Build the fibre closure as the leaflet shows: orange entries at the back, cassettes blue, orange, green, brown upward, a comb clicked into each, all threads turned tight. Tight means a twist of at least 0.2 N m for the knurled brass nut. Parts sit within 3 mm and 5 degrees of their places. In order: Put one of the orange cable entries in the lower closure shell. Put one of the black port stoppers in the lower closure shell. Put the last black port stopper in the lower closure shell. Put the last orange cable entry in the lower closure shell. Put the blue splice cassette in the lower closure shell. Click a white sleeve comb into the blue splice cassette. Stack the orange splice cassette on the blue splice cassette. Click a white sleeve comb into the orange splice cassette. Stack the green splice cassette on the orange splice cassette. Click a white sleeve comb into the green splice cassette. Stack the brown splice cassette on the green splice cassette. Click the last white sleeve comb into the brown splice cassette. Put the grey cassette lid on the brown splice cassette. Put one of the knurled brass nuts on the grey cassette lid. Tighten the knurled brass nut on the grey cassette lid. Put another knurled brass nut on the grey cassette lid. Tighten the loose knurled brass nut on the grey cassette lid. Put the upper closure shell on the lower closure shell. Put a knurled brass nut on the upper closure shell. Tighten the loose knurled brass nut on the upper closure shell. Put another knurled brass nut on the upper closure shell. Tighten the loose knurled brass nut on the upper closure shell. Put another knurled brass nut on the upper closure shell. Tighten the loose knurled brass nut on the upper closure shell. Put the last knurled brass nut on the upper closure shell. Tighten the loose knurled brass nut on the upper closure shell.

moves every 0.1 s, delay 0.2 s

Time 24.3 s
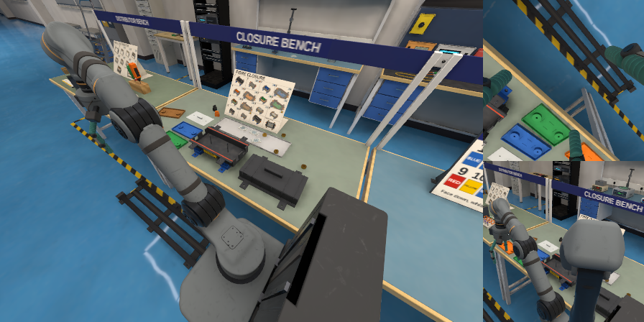C547 R398599364500600500443500418128e439557335

hold
R500498500e500498500
R500493500e500493500
R500486500e500486500
R500480500e498482501
R500474500e494483502
R500473500e494483501
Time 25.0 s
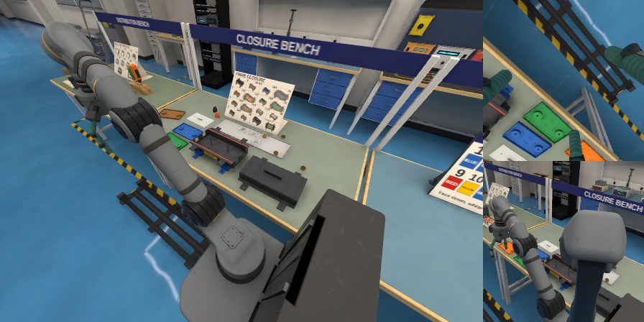C547 R399599364499600500443500418128e439557335

R499475500e496481500
R499479500e500478500
R500479501e501478500
R500477501e500478500
R500476500e500478499
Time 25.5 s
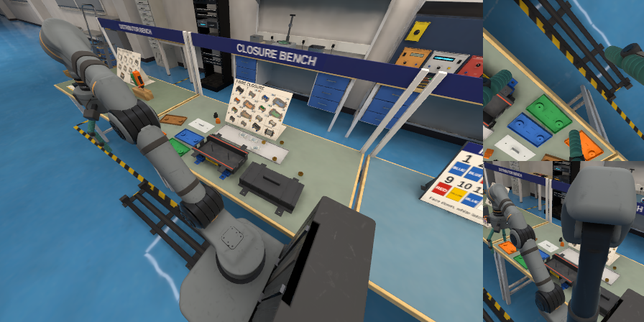C547 R398598364500600500443500418128e437559335

R500477500e500478499
R500478500e501478500
R500479500e501478500
R500481500e503477499
R499487500e507476498
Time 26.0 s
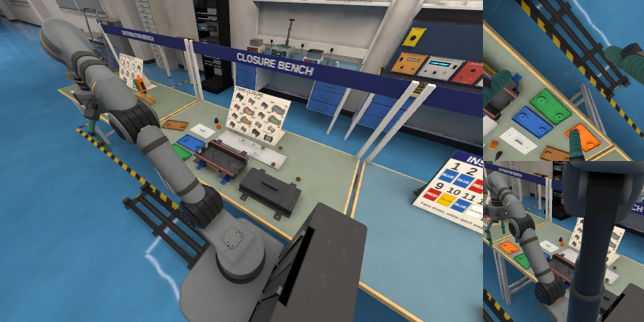C547 R399598364499600500443500418128e437559335

R499494500e506485499
hold
R500500500
hold
hold
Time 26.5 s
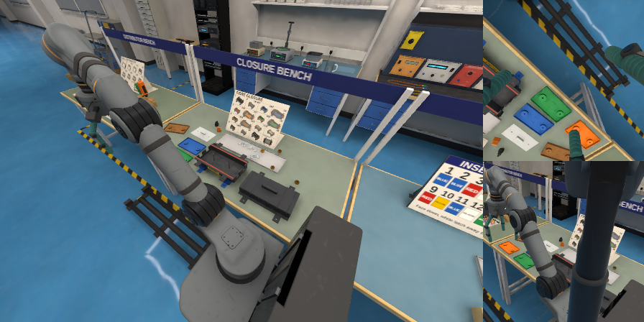C547 R398600364500600500443500418128e439557335

hold
B502500497
B505500493
B509500487
B514500481
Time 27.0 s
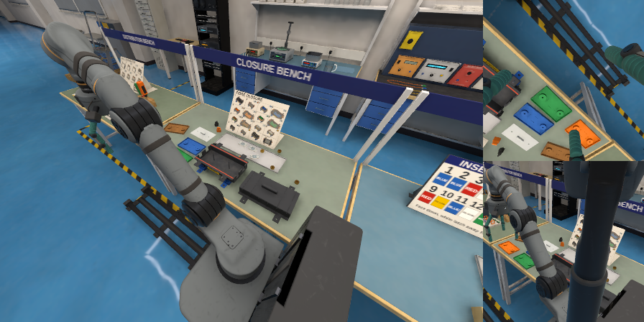C547 R398599364499600500443500418128e439557335

B518500475
B522501469
B527502464
B532503459
B536504454
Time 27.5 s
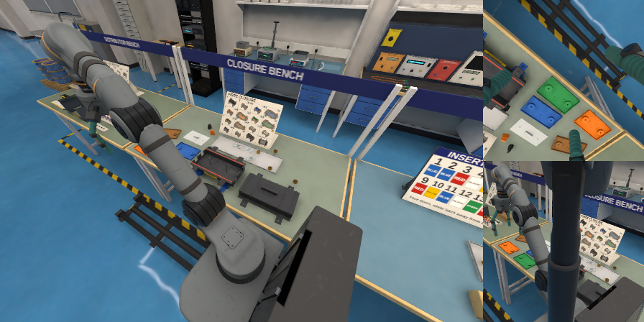C547 R398599364499600500443500418128e439557335

B540505449
B544508445
B548511441
B552514438
B556518434
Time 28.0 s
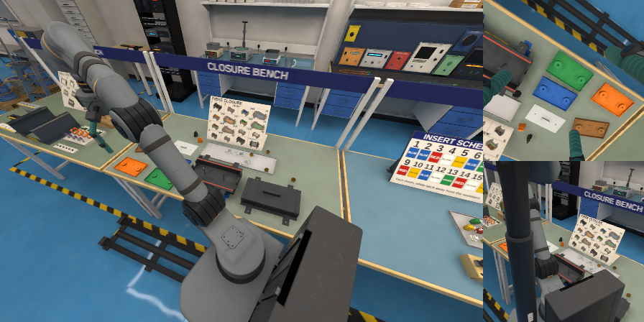C547 R398599364499600500443500418128e439557335

B558521431
B560525428
B561531426
B562536424
B562539423
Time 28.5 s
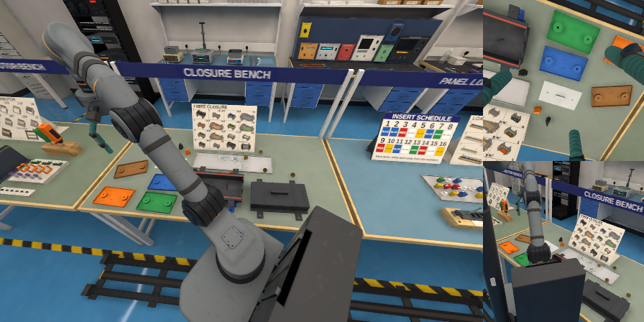C547 R398599364499600500443499418128e439557335

B561543423
B558547422
B555551422
B551553422
B548555423
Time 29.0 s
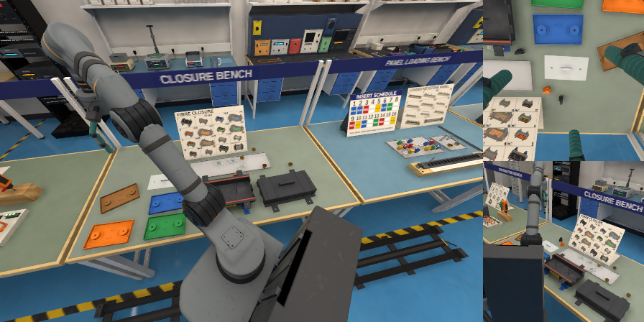C547 R398600364499600500443499418128e439557335

B543556424
B538557426
B533556429
B529554432
B524552434
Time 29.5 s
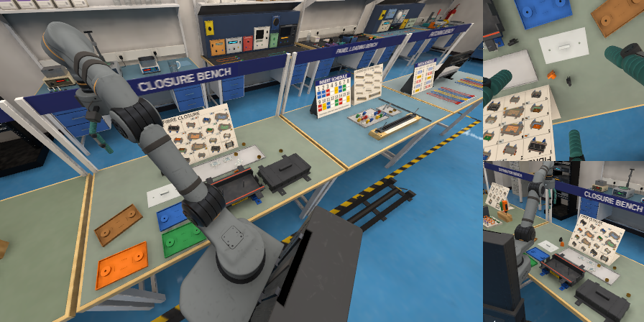C547 R398600364499600500443499418128e439557335

B519550437
B516546441
B513542445
B509538450
B506535455
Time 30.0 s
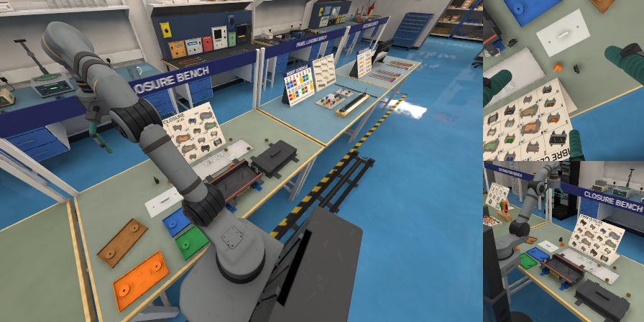C547 R398599364499600500443500418128e439557335

B505531460
B504526465
B502521470
B501517475
B501513481
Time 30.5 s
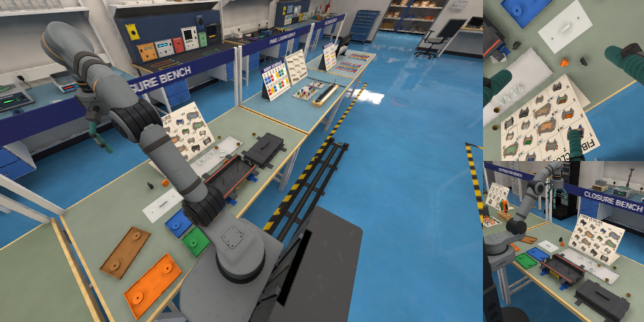C547 R399600364500600500443500418128e439557335

B500509487
B500505493
hold
hold
hold
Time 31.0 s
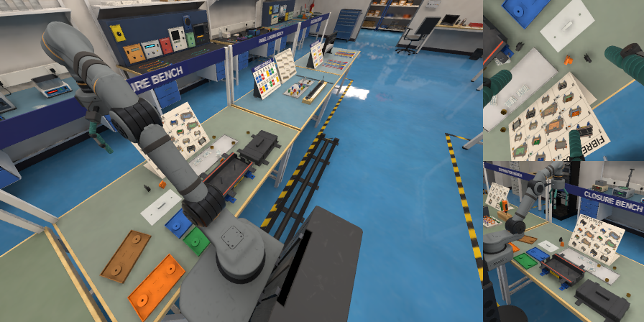C547 R398599364499600500443500418128e439557335

hold
hold
hold
R499512504500502500495
R497524508500504500484
R495534512500506500500
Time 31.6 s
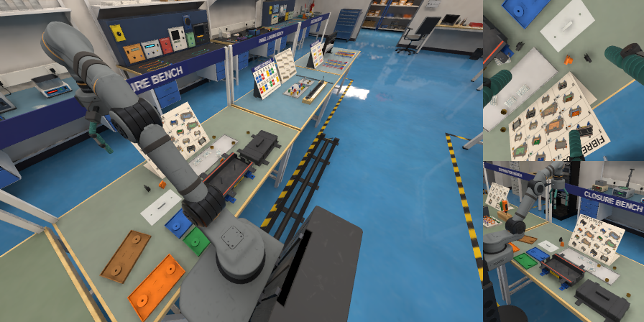C547 R398601365500600500443500418127e440557335

R494539514500508501478
R494540514500509501500
R495538513500510501482
R495536512501510501500
R495535511501510501478
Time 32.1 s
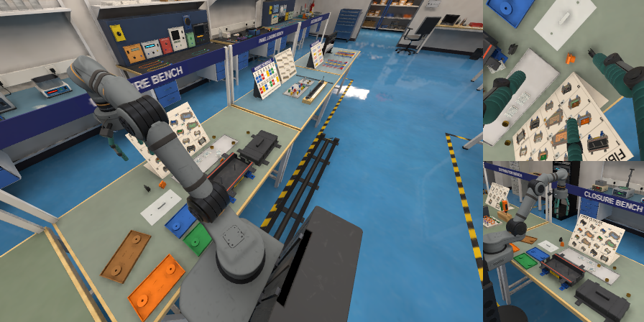C547 R395623372501600499430500429093e442557338

R496534509500510501500
R497534509500510501482
R498535509501510501500
R498535507501510501479
R498536506500510501500e498509509
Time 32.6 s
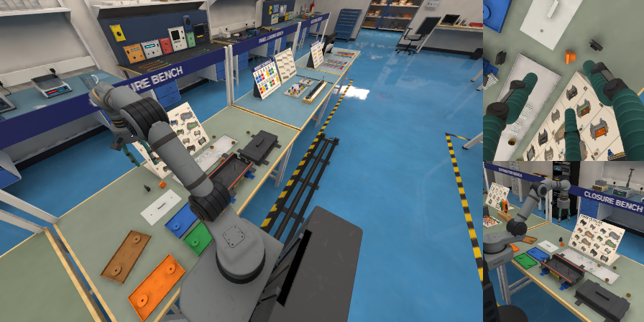C547 R394640376501600500419500441063e440560341

R498537506500510500483e496511510
R499539505500510500500e494512509
R498540504501509501484
R498539502501508501500
R499536502500507501497
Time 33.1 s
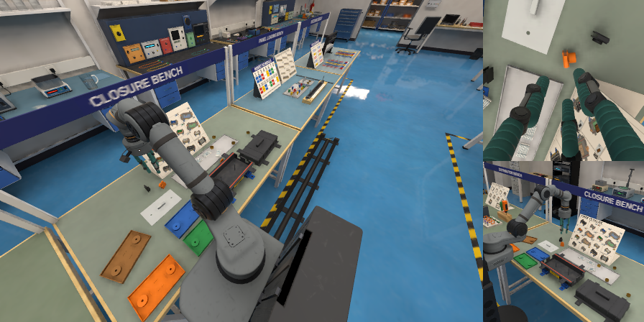C547 R393661379501600500410500457031e437567346

R500530501500505500500
R501523501500503500500
R500512500
hold
R500500500
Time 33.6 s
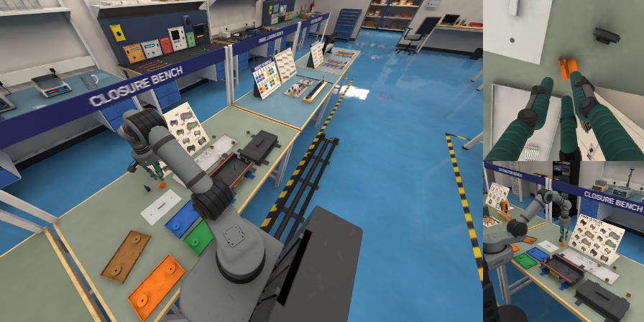C547 R393675379501600499406500465028e434572349

hold
R500502500
R499510500
R498519500
R498521501
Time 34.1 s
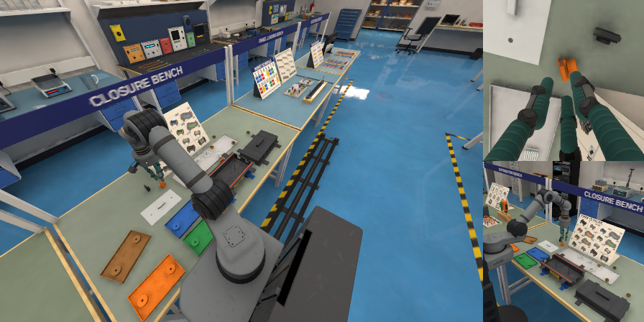C547 R392678379500600499407500464028e433573349

R499517501
R500509500501500501500
hold
hold
R500500500500500500472
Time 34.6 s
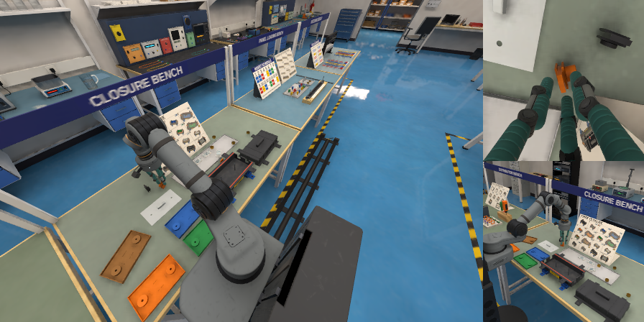C547 R392684379500600500407500465028e431576350

hold
hold
hold
hold
hold
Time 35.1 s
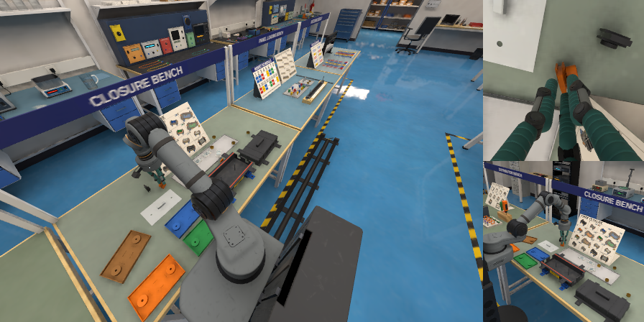C547 R392684379500600500407500465009e431576350

hold
hold
hold
hold
R501488500500498500500
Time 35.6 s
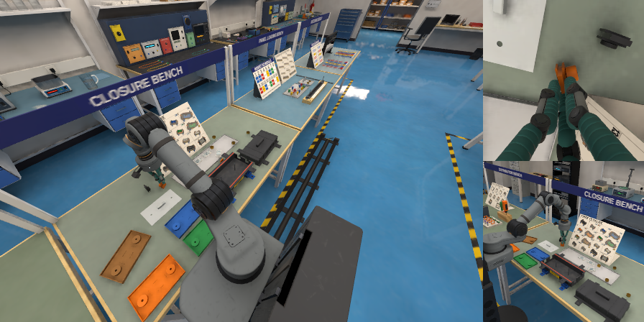C547 R392684379500600500407500465008e431576350

R504475500500496500500
R516468497500490500500
R530468493500484500500
R542473490499479499500
R550479489499475499500
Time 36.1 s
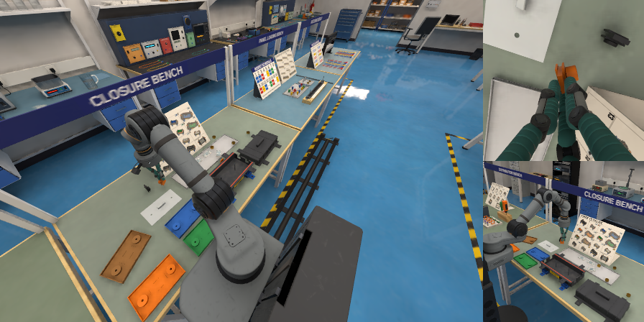C547 R399672378499600501413500452007e439566347

R553485488499472499500
R554488488499470499500
R554491488499470498500
R554493488499471498500
R554494487499473498500
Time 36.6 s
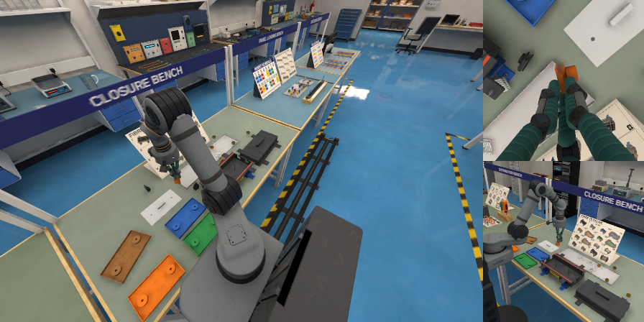C547 R429663372499600501452500412007e461552342

R552496487499475499500
R546499489499480499500
R538502492499485499500
R526507495499491499500
R515511497499495499500
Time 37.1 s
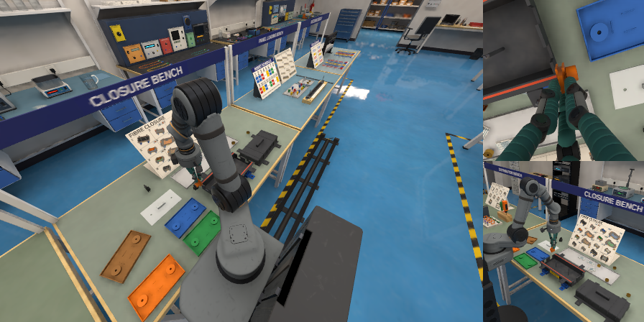C547 R451662367499600501486501401007e480546336

R506508498
hold
hold
hold
hold
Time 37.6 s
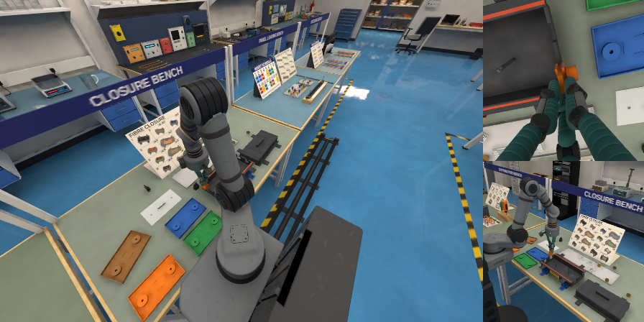C547 R455665366500600500491500400007e481546337

R500500501500501500500
R501500502
R501501501500501500500
R501502500
R500504500
R500505500
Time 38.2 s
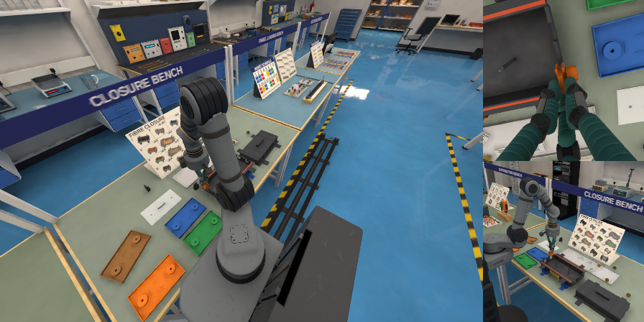C547 R455665366500600500489500401007e481546338

R500505500
R500505500
R500506500
R500506500
R500505500
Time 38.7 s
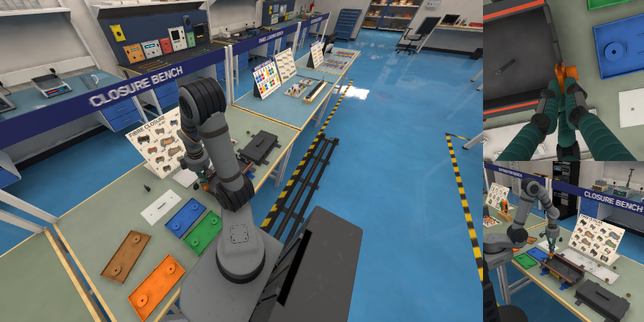C547 R456668366500600500489500401007e480547340

R500505500
R500505500
R500506500
R500506500
R500505500
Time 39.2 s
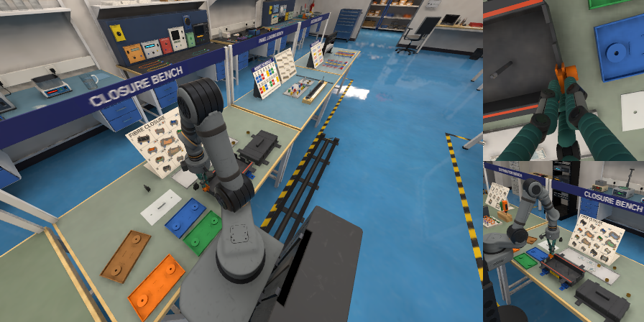C547 R456671366500600500489500401007e478548342

R500505500
R500505500
hold
R500500500
hold
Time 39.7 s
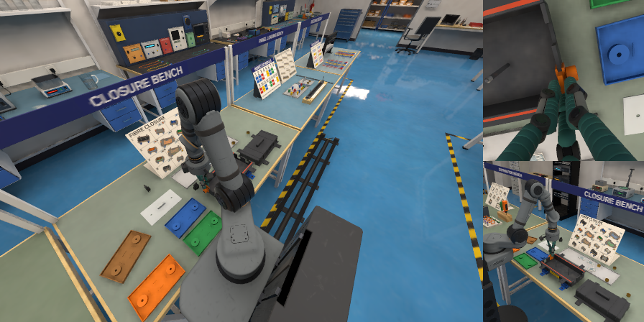C547 R455673366500600500489500401007e477549343

hold
hold
hold
hold
R500500500500500500515
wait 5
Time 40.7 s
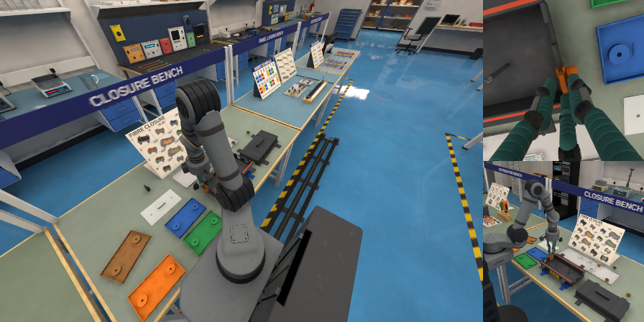C547 R456673366500600500489500401023e477549343

R499490501501504500500
R496482502502510499500
R489483505504522499500
R483490507505534499503
R480497509507542499500
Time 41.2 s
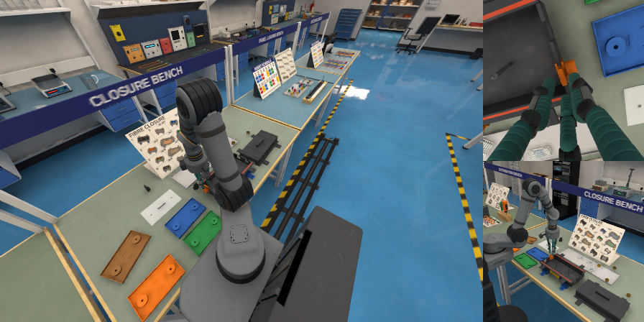C547 R453668368501600503473503404023e477547339

R480500511509545499500
R481502510510546501500
R482504510511545502500
R483507510510541503500
R485510508509534503500
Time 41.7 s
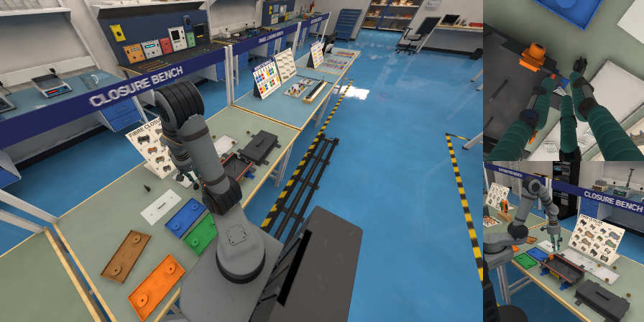C547 R443668373507599515411513455026e464548336

R490514506507524503500
R495515505505515502500
R499510503502507501500
hold
hold
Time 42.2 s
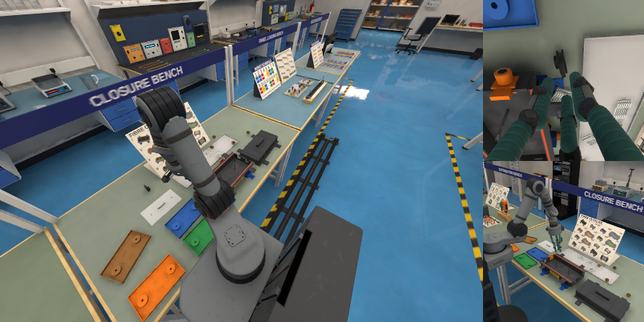C547 R439674376511597521401512495026e454552339

hold
R501511502501499500500
R502521503
R501522502
R500516501
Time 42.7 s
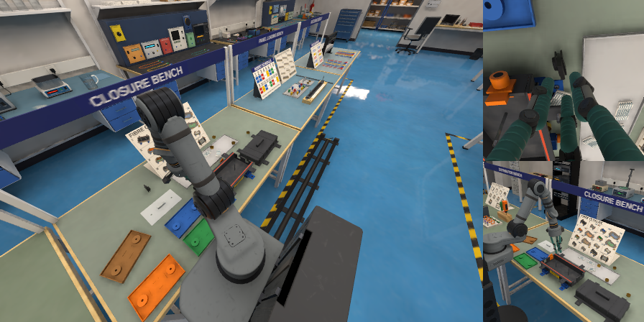C547 R439679376511597522401512495026e452555342

R500509500
hold
hold
R500500501500499500474
hold
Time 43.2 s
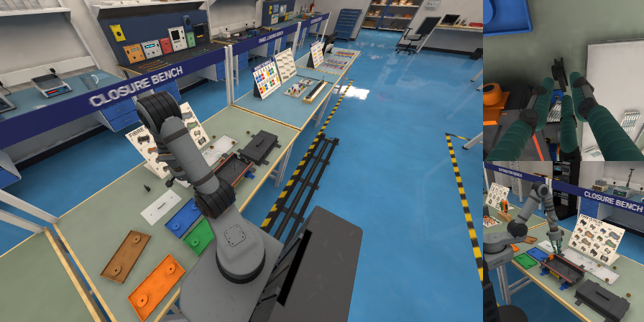C547 R439683377511597522401512495026e449557344

hold
hold
hold
hold
hold
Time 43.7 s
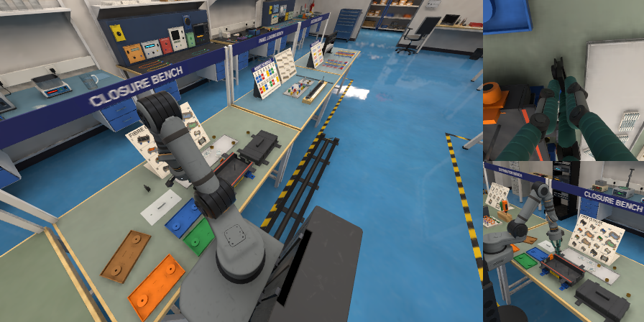C547 R439683377511597522401512494008e449557345

hold
hold
hold
R501487497500505501500
R502473492499512502500
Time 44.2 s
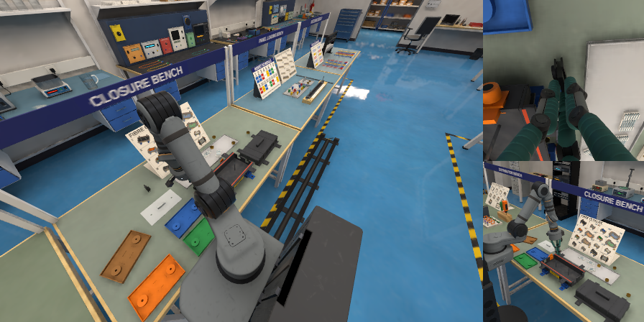C547 R440683377511597522401512495007e449557345

R507464485498524503500
R512463479496535503500
R517465476496542503500
R521468477496546503500
R526473479496547501500
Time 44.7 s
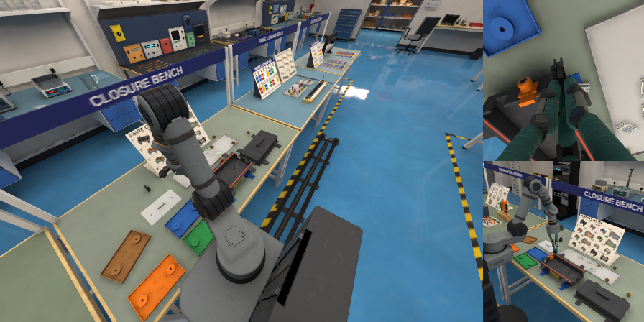C547 R444666369513598513409507541007e461547332

R531479481496547499500e524494491
R536488483497547497500e521496496
R539496484498545495500
R537506487498540495500
R531514489499533495500
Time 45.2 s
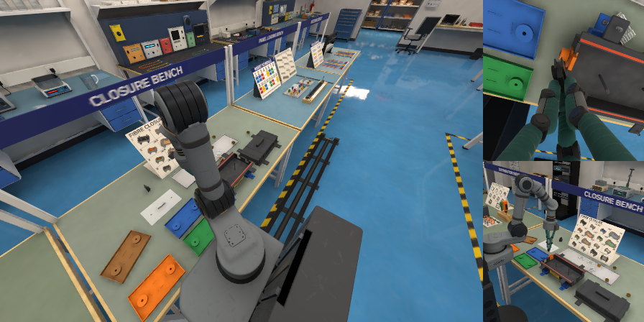C547 R463657358518598493479511597007e473544327

R521518492499523495500
R511517494500514497500
R503511497500506498500
hold
R500500500
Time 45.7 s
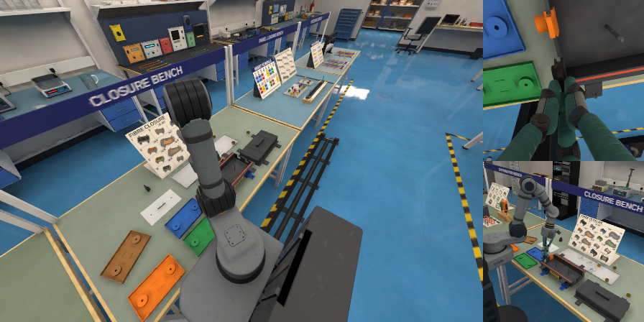C547 R471664355520597486510512599007e473545334

hold
hold
R500500501
R500500502
hold
R500502501
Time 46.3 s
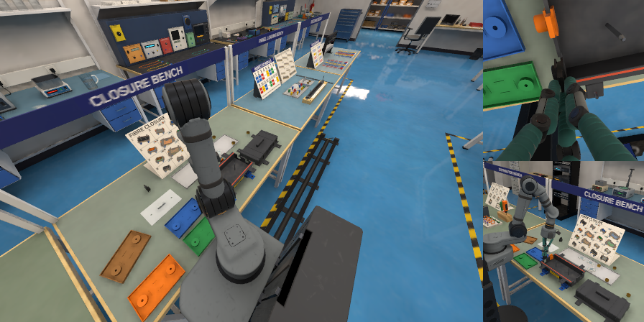C547 R471664355520597486510512599007e473545334

R500504500
R500505500
R500505500
R500505500
R500505500
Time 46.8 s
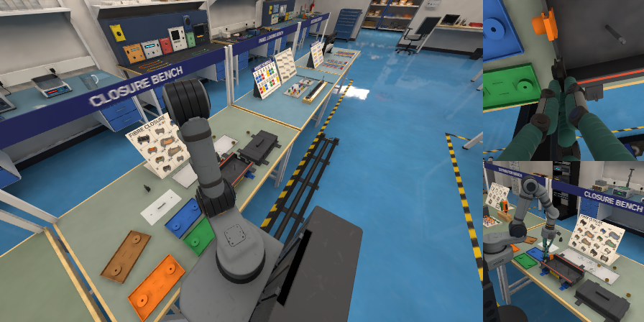C547 R471666356520597486510512599007e472546336

R500506500
R500506500
R500505500
R500505500
R500506500
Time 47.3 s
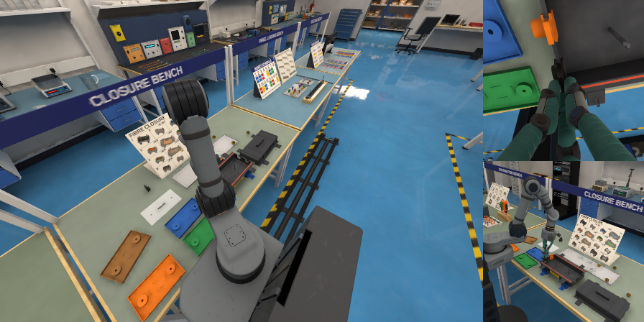C547 R471669356520597486510512599007e470547338

R500506500
R500505500
R500505500
R500505500
hold
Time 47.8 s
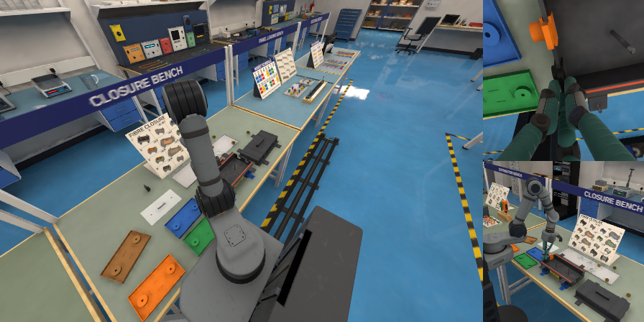C547 R471672356520597486510512599007e469549341

hold
R500501500500500500515
hold
hold
hold
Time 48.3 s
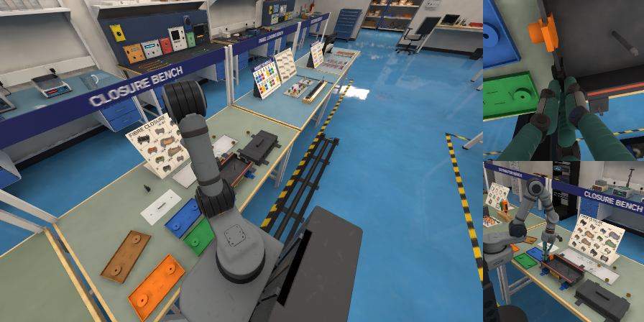C547 R471673356520597486510512599012e468549342

hold
hold
R500488500
R499477501
R491477501501500500500
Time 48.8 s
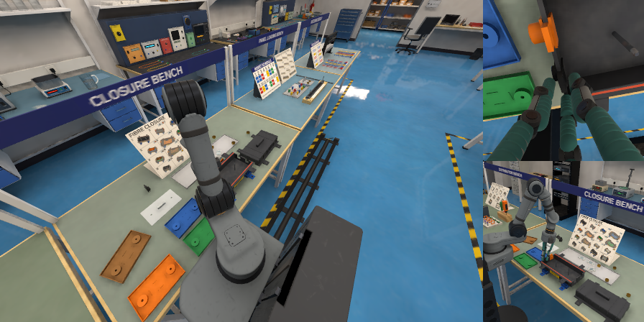C547 R471670356520597486510512599023e470548340

R479484502501501501500
R461491505501501501500
R447496508501501502500
R439499509502501503500
R437500509503502504503
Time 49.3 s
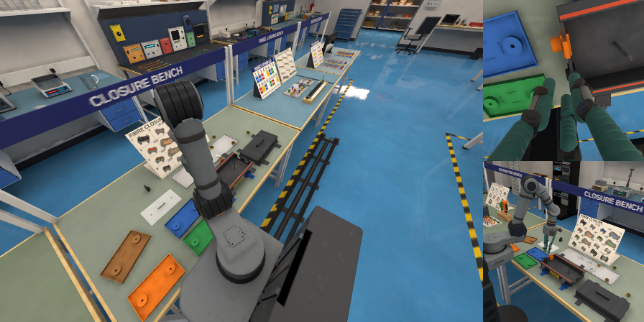C547 R456663358518598488511510599023e465547334

R436501510503502505500
R436502511504502505500
R436503511504502505500
R436503511504502505500
R436504511504502506500
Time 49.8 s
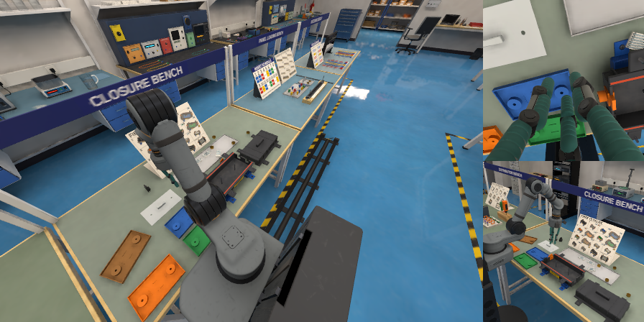C547 R422664363511599493514506599026e447554336

R436505511503502506500
R436506511503502505500
R438508511504502505500
R445511509
R455513507502501504500
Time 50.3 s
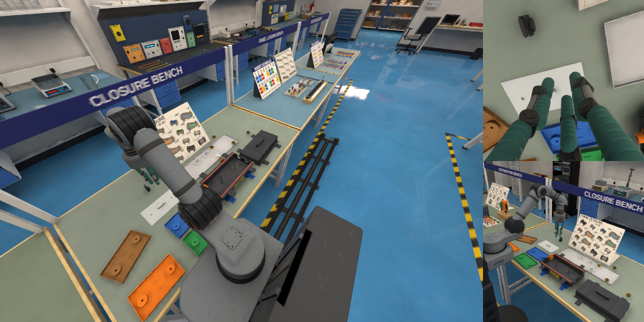C547 R388667368504600498517502599026e428567338

R471516506
R485517505502500503500
R494512503
hold
hold
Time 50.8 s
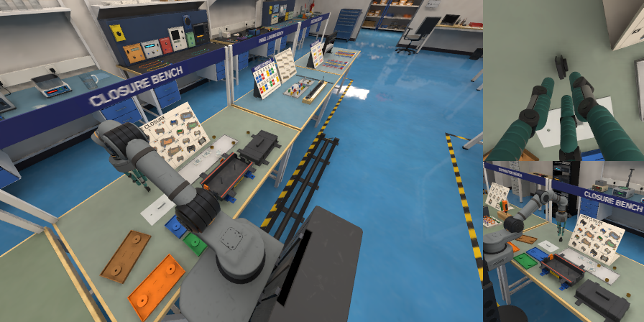C547 R374674370500600500518500598026e419578339

hold
hold
R500511500
R500521499500501500500
R500523499
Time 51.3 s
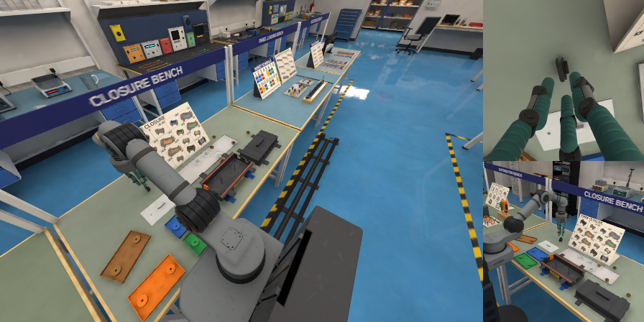C547 R373676370500600500518500598026e419579340

R500518499
R500510500500500500500
hold
hold
R500499500500500500474
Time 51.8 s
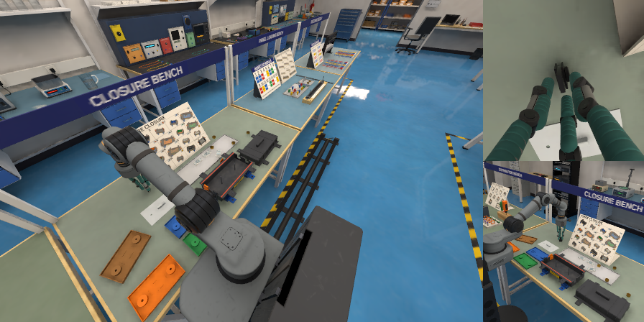C547 R374684370500600500519500598026e417583340

hold
R500500500
hold
hold
hold
hold
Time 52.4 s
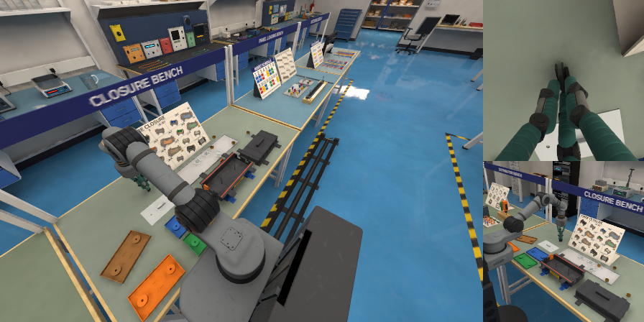C547 R374684370500600500519500598009e417582340

hold
hold
hold
R501487500
R505473501
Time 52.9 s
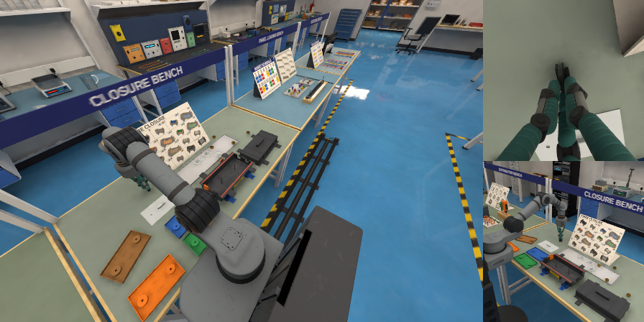C547 R374684370500600500519500598008e417582340

R520467506500499500500
R536469511
R549475515
R557481517499499499500e540471510
R560486518e542475512
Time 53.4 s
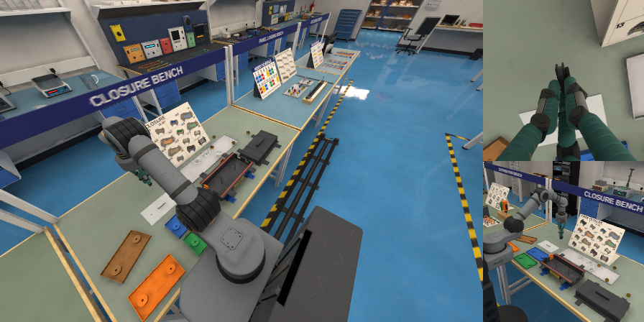C547 R384670373499600501517499598008e429568340

R561489519499499499500
R561490518499499499500
R560491518
R560492518500499499500
R561494519500498499500
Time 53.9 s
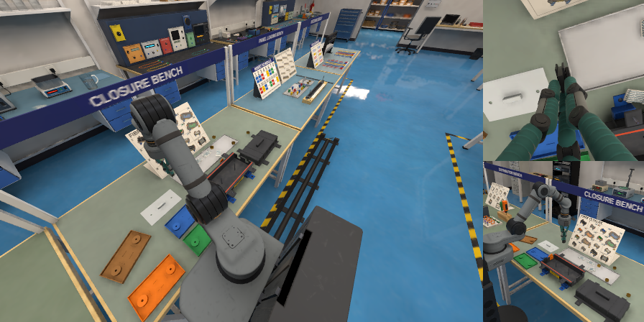C547 R416663383499600500516500599008e451556345

R561494519
R560494519499499499500
R560494518499499499500
R560495518
R560495518500499500500
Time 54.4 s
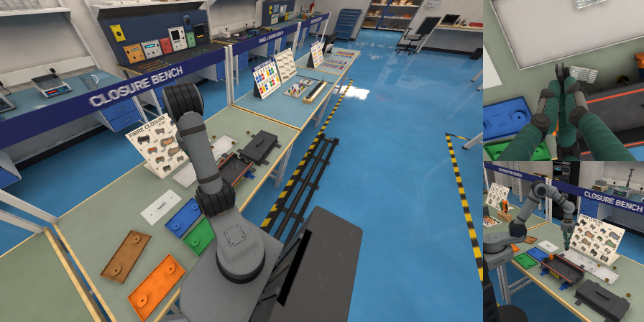C547 R451659394500600500513500599008e471552349

R561496518500498500500
R561497519
R560497519500499499500
R559498519
R558498519
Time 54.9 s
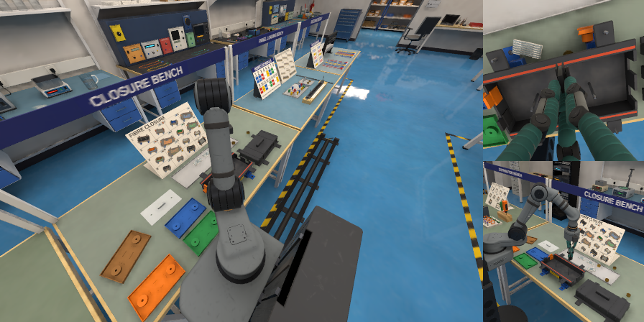C547 R481657404499600500511500599008e490552355

R553500516500499500500
R545502514
R533507510
R521512507501500499500
R509517504
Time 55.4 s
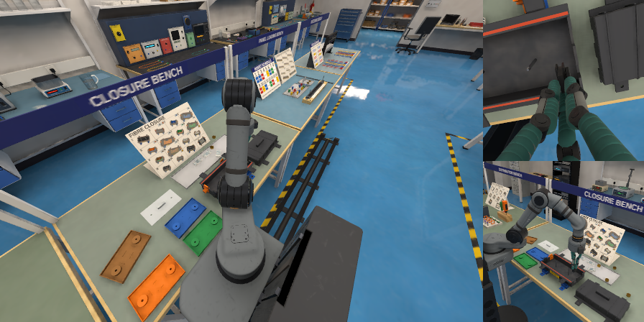C547 R509657412499600499509501600008e505556362

R503519501
R500512500
hold
R500500500
hold
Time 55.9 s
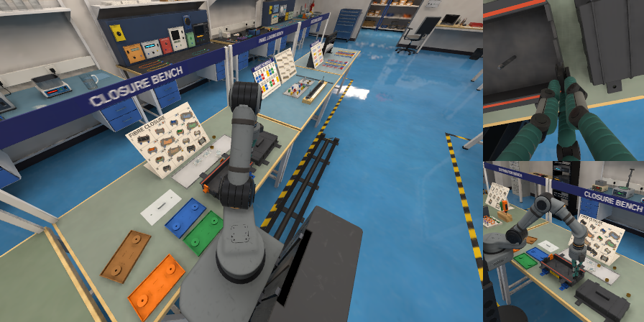C547 R513665413500600500509500600008e506558365

hold
R498500501
hold
R498501501
R499502500
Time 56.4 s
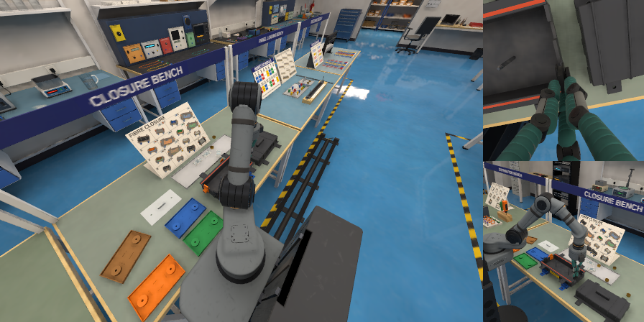C547 R512665414500600500509500600008e506558365

R500504500
R500505500
R500506500
R500506500
R500505500
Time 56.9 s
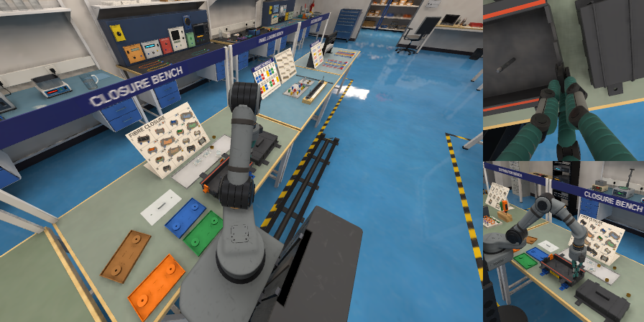C547 R512667414500600500509500600008e506559366

R500505500
R500506500
R500506500
R500505500
R500505500
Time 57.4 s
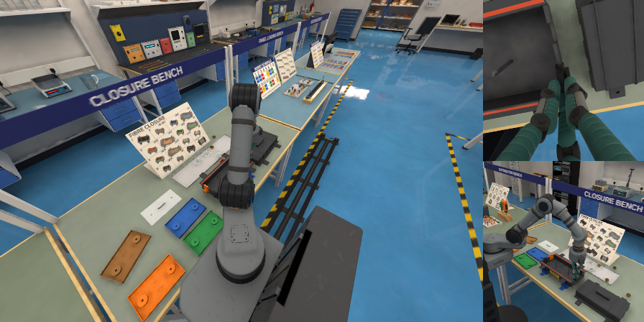C547 R512670414500600500509500600008e506560367

R500505500
R500506500
R500506500
R500505500
hold
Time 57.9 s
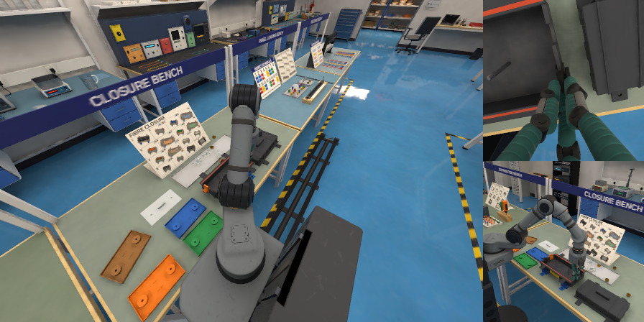C547 R512673414500600500509500600008e506562369

R500502500
hold
hold
R500500500
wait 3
R500500500500500500514
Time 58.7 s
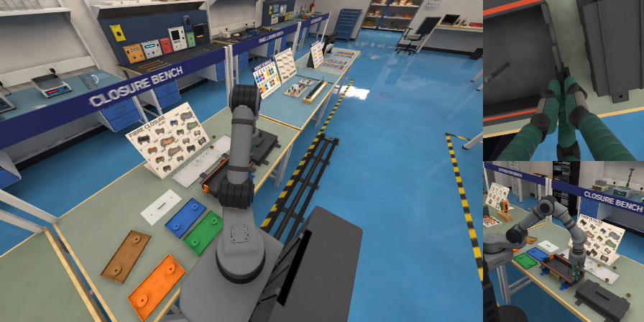C547 R512673414500600500509500600008e506562369

hold
hold
hold
hold
hold
hold
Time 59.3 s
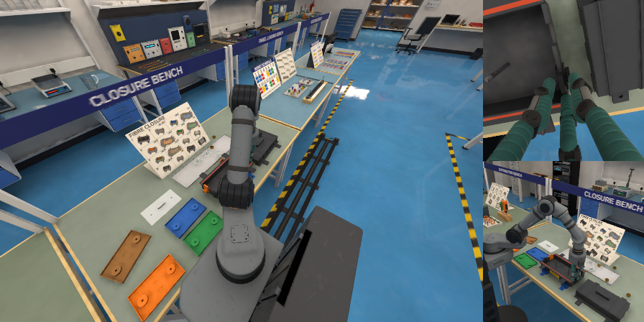C547 R512673414500600500509500600022e506562369

hold
R498492500500499500500
R494484500501497500500
R481483501502493499500
R465488501503488498497
R453494503504481496500
R449497505505476495500
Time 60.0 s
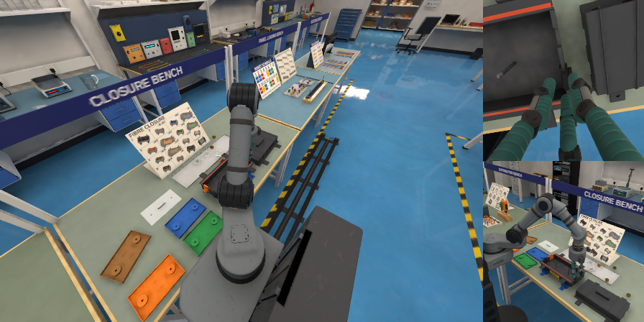C547 R506667414501600502502498600022e500558365

R448499506505475494500
R449500506505476494500
R453503504504479495500
R460506503503484496500
R474510502502491497500
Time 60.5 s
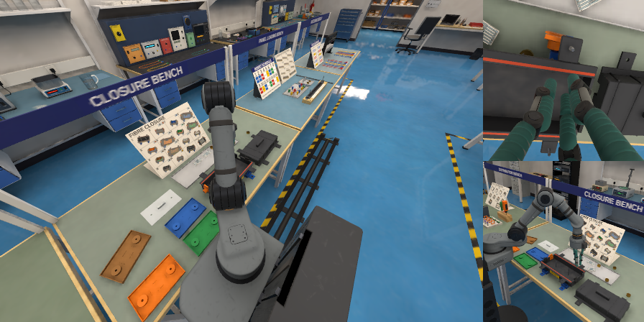C547 R479666417507599513460491591019e481557361

R486513502501495499500
R495509501
R499503500
hold
hold
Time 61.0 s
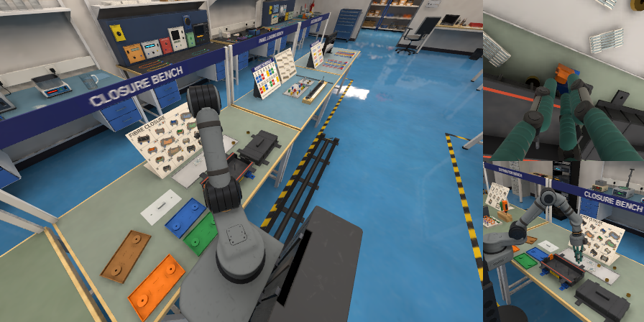C547 R469671417509598516448491585019e475560362

R500507501502507500500
R500515501503513499500
R500520501502511499500
R501522502501507500500
R502521503501503500500
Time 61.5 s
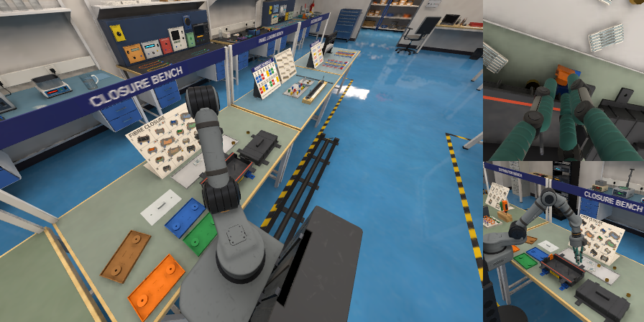C547 R469675417511598517458489590019e472562365

R502518502
R500510500
hold
hold
R500500500500500500481
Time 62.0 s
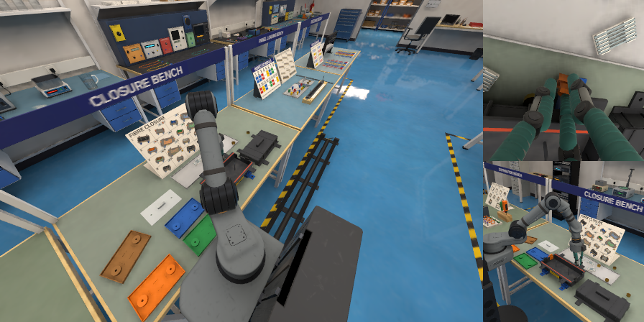C547 R470684418512598518462488592019e471566368

hold
hold
hold
hold
hold
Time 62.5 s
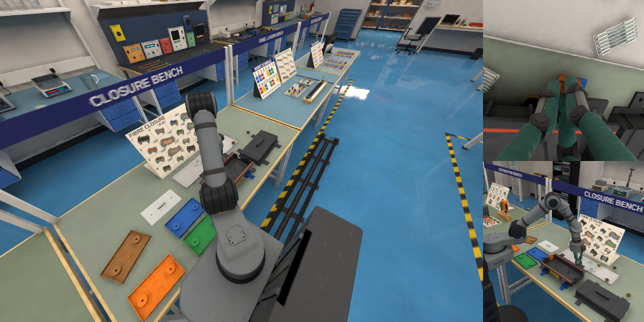C547 R470684418512598518462488592008e471567368

hold
hold
hold
hold
R494494492
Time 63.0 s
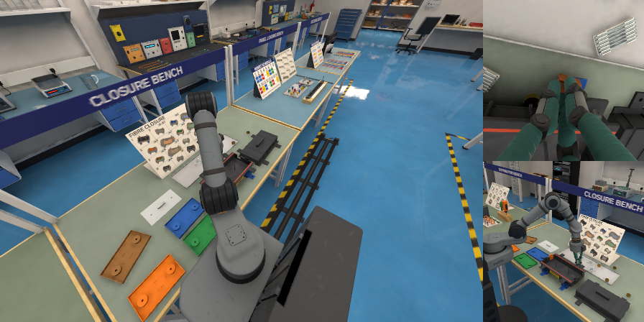C547 R470684418512598518462488592007e471567368

R490486485500499500500
R492472487499493499500
R499460493496485498500
R510456499493475498500
R519460503491466498500
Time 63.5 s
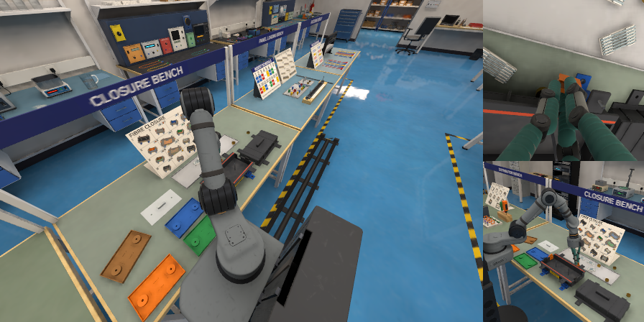C547 R467670413512598517447491585007e471559360

R525469506491461498500
R529477507491458498500
R532485508491457499500
R533492510492457500500
R535498511493458501500
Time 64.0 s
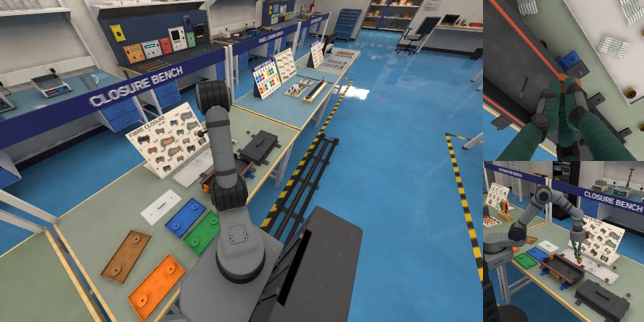C547 R480657416506599509406503534007e487555359

R536503511494459501500
R533508510495465502500
R529514509497472502500
R519518506498481501500
R509518503499489500500
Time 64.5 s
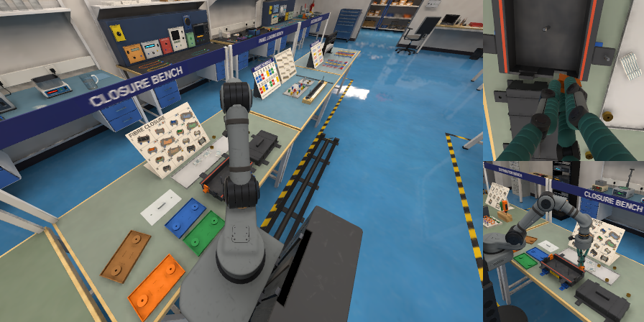C547 R498660422500600501405500468007e501560368

R502511501500495500500
hold
hold
hold
hold
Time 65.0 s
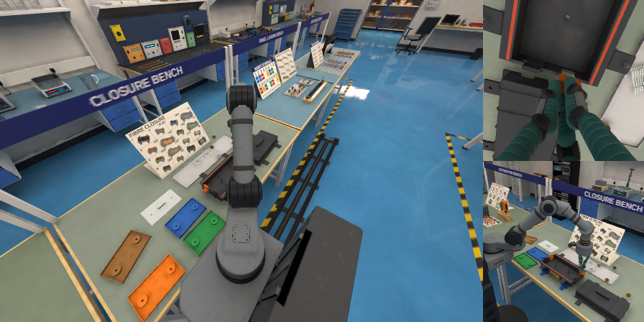C547 R500665422500600500409500458007e503563370

hold
R499500499500499500500
R499501499
R499502500
R500504500
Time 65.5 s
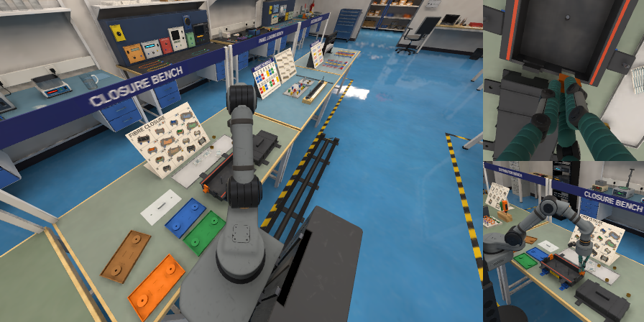C547 R500665422500600500410500457007e503563370

R500505500
R500505500
R500505500
R500506500
R500506500
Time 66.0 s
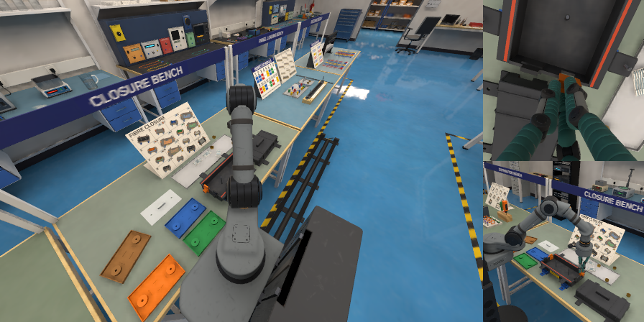C547 R500667422500600500410500457007e503564371

R500506500
R500505500
R500505500
R500505500
R500506499
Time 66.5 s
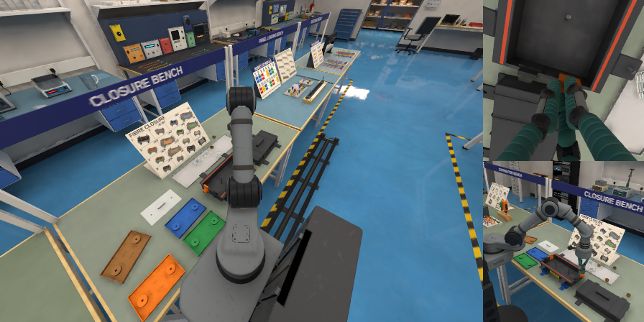C547 R500670422500600500410500457007e503565372

R500506500
R500506500
R500505500
hold
hold
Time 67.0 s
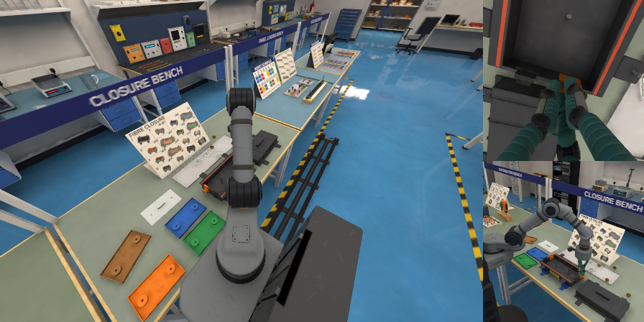C547 R500673422500600500410500457007e503566374

hold
R500500500500500500515
hold
hold
hold
hold
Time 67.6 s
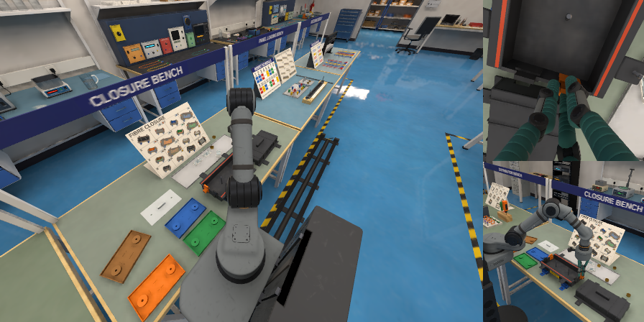C547 R500674422500600500410500457018e503566374

hold
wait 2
R499489499
R496478496
R486475486
R474479475500499500504
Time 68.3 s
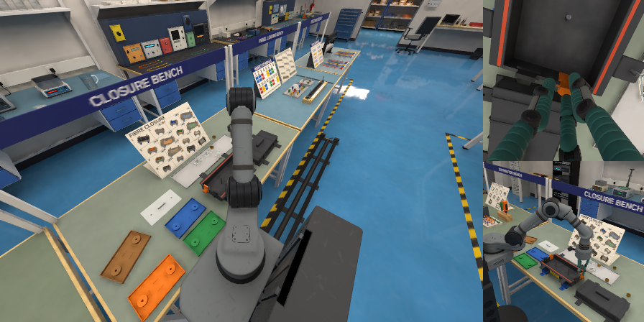C547 R499669421500600500410500457023e502564371

R464484466e484479473
R459488460499499500506
R459492458499499500500
R457494458499498500503
R456496458
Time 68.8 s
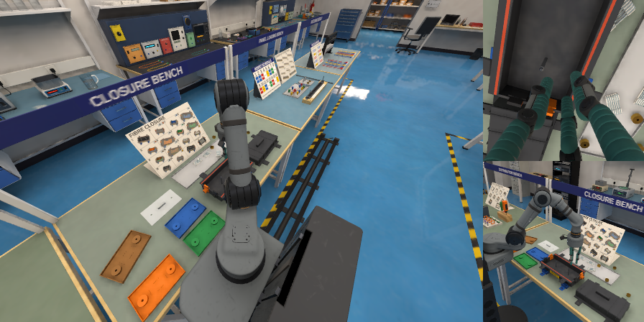C547 R481661404500600501410500456029e493553356

R457496458499499500500
R458497459499499500500
R459499460499499500503
R463501464499499500500
R469503471
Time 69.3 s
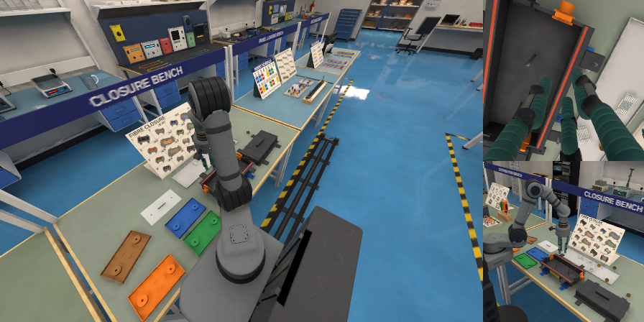C547 R458659381500600501411500454035e481547342

R478506479
R486509486
R494507493
R498502498
hold
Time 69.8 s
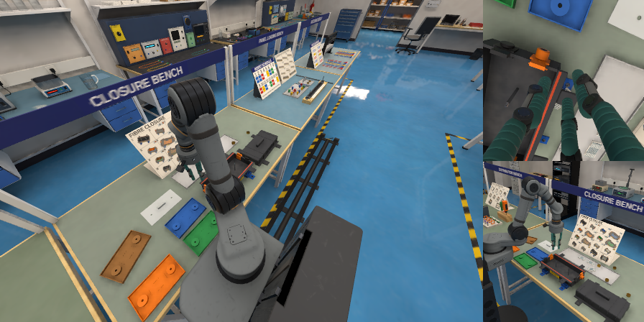C547 R448662371500600501412500453035e474547338

hold
R500500500500499500500
B500495503
B500486509
B500476515
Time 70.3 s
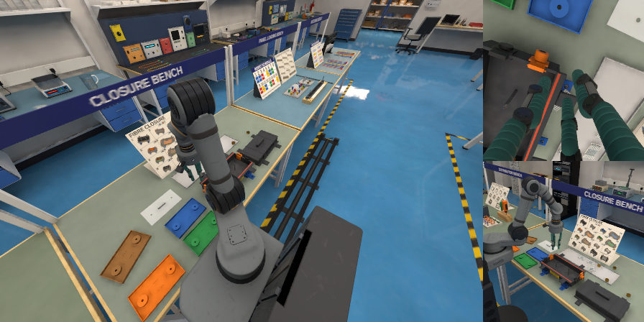C547 R448662371500600500412500452035e475547338

B499466521
B498457527
R501500501 B498450532
B496443535
B493438538
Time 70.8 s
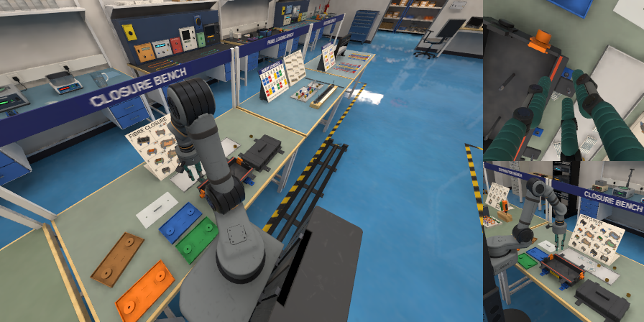C547 R447662371500600501412500452035e474547338

B492435541
B490433543
B487432543
B485434542
B484437540
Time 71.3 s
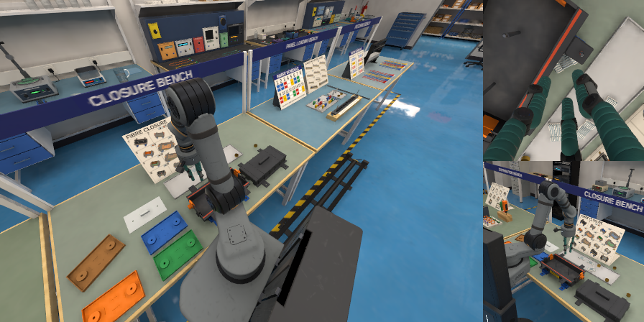C547 R448662371500600500412500452035e472547336

B484442538
B483447535
B483454531
B486463525
B489471520
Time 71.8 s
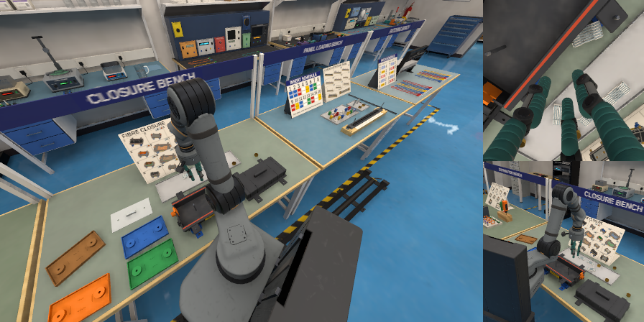C547 R447662371500600500412500452035e472547337

B491480514
B494489508
hold
hold
hold
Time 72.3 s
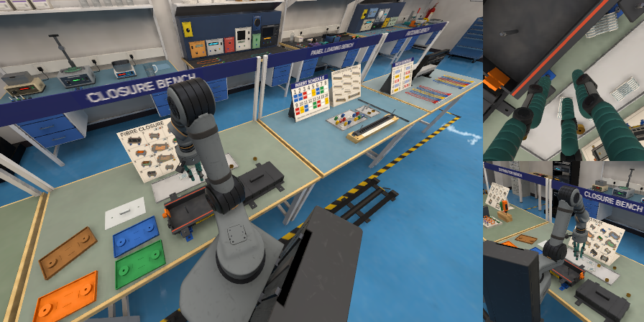C547 R447662371500600500412500452035e474547338

hold
hold
R494496494
R485492486500500500503
R474493474500499500500
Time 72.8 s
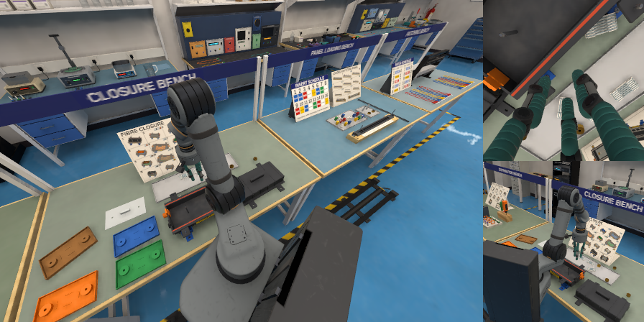C547 R447661370500600500412500452035e474546337

R466497466500499500505
R461502461500499500500
R458504460500499500500
R458506459500498500500
R458507459500498500505
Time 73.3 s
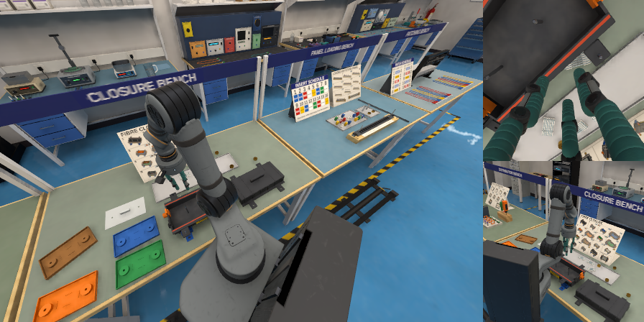C547 R429660352500600501413501451040e464546327

R459508459
R459509460499499501503
R460512461499498501500
R462515463
R469520469
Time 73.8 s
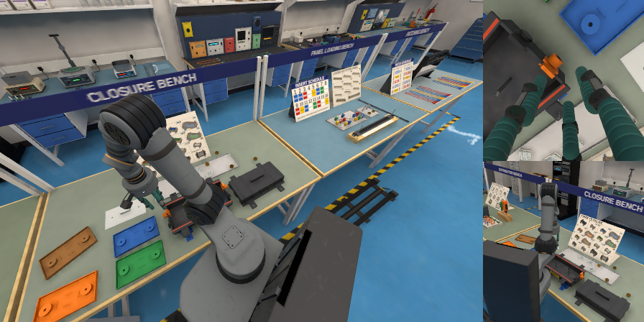C547 R407665330501600501414501448046e445549317

R477523477500499501500
R487522488
R495518496
R499511500
R500504500
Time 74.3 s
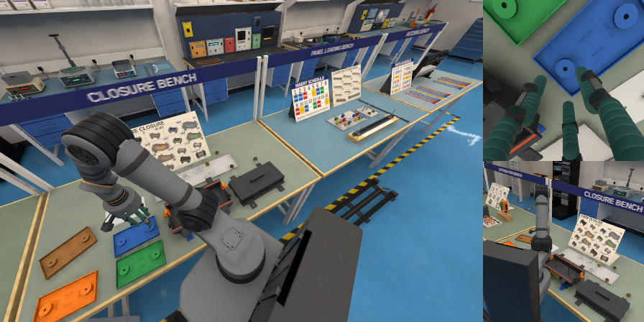C547 R396676320501600501415501447046e431555313

hold
hold
R499508498
R498517497499501500500
R499522497
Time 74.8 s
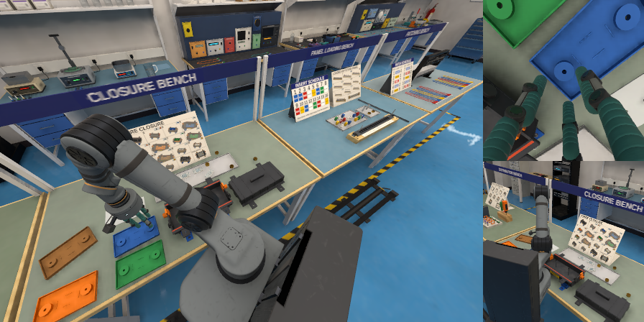C547 R396679319500600500415500447046e429556313

R500522499
R501518500
R500513500
R499507500
hold
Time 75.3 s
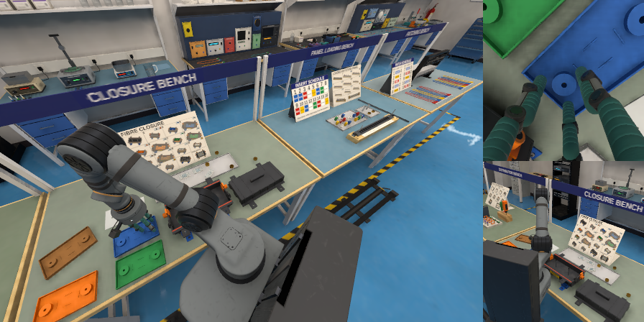C547 R396689318500600500414500448046e422562314

hold
R500499500500500500460
R500500500500500500460
R500500500500500500460
R501500500500500500460
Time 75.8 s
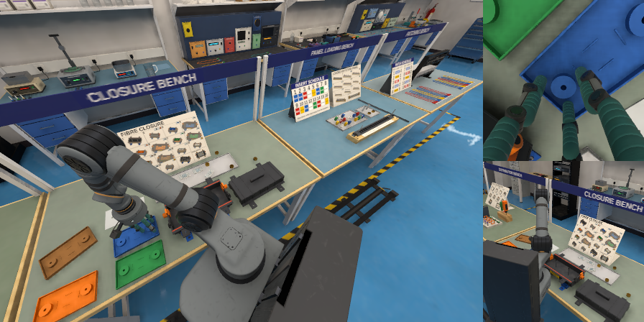C547 R395689318500600500414500448040e421563314

hold
hold
hold
hold
hold
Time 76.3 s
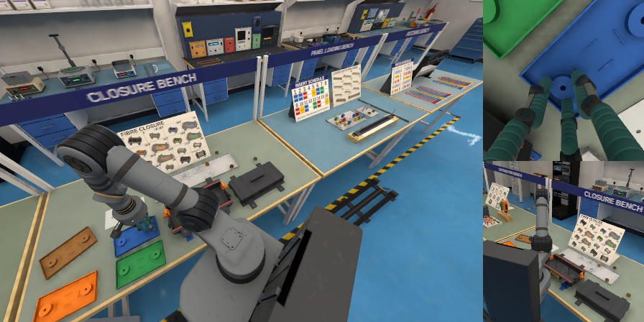C547 R396689318500600500414500448031e422563314

hold
R500487500500504500500
R501473500500510500500
R504462501500522500500
R508457503500533500500
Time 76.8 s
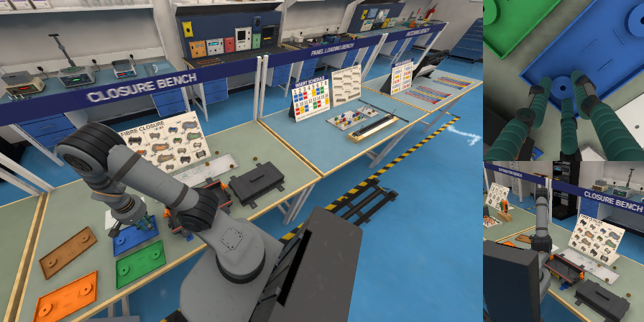C547 R396684318500600500411500454031e426559313

R513458506500540499500
R517462507500544499500
R519467508500545499500
R522471509500545499500
R525476510500545499500
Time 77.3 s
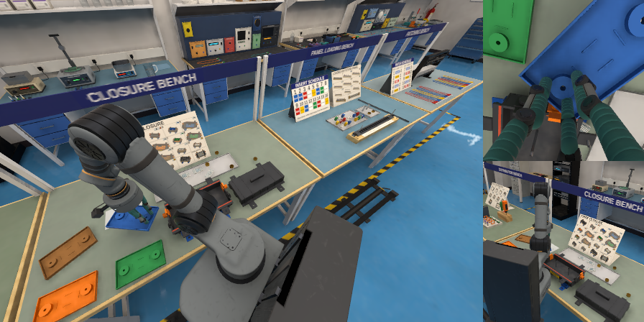C547 R404661322499600500406499533031e444547310

R527480511500546499500e531492497
R529483512500546499500
R531486513500545499500
R533491514500545499500
R535495514500546499500
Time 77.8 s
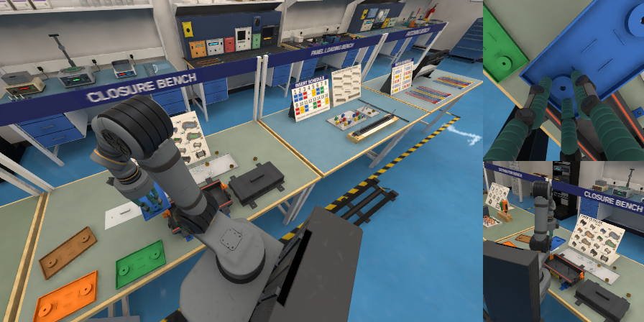C547 R417652328499600500454500589031e461543307

R536499515500544499500
R538502516500542499500
R536507515500537499500
R531511513501531499500
R521513509501521498500
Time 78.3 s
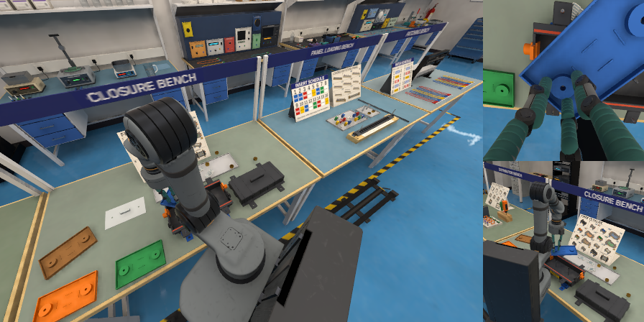C547 R436652336499600499531501595031e471542304

R511512505500512499500e487500500
R506510502500508499500e479500495
R504506500501505499500e485500493
R502502500
hold
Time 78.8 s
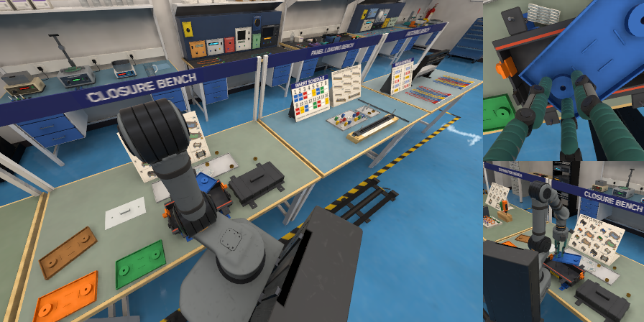C547 R443657338500600499554501584031e466542304

hold
hold
hold
B503504500
B508515500
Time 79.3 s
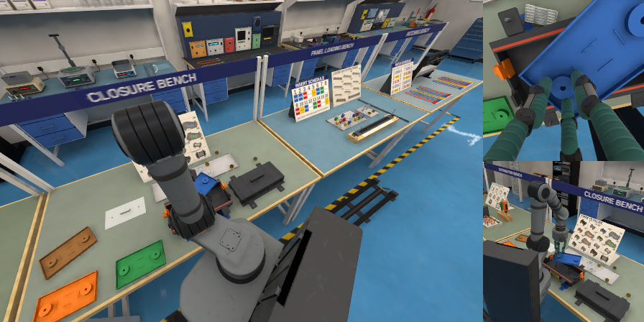C547 R443657339500600500554500584031e466542303

B512528500
B515535500
B514530500
B508516500
hold
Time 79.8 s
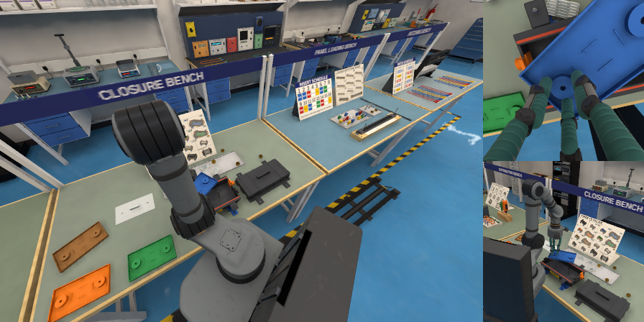C547 R443657339500600500554500584031e467542304

hold
hold
hold
hold
hold
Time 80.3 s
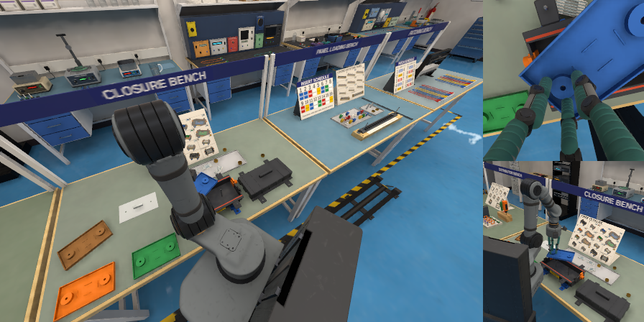C547 R443657339500600500554500584031e466542303

hold
hold
R507498503500508500500e499500497
R514497506500517500500e498500495
R518503508500525500500e494501499
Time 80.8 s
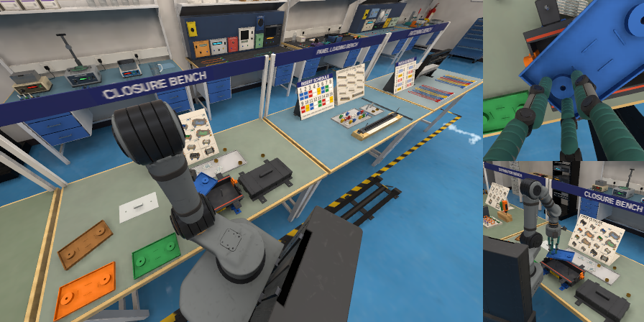C547 R444657339500600499557500582031e466542303

R518511507501528499500e490502506
R513516505501523498500e489503510
R507516502501515498500e490504511
R502510500500507499500e494503507
R500503500
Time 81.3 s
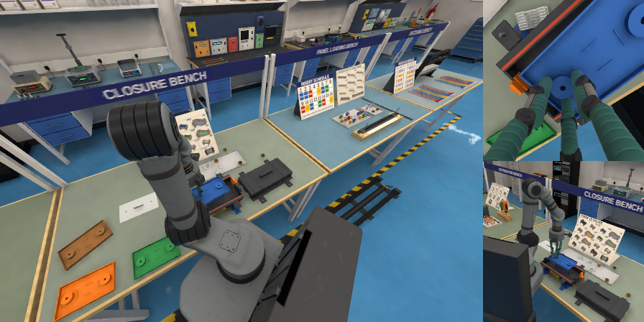C547 R451663342500600499585500552031e462543306

hold
hold
R500500501
R501501502500501500500
R501502503
R501502502
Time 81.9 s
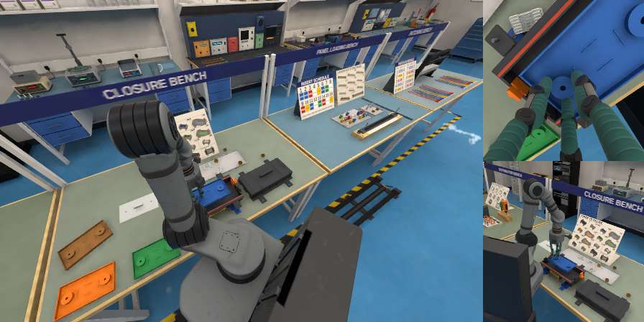C547 R451664343500600499586500551031e461544308

R500503501e496503500
R500505500
R500505499
R501505500
R501505500
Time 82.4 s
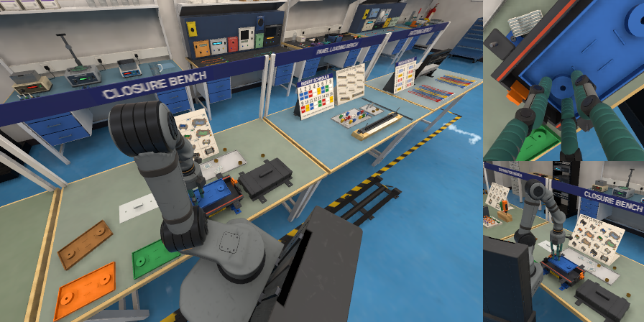C547 R452666343500600499587501550031e460545309

R500506499e497504502
R500506499e496504501
R500505500e497504501
R500503501
R500502500
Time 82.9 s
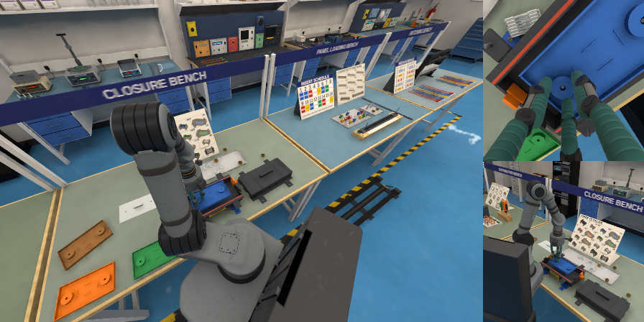C547 R452669343500600499587501550031e459547311

hold
hold
hold
R500508500
R500517500e496510512
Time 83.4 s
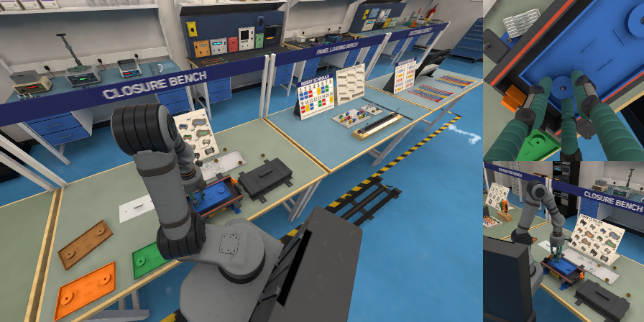C547 R452670343500600499587500550031e459547311

R500523500e495514514
R500522500e496514512
R500518500e497511509
R500512500e498508505
R500506500
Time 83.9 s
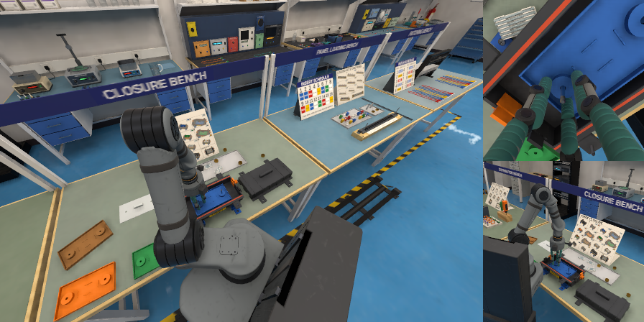C547 R452679343500600499587501550031e457553318

hold
hold
hold
R500500500500500500516
hold
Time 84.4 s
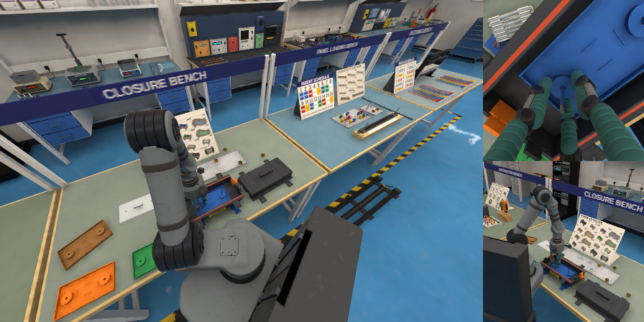C547 R452682343500600500587500550031e456554319

hold
hold
hold
hold
hold
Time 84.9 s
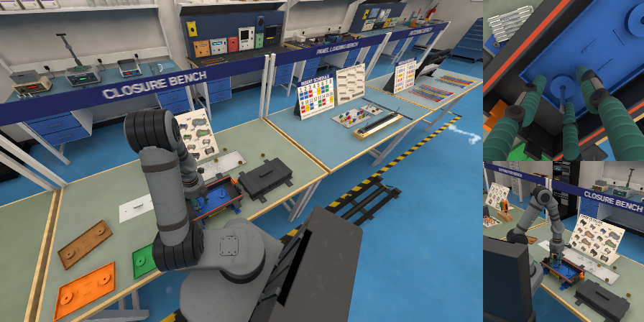C547 R452682343500600500587500550047e456554319

hold
R501489501500497499500
R502477502500493499492e503490479
R500468506500483497500
R498466510499472495486
R493472516498465493500
R489481520497463493492
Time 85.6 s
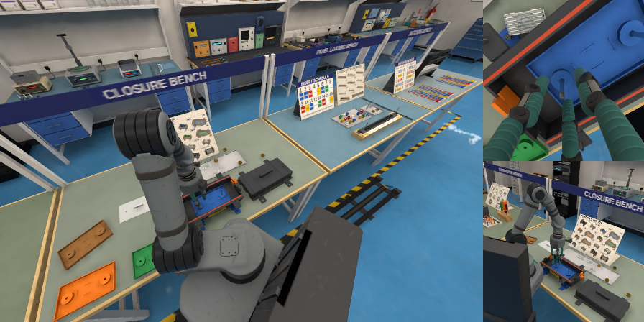C547 R451669346504600500572497570033e456549310

R488488521496462493500
R488494522495462493489
R487500522495461493500
R486504522494462493490
R487509521493464494500
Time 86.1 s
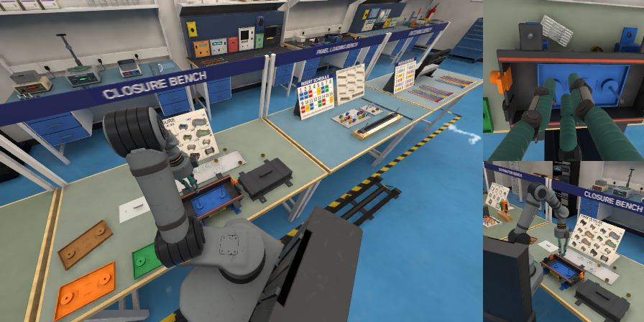C547 R445664357519598501501499600017e450551316

R488515521493466494494
R492522517494471495500
R497525511495478496500
R501523506497485498500
R503518503498491499500
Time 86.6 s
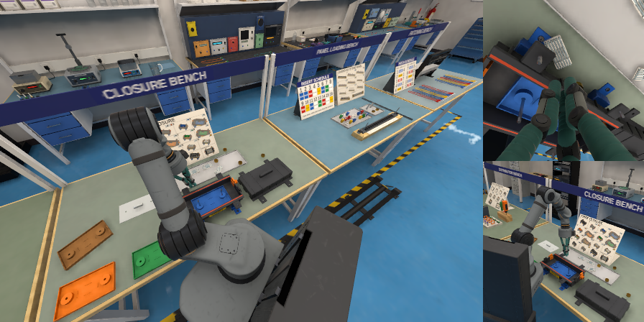C547 R440673366528596501454513588007e441560329

R502510501
hold
R500500499
hold
R501502500
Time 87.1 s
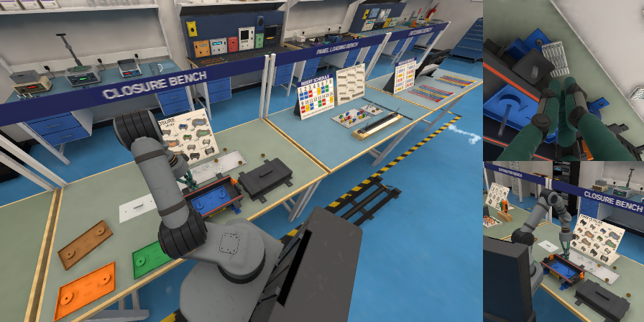C547 R441678367529596502447515584007e439563332

R502512499500499500500
R504522498
R504524499
R503520500
R501511500
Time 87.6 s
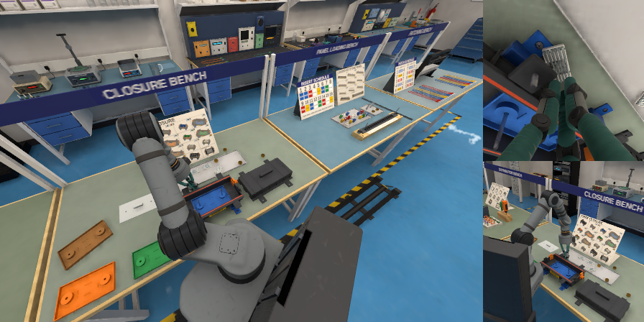C547 R443685366530596502447515583007e438567335

hold
hold
hold
hold
R500502500
R500505500
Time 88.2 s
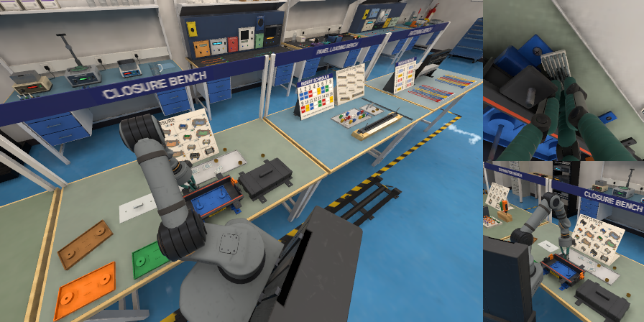C547 R443688366529596502447515583007e437568336

R500500500500500500497
hold
hold
R501500500500500500505
hold
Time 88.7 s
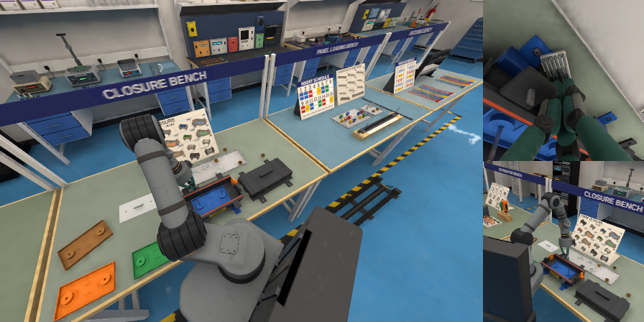C547 R443688366529596502447515583002e437568336

hold
hold
hold
R501501501
R504502504500502500500
R508502507500504500500
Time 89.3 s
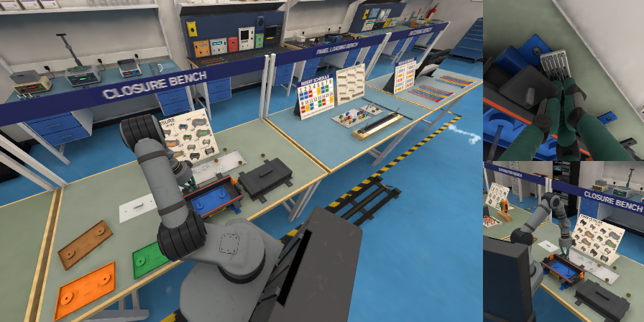C547 R443688366529596502446515583005e437568336

R510502510500504500500
R510502510500504500500
R511502510500505500500
R511501510500505500500
R510500509500504500500
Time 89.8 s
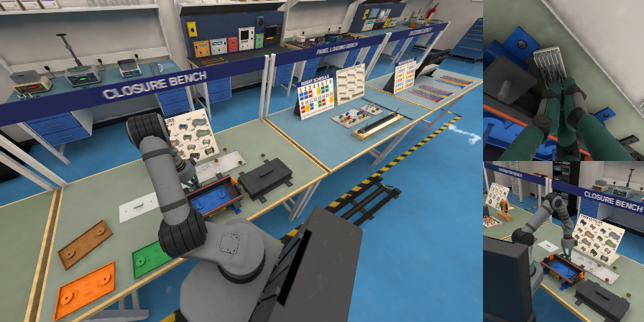C547 R448689370529596499453515587005e441569341

R508500508501503500500
R505500504
R502500502
R500497500
R500495500
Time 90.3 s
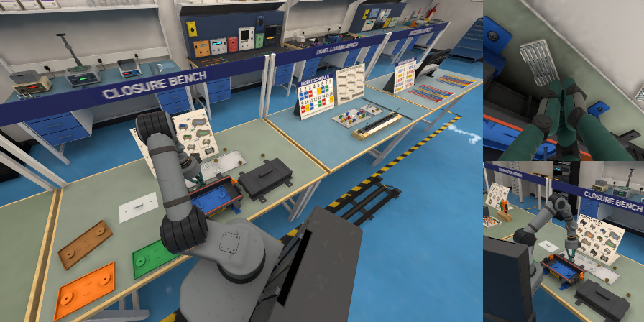C547 R451689374529596499457514589005e443570343

R500496500
hold
hold
R496501497
R491501493500498500500
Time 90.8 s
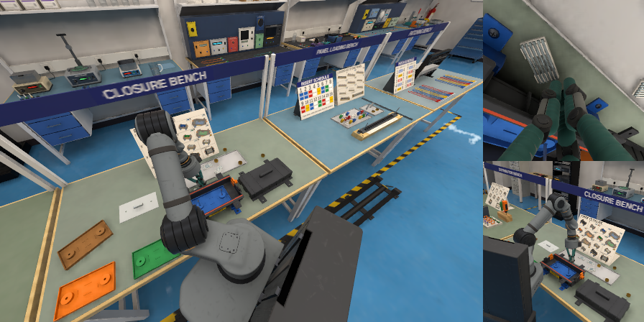C547 R451687374529596499457514589005e444569342

R489501491500497500500
R489501492500497500500
R493504495
R497506497499499500500
R499504499
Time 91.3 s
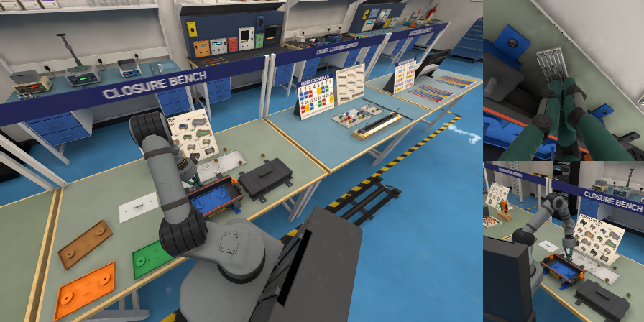C547 R447689370529596500454514588005e440569340

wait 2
R500502500
hold
R503502503500501500500
R506502505
R508502507500501500500
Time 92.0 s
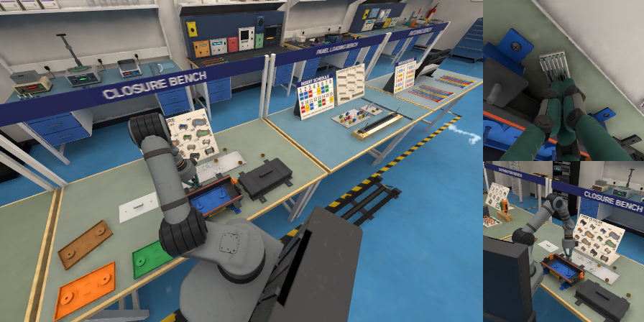C547 R447689370529596499454515587003e440570341

R509502508500502500500
R509502508
R508502506
R505502504500501499500
hold
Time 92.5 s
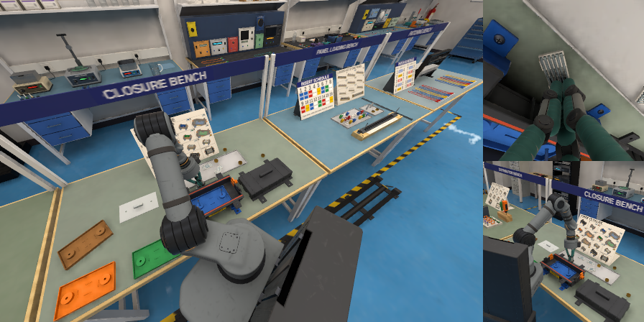C547 R450689373528596499455514588003e443570343

R501499501
R501496500
R500496500
hold
hold
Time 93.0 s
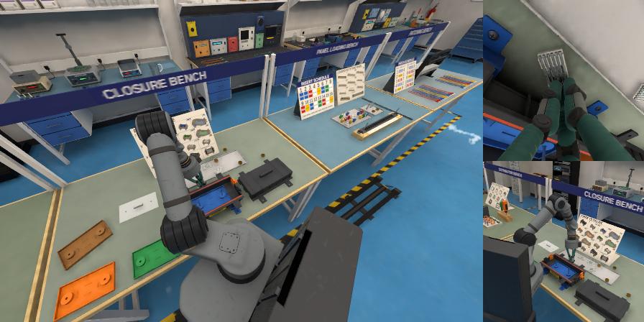C547 R451688374529596498456515589005e443569343

R500500500
R501498500500500500506
R501488500500500498500
R501477499500500496518
R497472499500501493500
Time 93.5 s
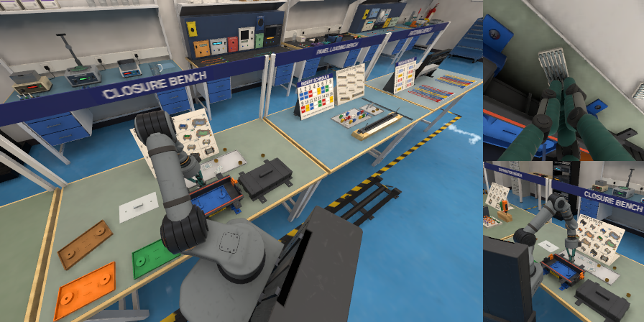C547 R451686374530595499456515589005e443568342

R492474499499501490530
R487480500499501489500
R484486500499501489536
R482492499499501490500
R483498499499500492523
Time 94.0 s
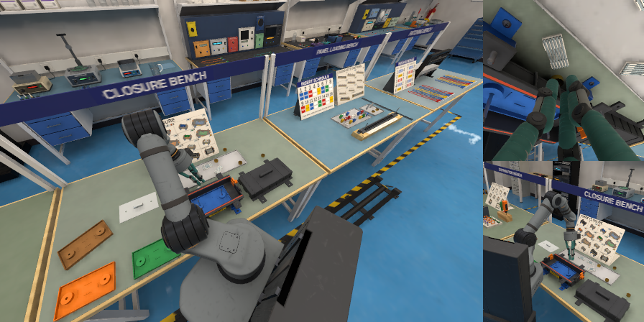C547 R446673373545589497461522589022e436567338

R489506500500500495500
R496511500500500497500
R500509500
hold
hold
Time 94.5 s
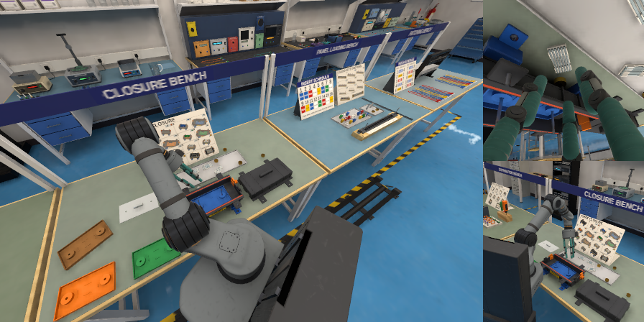C547 R442676373553585497463527589045e429574340

hold
R505504499
R511509499500499500500
R513512498
R512514498
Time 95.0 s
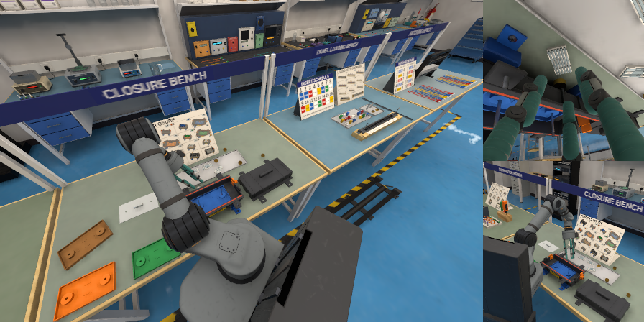C547 R445678373553585497462527589045e430574341

R509517499
R506519500
R504517499
R504513499
R502507500
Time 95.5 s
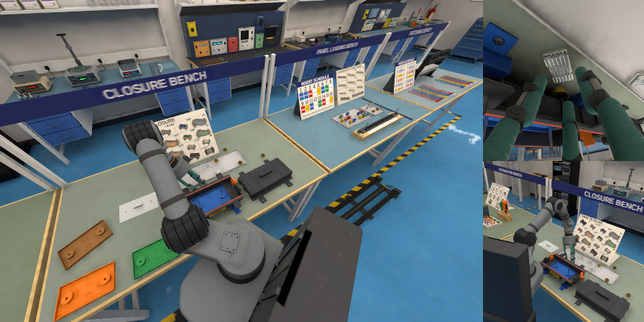C547 R448687372553585497463527589045e430578343

R501502500
hold
R500500500500500500460
R499500500500500500460
R500500500500499500460
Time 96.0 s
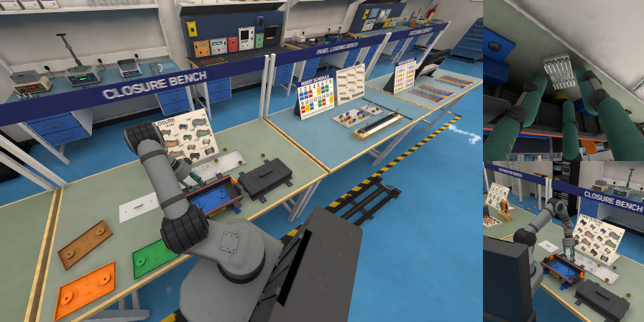C547 R449688372553585497462527589044e430579344

R500500500500499500462
R500500500500500500500
hold
hold
hold
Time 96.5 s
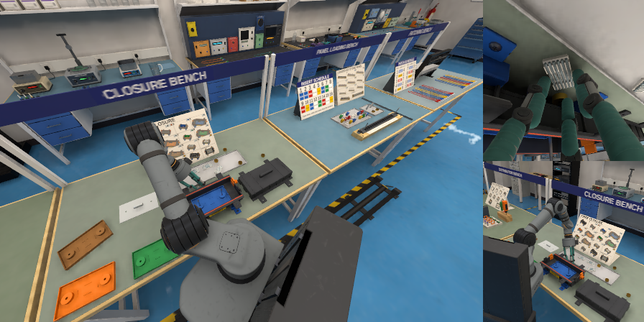C547 R449689372553585497462527589035e430579344

hold
hold
R497489501500499500500
R494475502500498501500
R494462501500494501500
R498455498500491501500
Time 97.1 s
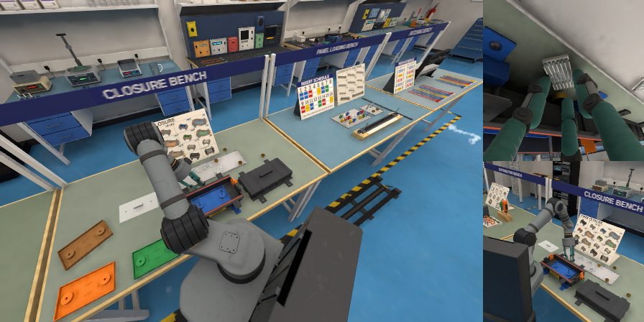C547 R448685372553585498461526588035e431576342

R504457491499487500500
R512464484499485500500
R519474479500483500500
R524482477500483499500
R526492475500483498500
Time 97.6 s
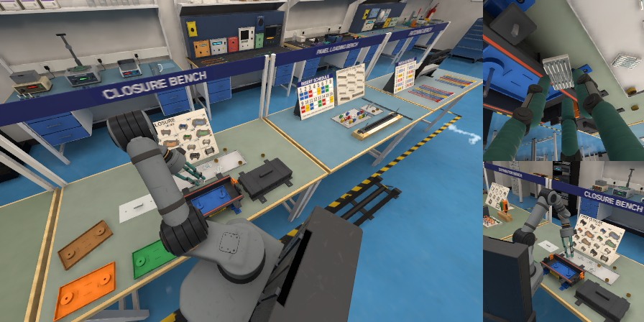C547 R450664368549587510442525577035e439557324

R526499474500484498500
R524507473500486498500
R520514475500489498500
R513522484500493498500e497508494
R506528492499497499500e493518503
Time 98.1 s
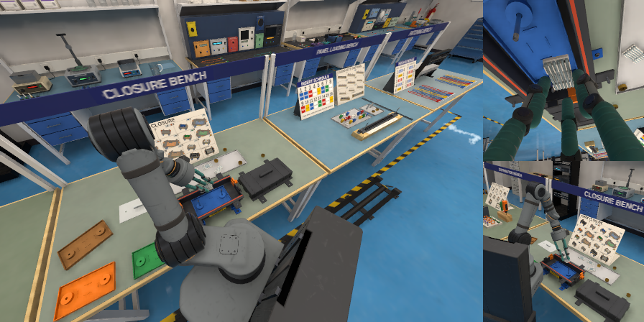C547 R463663355546585525422525557035e446550310

R502527496
R500521499
R499511500
R500504500
R500500500
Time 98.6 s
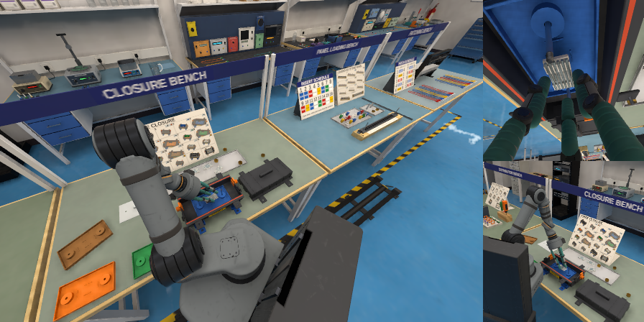C547 R466675351546585526420527553035e443558313

hold
R500500501500499500500
R499503501
R499506500500498500500
R499508500
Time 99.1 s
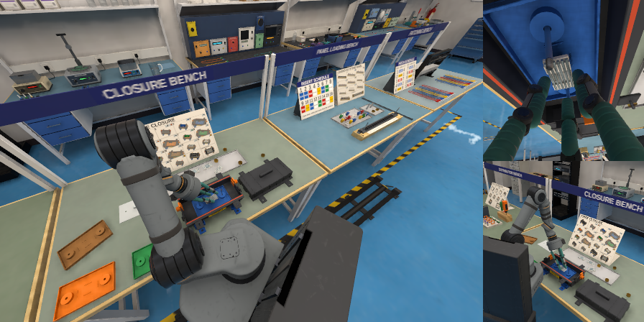C547 R466676352545585527419527553035e443558313

R500507500
R500506500
R500505500
R500504500
R500504500
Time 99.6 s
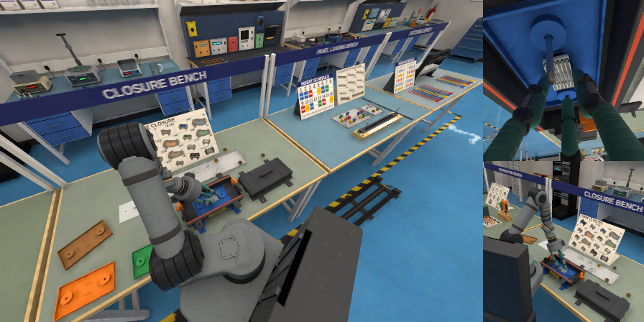C547 R466679352545585527419527551035e442561315

R500506500
R500508500
R500509500
hold
R500509500
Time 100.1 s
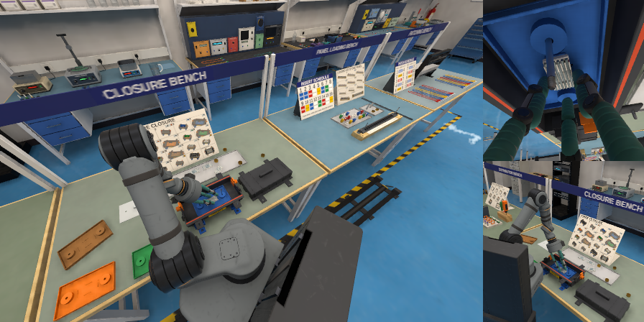C547 R466680352545585528419526552035e441562315

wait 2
R500504500499500500513
R500501500
R500500500
R500499500
hold
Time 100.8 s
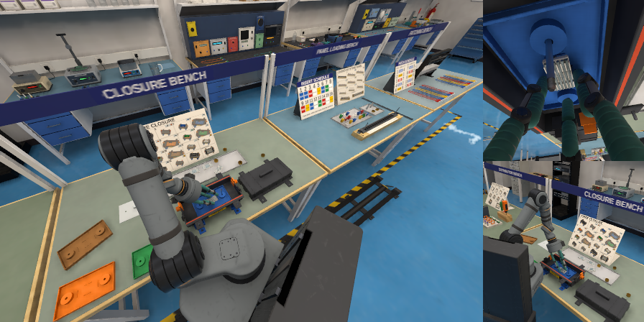C547 R466680352545585527419527552043e442561315

hold
hold
hold
R500486500
R498472499
R490466491499500502500
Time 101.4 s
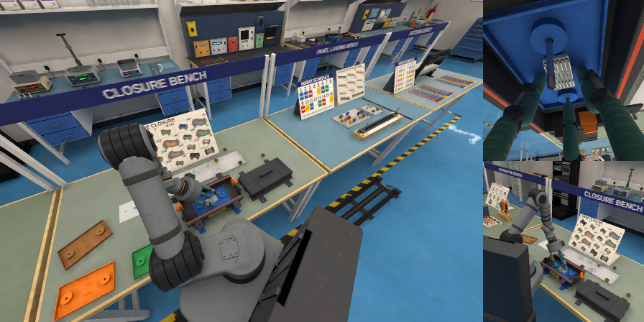C547 R466679352545585527419527552048e442559314

R479468483498501503500
R465475472498501503500
R455483464497501504500
R450489460497501505500
R449493459496501505500
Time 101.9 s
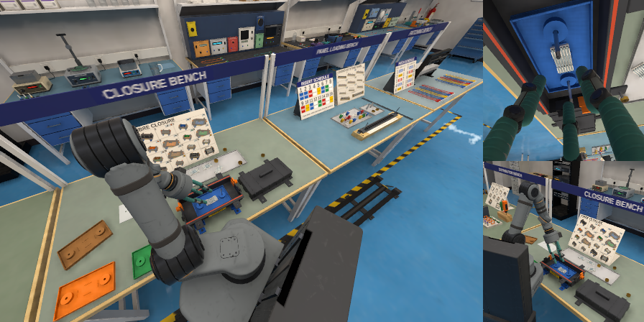C547 R454663343541587526418524551048e444549297

R449496459496500506500
R448498459496501507500
R448498459496501507500
R448499459495501507500
R448500459495501507500
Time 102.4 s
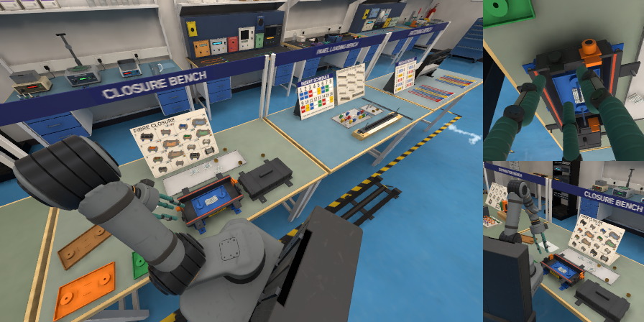C547 R427660321532592521416518551048e438549284

R448500460495501507500
R448501459495500507500e482510482
R448501459496501507500
R448502458496501507500
R447503459496501507500
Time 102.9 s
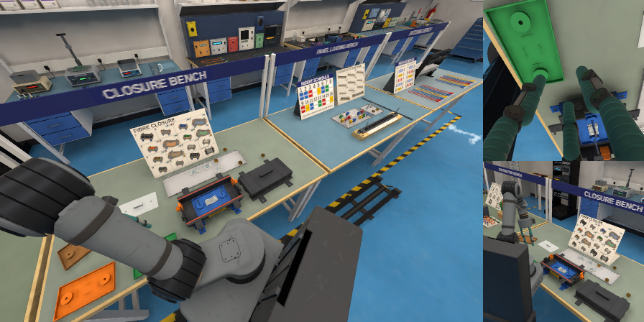C547 R397660297521597513415512551048e428554275

R447504460496501508500
R447505459496500508500
R448506459496500507500
R447507460496501507500
R448510460496501507500
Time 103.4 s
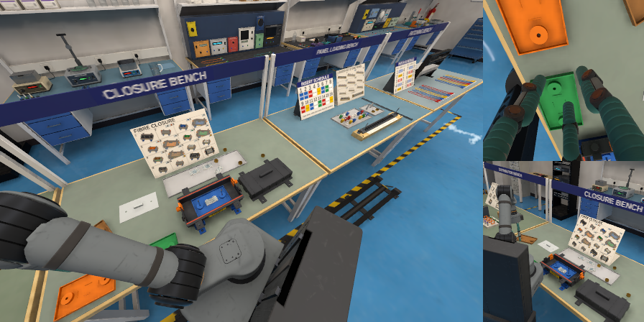C547 R372662278511599507414506551048e415564268

R451514461496500506500
R458520467497500505500
R466524474497501505500
R478525484
R489522493
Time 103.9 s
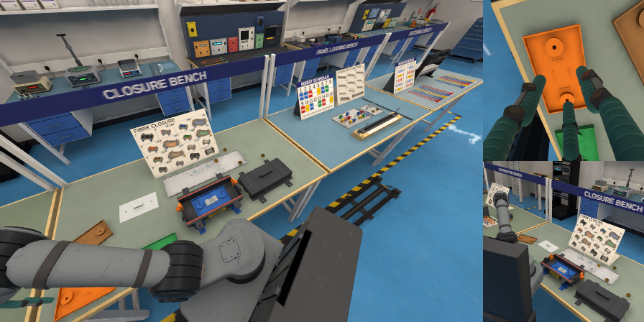C547 R348669258503600502415502552048e402581261

R496513497499500503500
R498504499
hold
R500500501500500500500
hold
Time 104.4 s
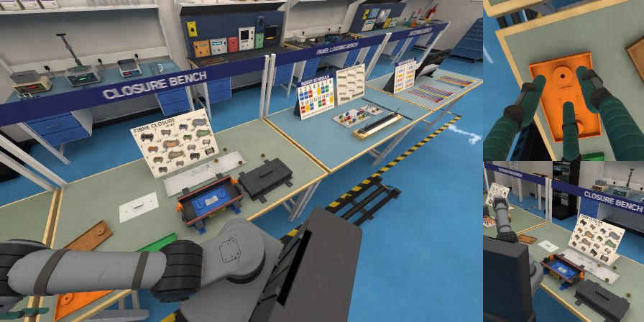C547 R344677255500600500415500552048e400585261

hold
R502508499
R504518499
R503524500
R500524500
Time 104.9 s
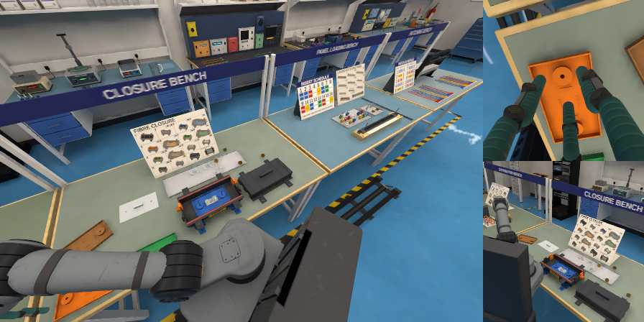C547 R345679255500600500415500552048e400586260

R500521500
R500514500
R500507500
hold
hold
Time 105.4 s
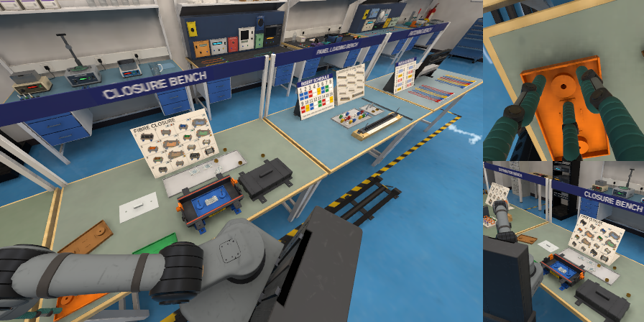C547 R345689255500600500415500552048e398591260

R500500500500500500460
R500500500500500500460
R500500500500500500460
R500500500500500500460
R500500500500500500465
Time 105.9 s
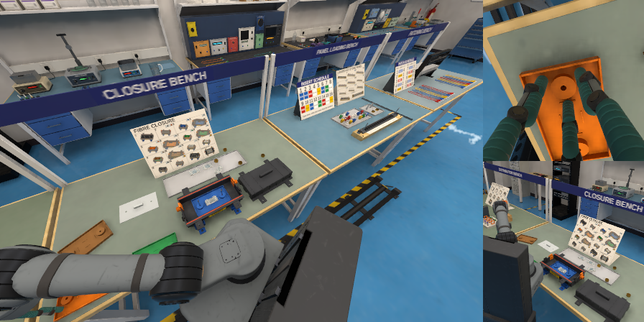C547 R345690255500600500415500552035e398591260

hold
hold
hold
hold
hold
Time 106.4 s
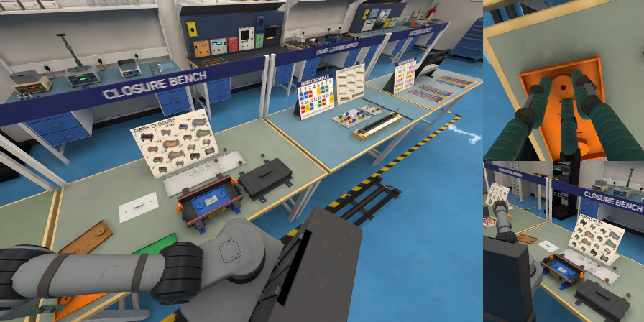C547 R345690255500600500415500553031e398591260

R500488500
R502475502500501500500
R509463510500502500500
R517459520500503499500
R525462530500504499500
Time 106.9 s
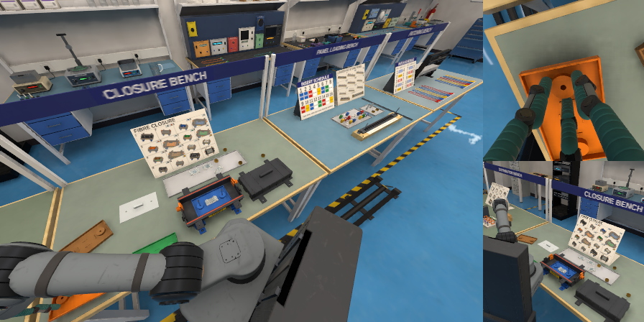C547 R347678258499600500416499554031e402583261

R531470538500504499500
R535477542500505499500
R536480543500505498500e526475519
R536484544500505498500
R537486543501505498500
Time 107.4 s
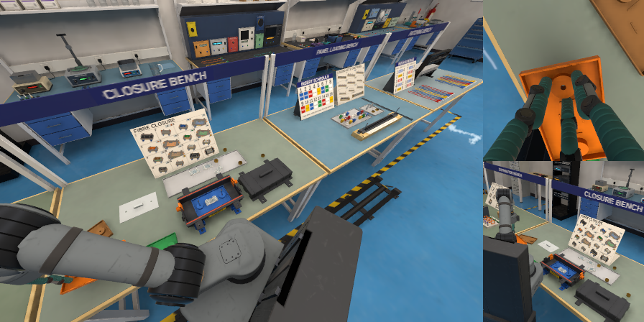C547 R362665276498600499420499560031e416564270

R537489544501505498500
R536491543500505498500
R531495539500504499500
R526499533501503499500
R519504523
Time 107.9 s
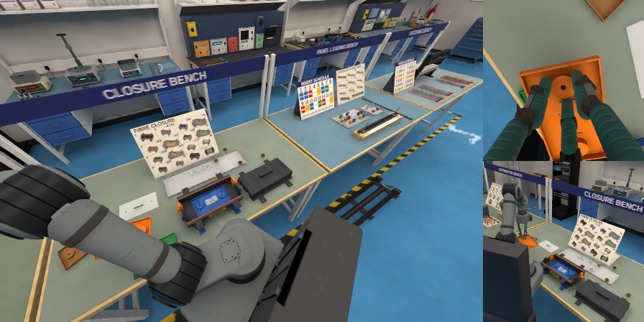C547 R380659299499600499426500567031e428555281

R513507515500501499500
R506505508
R502502503
R500500500501500499500
hold
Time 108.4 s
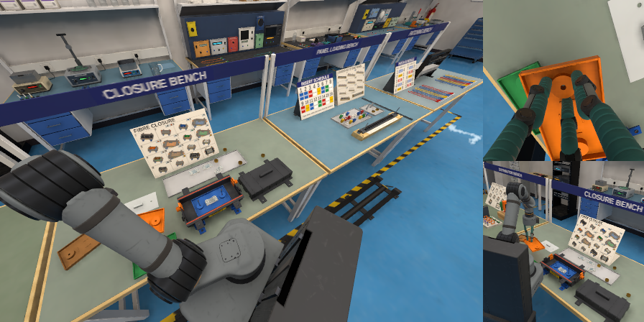C547 R386661306500600499427500568031e430554285

hold
B500499501
B497494507
B492484520
B487471534
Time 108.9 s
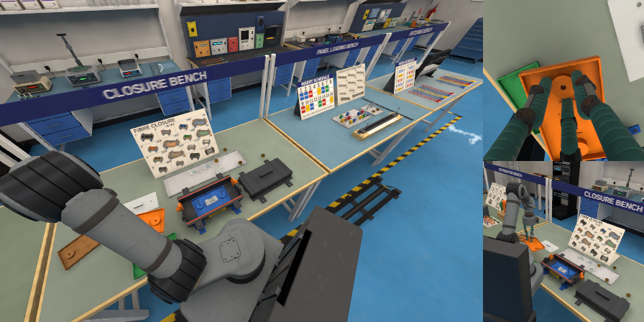C547 R386661306500600500427500568031e431554285

R503498501500500501500 B481460547
B475453556
B470449563
B466447567
B463449567
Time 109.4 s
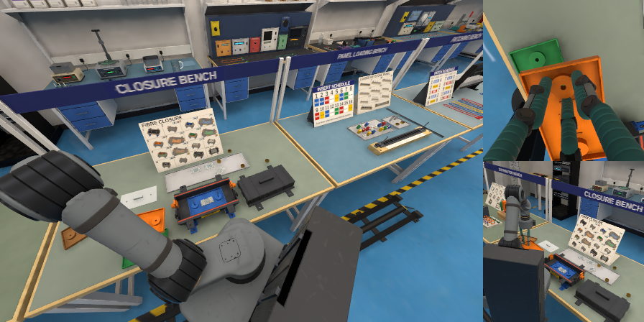C547 R386661306500600500427500568031e431554285

B463453564
R500500499 B465460557
B469469548
B476478536
B485487523
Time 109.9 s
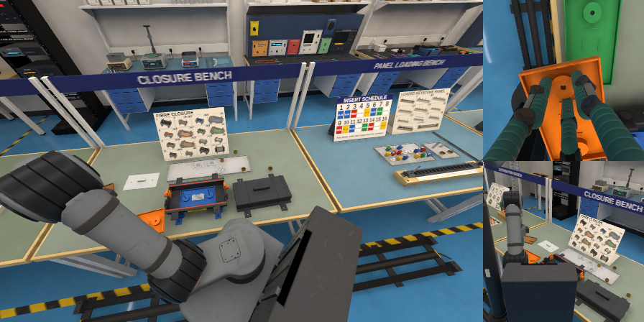C547 R386661306499600500427499568031e430554284

hold
R498501501499500499500
hold
hold
hold
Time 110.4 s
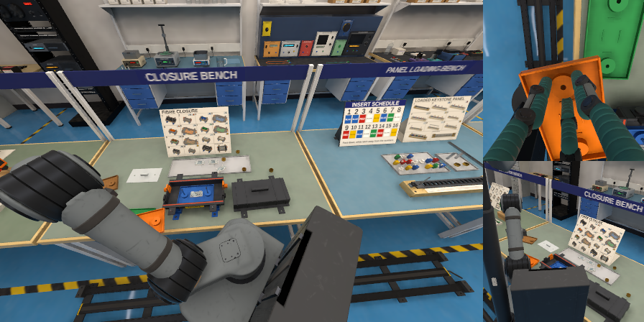C547 R387661306500600499427501568031e431554285

hold
hold
R501499501
R506494507
R513490516500501500500
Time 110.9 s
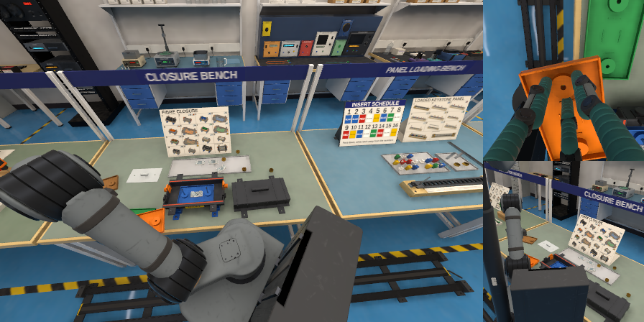C547 R387661306500600500427500568031e431554285

R523491529500503500500
R532494540500505500500
R537497546499506499500
R539499547500506499500
R539500547500506499500
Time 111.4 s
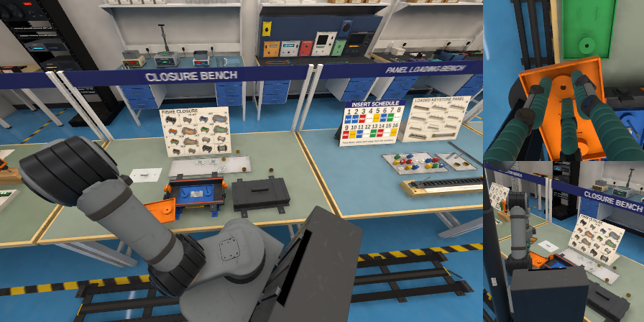C547 R399657323499600499431500573031e438551293

R539501547500506499500
R538502547500506499500
R537504545501506499500
R533506540501505499500
R527507532501503499500
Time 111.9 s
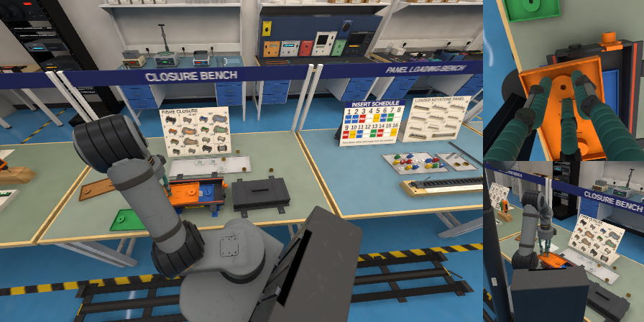C547 R420658348500600499440501580031e446550308

R517511521
R509513512501501500500
R503509504
R501502501
hold
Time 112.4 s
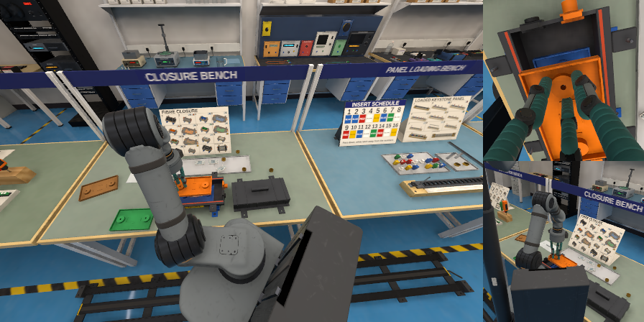C547 R429664359500600499443500582031e448553317

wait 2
R500501499
R500502498
R500502499
R500502500
R500503500
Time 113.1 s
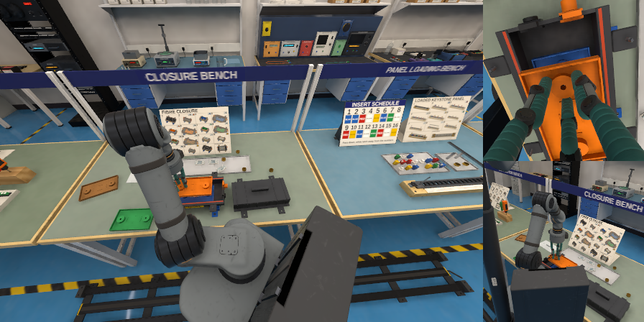C547 R429664358500600500443500582031e448553317

R500505500
R500506499
R500505500
R500505500
R500505500
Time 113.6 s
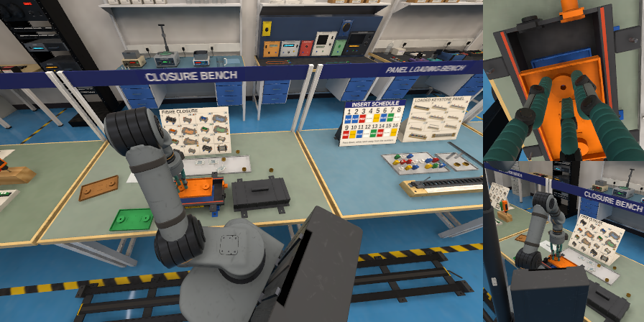C547 R429667358500600500443500582031e447554318

R500506500
R500505500
R500503500
hold
hold
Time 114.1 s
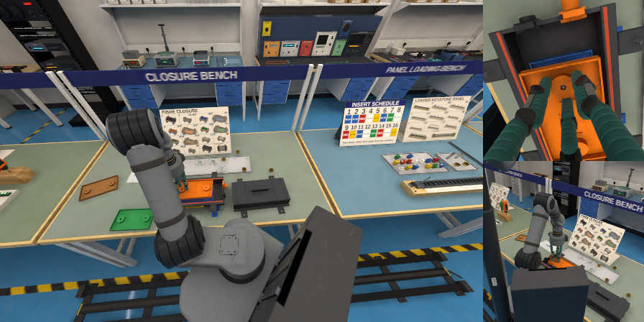C547 R429670358500600500443500582031e447555320

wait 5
R500511500
R500521500
R499522500
R500516500
R500509500
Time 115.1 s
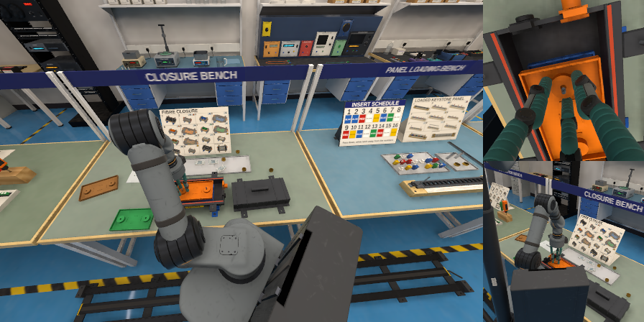C547 R428675358500600499443500582031e445558323

hold
hold
hold
R500500500500500500516
hold
hold
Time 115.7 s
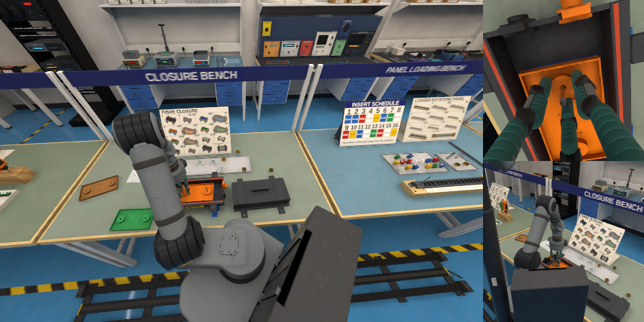C547 R428679358500600500443500582031e444559324

hold
hold
hold
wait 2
R500486500
R502471502500501500500
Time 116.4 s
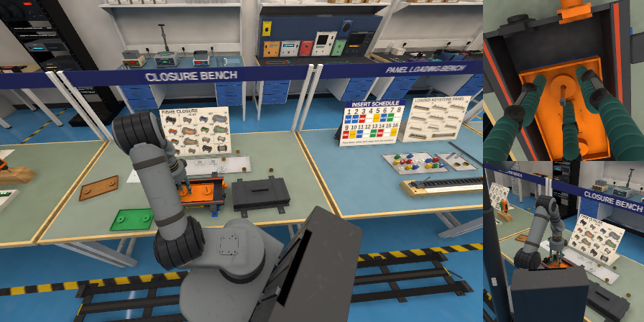C547 R428679359500600500443500582047e444559324

R508462510500506500500
R517462520499511500503
R527471535499517500500
R535481545499521500500
R540491550499524499500
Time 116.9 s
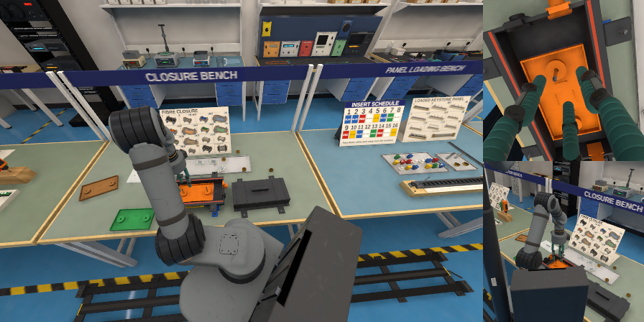C547 R433663365500600500452500588050e451553322

R541497551500526499500
R541502550500527500500
R540506549501527500504
R539513549501526499500
R537520546501524499500
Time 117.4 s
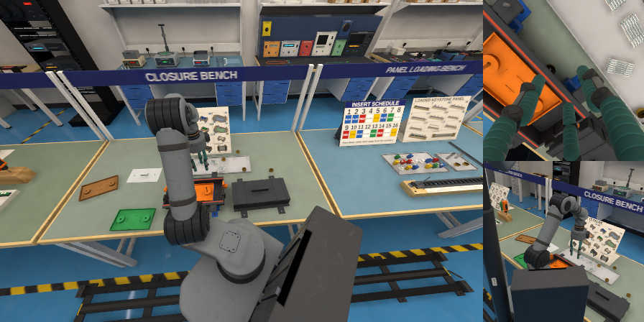C547 R454660391500600499497501600050e462559343

R529528537501519500500
R520534526501514500500e511527525
R510532513502509500500e504524514
R503525504502505500500e501515507
R499513501
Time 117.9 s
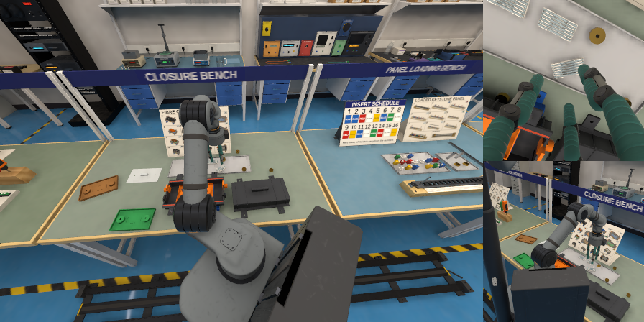C547 R470673410500600498533502594054e470573360

R500504500
R500500500501500500500
hold
R499502500
R498513500500497500500
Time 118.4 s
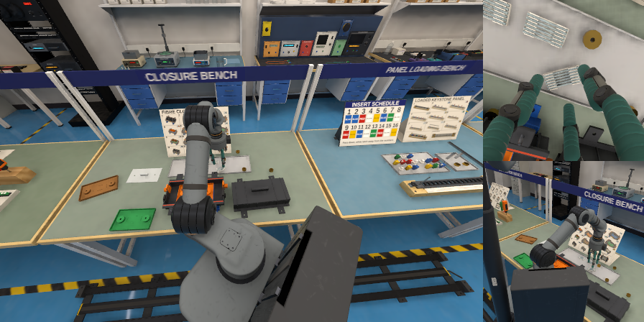C547 R470678411500600500536500593054e470574360

R497525499500495500500
R497527499500496500500
R499521500
R500511500
hold
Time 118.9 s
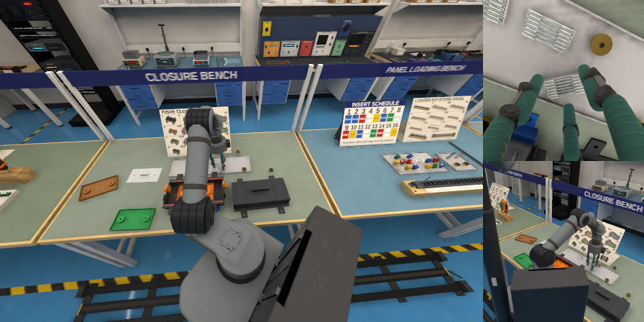C547 R469688410500600499531501595054e469580363

R500500500
R500500500500500500460
R500500500500500500460
R500500500500500500460
R500500500500500500460
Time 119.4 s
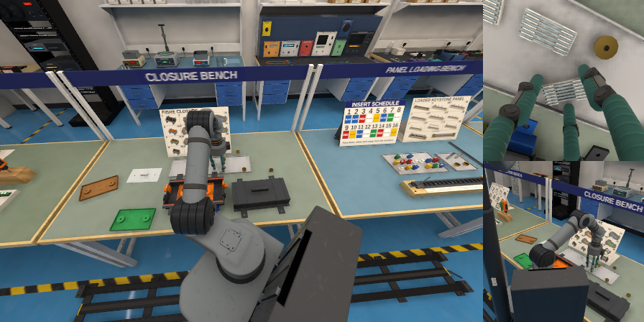C547 R469689410500600500532501595048e469580363

R500500500500500500490
R500500500500500500490
R500500500500500500490
hold
hold
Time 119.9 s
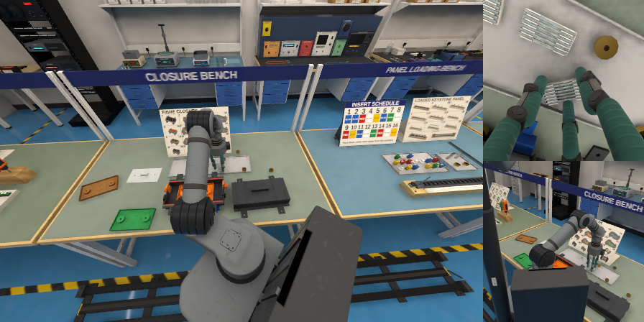C547 R469689410500600500532500595043e469580363

hold
R500486500500496500500
R500472498500490500500
R497460492500477500500
R493456486500465500500
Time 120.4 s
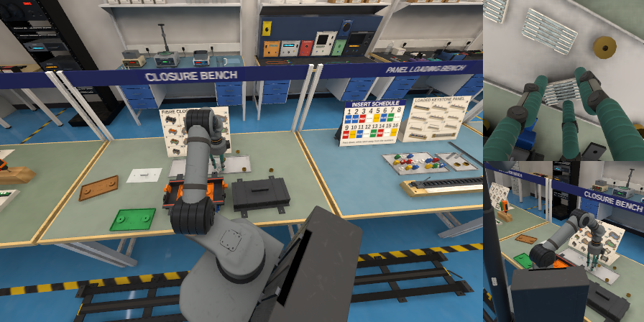C547 R469684410500600500525500597043e469576361

R488460478499459500500
R486468472499456500500
R484476469499454500500
R484481466499453500500
R483487465498453499500
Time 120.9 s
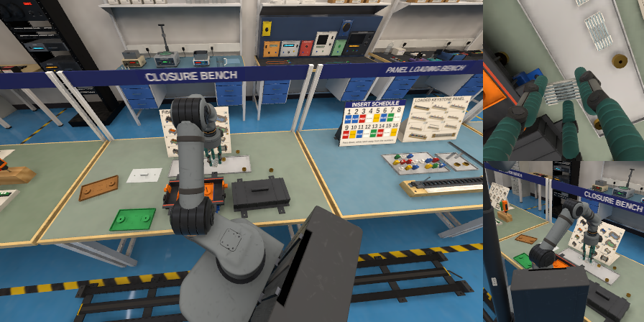C547 R463664399500600501452499588043e466560347

R482490465498453499500
R482494464499453500500
R482496463499453500500
R481499461499454500500
R480502461499455500500
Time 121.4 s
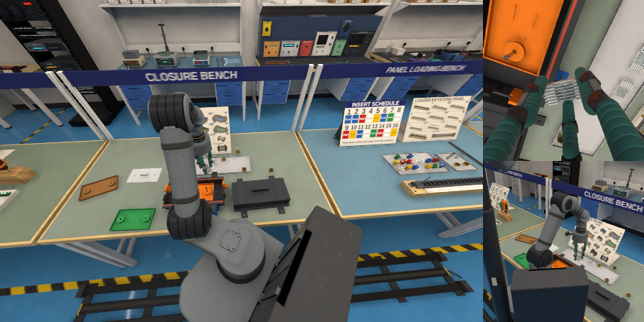C547 R454659380500600501402500520043e461551331

R480506460499458500500
R481511462499463500500
R485520470499472500500
R491527481499481500500
R496527492499490500500
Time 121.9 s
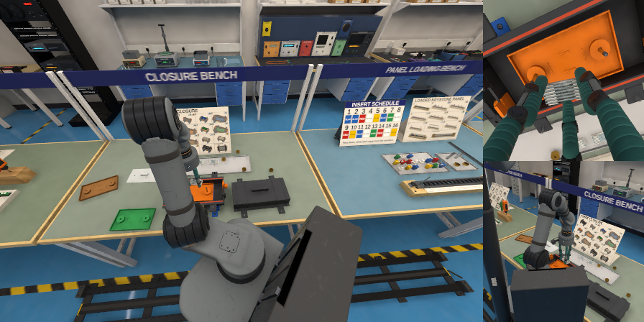C547 R444664360500600501413500450043e456548320

R499523498
R500513500
R500504500
hold
hold
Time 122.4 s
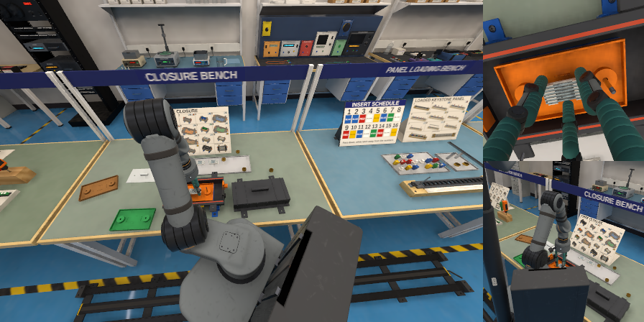C547 R443674358500600499418500443043e454552326

R500503501
R500507502500501500500
R500508501
R500508500
R500506500
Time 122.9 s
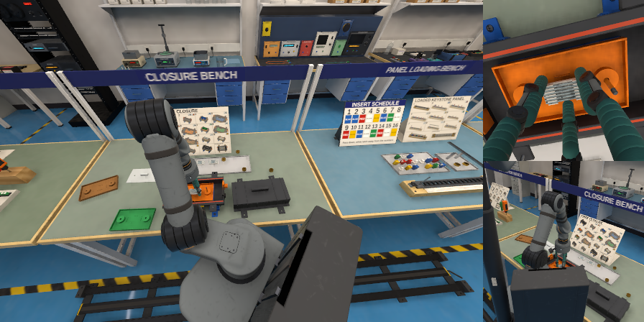C547 R443676358500600499417500444043e453553327

R500505500
R500504500
R500504500
R500506500
R500507500
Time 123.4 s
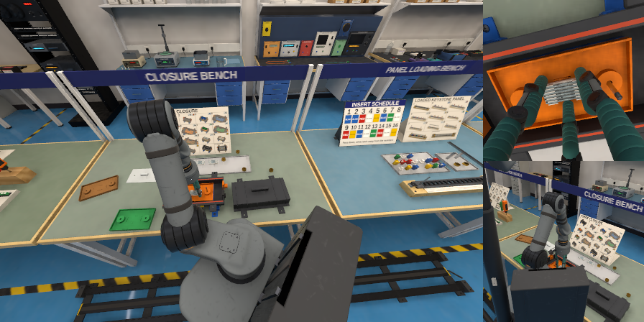C547 R443679358500600500417500444043e452554329

R500508500
R500509500
hold
hold
R500504500499500500513
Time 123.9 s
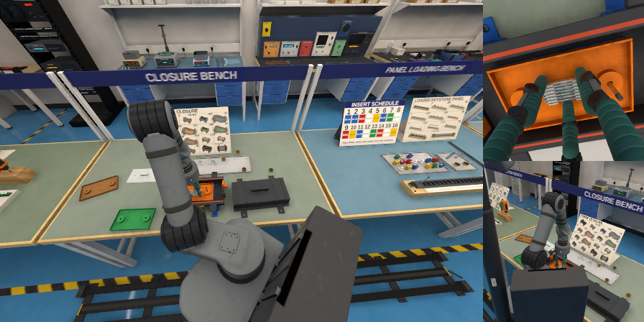C547 R443679359500600501417500444043e452554330

R500500500
R500499500
R500497500
hold
hold
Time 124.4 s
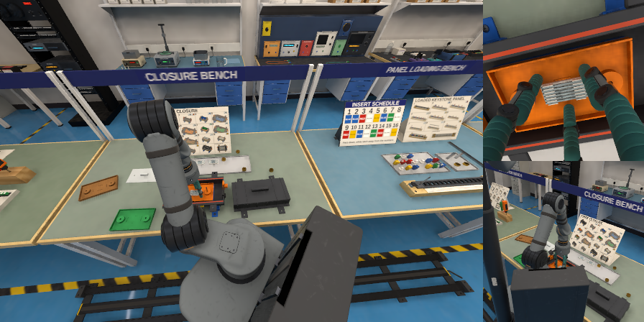C547 R443678358500600500417500444056e453554329

hold
hold
R500487500
R500475500
R499470500500499500500
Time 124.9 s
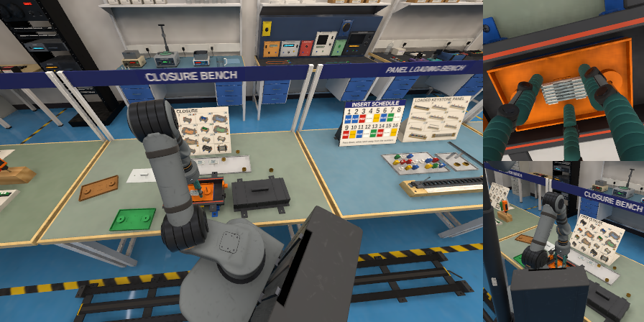C547 R443676358500600500417500444056e453553327

R496472498500497500500
R484480492500491500500
R470489486499483500497
R458497480499473500500
R452501477500466500497e476505485
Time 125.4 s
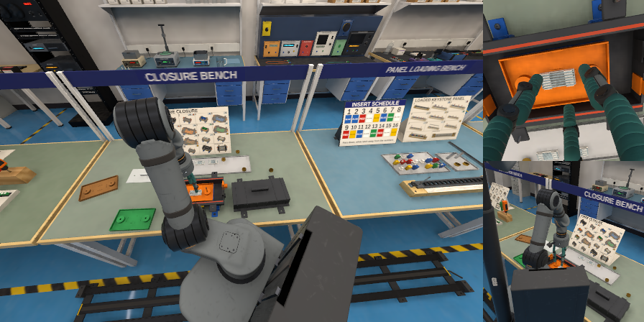C547 R436664355500600500426500433055e453548317

R452502477500463500500
R453503477500461500500
R454505479500460501500
R454506479500459501497
R454508478500461501500
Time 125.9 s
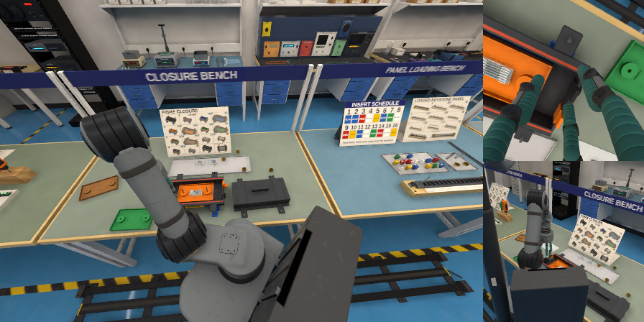C547 R411665342501600500486500401052e440551311

R454510478499464501500
R458514481499470501500
R465518484500476501500
R478520490500484502500
R490519495500491502500
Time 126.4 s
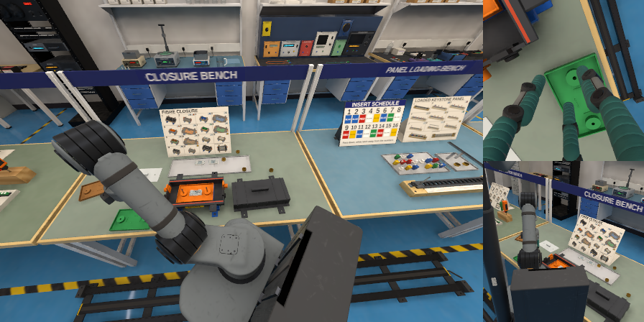C547 R387673331501600500549499413049e425558309

R498512500
R500504501500499501500
hold
hold
R501509499
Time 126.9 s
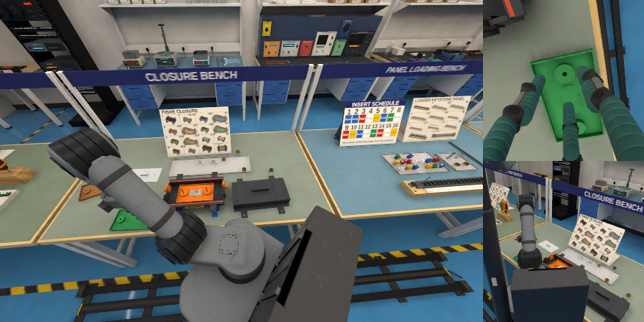C547 R386677330500600500554500416049e422561310

R501518498
R500522499
R500522500
R500519500
R500513500
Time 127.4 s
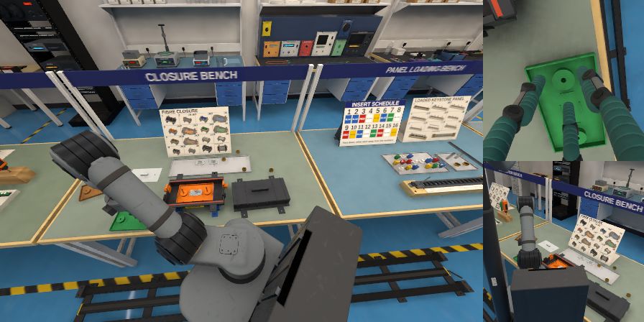C547 R386686330500600500554500416049e418565311

R500506500
hold
hold
R500500500500500500460
R500500500500500500460
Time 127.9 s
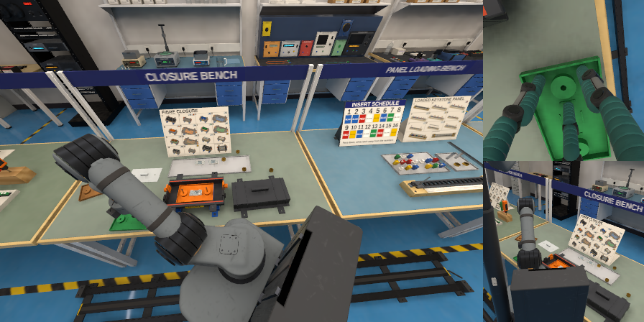C547 R386689330500600500554500416049e416567312

R500500500500500500460
R500500500500500500460
R500500500500500500461
hold
hold
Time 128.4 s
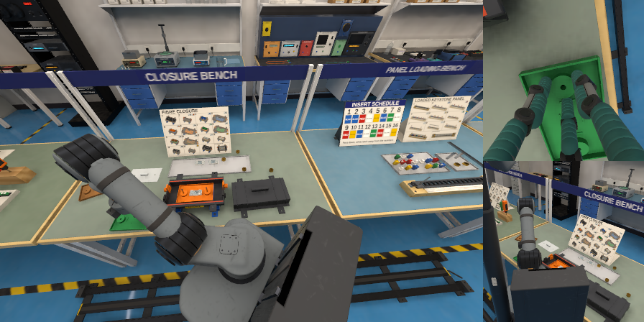C547 R386689330500600500554500416032e416567312

hold
hold
hold
R500488501500505500500
R501474501500511500500
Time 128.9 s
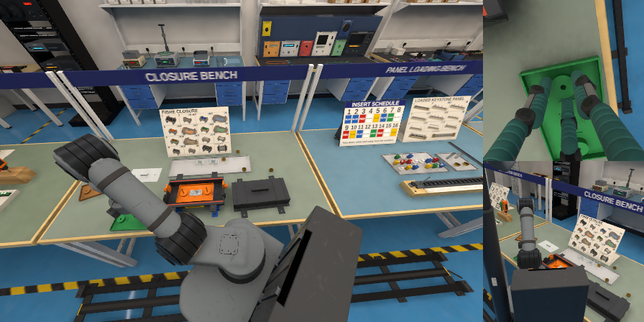C547 R386689330500600500553500415031e416567312

R504464502500524500500
R507461504500536500500
R510463507499542500500
R513468509499544500500
R516473511500545499500
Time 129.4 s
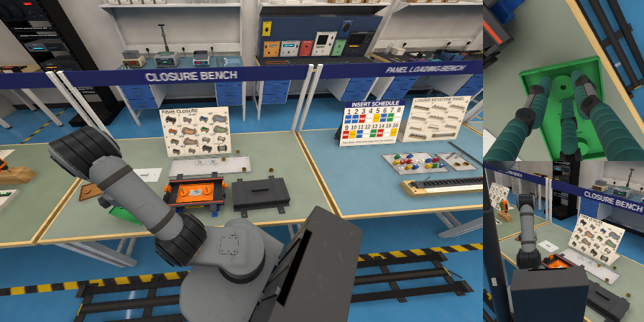C547 R389672332499600500506500400031e426558308

R518476512500546499500
R519480513500546500500
R521483514500546500500
R522487514500545499500e513496497
R523489515500546499500
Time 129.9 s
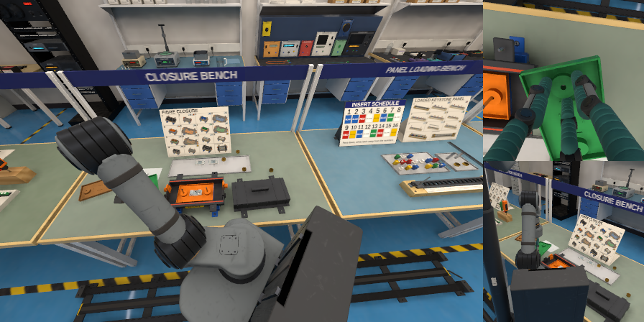C547 R400659339500600500423499436031e436552307

R523491516500546500500
R525494517500546500500
R526497518500546499500
R527498518501545499500
R528501519501545499500
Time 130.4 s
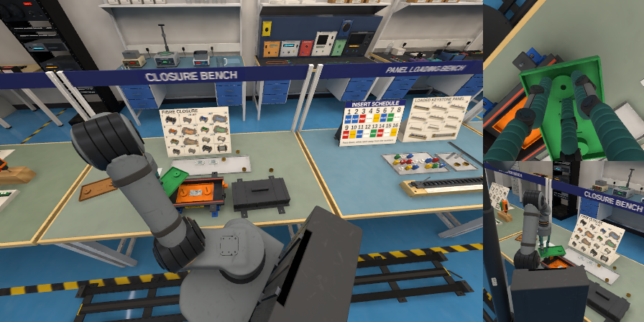C547 R412655347499600499400499509031e443551308

R529505519501543499500
R528510518500538499500
R524513515500532500500
R516515511501522500500
R508515506501514499500
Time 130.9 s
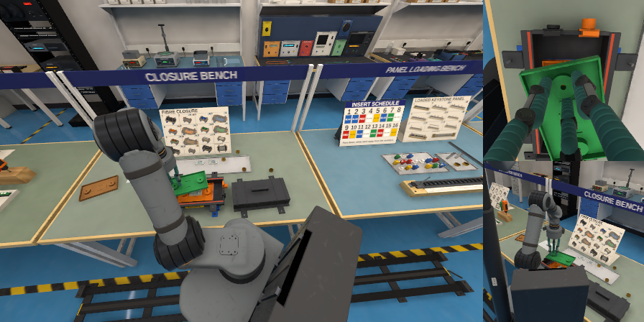C547 R426659357499600499433500574031e448551314

R503510502
hold
R500500499500500500500
R500499499
hold
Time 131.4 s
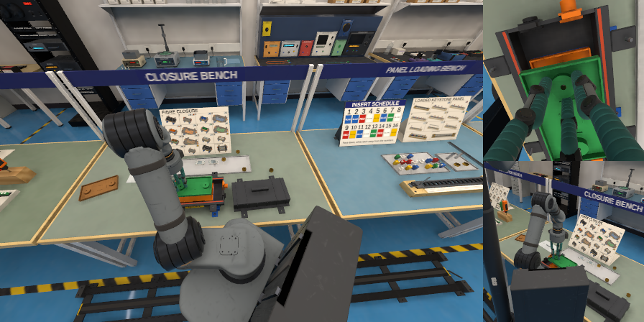C547 R428663359500600500443500582031e448553316

R500502500
R500504499
R500505499
R500505500
R500505500
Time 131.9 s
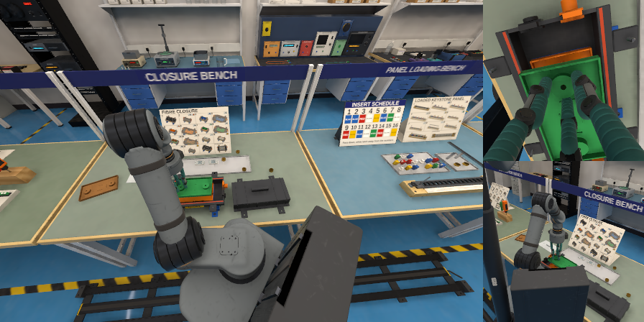C547 R428665358500600500443500582031e448553317

R500505500
R500505500
R500505500
R500505500
R500506500
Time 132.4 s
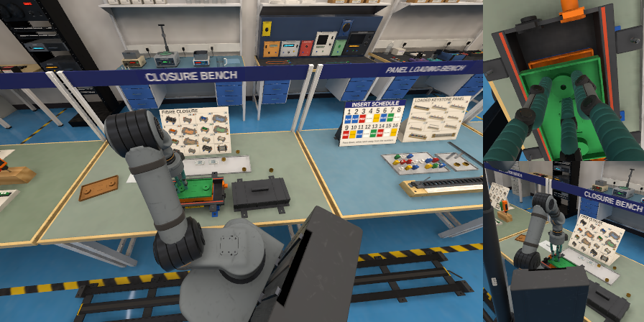C547 R428668358500600500443500582031e447555318

R500506500
R500506500
R500505500
R500505500
R500505500
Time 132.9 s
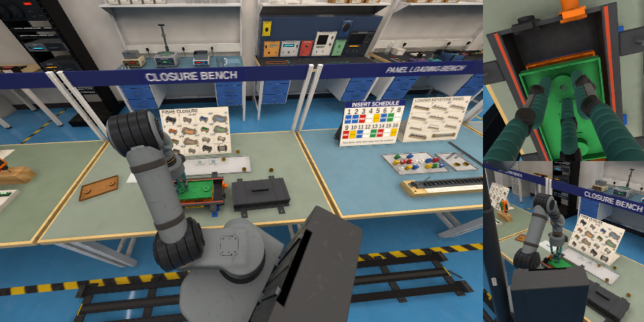C547 R428671358500600500443500582031e446556320

R500505499
R500505499
R500506500
R500506500
R500505500
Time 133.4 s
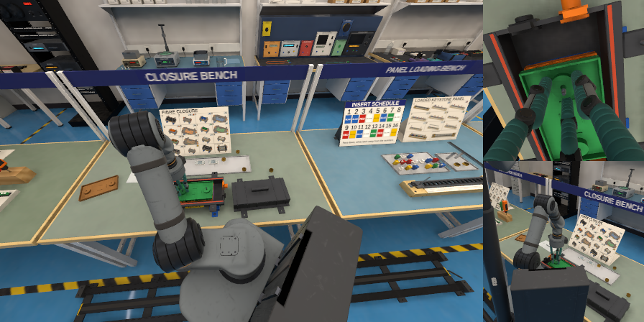C547 R428674358500600500443500582031e445557321

hold
hold
R500500500500500500516
hold
hold
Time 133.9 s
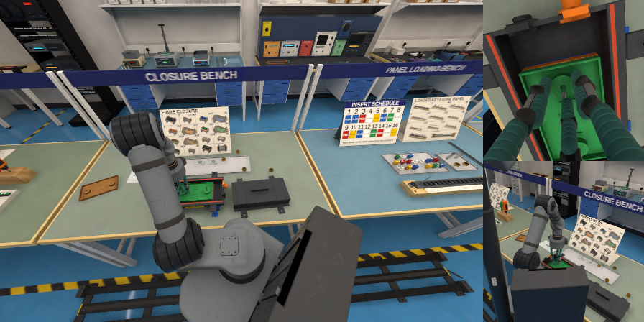C547 R428675358500600500443500582031e445558322

hold
hold
hold
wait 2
R500488500
R501475502500501500500
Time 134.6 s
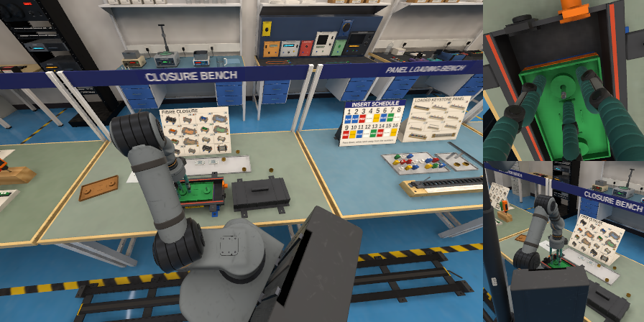C547 R428675358500600500443500582047e445558322

R505471510500506500500
R510475521500512500503
R516482537500520500500
R520488548499527500504
R522494552499532500500
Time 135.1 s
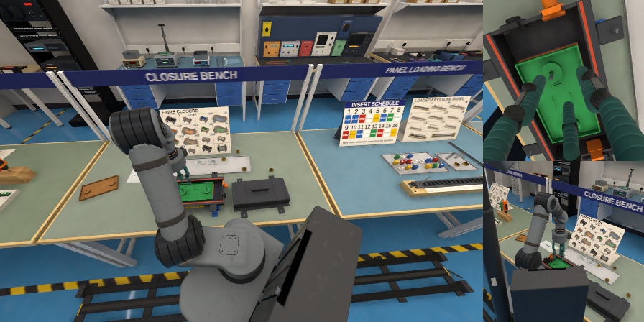C547 R432663367500600501458499591050e450554322

R523498553500535500500
R523501551500537500500
R522502550501537500505
R522505551501536500500
R521507551501536500503
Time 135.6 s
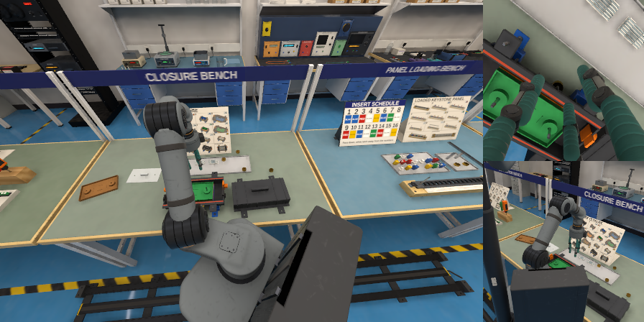C547 R444661395500600499522501598055e455562343

R522511551501535500500
R521516548501532500500
R517523540501526500500
R512528530502520500500
R506528517502513500500
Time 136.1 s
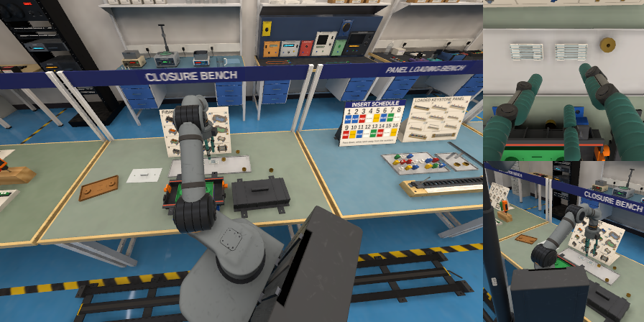C547 R456670421500600498576501564058e462578365

R502523506502507500500
R499512501e497510498
R499504499e498504499
Re499500498
R500500500500500500500
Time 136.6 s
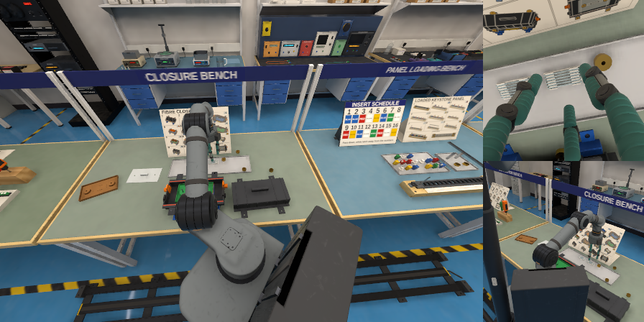C547 R457678425500600500582500557058e463586369

hold
hold
R499514501
R499526501
R499528501
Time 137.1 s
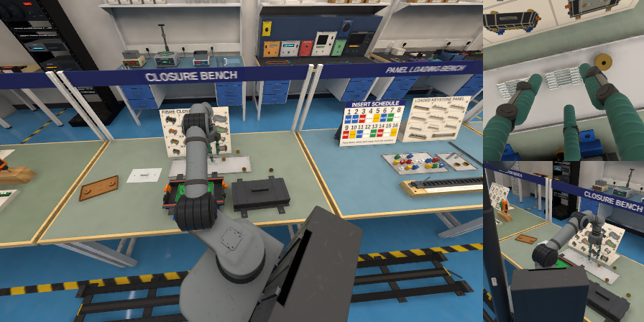C547 R457680425500600500582500557058e463587370

R500521501
R500512500501500501500
hold
hold
R500499500500500500460
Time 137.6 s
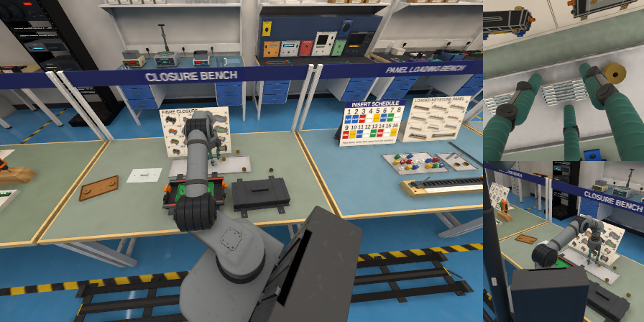C547 R457690425500600500582500557058e463592371

R500500500500500500460
R500500500500500500460
R500500499500500500460
R500500500500500500460
R500500500500500500490
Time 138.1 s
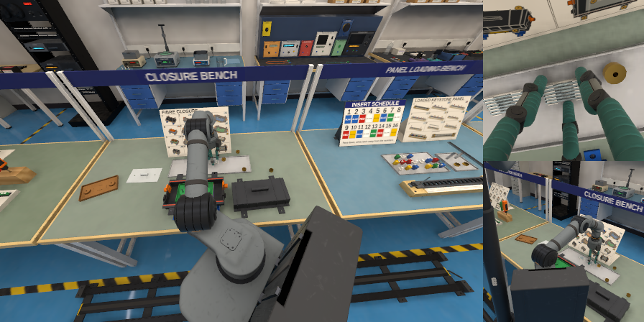C547 R457689425500600500582500557044e463592371

R500500500500500500490
R500500500500500500490
hold
hold
hold
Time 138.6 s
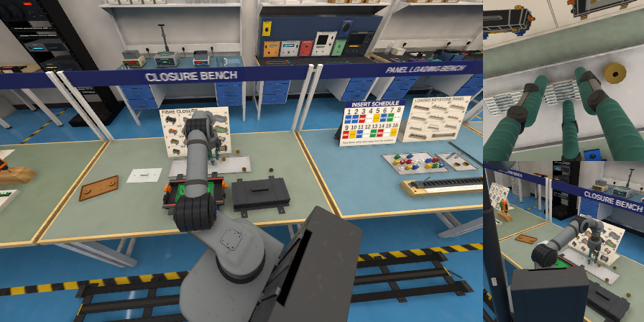C547 R457689425500600500582500557043e463592371

hold
R500487499500495500500
R499474497500488500500
R497465488500476500500
R496466477499464500500
R494472470500457499500
R493479466499455499500
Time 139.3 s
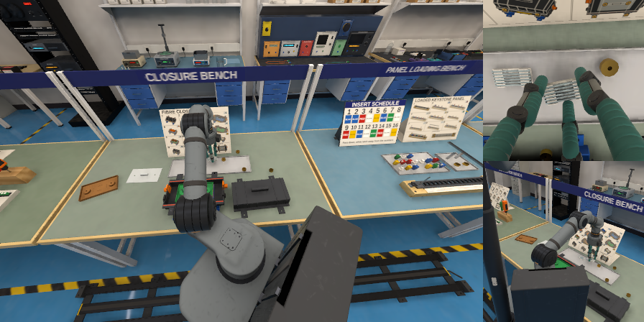C547 R455675418499600501552500586043e462581365

R493484465499454499500
R494487467499453500500
R494490468499453500500
R494491468499453499500
R493492468499453499500
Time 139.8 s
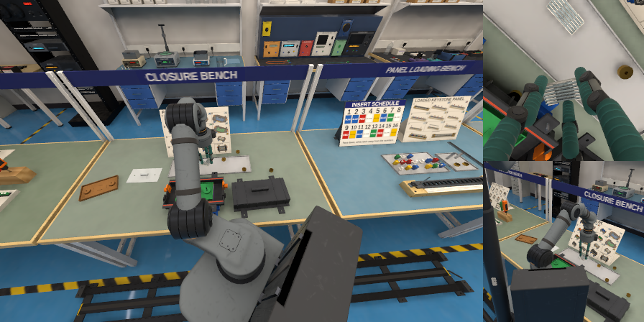C547 R452668403499600501477499597043e460566350

R493492468499453500500
R494493468499453500500
R494494467499454500500
R493494466499454499500
R493494465499454499500
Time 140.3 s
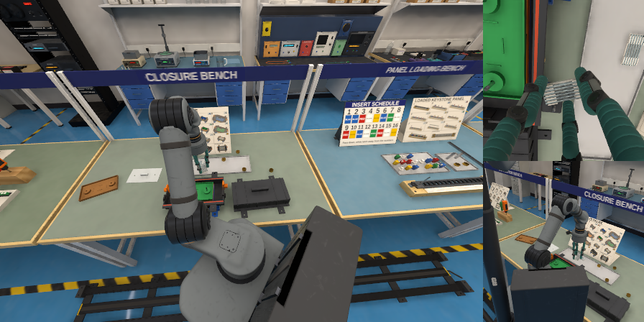C547 R449664385499600501410499544043e458556336

R493495463499454499500
R492496462499455500500
R492498463499461500500
R493502466499468500500
R495509474499477499500
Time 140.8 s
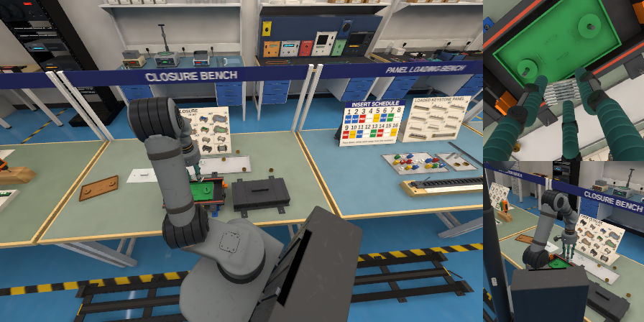C547 R445661366499600501407500464043e457549322

R497516484499486499500
R498521493499494500500
R500522499
R501514500
R500504500
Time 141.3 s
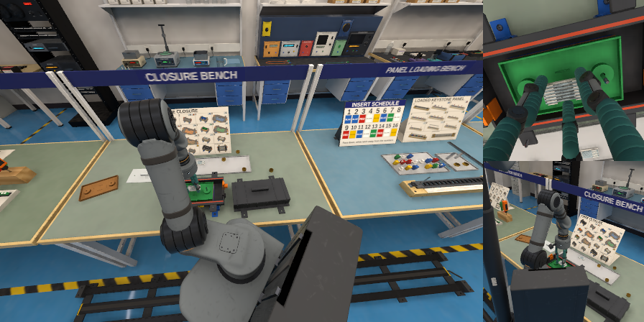C547 R443670358500600500418500443043e455550322

hold
hold
R500503500
R500507500
R499508500
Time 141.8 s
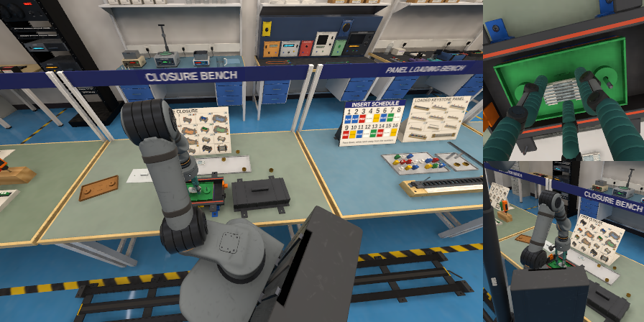C547 R443672358500600500418500443043e454551323

R499507500
R500506500
R501505500
R500504500e499503500
R500504500e499503501
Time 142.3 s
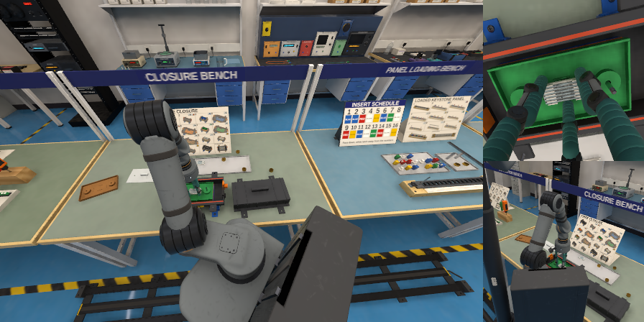C547 R443675358500600500418500443043e453553326

R500506500e499503502
R500507500
R500508500
R500508500
hold
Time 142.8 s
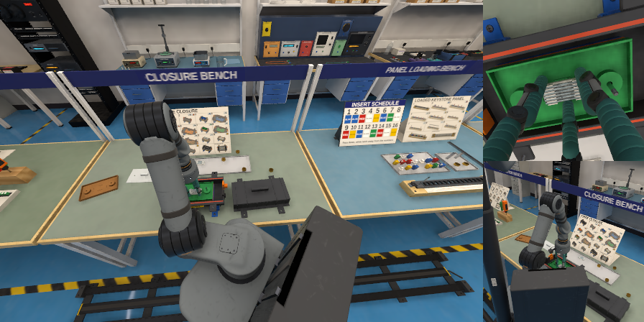C547 R443676358500600501418500443043e453553326

hold
R500504500499500500513
R500500500
R500499500
hold
hold
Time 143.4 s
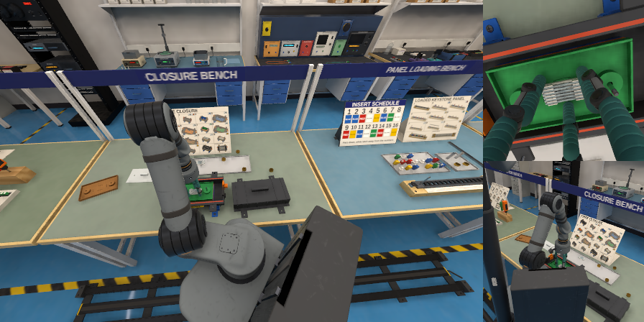C547 R443675357500600500418500443056e454553325

hold
hold
hold
R502486503501501499500
R503471507503502497497
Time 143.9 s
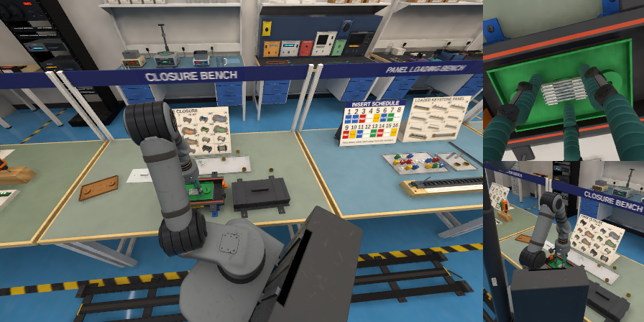C547 R444675358500600500417500444056e453553325

R500462516509506492500
R495461524514510487497
R489467530518512484500
R486476532520513483500
R482485527519511486500
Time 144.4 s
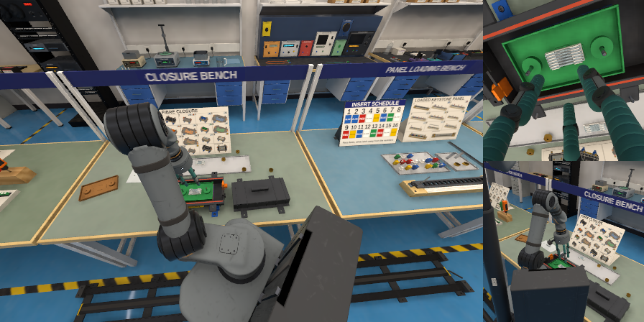C547 R442657367517597517413523457052e450549313

R480492519516508490500
R483501511512505493500
R488507506508503496500
R494506502
hold
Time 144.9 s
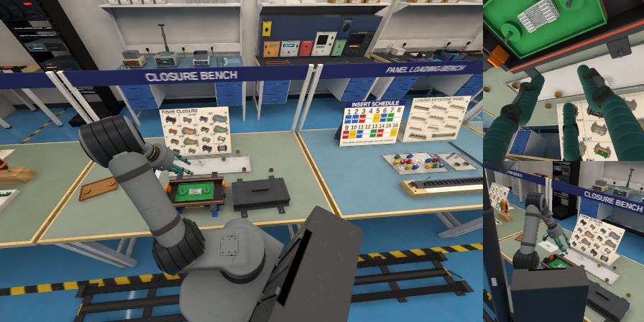C547 R434655376536586536414546478052e437556313

R500500500
hold
hold
B496496507
B487489519
B477481532
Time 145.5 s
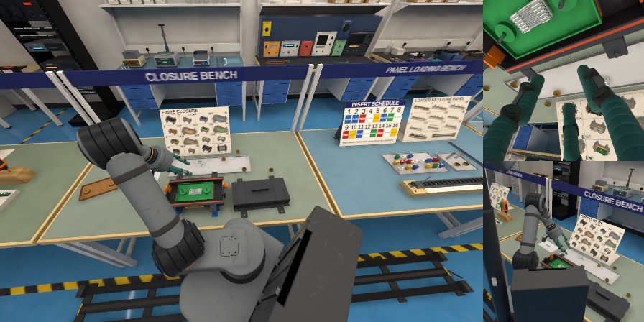C547 R433655376536586537414546478052e437556312

B467474544
B459470555
B452467563
B447467567
B444469568
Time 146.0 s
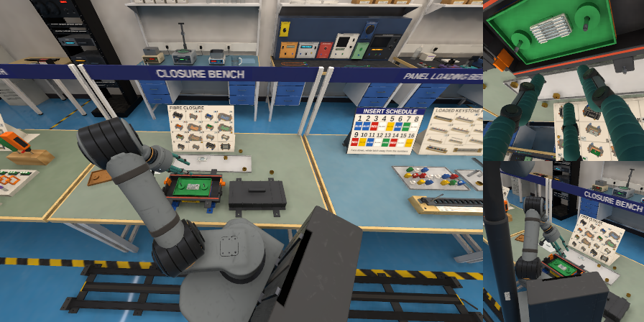C547 R433656376537586537414546478052e439557310

B443472567
B446477563
B451482557
B458487548
B468491537
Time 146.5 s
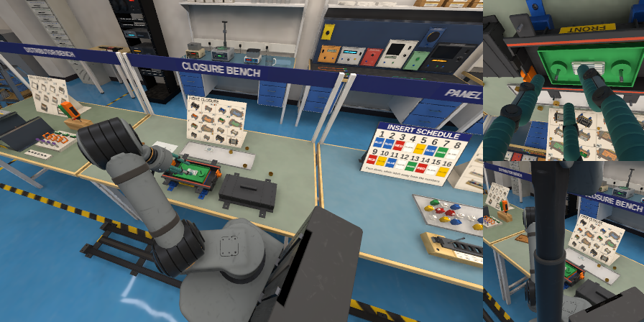C547 R433655376536585537414546478052e437557310

B479495524
B491499510
hold
hold
hold
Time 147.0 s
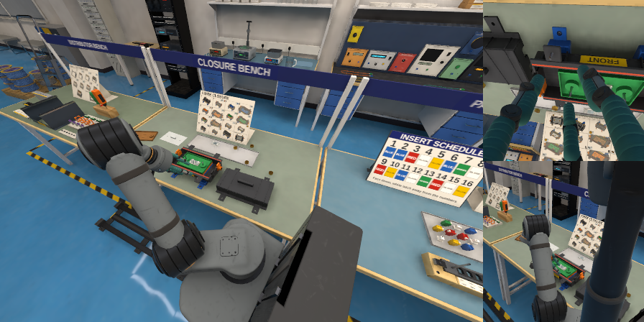C547 R433655376536586537414546478052e436556313

hold
hold
hold
hold
hold
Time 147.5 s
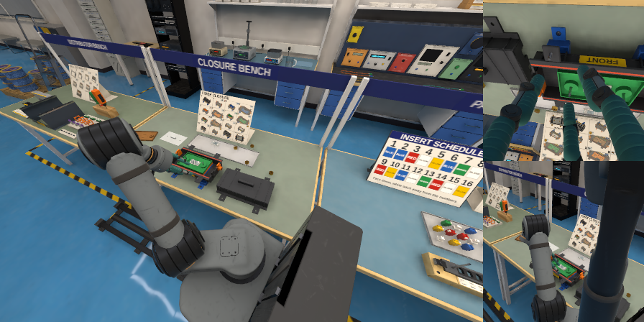C547 R433655376536586537414546478052e436556313

R493501500502501499497
R485503502505502497500
R479505505509503495500
R478507508512505494500
R478509510514506493500
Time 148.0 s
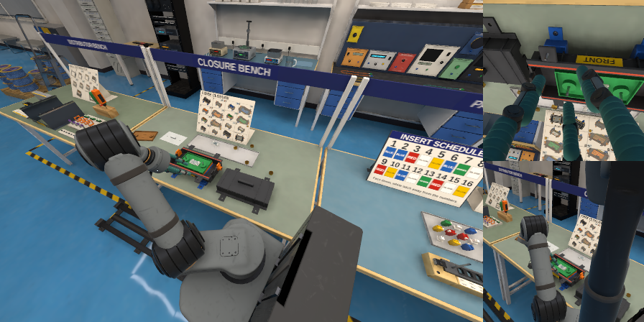C547 R429656377539583540415549482049e430560313

R480511511516506492497
R482514510516505493500
R484516508516504494500
R487520507515503494500
R489524507513502495500
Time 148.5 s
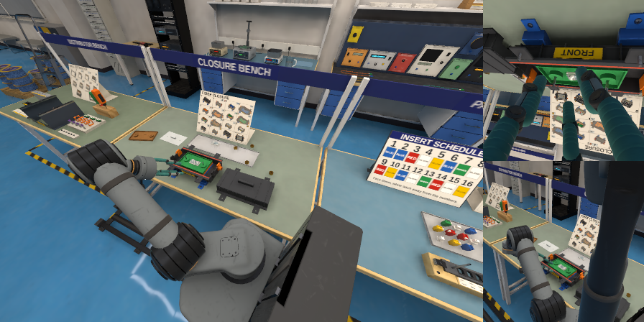C547 R418662382554564554421561506046e413579314

R493525506510501496500
R497524505507501497500
R500520503505501499500
R501515502503500499500
R500508502
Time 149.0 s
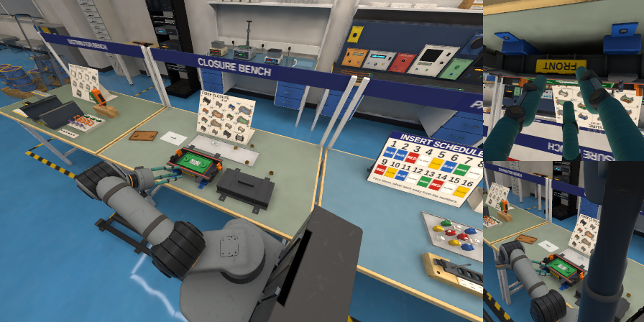C547 R414675384562548563427565522046e404598316

hold
hold
hold
hold
hold
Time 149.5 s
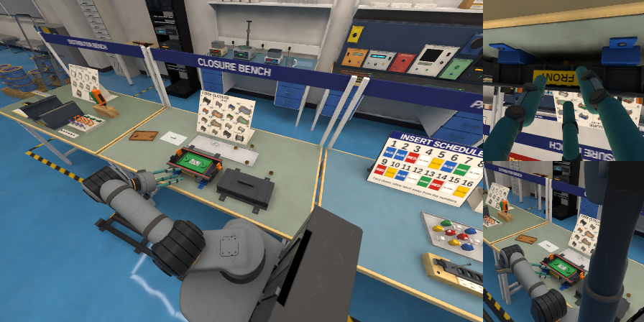C547 R414678385562546564428565523046e403601317

R500490498498499500500
R498480496495497499500
R497475490487494498500
R495475485480490497500
R494476479476487497500
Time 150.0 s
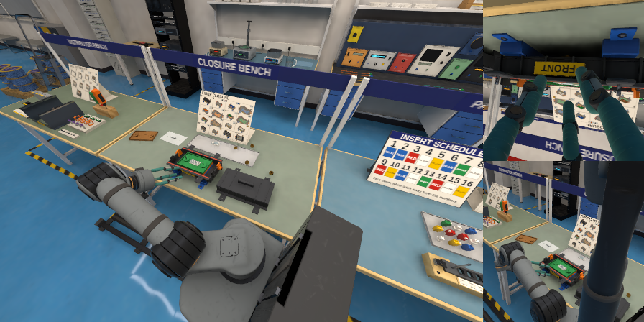C547 R414671383559551562428568513046e406591315

R494478474474484496500
R494480470473482497500
R494482468473481498500
R497486467476481499500
R500492469479483499500
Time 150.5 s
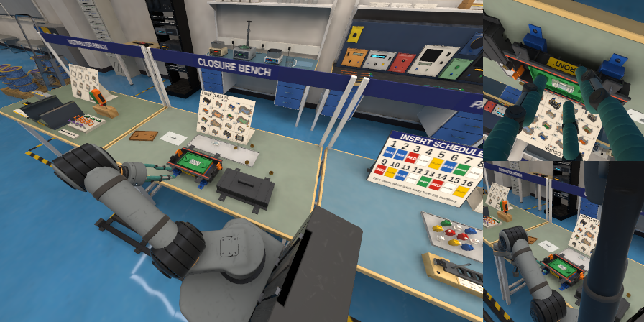C547 R410659369545575549436565459046e417568308

R501501475484487500500
R501508483489491500500
R501508491
R500503497498499500500
hold
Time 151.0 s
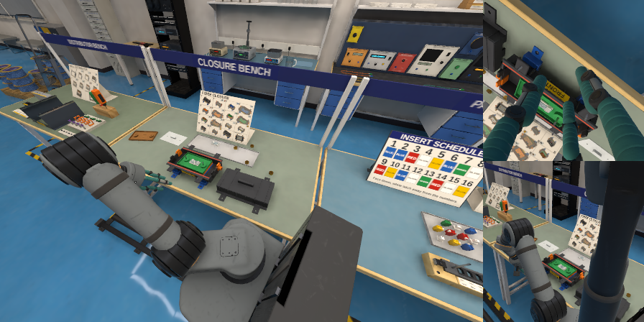C547 R411659357536585538449552432046e424560304

hold
hold
B501500498
B504500496
B506501493
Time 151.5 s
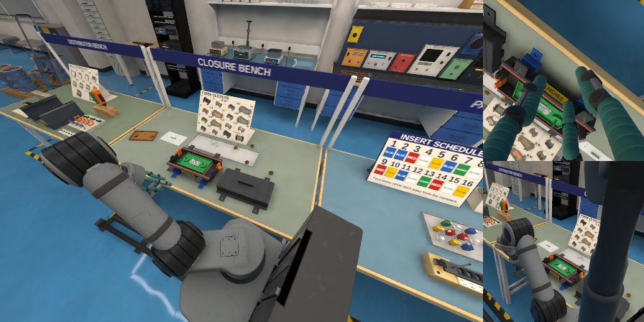C547 R410659357536586538449552431046e424560304

B508502490
B510502486
B513503483
B516503480
B519504478
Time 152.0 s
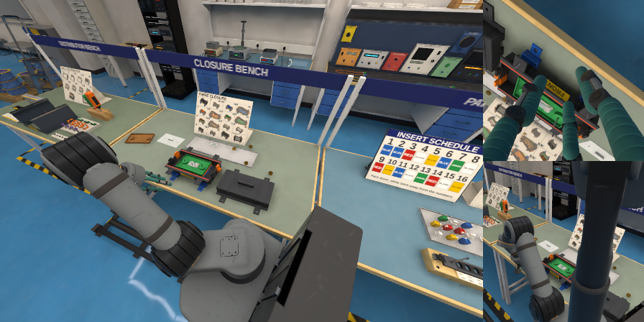C547 R410659357535586538449551431046e423560304

B521506475
B523506472
B526507469
B529509467
B532511464
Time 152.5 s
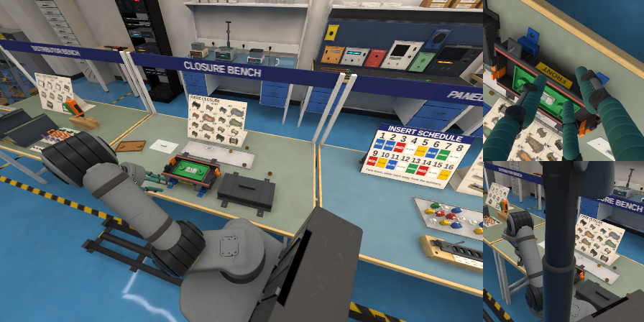C547 R410659357535586538449551431046e423560304

B534513462
B537515459
B540517457
B542520454
B544523453
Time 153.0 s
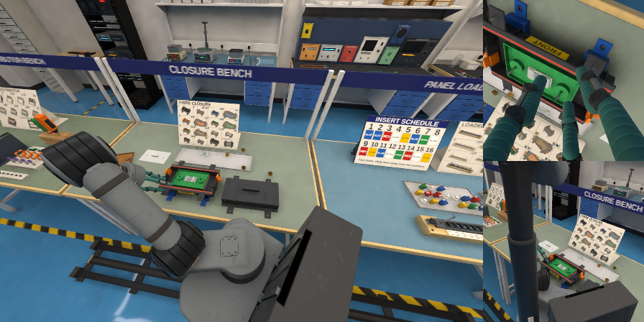C547 R410659357535586538449551431046e423560304

B547526451
B548529449
B549533447
B550536446
B551540444
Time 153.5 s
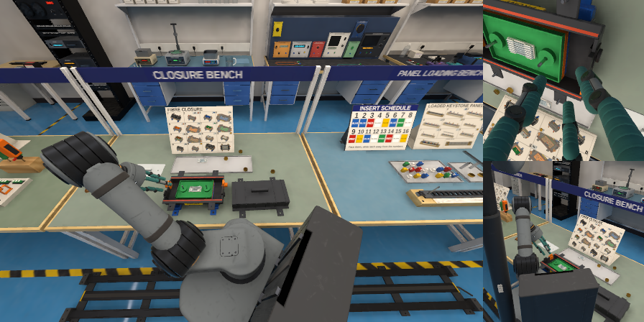C547 R410659357535586537449551431046e426560303

B551544443
B551547442
B551551441
B549554441
B548558440
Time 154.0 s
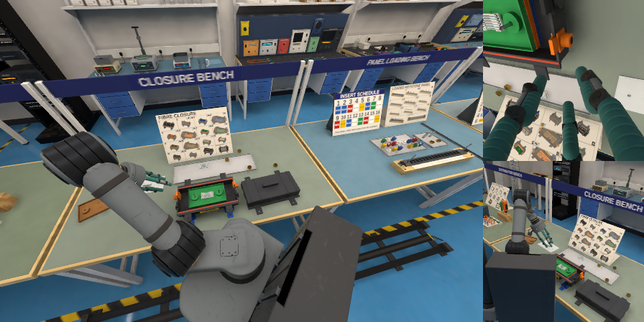C547 R411659357535586537449551431046e424560304

B546561439
B543563439
B540565439
B537567439
B534568439
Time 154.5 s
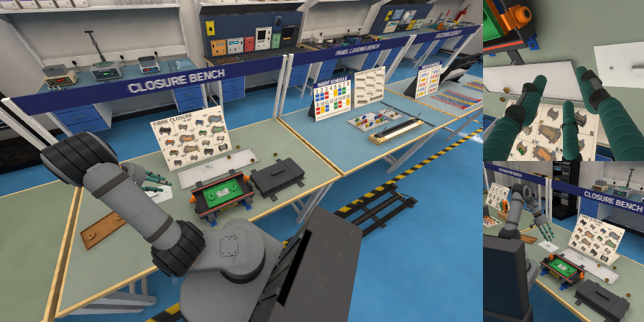C547 R411659357536586537449551431046e424560304

B531569439
B527570440
B523570440
B520569441
B517568442
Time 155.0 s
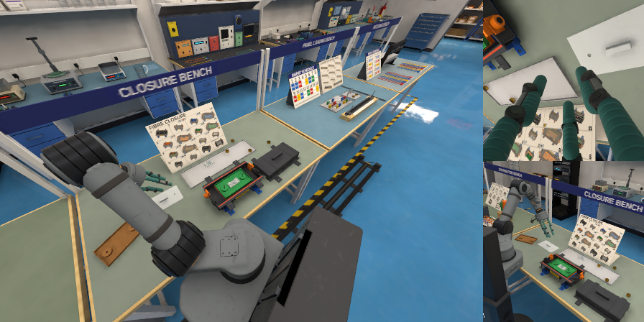C547 R411659357536586537449551431046e424560304

B513567443
B509564444
B506562445
B504559447
B502557449
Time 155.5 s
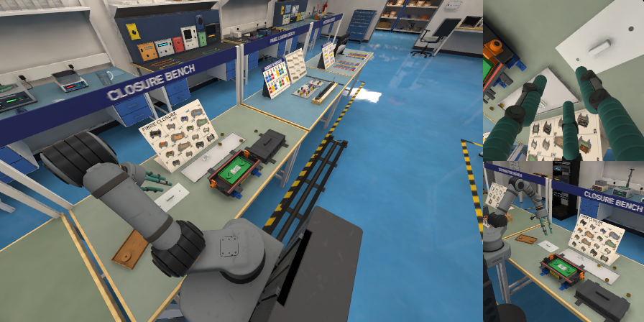C547 R410659357536586538449551431046e424560305

B499554451
B496550452
B495547454
B495543457
B494540459
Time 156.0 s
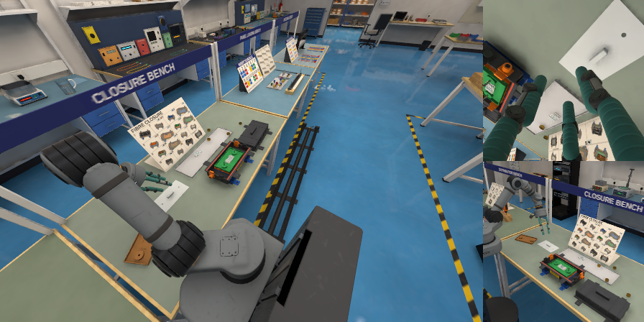C547 R410659357535586538449551431046e423560305

B493536461
B492533463
B492530466
B492527468
B492524471
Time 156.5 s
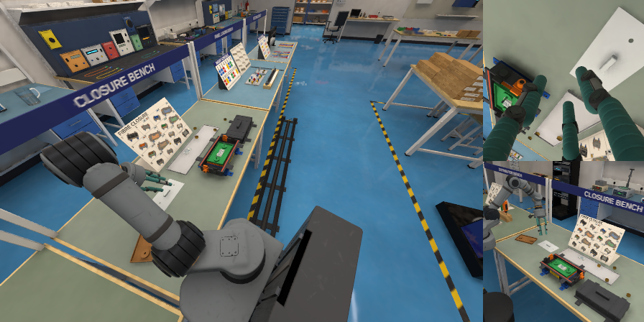C547 R410659357536586538449551431046e423560304

B493521474
B494518477
B494515480
B494513483
B496511486
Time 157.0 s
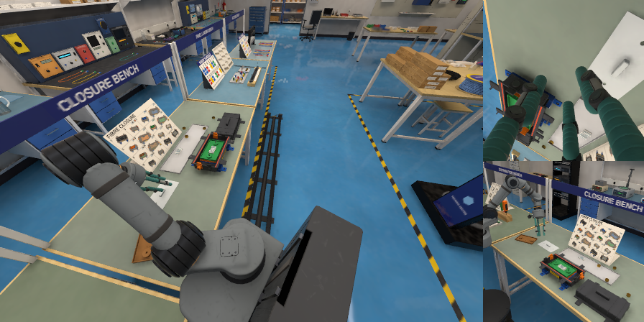C547 R411659357536586538449551431046e424560304

B497508489
B497505492
B498503495
hold
hold
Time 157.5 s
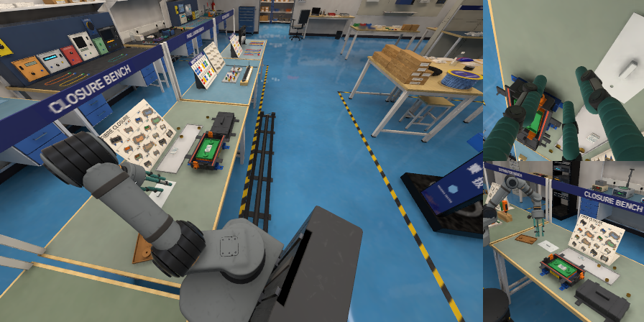C547 R410659357536586538449551431046e423560304

hold
hold
hold
R500496489495494501500
R500494477489487501500
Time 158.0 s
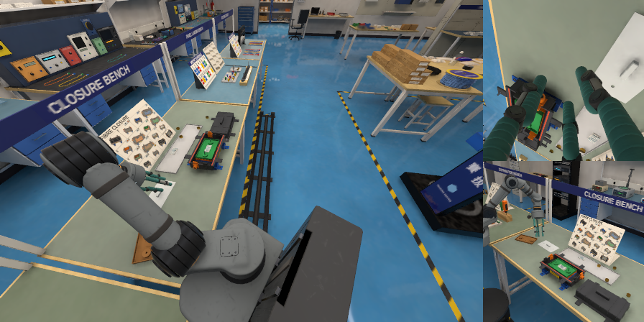C547 R410659357536586538449552431046e424560304

R497501463483479503500
R491514453478472505500
R485523450477468507500
R481526452478468508500
R479527458482471509500
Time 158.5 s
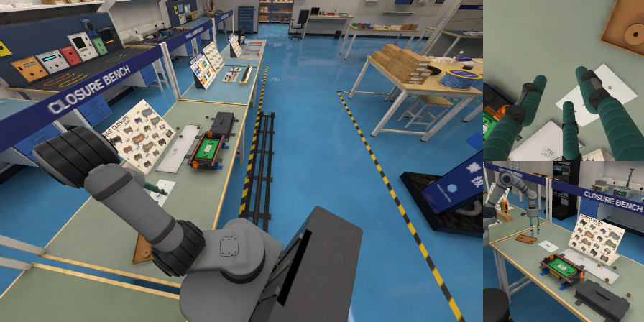C547 R407663337517596520482523404046e432553299

R481527466486475509500
R486524477490482507500
R490519486493489505500
R495511494496495503500
R498504498
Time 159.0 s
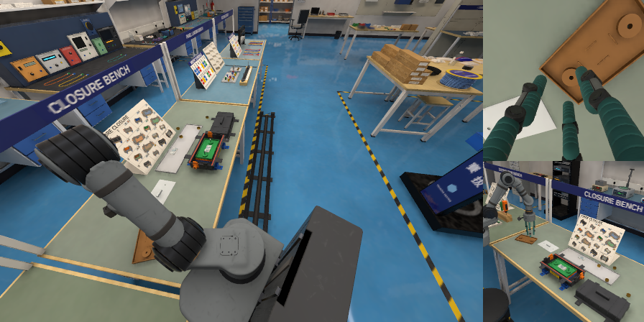C547 R399676322501600502520502402046e429555302

hold
hold
hold
hold
R496508501
R492516502
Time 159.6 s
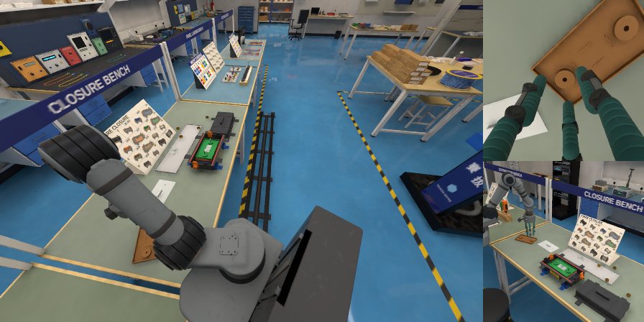C547 R398677321499600500521500402046e428555303

R492521502
R496523501500501500500
R499520501
R500515501
R500507500
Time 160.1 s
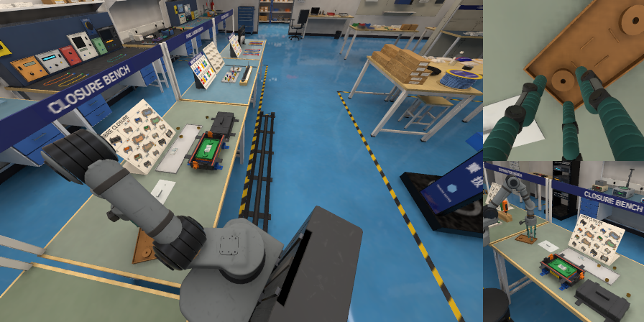C547 R396687322500600500520500402046e421562307

hold
hold
R500500500500500500460
R500501500500500500460
R500500500500500500460
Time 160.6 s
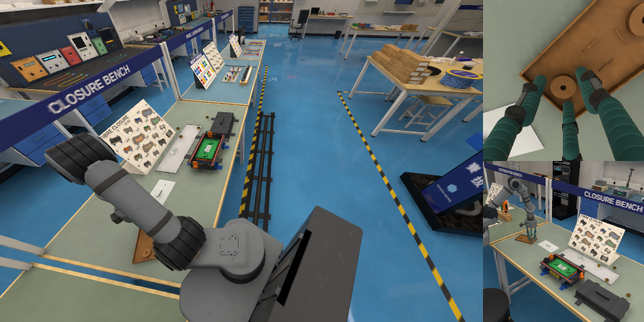C547 R396690322500600500520500402045e420563308

R500500500500500500460
hold
R500500500
hold
hold
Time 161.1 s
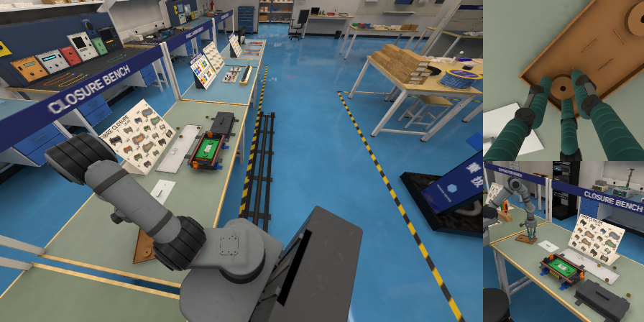C547 R396690322500600500520500402032e420563308

hold
hold
R500486500500501500500
R502472502500503500500
R511461510500507500500
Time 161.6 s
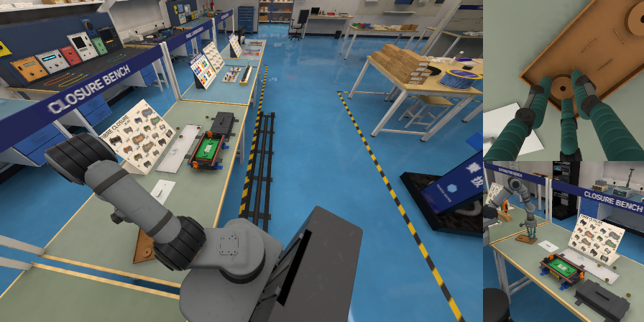C547 R396689322500600500520500402031e421562307

R521457520499511499500
R531462530499514499500
R538471537499517499500
R543480541500519499500
R544485542500520499500
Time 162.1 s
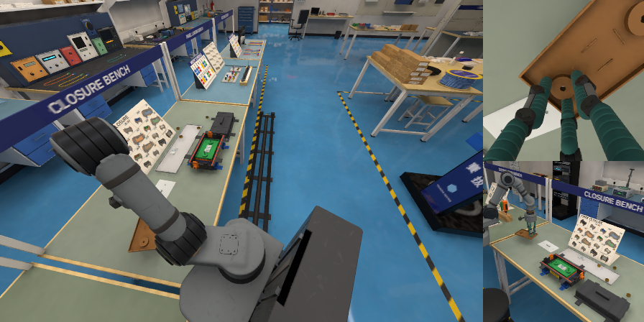C547 R406669331499600500502500400031e439550308

R545489543500521499500
R545491544500522499500
R544492544500523500500
R544494543500523500500e519502522
R545495542500524499500
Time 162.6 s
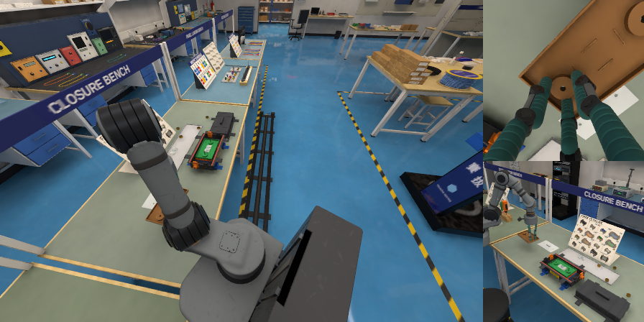C547 R429662354499600500464500407031e453547319

R544496542500524499500
R544497543501524499500
R545499544501524500500
R545499543500524500500
R544499543500524500500
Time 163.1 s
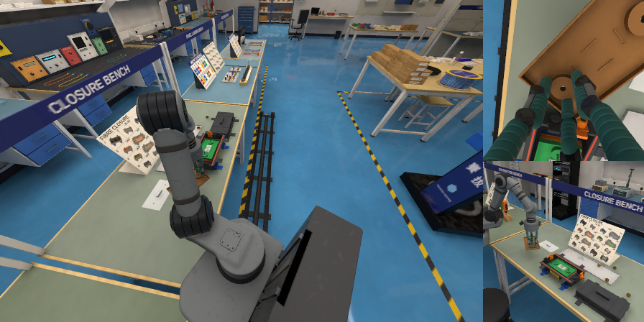C547 R453660378500600500427500432031e464550334

R544500543501524499500
R544501543501523499500
R544502544501522500500
R544503544501521500500
R545505543501520500500
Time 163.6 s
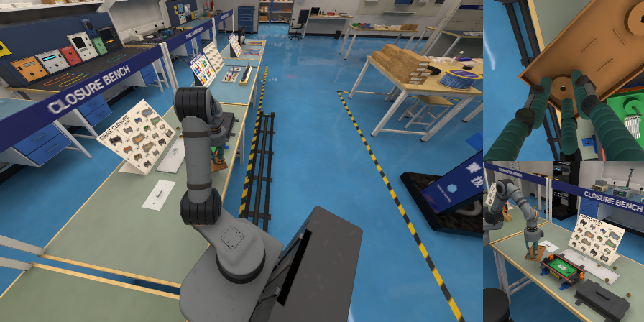C547 R477660401500600499405500470031e477557353

R544507543501518500500
R543509543501517500500
R542513541501515500500
R534521534502512500500
R525528525502509500500
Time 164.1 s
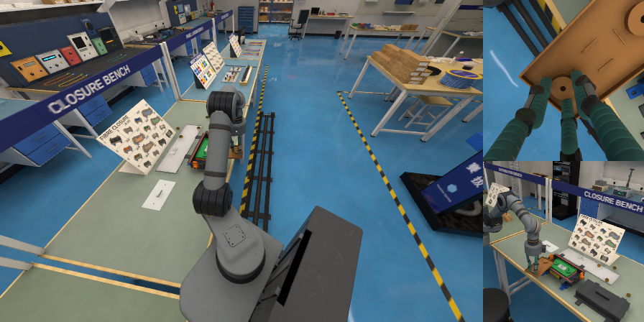C547 R500663424500600498400500505031e494571372

R512535514502505500500
R503539505
R499534500
R498525499
R498513499
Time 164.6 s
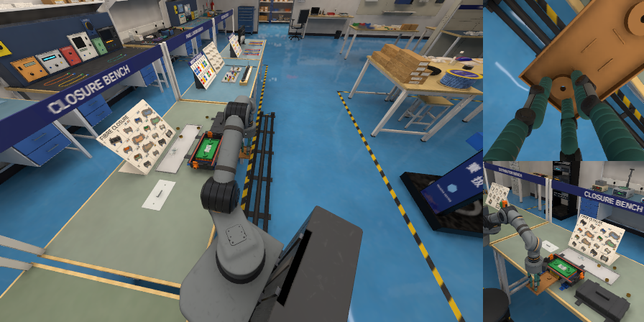C547 R510682433500600500401500516031e500584380

R499504500
hold
hold
R493505501500501500500
R486509503500502500500
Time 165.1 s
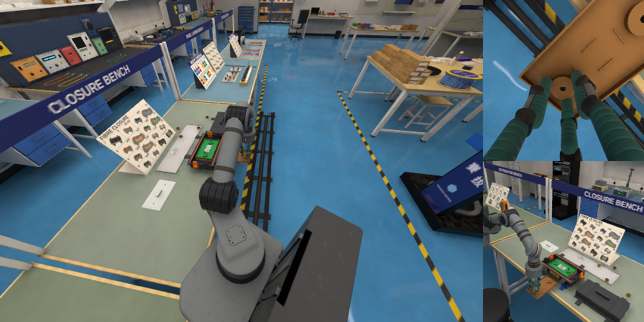C547 R509686433500600500401500516031e499585381

R480508504
R478504504500501500500
R477500504
R477500504
R477500504
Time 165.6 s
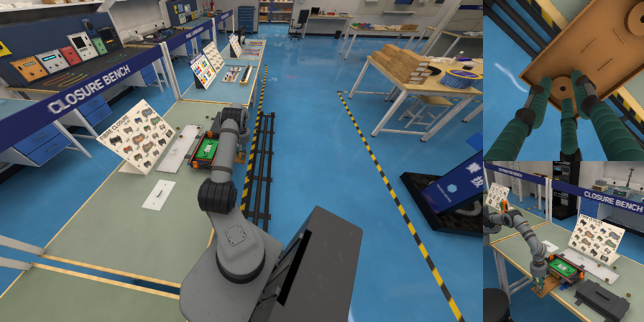C547 R500689435500600500402500519031e493588382

R477500504
R477499504
R477500504501500501500
R477500504
R477500504
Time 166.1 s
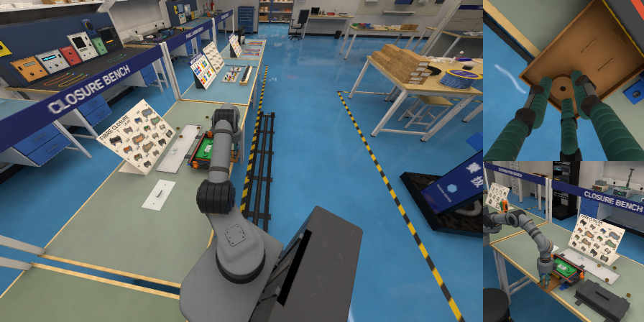C547 R487689437500600500402500518031e486590383

R480502503
R484503503
R492502502
R497501501
hold
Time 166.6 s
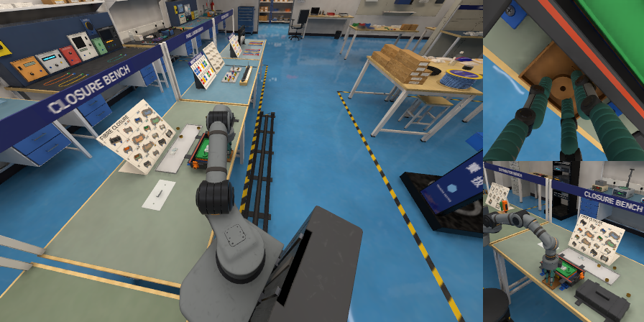C547 R478690438500600500402500518031e481593384

hold
R500501500500500500512
hold
hold
hold
hold
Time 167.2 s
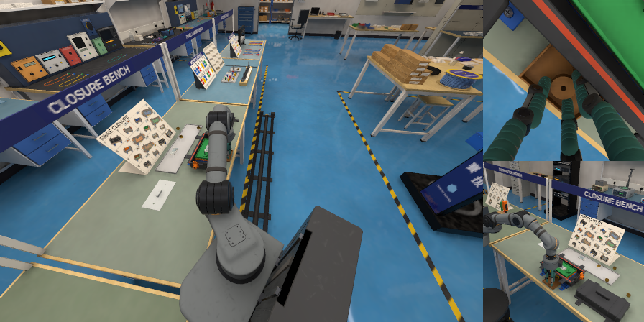C547 R479690438500600500402499519043e481593384

hold
hold
hold
R496494501
R497488500500500500495
R499488499500500503500
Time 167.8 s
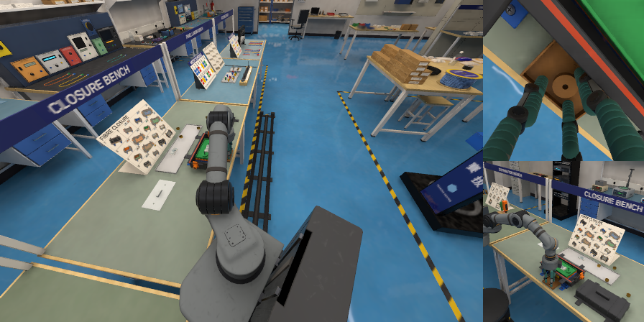C547 R479689438499600500402499518043e481592384

R503494499501500506490
R508500499501500508500
R509500499501500509492
R508500499501500509500
R507500498501500508492
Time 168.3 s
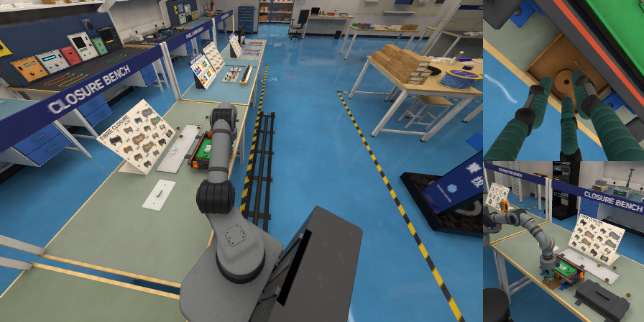C547 R481686438488599502402488518028e487589382

R507501498501500508500
R507500499502500509493
R508500499502500509500
R508500499501500508496
R506501498501500508500
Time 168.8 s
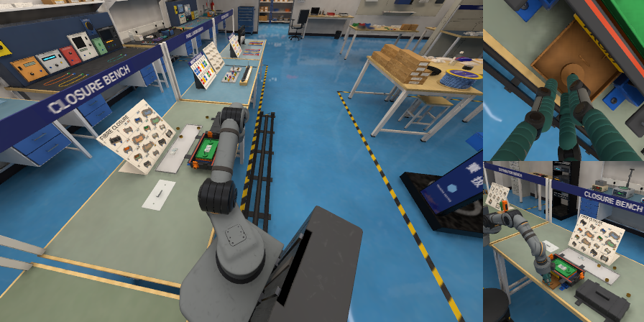C547 R485686437473596505405473517015e496588382

R505502499501500508500
R505506499
R502509500500500502500
R500508500
R500505500
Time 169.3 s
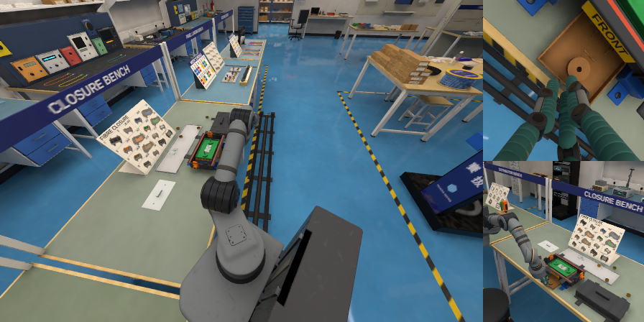C547 R487689437463593505409463517013e503590383

R498503501
R496502501
R490501502
R485501502
R482501503
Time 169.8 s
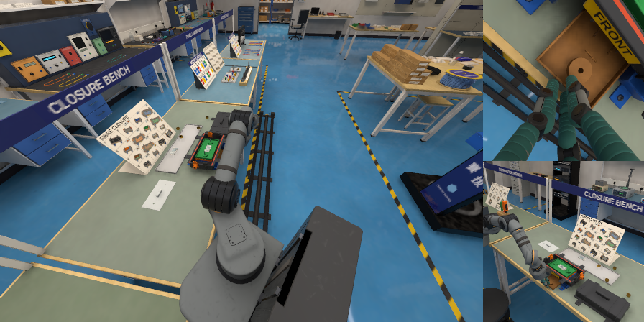C547 R485690437463593506409463517013e502591383

R481501503
R481501503
R481501503
R482501503
R485501503
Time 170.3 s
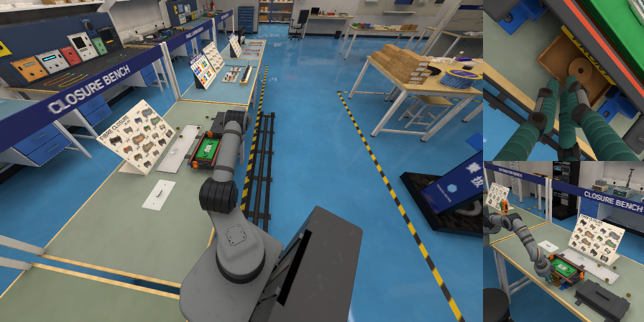C547 R476690439463593506409463517013e496592384

R490501502
R495501501
R497501500
R499501500500500500503
R502501500
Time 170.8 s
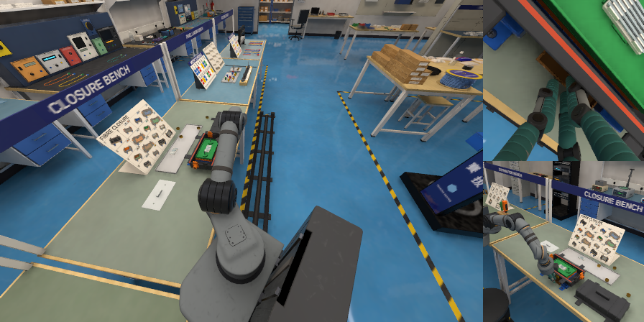C547 R471690439463593506409463517013e493592384

R506502499
R510501498e504501497
R515501498
R518501497
R521501497
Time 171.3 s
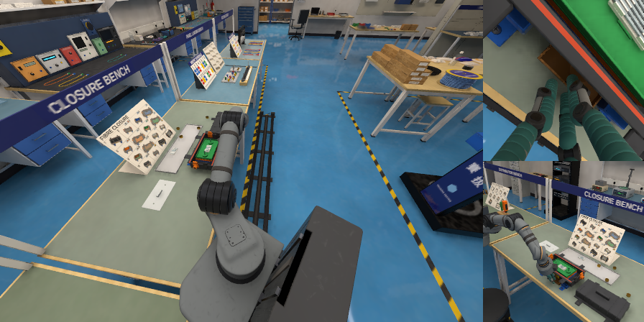C547 R476690439463593506409462517016e495593384

R521501497
R520501497
R520501497
R519501497
R518501497
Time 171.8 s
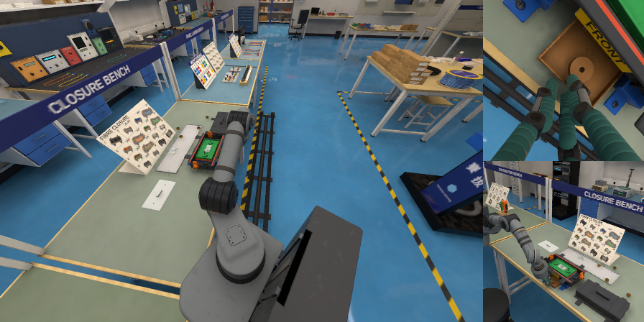C547 R485690437463593506409462517016e502592383

R515501497
R510501498
R506501499
hold
hold
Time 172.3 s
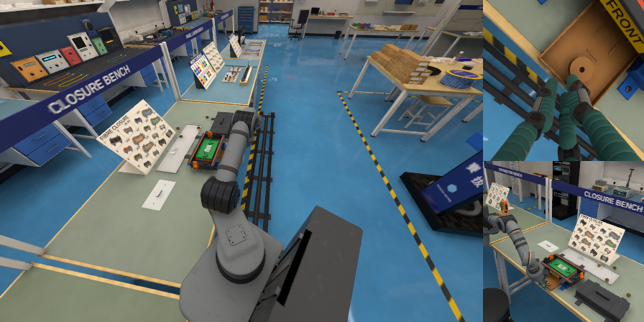C547 R492690436463593506409462517016e506592383

hold
R502489500502496498500
R503478500504489497506
R499472500508477494500
R496475501511465491510
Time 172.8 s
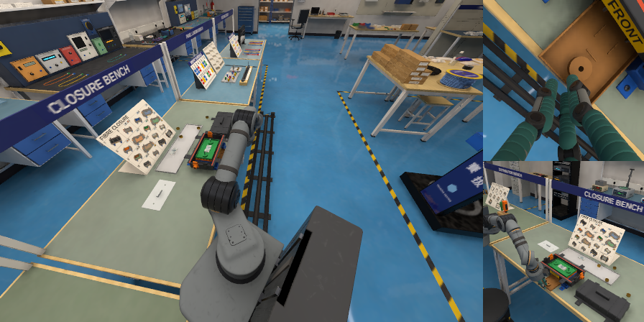C547 R493686436464593506407464509018e505588381

R493481501511458490500
R493487501510456490507
R495490502509456490500
R495492501508455490507
R494494501507455491500
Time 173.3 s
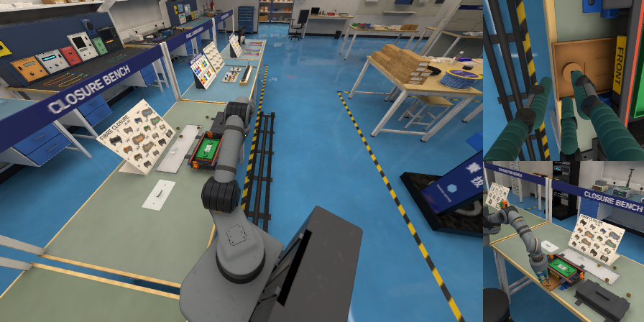C547 R490676436478597503424485437032e498581380

R493495501506455491507
R493496502504455491500
R491497502503455492505
R489500502502460493500
R488503502501467494500
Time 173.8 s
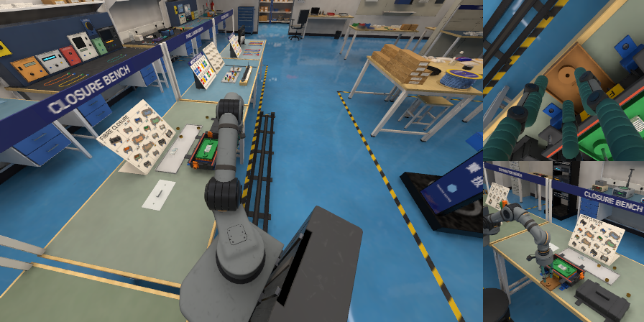C547 R486674437493600501496500400046e491579381

R491508501500476495500
R495511501500485497500
R499508501500493499500
R500503500
R500500500500500500500
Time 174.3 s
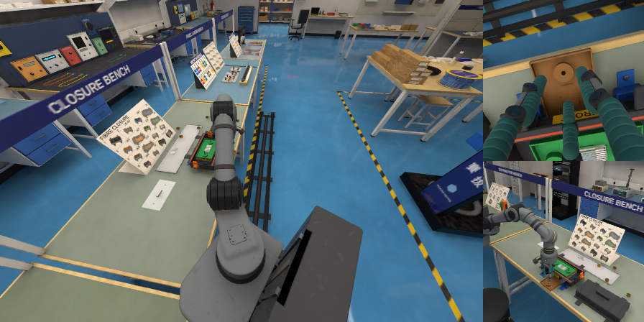C547 R482677437500600500535500406046e486582382

hold
hold
R500509499500501500500
R501519499500502500500
R501524500
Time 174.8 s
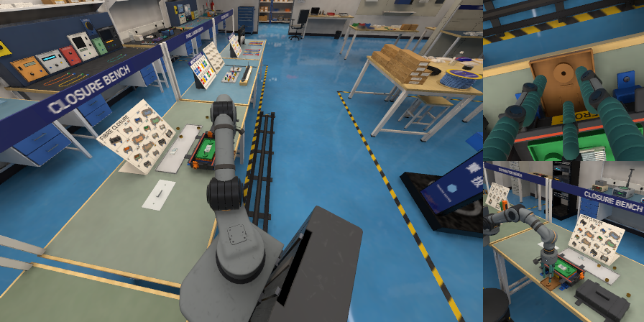C547 R482678438500600500535500406046e486582383

R500523501
R500519500
R500513500
R500506500
hold
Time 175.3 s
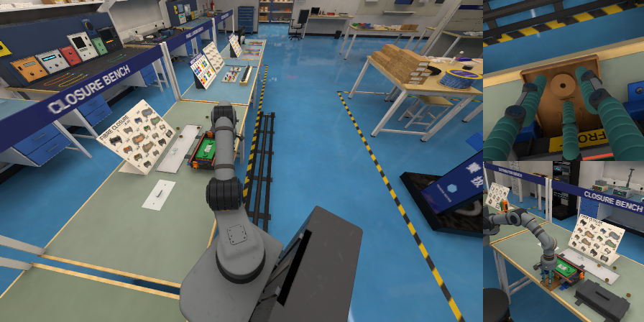C547 R483689437500600500534500406046e486588385

R500500500
R500500500500500500460
R500500500500500500460
R500500500500500500460
R500500500500500500460
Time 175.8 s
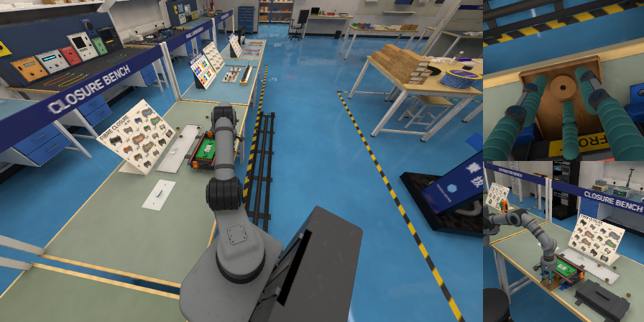C547 R483690437500600500534500406039e486588385

hold
hold
hold
hold
hold
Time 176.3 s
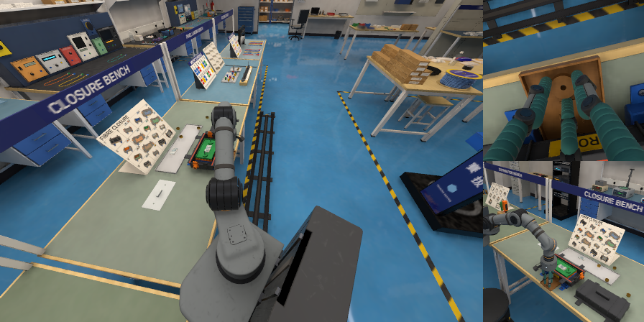C547 R483690437500600500534500406031e486588385

hold
R512498498
R526496496
R541497493
R547498492
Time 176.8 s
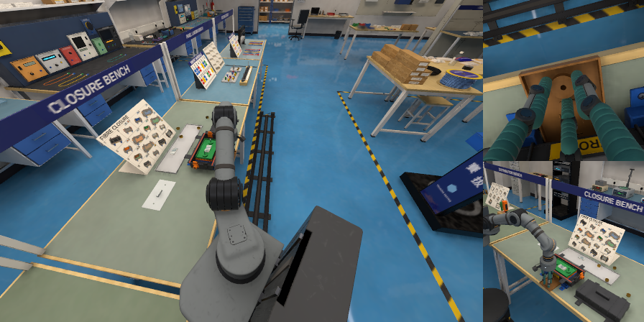C547 R488689436500600500534500406031e489586385

R543498492
R534494494
R519482496
R506467499
R498458499500502500500
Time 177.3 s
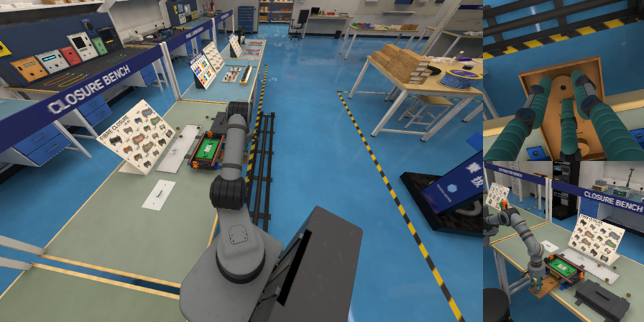C547 R507685433500600500534500406031e501581382

R494457499499506500500
R483464498499514500500e485488490
R468473497499522500500
R454482495500529500500
R449487493500534500500
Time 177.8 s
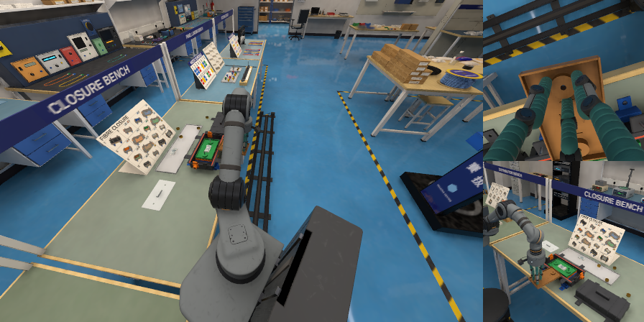C547 R500666432500600500515500401031e496572377

R450491493500538500500
R452493494499539500500
R451495494499539501500
R451496494500539501500
R451497494501537500500
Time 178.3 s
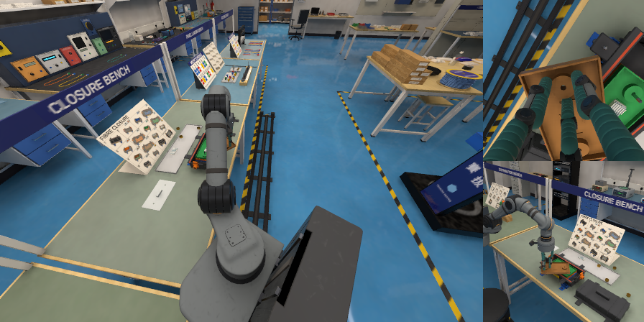C547 R471661428500600499442500418031e478571372

R451498493500535500500
R454500494500529501500
R462503496501522501500
R474508497501514501500
R485511498500508500500
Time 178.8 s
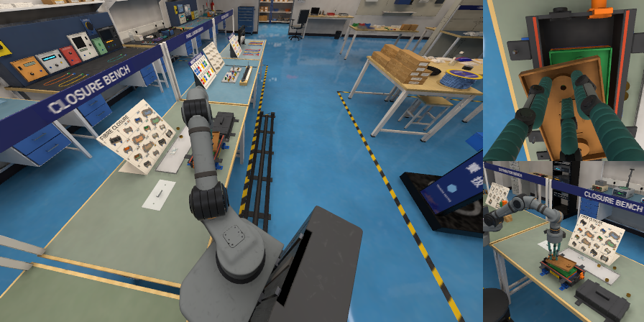C547 R449661425500600500410500457031e464574370

R494508500500504500500
hold
hold
hold
hold
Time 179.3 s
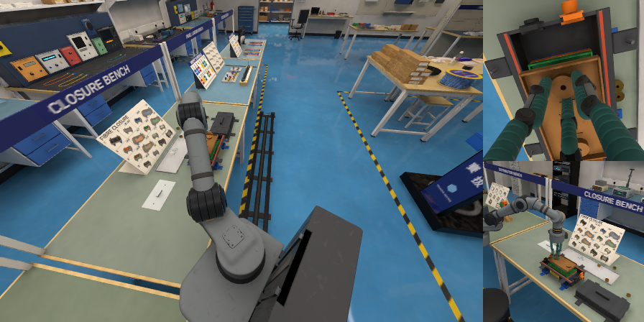C547 R445664425500600500407500464031e461577370

hold
R500500501500501500500
R500500502
R500501502
R500502501
R500503501
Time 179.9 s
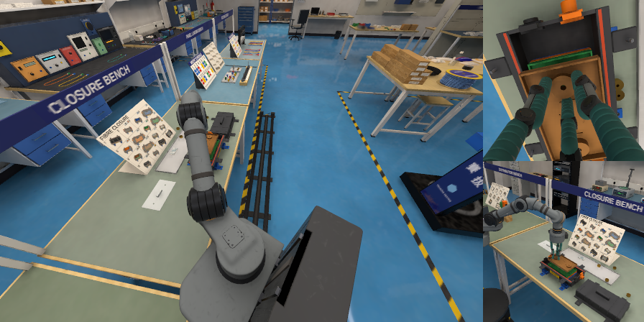C547 R445664426500600499406500465031e461577370

R500504500
R500505500
R500505500
R500505500
R500505500
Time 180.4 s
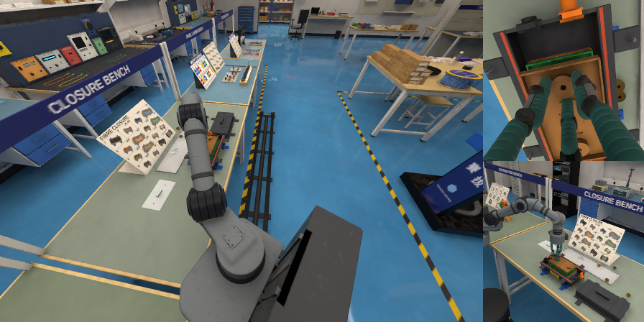C547 R445666426500600499406500465031e461578371

R500505500
R500505500
R500505500
R500505500
R500504500
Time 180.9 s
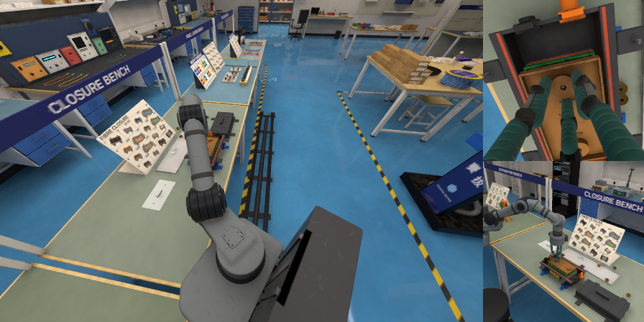C547 R445669426500600499406500465031e460579371

R500504500
R500505500
R500506500
R500504500
hold
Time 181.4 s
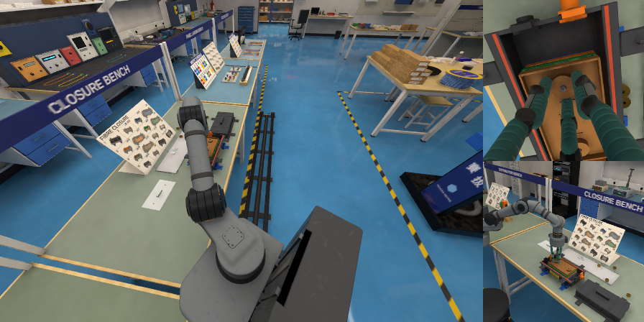C547 R445672426500600499406500465031e460581372

hold
hold
R500501500500501500516
hold
R500501500500500500500
hold
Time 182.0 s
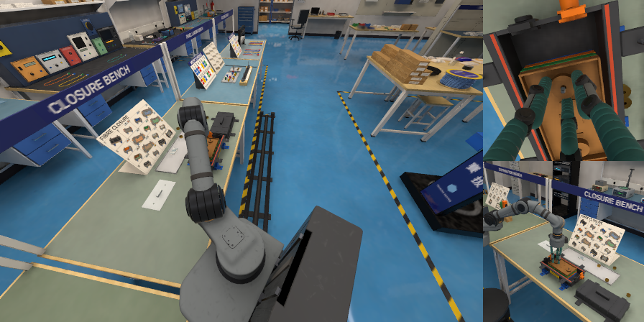C547 R445673426500600500406500466037e460581372

hold
hold
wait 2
R498487499500502500500
R495475496500504500500
R484472486500510500500
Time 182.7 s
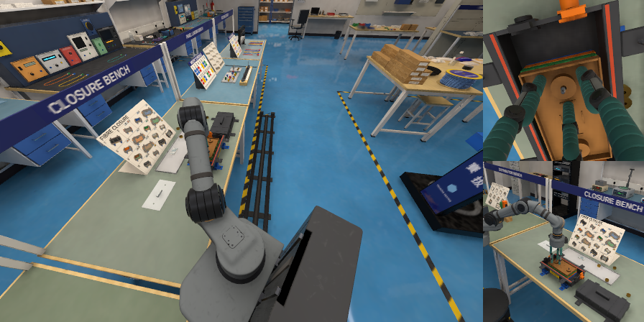C547 R445671425500600500406500467047e460580371

R471477474500517500500
R460483465500524499500
R455487462500529499503
R455492461499530500500
R456495462499529500500
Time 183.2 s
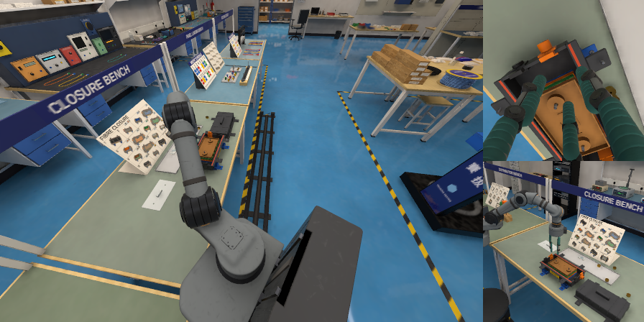C547 R427659410500600501400500507050e450571358

R460498465499525500500
R465501469500519500500
R475506478500513500500
R484509486500508500500e487507490
R493507494
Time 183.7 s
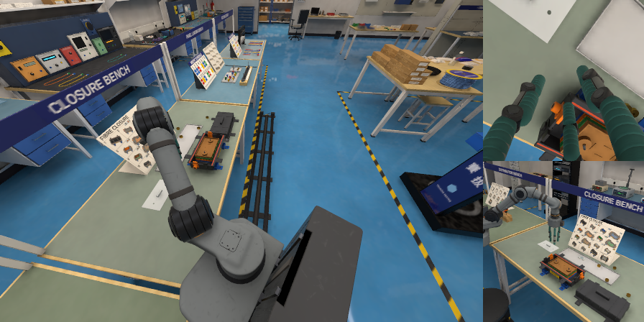C547 R409659395500600500409500541050e439569346

hold
R500500500
hold
hold
B503495500
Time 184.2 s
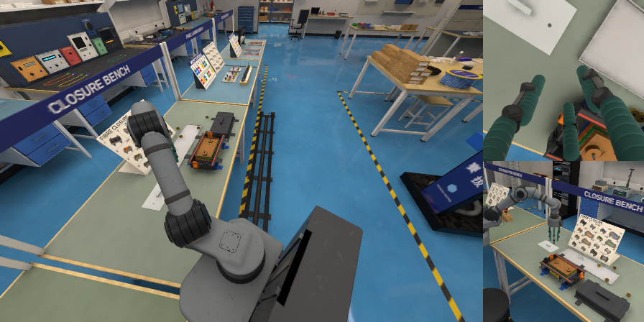C547 R407661393500600500410500544050e437570344

B507487500
B511476500
B515467500
B520459500
B523452500
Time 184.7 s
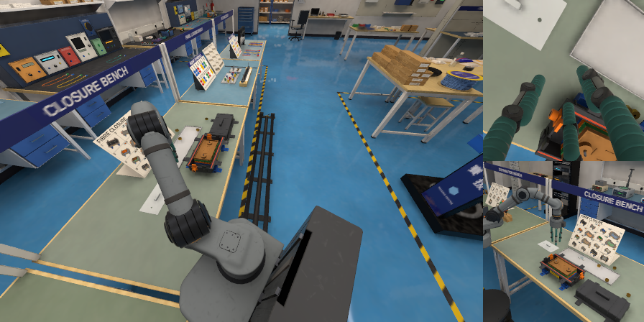C547 R407661393500600500410500544050e437570344

B525446500
B527442500
B528440500
B529439500
B529439500
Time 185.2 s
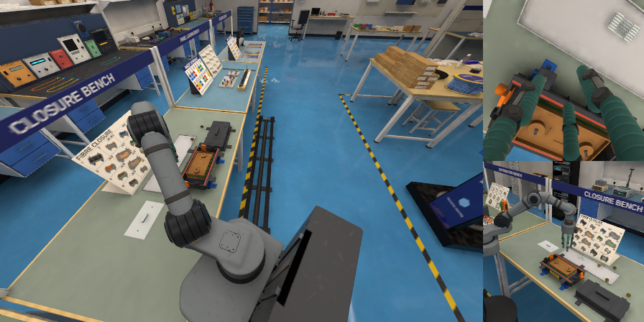C547 R407661393500600500410500544050e437570344

B528441500
B526445500
B523451500
B520458500
B516466500
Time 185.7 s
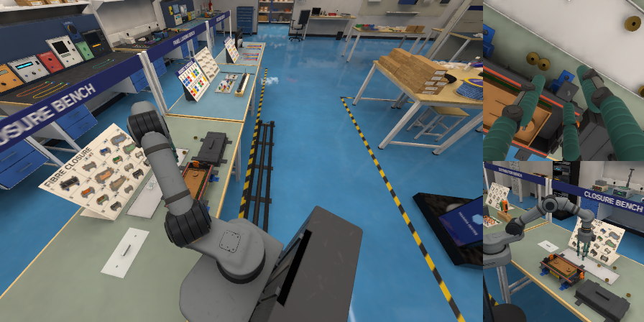C547 R407661392500600500410500544050e437570343

B512474500
B508483500
B504492500
hold
hold
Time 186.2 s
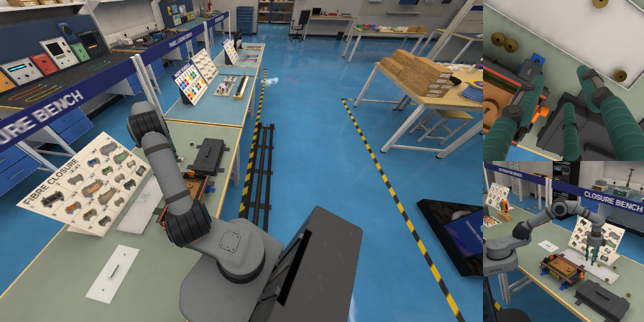C547 R407661392500600500410500544050e437570343

hold
hold
hold
hold
hold
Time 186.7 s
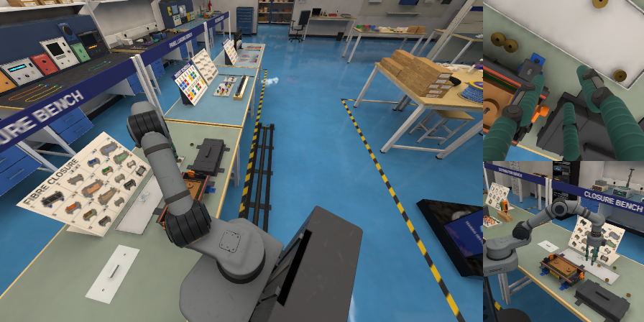C547 R407661393500600500410500544050e437570344

R492495493500503500500
R483492485500507500500
R469495474500514500500
R461501466500521500503
R456508461500526500500
R455512461500528500503
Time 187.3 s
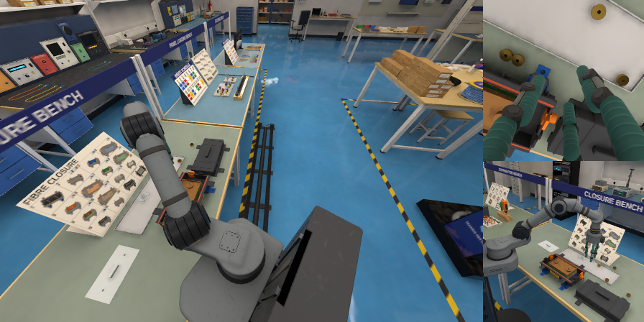C547 R398659385499600500418499557050e430570337

R456516463500528500500
R459519465500527500500
R465525470500523500500
R474528478501517501500
R485527488501511501500
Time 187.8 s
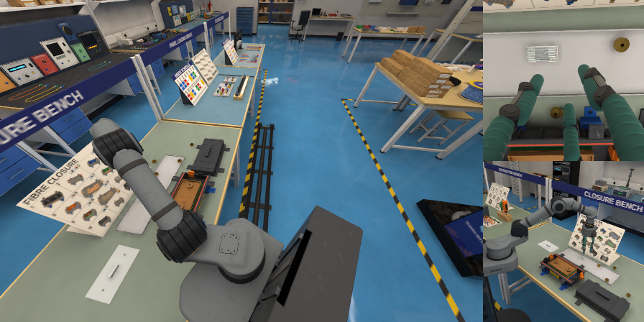C547 R375667364500600500455500589054e416579326

R494522496500506501500
R499513500500503501500
hold
hold
hold
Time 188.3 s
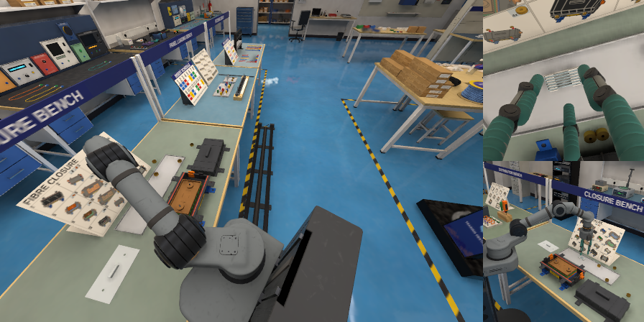C547 R370678360500600500470500595054e413584324

hold
hold
R501507499499498500505
R501515498499496499506
R501521499500496499500
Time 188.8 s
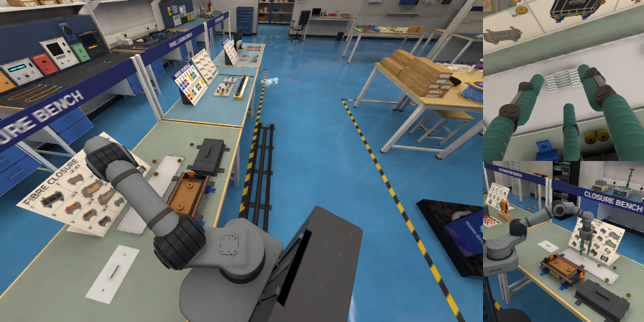C547 R370679360500600500468500595056e413584325

R500522500
R500519499
R500513500
R500506501500500501500
hold
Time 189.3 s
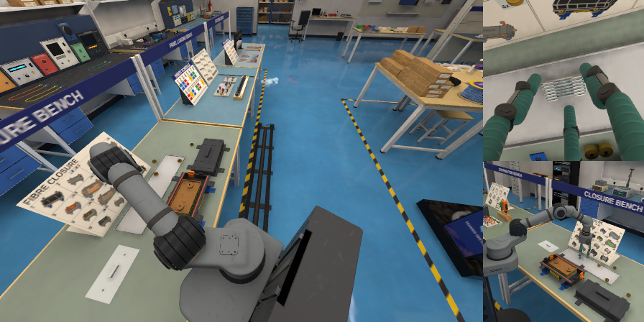C547 R370689359501600500465500594060e411590325

hold
R500500499500500500460
R500500500500500500460
R500500500500500500460
R500500500500500500460
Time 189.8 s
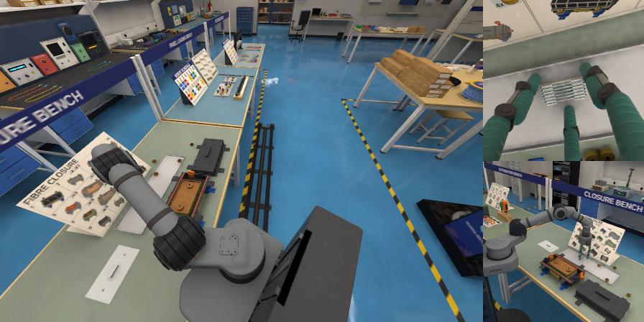C547 R370689359500600500465500594053e411590326

R500500500500500500460
R500500500500500500490
R500500500500500500490
R500500500500500500490
hold
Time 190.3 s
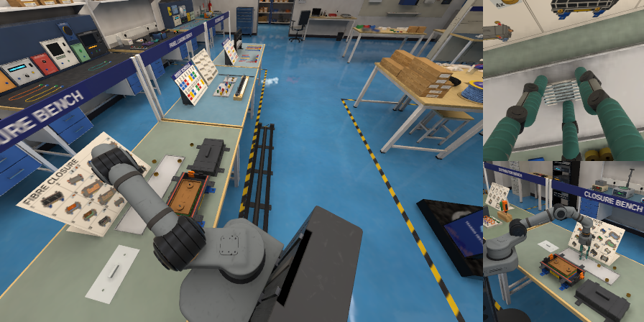C547 R370689359500600500465500594043e411590326

hold
hold
hold
R500500499
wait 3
R501486500
R504471499
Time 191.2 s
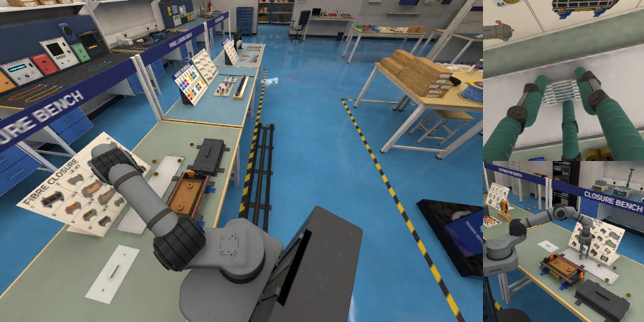C547 R370689359500600500465500594043e411590325

R518459497
R534455495
R548459494
R557468492e535464483
R561476492
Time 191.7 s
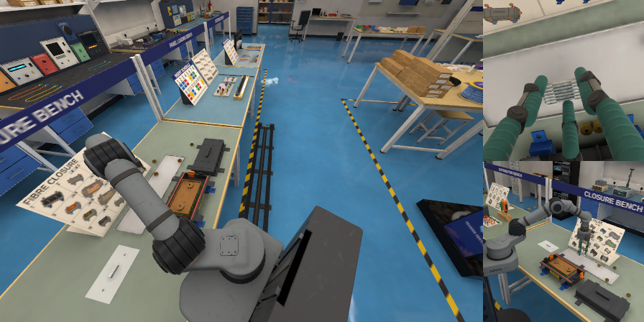C547 R380671358498600501465499594043e423571319

R563481491
R564485491
R563488492
R557492493
R548498493
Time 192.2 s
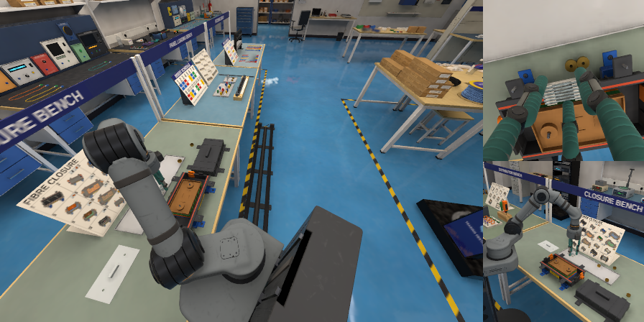C547 R416659353498600501465499594043e443555309

R533508495
R520516498
R509522500
R503522500
R500514500
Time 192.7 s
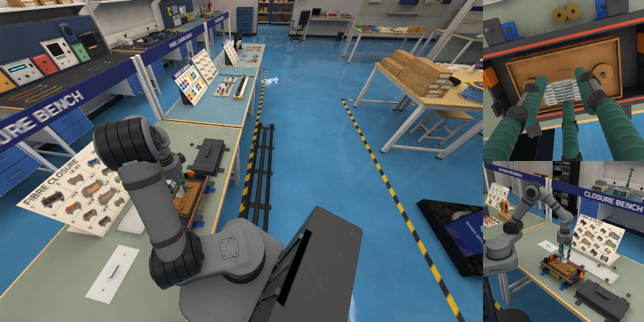C547 R431663351500600500465500594043e449554309

hold
hold
hold
R500503502
R500507503
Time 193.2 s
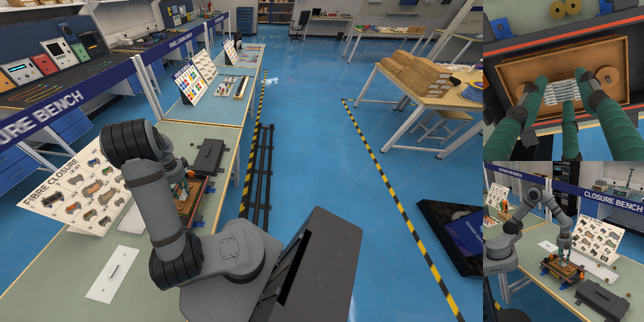C547 R432668351500600500465500594043e449555310

R500508503
R500507501
R501506500
R500505499
R500504500
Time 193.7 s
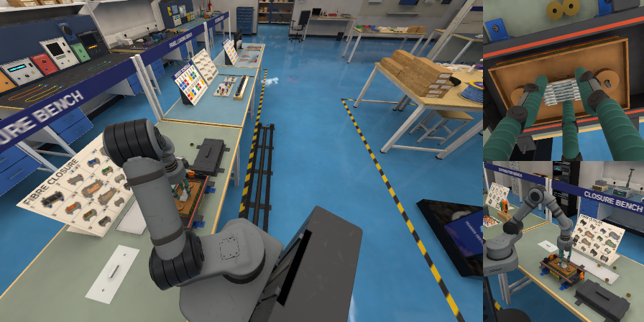C547 R432671352500600500465500594043e448557313

R500504500
R500506500
R500508500
R500509500
hold
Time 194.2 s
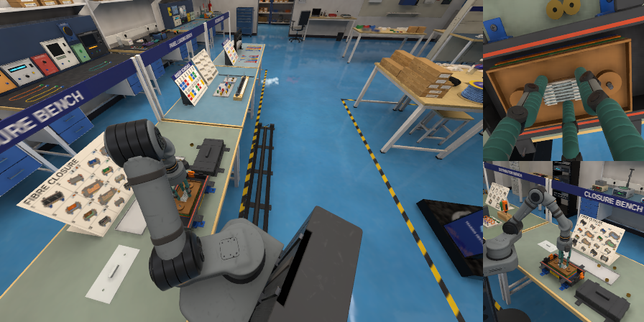C547 R431672353500600500465500594043e447557314

hold
R500504500500500500513
R500500500
hold
R500498500
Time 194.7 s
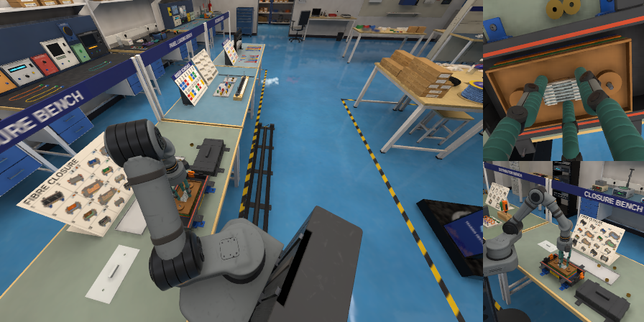C547 R432673352500600500465500594048e448557313

hold
hold
hold
hold
R500489500
R499478499
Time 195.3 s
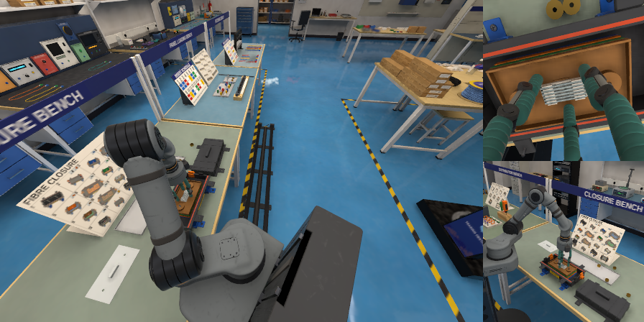C547 R432672352500600500465500594056e448557313

R494477493
R488484484499500500497
R477491471
R468496460500500500495
R463499453
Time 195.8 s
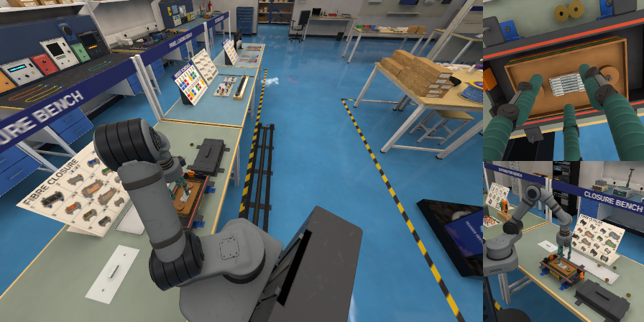C547 R428663348500600500465500594054e448552304

R462501450500501500496
R462502451
R462503451499501500496e486506471
R461503451
R461504450500500500497
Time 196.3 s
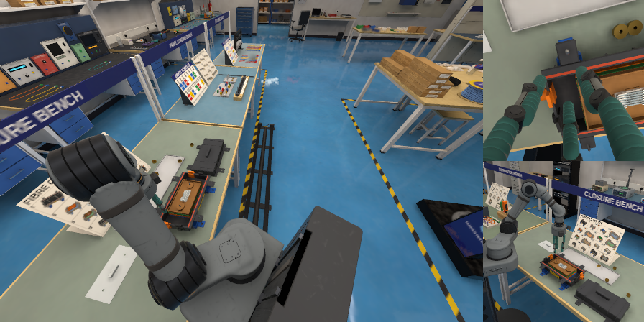C547 R408663322500600500466500594046e440553288

R461505451
R461506451499501501497
R462508452
R463510453
R466513459
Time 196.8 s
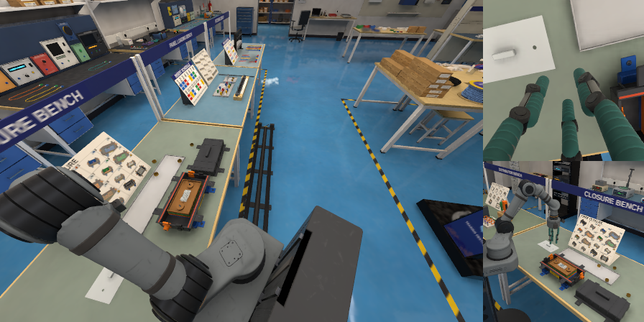C547 R387666295501600500467500595038e430558275

R472516467
R483518480
R493518491
R498512498
hold
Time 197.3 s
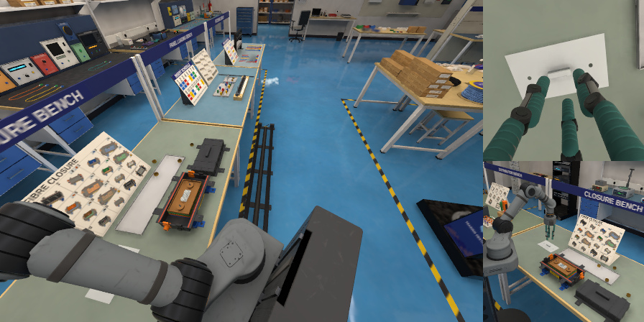C547 R374674277501600500467500595038e420566268

hold
hold
R502509498
R504519496
R503526497
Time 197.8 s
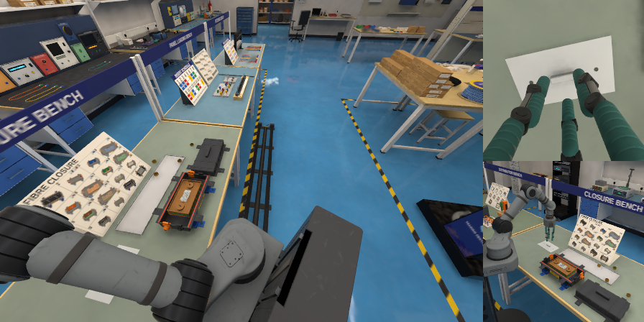C547 R373676277500600499467500594038e419567268

R501527499
R500523500
R500516500
R500508500
hold
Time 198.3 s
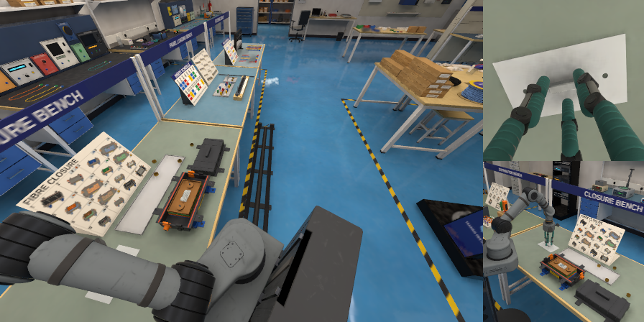C547 R375689276500600499467501595038e415573268

hold
R500499500500500500462
hold
R500500500
hold
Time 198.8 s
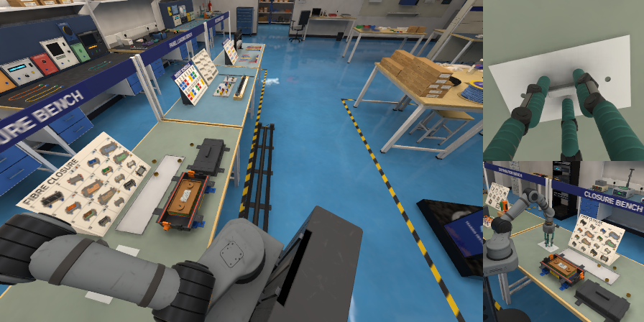C547 R375690276500600499467501595032e415573268

hold
hold
hold
hold
hold
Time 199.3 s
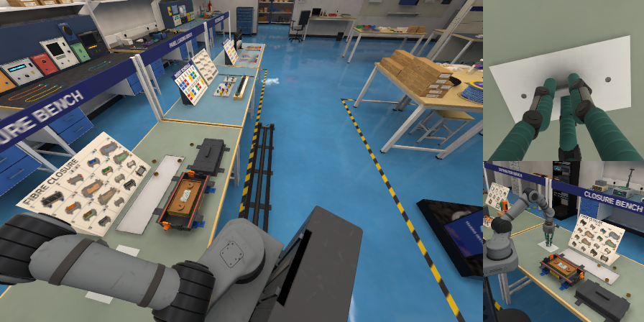C547 R375690276500600499467501595020e415574268

hold
R501488501
R502474504
R510464513
R519463524
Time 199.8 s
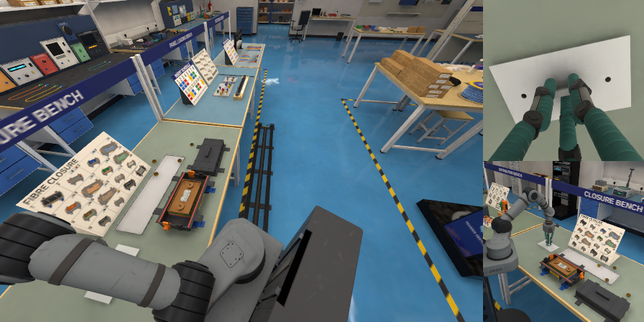C547 R375685277500600500467500594019e418570268

R527469535
R532476542500500499500
R535481545
R537484547e524488520
R537487548500499499500
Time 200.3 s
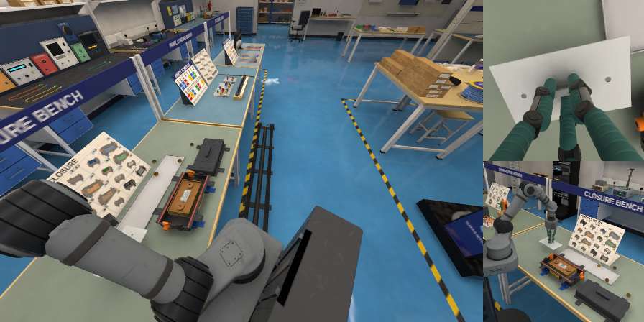C547 R389669295499600499467500594019e431557277

R537489547
R537490548
R537491548501499499500
R537492548
R537493548
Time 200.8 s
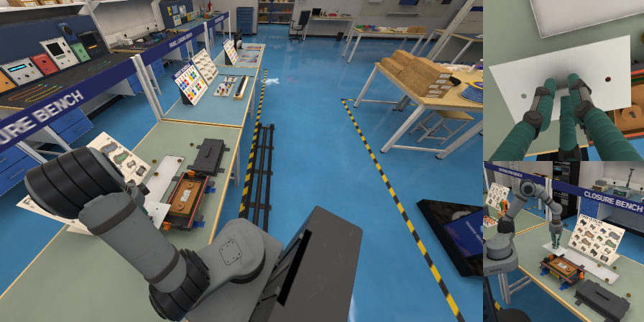C547 R411663323499600500465500594019e442552288

R536495547
R535497545500500499500
R530499539
R525501532
R517506522
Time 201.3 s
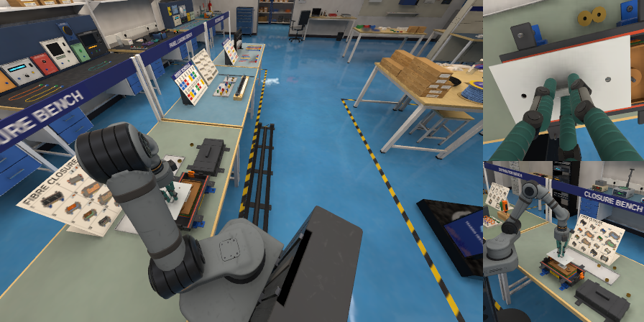C547 R427661345500600499465501594019e449552303

R510509513
R504507505
hold
hold
hold
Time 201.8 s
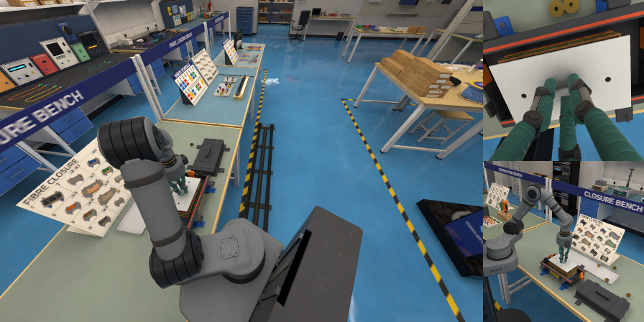C547 R433664352500600500465500594019e450553309

R500500500
R499502500
R499505500500499500500
R499506500
R500505500
R500505500
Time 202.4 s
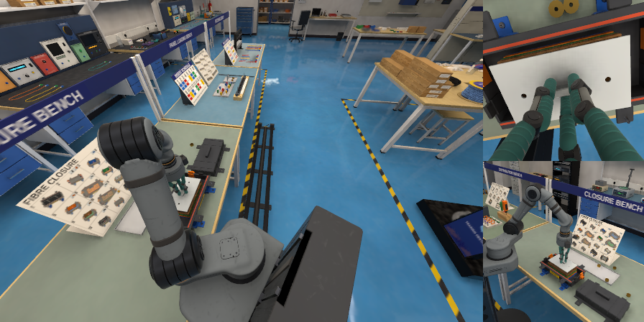C547 R432665352500600500464500593019e449554310

R500505499
R500505499
R500505500
R500505500
R500505500
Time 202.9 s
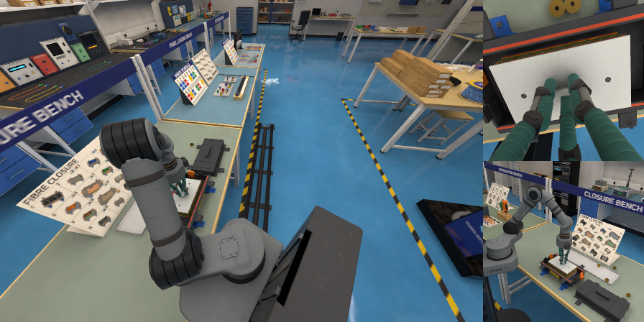C547 R432668352500600500464500593019e449555311

hold
hold
R500501501500500500515
hold
R500500500
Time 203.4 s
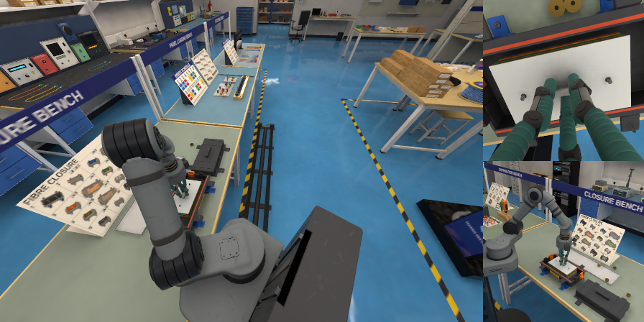C547 R432669352500600500465500594020e449556312

hold
hold
hold
hold
R500489500
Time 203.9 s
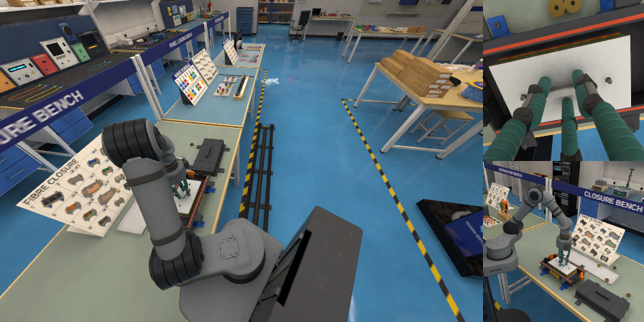C547 R432670352500600500465500594034e449556312

R499478500
R495478499501498499500
R490484497503494497503
R481492496505488495500
R475498495507483492506
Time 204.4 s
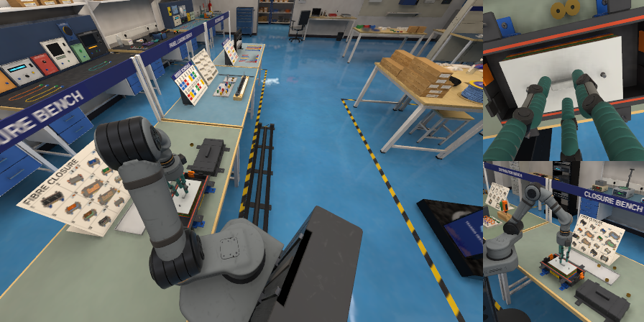C547 R430661351502600502461499592034e449552306

R475503497509478489500
R477505500509475486503
R478507502509474485500
R479508503508474484503
R479509503507475483500
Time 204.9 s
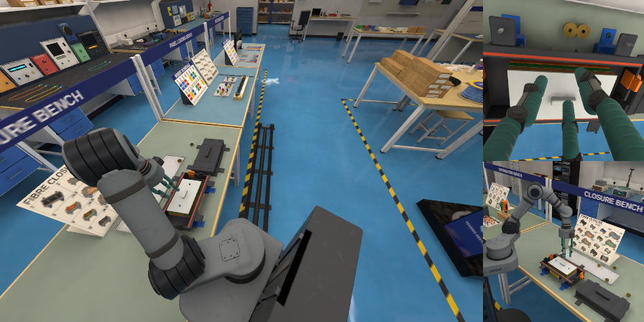C547 R418662350518596521427499568044e436556300

R478511502507477482500
R477514501506479482500
R477518500504482484503
R483522502502486487500
R490525505502489490500e479529499
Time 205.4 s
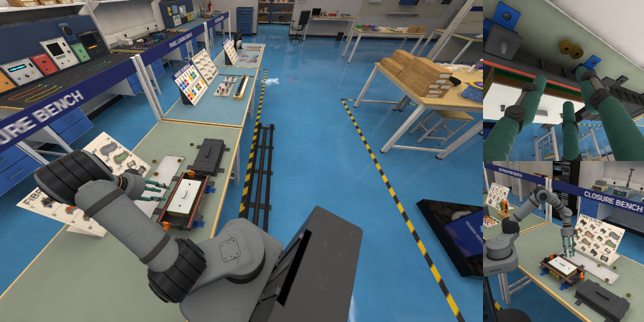C547 R406669351535584542409521535050e418568297

R499523508501493494500
R504518508501496497500
R505510506
hold
hold
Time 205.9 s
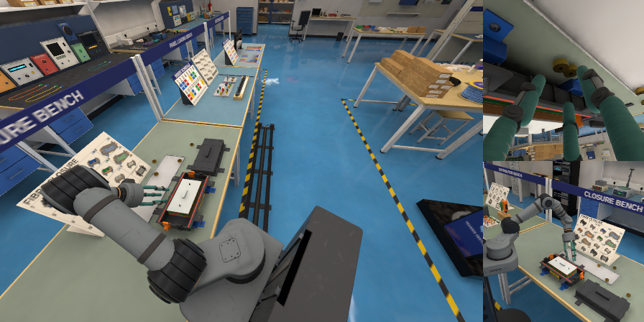C547 R405680354539579548408531525050e411579299

hold
R502506503499500500496
R504512506499500500495
R507516509
R508517509
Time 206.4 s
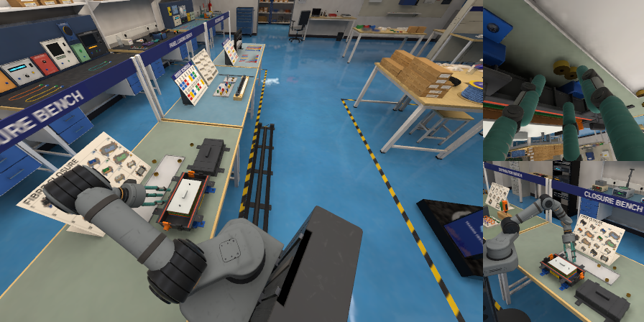C547 R406682355539579547408531524045e411580300

R507514507
R505510506
R502505503
R501502501
hold
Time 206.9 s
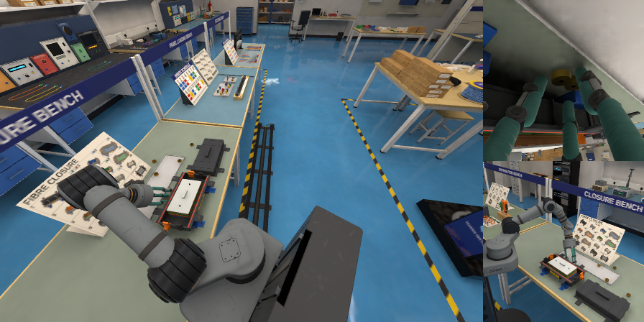C547 R409688359539579547408531525045e411584304

R500500500500500500483
hold
hold
hold
hold
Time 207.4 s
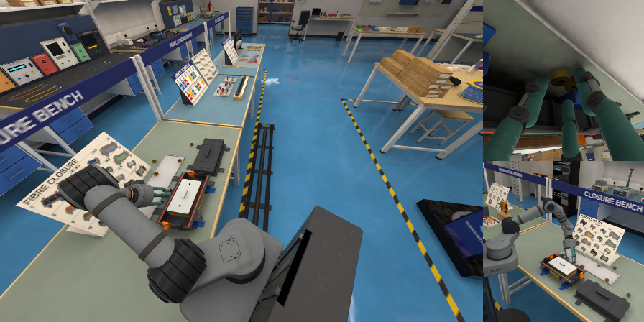C547 R409688359539579547408531524034e411584304

R500500500500500500492
hold
hold
R500500500500500500504
hold
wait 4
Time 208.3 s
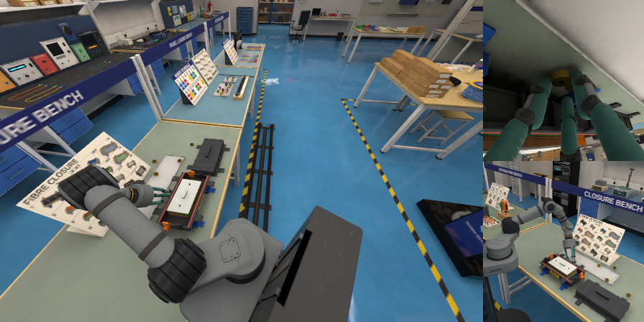C547 R409689359539579547408531524031e411584304

hold
hold
R494490496
R486480494
R471477501
R459482513
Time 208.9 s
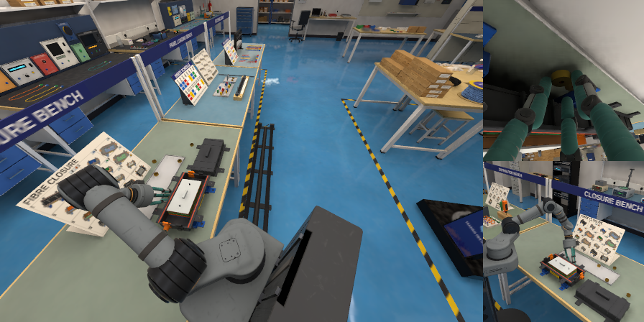C547 R407686358539579547408531524031e411582302

R456491521
R460500523
R473509517
R485514509
R494510504
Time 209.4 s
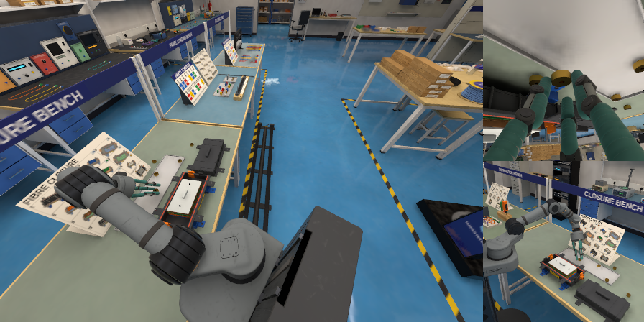C547 R387680365540579546408532525031e402592309

hold
hold
R500500500
hold
R500501500
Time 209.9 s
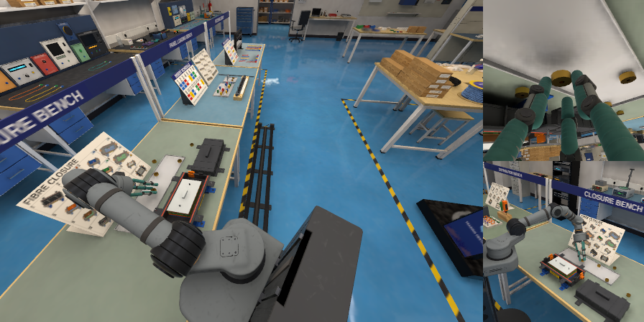C547 R385683367539579547408531524031e401595309

R501504500
R501507499
R500508499
R499507499
R499505500
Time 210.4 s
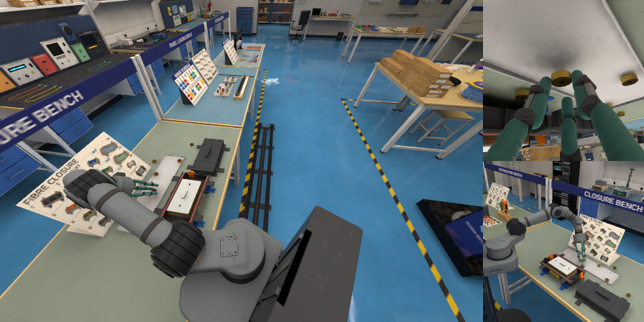C547 R385686366539579547408531525031e401596310

R500504500
R500503500
hold
hold
R500502500500500500519
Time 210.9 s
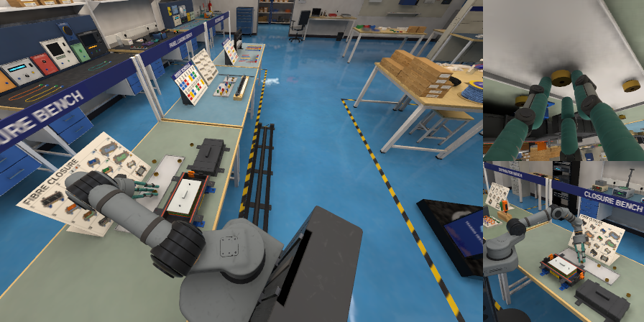C547 R384688366539579547408531525031e400598310

hold
hold
hold
hold
hold
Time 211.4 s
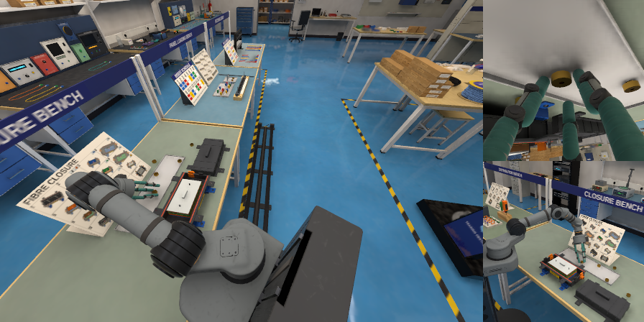C547 R384688366539579547408531525049e400598310

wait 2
R499489498498499500500
R499477497495496500496
R500473500489491501500
R502476502482485502496
R501483502477479503500
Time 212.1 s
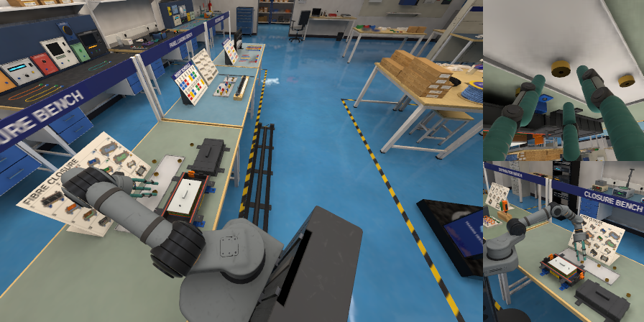C547 R384679366534585541406532512046e403589311

R498489499475475505500
R497493496475472507500
R496496495476471509496
R498499498480474510500
R500502502485479510500
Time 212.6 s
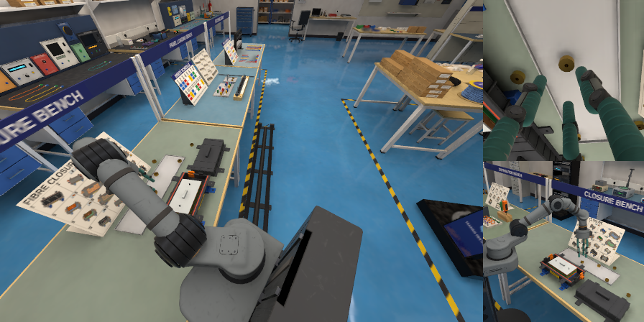C547 R383674365513598515410518460043e416574322

R502508502490486507500
R502512501494492504500
R500510500497497502500
hold
hold
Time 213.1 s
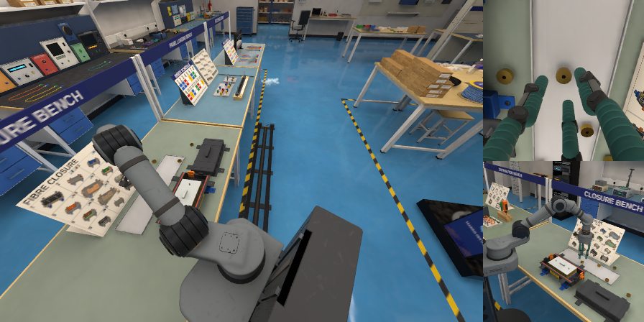C547 R384678365500600500421500438042e421574330

R501499501500500500500
R500500501
hold
R500502499
R500513500
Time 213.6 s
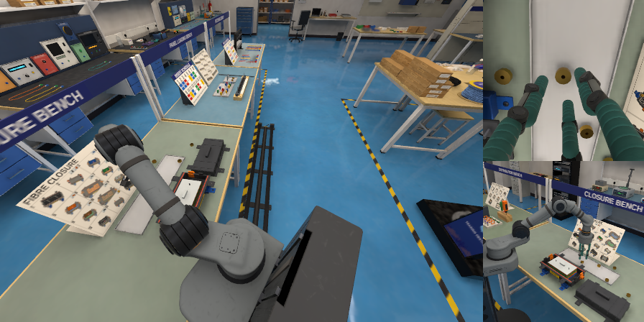C547 R384678365500600500421500438042e421574331

R500525501
R500527502
R500521501
R500511500
hold
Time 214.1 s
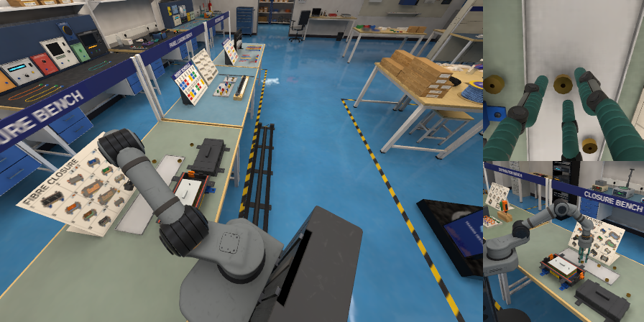C547 R384688366500600500421500438042e419580333

hold
R500500500500500500460
R500500500500500500460
R500500500500500500460
R500500500500500500462
hold
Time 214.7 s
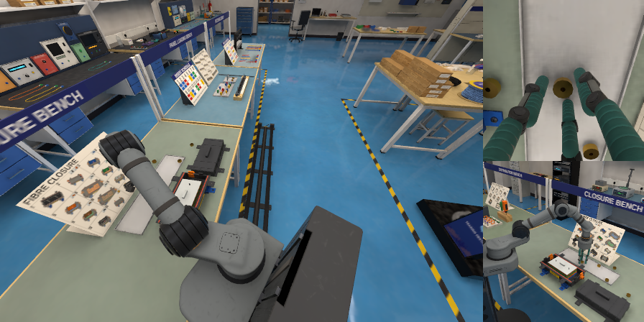C547 R384689366500600500421500438035e418580333

hold
hold
hold
hold
hold
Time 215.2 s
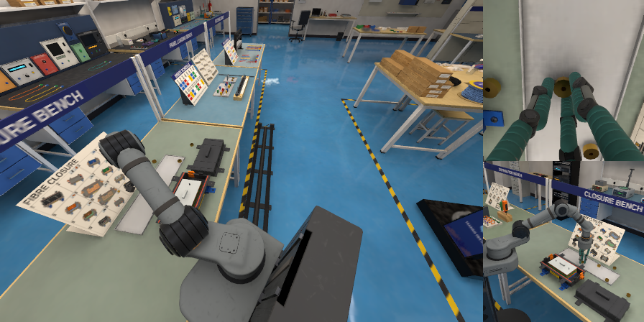C547 R384689366500600500421500438024e418580333

R501486500500495500500
R503473500500488500500
R511464500500475500500
R519463499499463500500
R526468499499457499500
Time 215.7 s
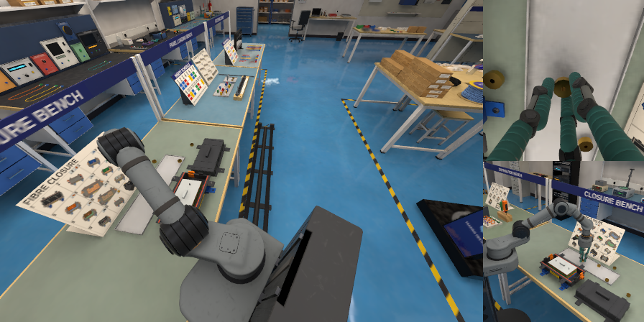C547 R386680366500600501435500424024e422573332

R530476499499454499500e522477495
R531482500499453499500
R532484499500452499500
R533486499500452499500
R533488500499452499500
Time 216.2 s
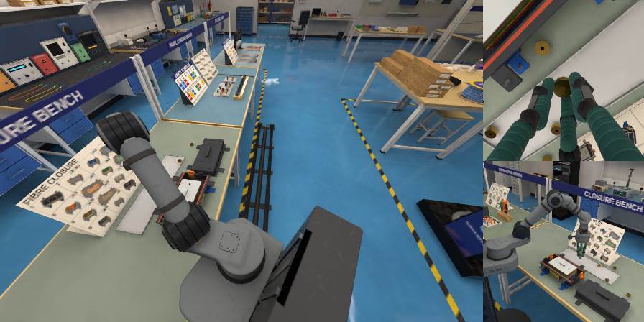C547 R399667366499600500505500400024e434559329

R533489500499452499500
R534491500499453499500
R536492499500453499500
R538493499500455499500
R537495499499460499500
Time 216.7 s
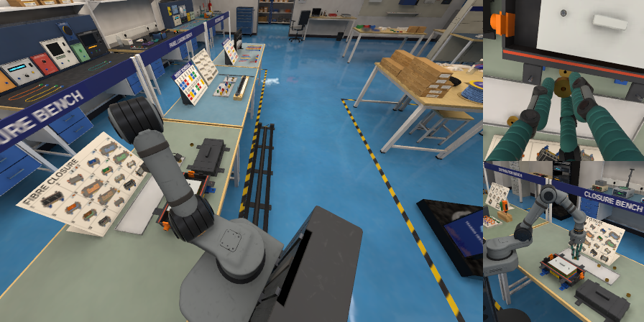C547 R419661365500600500586501449024e448551328

R534499500499467499500
R525505500499477500500
R516510499500485500500
R508508499500493499500
hold
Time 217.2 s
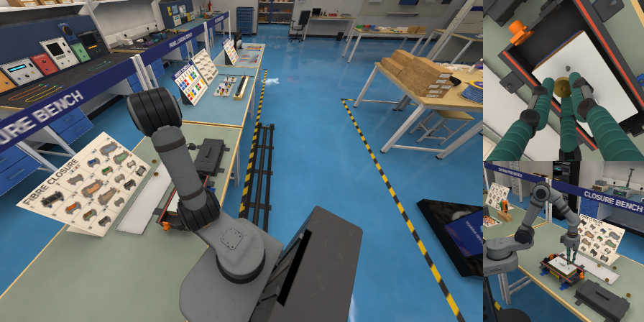C547 R434661365500600500600500498024e457548329

R500500500500500500500
hold
R500499501
hold
hold
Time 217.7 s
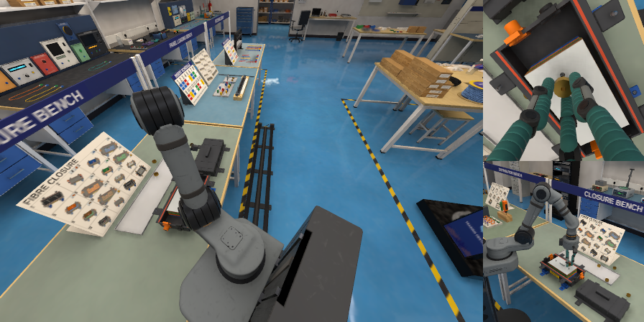C547 R435663365500600500600500502024e458548329

R501504502
R502507503
R501509502
R500509501
R500507500
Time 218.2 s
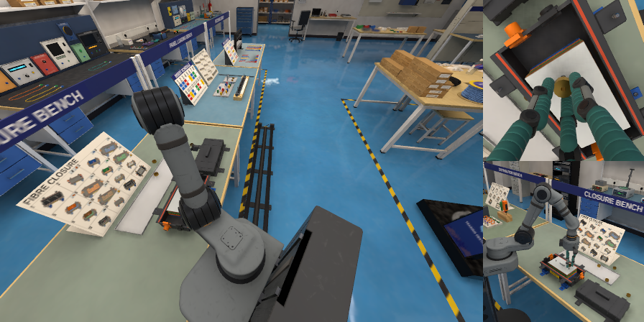C547 R436665366500600500600500502024e457549331

R500505500500504500500
R500504500500525500500
R500503500501547500500
R500501500501557500500e493503493
R500500500500559500500
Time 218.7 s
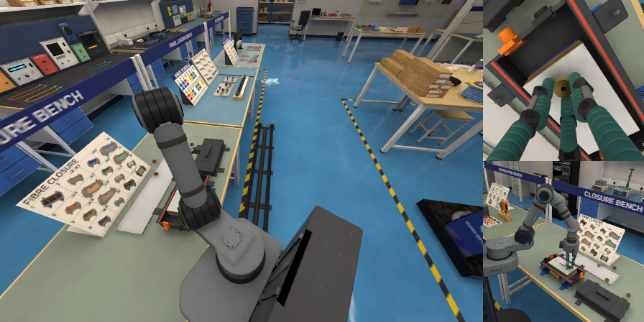C547 R436668366500600500597500476024e455550332

R500500500500559500500
R500500500500559500500
R500500500500559500500
R500500499500560500500
R500500499500560500500
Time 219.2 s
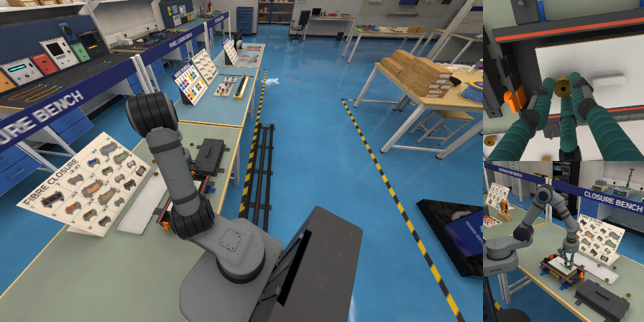C547 R436668366500600500523500403024e453551330

R500500499500560500500
R500500499500559500500
R500500499500559500500
R500500499500560500500
R499500499500560500500
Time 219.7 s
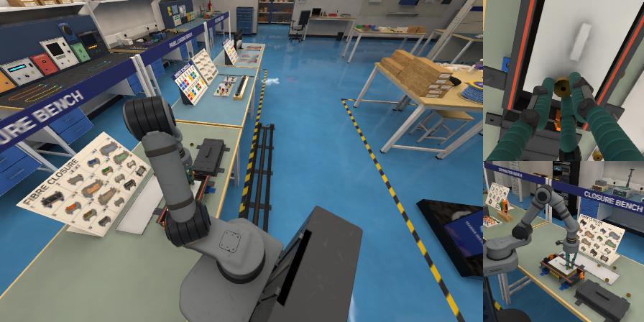C547 R436668367500600500423500436024e452552328

R499500499500559500500
R499500499500559500500
R499500499500560500500
R499500499500560500500
R499500499500560500500
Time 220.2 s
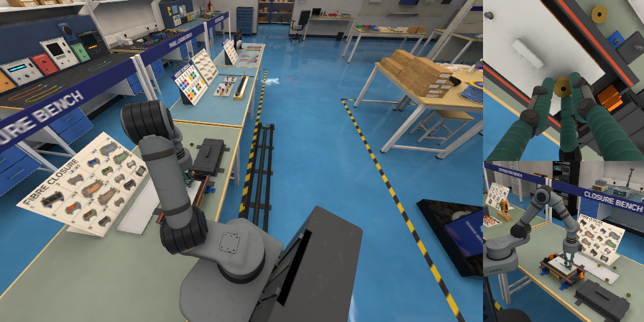C547 R436668366500600500408500540024e451554326

R499500499500560500500
R499500500500559500500
R499500500500559500500
R499500500500560500500
R499500500500560500500
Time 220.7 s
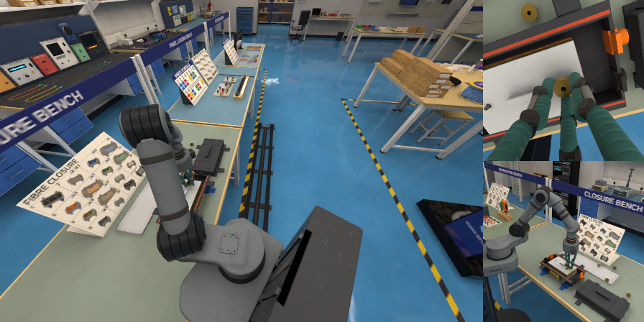C547 R436668366500600500496500600024e450555324

R499500500500559500500
R499500500500555500500
R499500500500535500500
R500500500500513500500
hold
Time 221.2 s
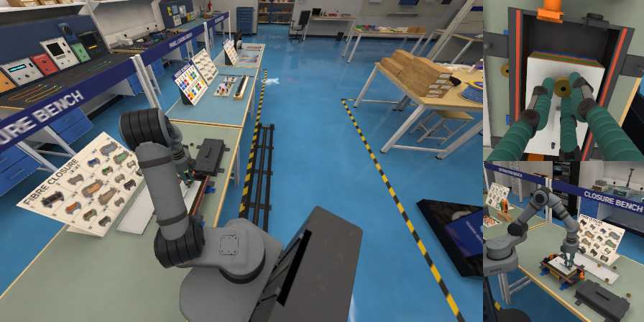C547 R436668366500600500584500554024e450557323

hold
R500500500500476500510
R500500500500452500508e500500499
R500500500500443500500
R499500500500442500500
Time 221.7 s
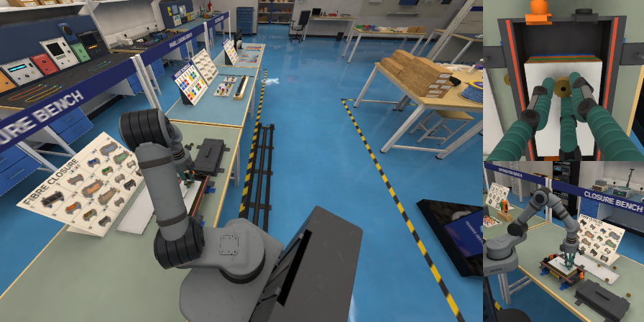C547 R436668366500600500573500569028e450557323

R500500501500442500500
R500501500499442500500
R500501500499441500500
R500500500500441501500
R500500500500442501500
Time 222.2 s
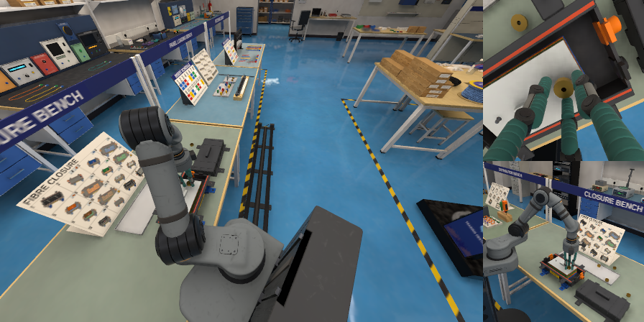C547 R436669366501600500463500593032e450555325

R500500500500443500500
R500500500500443500500
R500500500499442500500
R501500500499441500500
R500500500500442500500
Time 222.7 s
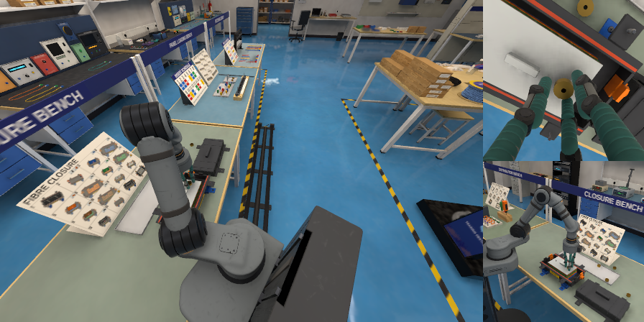C547 R436668366500600500402500522032e451554326

R500500500500442501500
R500500500499442500500
R500500500499442500500
R500500500500442500500
R500500500500442500500
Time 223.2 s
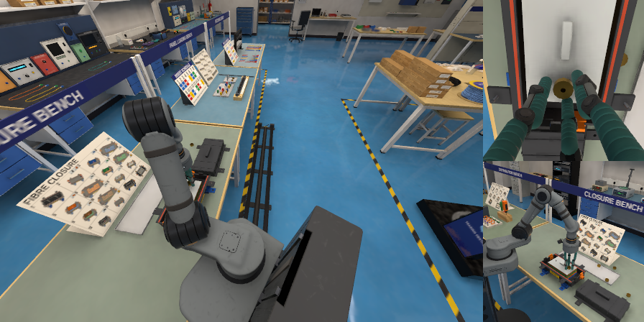C547 R436668366500600500435500424032e452552329

R500500500500442500500e501499502
R500500500499443500500
R500500500499442500500
R500500500500442500500
R500500500500442500500
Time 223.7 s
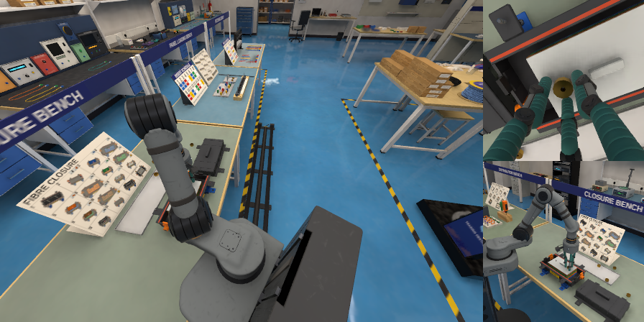C547 R436668366500600500546500411032e453551331

R500500500500442500500
R500500500499450500486
R500500501499491500500
R500500500500535500500
R500500499500556500500
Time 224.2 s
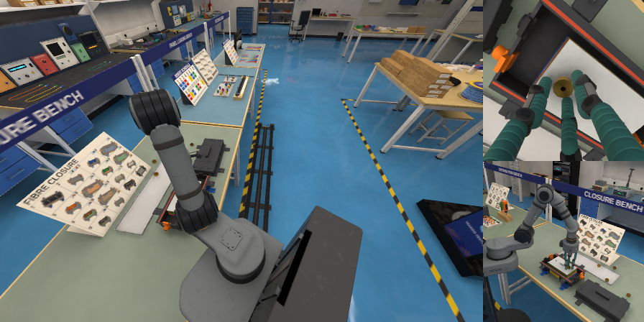C547 R436668366501600500596499470028e454550332

R500500499500560500500
R500500499500560500500
R500500499500560500500
R499500499500560500490e495504493
R499500499500560500500
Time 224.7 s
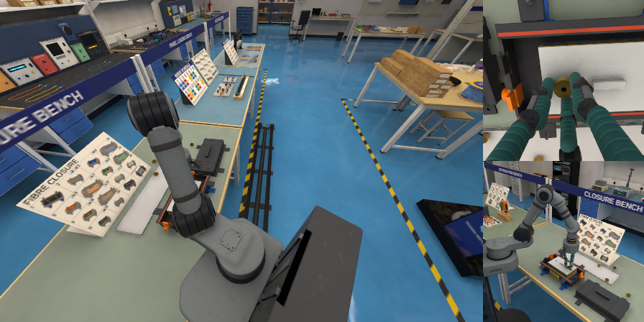C547 R436669366500600500530500405024e453551331

R499500499501560500500
R499500499500560500500
R499500499500560500500
R499500499500560500500
R499500500500560500500
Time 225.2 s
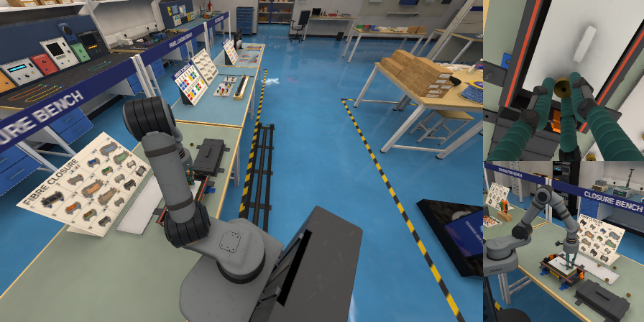C547 R436669366500600500428500431024e451553328

R499500500500559500500
R499500500500559500500
R499500500500560500500
R499500500500560500500
R499500500500560500500
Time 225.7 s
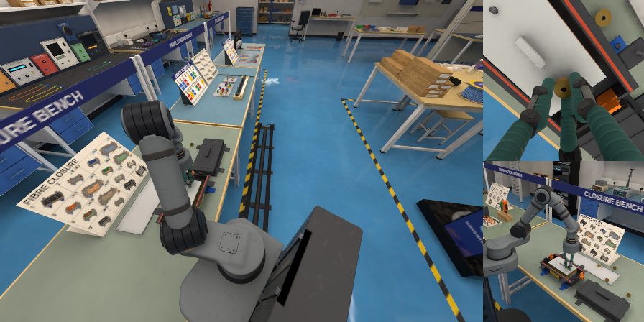C547 R436669366500600500406500534024e451554326

R499500500500559500500
R500500500500559500500
R500500500500560500500
R500500500500560499500
R500500500500559500500
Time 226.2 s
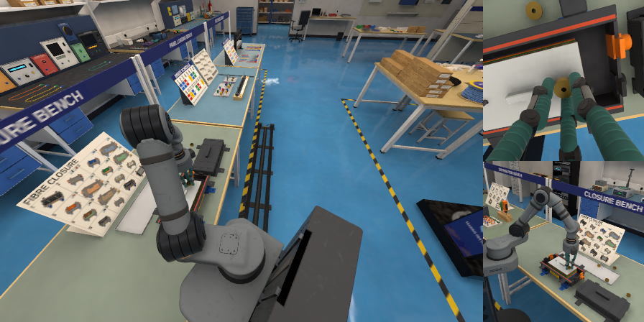C547 R436669366500600500489500599024e450555324

R500500500500560500500
R500500500500560500500
R500500500500556500500
R500500500500535500500
R500500499500513500500
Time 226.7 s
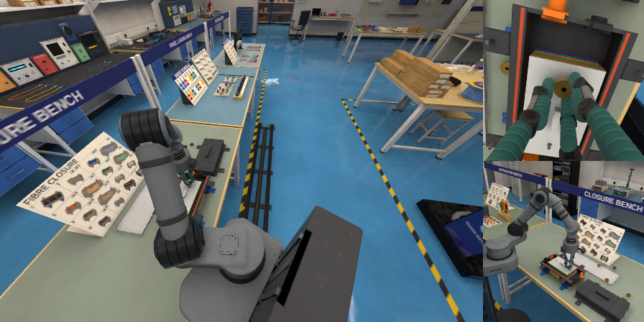C547 R436669366500600500589500546024e450557323

hold
hold
R500500499500475500510
R500500500500450500508
R500500500500441500500
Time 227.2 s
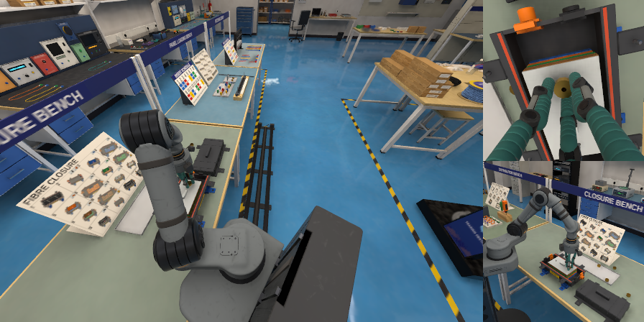C547 R436669366500600500592500539024e450557323

R500500501500440500500e500500501
R500500500500440500500
R500500500500440500500
R500500500500440500500
R500500500499441500500
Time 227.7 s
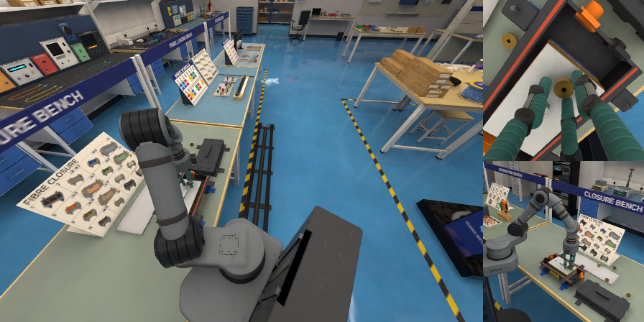C547 R436669366500600500507500600032e450556324

R500500500500441500500
R500500500500440500500
R500500500500440500500
R500500500499441500500
R500500500499440500500
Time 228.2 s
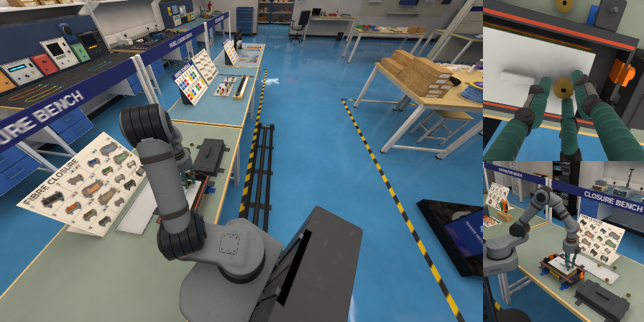C547 R436669366500600500414500550032e450554326

R500500501500440500500
R501500500500441501500
R501500500499441500500
R500500500499441500500
R499500500499440500500
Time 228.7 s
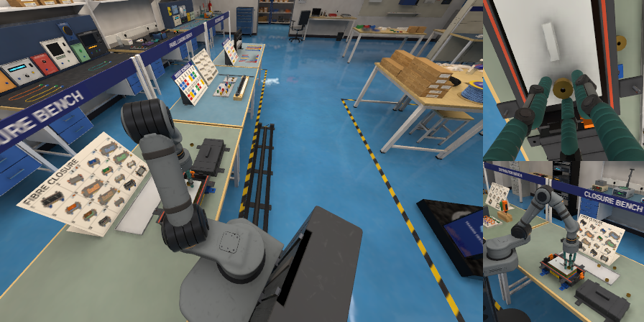C547 R436669366500600500416500445032e451553328

R500500500500440500500
R500500500500440501500
R500500500500441500500
R500500500500441500500e502500502
R500500500499441500500
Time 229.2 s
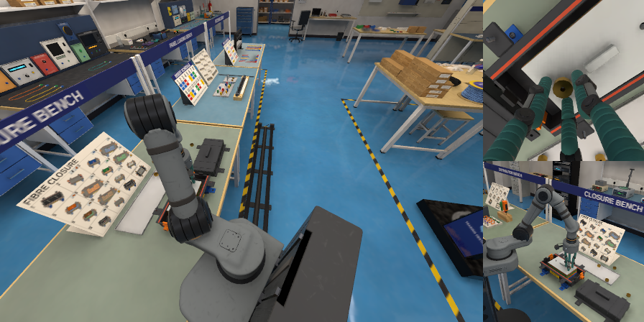C547 R436669366500600500513500401032e453551330

R500500500499441500500
R501500501500440500500
R501500500500449500486
R500500499500490500500
R499500500500534500500
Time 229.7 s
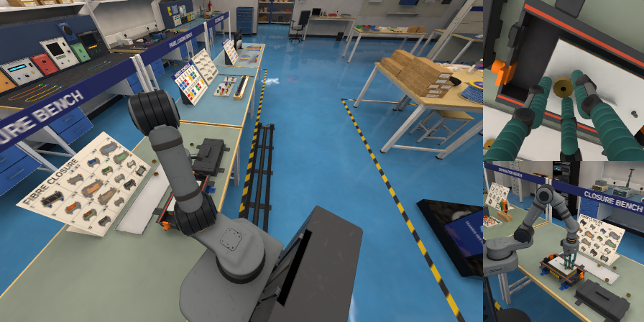C547 R436668366500600500594500466032e455550332

R499500500500556500500
R500500499500561500500
R500500499500561500500
R500500499500560500500
R500500499500560500490
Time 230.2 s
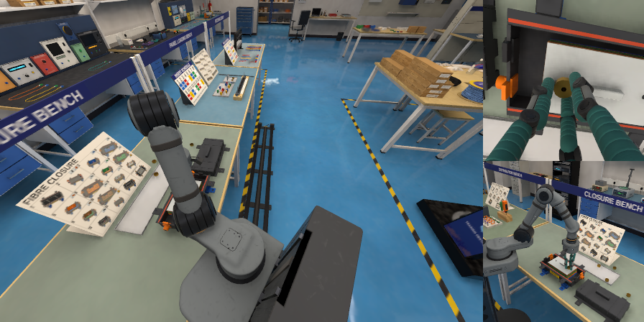C547 R436668366500600500551500414025e453551331

R499500499500560500500
R499500499500560500500
R499500499500560500500
R499500499500560500500
R499500499500559500500
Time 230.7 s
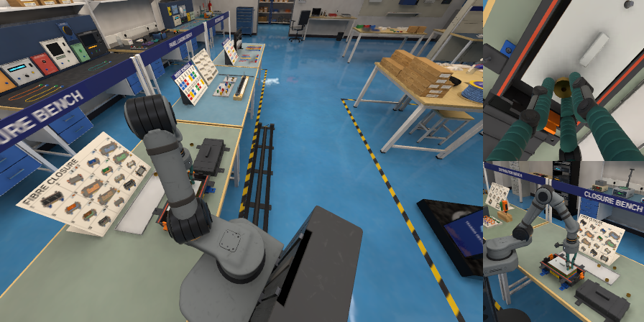C547 R436669366500600500445500417024e452552329

R499500499500559500500
R499500499500560500500e497505493
R499500500500560499500
R499500500500560499500
R499500500500559500500
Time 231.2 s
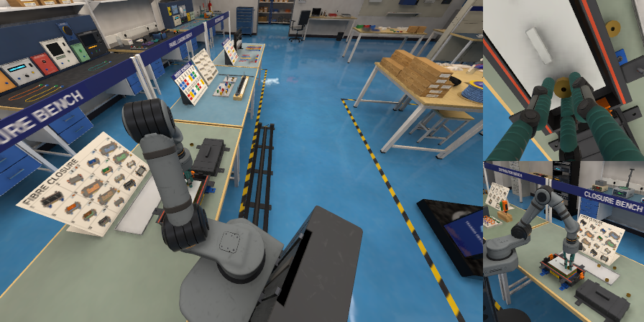C547 R436669366500600500401500513024e451554326

R499500500501559500500
R499500500501559500500
R499500500501560500500
R500500500500560499500
R500500500500560499500
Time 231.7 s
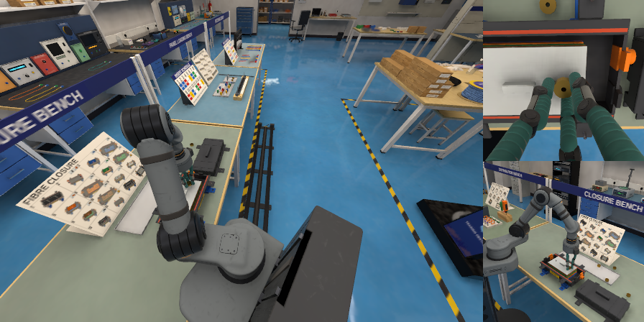C547 R436669366500600500467500594024e450556325

R500500500500560499500
R500500500500560499500
R500500500500560499500
R500500500500556499500
R500500500500535499500
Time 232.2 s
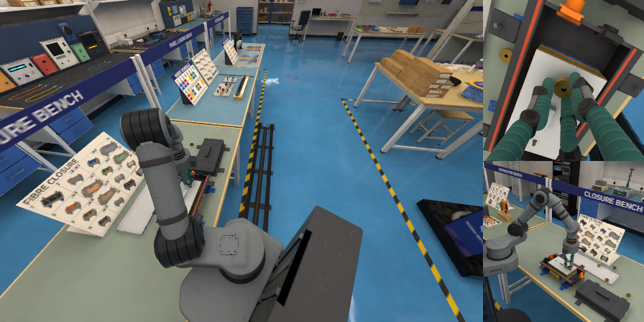C547 R436669366499600500570501571024e450557323

hold
hold
hold
R500500500500476500510
R500500500500451500508
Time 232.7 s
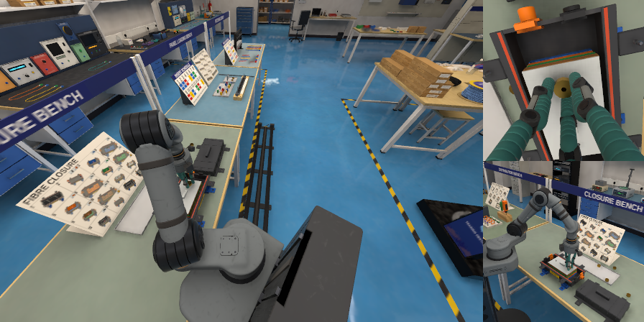C547 R436669366500600500593500536024e450557323

R500500500500441499500
R500500499500440499500
R500500500500440500500
R500500500499441500500
R500500500499441500500
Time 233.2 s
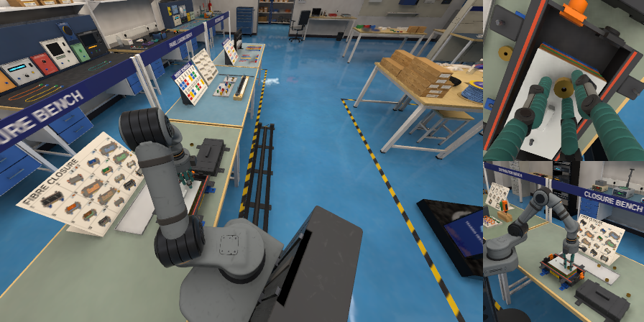C547 R436669366500600500529500596032e450556324

R500500500500440501500
R500500500500440501500
R500500500500441500500
R500500500500441500500e500500501
R500500500499440500500
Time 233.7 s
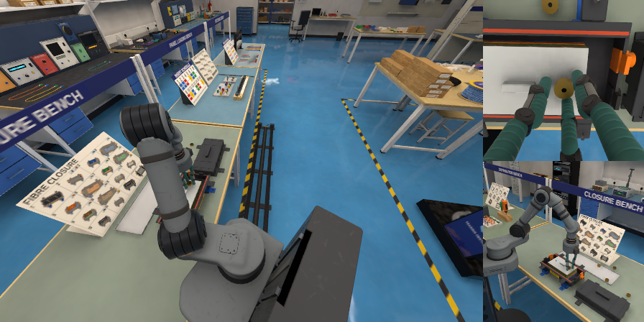C547 R436669366500600500427500568032e450554326

R500500500499440500500
R501500501500440500500
R500500501500441500500
R500500499499441500500
R500500500499440500500
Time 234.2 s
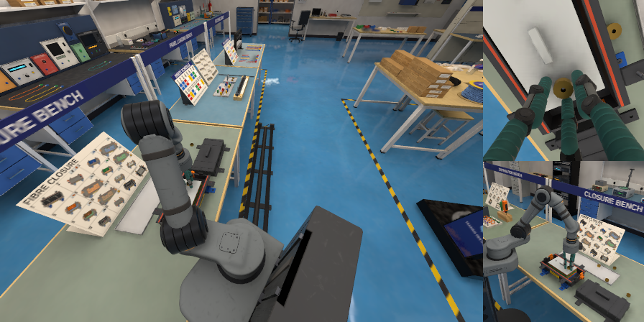C547 R436669366500600500411500455032e451553327

R500500500500440501500
R500500500500441501500
R500500499500441500500
R500500500500441500500
R500500500499440500500
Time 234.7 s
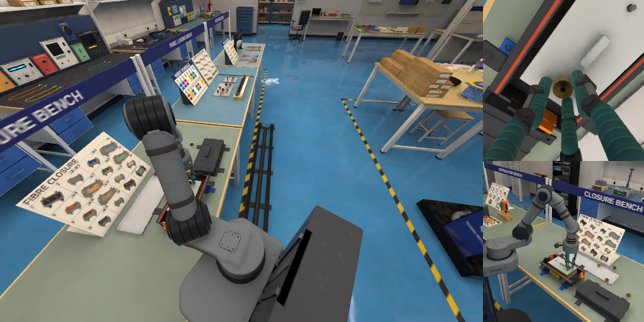C547 R436669366500600500490500401032e452551329

R500500500499440500500
R500500500500440500500
R500500500500441500500
R500500500500449500486e501500502
R500500501500490500500
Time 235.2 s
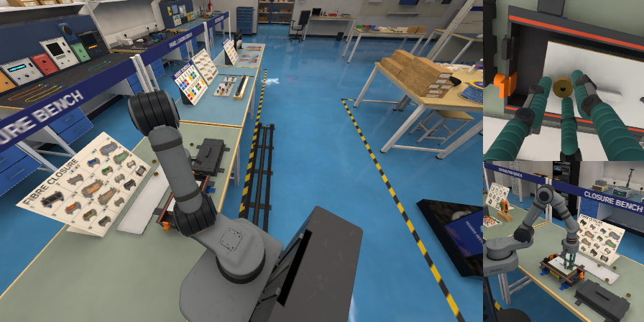C547 R436669366500600500585500447032e454550332

R500500500500534500500
R500500500500556500500
R500500500500560500500
R500500499500560500500
R500500499500560500490
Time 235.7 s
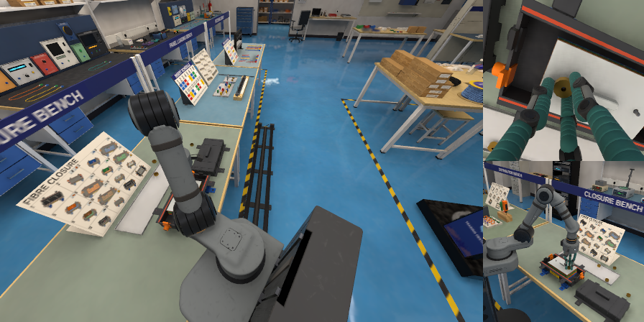C547 R436669366500600500560500420025e453551331

R500500499500560500500
R500500499500560500500
R500500499500559500500
R500500499500560500500
R500500499500560500500
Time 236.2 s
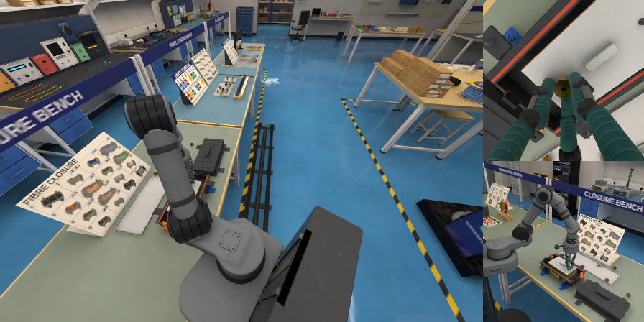C547 R436669366500600500464500407024e452552329

R499500499500560500500
R499500499500559500500
R499500499500559500500
R499500499500560500500
R499500499500560500500
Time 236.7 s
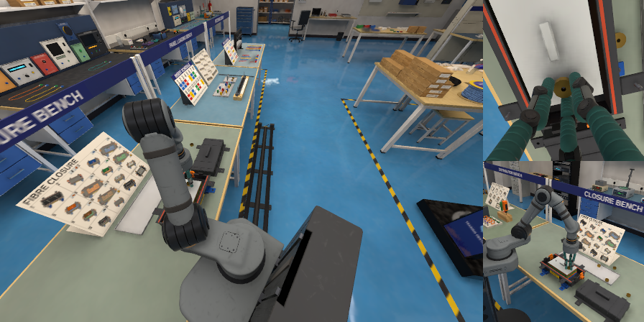C547 R436669366500600500400500501024e451553327

R499500499500560499500
R499500499500560499500
R499500500500559500500
R499500500500559500500
R499500500500560500500e498507495
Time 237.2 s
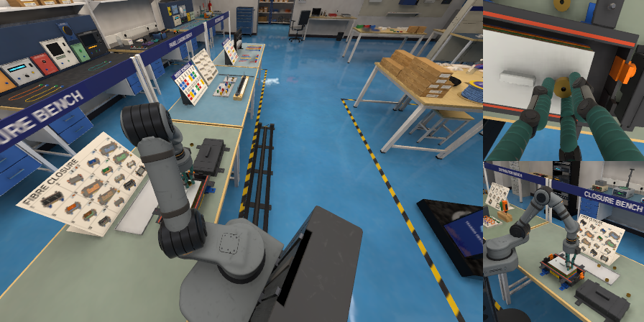C547 R436669366500600500447500585024e450555325

R499500500500560500500
R499500500500559500500
R499500500500560500500
R499500500500560499500
R500500500500556499500
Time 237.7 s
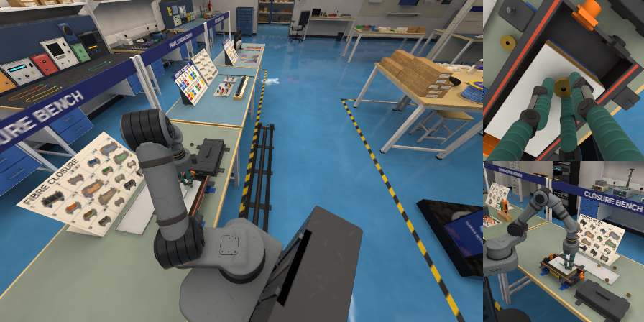C547 R436669366500600500553500585024e450557323

R500500500500535500500
R500500500500512500500
hold
hold
R500500500500476500510
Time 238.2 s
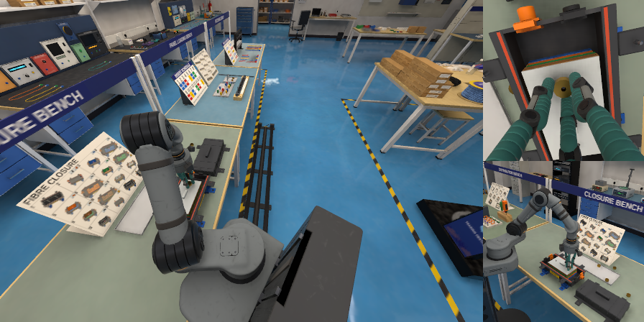C547 R436669366500600500593500536024e450558323

R500500500500451500508
R500500500500441500500
R500500500500440500500
R500500500500440500500
R500500500500440500500
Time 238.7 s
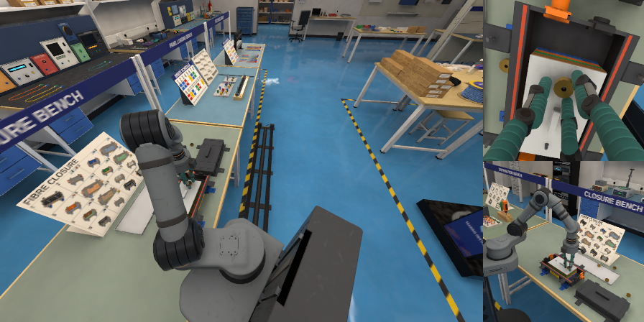C547 R436669366500600500549500587032e450557324

R500500500500440500500
R500500500500440500500
R500500500499440500500
R500500500499441500500
R500500500499441500500
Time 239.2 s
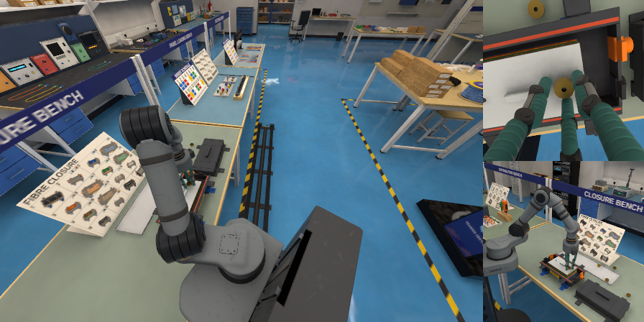C547 R436669366500600500443500582032e450555325

R500500500500441501500
R500500500500440501500
R500500500500440500500
R500500500499440500500
R500500501499441500500
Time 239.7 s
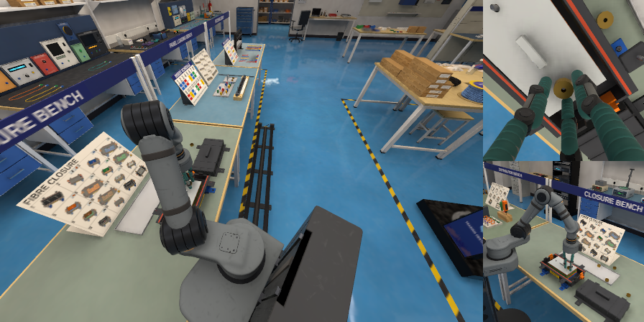C547 R436669366500600500401500486032e451553327

R500500500500441500500
R500500500500441500500e501499501
R500500499499441500500
R500500500499440500500
R500500501500440500500
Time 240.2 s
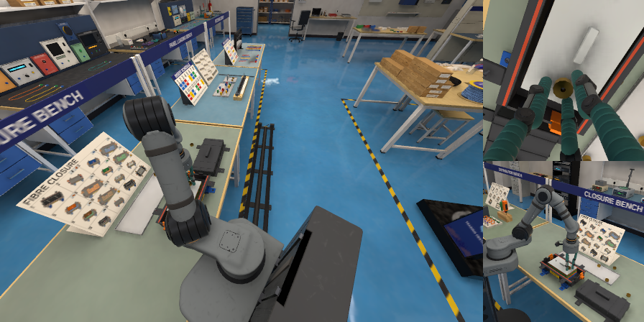C547 R436669366500600500479500402032e452552329

R500500501500440501500
R500500500499441500500
R501500500500449500481
R500500500500490500500
R500500500500534500500
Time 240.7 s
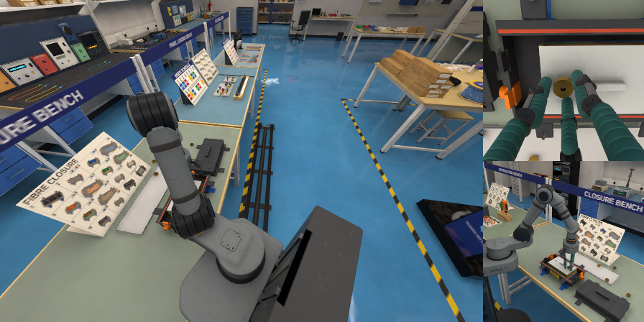C547 R436669366501600500570500429032e454551331

R499500499500556500500
R499500500500560500500
R499500500500560500500
R499500500500560500500
R500500500501560500500
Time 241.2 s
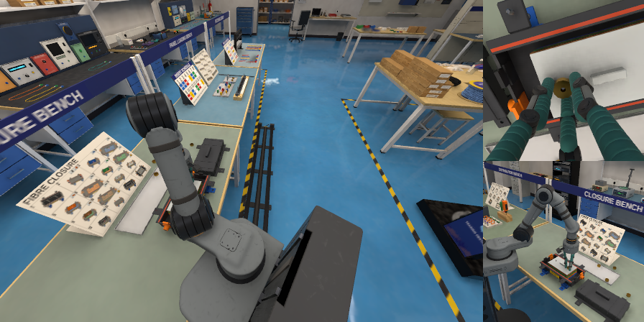C547 R436669366501600500498500400025e452552330

R500500500501560500500e496504493
R500500500500560500500
R500500500500560500500
R500500500501559500500
R500500500501560500500
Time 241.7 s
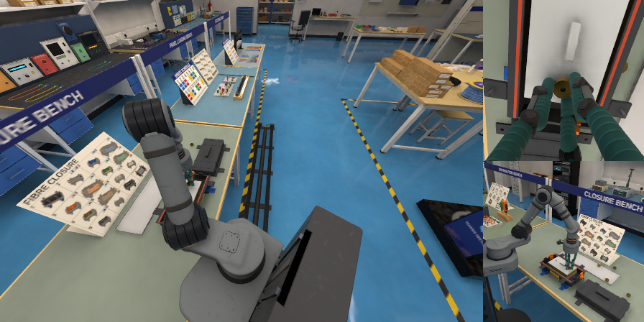C547 R436669367500600499414500448024e451554328

R500500500500560500500
R500500499500560500500
R500500499500559500500
R500500499500560499500
R500500499500560499500
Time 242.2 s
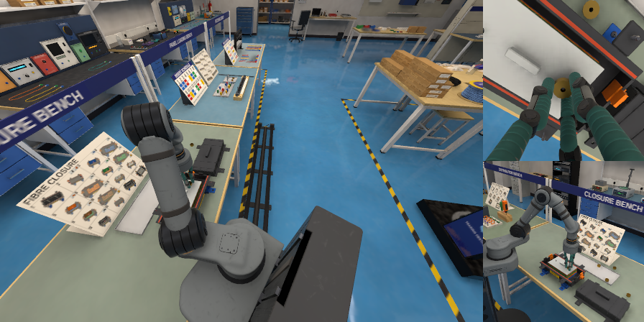C547 R436669366500600500416500554024e450555326

R500500499500558500500
R500500499500544500500
R500500500500498500500
hold
hold
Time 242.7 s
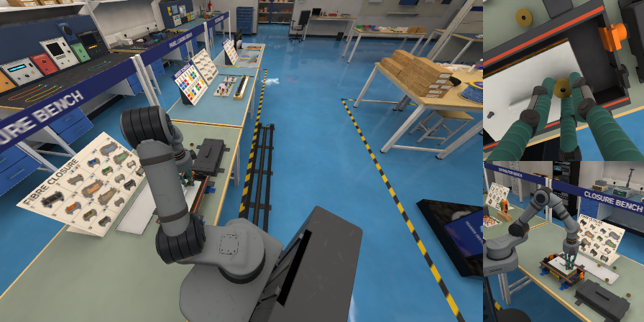C547 R436669367500600500489500599024e450556325

hold
hold
R500500500500498500510
R500500500500498500508
hold
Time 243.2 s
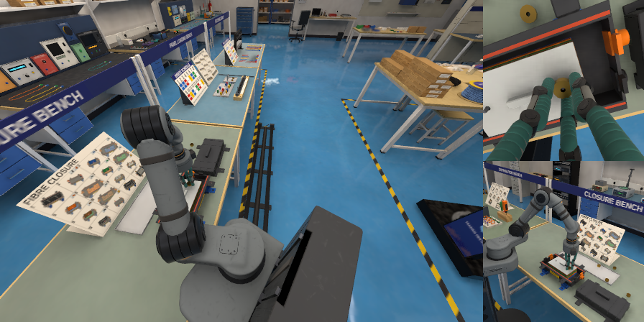C547 R436669367500600500474500597026e450556325

R500500500500500500500
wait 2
R499491500500498500500
R496483500500494500500
R486483499500485500500
R476490498500475500500
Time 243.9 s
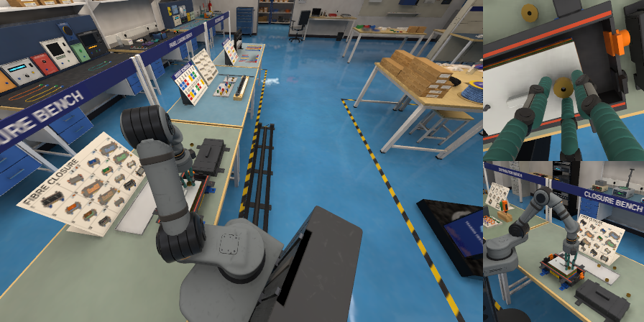C547 R436667367500600500471500596032e451554323

R469496498500466500500
R467500498500460500500
R467503498500459500500
R468506498500460500500
R472509498499465501500
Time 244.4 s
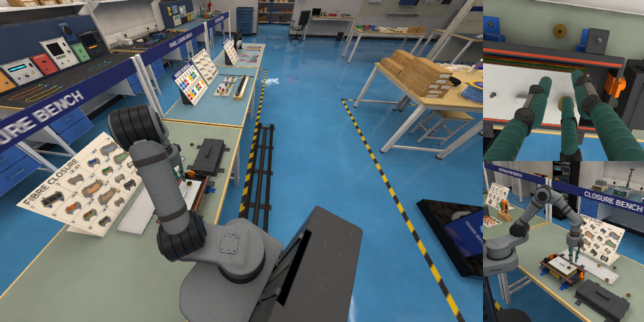C547 R421663366500600500424500565032e443555323

R476512498499471501500
R485515499500480501500
R493515500501488501500
R498510500
hold
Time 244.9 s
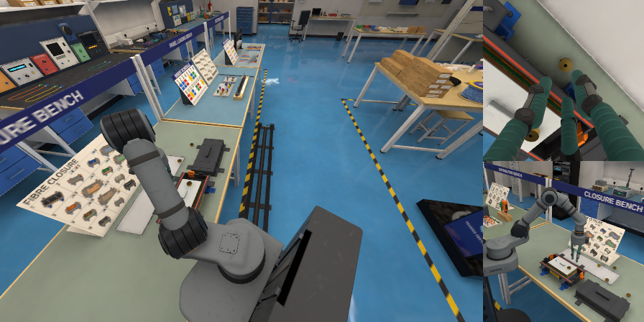C547 R409669364501600500402501518032e437560327

R501500500500500500500
hold
hold
R498513500499501500500
R497527501499502500500
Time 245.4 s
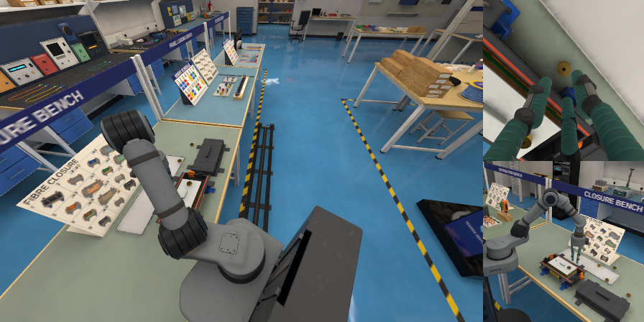C547 R409671365500600500401500515032e436560327

R498536501
R499537501
R500530499
R500521499
R500510500
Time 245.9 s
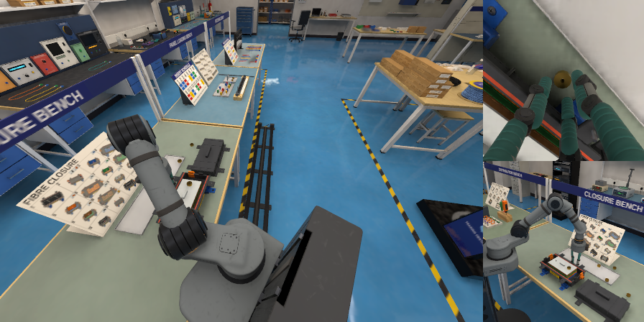C547 R408688365501600499401501517032e431570334

R500503500
hold
R500500500500500500468
hold
hold
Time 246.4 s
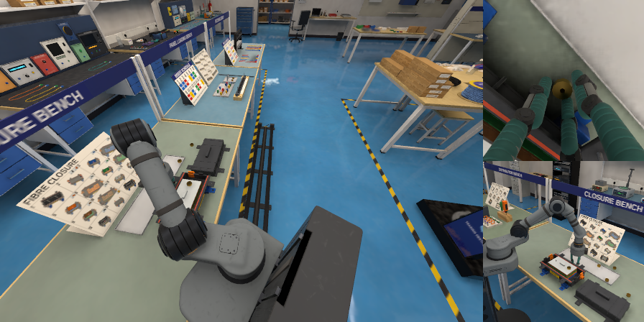C547 R408690365500600499401500517032e430571335

hold
hold
hold
hold
hold
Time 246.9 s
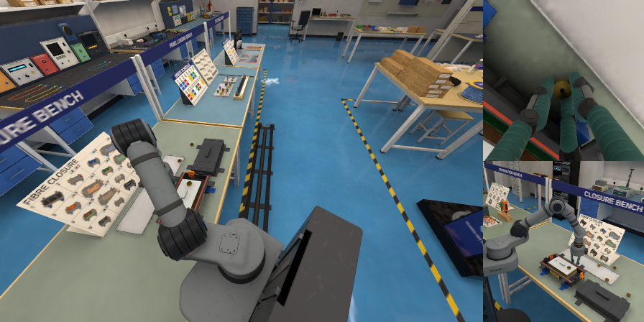C547 R408691365500600499401500517025e430571335

hold
hold
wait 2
R500486500
R500473500500497500500
R502466498500482500500
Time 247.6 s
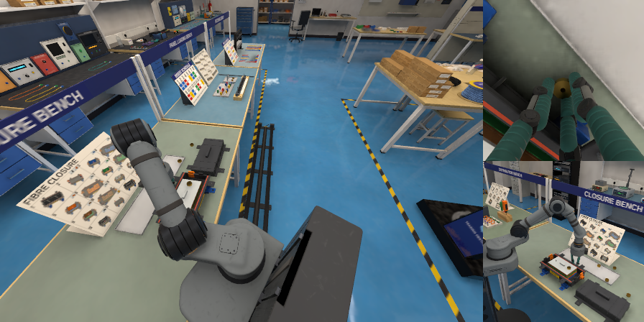C547 R408687365500600500401500516024e431570334

R503465497500465500500
R503468496500457500500
R505472494499454500500
R508476492499454499500
R508478492499454500500
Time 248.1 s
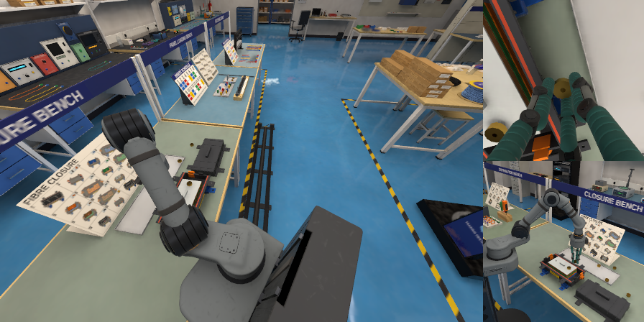C547 R410671363500600500409500457024e437558327

R508480491499453499500
R508482490499453499500
R509484489499454500500
R510485488499454500500e512490487
R510487487500453500500
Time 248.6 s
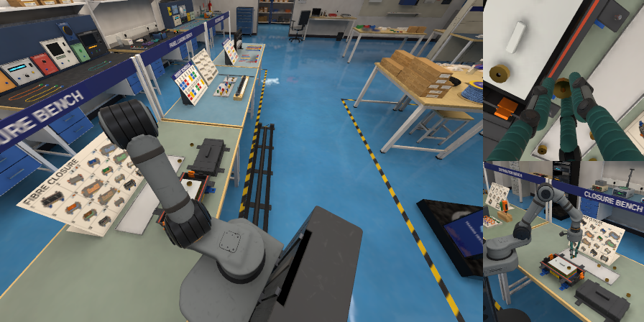C547 R414660358500600500473500404024e444551322

R511489485500453499500
R512491485500454499500
R514493484499454500500
R514496482499453500500
R515499481499454500500
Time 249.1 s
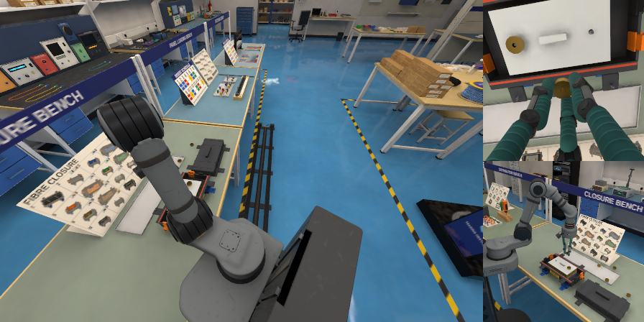C547 R420655350500600500557501418024e452546314

R515503480500454499500
R516506481500455499500
R515510482499461500500
R512513484499467500500
R508515490500476500500
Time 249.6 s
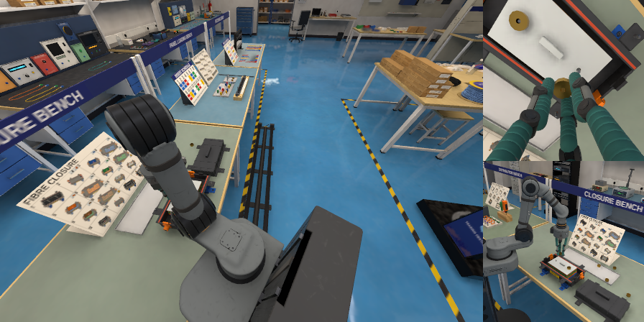C547 R429658339500600500600500492024e460543310

R504514494500485500500
R502509498499493500500
hold
hold
R500499499500500500500
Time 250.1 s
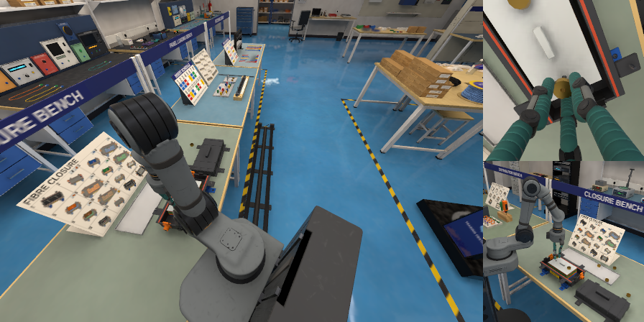C547 R431662337500600499599500512024e459543312

R500500499
R501505499
R501509499501500500500
R500510500
R500509500
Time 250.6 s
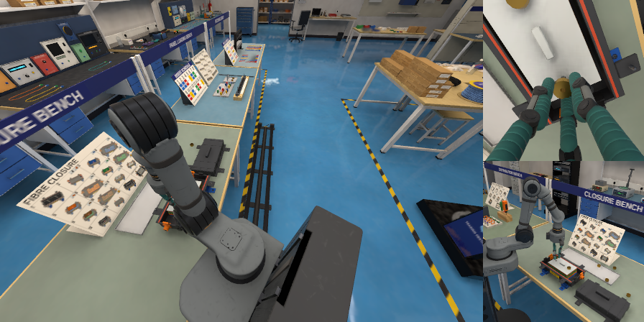C547 R431665337500600500599500512024e458544312

R500508500
R500506500500504500500
R500503500500525500500
R500502500500547500500
R500501500500557500500
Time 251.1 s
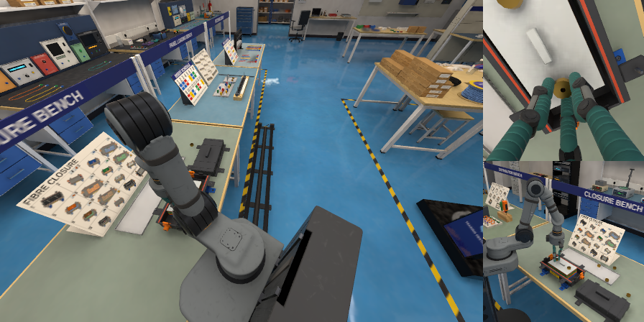C547 R431668337500600500599500487024e455545314

R500501500500559500500e493502492
R500501500500560500500
R500501500500560500500
R500501500500560500500
R500501500500560500500
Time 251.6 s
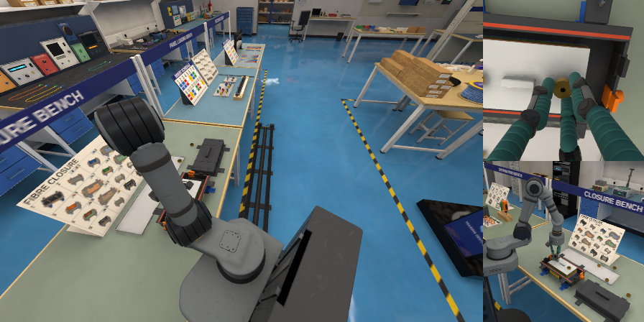C547 R431668337500600500543500410024e452545311

R500501500500559500500
R501501500500559500500
R501501500500560500500e496503492
R501501500500558500500
R501501500500543500500
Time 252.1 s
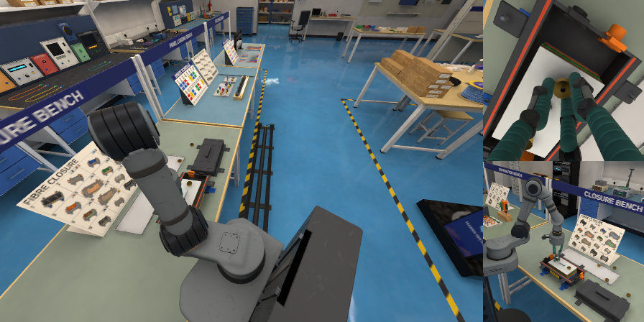C547 R431668337500600500438500421024e450547308

R501501500500528500500
R501501500500521499500
R501501500500520499500
R502501500500520500500
R502501500500522500500
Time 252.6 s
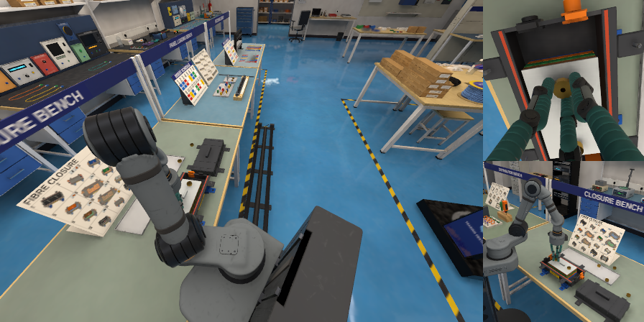C547 R431668337500600500404500472024e450547306

R502501500500536500500
R502501500500548499500
R502501499500542499500
R502501499500528500500
R502501499500521500500
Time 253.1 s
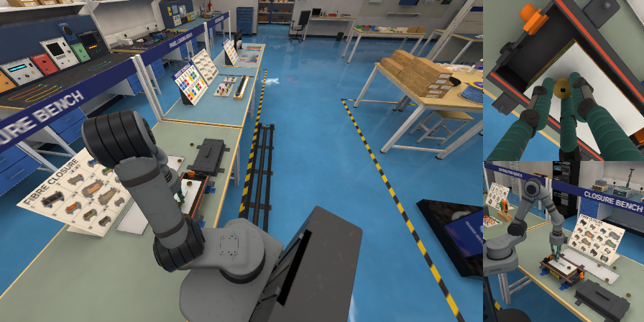C547 R431668337500600500405500532024e450548305

R502501499500520499500
R502501499500520499500
R502501499500522500500
R501501499500536500500
R501501499500548499500
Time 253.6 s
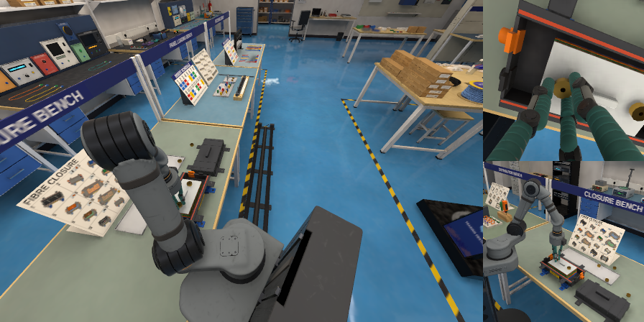C547 R431668337499600500425499566024e450548305

R501501499500541499500
R501501499500528500500
R501501499499522500500
R501501499499520499500
R501501499500519500500
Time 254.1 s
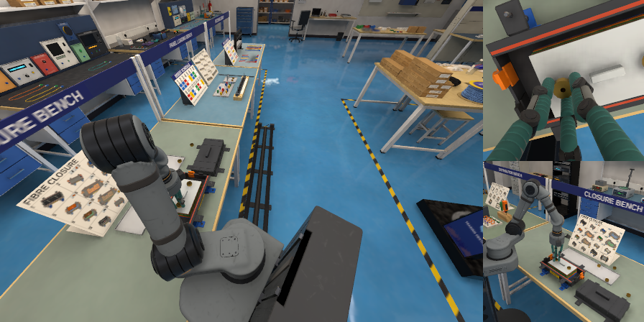C547 R431669337500600500481500598024e449549304

R501501499500522500500
R501501499499536500500
R501501499499548500500
R501501499500542500500
R500501499500528500500
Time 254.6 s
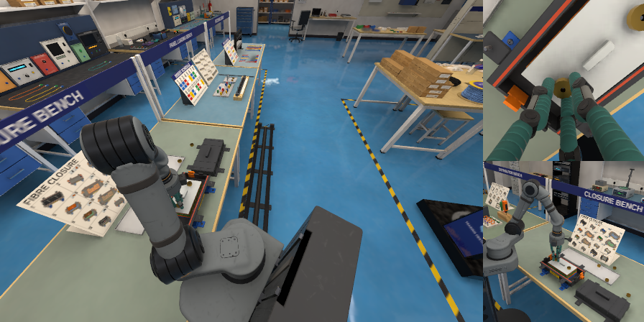C547 R431669337500600500539500592024e449549303

R500501499499521500500
R500501499499520500500
R500501499500520500500
R500501499500518500500
R500501499499511500500
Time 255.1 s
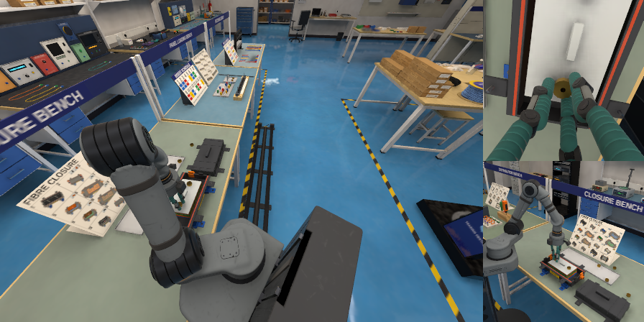C547 R431669337500600500575500566024e449550302

hold
hold
R500500499500475500510
R500500499500451500508
R500499499499440500500
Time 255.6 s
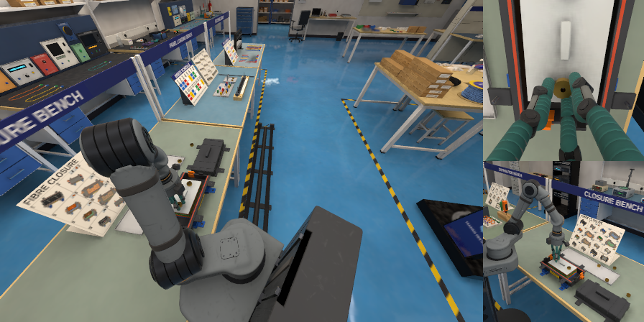C547 R431669337500600500573500568024e449550302

R500499500500439500500
R500500500500440500500
R500500500500441500500e500500501
R500500500500440500500
R500500500500440500500
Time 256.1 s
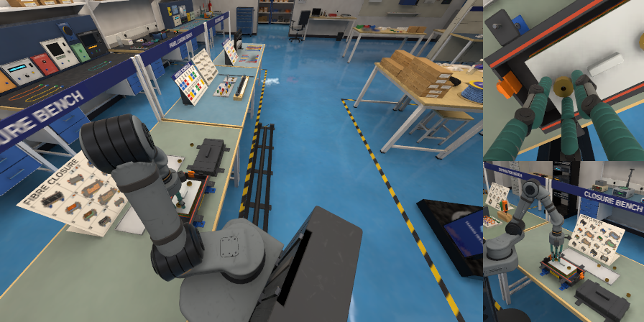C547 R431668337500600500471500596032e449549303

R500500500500440500500
R500500501499441500500
R500500500499441500500
R500500500500440500500
R500500500500440500500
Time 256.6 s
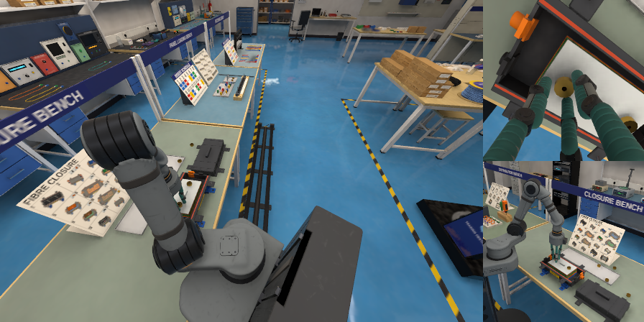C547 R431668337500600500401500516032e449548305

R500500500499441500500
R500500500499441500500
R500500500500441500500e500500501
R500500500500441500500
R500500499499440500500e499501500
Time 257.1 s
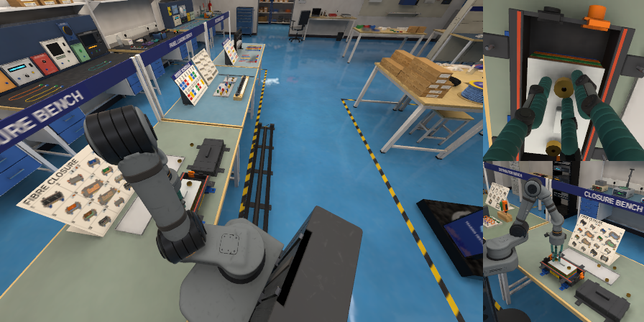C547 R431668337500600500442500419032e450547306

R500501500499440500500
R500501500500440500500e500501499
R500500501500440500500
R500499500500441500500e500500499
R500500500500441500500
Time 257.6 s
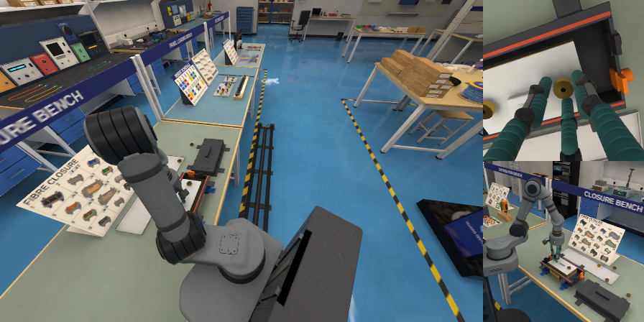C547 R431668337500600500547500412032e450547307

R500500499500441500500
R500500500500440500500
R500500501500448500486
R500500500500489500500
R500500500500534500500
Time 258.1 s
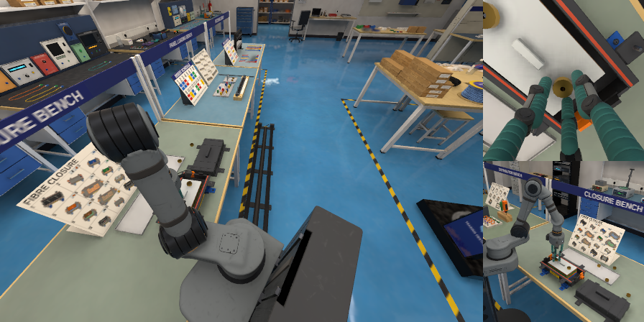C547 R431668337500600500600500501032e451546309

R500500500500556500500
R500500500500560500500
R500500500500560500500
R500500500500560500500e497504493
R500500500500560500500
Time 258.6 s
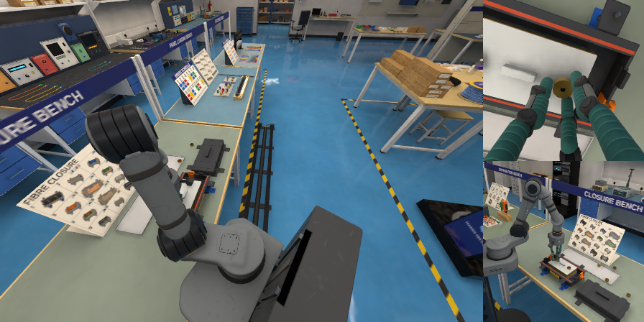C547 R431668337500600500562500422025e450547307

R500500500500559499500
R501500500500559499500
R501500500500560500490
R501500500501560500500
R501500500500560500500
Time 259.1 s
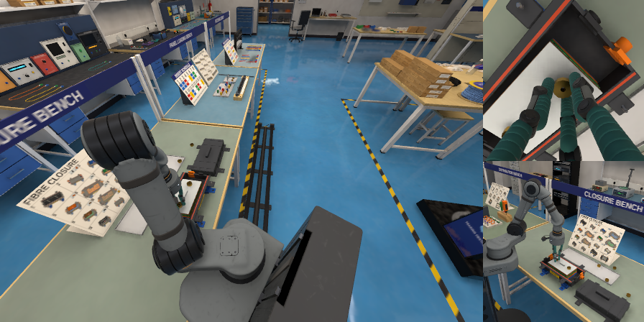C547 R431668337500600500457500410024e449548305

R501500500500560500500
R501500500500559500500
R501500500500560500500
R501500499500560499500
R501500499500560500500
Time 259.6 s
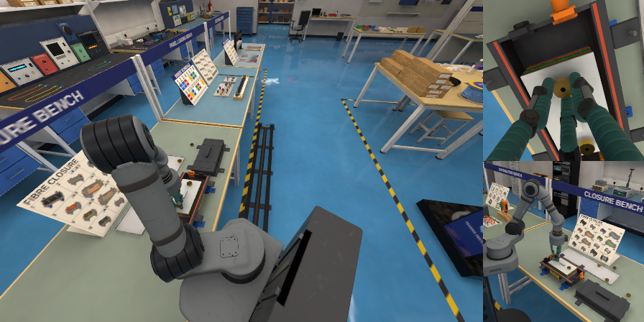C547 R431669337500600500400500510024e449549303

R501500499500560500500
R501500499500560499500
R501500499500559499500
R501500499500560500500
R501500499500560500500
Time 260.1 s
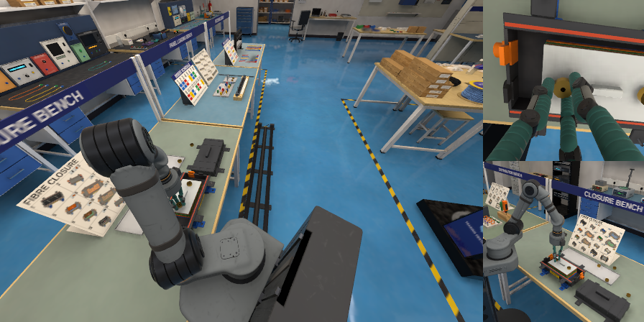C547 R431669337500600500464500593024e449550302

R501500499500560500500
R501500499500560499500e500505495
R501500499500560500500
R501500499500556500500
R500500499500535500500
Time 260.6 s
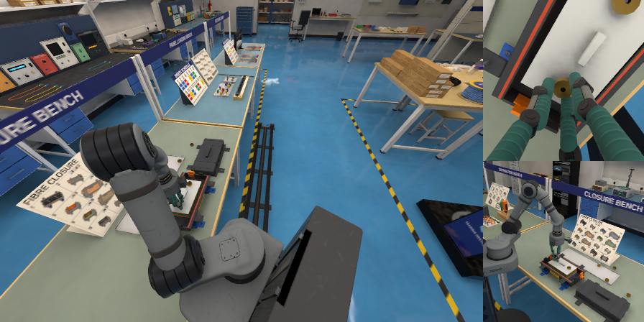C547 R431668337500600500568500573024e450552300

hold
hold
hold
R500500499499475500510
R500500499499451500508
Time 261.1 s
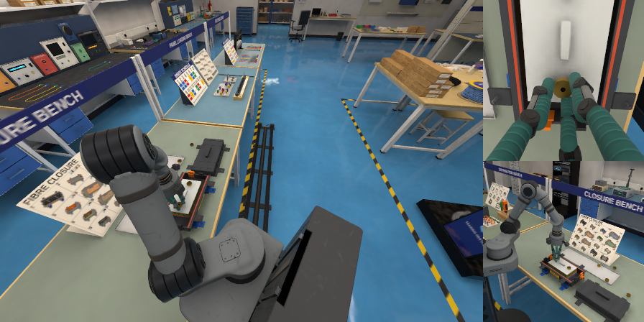C547 R431668337500600500581500558024e450552300

R500500499500441500500
R500500500500440500500
R500500500500440500500
R500500501500440500500
R500500501500440500500
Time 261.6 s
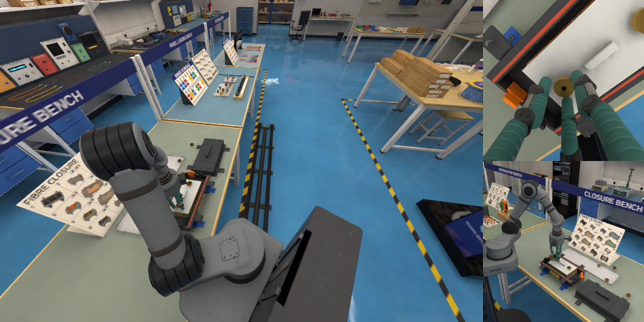C547 R431669337500600500493500600032e449551301

R500500500500440500500
R500500500500441500500
R500500500499441500500
R500500500499440500500
R500500500500440500500
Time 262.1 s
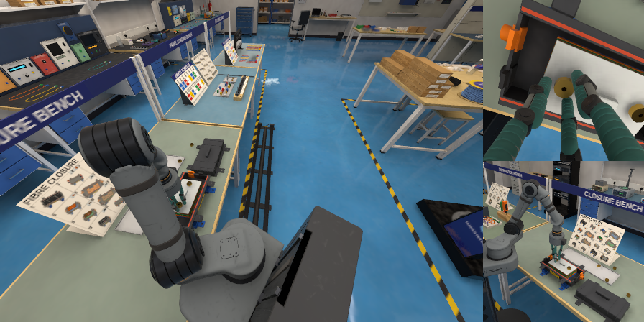C547 R431668337500600500407500538032e449550303

R500500500500441500500
R500500500499440500500e500500501
R500500500499441500500
R500500500500441500500
R500500500500440500500
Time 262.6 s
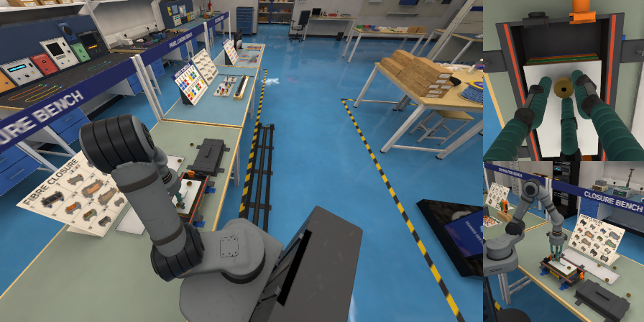C547 R431668337500600500433500426032e449549304

R500500500499440500500
R500500500499441500500
R500500500500441500500
R500500500500440500500
R500500500500440500500
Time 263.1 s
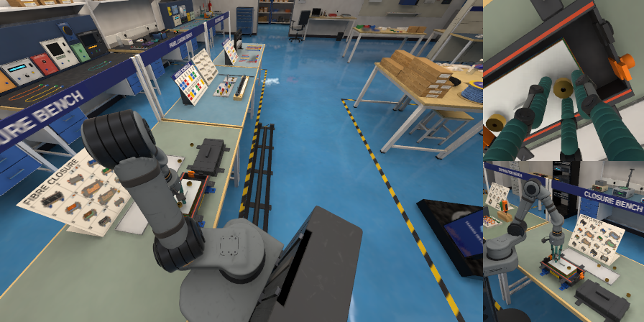C547 R431668337500600500526500403032e450547306

R500501500499441500500
R500500500500441500500
R501500500500441500500
R500500500500449500486e501500502
R500500500499490500500
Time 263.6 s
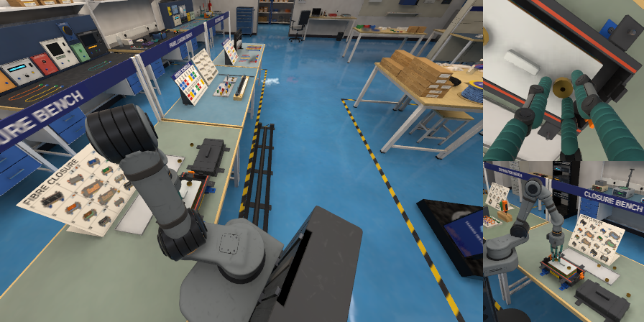C547 R431669337500600500600500490032e451546308

R500500500500534500500
R500500500500556500500
R500500500500560500500
R500500500500559500500
R500500500500559500490
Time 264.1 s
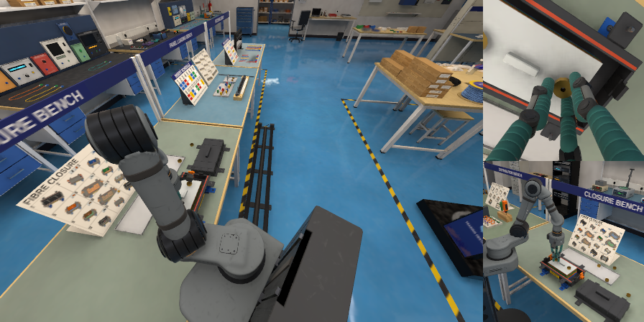C547 R431668337500600500578500437025e450547307

R501500500500560500500
R501500500500560500500
R501500500500560500500
R501500500500559500500
R501500500500559500500
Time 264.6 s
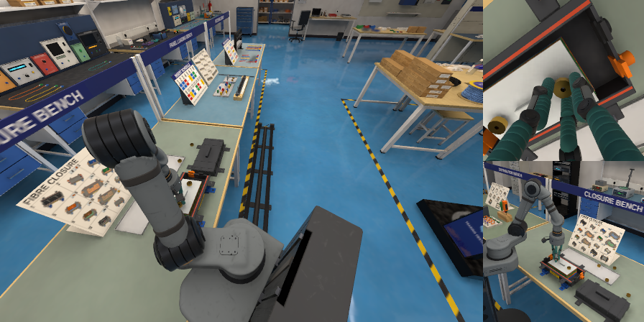C547 R431669337500600500478500403024e449548306

R501500500500560500500
R501500500500560500500
R501500499500560500500
R501500499500560500500
R501500499500560500500
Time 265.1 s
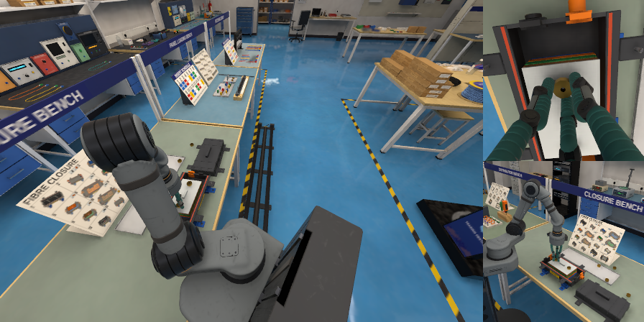C547 R431669337500600500403500476024e449549304

R501500499500559499500
R501500499500560499500e499504495
R501500499500560500500
R501500499500560500500
R501500499500560500500
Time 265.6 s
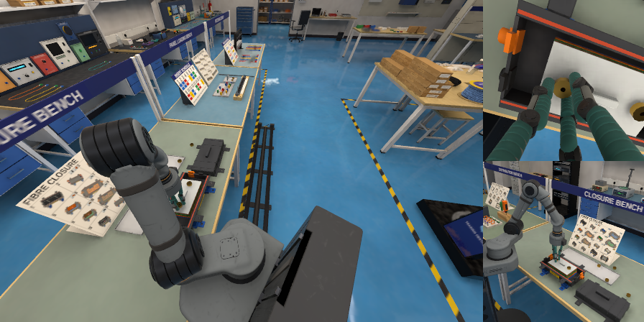C547 R431669337500600500436500576024e449550302

R501500499500559500500
R501500499500559500500
R501500499500560500500
R501500499500560500500
R500500499500555500500
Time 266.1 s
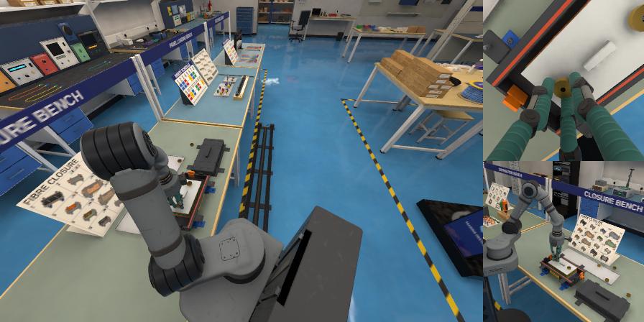C547 R431669337500600500550500586024e450551301

R500500499500535500500
hold
hold
hold
R500500499500475500510
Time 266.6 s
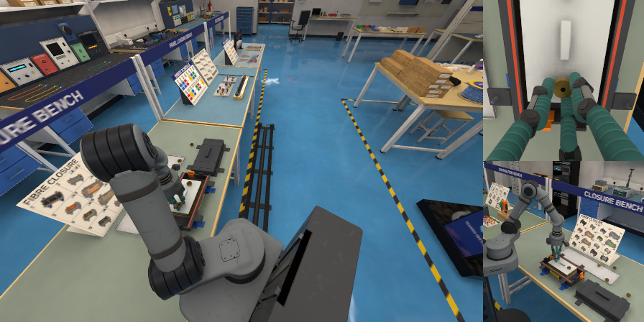C547 R431669337500600500581500558024e449552301

R500500499500451500508
R500500499500441500500
R500500501500440500500
R500500501500440500500e500501500
R500500501500440500500
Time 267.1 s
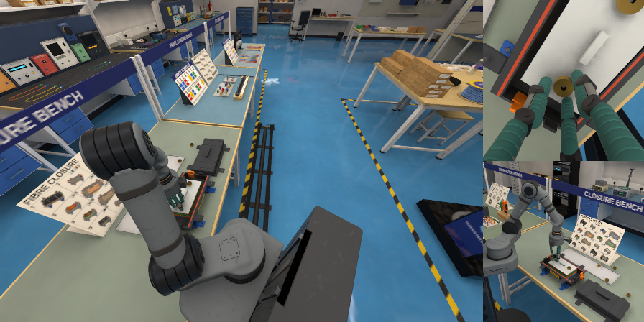C547 R431669337500600500515500599032e449551302

R500499500500440500500
R500500500500440500500
R500500501500440500500
R500500500500441500500
R500500500500441500500
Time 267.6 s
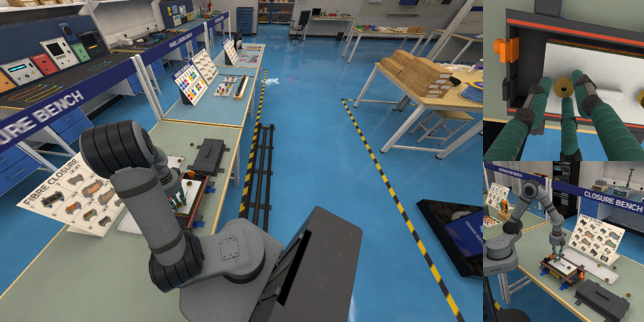C547 R431669337500600500418500557032e449550302

R500500500499440500500
R500500500499440500500
R500500500500441500500
R500500500500441500500
R500500499500440500500
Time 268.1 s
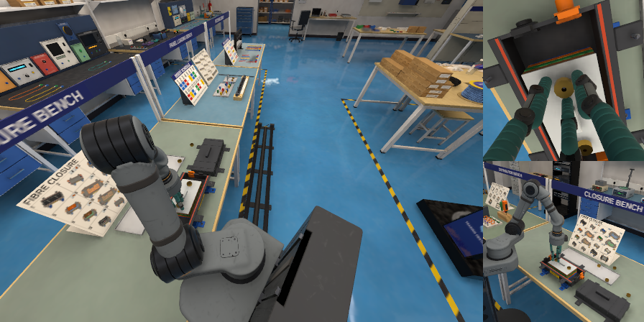C547 R431669337500600500412500452032e449549304

R500500500499440500500
R500500500499441500500
R500500501500441500500e500500502
R500500500500441500500
R500500499500440500500
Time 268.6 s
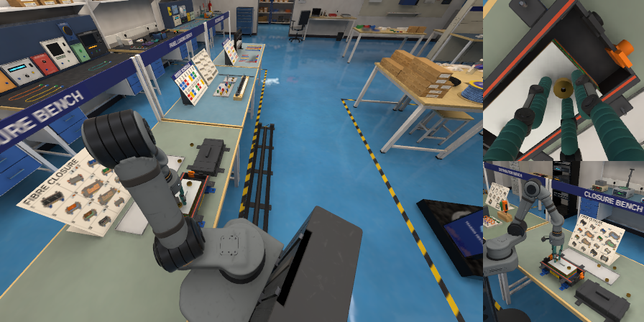C547 R431669337500600500504500400032e449548305

R500500500500440500500
R500500501500440500500
R500500500500441500500
R500500500500441500500
R500500500500448500486
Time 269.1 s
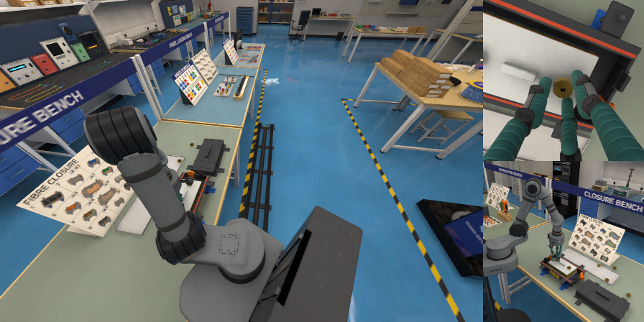C547 R431669337500600500595500470032e450547308

R501501500499489500500
R500500500500534500500
R500500500500556500500
R500500500500560500500e497503493
R500500500500560500500
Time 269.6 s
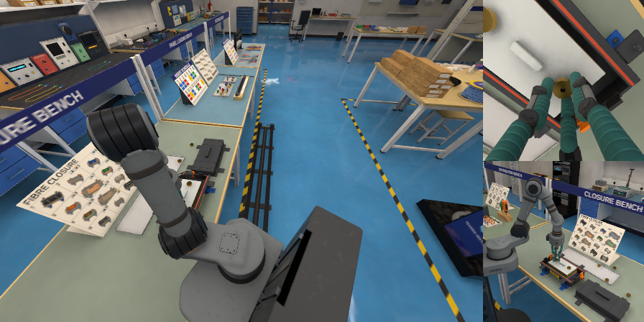C547 R431669337500600500585500447025e450547308

R500500500500560500500
R501500500500560500490
R501499500500560500500
R501499500500560500500
R501499500500560500500
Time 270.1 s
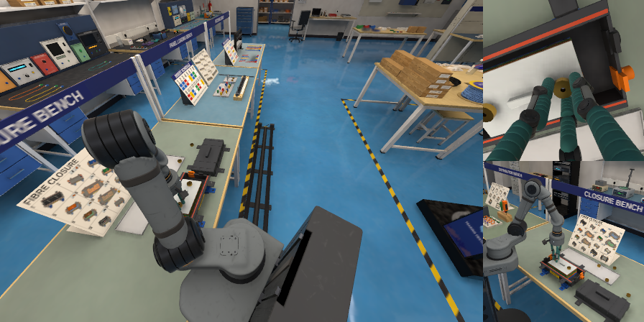C547 R431669337500600500501500400024e449548305

R501500500500560500500
R501500500500560500500
R501499500500560500500
R501499500500559500500
R501499499500559500500
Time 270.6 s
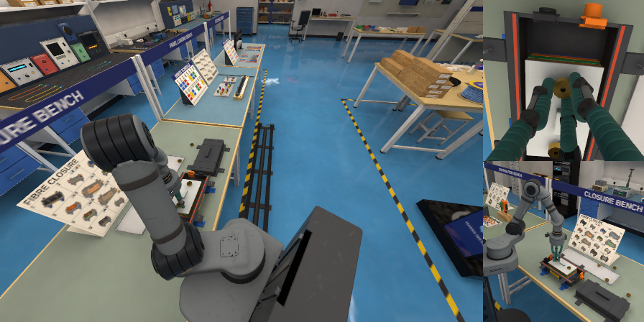C547 R431669337500600500410500456024e449549304

R501499499500560500500
R501499499500560500500
R501499499500560500500
R501500499500560500500
R501500499500560500500e501504495
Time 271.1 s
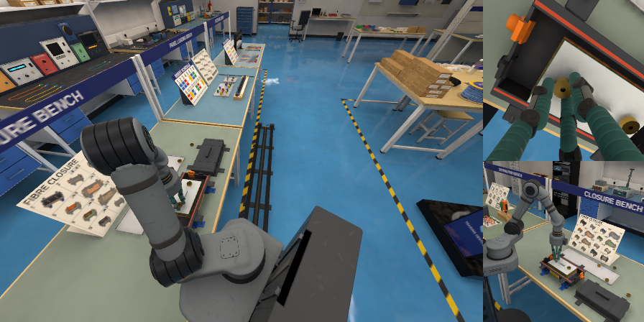C547 R431669337500600500420500561024e449550303

R501499499500560500500
R501499499500559499500
R501499499500559499500
R501499499500560500500
R500499499500560500500
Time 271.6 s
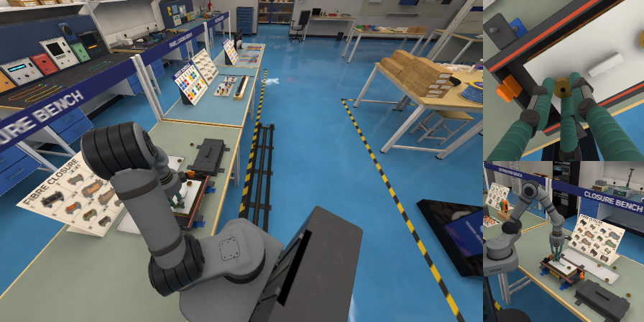C547 R431669337500600500519500598024e449551301

R500499499500555499500
R500499499500535500500
R500499499500513500500
hold
hold
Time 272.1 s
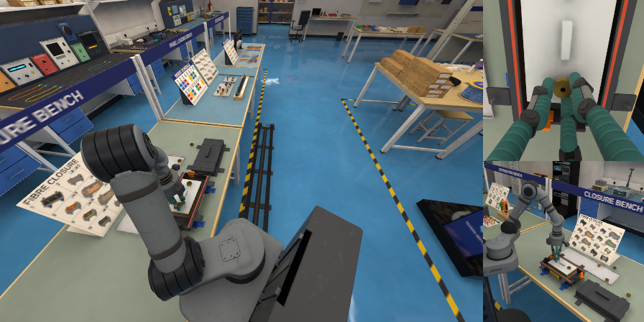C547 R431669337500600500581500558024e450552300

R500499499500475500510
R500499499500450500508
R500499499500441500500
R500499499500440500500
R500500499500440500500
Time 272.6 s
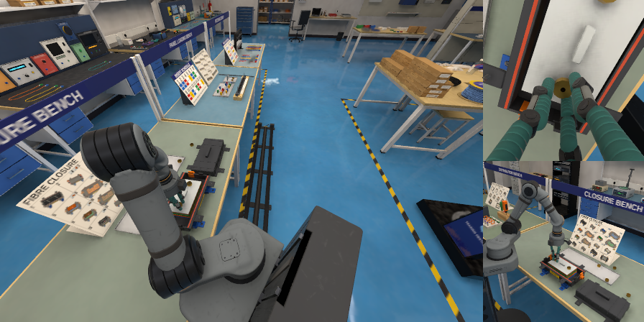C547 R431669337500600500537500593024e449551301

R500500500500440500500
R500500501500440500500e500501501
R500500501500440500500
R501500499500440500500
R500500500500440500500
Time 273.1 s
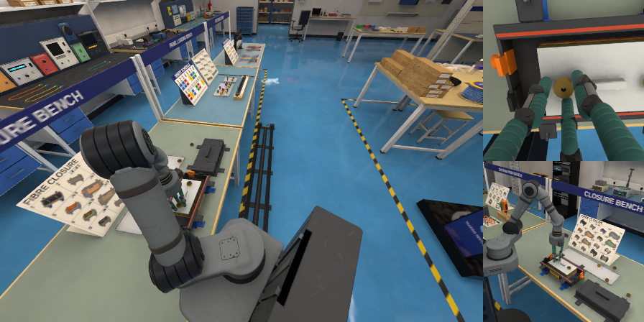C547 R431669337500600500433500574032e449551302

R500500501500440500500
R500500500499440500500
R500500500500441500500
R500500500500441500500
R500500500500440500500
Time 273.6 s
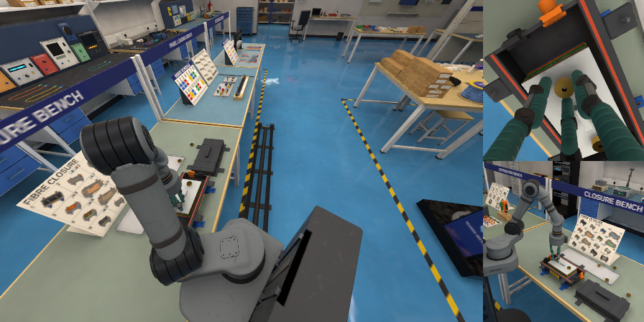C547 R431669337500600500404500472032e449549303

R500500500499440500500
R500500500499441500500
R500500500500441500500
R500500500500440500500
R500500500500440500500e500500501
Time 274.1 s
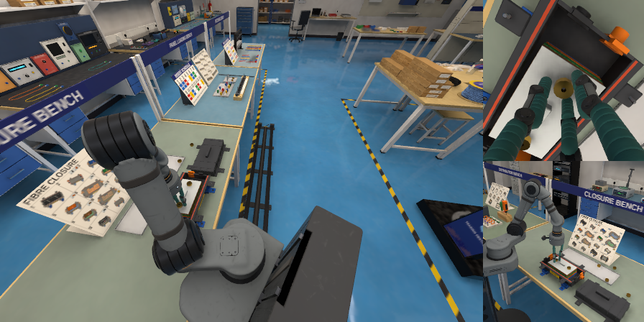C547 R431669337500600500482500402032e449548305

R500500500500440500500
R500500500500441500500
R500500500500440500500
R500500500500449500481
R500500500500490500500
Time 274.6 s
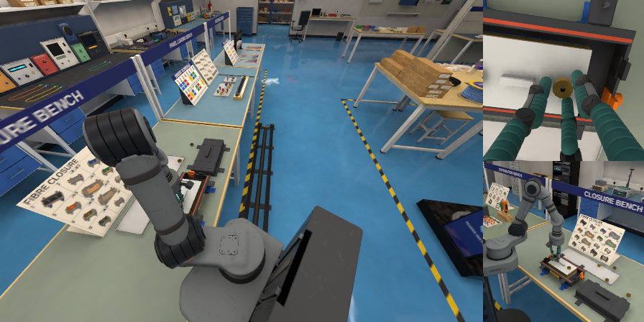C547 R431669336500600500586500449032e450547307

R500500500500534500500
R500500500500556500500
R501500499500560500500
R501500499500560500500
R501500499499561500500
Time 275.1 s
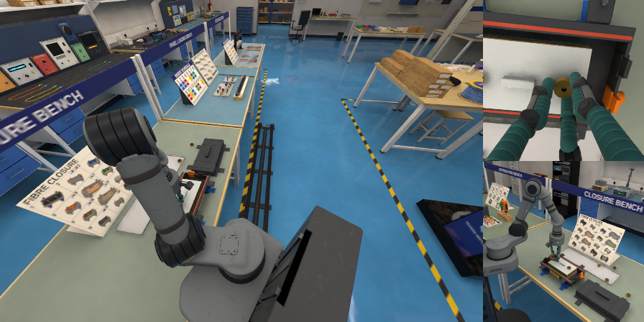C547 R431669337500600501544501410025e449548306

R500500499499561500500
R500500499500560500500
R500500499500560500500
R500500499500559500500
R500500499500560500500
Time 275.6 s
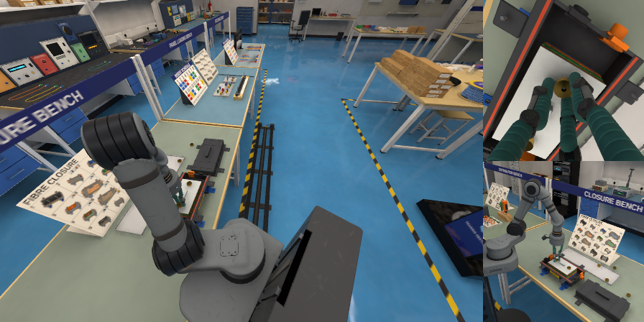C547 R431669337500600500438500421024e449549305

R500500499500560500500
R500500500500559500500
R500500500500560500500
R500500500500560500500
R501500500500560500500e501504494
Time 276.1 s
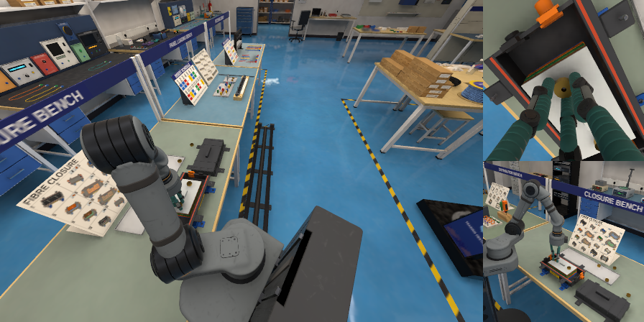C547 R431669337500600500402500520024e449550304

R501500500500560500500
R501500500500560500500
R501500500500560499500
R501500500500559499500
R501500500500560499500
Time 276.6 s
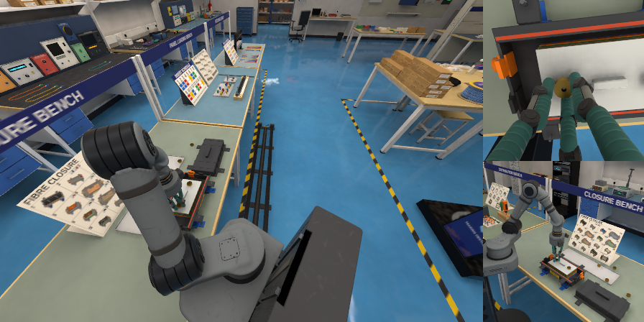C547 R431669337500600500475500597024e449551301

R501500500500560499500
R501500500500560499500
R501500500500555499500
R501500500500535499500
hold
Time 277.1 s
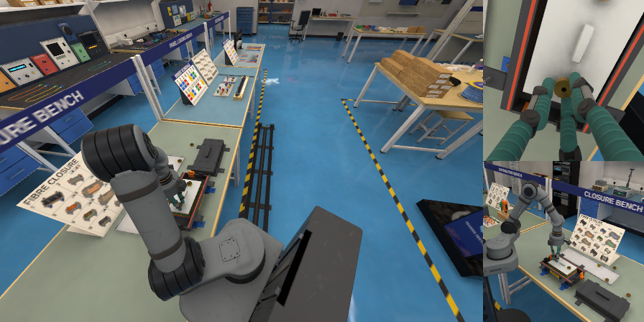C547 R431669337500600500574500567024e449552301

hold
R501500499500501500500
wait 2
R501500499500480499510
R501500499500459499508
R501500500500450500500
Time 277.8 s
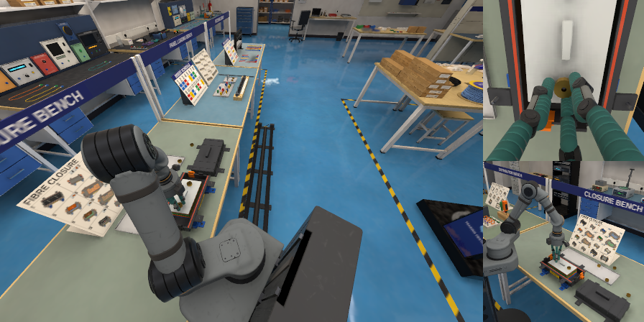C547 R431669337500600500579500561024e449552301

R500499501500449501500
R500499501500449500500
R500500500500455500481
R500500500500484500500
R500500500500516500500
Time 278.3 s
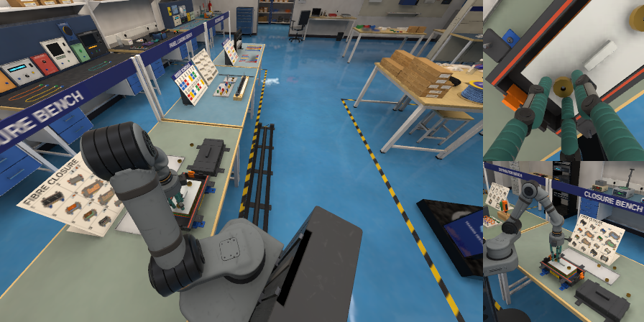C547 R431669337500600500500500600031e449551302

R500500500500532500500
R501500500500532500500
R501500500500520500500
hold
R501500500500503500500
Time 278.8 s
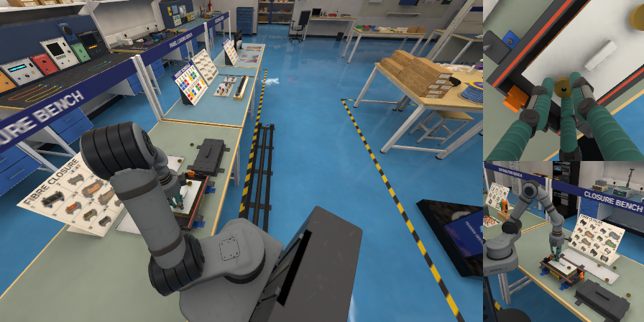C547 R431669337500600500528500596024e449551301

hold
R501500500500502500510
R501500500500501500508
hold
hold
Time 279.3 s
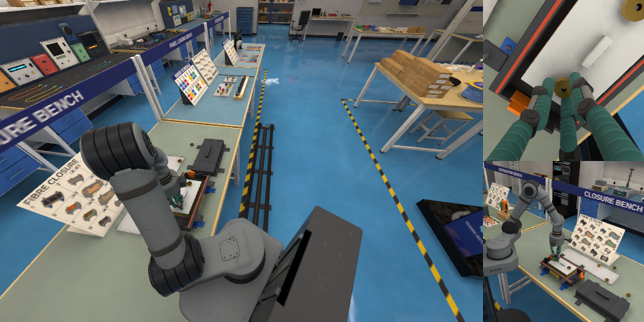C547 R431669337500600500531500595027e449551301

R500500500
hold
hold
R500491501
R501482505500499500500
R504481520500497500500
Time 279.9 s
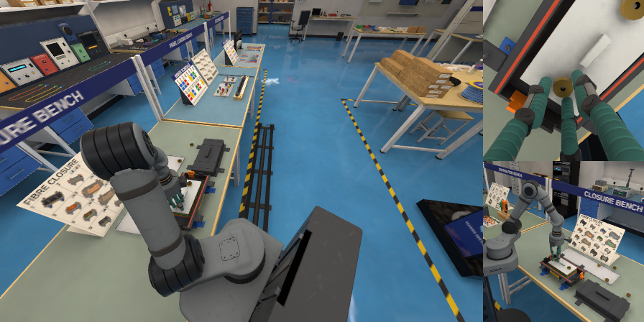C547 R431668337500600500531500595032e450551301

R506487535499495500503
R508492550499492500500e501509532
R510495557499489500503
R511496559500487500500
R511497560501487500500
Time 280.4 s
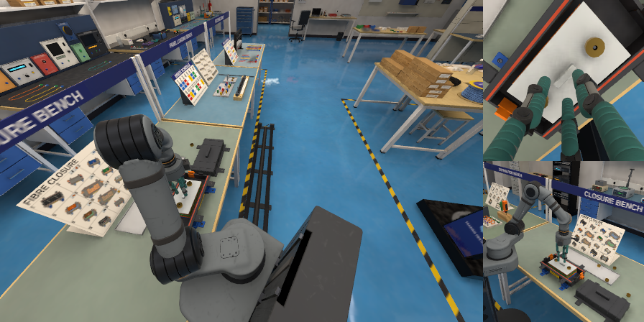C547 R435661357500600499520501598037e451552312

R511498560501486500500
R511499560501485501504
R511499560501485501500
R511500560501485501503
R510500560501486501500
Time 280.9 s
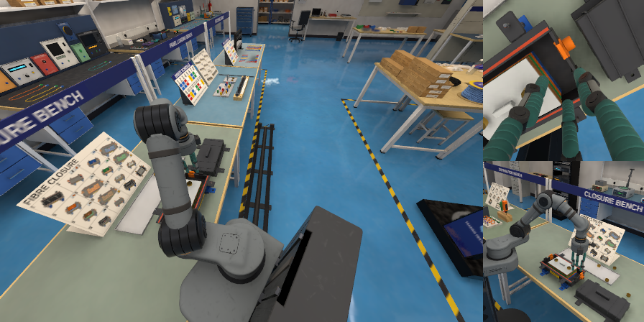C547 R441660389501600499493501600041e453560338

R510501560501486501500
R510501559501487501500
R510502557501489501500
R509504550501492501500
R507506541501494501503
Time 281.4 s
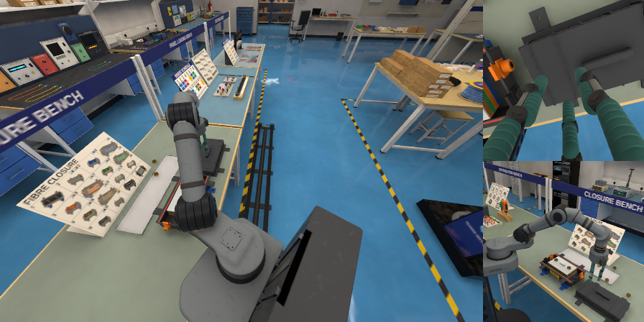C547 R446660420501600499469501595043e459575365

R504509528501496501500
R501511516502497501500
R499507507
R499502502501500500500
hold
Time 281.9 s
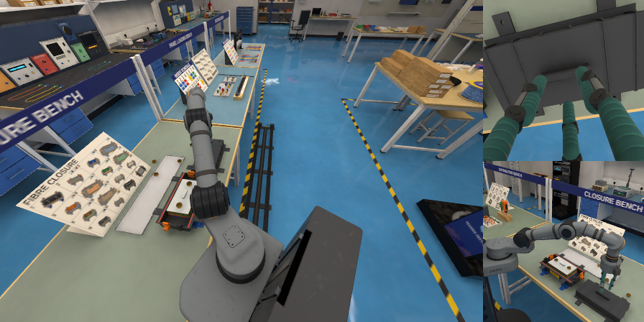C547 R448664433500600500461500592046e463586376

hold
hold
hold
R498510500
R497520500
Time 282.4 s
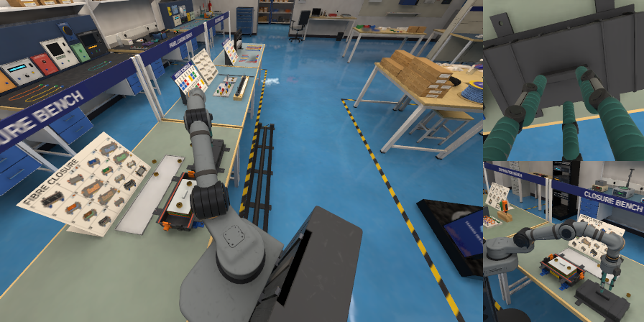C547 R448664434500600500462500592047e463586377

R498527500
R500526501
R500521500
R500515500
R500508500
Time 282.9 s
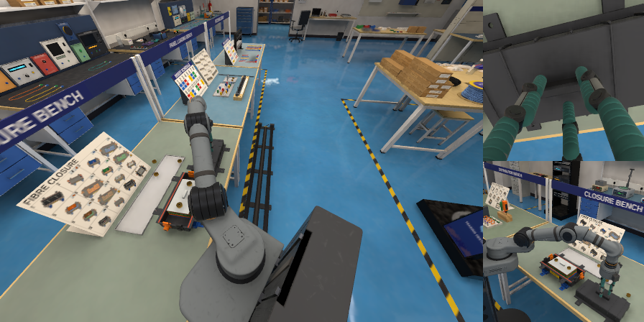C547 R448676433500600500462500592047e461591378

hold
hold
R500500500500500500460
R500500500500500500460
R500500500500500500460
R500500500500500500462
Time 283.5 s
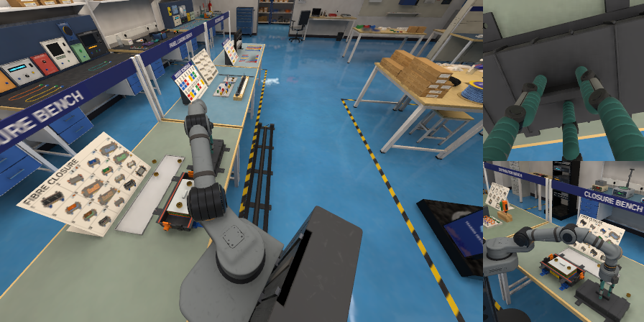C547 R448678434500600500462500592042e461592378

hold
hold
hold
hold
hold
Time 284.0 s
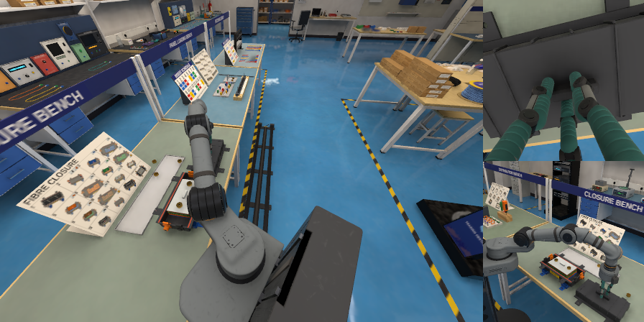C547 R448678434500600500462500592026e461592378

hold
R499486500
R499470498
R498453490
R497445478
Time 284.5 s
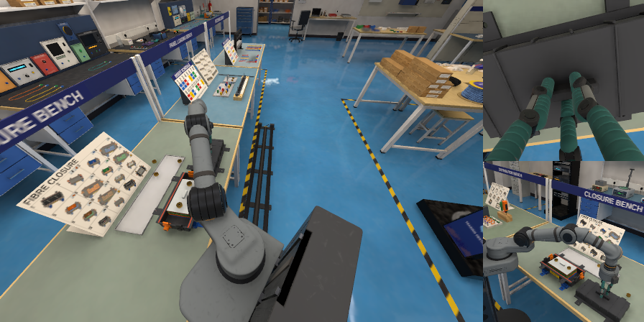C547 R448675433500600500462500592025e462589376

R493448464
R491458452500501500500
R489469443
R488476438
R488483436498501499500
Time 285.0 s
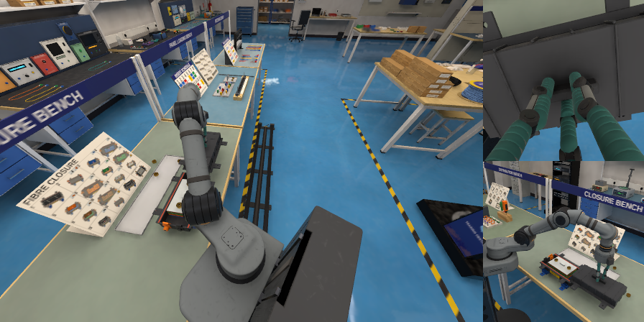C547 R444651417499600501463498593025e459565356

R488488436
R488492435
R488495435499501499500e492483445
R488499435
R488503437
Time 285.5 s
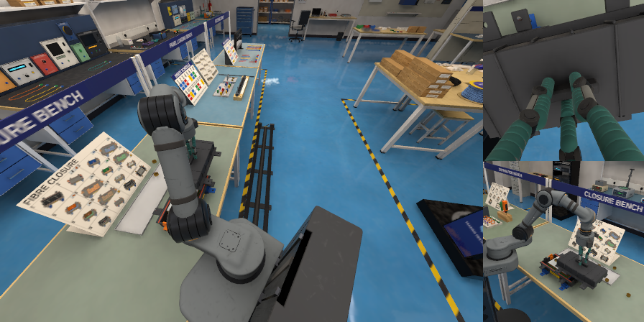C547 R438645383499600501464499593025e455551325

R490507444
R492511454
R494515470
R497516484
R499510494
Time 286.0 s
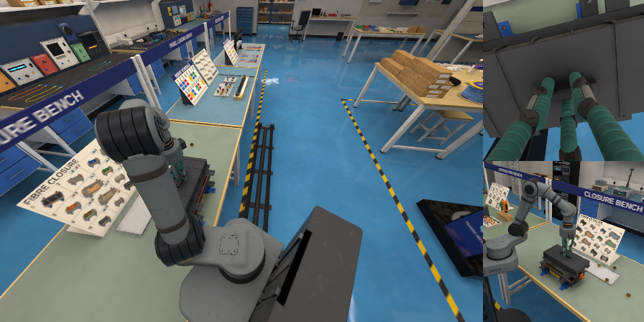C547 R433649354500600501465499594025e453547305

R500502499499501500500
hold
R501499500500500500500
hold
hold
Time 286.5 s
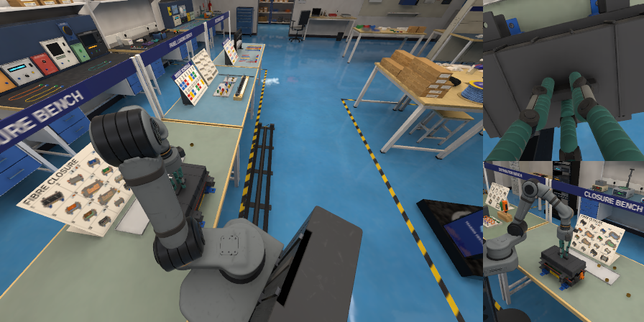C547 R432653352500600500465500594025e453547306

R500501500
R500503500
R500504500
R500504500500499500500
R500504500
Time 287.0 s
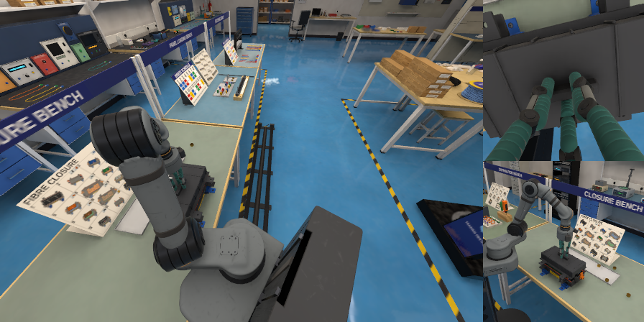C547 R432654352500600500465500594025e452548307

R500504500
R500504500
R500504499
R500503499
R500503500
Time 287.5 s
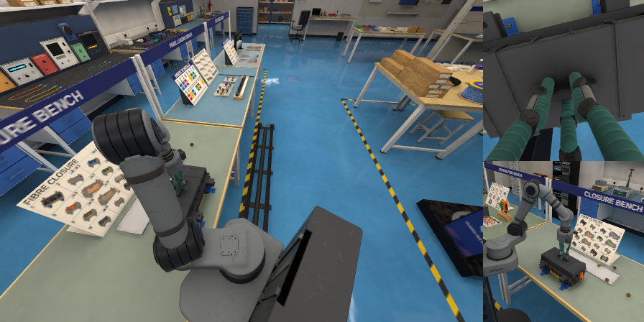C547 R432657352500600500464500593025e451549308

R500503500
R500504500
R500504500
R500503500
R500503500
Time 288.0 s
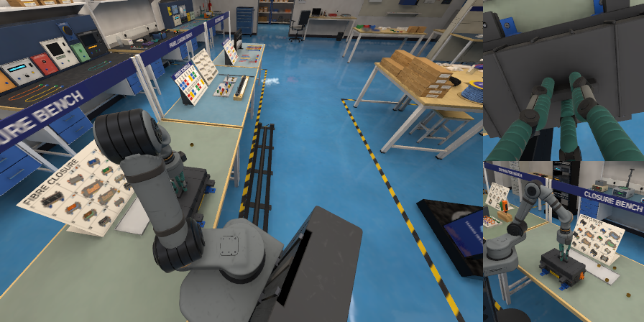C547 R432660352500600500464500593025e451549310

hold
hold
R500499500
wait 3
R500500500500500500514
hold
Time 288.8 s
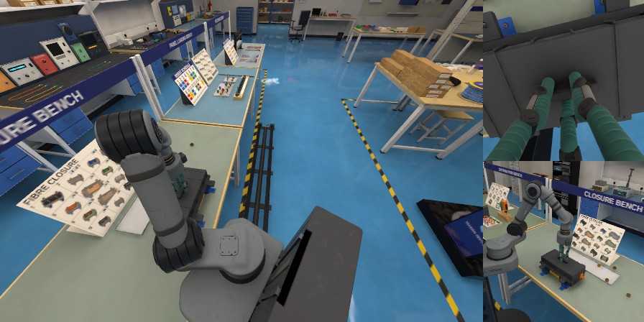C547 R432661352500600500464500593025e451550310

hold
hold
hold
hold
R500490501500498500500
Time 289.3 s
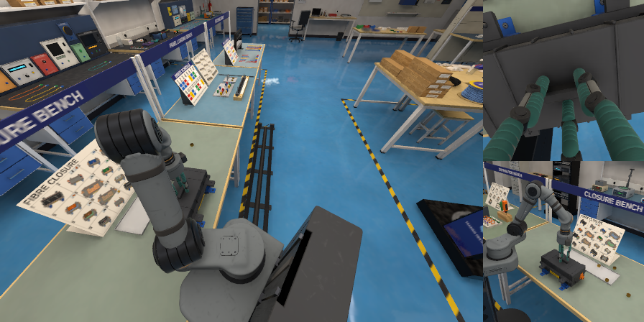C547 R432661352500600500464500593039e450550310

R500481504500495500500
R499478515500487500500
R497482527500479500500
R496488537499471500500
R495492542499465500500
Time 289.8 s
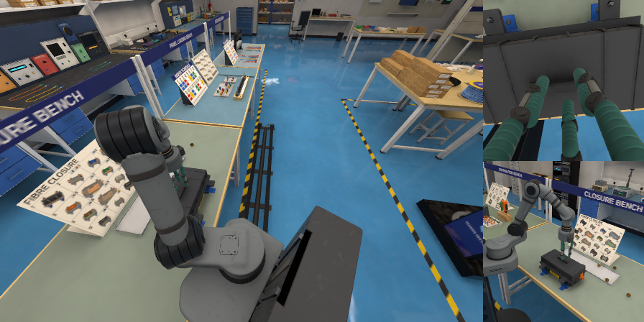C547 R431652358500600501448500585039e452548312

R496495543500463500500
R496498542500465501500
R496501538500470501500
R496503533500477501500
R497507524501484501500
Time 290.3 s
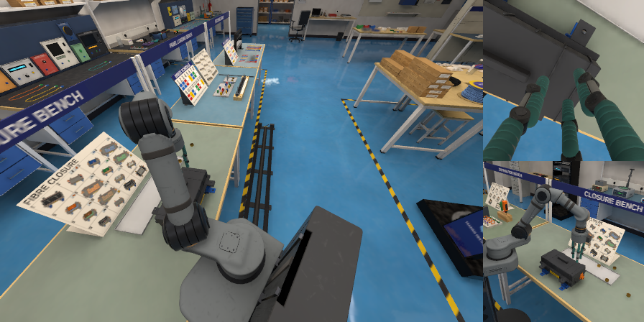C547 R429650380501600499408501538039e450554330

R498509515501490501500
R499507507501495500500
hold
hold
hold
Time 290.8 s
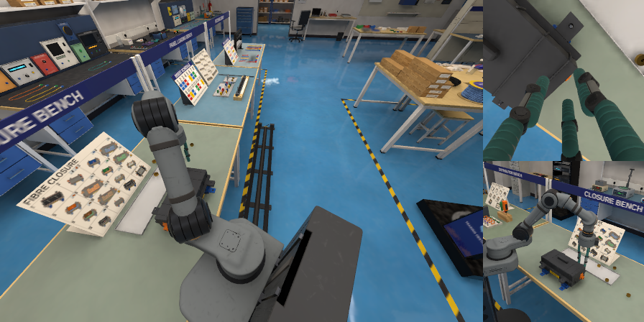C547 R428653387501600500402501521039e449557337

hold
B501497504
B504491511
B508483519
B511476527
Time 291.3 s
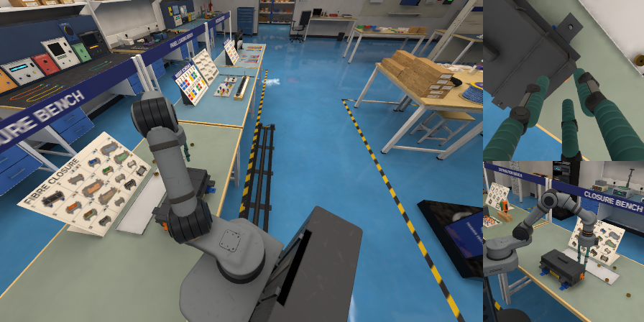C547 R428653388500600500402500522039e449557338

B514469535
B515462542
B516456548
B517450553
B517444559
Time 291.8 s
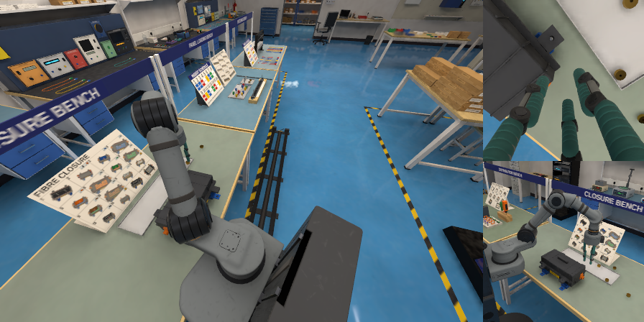C547 R428653387501600500402500522039e449557337

B516439563
B514435566
B510431568
B507429569
B504429569
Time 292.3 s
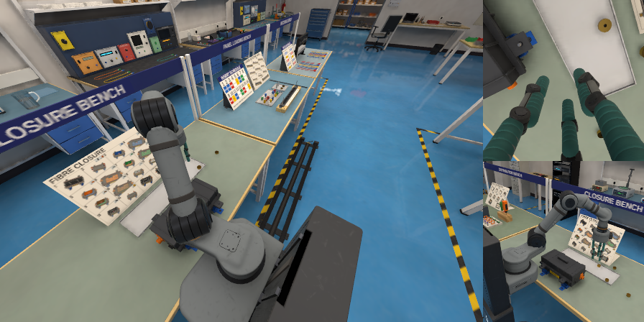C547 R428653387501600500402501522039e450557337

B500430569
B496431568
B493434565
B491439562
B489445557
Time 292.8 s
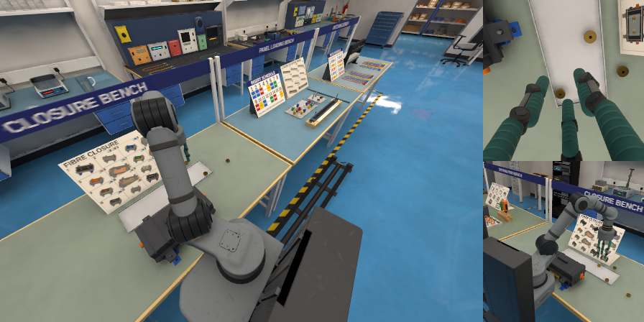C547 R428653387501600500402501522039e449557337

B487450552
B487457547
B487464541
R499500500 B489471533
B491477526
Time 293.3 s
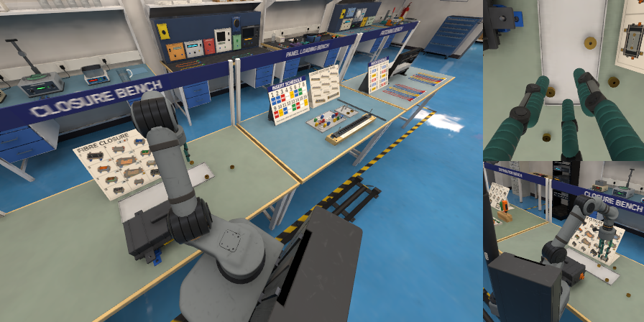C547 R428653387500600500402500522039e448557337

B493484518
B496492510
hold
hold
hold
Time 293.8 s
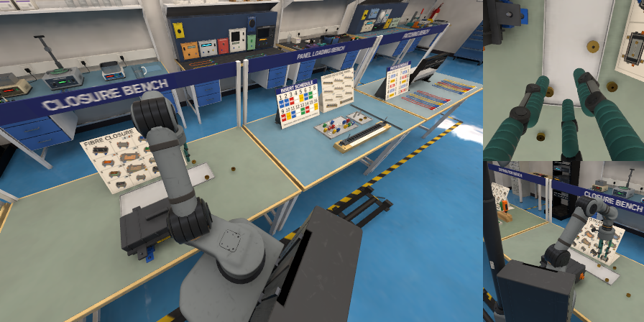C547 R428653387500600500402500522039e449557337

hold
hold
hold
hold
R500502511500496500500
R500504524500490500503
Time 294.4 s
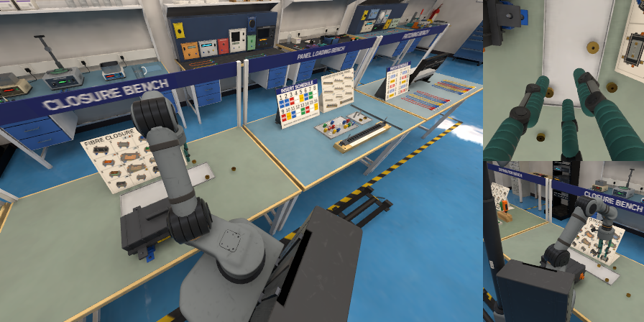C547 R428653387500600500402500522039e450557337

R499508538500482500503
R499511546500474500500
R499514548500469500500
R499517547500466501500
R499524543500466501500
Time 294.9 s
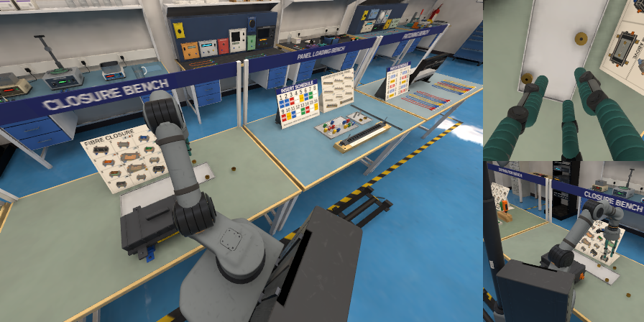C547 R428657404501600500400501491042e449568355

R499530538501468501500
R498533528501473501500
R499533517501479501500
R499528509501487501500
R499521504501493501500
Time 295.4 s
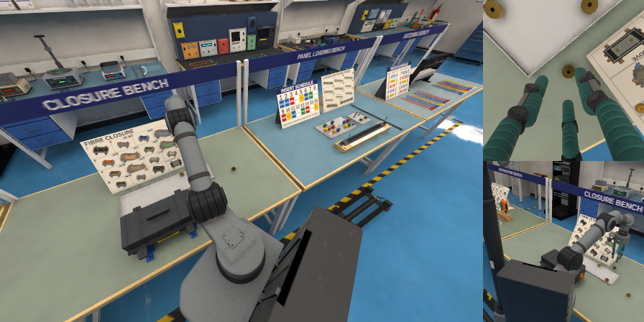C547 R427671423501600499421500439042e450586371

R499511501501497501500
hold
hold
R498506500500500500493
R497513499500500500490
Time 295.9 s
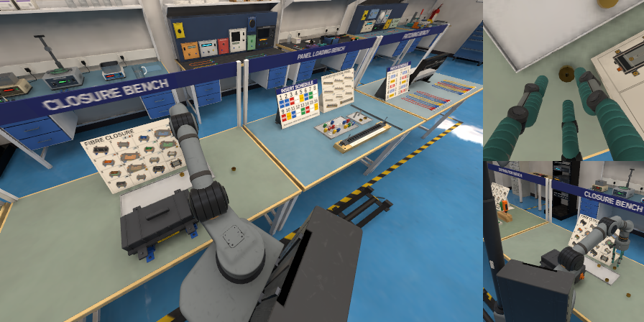C547 R427679424500600500427500432042e450588373

R496518498
R497520499
R499519499
R500516500
R500509500
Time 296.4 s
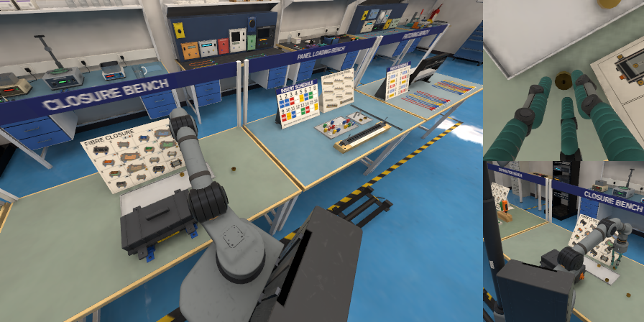C547 R426687424501600500427500432032e449593374

hold
hold
R500500500500500501468
hold
R500500500500500500500
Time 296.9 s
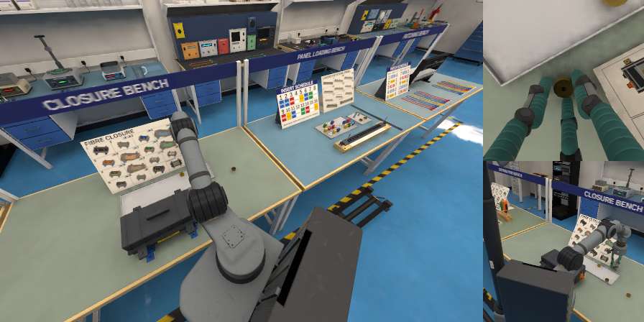C547 R426690424500600500427500432031e449594374

hold
hold
hold
hold
hold
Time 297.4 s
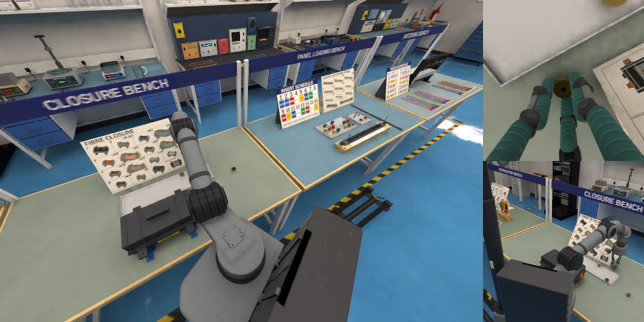C547 R426690424500600500427500432024e449594374

R500487500500496500500
R500473497500490500500
R500462488500478500500
R499459478500467500500
R498463470500459499500
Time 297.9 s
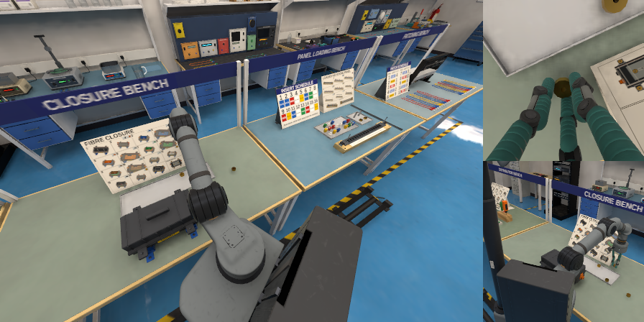C547 R426681422500600501439500420024e449586371

R498472465499456499500
R498479463498455499500
R499482463498455499500
R499484463499455499500
R499486463499454499500
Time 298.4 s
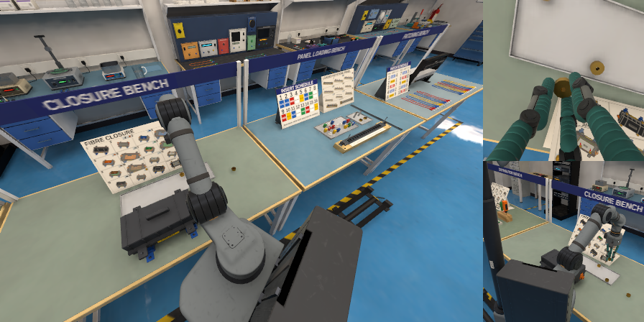C547 R425666404499600501515501401024e451566357

R498488462499454499500
R498490462499454499500
R498490461499454499500
R498490460499454499500e503484472
R498492458499456499500
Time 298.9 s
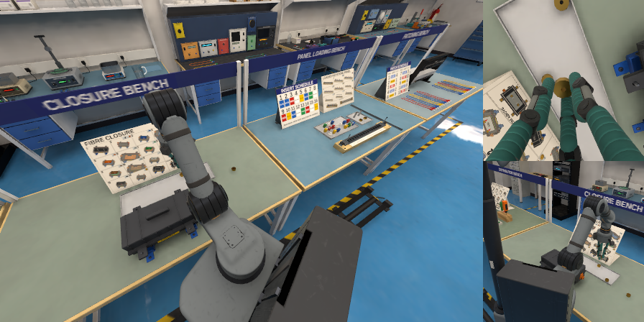C547 R424659384500600501584501447024e454554343

R498493457499458499500
R498496459499464499500
R499499463499471500500
R499505472499481500500
R499509483499489500500
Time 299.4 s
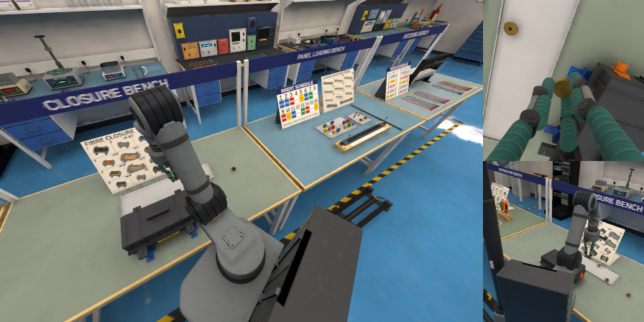C547 R423656362500600501599500515024e457547328

R499508493499495500500
R500503498499498500500
hold
hold
R499507498
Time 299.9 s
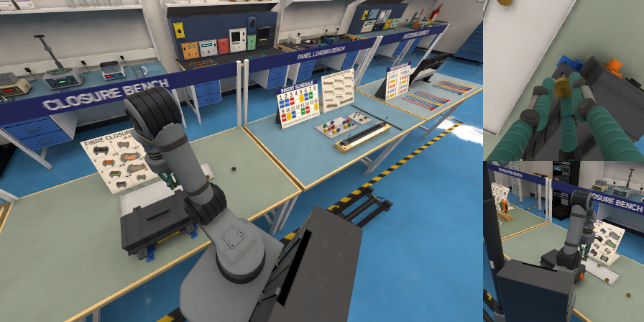C547 R423659358500600500597500526024e456547327

R498514497
R498518498
R500518499
R501515499
R500511500
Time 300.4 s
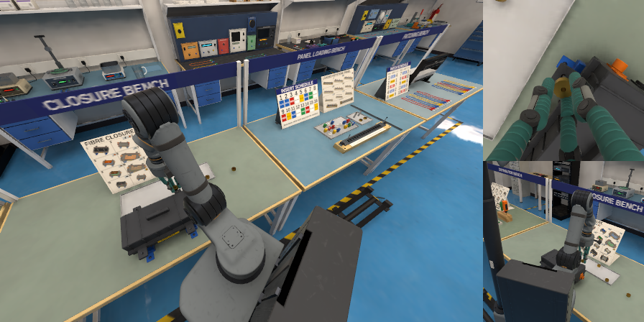C547 R423666357500600500597500526024e453549330

R500508500
R500506500500504500500
R500503500500525500500
R499502500500547501500
R499501500501557500500
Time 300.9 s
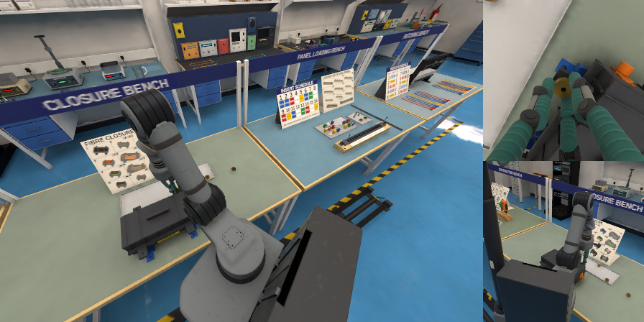C547 R423670357500600500599500510024e450550331

R499501500501559500500
R499501500500560500500
R499501500500560501500
R499501500500560501500
R499501500500559500500
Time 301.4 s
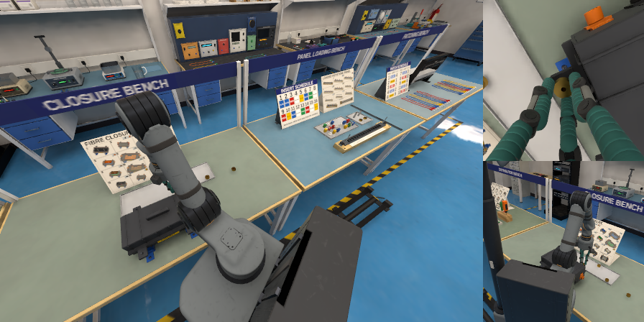C547 R422670357500600500555500416024e448551329

R499501500500559500500
R499501500500560500500
R499501500500560500500
R500501500501559500500
R500501500501559500500
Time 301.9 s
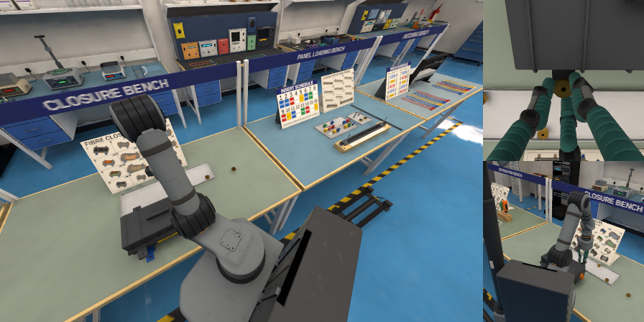C547 R422670357500600500450500414024e446551327

R500501501500560500500
R500501501500560500500
R500501500501560500500
R500501500501560500500
R500501500500560500500
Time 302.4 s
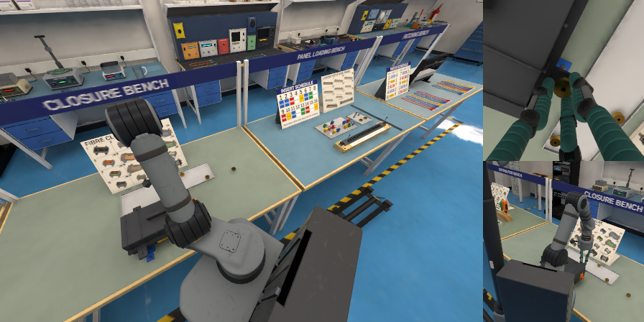C547 R422670357500600500402500518024e445552324

R500501500500559500500
R500501500500559500500
R500501500500560500500
R500501500500560500500
R500501500500559500500
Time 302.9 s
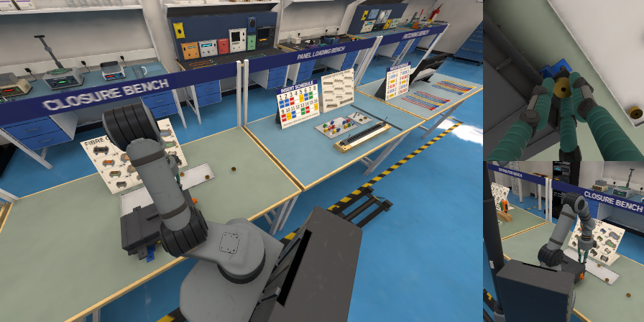C547 R422671357500600500462500593024e444554322

R500501500500560500500
R500501500500560500500
R500501500500555500500
R500501500500535500500
R500501500500513500500
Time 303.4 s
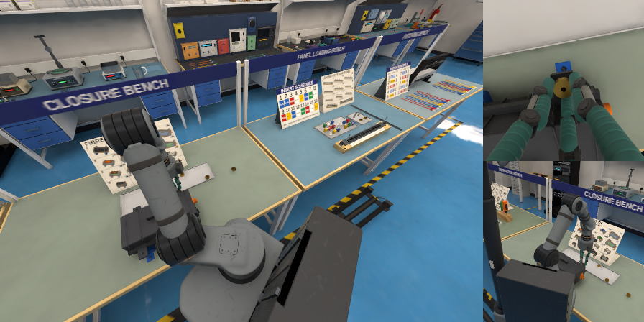C547 R422671357500600500569500572024e443555320

hold
hold
R500501499500476500510
R500501499500451500508
R500501500500441500500
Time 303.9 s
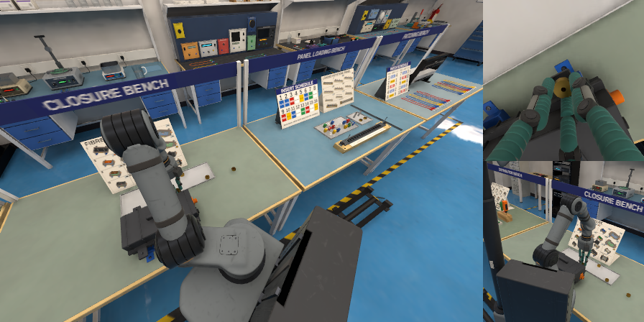C547 R422671357500600500563500577025e443555320

R500500500500441500500
R500499500500442500500e501498501
R500500500500442500500
R499500500500442500500
R500500500500442500500
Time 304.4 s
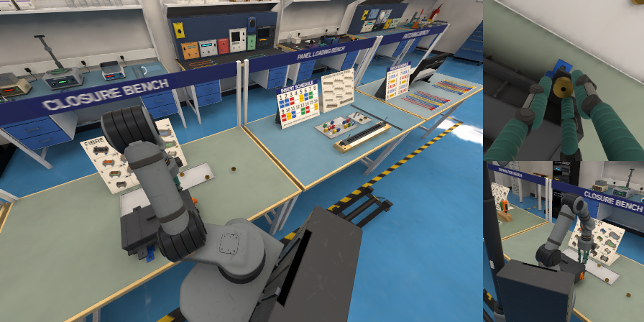C547 R422671357500600500461500592032e444554321

R500500500500442500500
R500500500499442500500
R500500500499442500500
R500500501500442500500
R501500500500442500500
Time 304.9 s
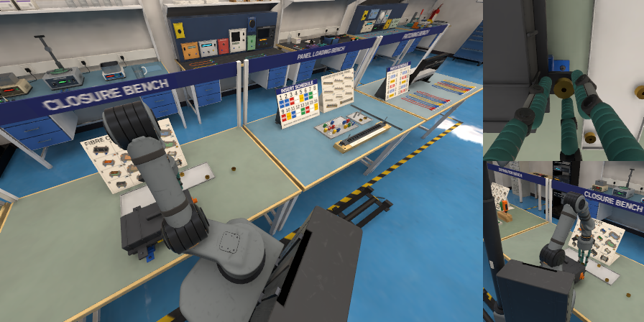C547 R422671357500600500400500508032e444553324

R501500500499442500500
R500500500499442500500
R500500501500442500500
R500500500500442500500
R500500500499442500500
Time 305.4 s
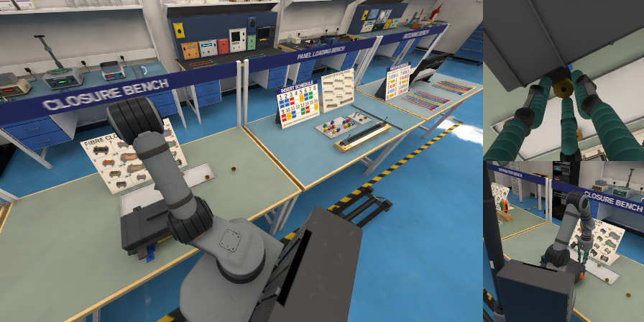C547 R422671357500600501455501411032e446551326

R500500500499442500500
R500500500500442500500
R500500500500442500500
R500500500500442500500
R500500500499442500500
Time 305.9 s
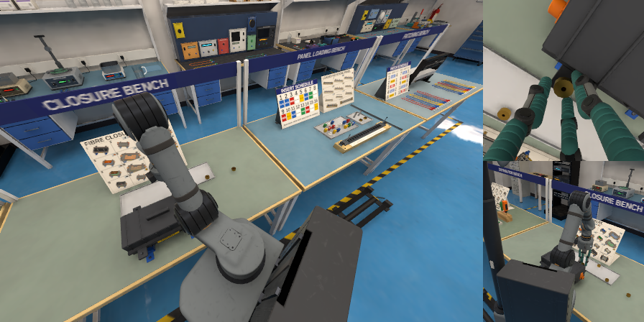C547 R422671357500600501549500413032e448551329

R500500500499442500500
R500500501500442500500e502500502
R500500500500450500486
R499500499500491500500
R500500500500534500500
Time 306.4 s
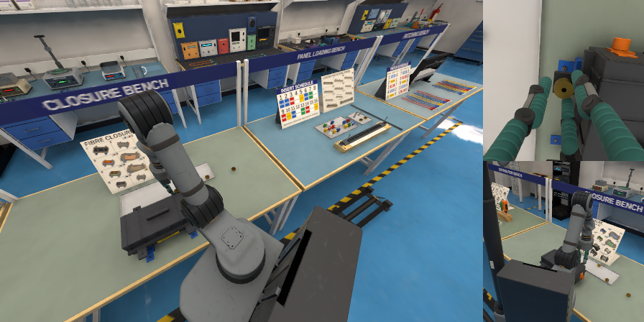C547 R422670357500600500600500498032e449551331

R500500500500556500500
R499500501500561500500
R499500501500560500500
R499500501501560500500
R500500501501560500490
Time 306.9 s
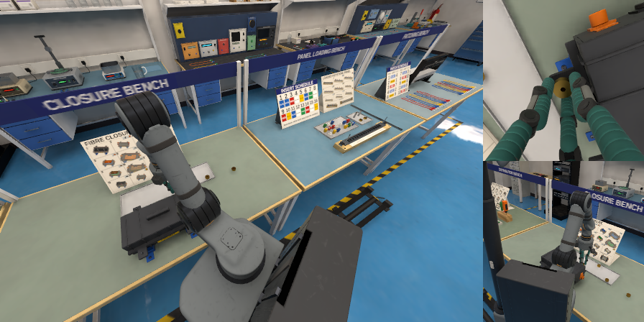C547 R422671357500600500561500421025e447551329

R500500501501560500500
R500500501500559500500
R500500501501559500500
R500500500501560500500
R500500500501560500500
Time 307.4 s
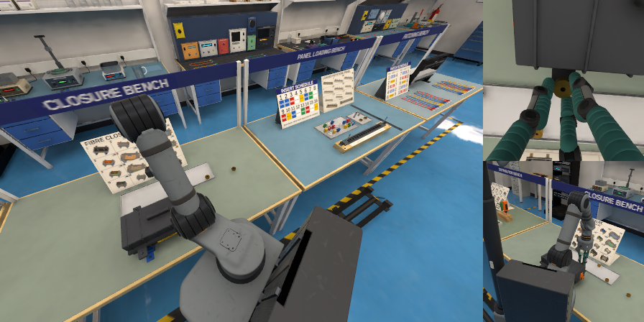C547 R422671357500600500456500410024e446552327

R500500500501559500500
R500500500501560500500
R500500500501560500500
R500500500501559500500
R500500500501559500500
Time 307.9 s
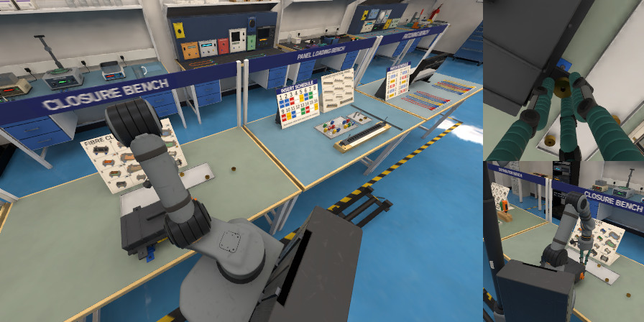C547 R422671357500600500400500500024e444553324

R500500500501559500500
R500500500501559500500
R500500499500560500500
R500500499500560500500
R500500499500560500500
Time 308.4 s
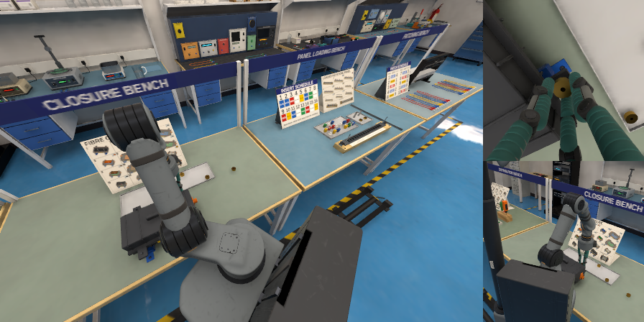C547 R422671357500600500455500589024e444554322

R500500499500560500500
R500500499500560500500
R500500499500559500500
R499500500500555500500
R499500500500535500500
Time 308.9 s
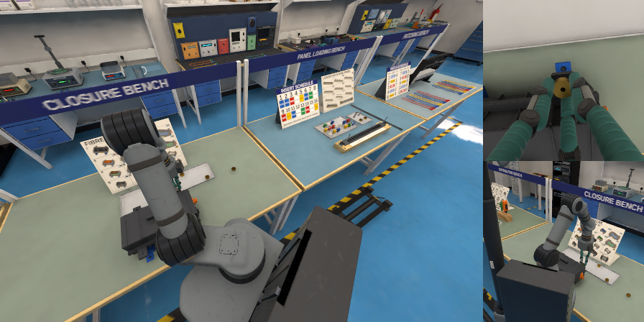C547 R423671357500600500568500573024e443555320

R499500500500513500500
hold
hold
R499500500500475500510
R499500500500450500508
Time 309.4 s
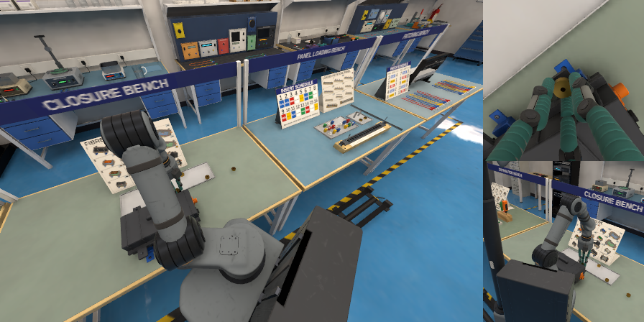C547 R423671357500600500582500557024e443556319

R499500500500441500500
R500500500500440500500
R501500500500440500500
R500500500500441500500
R500500500500441500500
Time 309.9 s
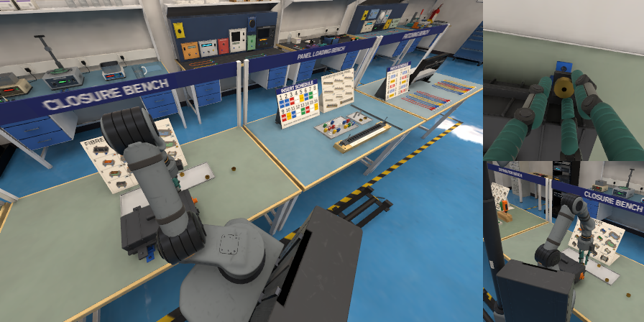C547 R422671357500600500494500600032e443554321

R500500500500441500500
R500500500500440500500
R500500500500440500500
R500500500499441500500
R500500501499440500500
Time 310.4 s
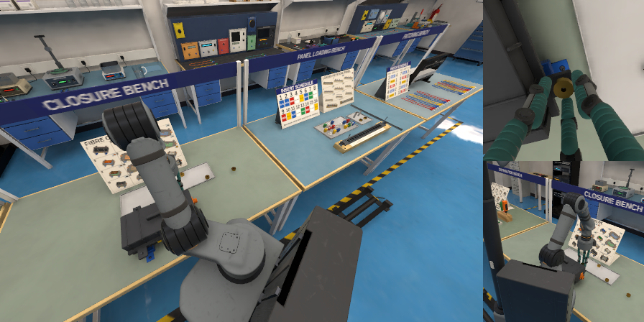C547 R422671357500600501408500539032e444553323

R501501500500441500500
R500500500500441500500
R500500500500440500500e501499502
R500500501499440500500
R500500500499441500500
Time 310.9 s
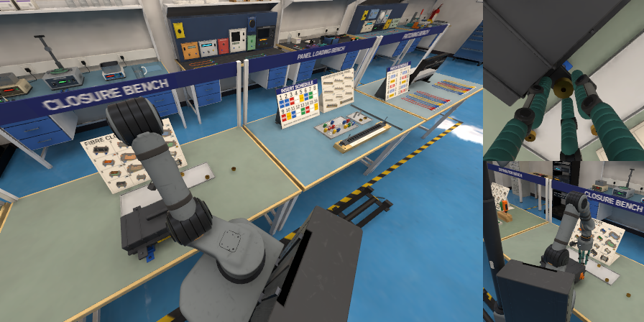C547 R422671357500600501425500434032e445552325

R500500500500441500500
R500500500500440500500
R500500499500440500500
R500500500500440500500
R500500501500441500500
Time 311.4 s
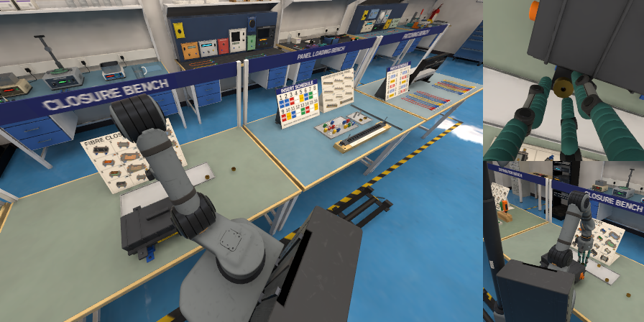C547 R422671357500600500525500403032e447551328

R500500500500441499500
R500500500500440500500
R500500500499440500500
R501500500499449500486
R500500500500490500500
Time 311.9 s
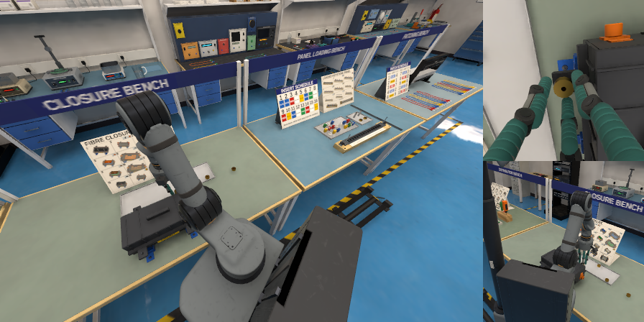C547 R422671357500600500598500480032e449551331

R500500500500534500500
R499500500500556500500
R499500501500561500500
R499500501500561500500
R499500501501560500490
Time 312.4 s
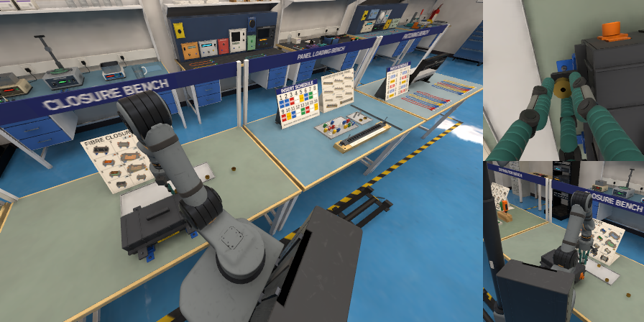C547 R423671357500600500577500436025e448551330

R499500501501559500500
R500500501501559500500
R500500501501559500500
R500500501501560500500
R500500501501560500500e495503491
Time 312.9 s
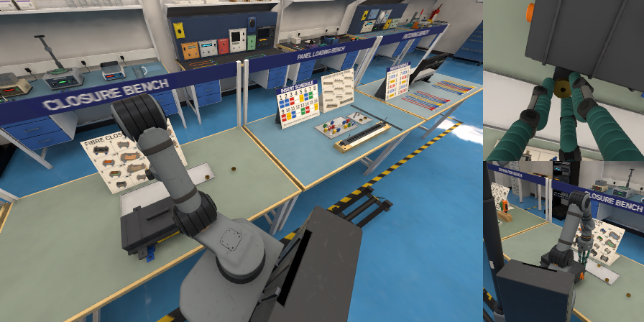C547 R423671357500600500477500403024e446551328

R500500500501559500500
R500500500501559500500
R500500500501560500500
R500500500501560500500
R500500500501559500500
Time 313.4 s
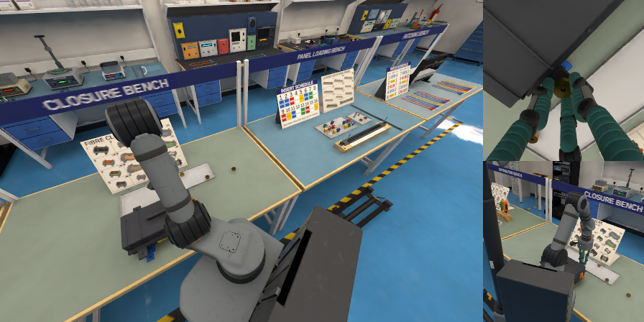C547 R422671357500600500401500488024e444553324

R500500500500560500500
R500500500500560500500
R500500500501560500500
R500500499500560500500
R500500499500560500500
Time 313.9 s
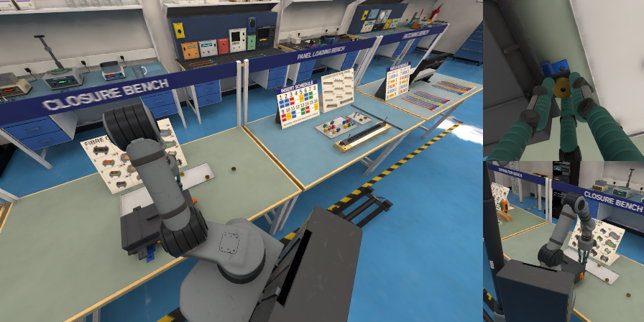C547 R422671357500600500437500577024e444554322

R500500499500559500500
R500500499500560500500
R500500499500560500500
R500500499500560500500
R499500499500556500500
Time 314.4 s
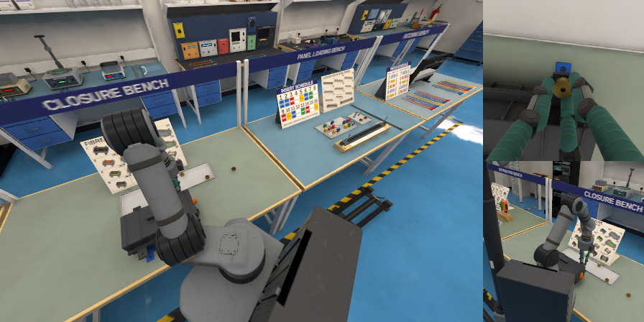C547 R423671357500600500541500591024e443556320

R499500500500535500500
hold
hold
R499500500500500500500
hold
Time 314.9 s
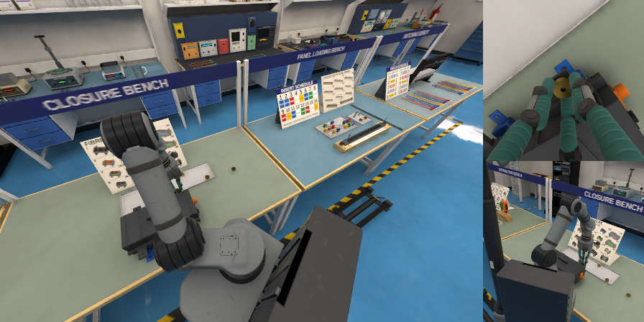C547 R422671357500600500582500557024e443556319

R499500500500496500510
R499500500500475500508
R499500500500453500500
R500500500500442500500
R501500500500440500500
R501500500500440500500
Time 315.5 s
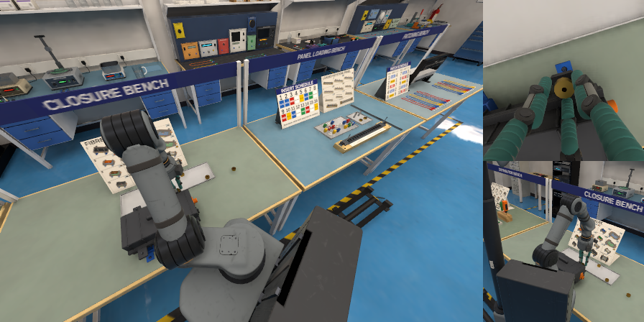C547 R422671357500600500538500593032e443556320

R500500500500440500500
R500500500500441500500
R500500500500441500500
R500500500500440500500
R500500500499440500500
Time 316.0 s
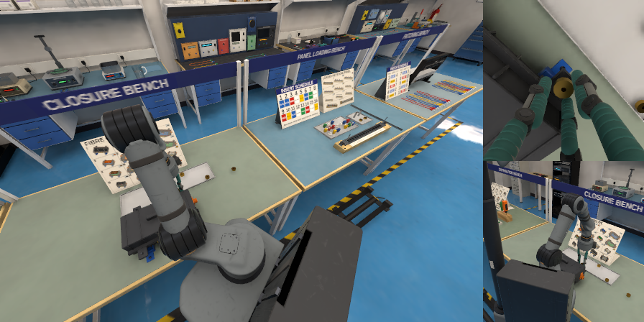C547 R422671357500600501433499575032e444554322

R500500500499441500500
R500500501500441500500
R500500500500441500500
R500500499500440500500
R500500500500440500500
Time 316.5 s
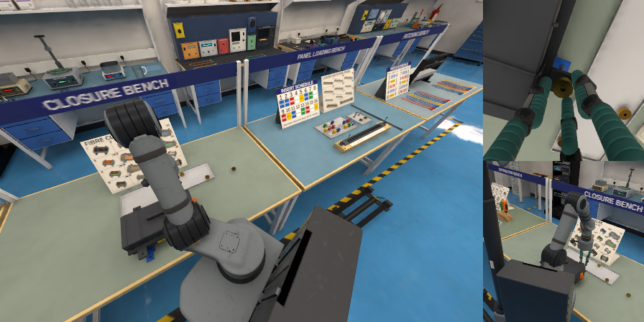C547 R422671357500600500404500474032e445552325

R500500501499440500500
R500500500499441500500
R500500500500441500500
R500500500500440500500
R500500500500440500500
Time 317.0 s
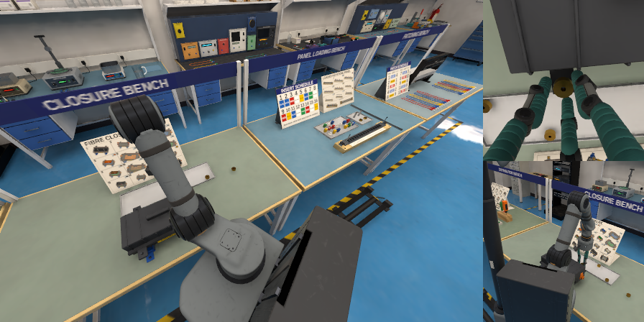C547 R422671357500600501492501400032e446551327

R500500500499441500500
R500500500499441500500
R500500500500440500500e501500502
R500500500500440500500
R500500500500441500500
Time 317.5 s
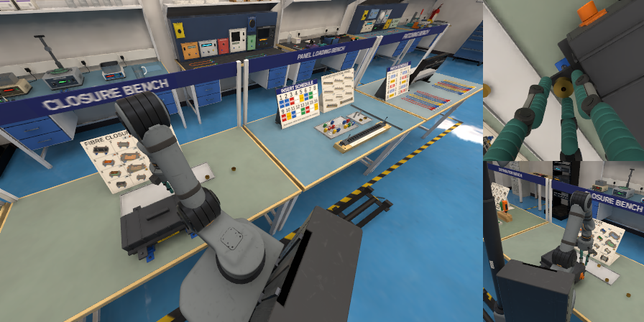C547 R422671357500600500580500440032e448551330

R500500501500449500486
R500500501500490500500
R500500500500534500500
R499500499500556500500
R499500500500560500500
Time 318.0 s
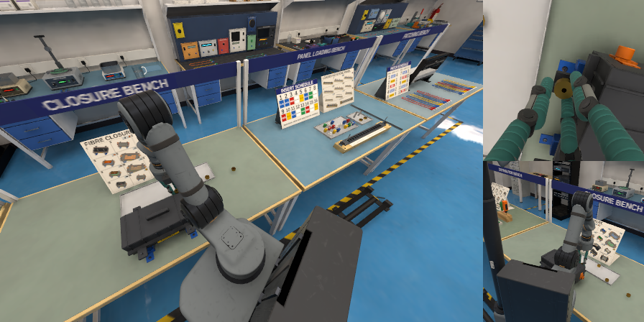C547 R423671357500600500597500476025e448551331

R499500500500560500500
R499500500501560500500
R499500500501560500490
R499500500500560501500
R499500501500560501500
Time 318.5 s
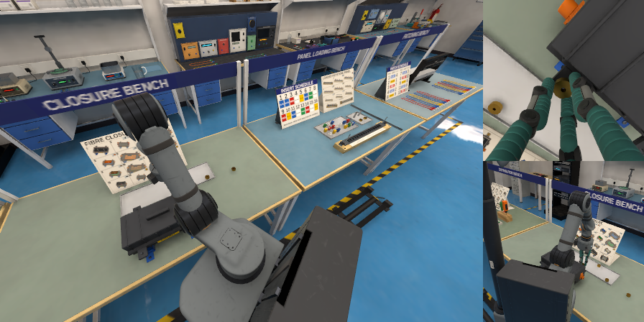C547 R422671357501600500521500402024e446551328

R500500501500560500500
R500500501501560500500
R500500500501559500500
R500500500501559500500
R500500500500560500500
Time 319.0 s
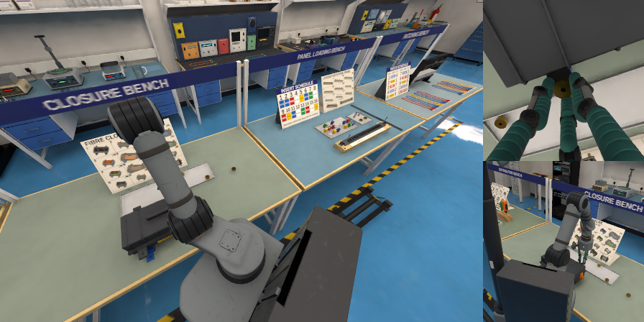C547 R422671357500600500422500438024e445552326

R500500500500560500500
R500500500501560500500
R500500500500559500500
R500500500500559500500
R500500500500560500500
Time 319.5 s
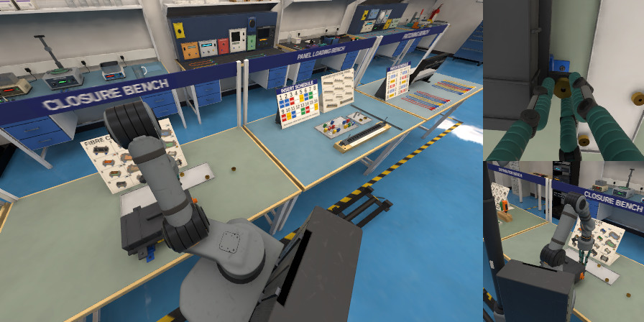C547 R422671357500600500410500543024e444553324

R500500500500560500500
R500500500500559500500
R500500500500560500500
R500500500500560500500
R500500499500560500500
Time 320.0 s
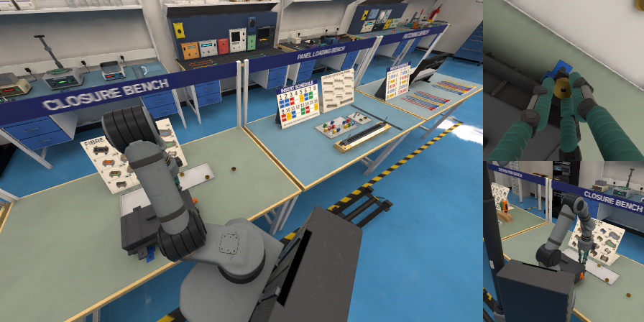C547 R422671357500600500498500600024e443555321

R500500499500559500500
R500500499500556500500
R500500499500535500500
R500500500500513500500
hold
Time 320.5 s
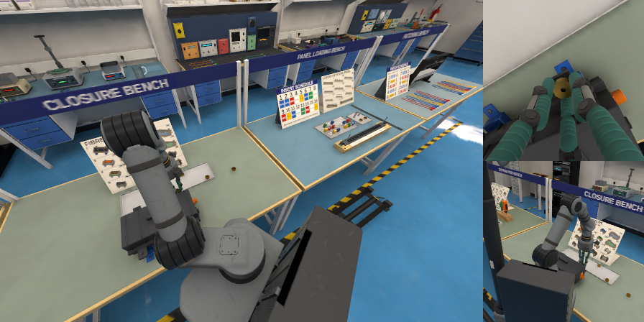C547 R423671357500600500581500559024e443556319

hold
R500500499500475500510
R499500499500450500508
R500500499500441500500
R500499501500440500500
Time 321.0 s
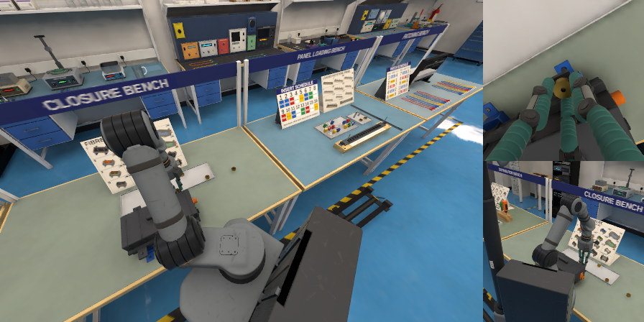C547 R422672356500600500557500582029e443556320

R501500500500440500500
R500500501500440500500
R500500500500441500500
R500500500500441500500
R500500500499440500500
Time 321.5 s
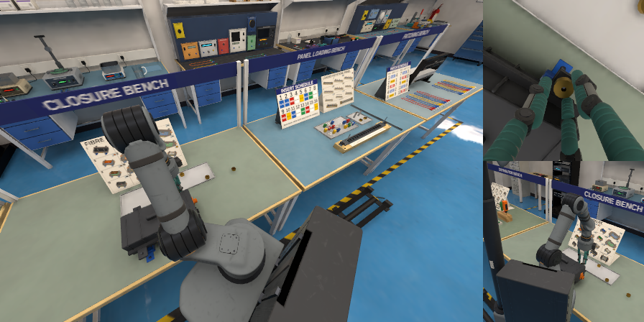C547 R422671357500600501451500587032e443554322

R500500501499440500500
R500500500500441500500
R500500500500441500500e501499501
R500500500499440500500
R500500500499440500500
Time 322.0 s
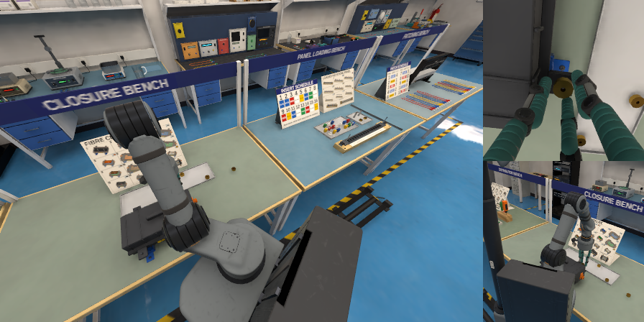C547 R422671357500600501400500495032e444553324

R500500501500440500500
R500500500500441500500
R500500499499441500500
R500500500499440500500
R501500501500440500500
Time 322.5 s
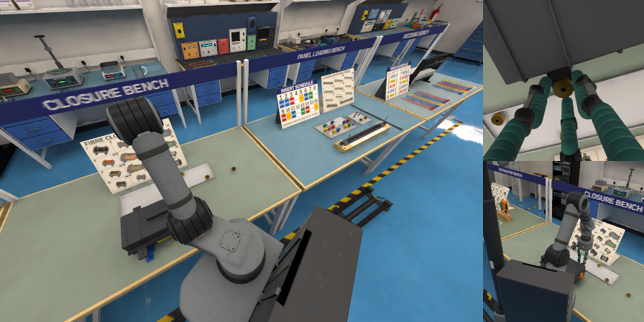C547 R422671357500600500460500408032e445552327

R500500500500441500500
R500500500500441500500
R500500500499440500500
R500500500499440500500
R500500500500449500481
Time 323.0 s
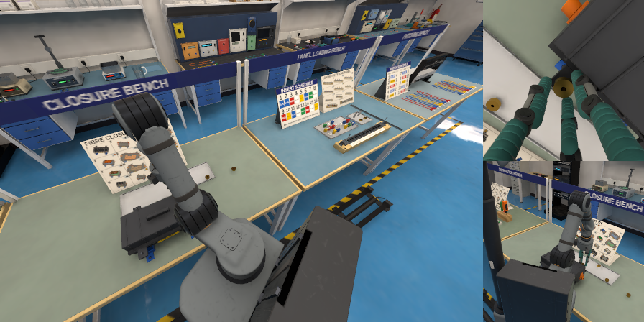C547 R423671357500600500565500424032e448551329

R500500500500490500500
R500500500500534500500
R500500500500556500500
R500500500500560500500
R500500500500560500500
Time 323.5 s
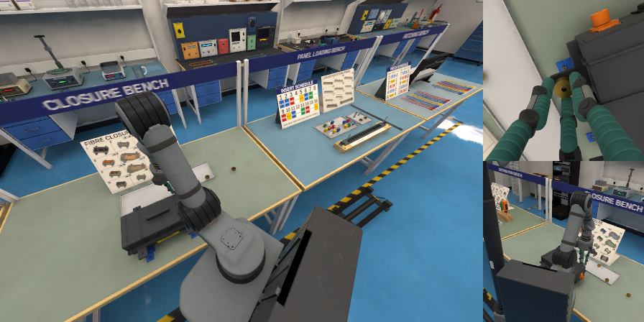C547 R423671357500600500553500415025e448551330

R500500500500560500500
R499500500500560500500
R499500500500560500500
R499500500501559500500
R499500500501560500500e495503491
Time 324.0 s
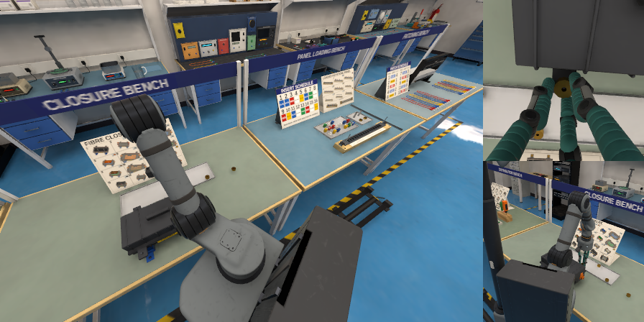C547 R422671357500600500456500410024e445552327

R499500500501560500500
R499500500501560500500
R499500500501559501500
R499500500501559500500
R499500500501560500500
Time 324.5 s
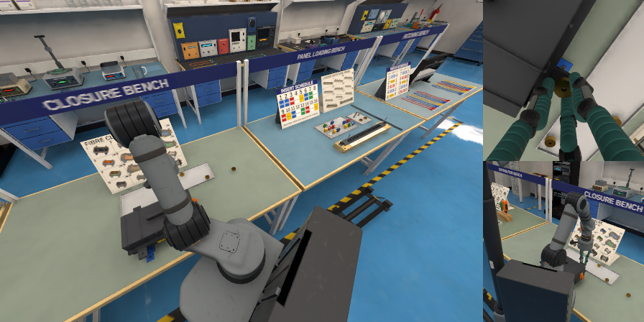C547 R423671357500600500400500499024e444553324

R500500501501560500500
R500500501501560500500
R500500501501560500500
R500500501501561500500
R500500500500488500500
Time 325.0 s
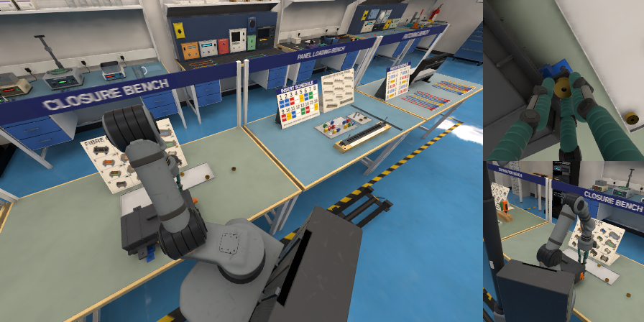C547 R422671357500600500454500589024e443555322

hold
hold
hold
hold
R500500500500498500510
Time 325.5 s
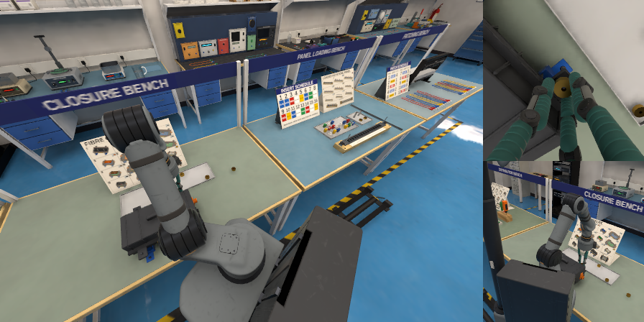C547 R423671357500600500446500584024e443554322

R500500500500499500508
hold
hold
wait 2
R501492501500499500500
R505484504500498500500
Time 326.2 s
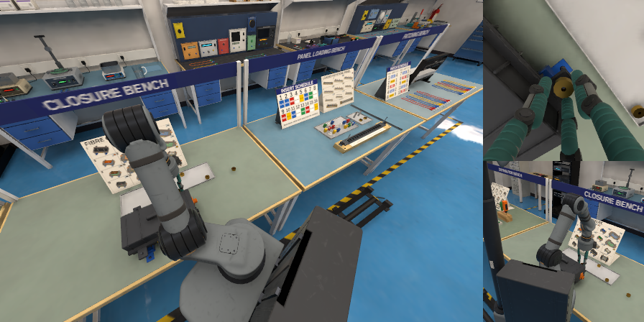C547 R423671357500600500445500583032e443554322

R516485512500495500500
R528491522500492500503
R539497532499488500503
R545499536499484500500
R548501538500482500500
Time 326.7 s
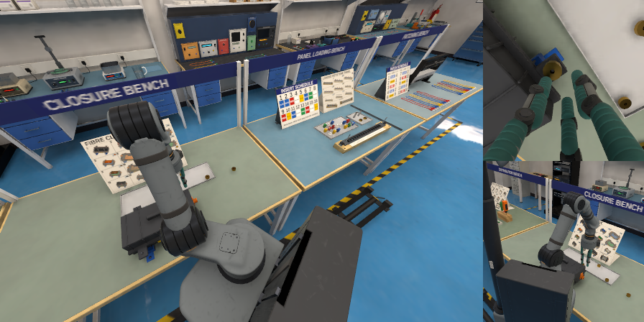C547 R431666364500600500437500578035e451552326

R548502538500480500500
R548503538500478500500
R547504538501478499504
R547505537501478499500
R547506537500478500500
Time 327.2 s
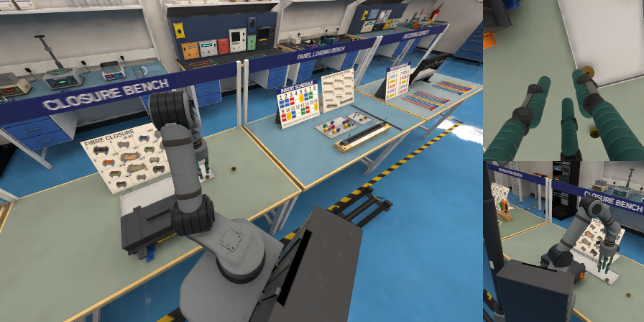C547 R457667384500600499414500550036e465554342

R548508538500480500500
R546510537501482500500
R539513531501486500500
R532516525501489500503
R519519516501493500500
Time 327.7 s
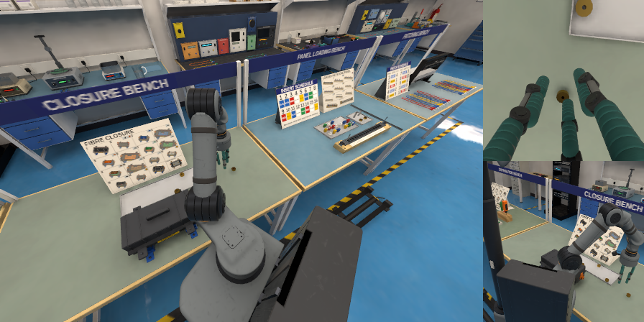C547 R482671404500600499401500516039e481561360

R509518507501496500500
R502511502
hold
R499500500
hold
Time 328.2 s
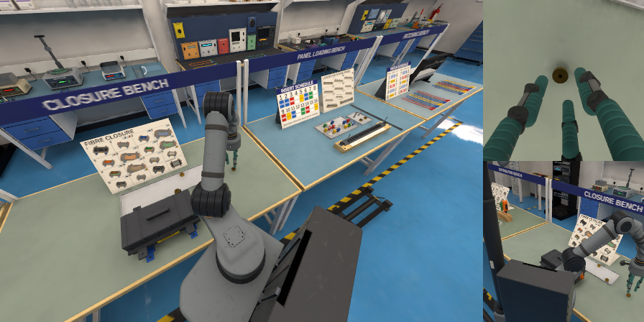C547 R489679410500600499400500506042e485566366

R500501499
R502508498500501500500
R503516497
R503521498500501500500
R501521499
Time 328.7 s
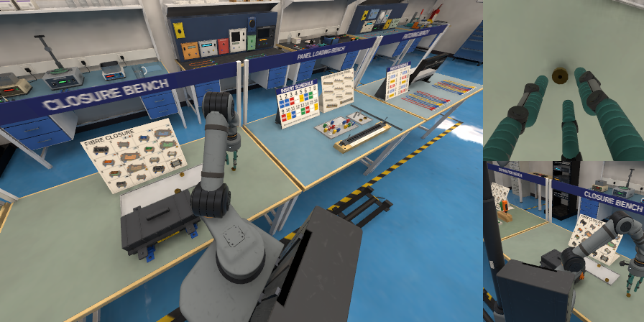C547 R489681409500600500400500507042e485567367

R500517500
R500512500
R500507500
hold
hold
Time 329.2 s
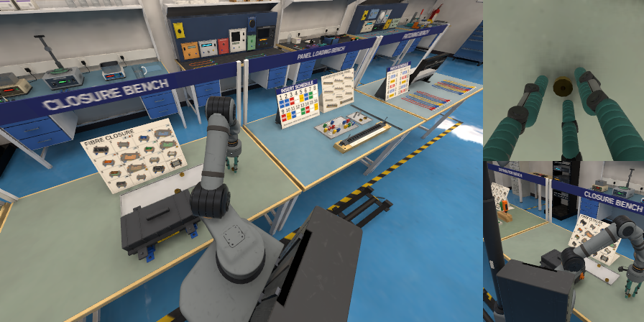C547 R490690409500600499400500508042e486572370

R500500500500500500460
R500500500500500500460
R500500500500500500460
R500500500500500500462
hold
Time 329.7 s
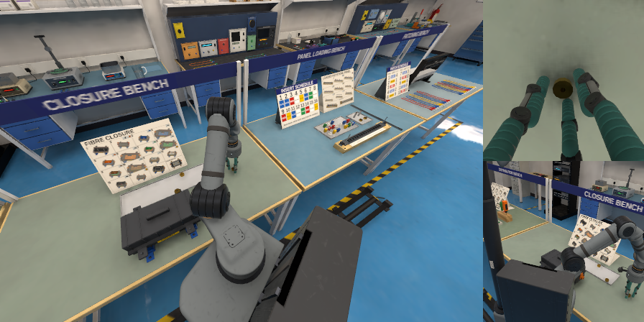C547 R490690409500600500400500508031e486572370

hold
hold
hold
hold
hold
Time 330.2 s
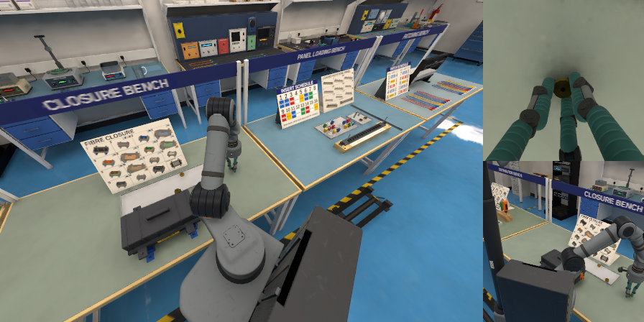C547 R490690409500600500400500508024e486572370

R500487499500497500500
R497473498500493500500
R487464491500484500500
R475463482500475500500
R465468476500468500500
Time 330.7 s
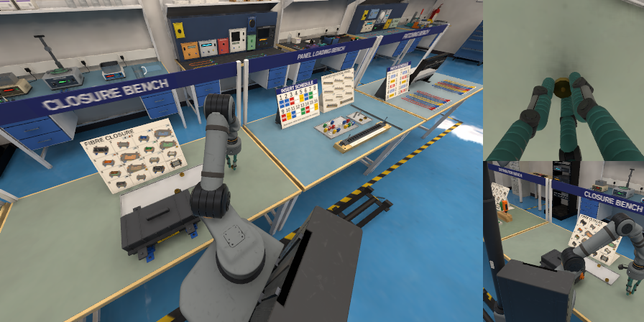C547 R488681407500600500400500495024e484565365

R460476472499464500500
R459483472499462499500
R460486472499460500500
R460488473498459500500
R461490474499459500500
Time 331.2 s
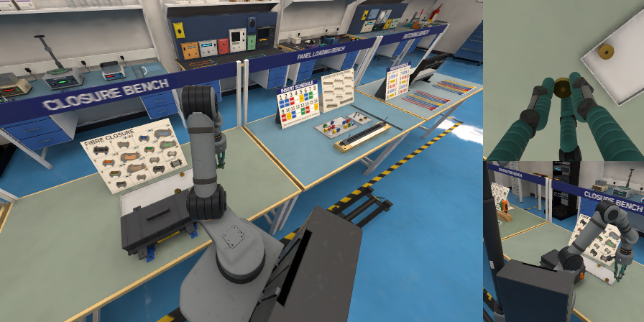C547 R468668393500600501425501434024e472554349

R462491474499458500500
R463492474499458500500
R463492474499458500500
R463493475499458500500
R463493475499457501500
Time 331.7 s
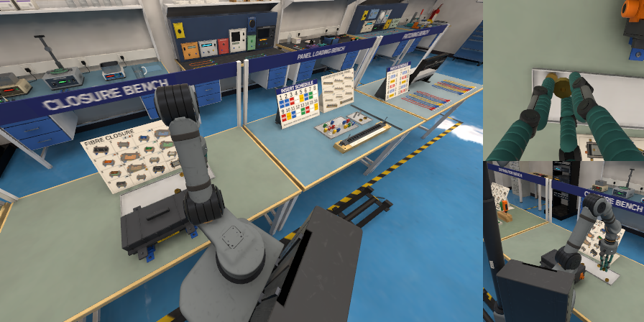C547 R445663378501600500501500400024e463550338

R464494475499457501500
R464494475500457501500
R463494475500458500500
R462495474499458500500
R462495474499458500500
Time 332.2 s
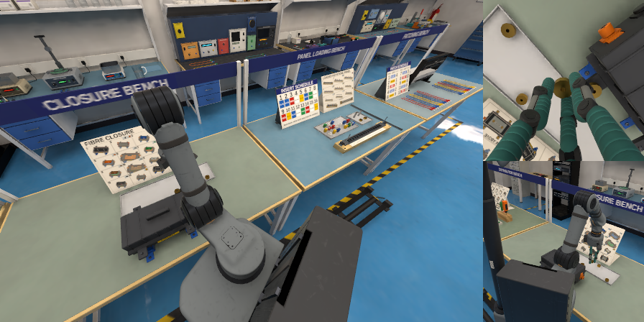C547 R427660365500600501567500426024e455548329

R462495474499459501500e482502486
R461495474500459501500
R459496472500460500500
R457496471500461500500
R457497471499463501500
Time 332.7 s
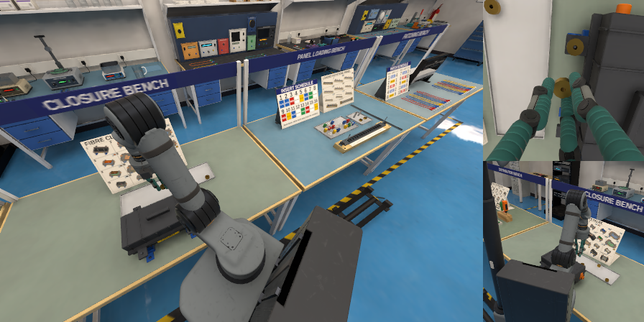C547 R406657351501600500600499494024e445549322

R457498471499466501500
R461499473500472501500
R466501477500478501500
R476506484500485501500
R486509491499491501500
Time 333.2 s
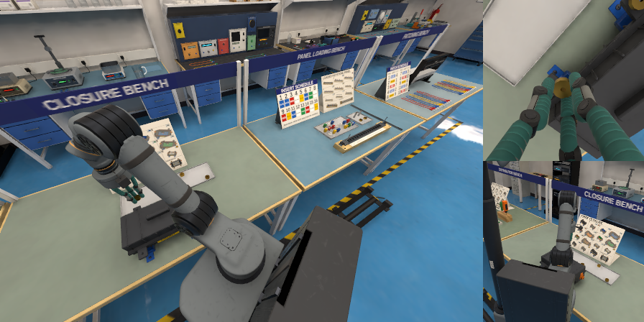C547 R384656335501600500585499552024e433554316

R494507496
hold
hold
hold
R500506500
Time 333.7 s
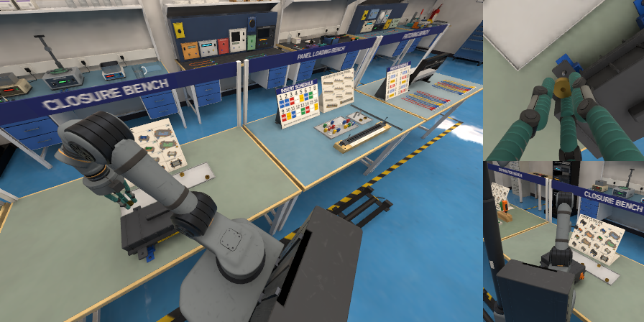C547 R381659333500600500583500556024e429556316

R500513500501500500500
R500518500
R501519500
R500516500
R500512500
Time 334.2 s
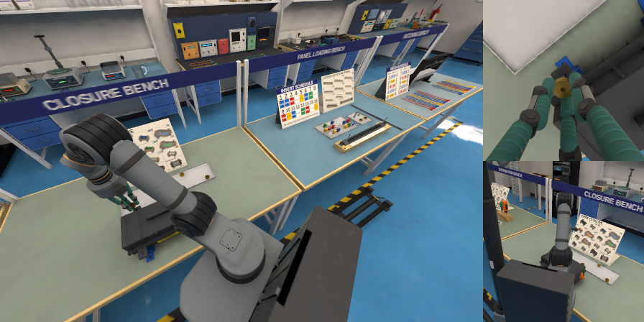C547 R381666333500600500582500557024e427558316

R500508500
R500505500500504500500
R500503500500524500500
R500502500500547500500
R500501500500557501500
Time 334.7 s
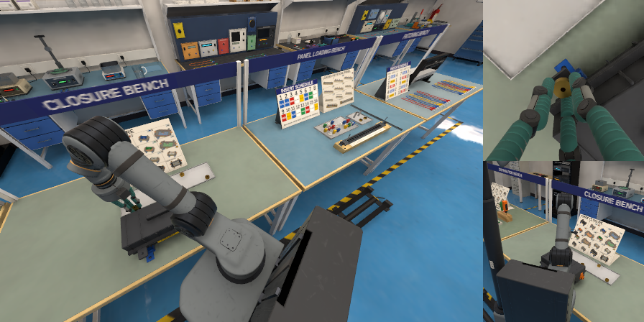C547 R381670333500600500590500543024e424559317

R500501500500559501500
R500501501500560500500
R500500501500560500500
R500500501500560500500
R500501501500559500500
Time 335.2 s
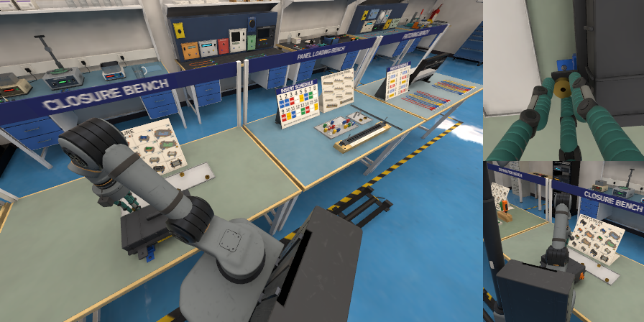C547 R381670333500600500573500432024e424559315

R500501501500559500500
R500501501500560500500
R500501501500560500500
R501501501500560500500e498502491
R501501501500560500500
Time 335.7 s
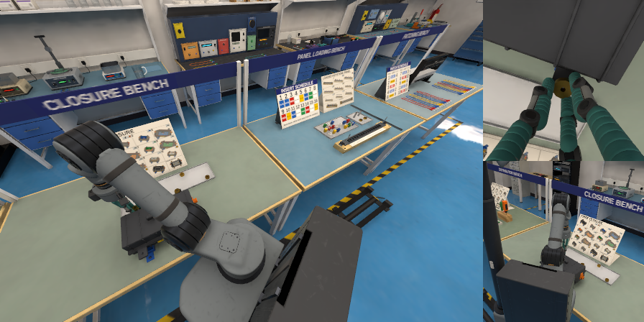C547 R381670333500600500471500404024e423560313

R501500501500560500500
R501500501500560500500
R501501501500559500500
R501501500500559500500
R501501500500560500500
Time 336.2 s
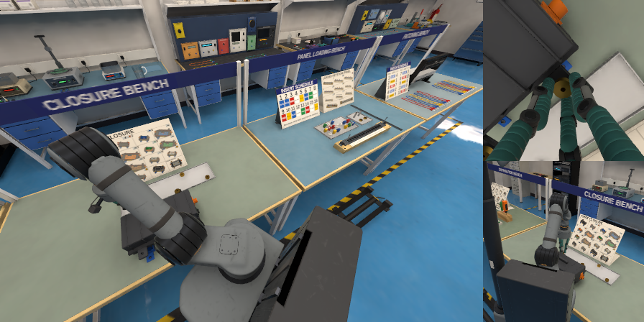C547 R381671333500600500404500472024e422561309

R501501500500560500500
R501500500500560500500
R501500500500560500500
R501500500500559500500
R501501500500560500500
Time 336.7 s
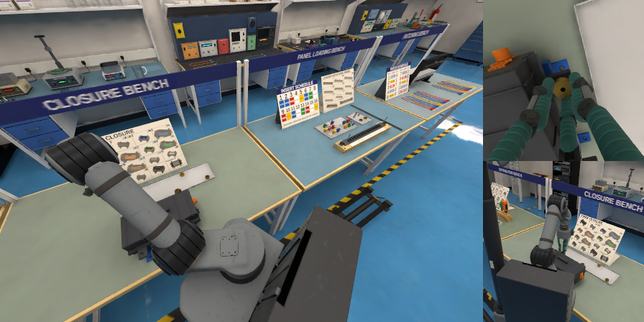C547 R381671333500600500433500574024e422563306

R501501500500560500500
R501500500500559500500
R501500500500555500500
R500500500500535500500
R500500500500513500500
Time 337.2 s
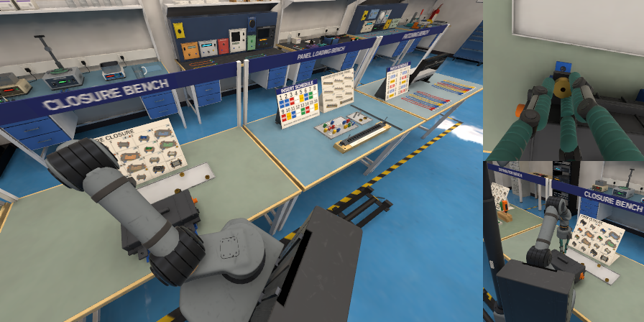C547 R381671333500600500534500594024e422564304

hold
hold
R500500500500476500510
R500500500500452500508
R500500500500442500500
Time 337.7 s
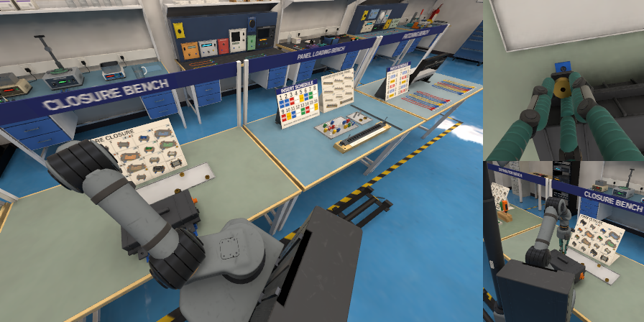C547 R381671333500600500523500597029e422564304

R500500500500442500500
R500500499500442500500
R500500500500442500500
R500500500500442500500
R500500500499442500500
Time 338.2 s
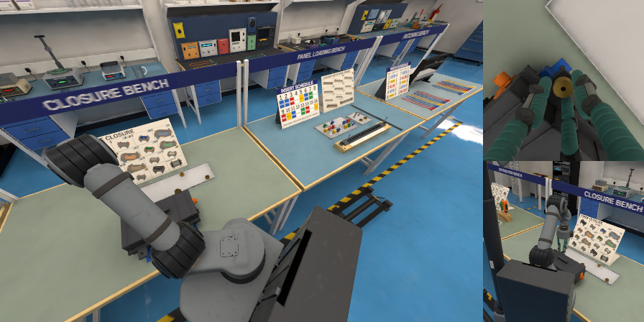C547 R381671333500600501432499573032e422562306

R500500500499442500500
R500500500500442500500
R500500500500442500500
R500500500500442500500
R500500500500442500500
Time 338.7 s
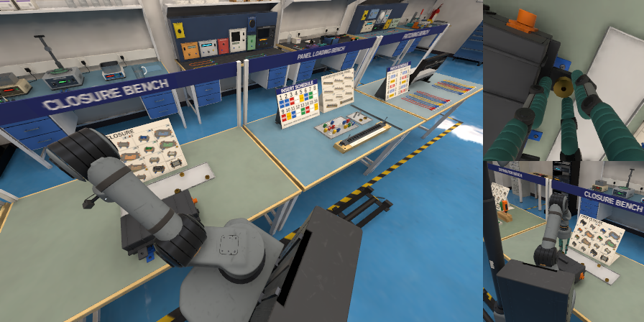C547 R381671333500600500403500474032e422561309

R500500500500442500500
R500500500499442499500
R500500500499442499500
R500500501500443500500e501500502
R500500500500442500500
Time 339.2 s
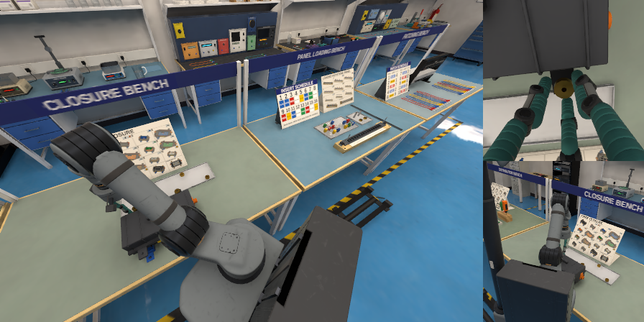C547 R381671333500600500488500401032e422560312

R499500499500442500500
R500500501500442500500
R501500501499442500500
R500500500499442500500
R500500499500442500500
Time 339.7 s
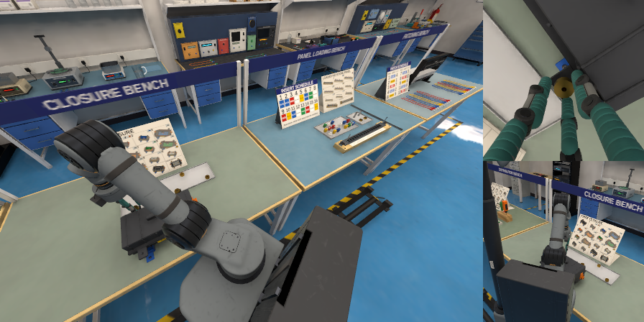C547 R381670333500600500575500434032e423559314

R500500500500442500500
R500500500500442500500
R500500500500450500486
R500500500500491500500
R500500500500534500500
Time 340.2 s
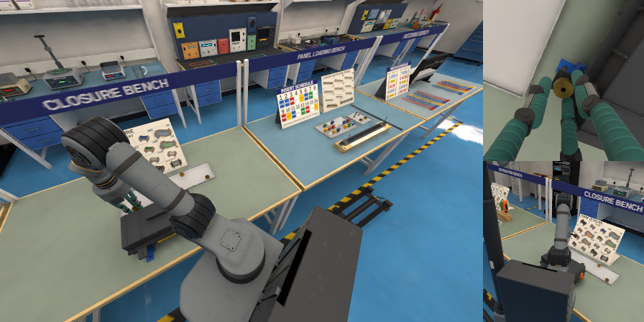C547 R381670333500600500595500531031e425559317

R500500500500556500500
R500500501500560500500
R500500501500560500500
R500500501500560500490
R500500501500560500500
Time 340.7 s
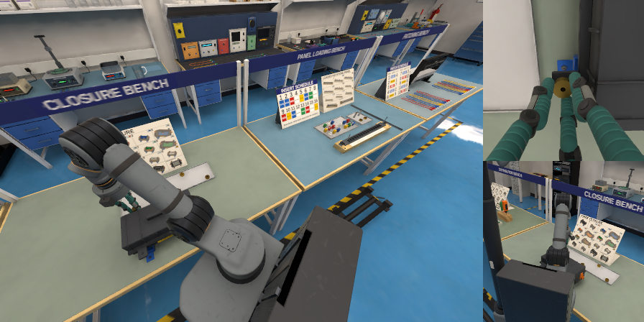C547 R381671333500600500578500437024e424559315

R500500501500560500500e497501492
R500500501500560500500
R501500501500560500500
R501500501500559500500
R501500501501559500500
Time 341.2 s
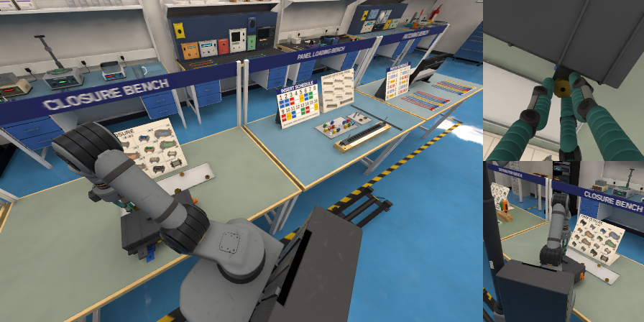C547 R381671333500600500489500401024e423560312

R501500501501560500500
R501500501500560500500
R501500500500560500500
R501500500500559500500
R501500500500559500500
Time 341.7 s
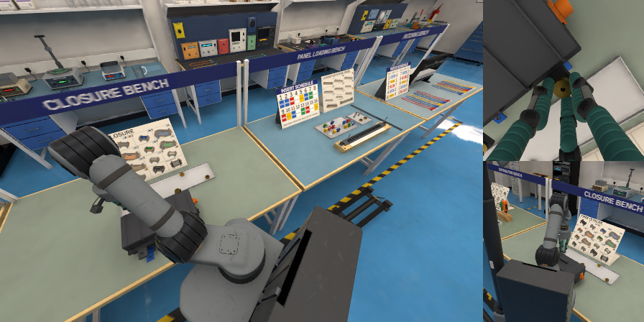C547 R381671333500600500403500476024e422561309

R501500500500560500500
R501500500500560500500
R501500500500560500500
R501500500500560500500
R501500500500559500500
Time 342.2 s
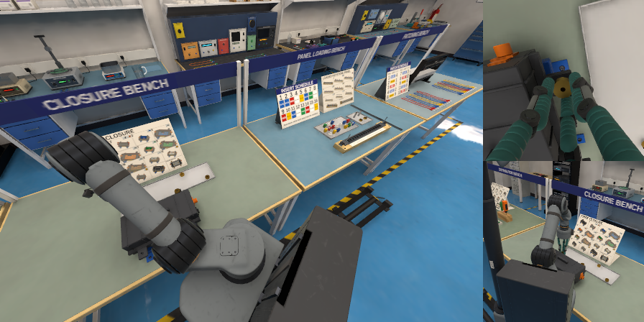C547 R381671333500600500428500569024e422562307

R501500500500559500500
R501500500500560500500
R500500500500560500500
R500500500500556500500
R500500500500535500500
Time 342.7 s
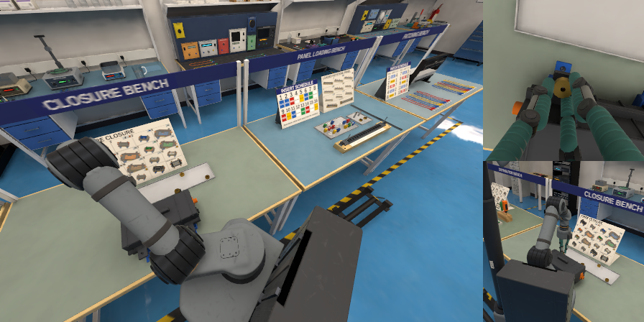C547 R381671333500600500530500595024e422564305

R500500500500513500500
hold
hold
R500500500500475500510
R500500500500450500508
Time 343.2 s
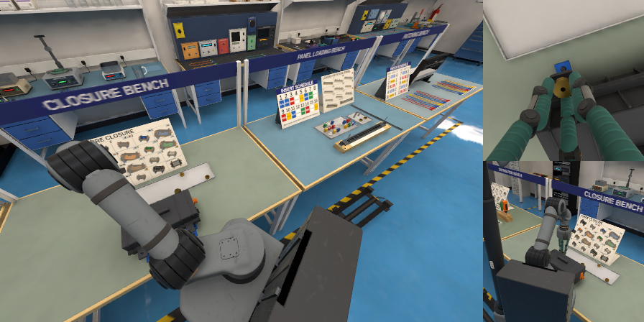C547 R381671333500600500555500583024e422565304

R500500500500440500500
R500500500500440500500
R500500500500441500500
R500500500500441500500
R500500500500440500500
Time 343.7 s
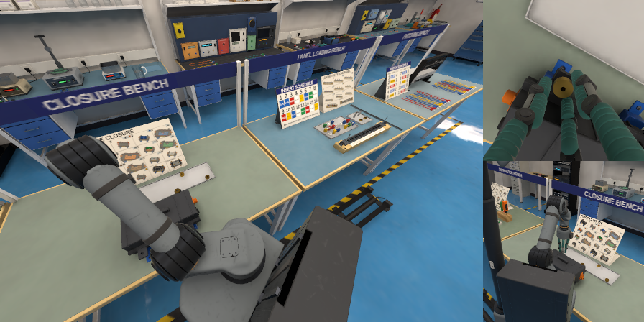C547 R381671333500600500461500592032e422563306

R500500500500440500500
R500500500499441500500e500499503
R500500500499441499500
R500500499500440500500
R500500500500440500500
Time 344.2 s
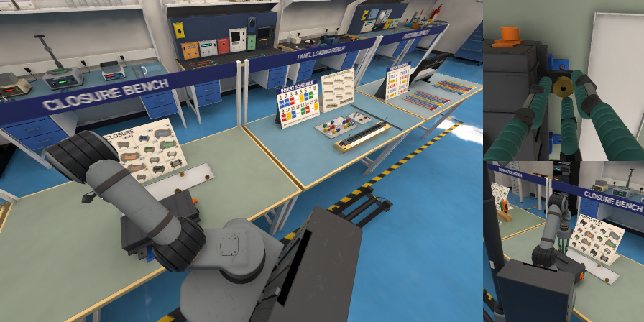C547 R381671333500600500400500506032e421562308

R500500501500440500500
R500500501500440500500
R500500500499441500500
R500500500499441500500
R500500500500440500500
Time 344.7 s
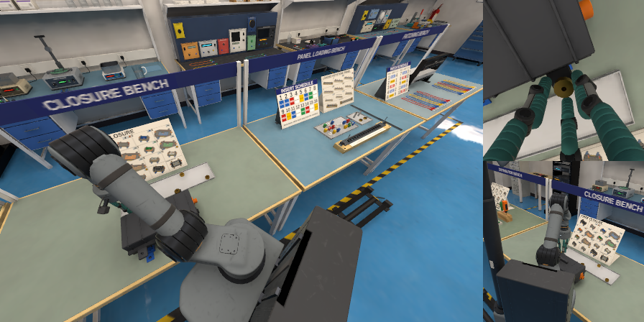C547 R381671333500600500451500413032e422560311

R500500500500440500500
R500500500500441500500
R500500500500441499500
R500500500500441499500
R500500500500441500500
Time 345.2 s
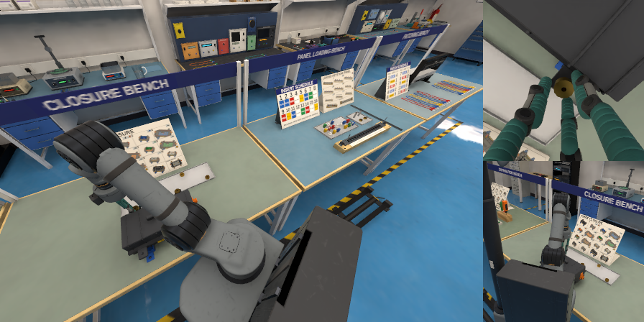C547 R381671333500600501556500417032e423559314

R500500500499440500500
R500500500499440500500
R500500500500440500500
R500500500500449500486
R500500500500490500500
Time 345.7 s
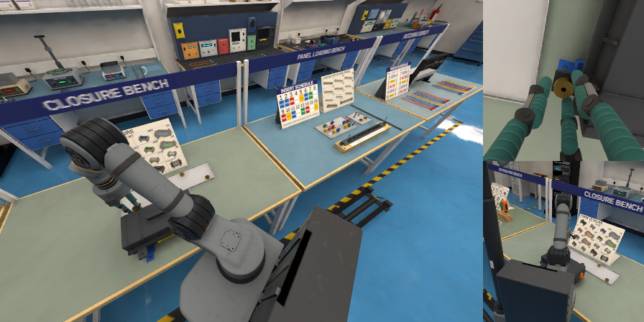C547 R381671333500600500597500524032e424560317

R500500500500534500500
R500500500500556500500
R500500501500560500500
R500500501500560500500e497500492
R500500501500560500500
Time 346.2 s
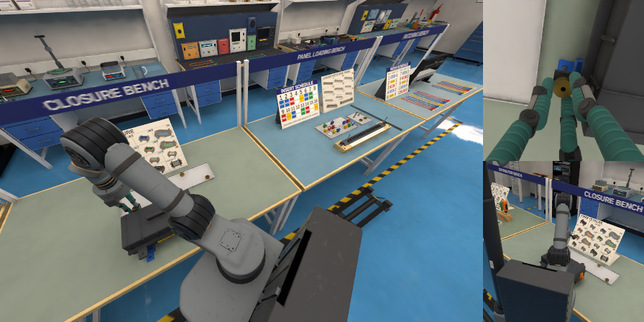C547 R381671333500600500594500466025e424559316

R501500501500560500490
R501500501500560500500
R501500501500560500500
R501500500500559500500
R501500500500559500500
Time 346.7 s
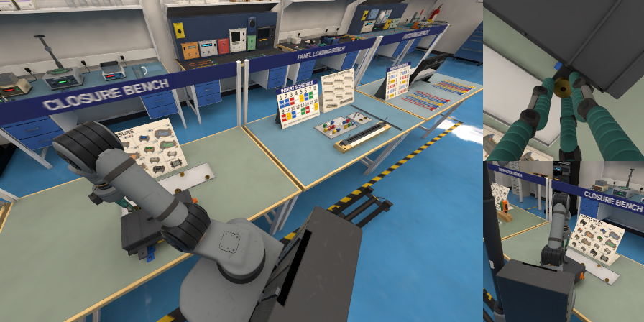C547 R381671333500600500511500401024e422560313

R501500500500560500500
R501500500500560500500
R501500500500560500500
R501500500501560500500
R501500500501559500500
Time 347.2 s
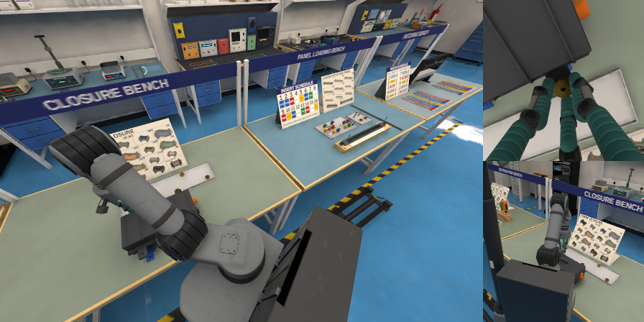C547 R381671333500600500416500446024e422561310

R501500500500559500500
R501500500500560500500
R501500500500560500500
R500500500500560500500
R500500500500559500500
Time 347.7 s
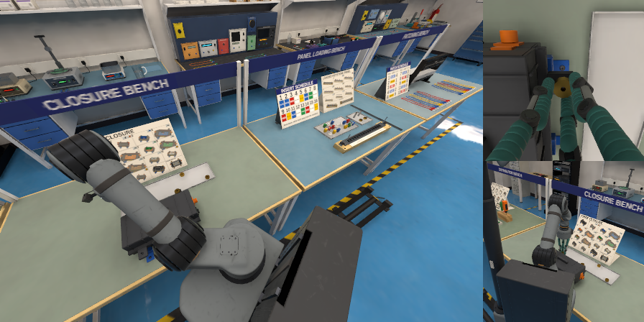C547 R381671333500600500414500552024e422562308

R500500500500559500500
R500500500500560500500
R500500500500560500500
R500500500500560500500
R500500500500556500500
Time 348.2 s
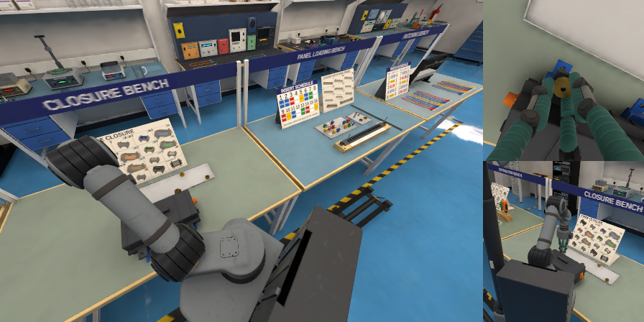C547 R381671333500600500508500600024e422564305

R500500500500535500500
hold
R500500501500502500500
hold
hold
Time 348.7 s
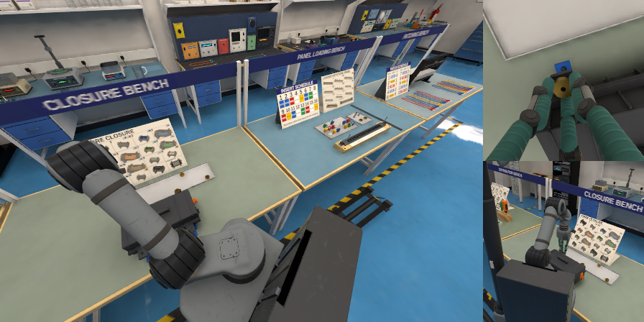C547 R381671333500600500558500581024e422565304

R500500501500475500510
R500500501500450500508e500500501
R500500500500441500500
R500500498500440500500
R500500500500440500500
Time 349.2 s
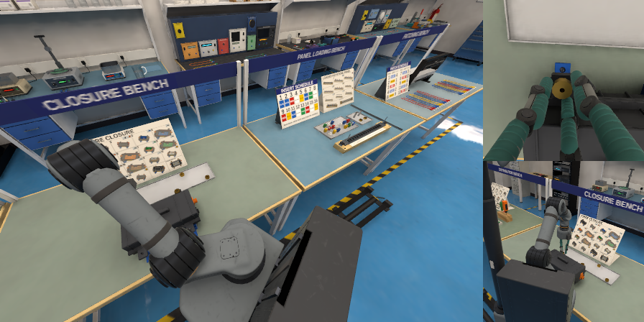C547 R381671333500600500504500600032e422564304

R500500501500441500500
R500500500500440500500
R500500499500440500500
R500500500500440500500
R500500500500441499500
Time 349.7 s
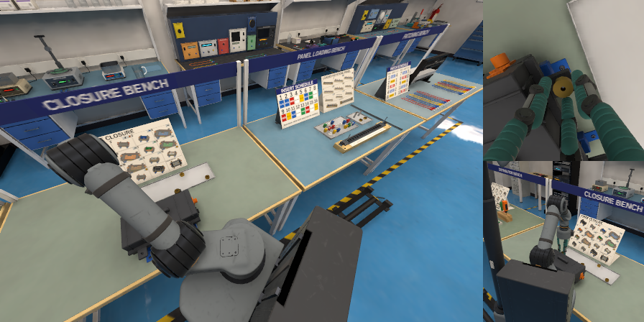C547 R381671333500600501412499547032e422562307

R500500500500441499500
R500500500499441500500
R500500500499441500500
R500500500500440500500
R500500500500440500500
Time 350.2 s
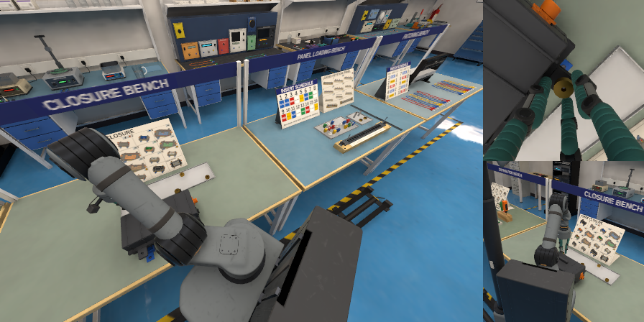C547 R381671333500600500418500443032e422561310

R500500500499441500500
R500500501499441500500
R500500501500440500500
R500500500500440500500
R500500499500440500500
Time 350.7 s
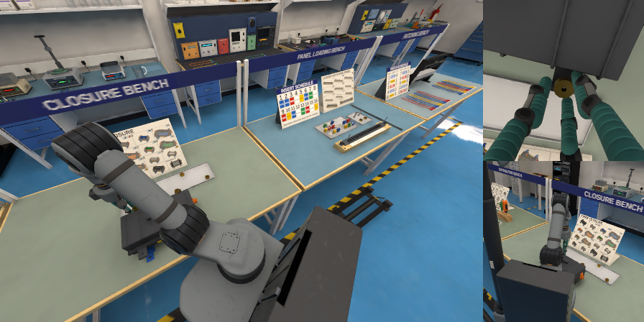C547 R381671333500600500515500401032e423560313

R500500500500441499500
R501500500500441499500
R500500500499441500500
R500500500499441500500
R500500500500440500500
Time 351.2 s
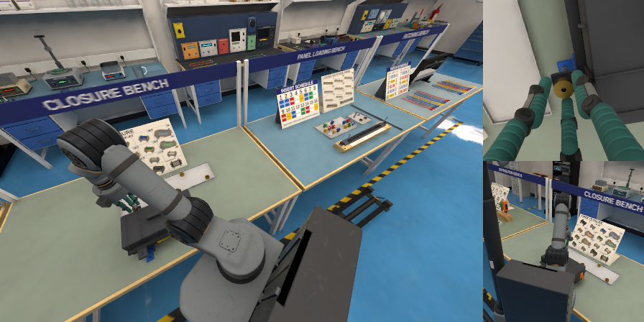C547 R381671333500600500595500470032e424559316

R500500500500448500486
R500500500500490500500
R500500500500534500500
R500500501500556500500e496499493
R500500501500560500500
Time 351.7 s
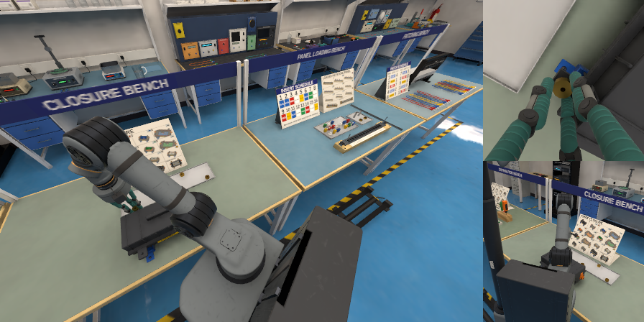C547 R381671333500600500599500510025e424560317

R500500501500560500500
R500500501500560500490
R500500501500560500500
R501500501500560500500
R501500501500560500500
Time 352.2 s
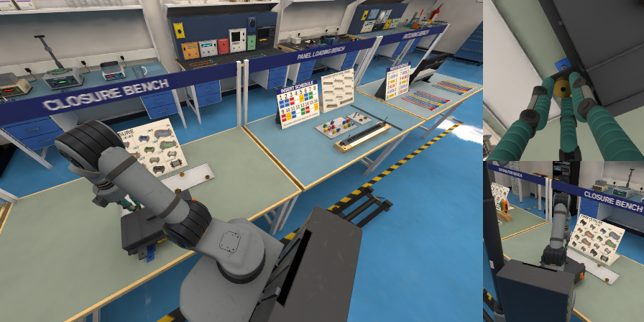C547 R381671333500600500553500415024e423560314

R501500501500559500500
R501500500500559500500
R501500500500560500500
R501500500500560500500
R501500500500560500500
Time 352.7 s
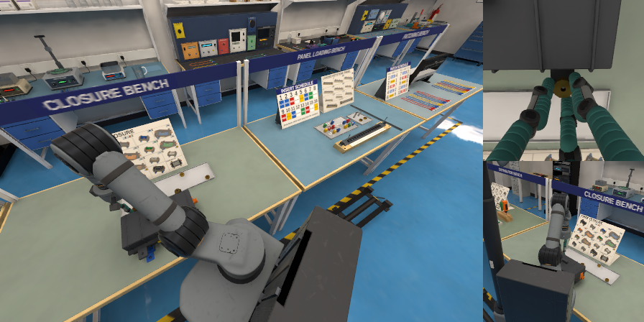C547 R381671333500600500447500415024e422560311

R501500500500560500500
R501500500500560500500
R501500500500560500500
R501500500500559500500
R501500500500559500500
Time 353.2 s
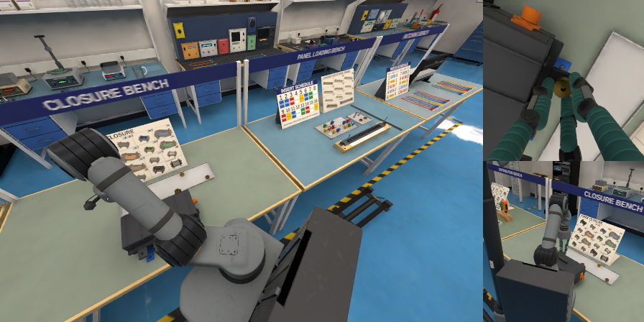C547 R381671333500600500400500510024e422562309

R501500500500559500500
R500500500500560500500
R500500500500560500500
R500500500500560500500
R500500500500560500500
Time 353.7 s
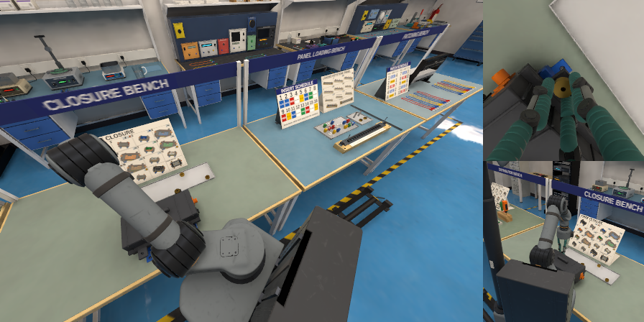C547 R381671333500600500465500593024e421563306

R500500500500560500500e501507493
R500500500500555500500
R500500500500535500500
hold
hold
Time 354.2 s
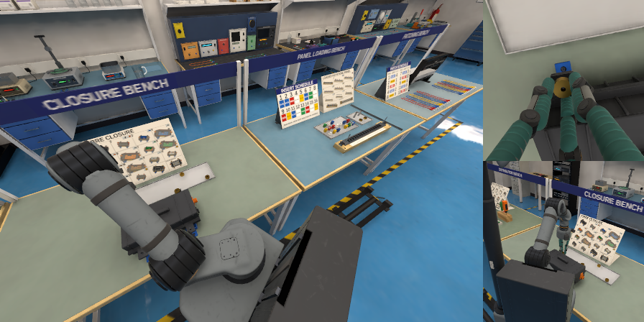C547 R381671333500600500557500582024e422565304

R500500500500500500500
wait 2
R500500500500475500510
R500500500500450500508
R500500500500441500500
R500500500500440500500
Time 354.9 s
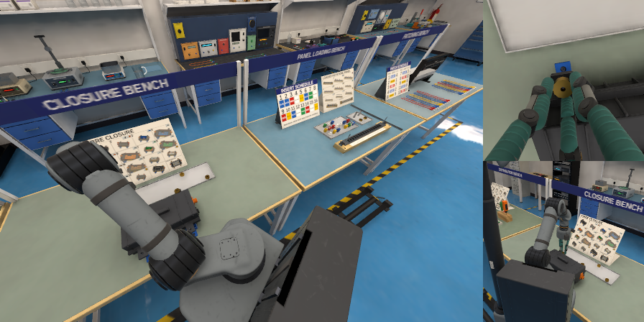C547 R381671333500600500515500599032e422565304

R500500500500440500500
R500500500500441500500
R500500500500441500500
R500500500499440500500
R500500500499440500500
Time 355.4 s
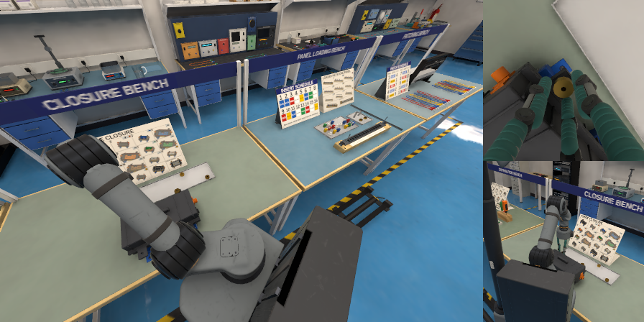C547 R381671333500600501425499566032e422562306

R500500501500440500500
R500500500500441500500
R501500500500441500500
R500500500500440500500
R500500500500440500500
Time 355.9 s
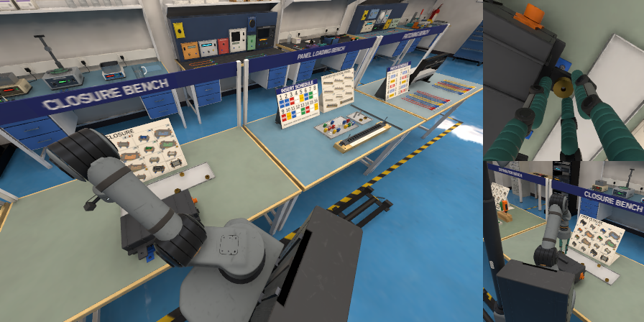C547 R381671333500600501408500462032e422561309

R500500500500441499500
R500500500499440499500
R500500500499440500500
R500500501499440500500
R500500500500441500500
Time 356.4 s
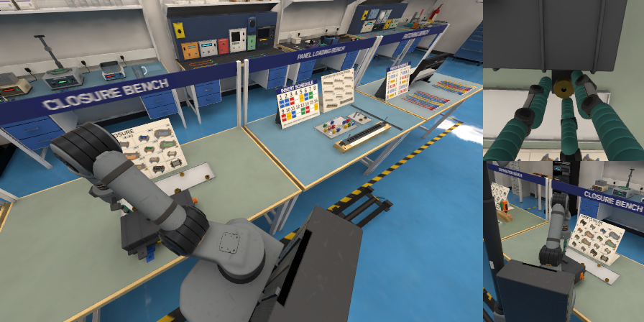C547 R381671333500600500494500400032e422560312

R500500500500441500500
R500500500500441500500
R501500500500440500500
R500500500500440500500e500500502
R500500500500449499481
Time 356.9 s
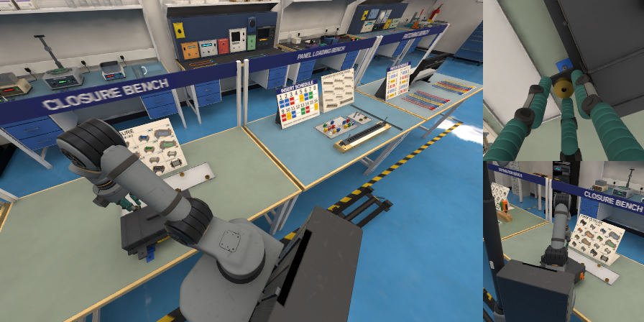C547 R381671333500600501587501450032e424559315

R499500499500490500500
R500500500500534500500
R500500500500556500500
R500500500500560500500
R500500500500560500500
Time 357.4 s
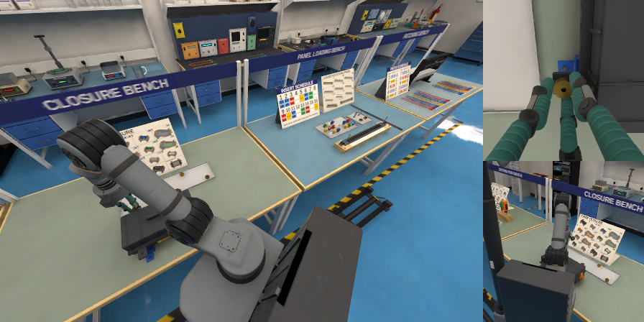C547 R381671333500600501585500447025e423560314

R500500500500560500500
R500500500500560501500
R500500500500560501500
R500500500500559500500
R500500500500559500500
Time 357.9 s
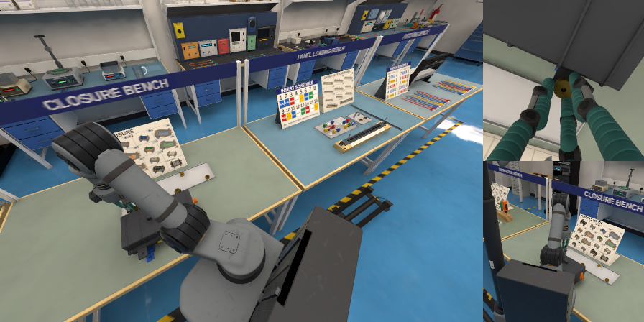C547 R381671333500600500489500401024e422560312

R500500501500559500500
R500499501500560500500
R500499501500560500500
R500500501501560500500
R500499501501560500500
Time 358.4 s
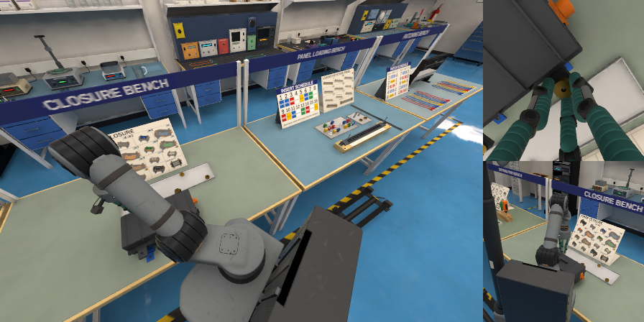C547 R381671333500600500406500466024e422561310

R501499501501560500500
R501499501501559500500
R501499501501560500500
R501499501501561500500
R500500500500495500500
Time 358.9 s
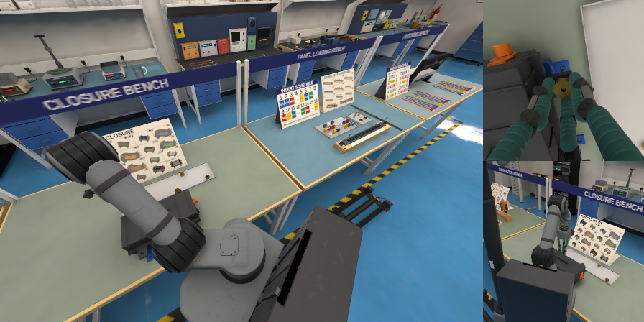C547 R381671333500600500427500568024e422563307

hold
hold
hold
hold
R501500500500498500510
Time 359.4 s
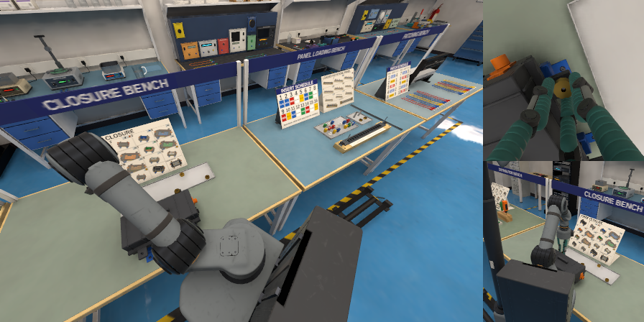C547 R381671333500600500425500566024e421563308

R501500500500499500508
hold
hold
hold
hold
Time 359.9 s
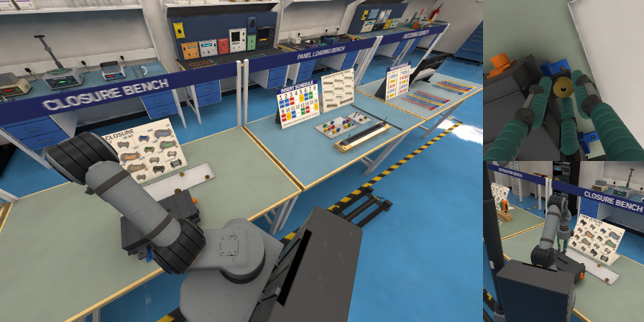C547 R381671333500600500424500565032e421562307

R500491501500499500500
R502483505500498500500
R509485518500495500500
R516492532500492500500
R522497545499487500500
R525499552499483500500
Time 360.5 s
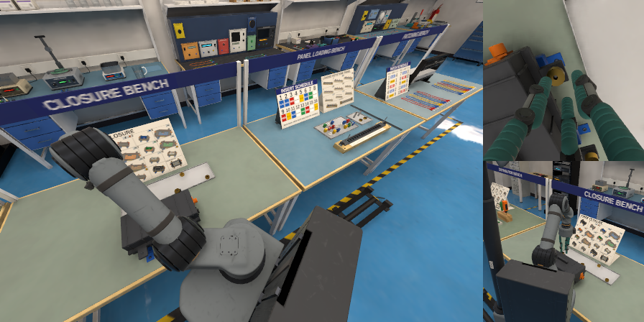C547 R385666340500600500420500560032e425560311

R527501554500481500500
R528503555501479500500
R528505555500478500500
R527506554500478500500
R526508553500479500500
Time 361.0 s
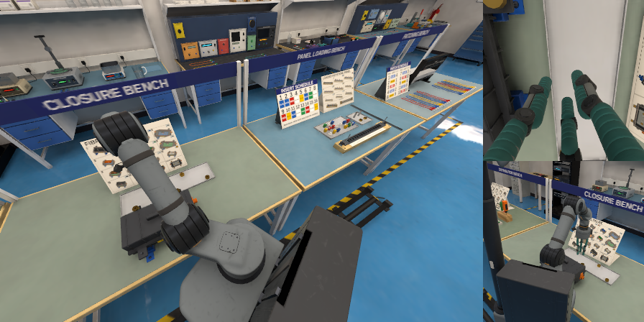C547 R399667369500600499404500527032e432563332

R525509551501481500500
R522513545501485500500
R518516537501489501500
R511518523500493501500
R505518510501496500500
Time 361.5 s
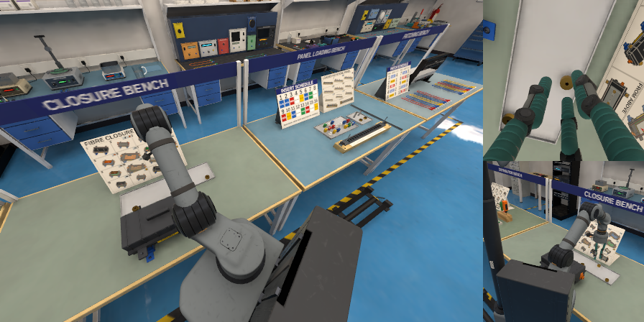C547 R411673394500600499400500496032e439571351

R500511502
hold
R500500500
hold
R500502500
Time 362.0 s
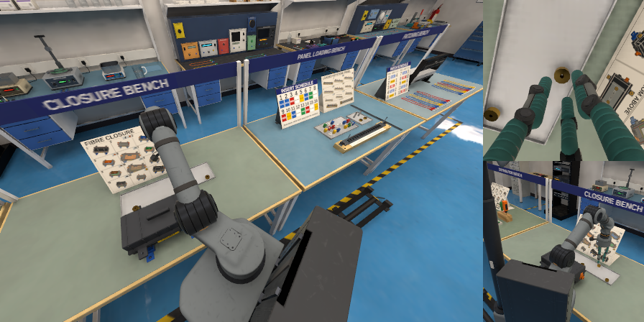C547 R413678397500600500400500492032e439574354

R500513499499501500500
R502525499
R502528500500501501500
R500522499
R499512499
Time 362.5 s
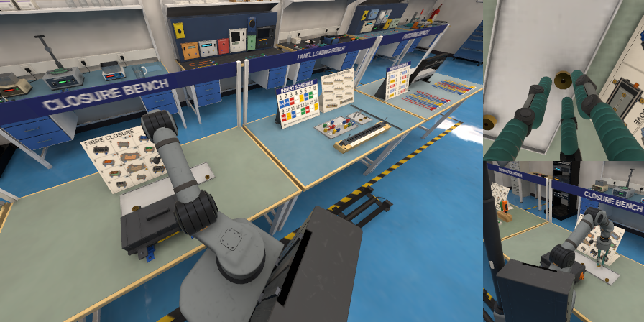C547 R413686397500600499400500494032e438578356

hold
hold
R501500500500500500468
hold
hold
hold
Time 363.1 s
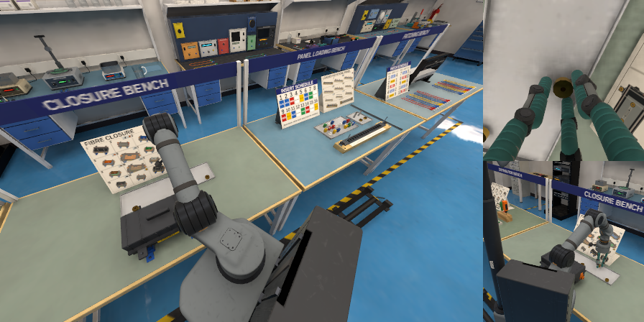C547 R413690397500600499400499494031e438580357

hold
hold
hold
hold
hold
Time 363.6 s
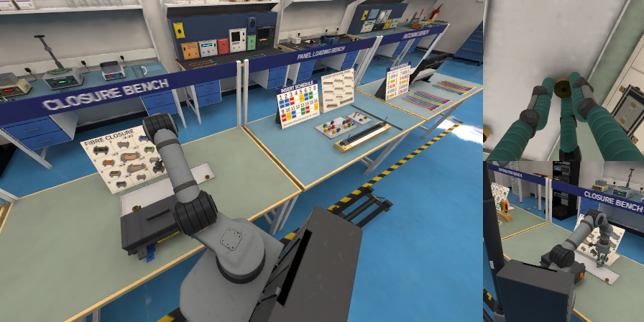C547 R413690397500600499400500494024e438580357

hold
R500488500500497500500
R500475499500491500500
R500465494500480500500
R500461489500469500500
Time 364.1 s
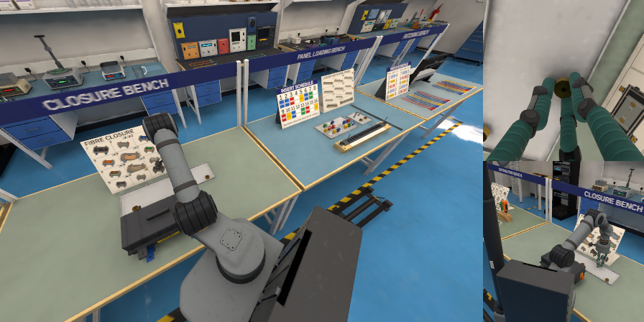C547 R413686397499600500400499491024e439576355

R499462486500462499500
R499466482499459499500
R499471479499458499500
R499473478499458500500
R499475476499457500500
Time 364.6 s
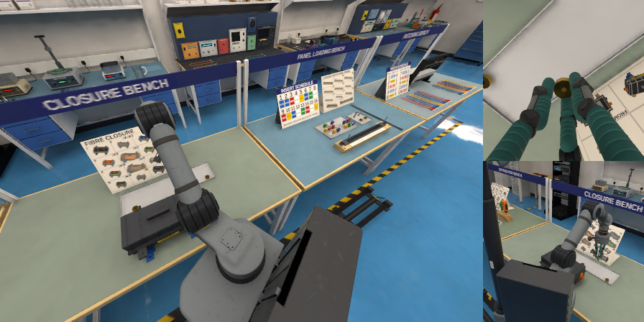C547 R413667390500600500425500434024e443563346

R499477473499458499500
R499479471499459499500
R499481469499460499500
R499486469499465500500
R498492470499472500500
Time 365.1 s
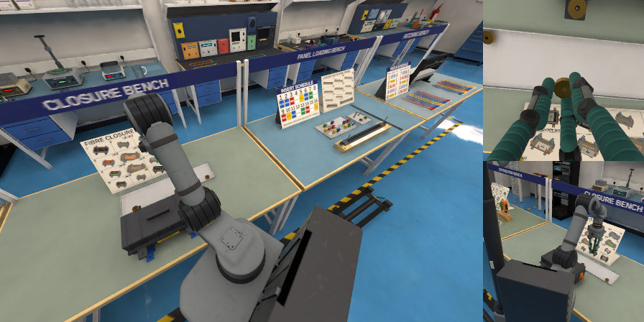C547 R412653374500600500501500400024e447553334

R498500476499480500500
R499505483499487499500
R500505491499494499500
R500502497500498500500
hold
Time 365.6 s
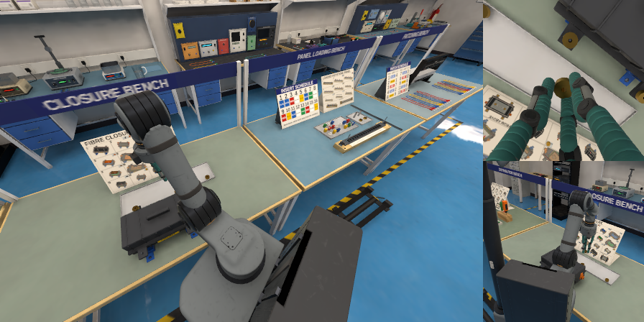C547 R412653363500600499534499406024e449550328

hold
B500499501
B497494507
B492484518
B486472531
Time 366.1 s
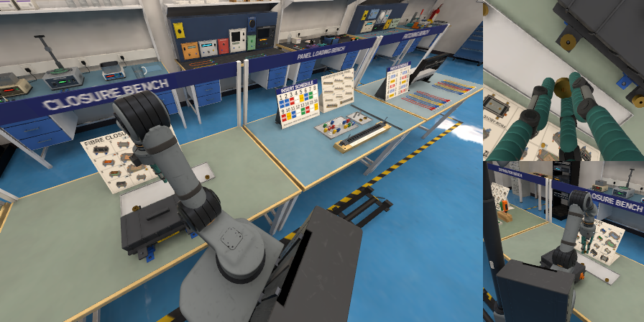C547 R412653363500600500535500406024e449550327

B480461543
B474453552
B469448558
B466447561
B463449562
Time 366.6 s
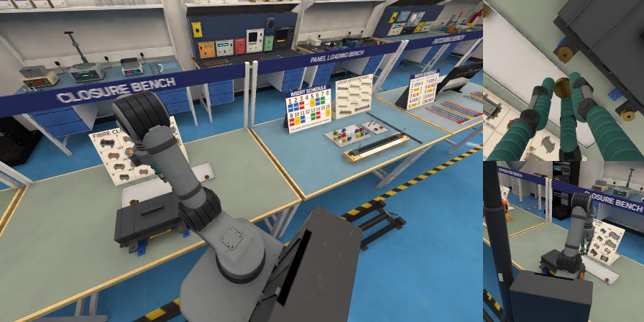C547 R412653363500600500534500406024e451550327

B463454559
B465459553
B469468545
B475477534
B484485522
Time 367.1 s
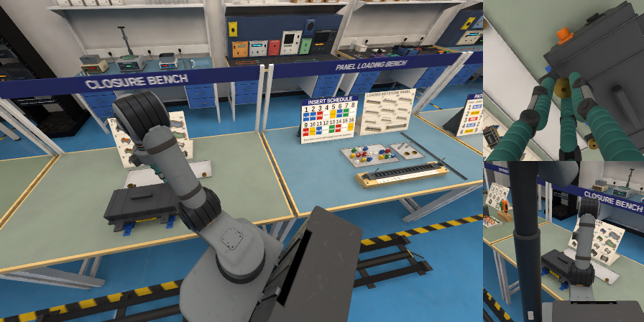C547 R412653363500600500535500406024e448550327

B494494509
hold
hold
hold
R501499500
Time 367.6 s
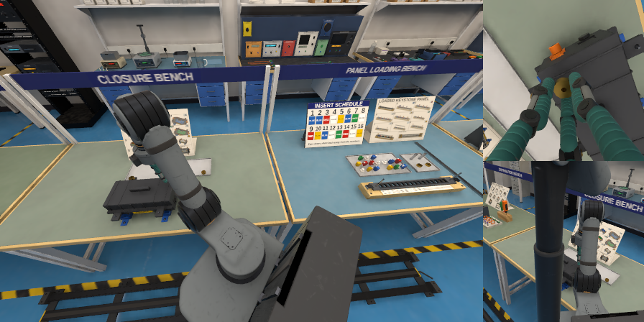C547 R412653363500600500535500406024e449550327

hold
hold
hold
R500494493500491500500
R499489485500480500500
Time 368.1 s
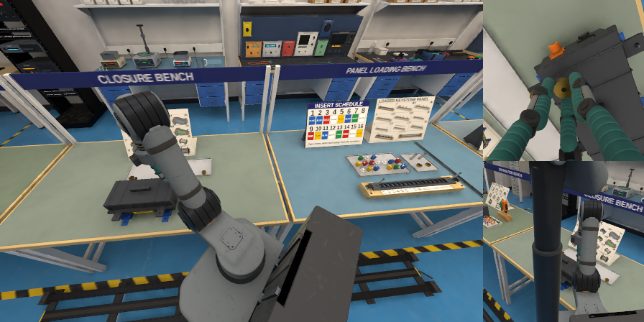C547 R412653363500600500535500406024e449550328

R498491476500469500500
R497496471500460500500
R497499471500456500500
R498501471499455500500
R498502472499454500500
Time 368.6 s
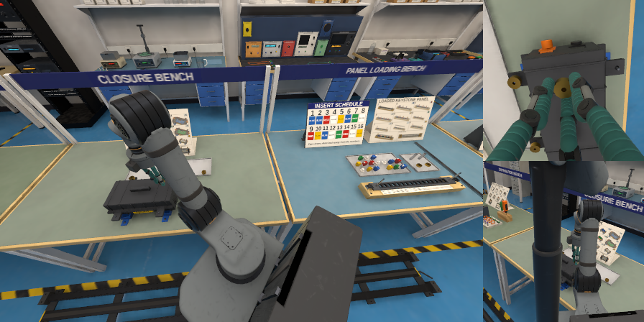C547 R411649352500600501577501436024e453546320

R498503473499454500500
R498505473500454500500
R498506473500455500500
R498509474499460500500
R498512478499467500500
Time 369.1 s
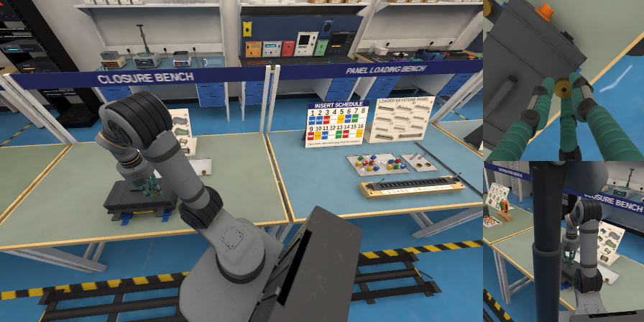C547 R410652336500600500597500524024e455545315

R499515486499476500500
R500516493500485500500
R500510498500493500500
hold
hold
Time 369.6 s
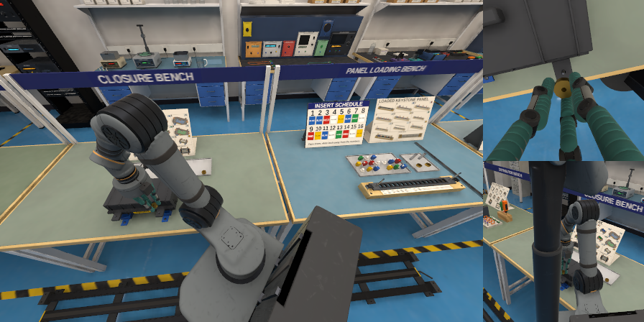C547 R409659329500600500580500560024e451546314

hold
R500507499
R500515499
R499519499500500501500
R499519500
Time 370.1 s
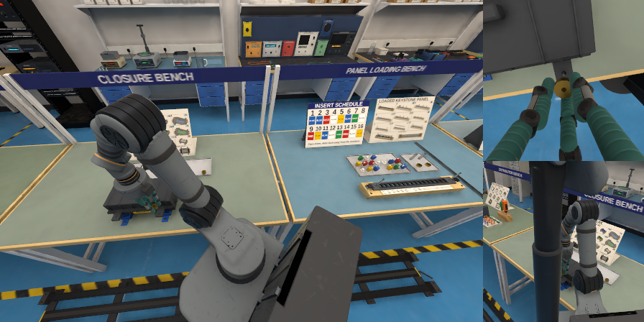C547 R409661329500600500580500560024e449547315

R501515500
R501511500
R500508500
R499506500500504500500
R500503500500524500500
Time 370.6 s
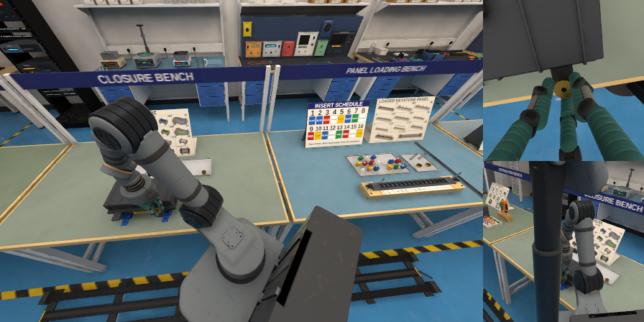C547 R409669329499600500580501560024e444549317

R500502500500546500500
R500501499500558500500
R500500499499560500500
R500500499499560500500
R500500499499559500500
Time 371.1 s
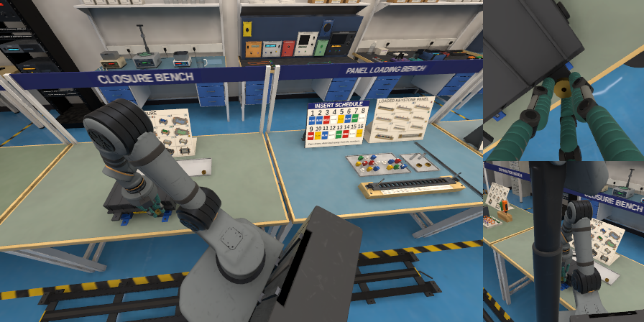C547 R409671329499600500600501496024e442549316

R500500499499559500500
R500500499499557500500e495500492
R500500499499544500500
R500500499499529500500
R500500499499521500500
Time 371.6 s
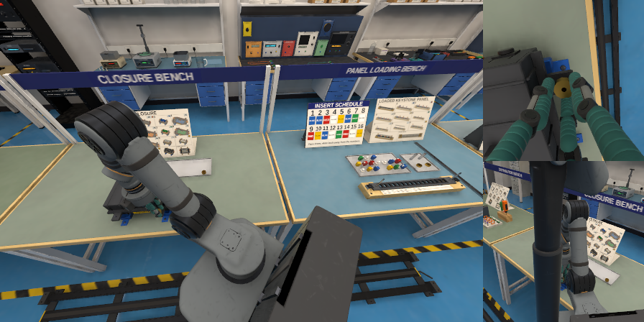C547 R409671329500600500545500410024e440549312

R500500499499519500500
R499500499499520500500
R499500499499523500500
R499500499499536500500
R499500499499550500500
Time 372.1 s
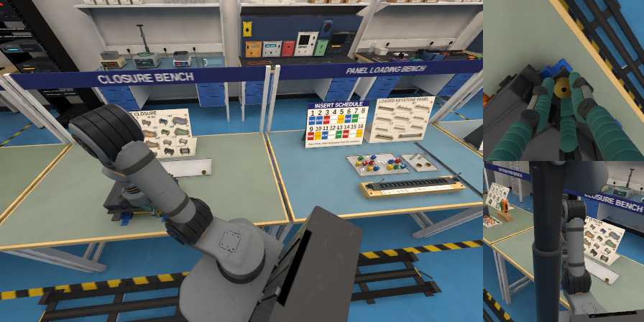C547 R409671329500600500505500400024e439549311

R499500499500558500500
R499500499500560500500
R499500499499560501500
R499500499500559501500
R499500500500559500500
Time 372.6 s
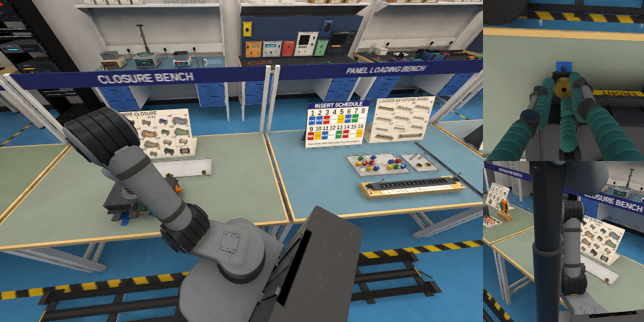C547 R409671329500600500420500439024e438550308

R499500500499557500500
R500500500500544500500
R500500500500529500500
R500500500500521500500
R500500500500519500500
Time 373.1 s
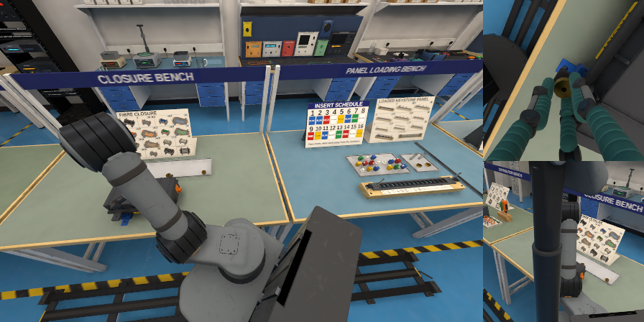C547 R409671329500600500404500529024e438550306

R500500500500519500500
R500500500500522500500
R500500500500536500500
R500500500500551500500
R500500500500558500500
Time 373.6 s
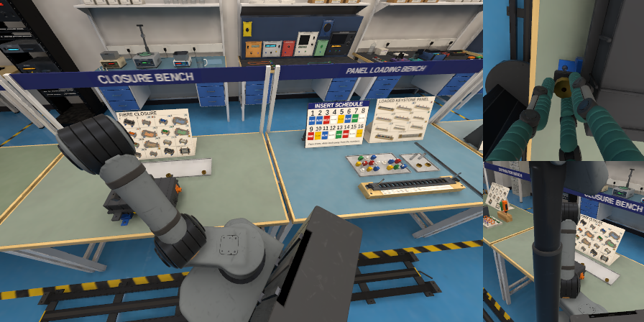C547 R409671329500600500424500565024e437551305

R500500500500559500500
R500500500500559500500
R500500500500555500500
R501500499500535500500
R501500499500513500500
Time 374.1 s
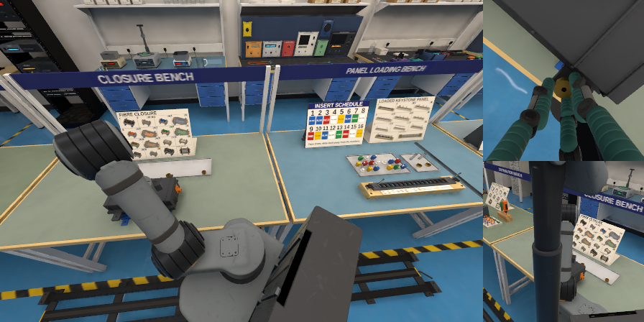C547 R409671329500600500521500598024e437552302

hold
hold
R501500499500476500510
R501500499500452500508
R500500500500442500500
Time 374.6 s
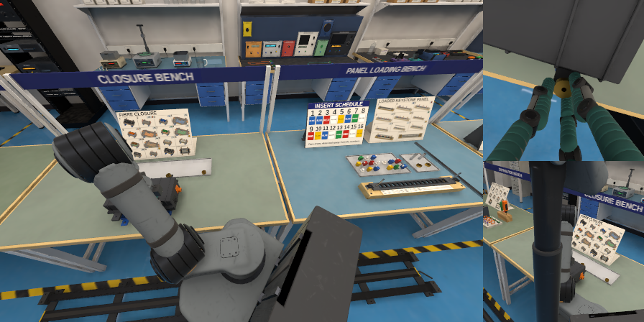C547 R409671329500600500538500593024e437552302

R499500501500441500500
R500500500500441500500
R500500500500442500500
R500500500499442500500
R500500500499442500500
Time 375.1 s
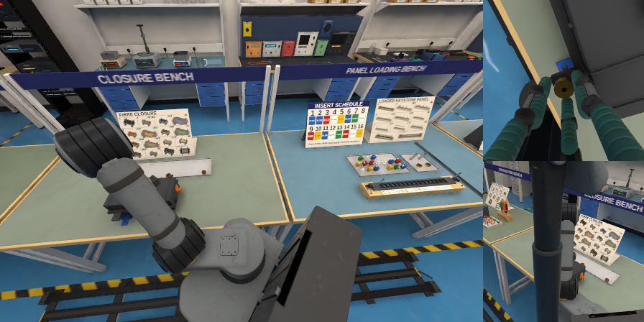C547 R409671329500600500437500578032e437551304

R500500500500442501500
R500500500500442501500
R500500500500442500500
R500500501500442500500
R500500500499442500500
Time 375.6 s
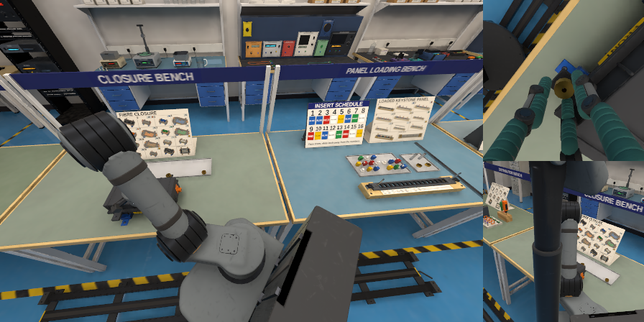C547 R409671329499600500402500481032e438550307

R500500500499442500500
R500500500500442500500
R500500500500442500500
R500500500500442500500
R500500500500442500500
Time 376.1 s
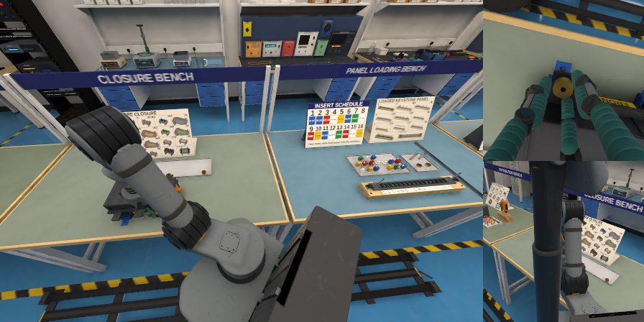C547 R409671329500600500471500404032e439549311

R500500500500442500500
R500500500500442500500
R500500500499442500500
R500500501499442500500
R500500501500442500500
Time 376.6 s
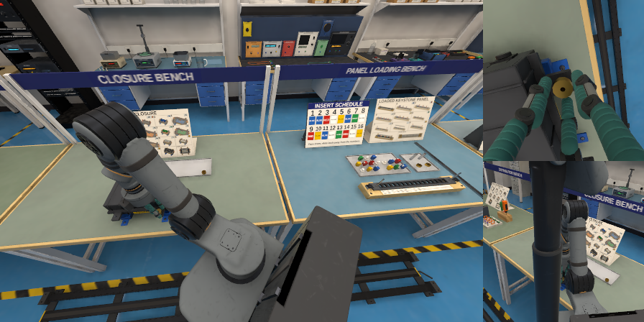C547 R409671329500600500571500430032e441549314

R500500500500443501500
R500501500500442500500
R500501500500450500486
R500500500500491500500
R500499500500535500500e497499495
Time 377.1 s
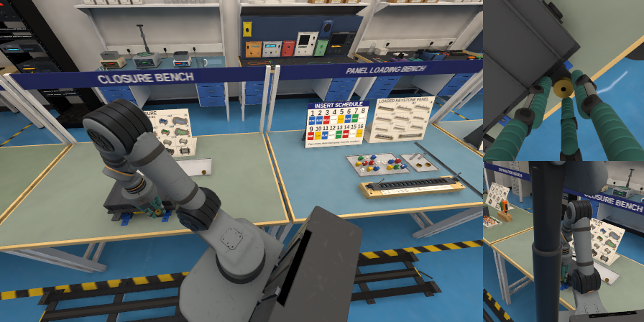C547 R409671329500600500593500536032e442550317

R500500499499556500500
R500500499500560500500
R500500499500560500500
R499500499499560500500
R499500499499560500490
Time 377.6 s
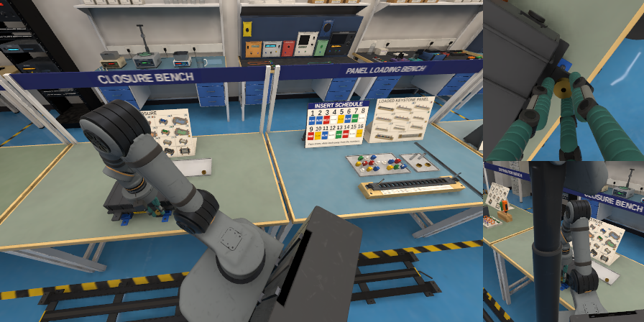C547 R409671329500600500587500450024e441549314

R499500499500560500500
R499500499500560500500
R499500500499560500500
R499500500499560500500
R499500500500560500500
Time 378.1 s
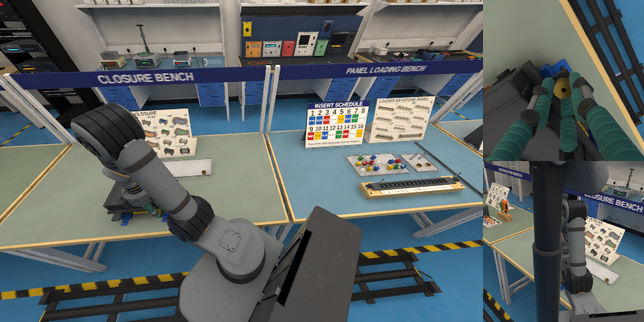C547 R409671329500600500505500400024e439549312

R499500500500559500500
R500500500500559500500
R500500500500560500500
R500500500500560500500
R500500500500559500500
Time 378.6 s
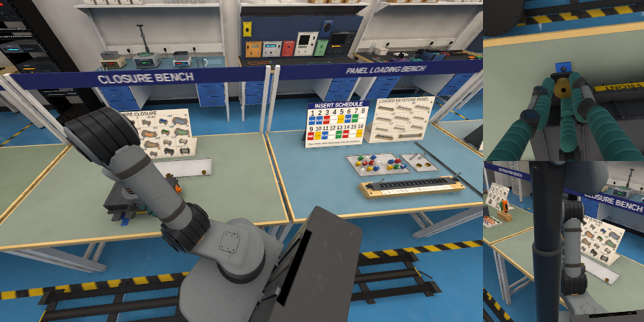C547 R409671329500600500407500462024e438550308

R500500500500559500500
R500500500500560500500
R500500500500560500500
R500500499499560500500
R500500499499559500500
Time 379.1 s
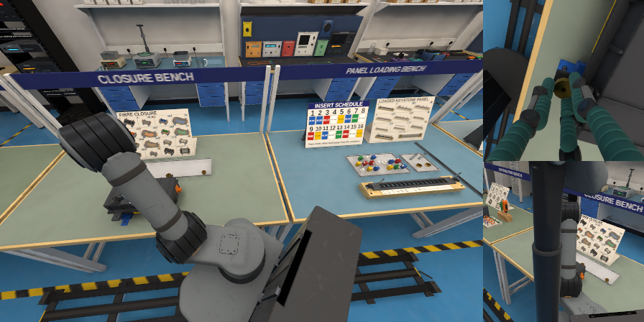C547 R409671329500600500418500557024e437551305

R500500499500559500500
R500500499500559500500
R500500499500560500500
R500500499500556500500
R500500499500535500500
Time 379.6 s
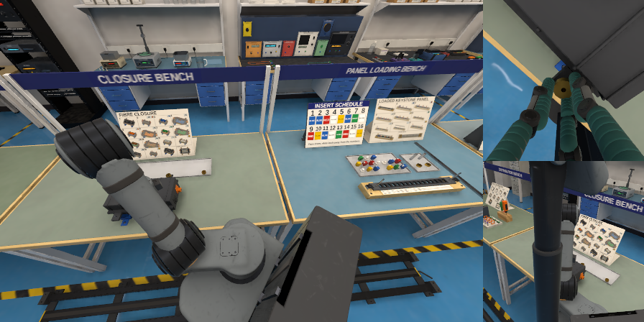C547 R409671329500600500514500599024e437552303

R500500499500513500500
hold
hold
R500500499500476500510
R500500499500452500508
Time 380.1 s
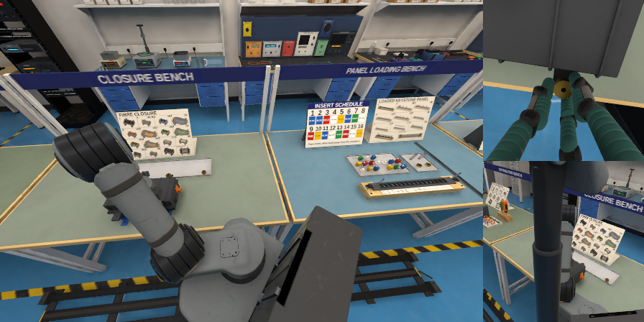C547 R409671329500600500554500584024e437552302

R500500499500442500500
R500500501500441500500
R500500500500441500500
R500500500500442500500
R500500500500442500500
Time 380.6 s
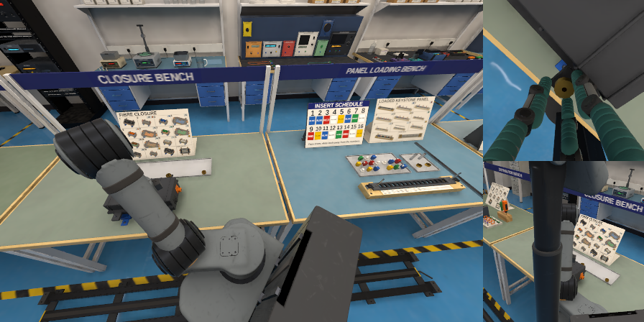C547 R409671329500600500469500595032e437551304

R500500500499442500500
R500500500499442500500
R500500500500442501500
R500500500500442501500
R500500500500442500500
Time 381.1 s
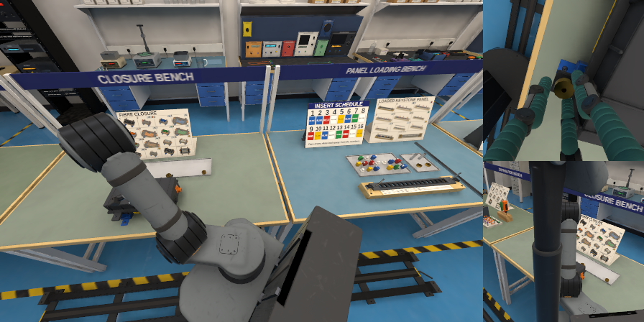C547 R409671329500600500400500506032e438550307

R500500501500442500500
R500500501500442500500
R500500500499442500500e501500503
R500500500499442500500
R500500499500442500500
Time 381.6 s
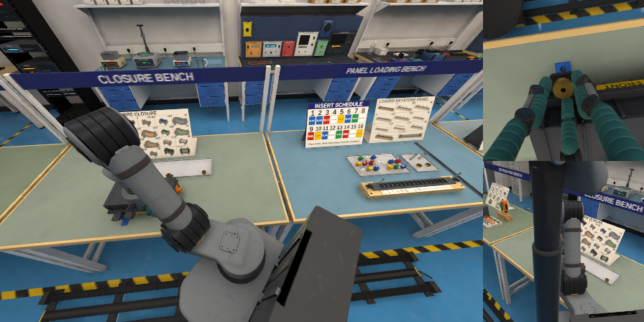C547 R409671329499600500439500421032e439549309

R500500500500442500500
R500500501500442500500
R500500500500443500500
R500500500500442500500
R500500500500442500500
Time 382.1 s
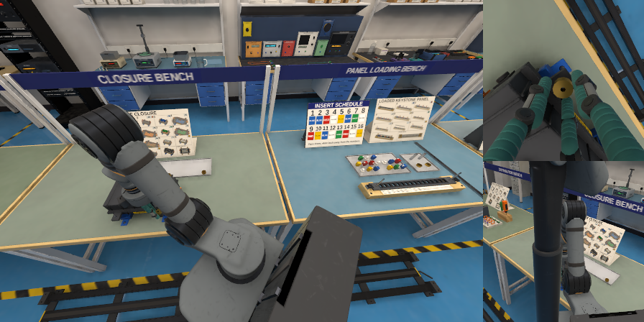C547 R409671329500600500541500409032e440549312

R500500500500442500500
R500500500500442500500
R500500501500442500500
R500500501499450500486
R500500500499491500500
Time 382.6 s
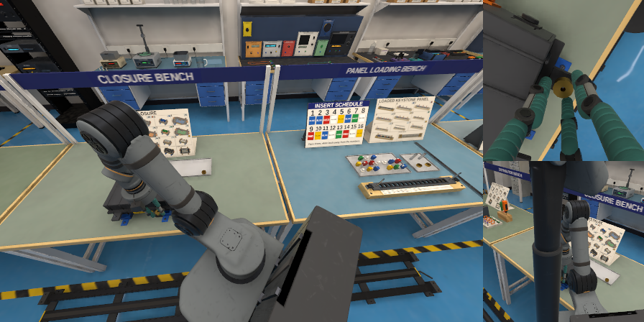C547 R409671329500600500600500494032e441549315

R500500499500535500500
R500500499500556500500
R499500500500560501500
R499500500500561501500
R499500500500560500500
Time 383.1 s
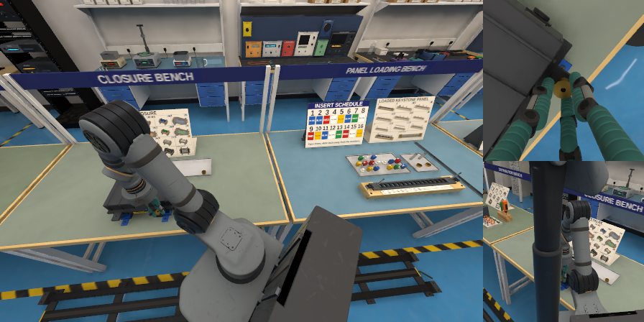C547 R409671329500600500594500467025e441549315

R499500500499559500490
R499500500500560500500
R499500500500560500500
R500500500500560500500
R500500500500560500500
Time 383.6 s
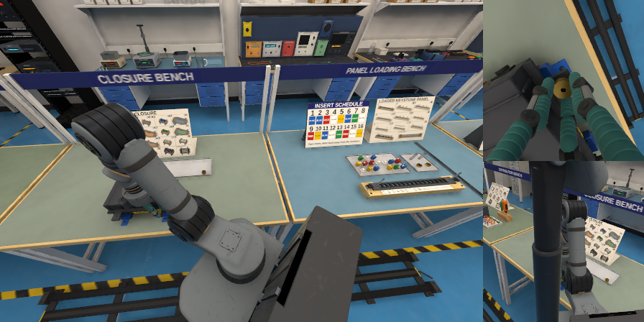C547 R409671329500600500512500401024e439549312

R500500500500560500500
R500500500500559500500
R500500500500559500500
R500500500500559500500
R500500500500560500500
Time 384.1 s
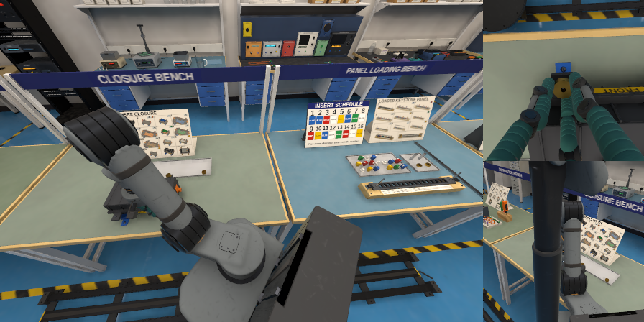C547 R409671329500600500416500445024e438550309

R500500499500560500500
R500500499500560500500
R500500499500560500500
R500500499500559500500
R500500499500559500500
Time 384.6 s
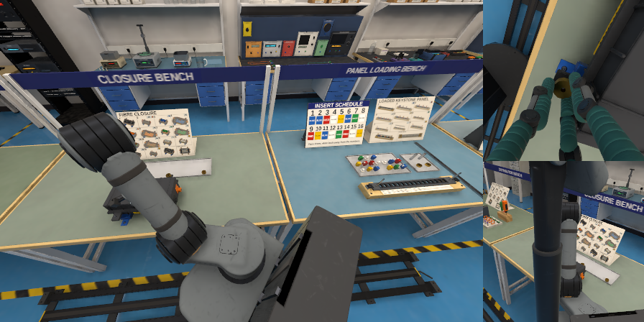C547 R409671329500600500414500551024e437551305

R500500499500559500500
R500500499500560500500
R500500499500560500500
R500500499500560500500
R500500499500556500500
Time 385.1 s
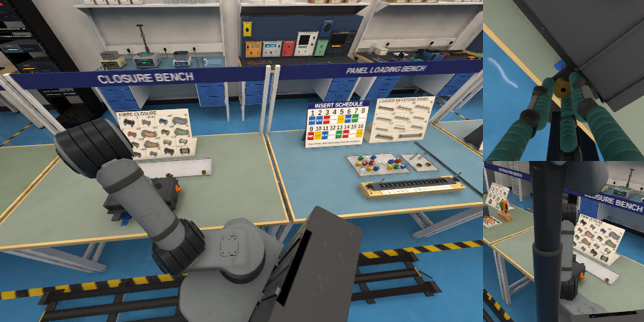C547 R409671329500600500518500598024e437552303

R500500499500534500500
R500500499500512500500
R500500499500502500500
hold
R500500499500496500510
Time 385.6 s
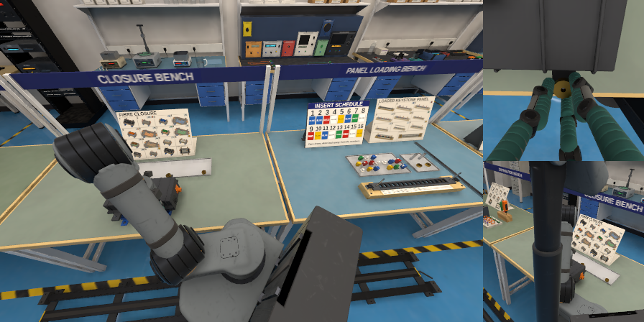C547 R409671329500600500566500575024e437553302

R500500499500475500508
R500500499500453500500
R500500500500443501500
R500500500500440501500
R499500501500440500500
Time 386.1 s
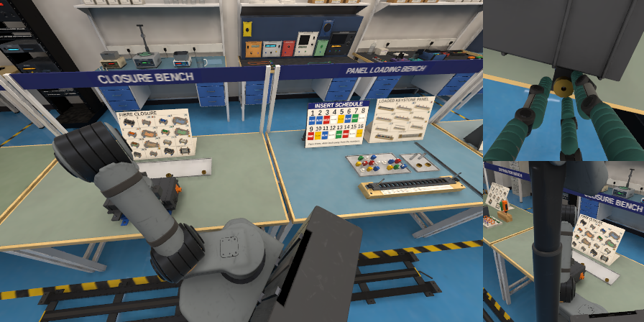C547 R409671329500600500515500599032e437552303

R500500500500440500500
R500500500500440500500
R500500500500441500500
R500500500500441500500
R500500500499441500500
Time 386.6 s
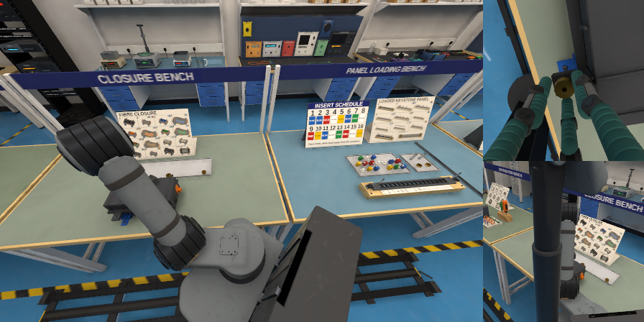C547 R409671329500600500424500565032e437551305

R500500501499440500500
R500500501500440501500
R500500500500440501500
R500500500500441500500
R500500500500441500500
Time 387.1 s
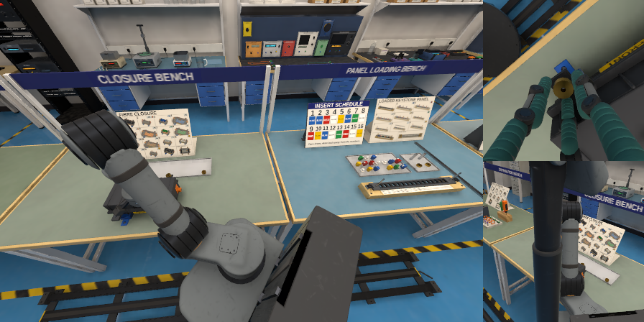C547 R409671329499600500413500451032e438550308

R500500500499441500500
R500500500500440500500
R500500501500440500500
R500500500500440500500e501500504
R500500500500441500500
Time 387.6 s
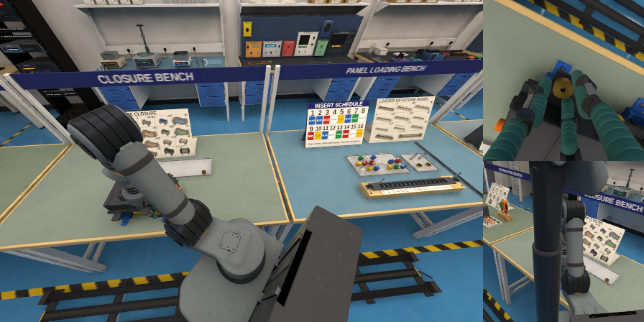C547 R409671329499600500505500400032e440549312

R500500499500441500500
R500500500500440500500
R500500501500440500500
R500500501500441500500
R499500500500441500500
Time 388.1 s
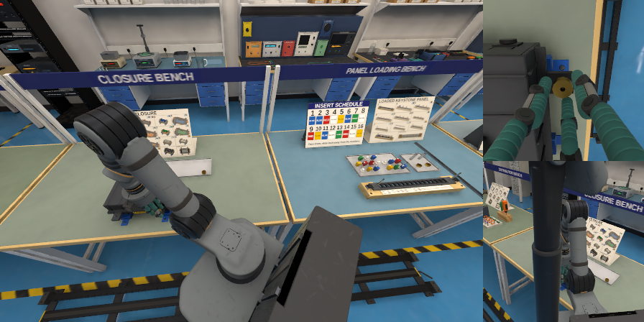C547 R409671329499600500587501451032e441549314

R500500500500449500486
R500500500500489500500
R500500500499534500500
R500500500499556500500
R500500499500560500500
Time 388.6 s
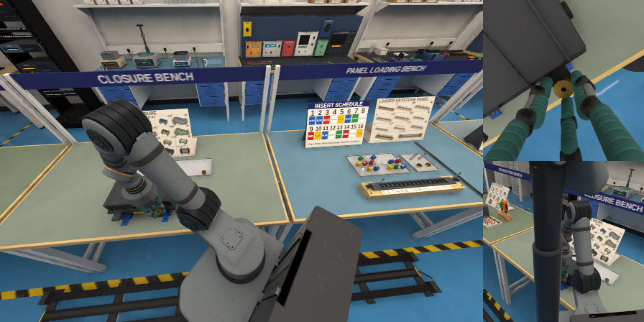C547 R409671329500600500599500510026e441549316

R499500499500560500500
R499500499500560500500
R499500499500560500490
R499500500499560500500
R499500500499560500500
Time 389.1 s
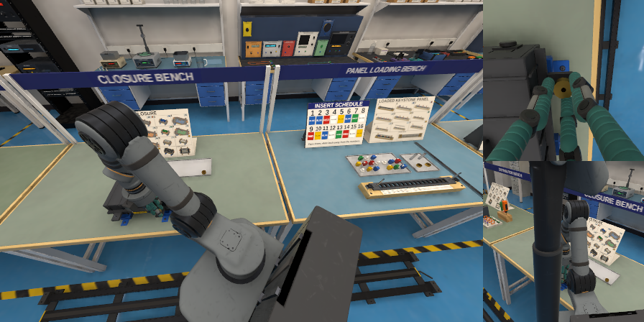C547 R409671329500600500554500416024e440549313

R499500500500560500500e496501491
R499500500500560500500
R499500500500559500500
R500500500500559500500
R500500500500560500500
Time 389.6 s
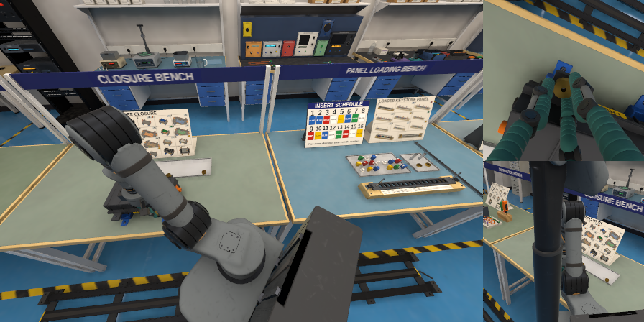C547 R409671329500600500448500415024e438550310

R500500500500560500500
R500500500500559500500
R500500500499560500500
R500500500499560500500
R500500500500559500500
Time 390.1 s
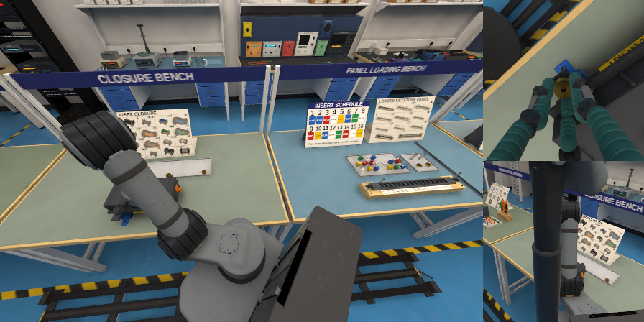C547 R409671329500600500400500509024e437551307

R500500499500559500500
R500500499500560500500
R500500499500560500500
R500500499500560500500
R500500499500559500500
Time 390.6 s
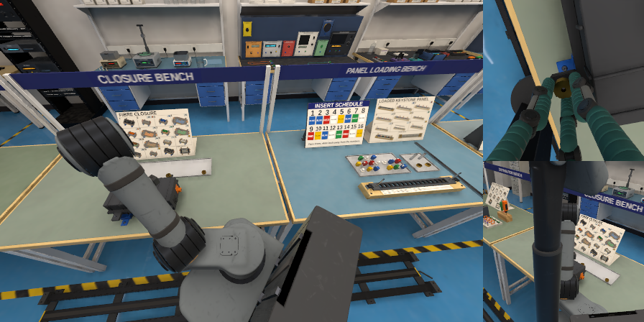C547 R409671329500600500464500593024e437552304

R500500499499559500500
R500500499499556500500
R500500499499535500500
R500500499500513500500
hold
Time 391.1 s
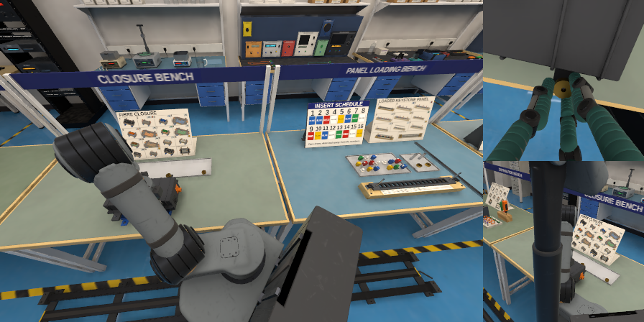C547 R409671329500600500563500578024e437553302

hold
R500500499500475500510
R500500499500450500508
R500500499500439500500
R500500500500439500500
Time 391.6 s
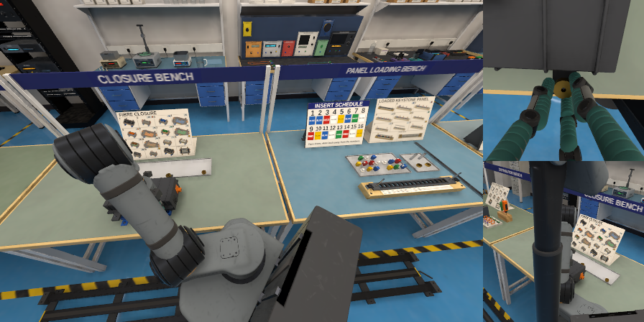C547 R409671329500600500547500588028e437552302

R500500500500440500500
R500500500500441500500
R500500500500440500500
R500500500500440500500
R500500500499440500500
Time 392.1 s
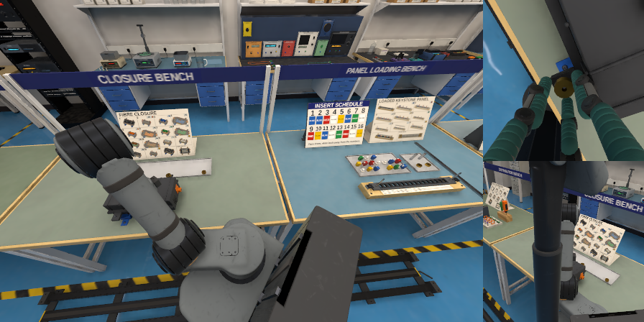C547 R409671329500600500441500581032e437551304

R500500501499441500500
R500500500500441500500
R500500500500441501500
R500500500499440501500
R500500500499440500500
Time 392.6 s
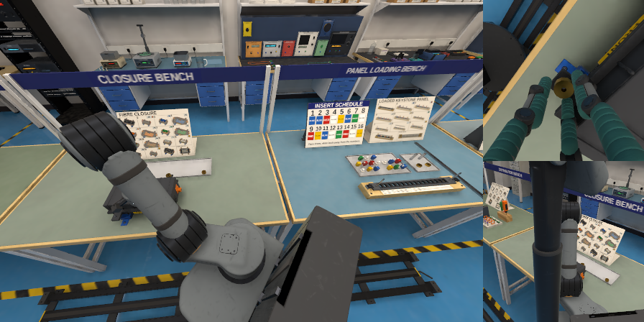C547 R409671329500600501402500483032e438550307

R500500501500440500500
R500500500500440500500
R500500500500441500500
R500500500500441500500
R500500500500441500500
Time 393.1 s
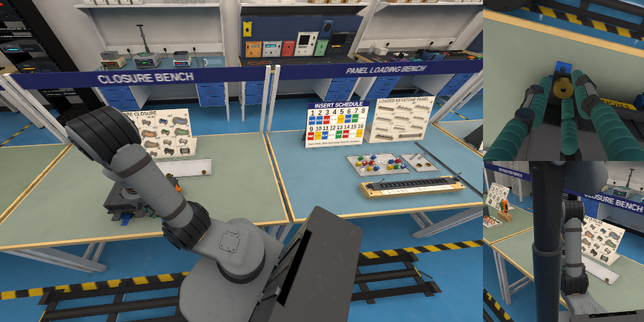C547 R409671329500600500483500401032e439549311

R500500500500441500500
R500500500499441500500
R500500500499440500500
R500500501500440500500
R500500501500449500481
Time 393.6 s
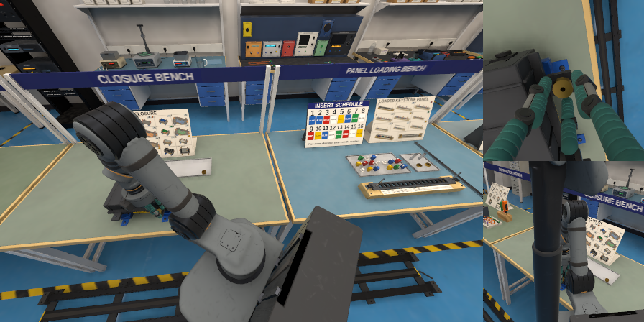C547 R409671329500600500581500441032e441549314

R499500501500490500500
R499501500499534500500e496500494
R500501499500556500500
R500500499500561500500
R500500499500561500500
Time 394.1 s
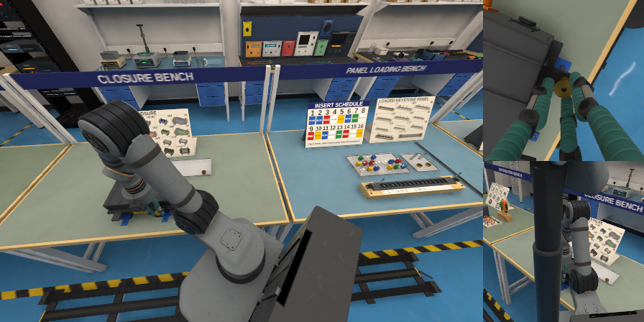C547 R409671329500600499585500448025e440549314

R500500499500560500500
R500500499500560500500
R500500499500560500500
R499500499500560500500
R499500499499560500500
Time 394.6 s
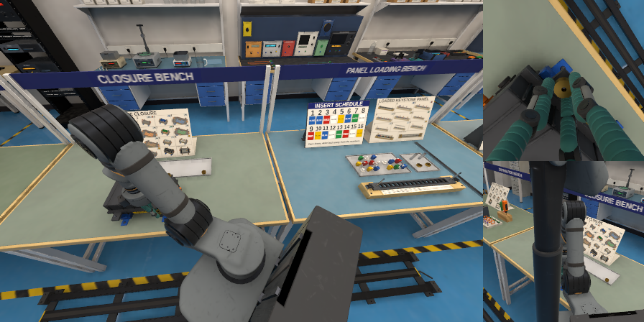C547 R409671329500600500490500400024e439549310

R499500499499560500500
R499500499500560500500
R499500499500560500500
R499500499500560500500
R499500499500560500500
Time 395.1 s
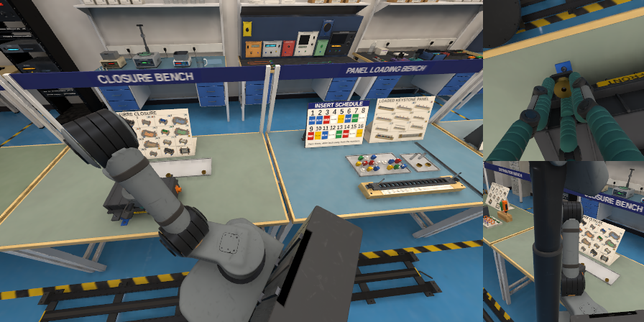C547 R409671329500600500403500476024e438550307

R499500500499559500500
R500500500499560500500
R500500500500560500500
R500500500500560500500
R500500500500485500500
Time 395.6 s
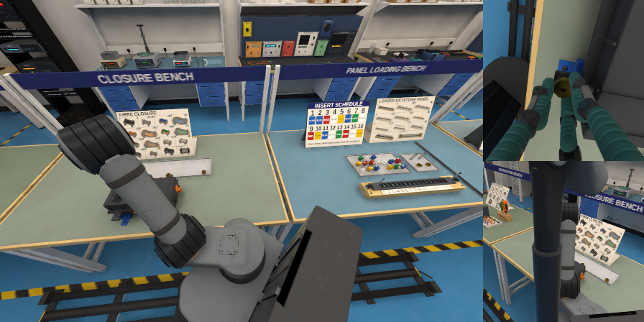C547 R409671329500600500426500568024e437551305

R500500500500461500500
hold
hold
hold
R500500499500517500500
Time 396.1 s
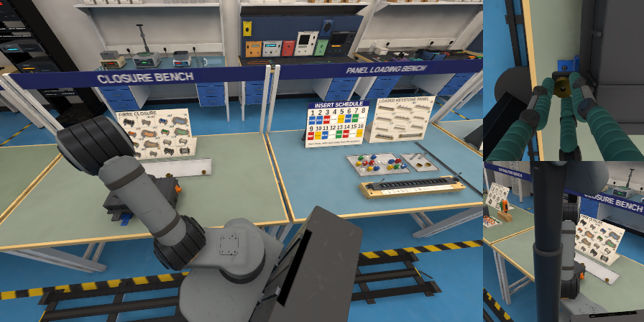C547 R409671329500600500425500567024e437551305

R500500498500532500500
R500500498500527500500
R499500498500513500500
hold
hold
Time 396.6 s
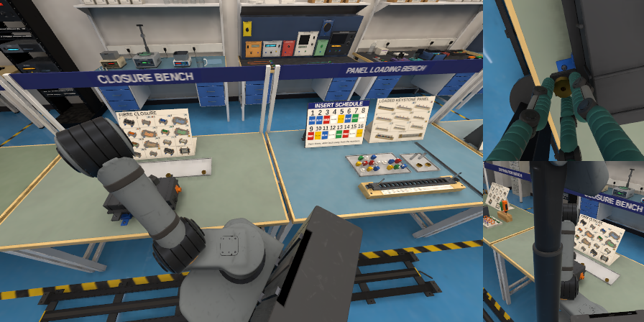C547 R409671329500600500447500585024e437551304

R500500500500500500500
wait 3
R500500500500500500510
R500500500500500500508
hold
hold
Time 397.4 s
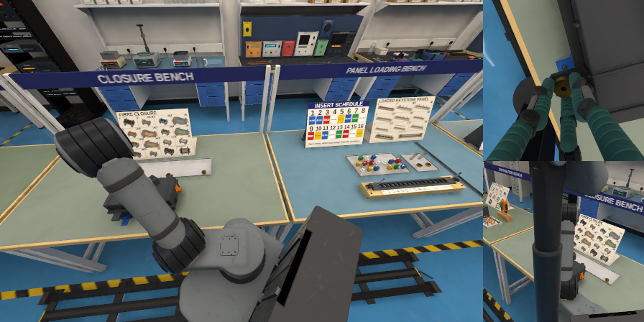C547 R409671329500600500448500585026e437551304

hold
hold
R499487499500502500500
R500474501
R506470511500499500500
R513475523499495500500
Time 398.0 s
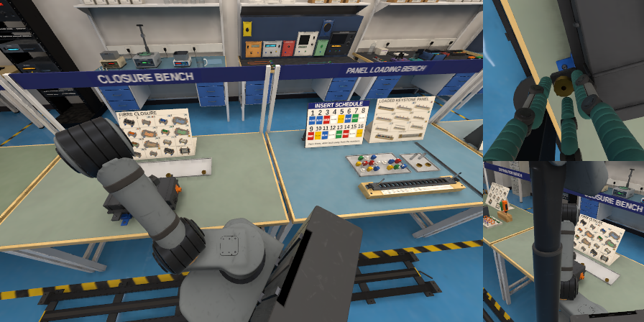C547 R409666329500600501449499586032e440549301

R520483541499491500500
R526490552499488500503
R529494558500486500500
R530498558500485500505
R530501558500484499500
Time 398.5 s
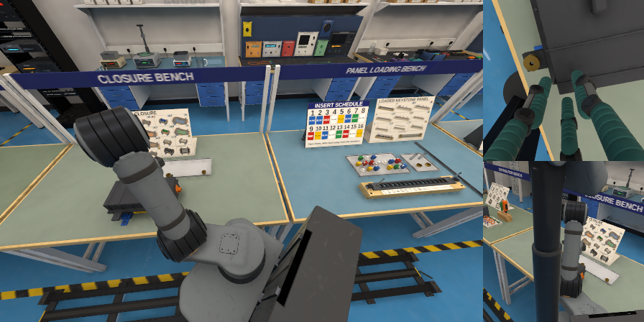C547 R418657347499600500437500578035e448548312

R530504558500483499500
R529506557501483500500
R529509556501484501503
R528515555501485501500
R526522552501486500500
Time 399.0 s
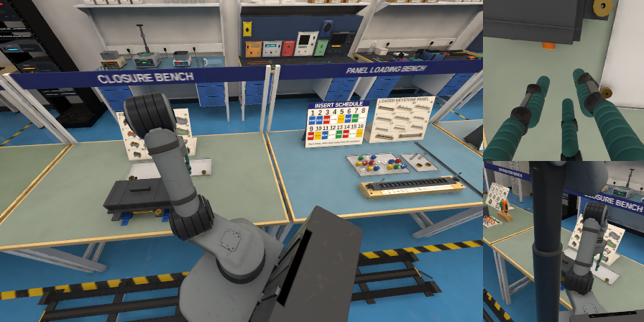C547 R434659379500600499417500555039e455553337

R521529541501489500500
R514533528501492500500
R507531515501495500500
R501524505502497501500
R499513500
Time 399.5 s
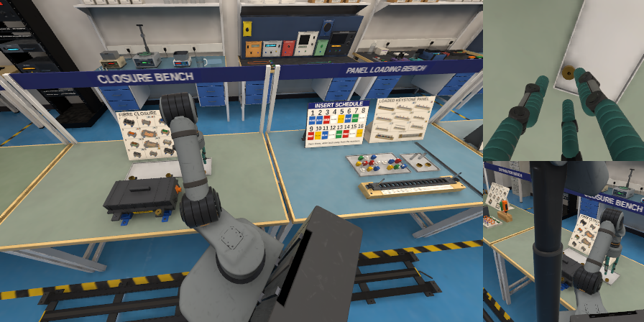C547 R445673400500600499407501537041e459564357

R499504499
R500500500500500500500
hold
hold
R499513501
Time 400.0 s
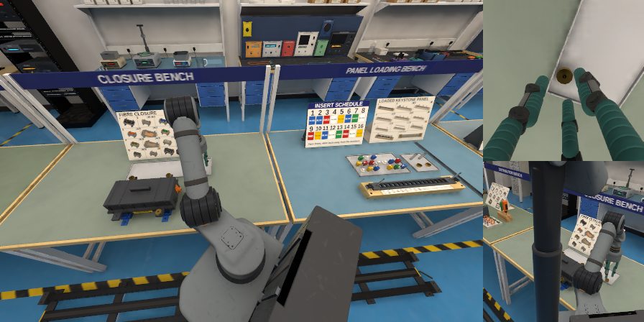C547 R446678401500600500406500535041e458566358

R499526501501501500500
R499528502
R500521501
R500511500
R500503499500500500500
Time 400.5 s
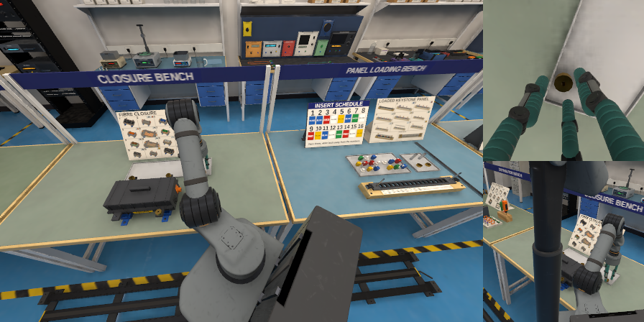C547 R445687401500600500407500536041e457572362

hold
R500500500500500500460
hold
hold
hold
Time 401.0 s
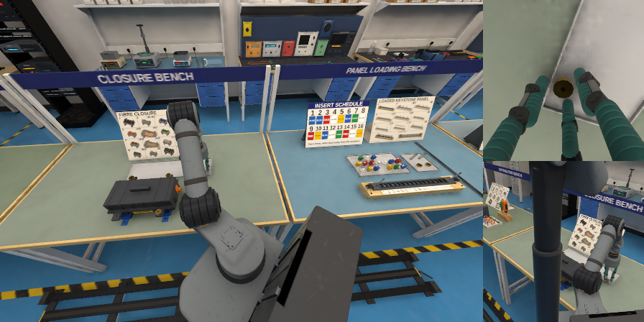C547 R445689401500600500407500536037e457572363

hold
hold
hold
hold
hold
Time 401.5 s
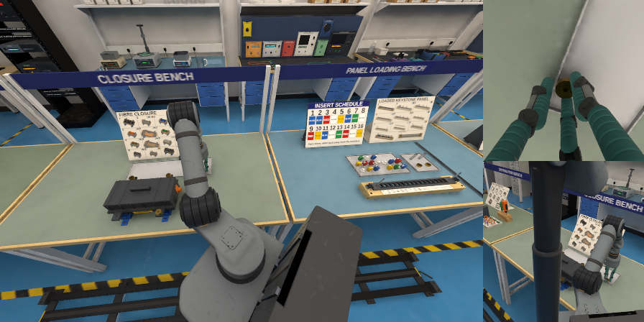C547 R445689401500600499407500536026e457572363

hold
R499487502501496500500
R498472501501490500500
R494458495500480500500
R489452489500470500500
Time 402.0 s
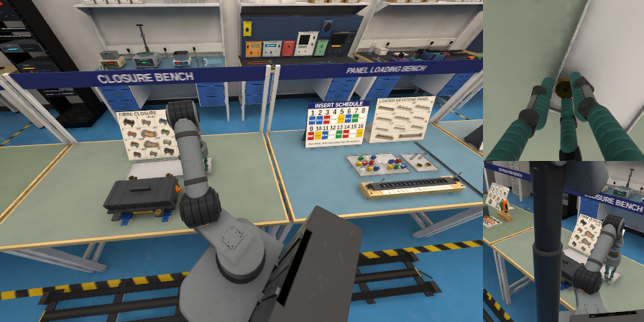C547 R445684401500600500404500529026e457569360

R482454483499463500500
R476461478499460500500
R471469473499456500500
R469476471499454500500
R468482471498453500500
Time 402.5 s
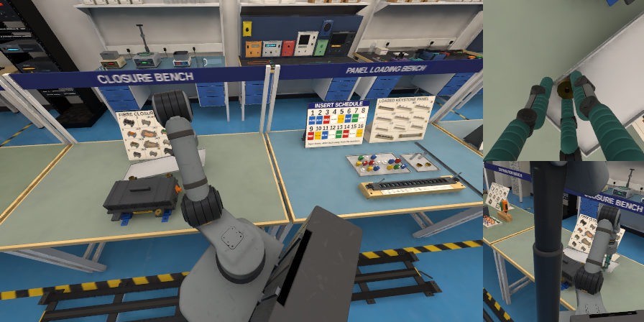C547 R435662392500600502406501466030e456556346

R469486471498453499500
R469489472498453499500
R471491473499454500500
R471493474499455501500
R471493474499456500500
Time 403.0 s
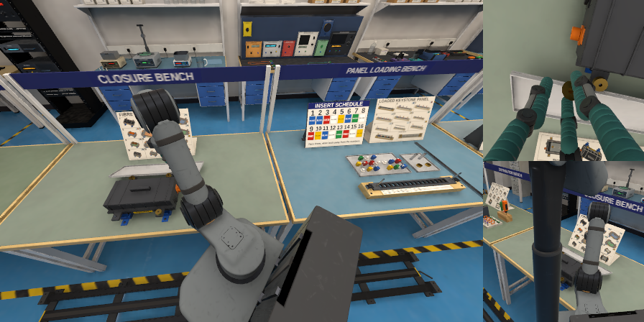C547 R417654375500600501472501404029e451552335

R471494474499455500500
R471495473500455500500
R471496473500455500500
R470497473499455500500
R469498473499455500500
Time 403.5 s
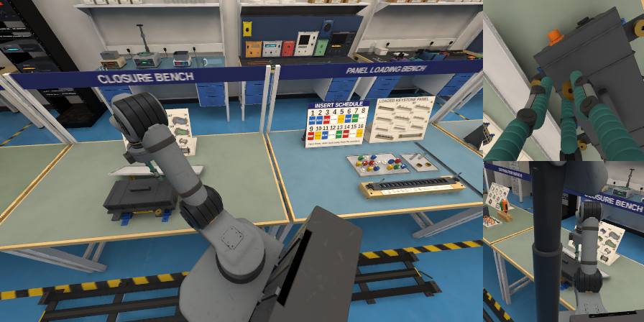C547 R403651362501600501546500411029e445552329

R469498473499456501500
R469499472500456501500
R468499471500456501500
R467500470500456500500
R466502469499457500500
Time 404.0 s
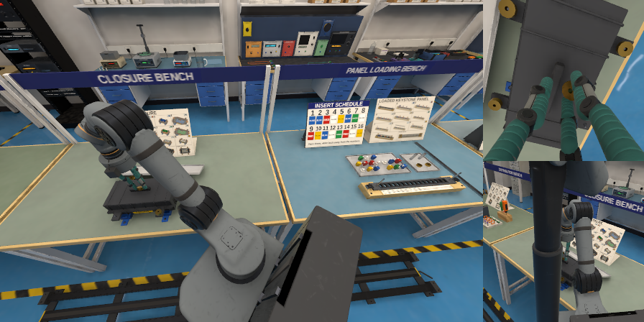C547 R385650346500600501598500482029e436554323

R464504467499459500500
R463505467500461501500
R465508469500467501500
R470511473500473501500
R480515482500481501500
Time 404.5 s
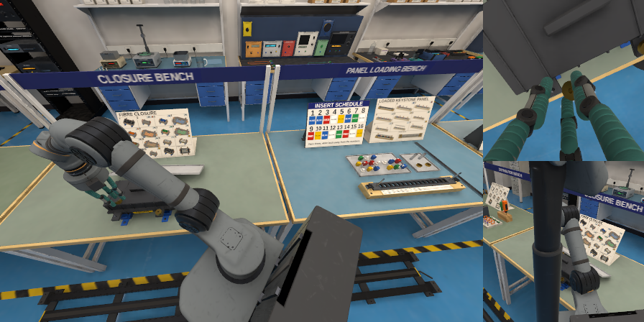C547 R366653328501600500587499550029e422562316

R489516491500489501500
R496510497499495501500
hold
hold
hold
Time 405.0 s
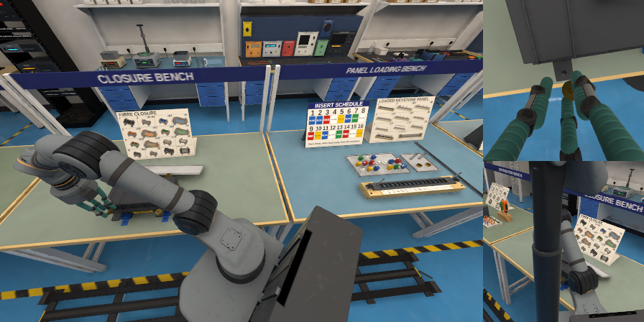C547 R362659324500600500578500563029e417566313

R499502494503502502500
R496504489506505505500
R490506487510510509500
R484507489514513512500
R481510493515515515500
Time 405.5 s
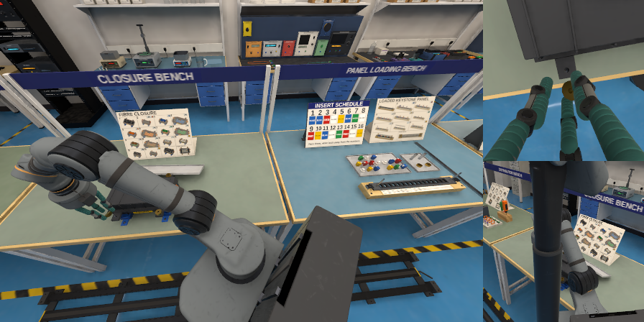C547 R360660321493599508583501556029e419563308

R479511495514515517500
R481513497513513517500
R482515498512512516500
R483520498510511516500
R484526500509510515500
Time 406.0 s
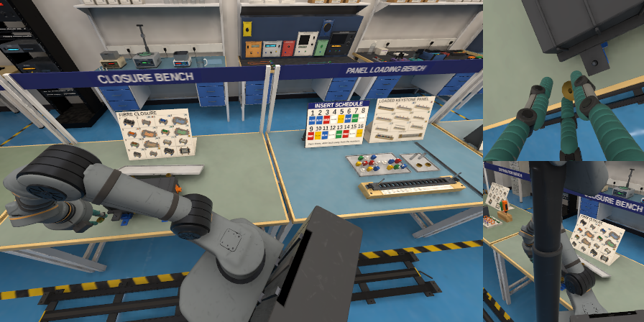C547 R350667319471589536592515535029e416564295

R487530503508508514500
R489529505506506512500
R492526506504504508500
R496522505502502504500
R498516503
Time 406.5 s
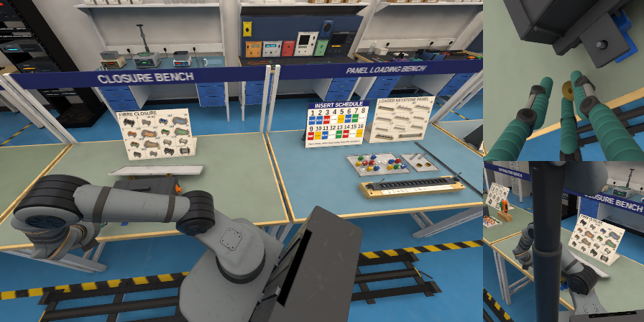C547 R343682319459575551591532526029e408578289

R500507502500500501500
R500501501
hold
R500500501
hold
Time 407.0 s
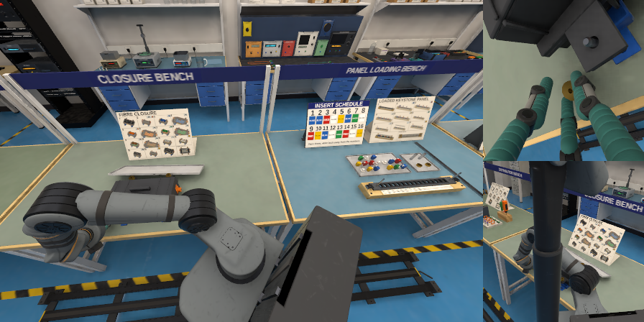C547 R343686320458575552591534525029e407582290

hold
hold
R500500501
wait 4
R500502499
R500504499
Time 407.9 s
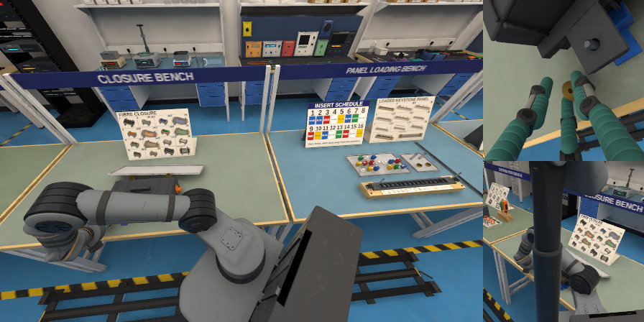C547 R343686320458575552591534525029e407582290

R500505498
R500505499
R500506500
R500505500
R500500500
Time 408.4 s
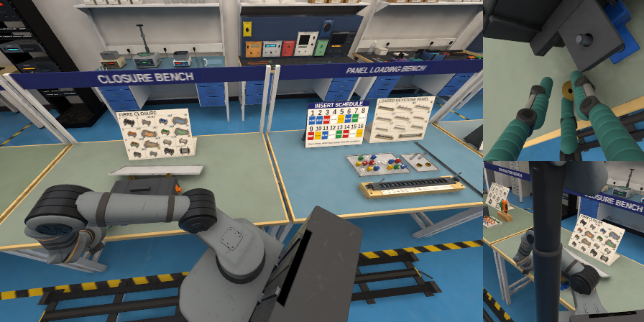C547 R343689320458574552591534525029e406584289

hold
hold
hold
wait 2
R500500500500500500516
hold
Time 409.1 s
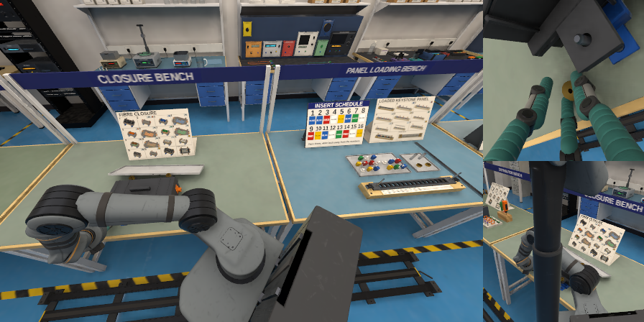C547 R343688320458575552591534525029e406584289

R501500500
hold
hold
R500501500
hold
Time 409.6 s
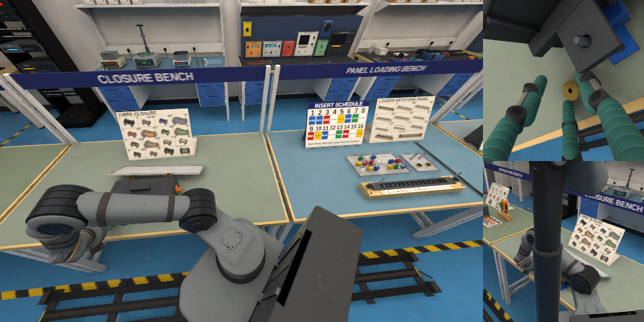C547 R343688320458574552591534525045e406584290

hold
R501490499498503501500
R502478498494507503500
R500474500486516505500
R498479503479526507500
R496485503475533509500
R498490501474536508497
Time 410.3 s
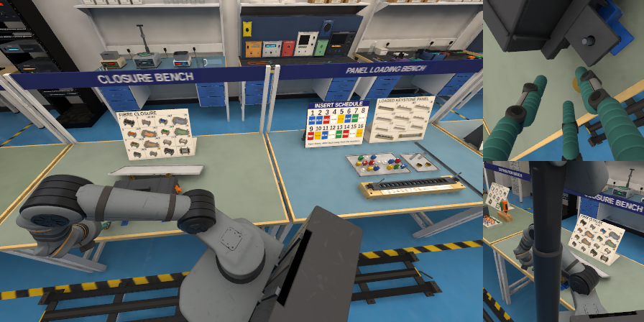C547 R343678320465582545589544489045e409575293

R501493499474538507497
R502495497475540505500
R503497496477541503500
R503498495479542501500
R503499496480543499500
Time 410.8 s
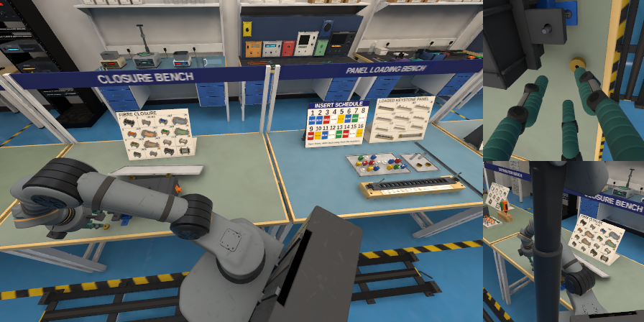C547 R344675319480595526555532423042e408573300

R503500497482542497500
R500501500485538496500
R498503502489532495500
R498509503492523496500
R499513502496514498500
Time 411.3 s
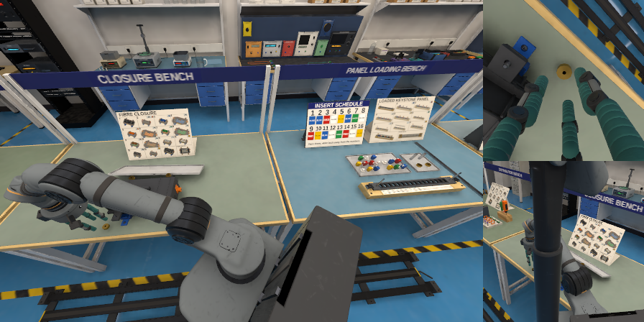C547 R344675318497600504487504401042e402583307

R500509502498506499500
hold
hold
hold
R499514500
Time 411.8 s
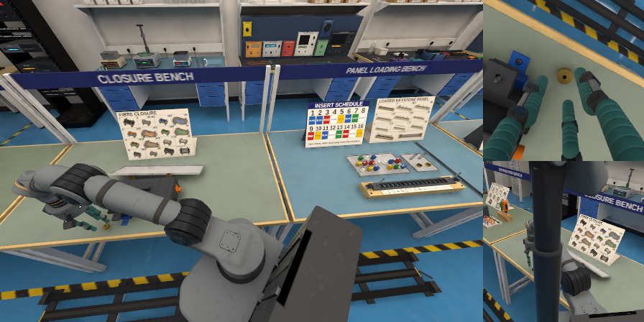C547 R344679319500600500475500403042e400588309

R498526500
R498528500
R499521500
R500511500
hold
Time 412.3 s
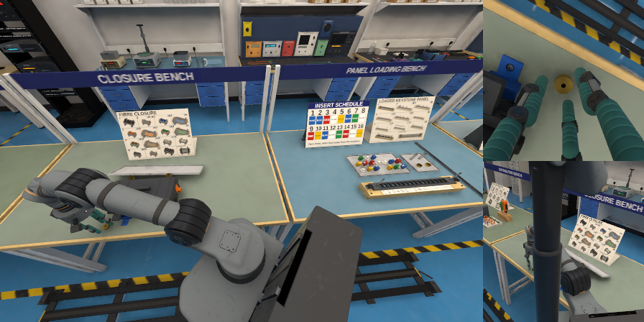C547 R344689319500600500475500403042e398594309

hold
R500500500500500500460
R500501500500500500460
R500500500500500500460
R500500500500500500464
hold
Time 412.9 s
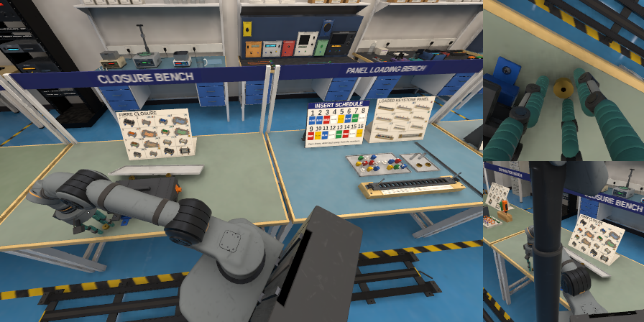C547 R343690319500600500475500403028e398595309

hold
hold
hold
hold
hold
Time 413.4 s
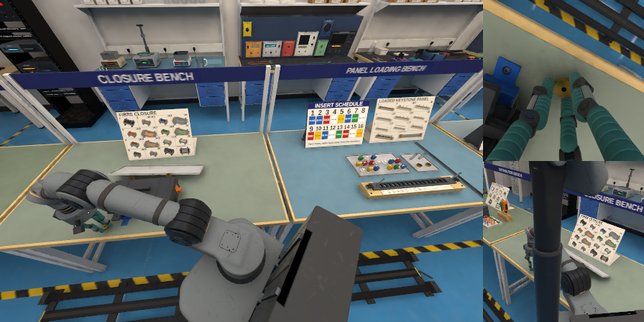C547 R343690319500600500475500403024e398595309

R500489500500495500500
R501478500500487500500
R503471501500474500500
R505471501500462499500
R506474501500455499500
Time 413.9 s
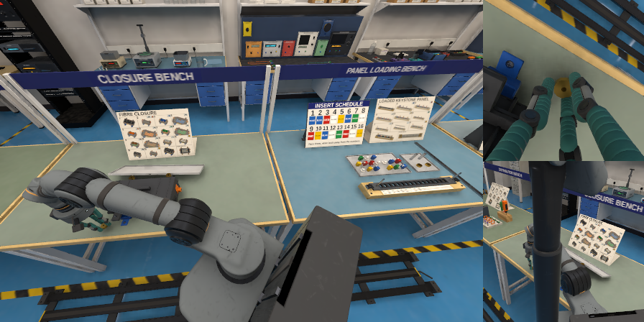C547 R344684319499600500489500401024e400590309

R507477502500454499500
R508479502500453499500
R509479502500453500500
R510481502500453499500
R510481503500453499500
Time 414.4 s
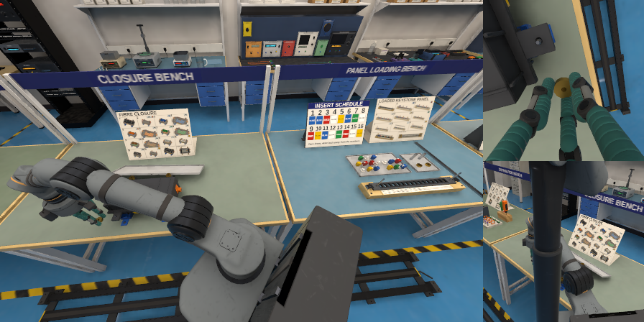C547 R347671320500600500566500425024e404581310

R510482503500453499500
R512482503500453500500
R515482503500453500500
R516483504500455499500
R518487505500460499500
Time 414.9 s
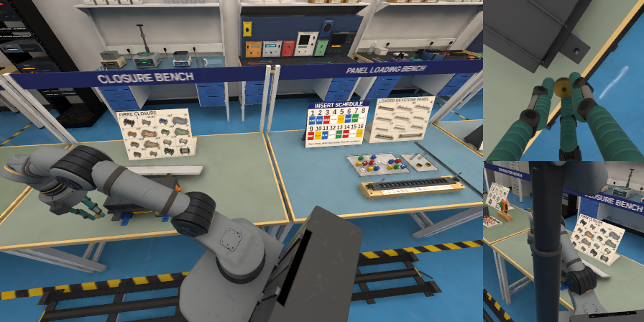C547 R353661322499600500600501503024e412573312

R519493505500466499500
R515502504500475499500
R510508503500484499500
R504508501500492500500
hold
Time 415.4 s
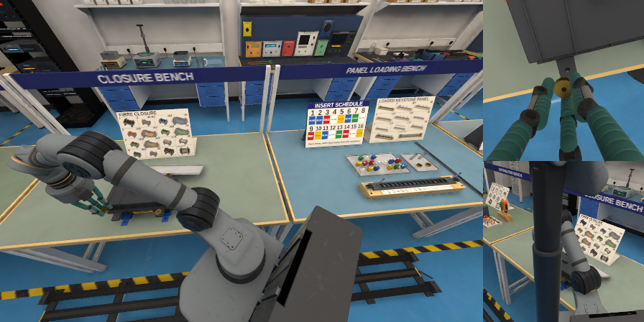C547 R362658324500600500578500563024e418567315

R500499500500500500500
hold
hold
hold
hold
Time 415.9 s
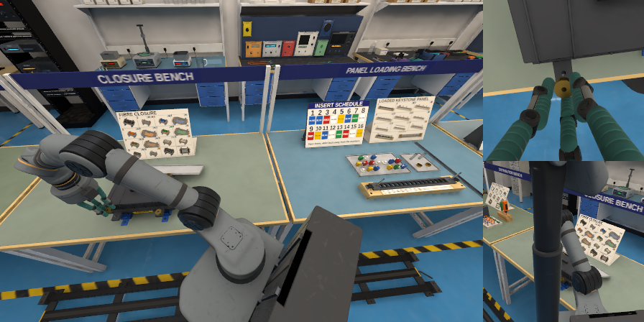C547 R362658324500600500577500564024e418567315

R500500499
hold
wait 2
R499506499
R499513499
R500519499
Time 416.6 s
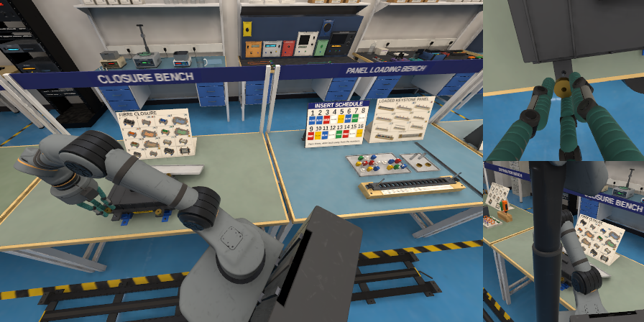C547 R362659324500600500577500564024e418568315

R500519500
R500516501
R500511501
R500508500
R500505500500504500500
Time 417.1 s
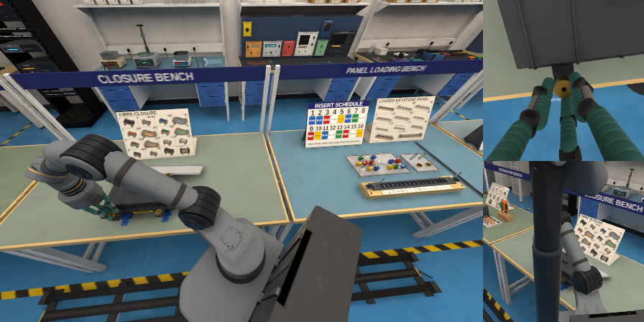C547 R362668324500600500577500564024e415571315

R500503500500524500500
R500502500500546500500
R500501499500558500500
R500501499500560501500
R500501499500560501500
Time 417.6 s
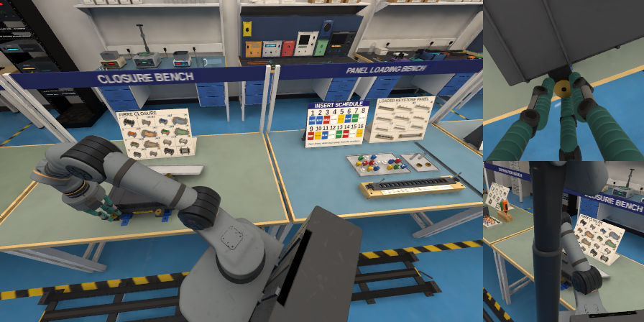C547 R362670324500600500597500524024e414571315

R499501499500559500500
R499501499500559500500
R499500499500560500500
R499500499500560500500
R499501499500559501500
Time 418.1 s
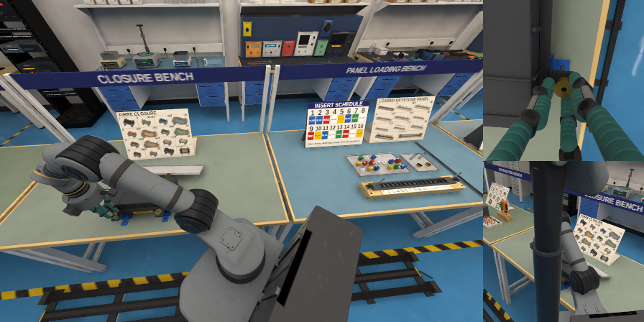C547 R362670324500600500564500423024e413570314

R499501499500560501500
R499501499500560500500
R499501499500559501500
R499501499500559501500
R499501499500560500500
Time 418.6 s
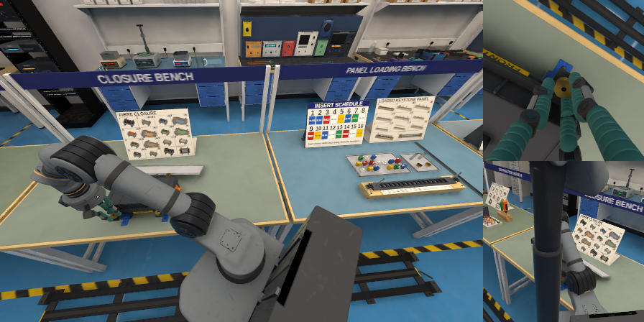C547 R362670324500600500450500413024e413569312

R499500499500560500500e500500499
R499500500500560500500
R499501500500560500500
R499501500500560500500
R499501500500560500500
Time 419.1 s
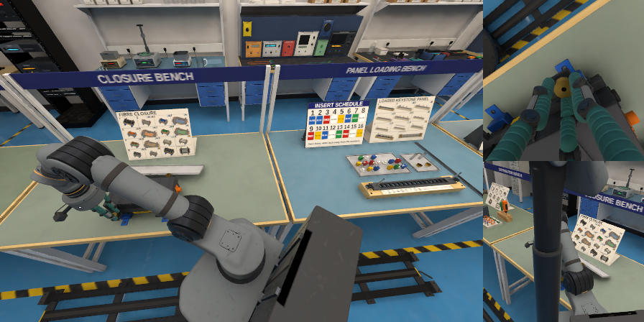C547 R362670324500600500400500507024e412569311

R499501500500559500500
R500500500500559500500
R500500500500560500500
R500501499500560500500
R500501499500560500500
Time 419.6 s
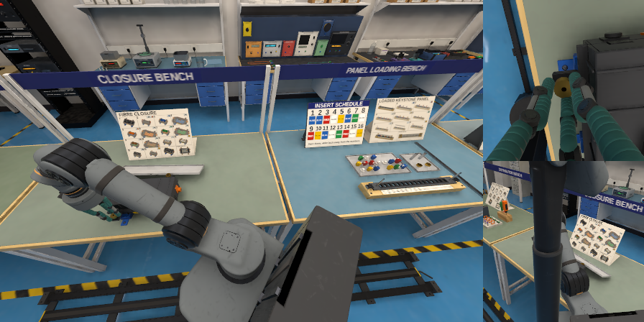C547 R362670324500600500451500587024e412568309

R500501499500556500500
R500500499500535500500
hold
hold
hold
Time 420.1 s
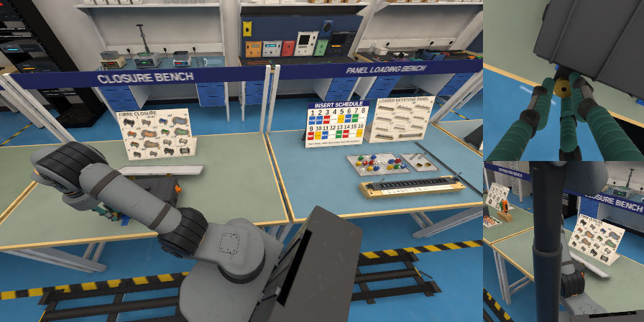C547 R362670324500600500536500593024e411569307

R500501499500475500510
R500501499500451500508
R500501499500441500500
R500500501500440500500
R500499501500440500500
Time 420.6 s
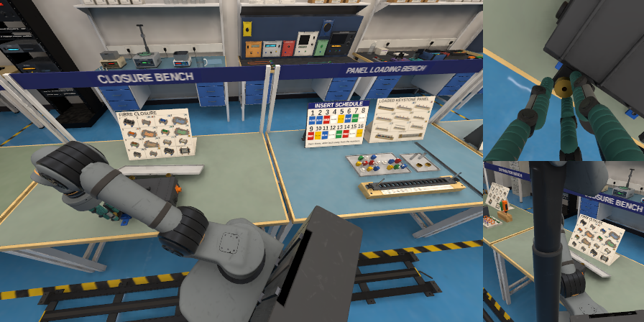C547 R362670324500600500479500598032e411568308

R500499501500441500500
R500500500500440500500
R500500500500440500500
R500500500500441500500
R500500500499441500500
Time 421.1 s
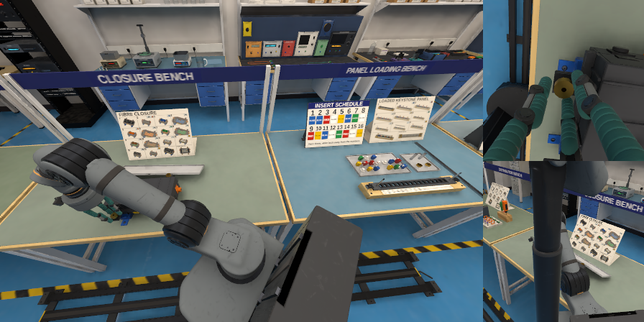C547 R362670324500600500406500535032e412568310

R500500500499440500500
R500500501500440500500
R500500500500440500500
R500500500500441500500
R500500500500441500500
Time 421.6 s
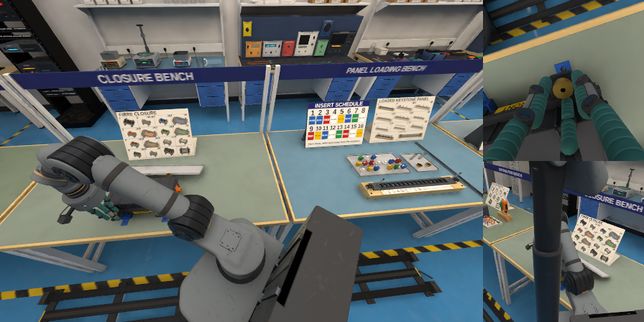C547 R362670324500600500427500431032e413569312

R500500501500440499500
R500500500500440499500
R500501500500441500500
R500500500499441500500
R500500500500440500500
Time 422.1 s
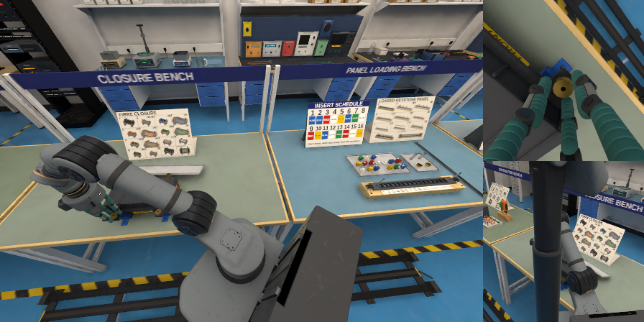C547 R362670324500600500529500404032e414570314

R500500500500440500500
R500500499500441499500
R500500500500441499500
R500500500500440500500
R500500500500440500500
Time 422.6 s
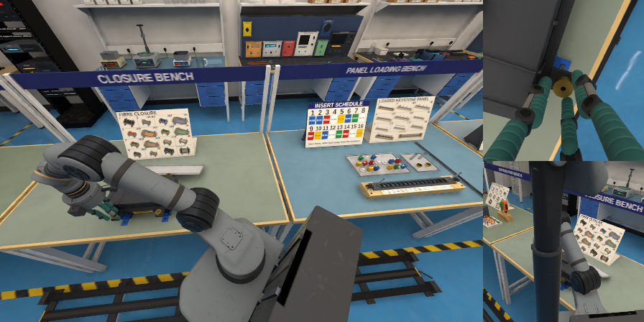C547 R362670324500600500599500483032e414571315

R500500500500448500486
R500500500500490500500
R500500501500534500500
R500500500500556500500
R500500499500560500500
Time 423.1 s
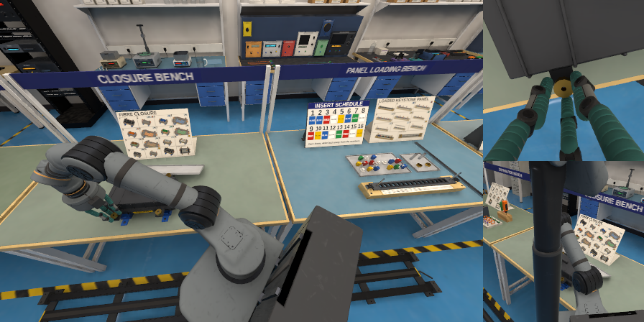C547 R362670324500600500590500544026e415571315

R500500499500560500500
R500500499500560500490
R500500499500559501500
R499500499500560501500
R499500499500560500500
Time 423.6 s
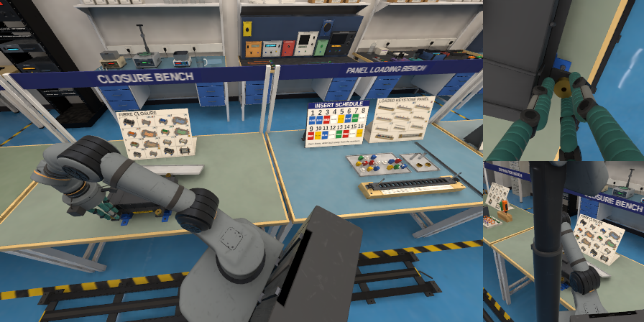C547 R362670324500600500572500431024e414570314

R499500499500559500500
R499500499500559501500
R499500499500560501500
R499500499500560500500
R499500499500560500500
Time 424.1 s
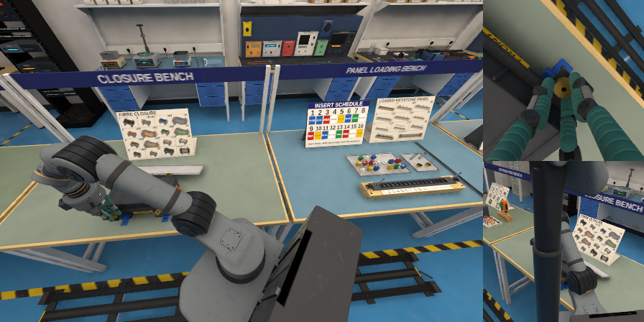C547 R362670324500600500481500402024e413569313

R499500499500559501500
R499500499500560501500
R499500499500560500500
R499500499500560500500e500499499
R499500499500560500500
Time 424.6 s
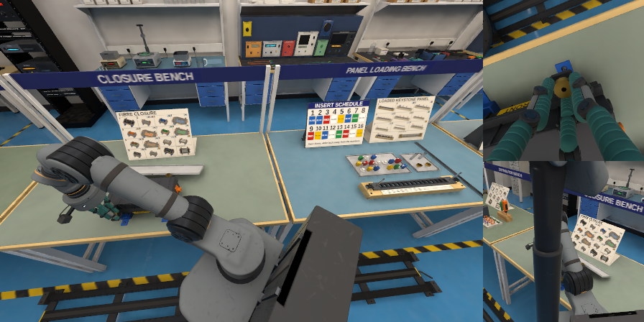C547 R362670324500600500403500474024e412569311

R499500500500559500500
R499500499501559500500
R499500499500560500500
R499500500500560500500
R500500500501559500500
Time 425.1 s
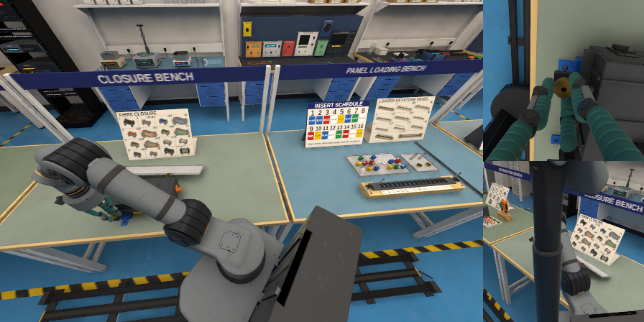C547 R362671324500600500434500575024e412569310

R500500499500559500500
R500500499500555500500
R500500499500535500500
R500500499500513500500
hold
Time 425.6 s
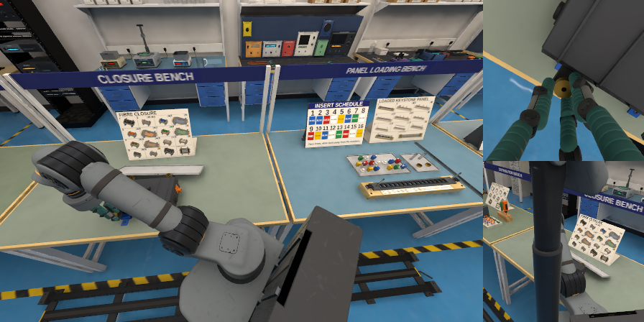C547 R362671324500600500531500595024e411569307

hold
R500500499500475500510
R500500499500450500508
R500500500500440500500
R500500501500440500500
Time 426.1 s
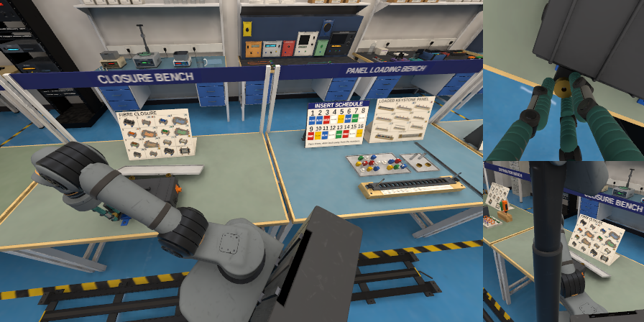C547 R362671324500600500501500600032e411569308

R500500501500441500500
R500500501500441500500
R500500500500441500500
R500500500500440500500
R500500500500440500500
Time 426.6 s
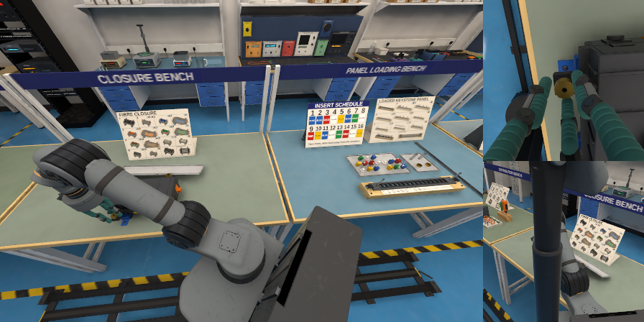C547 R362671324500600500416500555032e412569310

R500500501499440500500
R500500501499441500500
R500500500500441500500
R500500499500440500500
R500500500500440499500
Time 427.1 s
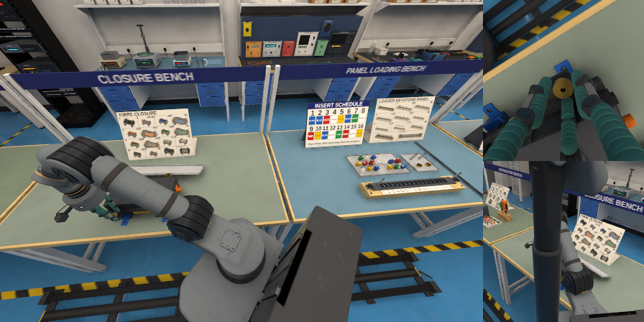C547 R362671324500600500420500440032e413569312

R500500501500441499500
R500500500500441500500
R500500500499441500500
R500500500499440500500
R500500500500440500500
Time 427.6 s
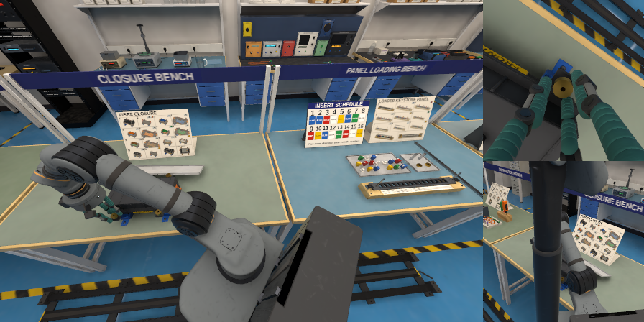C547 R362671324500600500507501400032e414570314

R500500500500440500500
R500500500500441500500
R500500500500440500500
R500500500500440500500
R500500500500441500500
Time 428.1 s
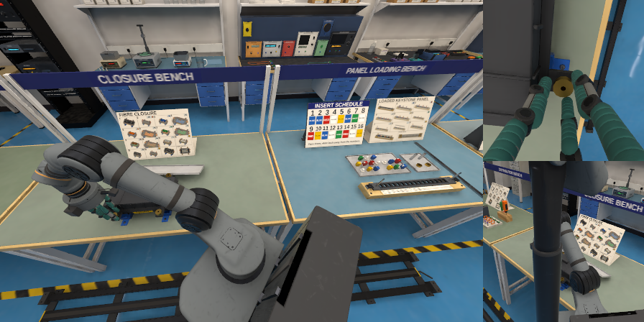C547 R362671324500600500596500473032e415571315

R500500500500441500500
R500500500500448500486
R500500501501490500500
R500500500500534500500
R500500499500556500500
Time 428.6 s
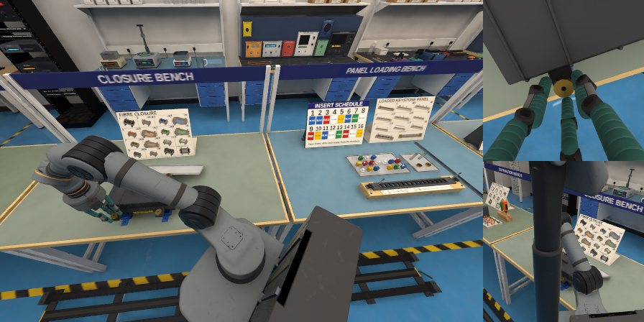C547 R362671324500600500583500556030e415572316

R500500499500560500500
R500500499500560500500
R500500499500560500500
R500500499500560500490
R499500499500560500500
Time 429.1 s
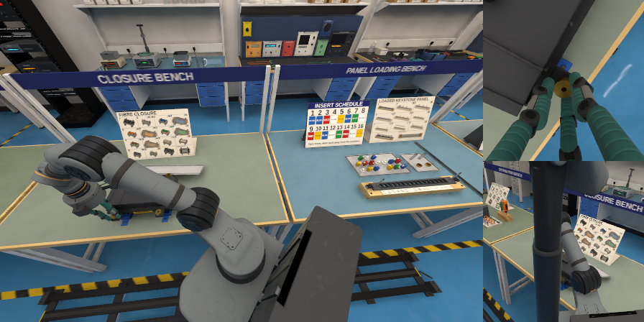C547 R362671324500600500591500458025e414571314

R499500499500560500500
R499500499500559501500
R499500499500559501500
R499500499500560501500
R499500499500560501500
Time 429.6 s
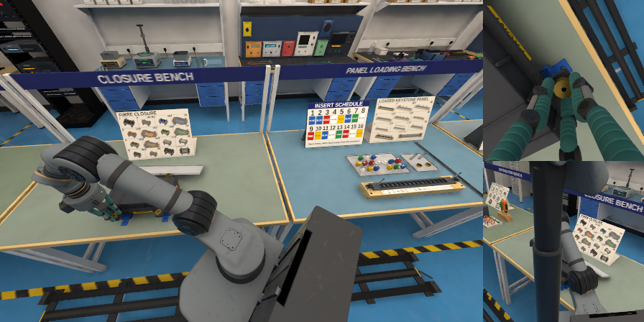C547 R362671324500600500503500400024e413570313

R499500499500560501500
R499500499500560501500
R499500499500560501500
R499500499500559501500
R499500499500560500500e500500499
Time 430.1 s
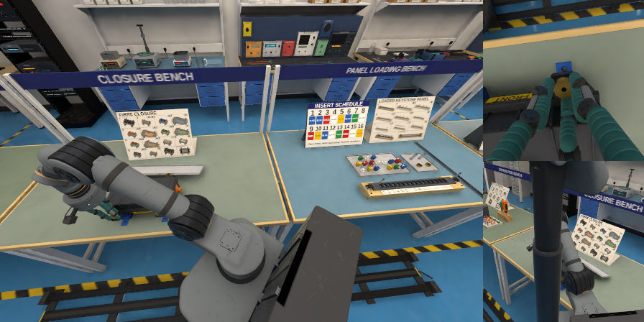C547 R362671324500600500407500463024e412569311

R499500499500560500500
R499500500501560500500
R499500500501559500500
R499500500500560500500
R500500500500560500500
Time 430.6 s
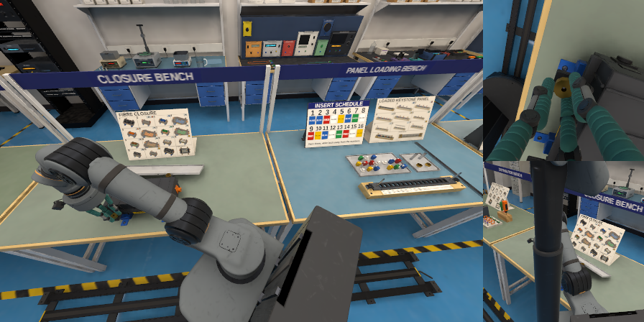C547 R362671324500600500419500558024e412569310

R500500500501559500500
R500500499501560500500
R500500499500556500500
R500500499500535500500
hold
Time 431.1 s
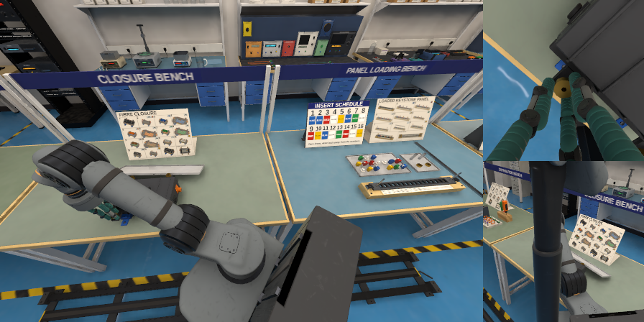C547 R362671324500600500516500599024e411569307

hold
R500500499500500500500
hold
R500500499500496500510
R500500499500475500508
R500500499500452500500
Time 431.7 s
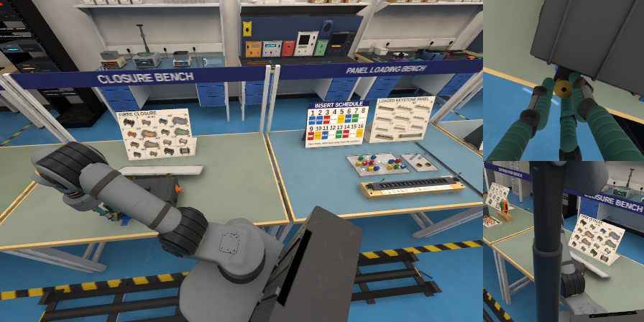C547 R362671324500600500536500593024e411569307

R500500501500442500500
R500500502500441500500
R500500501500440500500
R500500500500440500500
R500500500500440500500
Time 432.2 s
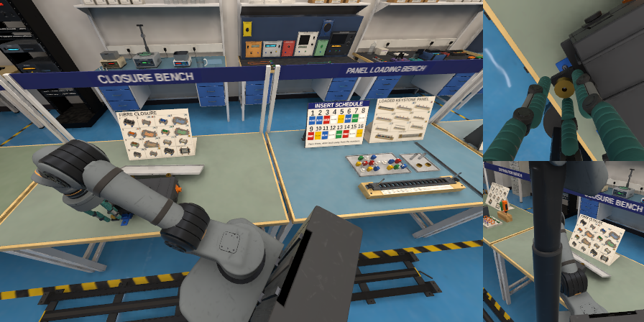C547 R362671324500600500439500579033e412569309

R500500500500441500500
R500500500500441500500
R500500500499441500500
R500500500499440500500
R500500501500440500500
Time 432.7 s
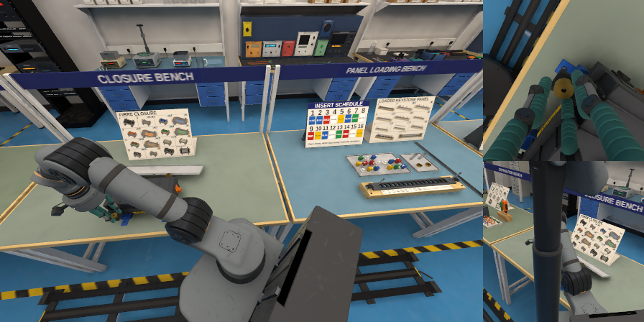C547 R362671324500600500402500481032e412569311

R500500500500440500500
R500500500500441499500
R500500500500441499500
R500500500500440500500
R500500500499440500500
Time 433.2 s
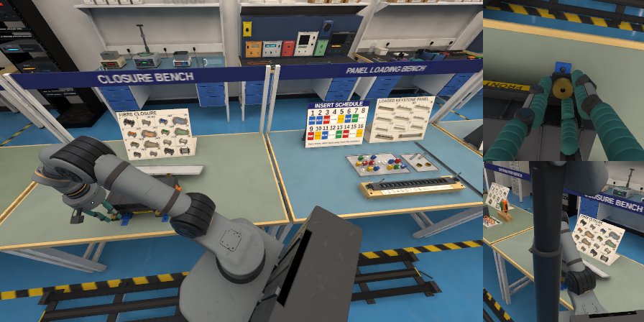C547 R362671324500600500463500407032e413570313

R500500500500440500500
R500500501500441500500
R500500500500441500500
R500500500500441499500
R500500500500440499500
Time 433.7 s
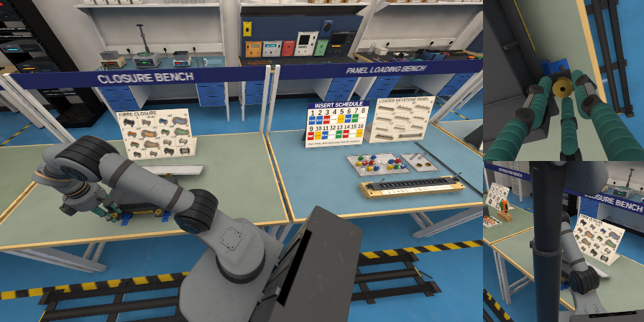C547 R362671324499600500567501426032e414570315

R500500500500440500500
R500500500500440500500
R500500500500441500500
R500500499500449500486
R500500500500490500500
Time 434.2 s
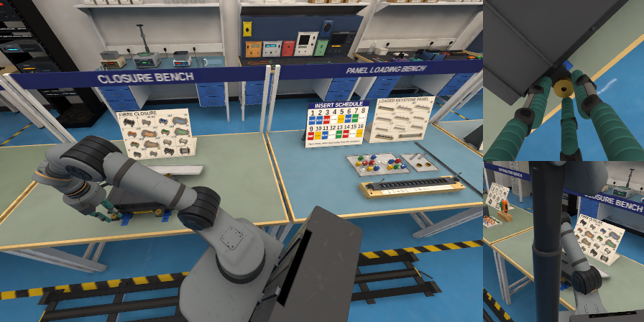C547 R362671324500600500592500538032e415572315

R500500500500534500500
R499500500500556500500
R500500500500560500500
R500500500500560500500
R500500500500560500490
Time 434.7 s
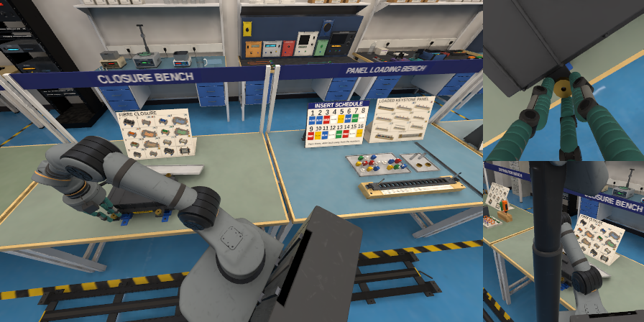C547 R362671324500600500600500501025e414571315

R500500499500559500500
R500500499500559500500
R500500499500560501500
R500500499500560501500
R500500499500559500500
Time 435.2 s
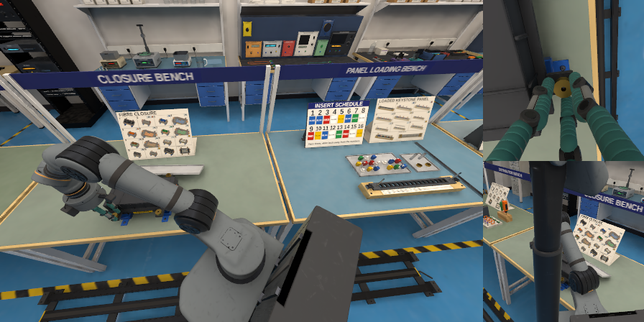C547 R362671324500600500545500411024e414570314

R500500499500559500500
R500500499500560500500
R500500499500560501500
R499500499500559501500e501499499
R499500499500559500500
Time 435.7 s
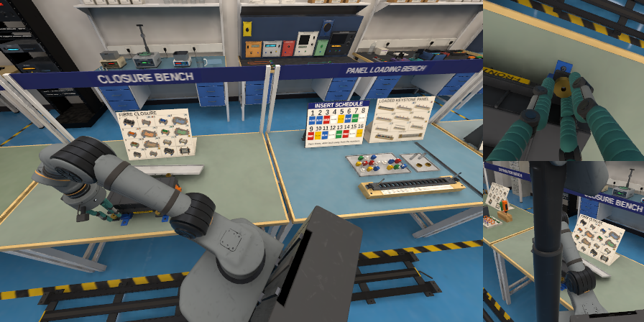C547 R362671324500600500440500420024e413569312

R499500499500560500500
R499500499500560500500
R499500499500559500500
R499500499500560500500
R499500499500560500500
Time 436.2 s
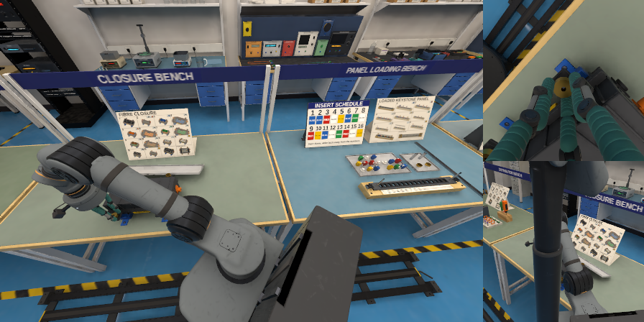C547 R362671324500600500402500518024e412569311

R499500499500560500500
R499500499500559500500
R499500499500559500500
R499500499500560500500
R499500499500556500500
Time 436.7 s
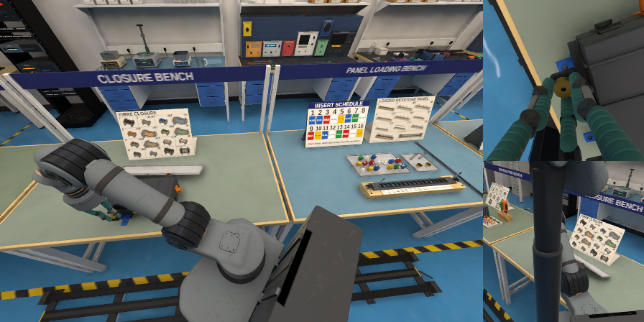C547 R362671324500600500472500596024e411569308

R499500499500535500500
R499500499500513500500
hold
hold
R499500500500475500510
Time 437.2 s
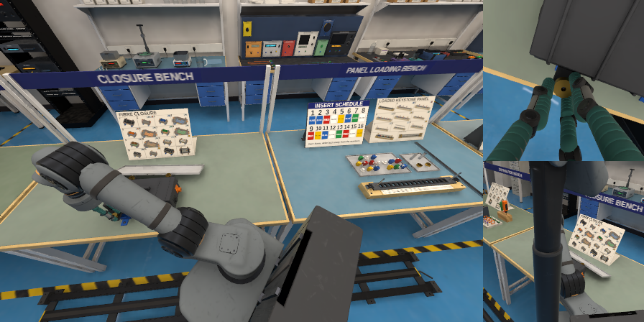C547 R362671324500600500536500593024e411569307

R499500500500450500508
R499500500500440500500
R501500500500440500500
R501500500500440500500
R500500501500440500500
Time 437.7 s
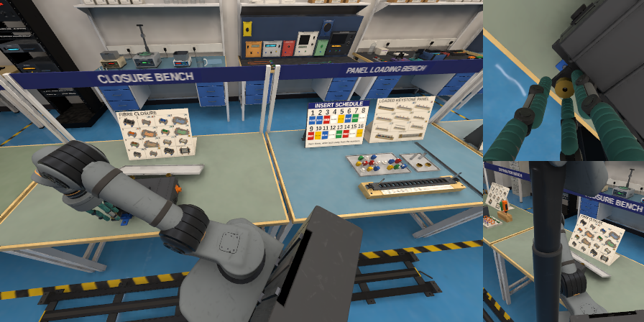C547 R362671324500600500458500591032e411569309

R500500501500440500500
R500500500500440500500
R500500500500441500500
R500500500499441500500
R500500500499440500500
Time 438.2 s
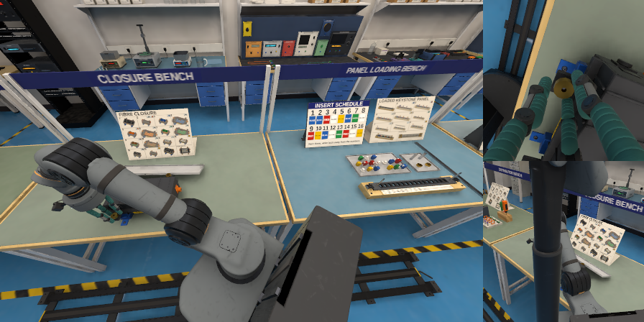C547 R362671324500600501401500513032e412569311

R500500500500440500500
R500500500500440500500
R500500500500441500500
R500500501500441500500
R500500500500441499500
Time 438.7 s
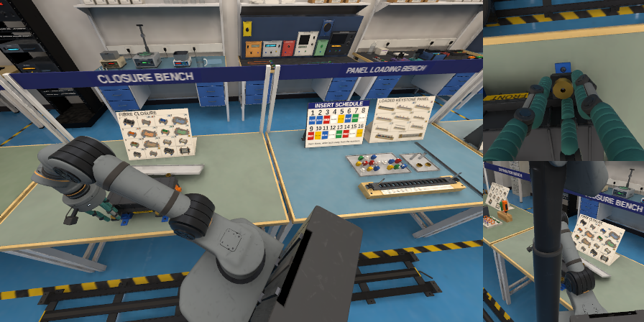C547 R362671324500600500444500417032e413569313

R500500500500440499500
R500500500500440500500
R500500501500440500500
R500500500500440499500
R499500499500441499500
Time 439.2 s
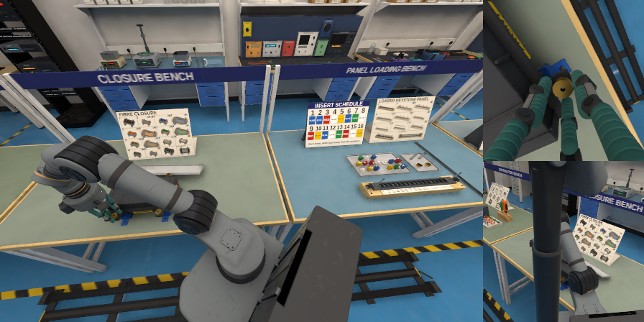C547 R362671324499600501559501419032e414570314

R500500500499441500500
R500500500499440500500
R500500500500448500481
R500500500500490500500
R500500500500534500500
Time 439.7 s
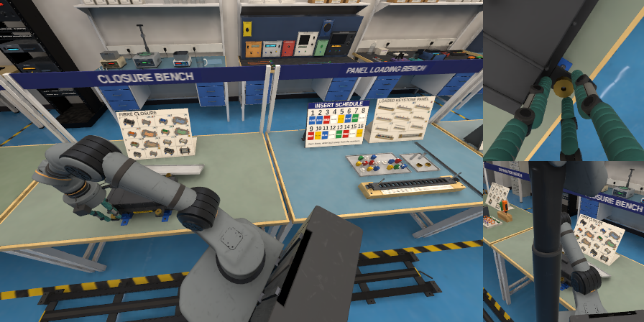C547 R362671324500600500600500505032e414571315

R500500500500556500500
R499500499500560500500
R499500499500560500500
R499500500500560500500
R499500500500560500500
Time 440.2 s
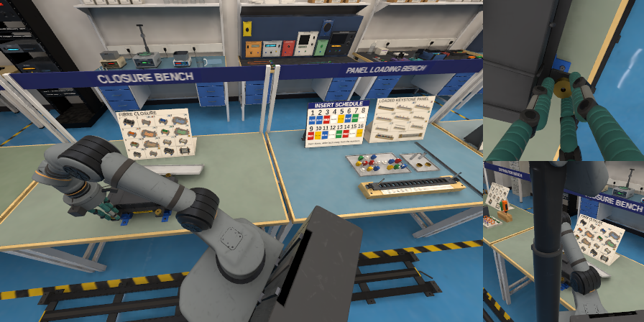C547 R362671324500600500580500440025e414571315

R499500500500560500500
R499500500500560500500
R499500500500560500500
R499500500500559500500
R499500500500559500500e500499499
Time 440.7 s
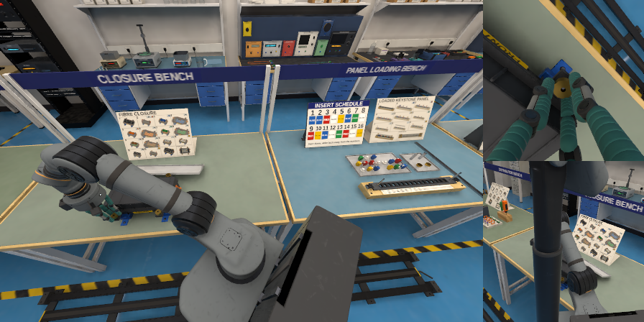C547 R362671324500600500481500402024e413570313

R500500500500560500500
R500500500500560500500
R500500499500560500500
R500500499500560500500
R500500499500560500500
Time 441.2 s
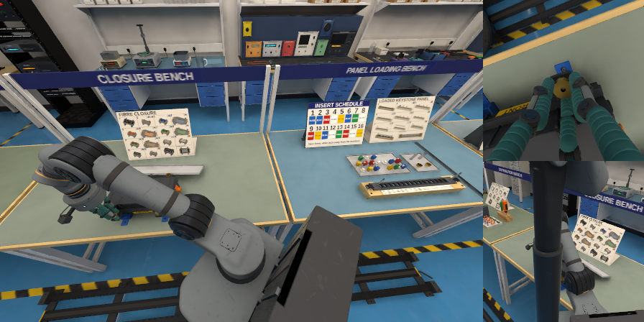C547 R362671324500600500401500484024e412569312

R500500499500558500500
R500500500500497500500
hold
R500500500
hold
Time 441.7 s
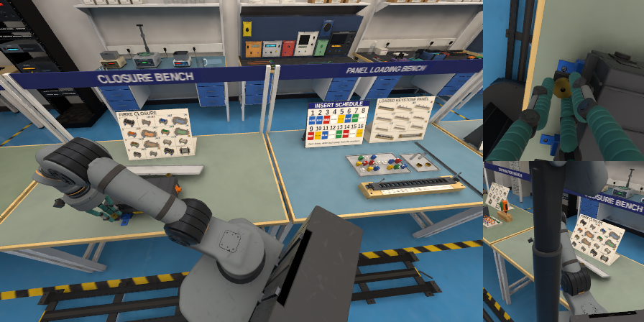C547 R362671324500600500404500528025e412569311

hold
R499500501500517500500
R499500501500532500500
R499500501500527500500
R500500501500513500500
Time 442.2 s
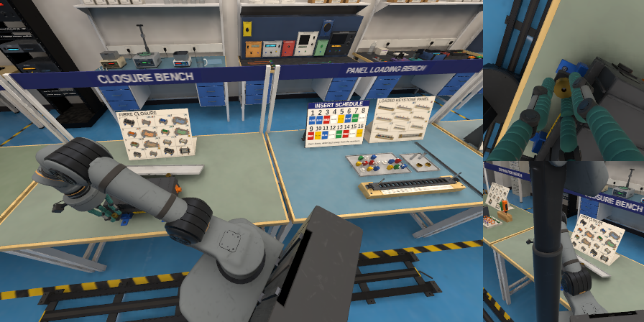C547 R362671324500600500410500545024e412569311

hold
R500500500
R500500500500501500510
R500500500500501500508
hold
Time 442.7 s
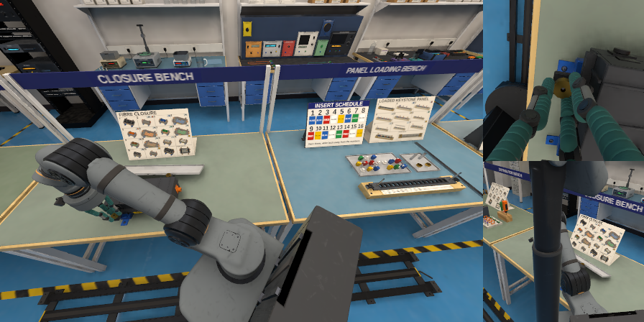C547 R362671324500600500416500554024e412569310

hold
hold
hold
R501486499
R504472500499499500500
R513460506496496498500
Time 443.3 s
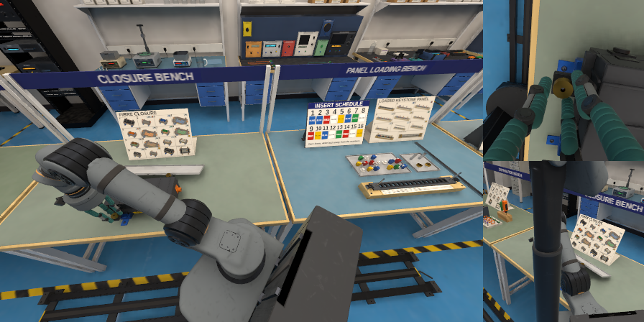C547 R362671324500600500416500554032e413568310

R523457514494493497500
R531462522492492496500
R537470526490491496500
R540477530490491496500
R540483532490491496500
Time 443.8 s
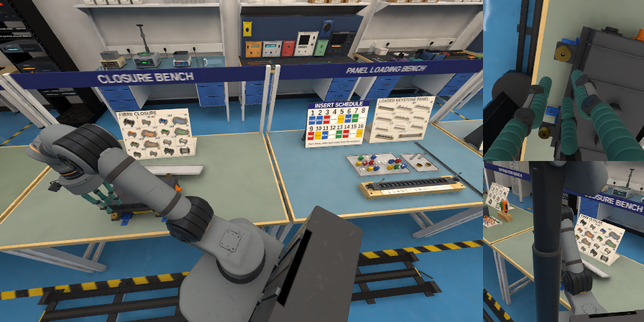C547 R372651331504600491411508545032e423560318

R535489531491492497500
R530495528493494497500
R521502521496496498500
R514508514497498499500
R506507507
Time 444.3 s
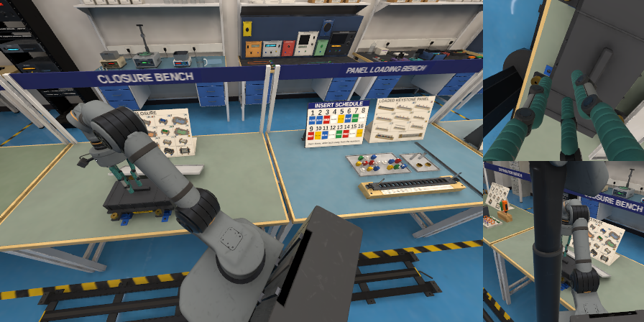C547 R390644346511597477406517531032e431561332

R502502503500500499500
hold
R500500499
hold
B504503497
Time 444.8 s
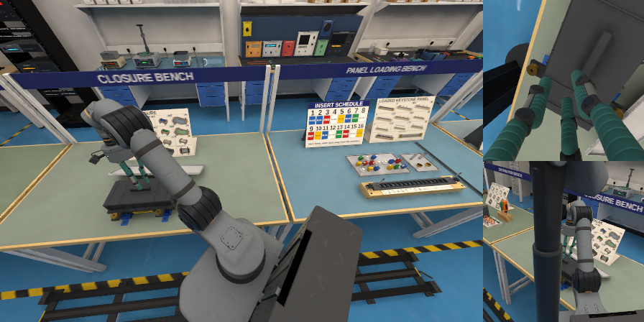C547 R393646349512596476406519529032e432562334

B510509491
B518516483
B526522477
B533529471
B537534466
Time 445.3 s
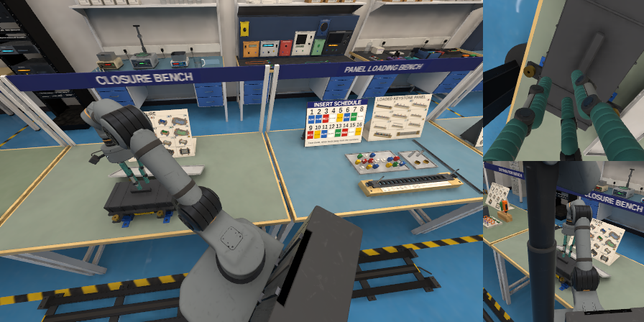C547 R393646349512596476406518529032e431561334

B541539462
B543544459
B545549456
B545551455
B544553454
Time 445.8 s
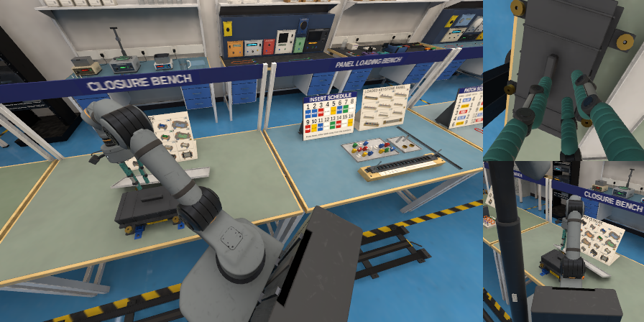C547 R393646349512596476406519529032e429562334

B541554455
B537553457
B533550460
B528546463
B523541467
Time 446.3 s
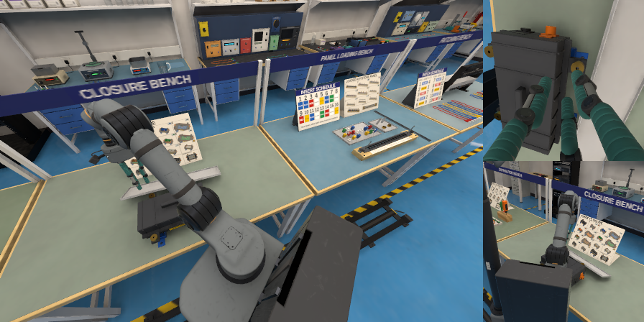C547 R393646349512596476406519529032e430562334

B519535473
B514528479
B509519486
B505510492
hold
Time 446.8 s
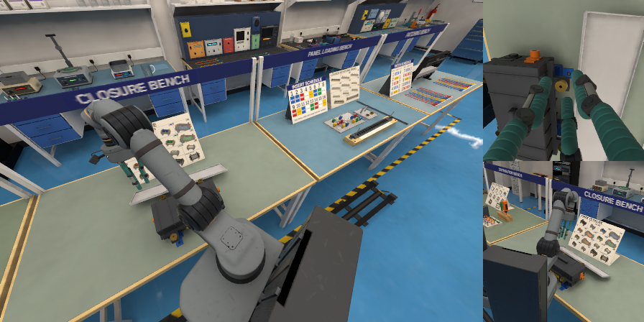C547 R393646349512596476406519529032e432562334

hold
hold
hold
hold
R505495507499499500500
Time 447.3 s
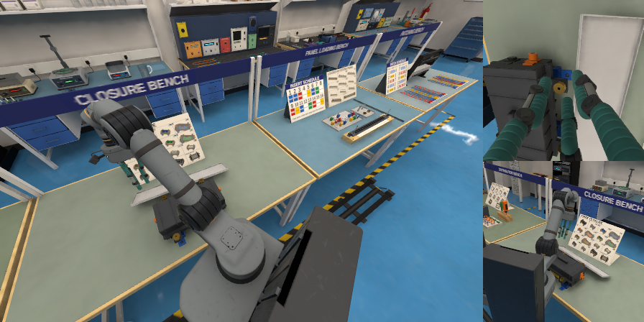C547 R393646349512596476406519529032e431562334

R511491515497497499500
R520495526495495499500
R526503533492493499497
R530509535490492498497
R532513534489491498500
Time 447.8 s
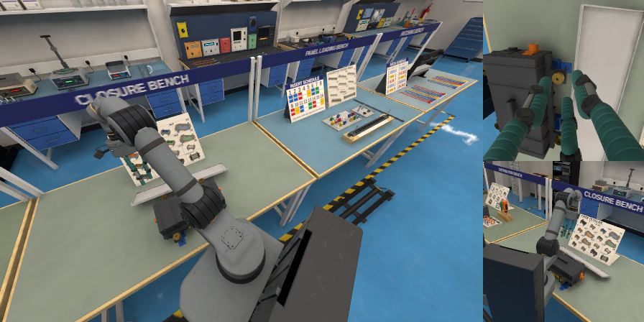C547 R400644359515594470405522521032e434565343

R532518530490491499500
R531522527491492499500
R527526518492494499500
R522528509494495500500
R514525500497497500500
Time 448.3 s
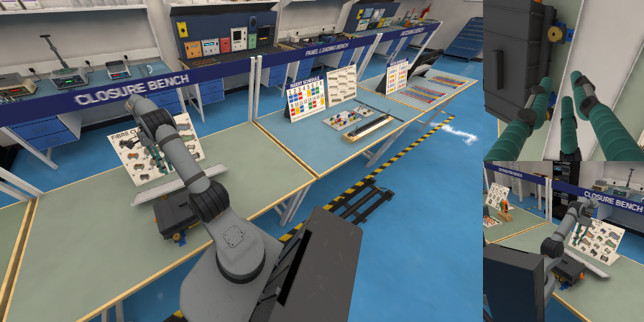C547 R415652373522588458403526504029e438581361

R508519494498498500500
R503511495
hold
hold
R500499500
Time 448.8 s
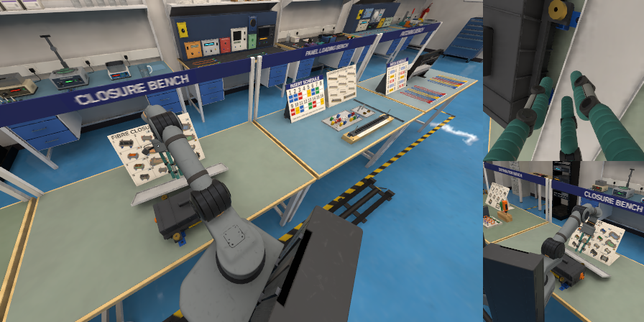C547 R421663373524585454403526498029e439582363

R501501499501500500497
R506506497502500500500
R512512495502501501500
R513517492502501501500
R512519491502501501495
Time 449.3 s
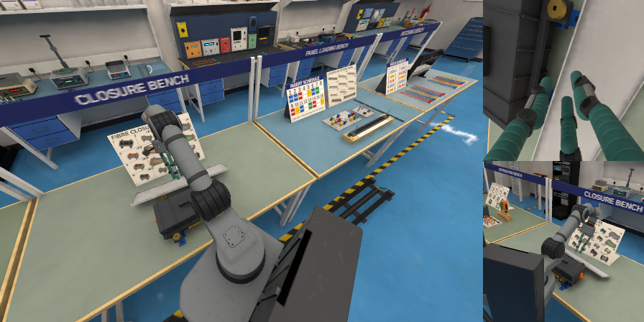C547 R424665372523586455403525499029e440579362

R508518491
R505514493
R502508496
hold
hold
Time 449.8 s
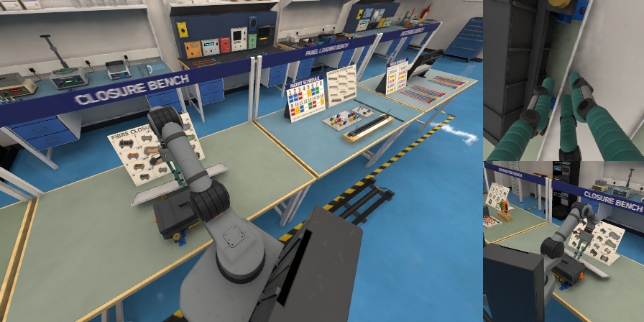C547 R428673368522587456403525500024e441576361

R500500500500500500476
hold
hold
hold
hold
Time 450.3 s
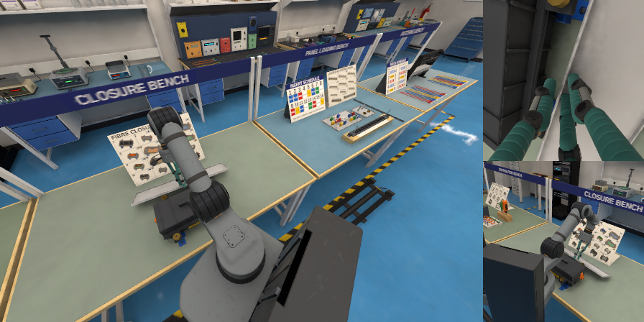C547 R428674368522587457403525500013e441576361

hold
hold
hold
hold
hold
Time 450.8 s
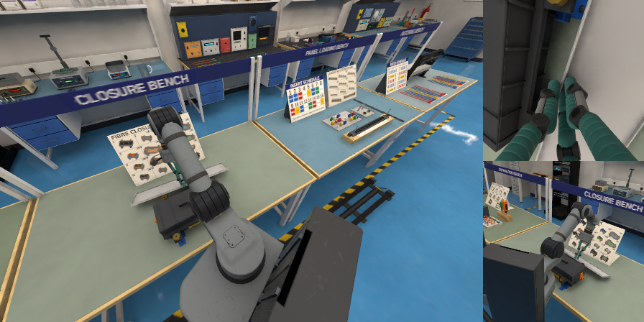C547 R428674368522587457403525500008e441577361

R499500503502500501500
R498502507504500502500
R500505509507499504500
R504507508509499505500
R506507506510499505500
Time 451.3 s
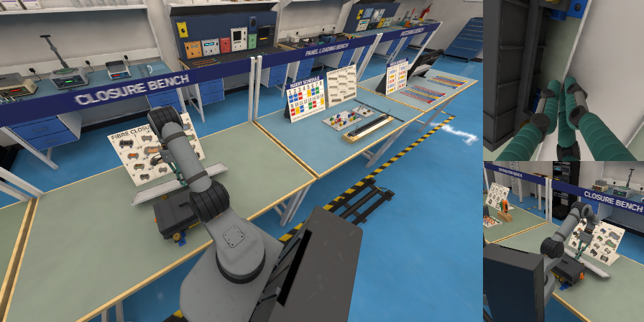C547 R428676371519591463402521501008e442575360

R507507506510499505500
R507508506509498505500
R507509506509498504500
R506509506509498504500
R506509506509499504500
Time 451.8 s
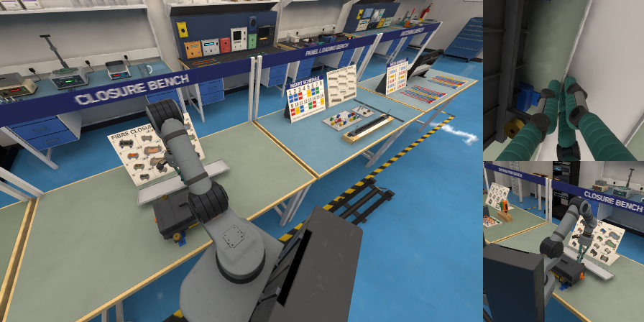C547 R431681374512597478401512501008e446567355

R506509506508499504500
R507509506508499504500
R507509506508499504500
R507509506508498504500
R506509505506499503500
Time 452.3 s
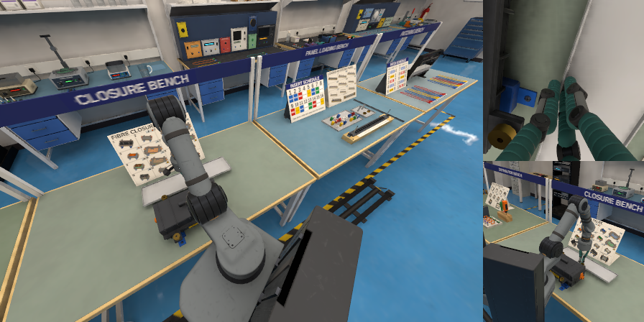C547 R435687377503600495400503500008e449564354

R505507504504499502500
R503503503
hold
R500499500
hold
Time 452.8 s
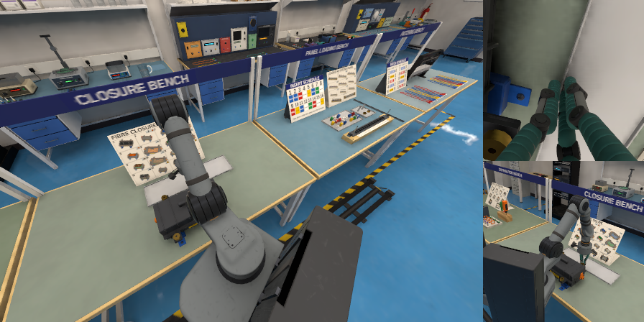C547 R436690379500600500400500498008e451564355

R500499500501500500518
hold
R500499500500500500500
hold
R500500500
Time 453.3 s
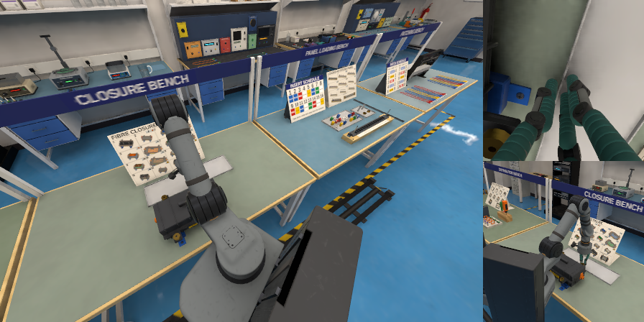C547 R436690379500600500400500499026e451563354

hold
hold
R500487500
R500474499500500500509
R502461498
R503455495500500500519
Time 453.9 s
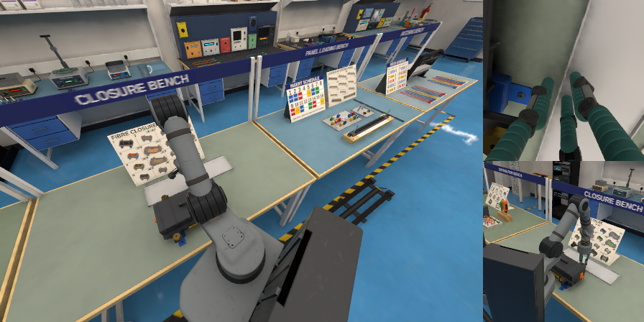C547 R436686379500600500400500498026e453560351

R505455493
R506459491499500499516
R507462489
R508463488499500500519
R509465486
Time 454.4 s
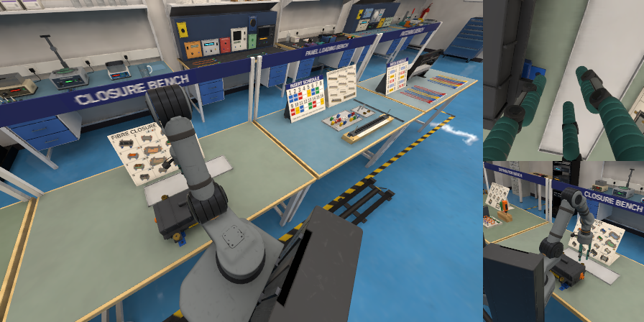C547 R438663376500600501400500498053e462548336

R510466485499500499515
R511466483
R512467481499501499515
R514472479
R515480478499500500503
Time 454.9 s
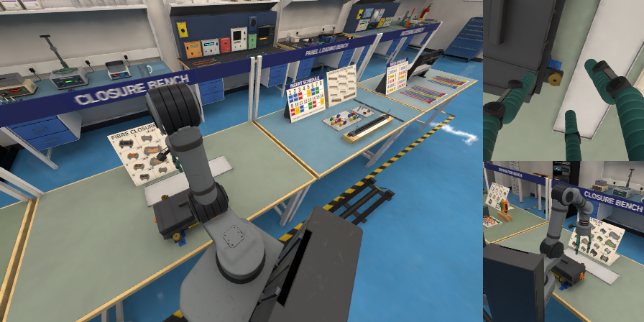C547 R444644367500600501400500498084e472543320

R513492481
R510502485499500499500
R505504492
R502502498
hold
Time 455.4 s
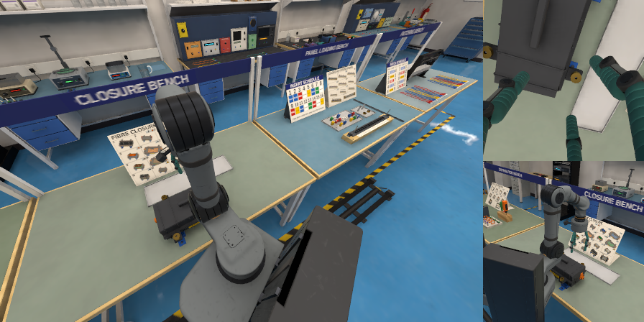C547 R450638358499600501400500498090e478542310

hold
hold
hold
hold
hold
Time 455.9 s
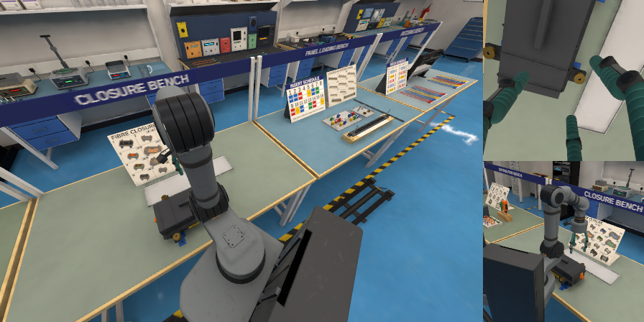C547 R450638358500600500400500498090e478542310

hold
hold
hold
hold
hold
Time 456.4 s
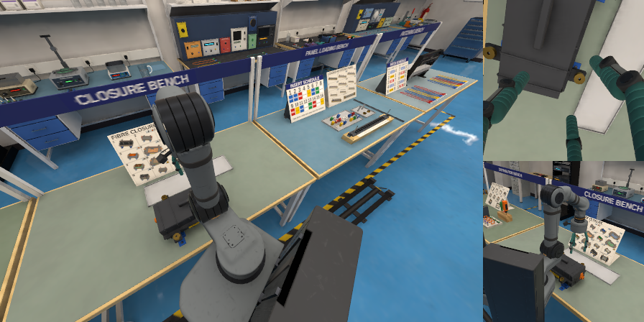C547 R450638358500600500400500498090e478542310

done
